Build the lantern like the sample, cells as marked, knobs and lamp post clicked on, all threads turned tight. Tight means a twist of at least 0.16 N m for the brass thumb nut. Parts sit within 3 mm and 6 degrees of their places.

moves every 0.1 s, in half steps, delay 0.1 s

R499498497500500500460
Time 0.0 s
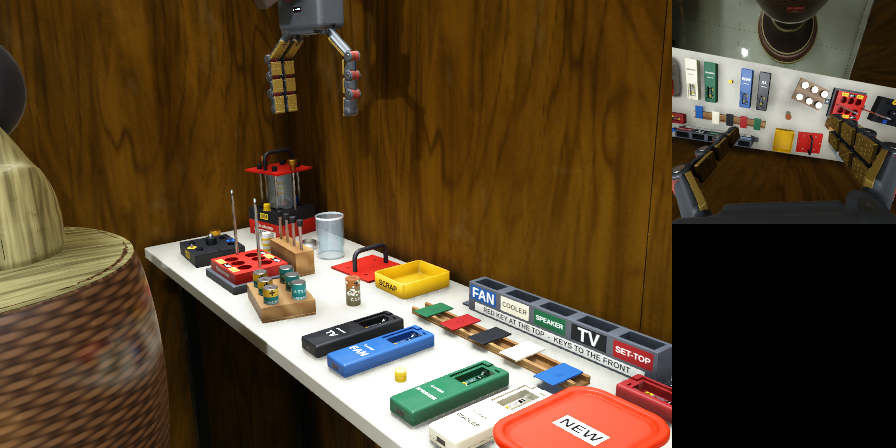C515 R491522496500600500430500571132e421400441

R496506502500496500460
R492522509501486498460
R483550522501472498500
R474578536500458500460
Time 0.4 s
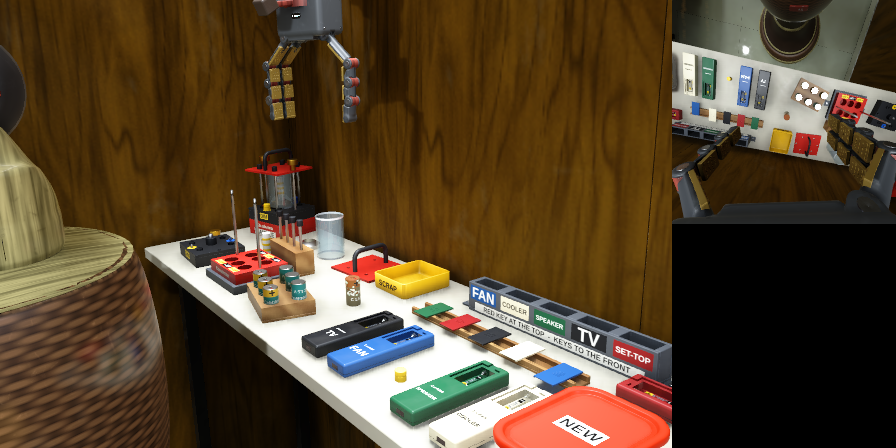C515 R491526498500600500425500566126e422400442

R468598546500448500460
R465606552502444501460
R464608551503442499460
R464608551503442499460
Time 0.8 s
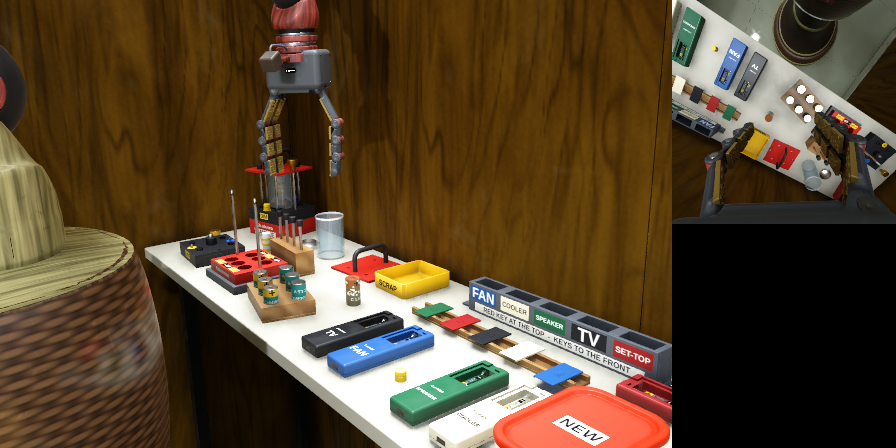C515 R485544507500600499408500540096e429406452

R465608549503442499460
R464608551503442499460
R466600547503444499467
R471588541503450499500
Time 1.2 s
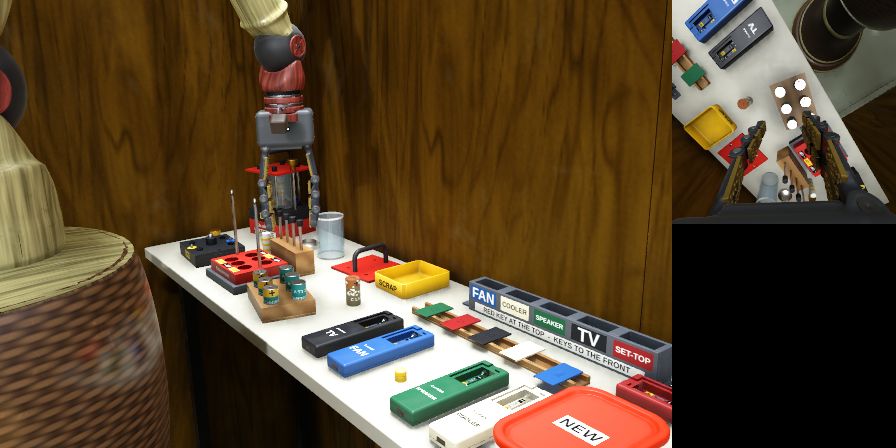C515 R477569519500600499400500494054e436416468

R480566530502462501500
R486544520502476501500
R492520509503486499500
R496506502
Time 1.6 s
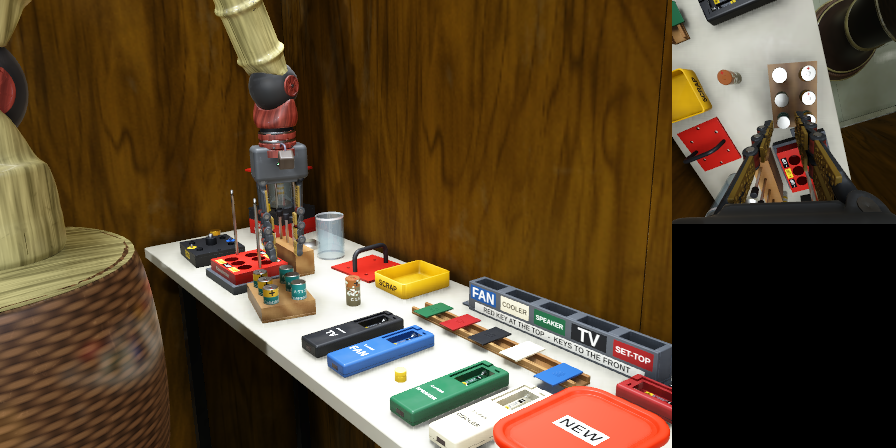C515 R474582525500600499404499472035e440425479

R499498497
hold
hold
hold
hold
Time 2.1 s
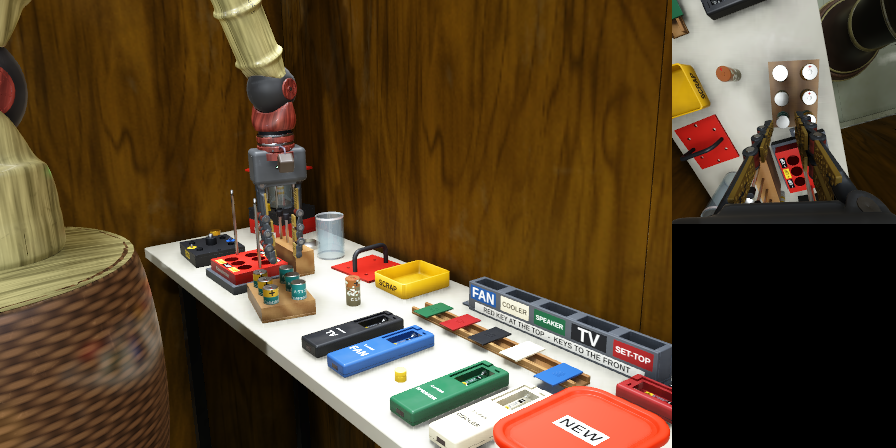C515 R473583526500600500405500469035e440426479

hold
R500494496
R500492496
R500494496
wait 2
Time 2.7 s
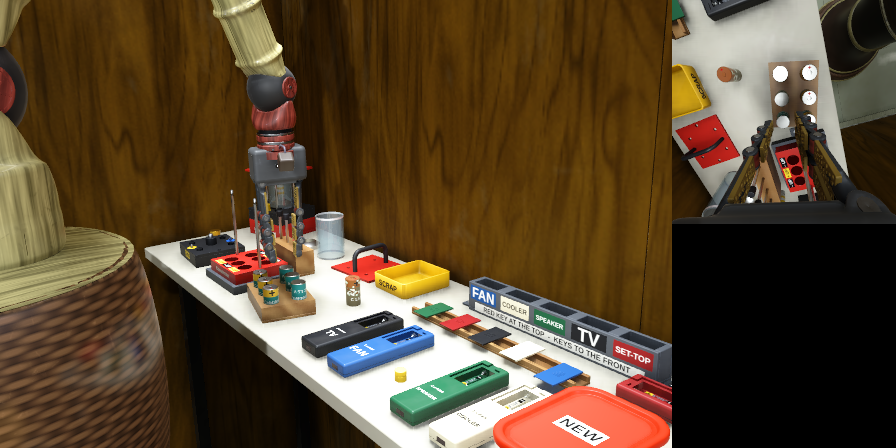C515 R473583525500600500405500469035e440426479

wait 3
R500506500
R503518502
R503528502
R503530499
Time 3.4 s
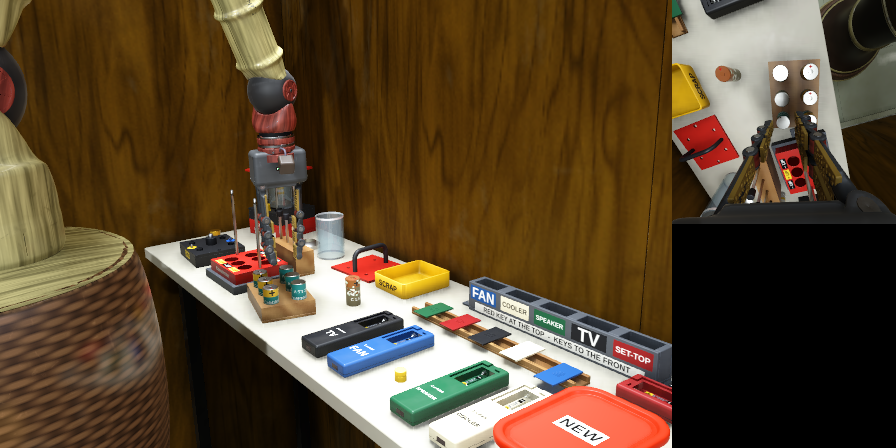C515 R473585526500600500405500469035e441427480

R501524498
R499516497
R499506497
hold
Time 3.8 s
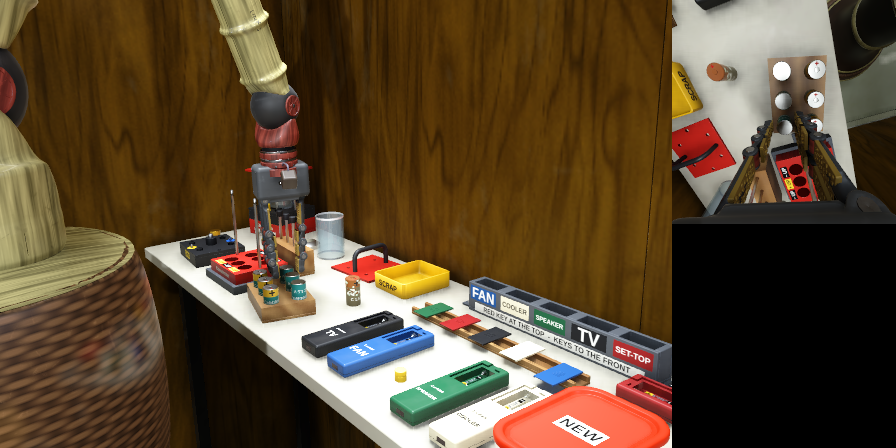C515 R474590526500600500405500469035e443431483

hold
R499496497500500500486
hold
hold
hold
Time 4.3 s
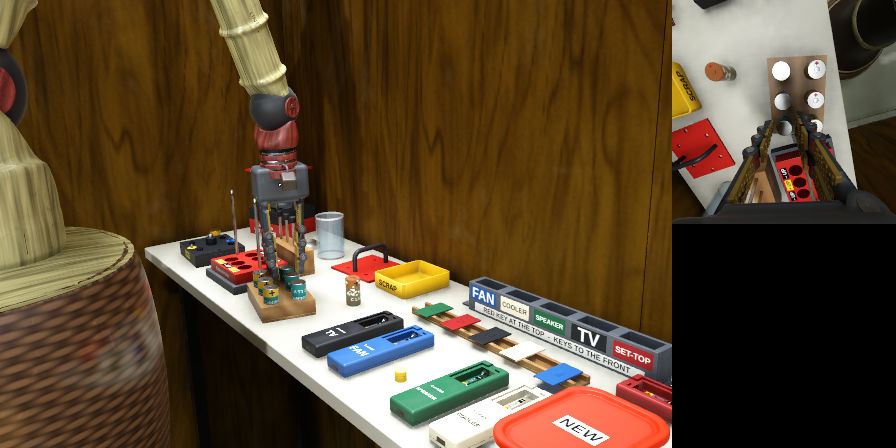C515 R474591526500600500405500469035e443431483

hold
hold
hold
R499498497502500501496
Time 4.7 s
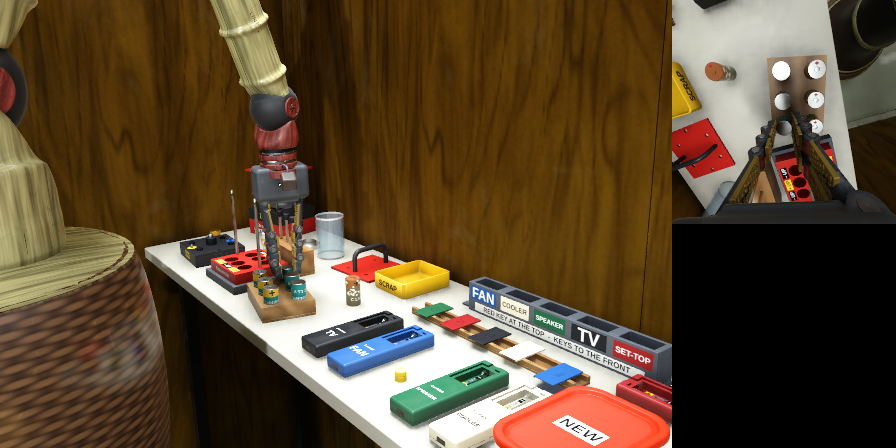C515 R474591526500600500405500469024e443431483

hold
hold
hold
hold
R499478497
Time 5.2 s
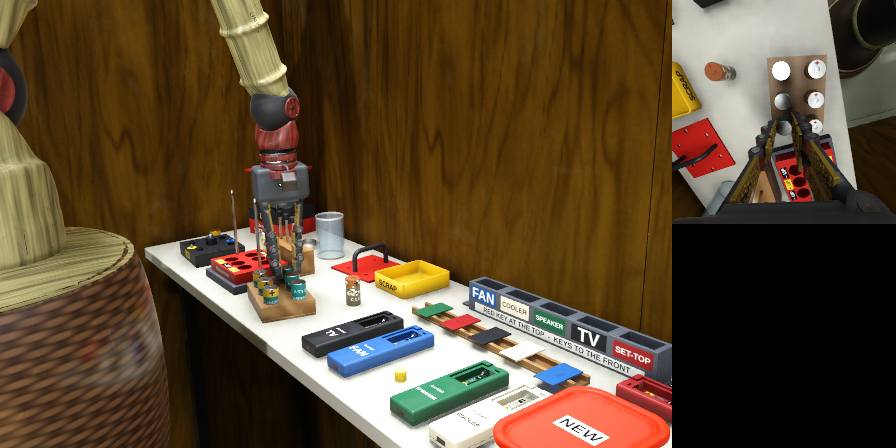C515 R474591526500600500405500469024e443431483

R499456497
R499426497
R495406497500498500500
R477386500500496500500
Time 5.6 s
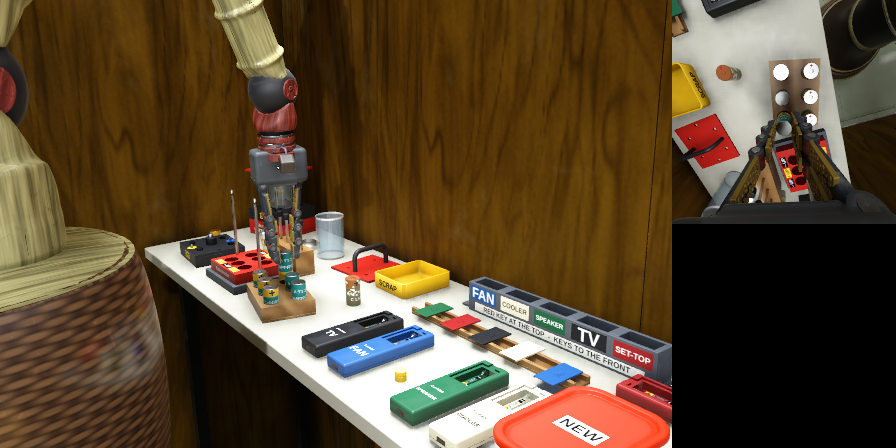C515 R473581526500600501405500469024e440426479

R453380505497492501500
R426388515497486501500
R412406532499480502500
R411442562499476502500
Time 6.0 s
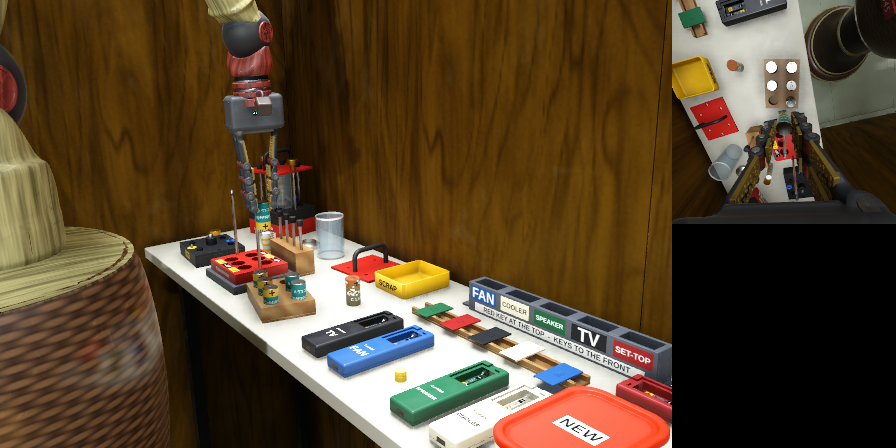C515 R462558528501600500407501462024e428413468

R423480585499474502500
R448540586501478503500
R473590567501486503500
R489612535502492501500
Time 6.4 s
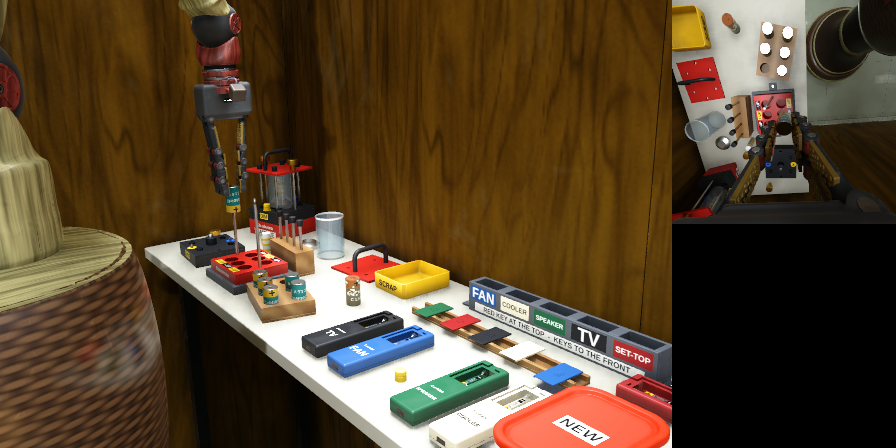C515 R449559544500600499414500448024e421414474

R496602514
R498574499504498500500
R498548496
R499522497
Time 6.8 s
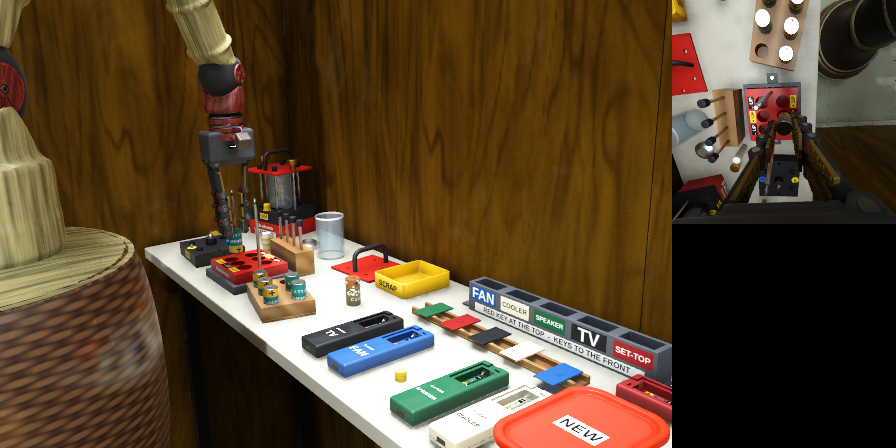C515 R448578548500600500416500446024e425425488

hold
hold
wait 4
R500498500500502500500
R502504501
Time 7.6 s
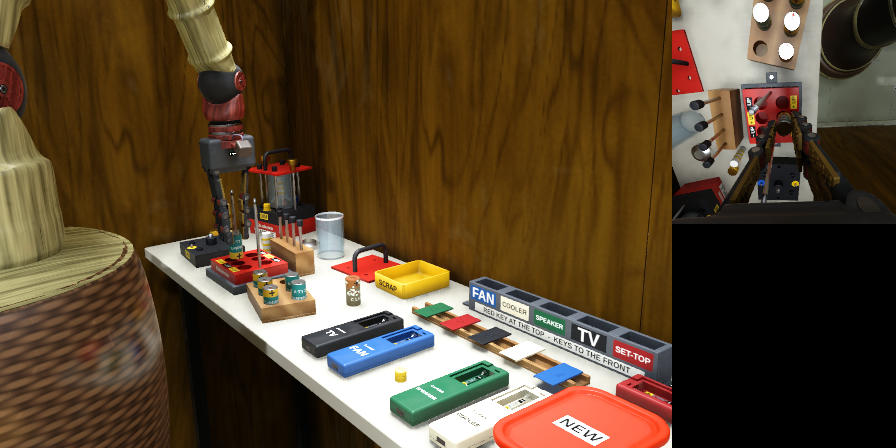C515 R448580548500600500416500446024e426427489

R502512501
R501518498
R501528498
R499536497
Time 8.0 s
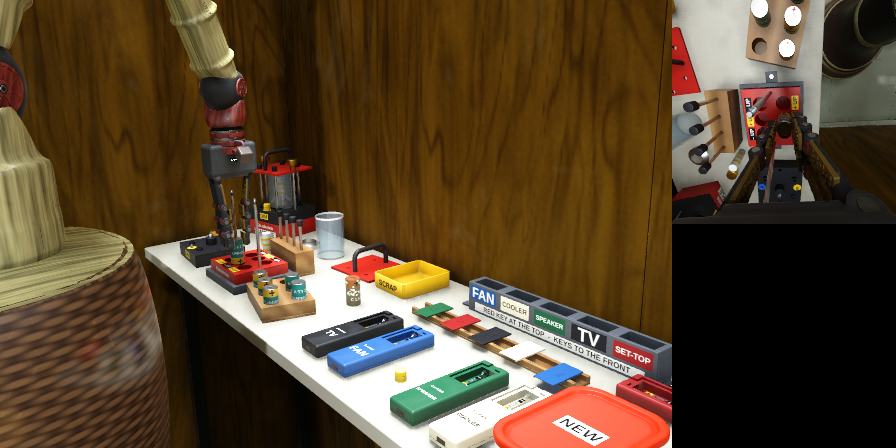C515 R449584549500600500415500447024e426429491

R500534496
R499520497
R499506497
hold
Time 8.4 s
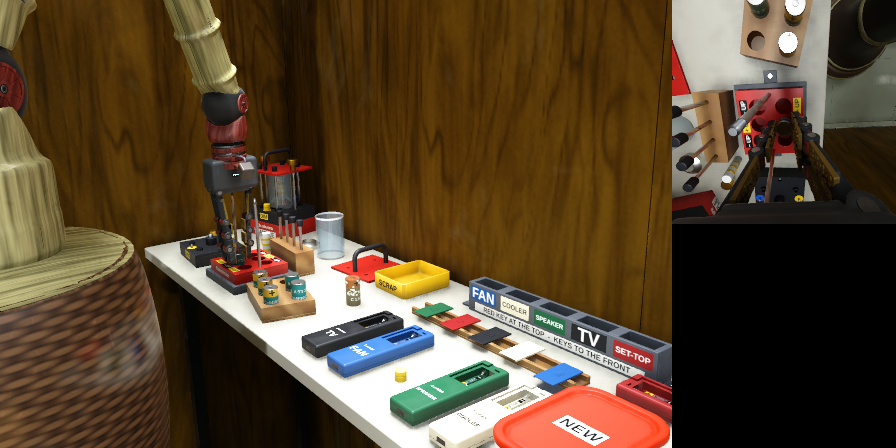C515 R449590549500600500415500447024e428433495

R500496496
hold
R501498498500500500510
R501498498500500500506
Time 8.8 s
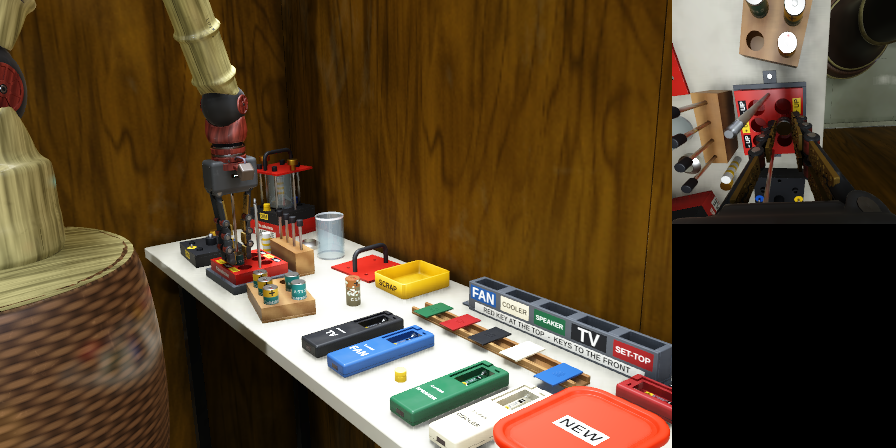C515 R449590549500600500415500447024e428434495

R499496497
hold
hold
hold
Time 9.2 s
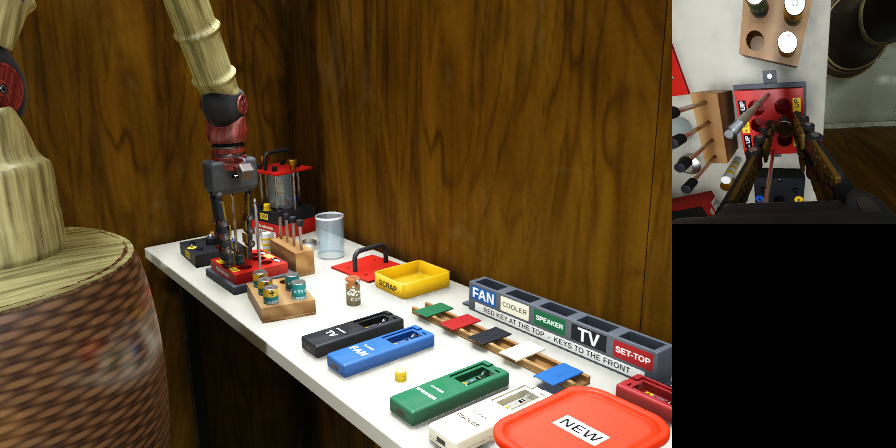C515 R449590549500600500415500447030e428434495

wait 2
R501480498
R499460495500500500505
R486436476500504500500
R472426452500508500500
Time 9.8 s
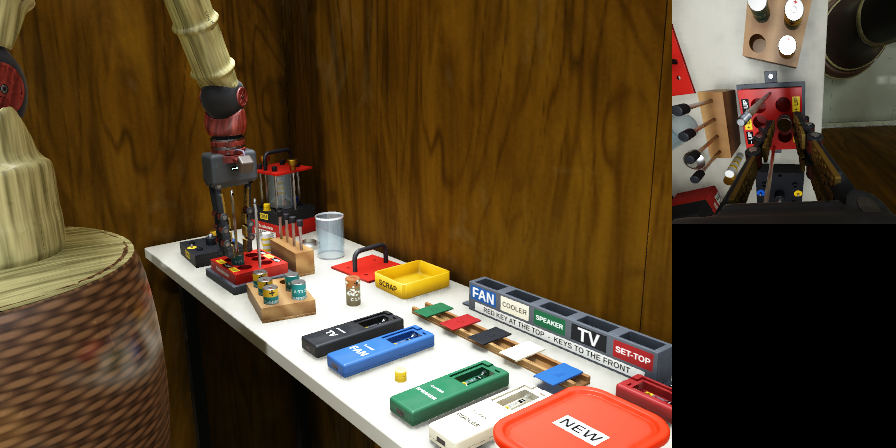C515 R448586548500600500415500447030e427431493

R465442420500512500500
R472474396500518500500
R513506397500522500500
R560518419499524502500
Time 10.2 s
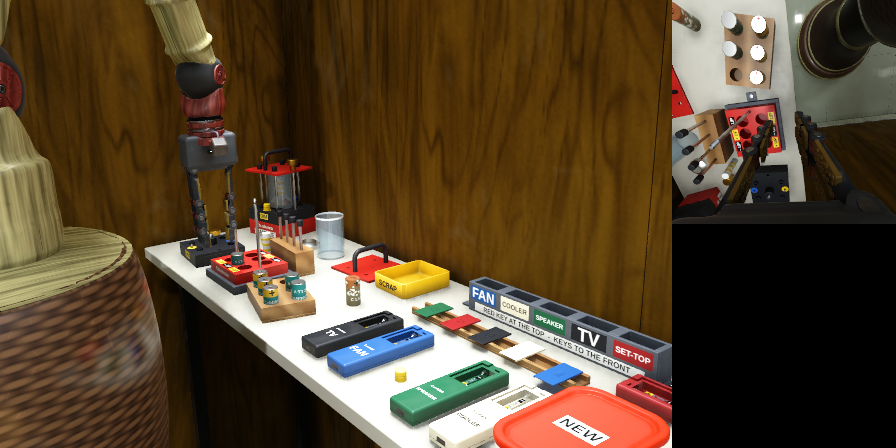C515 R442577531500600501410501456035e422420480

R586522451497520501500
R587516477498516499500
R564508493
R539502497500504500500
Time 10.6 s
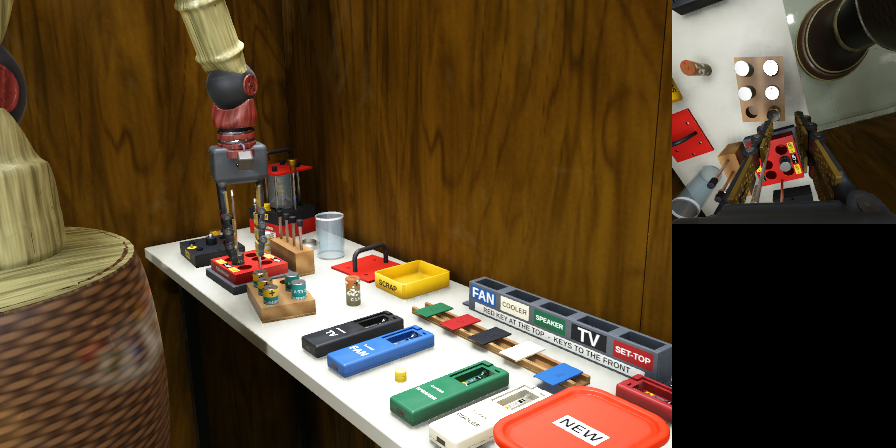C515 R457581523500600500405500467035e430421477

R517498498
R506498497
hold
hold
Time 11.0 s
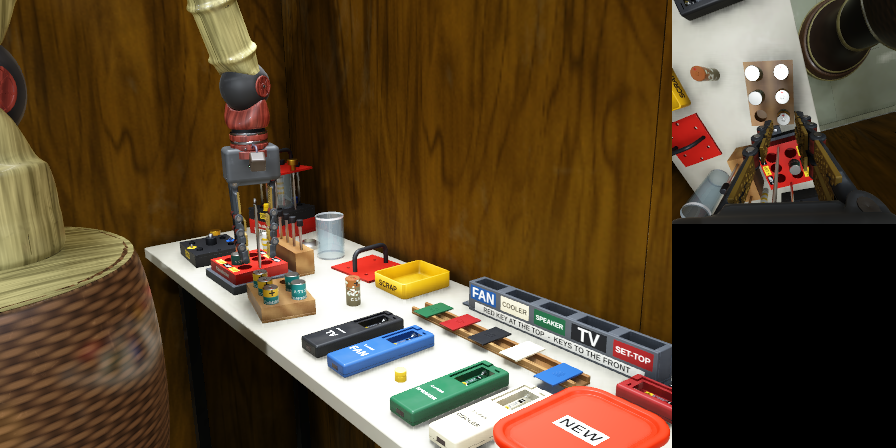C515 R462581522499600500405500469035e434423477

hold
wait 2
R502508497
R502522497
R502534497
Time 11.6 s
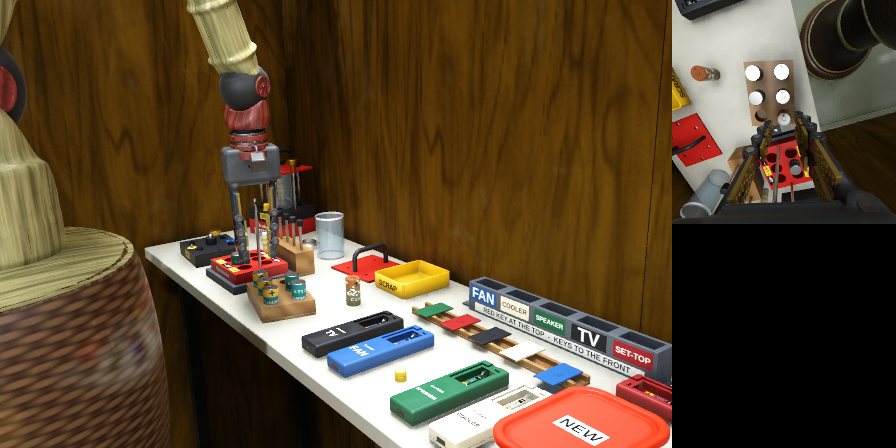C515 R462582523500600500405500469035e434423477

R501536498
R500530496
R499518497501500498500
R499506497
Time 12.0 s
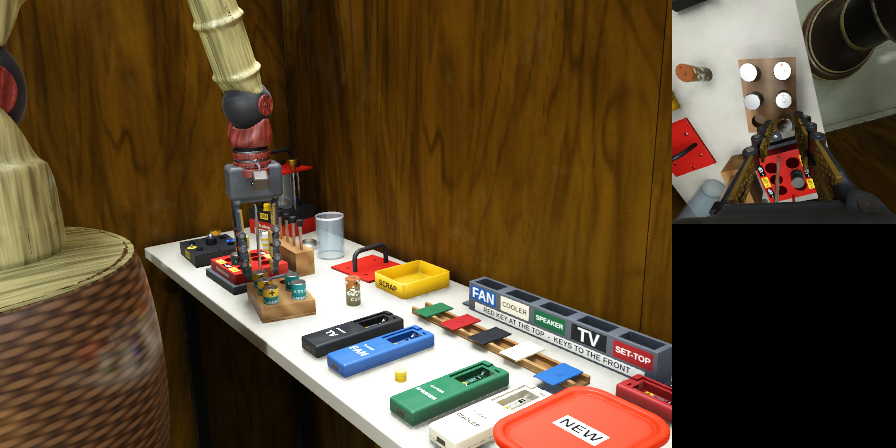C515 R463589523499600500405499469035e437428481

R499500497
hold
R499496497500500500486
hold
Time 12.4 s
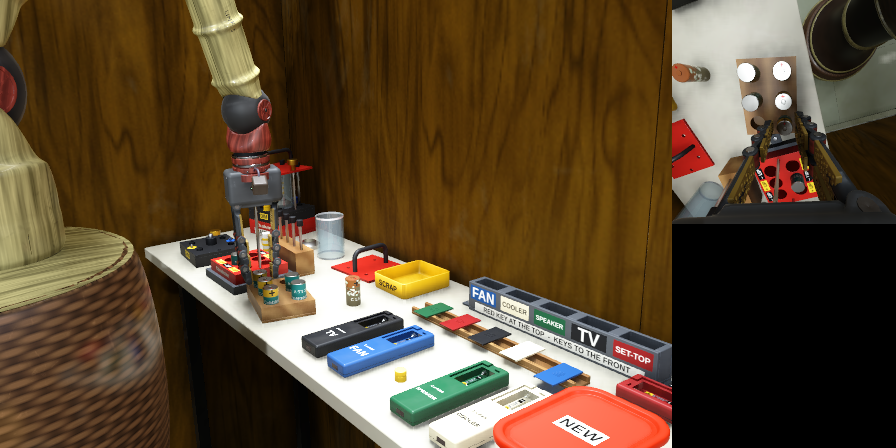C515 R463591522500600500405500469035e437429482

hold
hold
hold
hold
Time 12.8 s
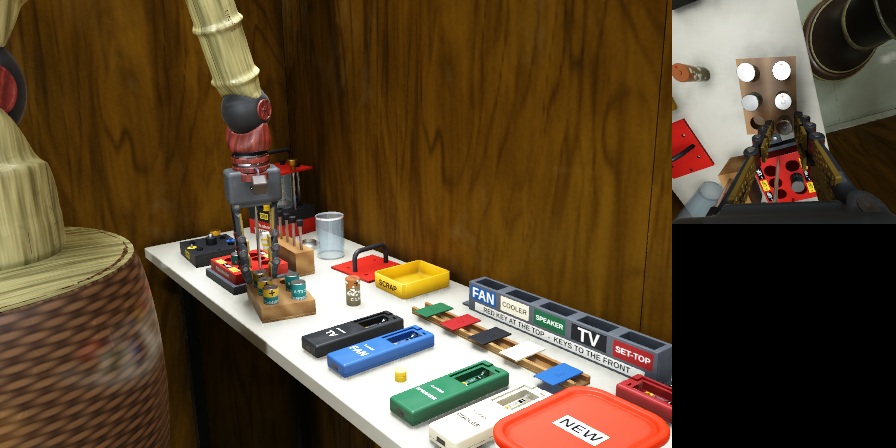C515 R462591523500600500405500469030e437429482

hold
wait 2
R501498498500500500496
hold
hold
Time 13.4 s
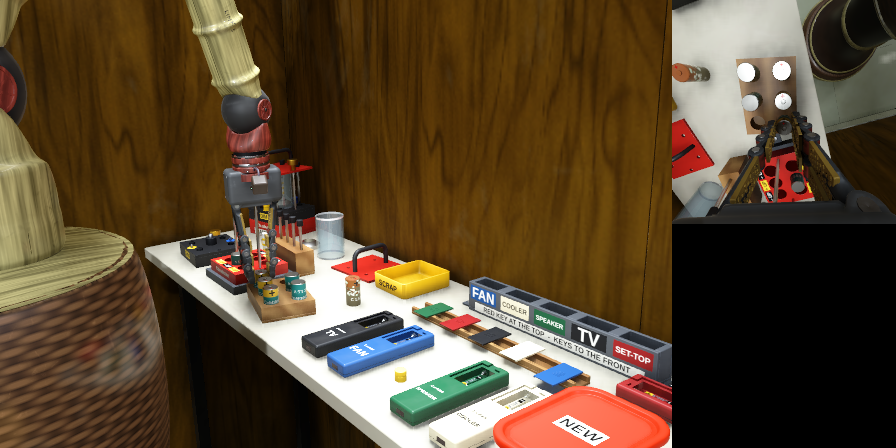C515 R462591523500600500405500469024e437429482

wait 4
R499478497
R501456498
R501428498
R495410497
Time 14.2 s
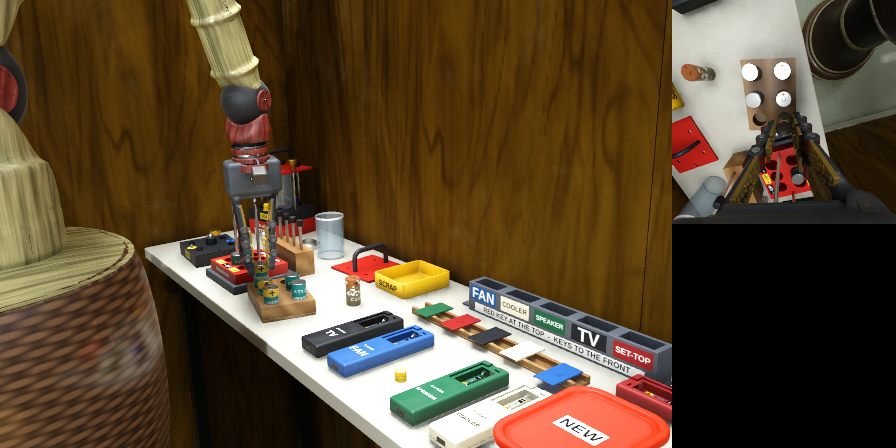C515 R463585523500600500405500469024e435426480

R472398509500496500500
R446400529500490500500
R425426558499484502500
R419458585499478502500
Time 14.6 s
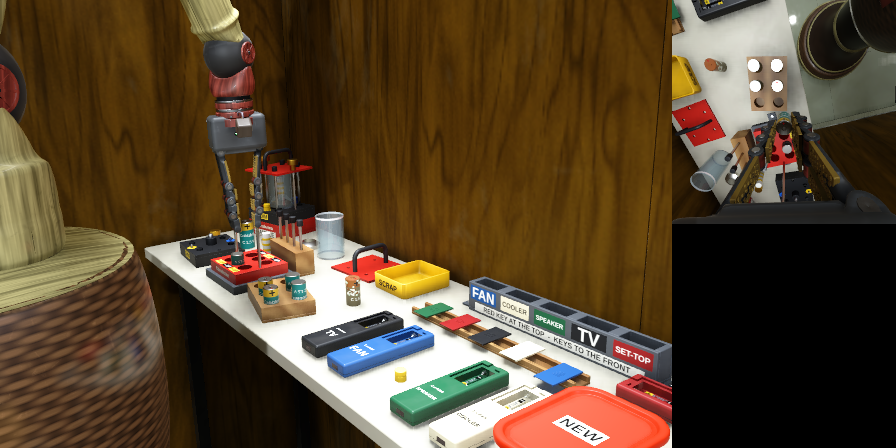C515 R455566527501600501406501465024e426415470

R435492608499476502500
R460514618499476502500
R485542598501482503500
R498562568503488502500
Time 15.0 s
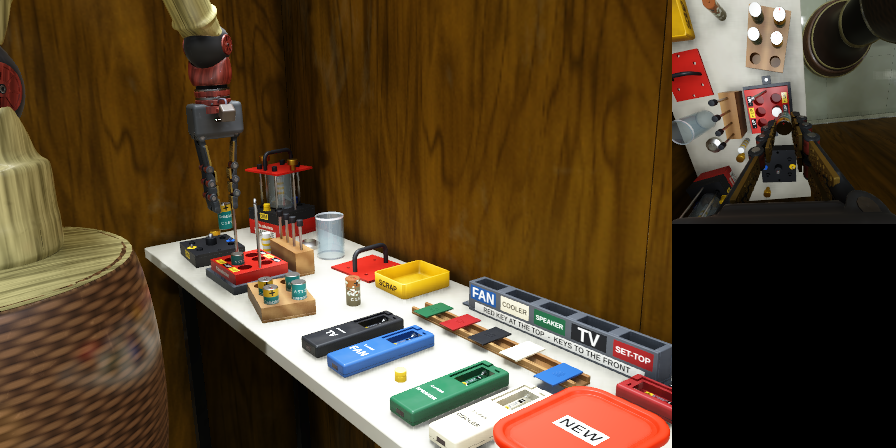C515 R444565549501600499413500450024e420418480

R501560531
R500542507503496499500
R499518497
hold
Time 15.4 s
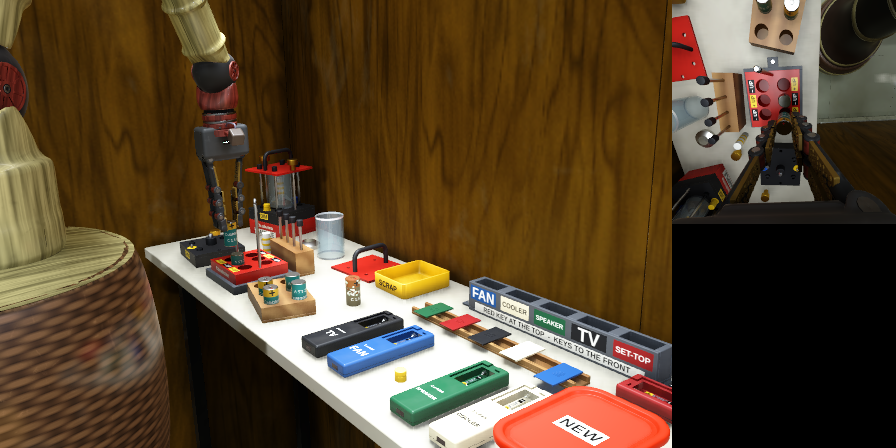C515 R445576556500600500415500447024e423427491

hold
hold
hold
hold
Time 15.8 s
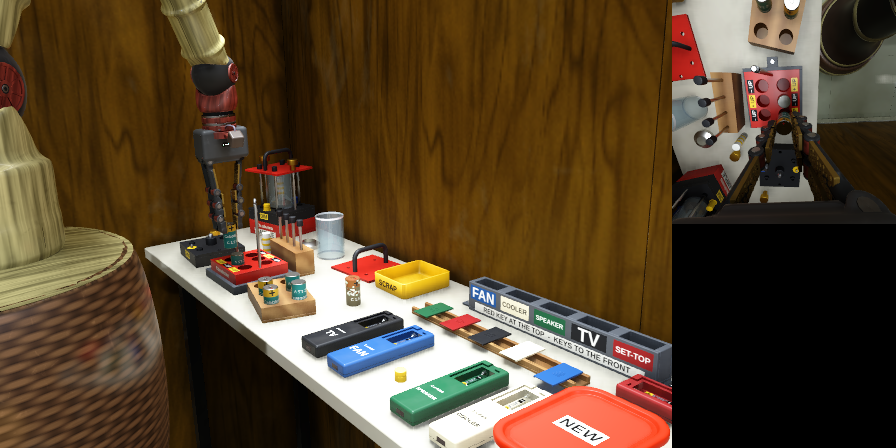C515 R444577555500600500415500447024e423427491

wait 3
R499500497
R500504496
R500512496
R500518496
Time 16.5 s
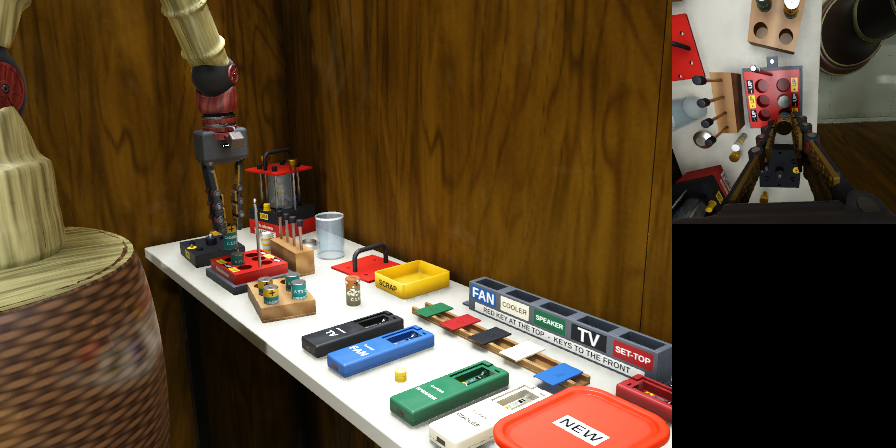C515 R444577555500600500415500447024e423428492

R499524497
R499526497
R499534497
R499538497
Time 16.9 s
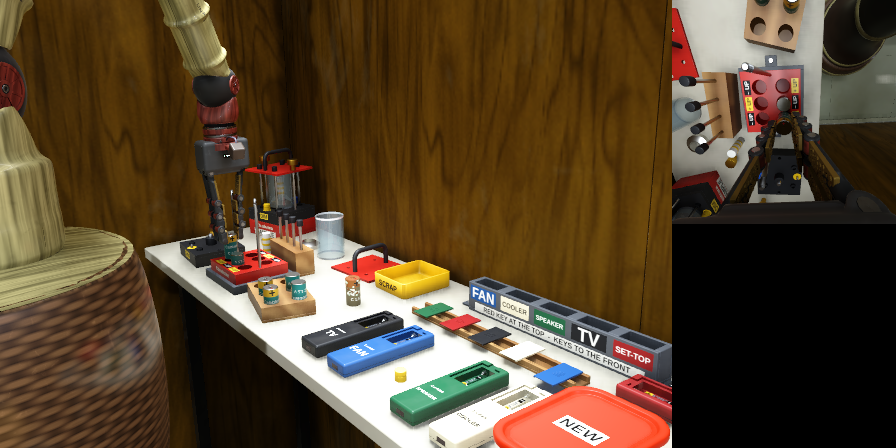C515 R445582555500600500415500447024e424431494

R500534496
R499520497
R500508496
hold
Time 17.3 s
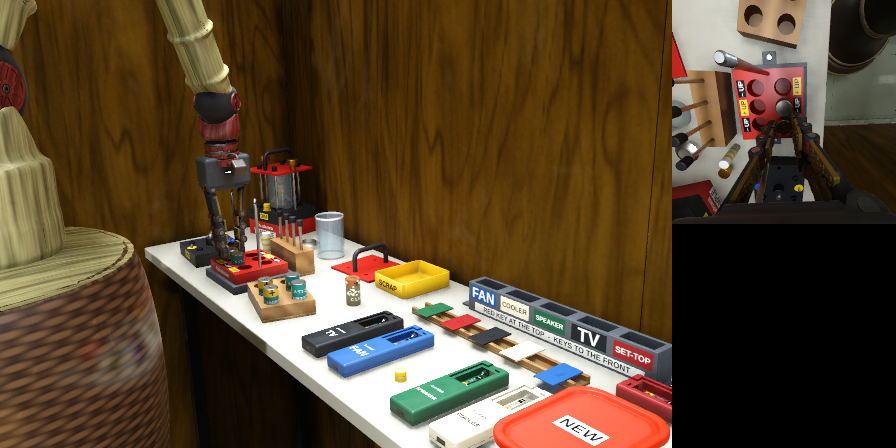C515 R445590555500600500415500447024e425435498

hold
hold
R499498497500500500510
R499498497500500500506
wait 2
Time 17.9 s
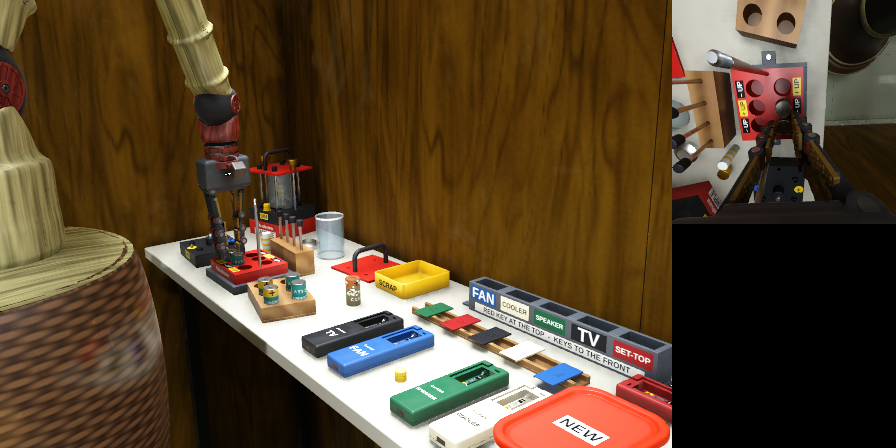C515 R444590555500600500415500447024e425435498

hold
hold
hold
hold
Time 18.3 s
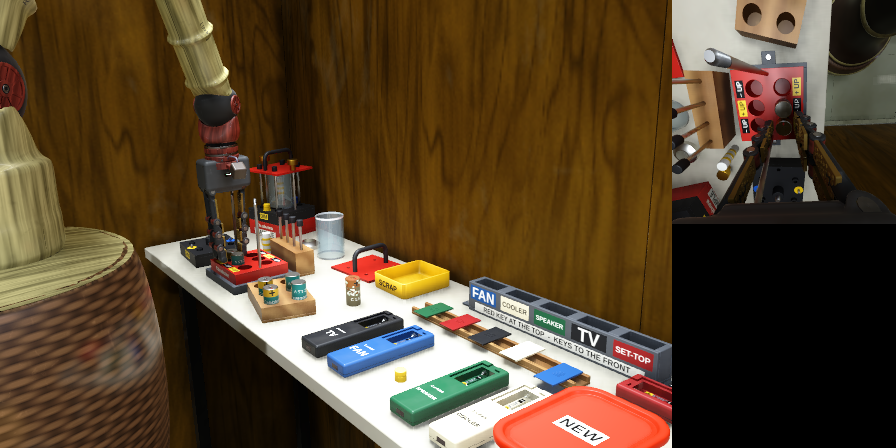C515 R444591555500600500415500447034e425436498

hold
hold
R501480498
R500458496500500500505
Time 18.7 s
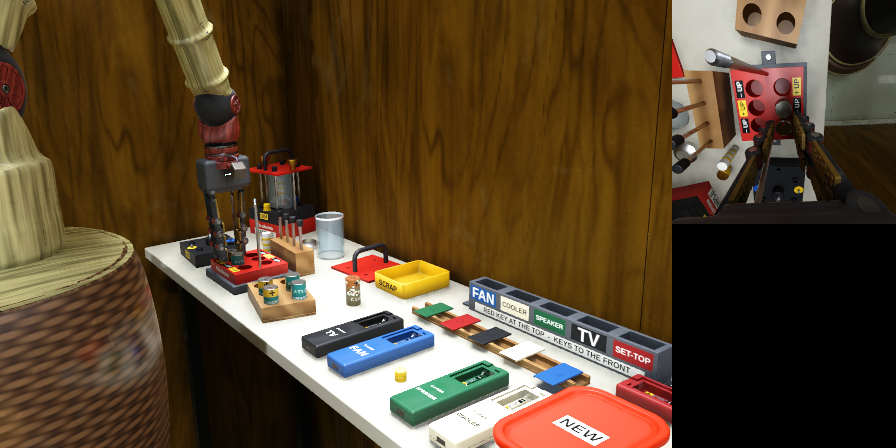C515 R444591555500600500415500447030e425436498

R499426486500502500500
R499408469500504500500
R502416437500508500500
R508446406500514500500
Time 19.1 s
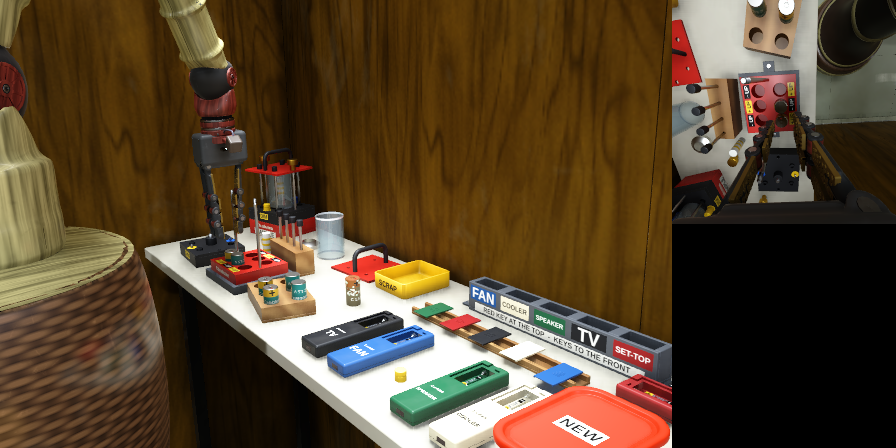C515 R444576551501600500414501448033e423427490

R522484386499516502500
R537512388499518502500
R552530394497518501500e539498476
R564534405498518499500
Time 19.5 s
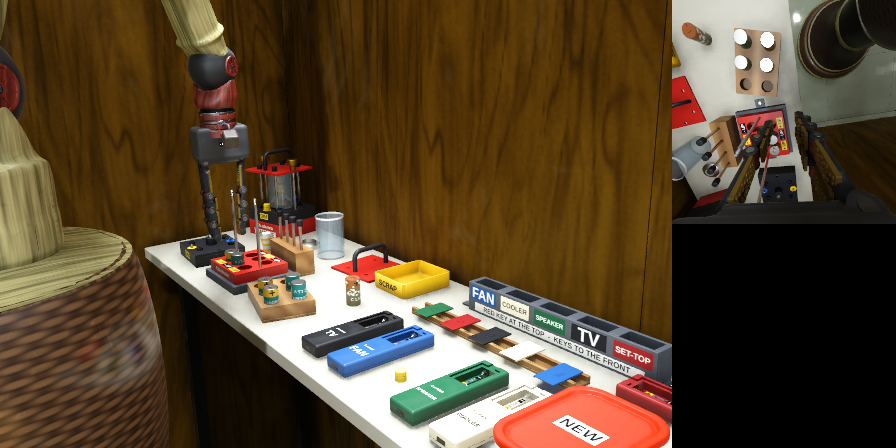C515 R449574529500600501409500459035e424419477

R568530422498514499500
R564526438498512499500
R547516458498508499500
R531510474499506497500
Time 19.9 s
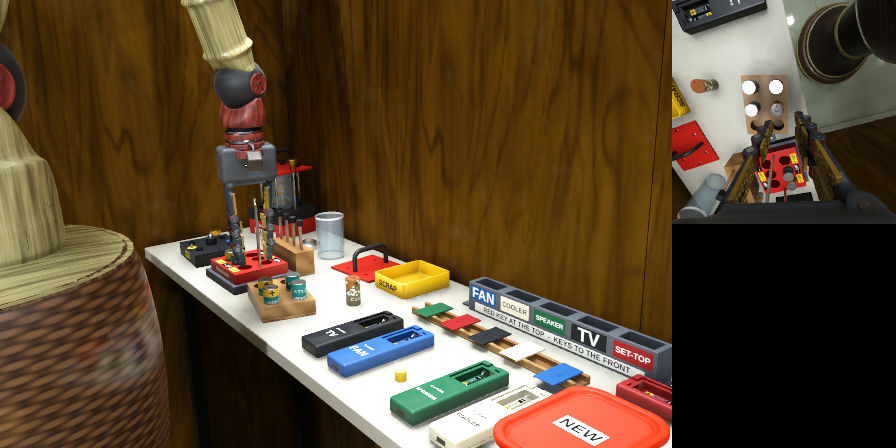C515 R462581515499600500405499468035e433420473

R516502488
hold
R501496498500500500500
hold
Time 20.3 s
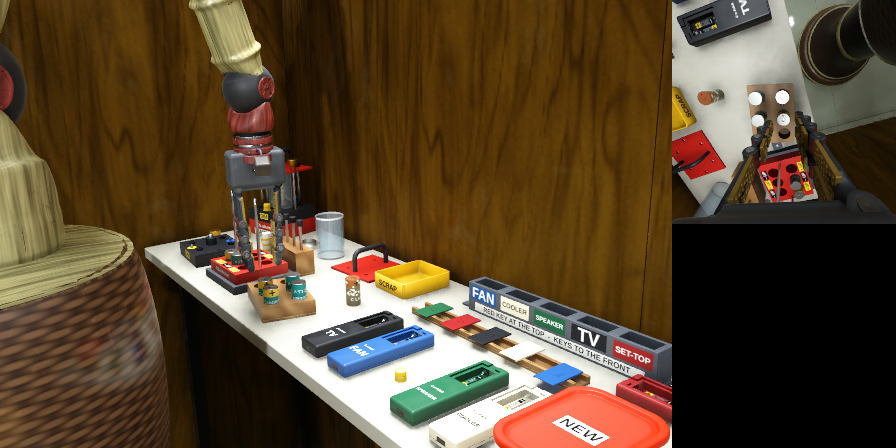C515 R465582513500600500405500469035e435421472

hold
hold
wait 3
R501510498
R502522497
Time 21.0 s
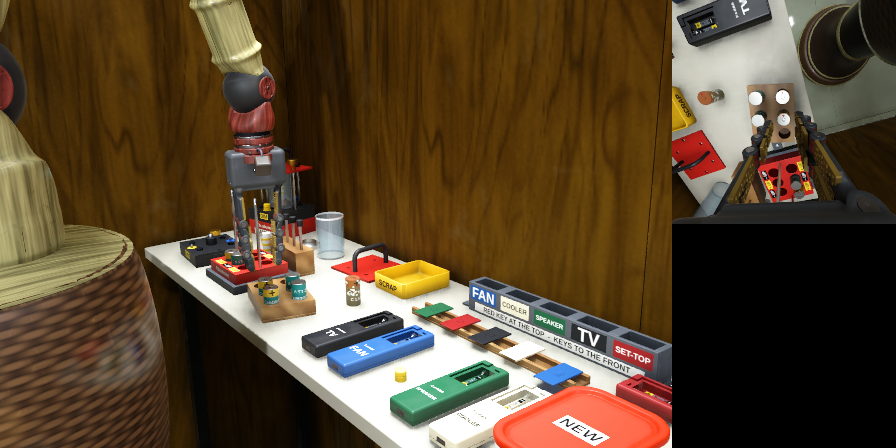C515 R465582513500600500405500469035e436421472

R502534497
R502534497
R499528497
R499518497
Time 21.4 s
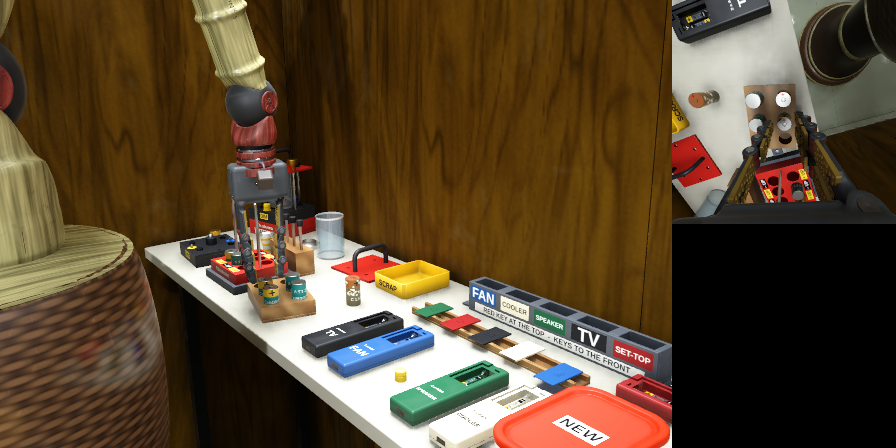C515 R466588513500600500405500469035e439425476

R499506497
hold
hold
R499498497500502500486
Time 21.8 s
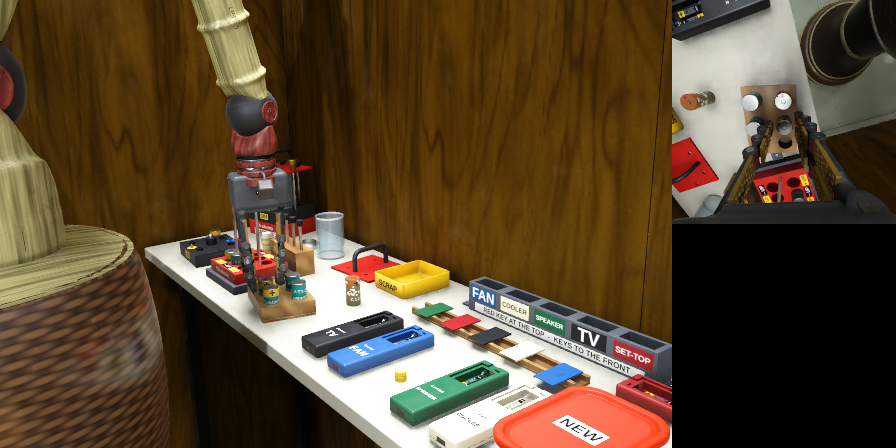C515 R466591513500600500405500469035e440427477

hold
hold
hold
hold
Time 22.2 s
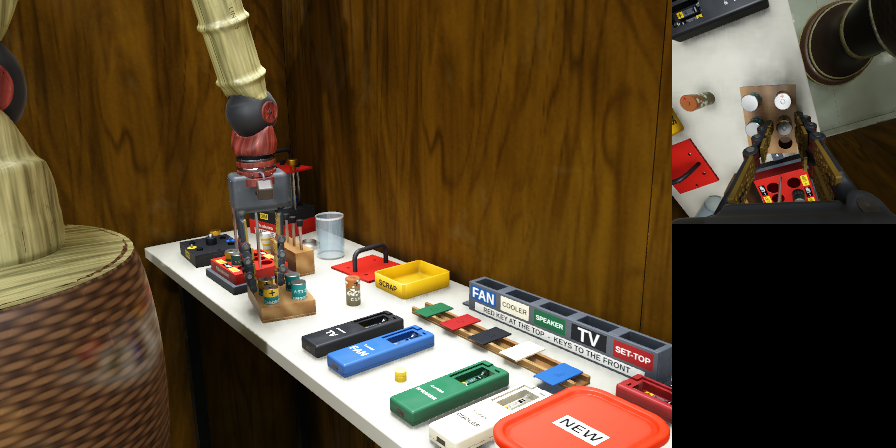C515 R466591513500600500405500470033e440427477

hold
hold
hold
R499482497500500500496
R501462498
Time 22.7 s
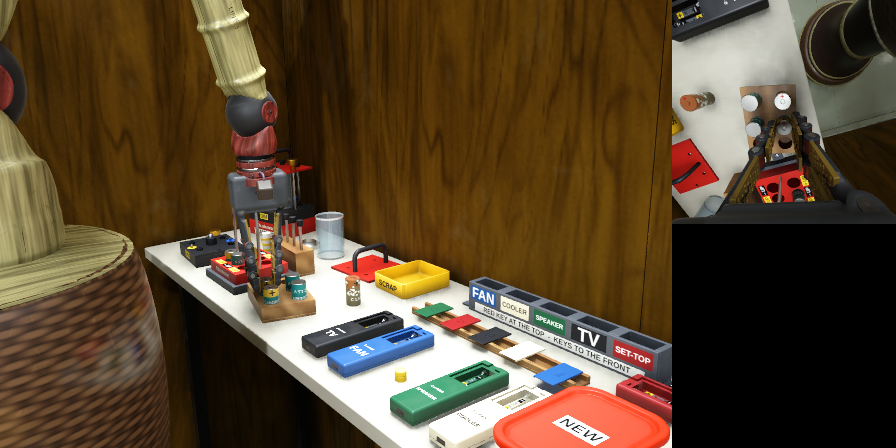C515 R466591513500600500405500470024e440427477

R501440498
R498422499
R485406505500496500500
R468394516500492500500
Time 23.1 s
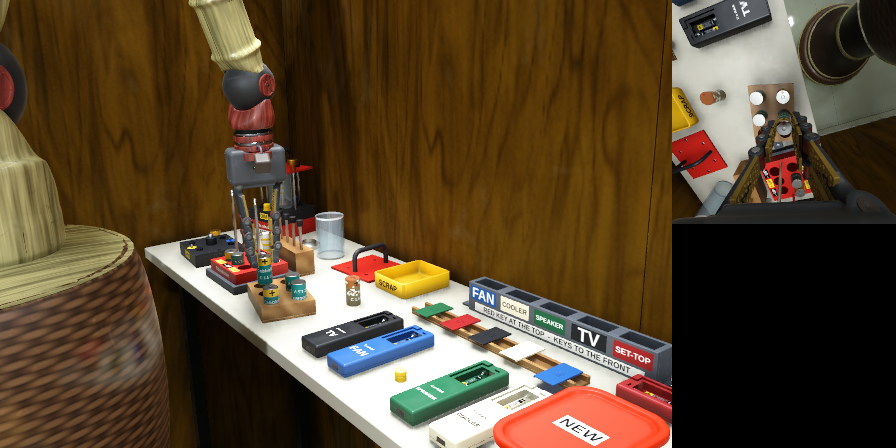C515 R466581513500600500405500470024e435420471

R451396532500488500500
R441404547499484502500
R446416566499482502500
R459430583501478503500
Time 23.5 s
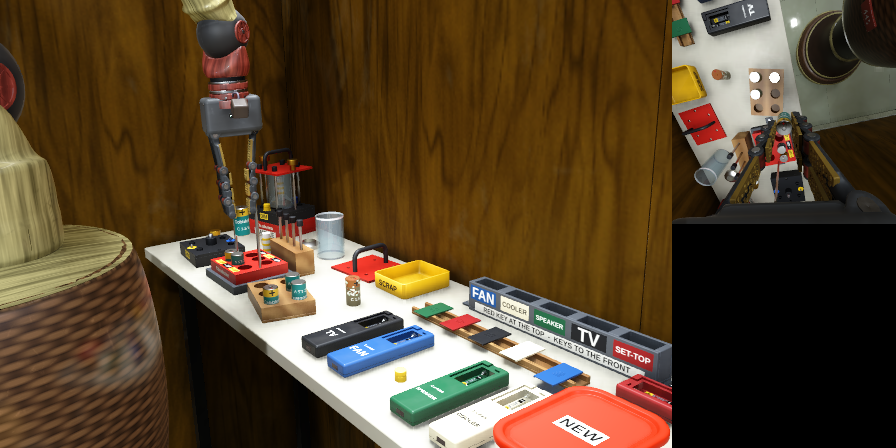C515 R457560519501600500407501463024e423410462

R482464596501478503500
R499506597501480503500
R507558571502486501500
R507592536503492499500
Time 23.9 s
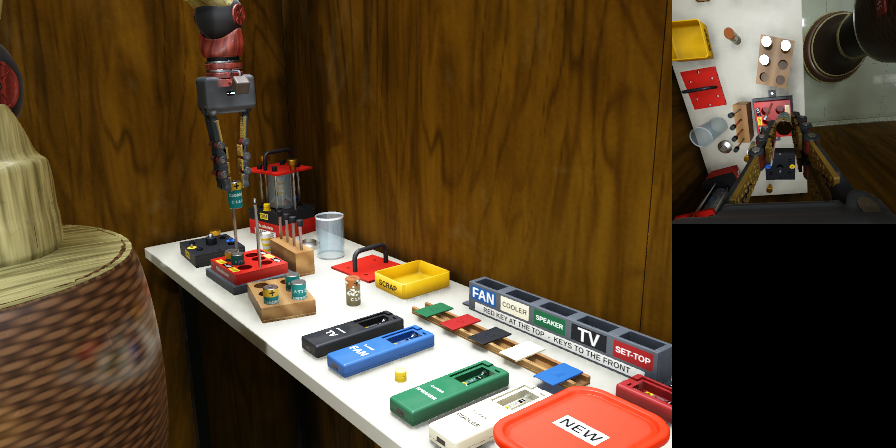C515 R452554539500600499414499449024e421411469

R501600505
R500586496
R499560495
R499538497
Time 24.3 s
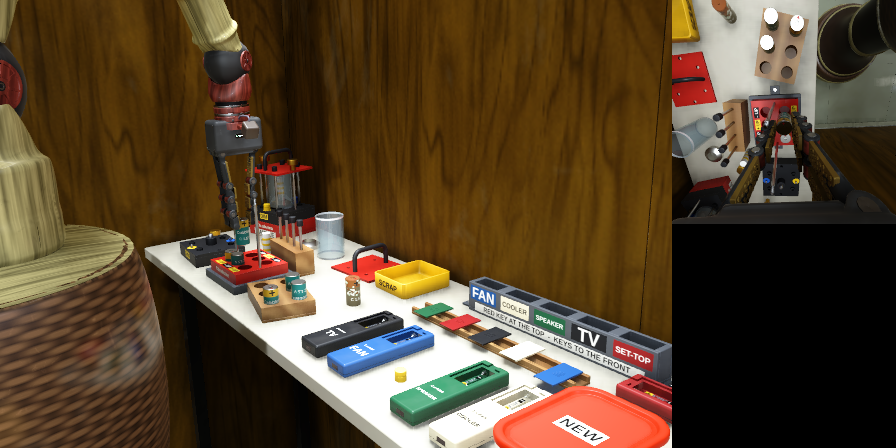C515 R453573542500600500415500447024e426421482

R501516498
hold
hold
R499496497
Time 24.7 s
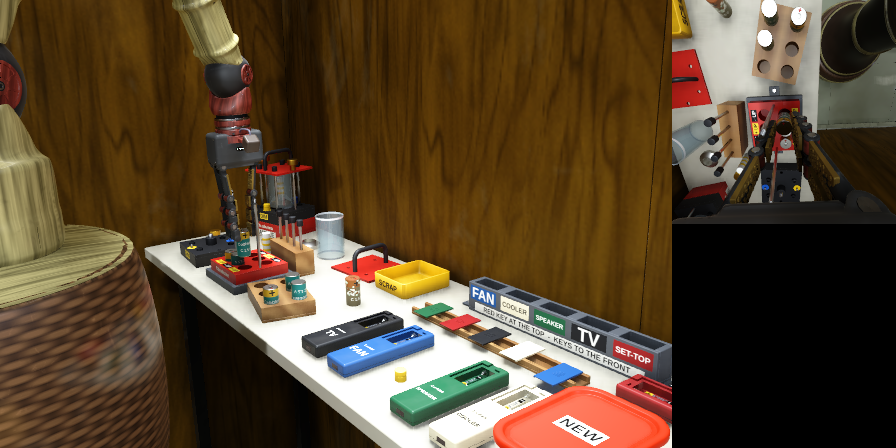C515 R453577542500600500415500447024e427424485

hold
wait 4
R499498497
R499504497
R499512497
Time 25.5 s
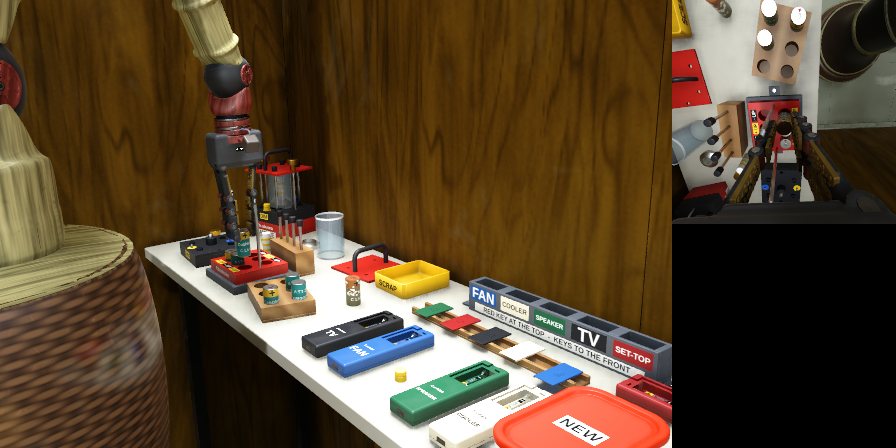C515 R453577542500600500415500447024e427424485

R502518497
R501522498
R499528497
R499536497
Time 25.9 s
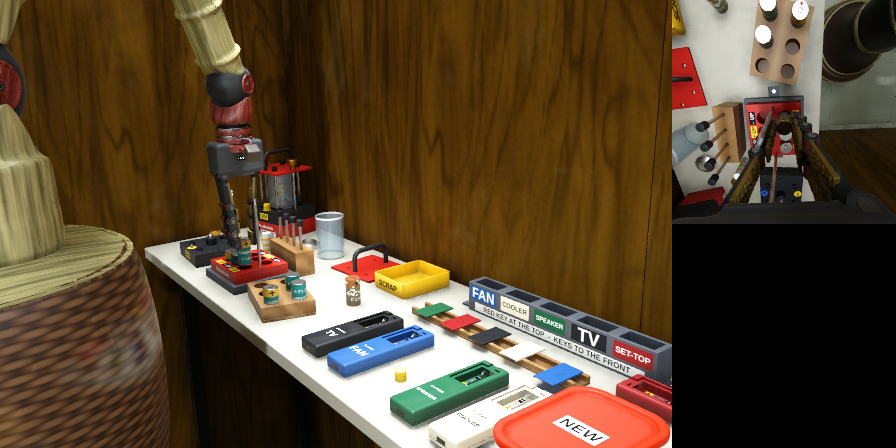C515 R453582542500600500415500447024e428426487

R500540496
R500532496
R500522496
R499508497
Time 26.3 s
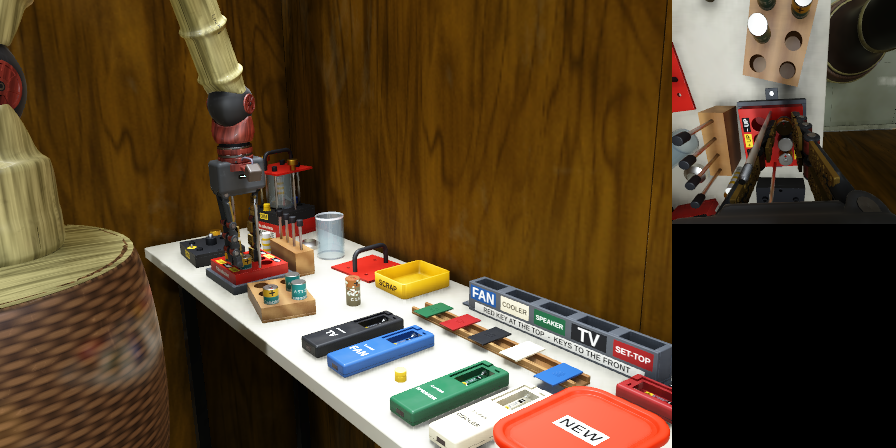C515 R453590542500600500415500447024e430432491

hold
hold
R499500497499500502510
R499500497499500502506
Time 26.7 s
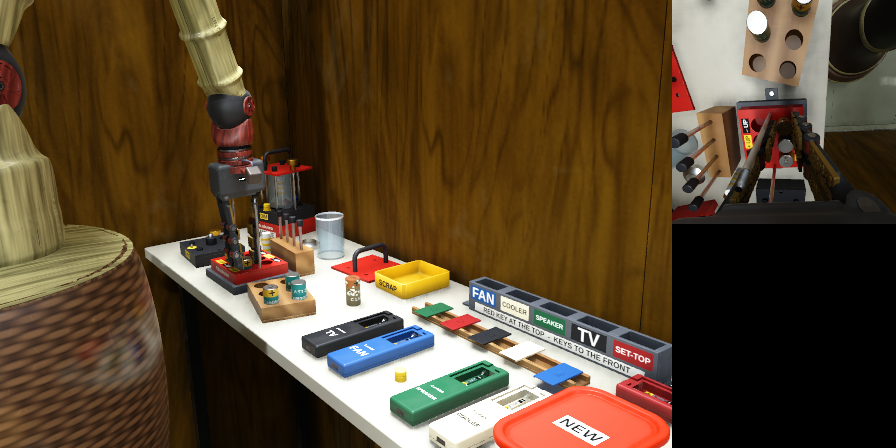C515 R453591542500600500415501447024e430432492

hold
hold
hold
hold
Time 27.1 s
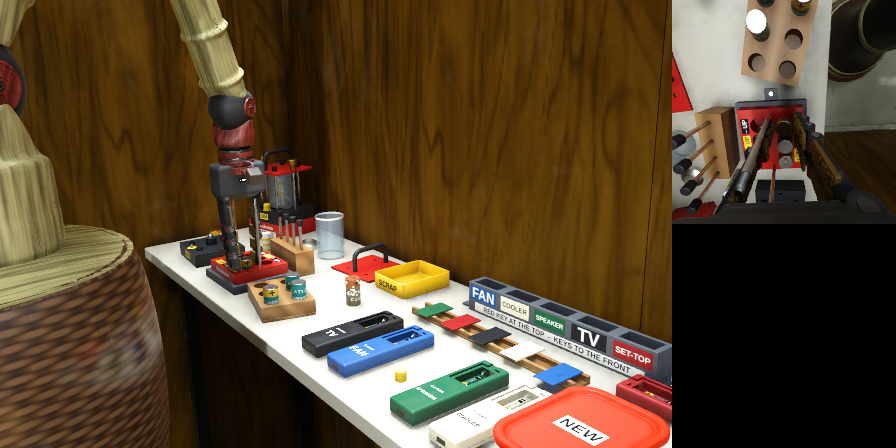C515 R453591542500600500415500447031e431433492

hold
hold
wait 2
R501480498
R499458497500500500505
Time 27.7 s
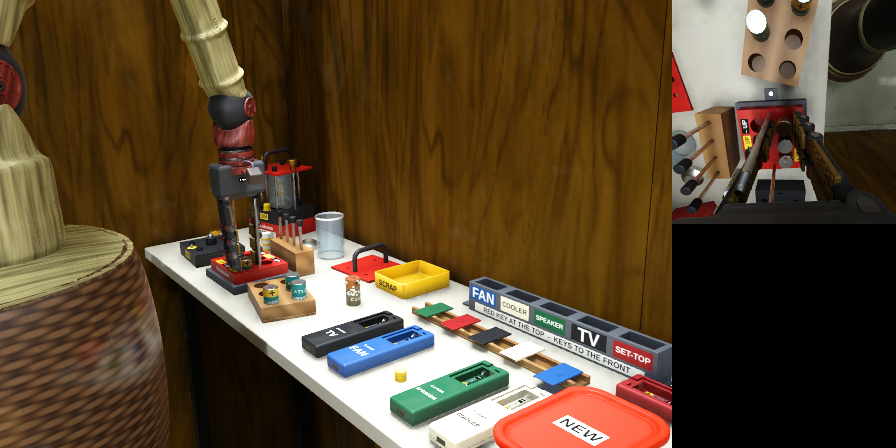C515 R453591542500600500415500447030e431433492

R501424498
R499400497
R499382497
R500376496
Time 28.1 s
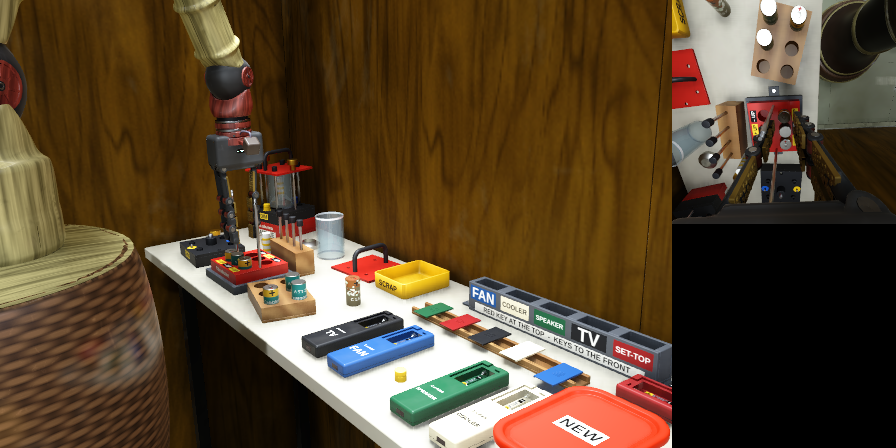C515 R453578542500600500415500447030e427424485

R506378485500502500500
R515394467500506500500
R527450437497512501500
R538510411497516501500
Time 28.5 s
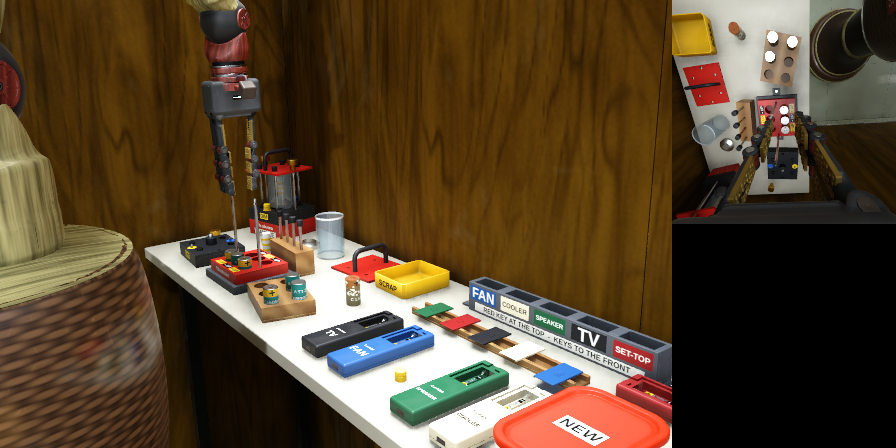C515 R454553538500600501414501449035e422412470

R539560400497518501500
R537574408500518500500
R533582411500516500500
R533580415498516499500
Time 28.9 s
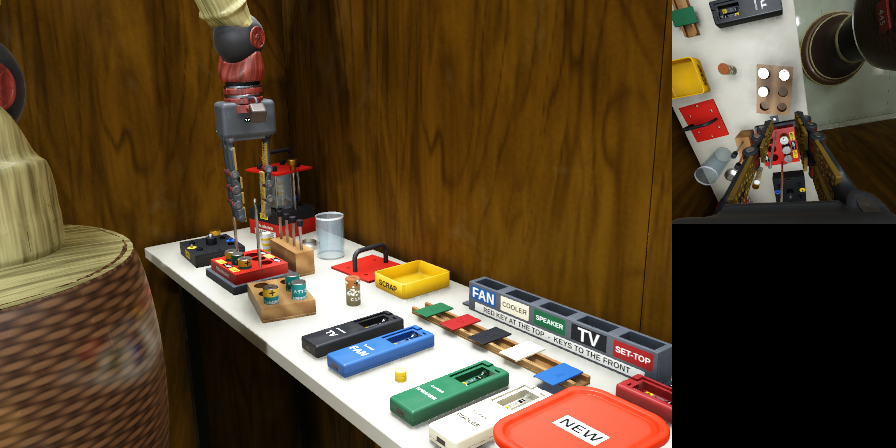C515 R462565519499600501408500460035e426412465

R529572422498514499500
R524560435499512497500
R516542452501508498500
R511524469
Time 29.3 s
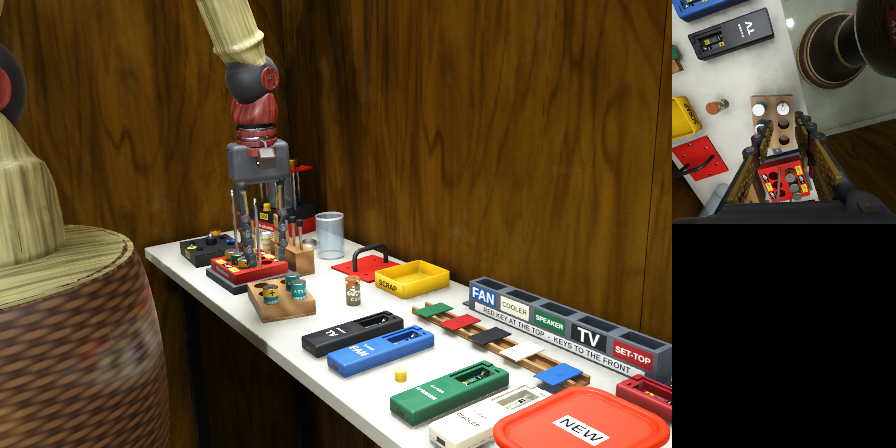C515 R468579505500600500405500469035e435418466

R506510485
hold
hold
hold
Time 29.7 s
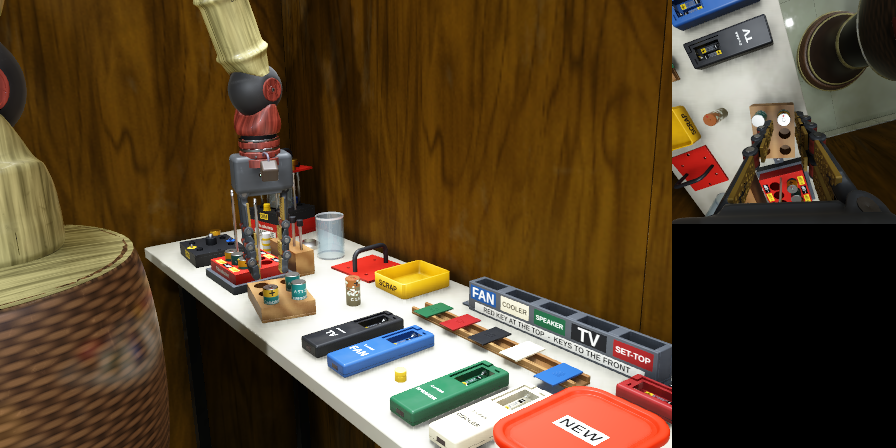C515 R469582503500600500405500469035e438420466

hold
R499496497500502500500
hold
hold
hold
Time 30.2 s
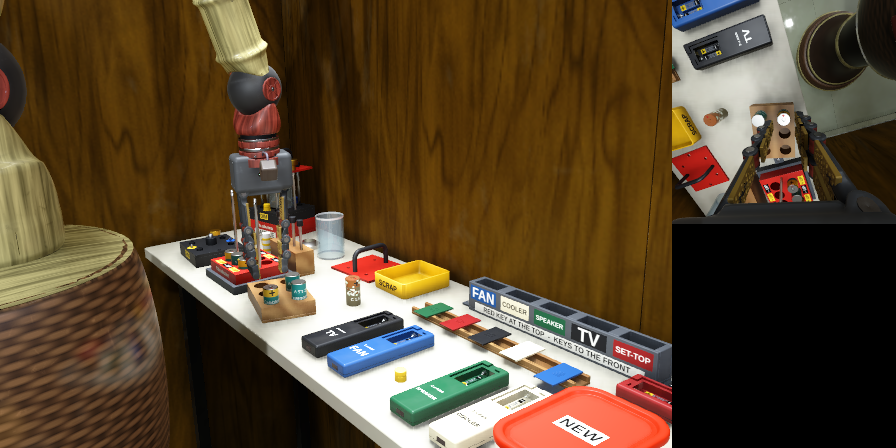C515 R469582503500600500405500470035e437420466

R501510498
R502522497
R502534497
R499536497500502500500
R498530496
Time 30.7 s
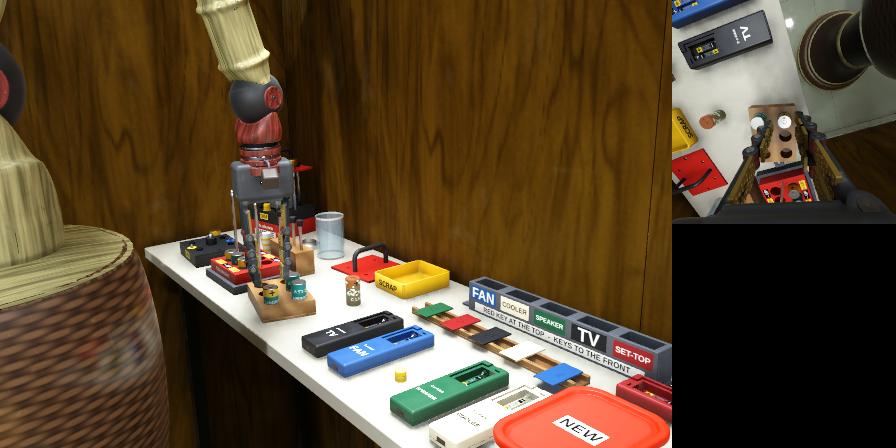C515 R469586503500600500405500470035e440422469

R499516497
R500506496
hold
hold
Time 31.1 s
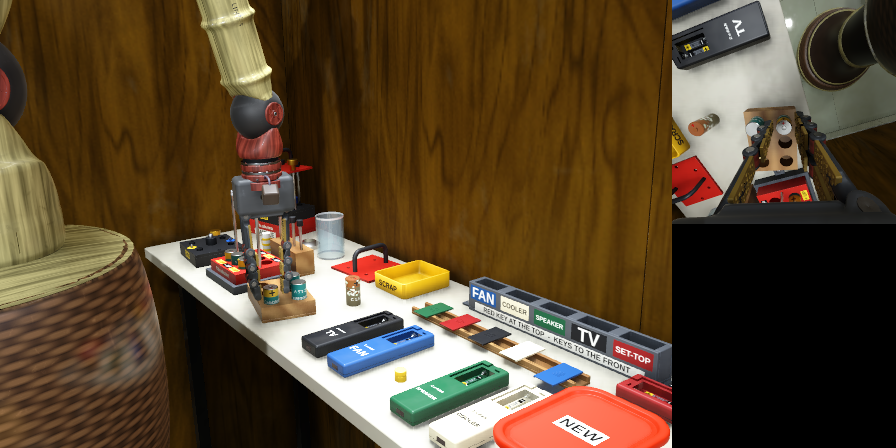C515 R469591503500600500404500471035e442426472

R501496498500500500486
hold
hold
hold
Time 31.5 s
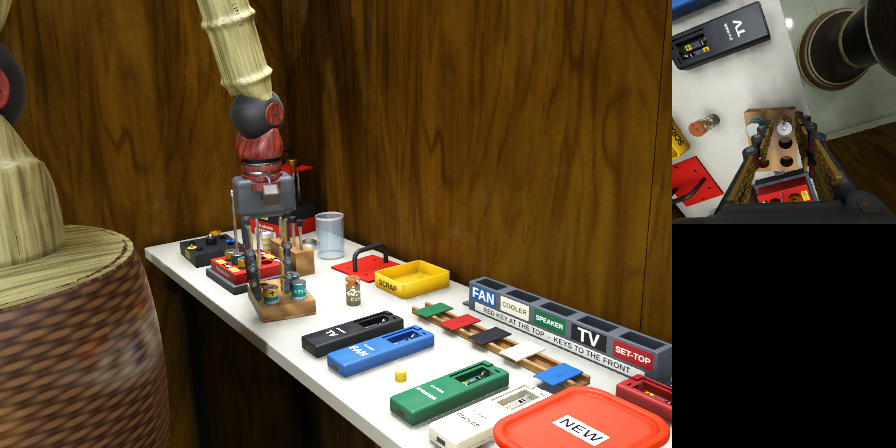C515 R469591503500600500404500471035e442426472

R499498497
hold
hold
hold
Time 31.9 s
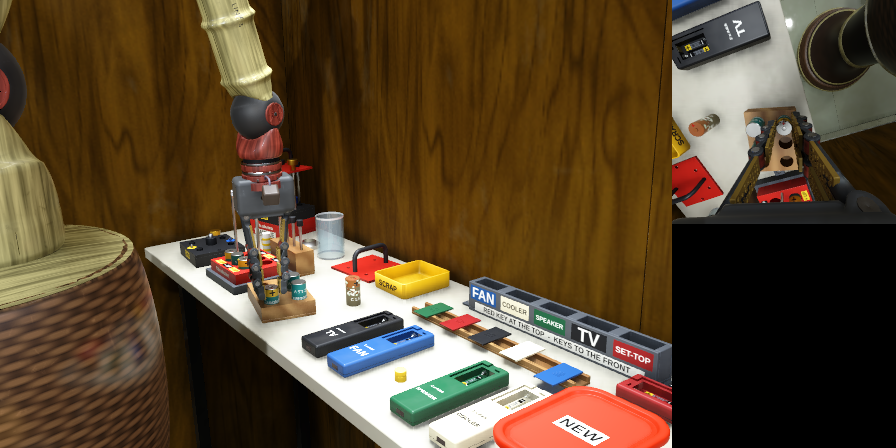C515 R469591503500600500404500471025e442426472

R499498497500500500496
hold
hold
hold
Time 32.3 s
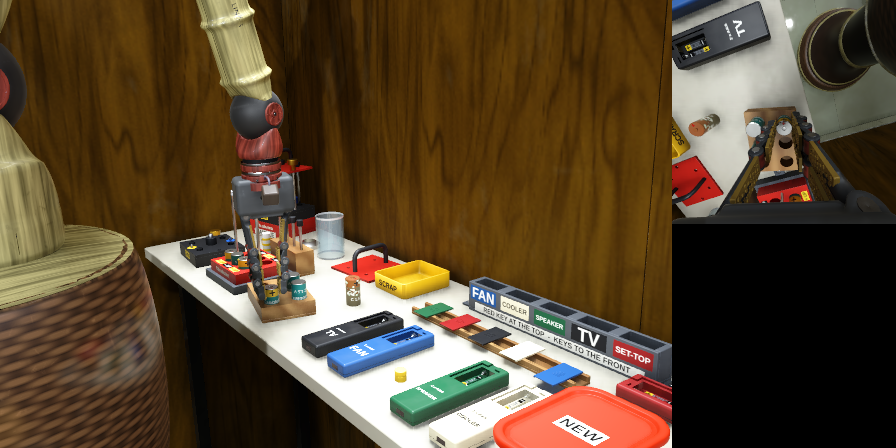C515 R469591503500600500404500471024e442426472

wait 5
R499480497
R499458497
R500428500
R495410501500506500500
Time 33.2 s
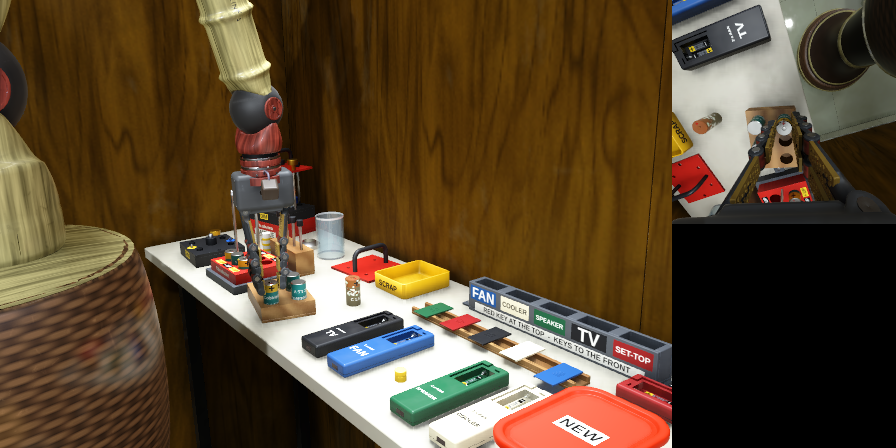C515 R469587503500600500404500471024e440423470

R480402511500526500500
R462408522500548500500
R452430530499564502500
R452450535501570503500
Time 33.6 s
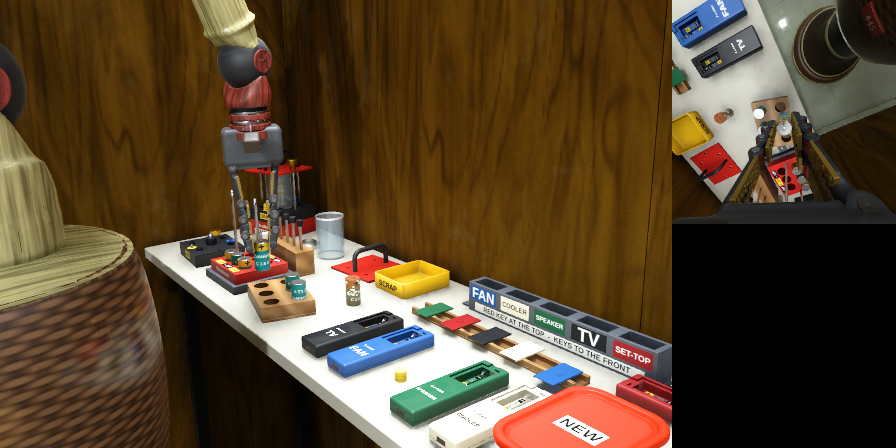C515 R465569505501600500401501488024e429412460

R456466537501572503500
R460472537501572503500
R465478537502572501500
R469478538502572501500
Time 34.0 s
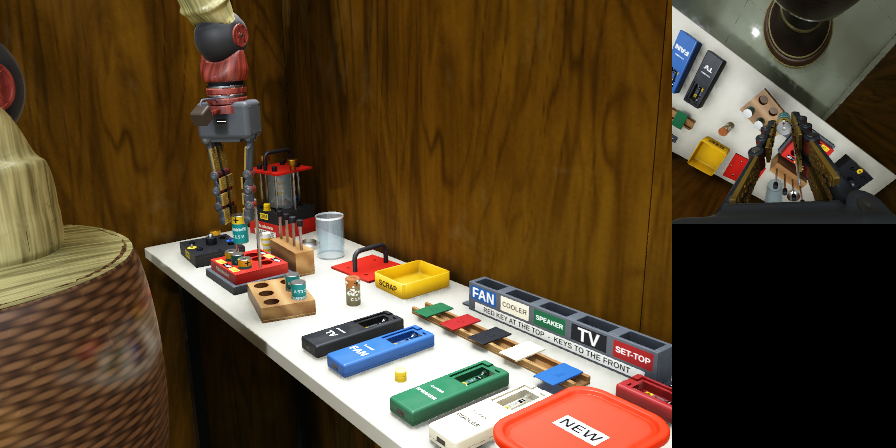C515 R457562512501600500405501531024e422409459

R472478540502572501500
R477478540502572501500
R483480541502572501500
R488478541502572501500
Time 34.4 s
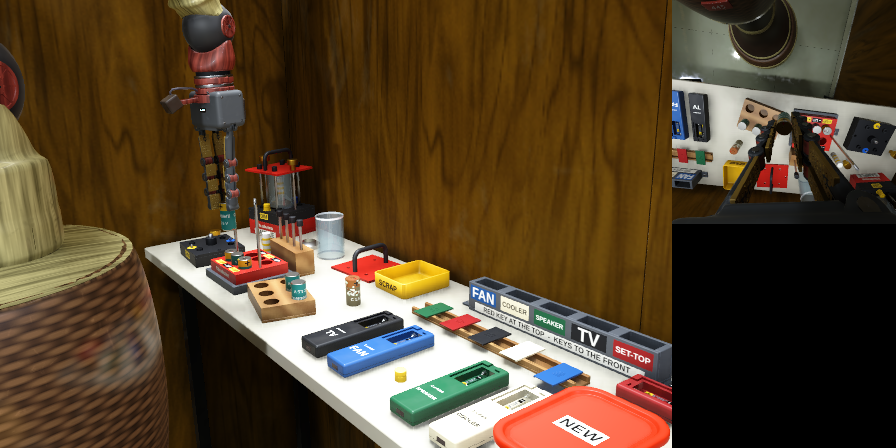C515 R450557521501600500438501578024e419408461

R494480543501572503500
R496482544502572501500
R500486544502572501500
R503488546502572501500
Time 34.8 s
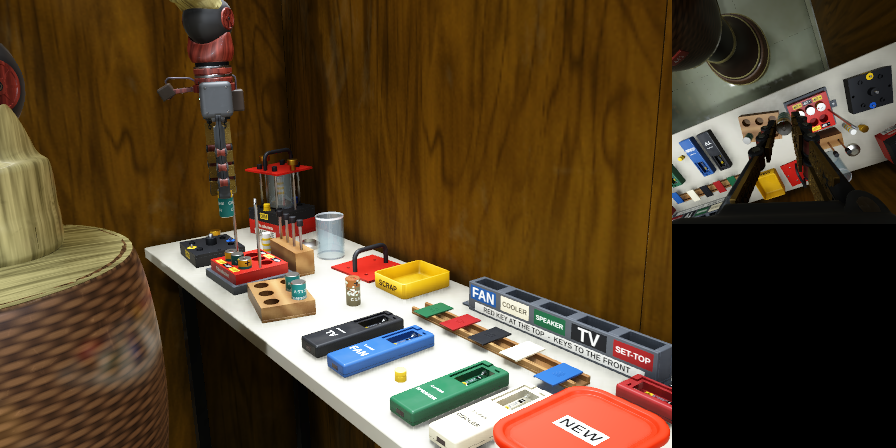C515 R448554531500600500485500599024e419409465

R510494547502572501500
R516498548502572501500
R519508548500572500500
R523520548500572500500
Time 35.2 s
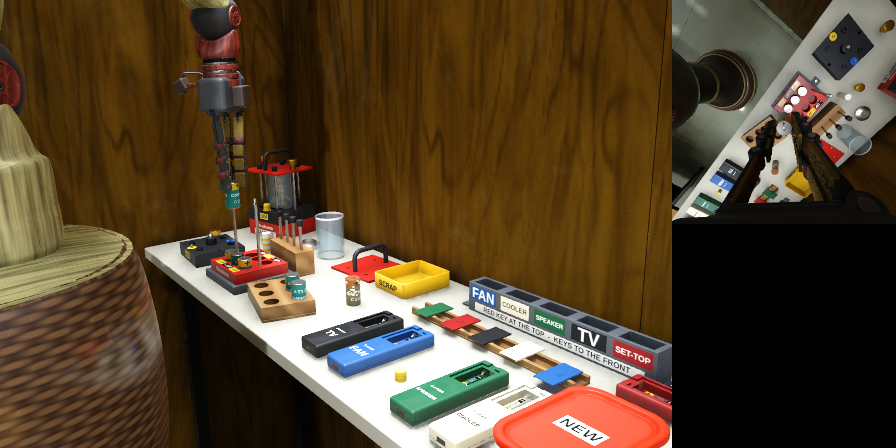C515 R450553541500600500535500594024e420412471

R528542548501572498500
R530562548503568499500
R524582535503550499500
R514588520503530499500
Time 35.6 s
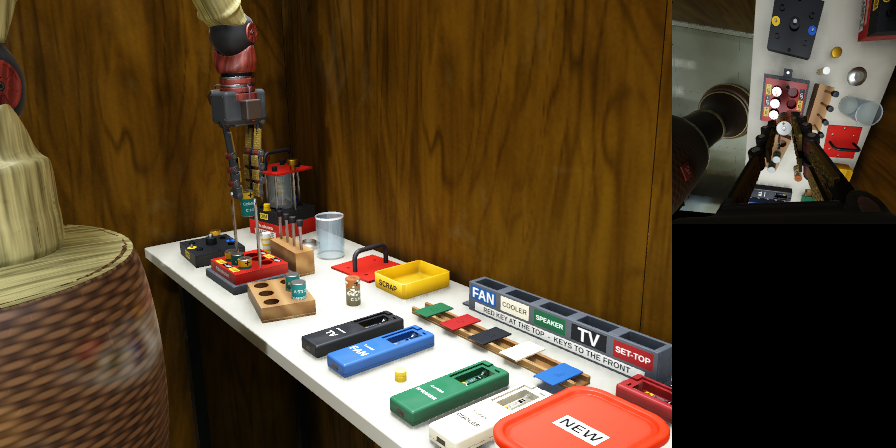C515 R456562552500600499576501565024e426420483

R505570503
R501542498503504499500
R500516496
R499504495
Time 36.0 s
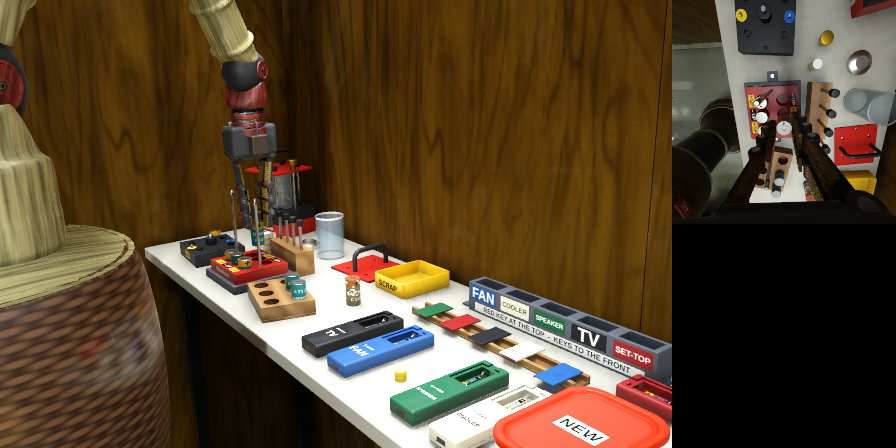C515 R458577555500600500585500553024e430429491

hold
hold
hold
hold
hold
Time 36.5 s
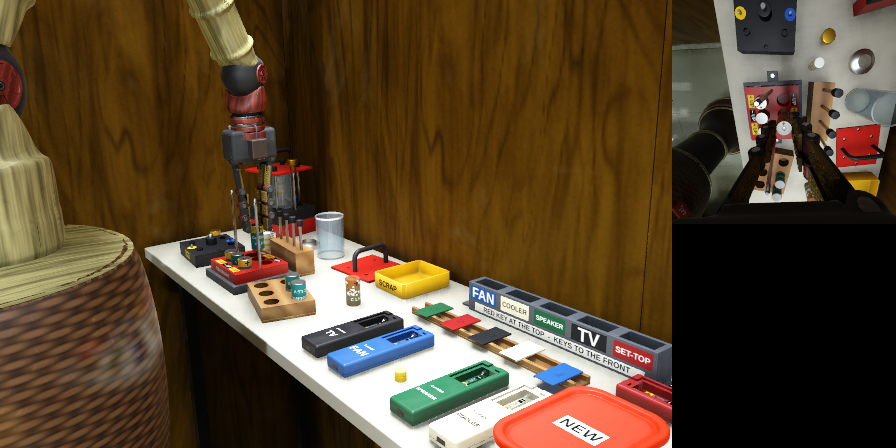C515 R458578555500600500585500553024e430429491

hold
R498498499
R498504499
R498512499
R499518497
R499520497
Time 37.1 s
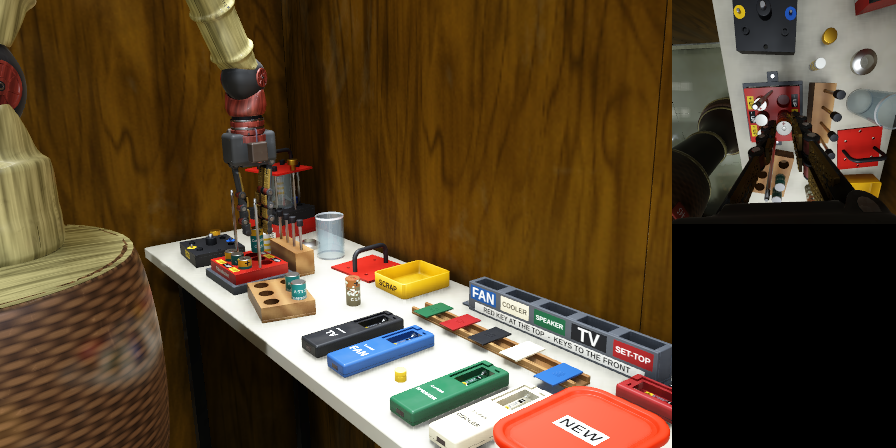C515 R457579555500600500585500553024e430430492

R499524497
R499532497
R499538497
R500532496
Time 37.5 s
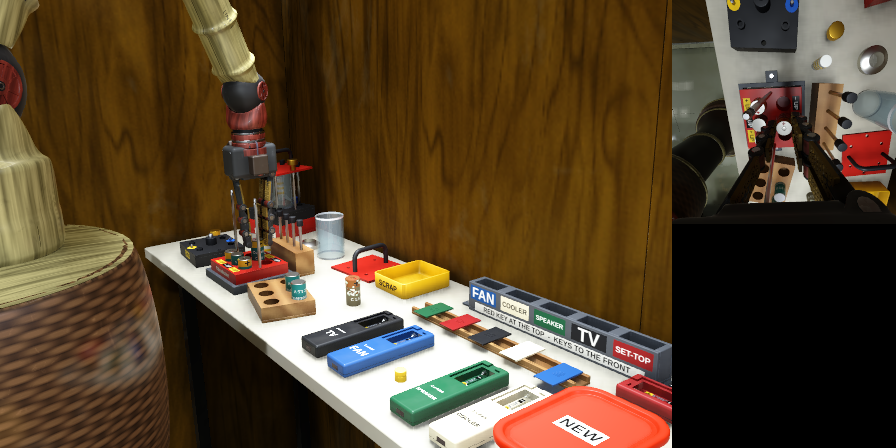C515 R457586555500600500585500553024e431434495

R500520496
R499506497
hold
R499498497
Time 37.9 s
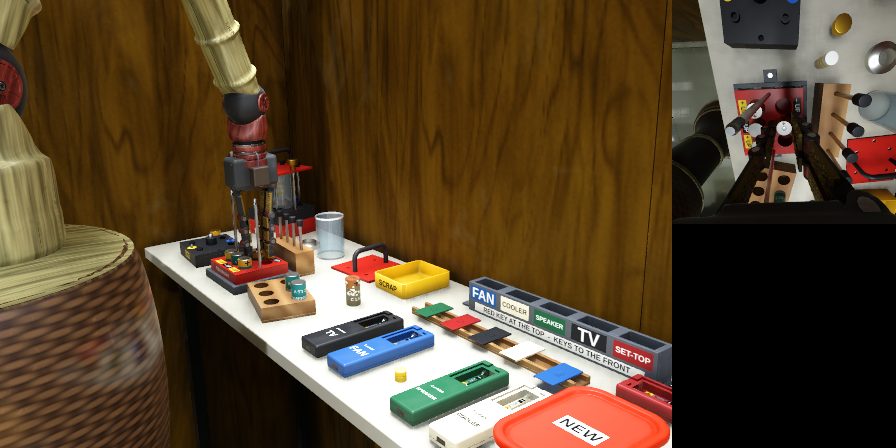C515 R457590555500600500585500553024e432437497

hold
R501498498500500500510
R501498498500500500506
hold
hold
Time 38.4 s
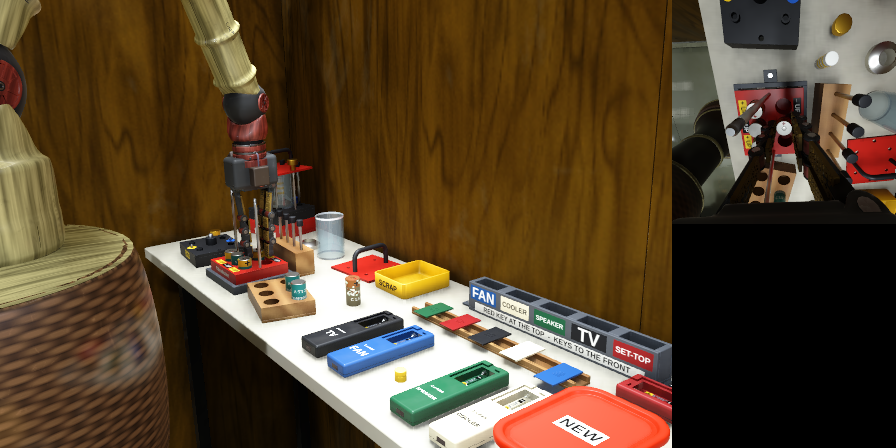C515 R457590555500600500585500553024e432437497

hold
hold
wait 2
R499480497
R500460496500500500505
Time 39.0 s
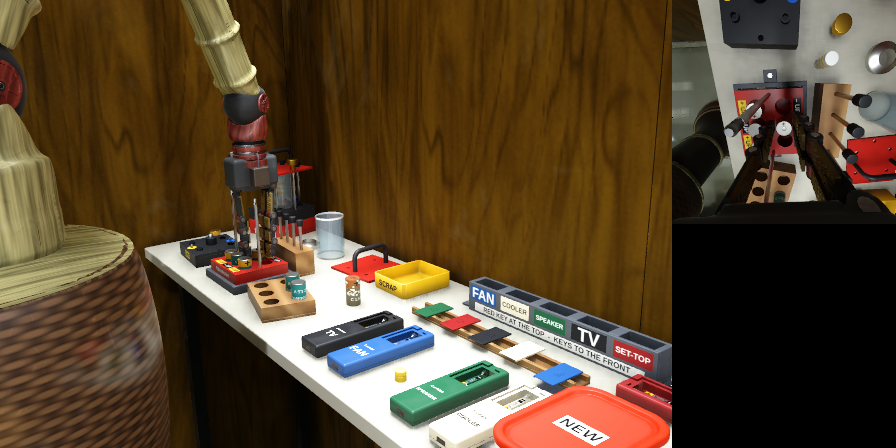C515 R457591555500600500585500553030e432437497

R506426497
R515404495500502500500
R538396490500506500500
R562408481500508500500
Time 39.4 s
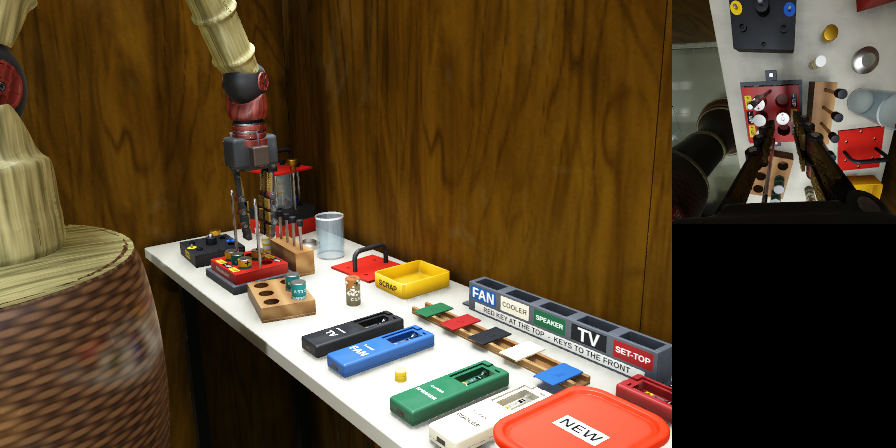C515 R459578555500600500585500553030e430430491

R587442465500512500500
R596478449498516499500
R583520425497518501500
R558544411498518499500
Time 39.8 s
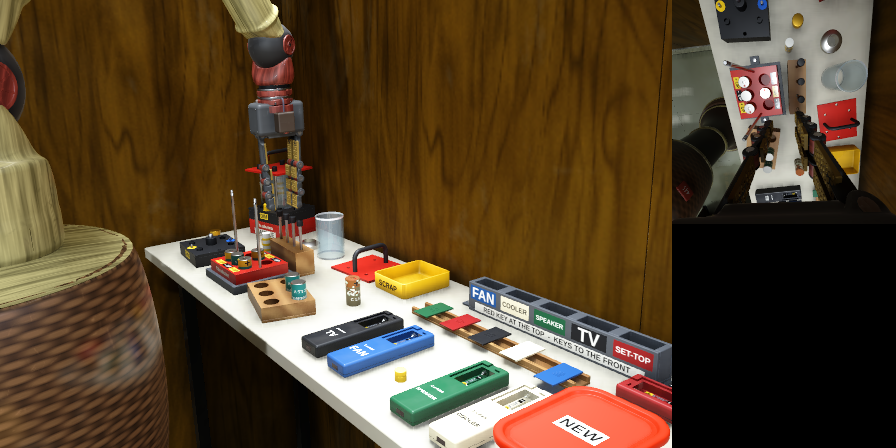C515 R474566548500600501589500546035e435424483

R525554397500516500500
R501550394501516498500
R483542402499514497500
R475532419498510499500
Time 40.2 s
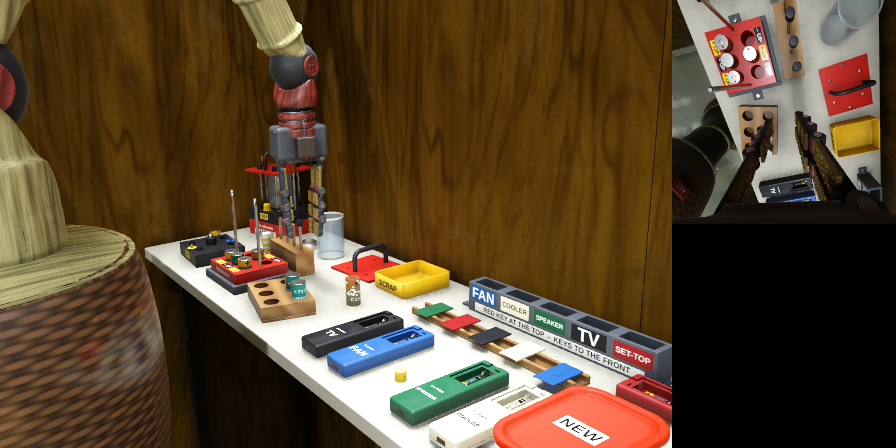C515 R482576529499600501594500535035e441425477

R479520444498506499500
R486512464500504500500
R492506482
hold
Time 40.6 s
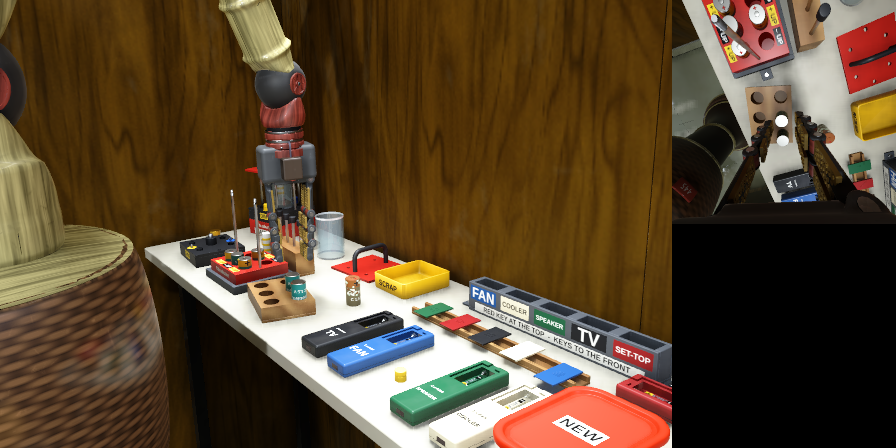C515 R478581518500600500595500530035e441424473

hold
hold
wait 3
R499508497
R497520498
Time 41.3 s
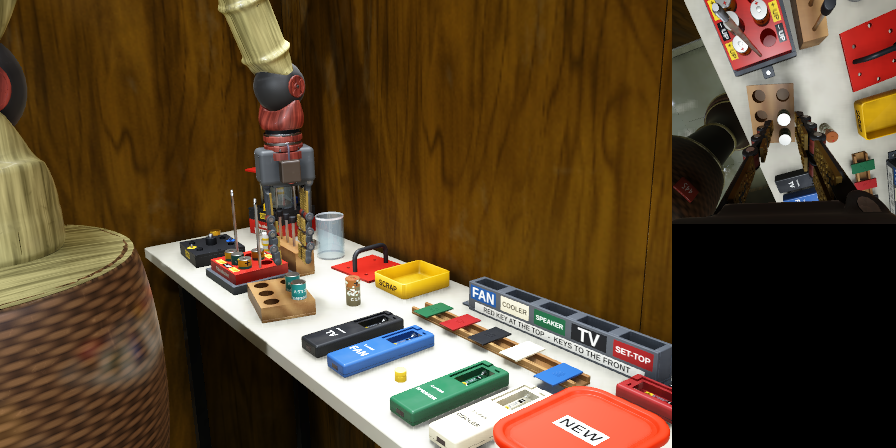C515 R477582516500600500596500529035e441424473

R497532498
R498534499
R499528497
R499518495
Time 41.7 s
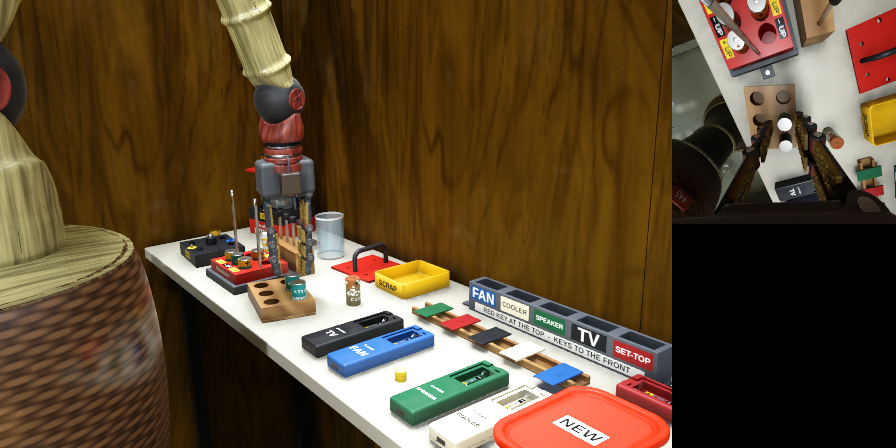C515 R477588517500600500596500529035e444428476

R500506496
hold
R501496498
R499498497500498500486
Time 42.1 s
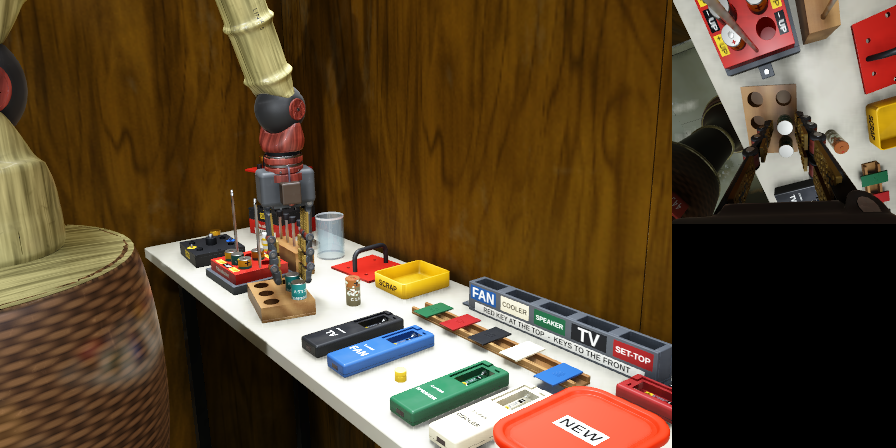C515 R477590516500600500596500529035e445430477

hold
hold
R501496498
hold
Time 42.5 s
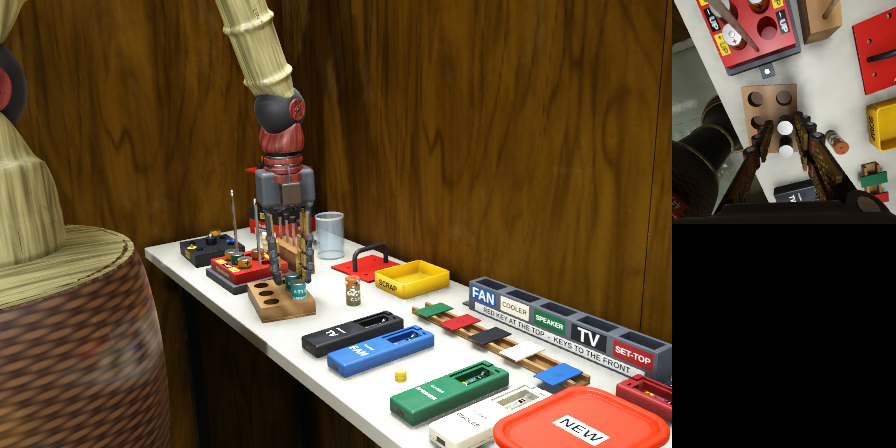C515 R477591516500600500595500530032e445430478

hold
hold
hold
R499478497500500500496
R499458497
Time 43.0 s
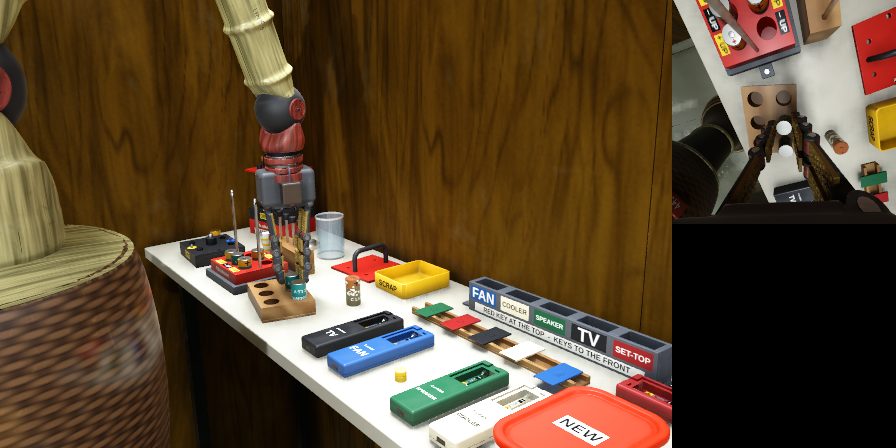C515 R477591516500600500595500530024e445430478

R500432500
R500414500
R501390514500498500500
R499380530500496500500
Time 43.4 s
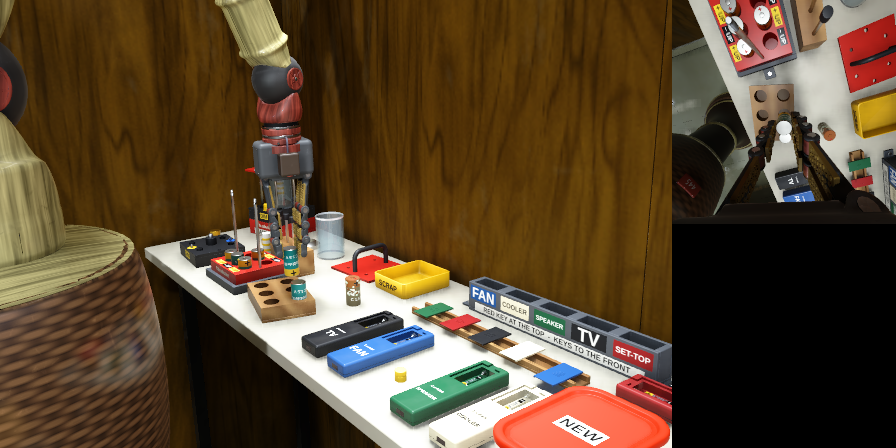C515 R477579517500600500595500530024e440422472

R497388556500492500500
R492406581499490502500
R479438604499486502500
R463468615499482502500
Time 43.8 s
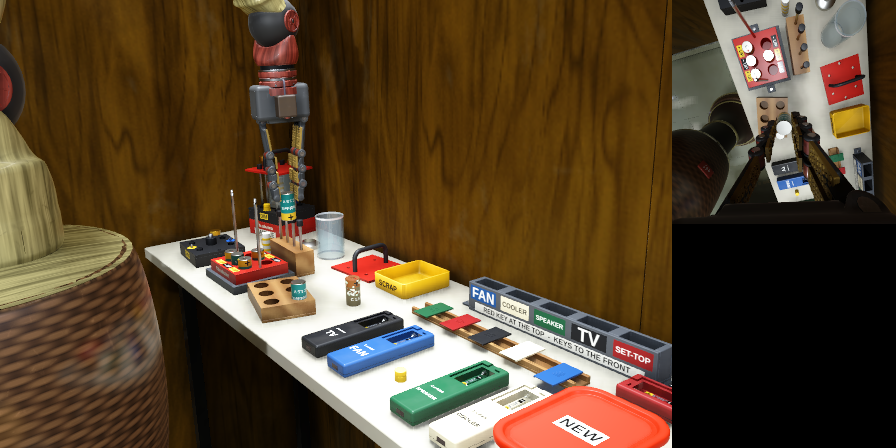C515 R475555530500600500593500536024e432414467

R442498612500480500500
R427518601503482499500
R422544582504484500500
R424566563503486502500
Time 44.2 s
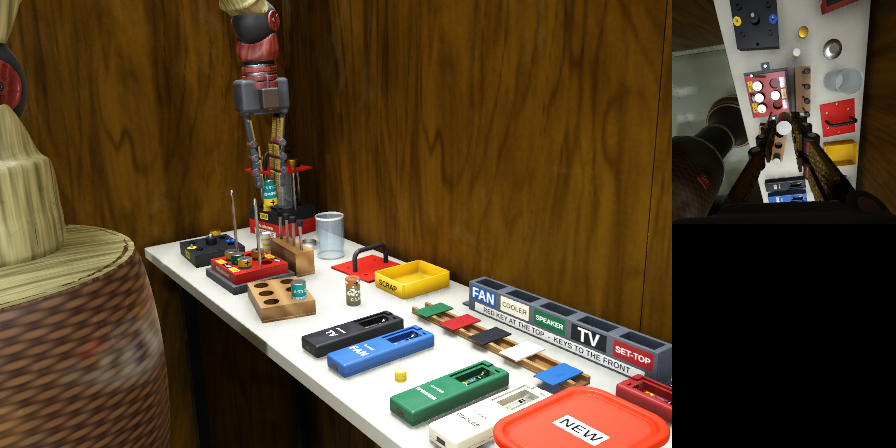C515 R464556553501600499588500548024e428418480

R444584537502490501500
R467586520502494501500
R486568504
R497542498
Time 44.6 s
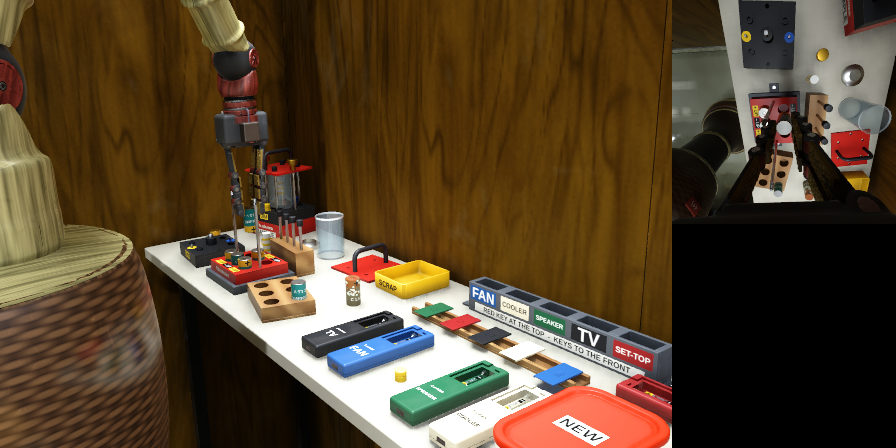C515 R454571561500600499585500553024e426428492

R500516496
hold
hold
hold
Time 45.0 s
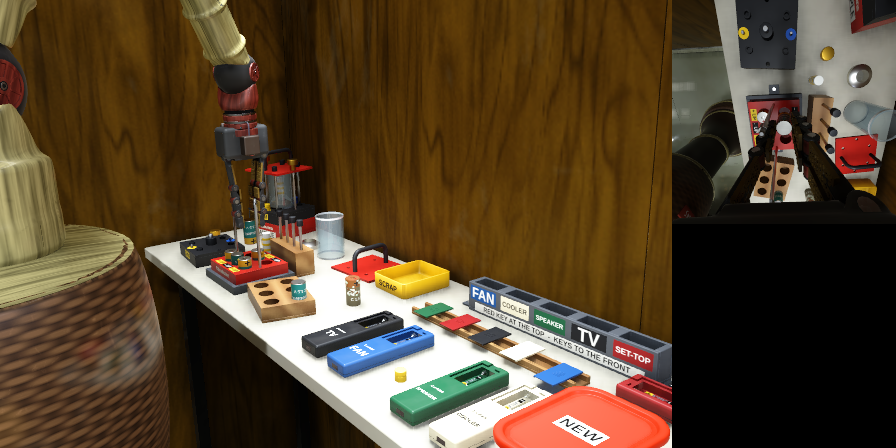C515 R453577561500600500585500553024e427431494

R501498498
hold
hold
hold
hold
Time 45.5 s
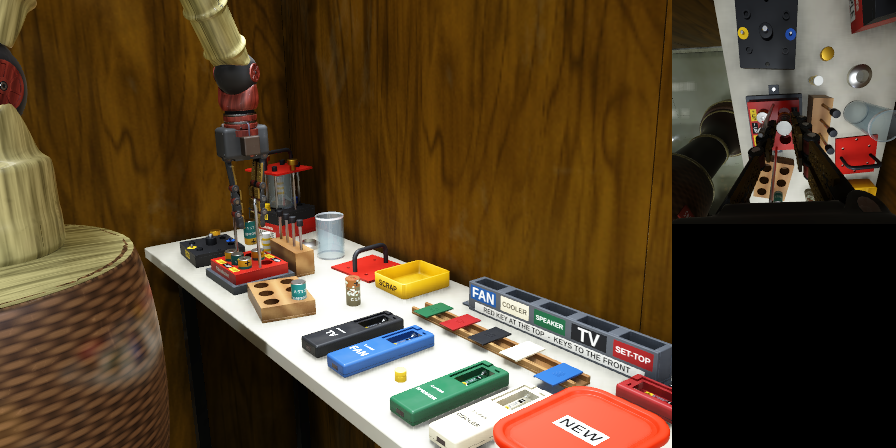C515 R453577561500600500585500553024e427431494

Re504500509
hold
hold
R499500497
R499504497
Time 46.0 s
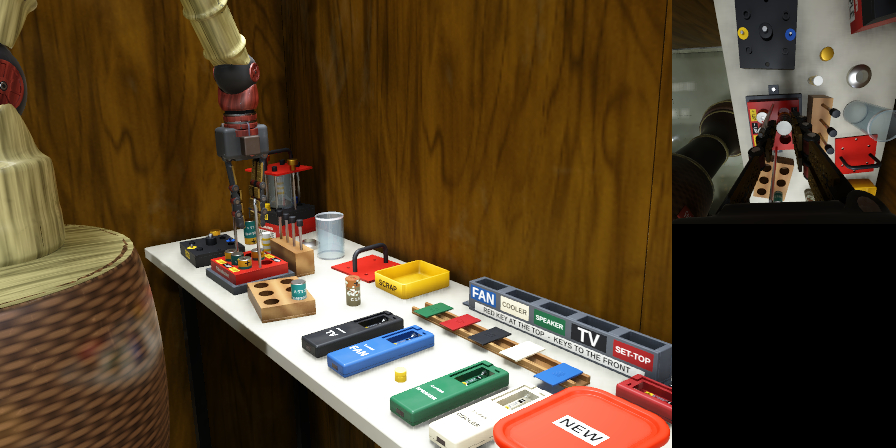C515 R453577561500600500585500553024e428431495

R499512497
R499518497
R499524497
R499526497
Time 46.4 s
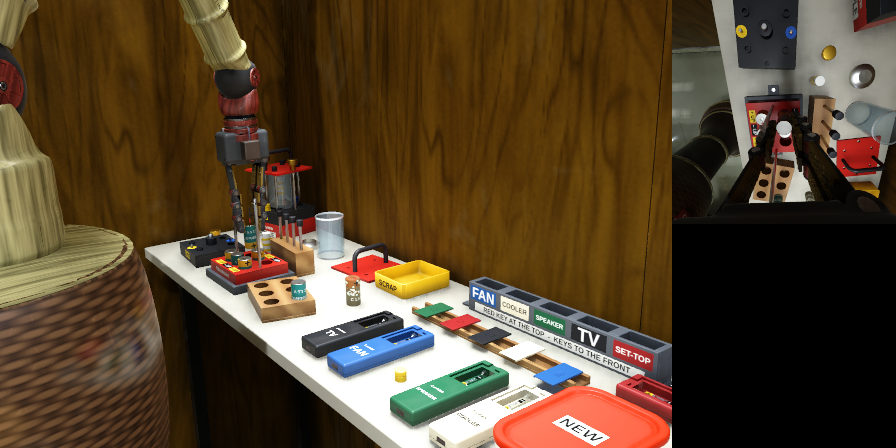C515 R453580561500600499585500553024e428433496

R501532498503500499500
R500538496
R500534496
R499522497
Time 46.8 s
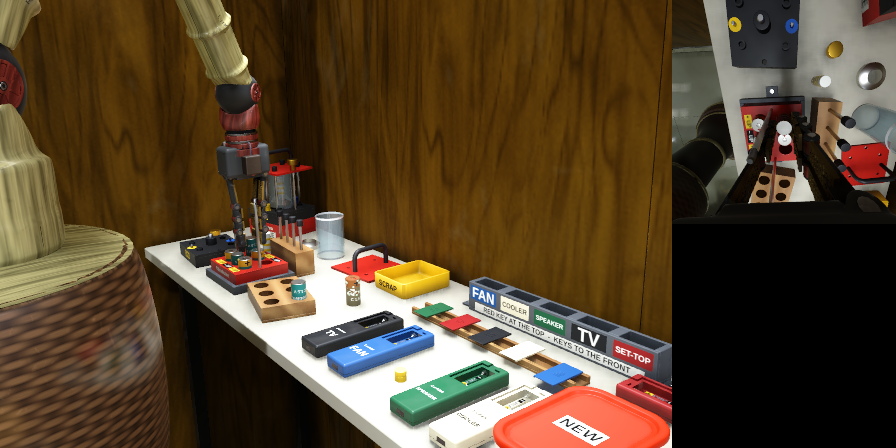C515 R453587561500600500585500553024e429437499

R499508497
hold
hold
R499496497
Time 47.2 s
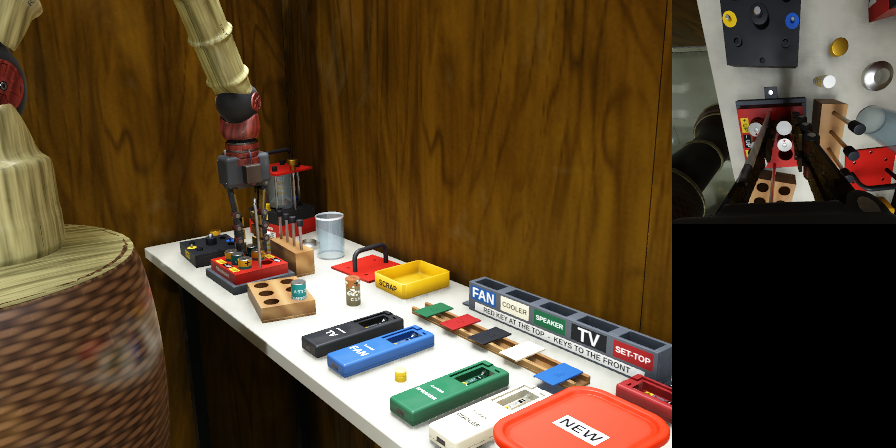C515 R453590561500600501585499553024e430439500

hold
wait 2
R501496498500500500510
R501496498500500500506
hold
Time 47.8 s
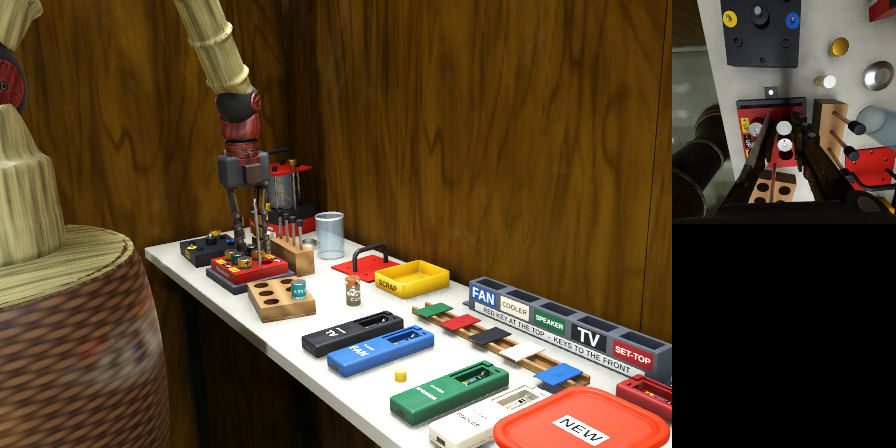C515 R453590561500600500585500553024e430439500

hold
hold
hold
hold
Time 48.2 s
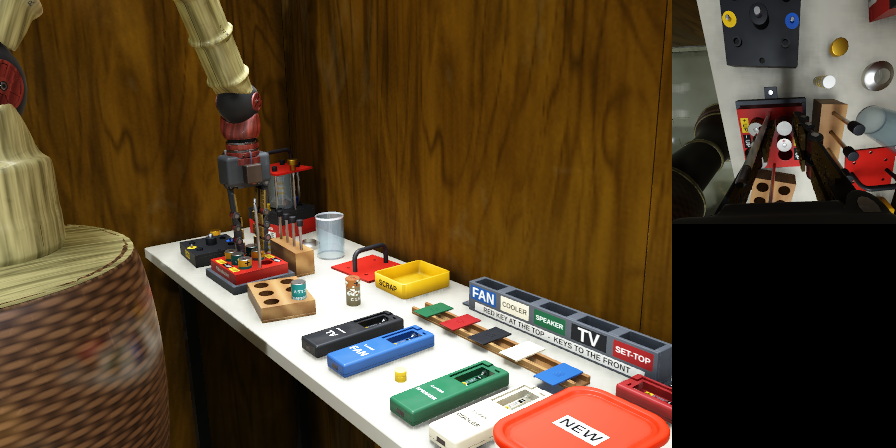C515 R454590562500600500585500553030e430439500

hold
R500482496
R500462496500500500505
R506430494
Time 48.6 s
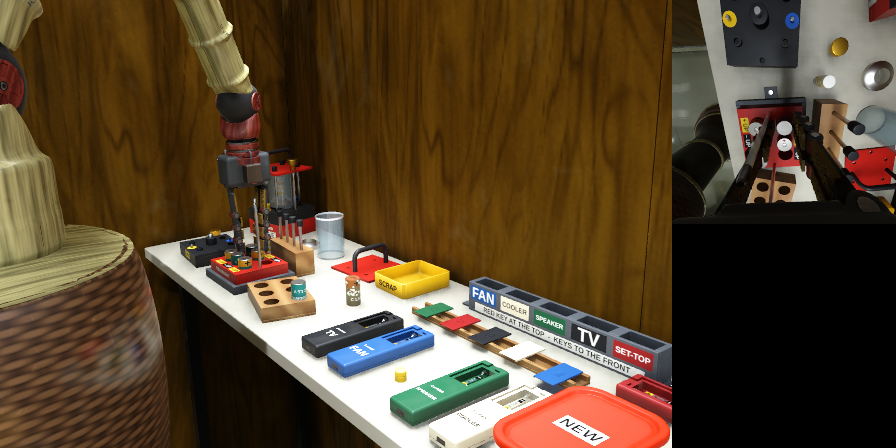C515 R453590561500600500585500553030e430438500

R515406490
R539396481500504500500
R564408470500508500500
R585440452499510502500
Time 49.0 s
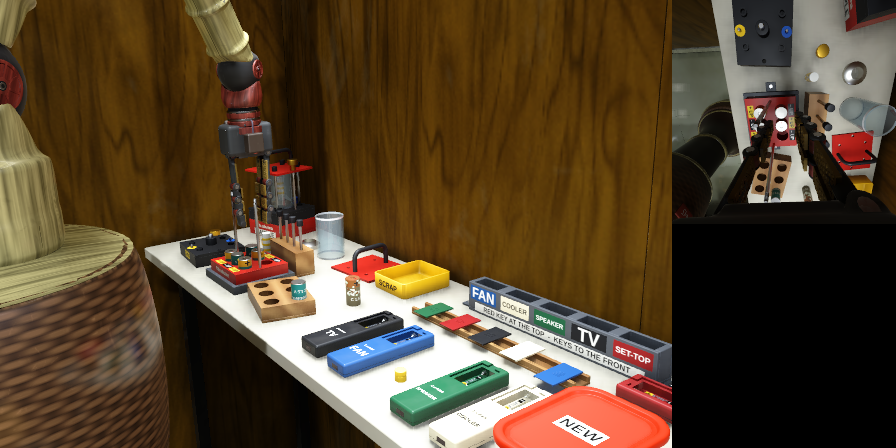C515 R456576560501600500585499553035e428428492

R594472437499512502500
R587502421498512499500
R575520410498514499500
R553536397498514499500
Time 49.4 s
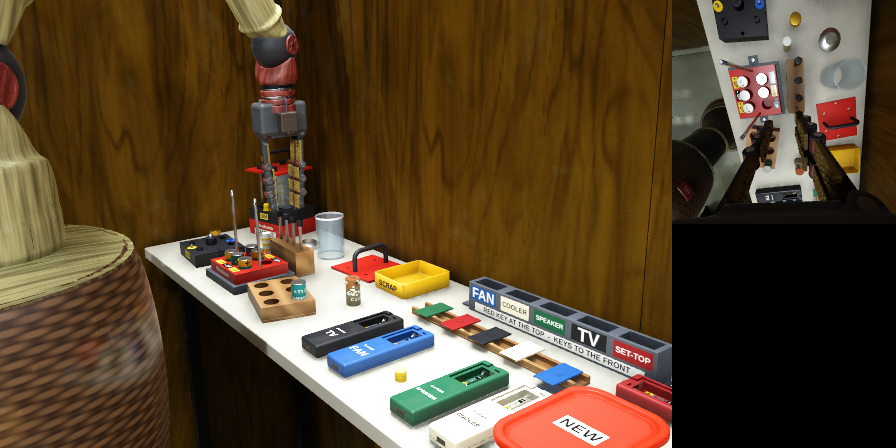C515 R475566548500600501589500545035e436424483

R535542391501514498500
R515542386499512497500
R502538385498512499500
R490532397498510499500
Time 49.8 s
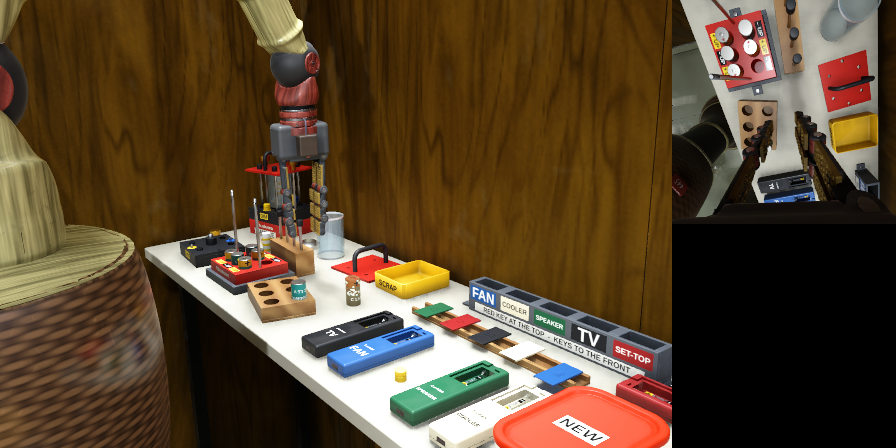C515 R483573529500600501593500537035e442423475

R485526415498508499500
R484518440498506499500
R490510462
R495502481
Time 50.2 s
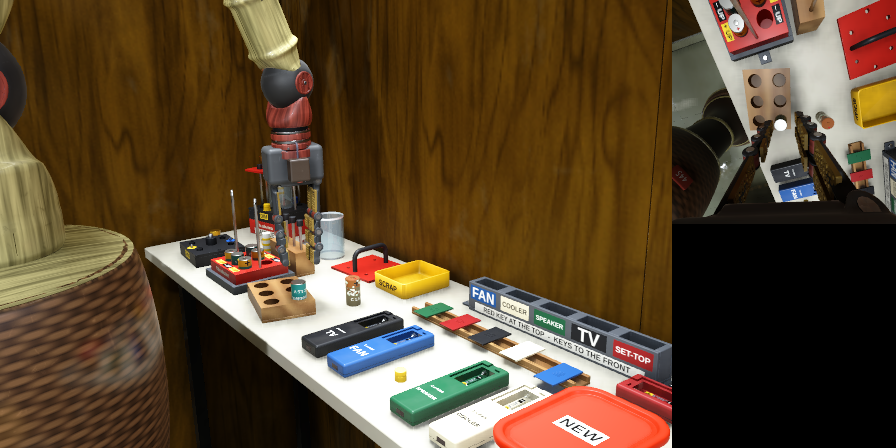C515 R481581509500600500595500531035e443422469

R500498493500500500500
hold
hold
hold
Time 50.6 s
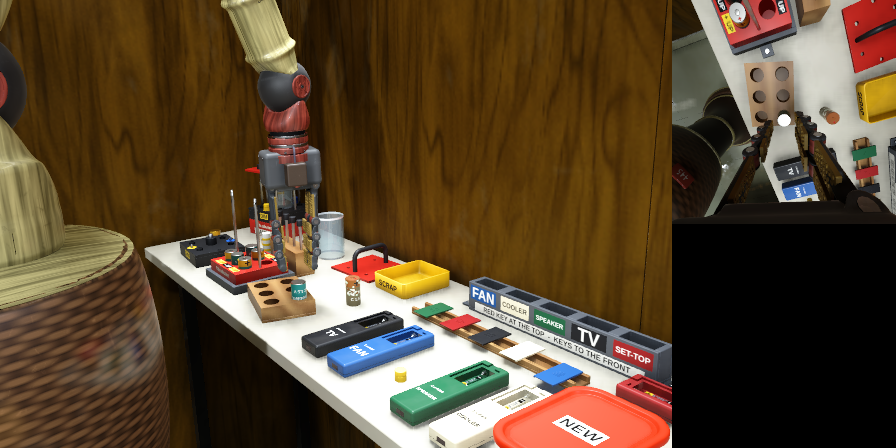C515 R480581507500600500595500530035e443422468

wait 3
R499510497
R499522495
R499534495
R500538496
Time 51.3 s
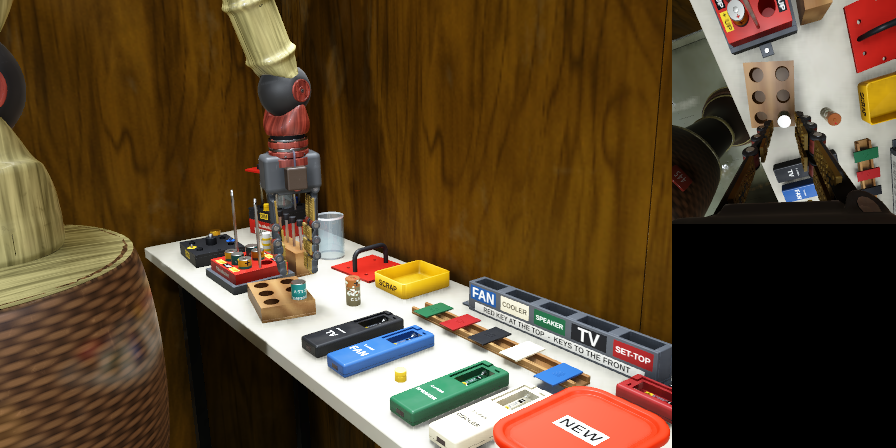C515 R480584507500600500595500530035e444424469

R500532496
R499518497
R499506497
hold
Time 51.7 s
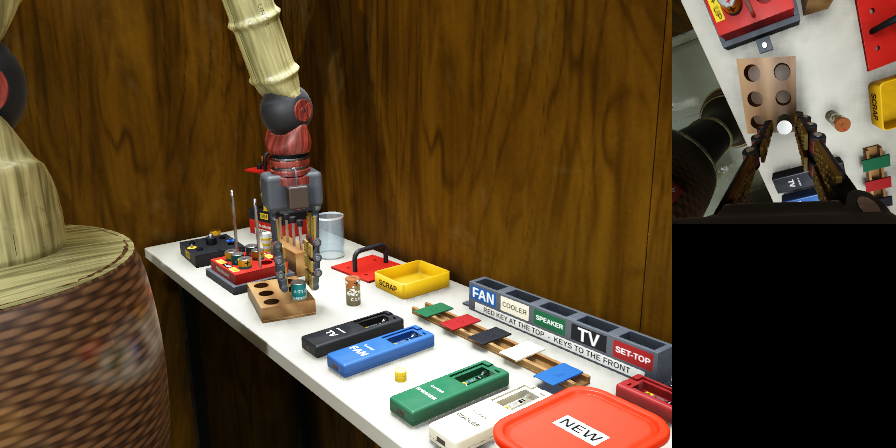C515 R480590506500600500595500530035e447428472

hold
R501496498500500500486
hold
hold
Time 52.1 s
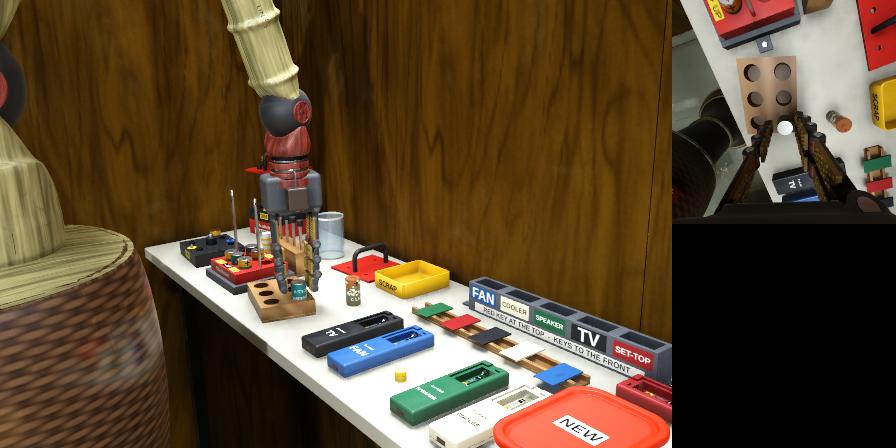C515 R480591506500600500595500530035e447428473

hold
hold
hold
hold
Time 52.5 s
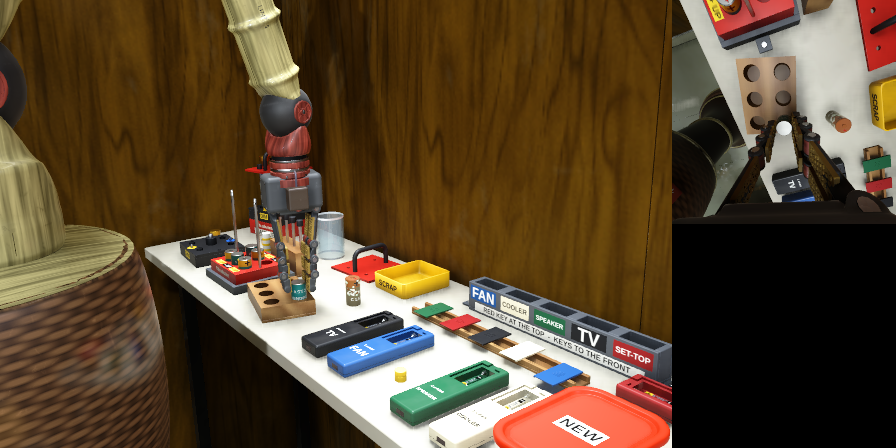C515 R480591506500600500595500530024e447428473

R499496497500500500496
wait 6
R499480497
R499462497
R501436498
R500420500
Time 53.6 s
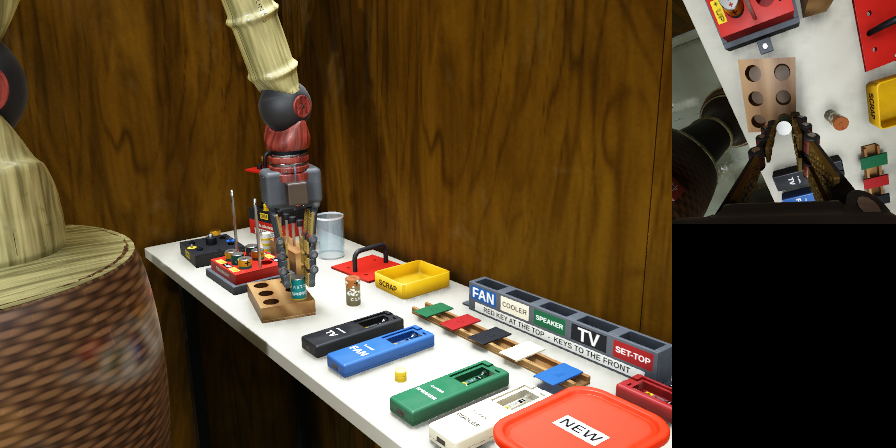C515 R480587507500600500595500530024e445426471

R510400515500498500500
R519392534500496500500
R527398562499492502500
R527414585499490502500
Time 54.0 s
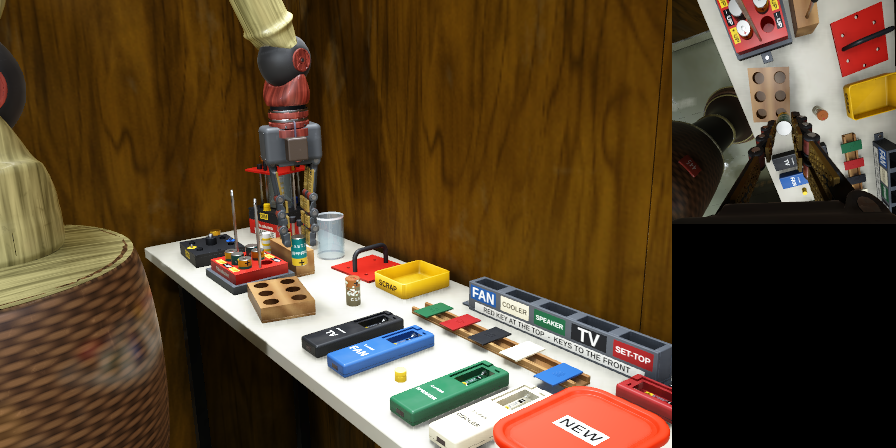C515 R482569510501600500595499531024e438416464

R517432602500486500500
R497446609502484501500
R463458603502482501500
R434468591502482501500
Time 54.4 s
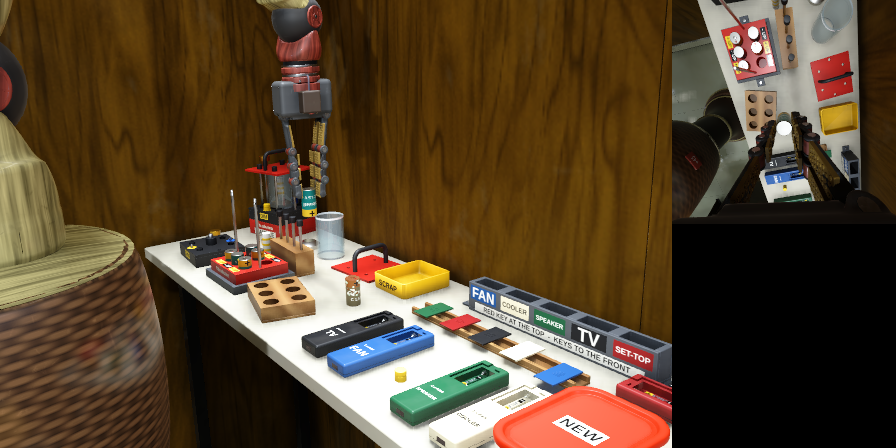C515 R485554530500600499592500540024e436415469

R406488570503482499500
R398512549503484499500
R419556527502490501500
R452590511501494503500
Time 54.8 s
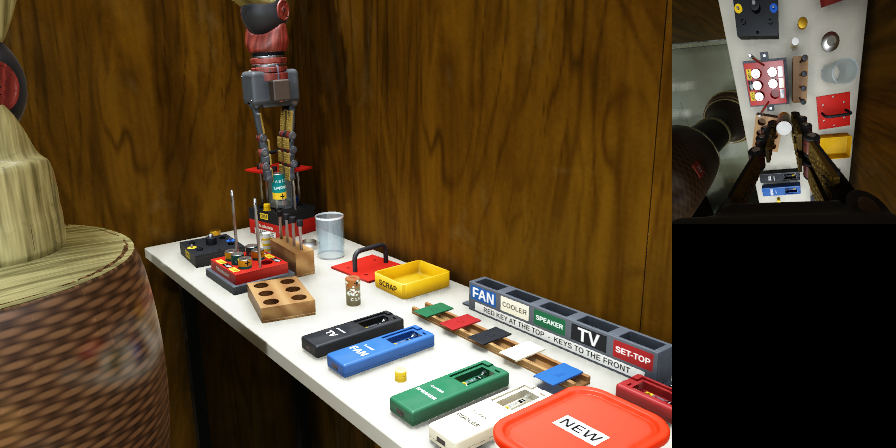C515 R468552546501600500586499551024e428416475

R479604500
R495592497
R499566495
R500540493
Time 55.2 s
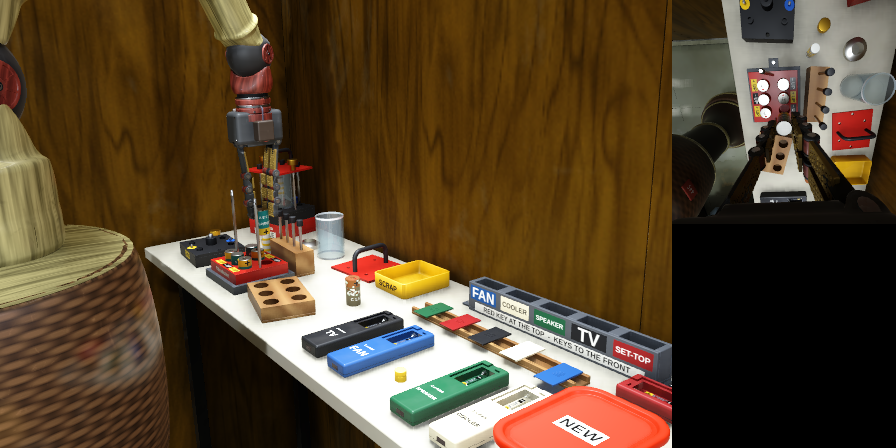C515 R462571548500600499584501553024e430424485

R500514496
R500502496
hold
hold
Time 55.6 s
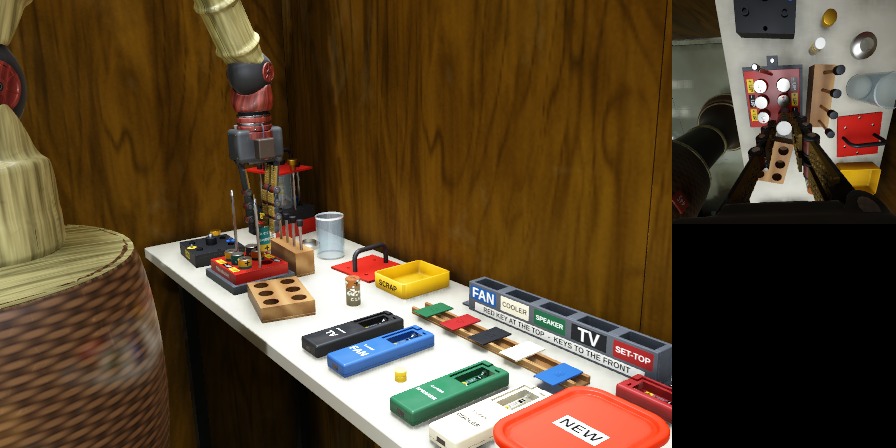C515 R462577548500600500585500553024e432427487

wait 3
R501500498
R501504498
R501512498
R501518498
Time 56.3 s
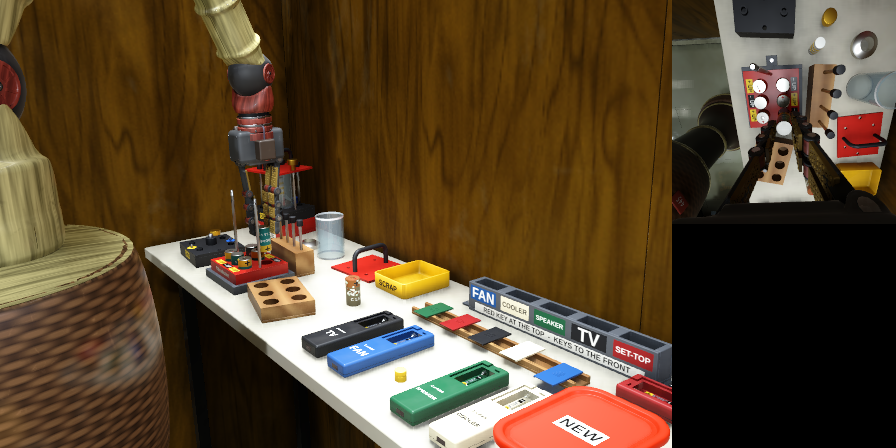C515 R462578548500600500585500553024e432428488

R499524497
R499526497
R499534495
R499538497
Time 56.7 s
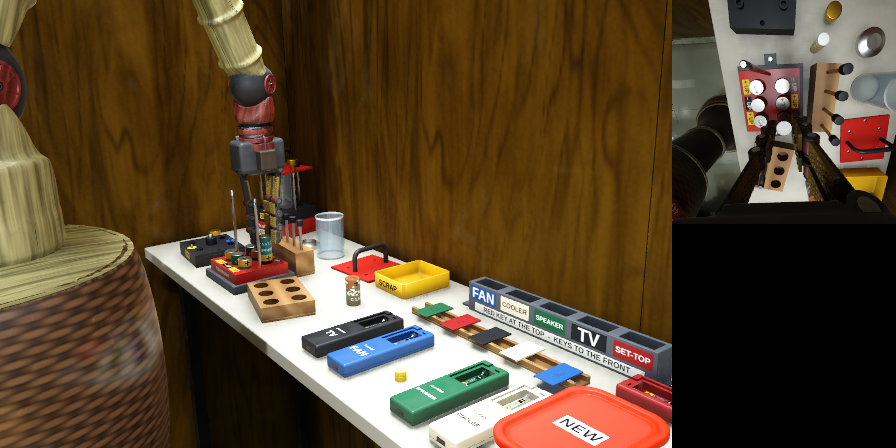C515 R462583548500600499585501553024e433431491

R499534497
R501520498
R499508497
hold
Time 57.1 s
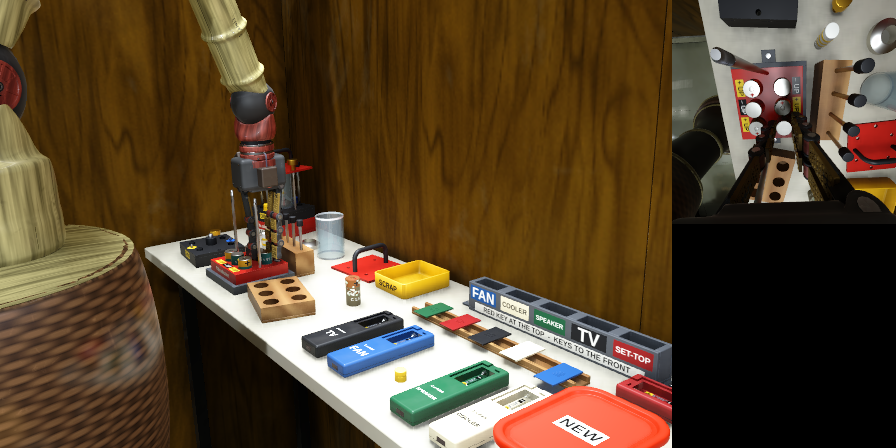C515 R462590549500600500585500553024e435436494

hold
R500498496500500500510
R500498496500500500506
hold
hold
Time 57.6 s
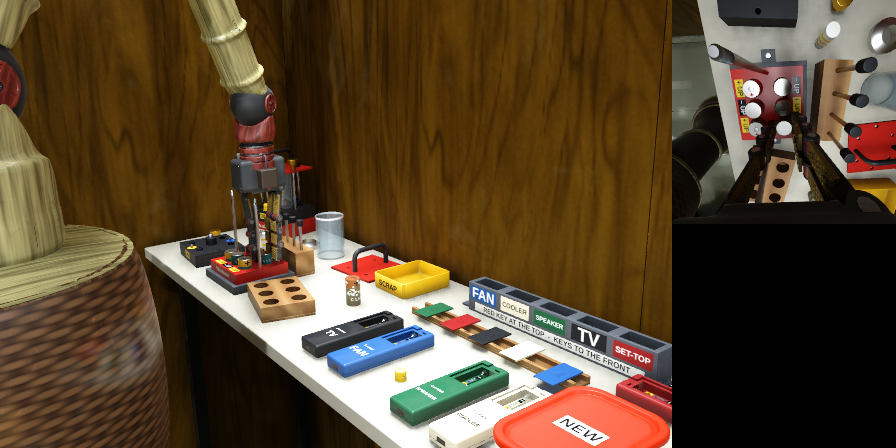C515 R462590548500600500585500553024e435436494

hold
hold
hold
hold
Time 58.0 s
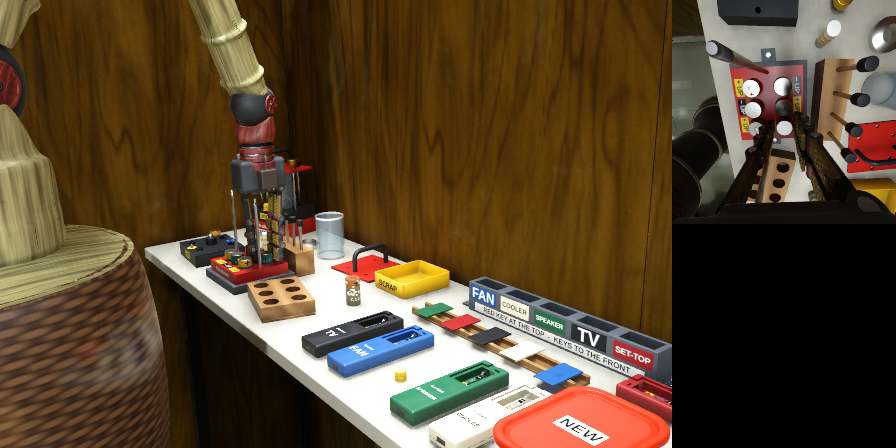C515 R462591548500600500585500553030e435436494

R501476498
R500452500500500500512
R498414503500496500500
R492388507500490500500
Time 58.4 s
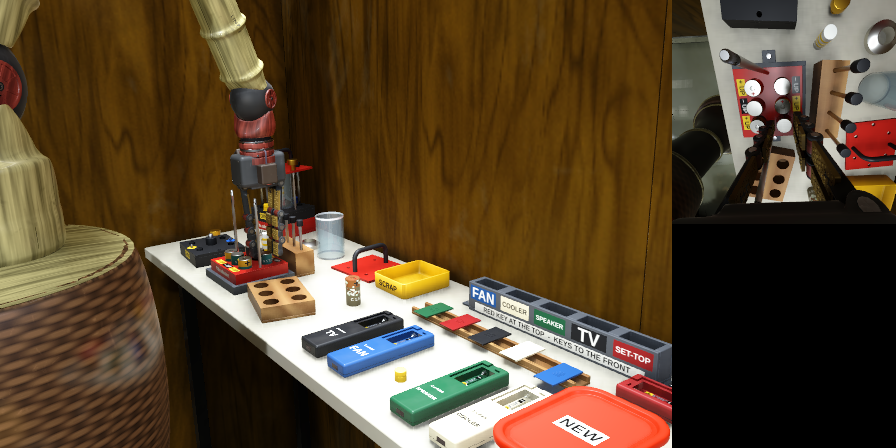C515 R462587548500600500585500553030e434433492

R482372519500476500500
R468378535500462500500
R455402555500446500500
R447430564500434500500
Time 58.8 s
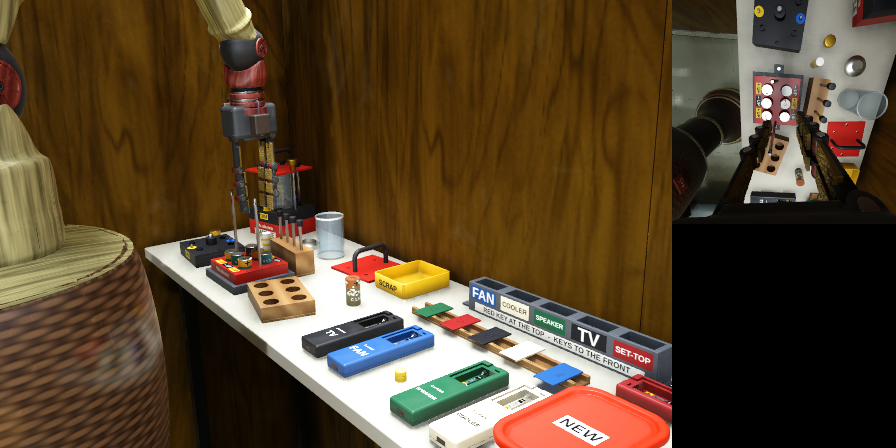C515 R458563552500600500575499566042e427421483

R443458566497428501500
R442474568499426502500
R441490565499426502500
R441500565502428501500
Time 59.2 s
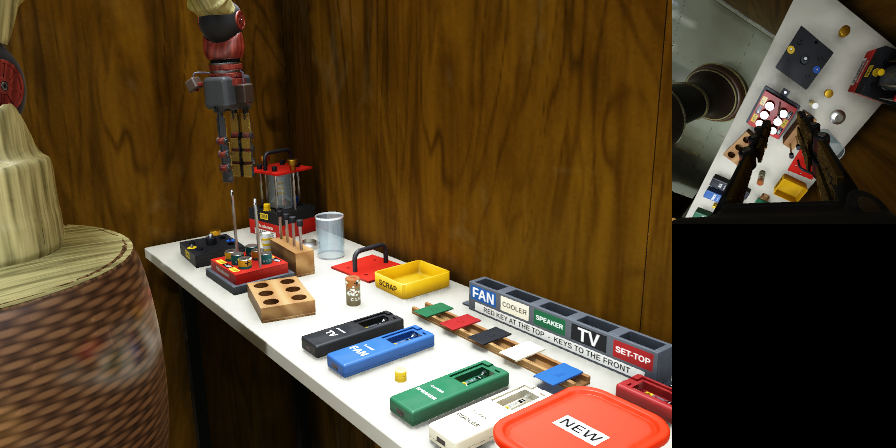C515 R447553566500600499535500594042e421421487

R442516564502428501500
R442532564502430501500
R447562559502434501500
R453586554502442501500
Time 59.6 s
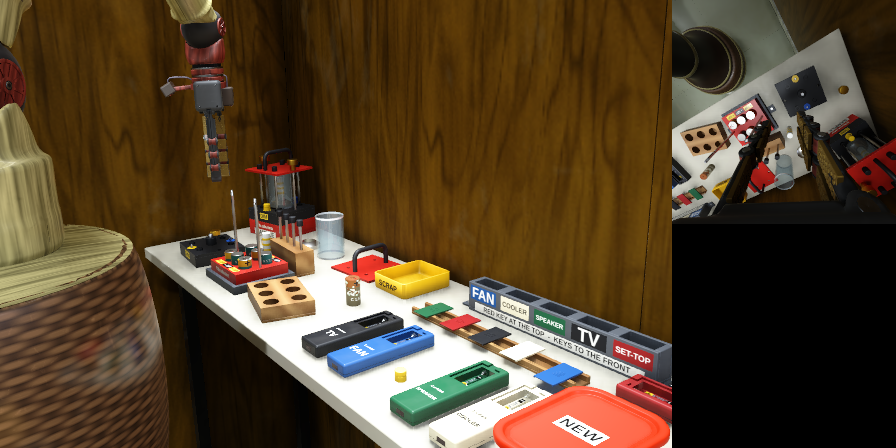C515 R437555579500600499490501600042e416427497

R468602535502458501500
R483596518503476499500
R494572503503490499500
R497542498
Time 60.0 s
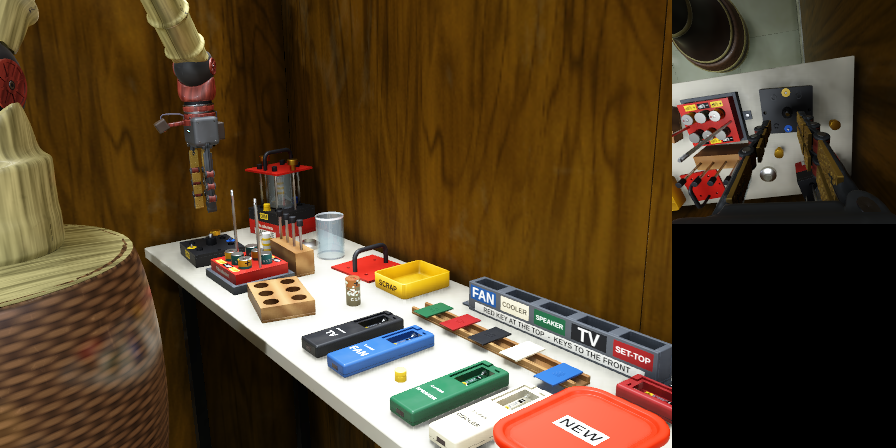C515 R428576589500600499454501589042e414441509

R500516496
R500504496
hold
hold
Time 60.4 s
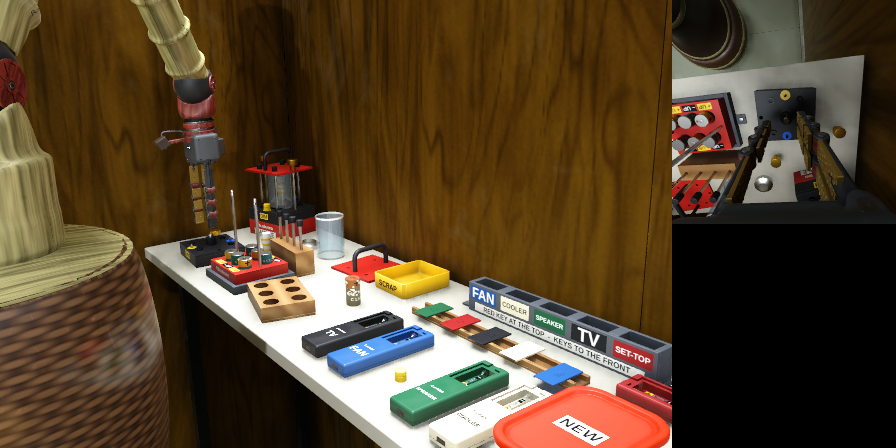C515 R428582589500600500453500588042e414444511

hold
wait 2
R501504498
R500514500
R499518502
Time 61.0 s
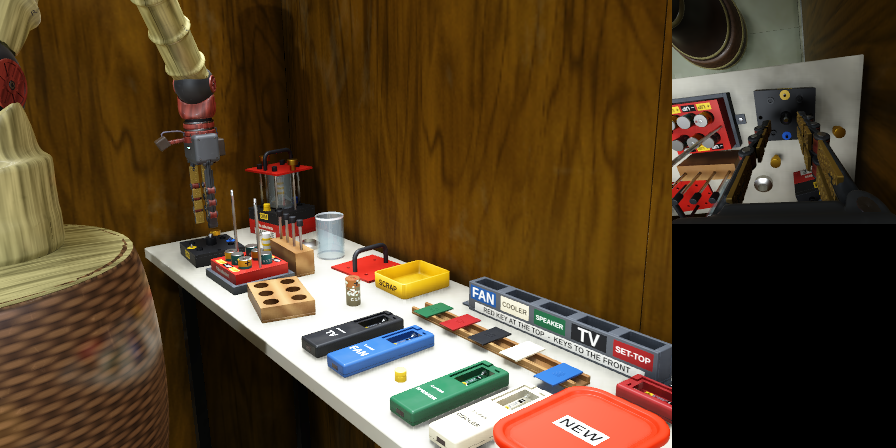C515 R428583590500600500453500588042e414444511

R501516503
R502520501502498501500
R499528497
R500530496
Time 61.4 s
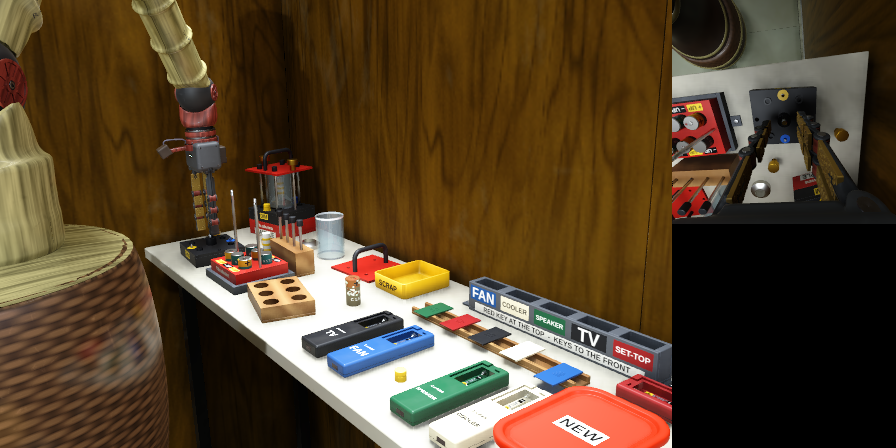C515 R428588591500600500453500588042e415448513

R499522497
R499512497
hold
hold
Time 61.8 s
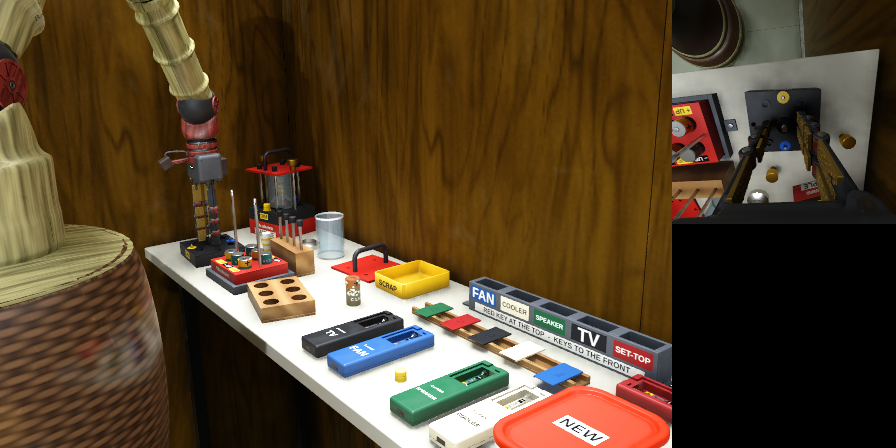C515 R428593591500600500452500588042e415451515

R500494496500500500469
hold
hold
hold
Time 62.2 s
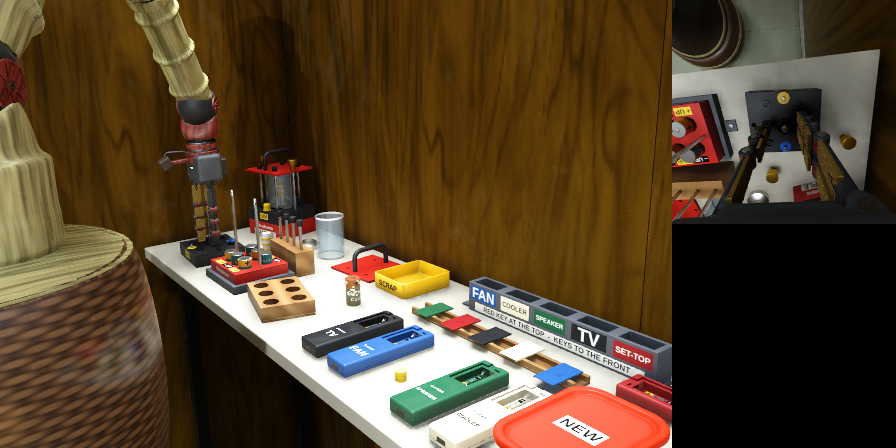C515 R428593590500600500452500588042e415451515

hold
hold
hold
hold
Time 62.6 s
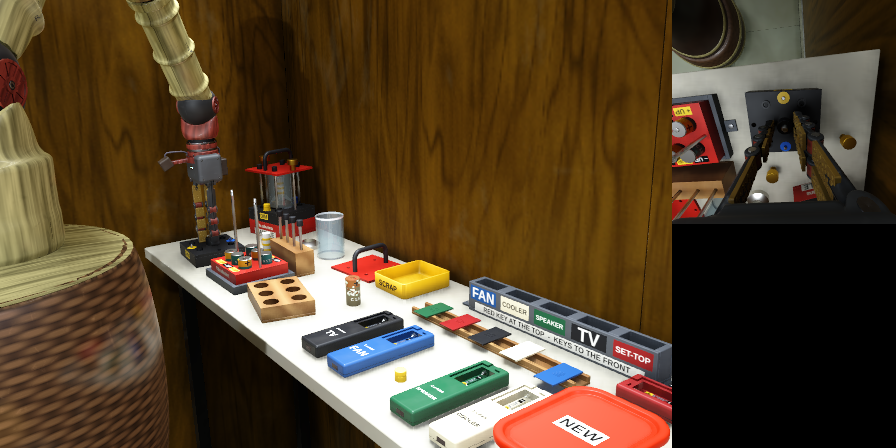C515 R428593590500600500452500588031e415451515

hold
hold
hold
hold
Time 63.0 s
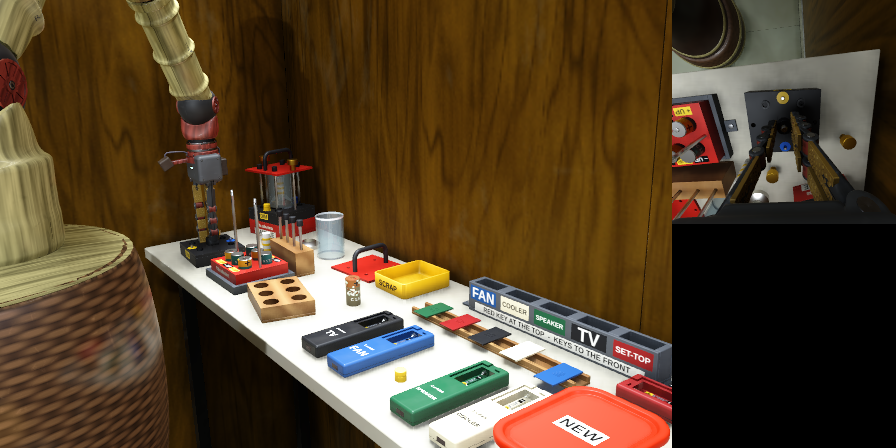C515 R428593590500600500452500588022e415451515

hold
hold
R499480497
R501460498
R500426500
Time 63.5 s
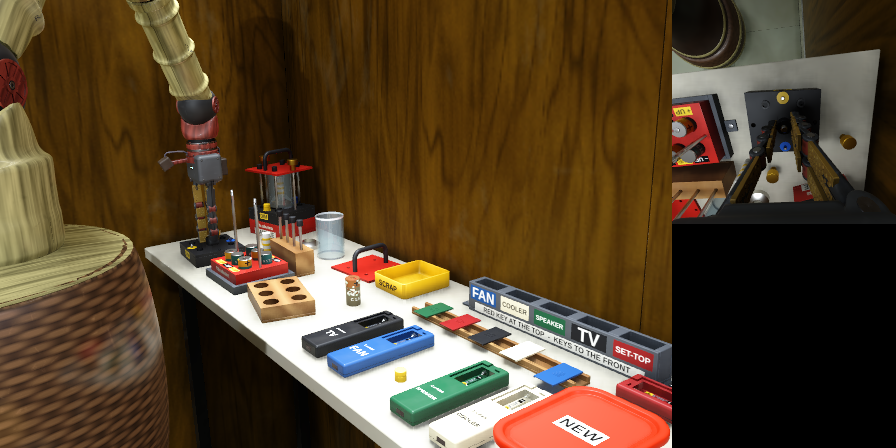C515 R428592590500600500452500588022e415451515

R500400496
R502378497
R504374493
R512378484
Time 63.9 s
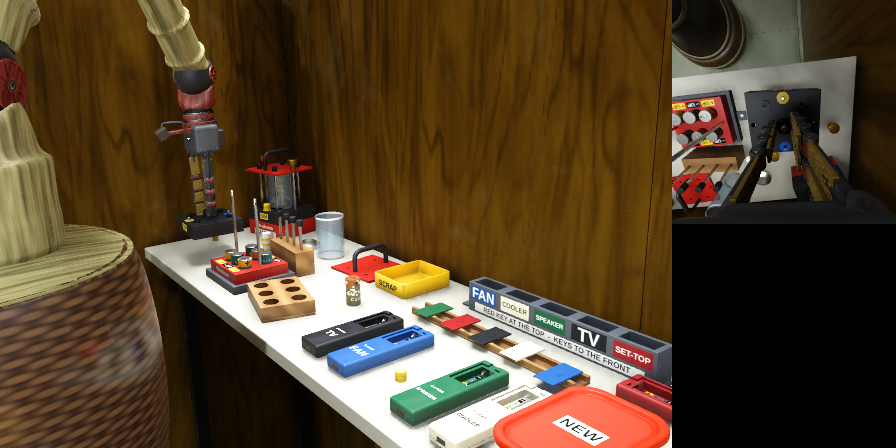C515 R428574590500600501452499588022e414440508

R520382470
R536398447498496499500
R550420425498494499500
R560456408499494502500
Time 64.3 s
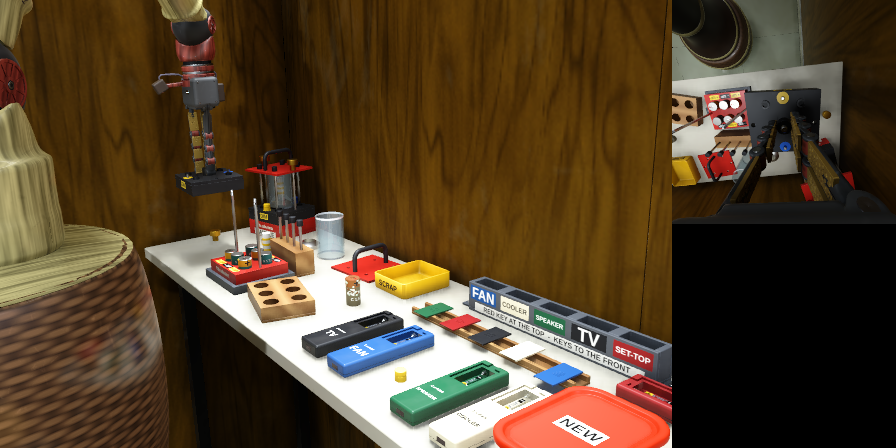C515 R431554586500600501452499588022e414426496

R565482404499494502500
R559498410
R550498425499496497500
R534498446
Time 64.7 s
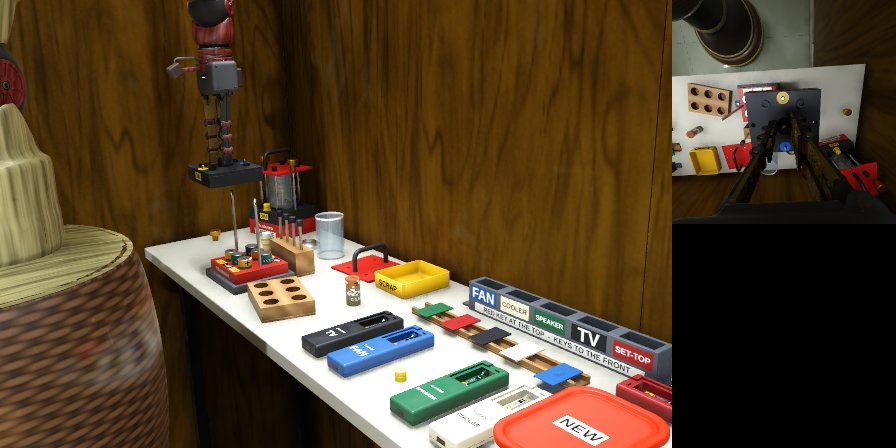C515 R443546568499600501448499586022e419417483

R522496466498498499500
R510496483
hold
hold
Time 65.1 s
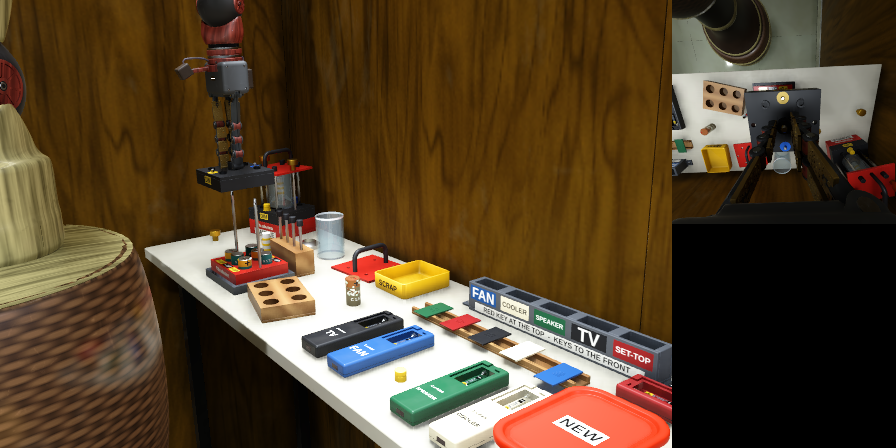C515 R449547558500600500447500585022e420415479

hold
hold
hold
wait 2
R509498484
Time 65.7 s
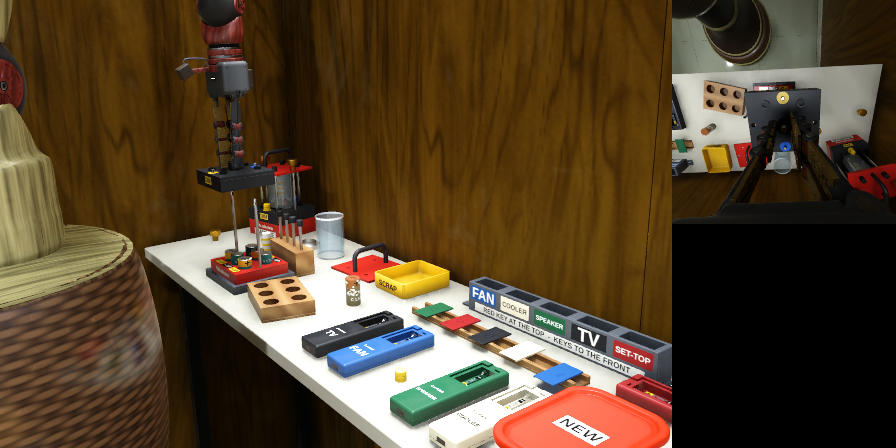C515 R449547558500600500447500585022e420415479

R517502471
R521504464
R519504467
R511508481
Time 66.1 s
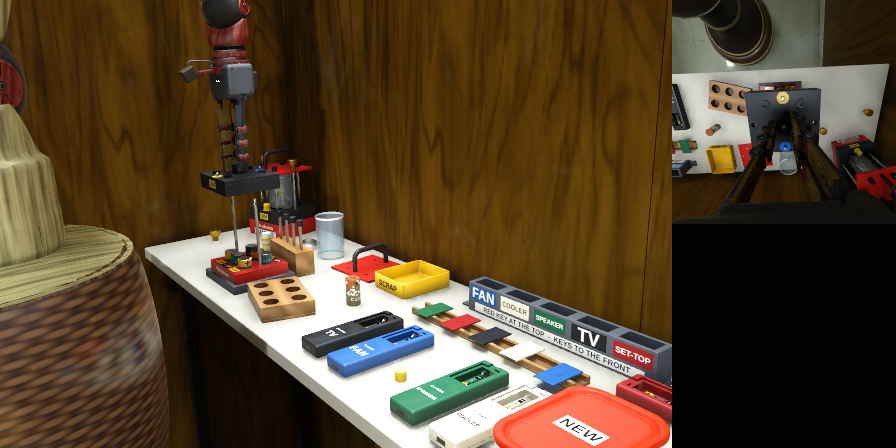C515 R452548553500600500447500585022e421414477

R502514492
R499520497
R499522497
R500520496
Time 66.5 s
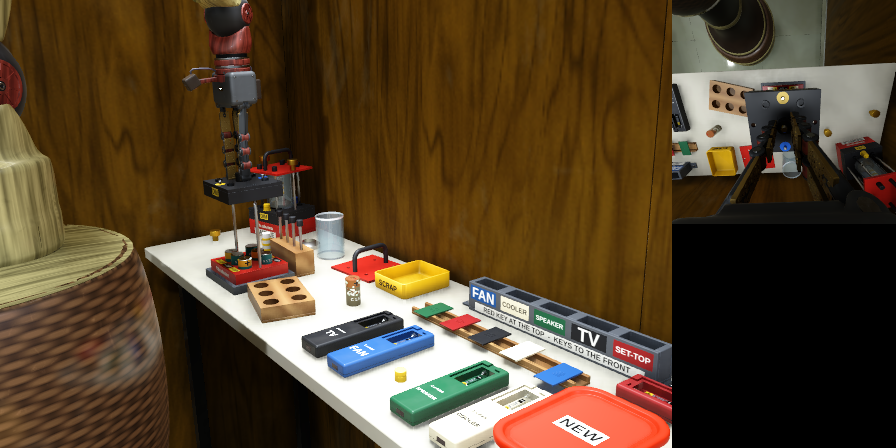C515 R453552552500600500447500585022e422415477

R500514496
R500506496
hold
hold
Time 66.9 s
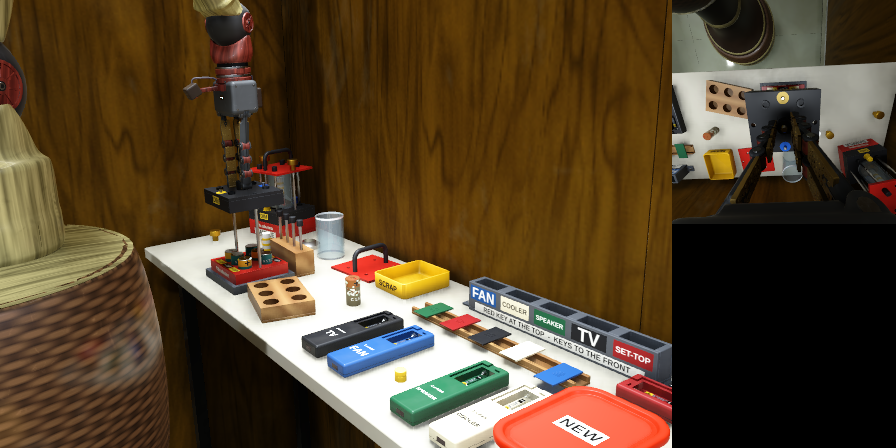C515 R453555552500600500447500585022e423417479

hold
R499498497
R499502497
R499506497
R501508498
R499506497
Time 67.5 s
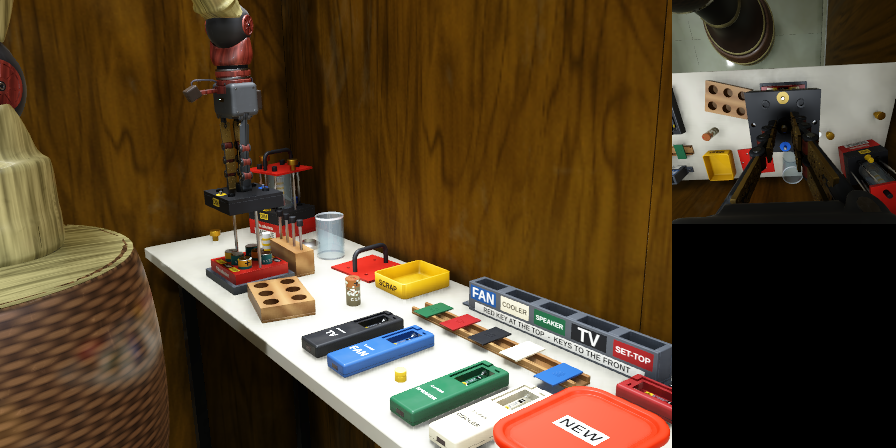C515 R453556552500600500447500585022e423417479

R500506496
R500506496
R500506496
R499504497
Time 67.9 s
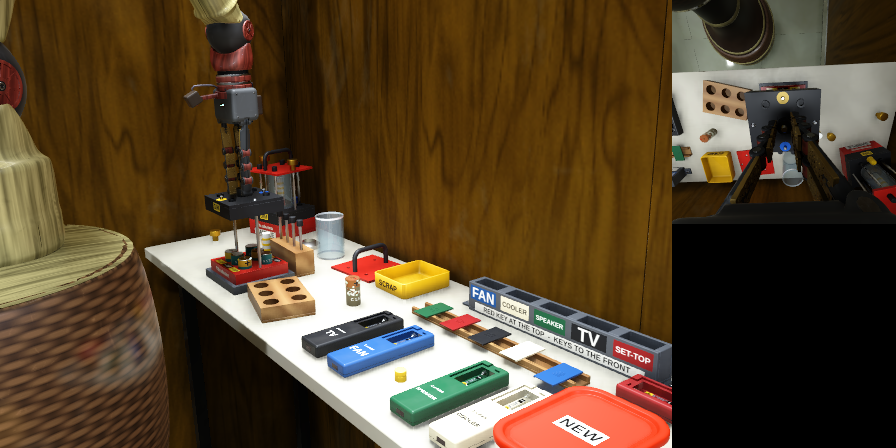C515 R453559552500600500447500585022e424418480

hold
hold
hold
R499510497
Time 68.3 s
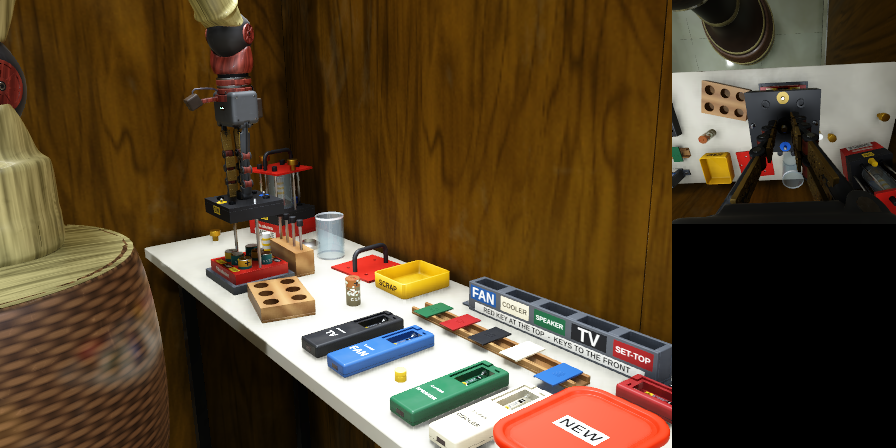C515 R453560552500600500447500585022e424419481

R501528498
R499548497
R501556498
R500562496
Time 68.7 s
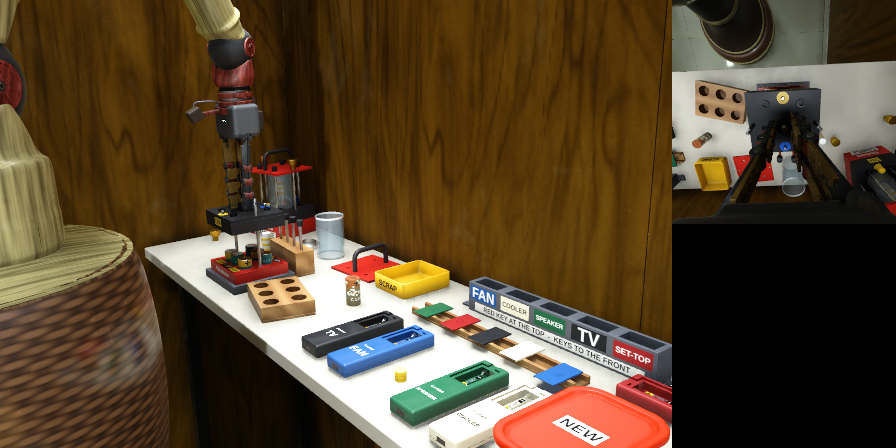C515 R453566552500600500447500585022e425422484

R500560496
R499554495
R499544497
R499530497
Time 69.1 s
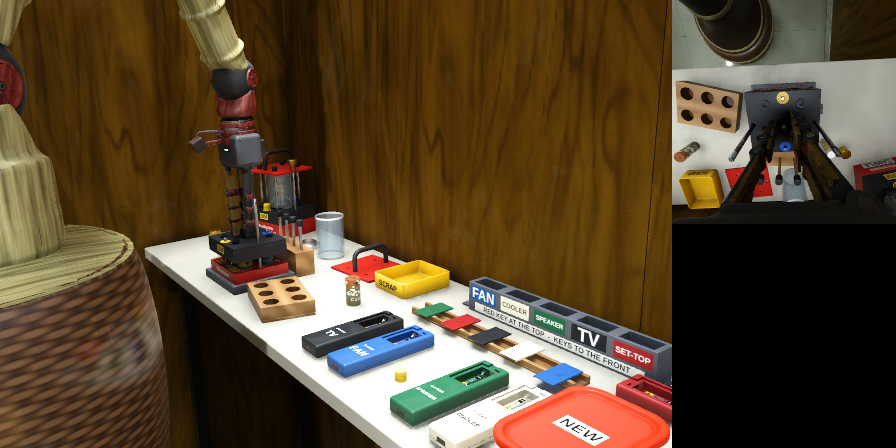C515 R453579552500600500447500585022e428429490

R499518497
hold
hold
hold
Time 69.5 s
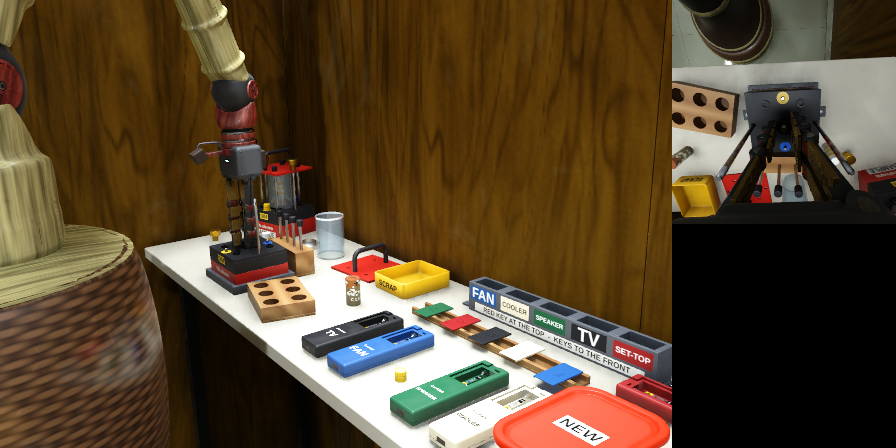C515 R453584552500600500447500585022e429432493

R501498498500500500510
hold
hold
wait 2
R500496496
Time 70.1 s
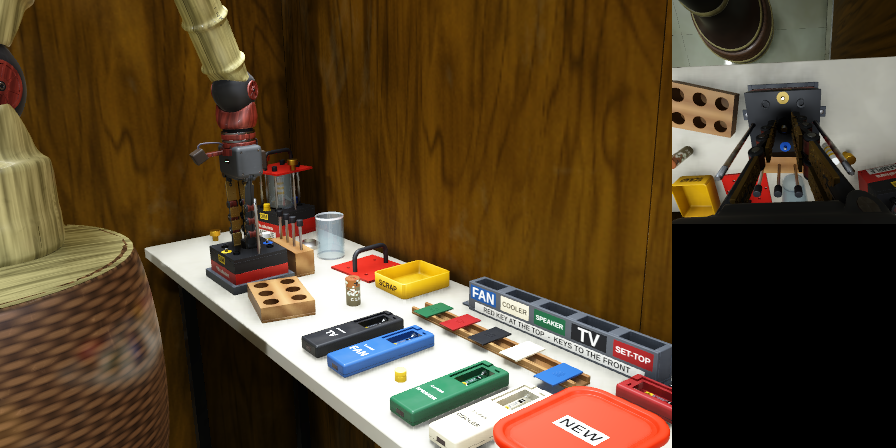C515 R453584552500600500447500585027e429432493

hold
hold
hold
hold
R499478497
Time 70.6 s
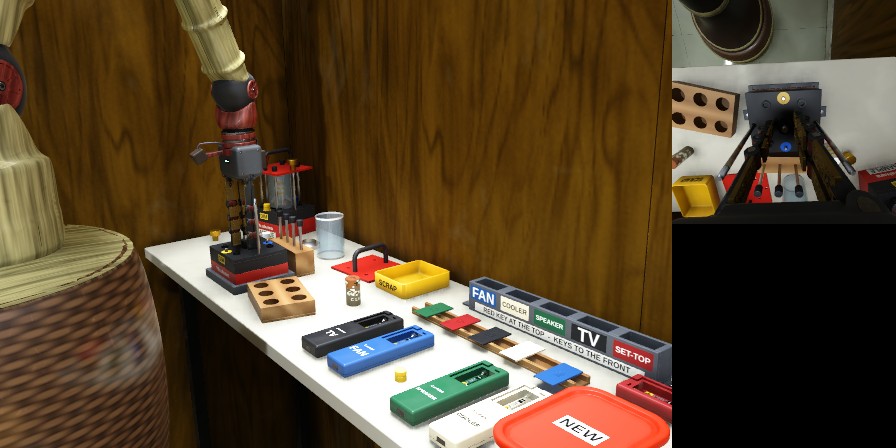C515 R453584552500600500447500585032e429432493

R499454497500500500496
R500416500
R500388496
R504370493500498500500
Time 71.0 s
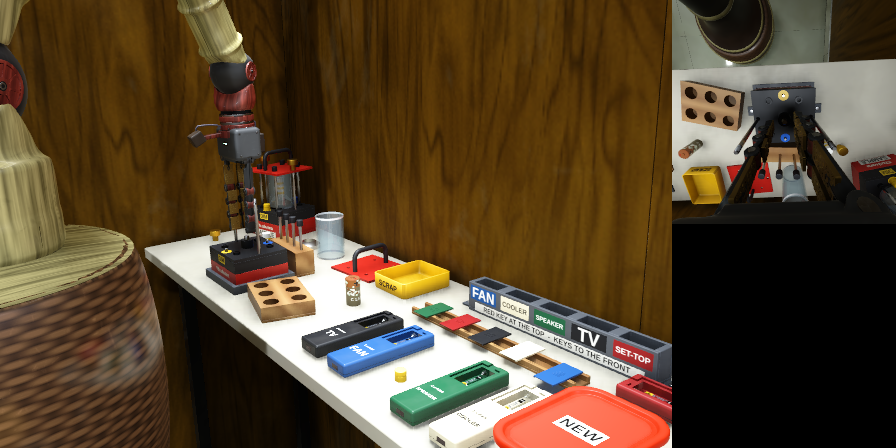C515 R453573552500600500447500585032e427427489

R511372481500494500500
R527394453500482500500
R546424420497468501500
R562462397497458501500
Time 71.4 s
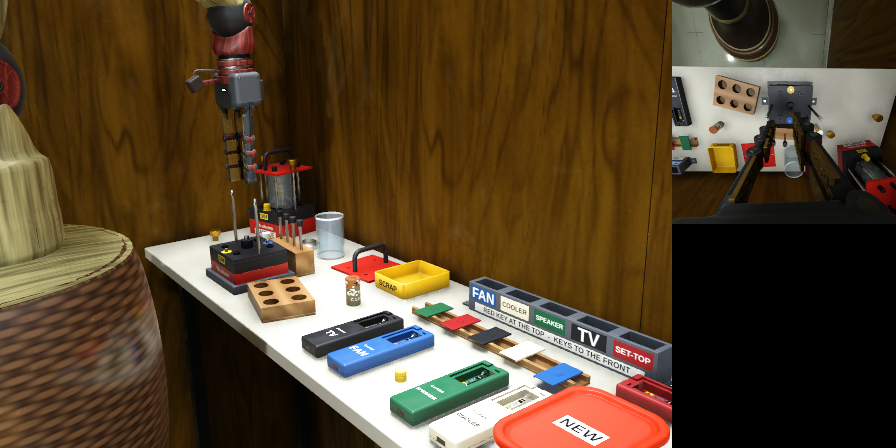C515 R457550546500600501440499580028e423414474

R568494387498454499500
R567518384498454499500
R566526386498454499500
R566530386498454499500
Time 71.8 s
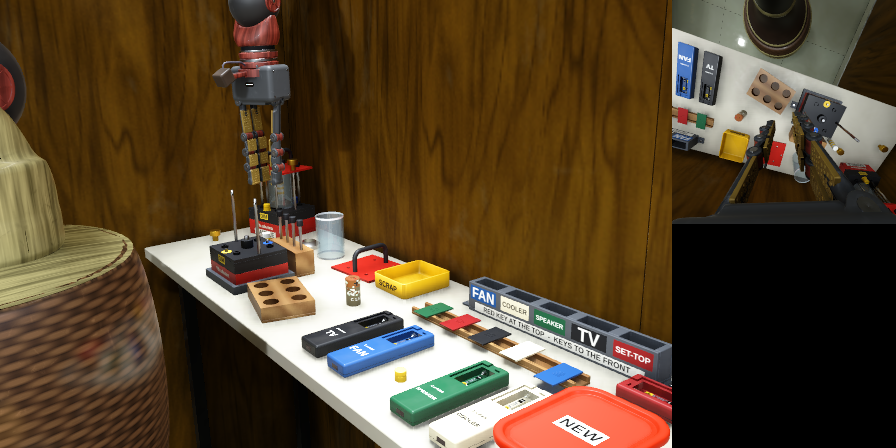C515 R470549523500600501418499557028e425409461

R567532384498454499500
R567532384498452499500e537504475
R565532383498452496500e542506476
R566530386498454496500e543508474
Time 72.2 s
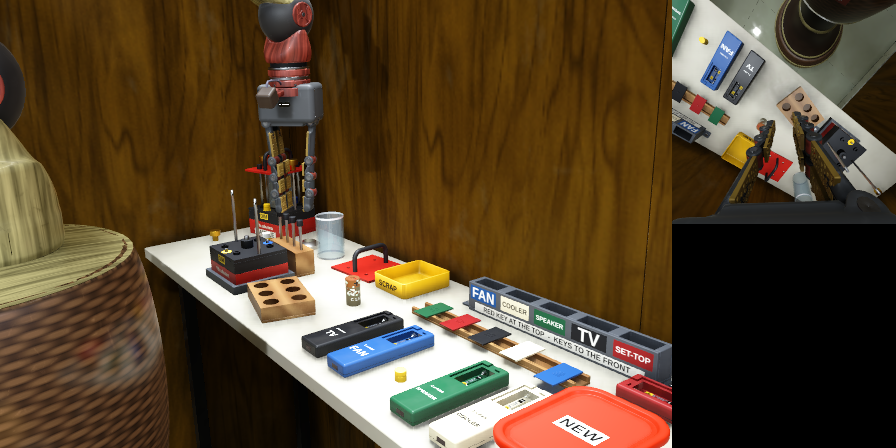C515 R483556500499600501404499526028e431409454

R564532385498454496500e546514473
R566532386498454499500e549518471
R567532384498454499500e554520471
R567532384497454498500e556522468
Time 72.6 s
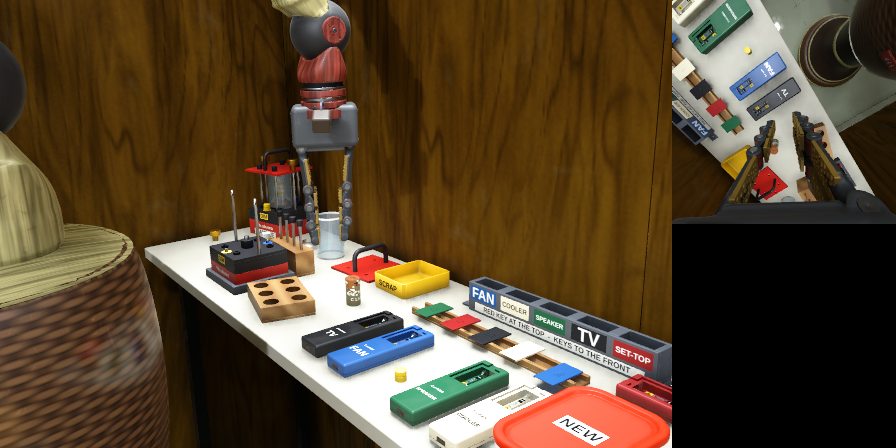C515 R497563478499600501400499494028e440411447

R566532386498454496500e557524466
R562540388498454496500e562530464
R558548395499456497500e570536467
R546562416498466499500
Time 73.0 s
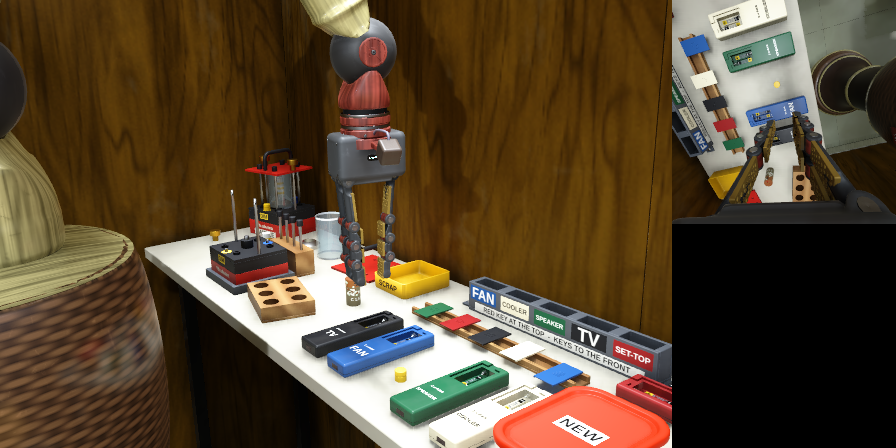C515 R508569458499600501406500466028e451415439

R534570441497476498500
R516562468497486498500
R503542488
R498518496
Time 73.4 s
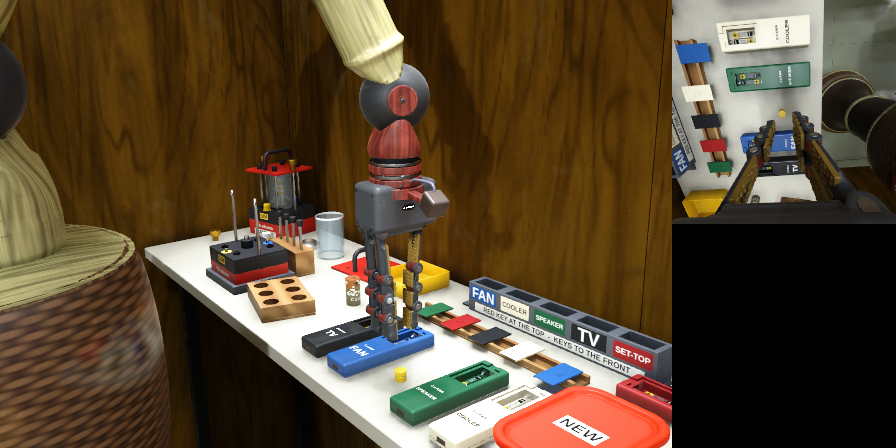C515 R516584444499600501414499449028e464424435

R497504498499500497500
R498498499
hold
hold
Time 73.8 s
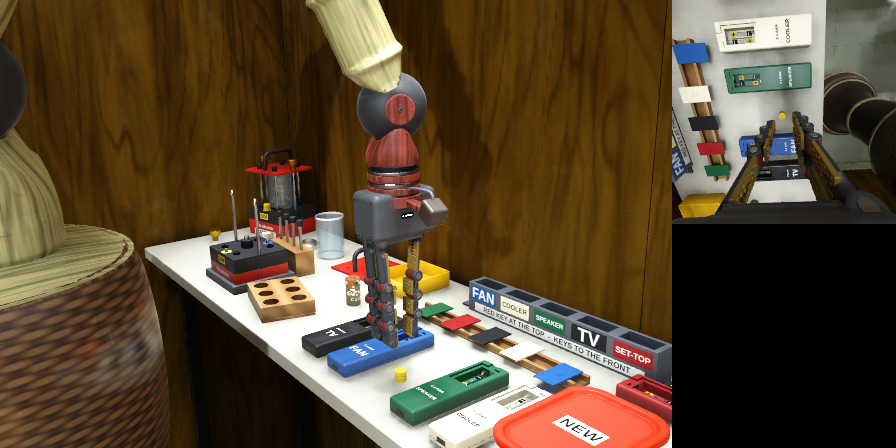C515 R516585444500600500414500449028e465426435

hold
hold
R495498501
hold
hold
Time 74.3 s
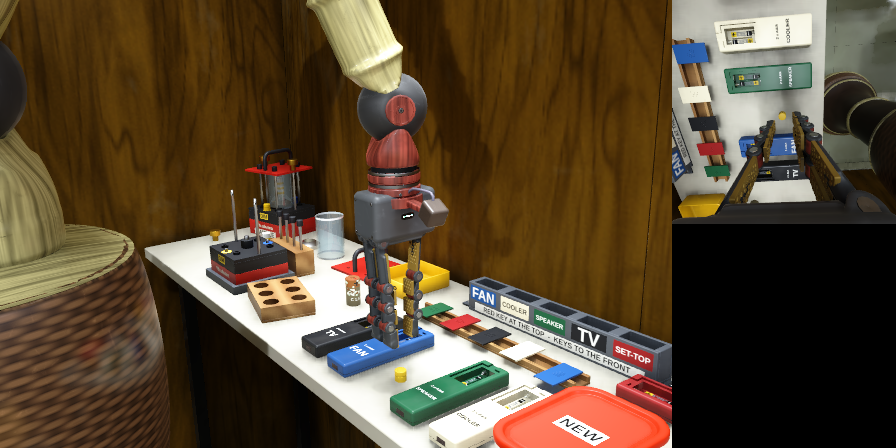C515 R516586444500600500414500449028e465426435

R497496501
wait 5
R497508501500496500500
R499520502500492500500
R501534503500490500500
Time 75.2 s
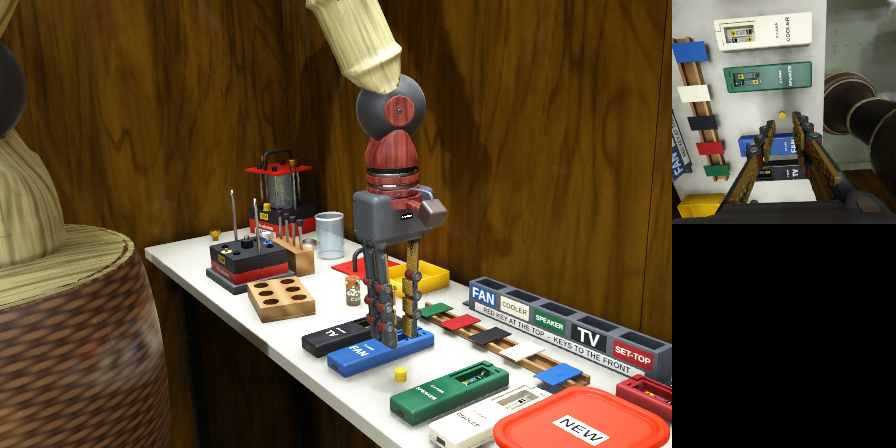C515 R516586444500600500415500448028e466426435

R505540503501488498500
R501536503500488500500
R499524502498492499500
R499516502499496497500
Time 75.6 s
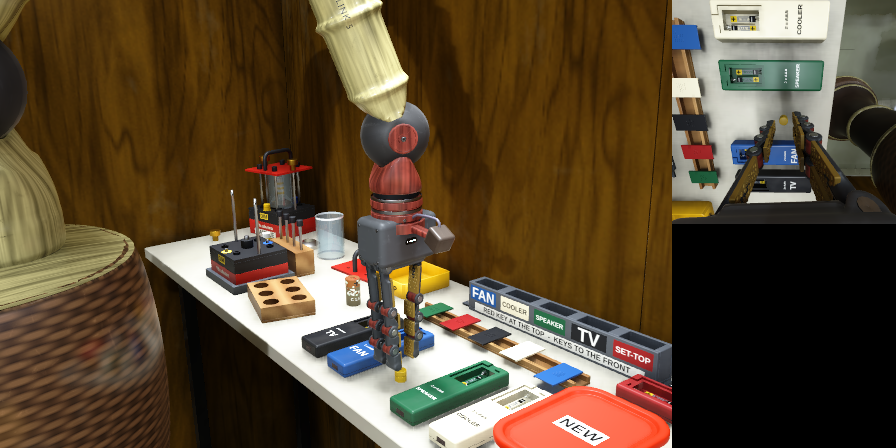C515 R517595445499600500419500442028e471432436

R497516501
R497516498
R498514499
hold
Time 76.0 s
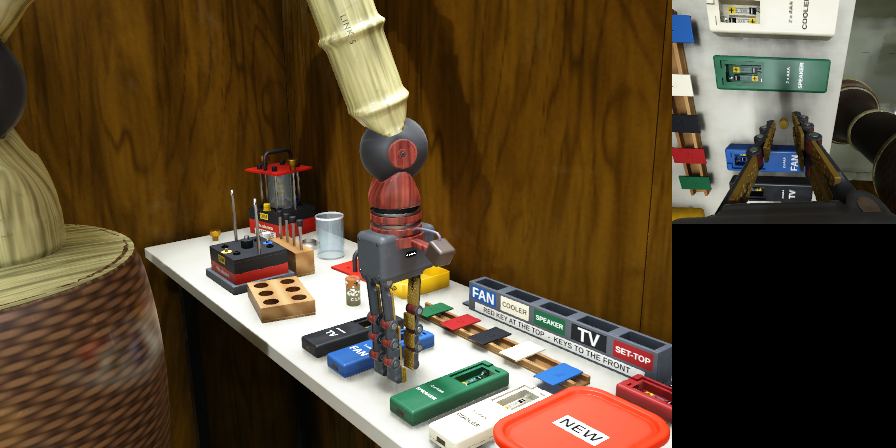C515 R517599445500600500420500440028e473435437

R497500501
R497496501500500500500
R497496501500500500479
R498496499
hold
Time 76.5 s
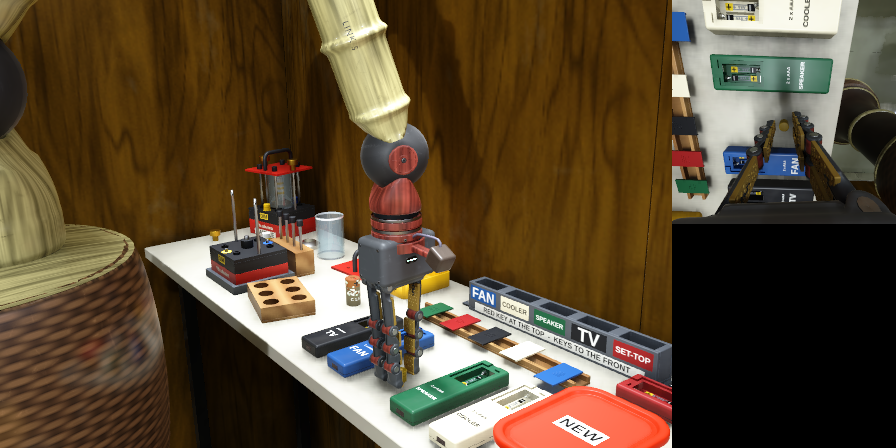C515 R517600445500600500420500440028e474436437

hold
hold
hold
hold
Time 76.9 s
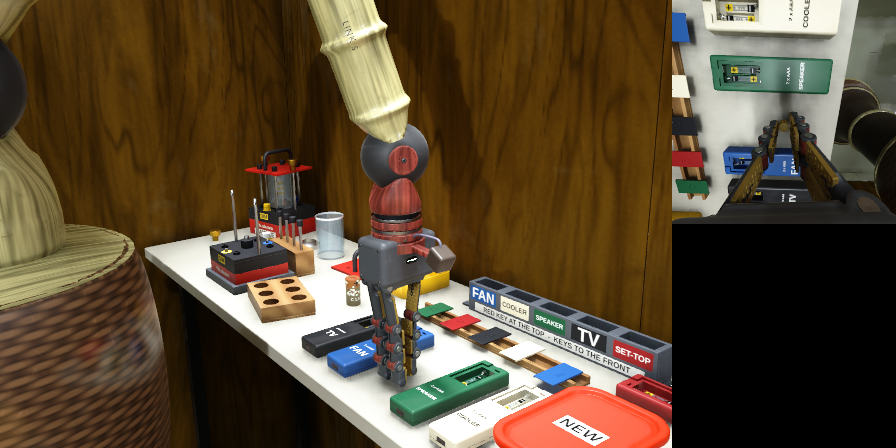C515 R517600445500600500420500440015e474436437

hold
hold
hold
hold
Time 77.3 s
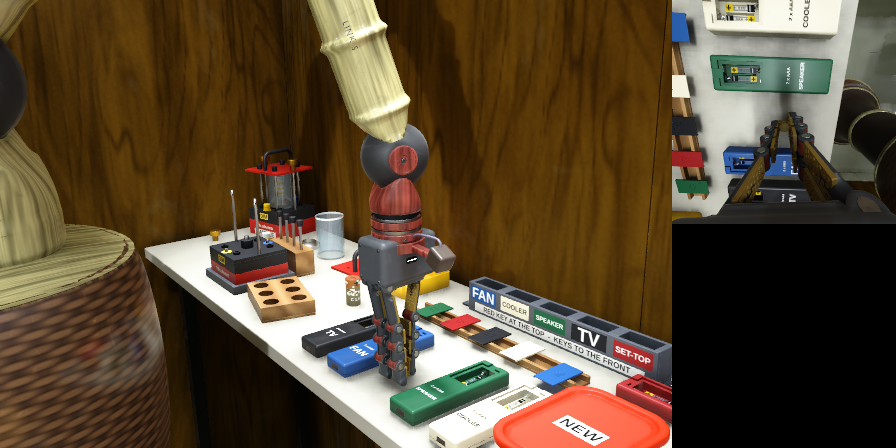C515 R517600445500600500420500440014e474436437

hold
R497480501
R497456501
R499420502
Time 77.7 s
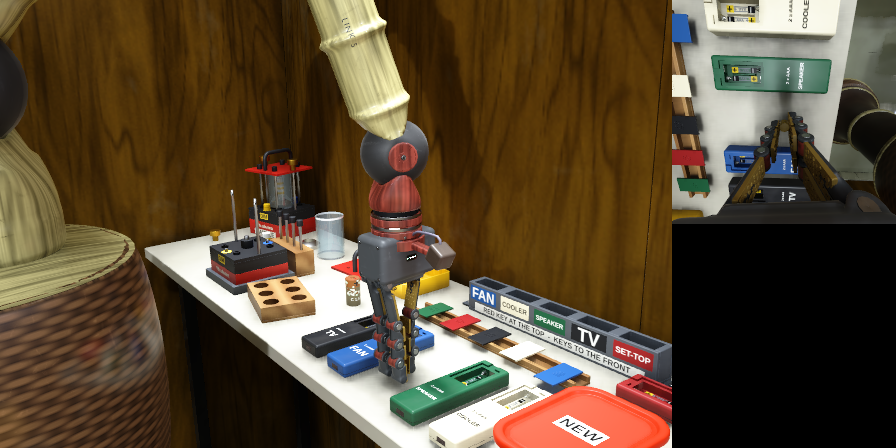C515 R517598445500600500420500440013e473435437

R494396506
R479388525
R462398550
R443426575
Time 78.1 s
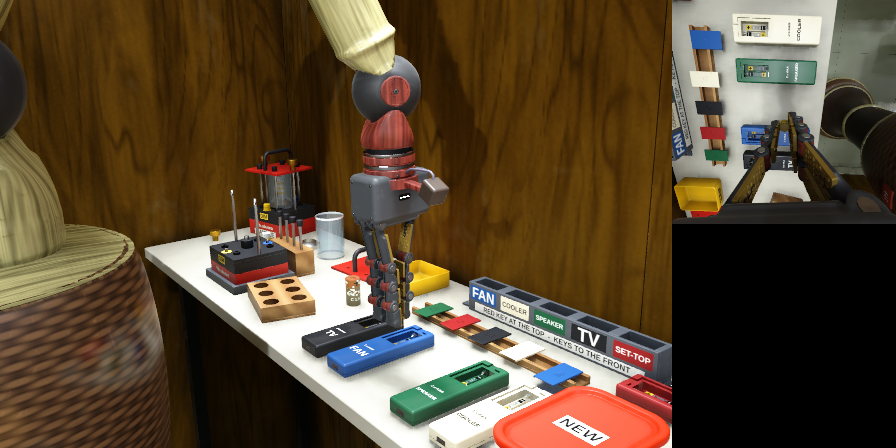C515 R514578448501600500420501440013e461422436

R432452594501498503500
R422472603
R421478604
R420480602
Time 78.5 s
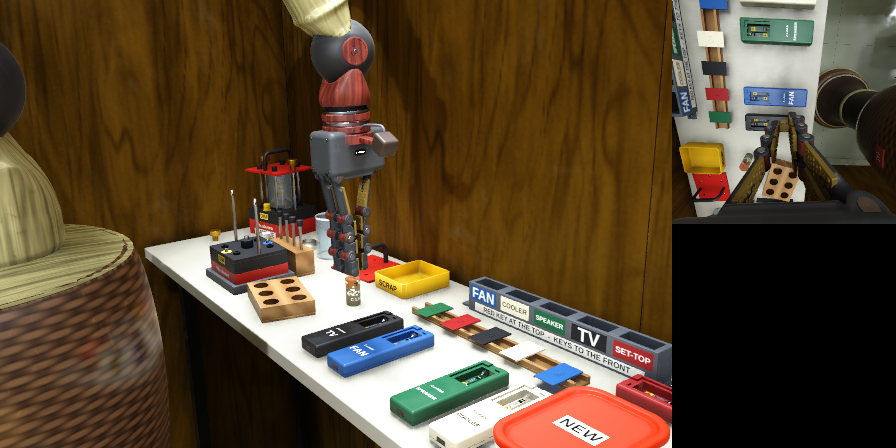C515 R501569467501600499420500440013e447414443

R420480602502498501500
R422480603
R421480604503498502500
R421480604
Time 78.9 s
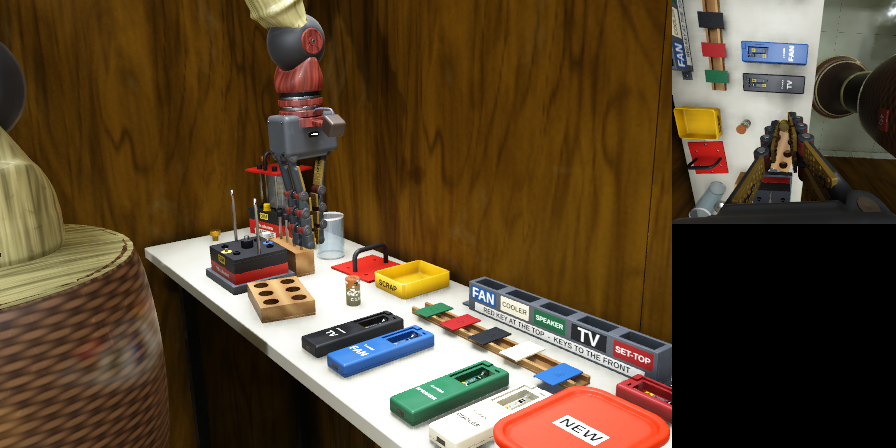C515 R485565489501600499421500439013e437411451

R422480603
R422480603
R422480603502498504500
R422480603
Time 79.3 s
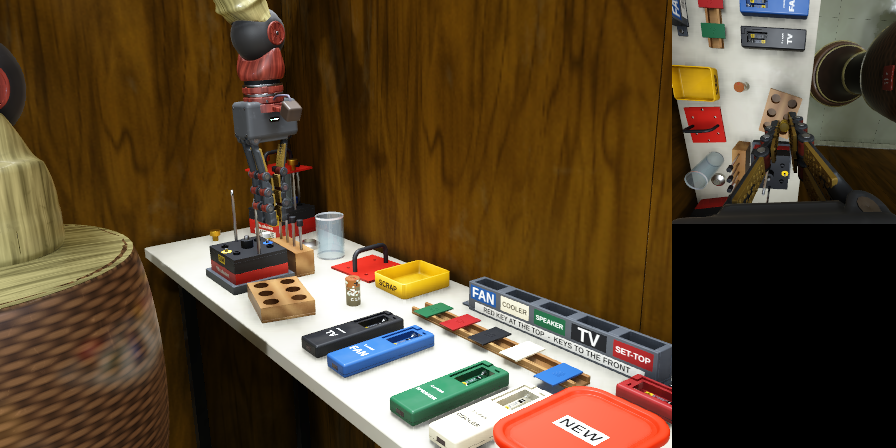C515 R470561510501600499421501438013e429410458

R423482601
R423490601502498501500
R424504599
R431534592
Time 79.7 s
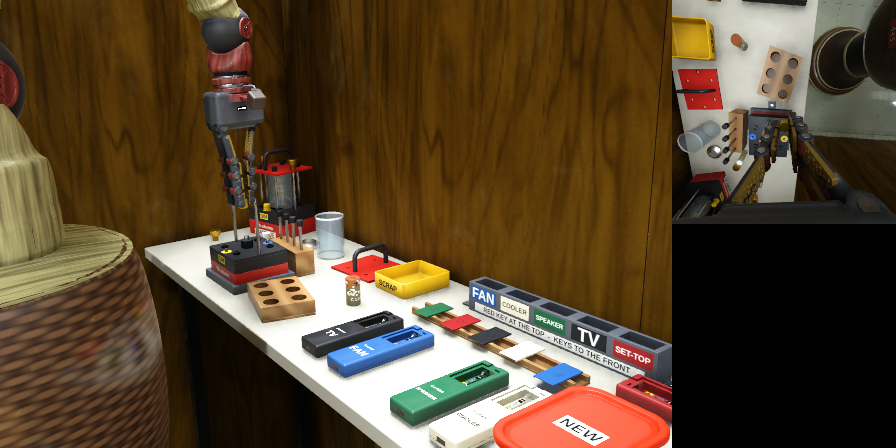C515 R454559531501600499422500437013e423412467

R442564577
R462584550
R483586522
R494568503
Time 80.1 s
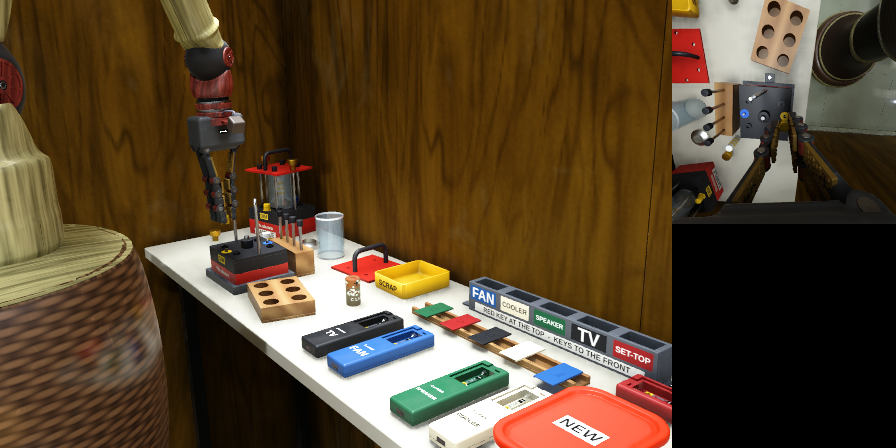C515 R444572546501600499422500437013e421420482

R498542496
R499518495
hold
hold
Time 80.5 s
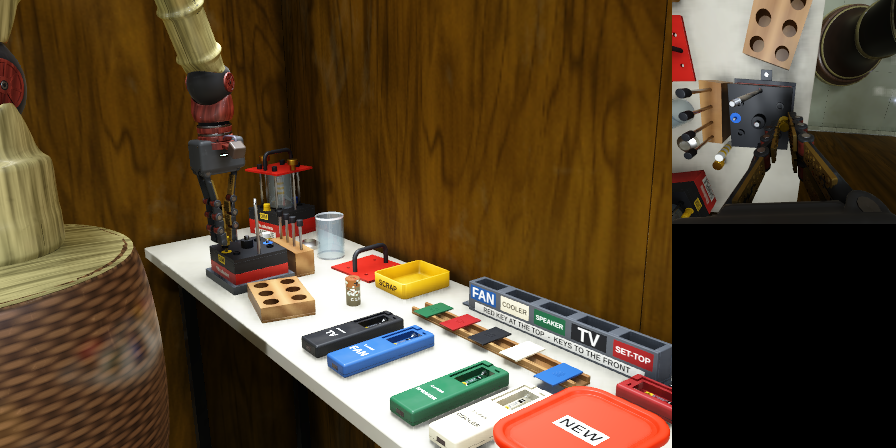C515 R444580546500600500422500437013e423426488

hold
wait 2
R502496497
R503496495
hold
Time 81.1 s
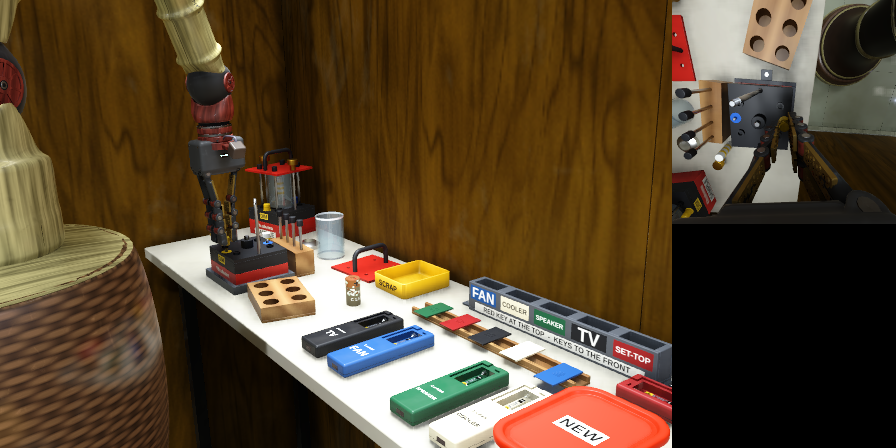C515 R444580546500600500422500437013e423426488

hold
hold
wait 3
R498498499
R497502501
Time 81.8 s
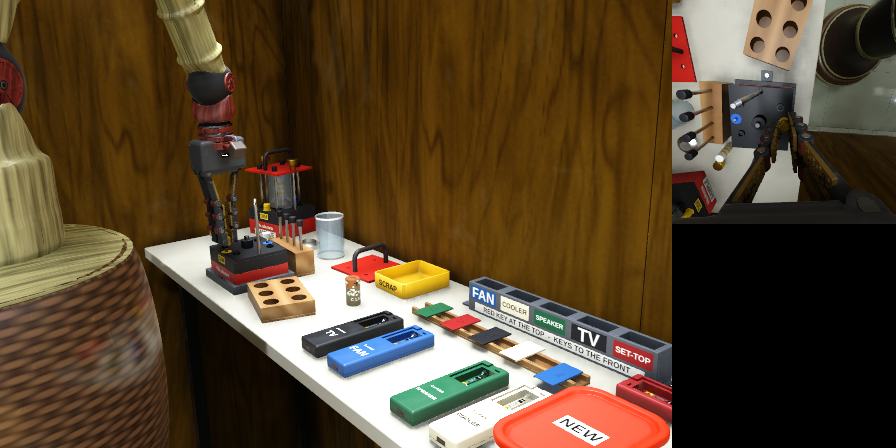C515 R444580546500600500422500437013e423426488

R497508501
R500512500
R501512498
R501510498
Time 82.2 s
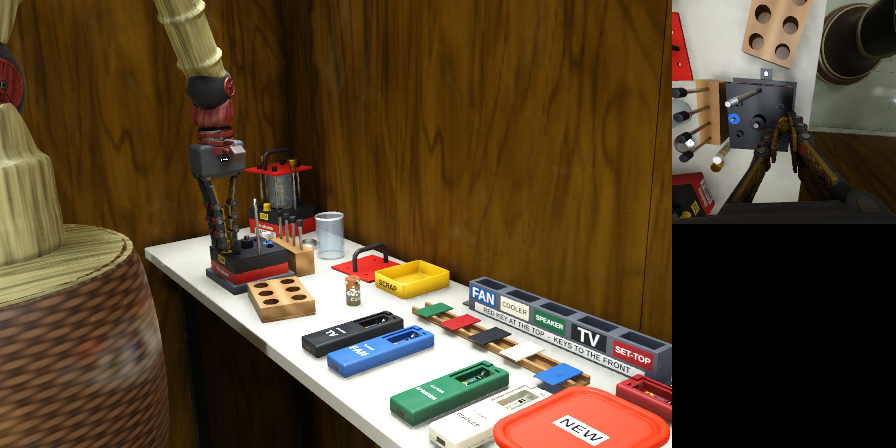C515 R444583546500600500422500437013e423427489

R499506497
hold
hold
R500508496
R499514495
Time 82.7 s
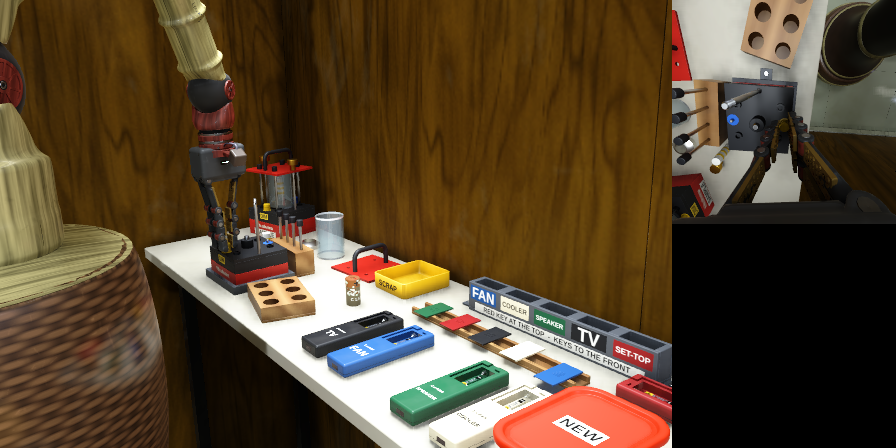C515 R444584546500600500422500437013e424428490

R499520495
R498526492
hold
R499526495
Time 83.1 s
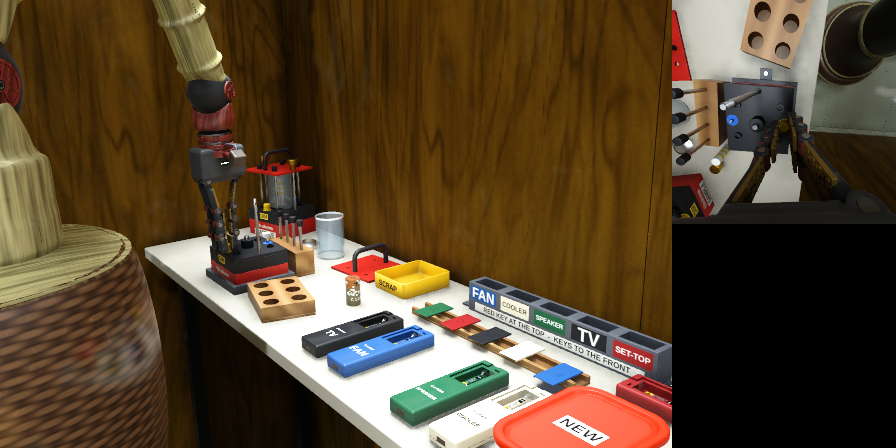C515 R444584546501600500422501437013e424429491

R499524495499500502500
hold
hold
hold
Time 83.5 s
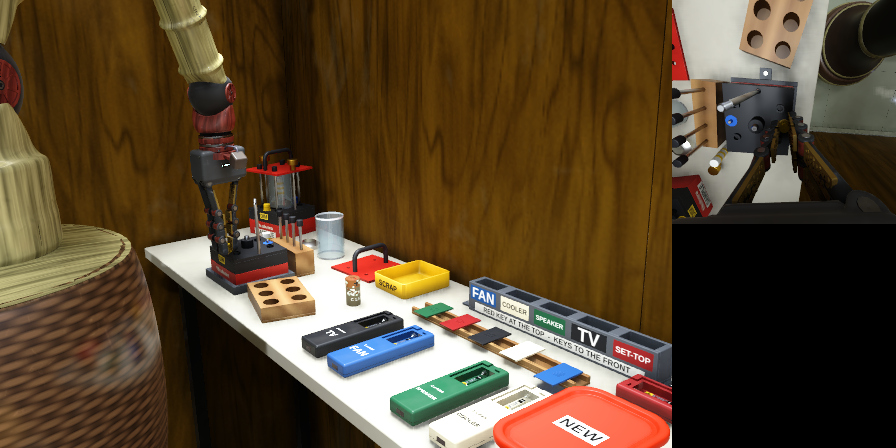C515 R444585546500600500422500437013e424430491

R499512495
R500508496
R500502496
R499498497
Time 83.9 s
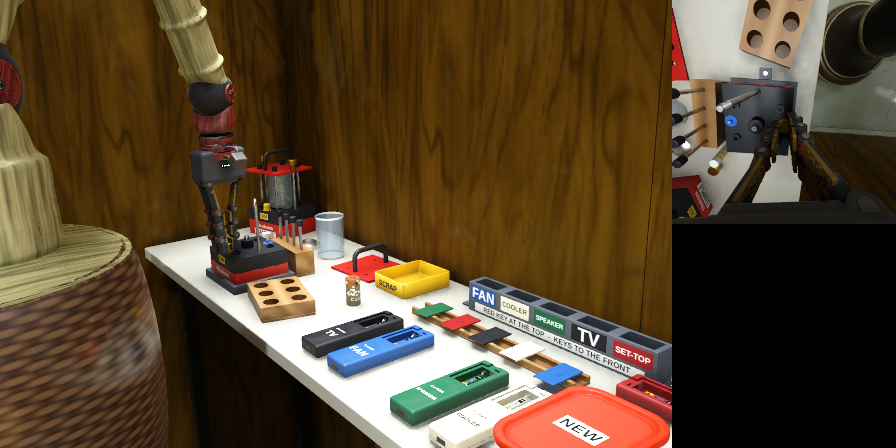C515 R444585546500600500422500437013e424430491

R499494497
R499492497
hold
hold
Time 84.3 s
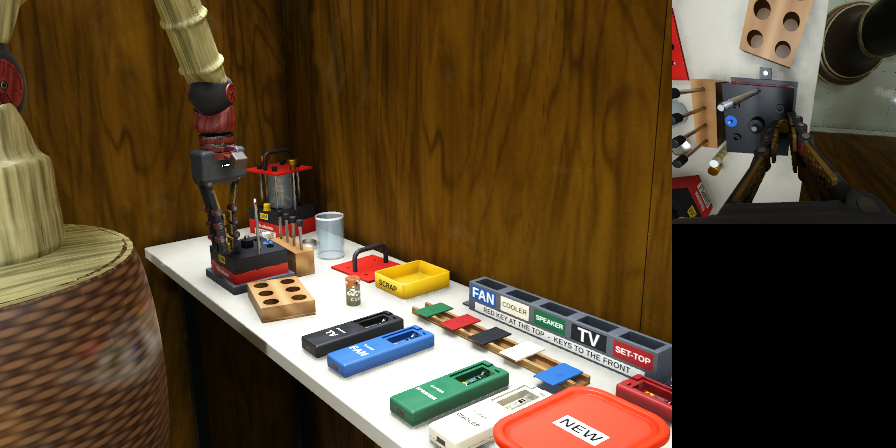C515 R444585546500600500422500437013e424429491

hold
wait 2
R501498498
R501500498500500500511
hold
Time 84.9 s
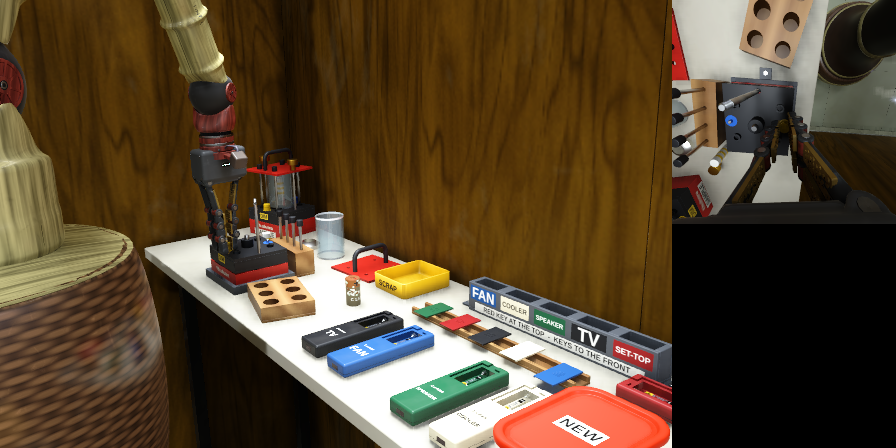C515 R444585546500600500422500437013e424429491

hold
R499498497
hold
hold
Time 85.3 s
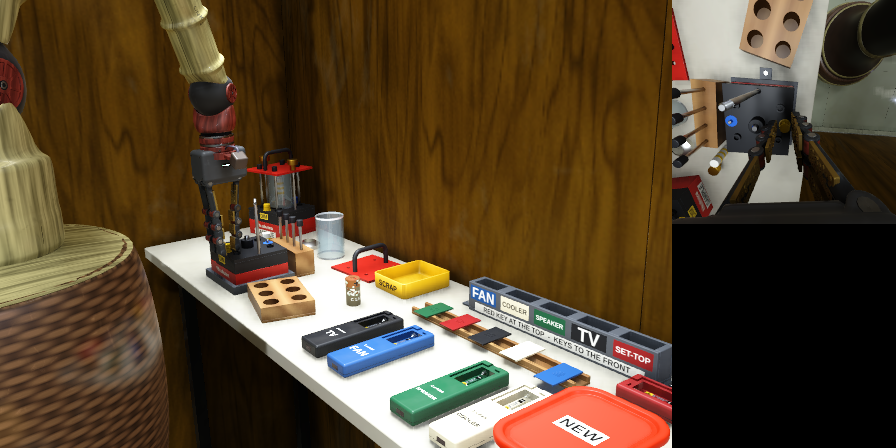C515 R444585546500600500422500437024e424429491

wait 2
R500480496
R500456496500500500497
R502416497
R506390494500502500500
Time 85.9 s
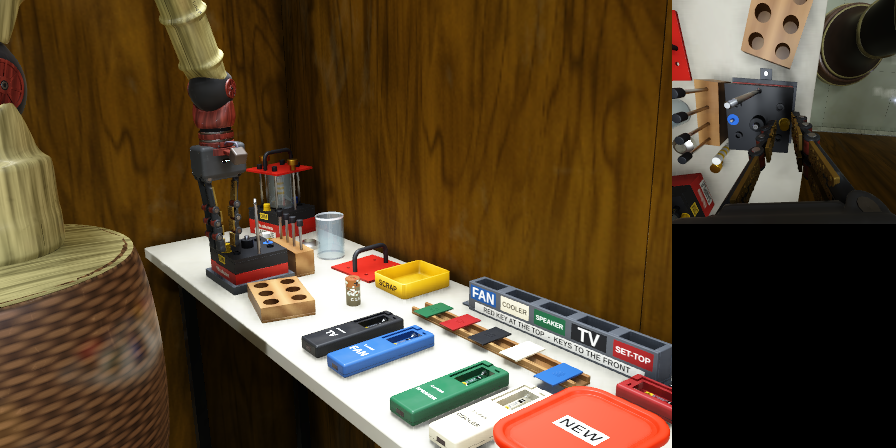C515 R444583546500600500422500437024e423427489

R521376484500512500500
R540382467500524500500
R566402450499538502500
R588428435499550502500
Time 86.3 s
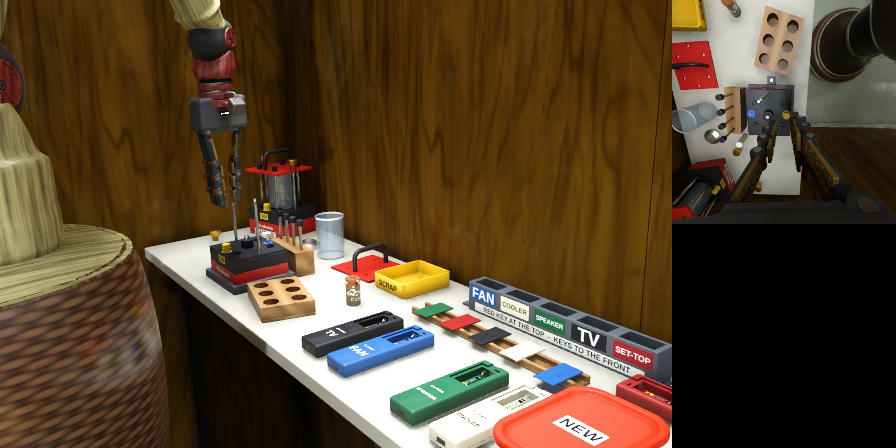C515 R447561544500600501419501441021e420414475

R601458425497558501500
R606480420498562499500
R607498419498564499500
R608508417498564499500
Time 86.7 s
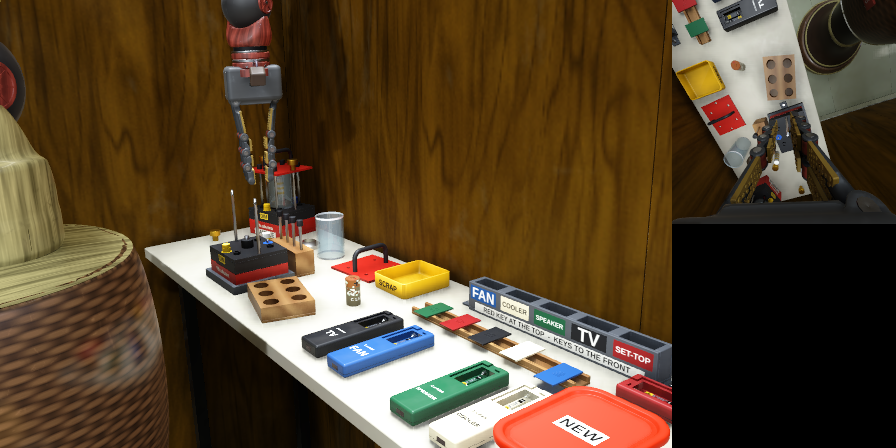C515 R464549531499600501404500473021e425409463

R606514416498564499500
R608516417498564499500
R608518417498564499500
R608518417498564499500
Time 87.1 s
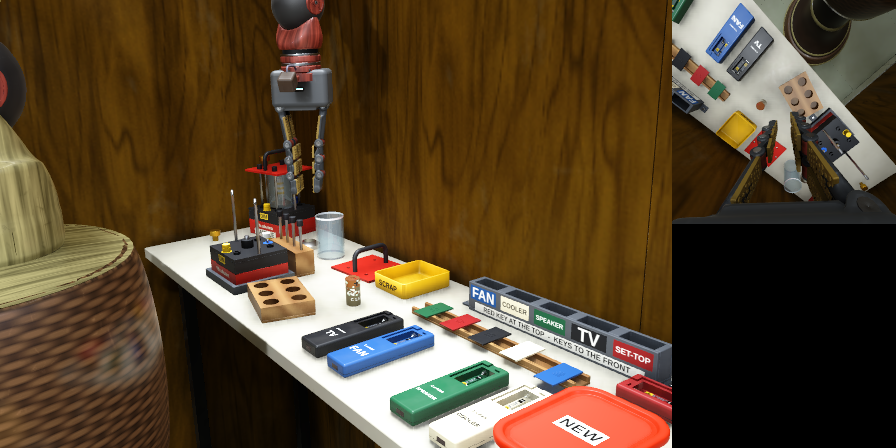C515 R488551513499600501403499523021e435411458

R605518418499564497500
R607518419499564497500
R608518417498564499500
R608518417498564499500
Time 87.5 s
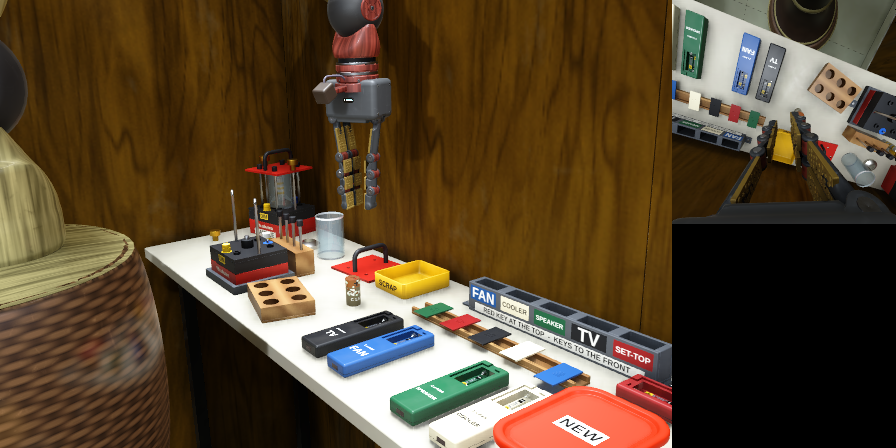C515 R510555497499600501422499563021e447415454

R607518419498564499500
R605518418498564496500
R605518418498564496500
R604520419498564499500
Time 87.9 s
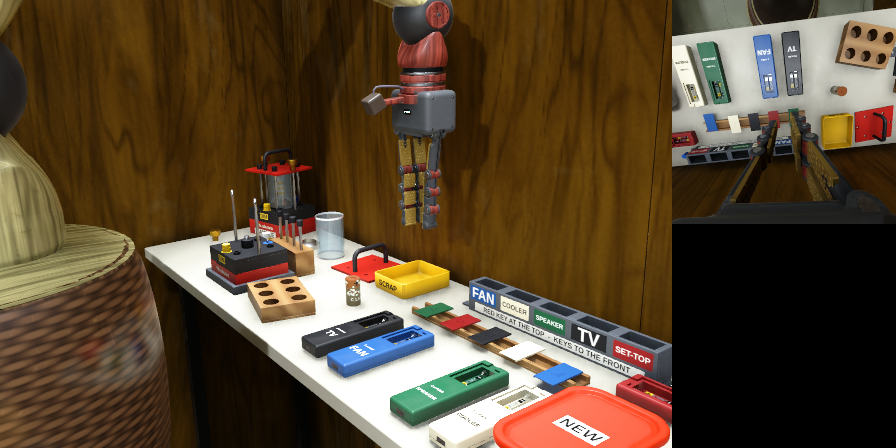C515 R532559481499600501458499591021e460421449

R604520419498564499500
R606518420499564497500
R604518419499562497500
R604516419499562497500
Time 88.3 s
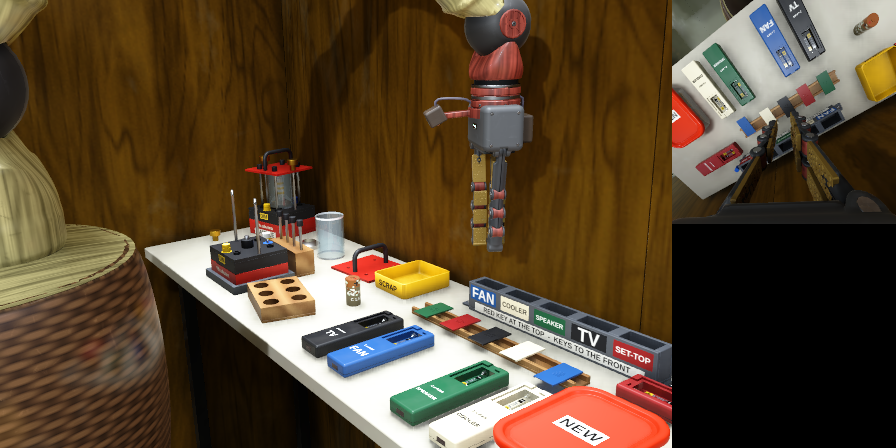C515 R554563464499600501501499600021e474430443

R603518418498564499500
R603518421498564499500
R603520421499564497500
R603520421499562497500
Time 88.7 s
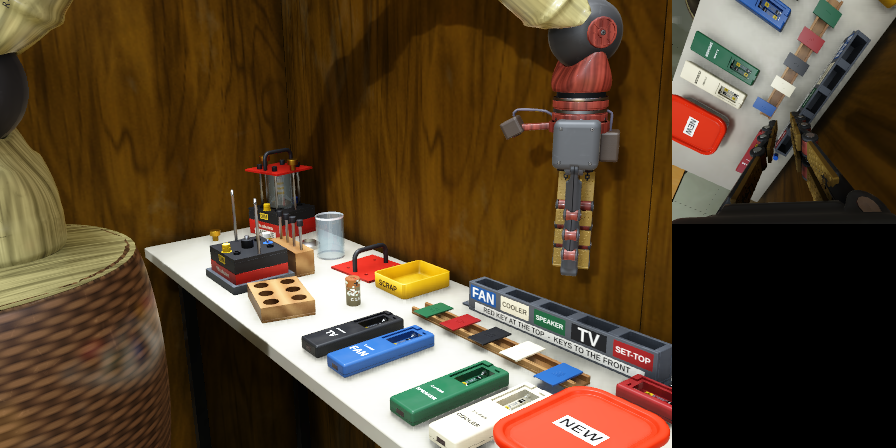C515 R576567448499600501544500590021e488442435

R602524420499562497500
R597534424499560497500
R576552440499548497500
R552564458499534497500
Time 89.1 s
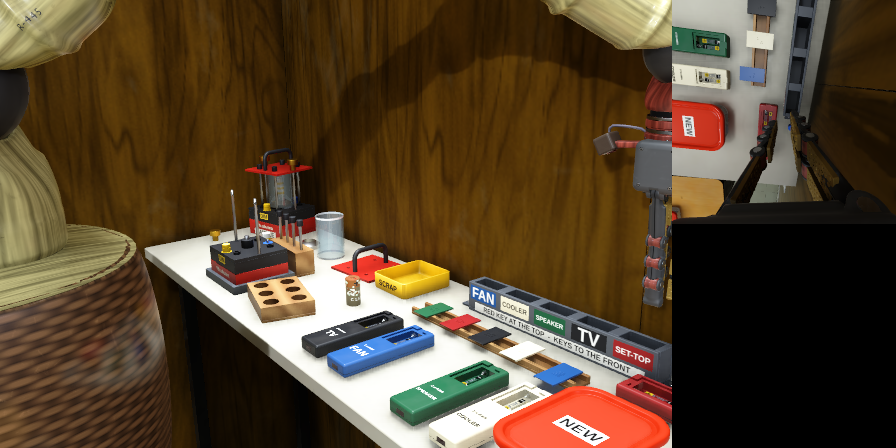C515 R597573432499600501578500562021e501461428

R526558478499520497500
R509540492
R499518497
hold
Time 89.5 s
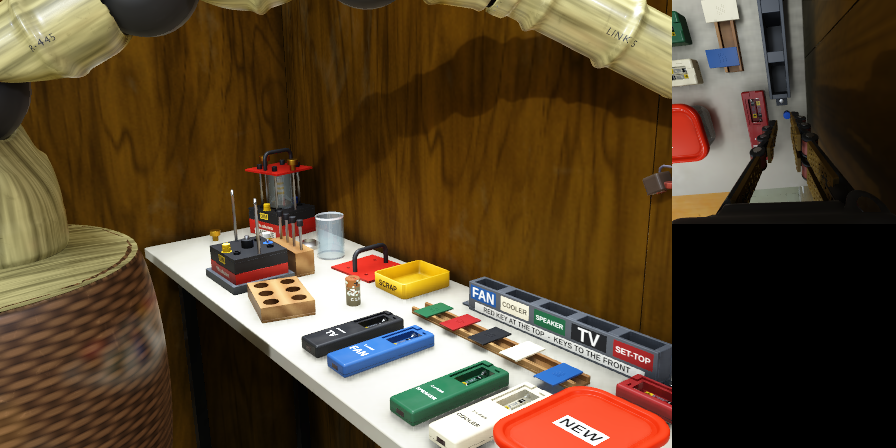C515 R605584426499600501587500549021e507476425

R497498498498500499500
hold
hold
hold
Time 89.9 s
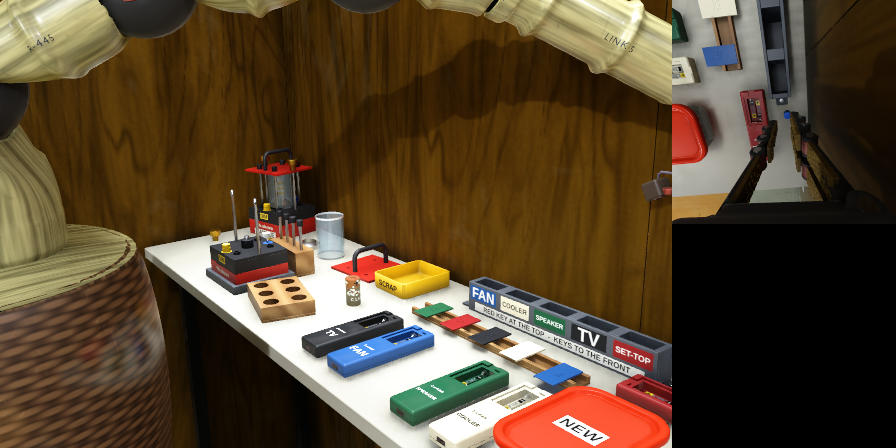C515 R605585426500600500587500549021e507477425

hold
hold
R495494501
R492494502
R492494502
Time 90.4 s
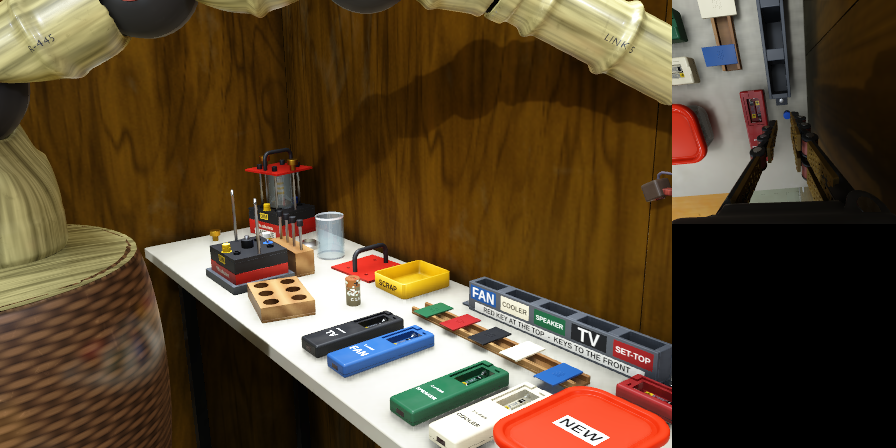C515 R605585426500600500587500549021e507476425

hold
hold
hold
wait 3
R497506501500500500507
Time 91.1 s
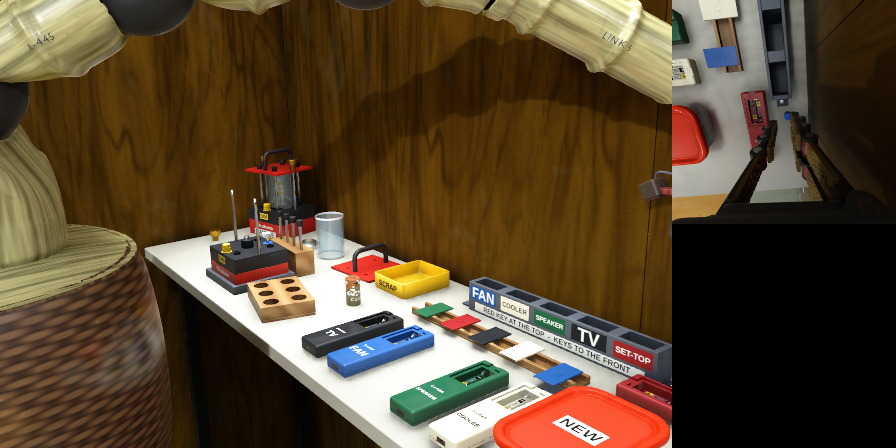C515 R604585426500600500587500549021e507476425

R502520501
R503536502
R505542503
R503536502
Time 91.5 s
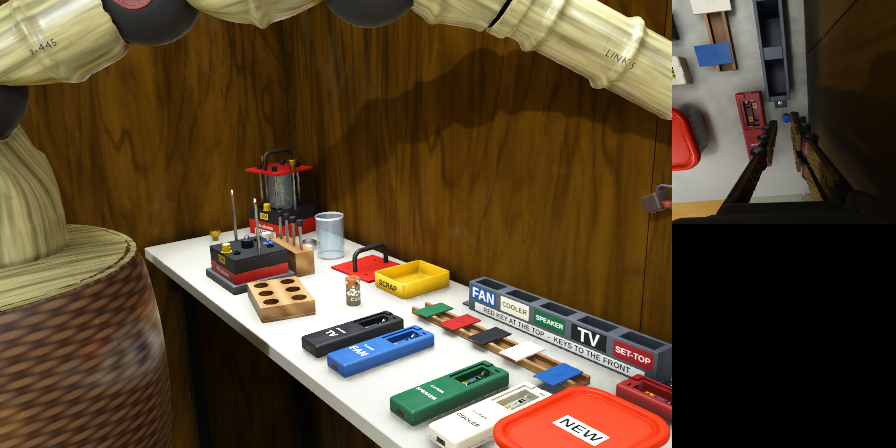C515 R605591426499600500587501549022e508480425

R499524502
R497516501
R496516500
R496516500
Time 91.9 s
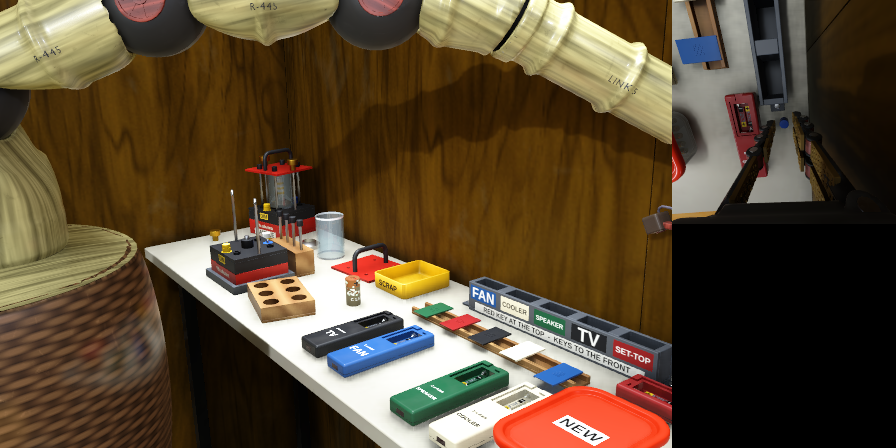C515 R606596427499600500587500549028e509486425

R497514501
hold
hold
R496494500
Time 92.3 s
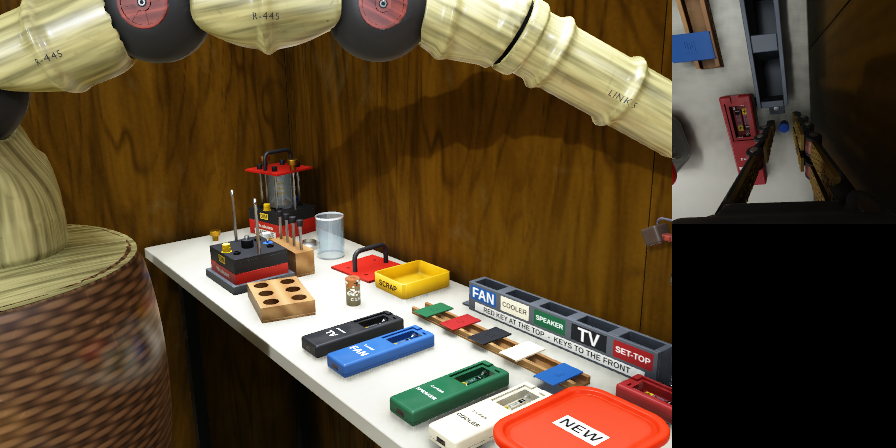C515 R606600427499600500587501549028e510489425

R496496500501500498479
hold
hold
hold
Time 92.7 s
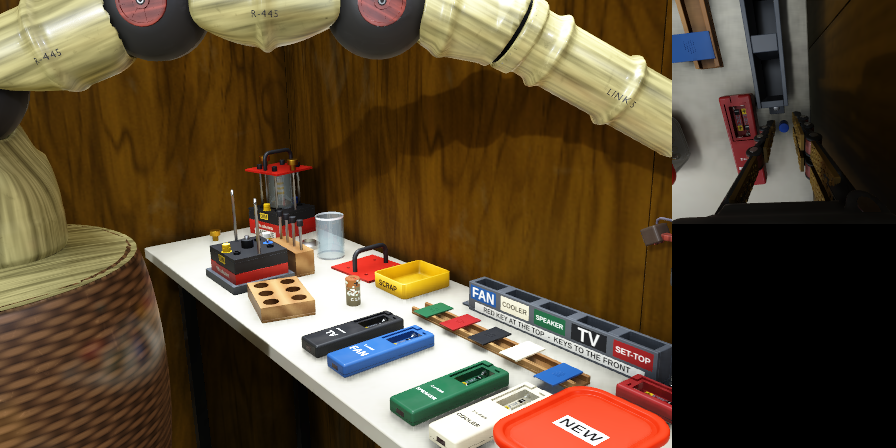C515 R606600427500600500587500549028e509488425

hold
hold
hold
hold
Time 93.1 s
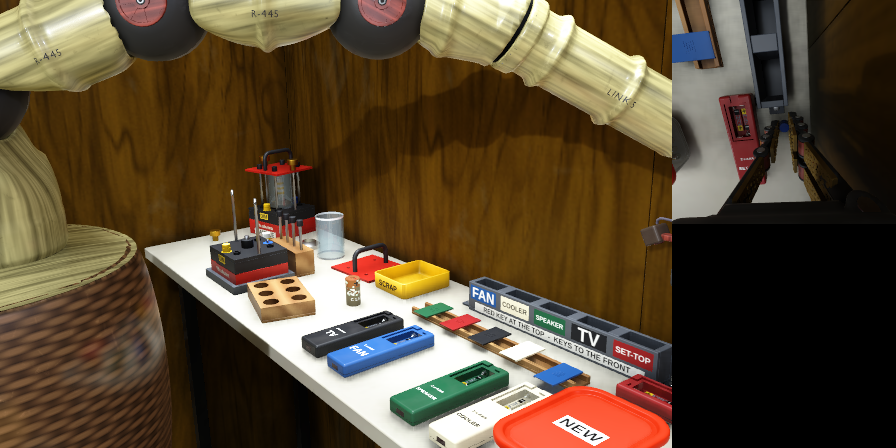C515 R606600427500600500587500549014e509488425

hold
hold
hold
hold
R496476500
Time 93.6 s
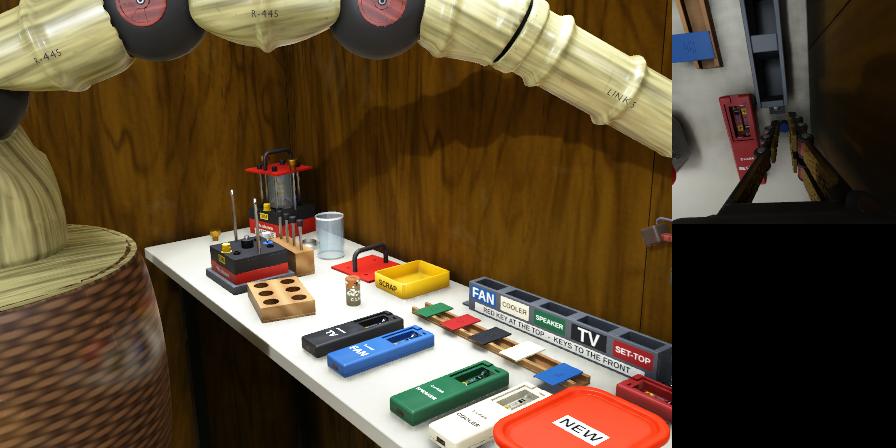C515 R606600427500600500587500549013e509488425

R496450500
R495410501
R487386506
R470378524
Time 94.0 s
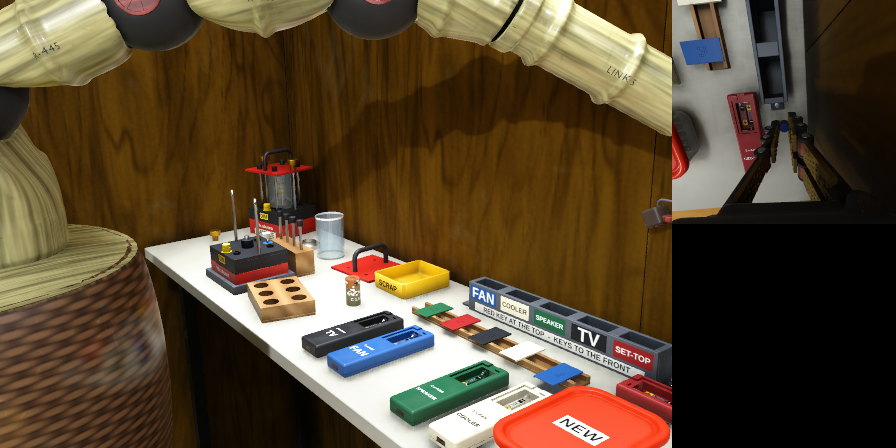C515 R606594427500600500587499549013e508481425

R446392545499498502500
R421420568
R406448582
R397472590
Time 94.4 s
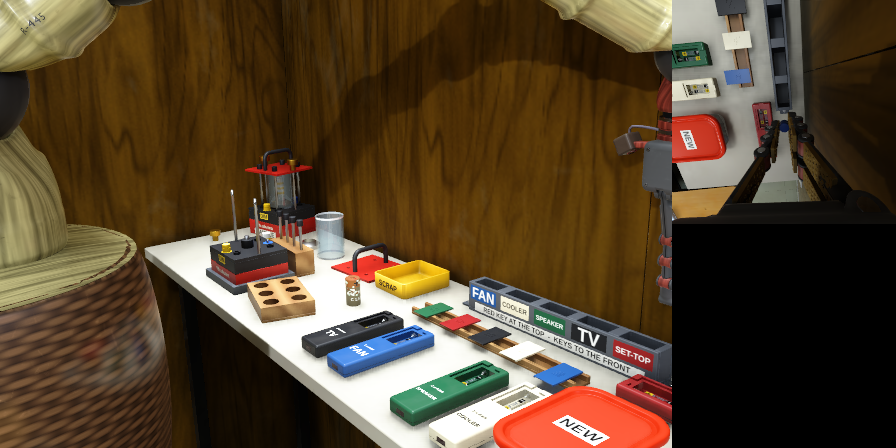C515 R597570435501600500587499549013e499458430

R397486590
R397494590501498503500
R397496590
R395494589
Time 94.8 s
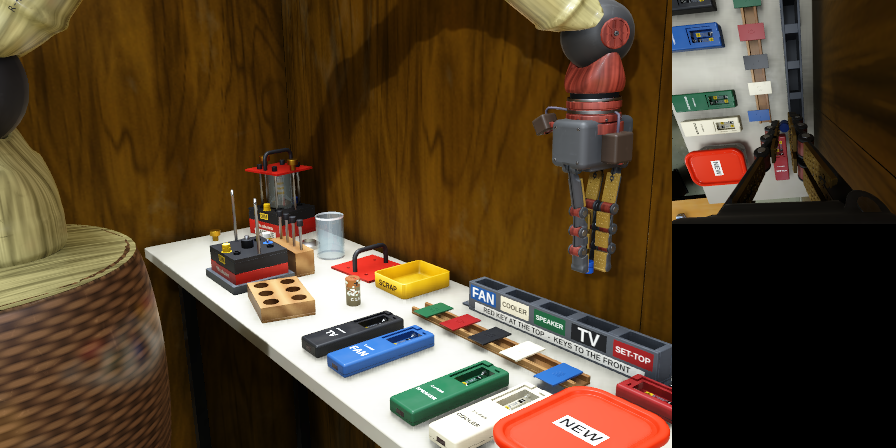C515 R576567454501600500587500550013e487443439

R395494589
R395494589
R397494590502498501500
R398494589
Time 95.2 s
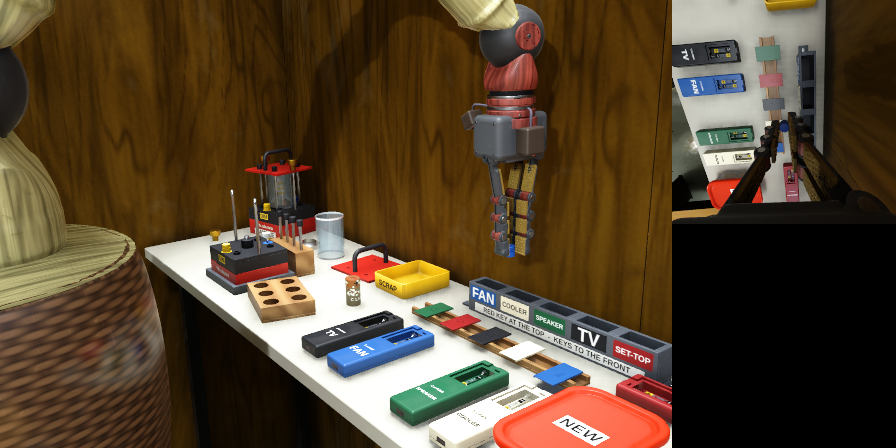C515 R558567470501600499587500550013e476433448

R398494589
R397494590
R397494590501498503500
R397494590
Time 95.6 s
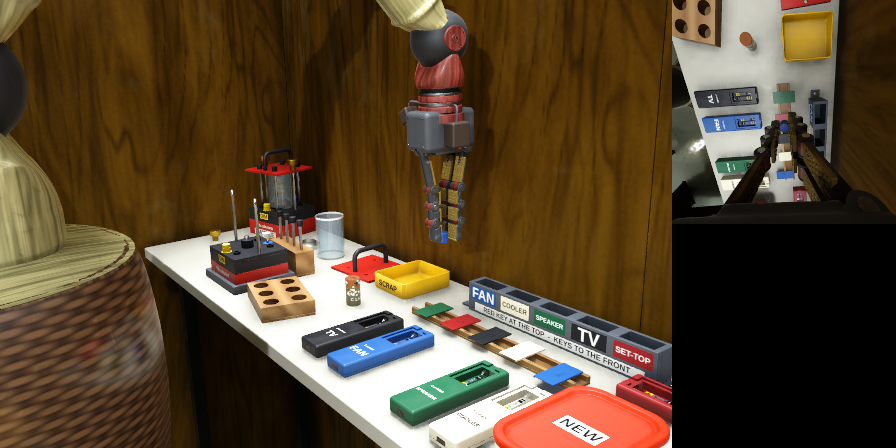C515 R538566489501600500586499551013e464427456

R398494589
R398496589
R398494589
R400494590502498501500
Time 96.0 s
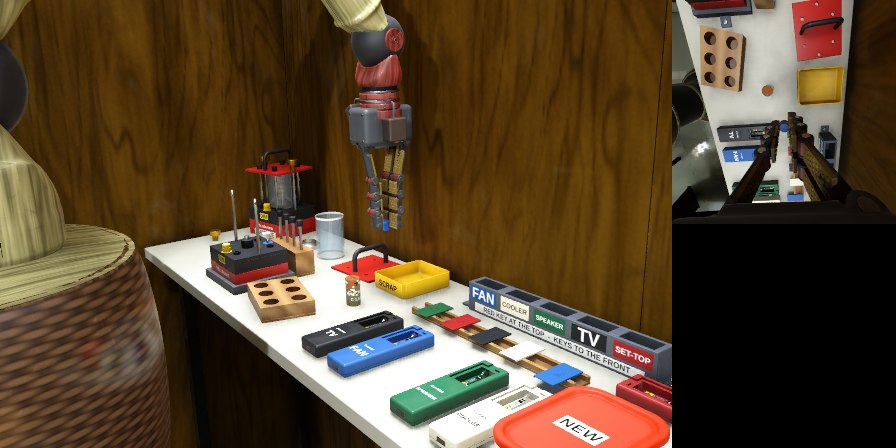C515 R514566510501600499586500552013e454424465

R400494590
R400496590
R400496590
R400496590
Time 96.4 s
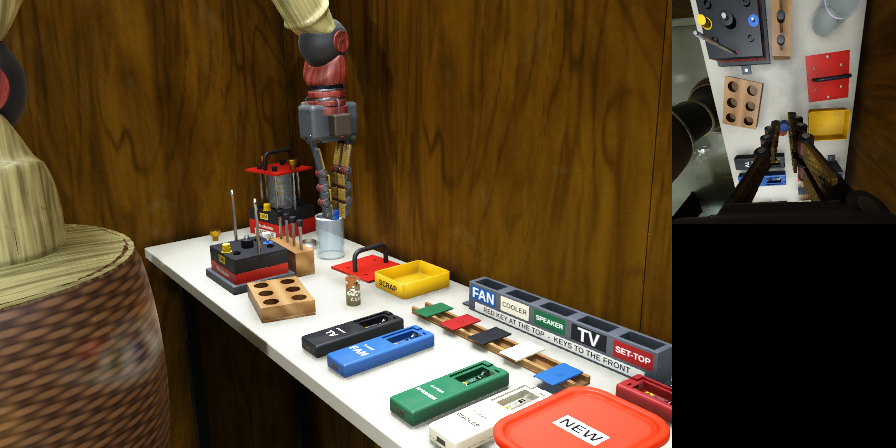C515 R494565529501600499585500552013e443423473

R400496590503498502500
R402504589
R408518583
R429546563
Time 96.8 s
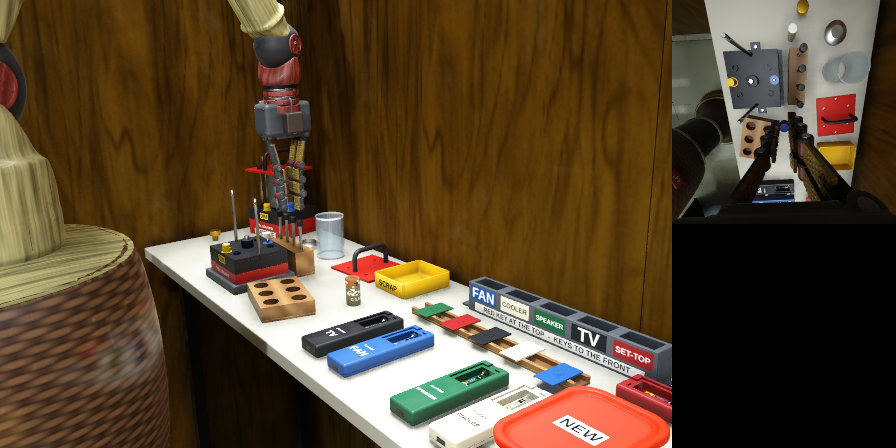C515 R473566548501600500585499553013e434424482

R454568540
R479564516
R495542504502500501500
R501518498
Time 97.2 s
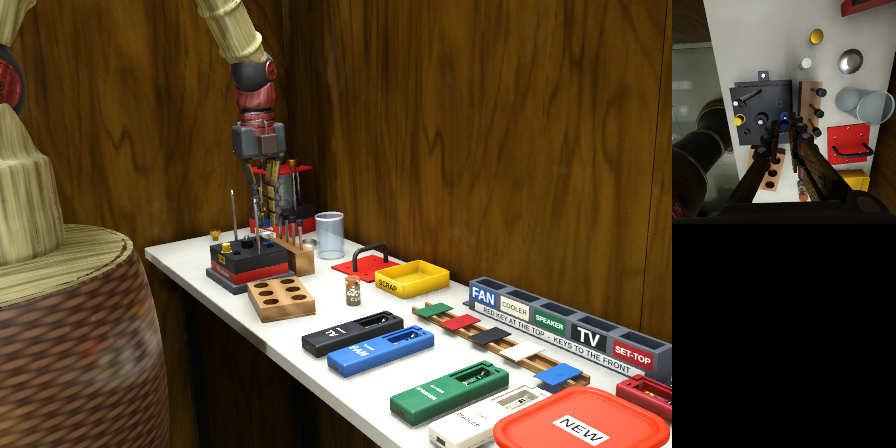C515 R462578558500600499585500553013e432432492

hold
hold
R501496498
hold
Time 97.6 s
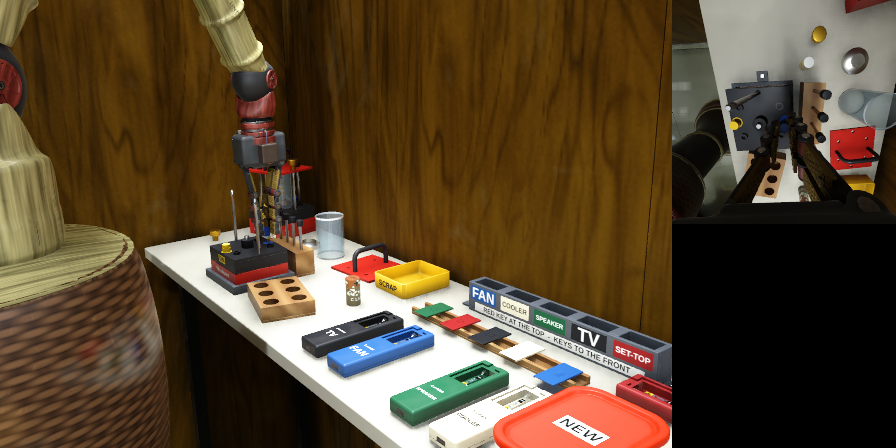C515 R462580558500600500585500553013e432433493

hold
hold
hold
R503498495
R505498496
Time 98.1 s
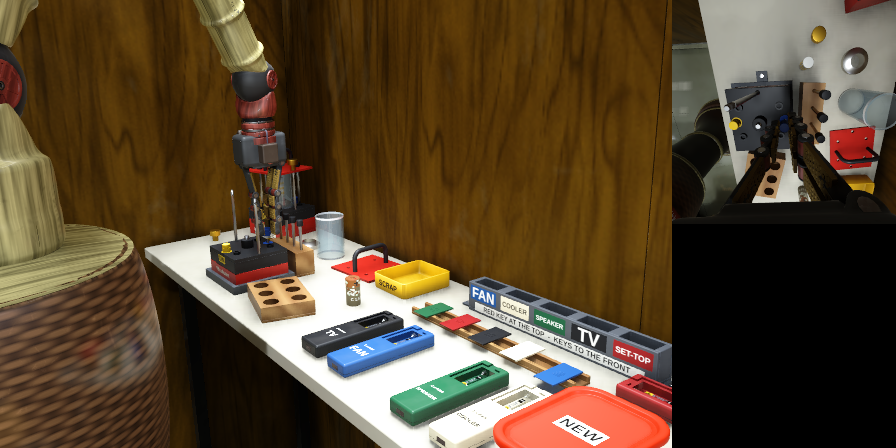C515 R462580558500600500585500553013e432433493

hold
hold
hold
hold
R500496496
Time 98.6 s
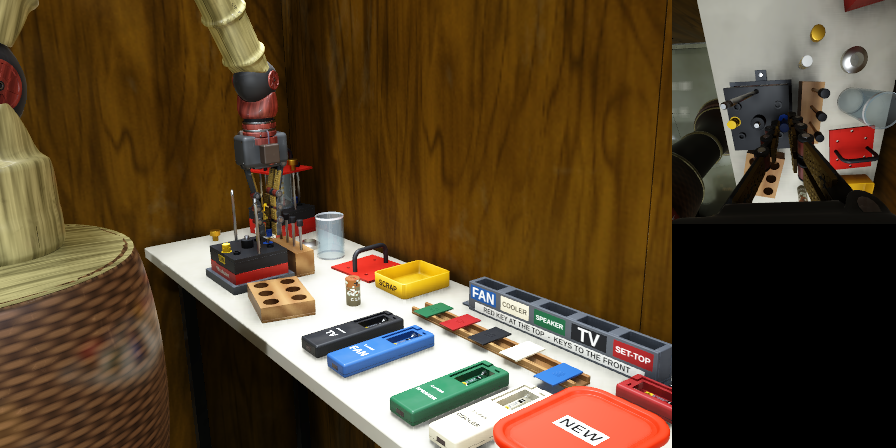C515 R463581557500600500585500553013e433433493

hold
hold
hold
R497498501
R496500502
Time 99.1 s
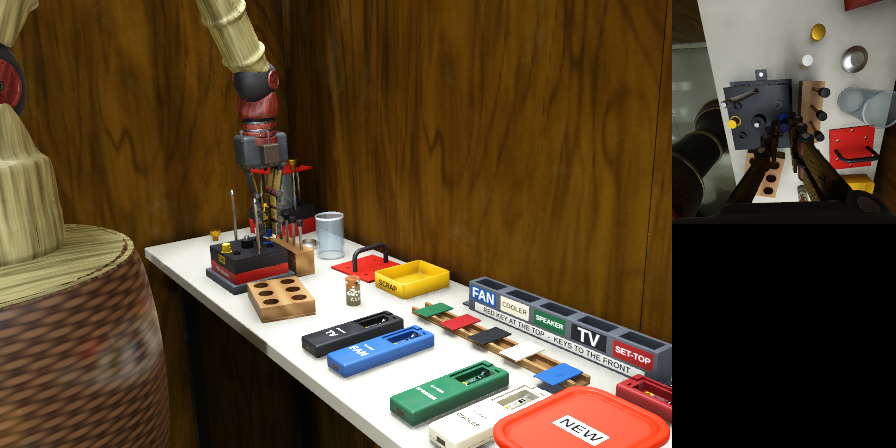C515 R463581557500600500585500553013e433433493

R497506501
R499510497
R500514496
R500512496
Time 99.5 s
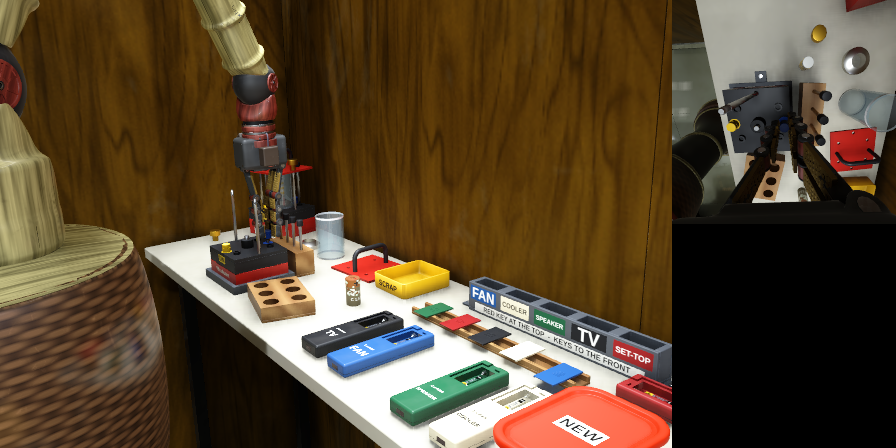C515 R462582558500600500585500553013e433435494

R500508496
hold
hold
hold
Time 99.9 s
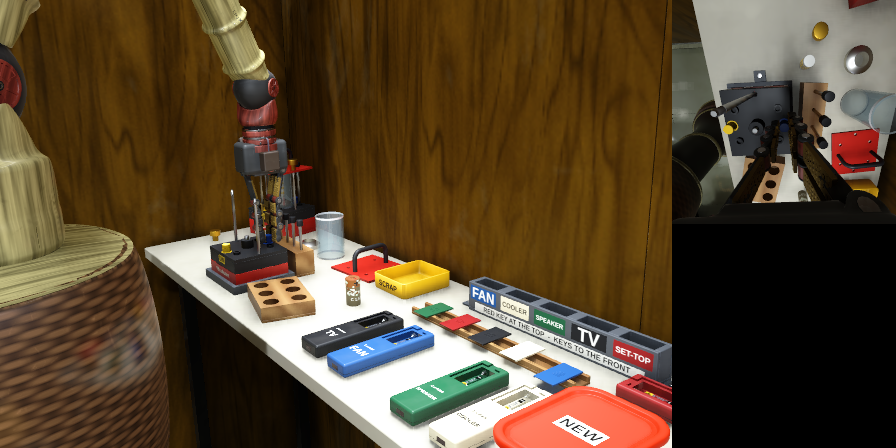C515 R462584558500600500585500553013e433436495

R499506497
R499512495
R499518495
R497524494
hold
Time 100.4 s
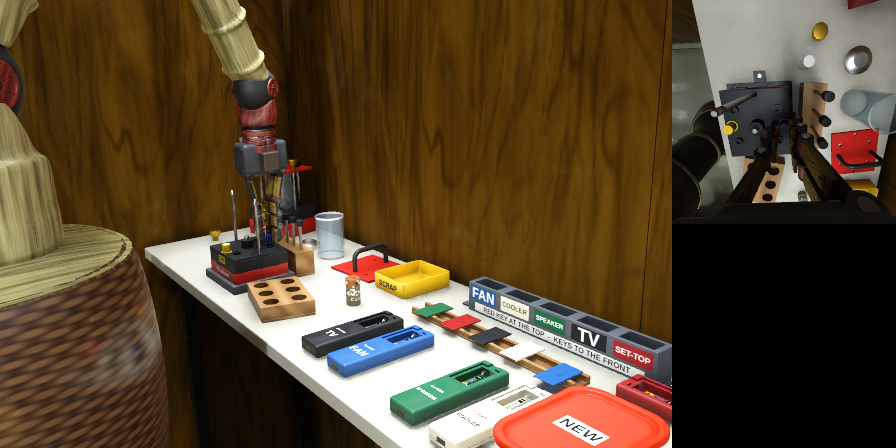C515 R462584558501600501585499553013e433436495

hold
hold
R499516495
R500510496
R500504496500500500500
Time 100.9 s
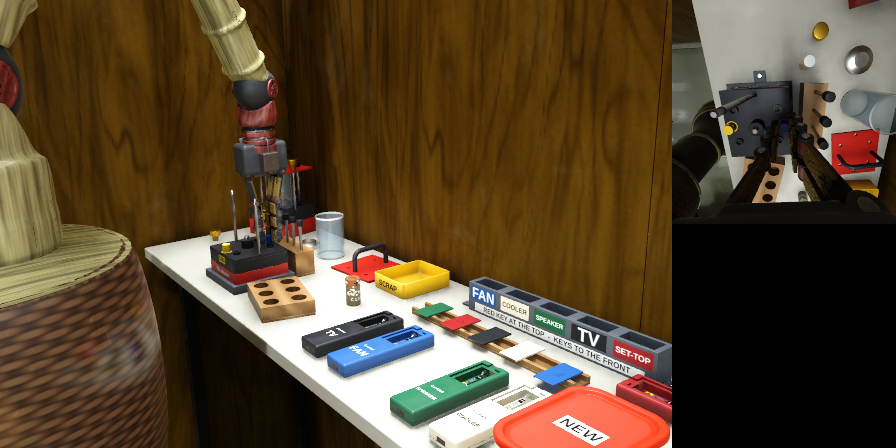C515 R462584558500600501585499553013e433436496

R499498497
R499494497501500498500
R499490497
hold
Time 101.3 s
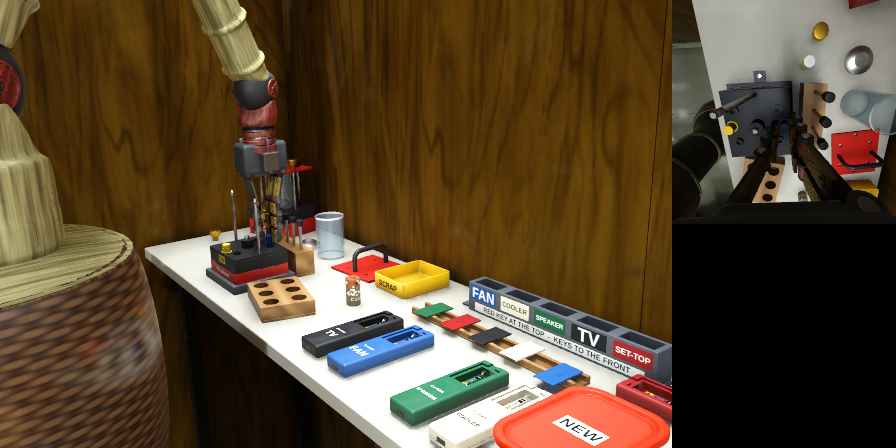C515 R462584558501600500585499553013e433436495

hold
hold
hold
hold
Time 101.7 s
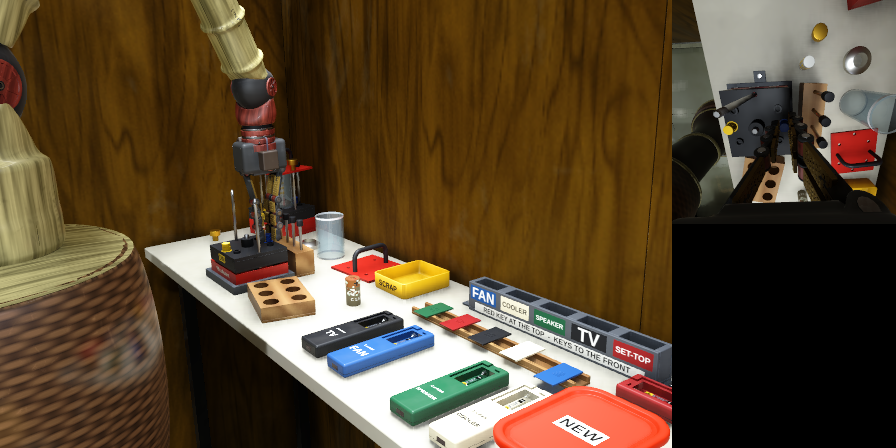C515 R462584558501600501585499553013e433435495

R501498498
R501502498502500501511
hold
hold
hold
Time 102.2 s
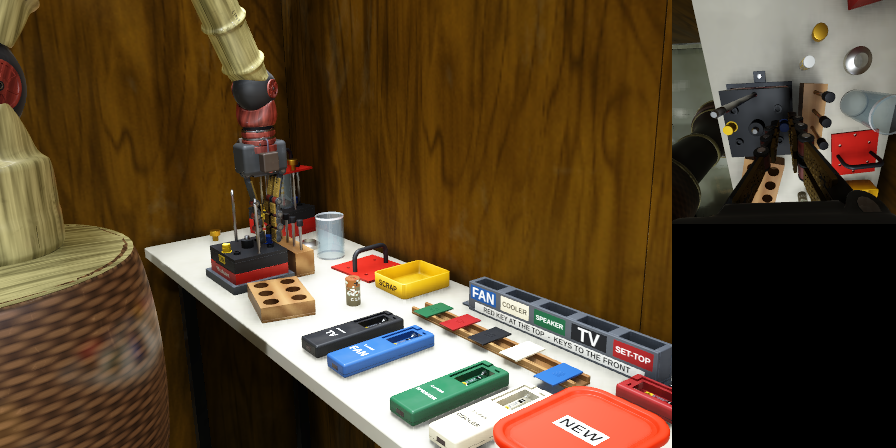C515 R462584558501600501585499553014e433436495

hold
hold
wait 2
R500478496
R499454497497500501540
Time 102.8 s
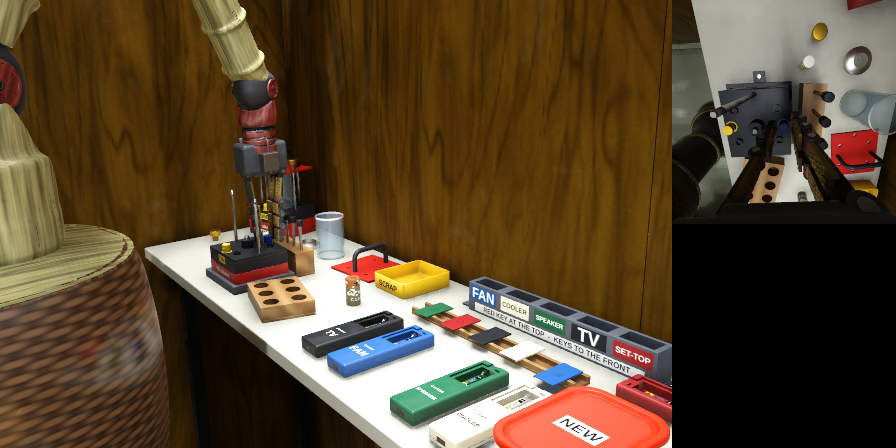C515 R462584558501600501585499553024e433436495

R503418506497496501500
R509398521499486502500
R527418557500464500500
R543456594500444500500
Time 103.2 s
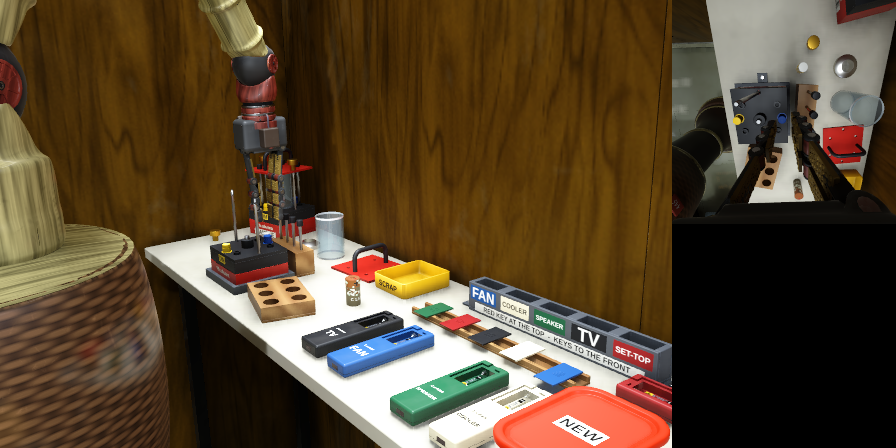C515 R463573559500600500584500555024e431429490

R550492617497432501500
R552508622500430500500
R549528611501432498500
R543546597503438499500
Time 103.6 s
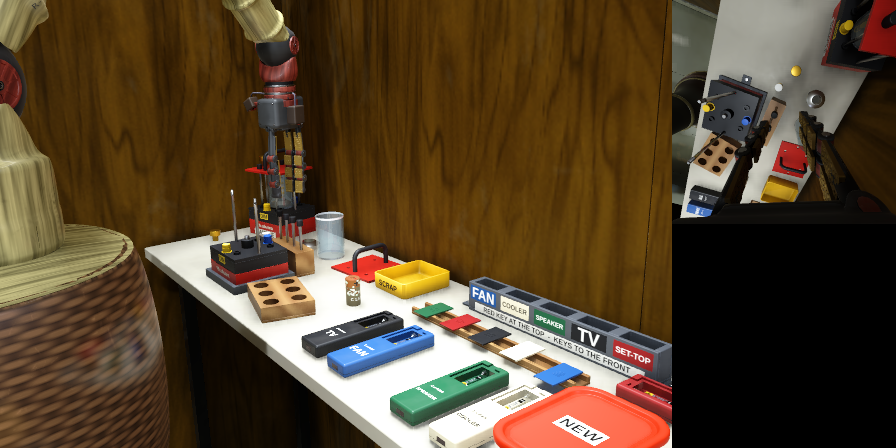C515 R471565579500600499556501583050e436440502

R530570568503454499500
R519580543503472499500
R509568517503488499500
R504542505
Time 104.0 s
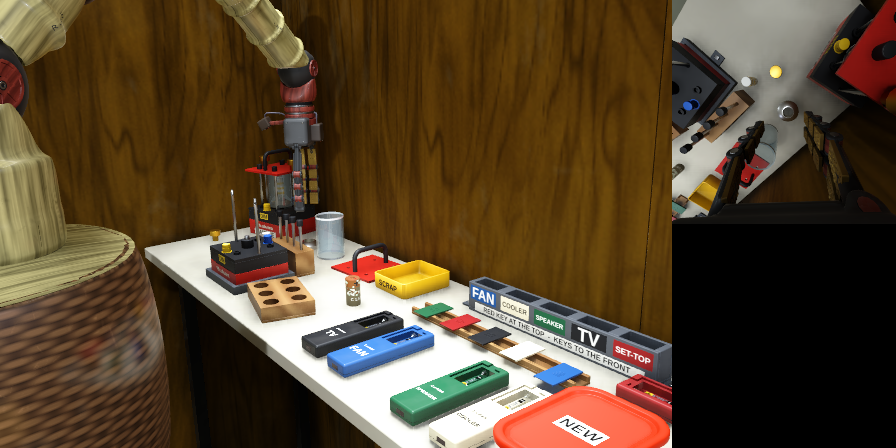C515 R479577597499600499520501598064e441459514

R500518496
R498504496503500499500
R499496497
hold
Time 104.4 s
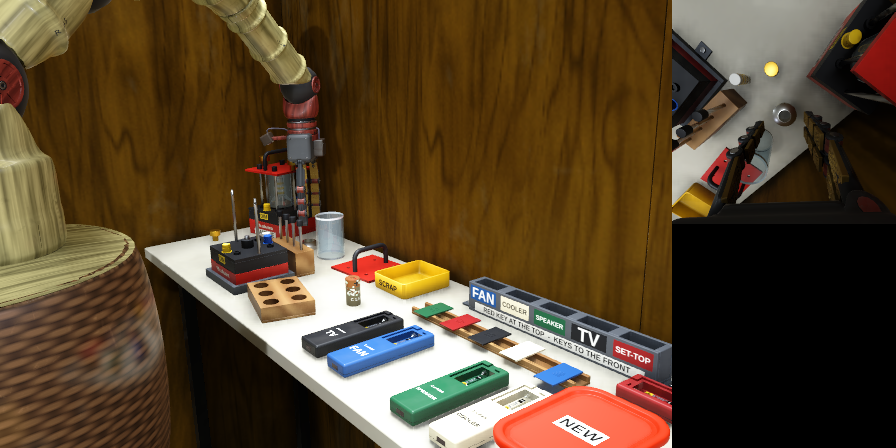C515 R480585599500600500517500599064e442463516

hold
hold
hold
hold
R499514497
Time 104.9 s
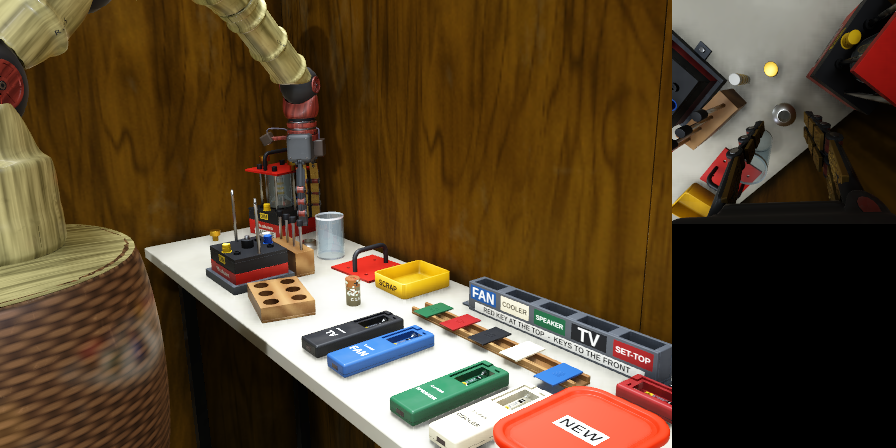C515 R480585599500600500517500599064e442463516

R501536498
R502554497
R503556499
R500546496
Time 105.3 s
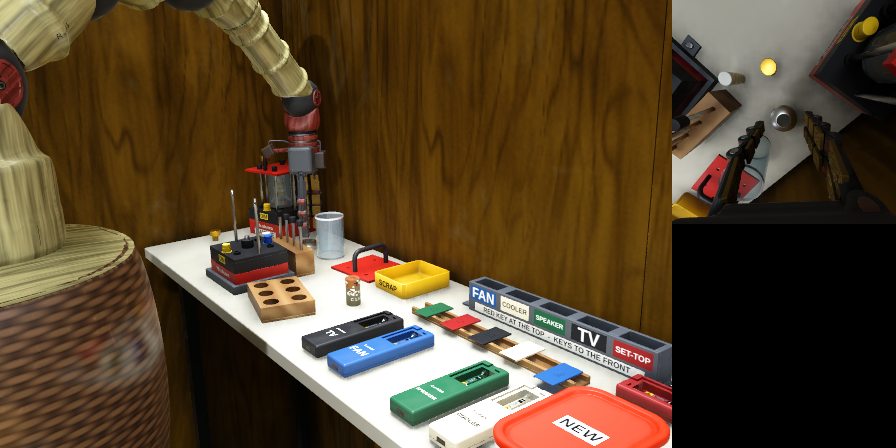C515 R481592599500600500517500599064e443468517

R500528496
R499508497
hold
hold
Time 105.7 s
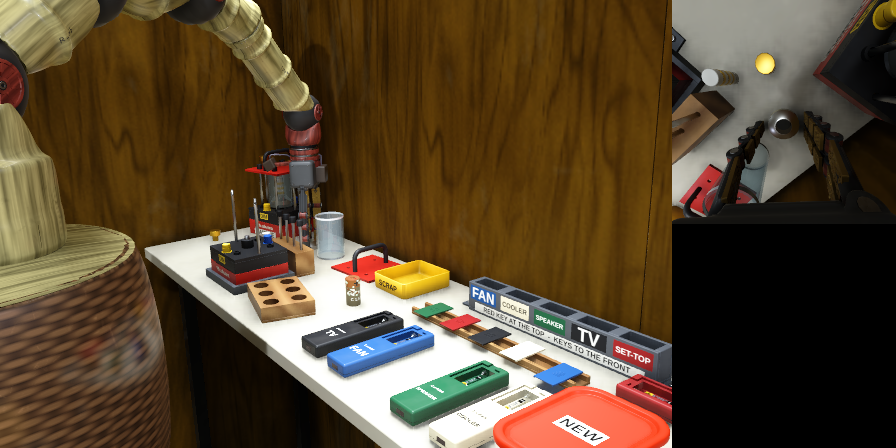C515 R481600599500600500517500599064e444473518

R500496496500500500483
hold
hold
R499496497
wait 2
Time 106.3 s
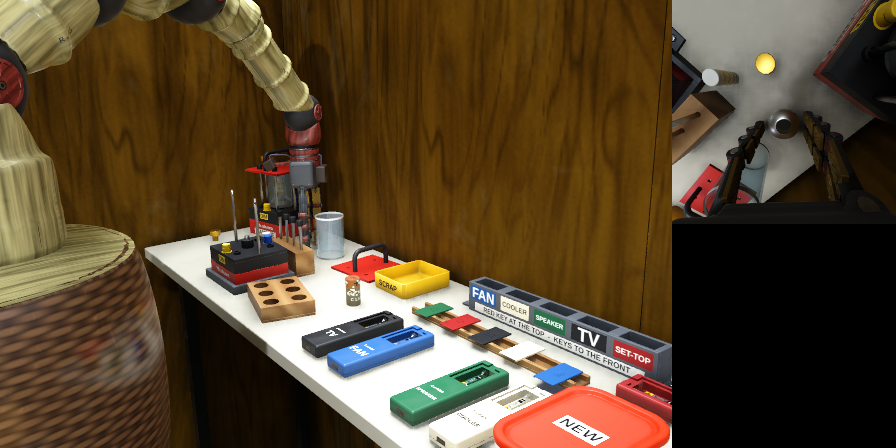C515 R481600599500600500517500599062e444473518

hold
hold
hold
R499496497501500498497
hold
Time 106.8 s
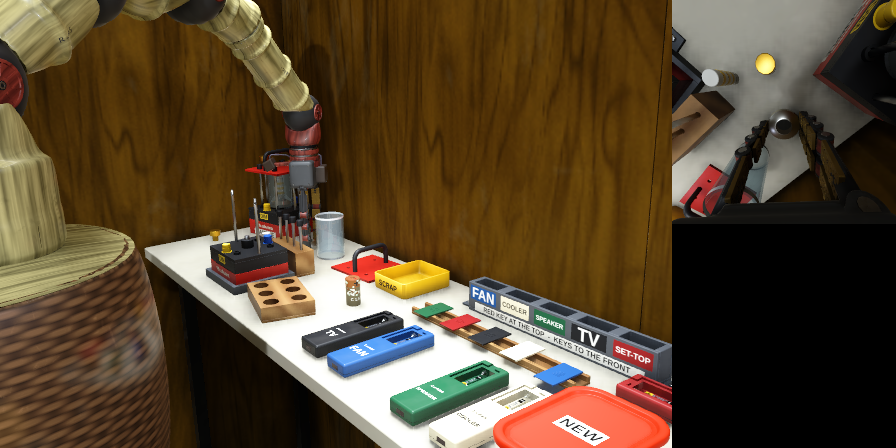C515 R481600599500600500517500599049e444473518

hold
hold
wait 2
R500476496
R500452496
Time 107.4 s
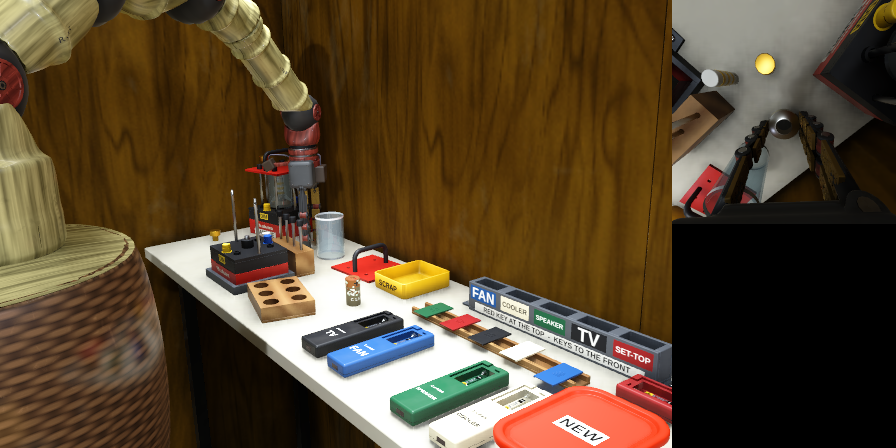C515 R481600599500600500517500599049e443473518

R499412497
R494386490
R486372473
R473376450499498502500
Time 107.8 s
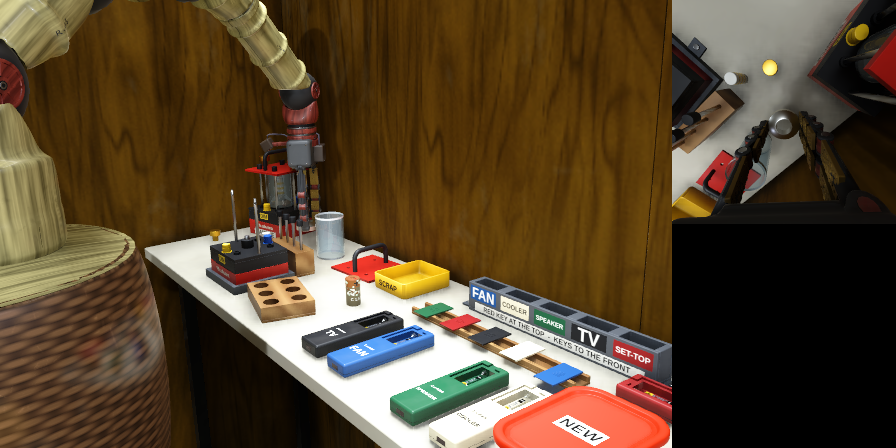C515 R480585599501600501517499599049e442462515

R460392429499496502500
R451406414499496502500
R444426398497496501500
R440438392497494501500
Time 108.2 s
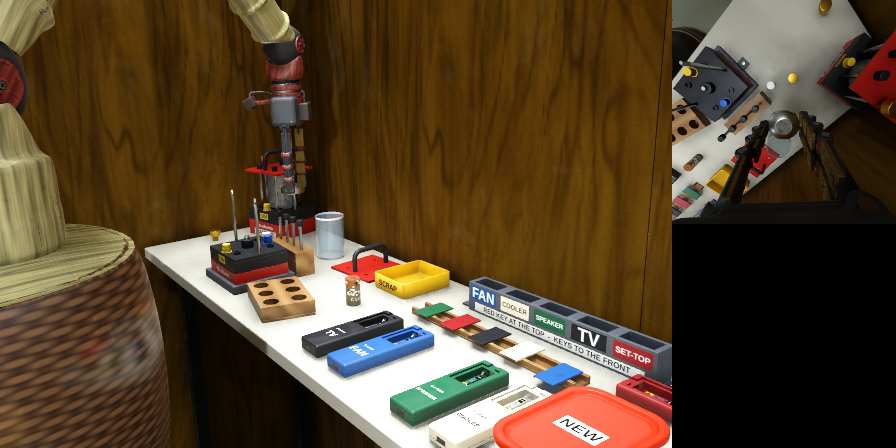C515 R473563586500600501515499599049e435439502

R436456387497494501500
R434476386
R441520394497496501500
R453560413
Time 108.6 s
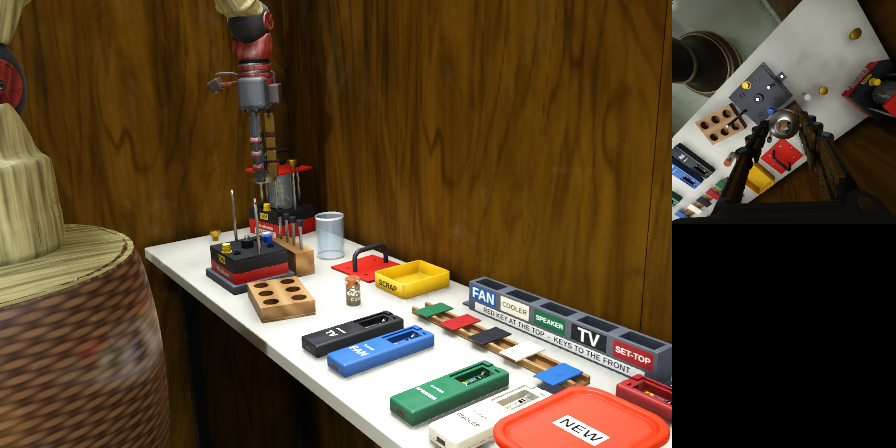C515 R460554564501600501512499599049e426422485

R473592447
R489594480499498502500
R497574494
R499544497
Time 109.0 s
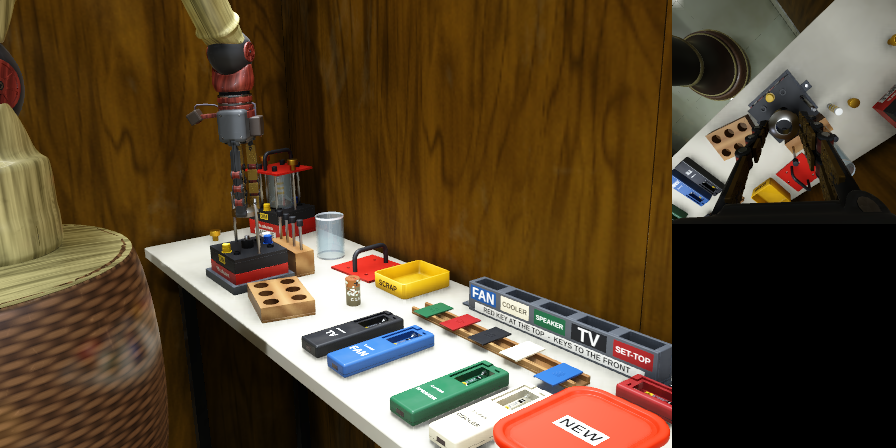C515 R453570552500600500510500599049e426425486

R499516495
hold
hold
hold
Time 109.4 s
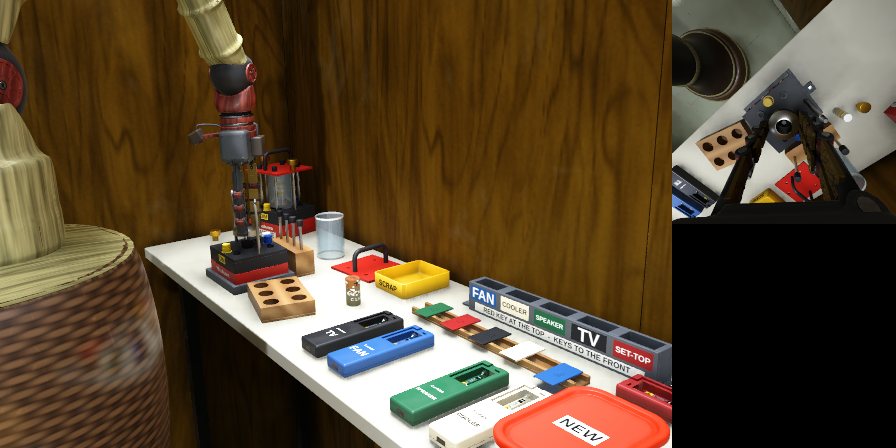C515 R453577552500600500510500600049e427428488

hold
hold
hold
hold
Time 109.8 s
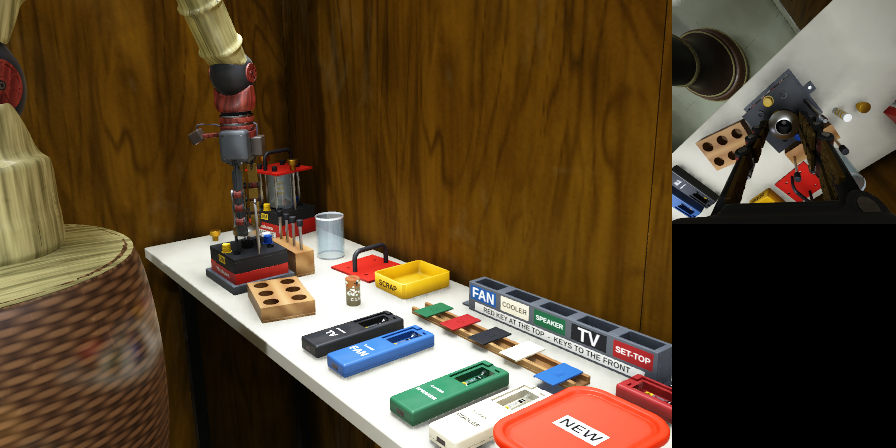C515 R453577552500600500510500600049e427428489

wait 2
R499500497
R499506497
R500512496
R500516496
R501520498
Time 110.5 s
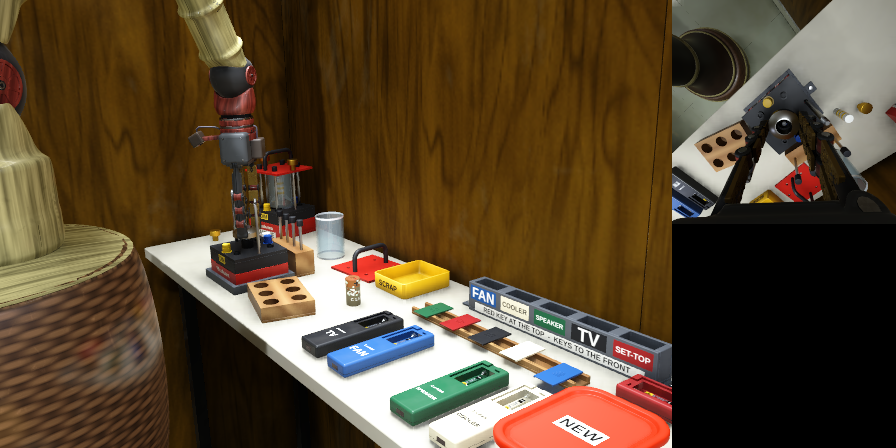C515 R453578552500600500510500600049e427429489

R499520497
R499518497
R499512497
hold
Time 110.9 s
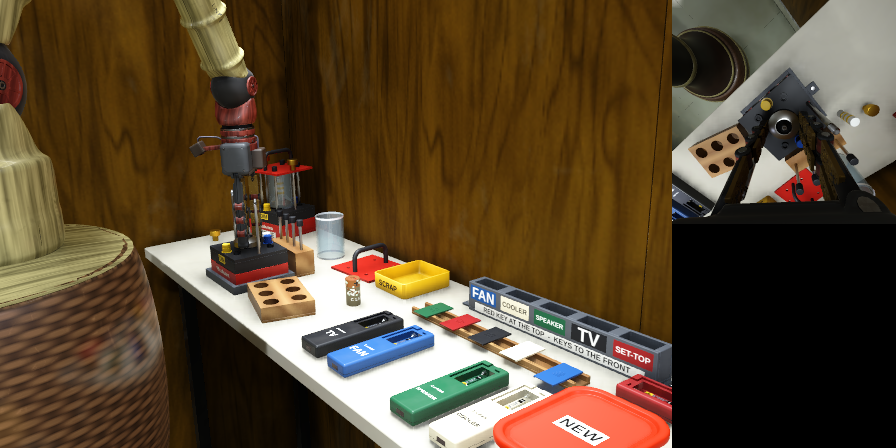C515 R453583552500600500510500600049e428432492

hold
hold
R499496497500500500508
hold
hold
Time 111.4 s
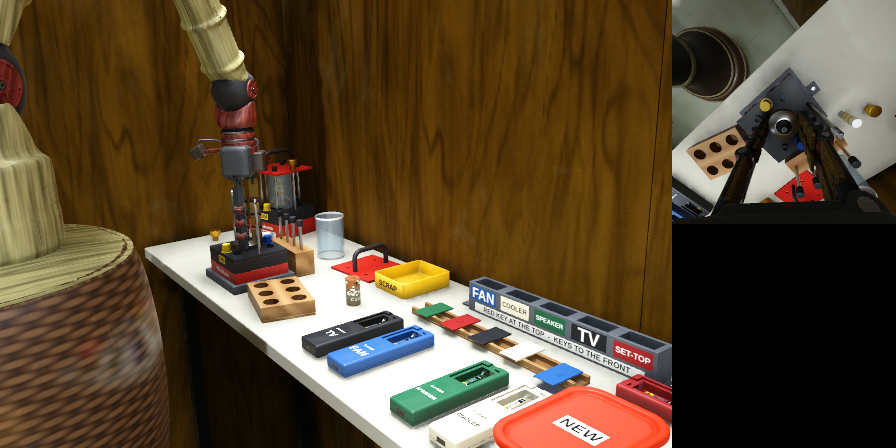C515 R453584552500600500510500600049e428432492

hold
hold
hold
hold
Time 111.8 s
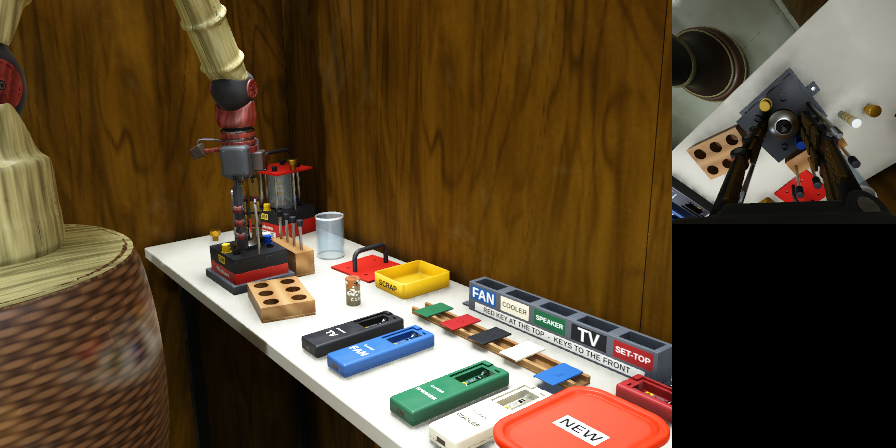C515 R453584552500600500510500600057e428432492

hold
R502478497
R502452497500500500490
R501412498500500500475
R499386497500502500500
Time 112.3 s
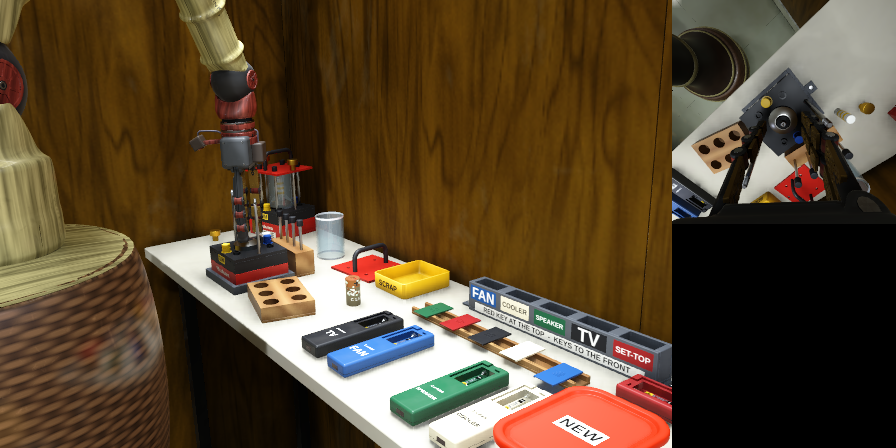C515 R453578552500600500510500600057e428430490

R500366507500506500500
R502374520499516502500
R510414554499538502500
R515462585499560502500
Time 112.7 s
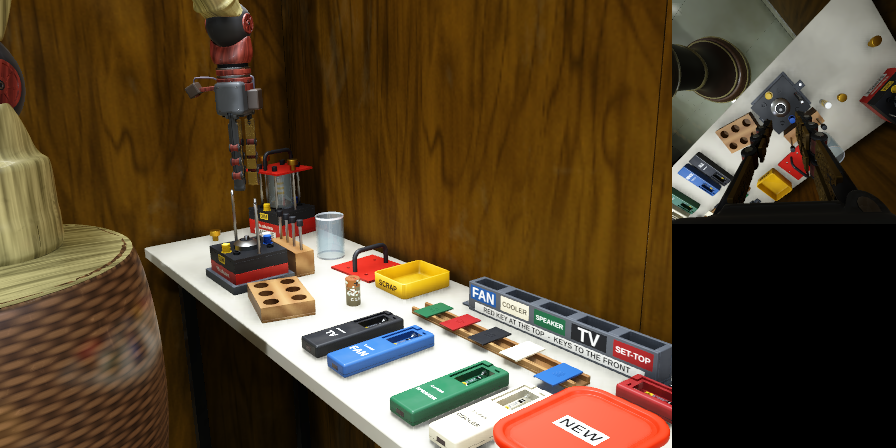C515 R454553555500600501518499598033e423418480

R515508601499572502500
R514536603500572500500
R513568586500566500500
R511592569503554499500
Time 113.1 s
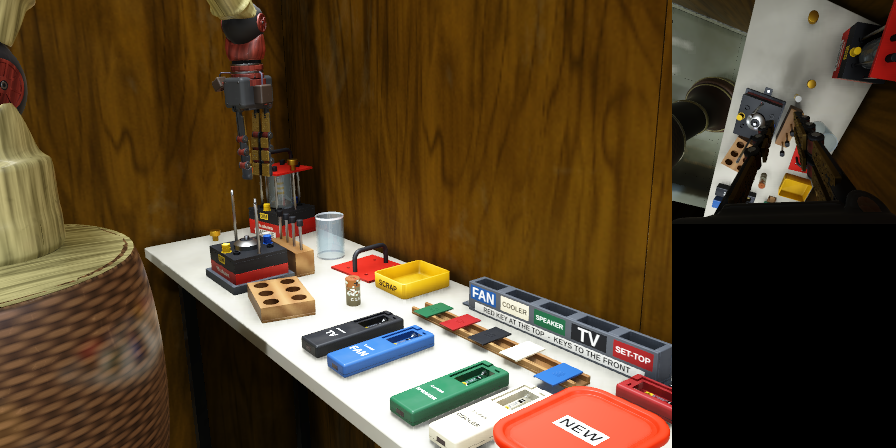C515 R457556576500600499562501578032e426426492

R506606541503536499500
R502600520503518499500
R501576503
R499546497
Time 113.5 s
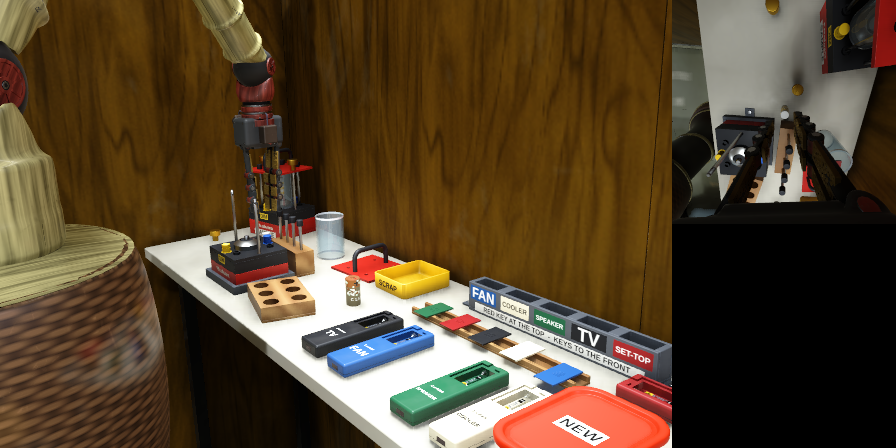C515 R459577584500600499578501562032e430442505

R500518496
hold
R499498497
hold
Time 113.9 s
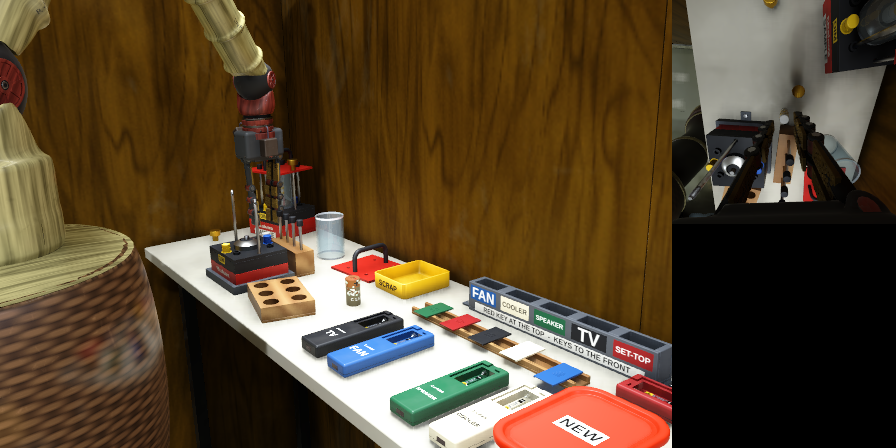C515 R459581584500600500578500563032e431446507

hold
hold
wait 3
R499514497
R500532496
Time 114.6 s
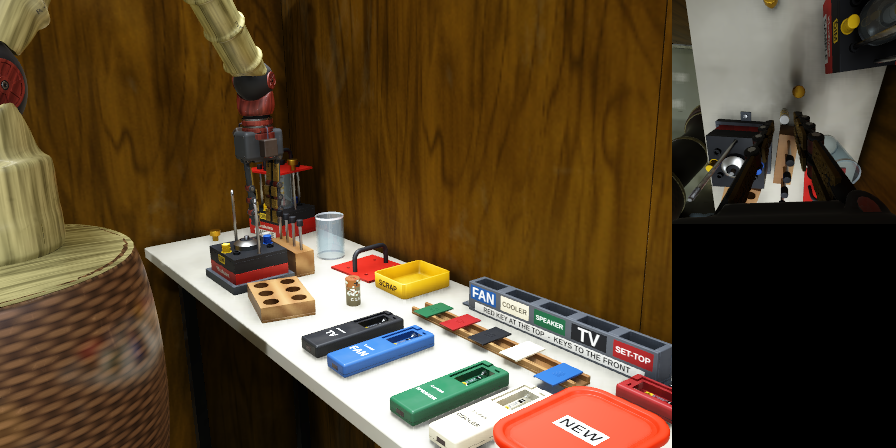C515 R459582584500600500578500563032e430446507

R500550496
R501550498
R499542497
R499526497
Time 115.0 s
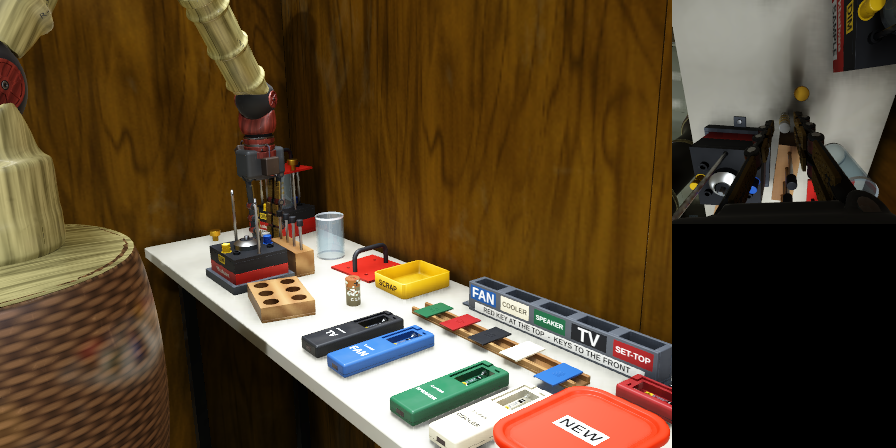C515 R459592584500600499578501563032e432452510

R500510496
hold
hold
R499496497500500500476
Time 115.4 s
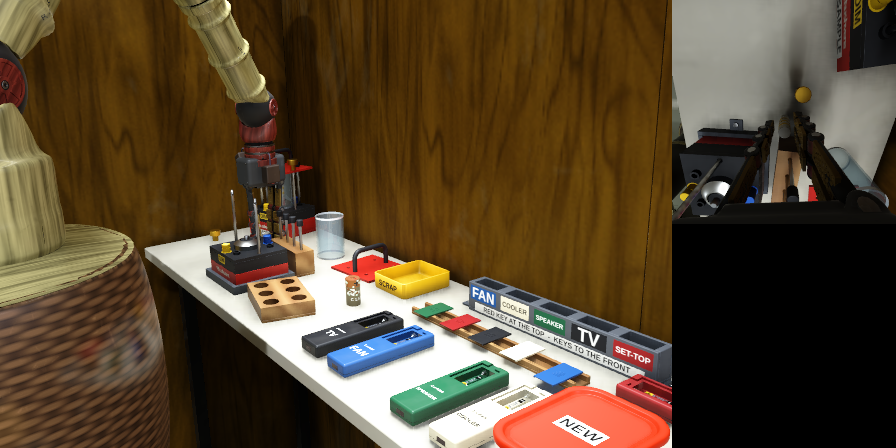C515 R459595584500600500578500563032e432454511

hold
hold
hold
hold
hold
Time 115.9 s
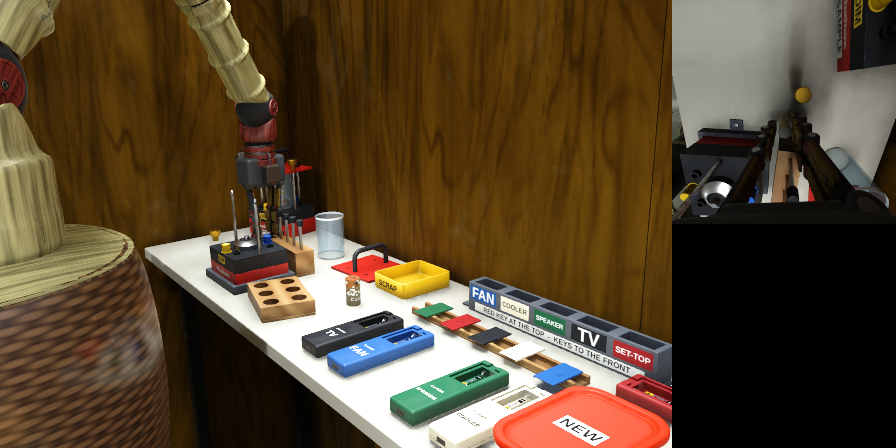C515 R459595584500600500578500563020e432454512

hold
hold
hold
hold
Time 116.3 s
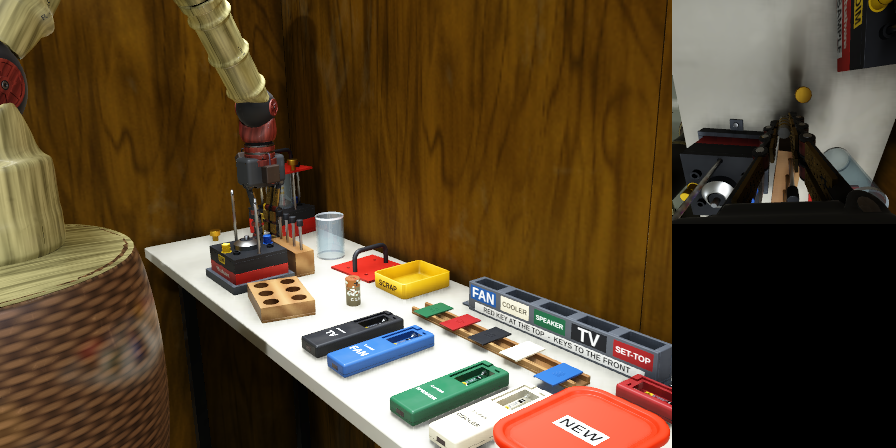C515 R459595584500600500578500563016e432454512

hold
hold
R499480497
R499460497
R501424498
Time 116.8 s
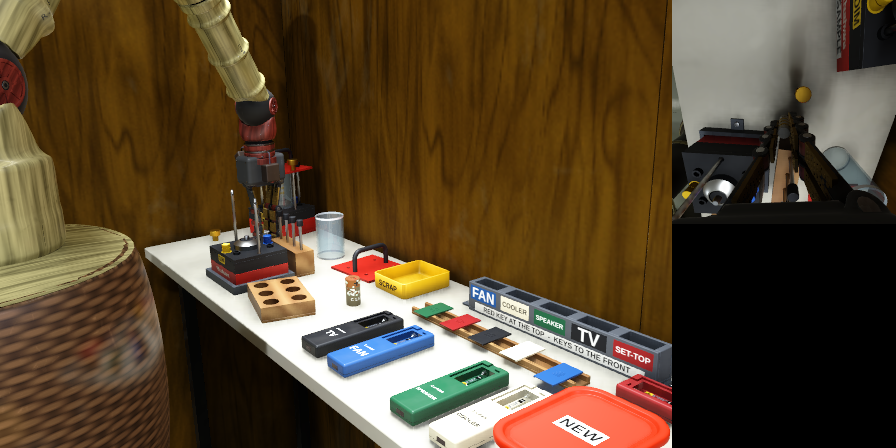C515 R459593584500600500578500563016e432453511

R500400496
R499380490
R495380476500500500500
R494386455
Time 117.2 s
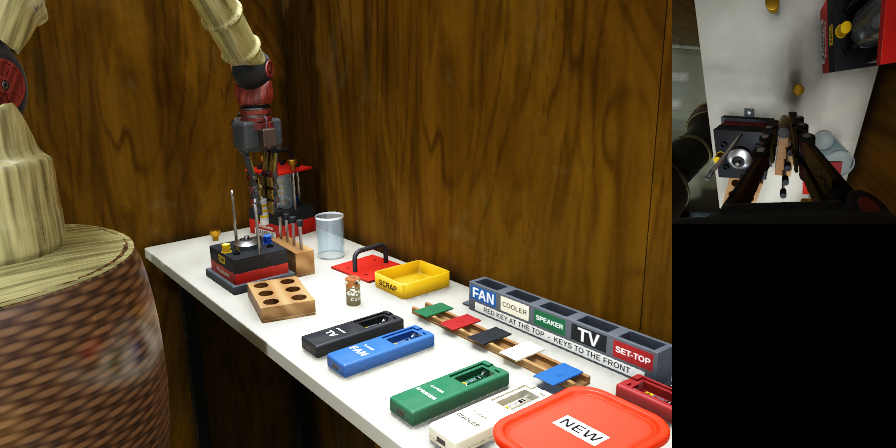C515 R458573583500600500578500563016e430442505

R491400432
R487422407
R483450393497502501500
R483496393
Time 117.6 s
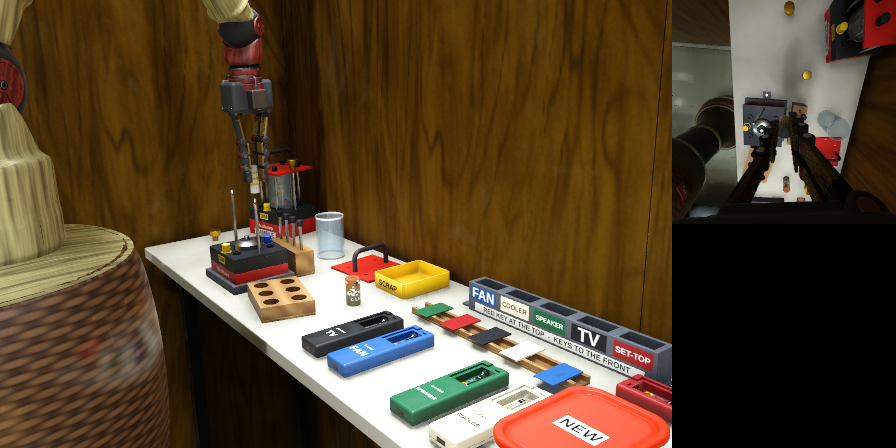C515 R456555568500600501578499563016e425425490

R487540407
R491572439
R495576472
R497560489
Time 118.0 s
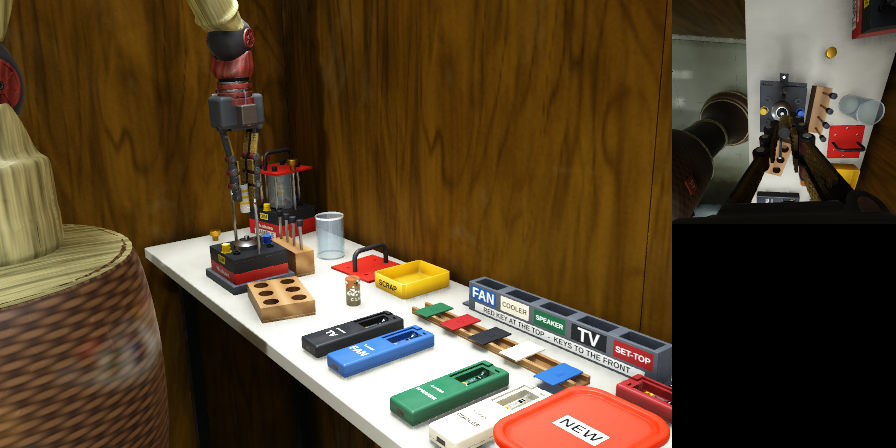C515 R453562553500600500578500562016e424421482

R499534495
R500512493
hold
hold
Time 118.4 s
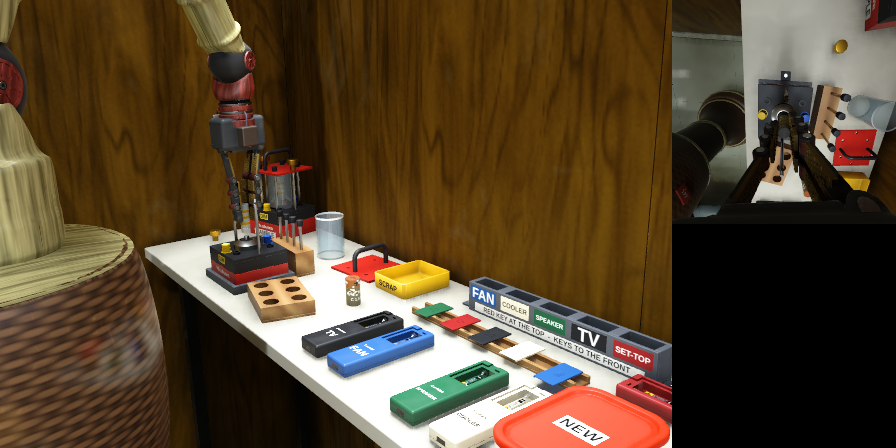C515 R453572552500600500578500562016e426425486

hold
hold
hold
hold
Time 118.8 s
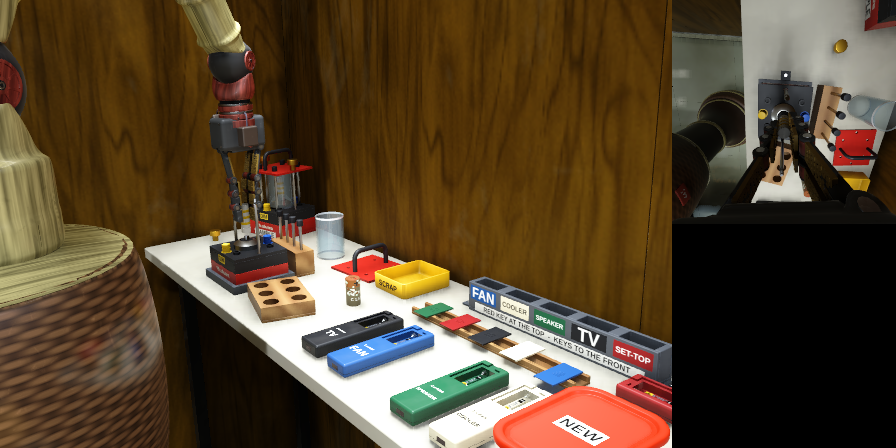C515 R453572552500600500578500562016e426425486

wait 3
R499498497
R500500496
R500506496
R500510496
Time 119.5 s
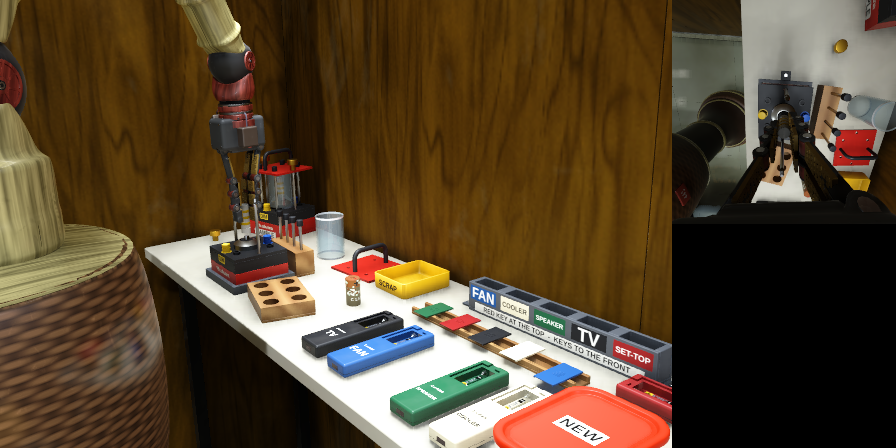C515 R453572552500600500578500562016e426425486

R501512498
R501510498
R499506497
hold
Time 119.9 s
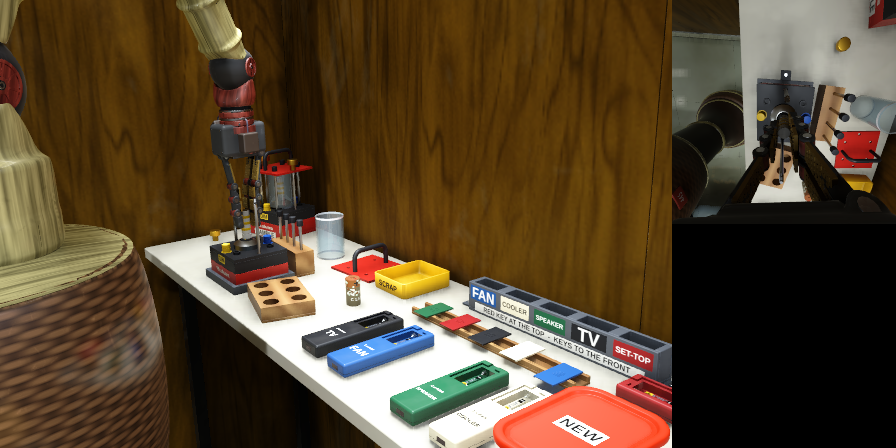C515 R453574552500600500578500562016e427427488

hold
R500506496
R500512496
R499518495
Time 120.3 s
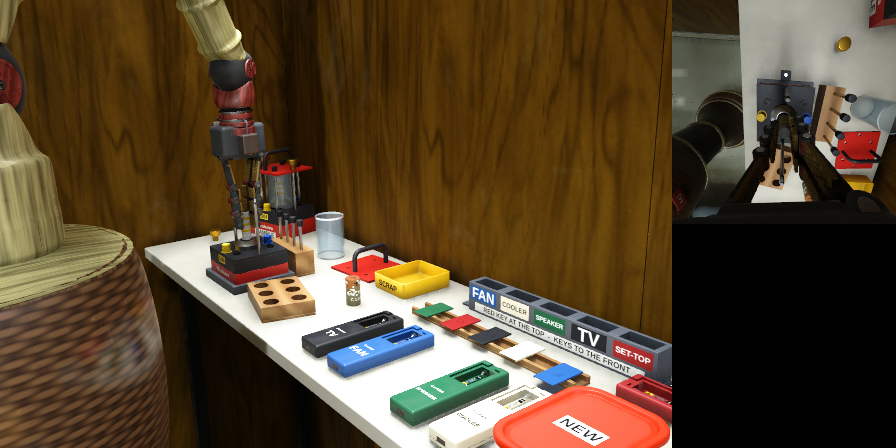C515 R453575552500600500578500562016e427427488

R499522495
R498524492
hold
hold
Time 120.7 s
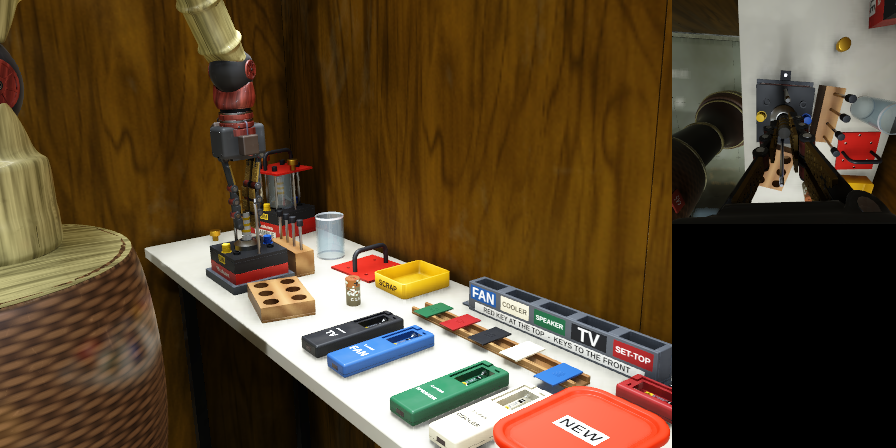C515 R453575552500600500578500562016e427428488

R499516495
R500508496500500500500
R500502496
R500496496
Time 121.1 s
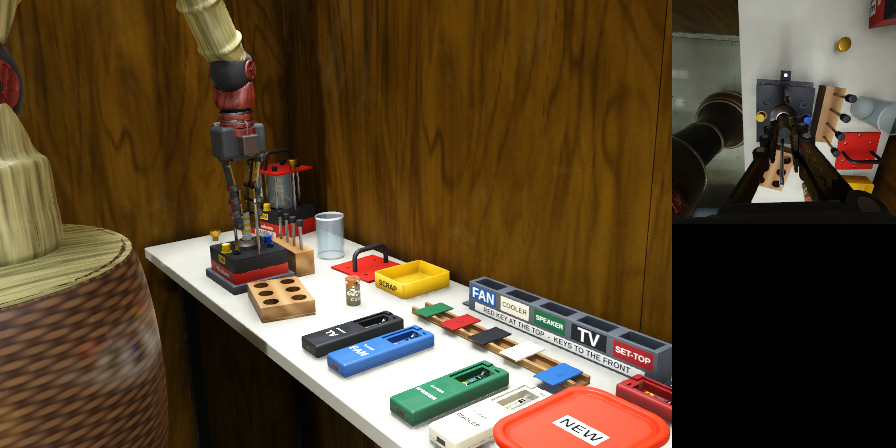C515 R453575552500600500578500562015e427428488

R500494496
R500490496
hold
hold
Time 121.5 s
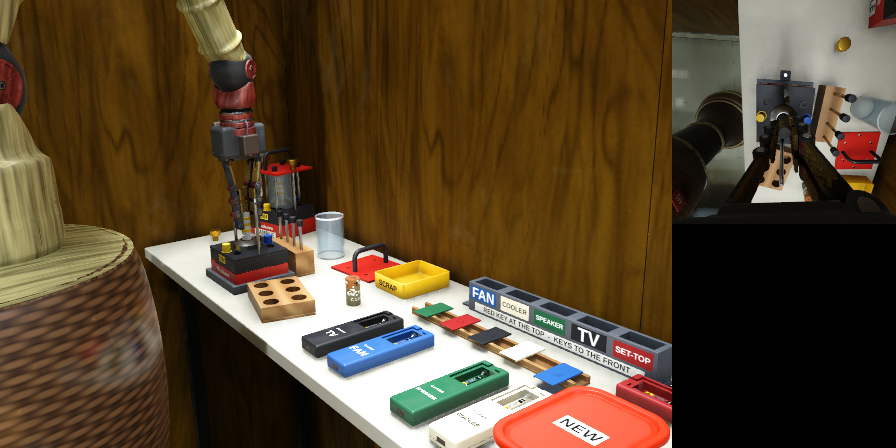C515 R453575552500600500578500562016e427427487

hold
hold
R501498498
R501500498500500500510
R499500497
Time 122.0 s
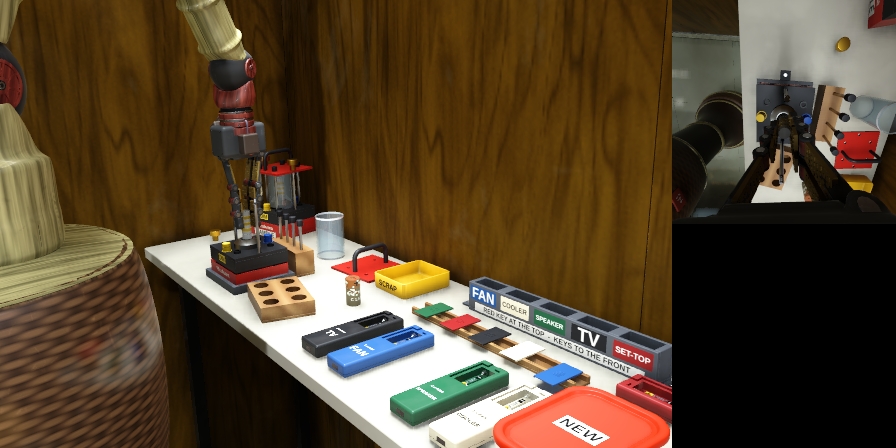C515 R453575552500600500578500562016e426427487

hold
hold
hold
hold
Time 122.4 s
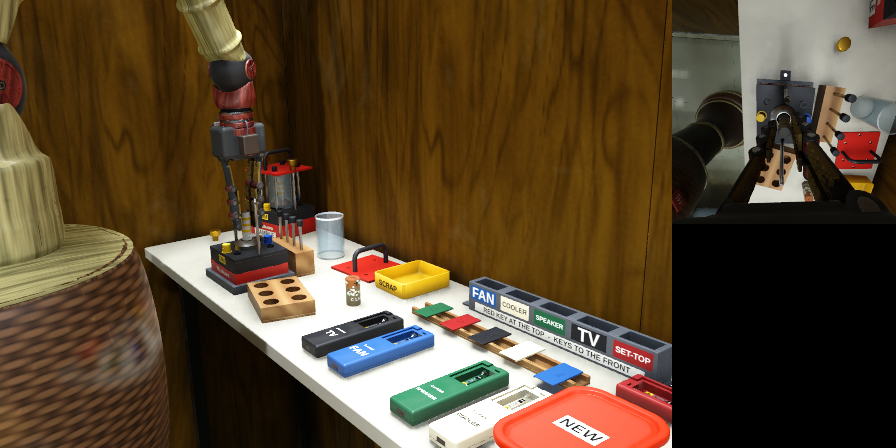C515 R453575552500600500578500562026e427427488

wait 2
R499480497
R501458498500500500540
R507424504500498500540
R517408510500494500540
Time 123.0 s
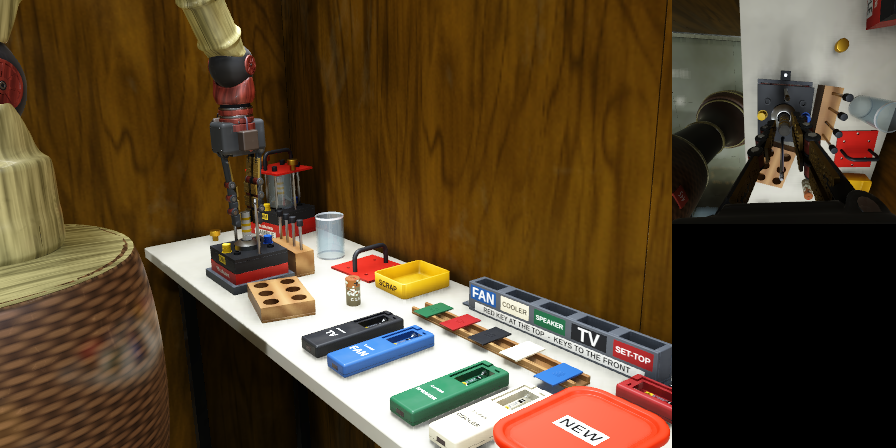C515 R453572552500600500578500562026e426425486

R545430533500482500540
R576472556499470502540
R593516570497464501540
R597538572500464500533
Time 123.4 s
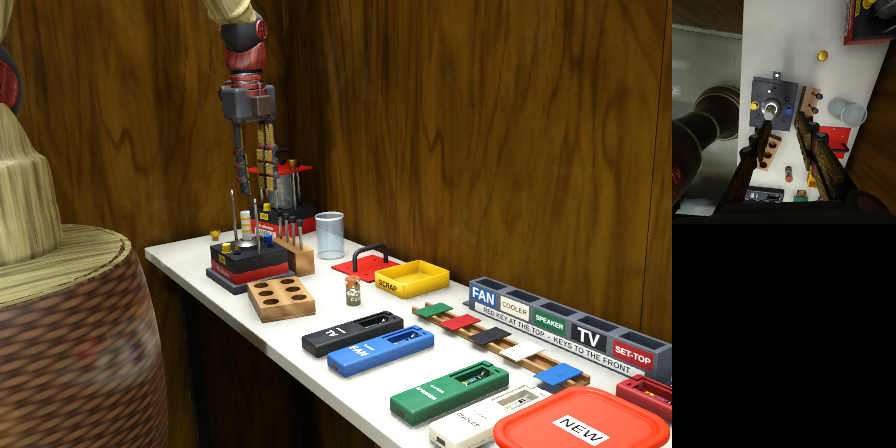C515 R459558556500600501573499569041e428423485

R592546569501464498500
R588544563501464498500
R578538557504468498500
R567532548504474498500
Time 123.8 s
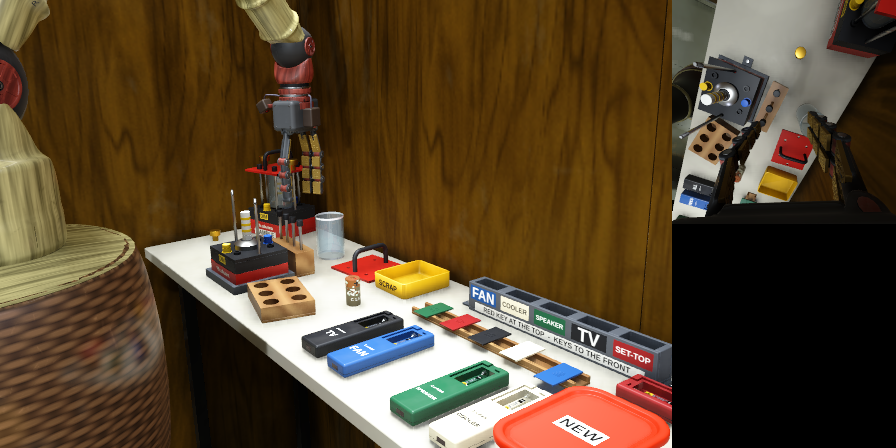C515 R481567573499600499550501587078e440438498

R547522534503482499500
R530512520501488498500
R513506505501494498500
R503498502
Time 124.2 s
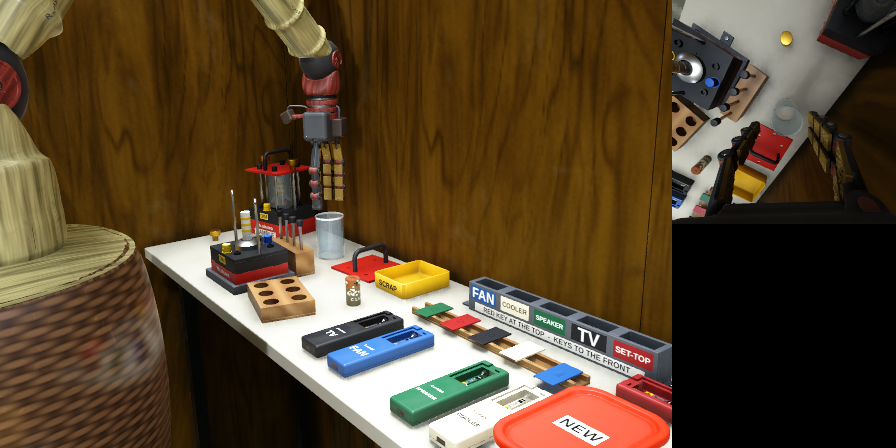C515 R492573581499600499537501593078e447449504

hold
R499496497
hold
hold
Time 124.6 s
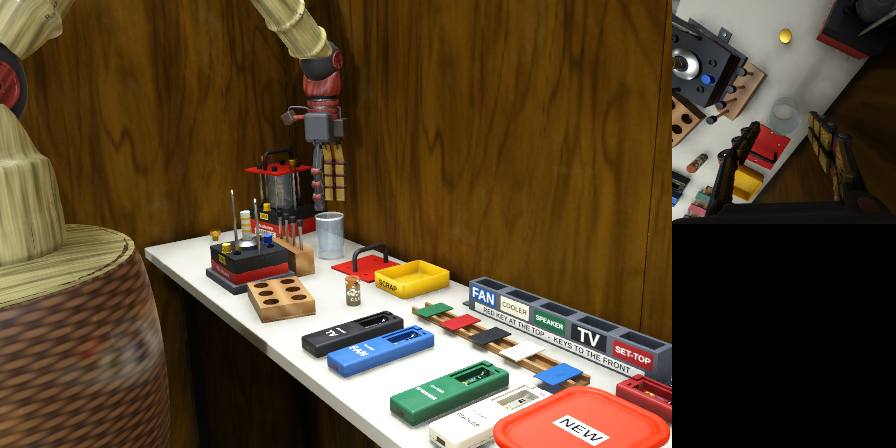C515 R493573582500600500536500593078e447449504

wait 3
R500512496
R502528497
R503546495
R502546497
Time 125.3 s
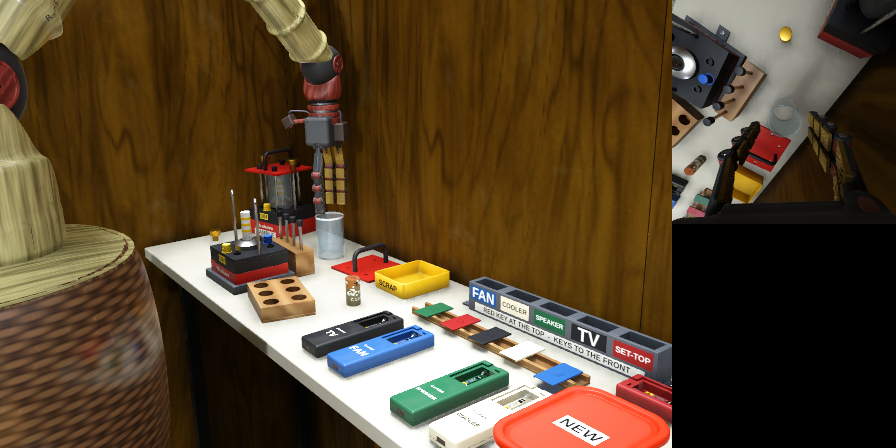C515 R493577582500600500536500593078e448451505

R500540496
R499522497
R499508497
hold
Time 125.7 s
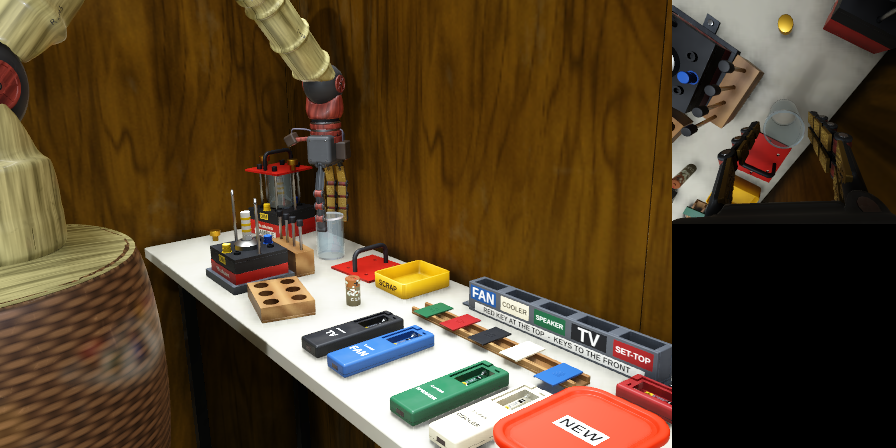C515 R493585582500600500536501593078e449456507

R499496497
R499496497500500500478
hold
R499496497
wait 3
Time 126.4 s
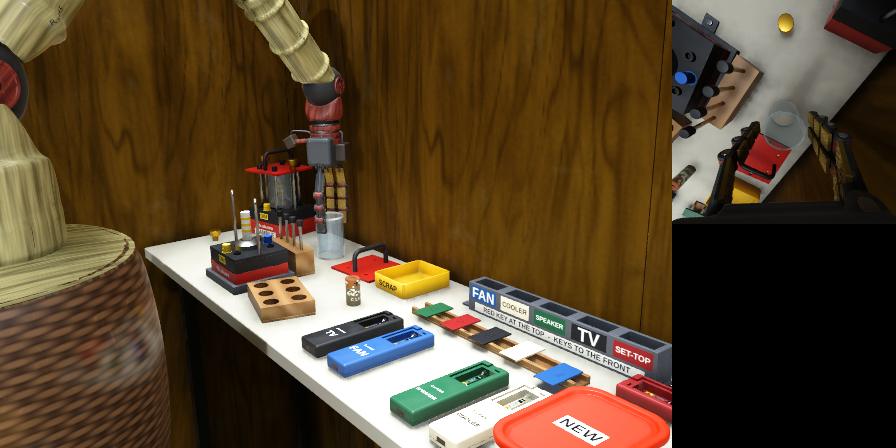C515 R493586582500600500536500593078e449456507

hold
hold
hold
hold
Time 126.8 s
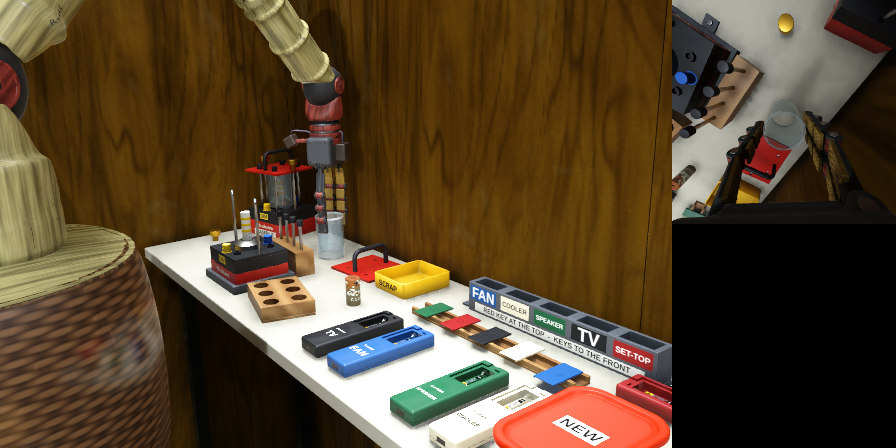C515 R493586582500600500536500593064e449456507

hold
R499496497503500499496
hold
R499496497500500500500
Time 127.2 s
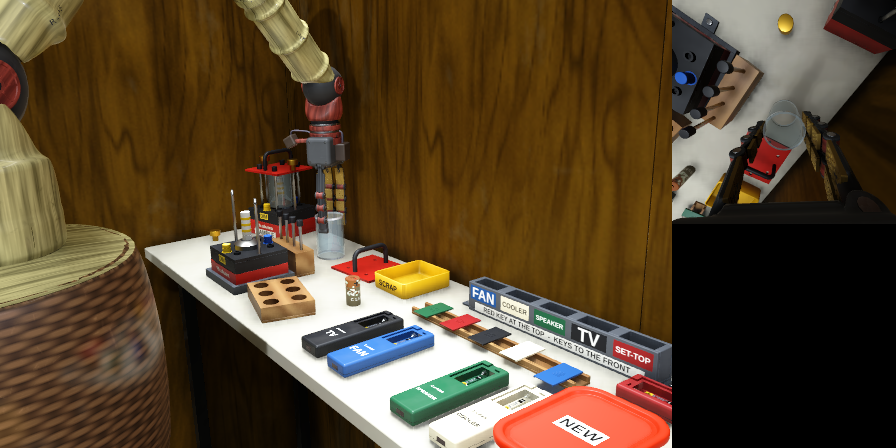C515 R493585582500600500536500593059e449456507

hold
hold
hold
R500496496
hold
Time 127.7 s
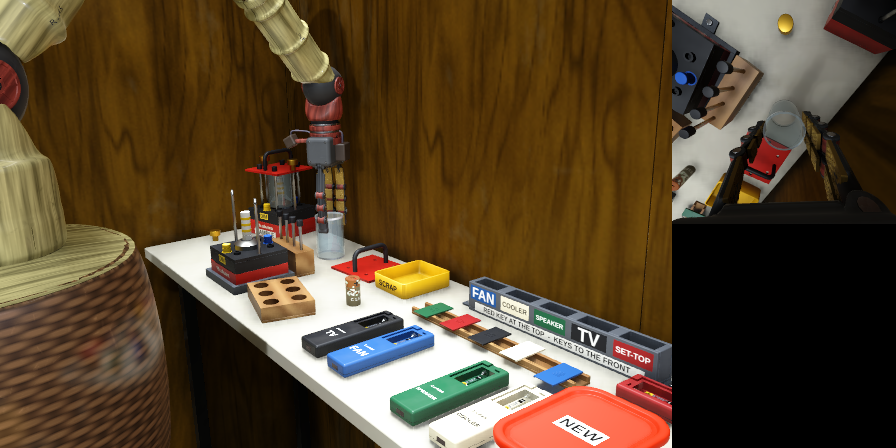C515 R493586582500600500536500593059e449456507

hold
hold
R499480497
R499458497
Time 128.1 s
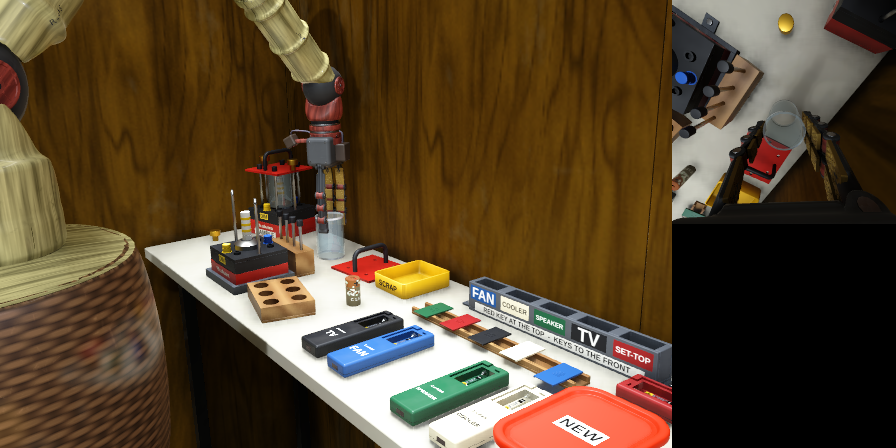C515 R493586582500600500536500593059e449456507

R499422497
R496396495
R483380486
R468382472
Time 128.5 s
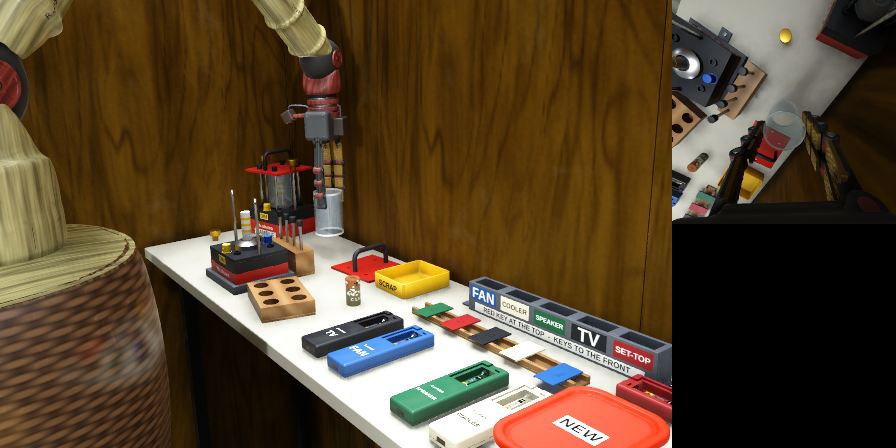C515 R492570581500600500536500593059e447448503

R447396456500502500500
R429414443
R415434435499502502500
R409450429
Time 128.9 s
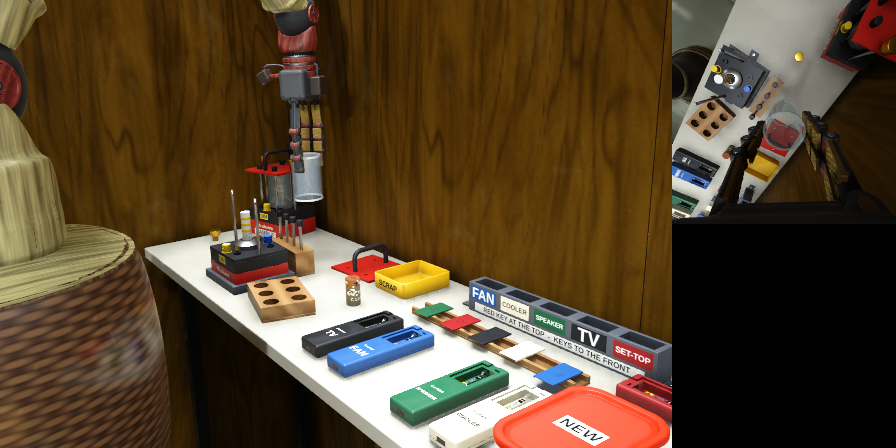C515 R481550572501600501537499593059e438431492

R405462424496502502500
R403476423496504502500
R411508430
R424546440499502502500
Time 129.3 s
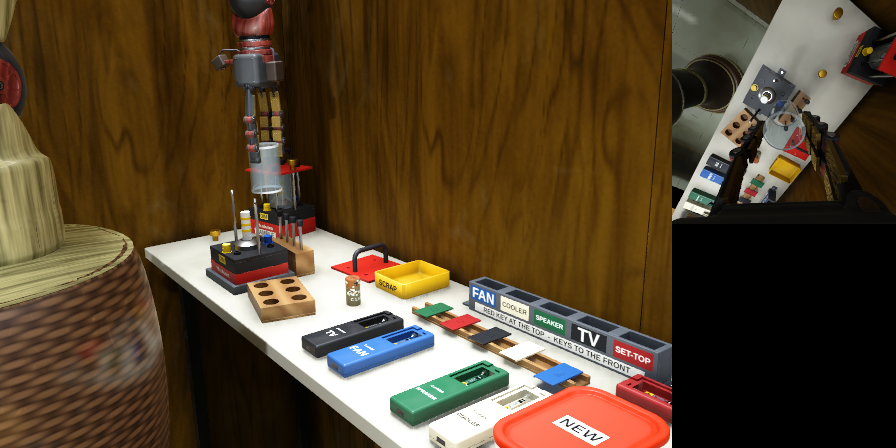C515 R461544558501600501539499592059e426417479

R455572462
R483578486
R499564497
R501540498
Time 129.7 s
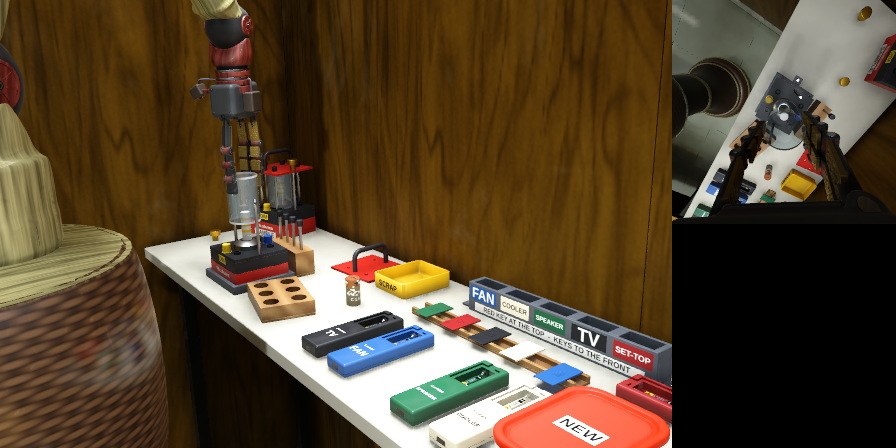C515 R453559552500600500540500592059e423418479

R499512495
hold
hold
hold
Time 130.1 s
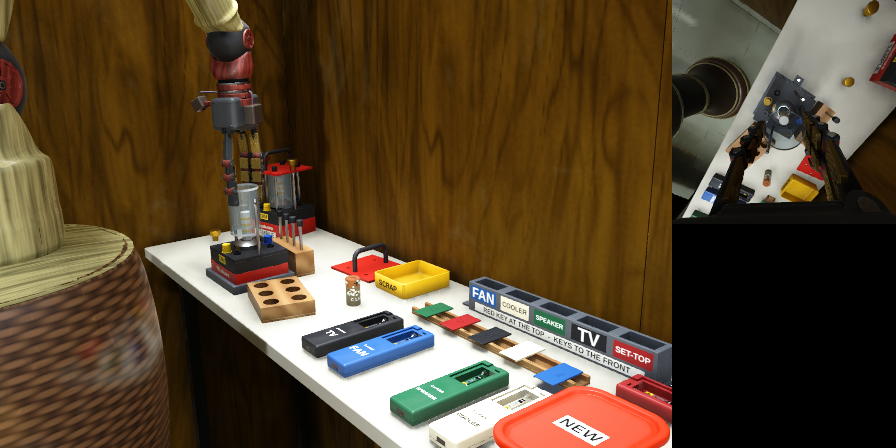C515 R453562552500600500539500592059e424421481

hold
hold
hold
hold
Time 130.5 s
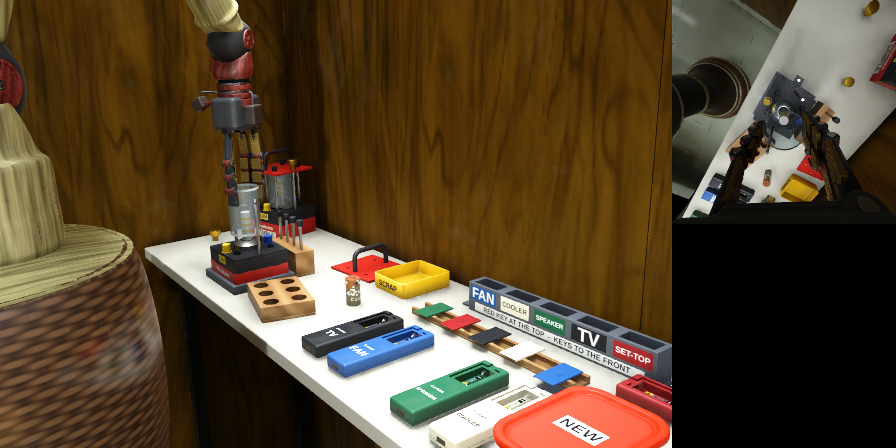C515 R453562552500600500539500592059e424421482

hold
hold
R502502497
R500508496
R500512496
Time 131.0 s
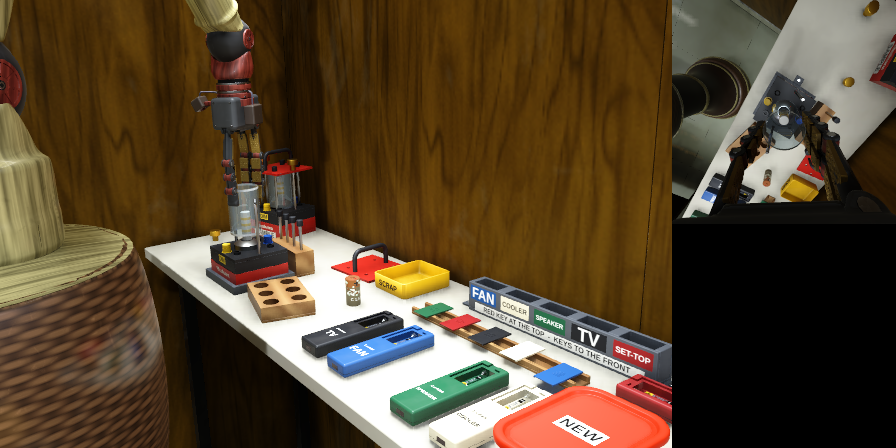C515 R453562552500600500539500592059e424421482

R499514497
R499518497
R500522496
R500518496
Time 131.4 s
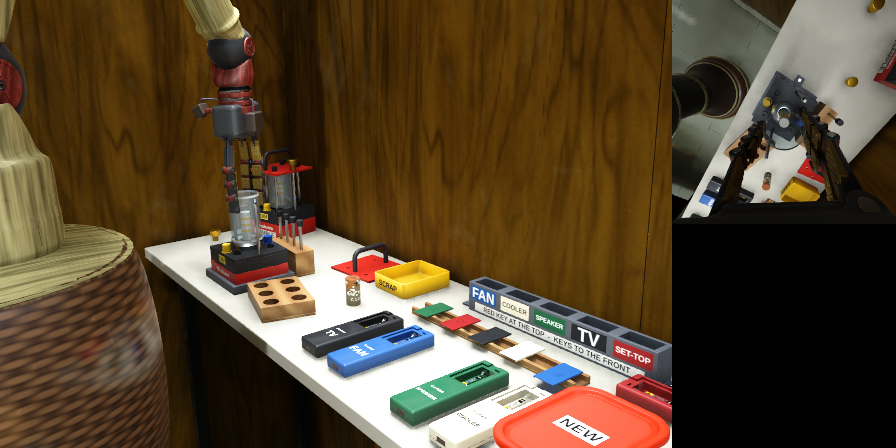C515 R453566552500600500539500592059e425423483

R500512496
hold
R499498497
hold
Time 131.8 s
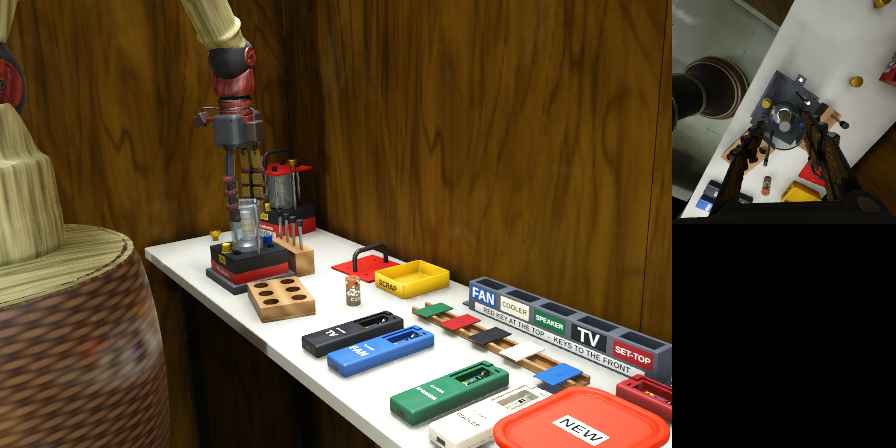C515 R453570552500600500539500592059e425424485

hold
R501496498500500500510
R501496498500500500508
hold
hold
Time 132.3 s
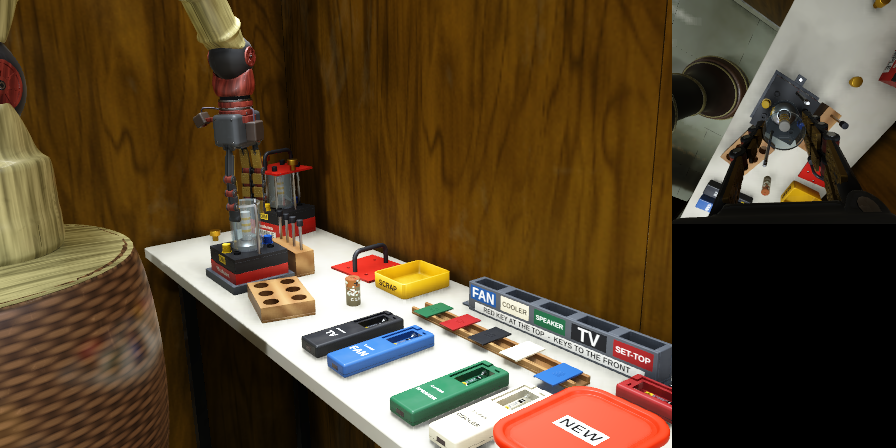C515 R453570552500600500539500592059e426424485

hold
hold
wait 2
R499478497
R502456497500500500467
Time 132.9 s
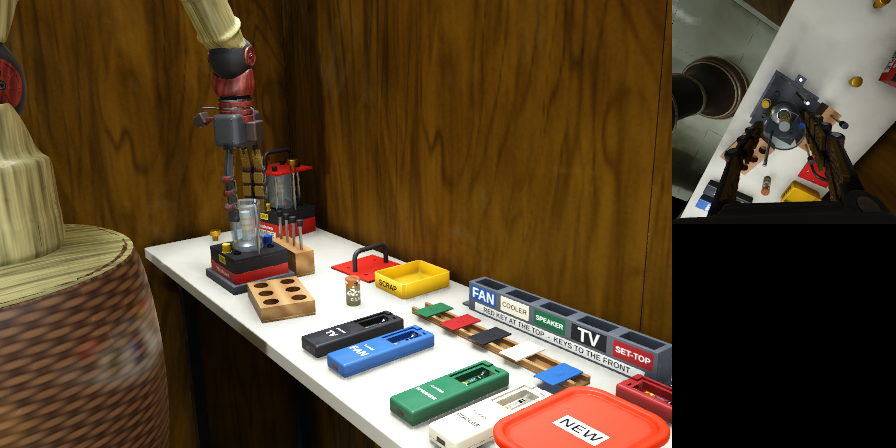C515 R453570552500600500539500592067e426424485

R510420499500496500500
R524404498500488500500
R562426504500468500500
R598476506500450500500
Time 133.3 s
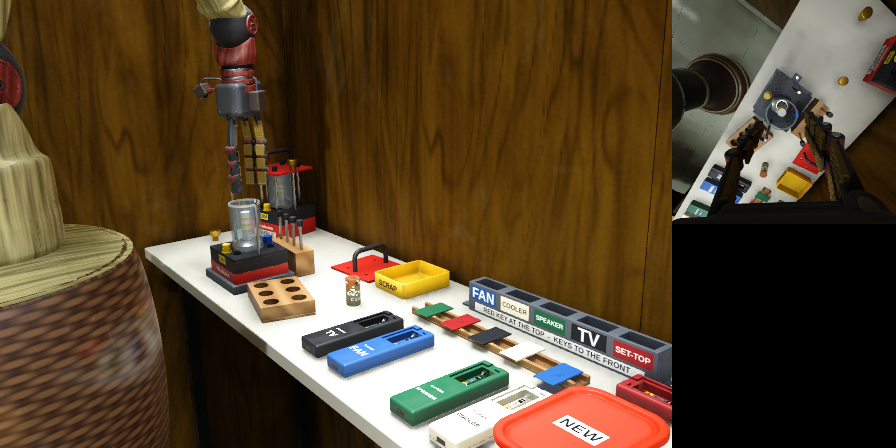C515 R455556552500600500536500593067e424418479

R619526511500442500500
R620552509500442500500
R612566507498444499500
R606568504499446497500
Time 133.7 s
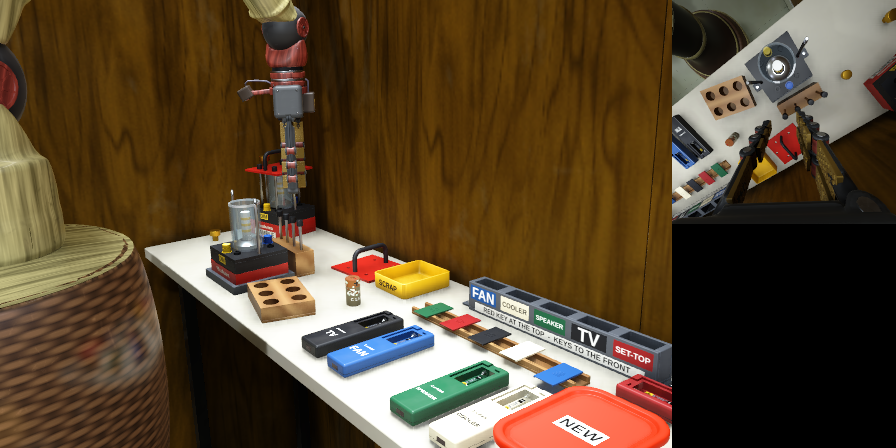C515 R480560554499600500494500600036e435424483

R605570506502446497500
R605568506502446497500
R596564505502452497500
R580556505501458498500
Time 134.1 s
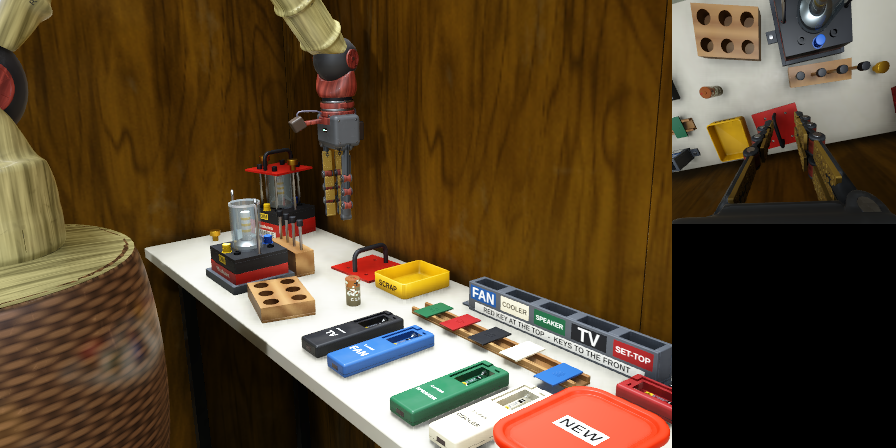C515 R502574556499600499457500590034e450438490

R558538504501470498500
R537522500502480497500
R515508497
Re511510513
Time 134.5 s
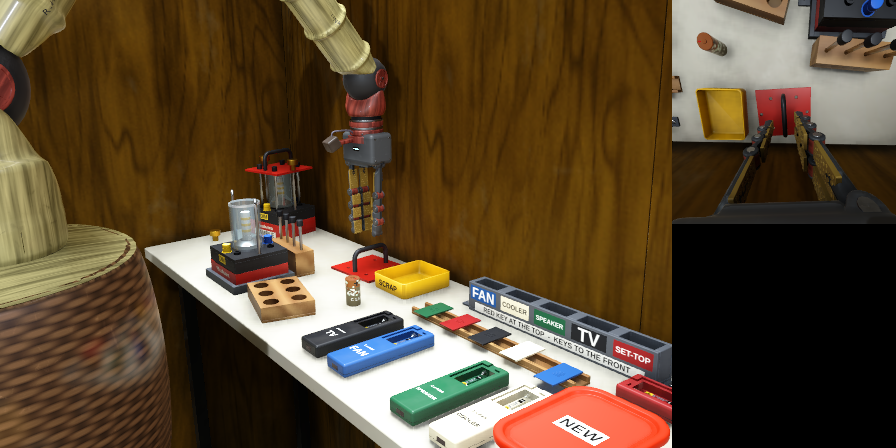C515 R513582557499600500441500581034e459448493

hold
hold
hold
hold
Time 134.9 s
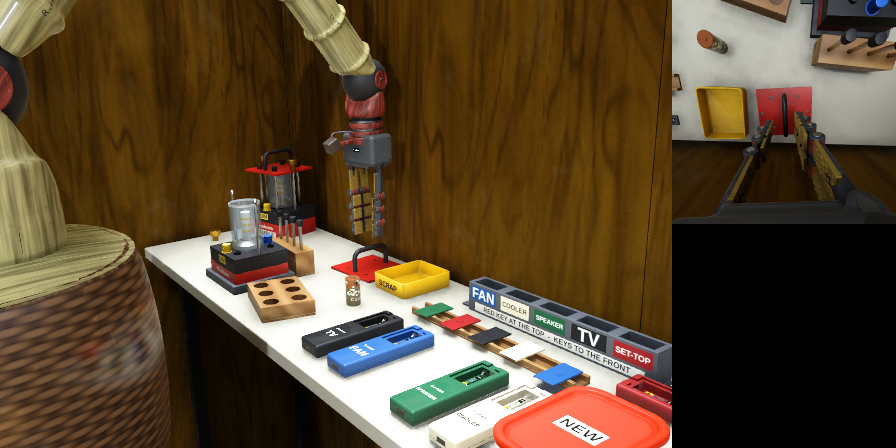C515 R513582557500600500440500580034e459448493

hold
R499496497
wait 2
R498508499
R498520499
R498532499
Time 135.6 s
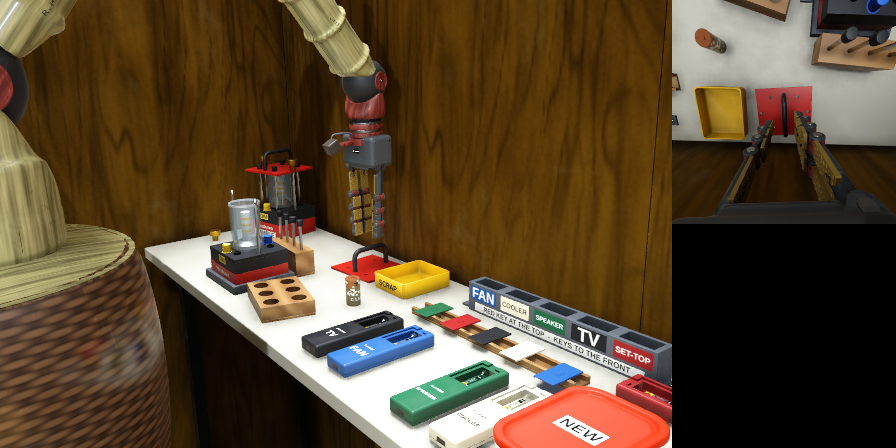C515 R513584557500600500440500580034e459449494

R500534500
R499528497
R499518497
hold
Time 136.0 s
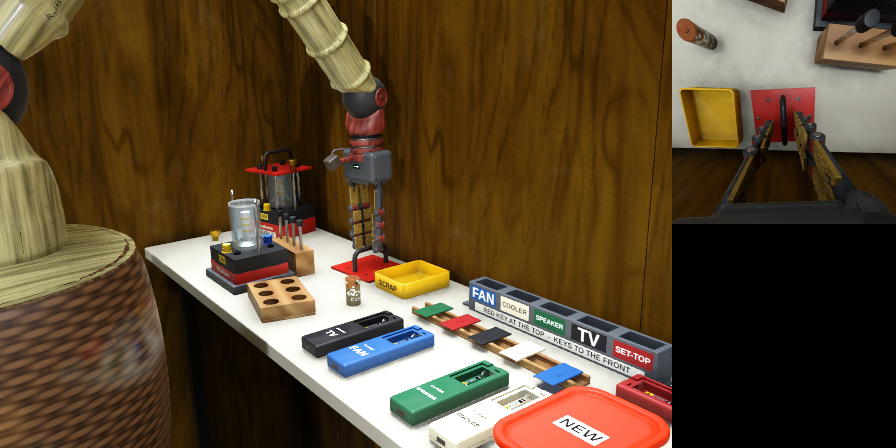C515 R513591557500600500440500580034e461453495

R499498497
R499496497500498500466
hold
hold
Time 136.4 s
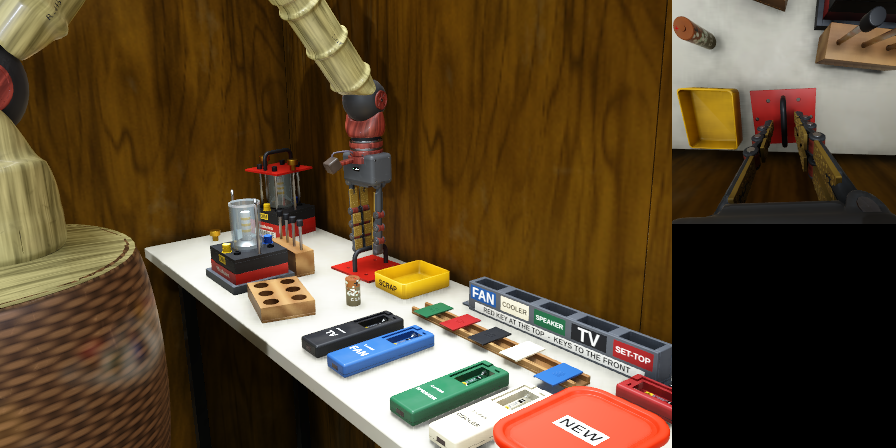C515 R513592557500600500440500580034e461454496

hold
hold
hold
hold
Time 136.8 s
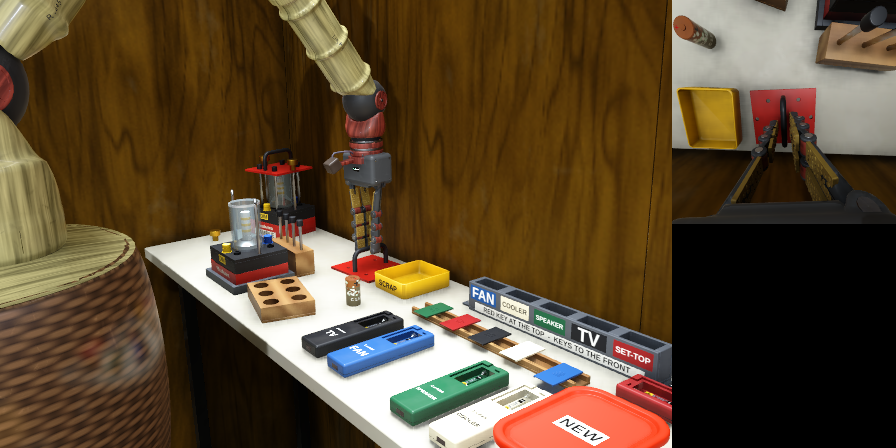C515 R513592557500600500440500580014e461454496

hold
hold
hold
hold
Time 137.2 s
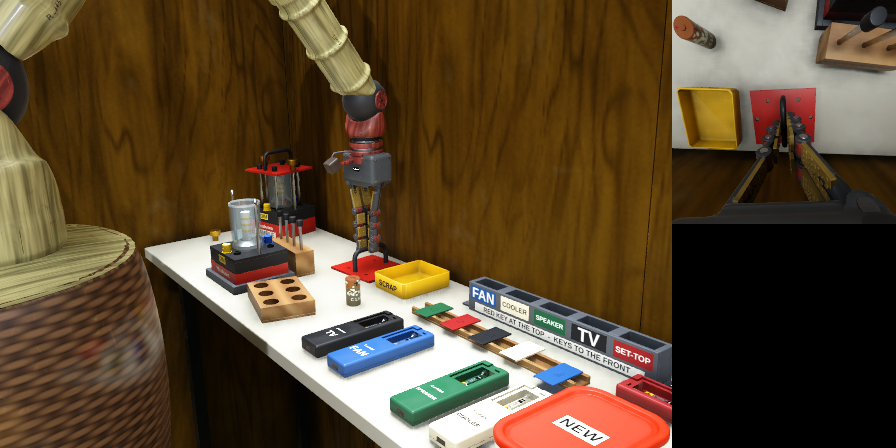C515 R513592557500600500440500580008e461454496

hold
R499478497
R499456497
R501420498
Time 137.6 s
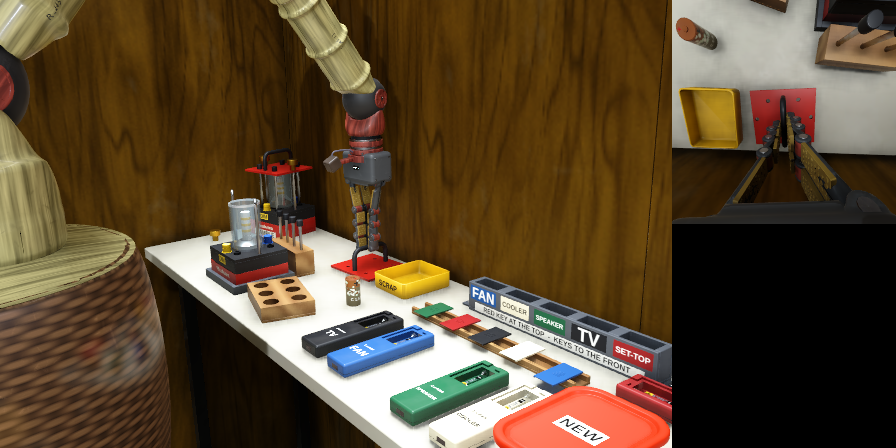C515 R513590557500600500440500580008e461453496

R499396497
R497376498
R487374495
R468378491499502502500
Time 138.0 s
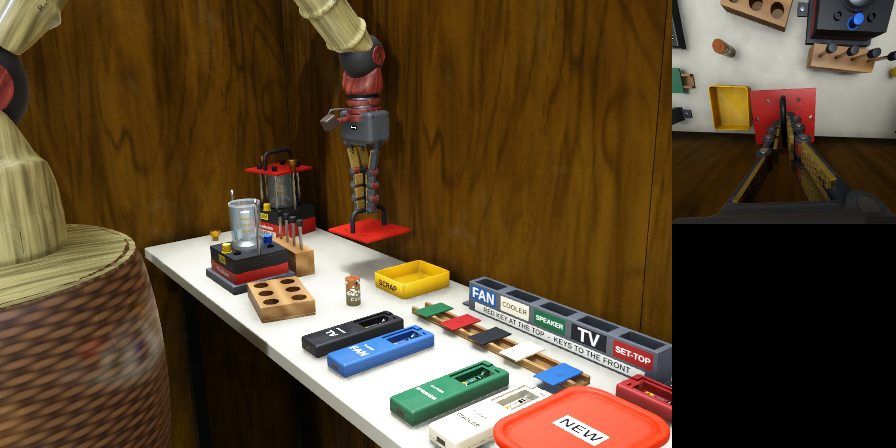C515 R512569557501600500440500580008e456442491

R449388489
R421410484499504502500
R398432480500506500500
R384460477
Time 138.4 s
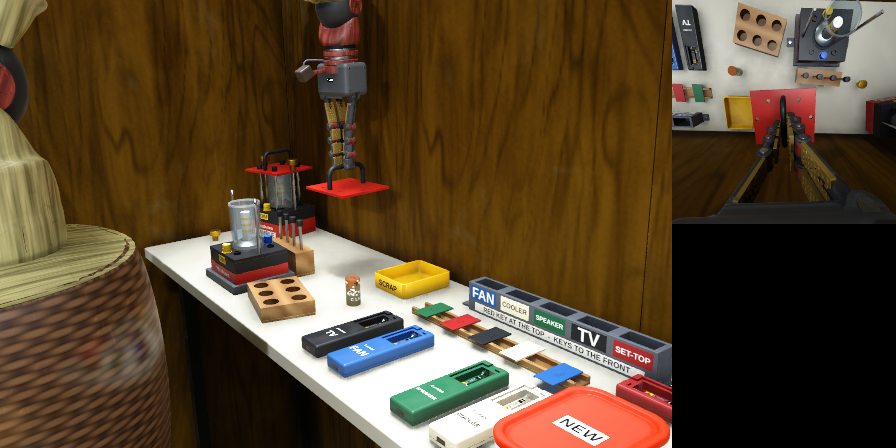C515 R503550555500600500441500581008e446427483

R378480476499504502500
R378496476498506503500
R380500477
R391500476501504503500
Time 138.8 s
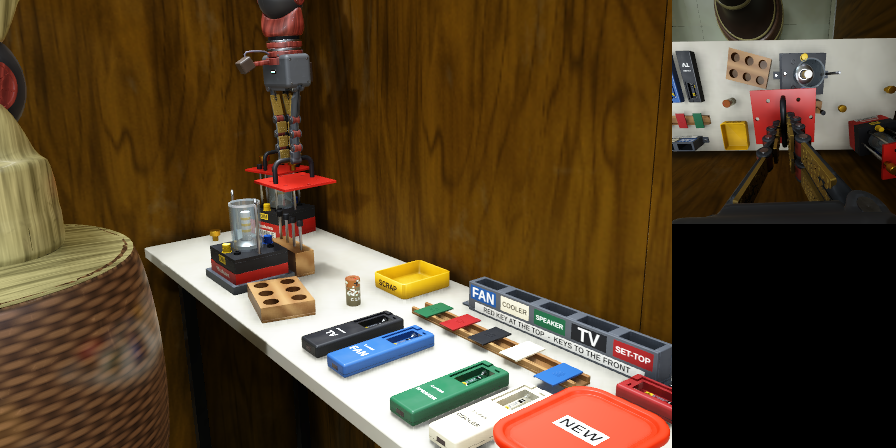C515 R475545551501600500445501583008e432417477

R406500478501504503500
R433498484
R459500490499502502500
R481498496
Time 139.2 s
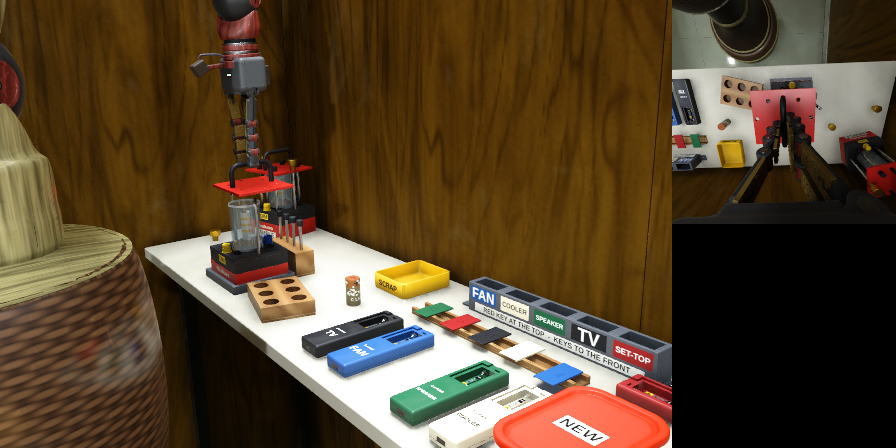C515 R458545548501600500446500584008e423413472

hold
hold
R500496496
hold
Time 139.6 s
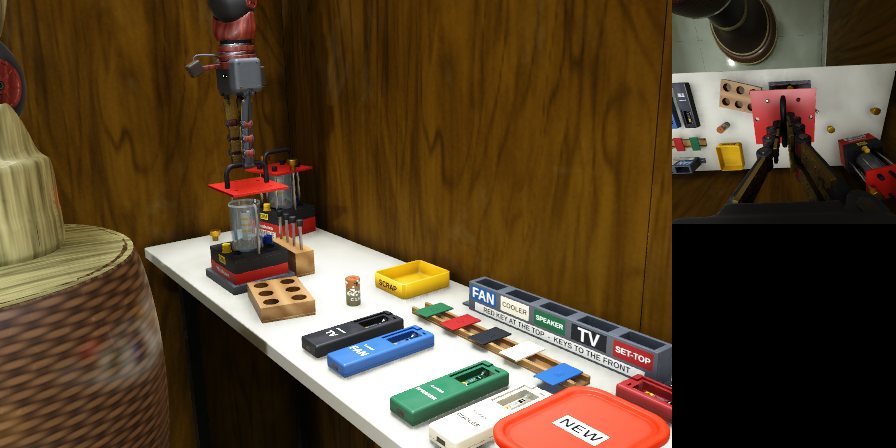C515 R456546548500600500447500585008e422413472

hold
hold
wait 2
R494500506
R487502515
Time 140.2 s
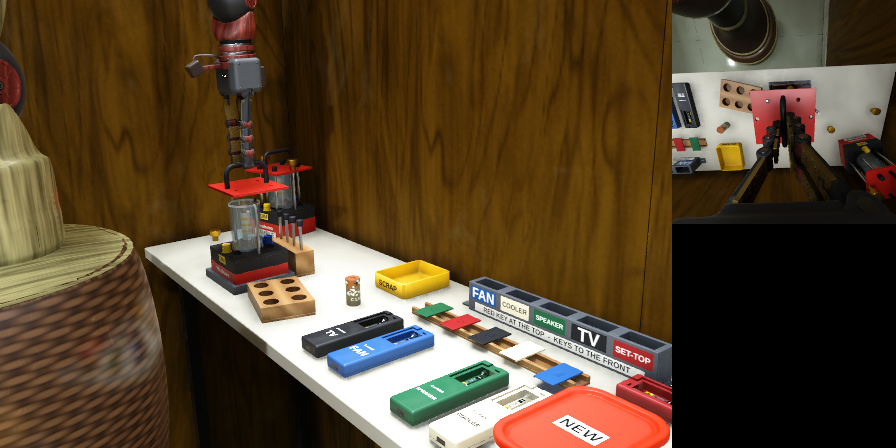C515 R456546548500600500447500584008e422412472

R483504518
R485502514
R492504507
R497504501
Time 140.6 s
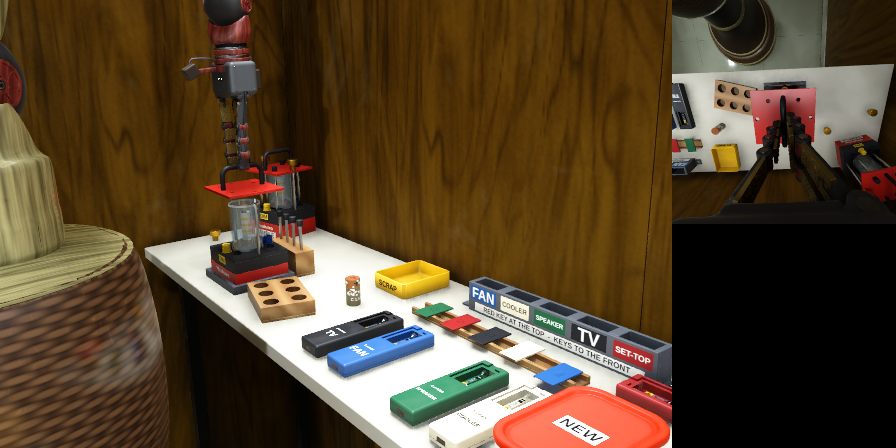C515 R453547551500600500446500584008e421414475

hold
R502498497
hold
hold
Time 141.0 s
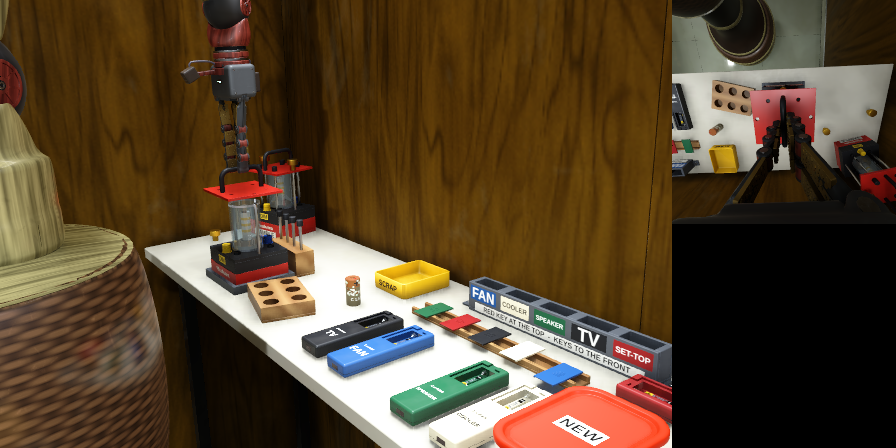C515 R453548552500600500447500584008e421414475

hold
R499500497
R499504497
R499506497
R499506497
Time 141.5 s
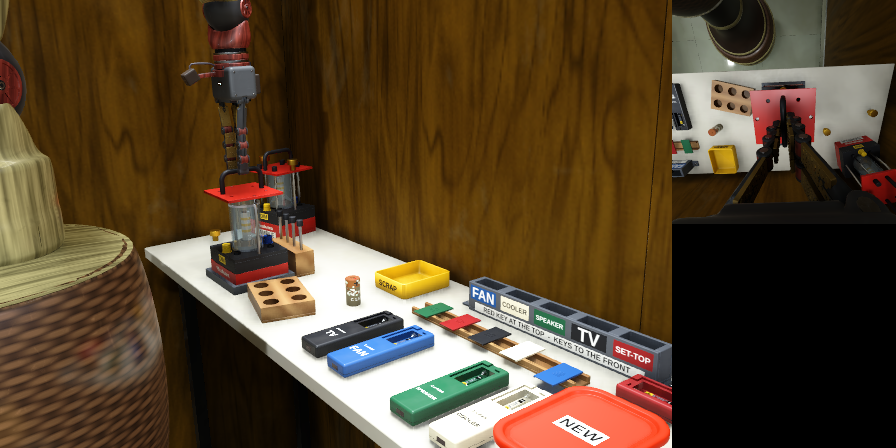C515 R453549552500600500447500584008e421415476

R500506496
R500506496
R500506496
R499506497
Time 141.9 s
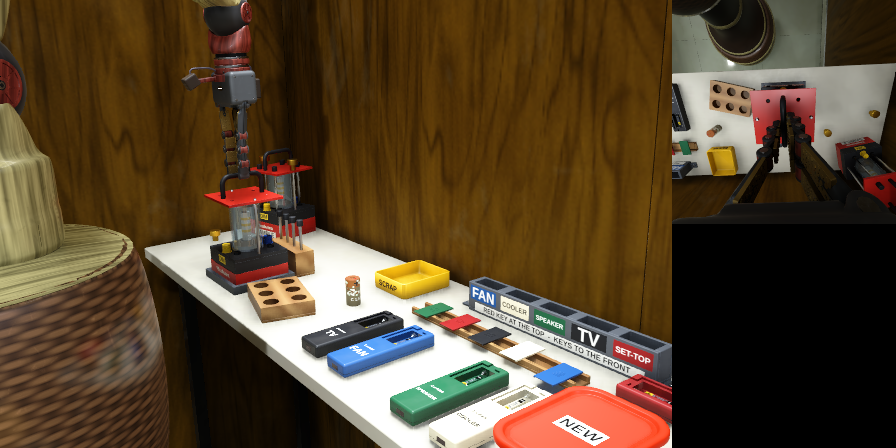C515 R453551552500600500446500584008e422415477

R499506497
R501504498
hold
hold
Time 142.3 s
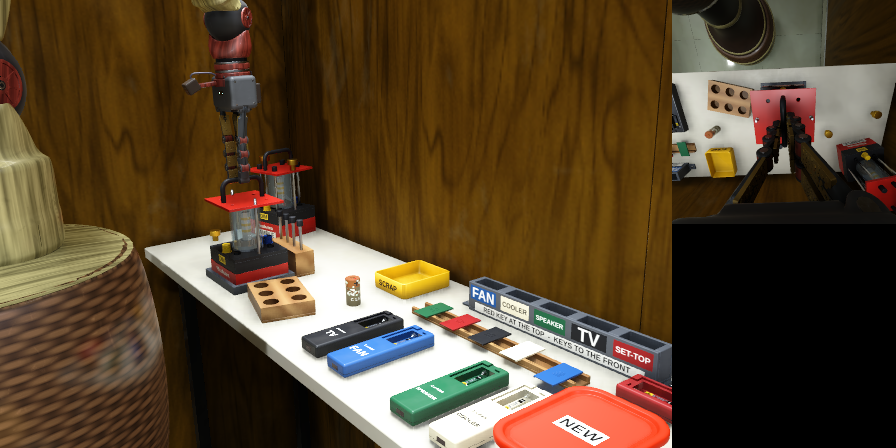C515 R453553552500600500446500584008e422416478

hold
R499498497500500500512
hold
hold
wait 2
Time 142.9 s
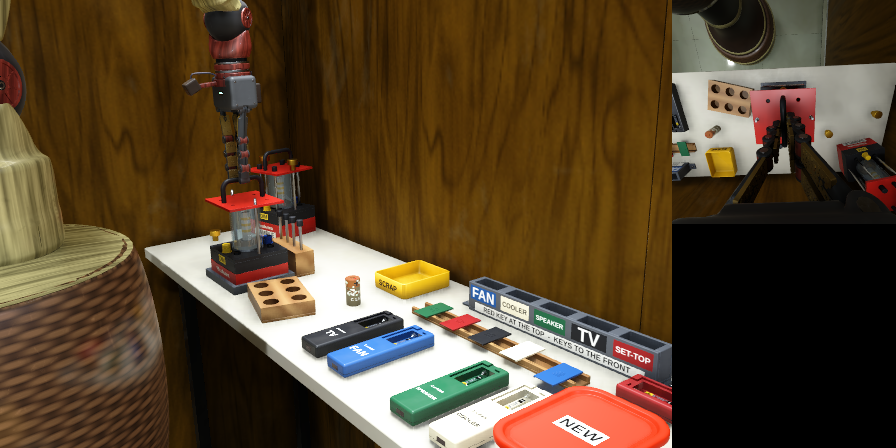C515 R453553552500600500447500584008e422416478

hold
R500496496
hold
hold
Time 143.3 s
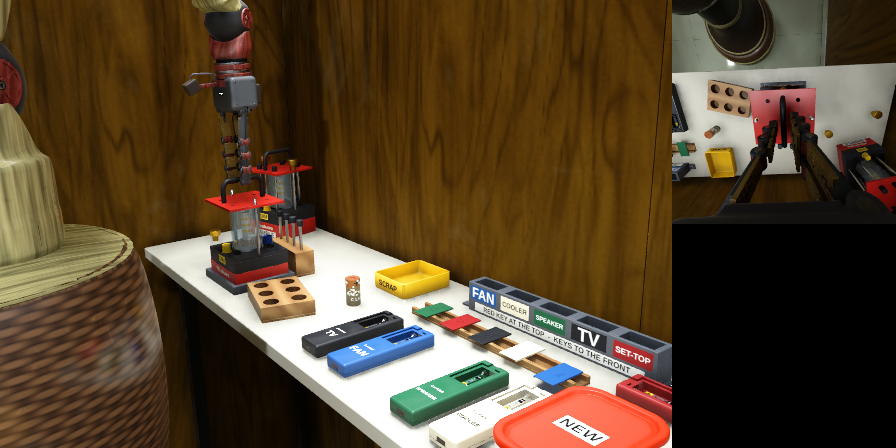C515 R453553552500600500446500584020e422417478

hold
R499476497
R500454500500502500506
R509430512503518499500
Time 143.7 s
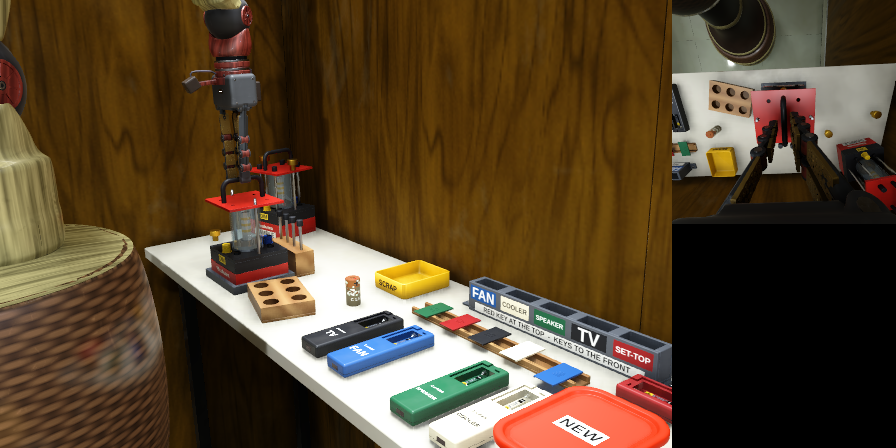C515 R453552552500600500447500584020e422416477

R518428524500536500500
R527452541500554500500
R533488554499566502500
R536518558499572502500
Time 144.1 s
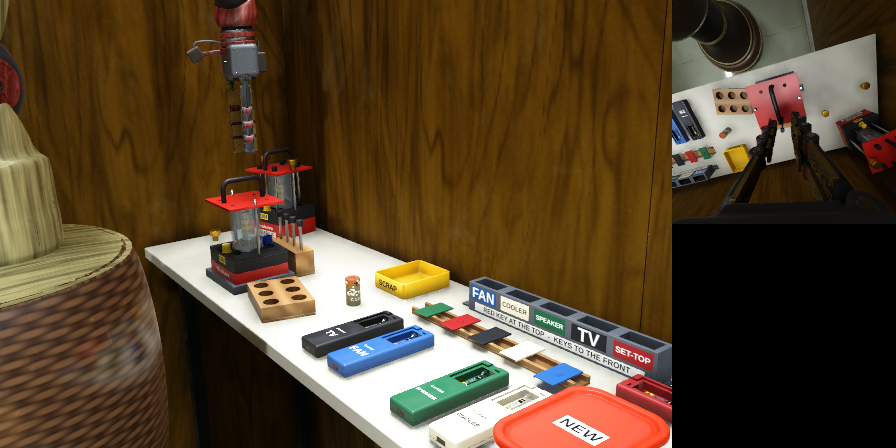C515 R457540558500600500473500596026e422414476

R536532558500574500500
R534554552501572498500
R532574549503568499500
R525592537503552499500
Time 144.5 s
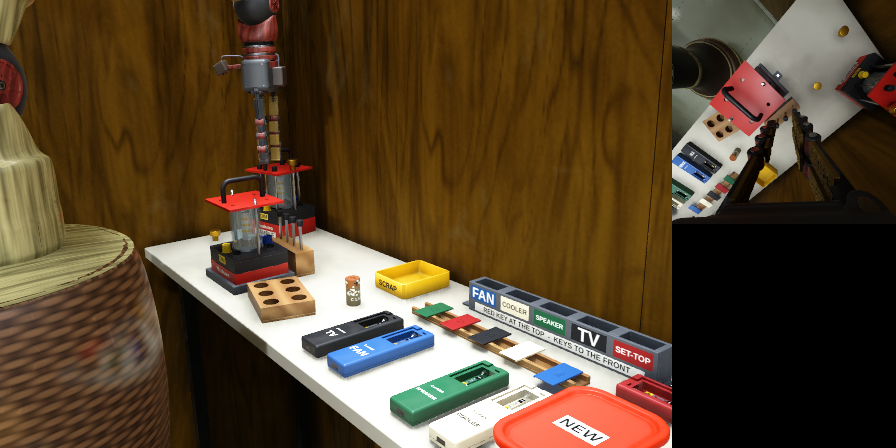C515 R464546569500600499518501598026e428422487

R515594522503534499500
R507574508503516499500
R500546500503506499500
R499518497
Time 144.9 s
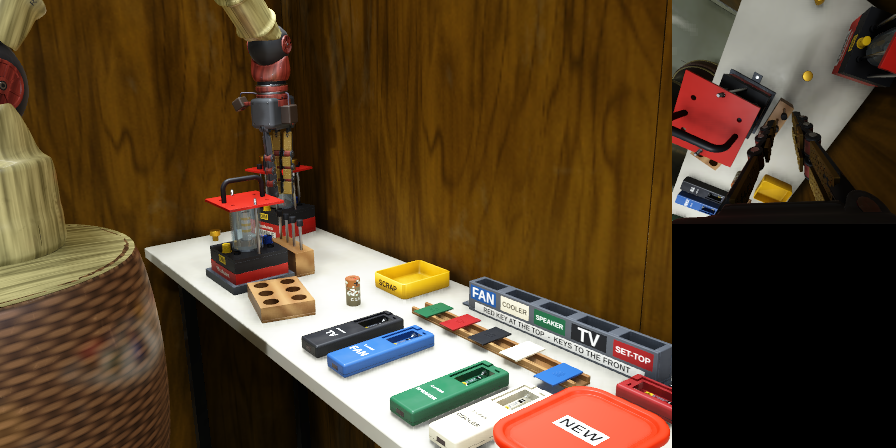C515 R468565576499600499544501590026e433434497

hold
hold
R499498497
hold
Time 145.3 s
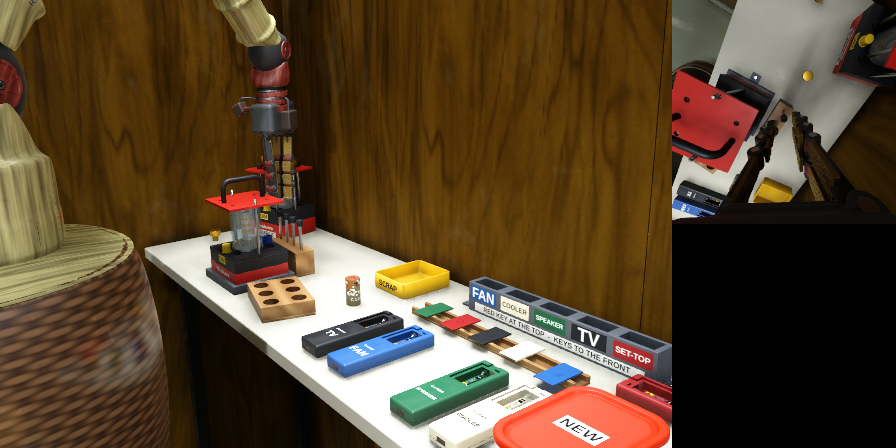C515 R468567576500600500545500589026e433435498

hold
hold
R498506496
R498518496
R498530496
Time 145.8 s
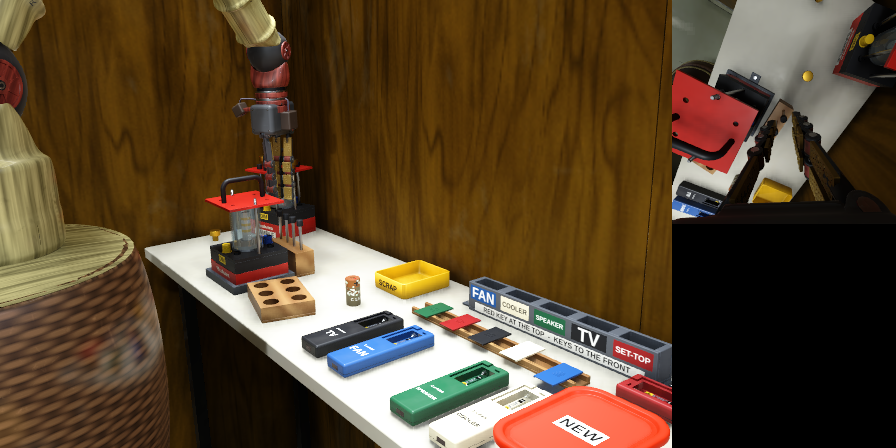C515 R468568576500600500545500590026e433436498

R499530497
R499526497
R499514497
R500504496
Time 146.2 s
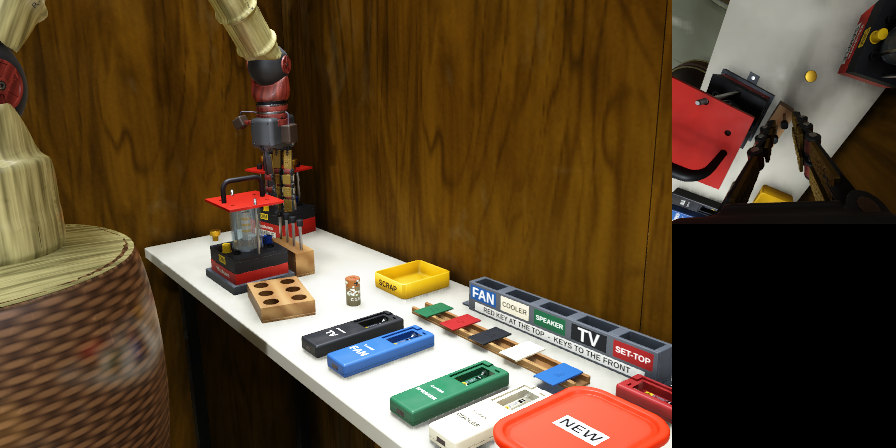C515 R467574576500600500545500590026e434439501

R500498496
hold
R501496498500500500482
hold
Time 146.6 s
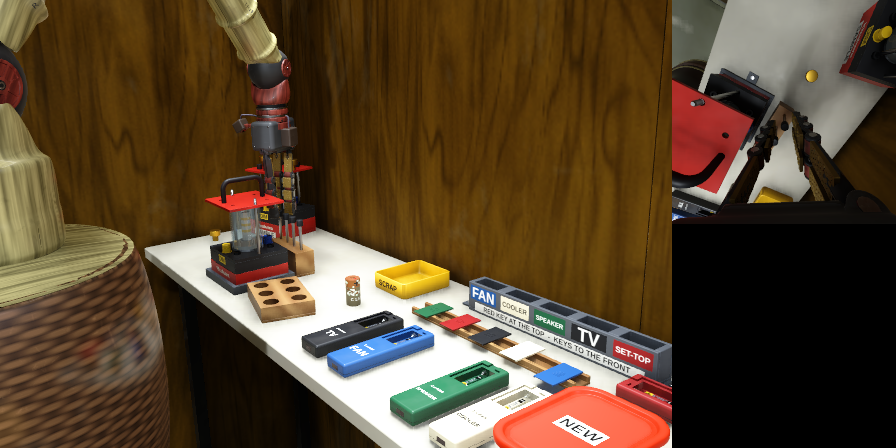C515 R467576576500600500545500590026e434440501

hold
hold
hold
hold
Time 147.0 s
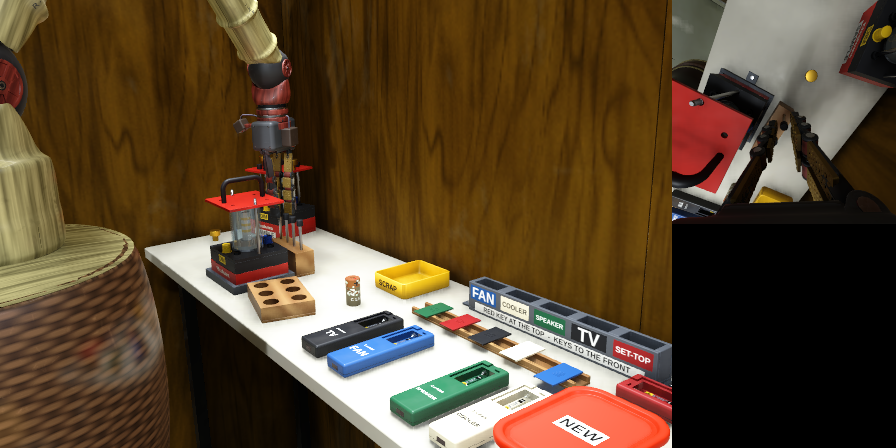C515 R468576576500600500545500590018e434440501

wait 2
R499496497500500500497
R499496497500500500497
R499496497500500500497
hold
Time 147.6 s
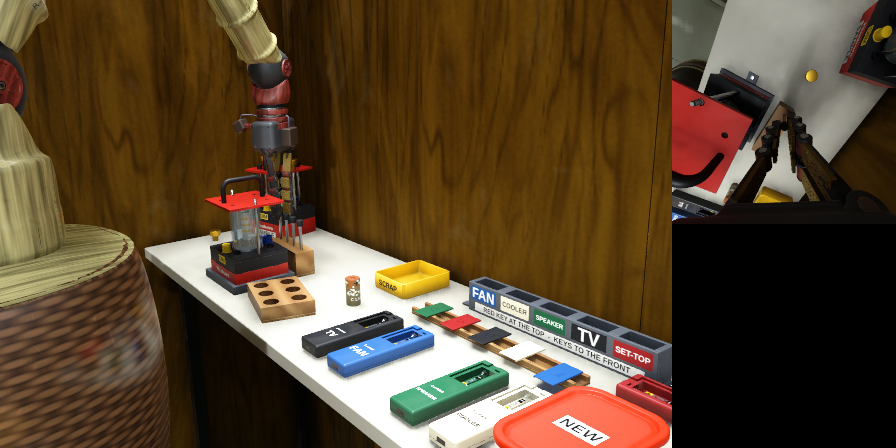C515 R467576576500600500545500590010e434440501

hold
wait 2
R499480497
R499460497
R499440497
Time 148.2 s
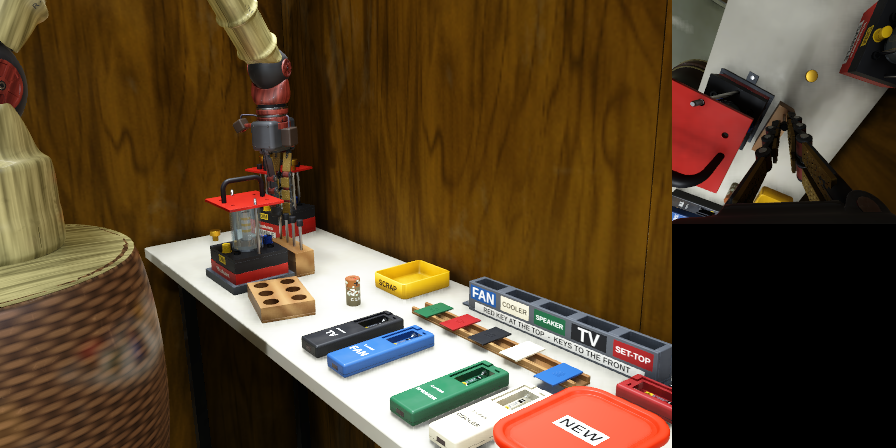C515 R467576576500600500545500590010e434439501

R500428496
R499414497
R499400497500502500500
R494386490500506500500
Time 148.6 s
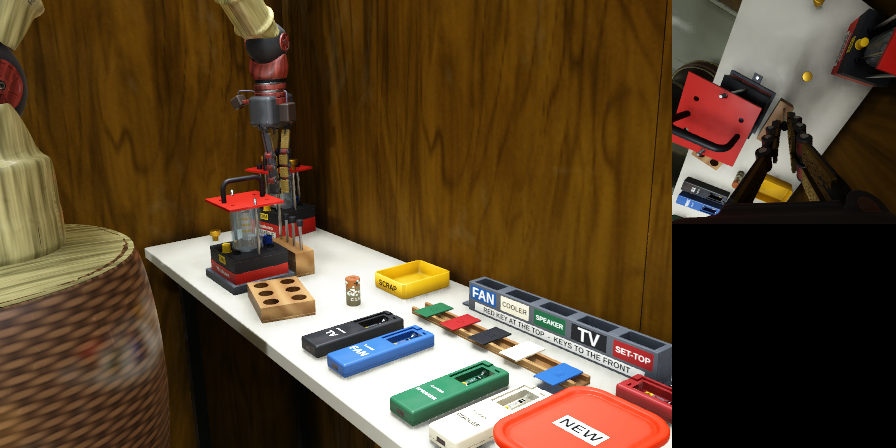C515 R467562576500600500545500590010e432432496

R487376479500512500500
R476374465500522500500
R469382454499530502500
R460408445499536502500
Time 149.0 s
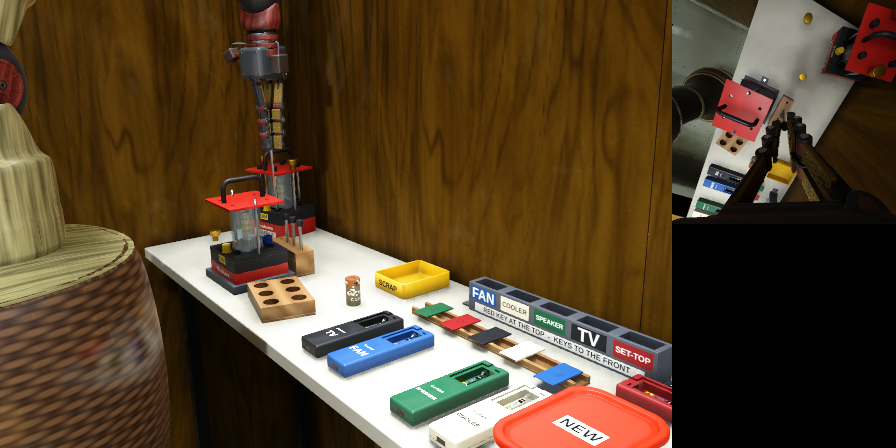C515 R465538572501600501552499585010e427420485

R462436446499536502500
R475478460497526501500
R489508480497514501500
R497518494
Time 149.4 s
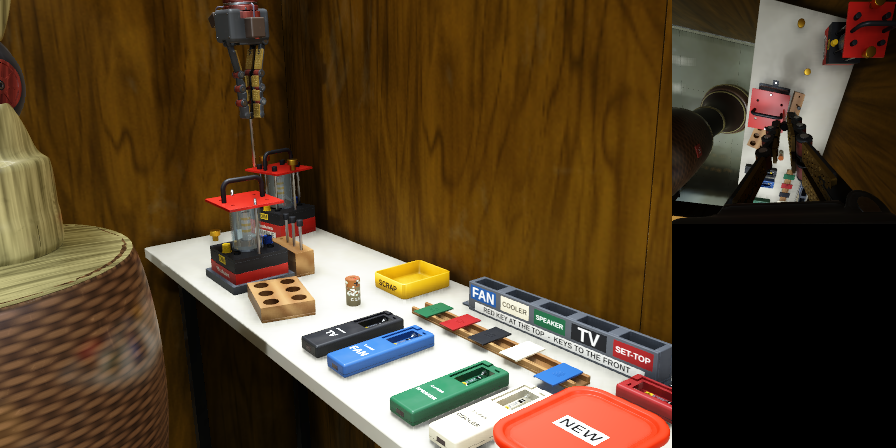C515 R458524563500600501569499572010e421411474

hold
hold
hold
hold
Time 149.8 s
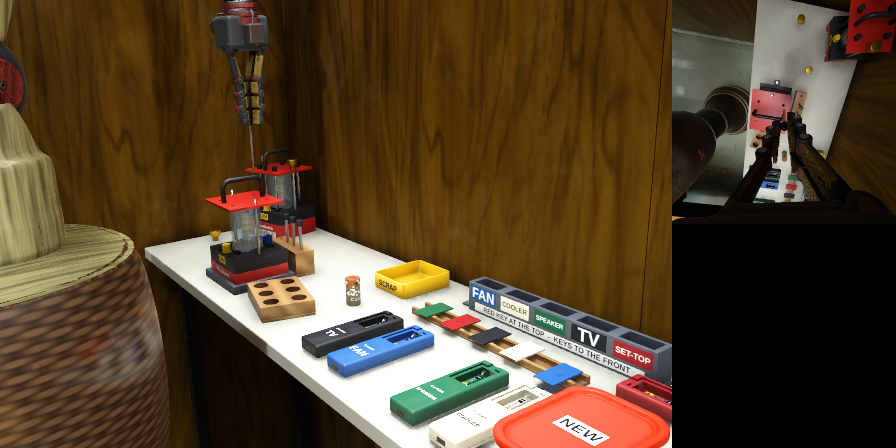C515 R457527562500600500571500570010e421412474

hold
R501498498
hold
hold
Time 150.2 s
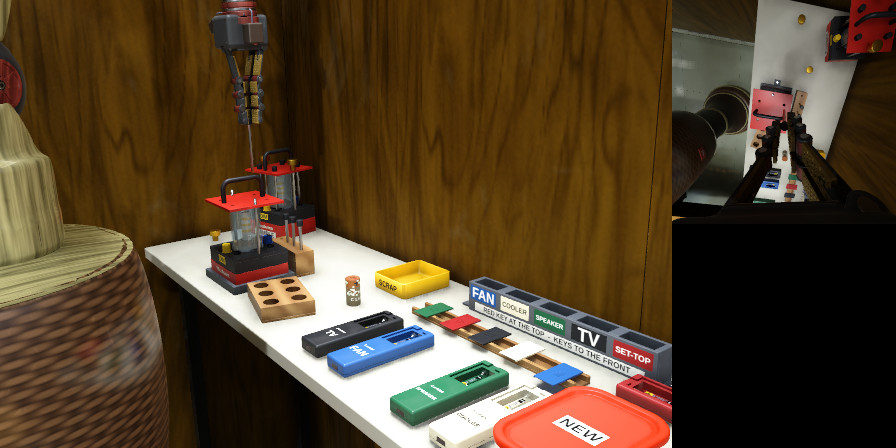C515 R457527562500600500571500570010e421412475

hold
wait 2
R498506499
R497516498
R497530498
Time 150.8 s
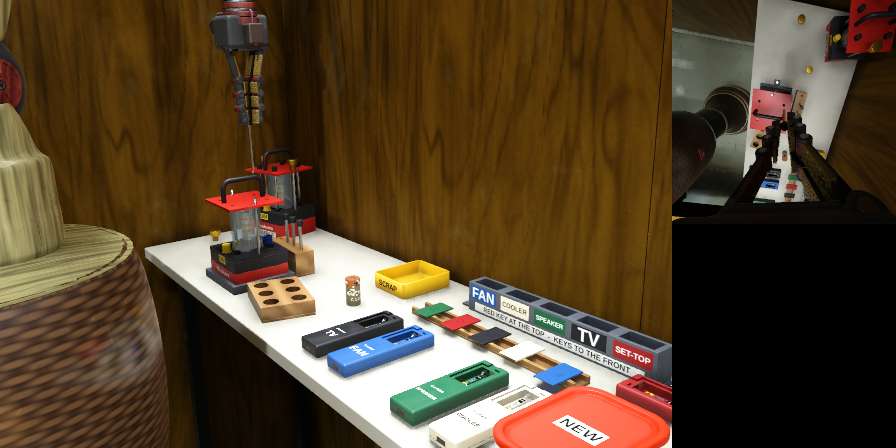C515 R457527562500600500571500570010e421412475

R499536497
R499532497
R500524496
R500518496
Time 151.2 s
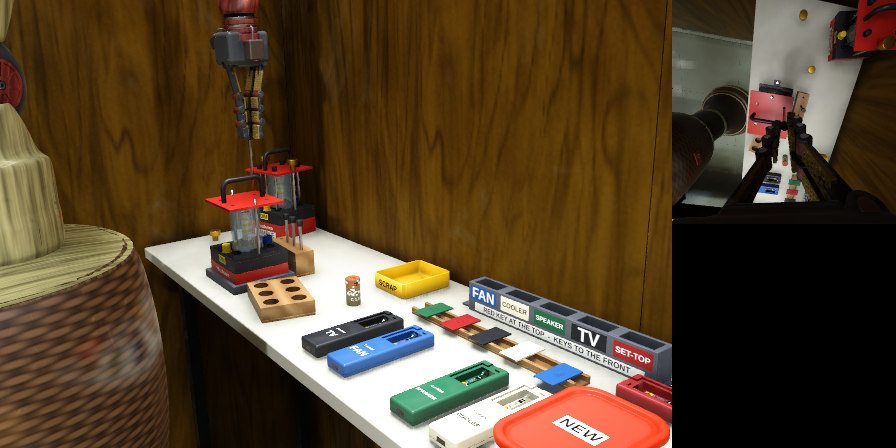C515 R457534562500600499571500570010e422414477

R500520496
R499528497
R499542497
R499556497502500501500
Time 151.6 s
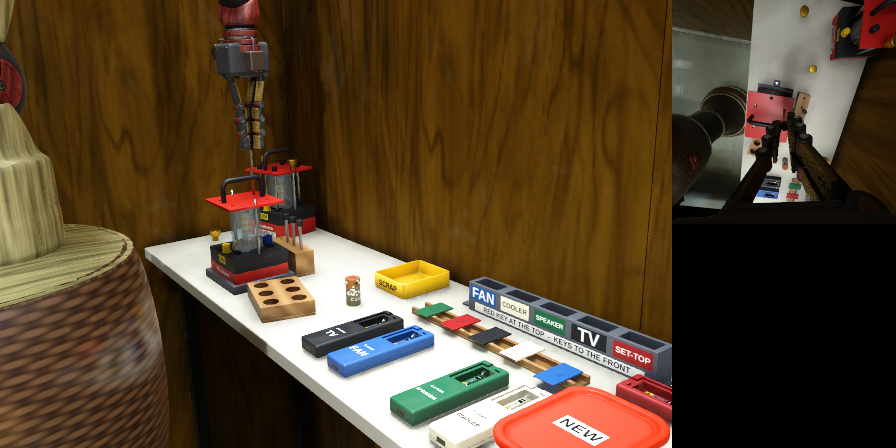C515 R457540562500600500571500570010e423416479

R499564497
R500564496
R500556496
R500538496
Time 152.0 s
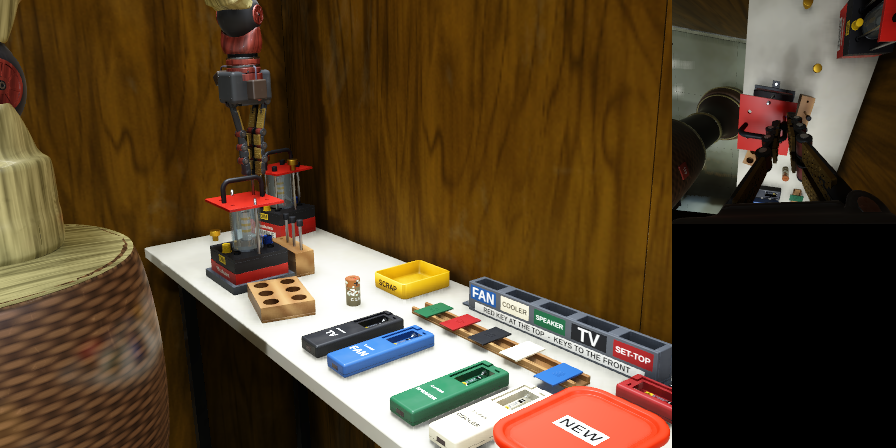C515 R457553562499600500571500570010e425421484

R500524496
R499512497
R499506497
R501502498
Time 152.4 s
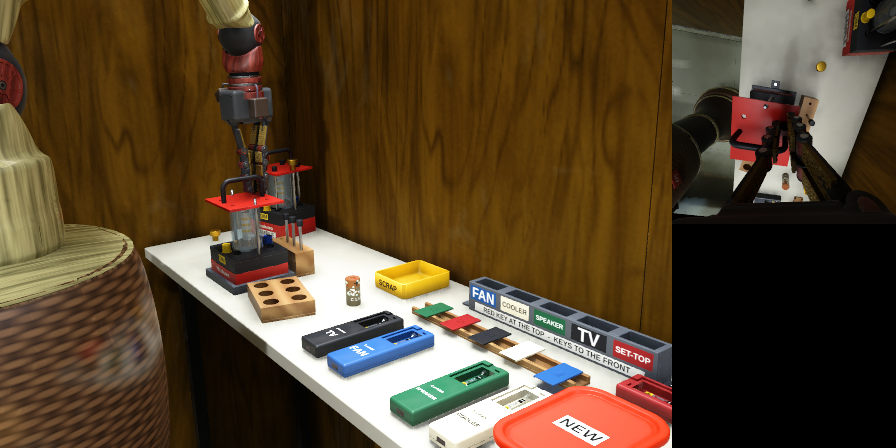C515 R457560562500600500571500570010e426424487

hold
hold
hold
R499494497500500500508
hold
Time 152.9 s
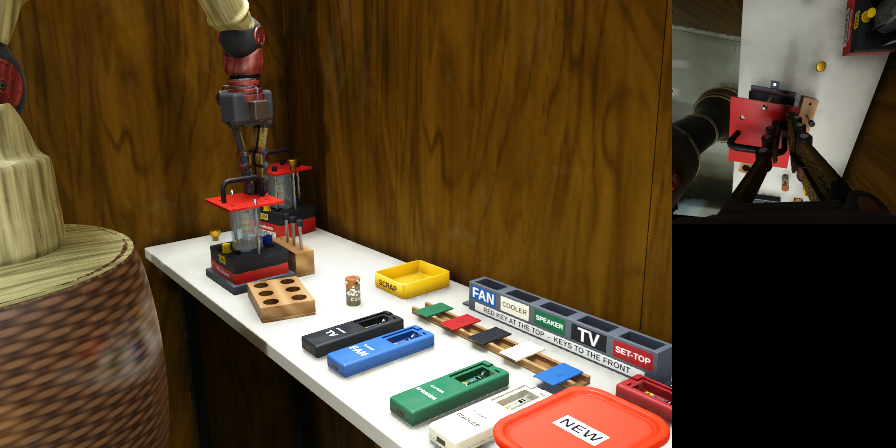C515 R457561562500600500571500570010e426424487

R499496497
hold
hold
hold
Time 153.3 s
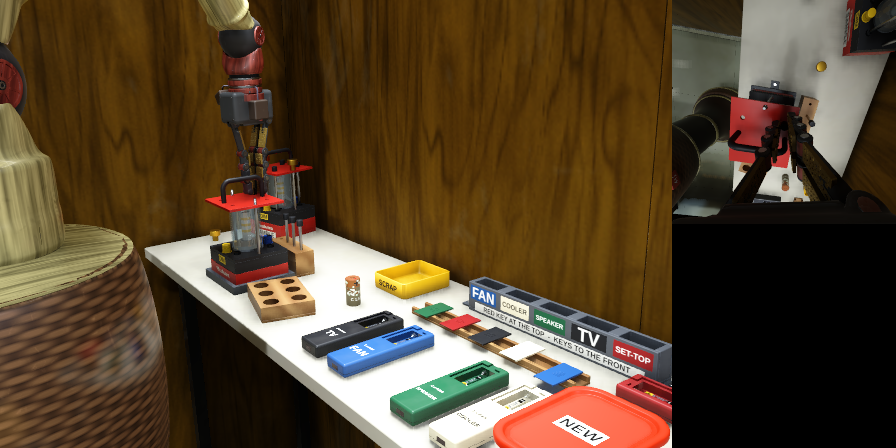C515 R457561562500600500571500570014e426424487

hold
hold
R499480497
R499458497500500500508
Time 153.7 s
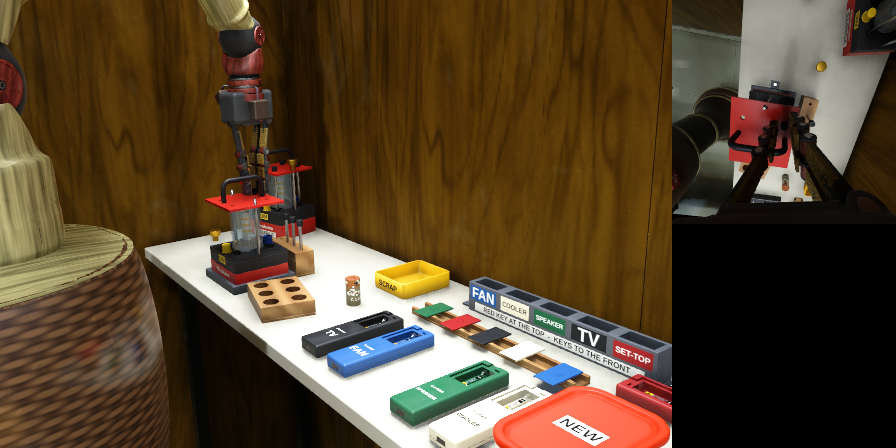C515 R457561562500600500571500570018e426424487

R503424499
R512406500500504500500
R544426516500518500500
R573472530500530500500
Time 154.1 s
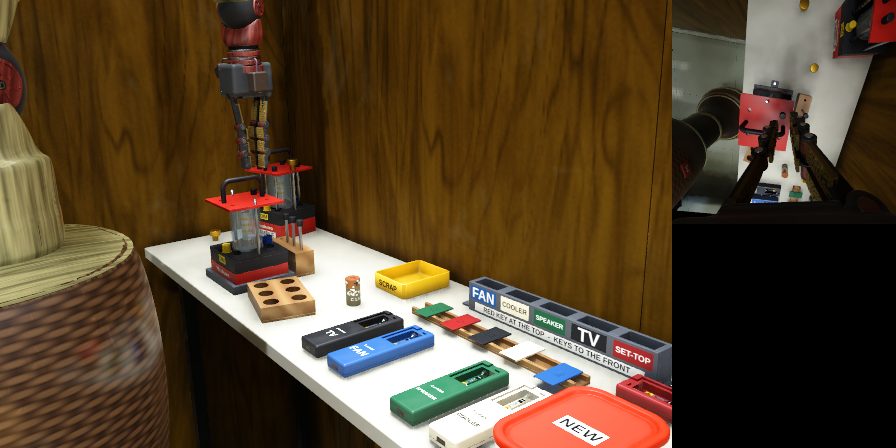C515 R458546563500600501573500568020e424419482

R573542530497528501500
R550588522500518500500
R522604506500510500500
R505586499
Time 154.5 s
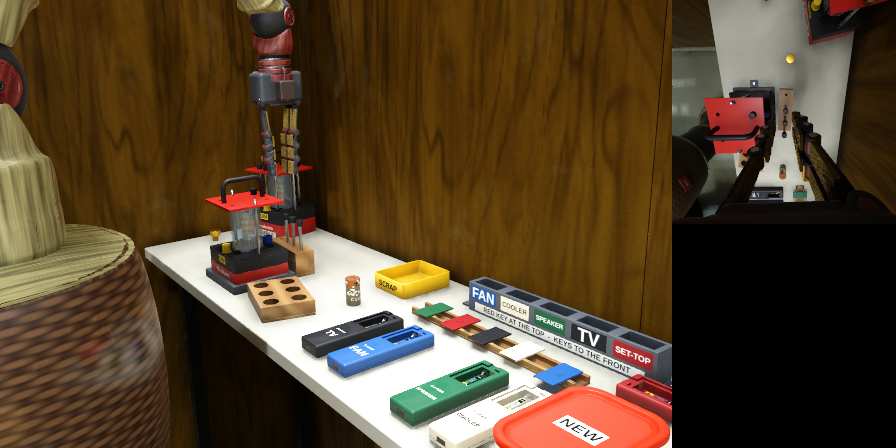C515 R471556569499600500583501555026e432426489

R499560495
R497540494
R500516496
hold
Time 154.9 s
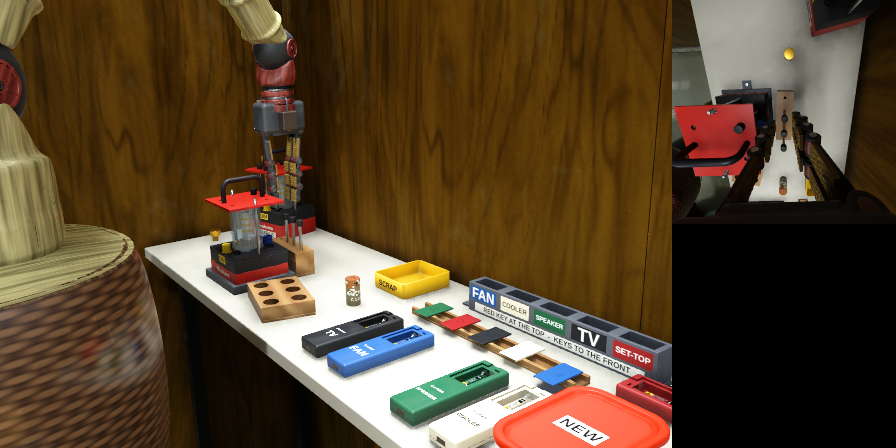C515 R471567569500600500584500554026e435433494

R501498498
R499498497
hold
hold
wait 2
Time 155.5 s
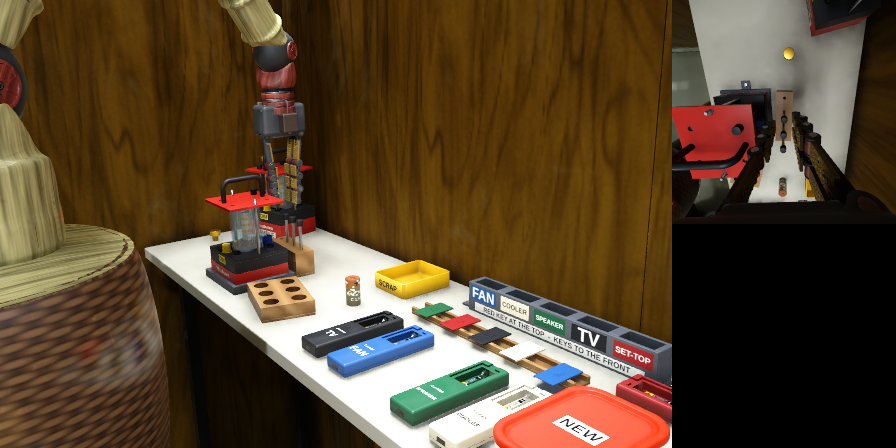C515 R471568569500600500584500554026e435433495

hold
R500504496500506500500
R500512496500512500500
R500516496500514500500
R499514497501512498500
R499514497501508498500
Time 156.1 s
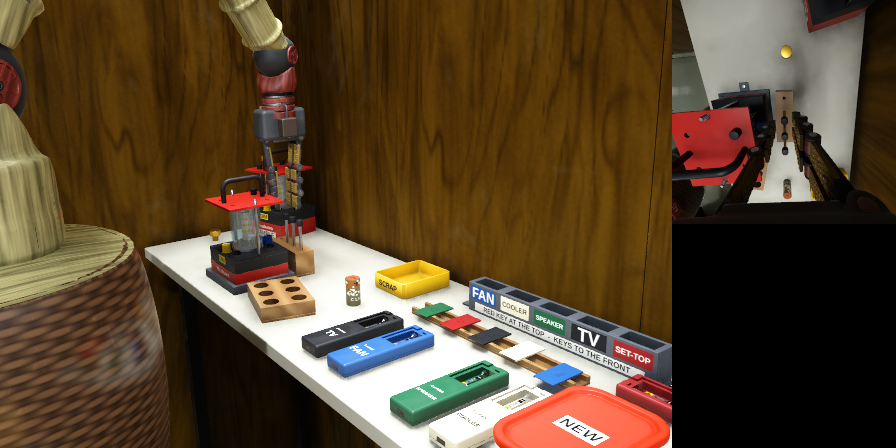C515 R471570569500600500587500549026e435435496

R499516497
R499516497
R500514496
R499508497
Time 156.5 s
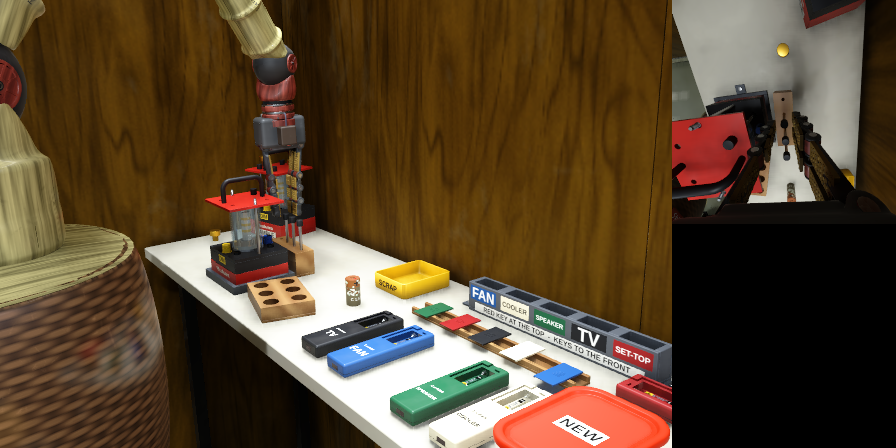C515 R471574569500600500589500546026e436437497

hold
hold
R501494498500500500482
hold
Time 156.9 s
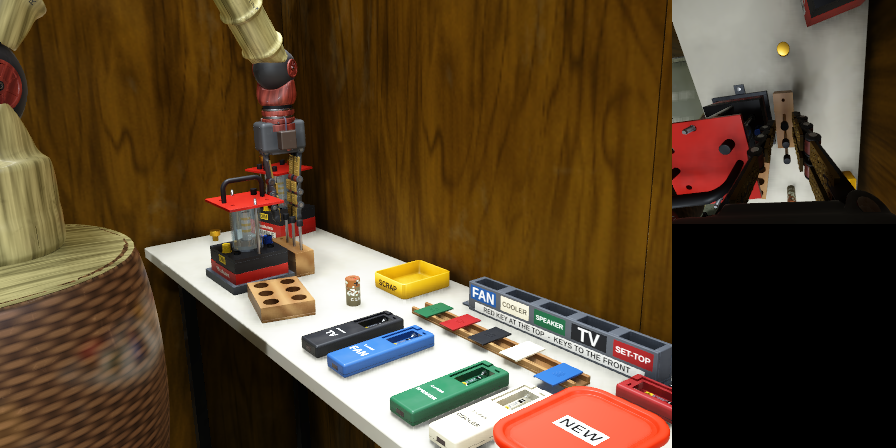C515 R471576569500600500589500546026e436437497

hold
hold
R500496496
hold
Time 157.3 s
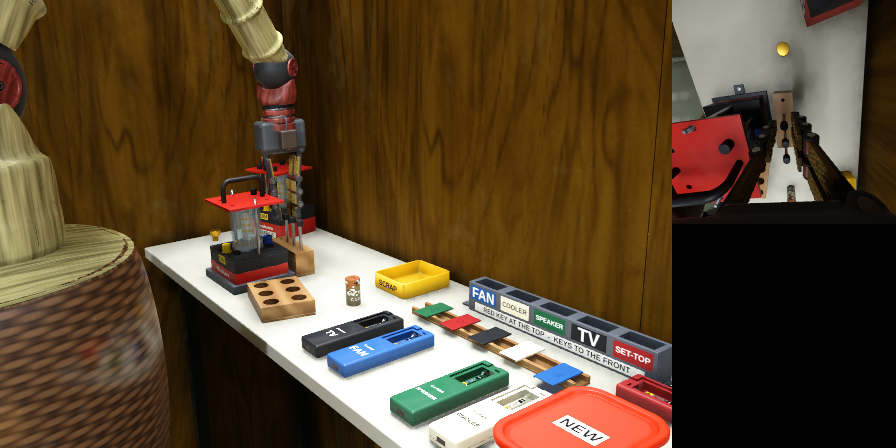C515 R471576569500600500589500546020e436437497

hold
hold
hold
R499496497502500501497
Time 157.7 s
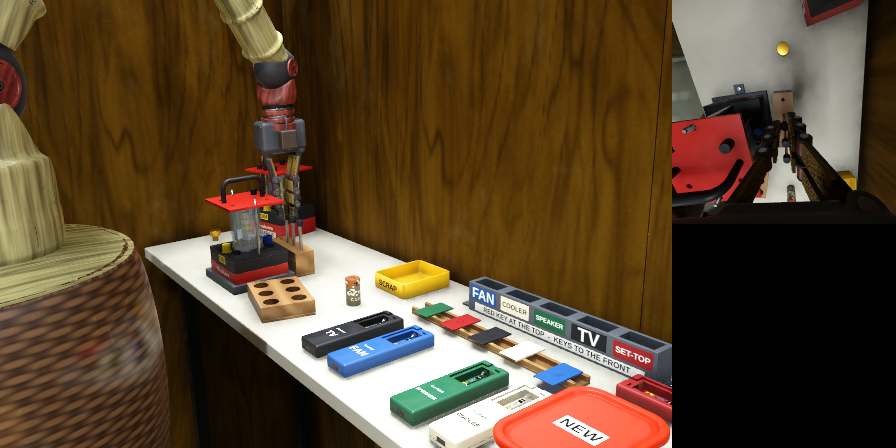C515 R471576569500600500589500546010e436437497

R499496497502500501497
R499496497500500500497
R499496497500500500497
hold
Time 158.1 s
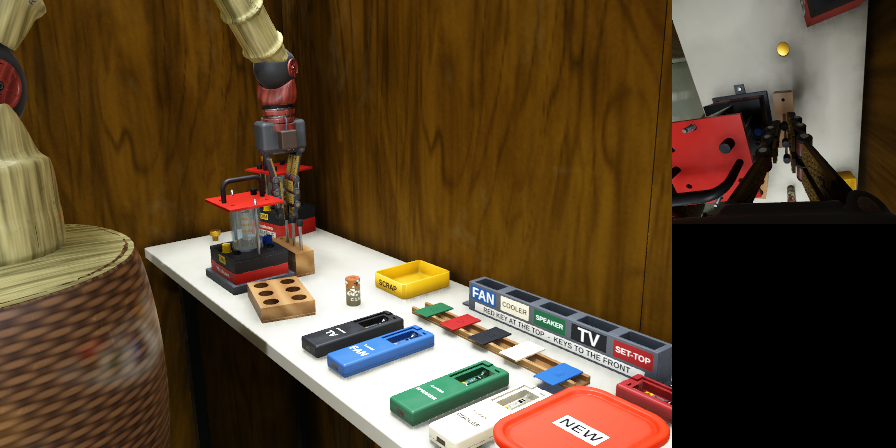C515 R471576569500600500589500546010e436437497

hold
hold
R499480497
R501462498
R501442498
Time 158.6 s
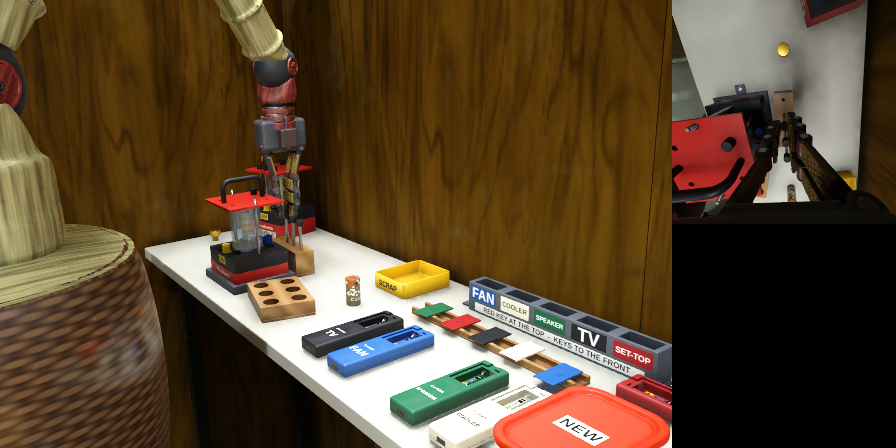C515 R471574569500600500589500546010e436437497

R500432496
R499418497
R500406496
R499390495
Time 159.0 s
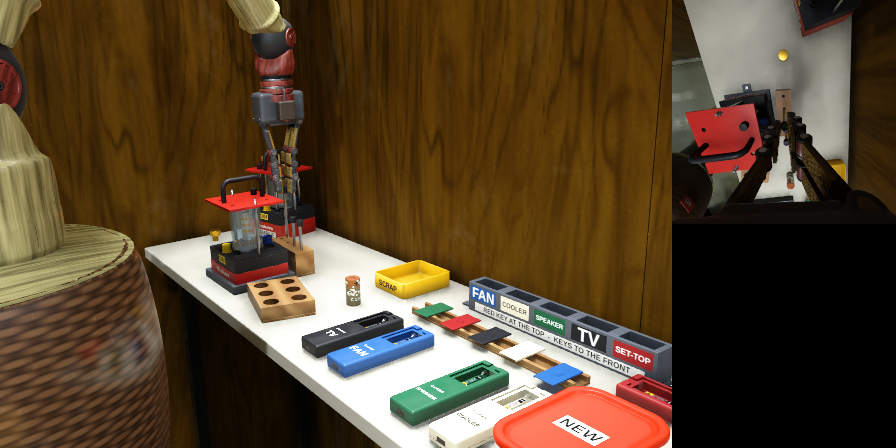C515 R471560569500600501589500546010e434430492

R497378489500502500500
R493372480500504500500
R490374466497506501500
R483386446497510501500
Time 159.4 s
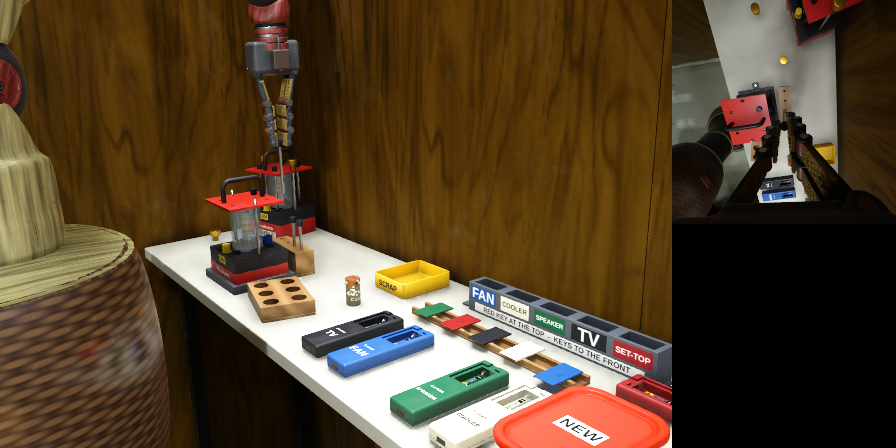C515 R470535566500600501590499544010e429419483

R476406430499512502500
R475456428499512502500
R478504439499512502500
R487534462
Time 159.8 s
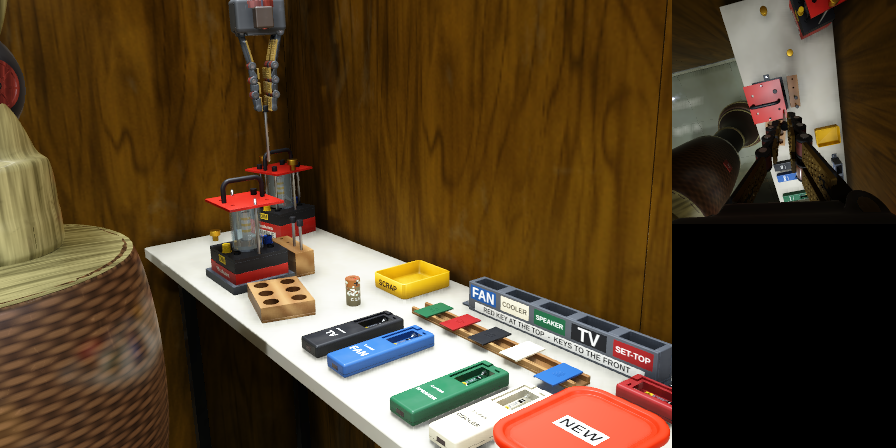C515 R465521553500600501593499537010e422409468

R496534486
R499518497
hold
R499494495
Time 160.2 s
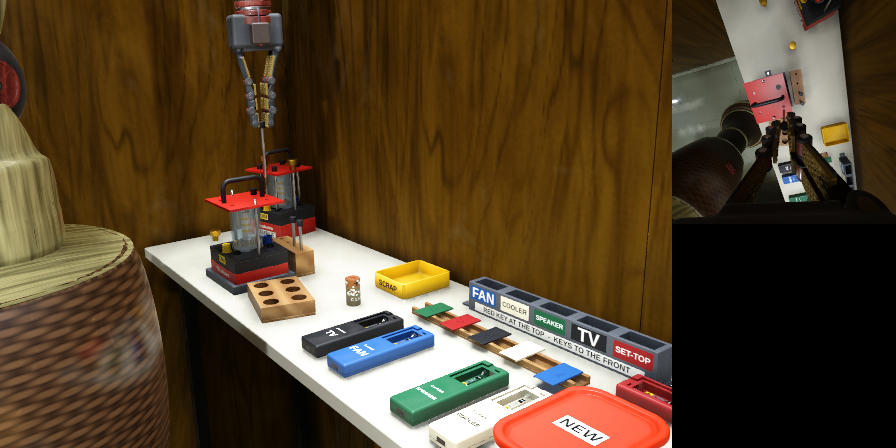C515 R464527551500600500594500535010e422409468

hold
hold
hold
hold
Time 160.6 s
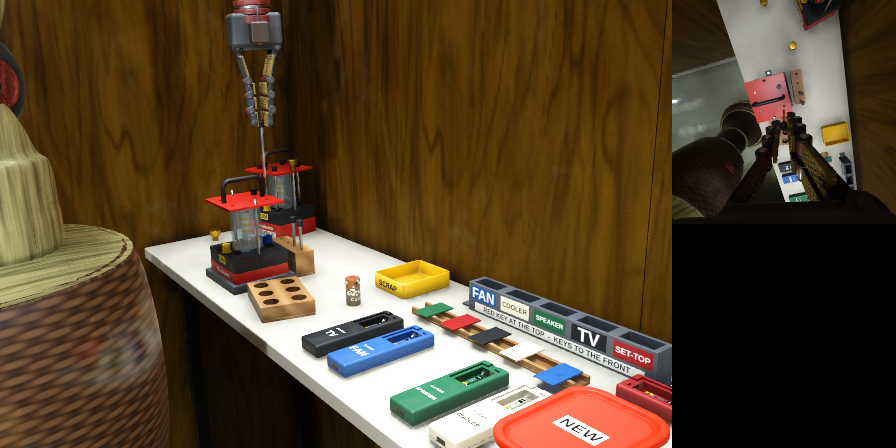C515 R464527550500600500594500535010e422409467

hold
hold
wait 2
R499506497
R499516497
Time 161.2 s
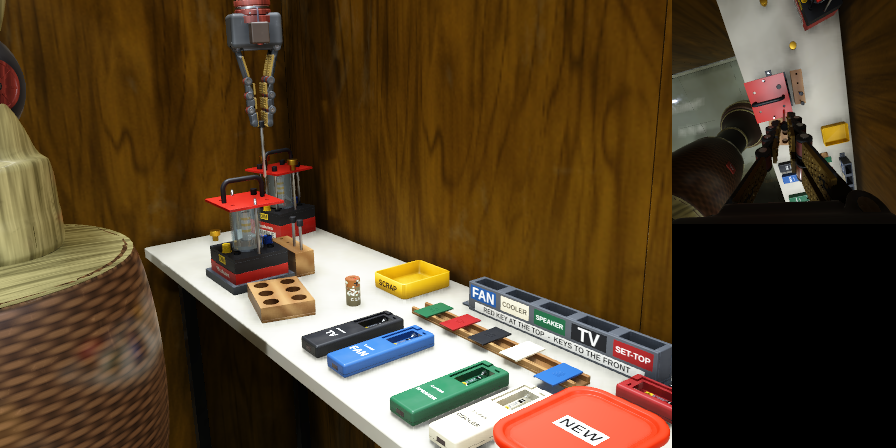C515 R464527550500600500594500535010e422409467

R499528497
R501534498
R499534497
R500526496
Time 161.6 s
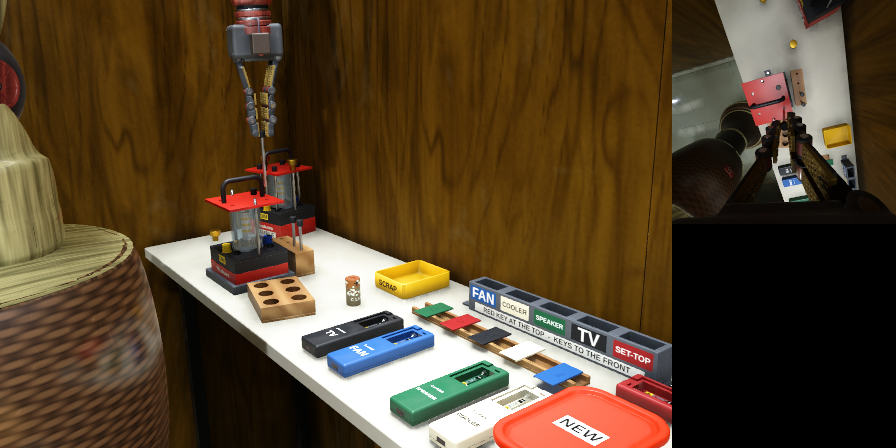C515 R464533551500600500594500535010e423411470

R500520496
R500520496
R499530497501500498500
R499542497
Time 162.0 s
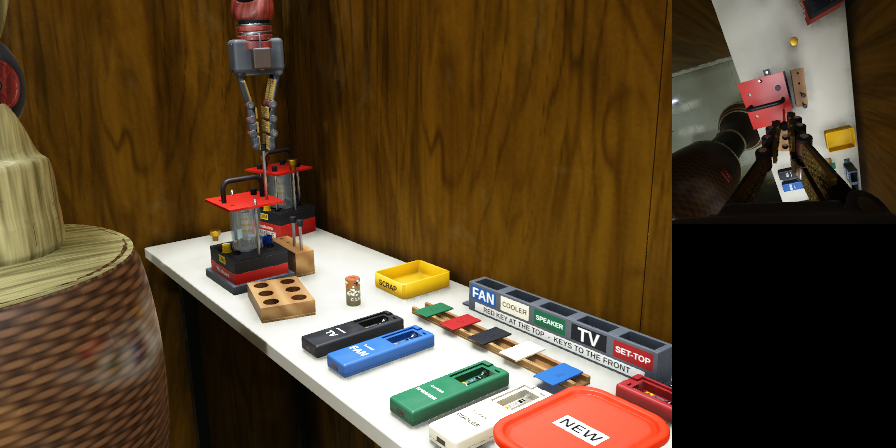C515 R464538550500600500594500535010e424412472

R498556496
R498562496
R499564495
R500556496
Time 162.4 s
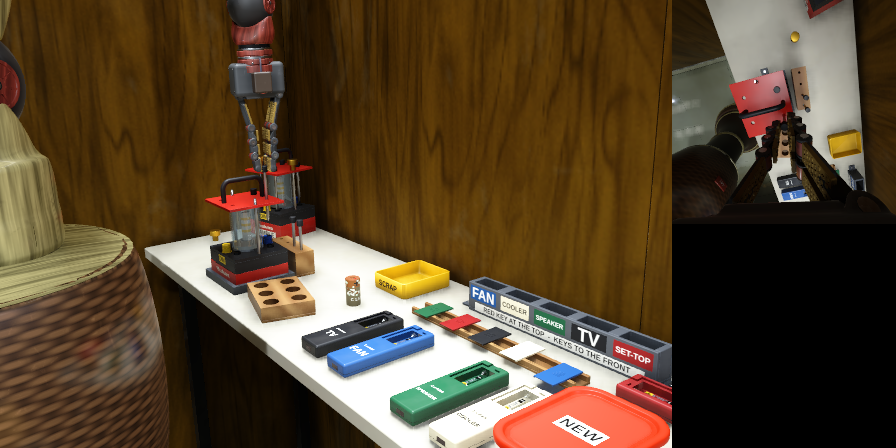C515 R464548551500600500594500535010e426416476

R500542496
R499524497
R499512497
R499506497
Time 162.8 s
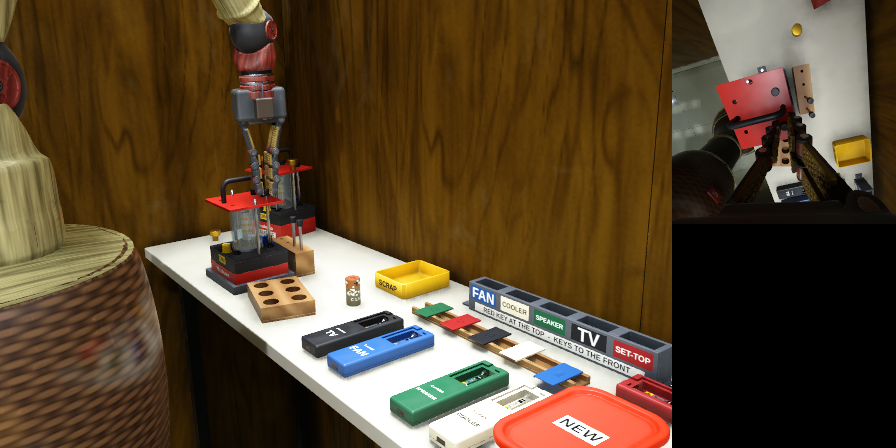C515 R464559551500600500594500535010e428420480

hold
R501498498
hold
hold
hold
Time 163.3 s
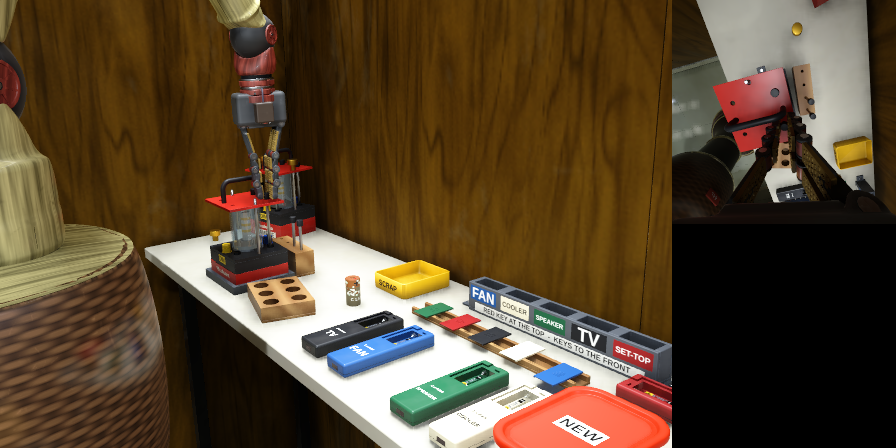C515 R464561551500600500594500535010e429421481

R500496496500500500508
hold
hold
R499496497
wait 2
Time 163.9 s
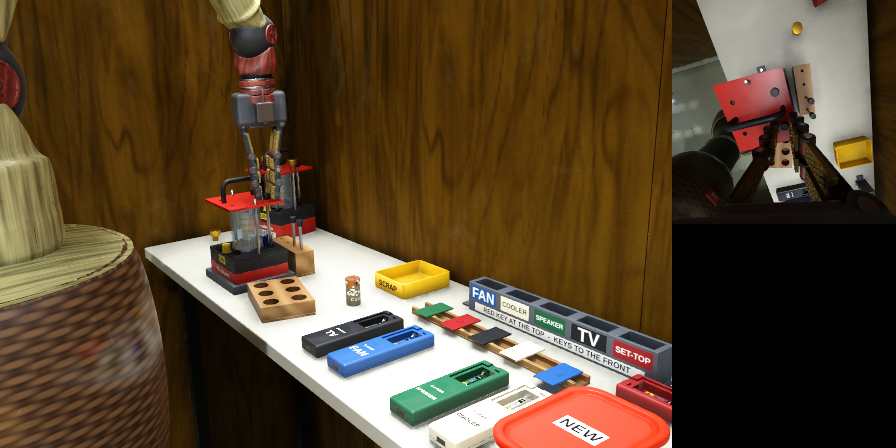C515 R464561550500600500594500535017e429421481

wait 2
R499476497
R501452498500502500500
R511420502500506500500
R526414503500514500500
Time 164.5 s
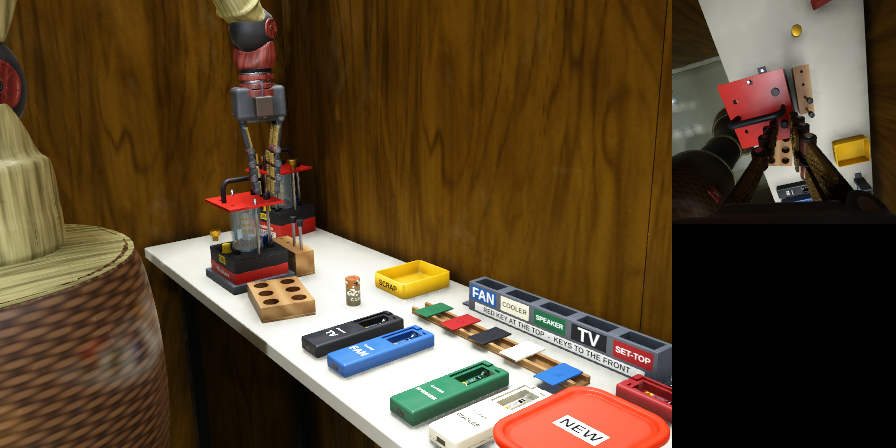C515 R464557551500600500594500534018e428419479

R556466511500528500500
R575542518499538502500
R567596516499532502500
R540600511500518500500
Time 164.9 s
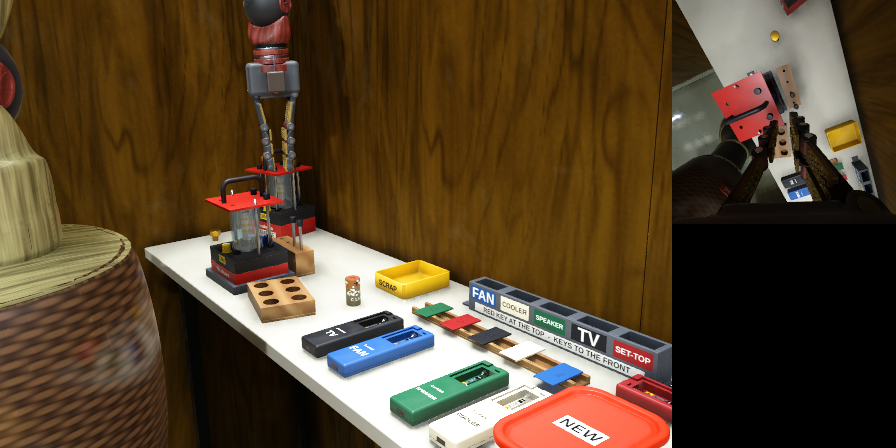C515 R473550553500600500598500517018e432420480

R512574500501508498500
R499542495
R497516494
hold
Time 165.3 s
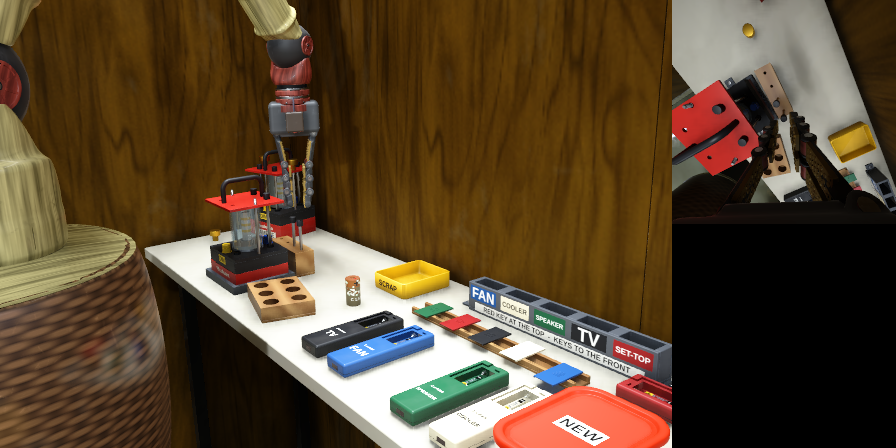C515 R479566555499600499600501509018e438428487

hold
hold
R501498498
hold
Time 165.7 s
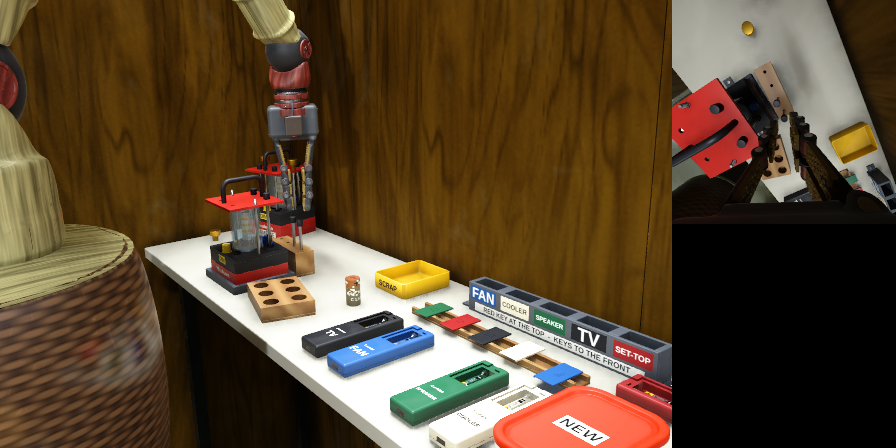C515 R479568554500600500600500509018e438429487

hold
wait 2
R499508497
R499518497
R499528497
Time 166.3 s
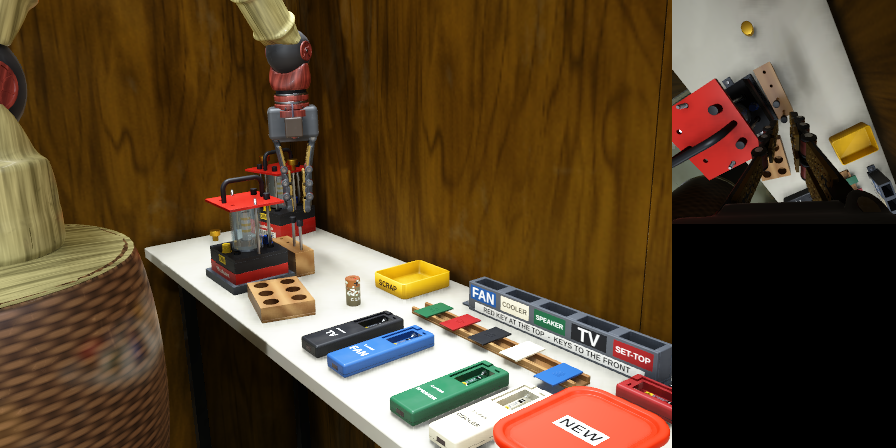C515 R479569555500600500600500509018e438429487

R501528498
R499524497
R499514497
R499504497
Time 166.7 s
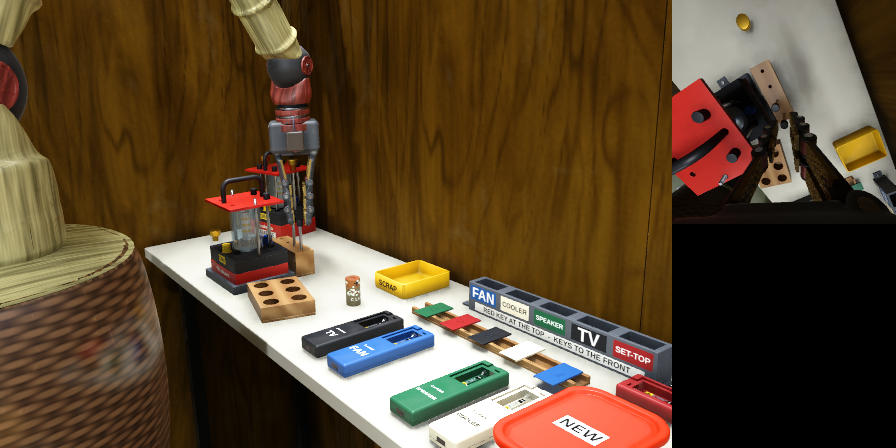C515 R479575555500600500600500509018e440433490

hold
hold
R501496498500500500490
hold
Re506500510
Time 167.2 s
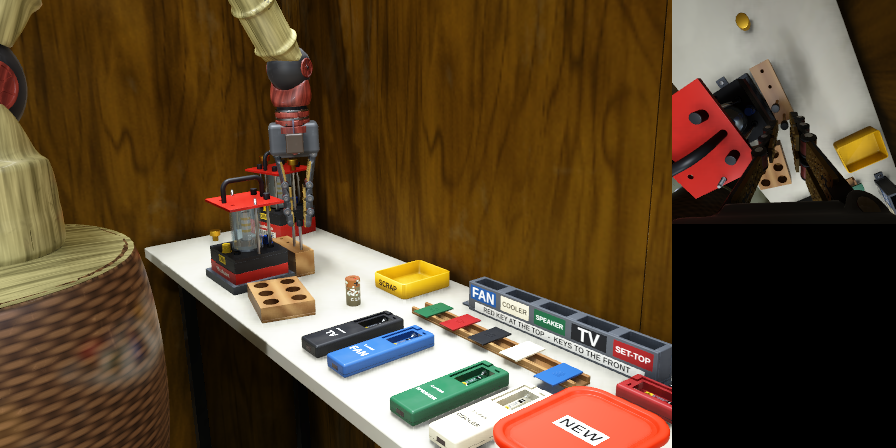C515 R479576555500600500600500509018e440433490

hold
hold
hold
hold
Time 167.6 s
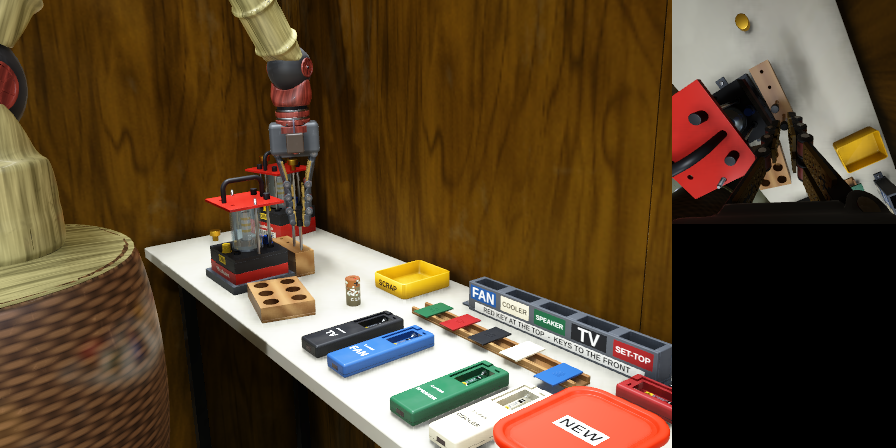C515 R479576555500600500600500509012e440433490

hold
R500496496500500500497
R500496496500500500497
hold
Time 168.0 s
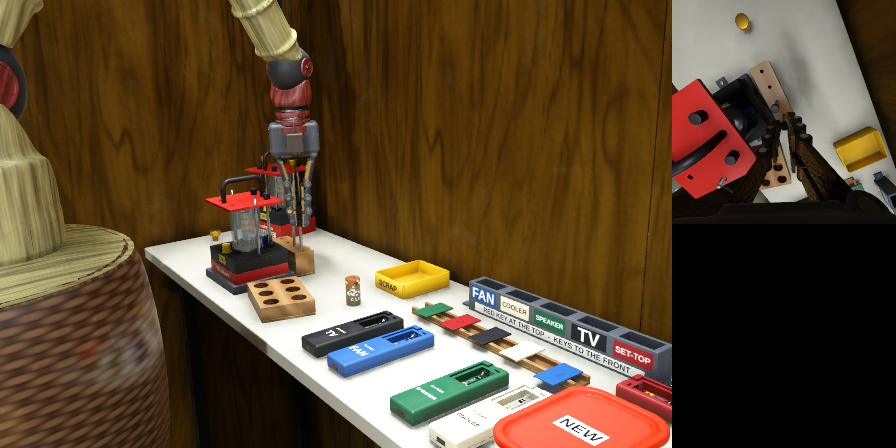C515 R479576555500600500600500509010e440433490

R499498497
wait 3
R499498497
hold
hold
R499480497
R499460497
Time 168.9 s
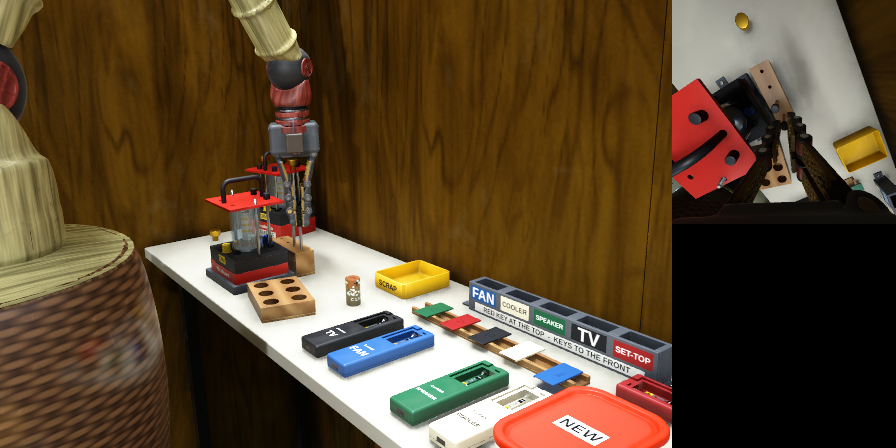C515 R479576555500600500600500509010e440433490

R499438497
R499426497
R501408498
R499394497
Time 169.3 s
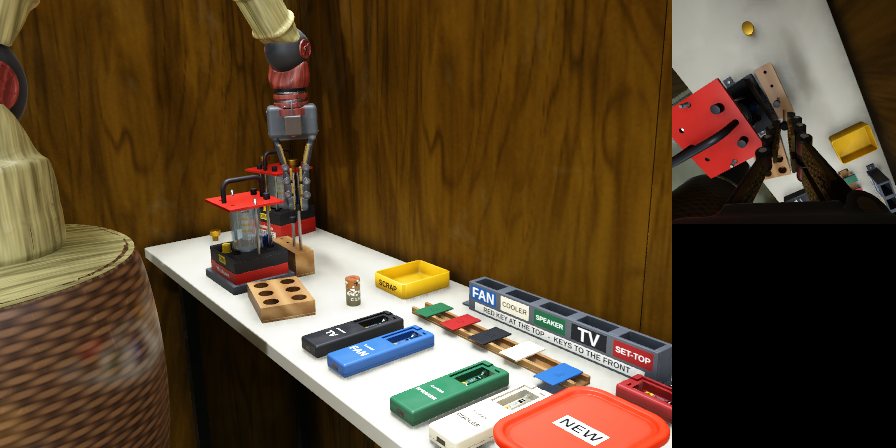C515 R479565555500600500600500509010e437427486

R492380493
R483370490
R463370481
R444380472
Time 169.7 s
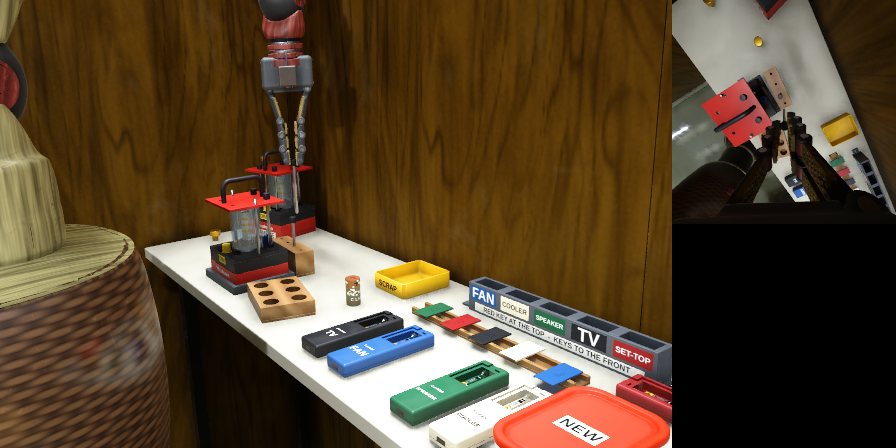C515 R477542554500600500600500509010e431417477

R420406458
R402436450
R400472449499500502500
R414500457
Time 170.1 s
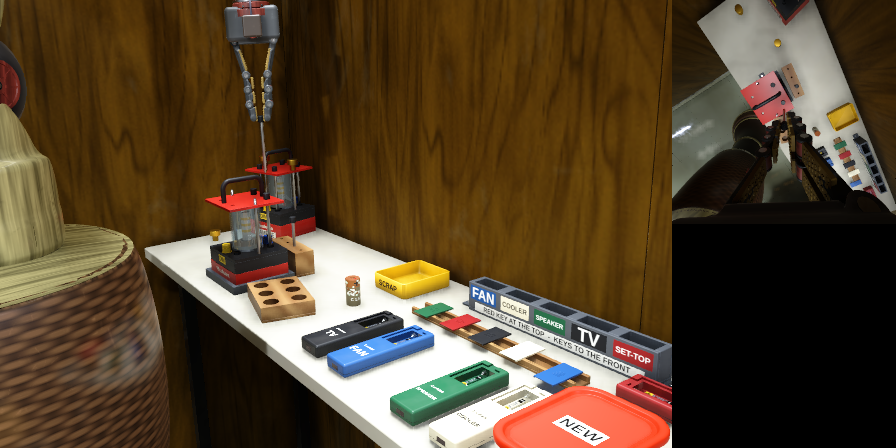C515 R465524548501600500600499509010e419406463

R447520472
R477528487
R496520495
hold
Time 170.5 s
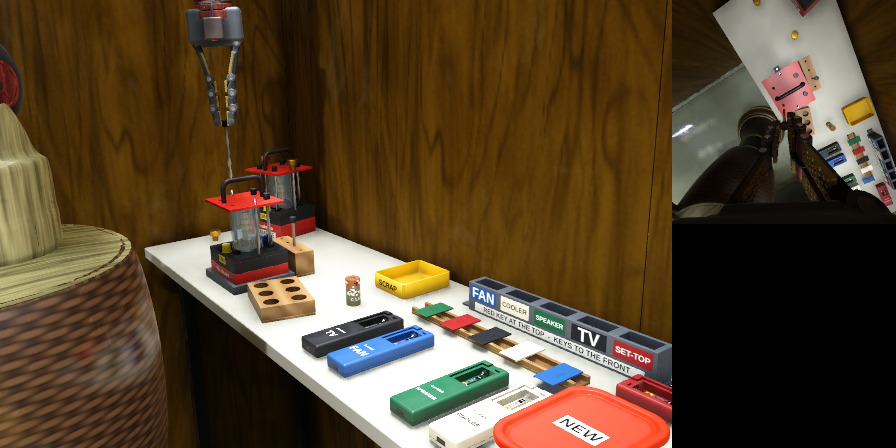C515 R449526541501600500600499509010e414404457

R500496496
hold
hold
hold
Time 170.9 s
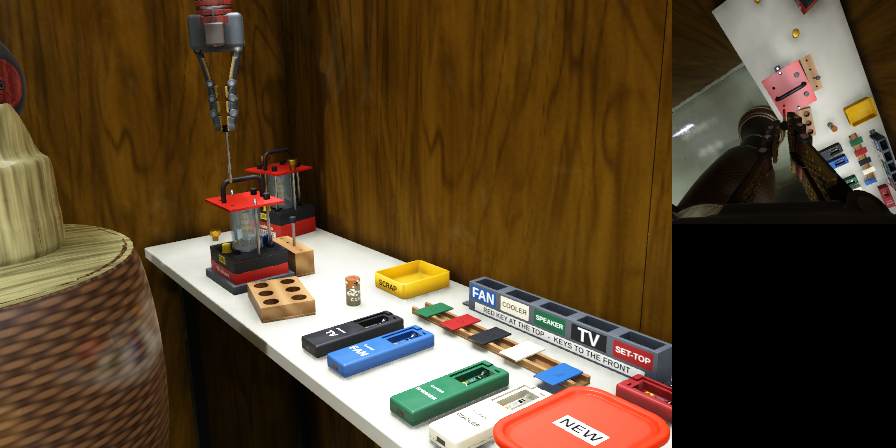C515 R449527541500600500600500509010e414404458

hold
hold
hold
hold
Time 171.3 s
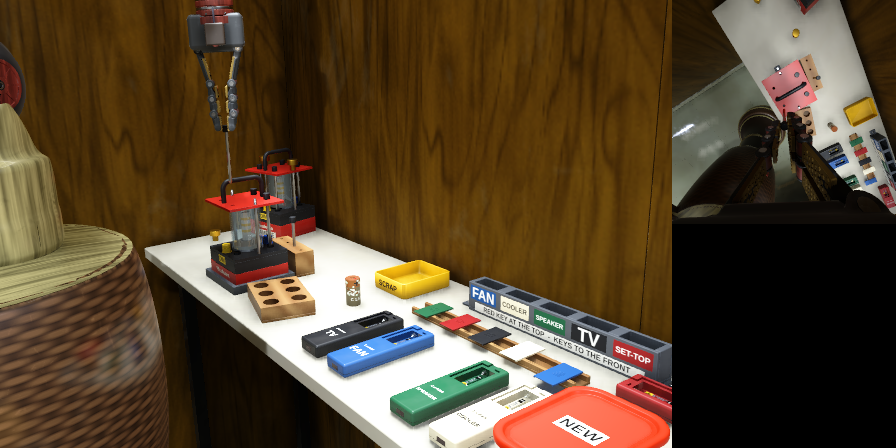C515 R449527541500600500600500509010e414404458

hold
R499504497
R498514499
R499530497
R499536497
R500534496
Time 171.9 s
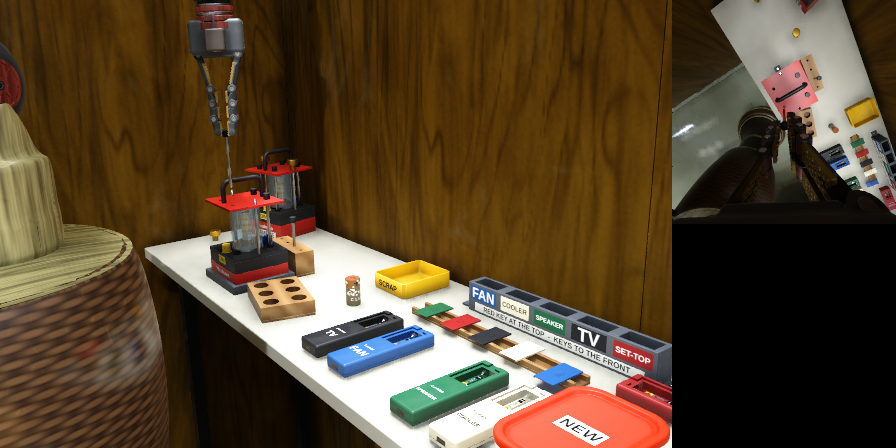C515 R449530541500600500600500509010e415405460

R500526496
R500520496
R499520497
R499530497
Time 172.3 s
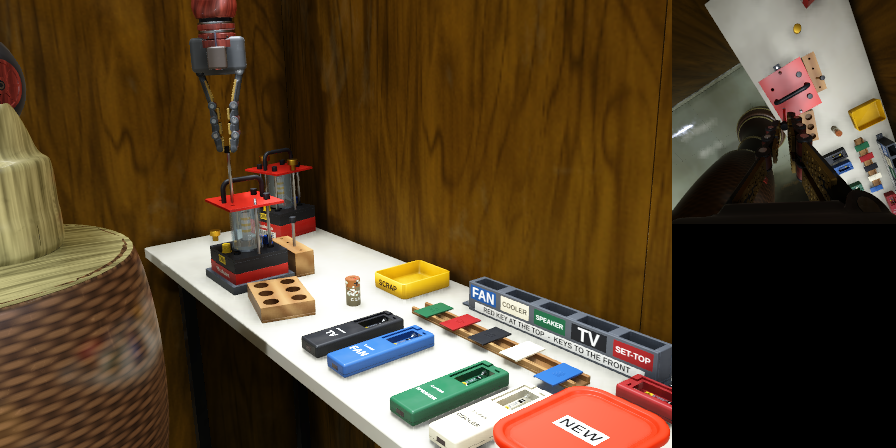C515 R449537541500600500600500509010e416407462

R499542497
R499556497
R499562497501500498500
R499564497
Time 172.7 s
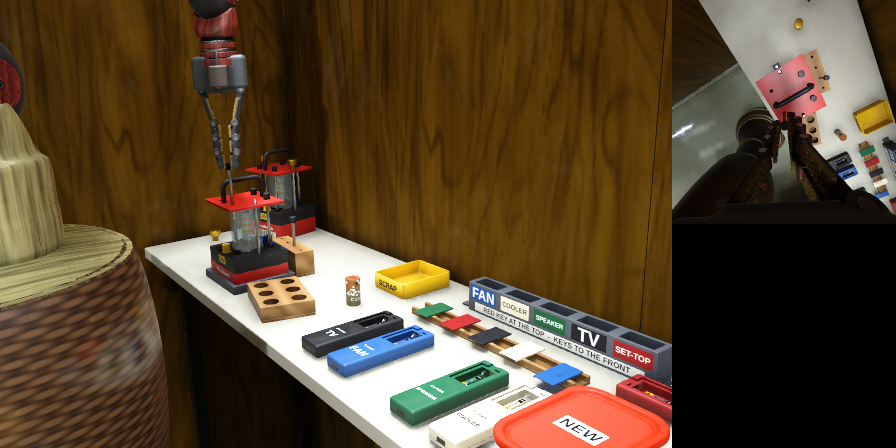C515 R449546541500600500600500509010e418410467

R498556496
R499540497
R500524496
R500514496
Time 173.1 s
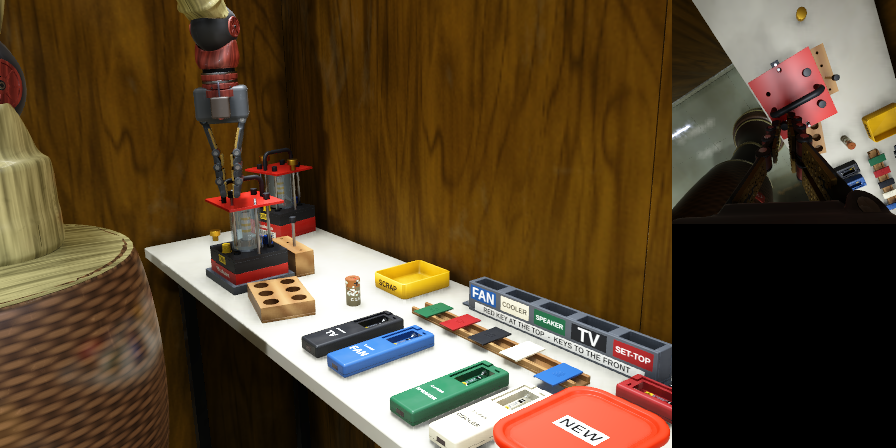C515 R449558541501600500600499509010e420415473

R500506496500500500500
R499502497
hold
hold
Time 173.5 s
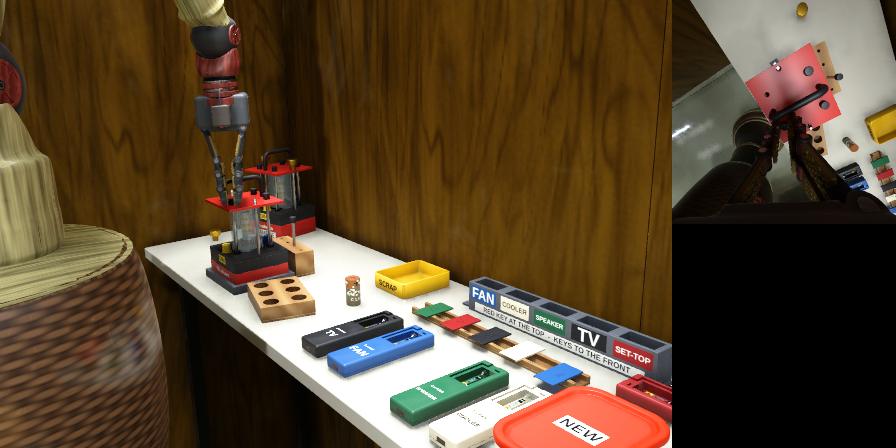C515 R449561541501600500600499509010e421416475

hold
R499496497500500500508
hold
hold
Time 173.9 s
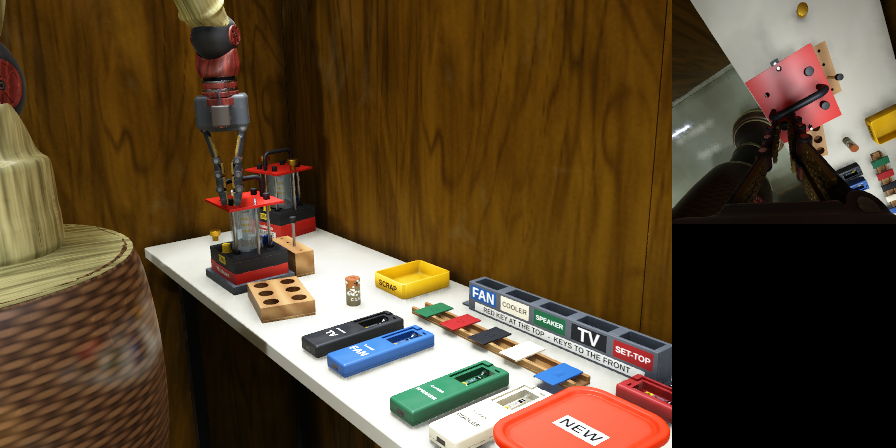C515 R449561541501600499600499509010e421416475

hold
hold
hold
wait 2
R502480497
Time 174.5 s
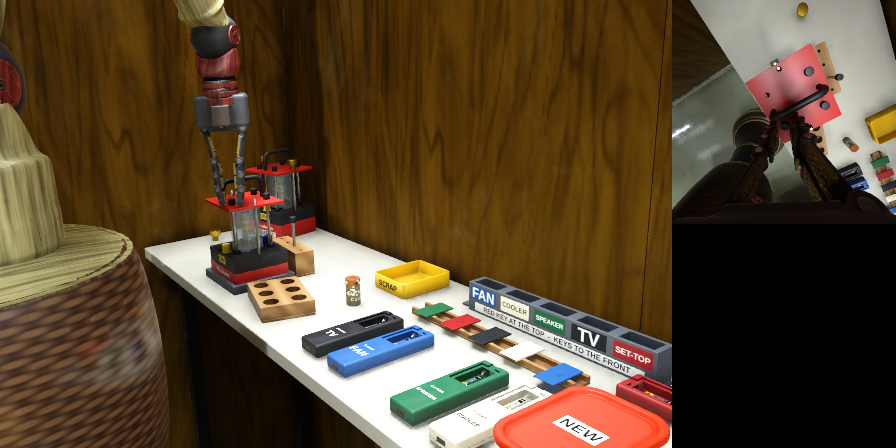C515 R449561541501600499600499509018e421416475

R502458497502500501508
R501426498502498501500
R503410499502492501500
R515420511500472500500
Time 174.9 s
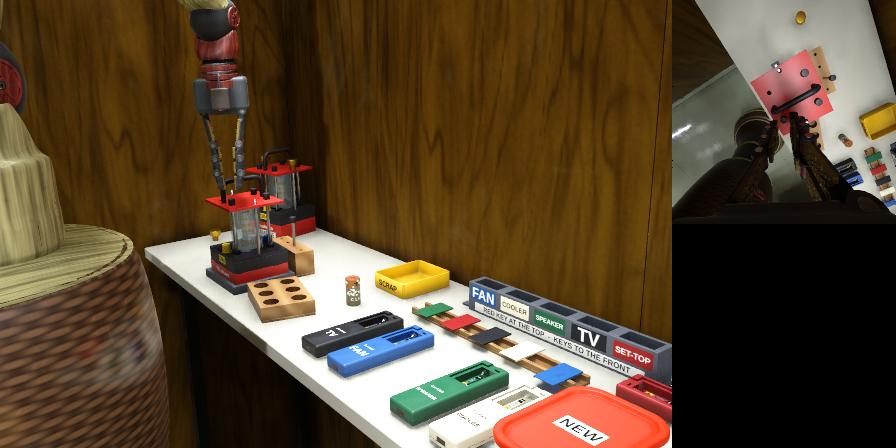C515 R449551541500600500599500510018e419412470

R526446519500450500500
R533474526497436501500
R537488528500432500500
R536498526500432500500
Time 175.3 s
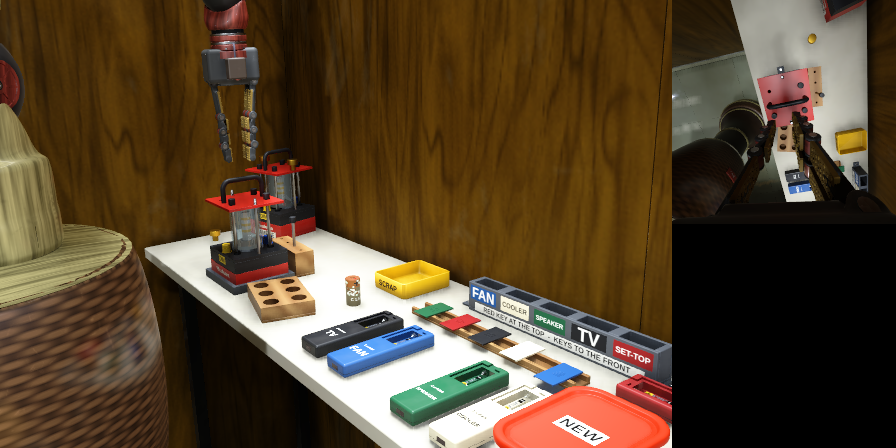C515 R455541546500600500590500544026e419410468

R535498523501432498500
R534498522501432498500
R533500524501432498500
R534504525500432500500
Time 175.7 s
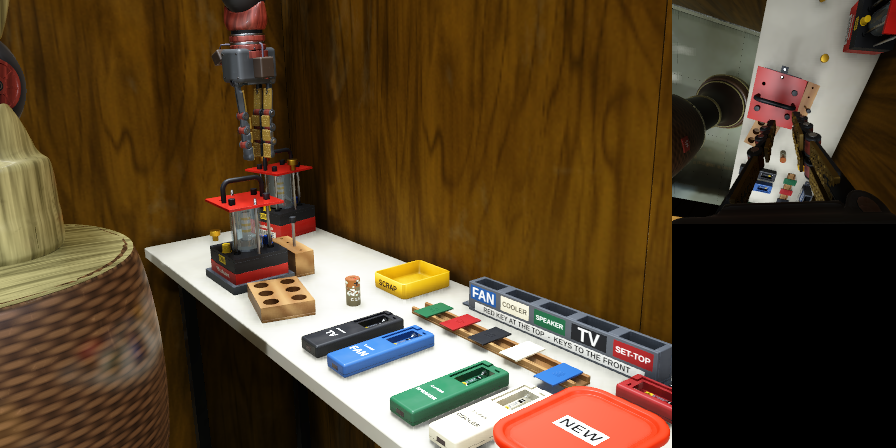C515 R462542551500600500558500581026e423413473

R536510526500432500500
R536518526501432498500
R534526525501432498500
R531546522501432498500
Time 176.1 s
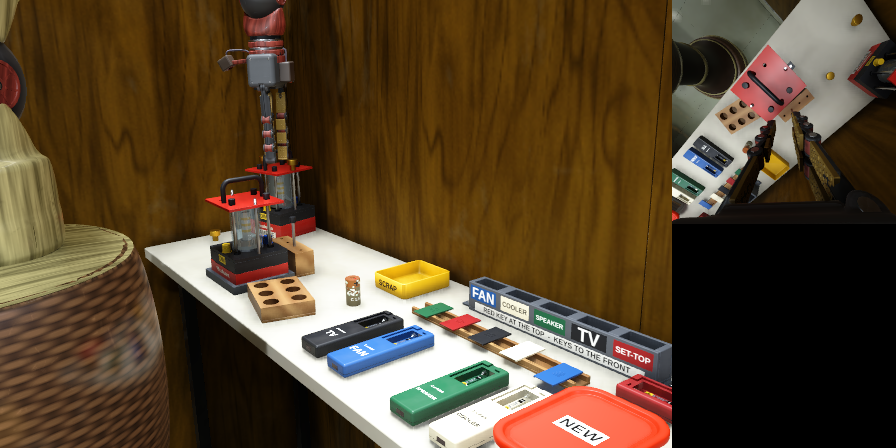C515 R469545557500600500513500599026e428417478

R529568521500438500500
R523584513500456500500
R513584505501478498500
R504564498503492499500
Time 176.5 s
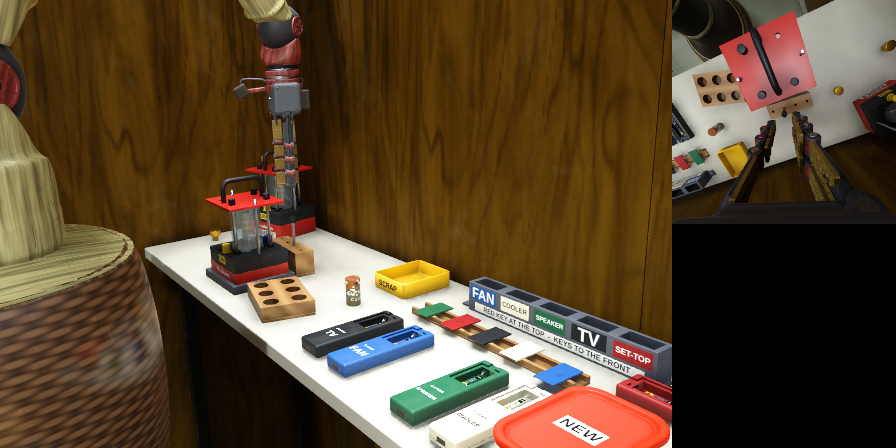C515 R475560562499600499476501597026e434426487

R498538496503498499500
R498514496
hold
hold
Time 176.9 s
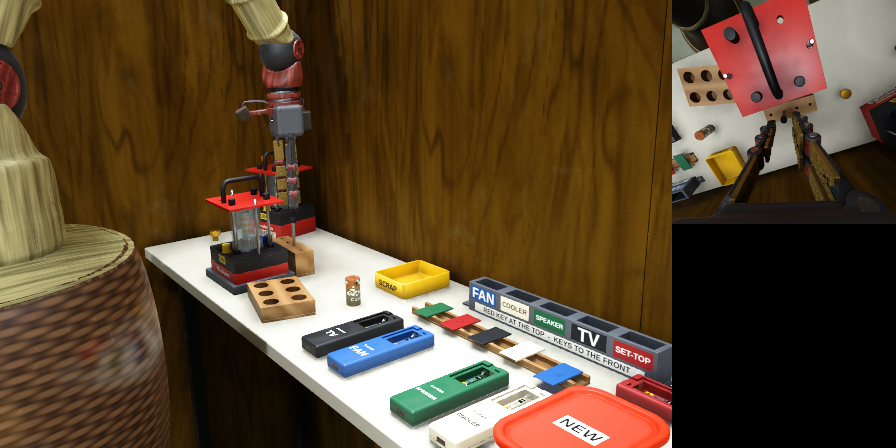C515 R475568562500600500474500597026e436431491

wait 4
R500496496
hold
hold
R500494496
hold
hold
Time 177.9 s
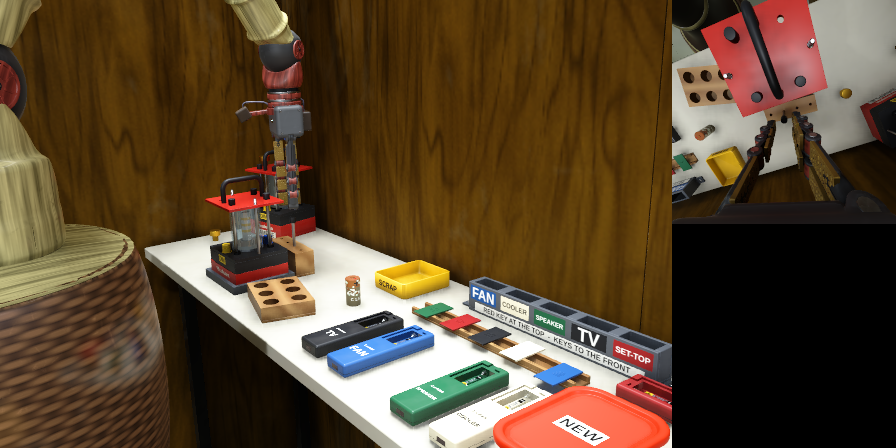C515 R475568562500600500474500597026e436431491

hold
R502508497
R502520497
R500530496
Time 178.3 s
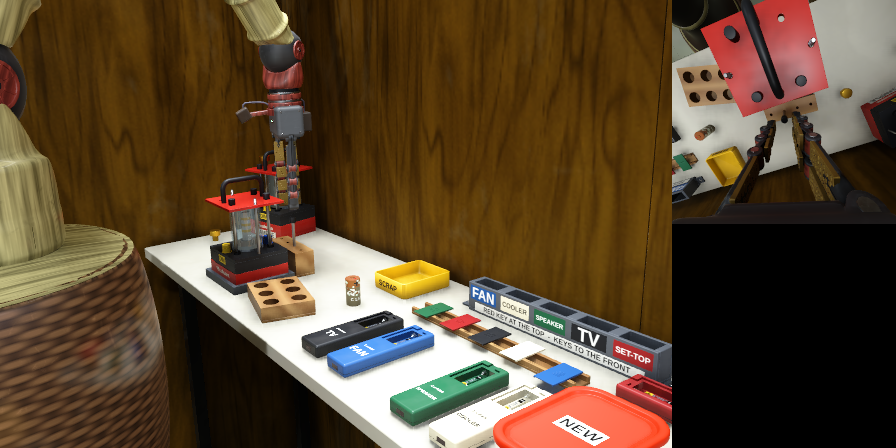C515 R475569561500600500474500597026e437431491

R499528497
R499522497
R499514497
hold
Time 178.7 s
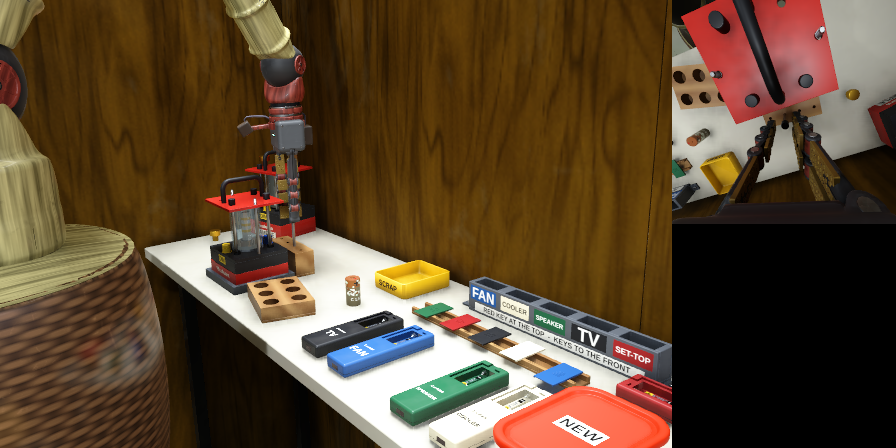C515 R475575561500600500474500597026e438434493

hold
R501496498
R502498497500500500482
hold
R499496497
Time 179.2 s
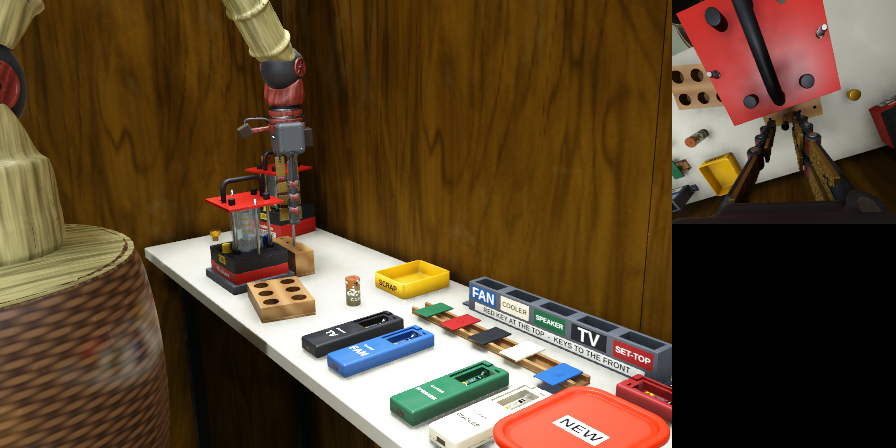C515 R475576561500600500474500597026e438435493

hold
hold
hold
hold
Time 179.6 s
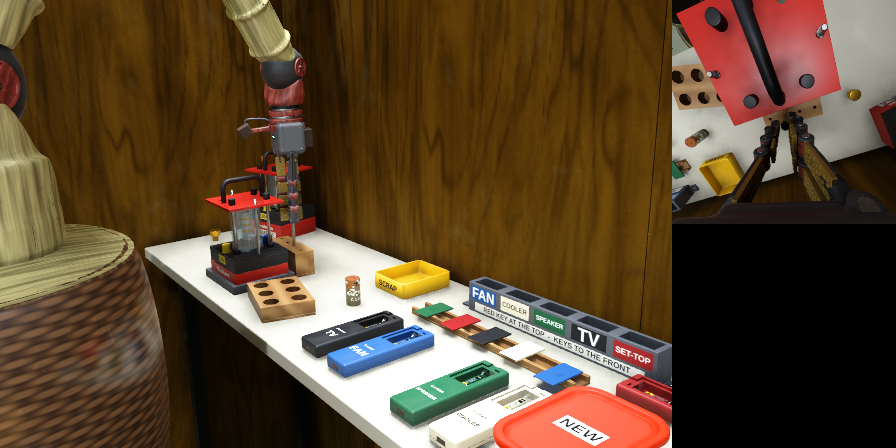C515 R475576561500600500474500597011e438435493

hold
R499496497500500500497
R499496497500500500497
R499496497500500500497
hold
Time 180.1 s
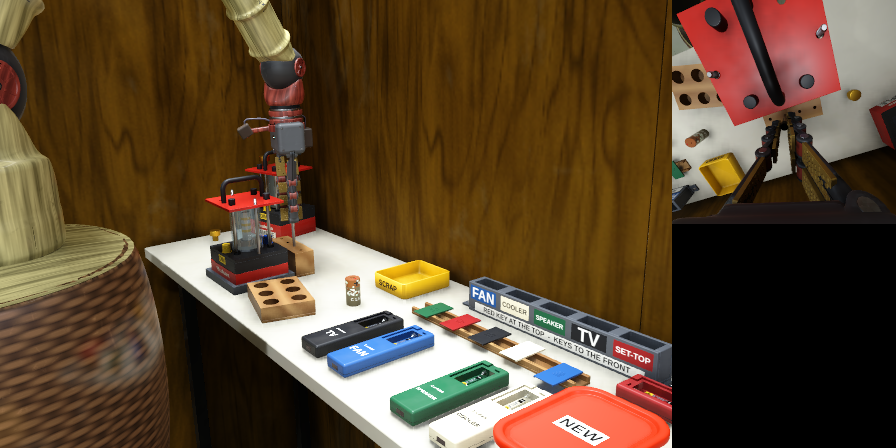C515 R475576561500600500474500597010e438435494

hold
hold
hold
R502478497
R502458497
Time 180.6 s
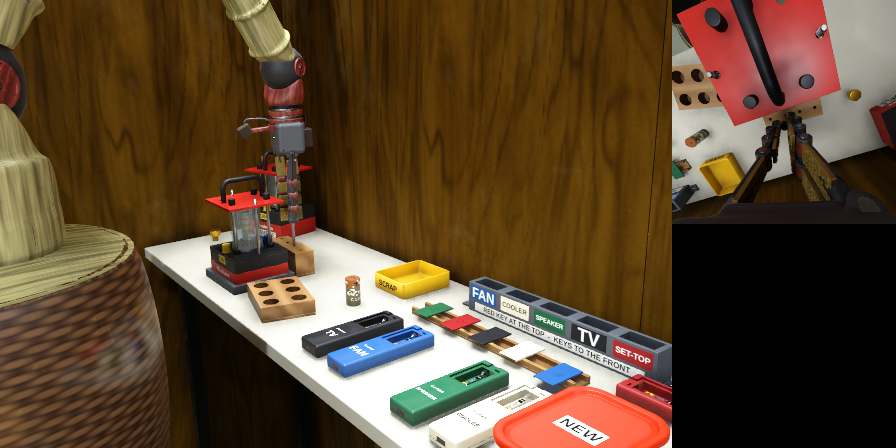C515 R475575561500600500474500597010e438435494

R501438498
R499426497
R499408497
R499394497
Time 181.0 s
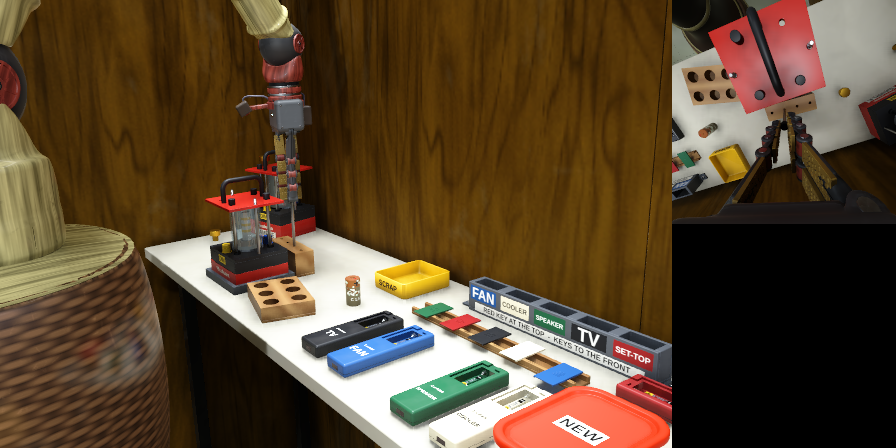C515 R475565561500600500474500597010e436429490

R498378496500502500500
R493368496500506500500
R479364492500514500500
R462370490499526502500
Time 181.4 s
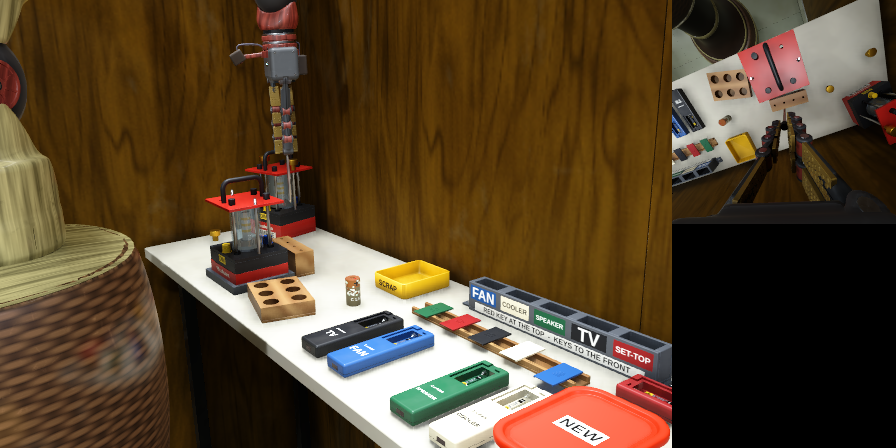C515 R474538561500600501477500597010e431419481

R437390482499544502500
R415414476499558502500
R399448471499568502500
R399478471499570502500
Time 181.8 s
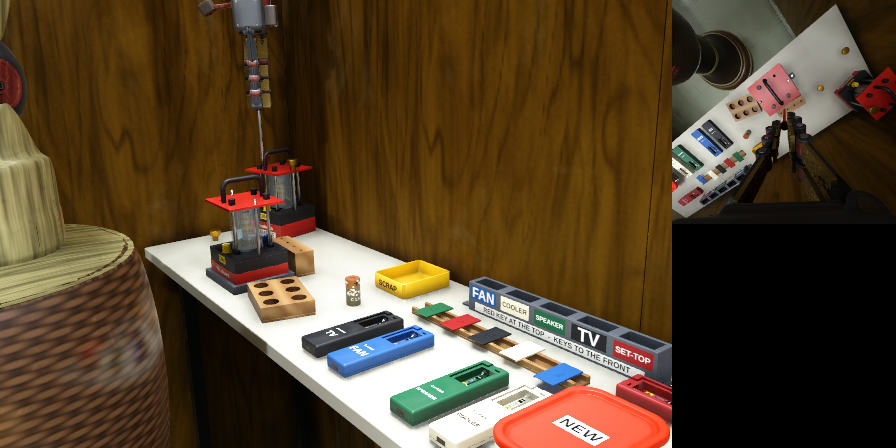C515 R460518557500600501510499600010e421409470

R411520474499562502500
R430544481499550502500
R458552485499530502500
R483538493
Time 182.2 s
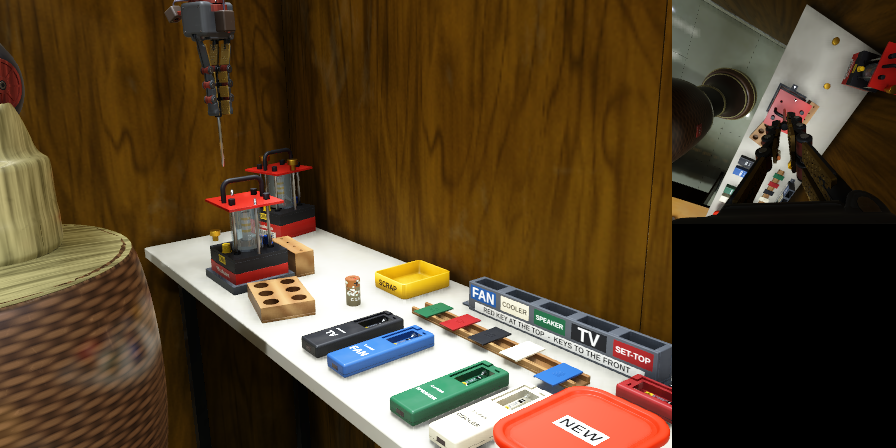C515 R443523553501600500549500587010e414406464

R496518495502502501500
hold
hold
hold
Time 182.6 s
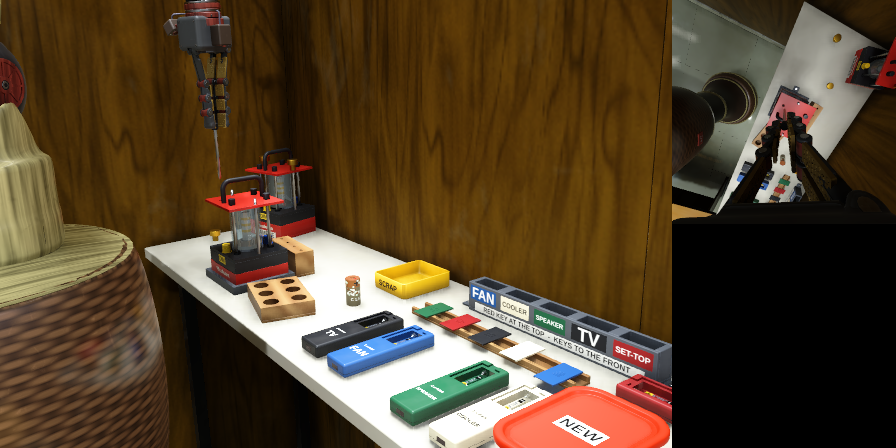C515 R442527553500600500551500586010e413407465

hold
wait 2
R502496497
hold
hold
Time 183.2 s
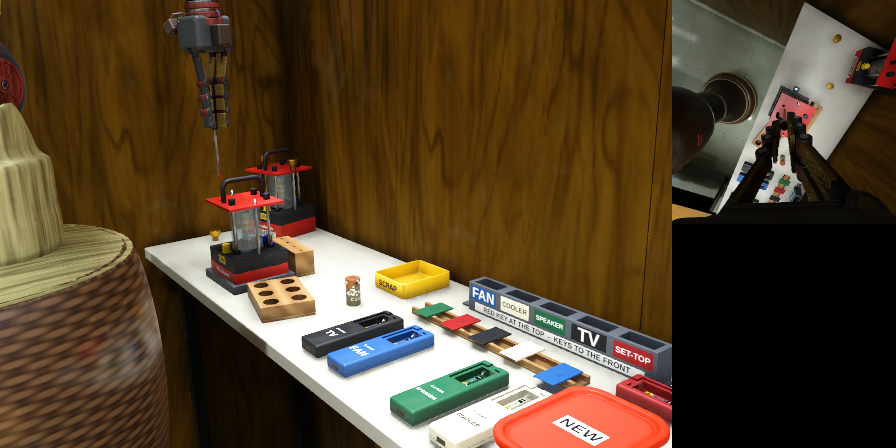C515 R442527553500600500551500586010e413407465

hold
R499506495
R498516492
R498528492
R499534495
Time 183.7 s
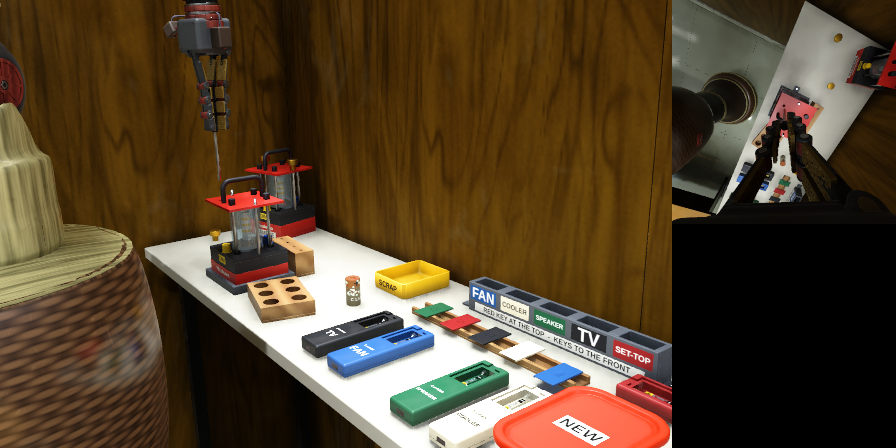C515 R442529552500600500551500586010e414407466

R499534497
R499528497
R499520497
R500518496
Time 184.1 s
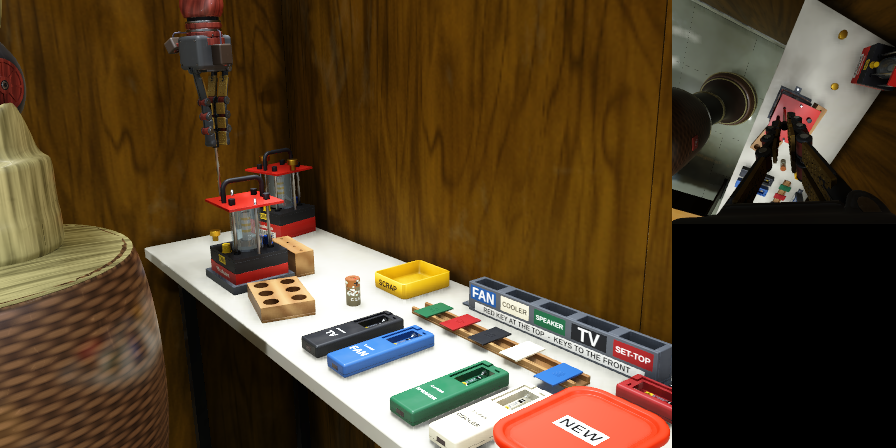C515 R442536552500600500551500586010e415409469

R499528497500500500500
R501542498
R500556500498500499500
R500564500498500499500
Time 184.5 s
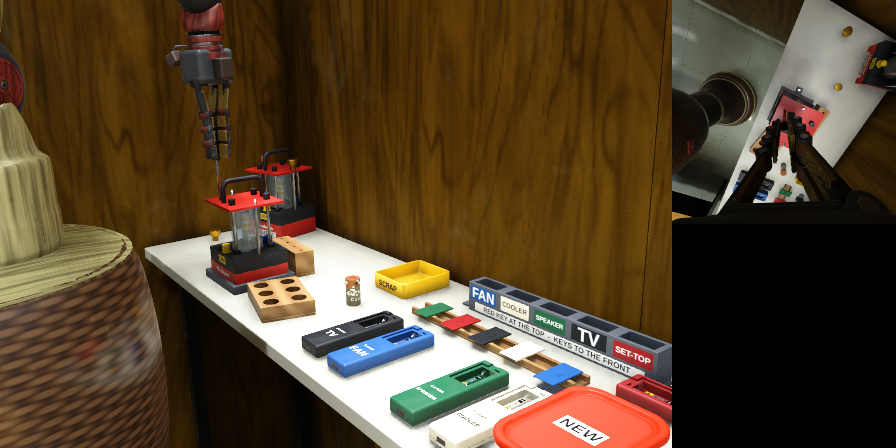C515 R442543552500600500551500586010e416411472

R498564499498500499500
R499556495
R499540495
R500524496
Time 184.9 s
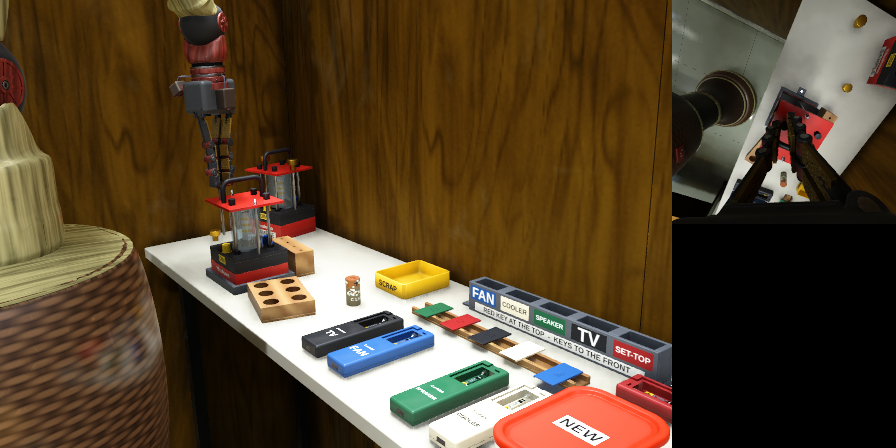C515 R442556553501600498551501586010e418417479

R501512498
R500508496
hold
hold
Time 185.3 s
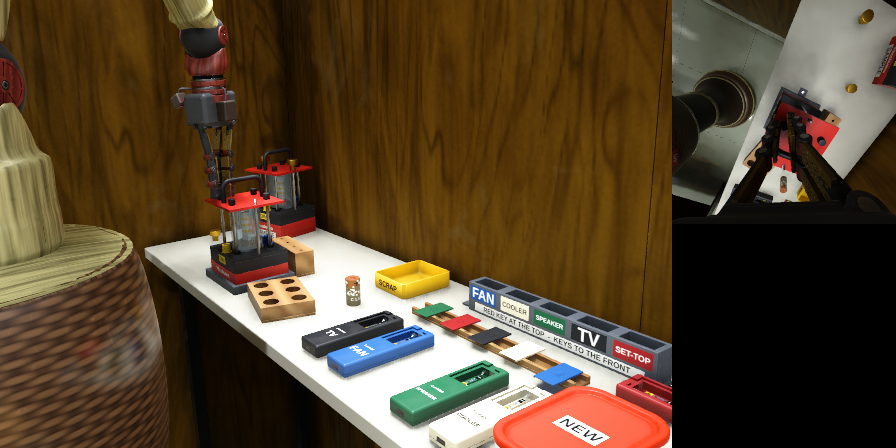C515 R442560553501600498551501586010e418419482

hold
R501498498500500500508
hold
hold
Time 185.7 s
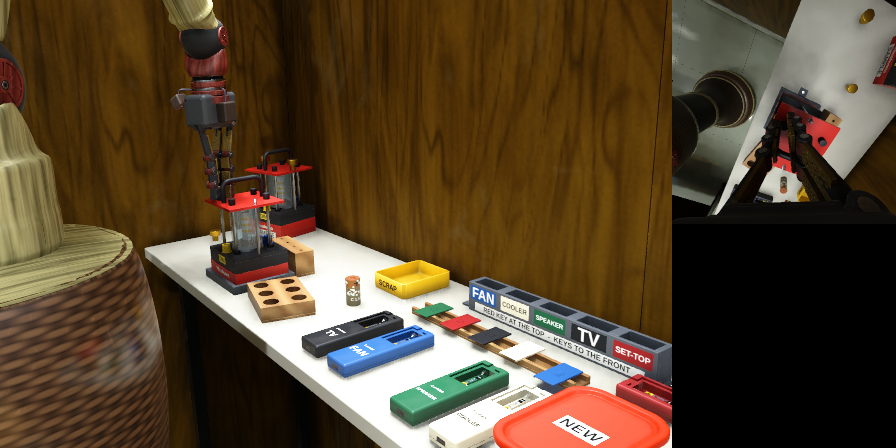C515 R442561553501600498551501586010e418419482

hold
hold
hold
hold
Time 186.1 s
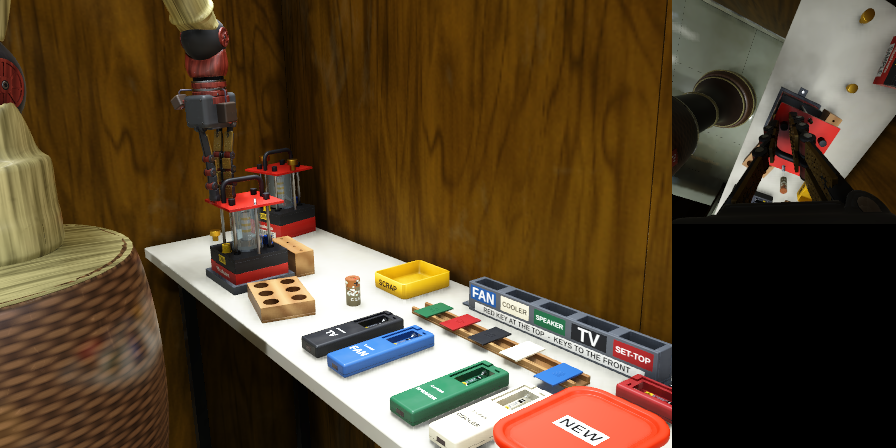C515 R442561553501600498551501586018e418419482

hold
R499478497502500501500
R499456497503500502522
R500424500504498500500
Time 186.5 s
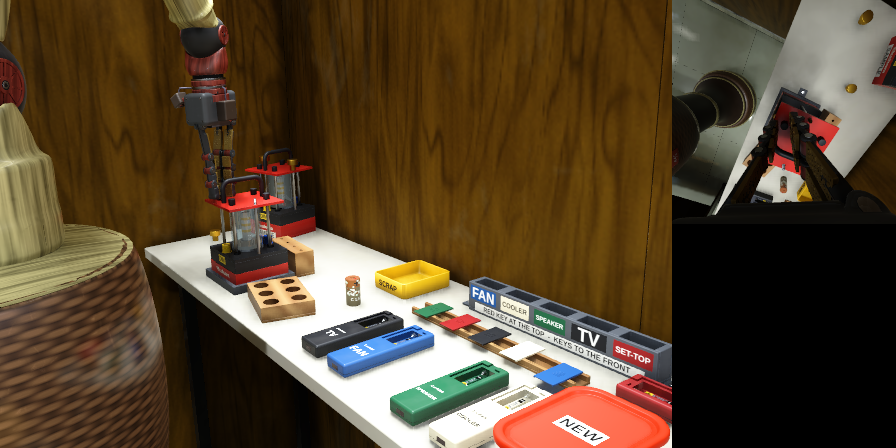C515 R442559553500600499551501586018e418419481

R502410504502492501500
R511432529500470500500
R518474552500446500500
R521512568498434499500
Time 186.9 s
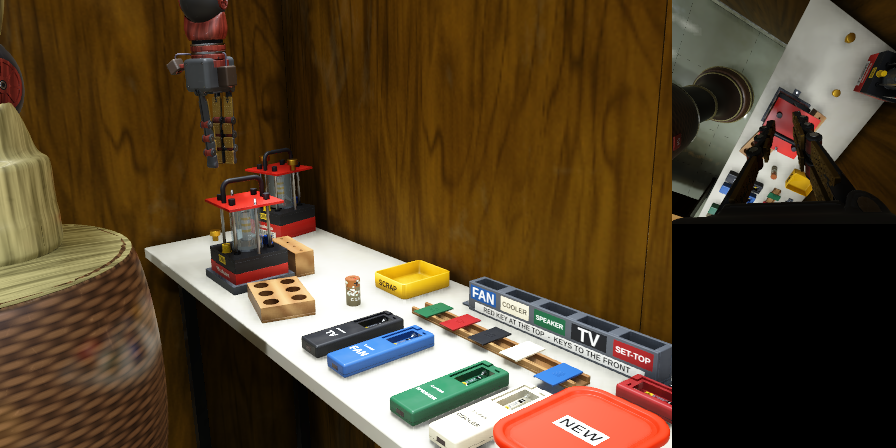C515 R443545556500600501538499592032e417413475

R524528570498432499500
R523534564500432500500
R522532561502432501500
R522532561503432499500
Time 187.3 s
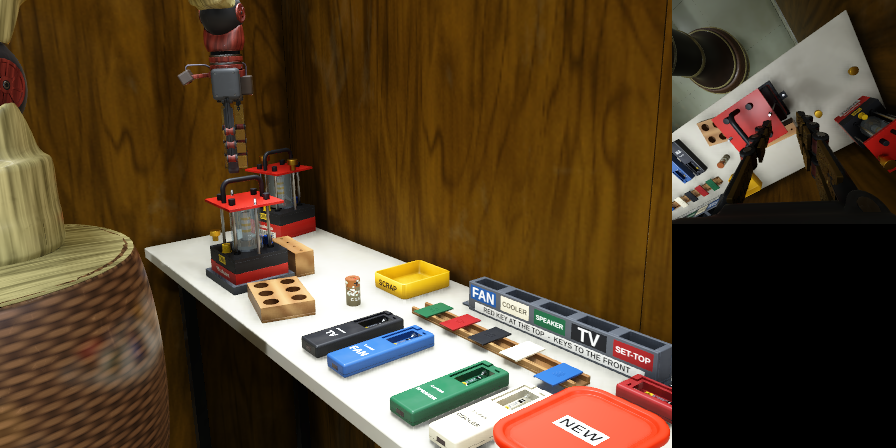C515 R448551571500600499490501600040e421421487

R521536563503430499500
R522546566503430499500
R522554566503432499500
R523570564503434499500
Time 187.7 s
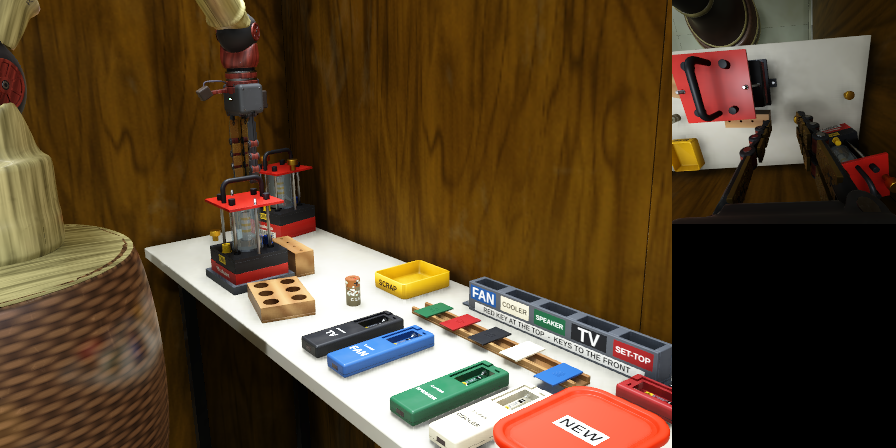C515 R453560585500600499444500583040e425432499

R521582560503438499500
R514590543501452498500
R510584527503468499500
R503562511503484499500
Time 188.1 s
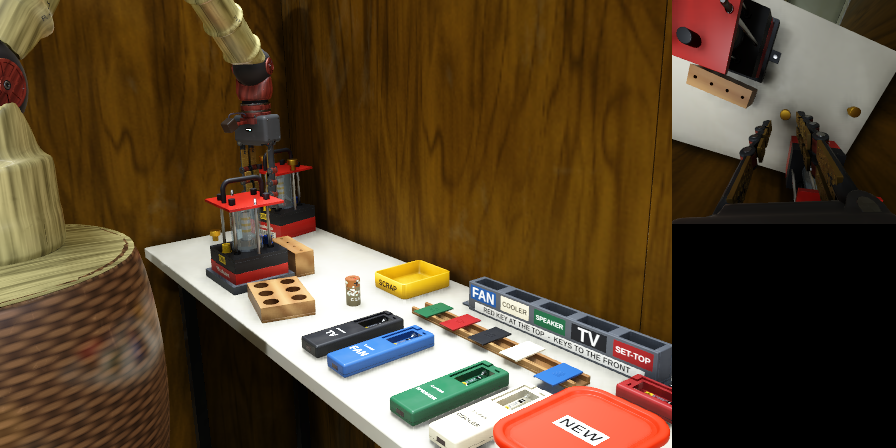C515 R457577597500600499417501555040e429449512

R502538501503494499500
R499514497
hold
hold
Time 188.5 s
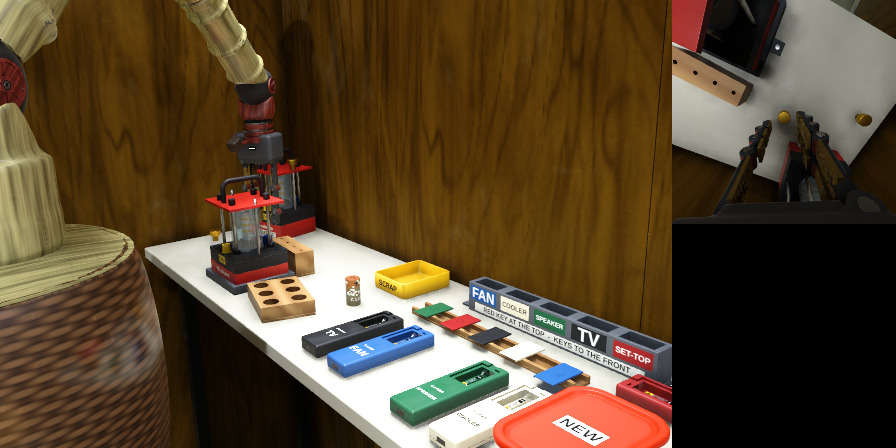C515 R457585598500600499414500551040e430456515

R499498497
hold
hold
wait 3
R500512496
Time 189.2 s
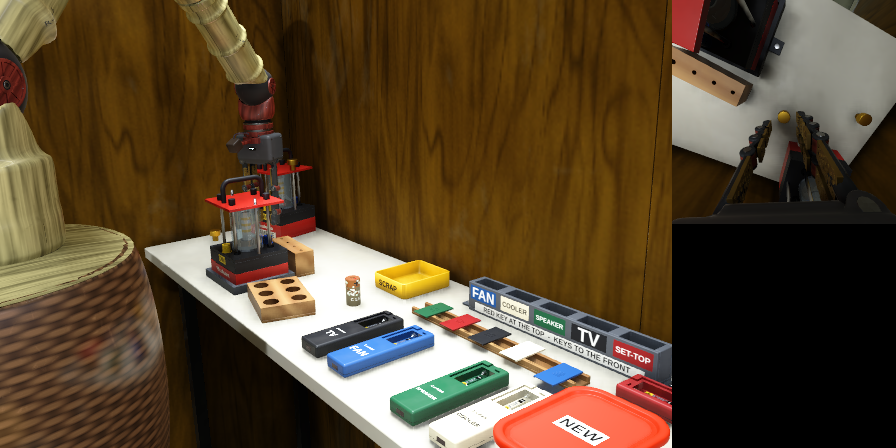C515 R457585598500600500414500551040e430456515

R502528497
R500544496
R500544500
R499538497
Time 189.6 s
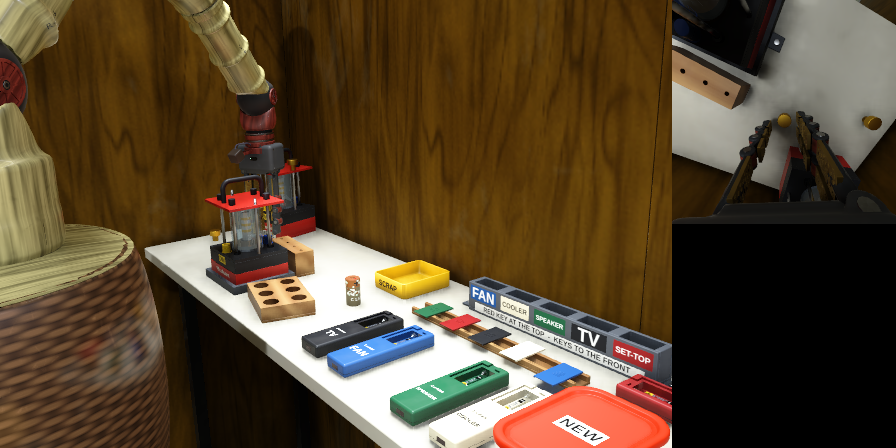C515 R457592598500600500414500551040e431460517

R499522497
R500508496
hold
hold
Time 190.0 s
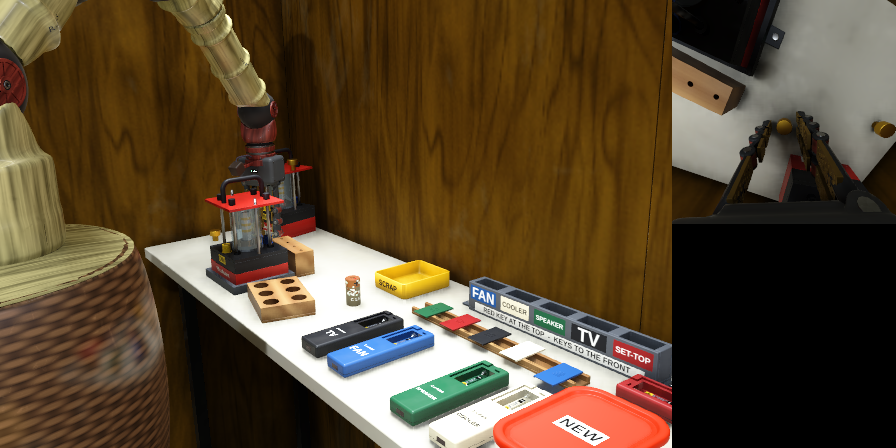C515 R457597598500600500414500551040e431464518

R501494498502500501481
hold
hold
R499496497
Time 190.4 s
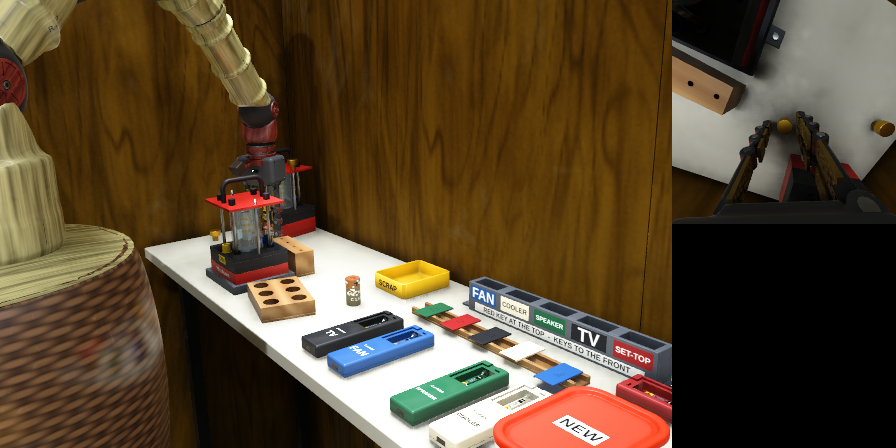C515 R457597598499600500414499551040e431464518

hold
hold
R499496497
hold
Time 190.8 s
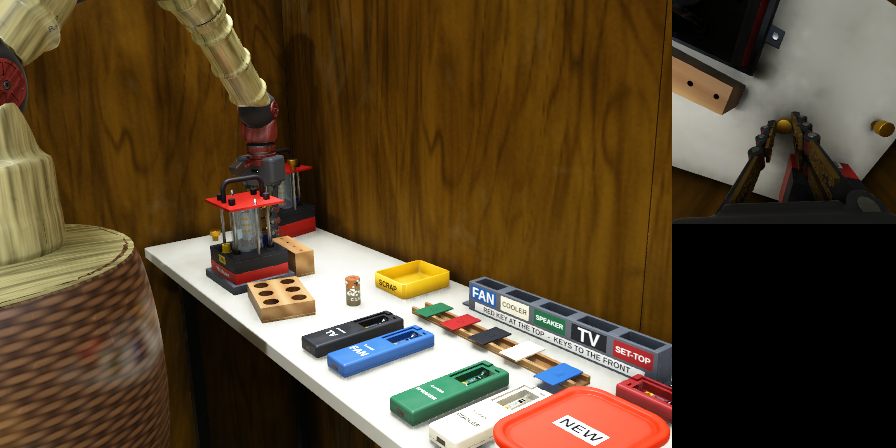C515 R457597598499600500414499551025e431464518

hold
R499496497501500498496
hold
R499496497500500500500
hold
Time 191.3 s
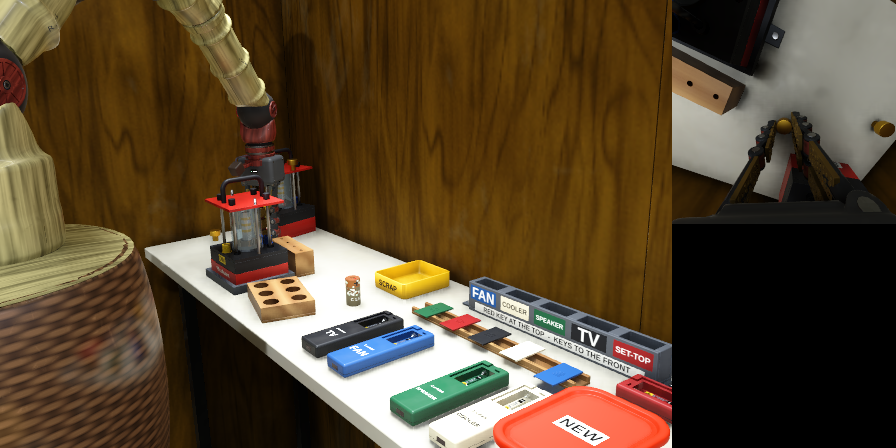C515 R457597598500600501414500551024e431463518

hold
hold
hold
R499478497
R499452497
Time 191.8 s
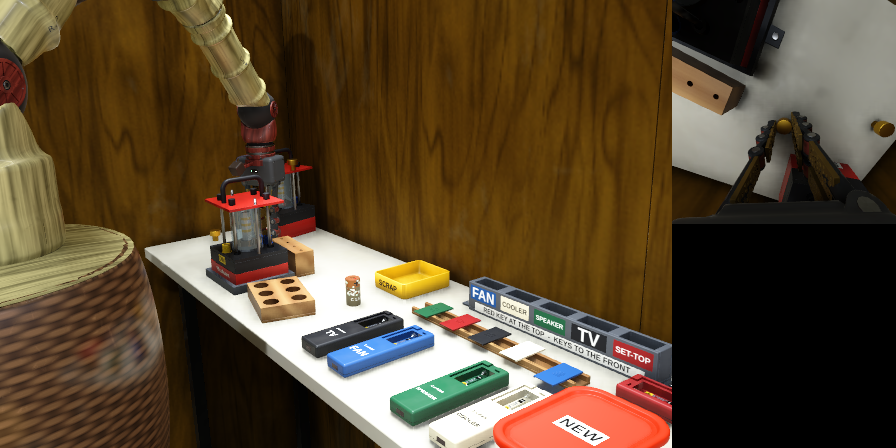C515 R457597598500600500414500551024e431464518

R501414498500498500500
R500388493500492500500
R496378486500472500500
R493386475498452499500
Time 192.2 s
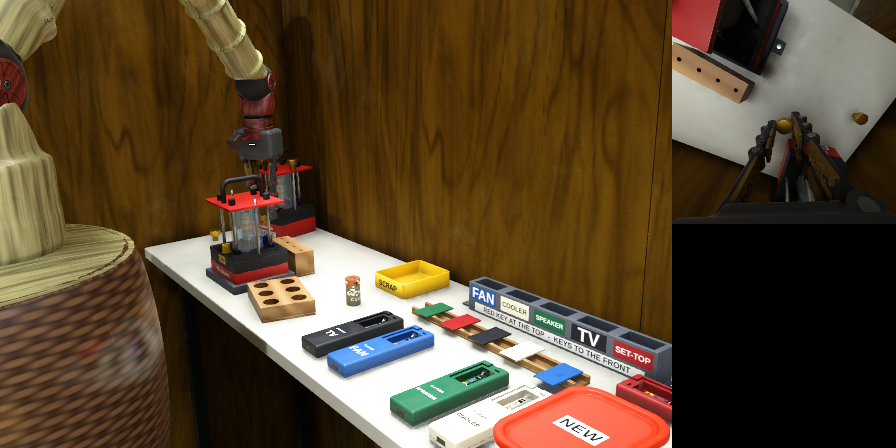C515 R457580598500600501412500547024e430454514

R491408472498436499500
R490428469497430501500
R491448467497428501500
R493456468498430499500
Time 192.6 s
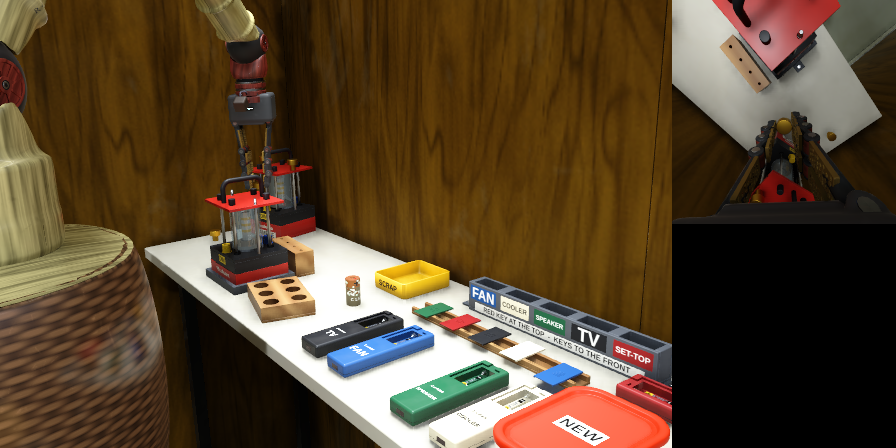C515 R455562592500600500400500504024e427440506

R491462467500430500500
R489464468500428500500
R490468469500428500500
R490472469498428499500
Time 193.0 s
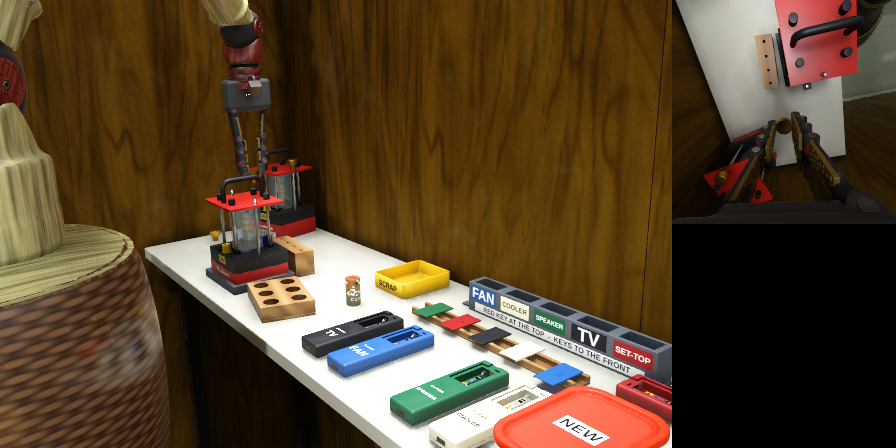C515 R454556587500600501408500461024e425433500

R491474467498430499500
R490474469500430500500
R491472467500428500500
R491472467500428500500
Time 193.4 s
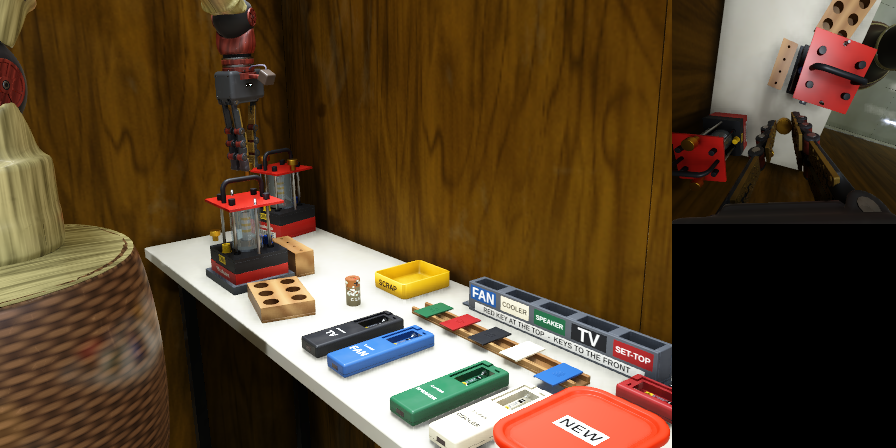C515 R451551580500600501444501417024e423427495

R491474467498430499500
R490474469498430499500
R492472470500428500500
R491472467500428500500
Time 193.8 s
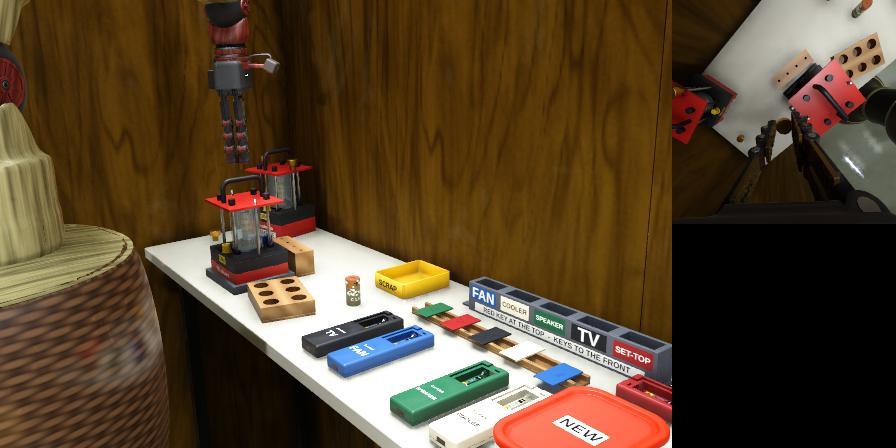C515 R450546574500600500492500400024e421422489

R491474467500428500500
R490474469500430500500
R490476469498430499500
R490482469498430499500
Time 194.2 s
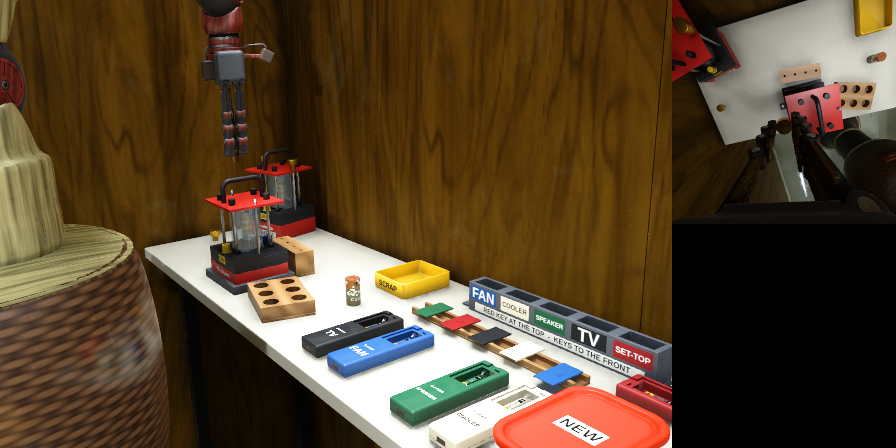C515 R448541568500600501541501409024e420418483

R492502470500434500500
R493522473499444502500
R496532484499466502500
R500530493500486500500
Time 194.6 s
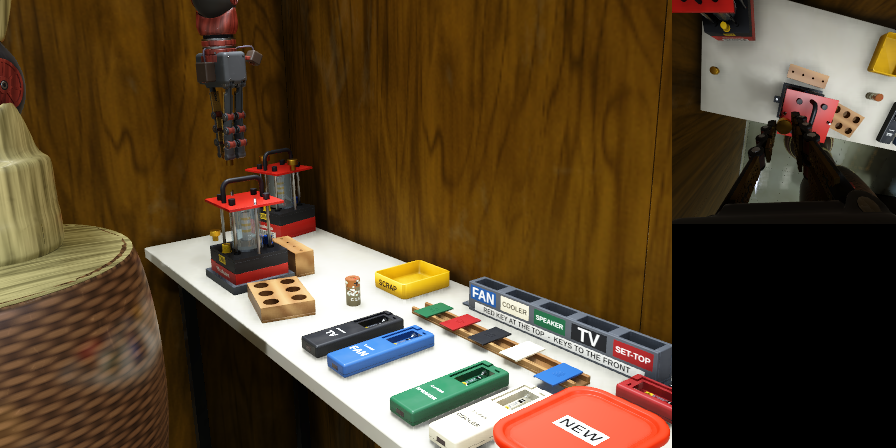C515 R446543563500600500574500432024e419416480

R501516498
hold
hold
R499496495
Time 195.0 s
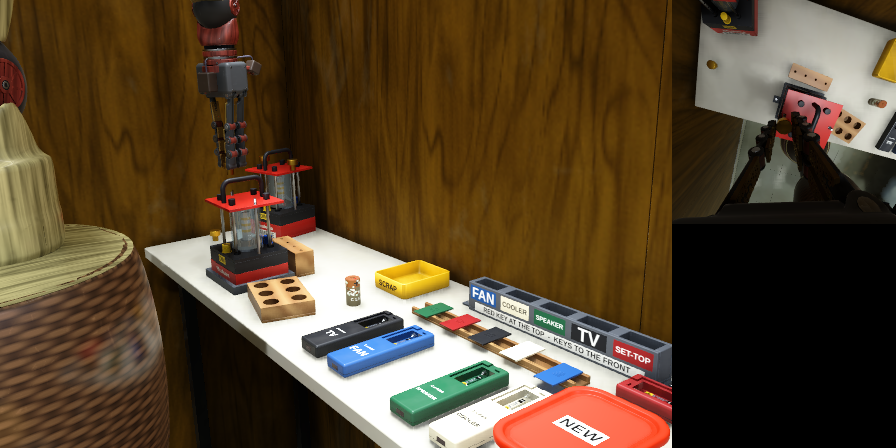C515 R446547563500600500578500437024e419417481

hold
hold
hold
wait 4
R500502496500498500500
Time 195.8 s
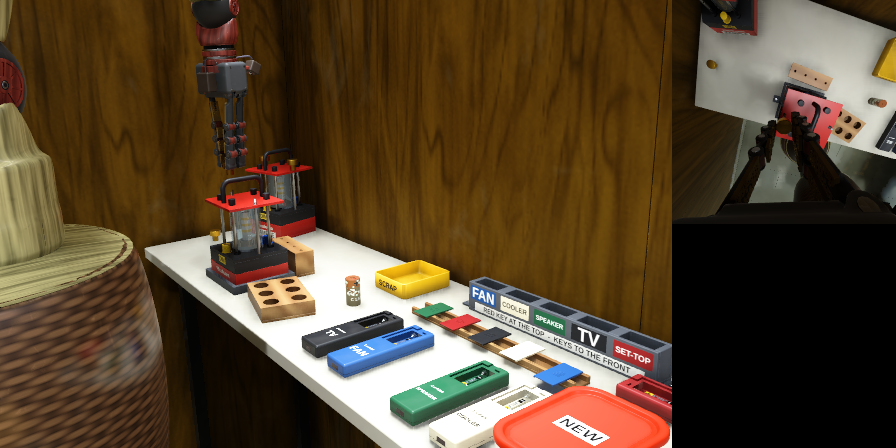C515 R446547563500600500578500437024e419417481

R500508496500494500500
R500512496500494500500
R500512496500494500500
R500516496
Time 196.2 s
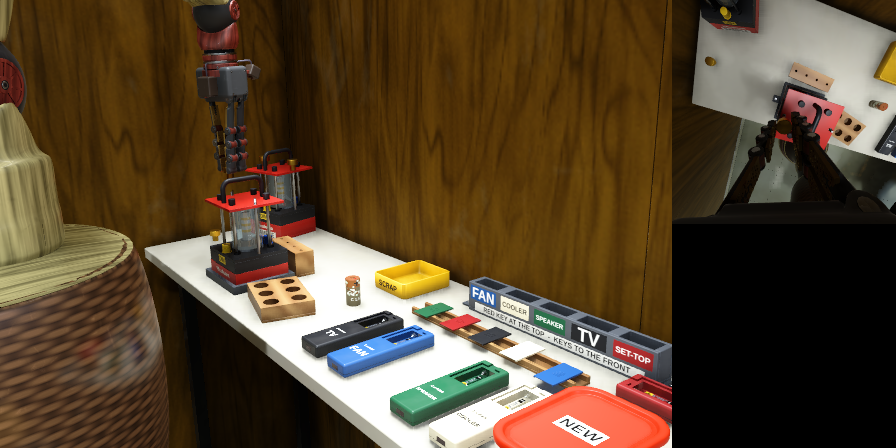C515 R446550563500600500580500439024e419418482

R499520497
R499520497
R501516498
R501512498
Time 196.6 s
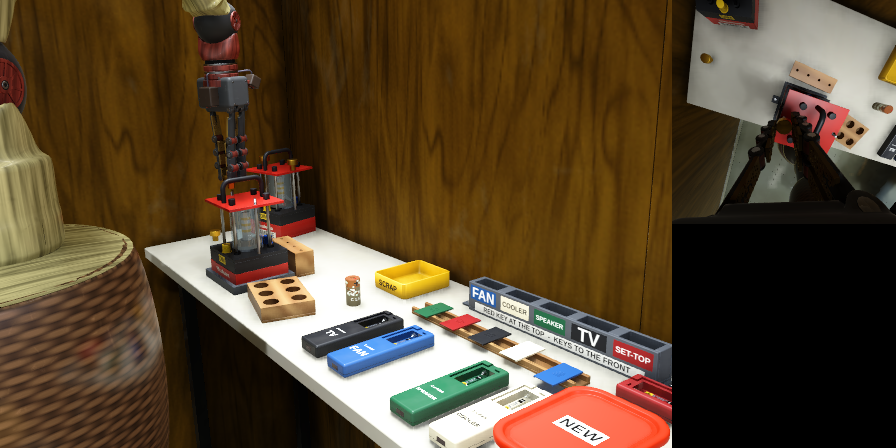C515 R446554563500600500580500441024e420420484

R500510496
R499506495
hold
hold
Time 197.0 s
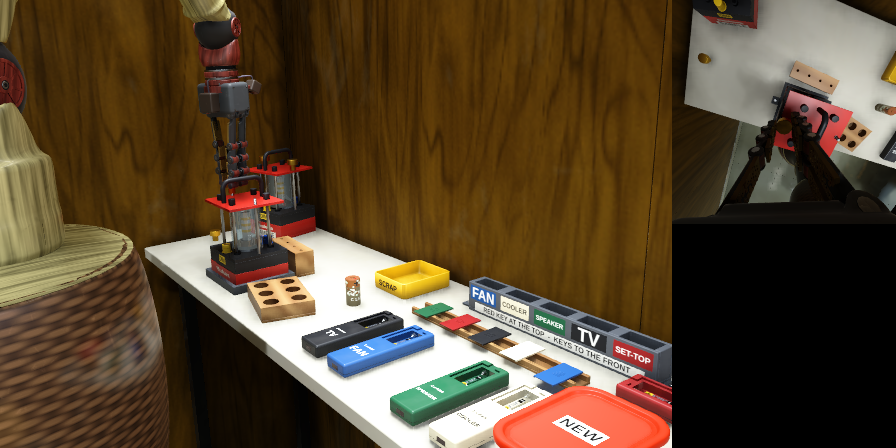C515 R446556563500600500580500441024e420421485

R500498496500524500500
R500498496500552500500
R500498496500584500500
R500498496500608500500
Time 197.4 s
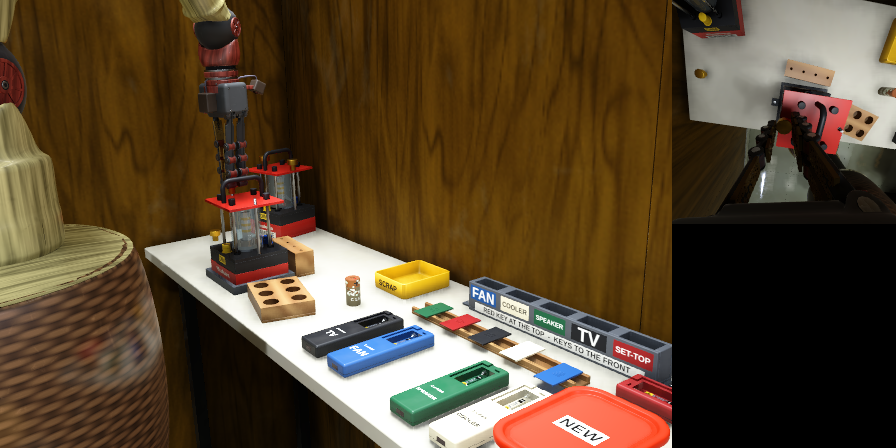C515 R446556563500600500569500428024e420421485

R500498496500620500500
R500498496502622501500
R500498496502622501500
R499498497500622500500
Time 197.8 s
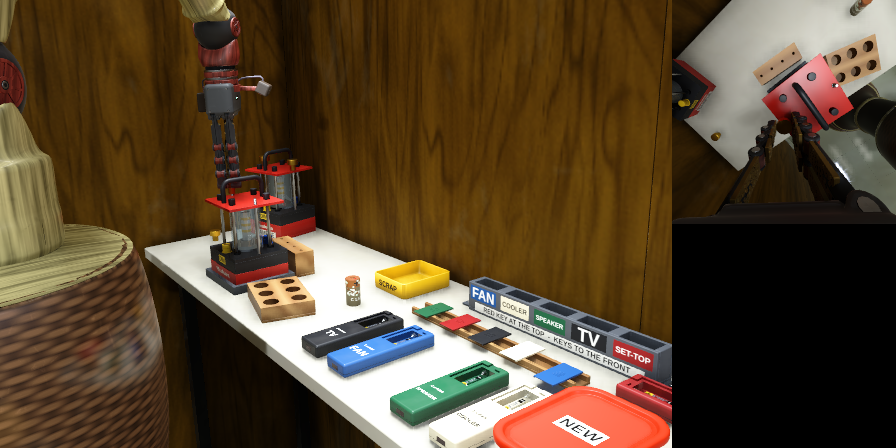C515 R446557563500600501485501401024e420421485

R499498497499622502500
R499498497501622503500
R500498496502622501500
R499498497500622500500
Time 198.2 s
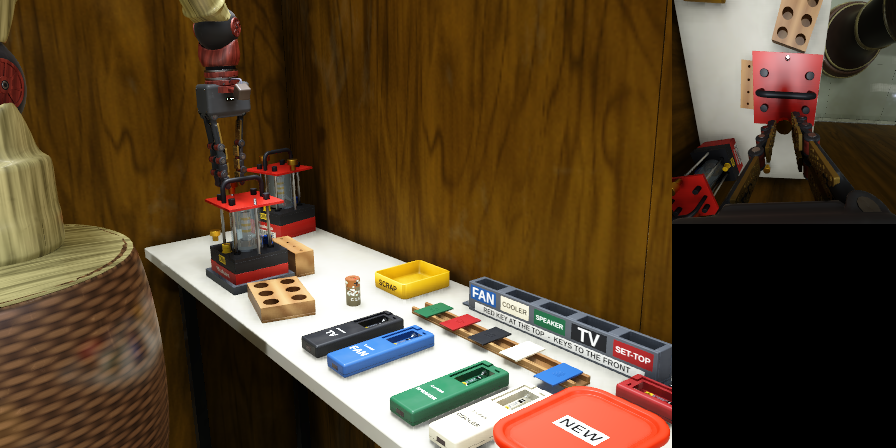C515 R446557563500600501415500448024e420421485

R499498497499622502500
R499498497501624503500
R499498497502624501500
R499498497502622501500
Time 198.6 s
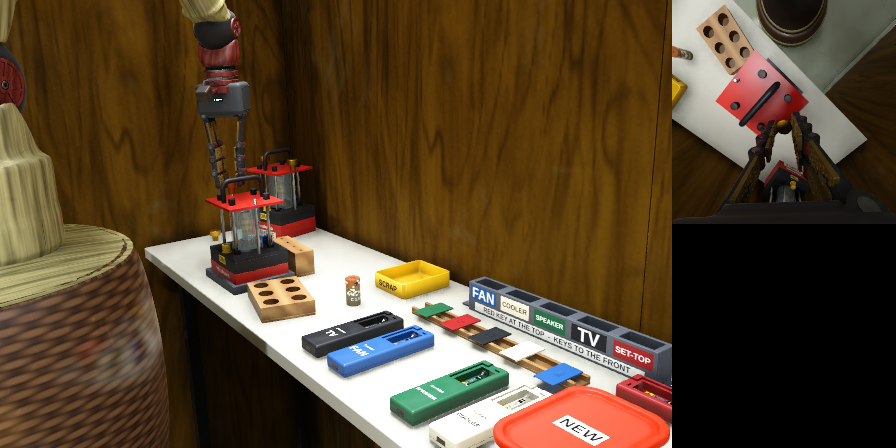C515 R446557563500600500402500521024e420421485

R499498497502622501500
R499498497502622501500
R499498497502622501500
R499498497502622501500
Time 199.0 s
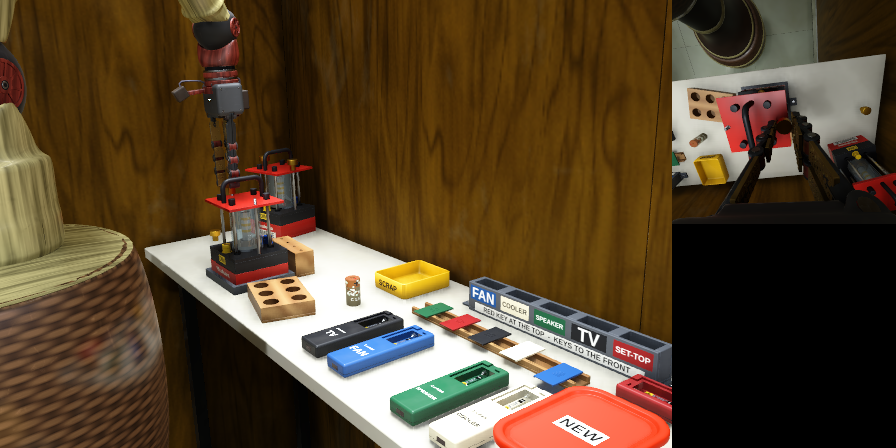C515 R446557563501600500453500588024e420421485

R499498497502622501500
R499498497502622501500
R499498497502622501500
R500498496502624501500
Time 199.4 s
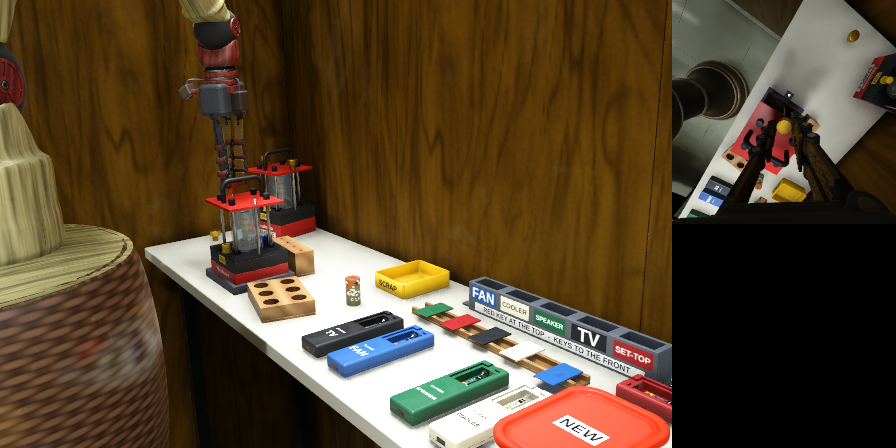C515 R446557563500600500537500593024e420421485

R500498496502624501500
R500498496502618501510
R500498496500598500508
R500498496500568500500
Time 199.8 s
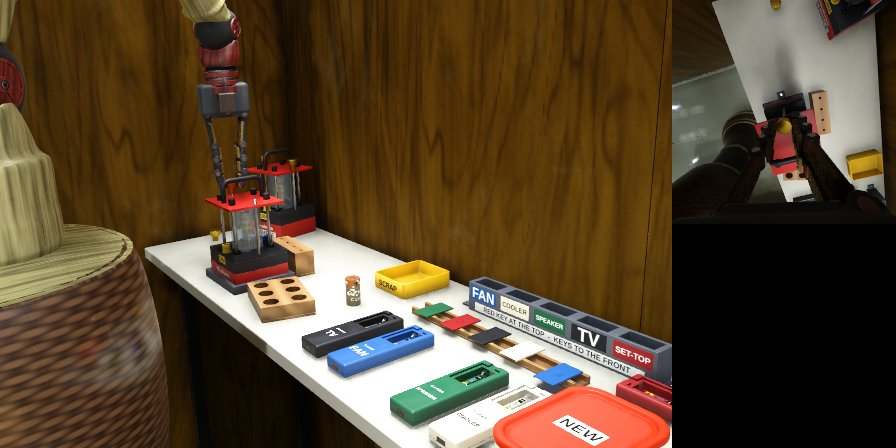C515 R446557563500600500597500523024e420421485

R500498496500516500500
R501496498500464500500
R500496500500418500500
R498496499500392500500
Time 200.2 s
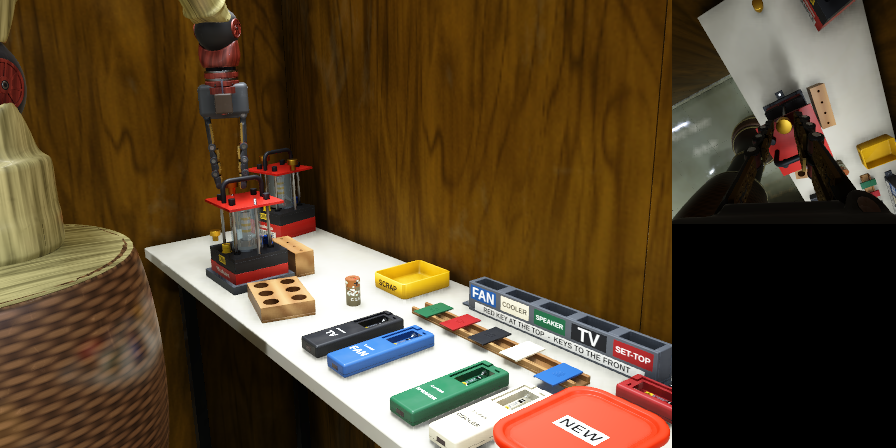C515 R446557563500600500597500522032e420421485

R499496497500380500500
R500496496501378498500
R500496496501378498500
R499496497500378500500
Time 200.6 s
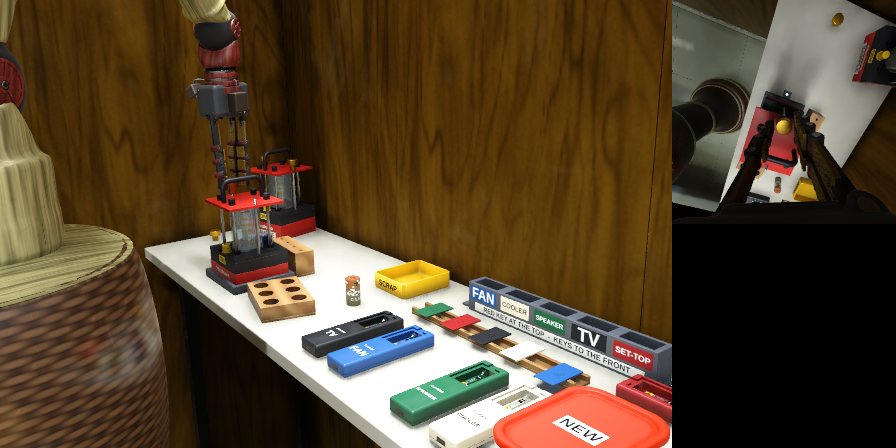C515 R446557563500600500548500588032e420421485

R501496498500378500500
R501496498500378500500
R500496496500378500500
R499496497500378500500
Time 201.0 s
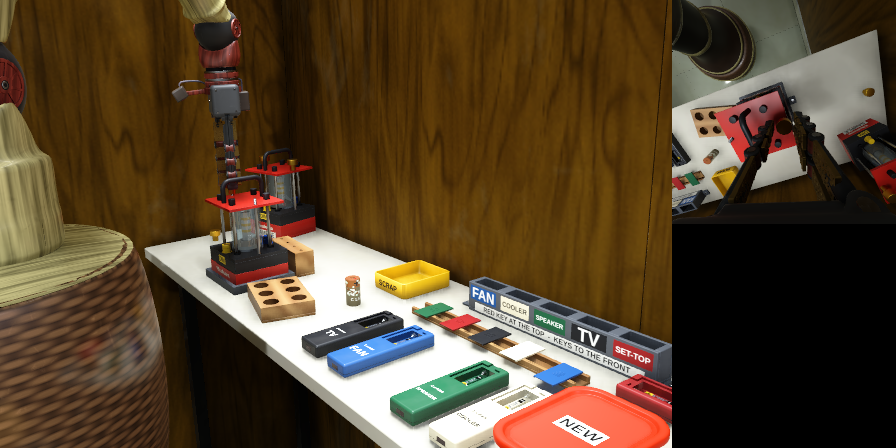C515 R446557563500600500464500593032e420421485

R499496497501378498500
R499496497501378498500
R500496496500378500500
R499496497500376500500
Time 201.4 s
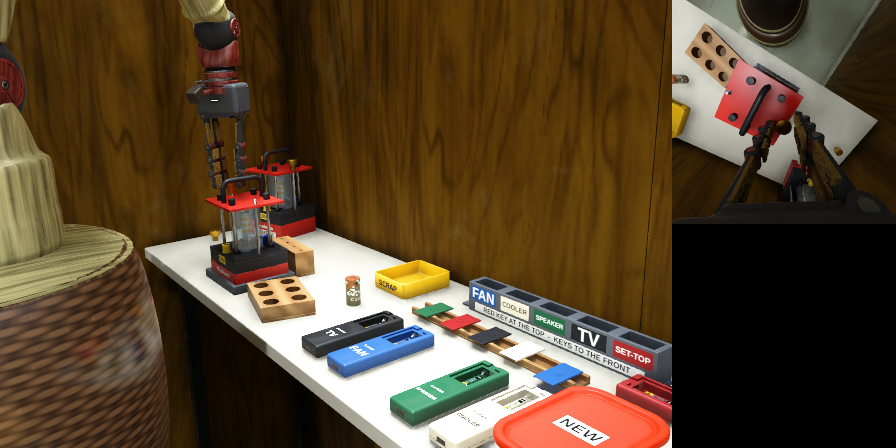C515 R446557563500600500405500532032e420421485

R501496498501376498500
R499496497501378498500
R500496496500378500500
R499496497500378500500
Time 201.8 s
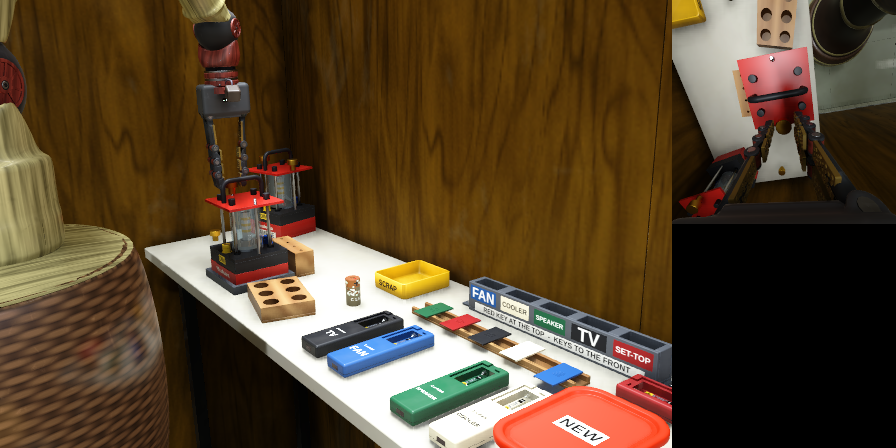C515 R446557563500600500409500458032e420421485

R501496498501378498500
R499496497501378498500
R500496496501378498500
R499496497500378500500
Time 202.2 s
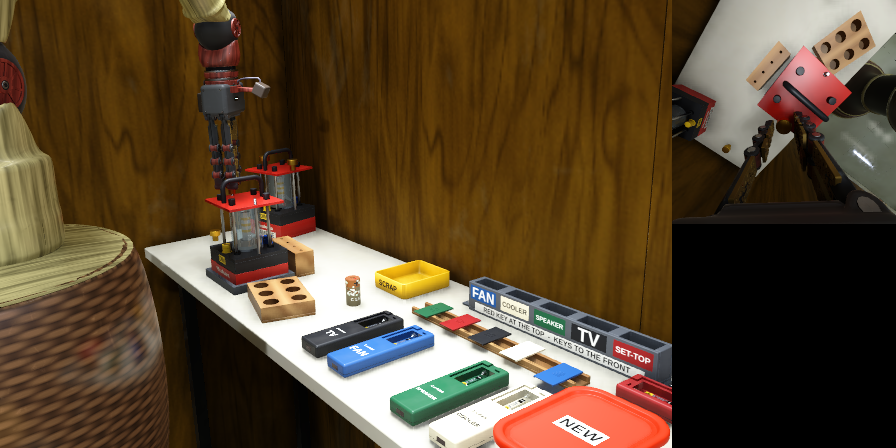C515 R446557563500600500484500401032e420421485

R499496497500378500500
R501496498501382498490
R500496496501402498500
R500496496500428500500
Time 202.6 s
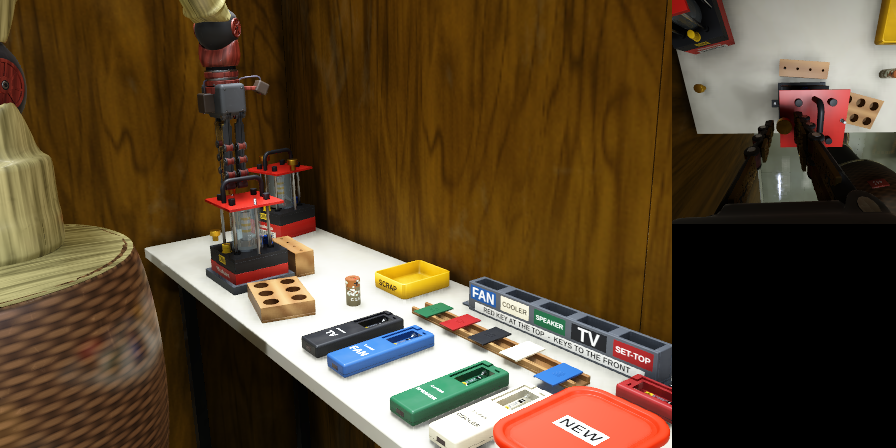C515 R446557563500600500564500423032e420421485

R499496497500460500500
hold
hold
hold
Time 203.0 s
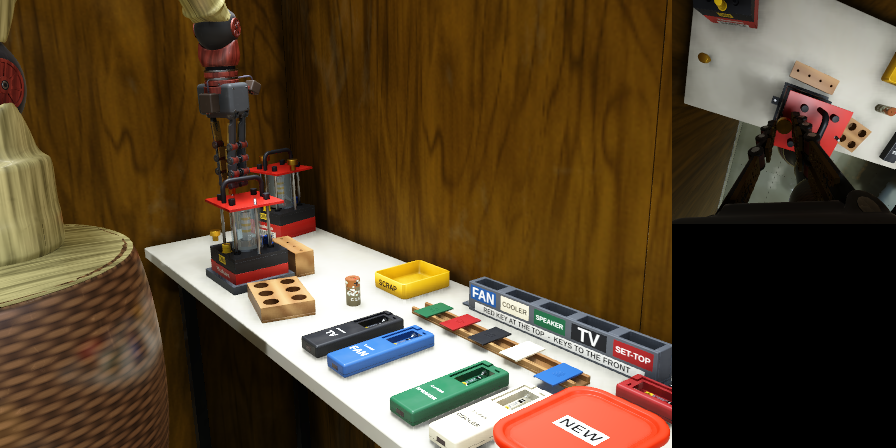C515 R446557563500600500581500441024e420421485

hold
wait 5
R499498497500524500500
R499498497500552500500
R499498497500584500500
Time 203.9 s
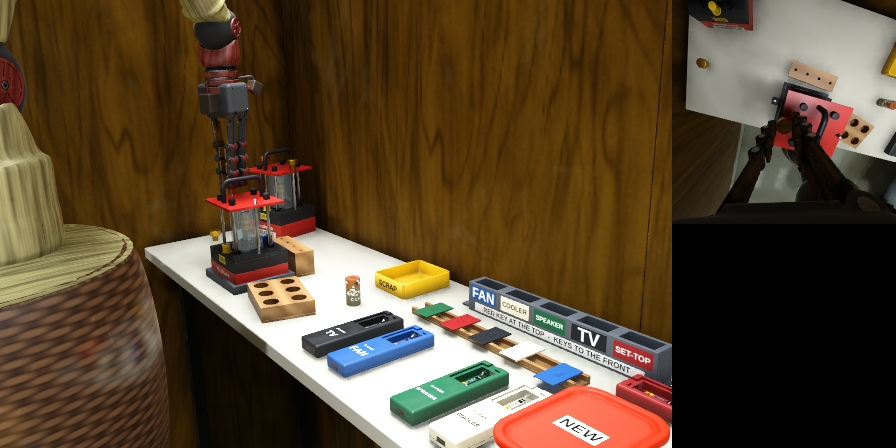C515 R446557563500600500573500432024e420421485

R499498497500608500500
R499498497500620500500
R499498497502622501500
R499498497502622501500
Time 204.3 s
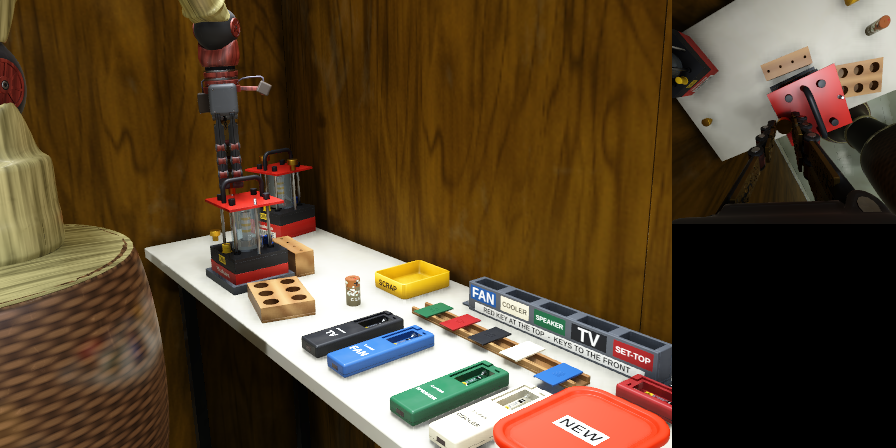C515 R446557563500600500518500402024e420421485

R499498497501622503500
R499498497499622502500
R499498497499622502500
R499498497500622500500
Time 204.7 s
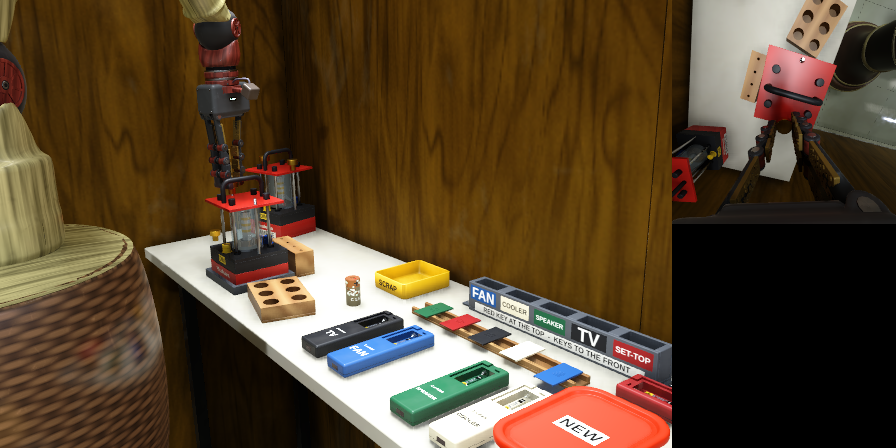C515 R446557563500600500428500430024e420421485

R499498497502624501500
R499498497502624501500
R499498497501622503500
R498498496499622502500
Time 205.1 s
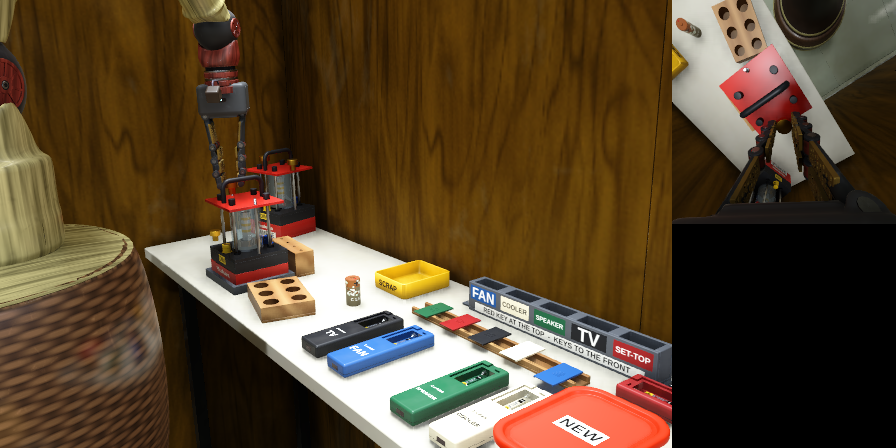C515 R446557563501600500401500510024e420421485

R498498496500622500500
R498498496502622501500
R498498496502622501500
R499498497501622503500
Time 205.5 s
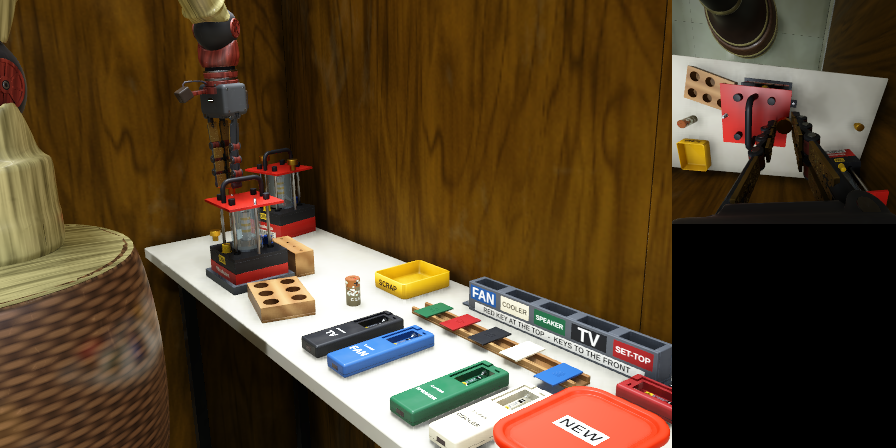C515 R446557563501600500443500582024e420421485

R499498497501622503500
R499498497502624501500
R499498497502624501500
R499498497502622501500
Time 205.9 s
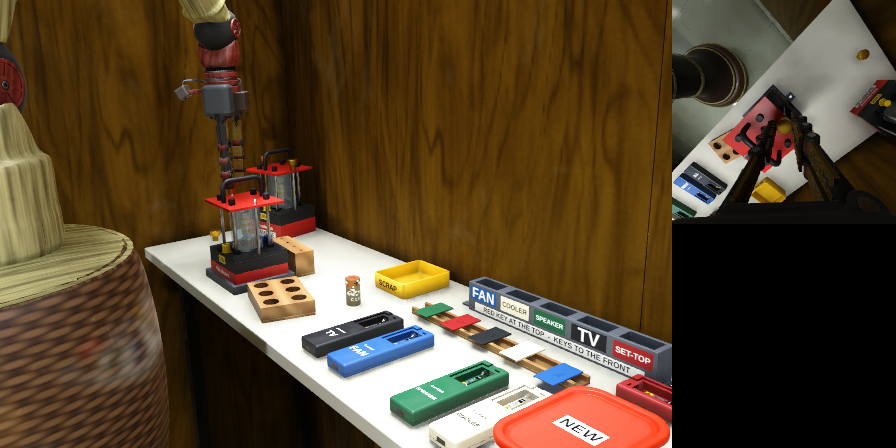C515 R446557563500600500516500599024e420421485

R499498497502622501500
R499498497500622500500
R499498497500618500507
R501498498502598501500
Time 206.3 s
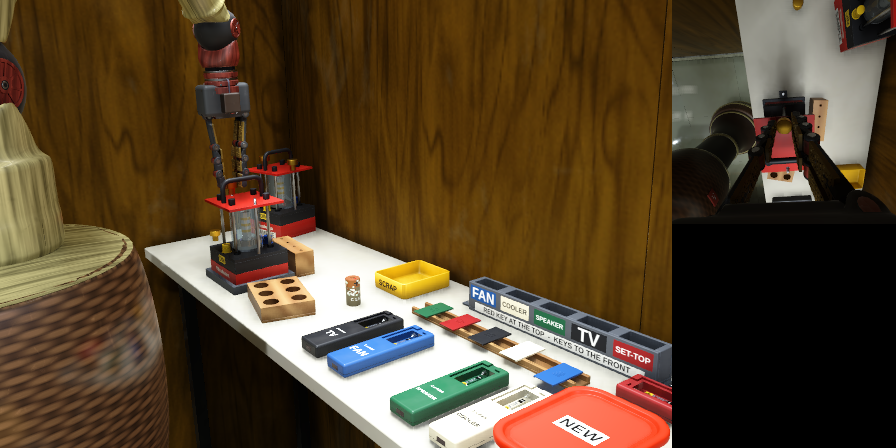C515 R446557563500600500591500542024e420421485

R501498498502568501500
R501498498500516500500
R501498498500464500500
R499496497500420500500
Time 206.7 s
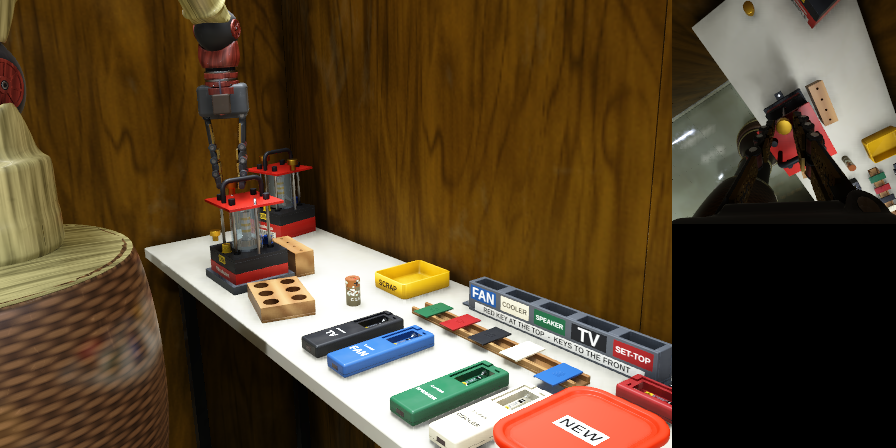C515 R446557563500600500600500506030e420422486

R499494495500392500500
R500494496500380500500
R500496496500378500500
R501498498500378500500
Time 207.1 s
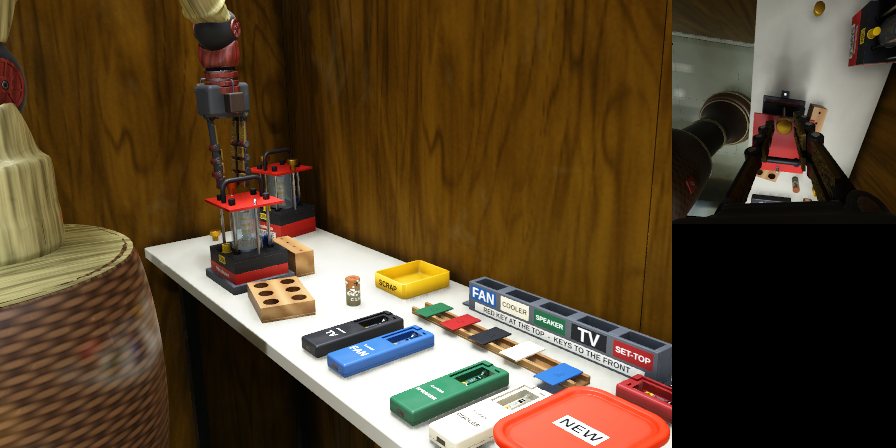C515 R446557563500600500565500576031e420421485

R499498497500378500500
R499496497501378498500
R500496496501378498500
R500496496500378500500
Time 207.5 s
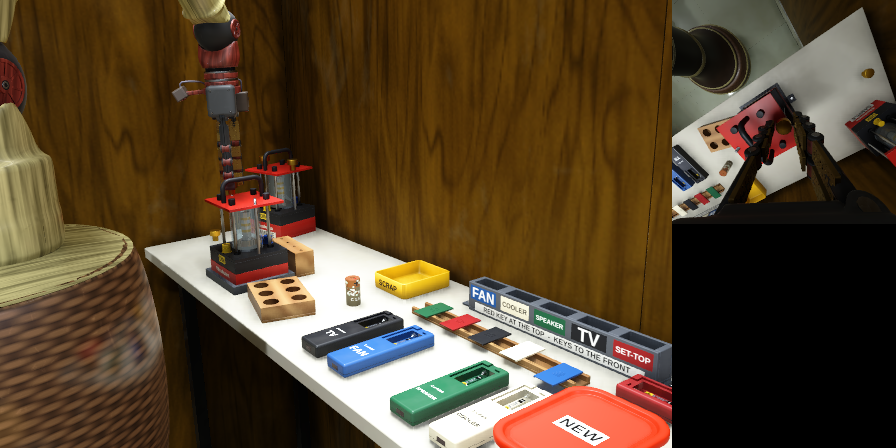C515 R446557563500600500484500599031e420421485

R501496498500378500500
R501496498500378500500
R499496497500378500500
R499496497500378500500
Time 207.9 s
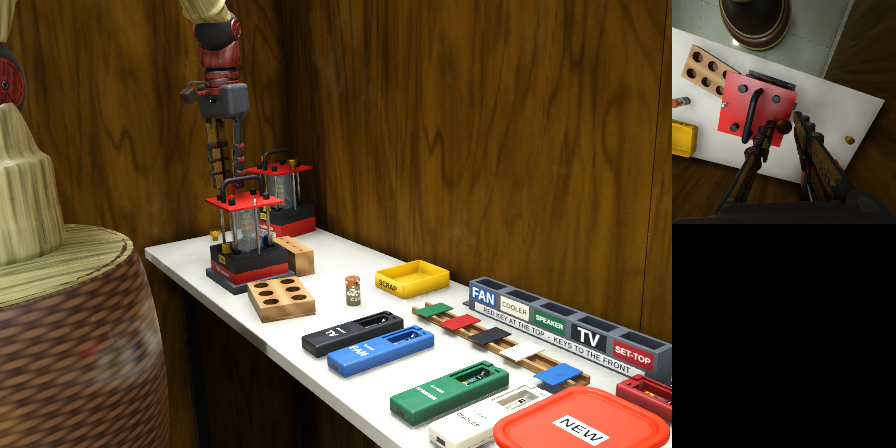C515 R446557563500600500415500552031e420421485

R499496497501376498500
R499496497501376498500
R500496496500378500500
R501496498500378500500
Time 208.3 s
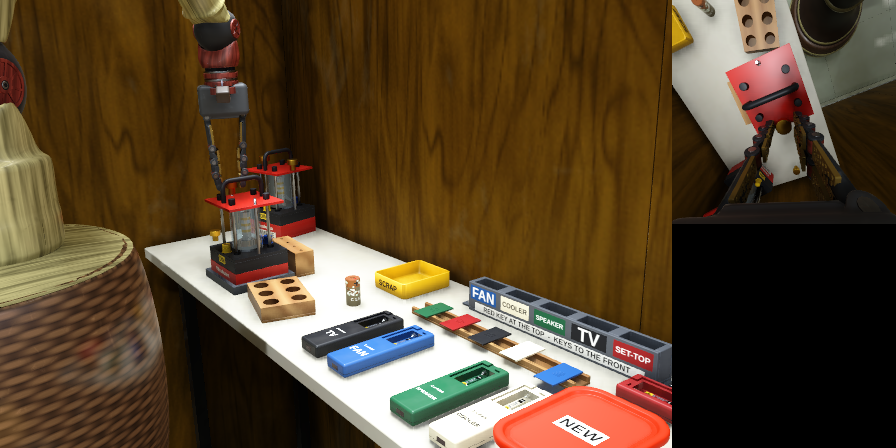C515 R446557563500600500405500467031e420421485

R501496498501378498500
R499498497501378498500
R499496495500378500500
R500496496500378500500
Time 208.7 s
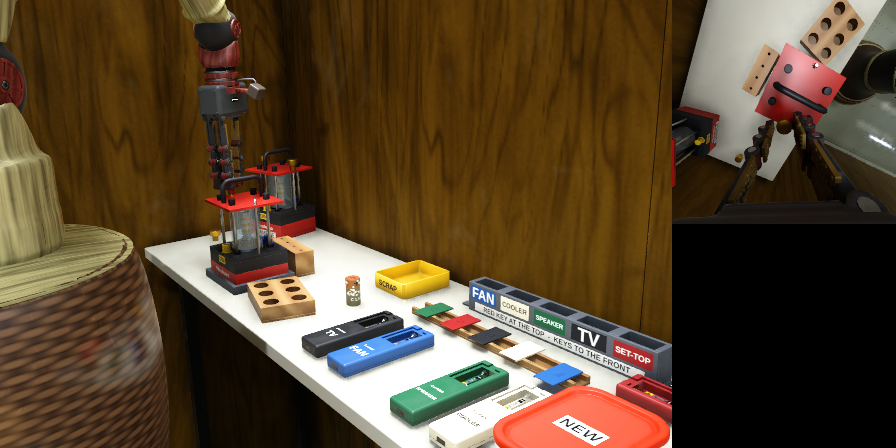C515 R446557563500600500464500407031e420421485

R501496498501378498500
R499498497501378498500
R499496497500382500491
R499496497500402500500
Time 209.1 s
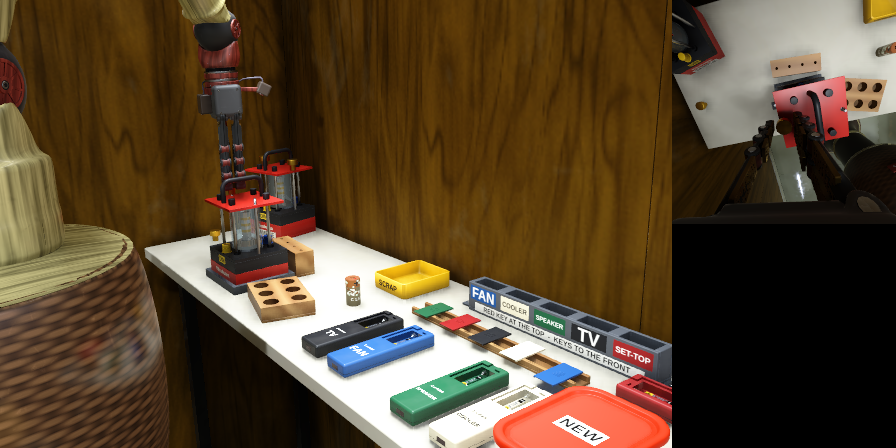C515 R446557563500600500548500412031e420421485

R501496498500428500500
R500496496500460500500
Re503496511
hold
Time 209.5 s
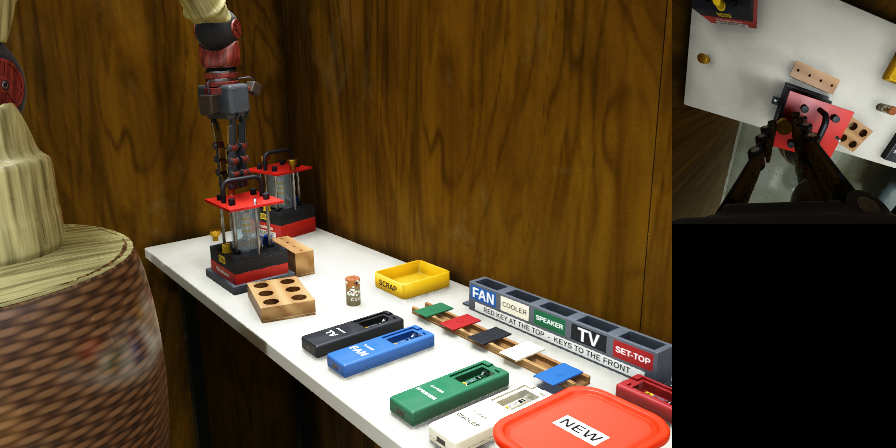C515 R446557563500600500581500441025e420422485

hold
hold
hold
R499496497500524500500
R499496497500552500500
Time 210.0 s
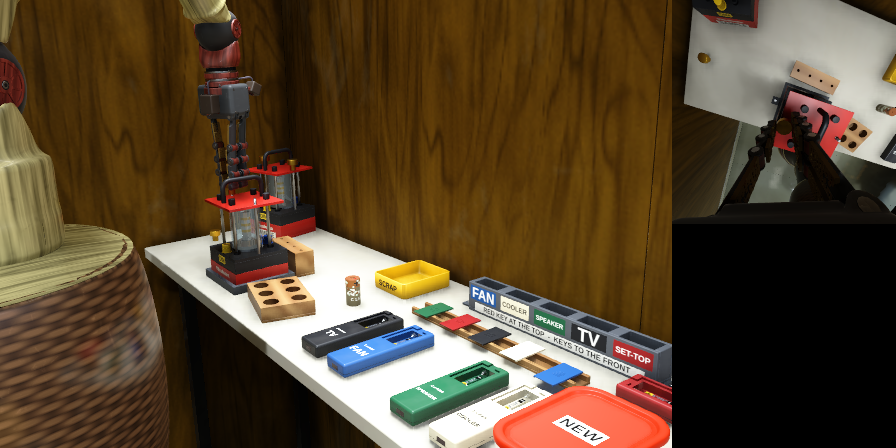C515 R446557563500600500580500440025e421421486

R500496496500584500500
R500496496500608500500
R499496497500620500500
R499496497500622500500
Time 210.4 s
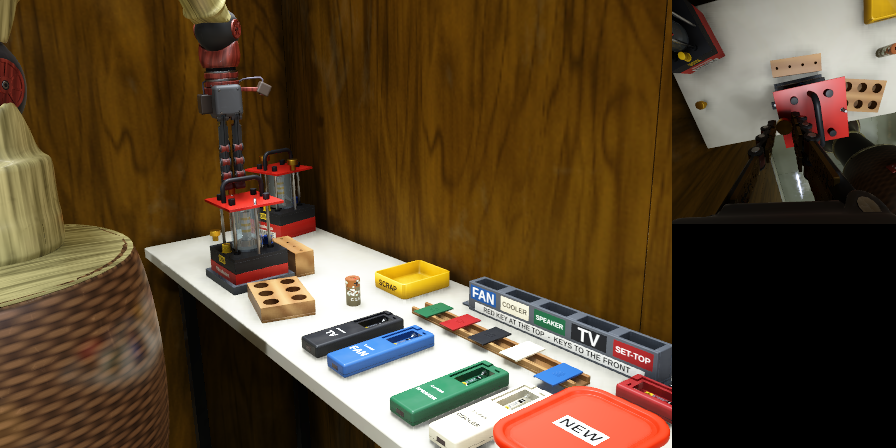C515 R446557563500600500528500404024e420421486

R499496497500622500500
R499496497502622501500
R499496497502622501500
R499496497502624501500
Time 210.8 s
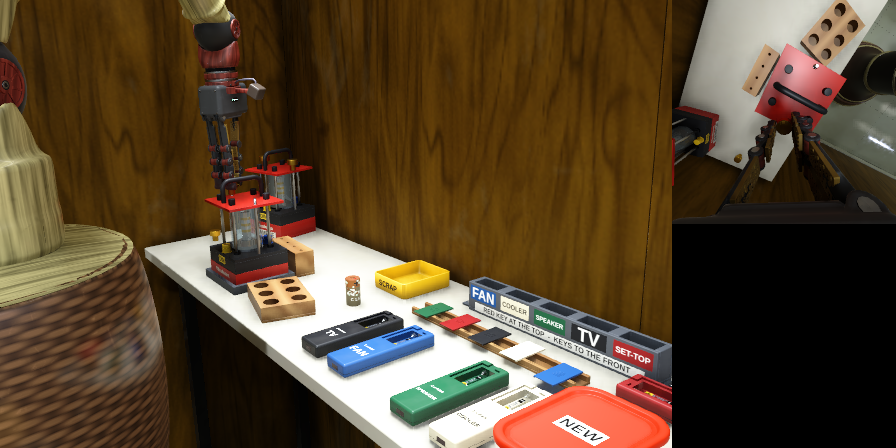C515 R446557563500600500445500416025e420421486

R499496497499624502500
R499496497499622502500
R499496497502622501500
R499496497502622501500
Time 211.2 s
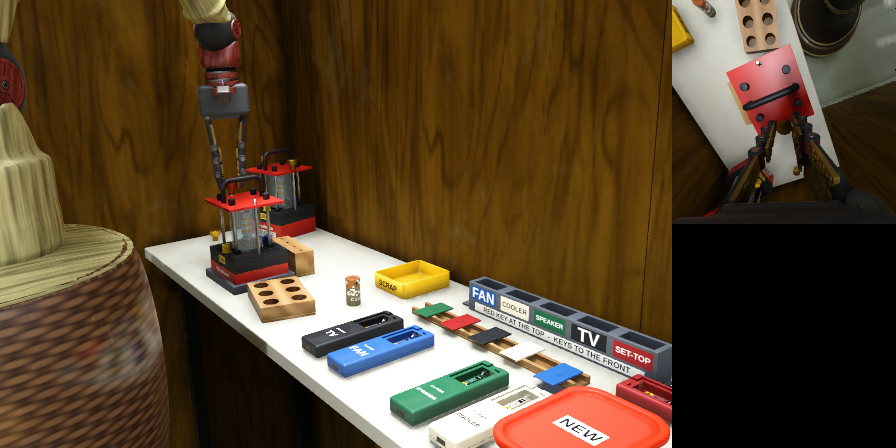C515 R446557563500600500403500478025e420421486

R499496497502622501500
R499496497500622500500
R499496497500622500500
R501496498502624501500
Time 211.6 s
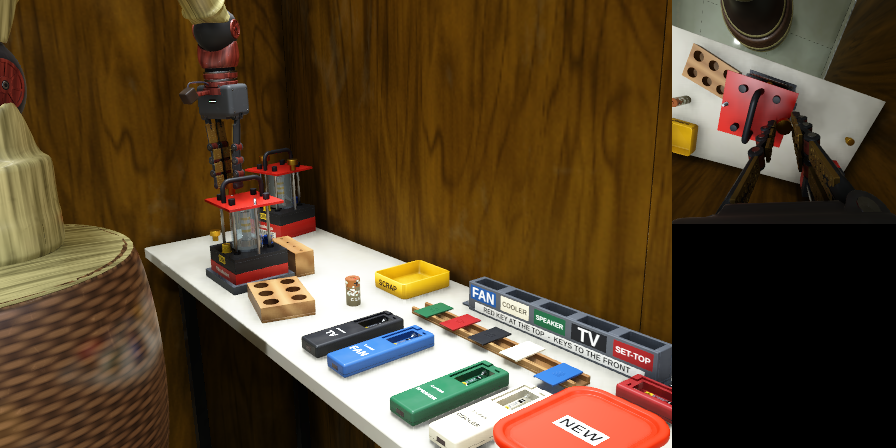C515 R446557563501600500427501568025e420421486

R501496498502624501500
R501496498502622501500
R501496498502622501500
R501496498502622501500
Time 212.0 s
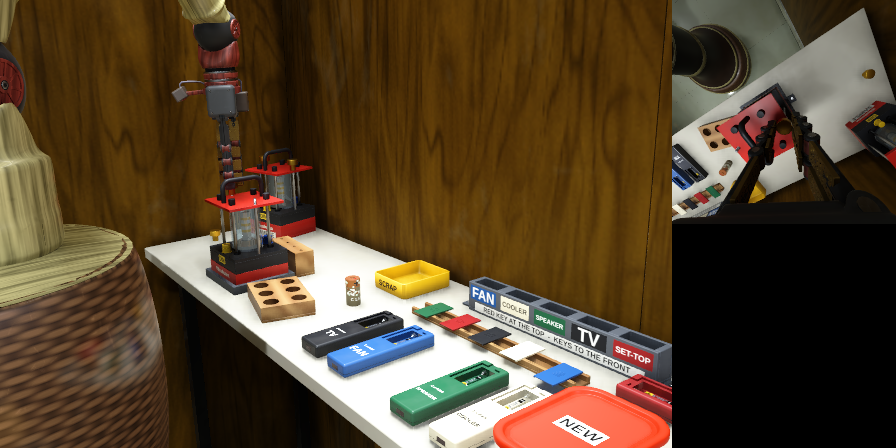C515 R446557563500600500505500600025e420421486

R499496497502622501500
R499496497502622501500
R499498497500622500500
R499498497500620500507
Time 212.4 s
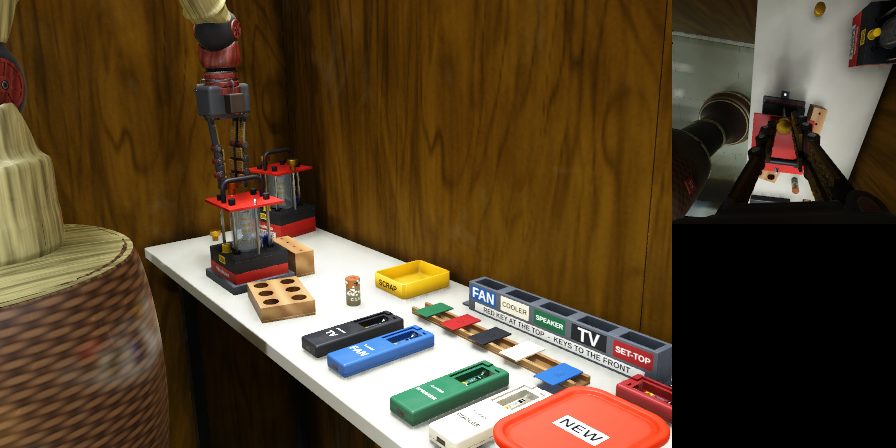C515 R446557563500600500573500569025e421421486

R500496496500600500500
R500496496500568500500
R500496496500514500500
R499496497500464500500
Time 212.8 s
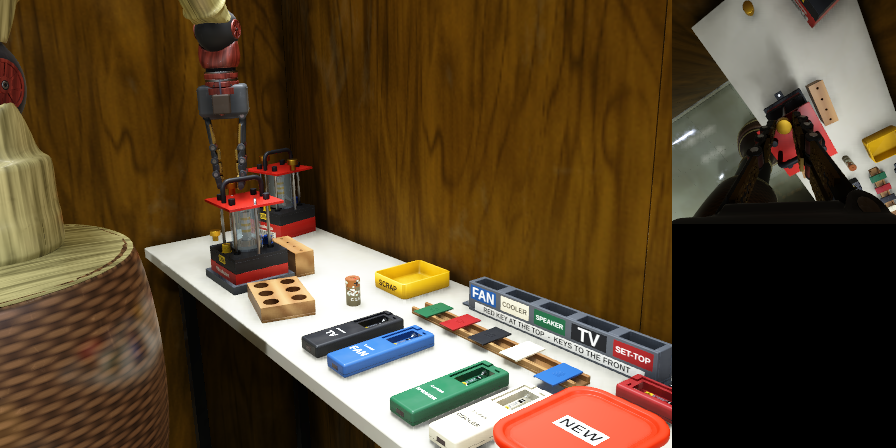C515 R446557563500600500600500504030e420421486

R499498497500420500500
R499498497500392500500
R499496497501380498500
R501496498501378498500
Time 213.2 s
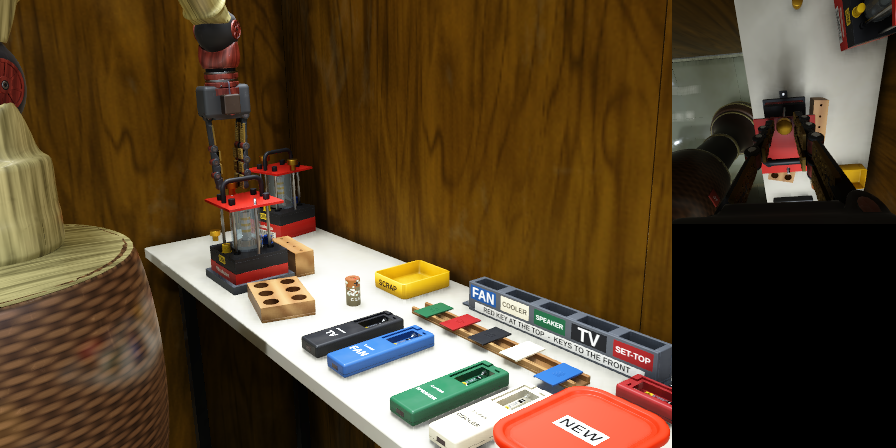C515 R446558563500600500580500560032e420421486

R500496496500378500500
R500498496500378500500
R501496498500378500500
R499496497500378500500
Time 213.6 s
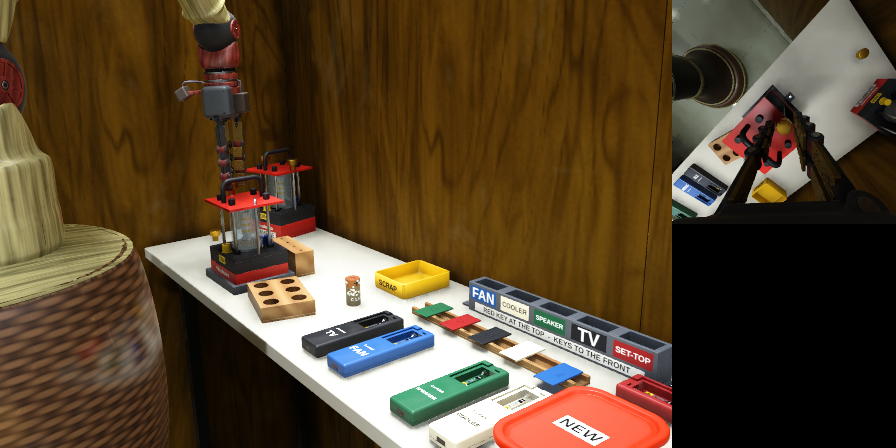C515 R446557563500600500506500600032e420421486

R499496497500378500500
R500496496500378500500
R500496496500378500500
R499496497501376498500
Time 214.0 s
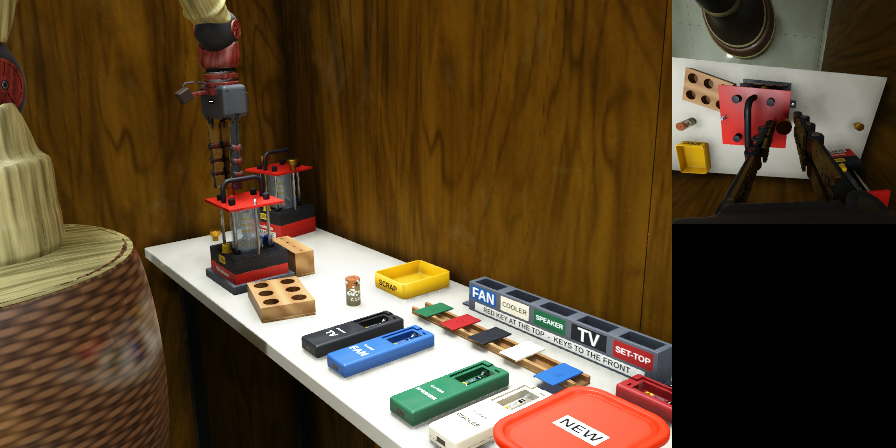C515 R446557563500600500436500577032e420421486

R501496498501376498500
R499496497501378498500
R500498496498378499500
R500498496498378499500
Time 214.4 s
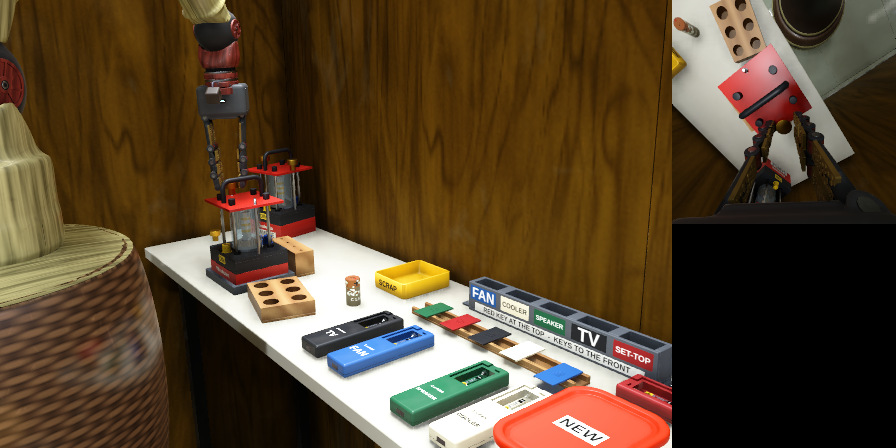C515 R446557563500600501400500500032e420421485

R501496498500378500500
R501496498500378500500
R499496497501378498500
R499496497501378498500
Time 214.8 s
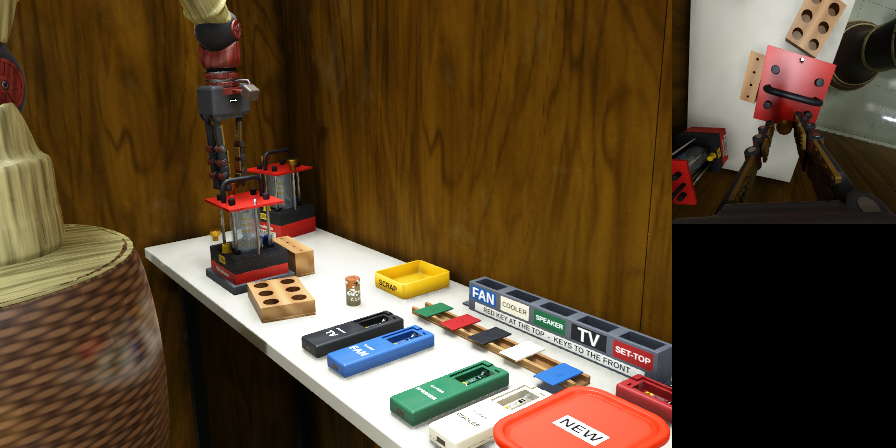C515 R446557563500600500444500417032e421421486

R499496497500378500500
R499496497500378500500
R499498497500378500500
R500496496500382500491
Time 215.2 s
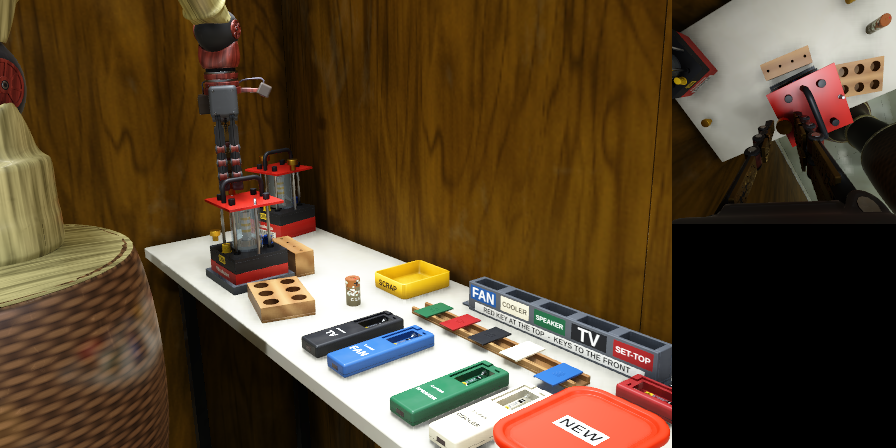C515 R446557563500600500517500401032e420421486

R500496496500402500500
R499496497500428500500
R499496497500460500500
hold
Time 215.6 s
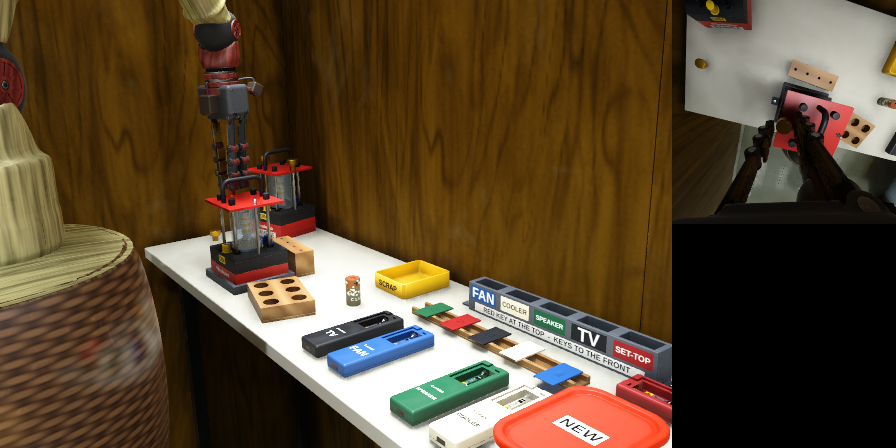C515 R446557563500600500579500439030e420421486

hold
hold
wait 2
R501496498502524501500
R501496498502552501500
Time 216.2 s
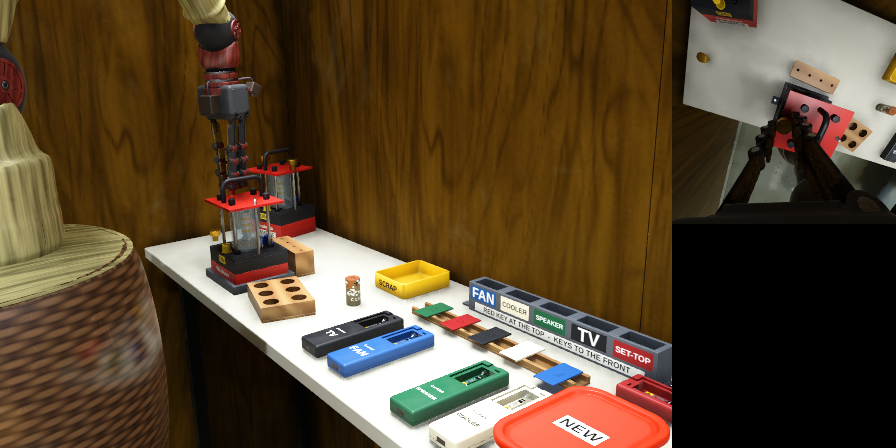C515 R446557563500600500580500441025e420421486

R499496497500584500500
R499496497500608500500
R500496496500620500500
R500496496500622500500
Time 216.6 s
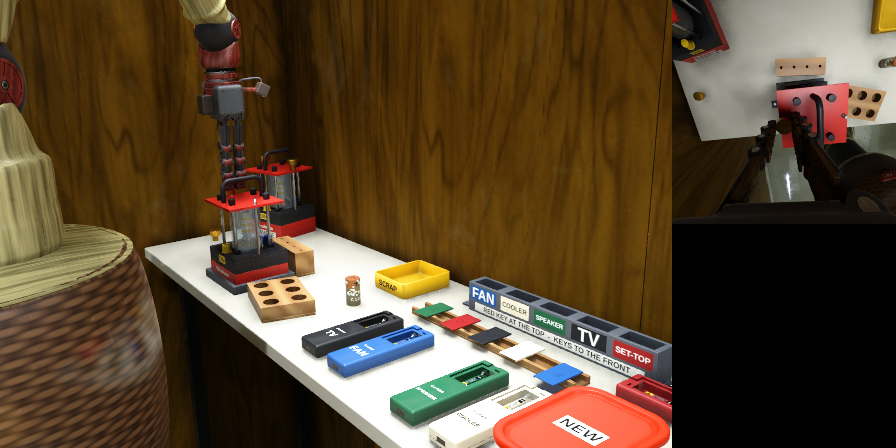C515 R446557563500600500548500412025e420421486

R500496496500622500500
R500496496500622500500
R500496496500622500500
R500496496500622500500
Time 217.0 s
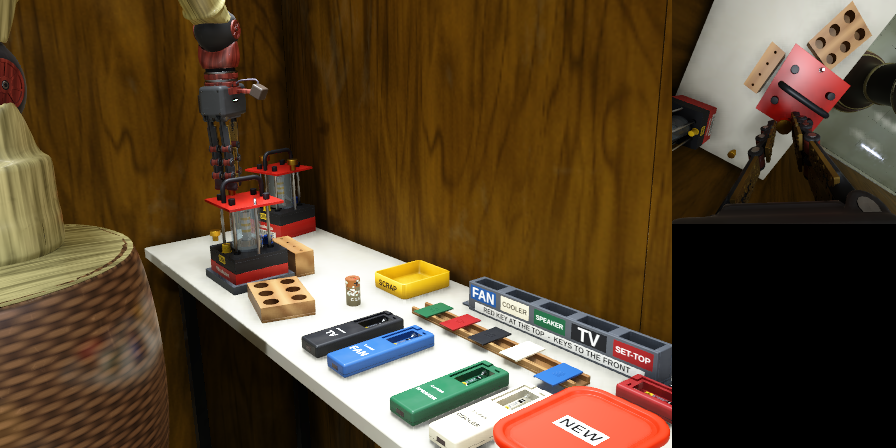C515 R446557563500600500464500407024e420421486

R500496496502622501500
R500496496502622501500
R499496497499622502500
R499496497499622502500
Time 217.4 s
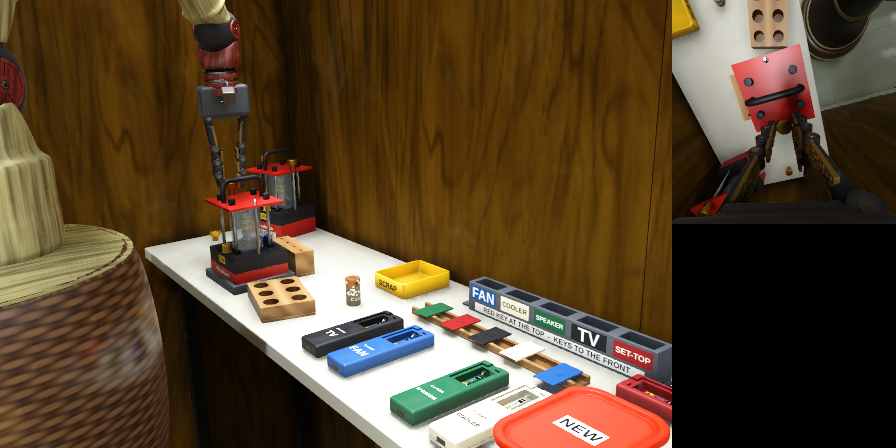C515 R446557563500600501406501467025e420421485

R499496497500624500500
R499496497502624501500
R499498497502622501500
R499498497502622501500
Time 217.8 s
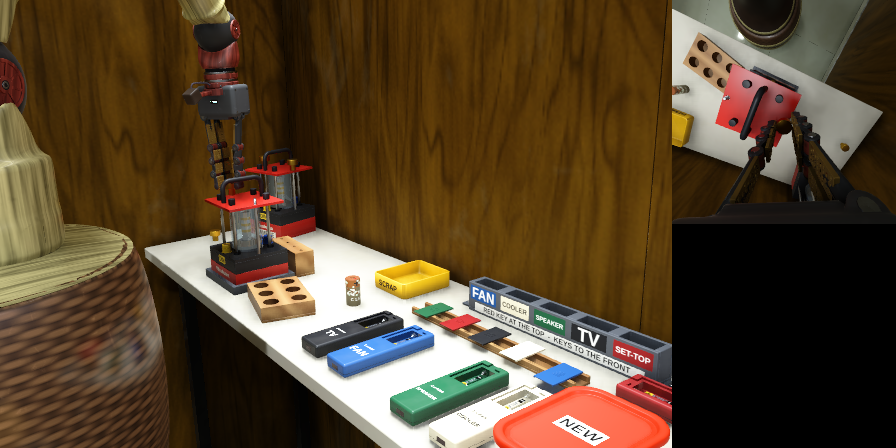C515 R446558563500600500420500560025e420421486

R499498497500622500500
R499498497501622503500
R499498497502622501500
R499498497502622501500
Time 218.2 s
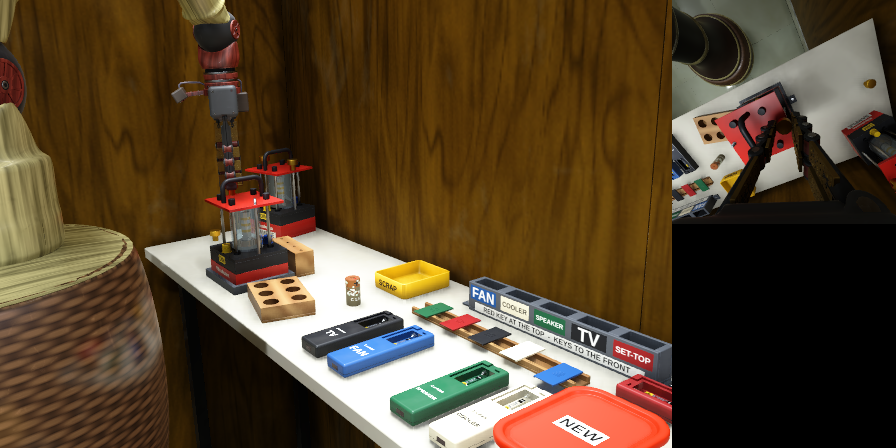C515 R446558563500600500494500600024e420422486

R499498497500622500500
R499498497502624501500
R499498497502622501500
R499498497502618501507
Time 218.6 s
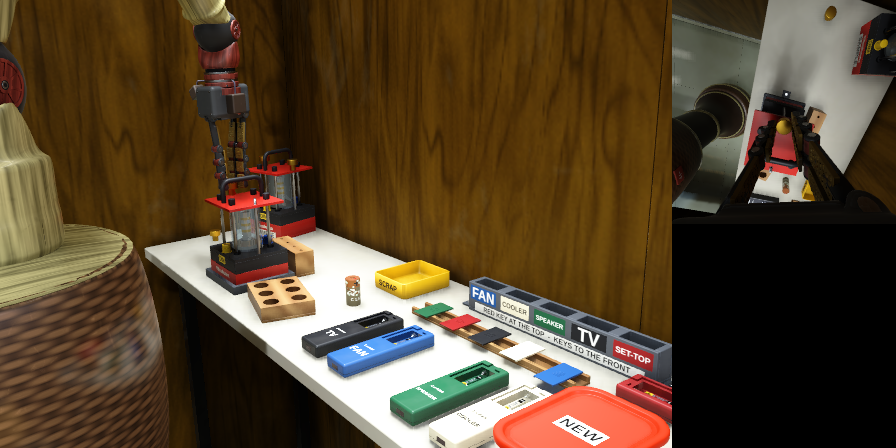C515 R446558563500600500573500569024e420422486

R499498497500598500500
R499498497500568500500
R499498497500518500500
R502496497500468500500
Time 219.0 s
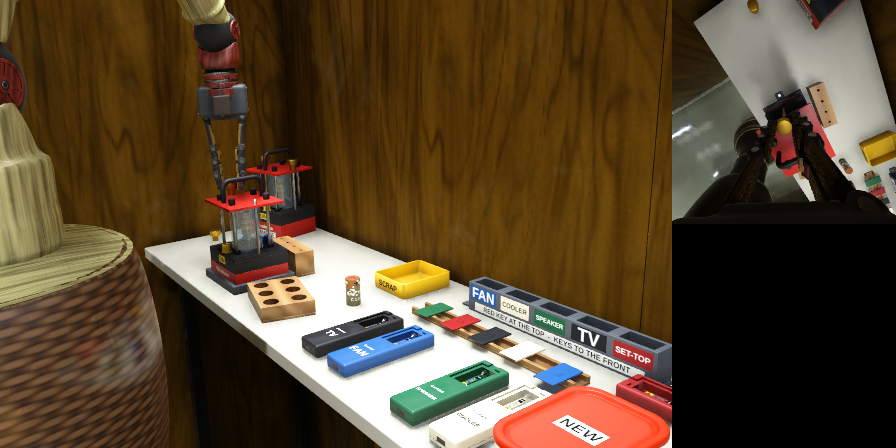C515 R446558563500600500600500507028e420422486

R502494497500426500500
R500494496500400500500
R499496497500388500500
R499496497500386500500
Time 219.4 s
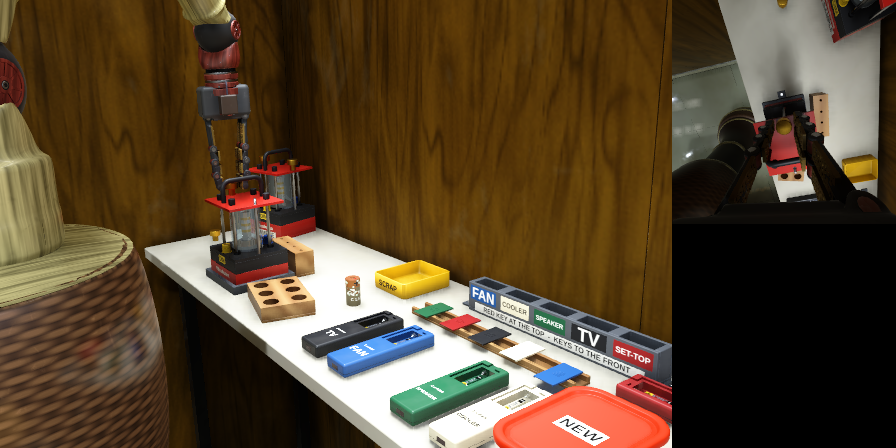C515 R446558563500600500592500538032e420422486

R501496498500386500500
R499496497500388500500
R499498497500388500500
R500496496500386500500
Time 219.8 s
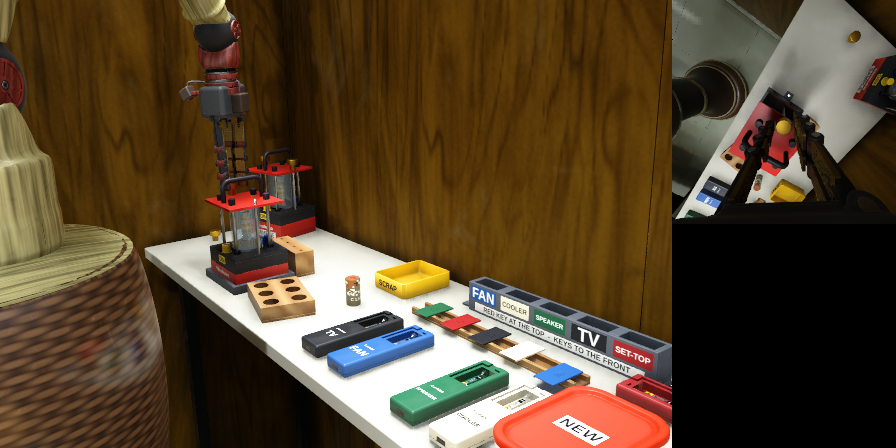C515 R446558563500600500527500596032e420422486

R500496496500386500500
R499496497500386500500
R499498497500386500500
R501496498500386500500
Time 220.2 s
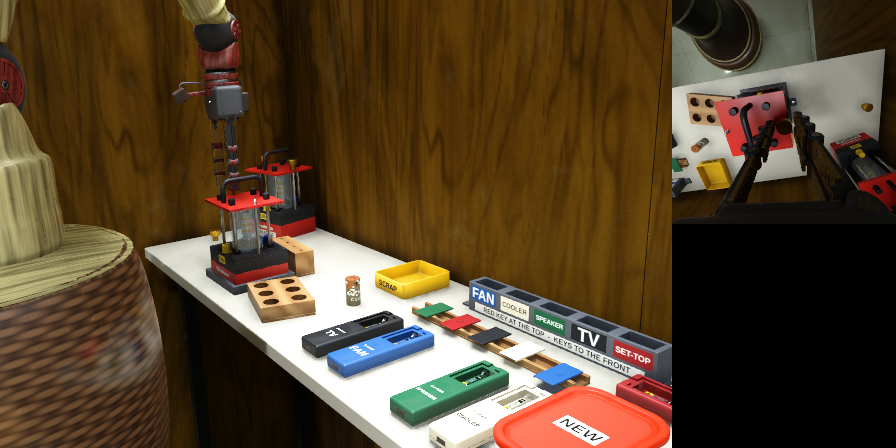C515 R446558563500600500449500586032e420422486

R502496497500388500500
R499496497501392498485
R499496497501410498500
R499496497500432500500
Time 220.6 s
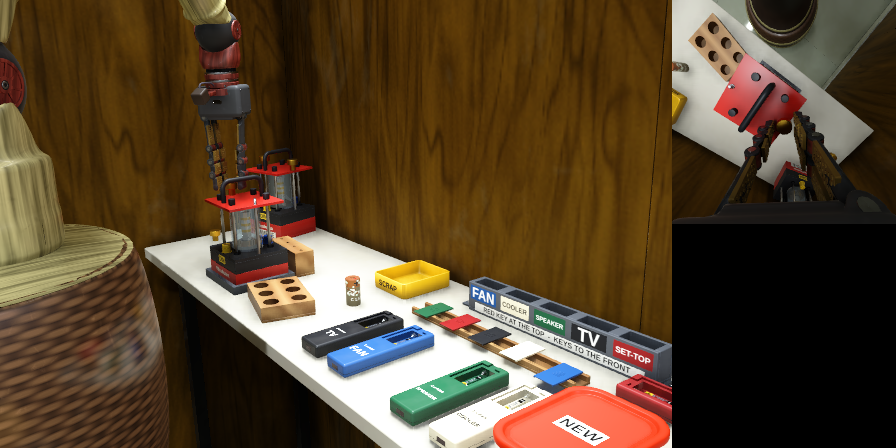C515 R446558563500600500403500523032e420422486

R500496496500462500500
Re505502515
hold
hold
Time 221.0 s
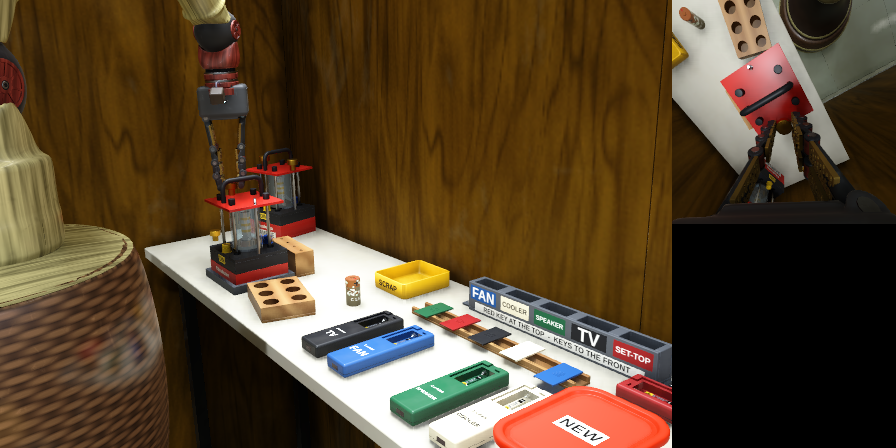C515 R446558563500600500400500491025e420421486

hold
R499496497500500500490
hold
hold
R499496497500522500500
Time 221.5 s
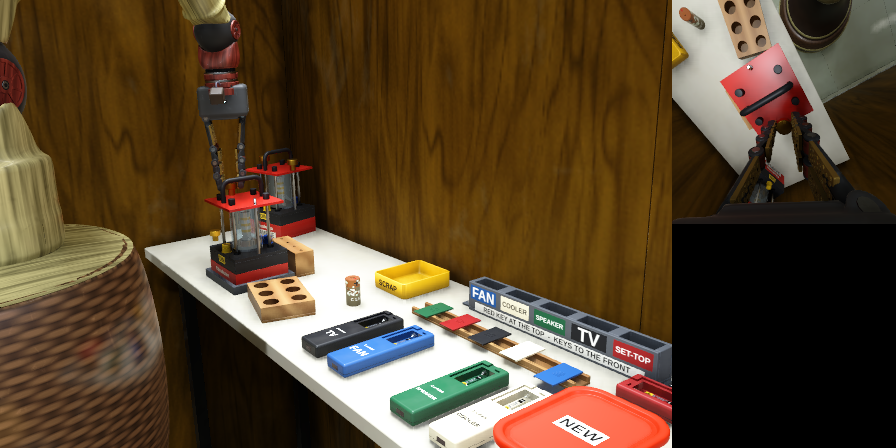C515 R446558563500600500400500491024e420421486

R499496497500548500500
R499496497500576500500
R499496497502596501500
R499496497502606501500
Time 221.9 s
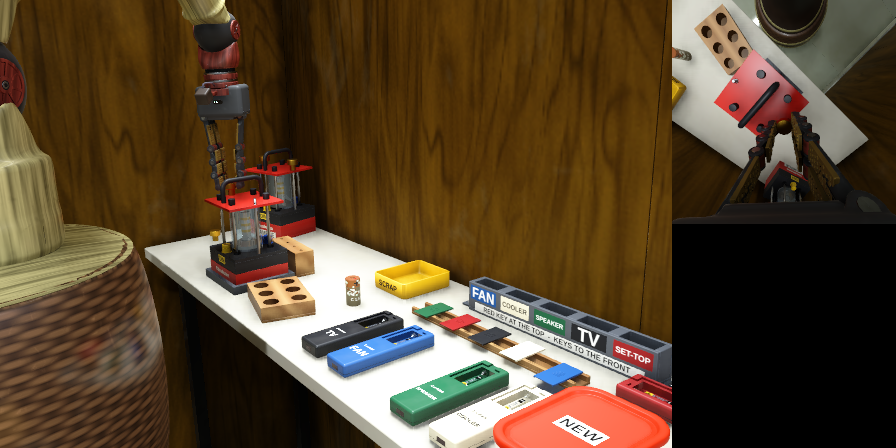C515 R446558563500600500405500530024e420421486

R499496497502608501500
R499496497502610501500
R501496498502610501500
R501496498502610501500
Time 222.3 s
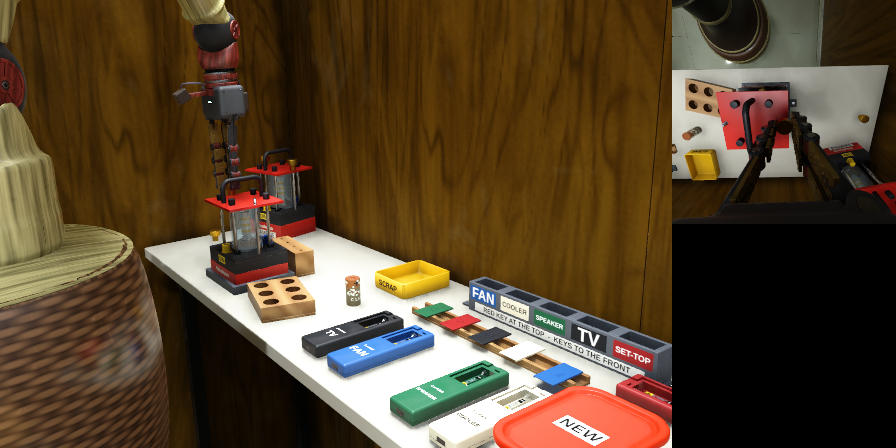C515 R446558563501600500445500583024e420421486

R501496498502608501500
R501496498502608501500
R501496498502608501500
R501496498502602501500
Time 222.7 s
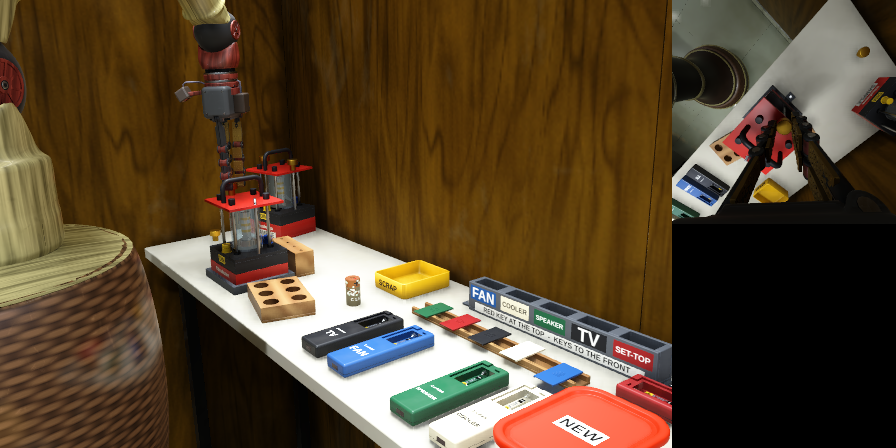C515 R446558563500600499519500598024e420421486

R499496497502592501500
R500496496502582501500
R500496496500576500500
R500496496500570500500
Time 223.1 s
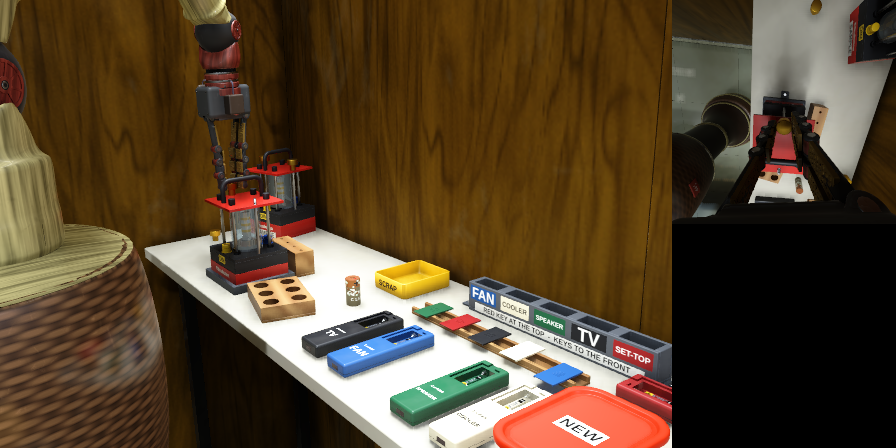C515 R446558563500600500580500560024e421421486

R500496496500564500500
R500496496500560500500
R499496497500554500500
R499496497500544500500
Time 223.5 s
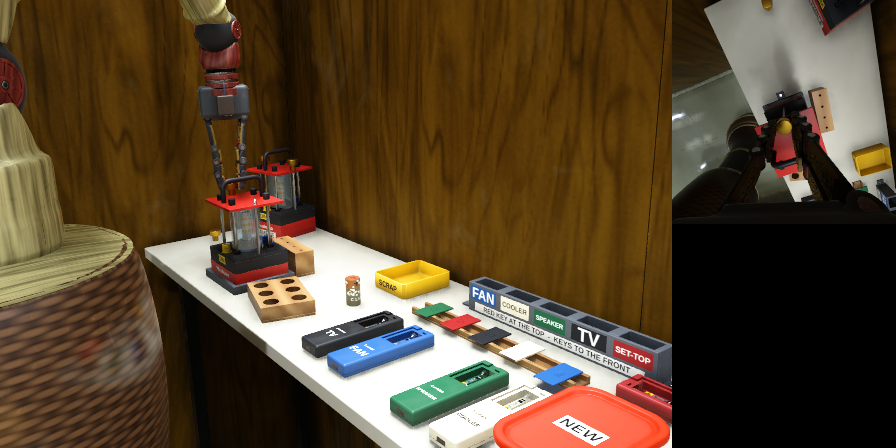C515 R446558563500600500598500520024e421421486

R499496497500534500500
R499496497500522500500
hold
hold
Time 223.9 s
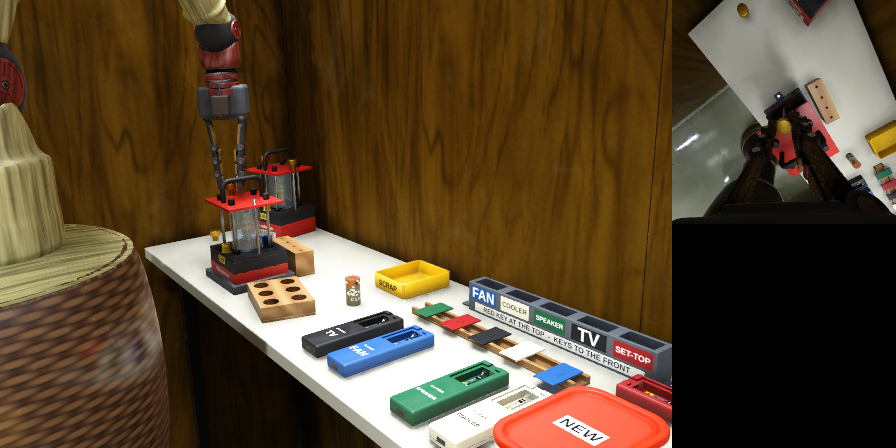C515 R446558563500600500600500500024e421421486

R499496497500502500510
R499496497500502500509
hold
hold
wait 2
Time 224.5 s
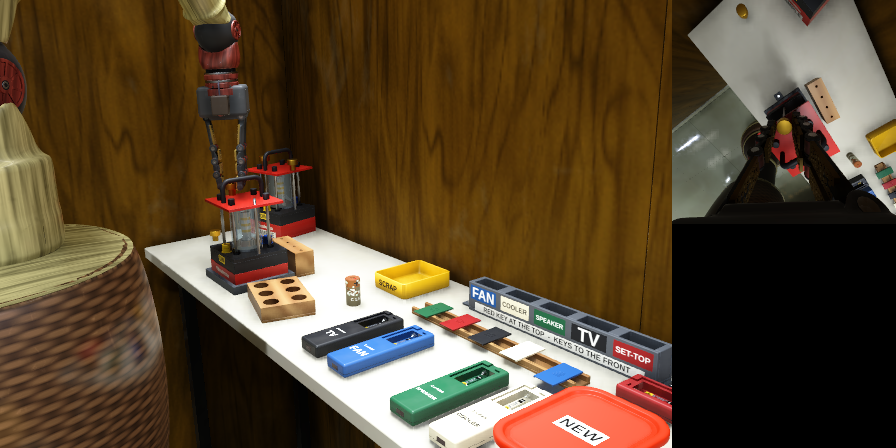C515 R446558563500600500600500499029e421421486

hold
hold
R500478496
R498460499500494500507
R494452510502474501500
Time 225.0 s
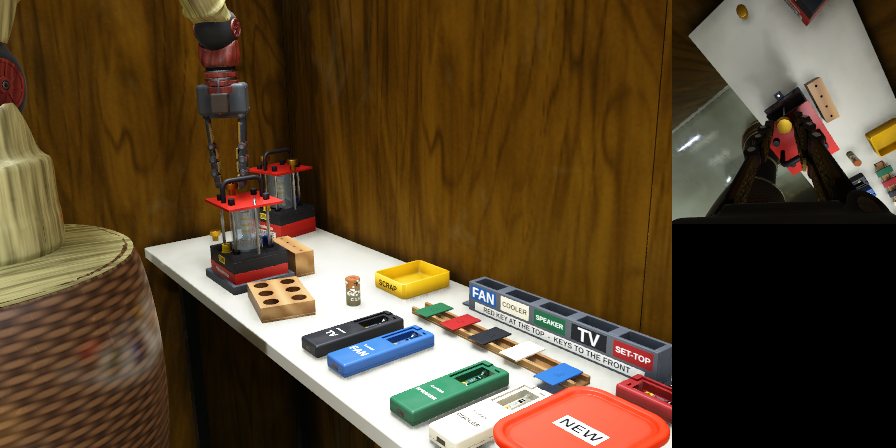C515 R446555563500600500600500499033e420421486

R490462522500452500500
R487482534500438500500
R485500538500432500500
R484512535500430500500
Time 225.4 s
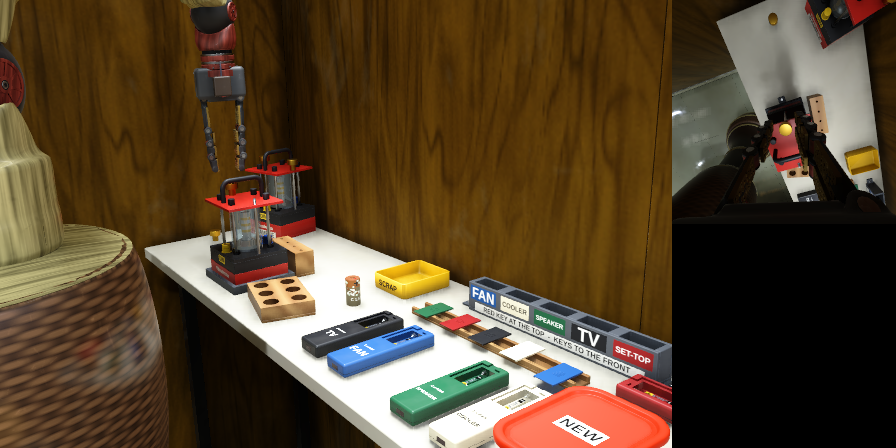C515 R444550568500600500594500533039e419420486

R484512535500430500500
R485512533501430498500
R485512533503430499500
R484512535502430501500
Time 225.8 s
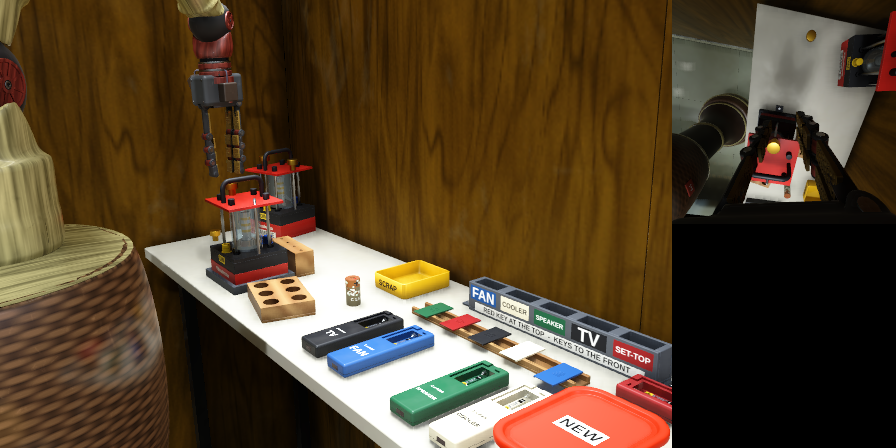C515 R441553575500600499571500570040e418424492

R483514537500430500500
R483514537500430500500
R484514535502430501500
R485512533502430501500
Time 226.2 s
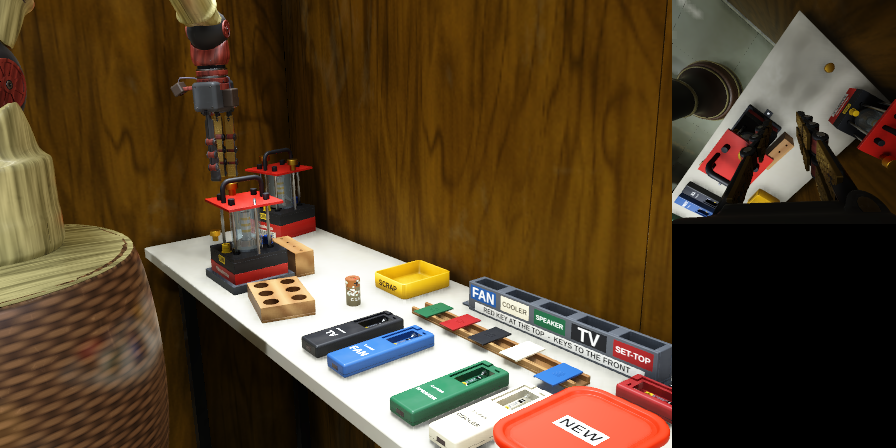C515 R437557585500600499522501598040e418429498

R485512533501428498500
R486512536501428498500
R484514535502430501500
R484514535502430501500
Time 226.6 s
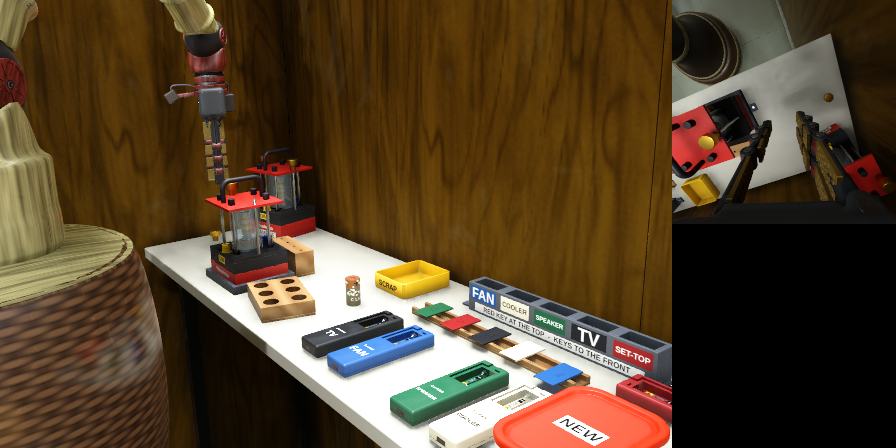C515 R435560593500600499471501596040e416435504

R484512535502430501500
R484512535501430498500
R486512536501430498500
R484514535500430500500
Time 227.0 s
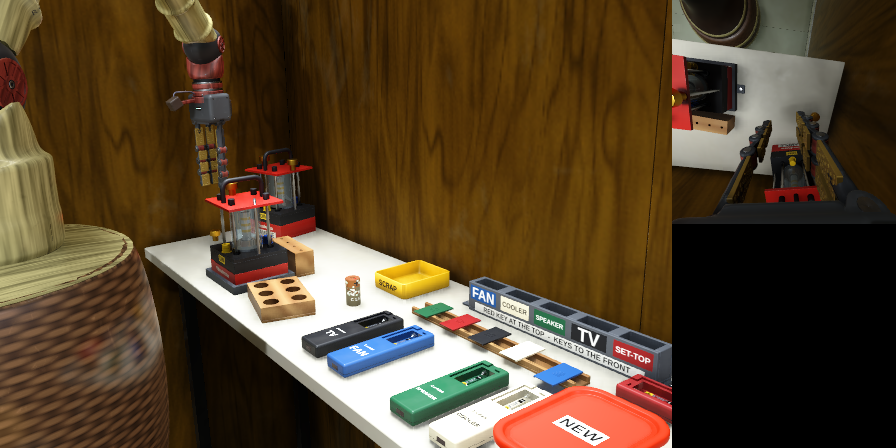C515 R431564601500600500429500570040e415441510

R484514535502430501500
R484514535502430501500
R486512536503430499500
R484514535501430498500
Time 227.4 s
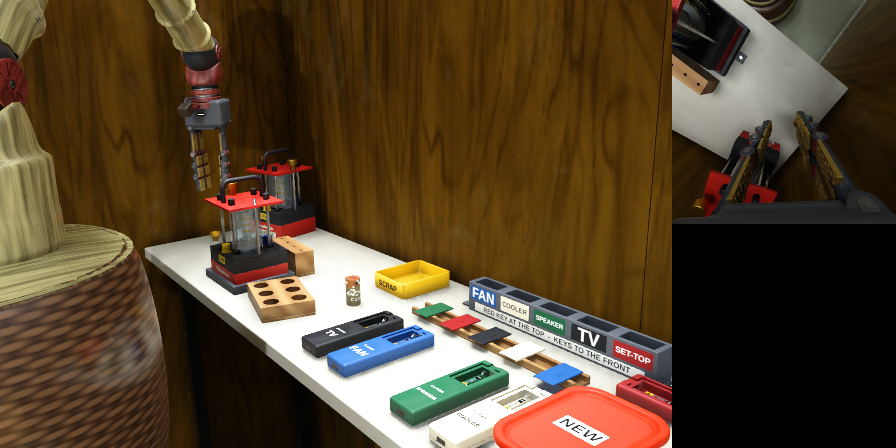C515 R429567608500600500406500533040e414448515

R484518535500430500500
R484524535502430501500
R485534533502430501500
R486548531503436499500
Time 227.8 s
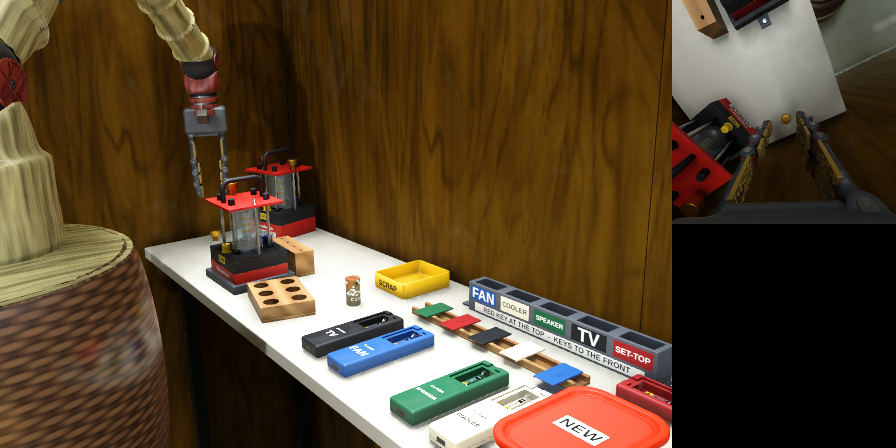C515 R425572617500600499403500477040e413456521

R489558526503446499500
R492554514501466498500
R498538503500486500500
R499514497502496501500
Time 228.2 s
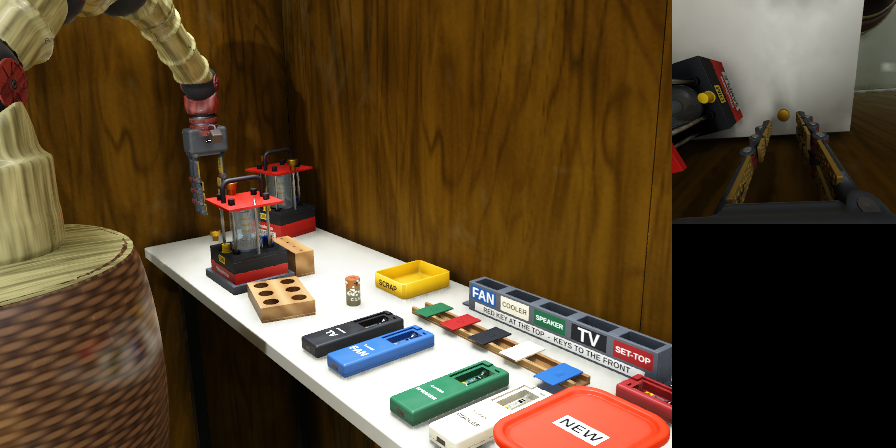C515 R423584622500600499415500447040e412468527

R500502496
hold
hold
hold
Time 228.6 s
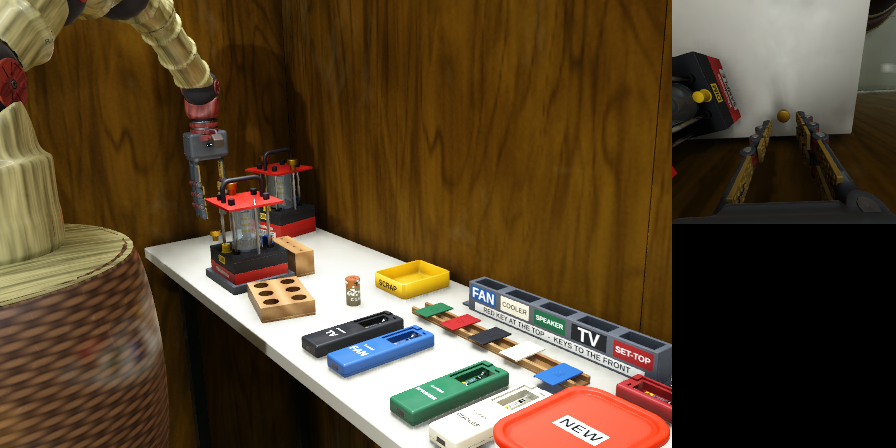C515 R423585622500600500416500446040e412470527

hold
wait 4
R500494496
hold
hold
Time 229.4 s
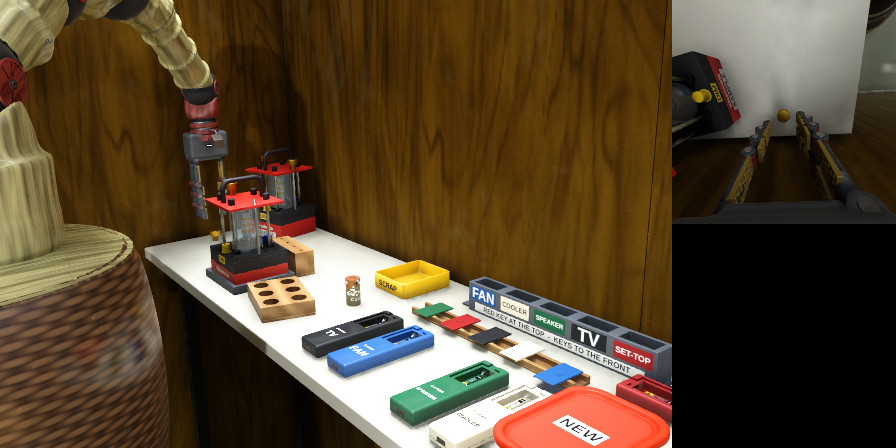C515 R423585622500600500416500446040e412470527

hold
R500510496
R502528497
R500544496
R502548497
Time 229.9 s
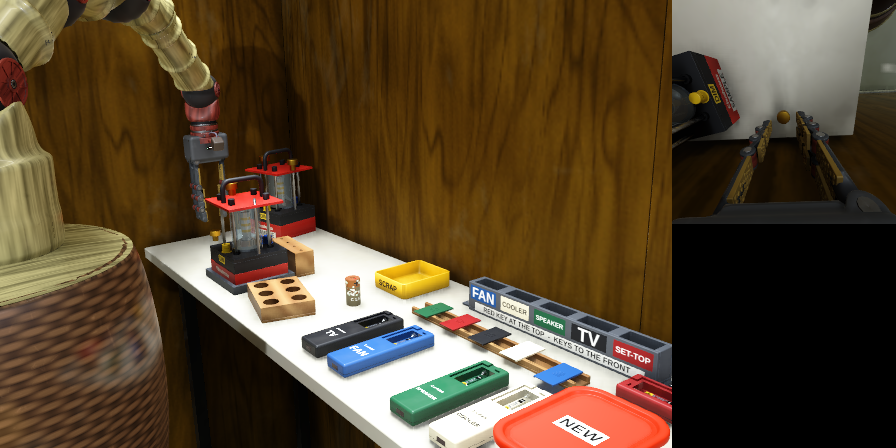C515 R423587622500600500416500446040e412471528

R499536497
R500522496
R499506497
hold
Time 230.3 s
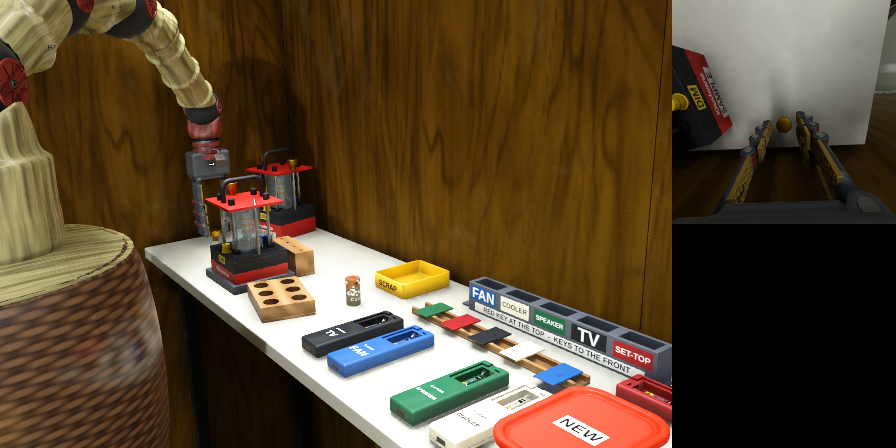C515 R424597622500600500416500446040e413477529

hold
R500496496501500498482
hold
hold
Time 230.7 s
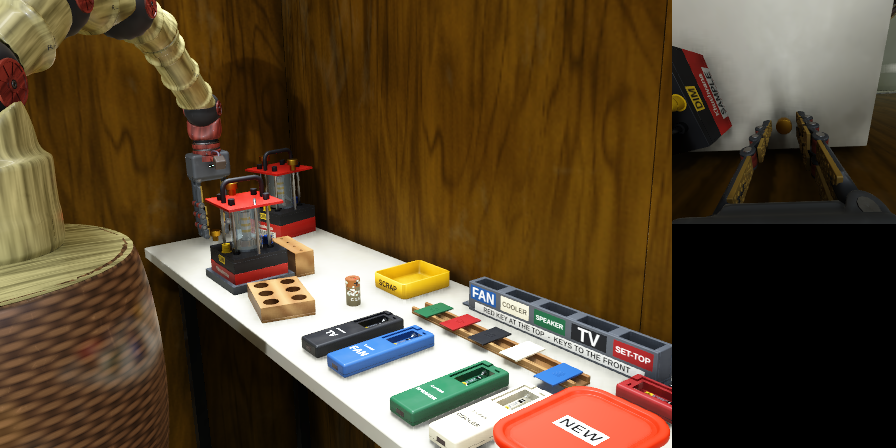C515 R424597622500600500416500446040e412477529

hold
hold
hold
hold
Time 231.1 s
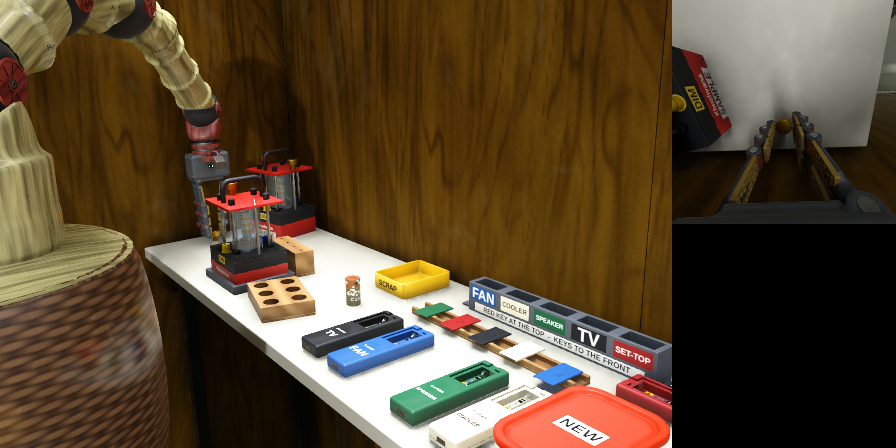C515 R424597622501600500416501446025e412477529

hold
hold
R499494497500500500496
hold
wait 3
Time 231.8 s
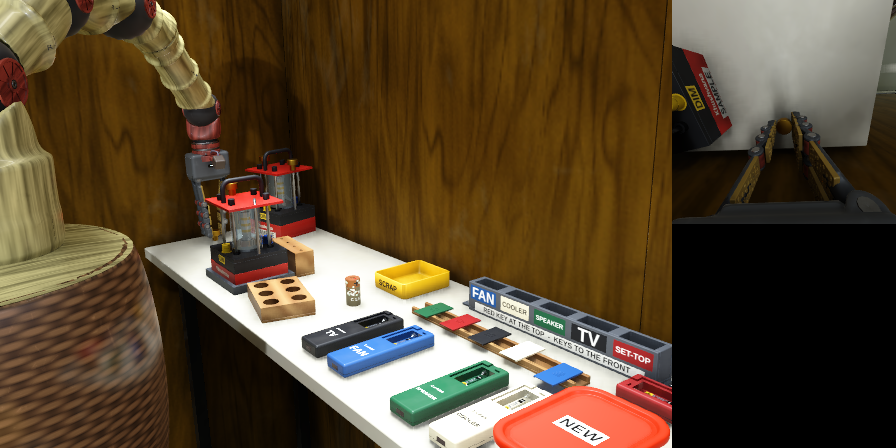C515 R424597622501600500416500446024e412477529

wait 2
R500476496
R500452496
R502412497
R503386490499496502500
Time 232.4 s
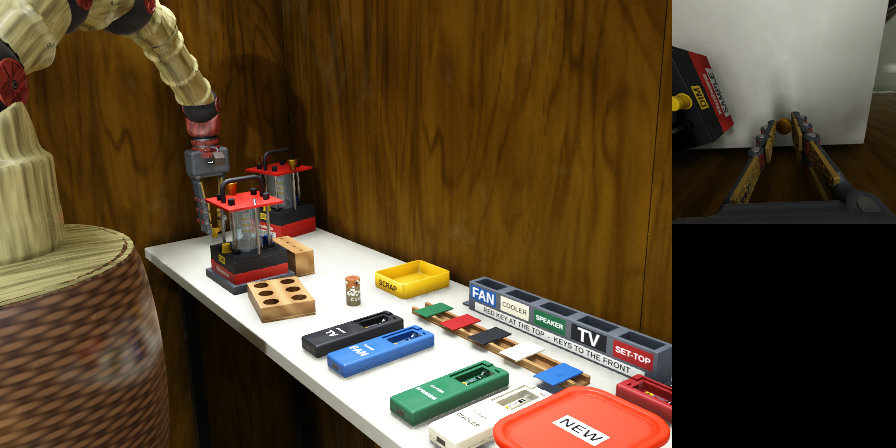C515 R424593622501600500416501446024e412474528

R512372472500484500500
R522378450500470500500
R532392424500456500500
R541408408497446501500
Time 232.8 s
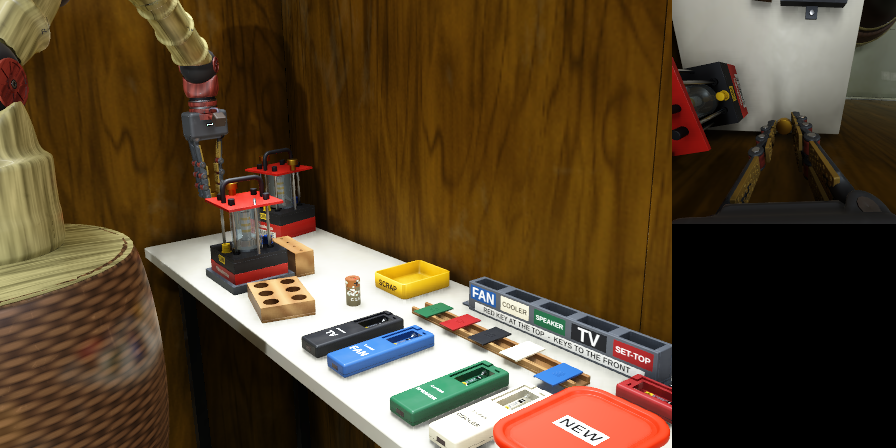C515 R426571617501600501422501438024e413455521

R547426395496436500500
R551438388497432498500
R551446384498430499500
R552450382498428499500
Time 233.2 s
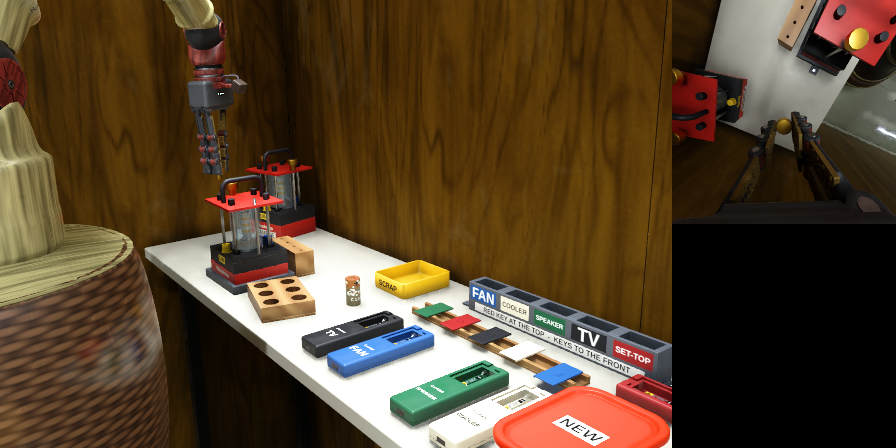C515 R435555597500600501455501411024e416435505

R554450383498428499500
R552450382497428498500
R552452382497428498500
R552452382497426498500
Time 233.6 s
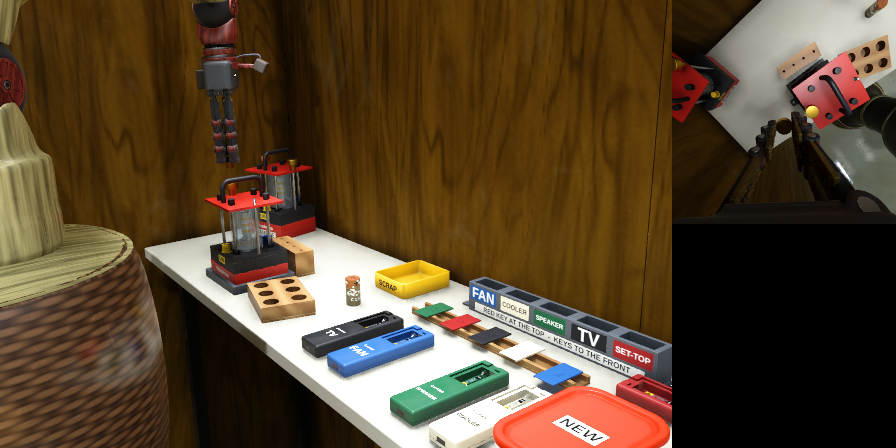C515 R445545573500600502503502400024e419420487

R554458383497426501500
R552472387497430501500
R543510405498444499500
R531542430497458498500
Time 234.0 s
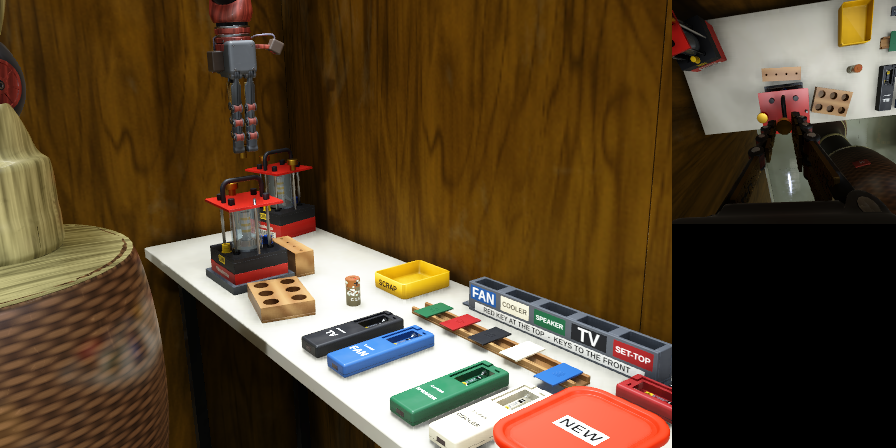C515 R454538553500600501547501412024e420410469

R515554462497476498500
R505540487
R500518496
R500502496
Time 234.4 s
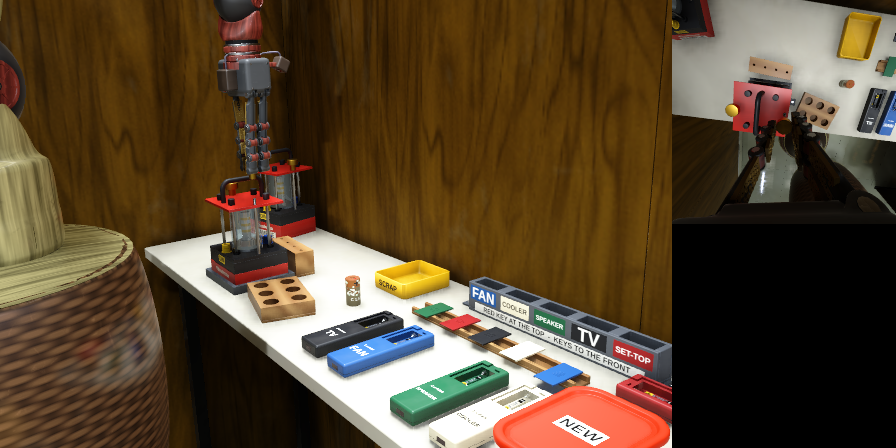C515 R460546541500600500567500426024e423412468

hold
hold
hold
hold
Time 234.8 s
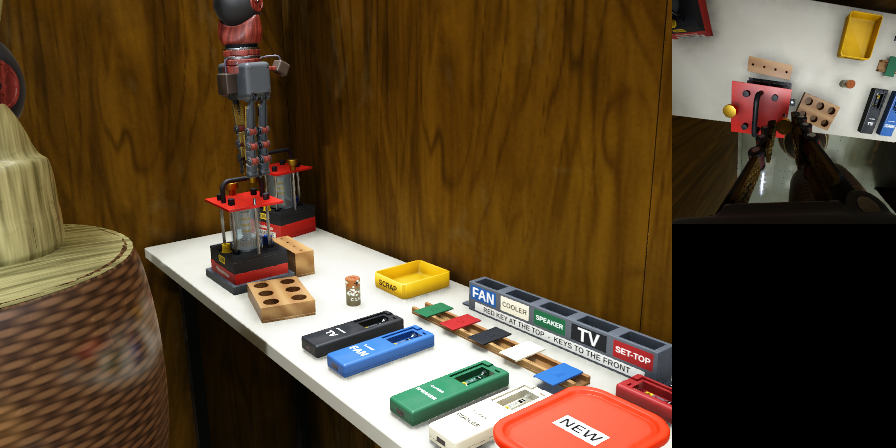C515 R460547541500600500567500426024e423412469

hold
hold
R499496497
hold
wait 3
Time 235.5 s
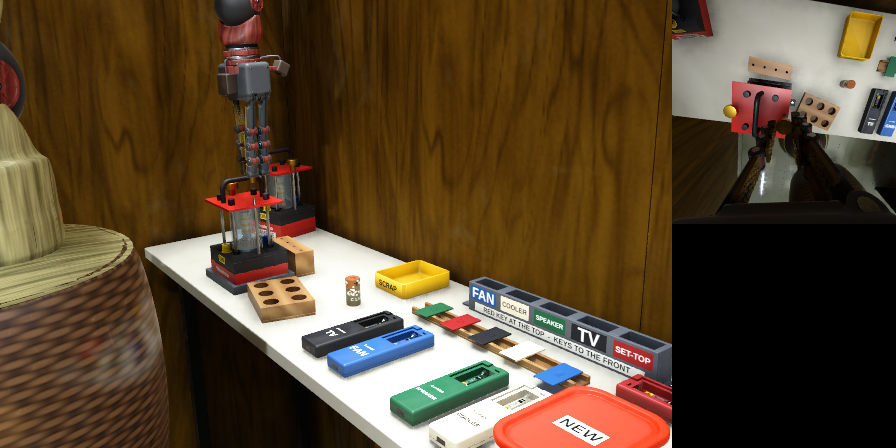C515 R460548541500600500567500426024e423412469

hold
R500504496500496500500
R502510497500494500500
R502512497500494500500
R502510497502494501500
R500516496
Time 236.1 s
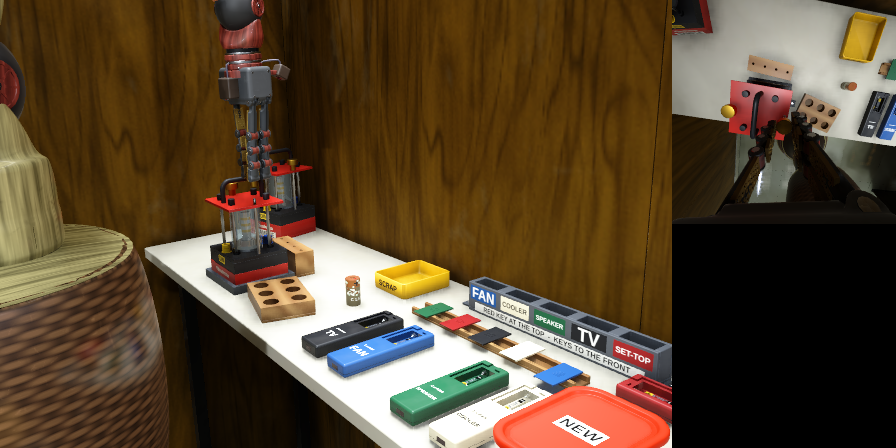C515 R460550541500600500570500428024e423413470

R500522496
R500522496
R499516497
R499512497
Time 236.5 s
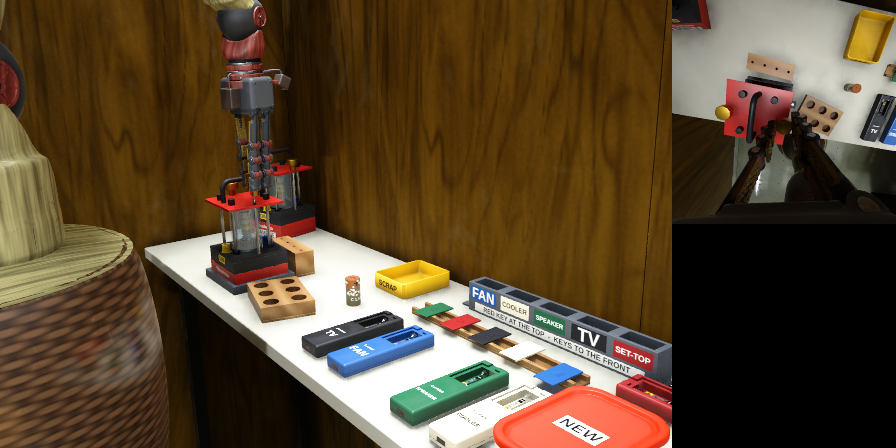C515 R460554541500600500571500430024e425415472

R499510497
hold
hold
hold
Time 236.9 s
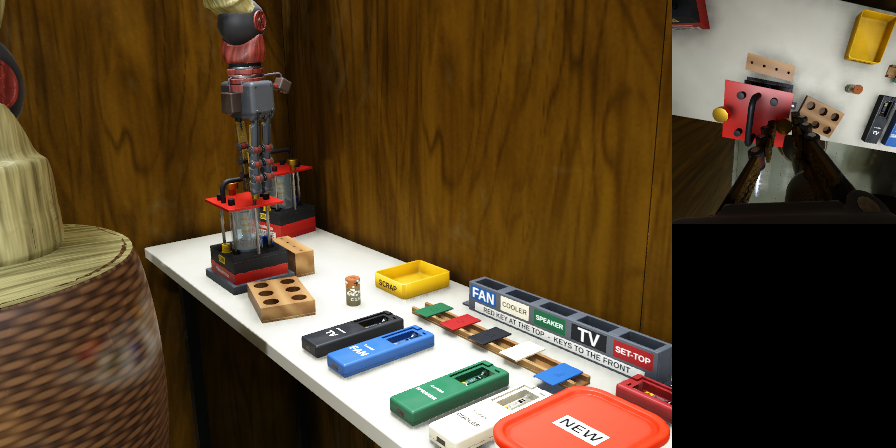C515 R460555541500600501571501430024e425415473

R499506495
R497502494500500500500
R497498494
R499496495
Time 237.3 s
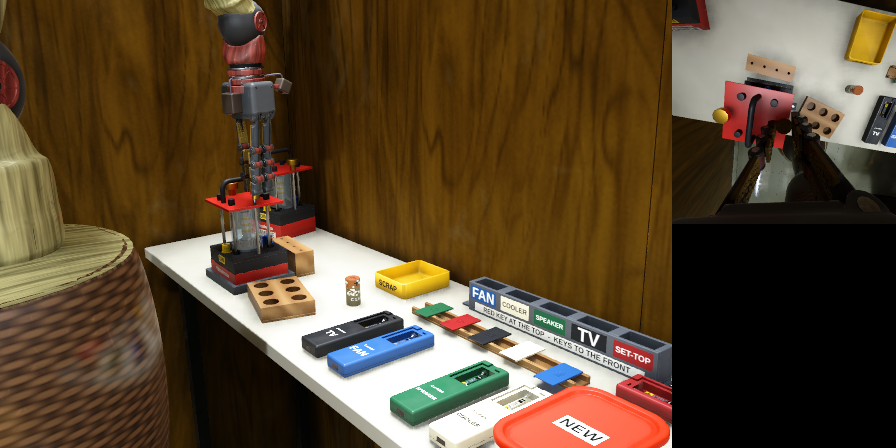C515 R461556542500600501571501430024e425415473

hold
R501494498
hold
hold
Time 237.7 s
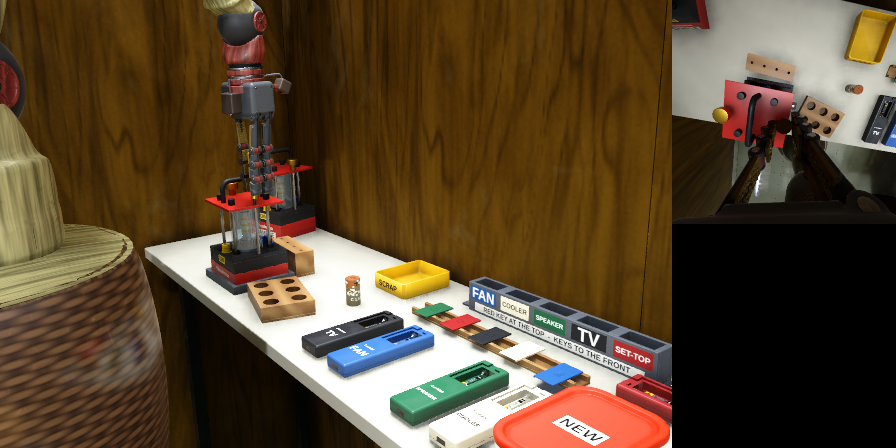C515 R460556541500600501571500430024e425415472

hold
R499498497
R500502496
R500504496
R500504496
R500504496498500499500
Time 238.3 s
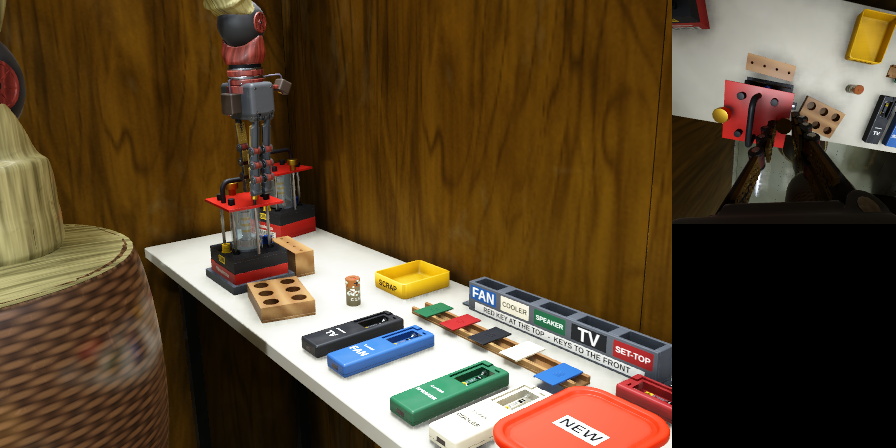C515 R460556541500600501571501430024e425415473

hold
R502500497
hold
R502502497
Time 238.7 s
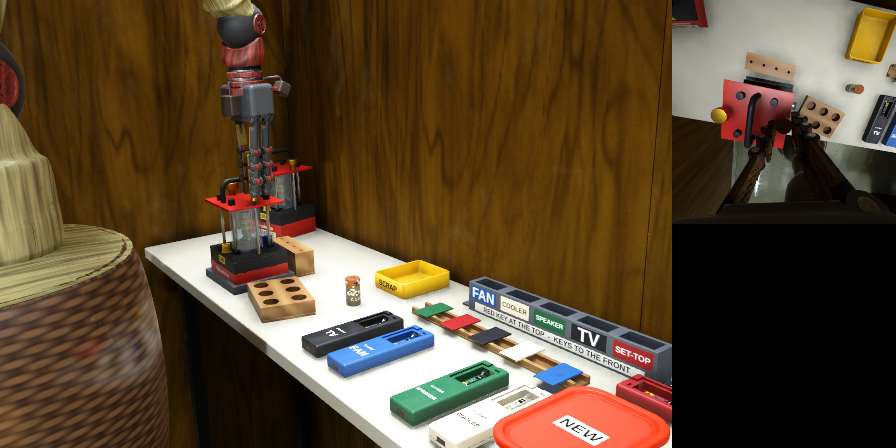C515 R460557541500600500571500430024e425416473

hold
hold
R499504497
hold
R499502497
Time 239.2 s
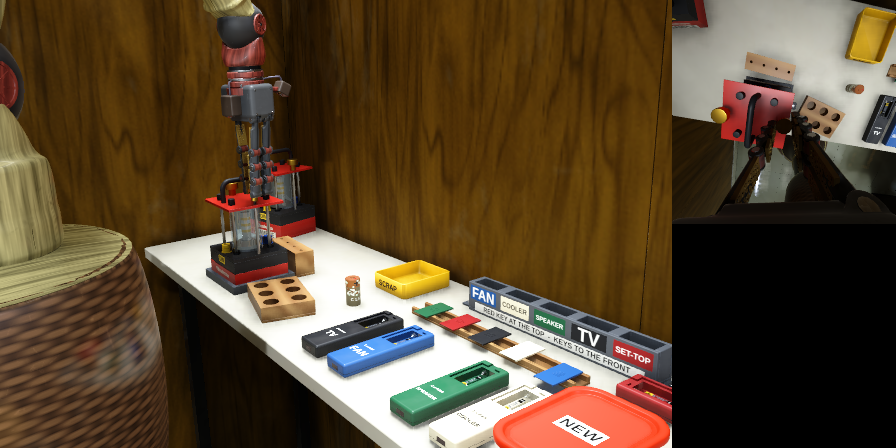C515 R460557541500600500571500430024e425416473

hold
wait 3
R502502497
R503502495
R501502494
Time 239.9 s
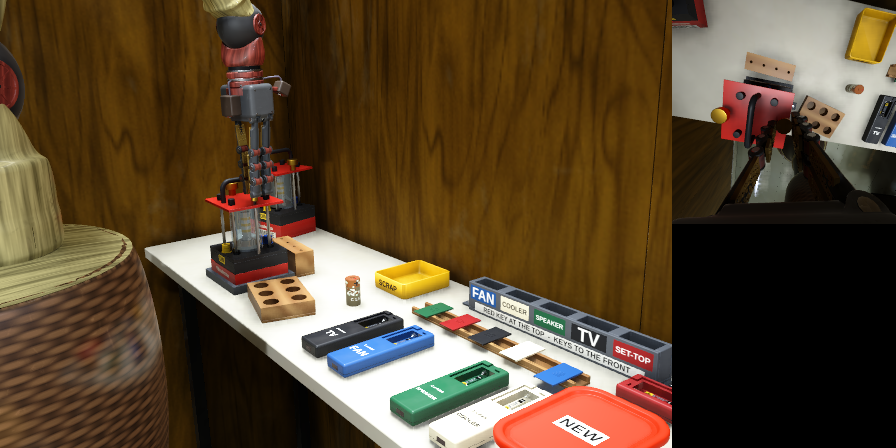C515 R460557541500600500571500430024e425416474

R500502493
hold
R499502495
hold
R496502495
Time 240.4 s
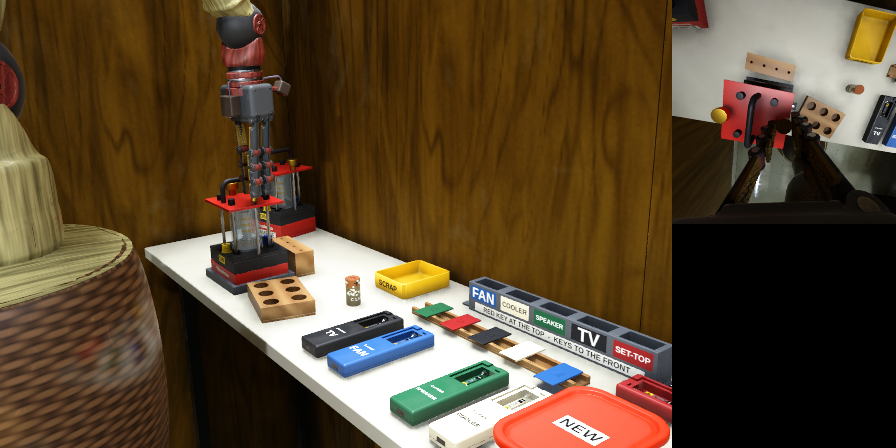C515 R460557541500600501571500430024e425416473

R498502496
R498502499
R501498498
R499500497
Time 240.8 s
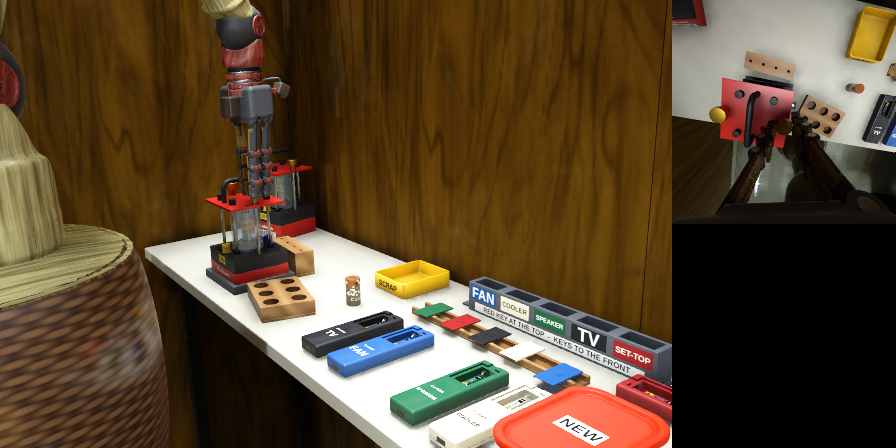C515 R460557541500600500571499430024e425416474

hold
R499502497
R500504496
hold
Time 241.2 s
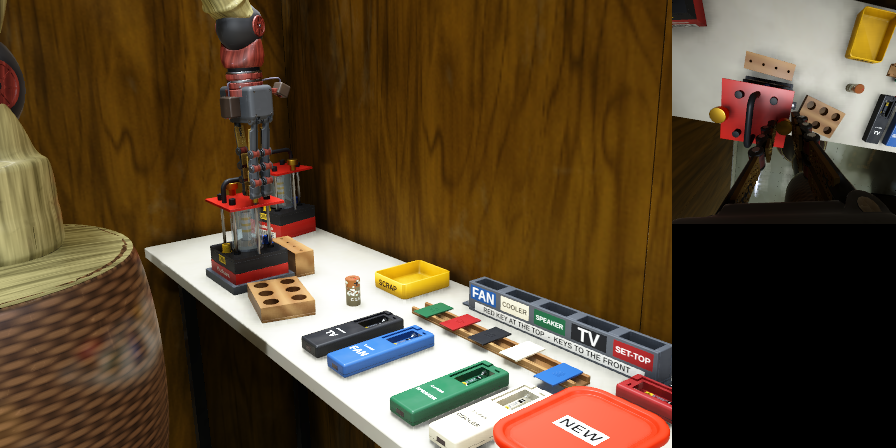C515 R460557541501600500571500430024e425416474

hold
hold
R500502496
R499502497
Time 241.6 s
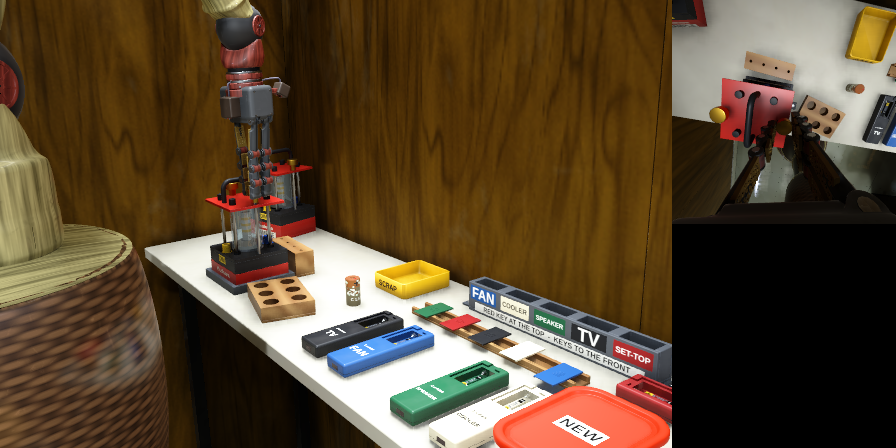C515 R460557541500600500571500430024e425416474

R500502496
hold
R501502494
R499502495
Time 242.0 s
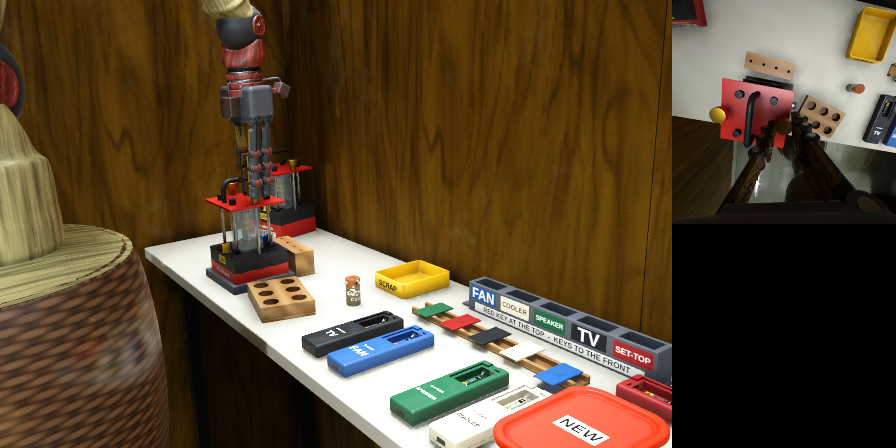C515 R460557541500600500571500430024e425416473

hold
R498502496
hold
R498502499
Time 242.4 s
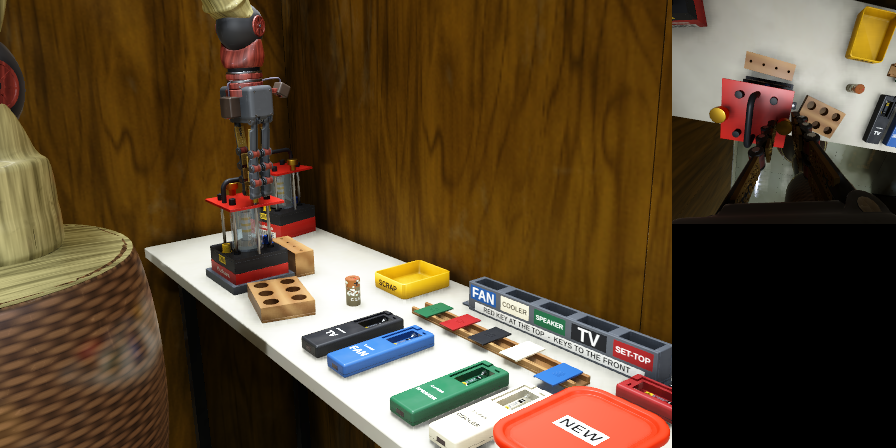C515 R460557541500600500571500430024e425416473

R498502499499500502500
R501502498
hold
hold
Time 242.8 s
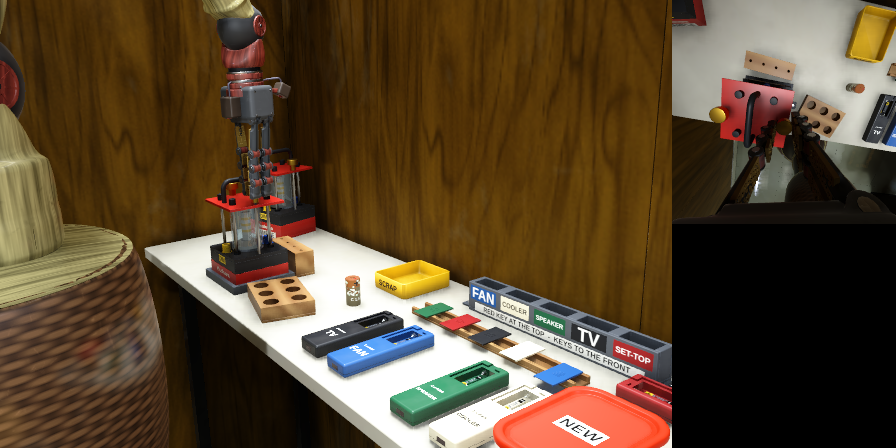C515 R460557541500600499571500430024e426416474

R504502498
hold
R503500495
R501500494
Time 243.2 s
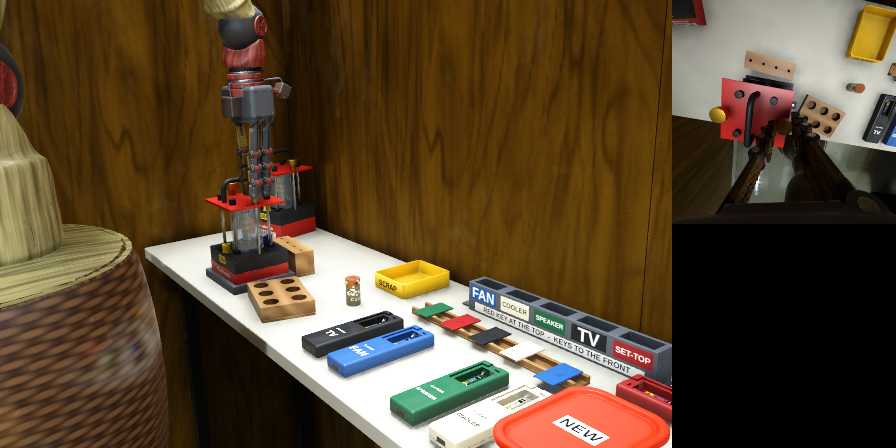C515 R460557541499600499571500430024e426416474

R502502492
hold
R499502490
hold
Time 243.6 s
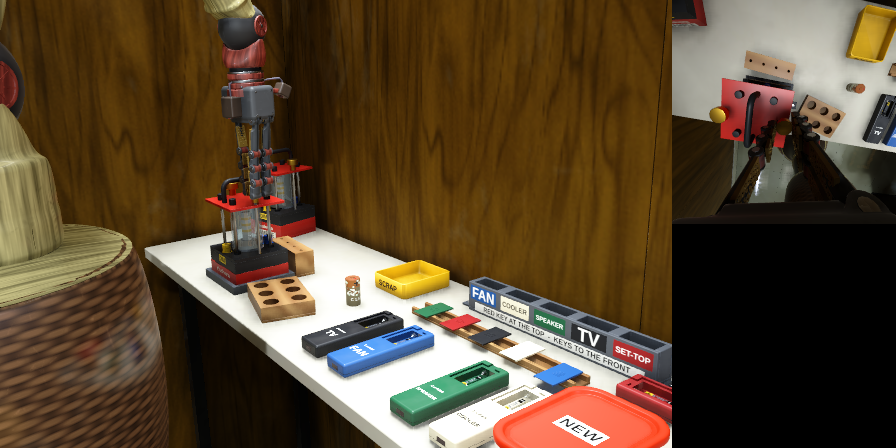C515 R460557541499600500571500430024e426416473

R496502491
R493502492
hold
R492502493
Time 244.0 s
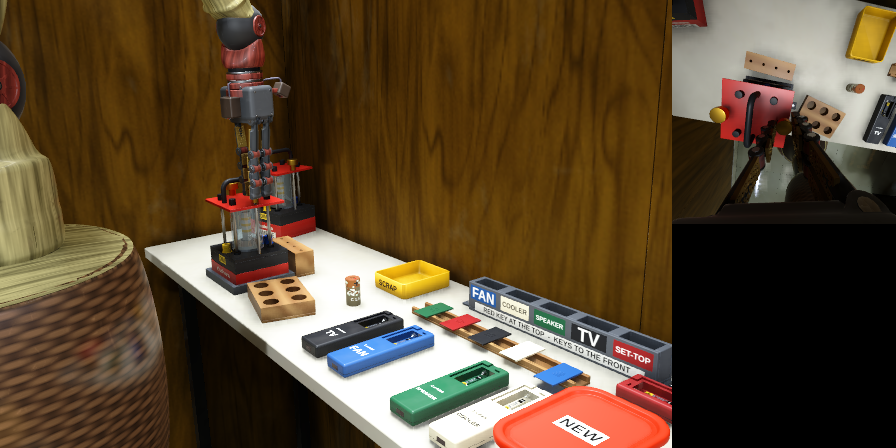C515 R460557541500600500571500430024e425416473

R491502495
R491504495
R494504499
R496502500
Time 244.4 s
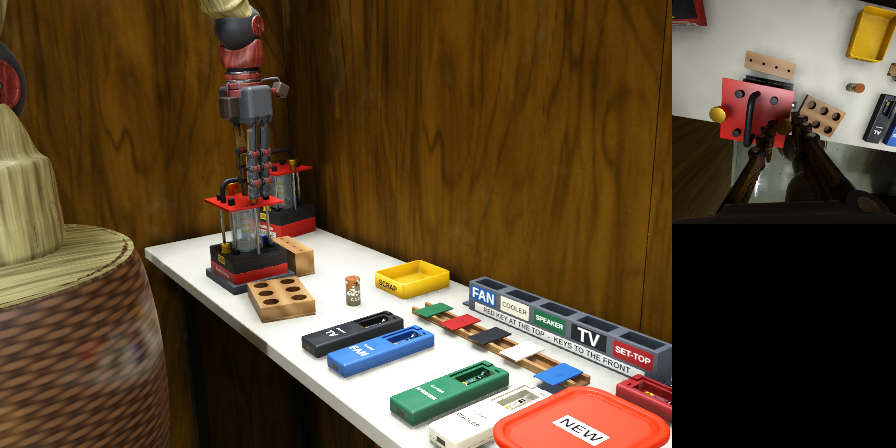C515 R460557541500600500571500430024e425416473

R496502502
R498504503
hold
R502502504
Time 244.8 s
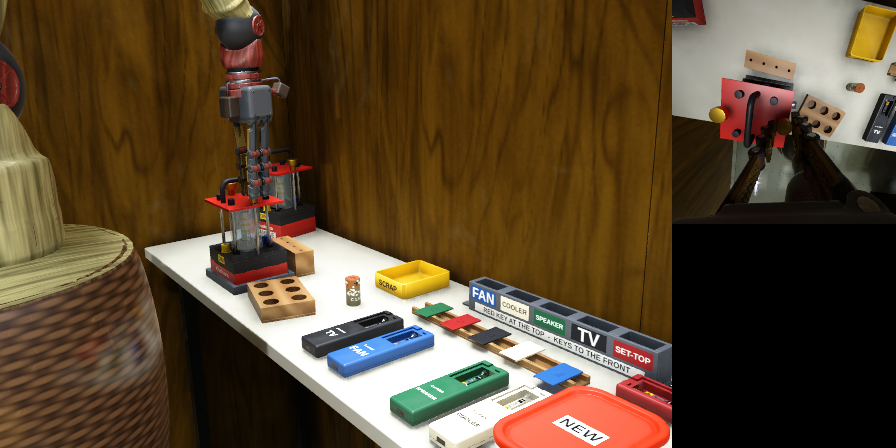C515 R460557541500600499571499430024e425416474

R504502505
R505502503
R505500503
R504500500
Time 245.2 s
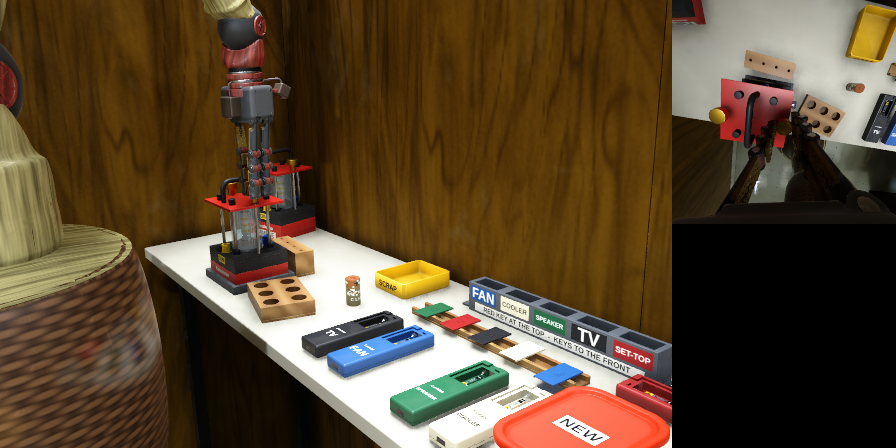C515 R460557541500600498571499430024e426417475

R504500498
R503500495
R501500494
R500500493
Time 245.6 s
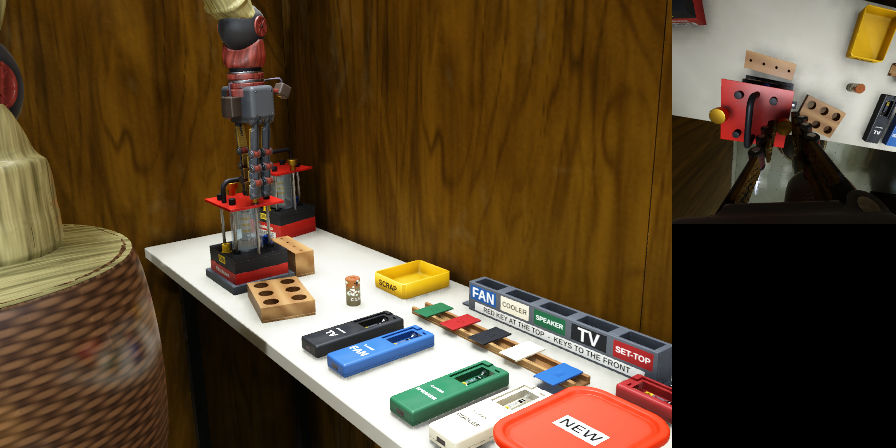C515 R460557541499600499571500430024e426416474

hold
R498500492
hold
R501502491
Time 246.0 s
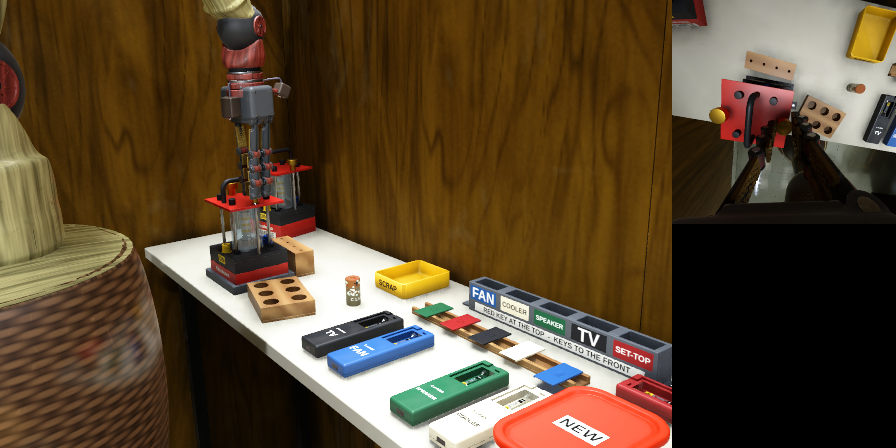C515 R460557541500600500571500430024e426416474

hold
R502502489
R502502489
R501502487
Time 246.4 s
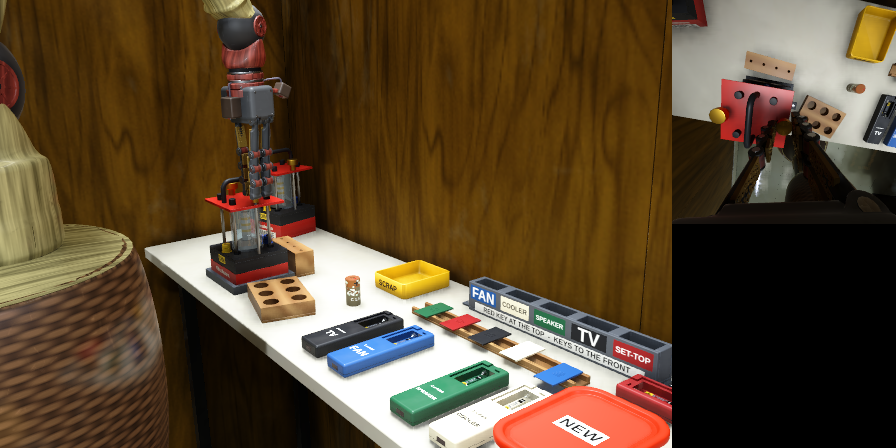C515 R460557541500600500571501430024e426416473

R498504487
hold
R497502489
R494504487
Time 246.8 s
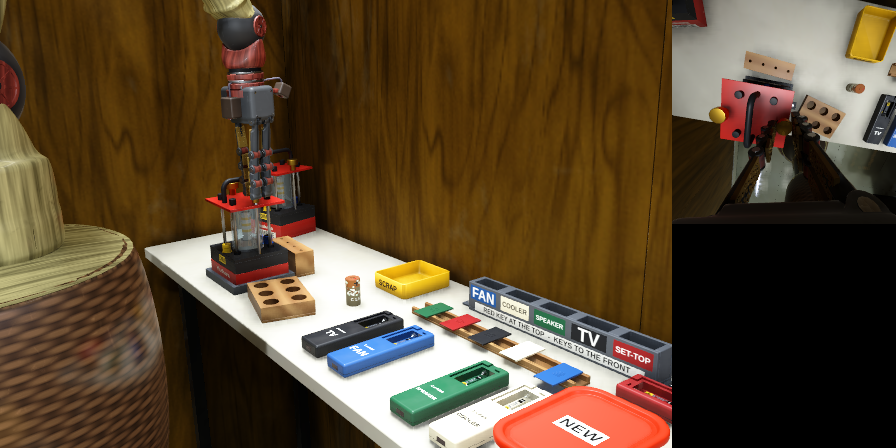C515 R460557540500600501571501429024e425416473

R492504486
hold
R489504487
hold
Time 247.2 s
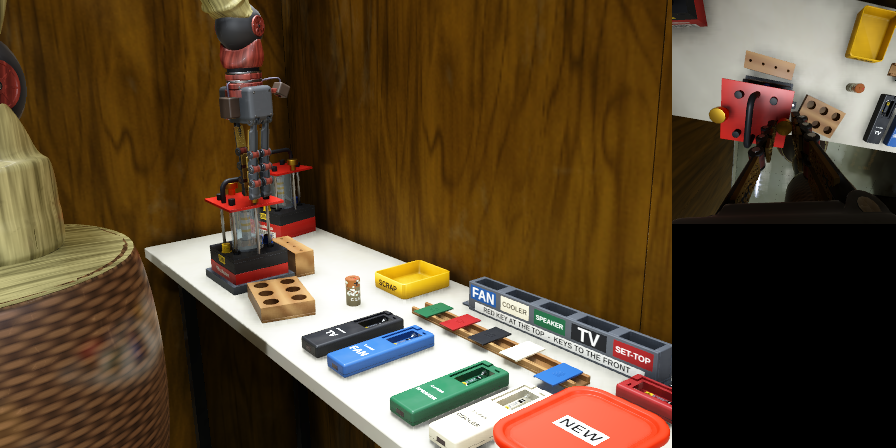C515 R460557540500600501571500430024e425415472

R491504488
hold
R494506490
R495506493
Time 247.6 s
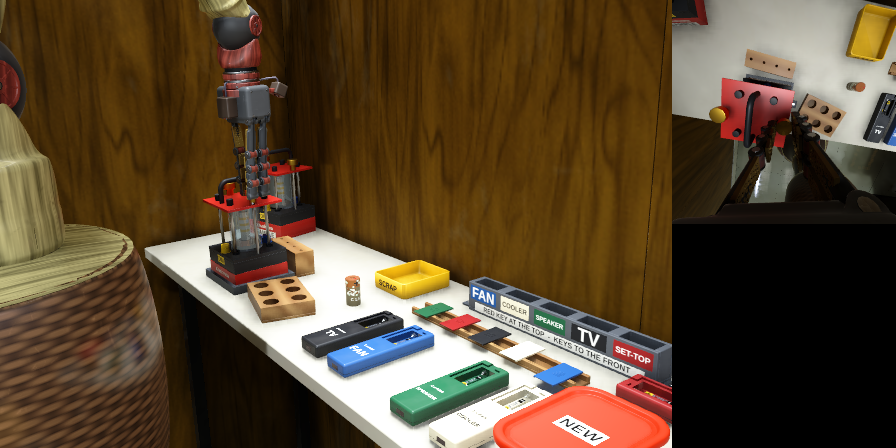C515 R459557540500600501571500430024e424415472

R495504493
R496504495
R495504497
R494504499
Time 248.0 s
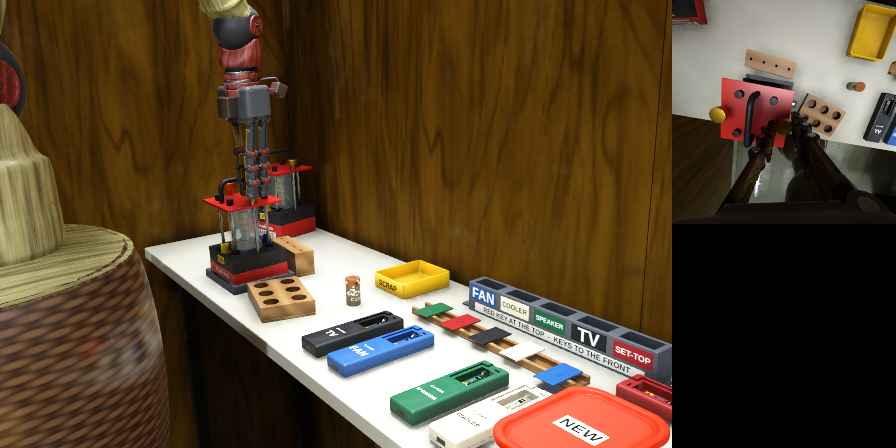C515 R459557540500600500571500430024e425415473

R493504500
R492502502
R499496497500500500500
hold
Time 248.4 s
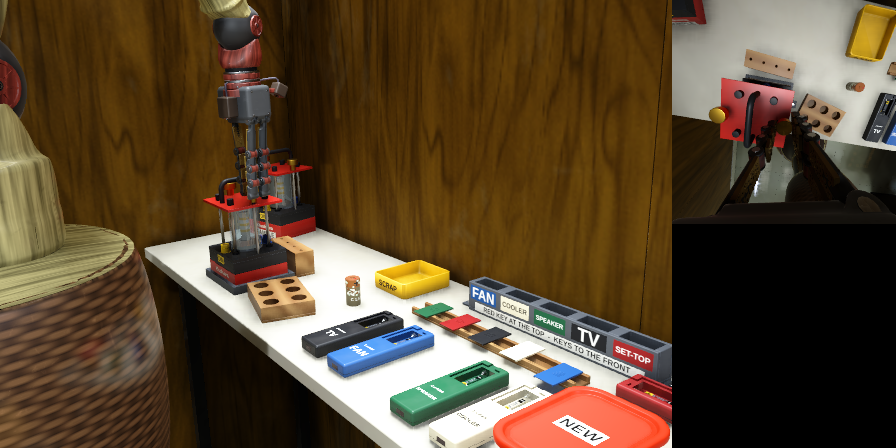C515 R459557541501600499571499430024e425416473

hold
R498496496
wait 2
R498498496502500501500
hold
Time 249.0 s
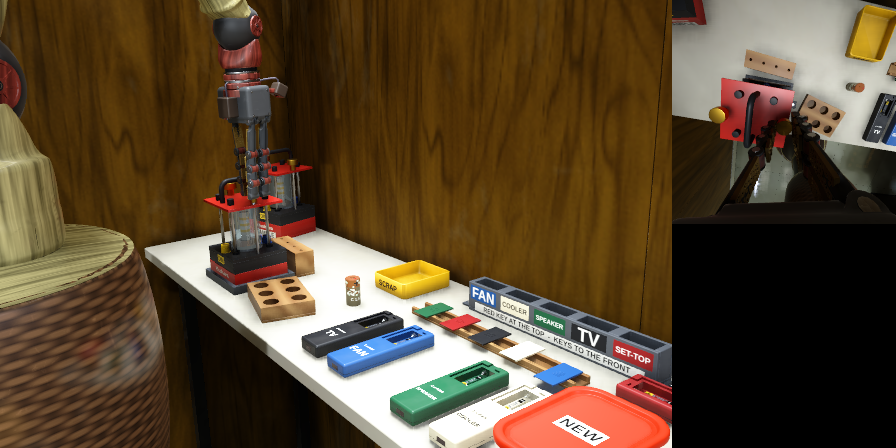C515 R459557541501600500571499430024e425416473

R498498496501500503500
hold
hold
hold
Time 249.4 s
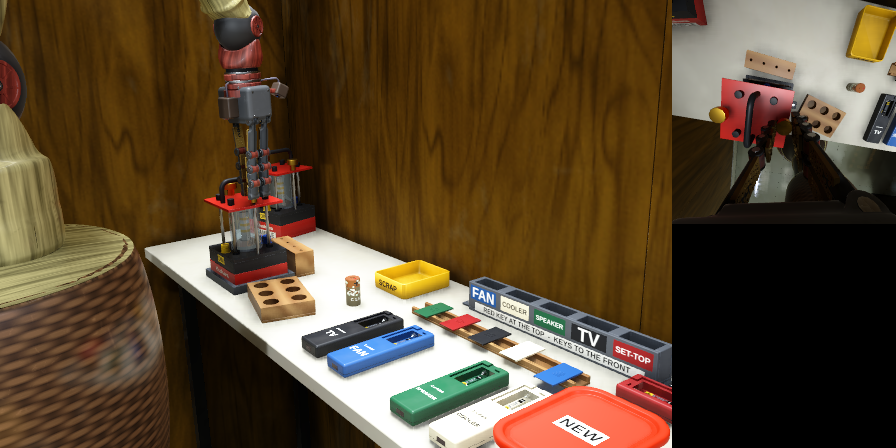C515 R459557541501600500571500430024e425416473

R496498495501524503500
R496498495501552503500
R496498495501584503500
R497498494501608503500
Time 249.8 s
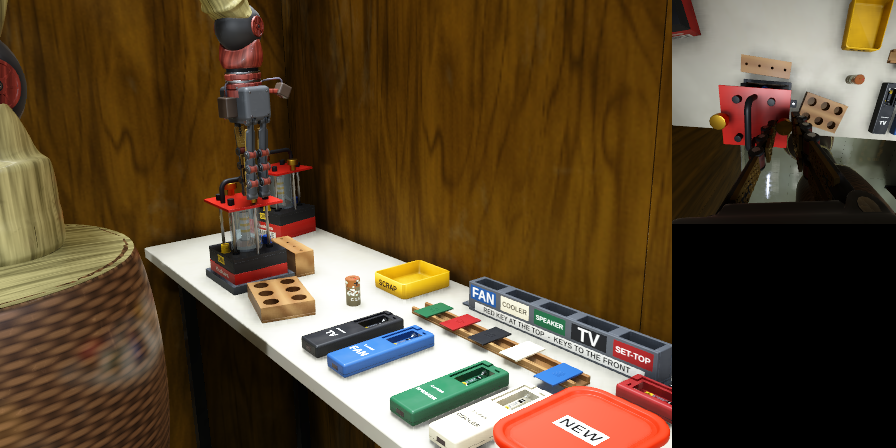C515 R459557541500600500558500419024e425416473

R497498494501622503500
R497498494499624502500
R497498494499624502500
R498498492499624502500
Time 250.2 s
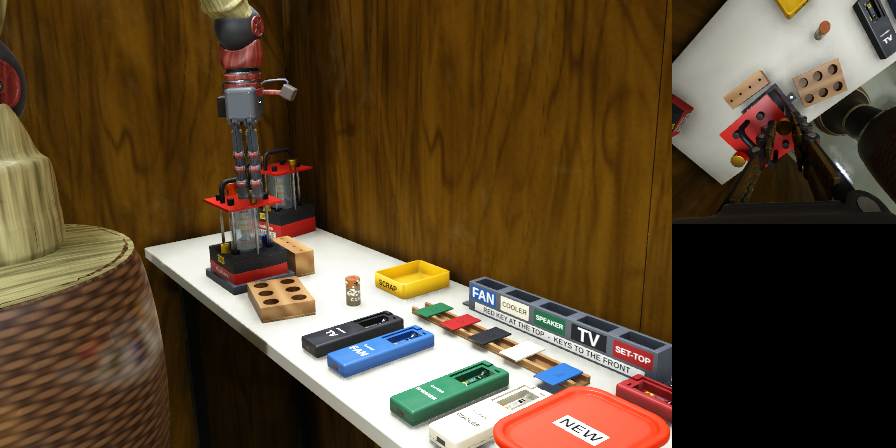C515 R459557541500600501482501402024e425415473

R496498491499624502500
R496498491499624502500
R495498493500624504500
R495498493500624504500
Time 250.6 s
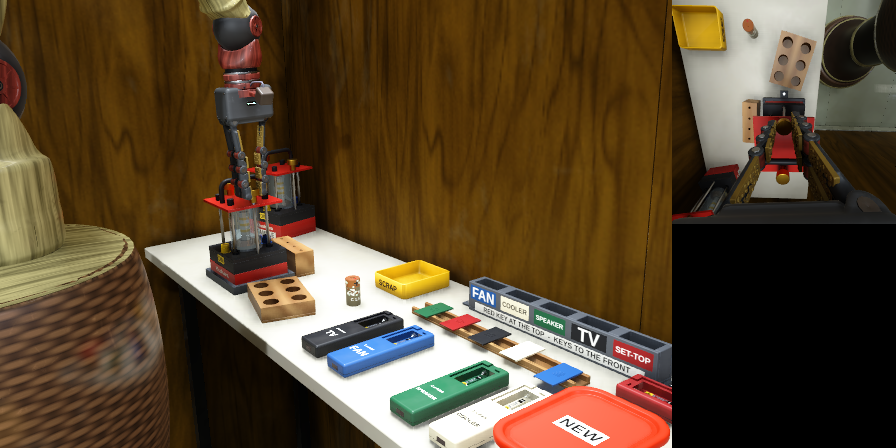C515 R459557541501600501413501450024e424415472

R495498493498624503500
R495500493499622502500
R494500494499622502500
R494500494501624503500
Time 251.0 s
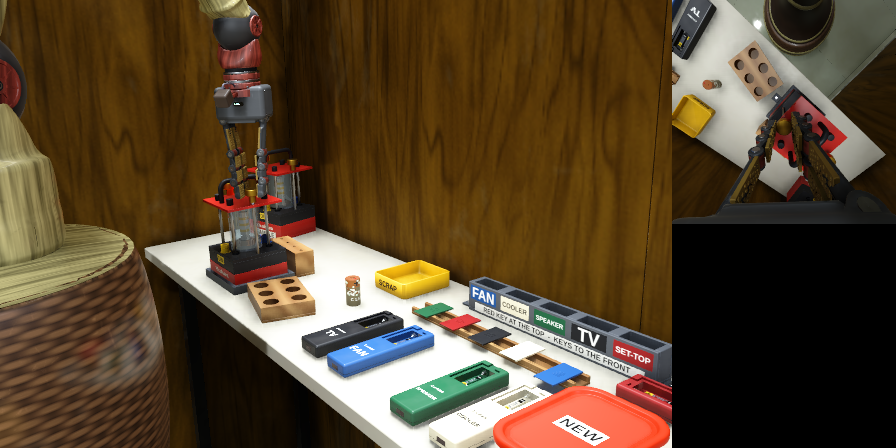C515 R459557540501600501406500534024e424415472

R496500495501624503500
R496500495501624503500
R495500497498624503500
R495500497498624503500
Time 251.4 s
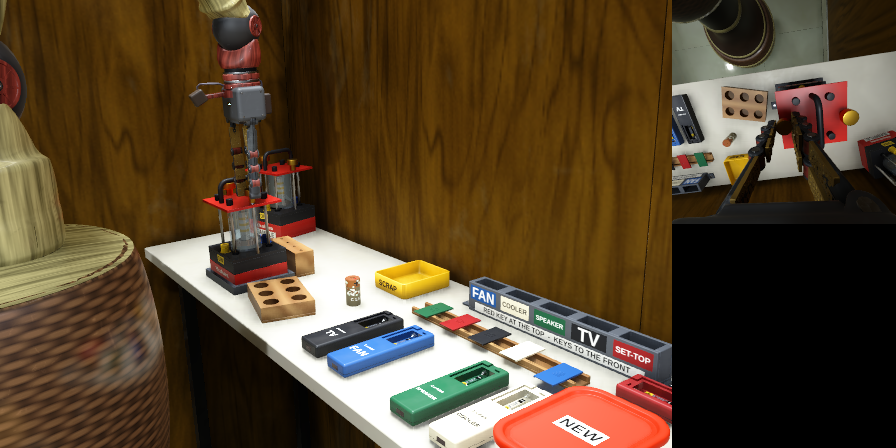C515 R459557540501600501465499594024e424415472

R495500497501624503500
R495498497502624501500
R497498498501624503500
R497498498501624503500
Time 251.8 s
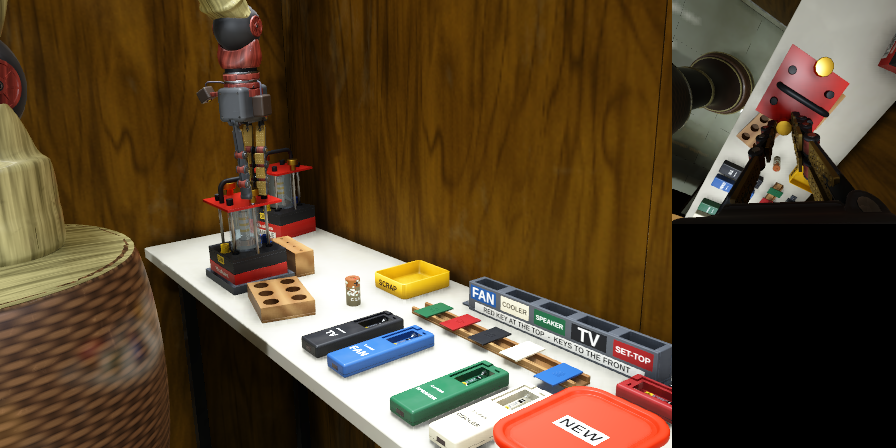C515 R459557540500600500549499587024e424415473

R498498499501624503500
R497498498499620502510
R497498498499600502508
R497498498501570503500
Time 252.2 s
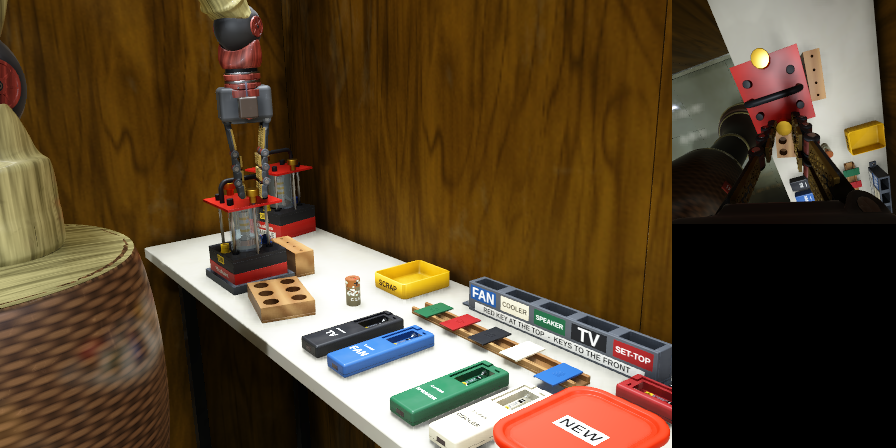C515 R459558541500600500598500519024e425416473

R497498498502516501500
R498498496500466500500
R496496495500420500500
R499496497500392500500
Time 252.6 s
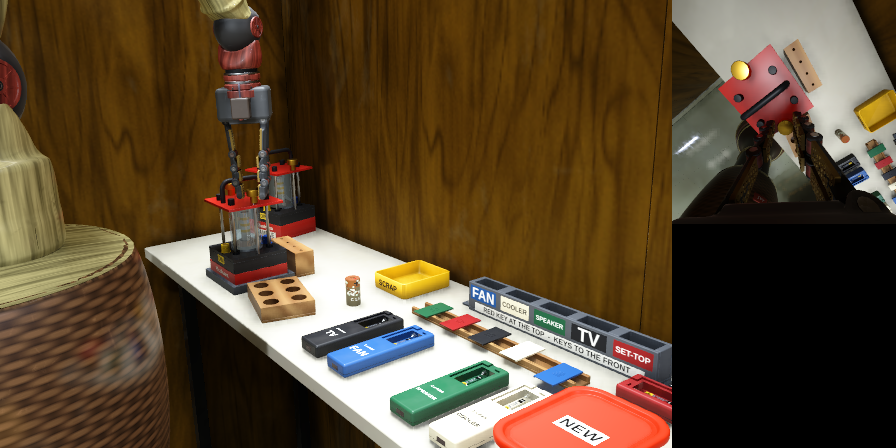C515 R459558541500600500600500502032e425416473

R500496496500380500500
R499496497500378500500
R499496497500378500500
R499496497500378500500
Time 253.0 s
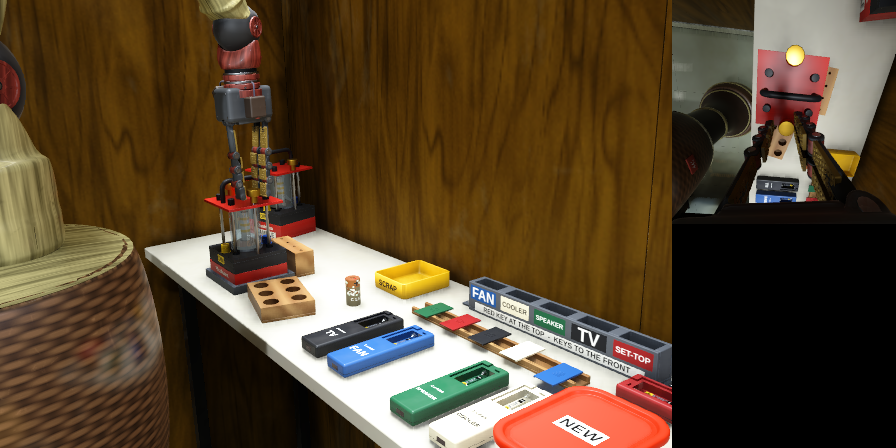C515 R459558541500600500568500573032e425416473

R500496496500378500500
R500496496500378500500
R500496496500378500500
R501496498500378500500
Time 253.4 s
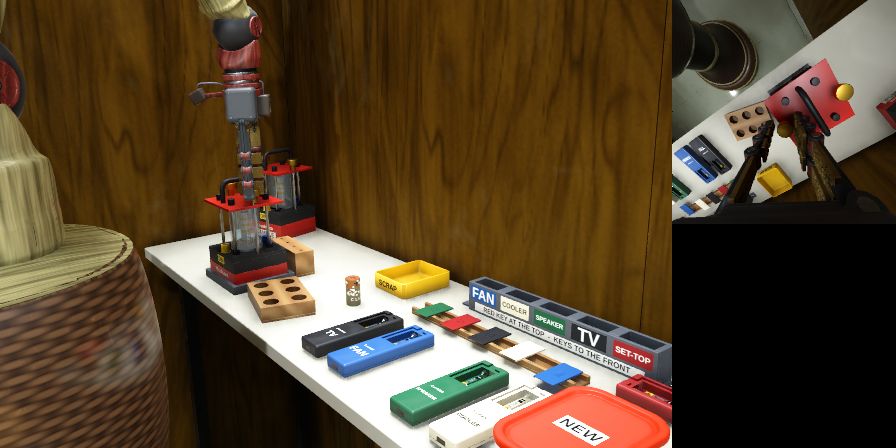C515 R458558541500600500488500599032e425416473

R501496498500378500500
R499498497500376500500
R500498496501376498500
R500496496501378498500
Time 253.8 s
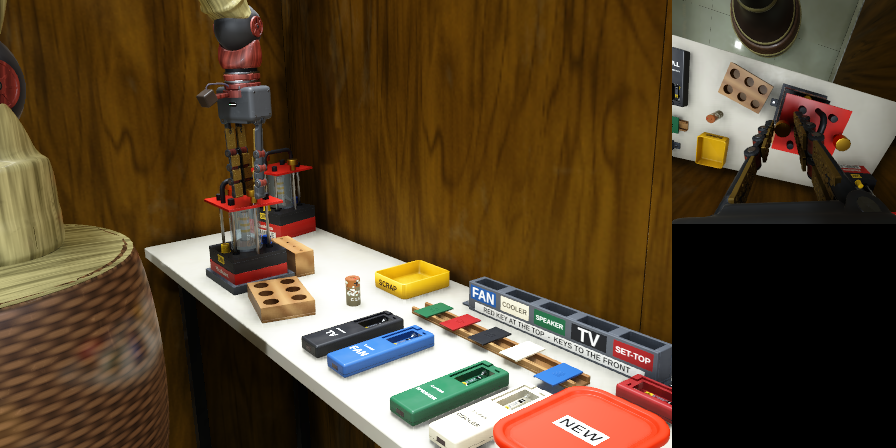C515 R459558541500600500423500564032e425416473

R499494497500378500500
R499496497500378500500
R498496499500378500500
R498498496501378498500
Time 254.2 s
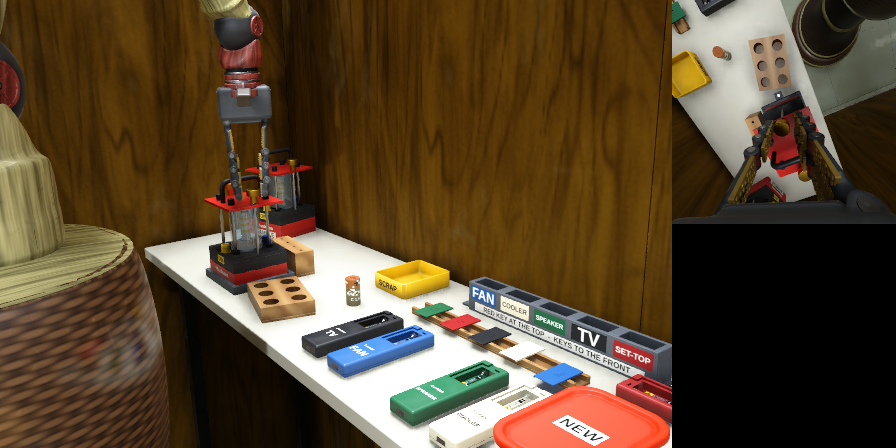C515 R459557540500600500404500471032e425416473

R498496496500378500500
R498496496500378500500
R498496496500378500500
R500498496500378500500
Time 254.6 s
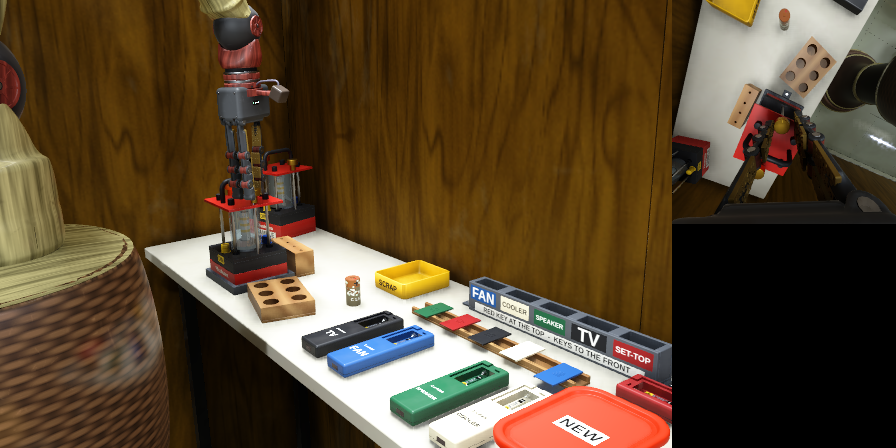C515 R459557541500600500460500408032e425416473

R500496496500378500500
R501496498502382501490
R501496498502402501500
R499496497501428498500
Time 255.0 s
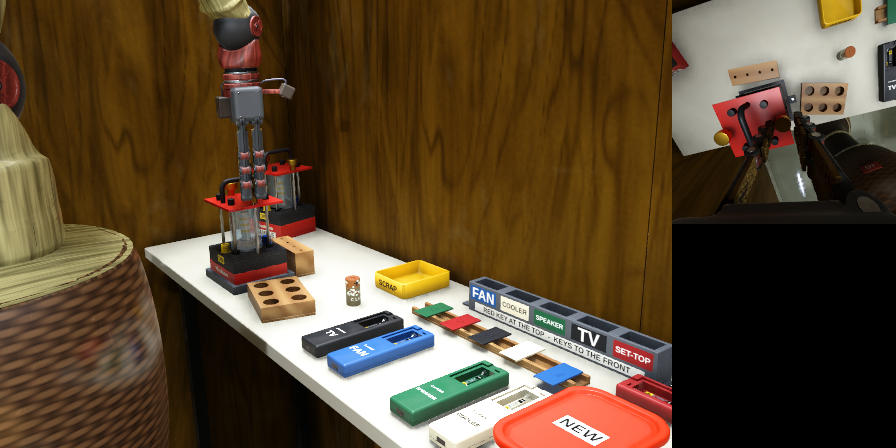C515 R458557540500600500534500406032e425416473

R499496497501460498500
R499496497500484500500
hold
hold
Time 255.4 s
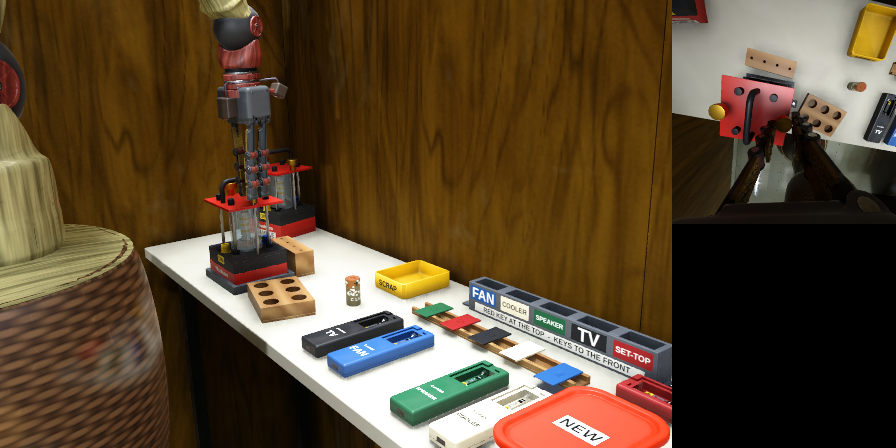C515 R459557540500600500571500430025e425416473

hold
hold
R499496497500526500500
R499496497500554500500
R499496497500586500500
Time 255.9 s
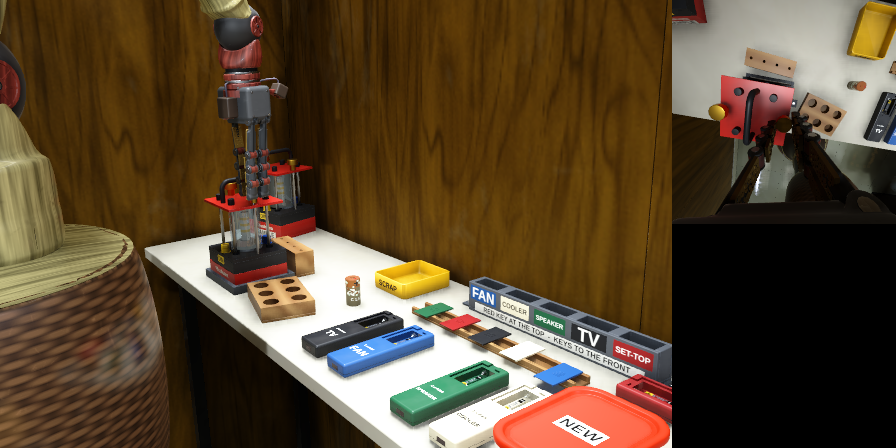C515 R459557540500600500568500426025e425416473

R499496497500608500500
R500496496500620500500
R501496494500622500500
R501496494500622500500
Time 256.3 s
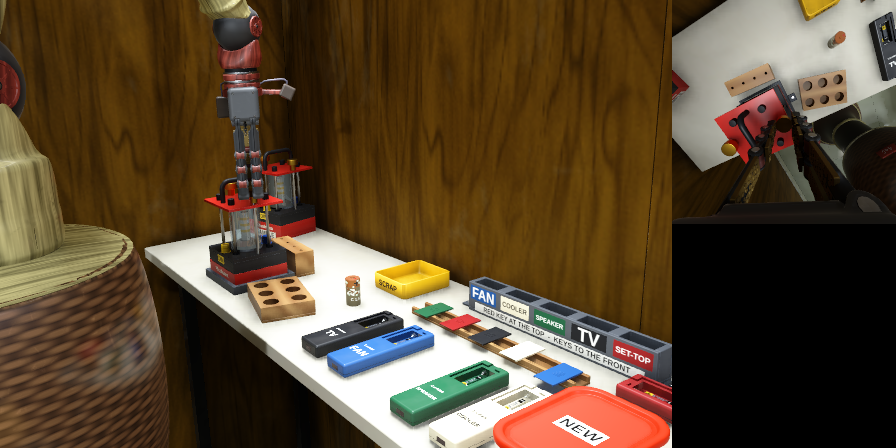C515 R458558541500600500514500401025e425416473

R500496493499622502500
R498496492499622502500
R498498492499624502500
R496498491499624502500
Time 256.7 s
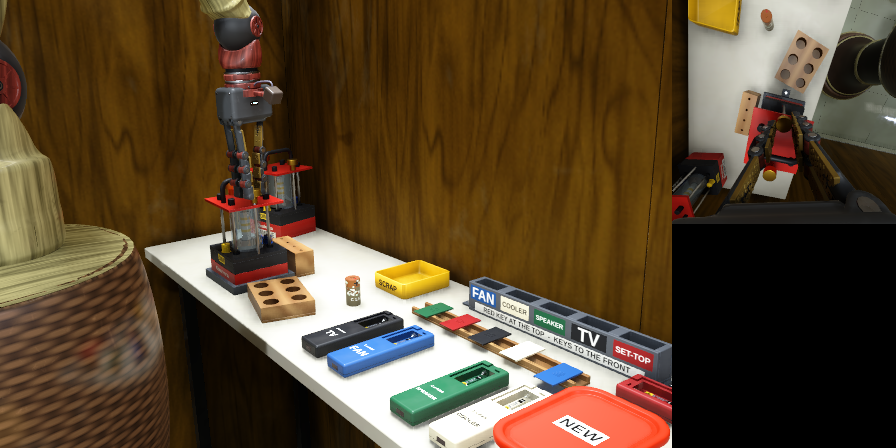C515 R459557541500600501426501433025e425415473

R497498489498622503500
R497498489498622503500
R499500490498624503500
R498500492498624503500
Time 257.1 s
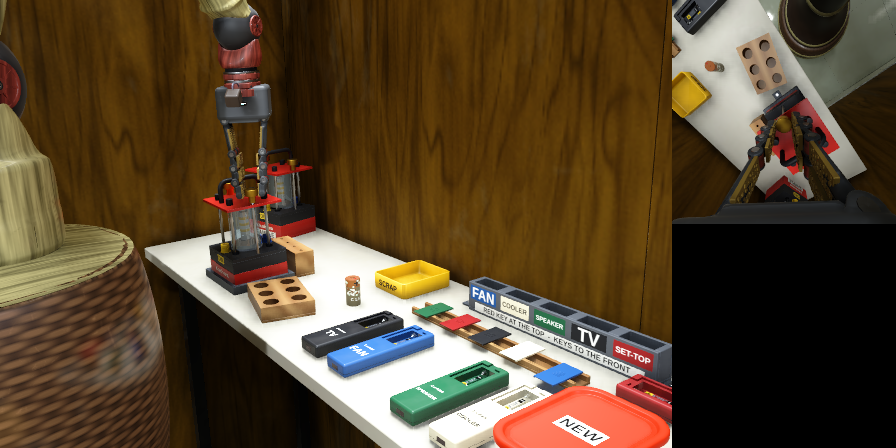C515 R459557541500600501401500514025e424415472

R498500492498622503500
R497500494497622501500
R496500495497622501500
R496500495499622502500
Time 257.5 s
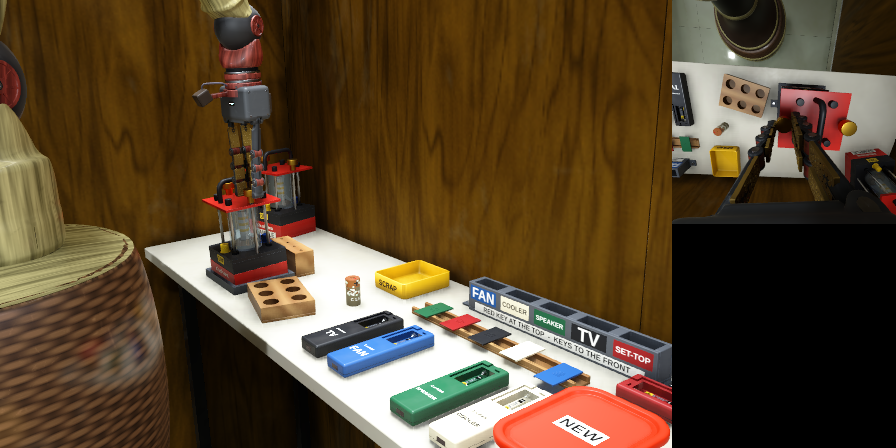C515 R459557540500600501447499585025e425415472

R495500497501624503500
R497500498501624503500
R497500498501622503500
R496500500499622502500
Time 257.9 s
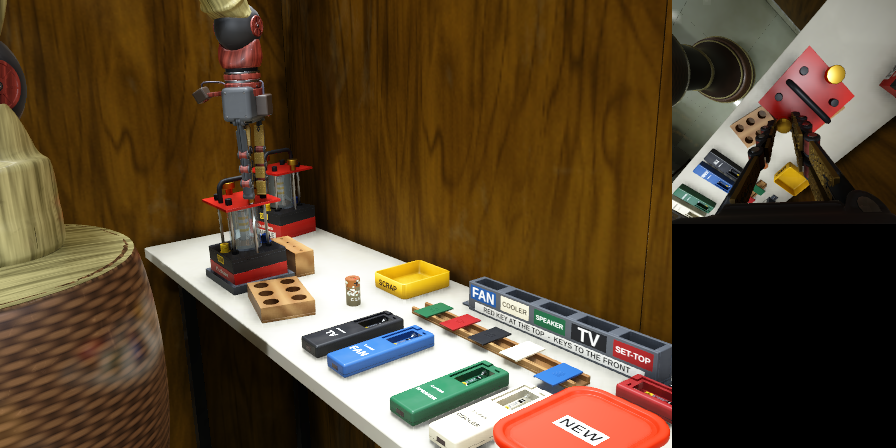C515 R459557540500600500531500595025e425415473

R494498499499624502500
R495498497501624503500
R496498495502618501507
R498498496502598501500
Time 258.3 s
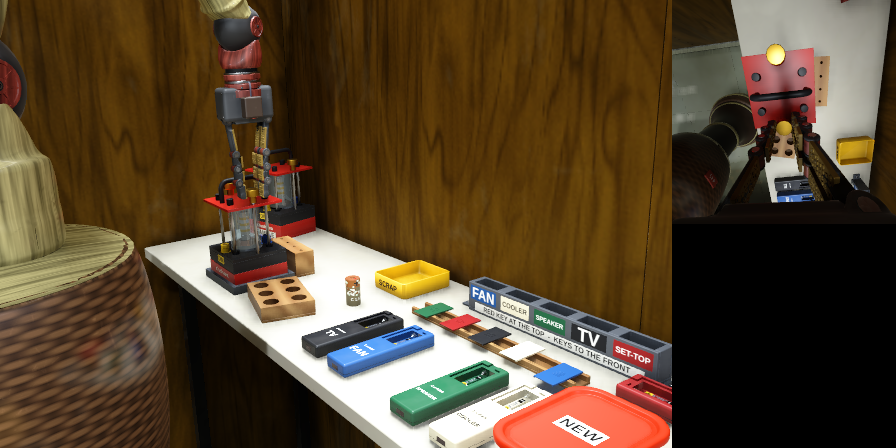C515 R459558541500600500588500547025e425416473

R498498496499568502500
R498498496499516502500
R499498495500464500500
R499496495500418500500
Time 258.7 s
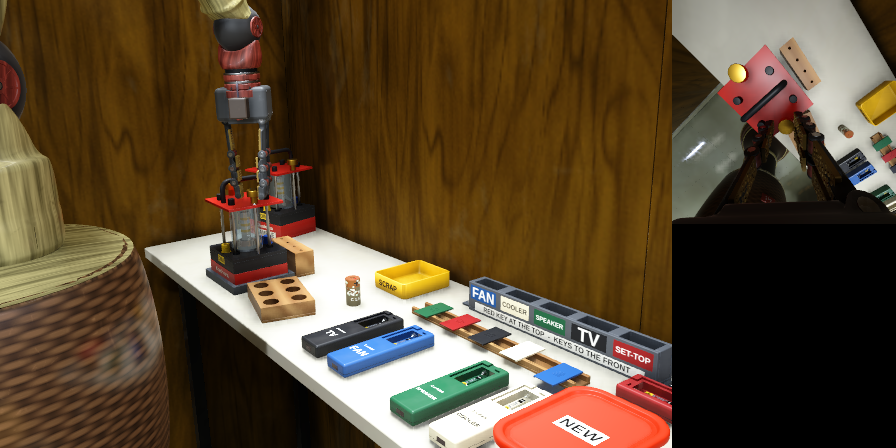C515 R459558541500600500600500490032e425416473

R498496496500392500500
R498498496500380500500
R498498496500376500500
R498498496500376500500
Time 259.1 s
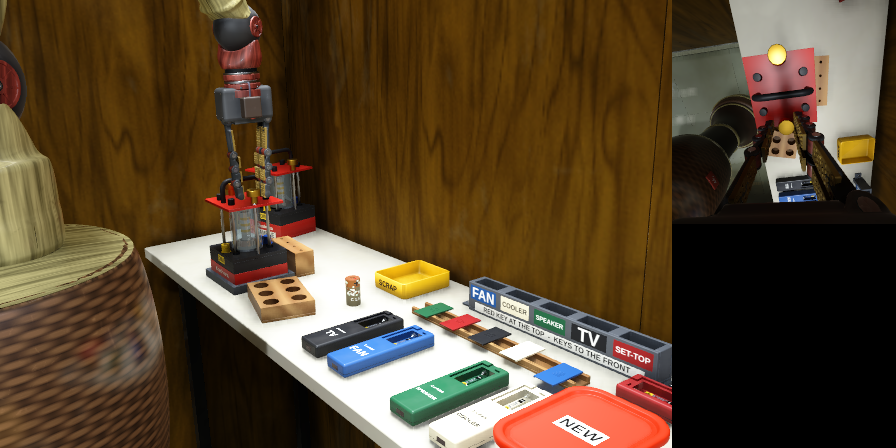C515 R459558540500600500589500545032e425416473

R498496496500376500500
R498496496500376500500
R499496497500378500500
R502498497500378500500
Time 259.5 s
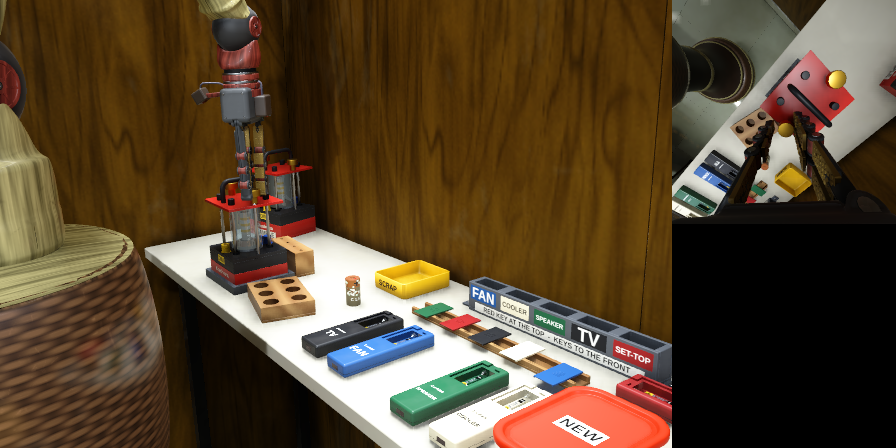C515 R458558540500600500511500599032e424415473

R502498497500378500500
R501498498500378500500
R499496497500378500500
R499496497501376498500
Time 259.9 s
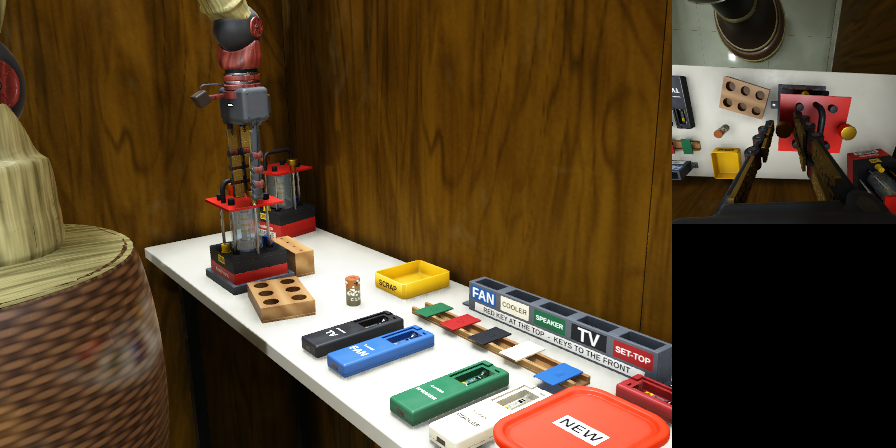C515 R459558540500600500431500573032e425416473

R499496497501376498500
R501496498501378498500
R498496499500378500500
R498496499500378500500
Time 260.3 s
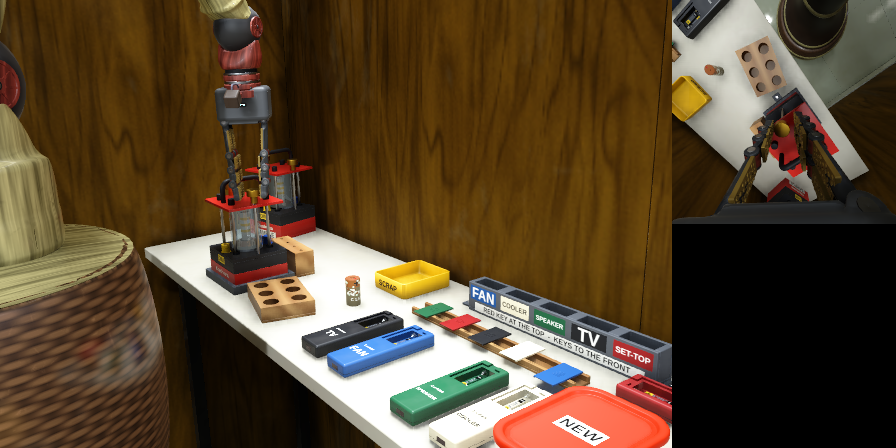C515 R459558540500600500400500504032e425416473

R497496498500378500500
R498498496500378500500
R498498496500378500500
R499498495500378500500
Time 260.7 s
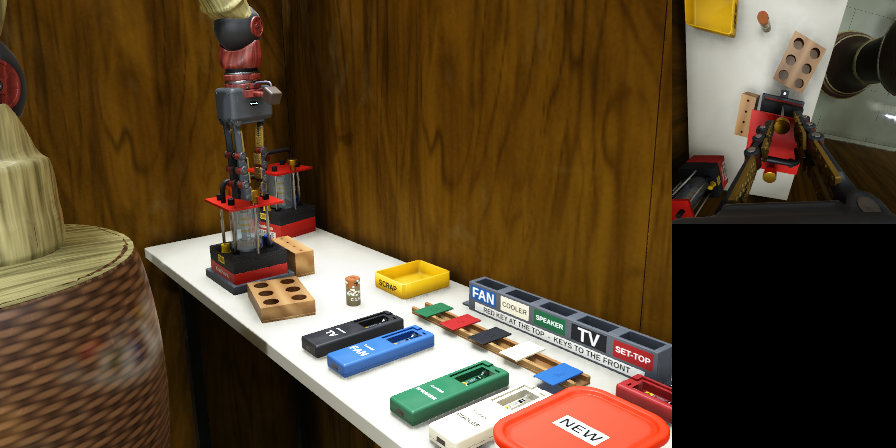C515 R459558541500600500432500427032e425416473

R500496496500376500500
R499496497503376499500
R501496498503382499491
R500498496500402500500
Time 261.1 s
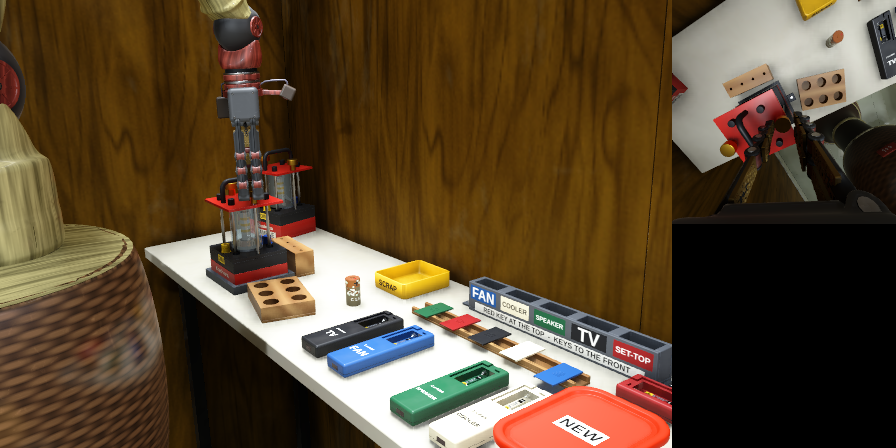C515 R459558540500600500524500403032e425416473

R499496497500428500500
R499496497500460500500
hold
hold
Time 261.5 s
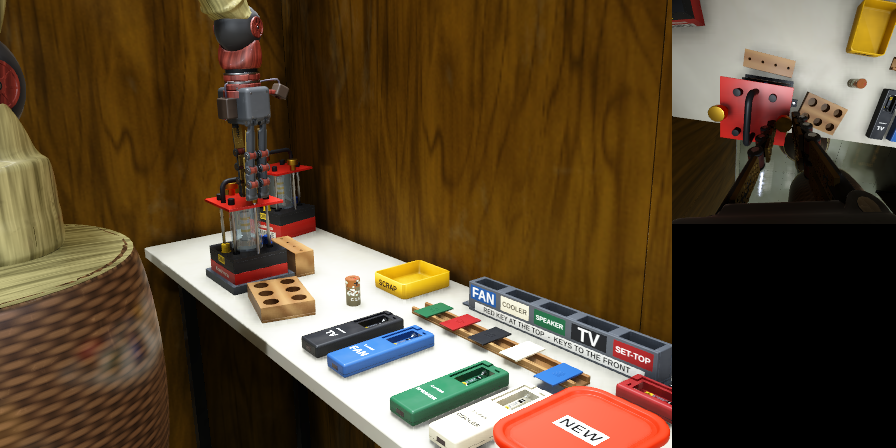C515 R459558540499600500569500427025e425416473

R498496499
R498496499500502500497
hold
hold
R498496499502524501500
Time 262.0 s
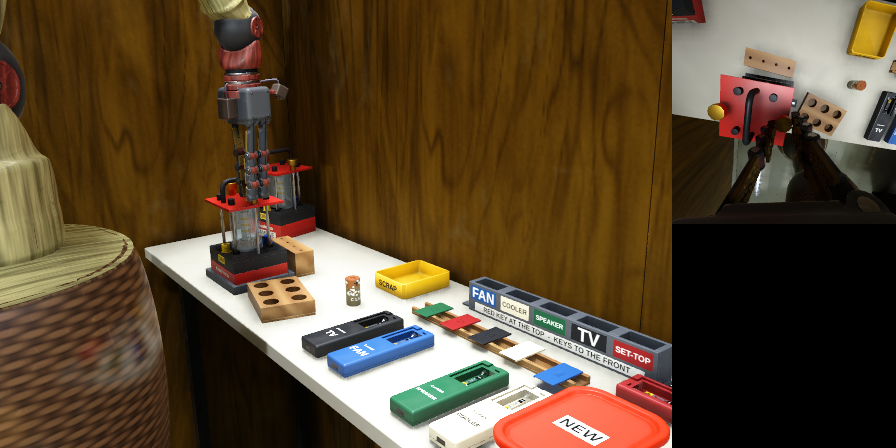C515 R459558540500600500571500429025e425416473

R498496499502552501500
R498496499500586500500
R499496497500608500500
R500496496500620500500
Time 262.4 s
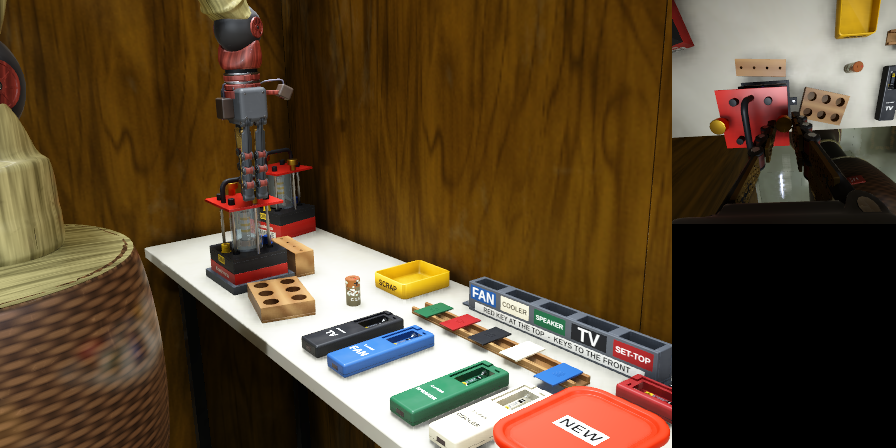C515 R459558540500600500552500415025e425416473

R501496494502622501500
R501496494502624501500
R501496494499624502500
R500496493499622502500
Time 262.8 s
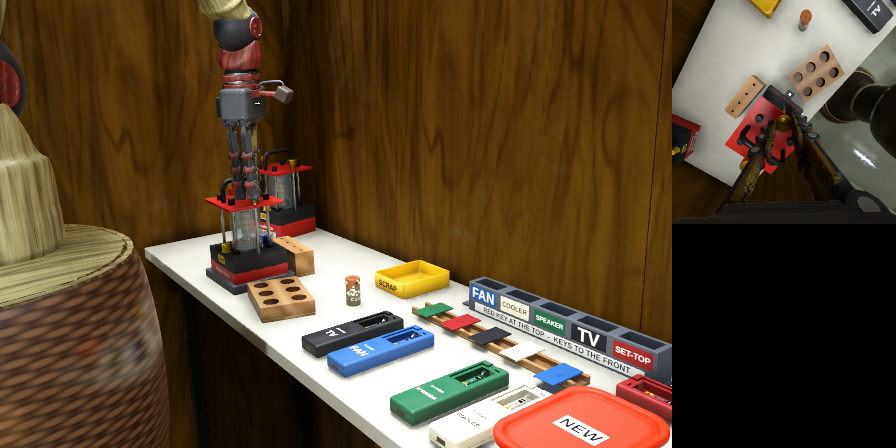C515 R459558541500600501460501408025e425416473

R498496492499622502500
R496496491499622502500
R498498492499622502500
R498498492498622503500
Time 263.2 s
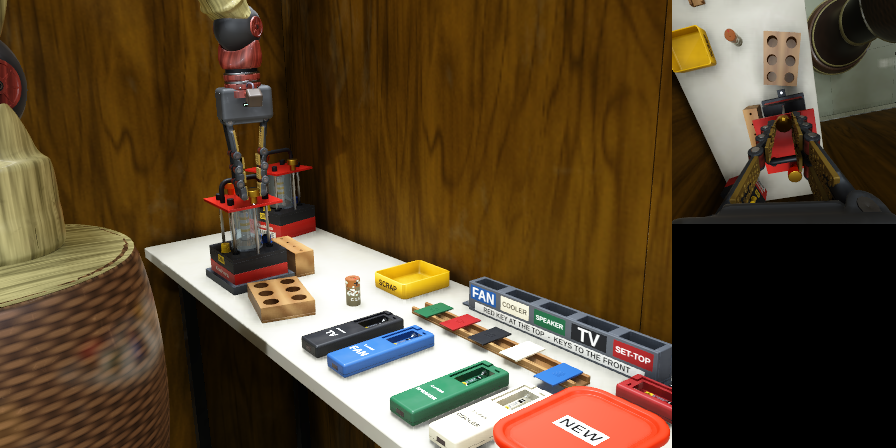C515 R459558541500600501408501461025e424415472

R498498492498622503500
R498498492498622503500
R498498492499622502500
R497500494499624502500
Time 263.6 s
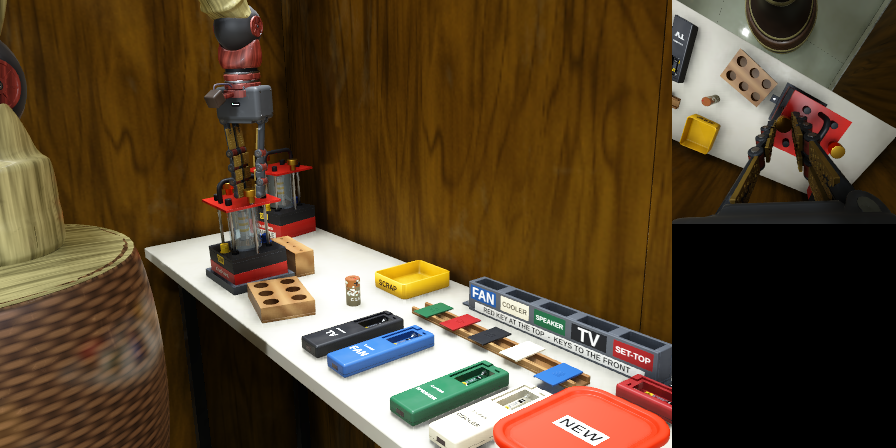C515 R459557541500600501416499554025e425415472

R496500495499624502500
R498500496499622502500
R497500498499622502500
R497498498499622502500
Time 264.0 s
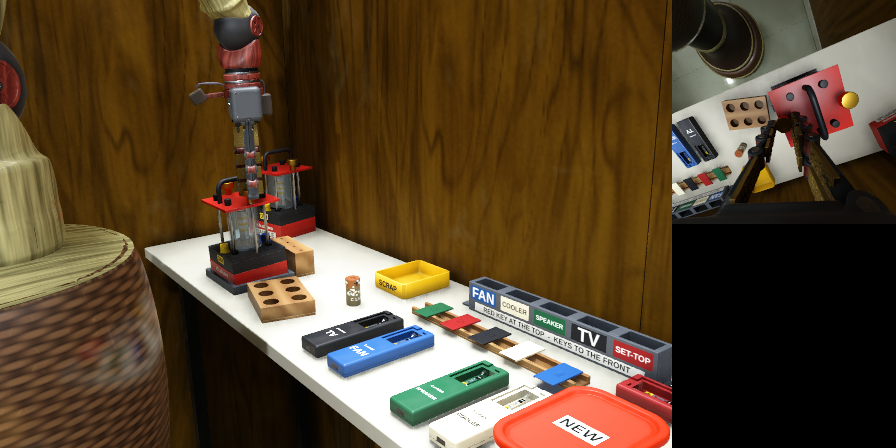C515 R459557540500600501488499599025e425415473

R494498499501622503500
R494498499501622503500
R495498497501622503500
R497498498501622503500
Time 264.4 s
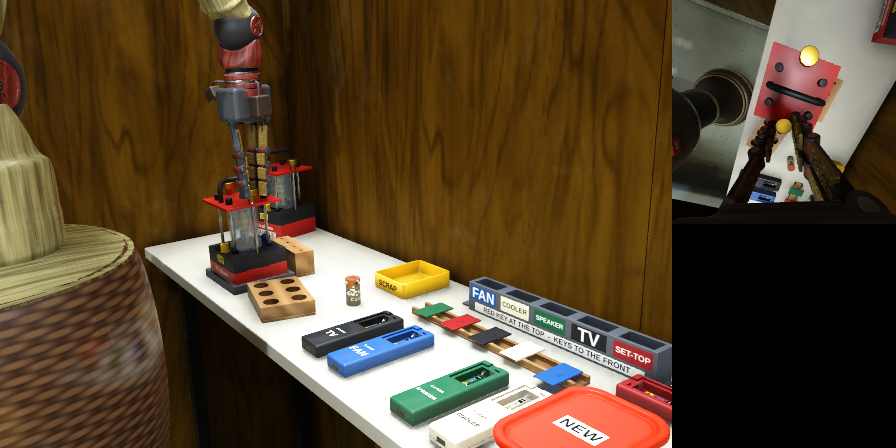C515 R459557540500600500560500580025e425416473

R497498498501618503510
R498496496500600500507
R498496496500570500500
R498496496500516500500
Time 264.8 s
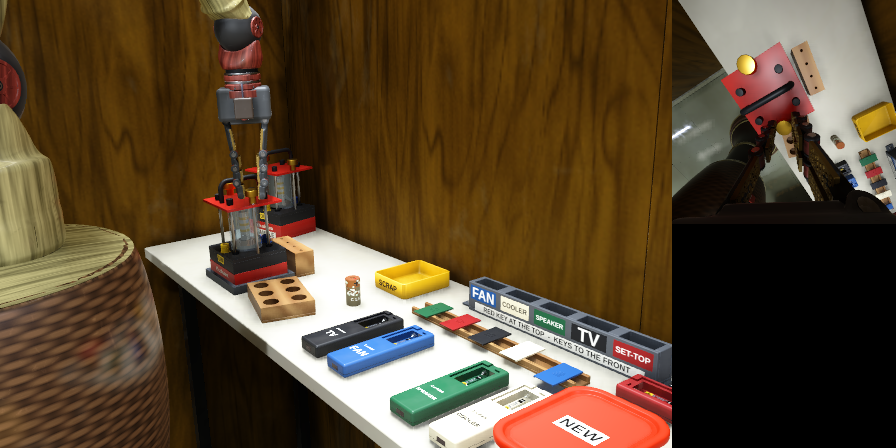C515 R459558540500600500600500501024e425416473

R499496495500464500500
R500496496500418500500
R499496497500392500500
R498498499500378500500
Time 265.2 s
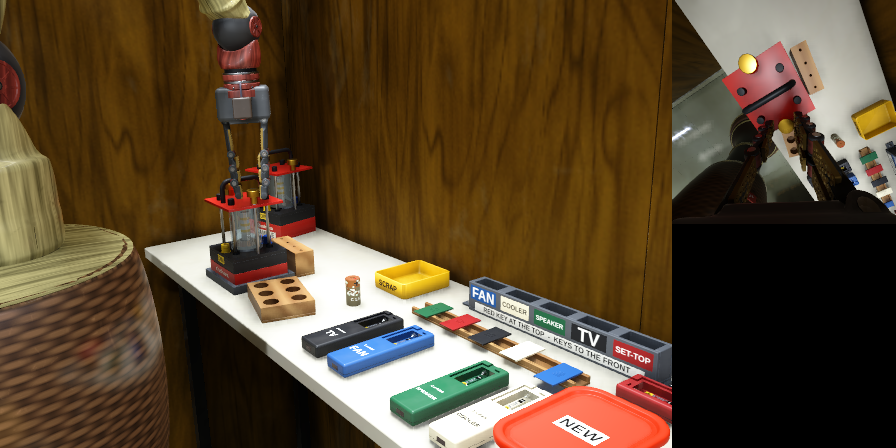C515 R459558540500600500599500516032e425415473

R497498498500376500500
R498498496500376500500
R499496495500378500500
R500496496500378500500
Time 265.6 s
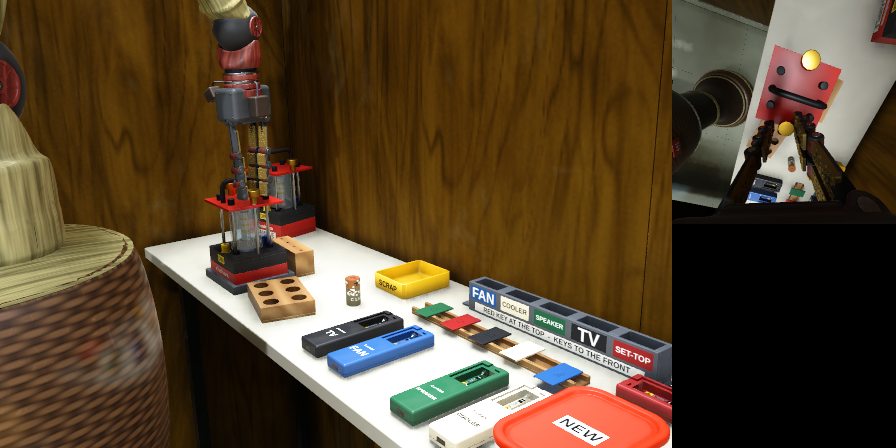C515 R459558541500600500551500586032e425416473

R499498497500378500500
R499498497500378500500
R501496498500378500500
R502496497500376500500
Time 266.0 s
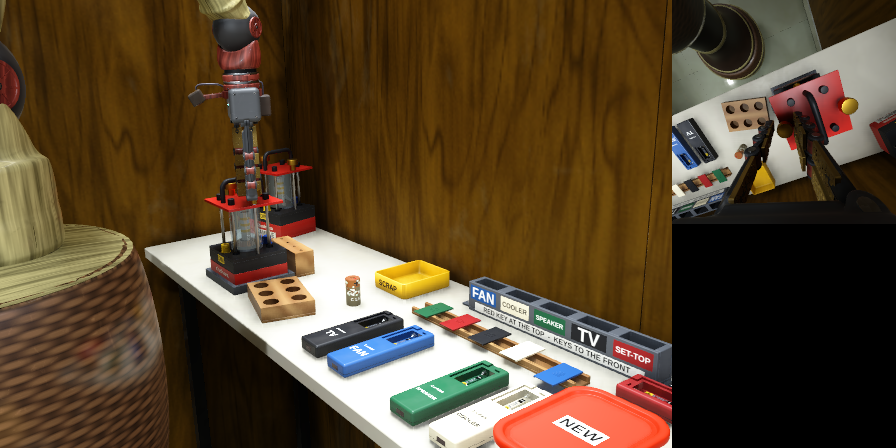C515 R458558540500600500468500595032e425416473

R502496497501376498500
R499496497501378498500
R499496497501378498500
R499498497500378500500
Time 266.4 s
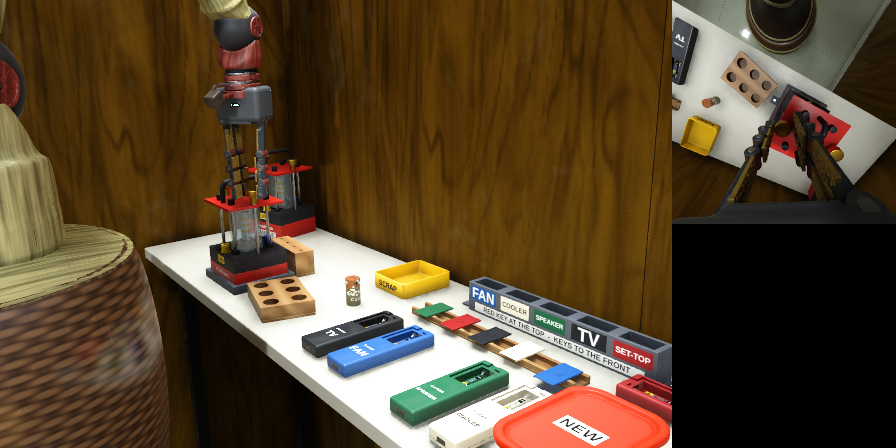C515 R459558540500600500411500546032e425416473

R499498497500378500500
R498498499500378500500
R497496498501378498500
R497496498501378498500
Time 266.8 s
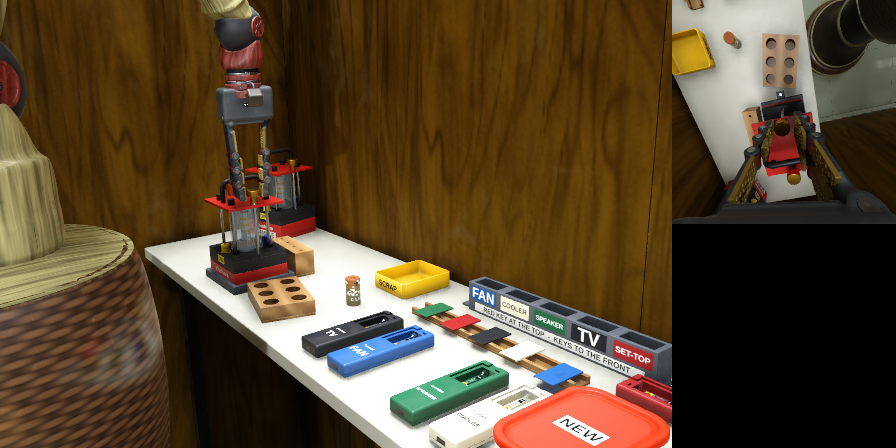C515 R459558540500600500408500462032e425416473

R498496496500376500500
R499496495500376500500
R500498496500378500500
R500498496501378498500
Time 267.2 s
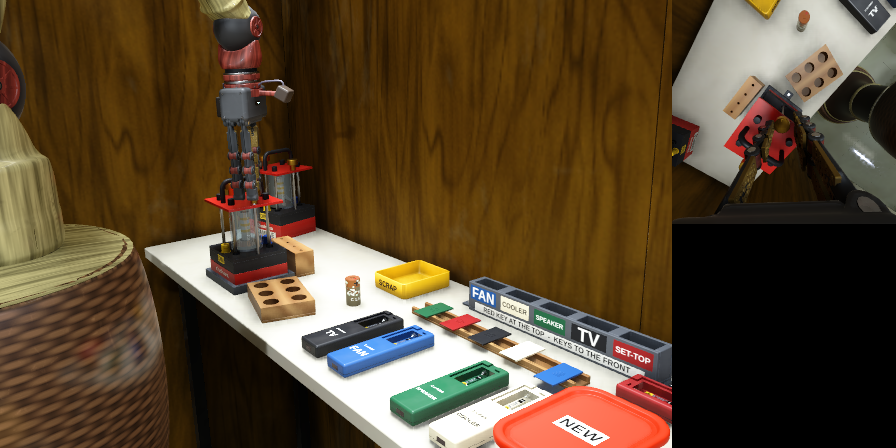C515 R459558540500600500470500405032e425416473

R499496497500382500491
R499496497500402500500
R501496498500428500500
R501498498500460500500
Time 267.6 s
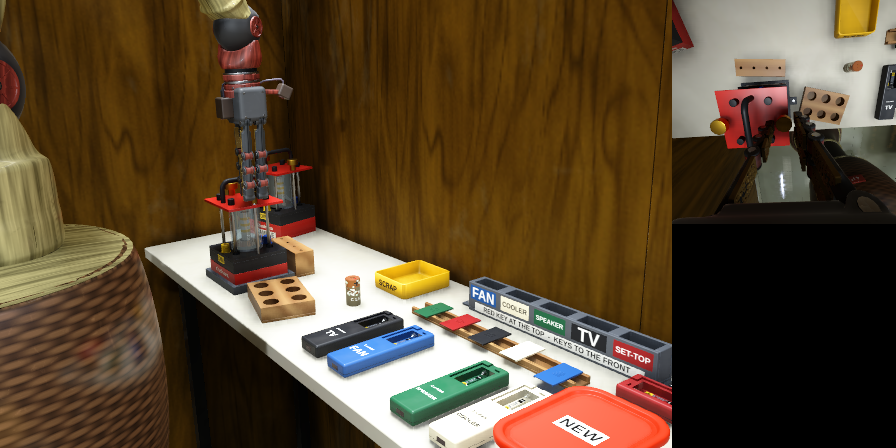C515 R458558540500600500557500418032e425416473

hold
hold
hold
hold
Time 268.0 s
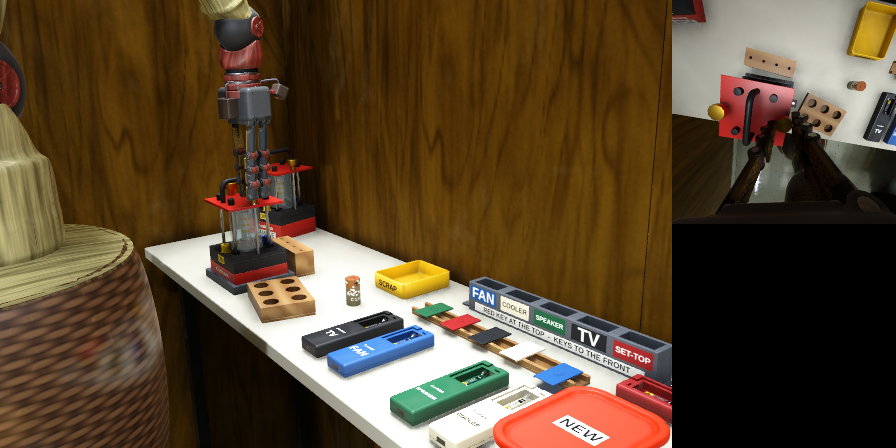C515 R459558540500600499571500430025e425416473

R498496499502500501497
hold
hold
R498496499503526499500
R498496499502554501500
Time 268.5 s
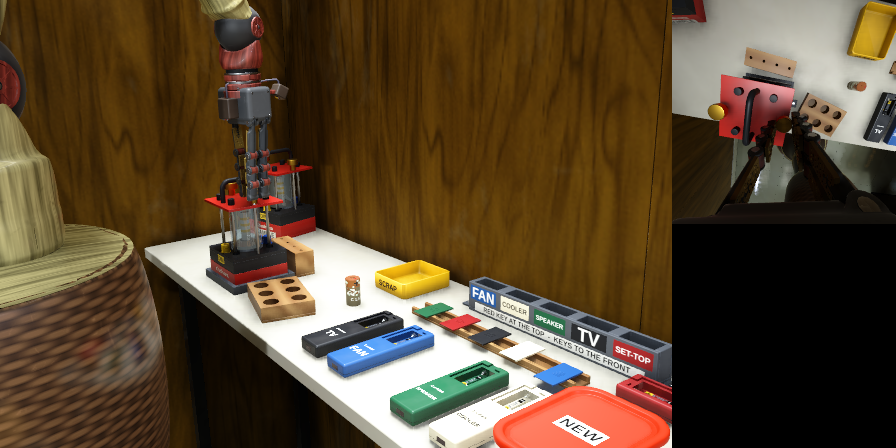C515 R459558540500600500571500430025e425416473

R499496497502586501500
R499496497500608500500
R499496497500620500500
R500496496501622503500
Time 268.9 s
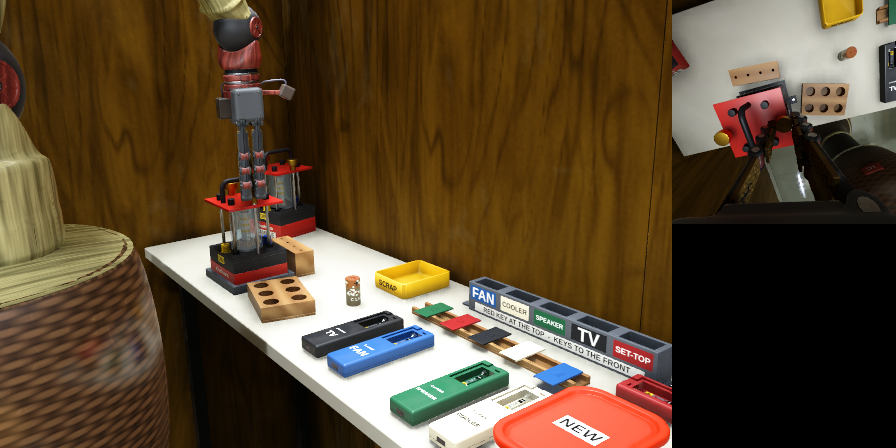C515 R459558541500600500535500406025e425416473

R500496493501624503500
R500496493499624502500
R498496492499622502500
R498496492499622502500
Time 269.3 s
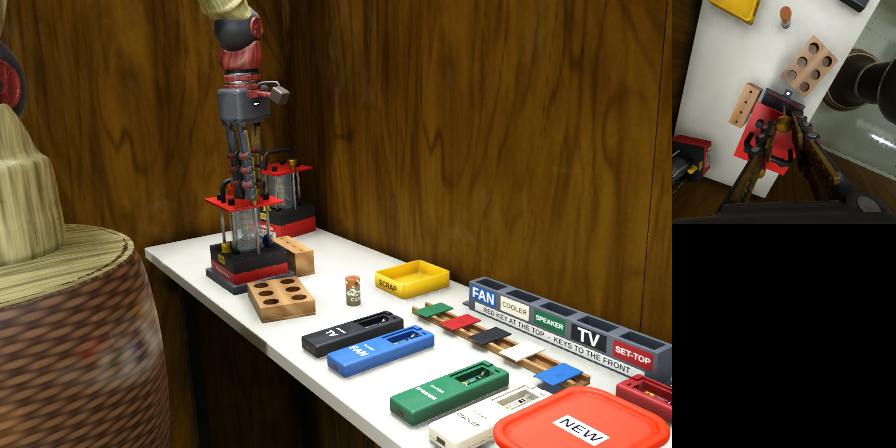C515 R459558541500600501441501419025e425416473

R499496490499622502500
R499496490496624502500
R499498490498624503500
R498498492499622502500
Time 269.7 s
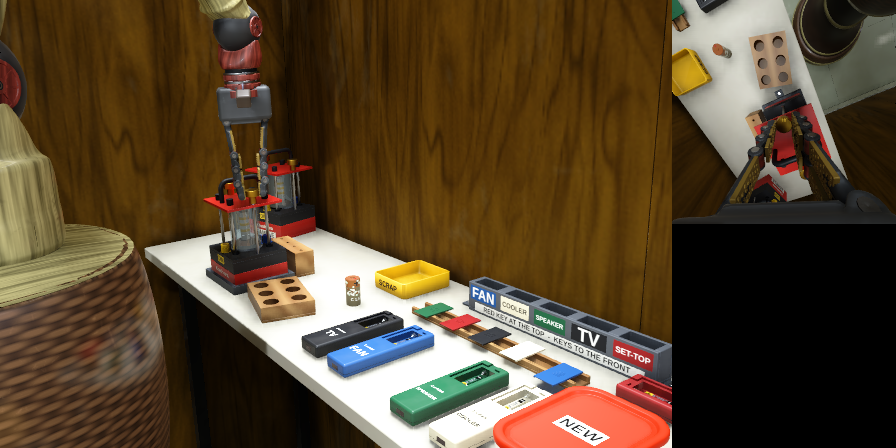C515 R459558541500600501400500493025e425415472

R498498492499622502500
R497498494498622503500
R499498495498622503500
R498498496499622502500
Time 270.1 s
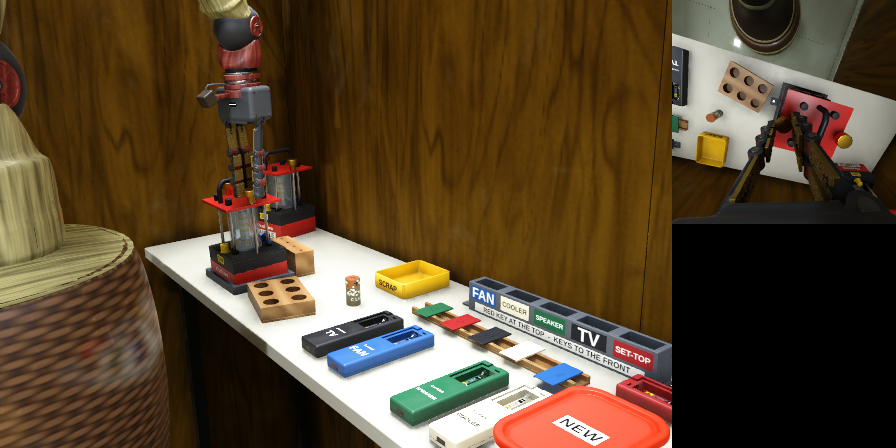C515 R459558541500600501423499564025e425415472

R498498496499624502500
R495498497499624502500
R495498497499622502500
R497498498499622502500
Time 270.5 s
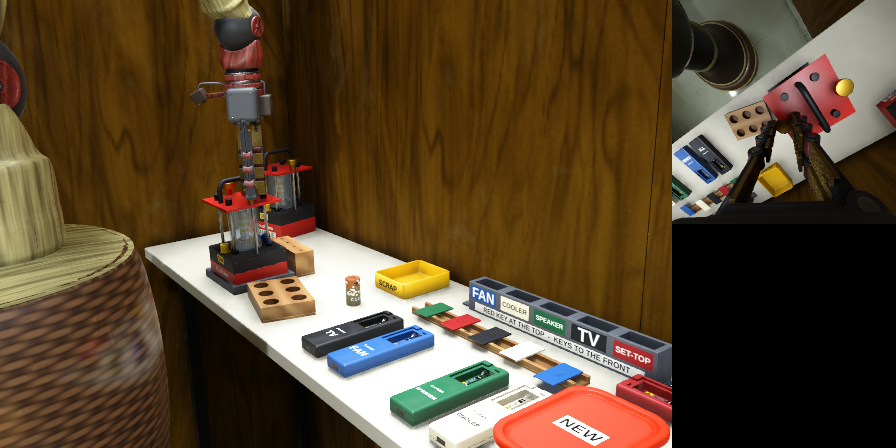C515 R459558540500600500510500599025e425416473

R497498498501622503500
R497498498502622501500
R497496498502622501500
R497496498499620502507
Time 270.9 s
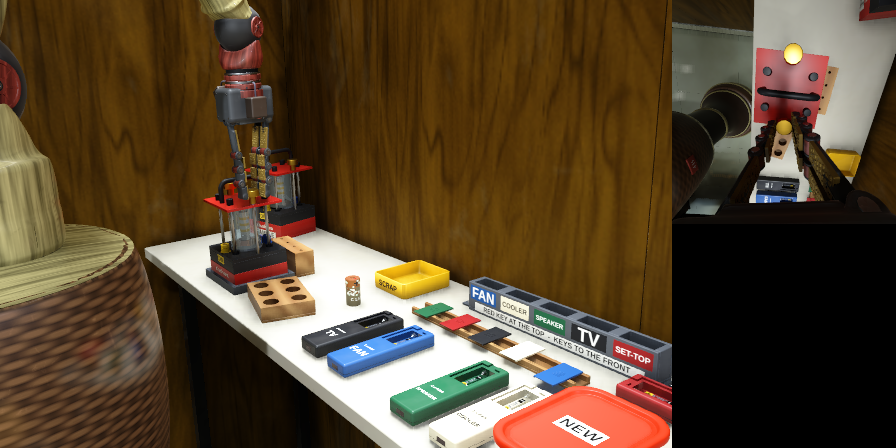C515 R459558540500600500576500565025e425416473

R498496496501600503500
R498496496501568503500
R498496496500516500500
R498496496500468500500
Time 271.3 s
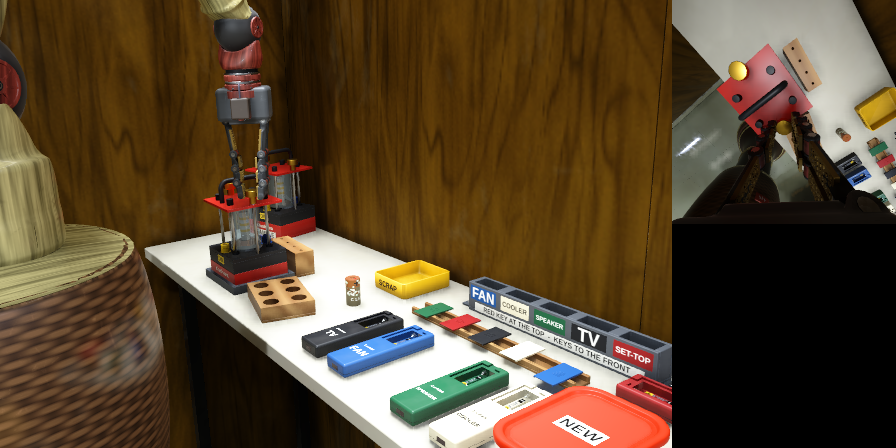C515 R459558540500600500600500495024e425416473

R498496496500426500500
R499496497500400500500
R498496499500388500500
R497498498500384500500
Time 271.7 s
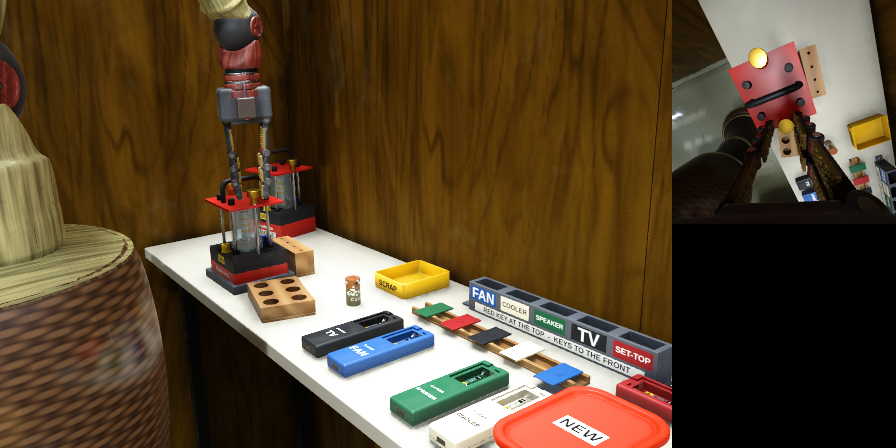C515 R459558540500600500595500532032e425416473

R498498496500386500500
R498496496500386500500
R498496496500386500500
R499496497500386500500
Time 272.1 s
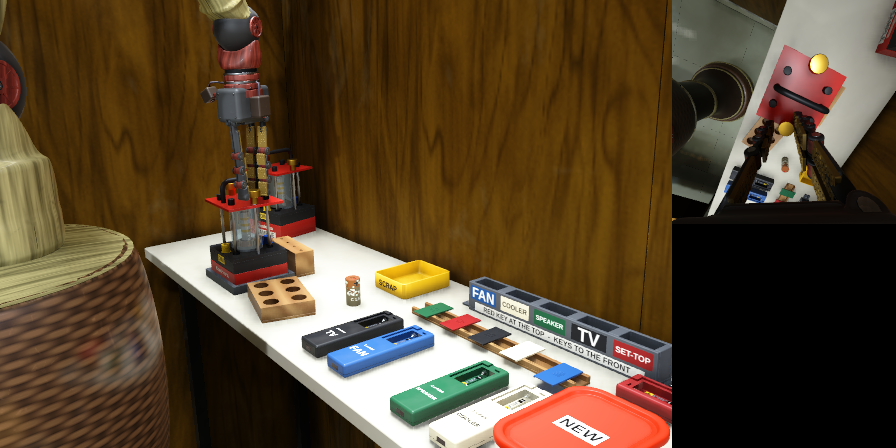C515 R459558540500600500542500591032e425416473

R502498497500388500500
R502498497500388500500
R502498497500388500500
R499496497500386500500
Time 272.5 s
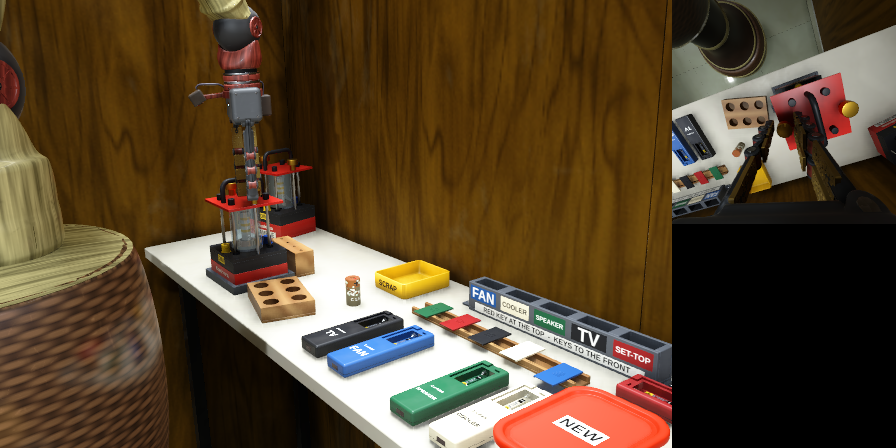C515 R459558540500600500464500593032e425416473

R499496497500386500500
R499496497501390498485
R501496498501410498500
R499496497500434500500
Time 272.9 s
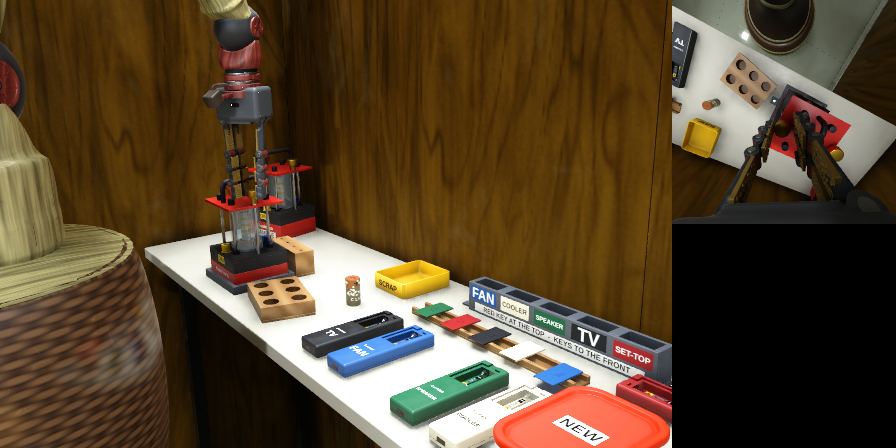C515 R458558540500600500412500548032e425416473

R499496497500464500500
hold
R498496499502498501500
hold
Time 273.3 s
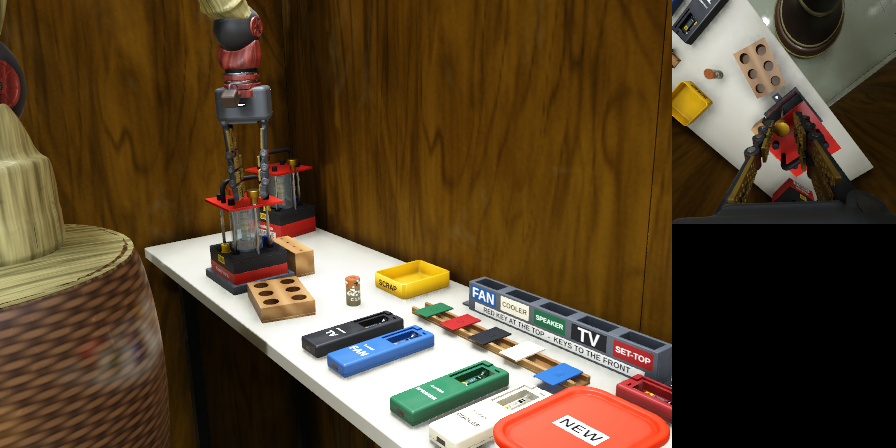C515 R459558540500600500400500509032e425416473

hold
R495498497
hold
hold
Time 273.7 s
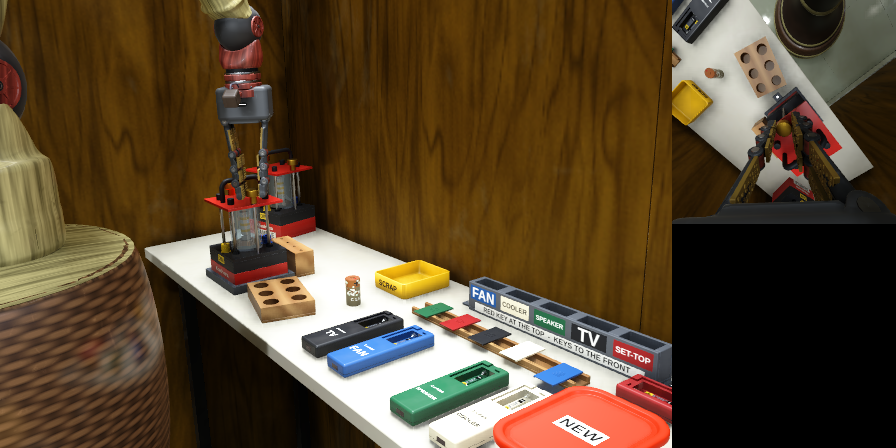C515 R459558540500600500400500509025e425416473

R495498497499522502490
R497498498499548502500
R497498498501576503500
R497498498502596501500
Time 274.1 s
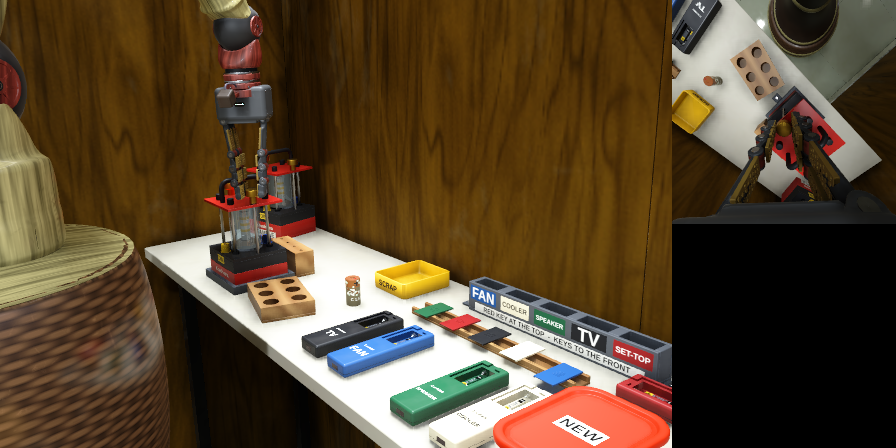C515 R459558540500600500402500518024e425416473

R497498498502606501500
R497498498501610503500
R498498496501610503500
R498496496501610503500
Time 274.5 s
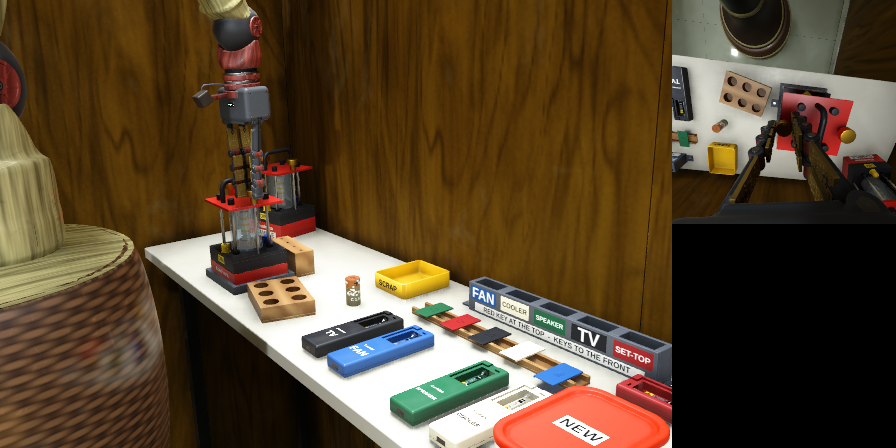C515 R459558540501600500434500575024e425416473

R496496495501610503500
R497496494501612503500
R499496495501612503500
R500496493499610502500
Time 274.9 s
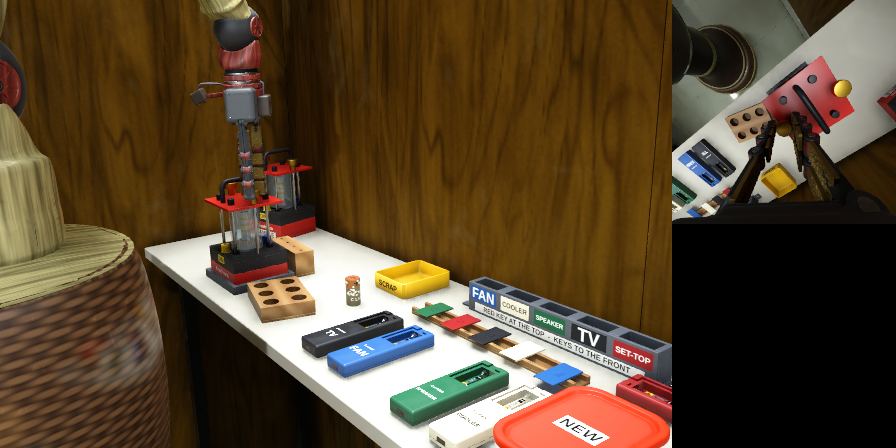C515 R459558541500600500505500600024e425416473

R500496493499600502500
R498496492499592502500
R498496492499584502500
R498496492497578501500
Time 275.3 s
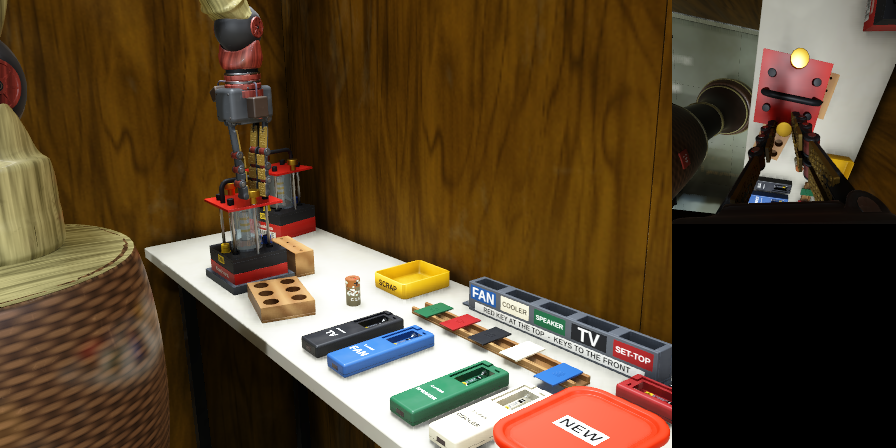C515 R459558541500600501575500566024e425415473

R498496492497572501500
R498496492497568501500
R498496492499562502500
R498498492499556502500
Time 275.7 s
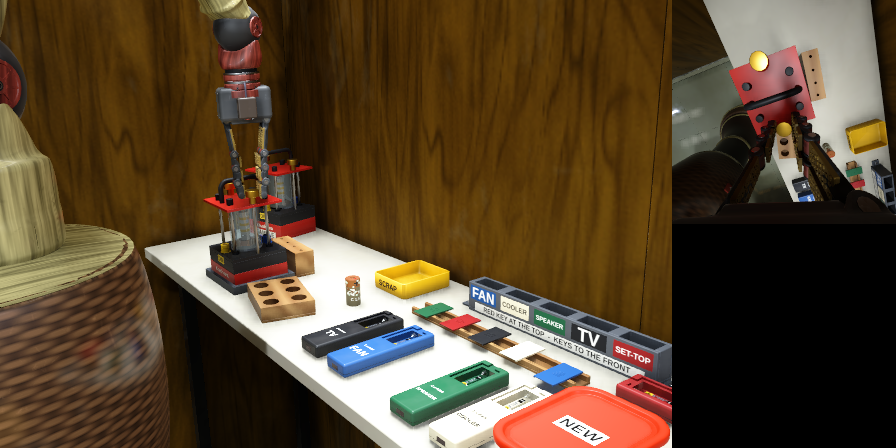C515 R459558541500600501598500521024e425415473

R498498492499546502500
R498498492499536502500
R498498492499522502500
hold
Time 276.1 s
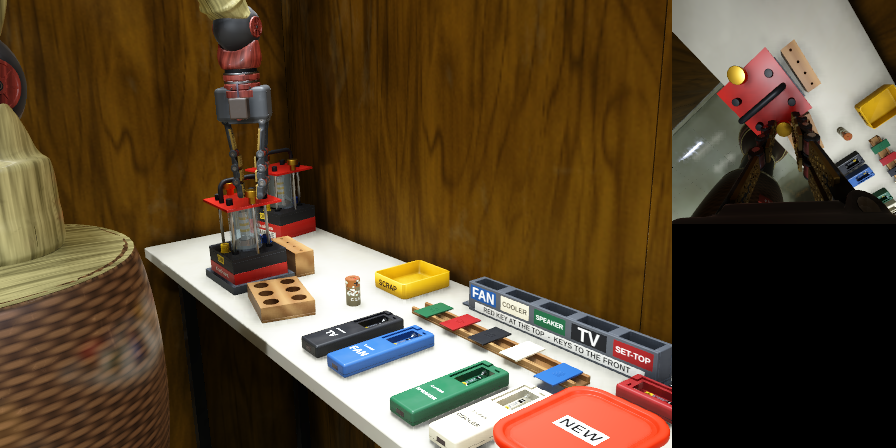C515 R459558541500600501599500488024e424415472

hold
R499496497500500500500
hold
hold
hold
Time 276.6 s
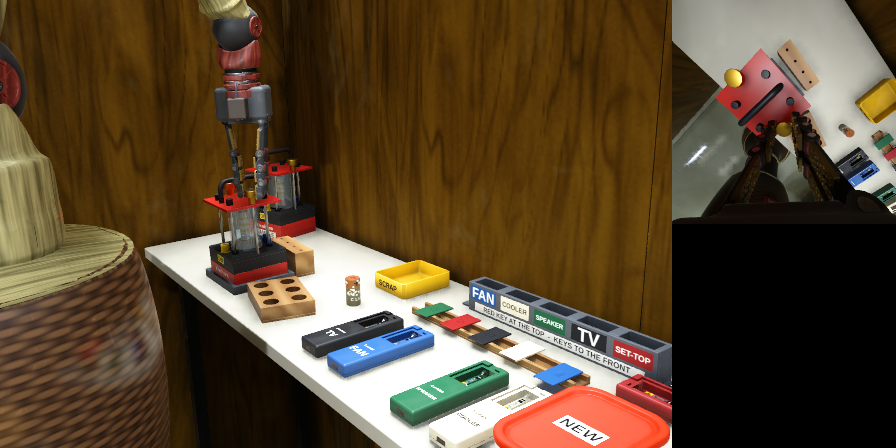C515 R459558541501600501599500485024e424415473

R499496497500500500500
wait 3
R499496497500500500510
R499496497500500500508
hold
hold
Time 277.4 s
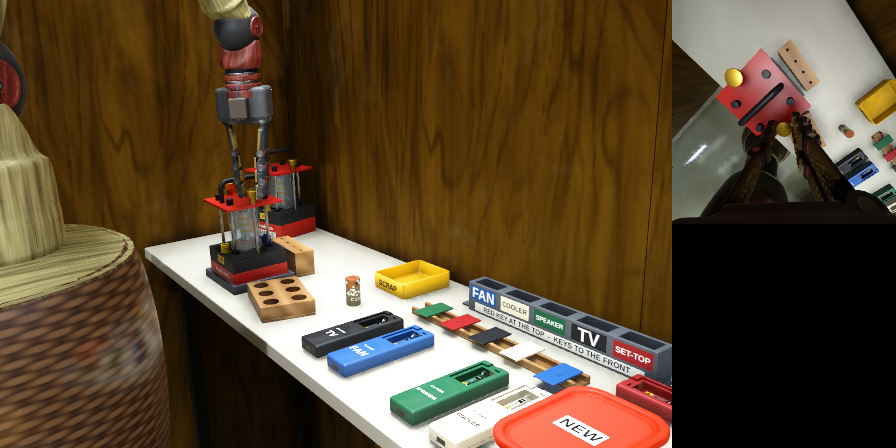C515 R459558541500600501599500486024e425416473

hold
hold
hold
hold
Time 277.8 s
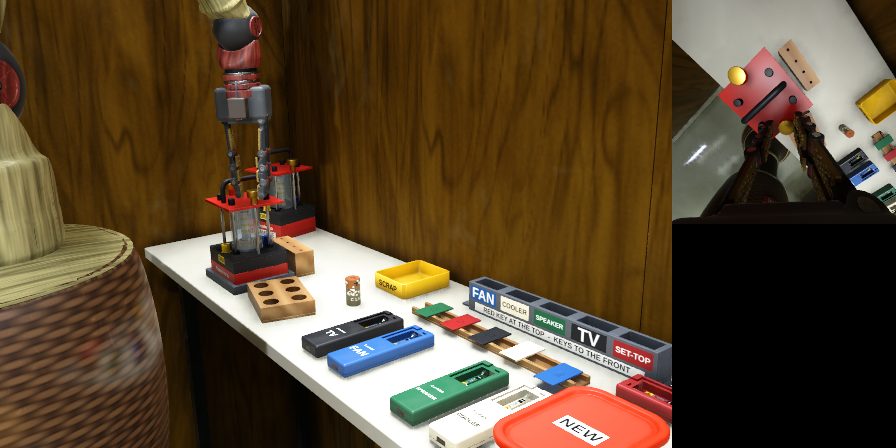C515 R459558541500600501599500486032e425416473

hold
R500498496499488502500
R498498492499466502500
R498498492500432500500
R500496493501402498500
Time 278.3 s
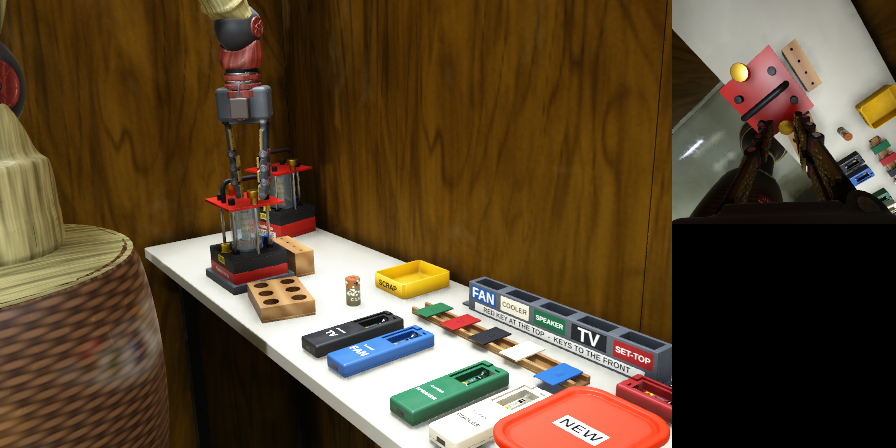C515 R459558541500600501600500492032e425416473

R498496496500384500500
R499496497500378500500
R499496497500376500500
R498496496501378498500
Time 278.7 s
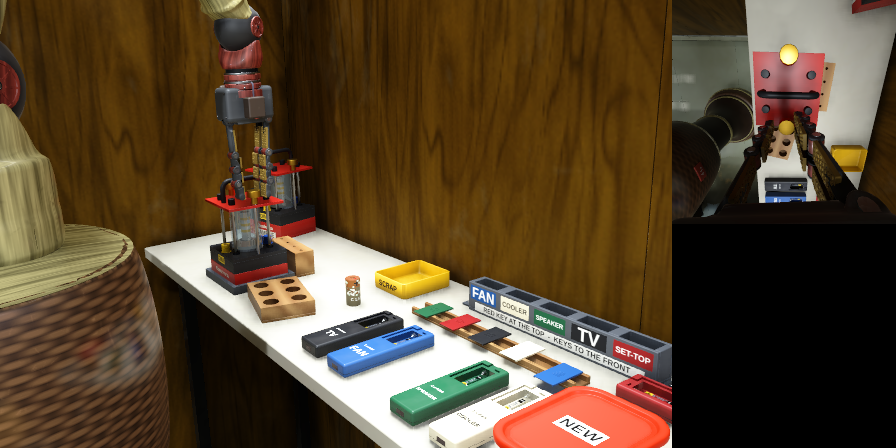C515 R459558540499600500575500566033e425416473

R499496497501378498500
R499498497500378500500
R502498497500378500500
R502498497500378500500
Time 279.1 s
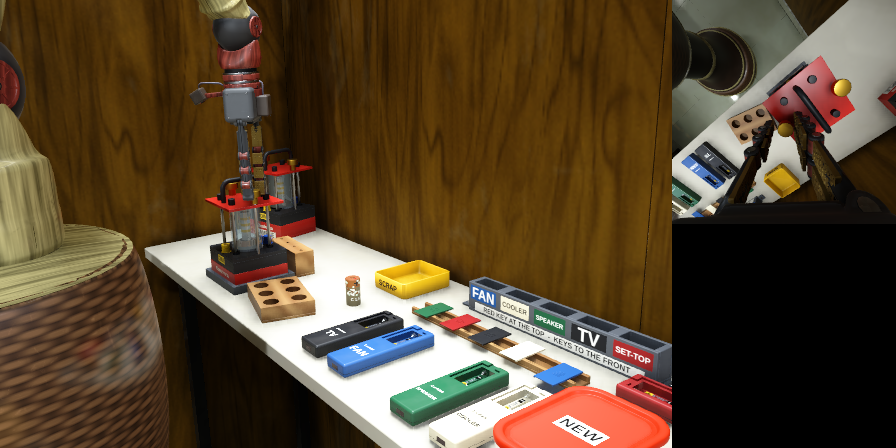C515 R458558540500600500497500600032e425416473

R499496497501378498500
R499496497501378498500
R499496497501378498500
R500496496500378500500
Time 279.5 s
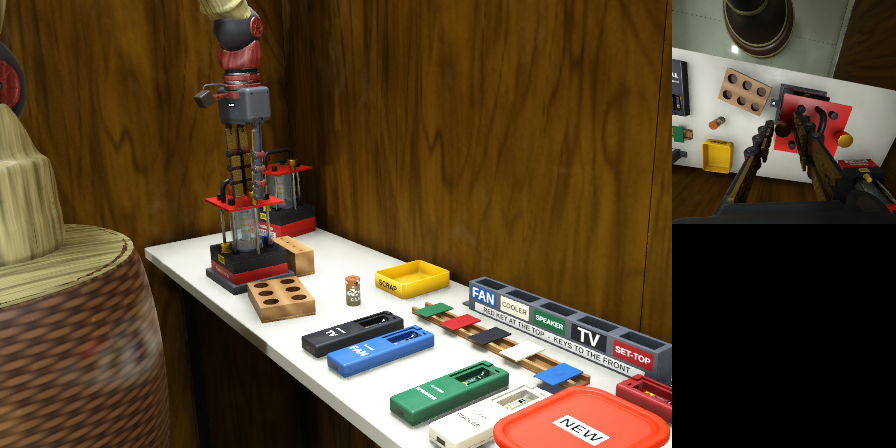C515 R459558540500600500422500562032e425416473

R499496497500376500500
R500496500501376498500
R498498499501378498500
R498498496500378500500
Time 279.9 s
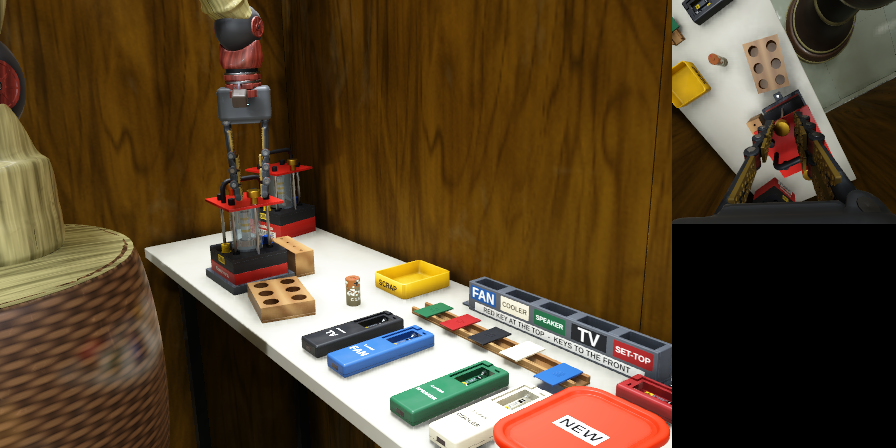C515 R459558540500600500402500480033e425416473

R498496496500378500500
R498496496500378500500
R498496496500378500500
R499498497500378500500
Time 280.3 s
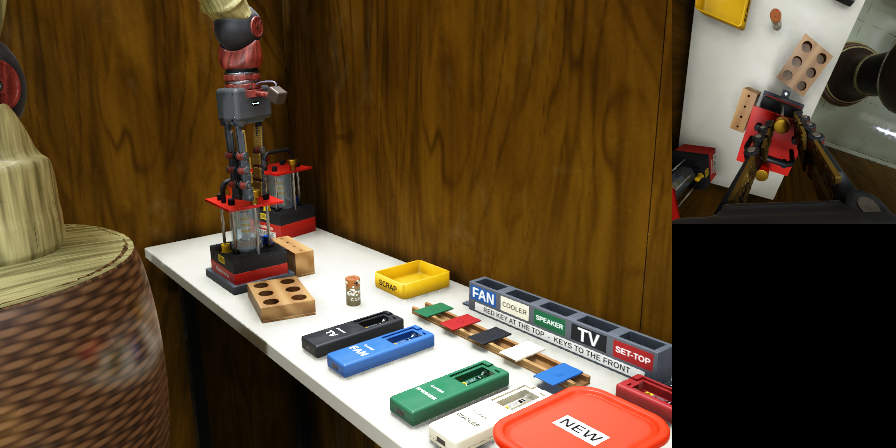C515 R459558540500600500452500412032e425416473

R499498497501378498500
R502498497503378499484
R500496496500392500500
R500496496500416500500
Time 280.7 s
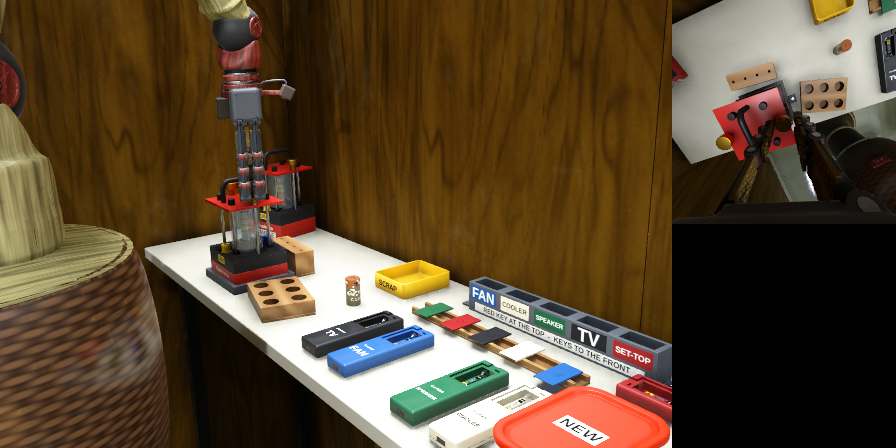C515 R458558540500600500536500407032e425416473

R499496497500448500500
R499496497500478500500
hold
hold
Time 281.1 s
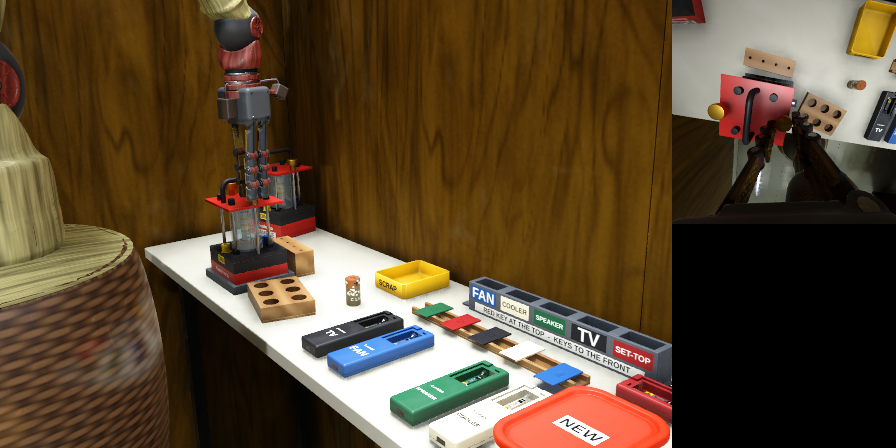C515 R459558540500600500570500429026e425416473

R500496500502500501500
hold
hold
R498496499501526498500
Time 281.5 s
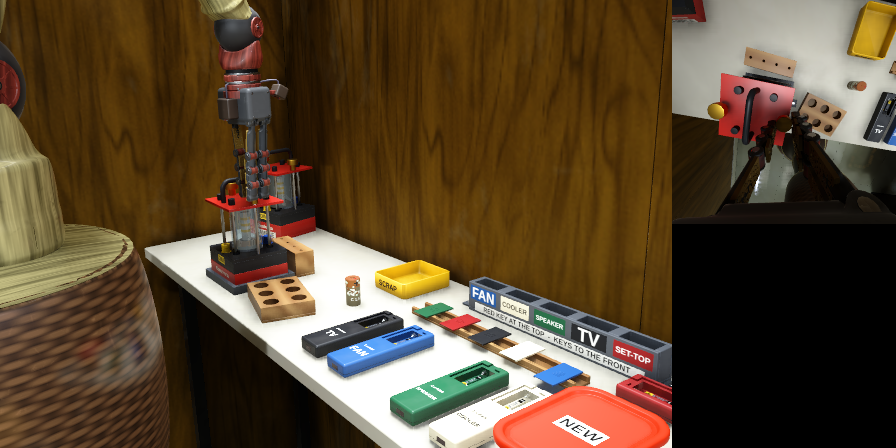C515 R459558540499600500571500430024e425416473

R498496499500554500500
R498494499502584501500
R501494498502608501500
R501494498502620501500
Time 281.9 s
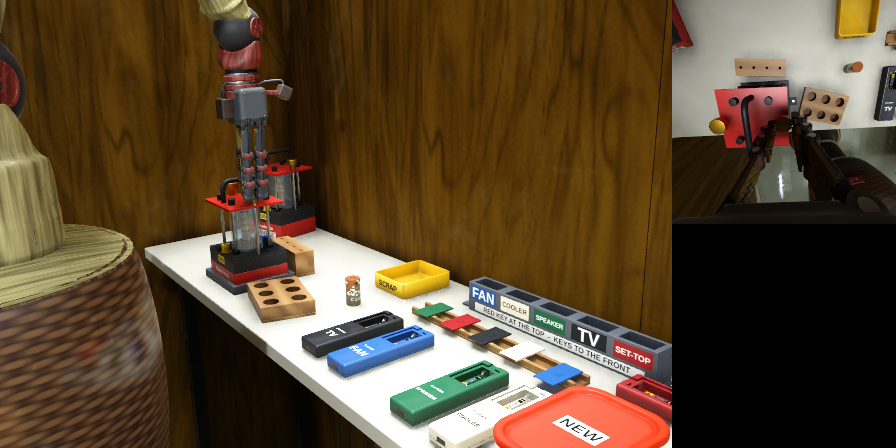C515 R458558540500600500544500410024e425416473

R500494496500622500500
R501494494499622502500
R500494493499622502500
R501494491499622502500
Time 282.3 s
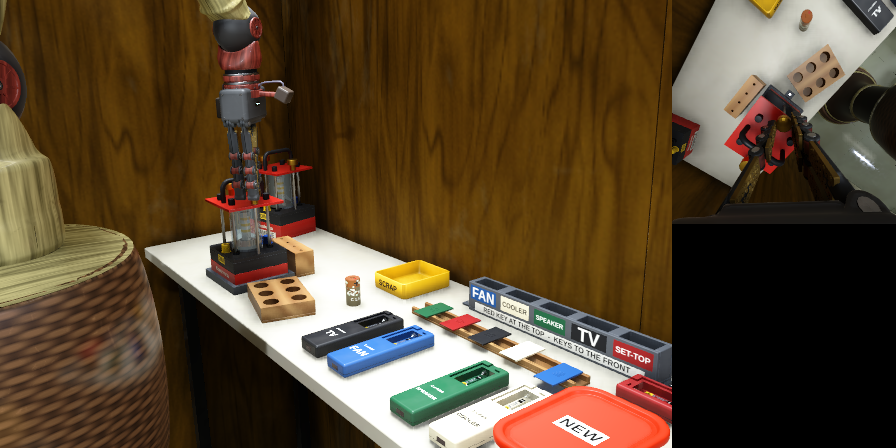C515 R459558541500600501461501408024e425416473

R498494492497622501500
R498496492497622501500
R498496492499622502500
R498496492498622503490
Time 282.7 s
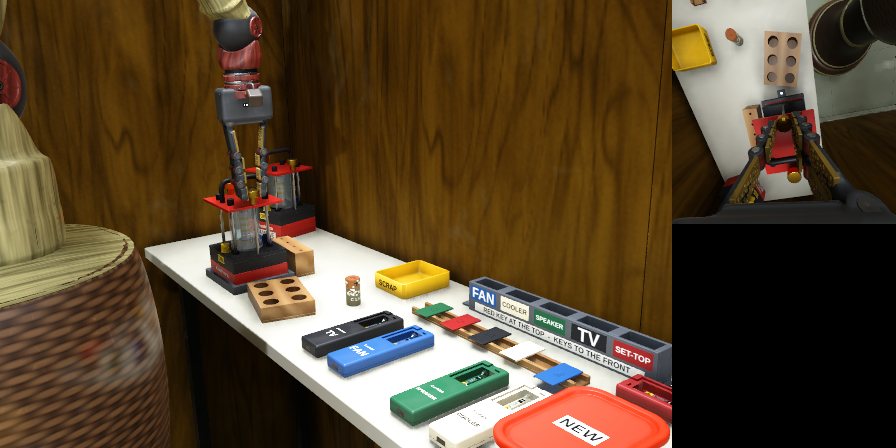C515 R459558541501600501405501470024e424416472

R498496492498622503500
R498498492498622503500
R498498492499622502500
R498498492501622503500
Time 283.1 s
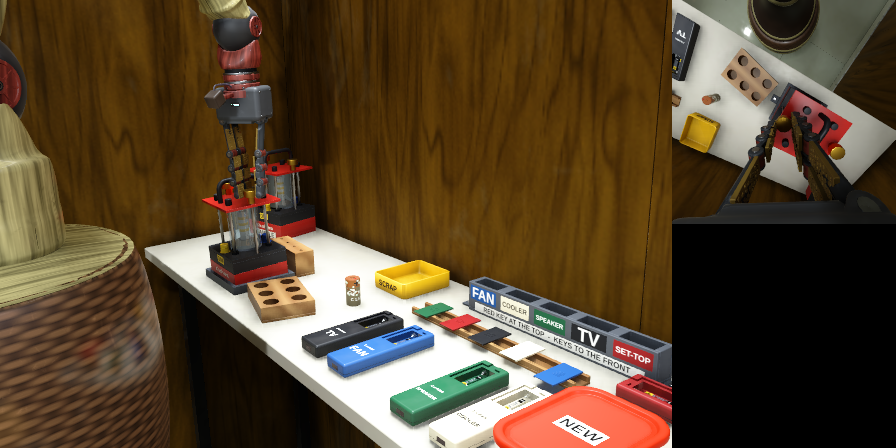C515 R459558541501600501415500553024e424416472

R499498495501622503500
R498498496499624502500
R497498498498624503500
R494498499499622502500
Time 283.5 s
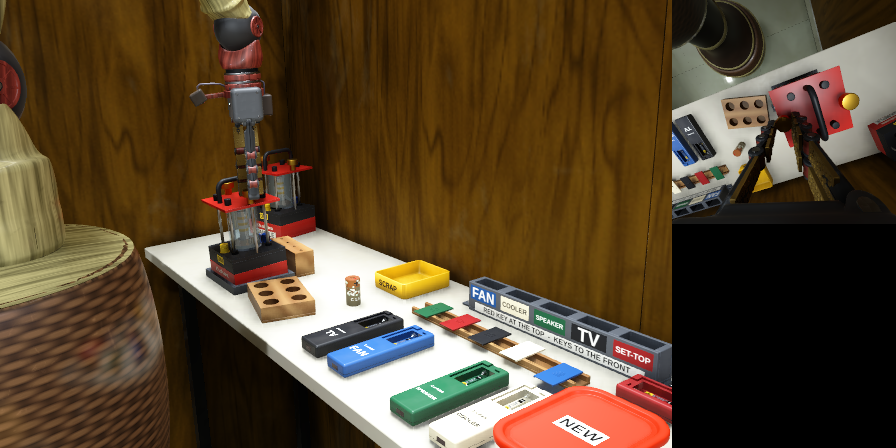C515 R459558540500600501486499599024e425416472

R495498497499620502500
R495498497499608502500
R495498497501596503500
R495498497501584503500
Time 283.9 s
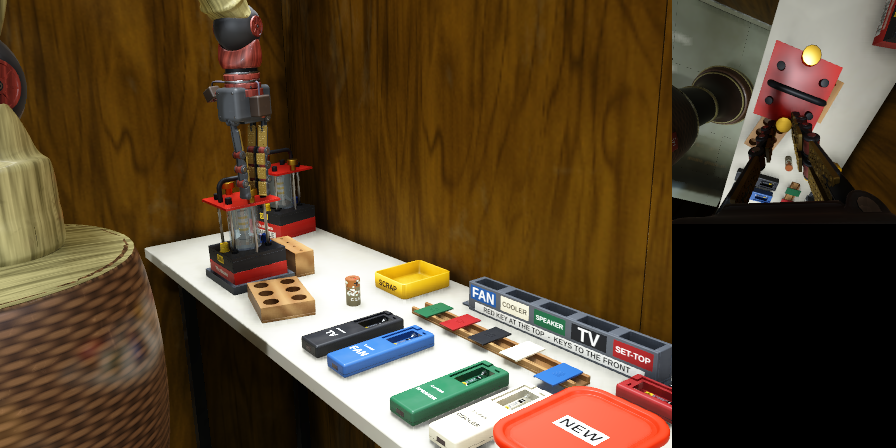C515 R459557540501600500564499577024e425416473

R497498498501578503500
R497498498499572502500
R497498498499568502500
R497498498501560503500
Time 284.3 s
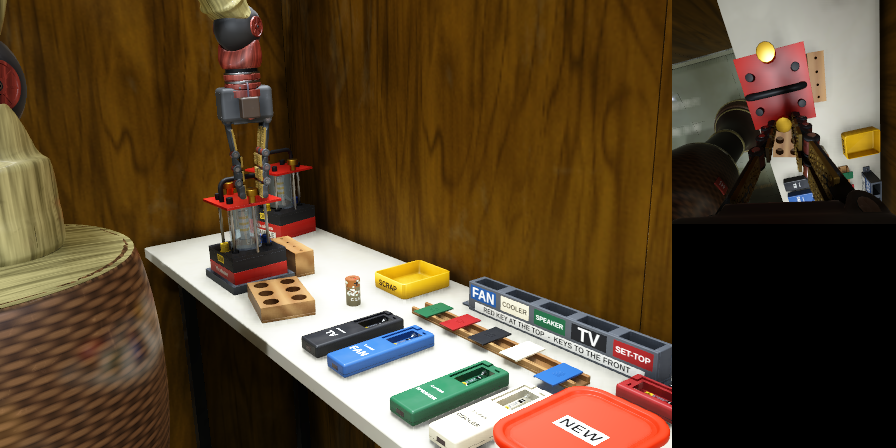C515 R459558540500600500595500531024e425416473

R497498498501554503500
R498496496501544503500
R495496497500534500500
R498496496500520500500
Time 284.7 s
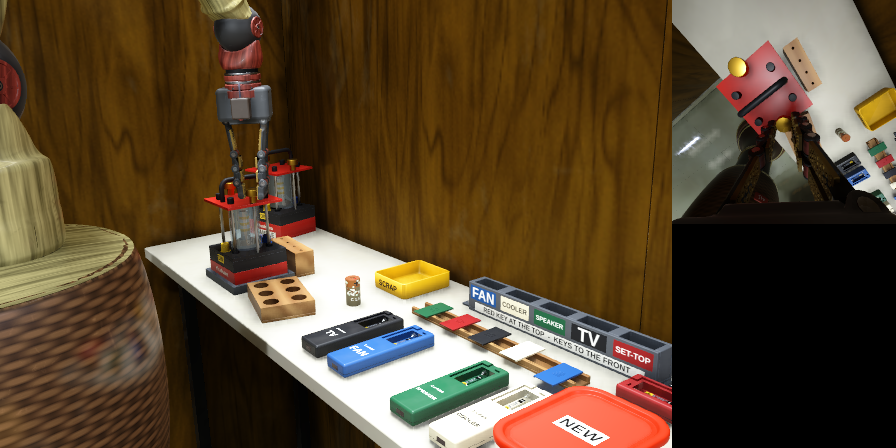C515 R459558540500600500600500495024e425416473

hold
hold
hold
R497496498501500503510
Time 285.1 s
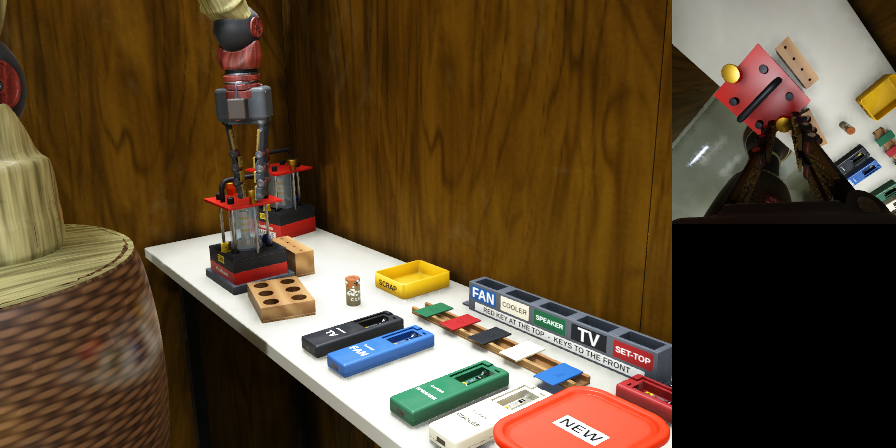C515 R459558540500600500599500483024e425416473

R497496498501500503508
hold
R497494498500498500500
hold
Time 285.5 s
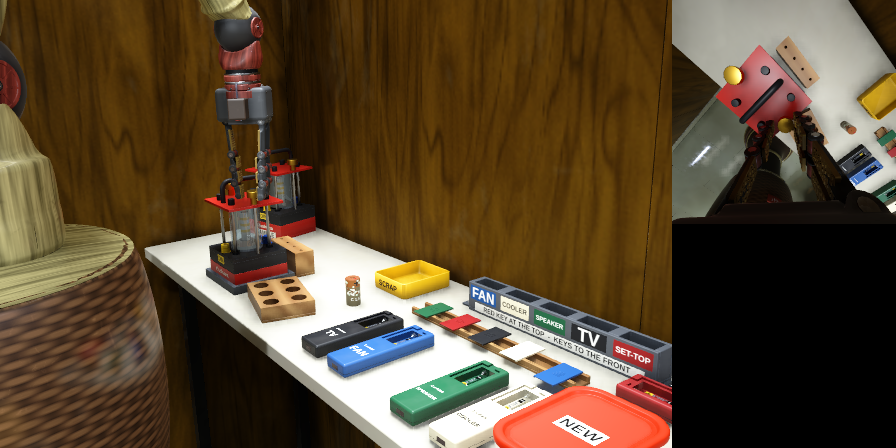C515 R459558540499600500598501482033e425416473

hold
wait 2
R500498496500486500500
R500498496500464500500
R499496497500434500500
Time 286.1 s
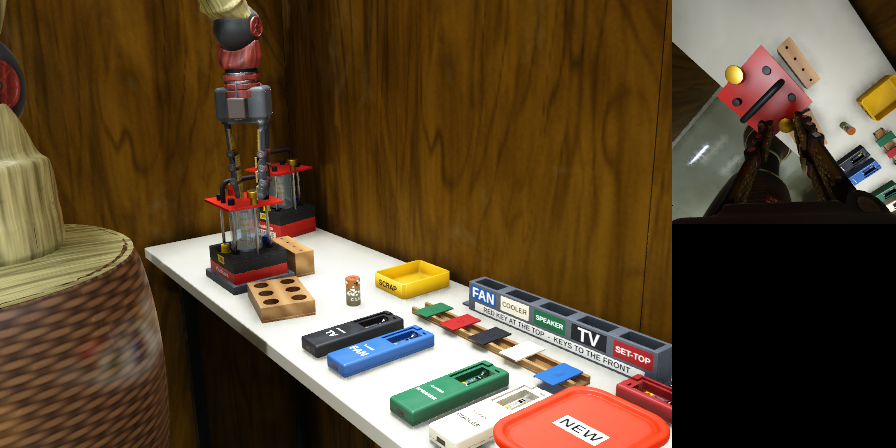C515 R459558540500600500599500486032e425416473

R499496497500404500500
R498496499500384500500
R498498499500378500500
R498498496502378501500
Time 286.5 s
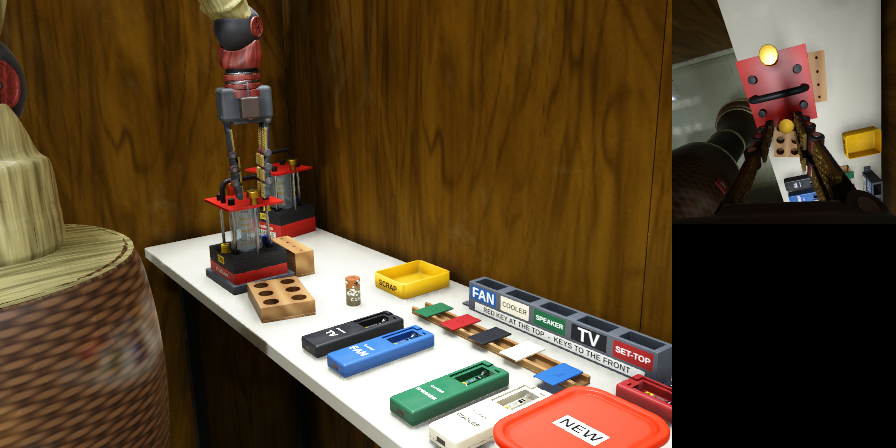C515 R459558540500600500589500546032e425416473

R499496495502378501500
R500496496500378500500
R499496497500376500500
R499496497500376500500
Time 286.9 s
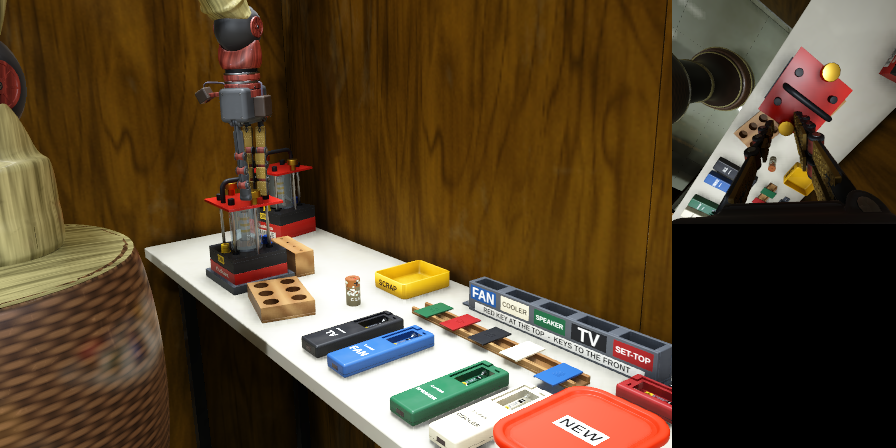C515 R459558540500600500522500597032e425416473

R501496498501378498500
R502498497501378498500
R500498496500378500500
R500496496500378500500
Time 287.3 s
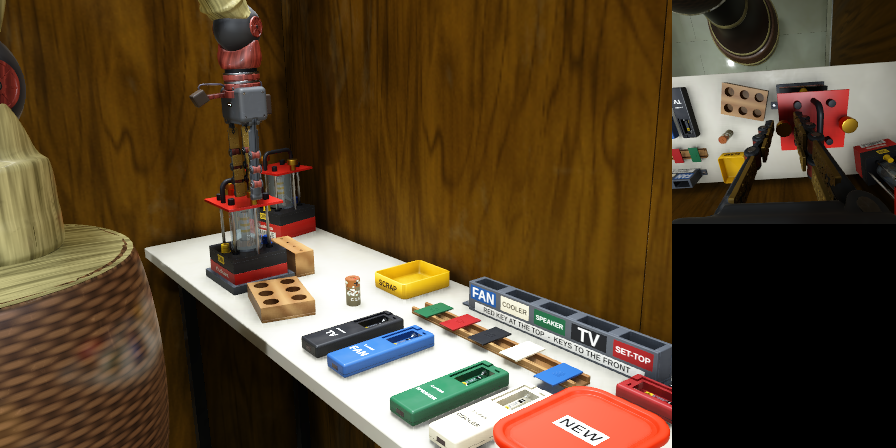C515 R459558540500600500448500586032e425416473

R499496497501378498500
R499496497501378498500
R499498497500378500500
R498496499500378500500
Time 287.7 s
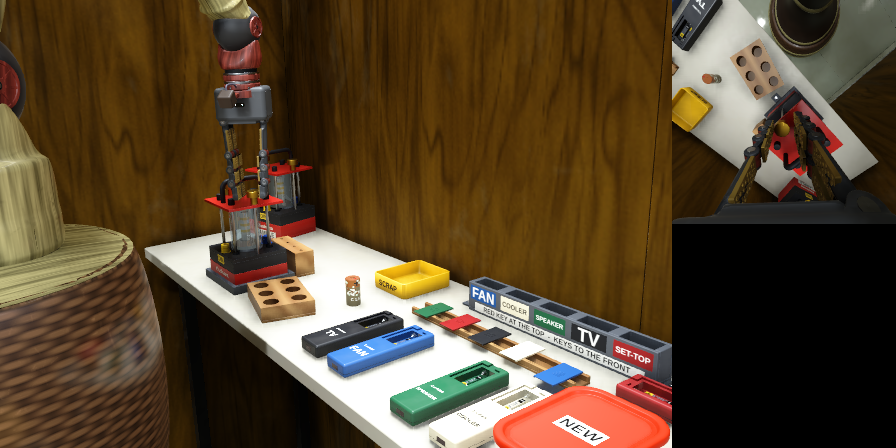C515 R459558540500600500400500505032e425416473

R498498499500378500500
R497496498501376498500
R498496496501376498500
R499496495500378500500
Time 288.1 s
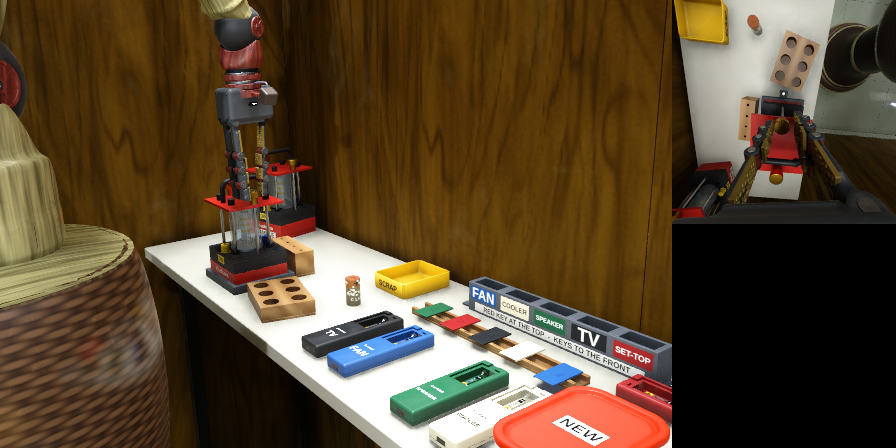C515 R459558540500600500424500435032e425416473

R500498496500378500500
R500498496500378500500
R499498497500378500500
R499496497500390500485
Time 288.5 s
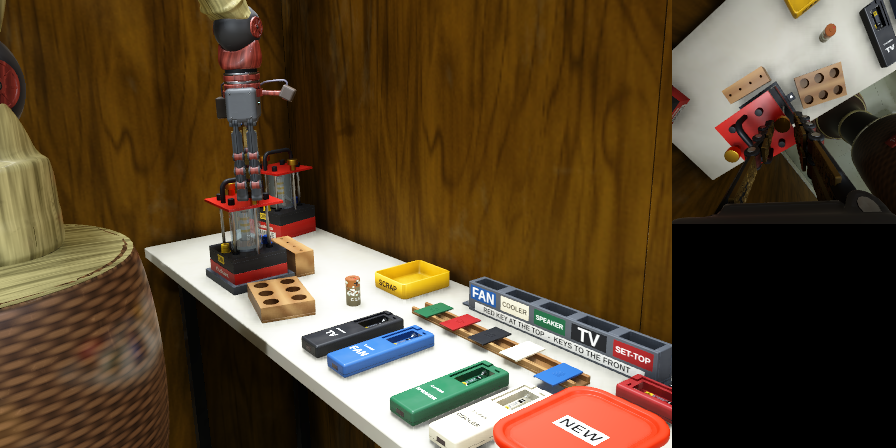C515 R459558540500600500512500401032e425416473

R501496498500414500500
R501496498500446500500
R499496497502474501500
hold
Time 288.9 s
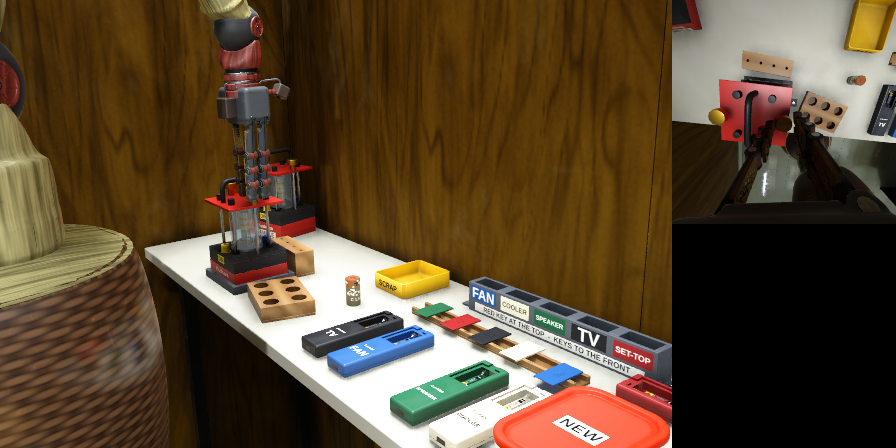C515 R459558540500600500568500427029e425416473

hold
hold
hold
R499496497500502500490
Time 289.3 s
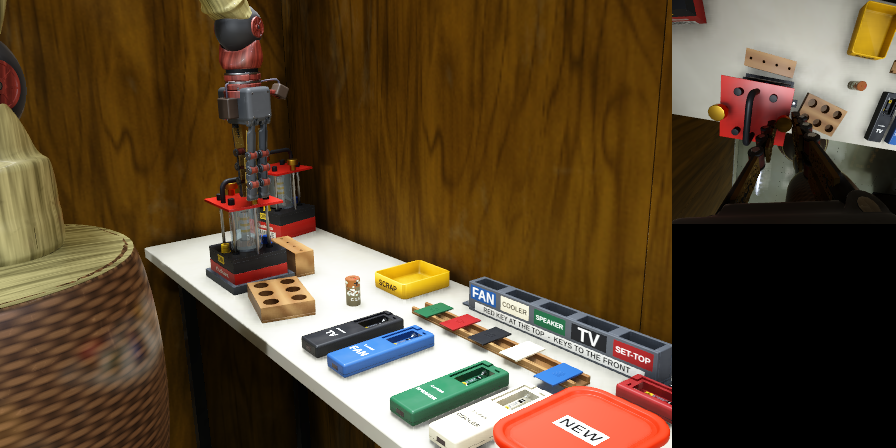C515 R459558540499600500571500429024e425416473

hold
hold
R499496497500524500500
R499496497500552500500
R499496497500584500500
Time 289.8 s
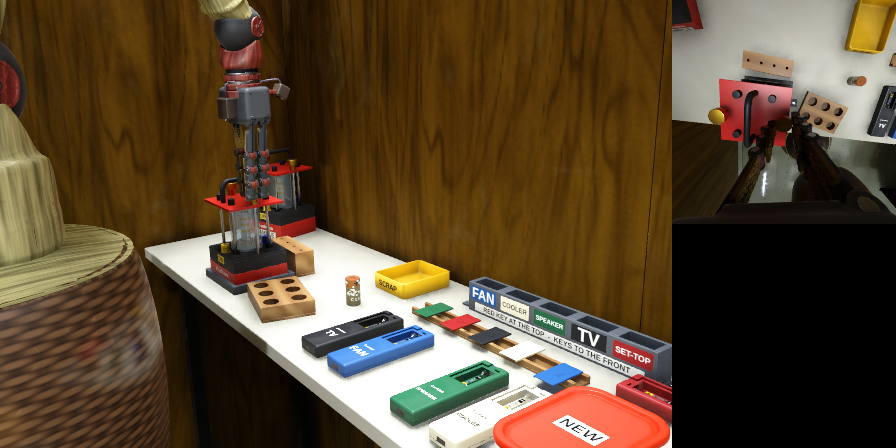C515 R459558540499600500566500425024e425416473

R499496497500608500500
R500496496500620500500
R500496496500620500500
R500496493499620502500
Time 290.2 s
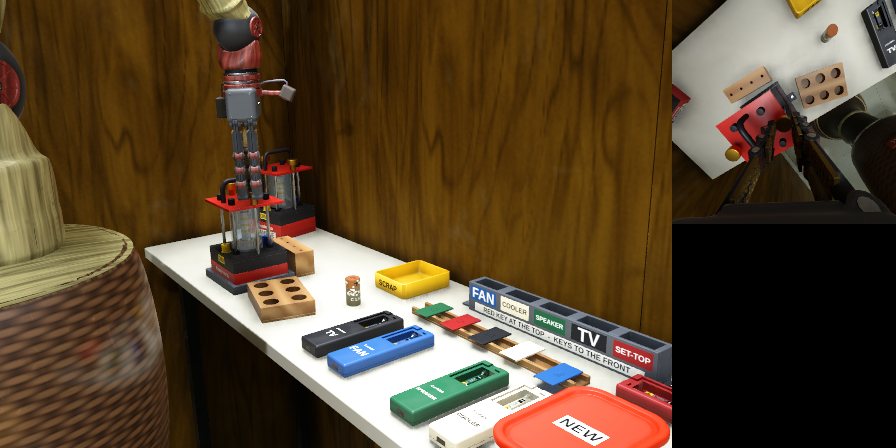C515 R459558541500600501492501400024e425416473

R500496493499622502500
R498496492499622502500
R498496492499622502500
R498496492498622503500
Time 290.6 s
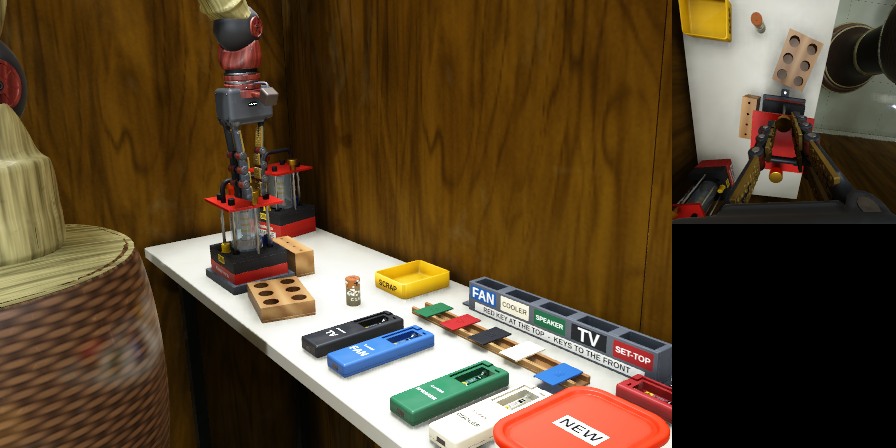C515 R459558541501600501419501441024e424416472

R498498492498622503500
R498498492498622503500
R496498491498622503500
R496498491499622506500
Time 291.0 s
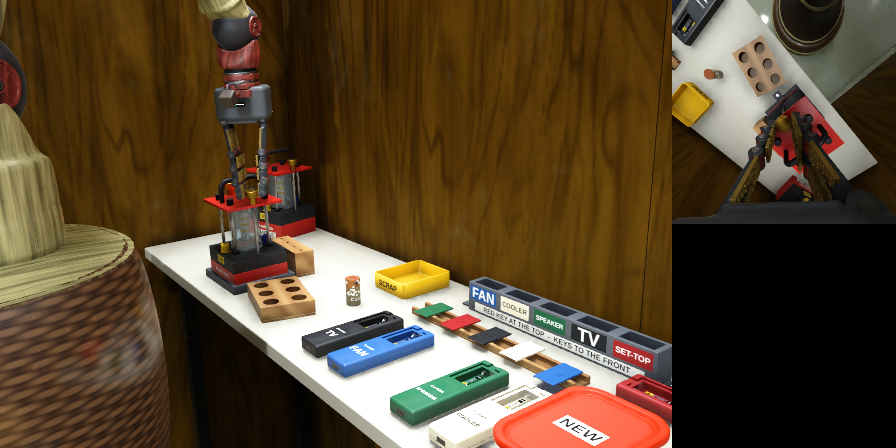C515 R459558541501600501403501524024e424415472

R496498491500622504500
R498500492500622504500
R497500494500622504500
R496500495498622503500
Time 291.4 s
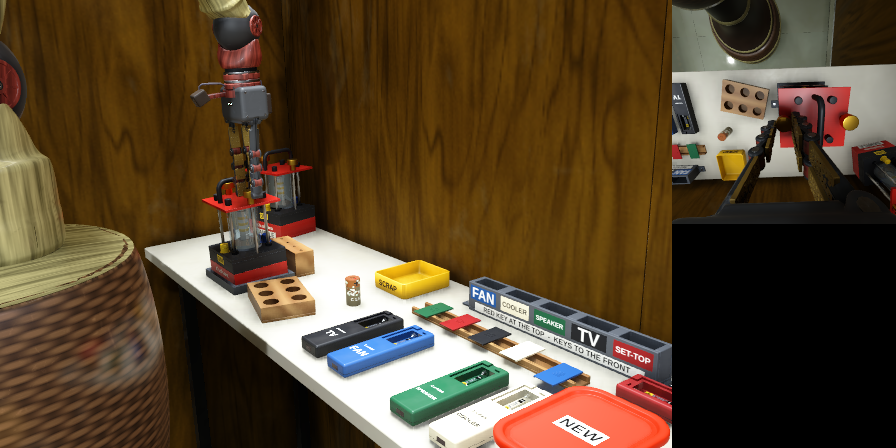C515 R459557540501600501446500584024e424415472

R495500497499622502500
R495500497499622502500
R495500497499620502500
R495500497498608503500
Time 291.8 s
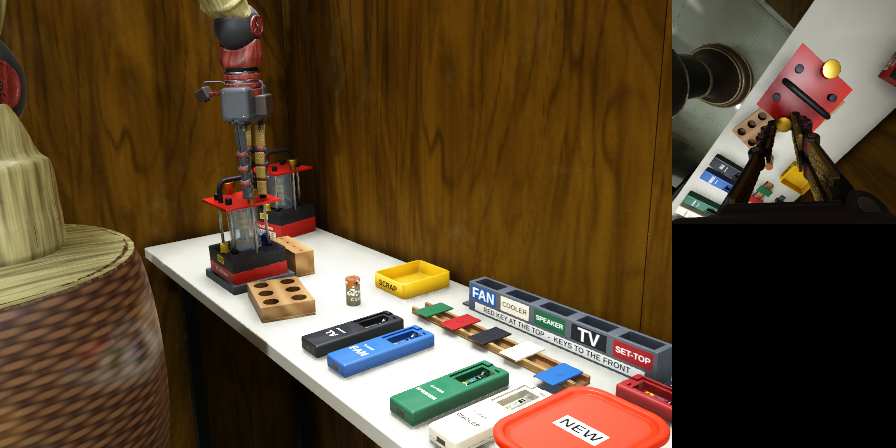C515 R459557540500600501529499596024e425415472

R494500499498596503500
R497500498499586502500
R498498496502580501500
R498498496502572501500
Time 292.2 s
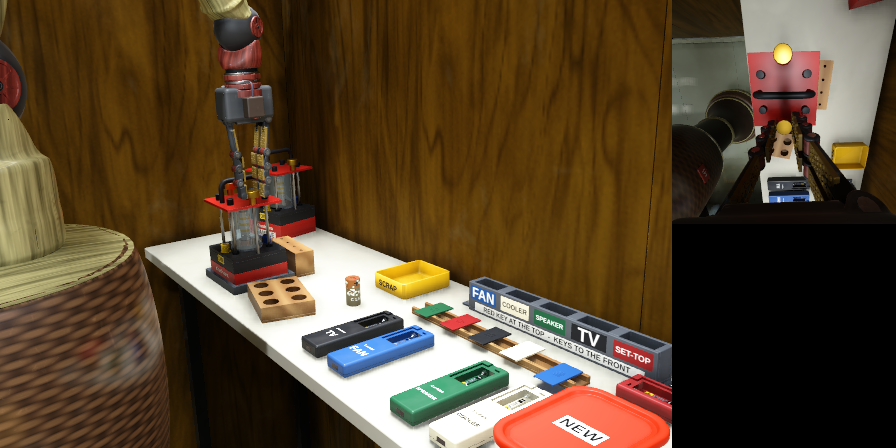C515 R459558541500600500587500549024e425416473

R496496495501568503500
R496496495499564502500
R499498495499558502500
R498498496499546502500
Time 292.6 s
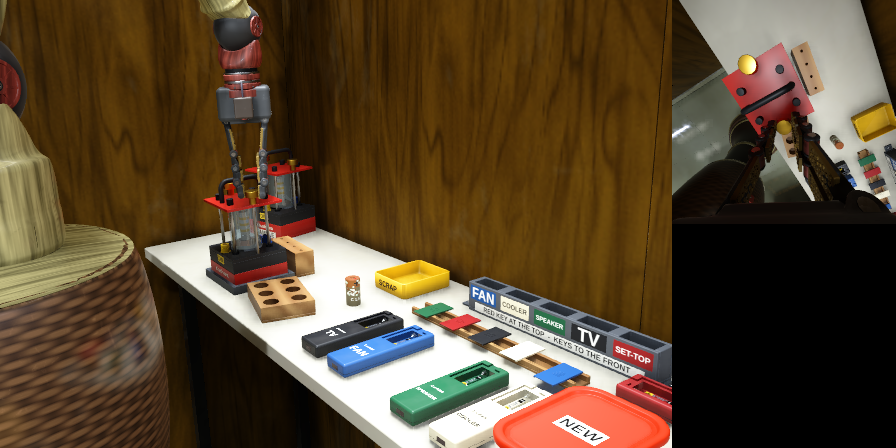C515 R459558540500600500600500505024e425416473

R498498496499536502500
R496498495500522500500
hold
hold
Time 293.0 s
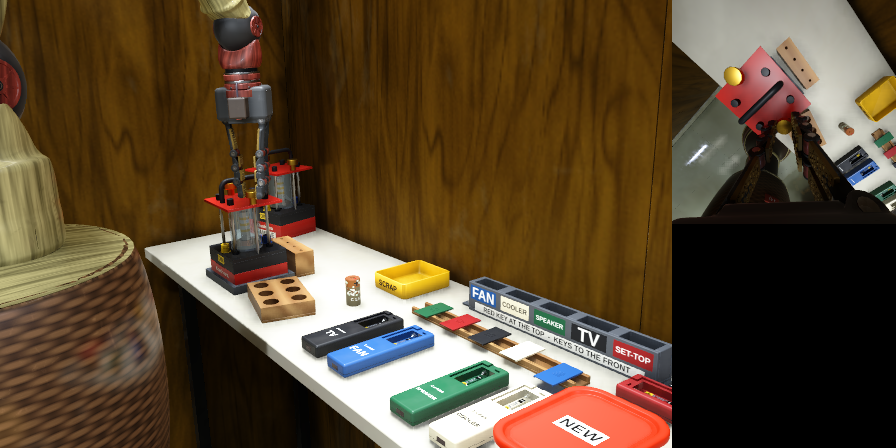C515 R459558541500600500599500484024e425416473

hold
R499496497500500500500
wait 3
R499496497500500500510
R499496497500500500509
hold
hold
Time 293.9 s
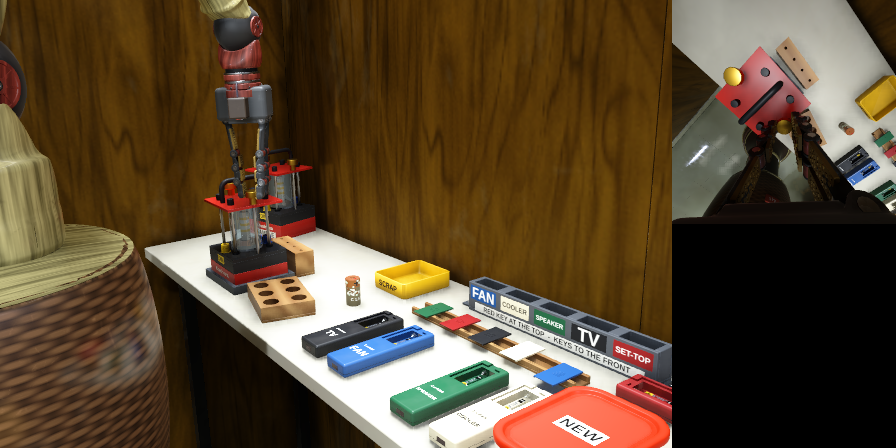C515 R459558541500600500599500484024e425416473

hold
hold
hold
hold
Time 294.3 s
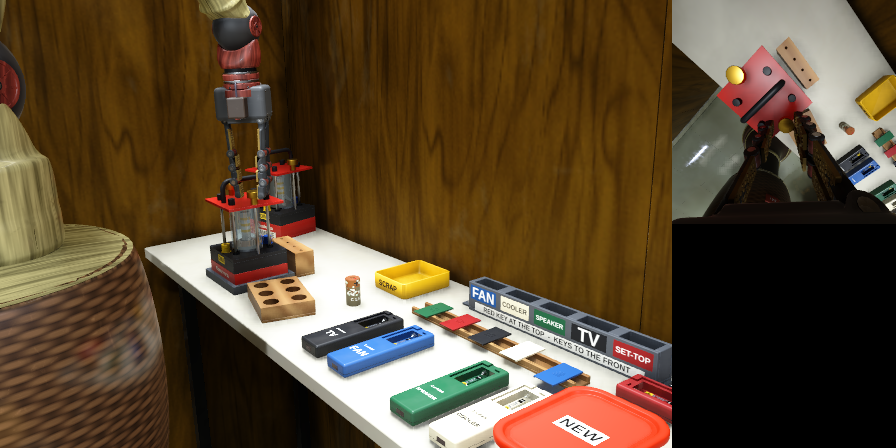C515 R459557541501600500599499484033e425416473

hold
hold
R502498497
R504500498501498503500
R504500498501480503500
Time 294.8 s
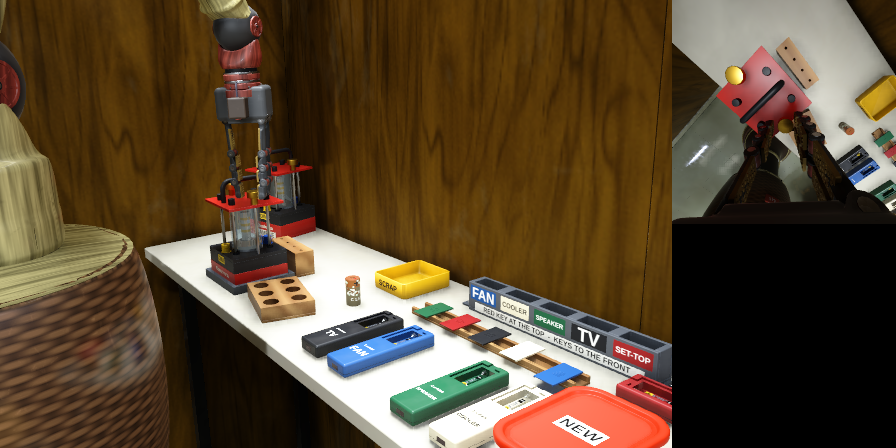C515 R459558541500600500599500484033e425416473

R504498498500454500500
R499496497501424498500
R498496496501402498500
R499496497500390500500
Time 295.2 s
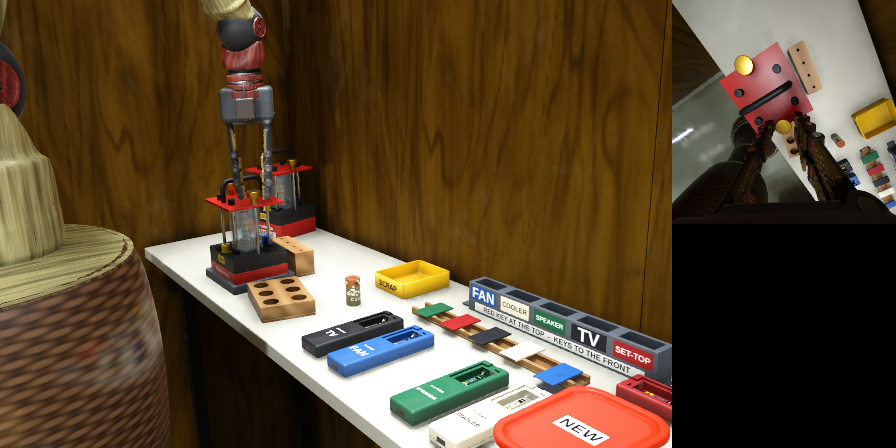C515 R460558541500600500600500505033e425416473

R501496498500390500484
R501498498500410500500
R500498496500434500500
R500496496500464500500
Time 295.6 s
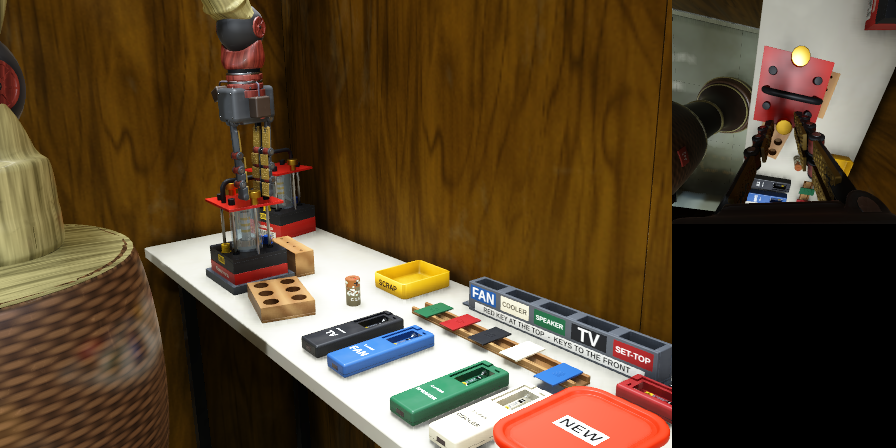C515 R460558541500600500564500577033e425416473

hold
R499496497
hold
hold
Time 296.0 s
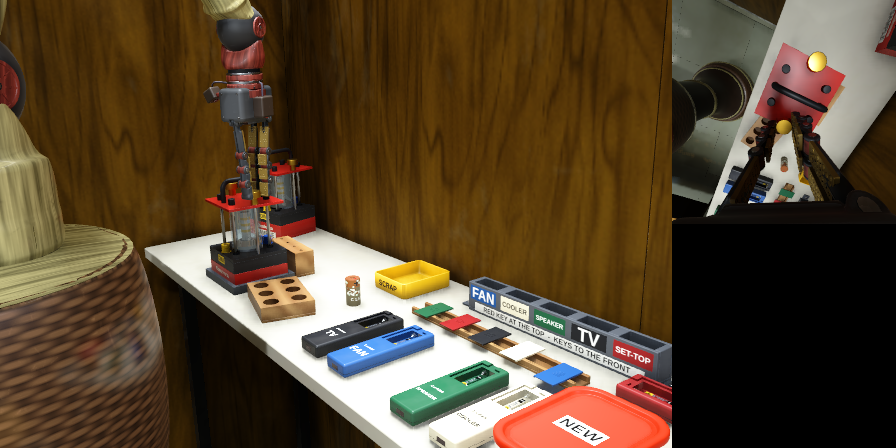C515 R460558541500600500551500586024e425416473

hold
R499498497500536500490
R499498497500572500500
R499498497500588500500
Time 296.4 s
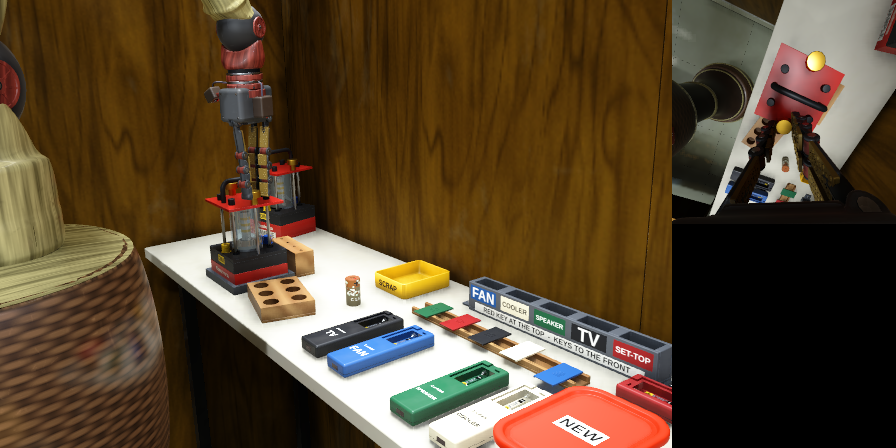C515 R460558541500600500558500581024e425416473

R500498496502586501500
R500498496502580501500
R500498496500576500500
R499498497500568500500
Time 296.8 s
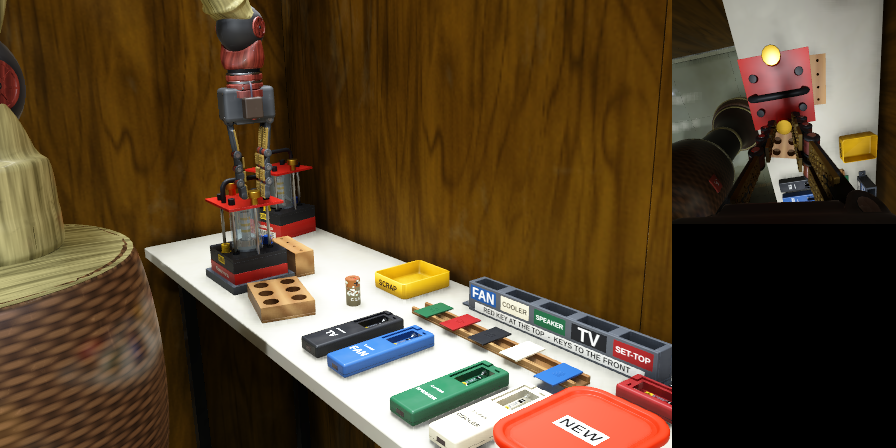C515 R460558541500600501594500535024e425416473

R500498496500562500500
R499498497500550500500
R499498497499538502500
R500498496499524502500
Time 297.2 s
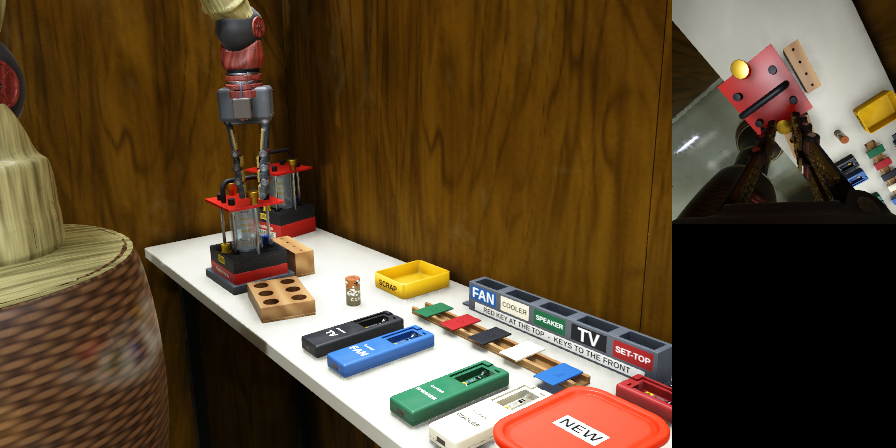C515 R460558541500600501600500493024e425416473

R500498496500510500500
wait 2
R500498496500500500510
R500498496500500500508
hold
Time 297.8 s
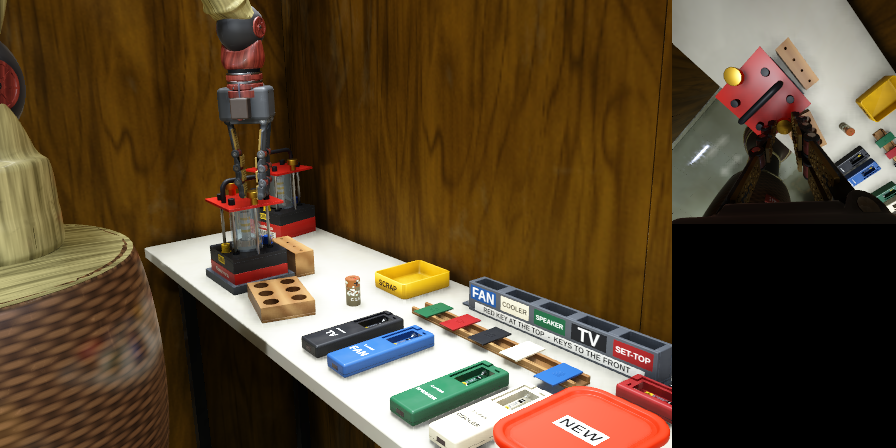C515 R460558541499600500599501484024e425416473

hold
hold
hold
hold
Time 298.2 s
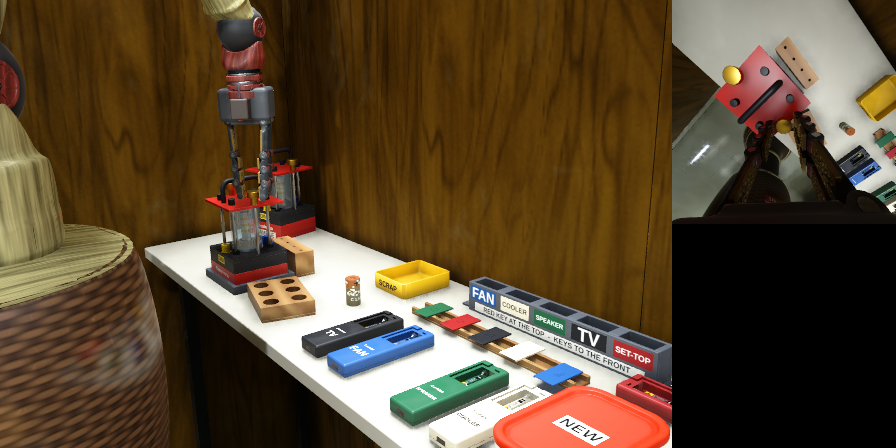C515 R460558540499600500599501483032e425416473

hold
R499496497500496500500
R499496497501478498500
R499496497501454498500
R499496497500424500500
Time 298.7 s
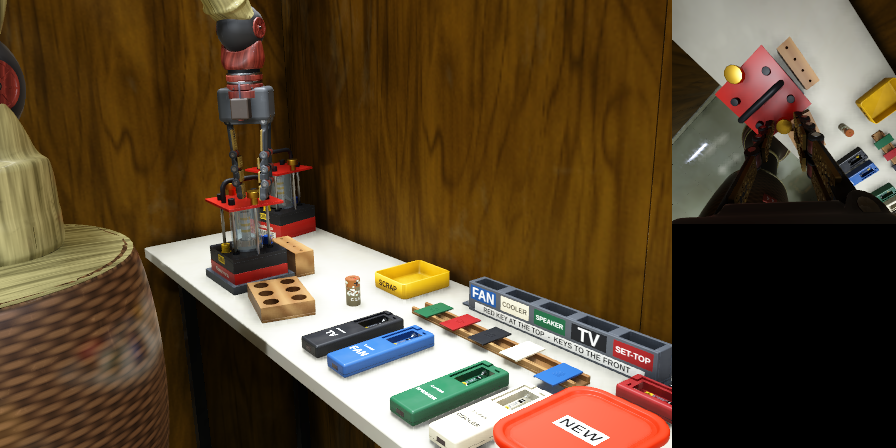C515 R460558541499600500599501486032e425416473

R501496498500402500500
R501496498500392500500
R500498496500392500485
R500496496500410500500
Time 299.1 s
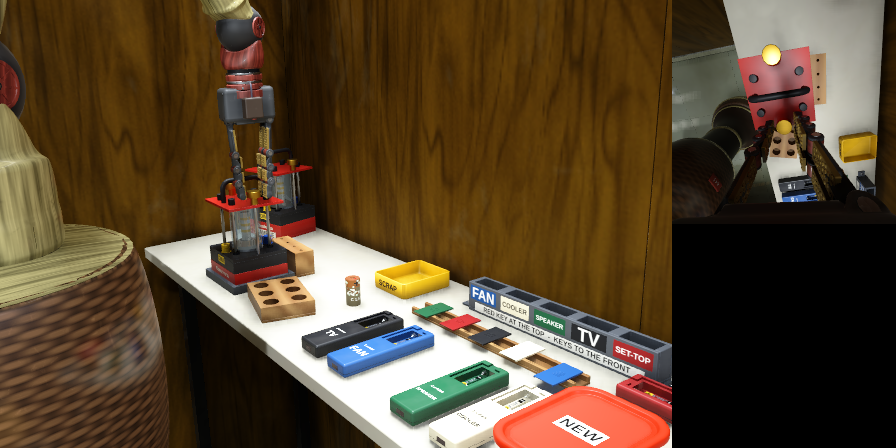C515 R460558541500600500586500550032e425416473

R499496497500434500500
R499496497502464501500
hold
R500498496500498500500
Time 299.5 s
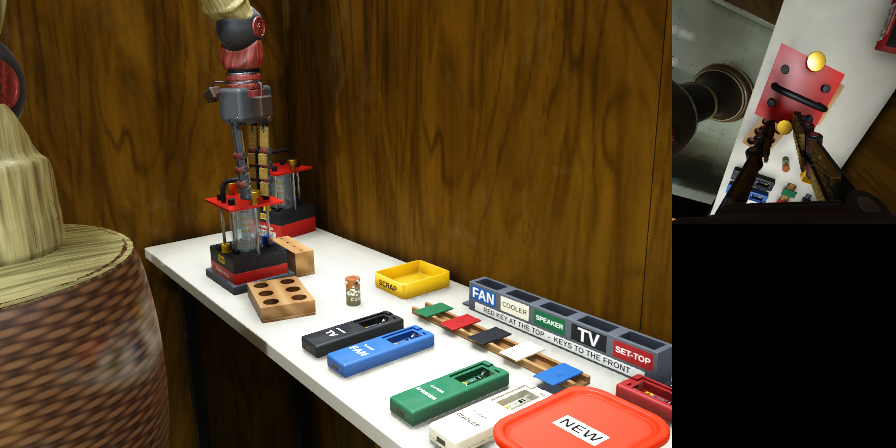C515 R459558541500600500552500585026e425416473

hold
hold
hold
R500498496500538500490
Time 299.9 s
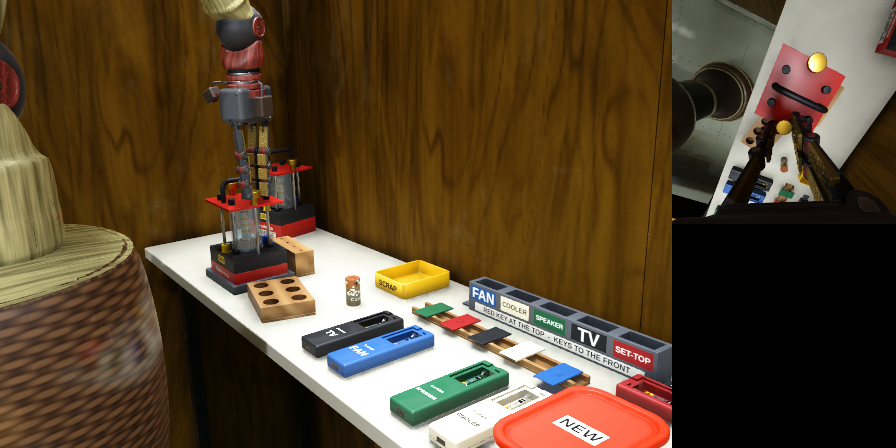C515 R460558541500600500551500586024e425416473

R500498496500574500500
R500498496500590500500
R500498496500586500500
R499498497500580500500
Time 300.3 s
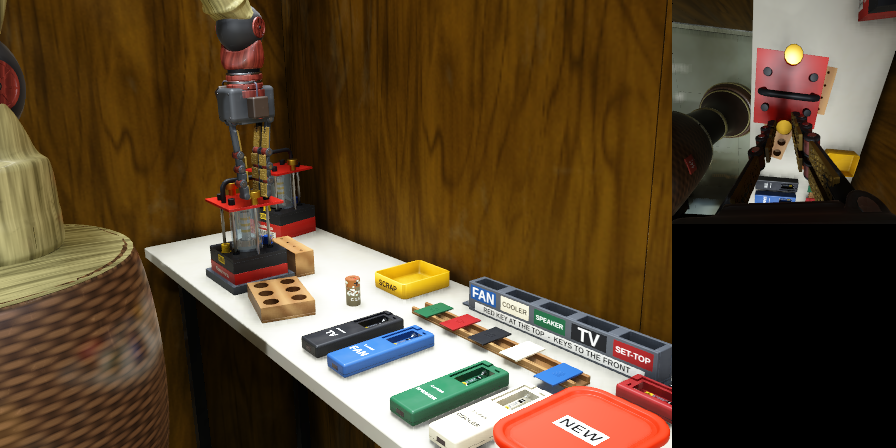C515 R460558541500600500580500559024e425416473

R499498497499574502500
R499498497499568502500
R500498496500562500500
R500498496501550498500
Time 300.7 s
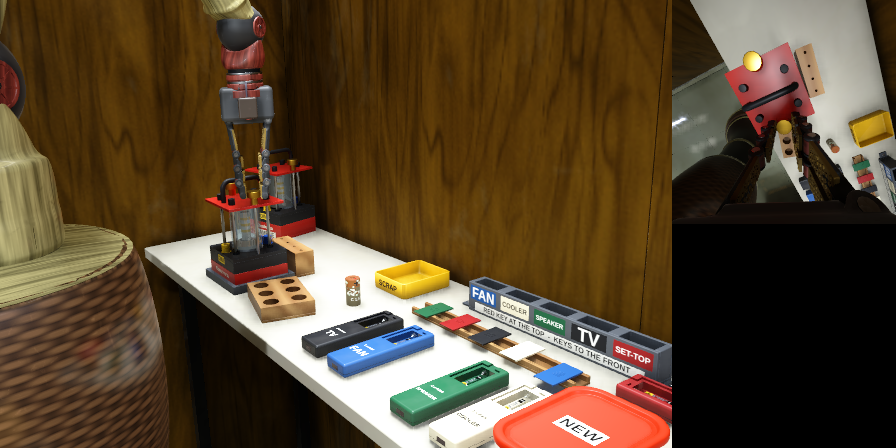C515 R460558541499600500599501517024e425416473

R499498497500540500500
R500498496500524500500
hold
hold
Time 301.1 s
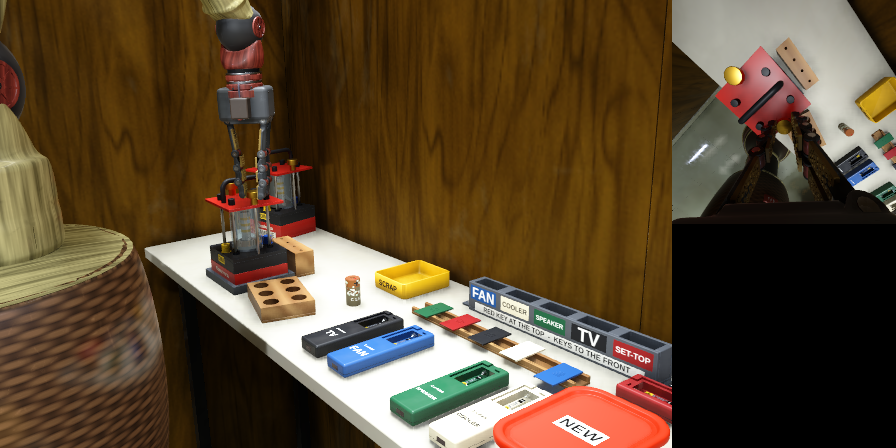C515 R460558541500600500599500484024e425416473

R500498496500502500510
R500498496500502500509
hold
hold
hold
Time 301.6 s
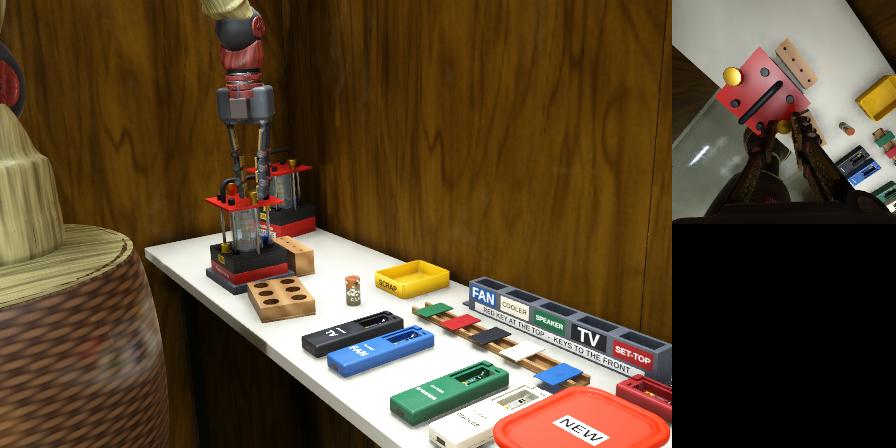C515 R460558541500600500599500483024e425416473

hold
hold
hold
R499480497
R499462497
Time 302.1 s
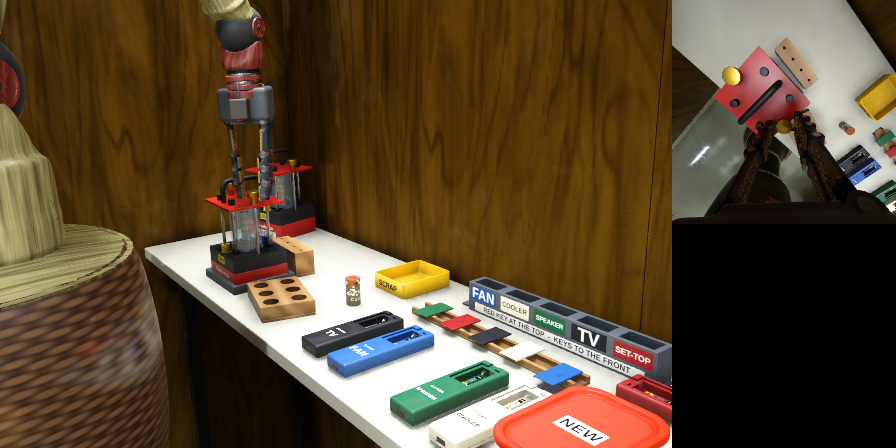C515 R460558541500600500598500483033e425416473

R501436498
R500420496500500500540
R495414485500500500540
R487420471500500500540
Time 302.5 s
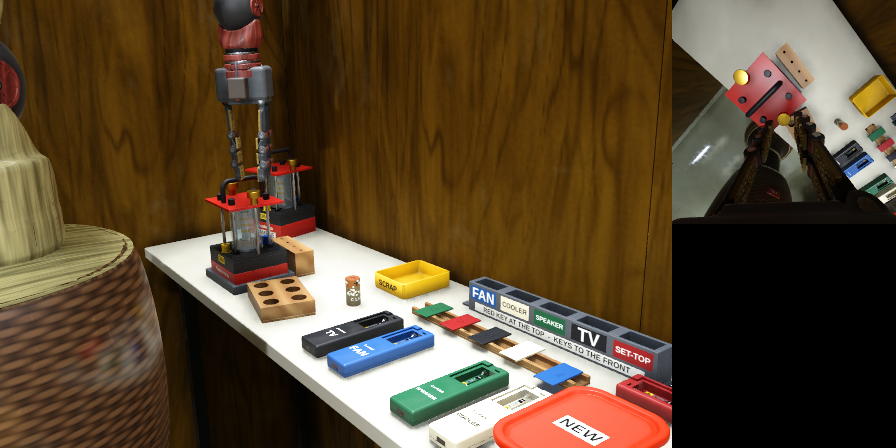C515 R460547540500600500598500483033e422411468

R478432457499500502540
R476446449499500502540
R479462456499500502540
R488476470500500500540
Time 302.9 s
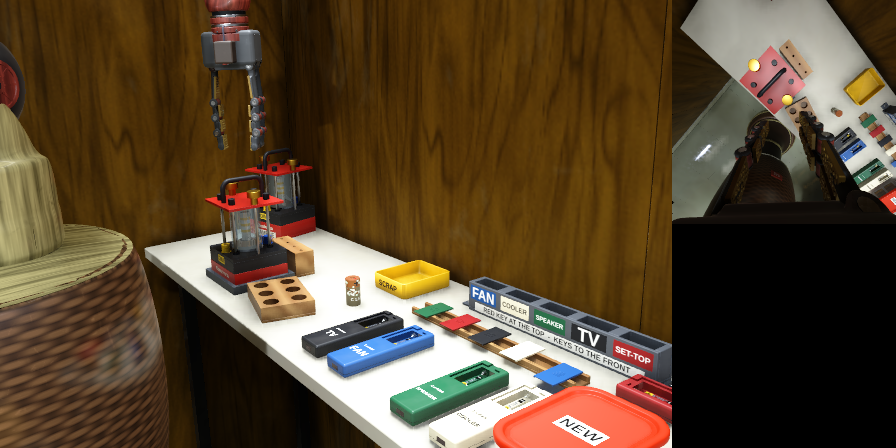C515 R456533533500600501598500483054e416405456

R495488485500500500540
R499496495497500501540
R499498497497500501540
R499498497500500500540
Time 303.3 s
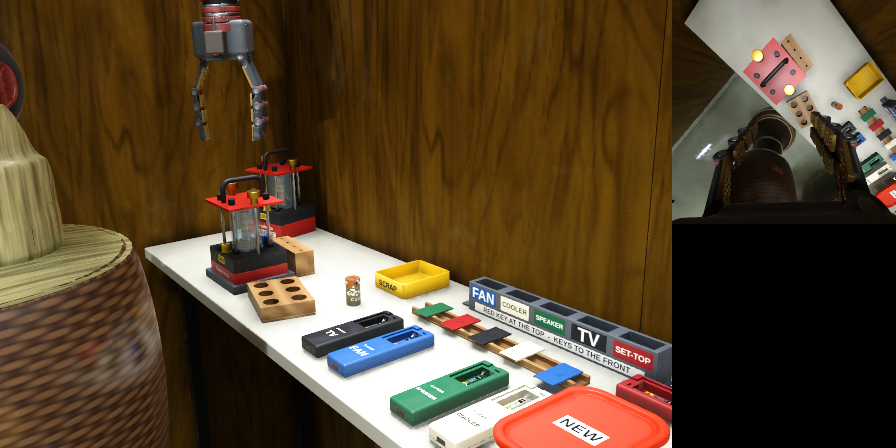C515 R454530529500600500598500482089e414403452

R499498495500500500534
hold
hold
hold
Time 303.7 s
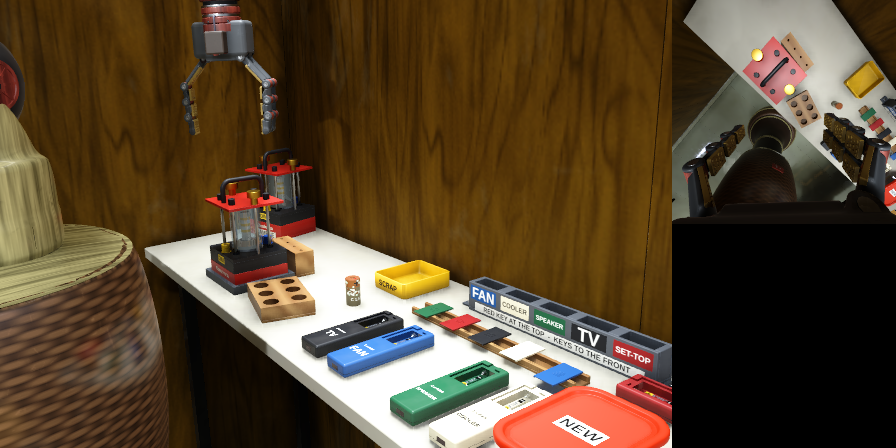C515 R454531529500600500598500482124e414403452

hold
hold
hold
hold
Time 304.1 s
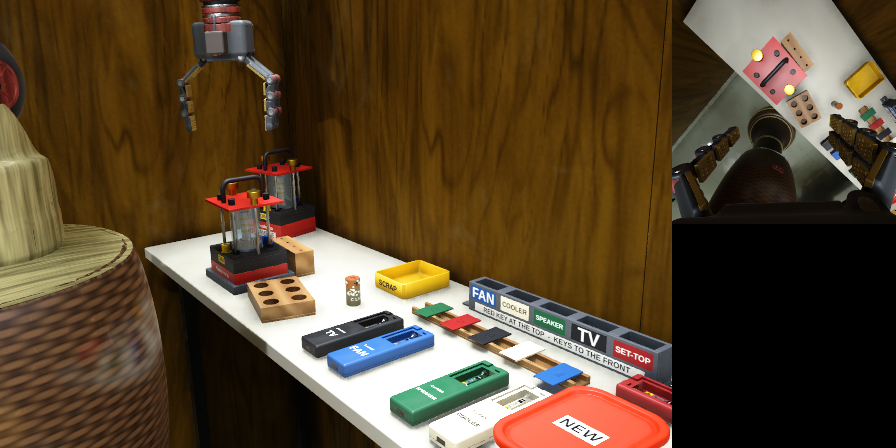C515 R454531530500600500598500482132e414403452

hold
hold
hold
hold
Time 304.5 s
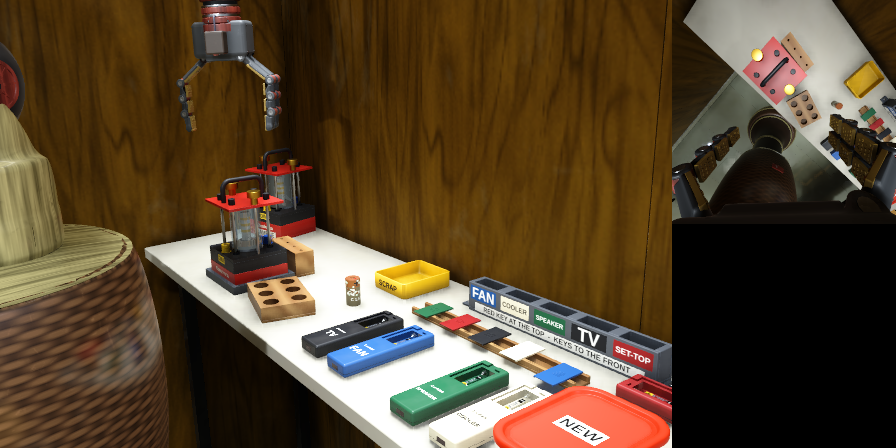C515 R454531529500600500598500482132e414403452

done
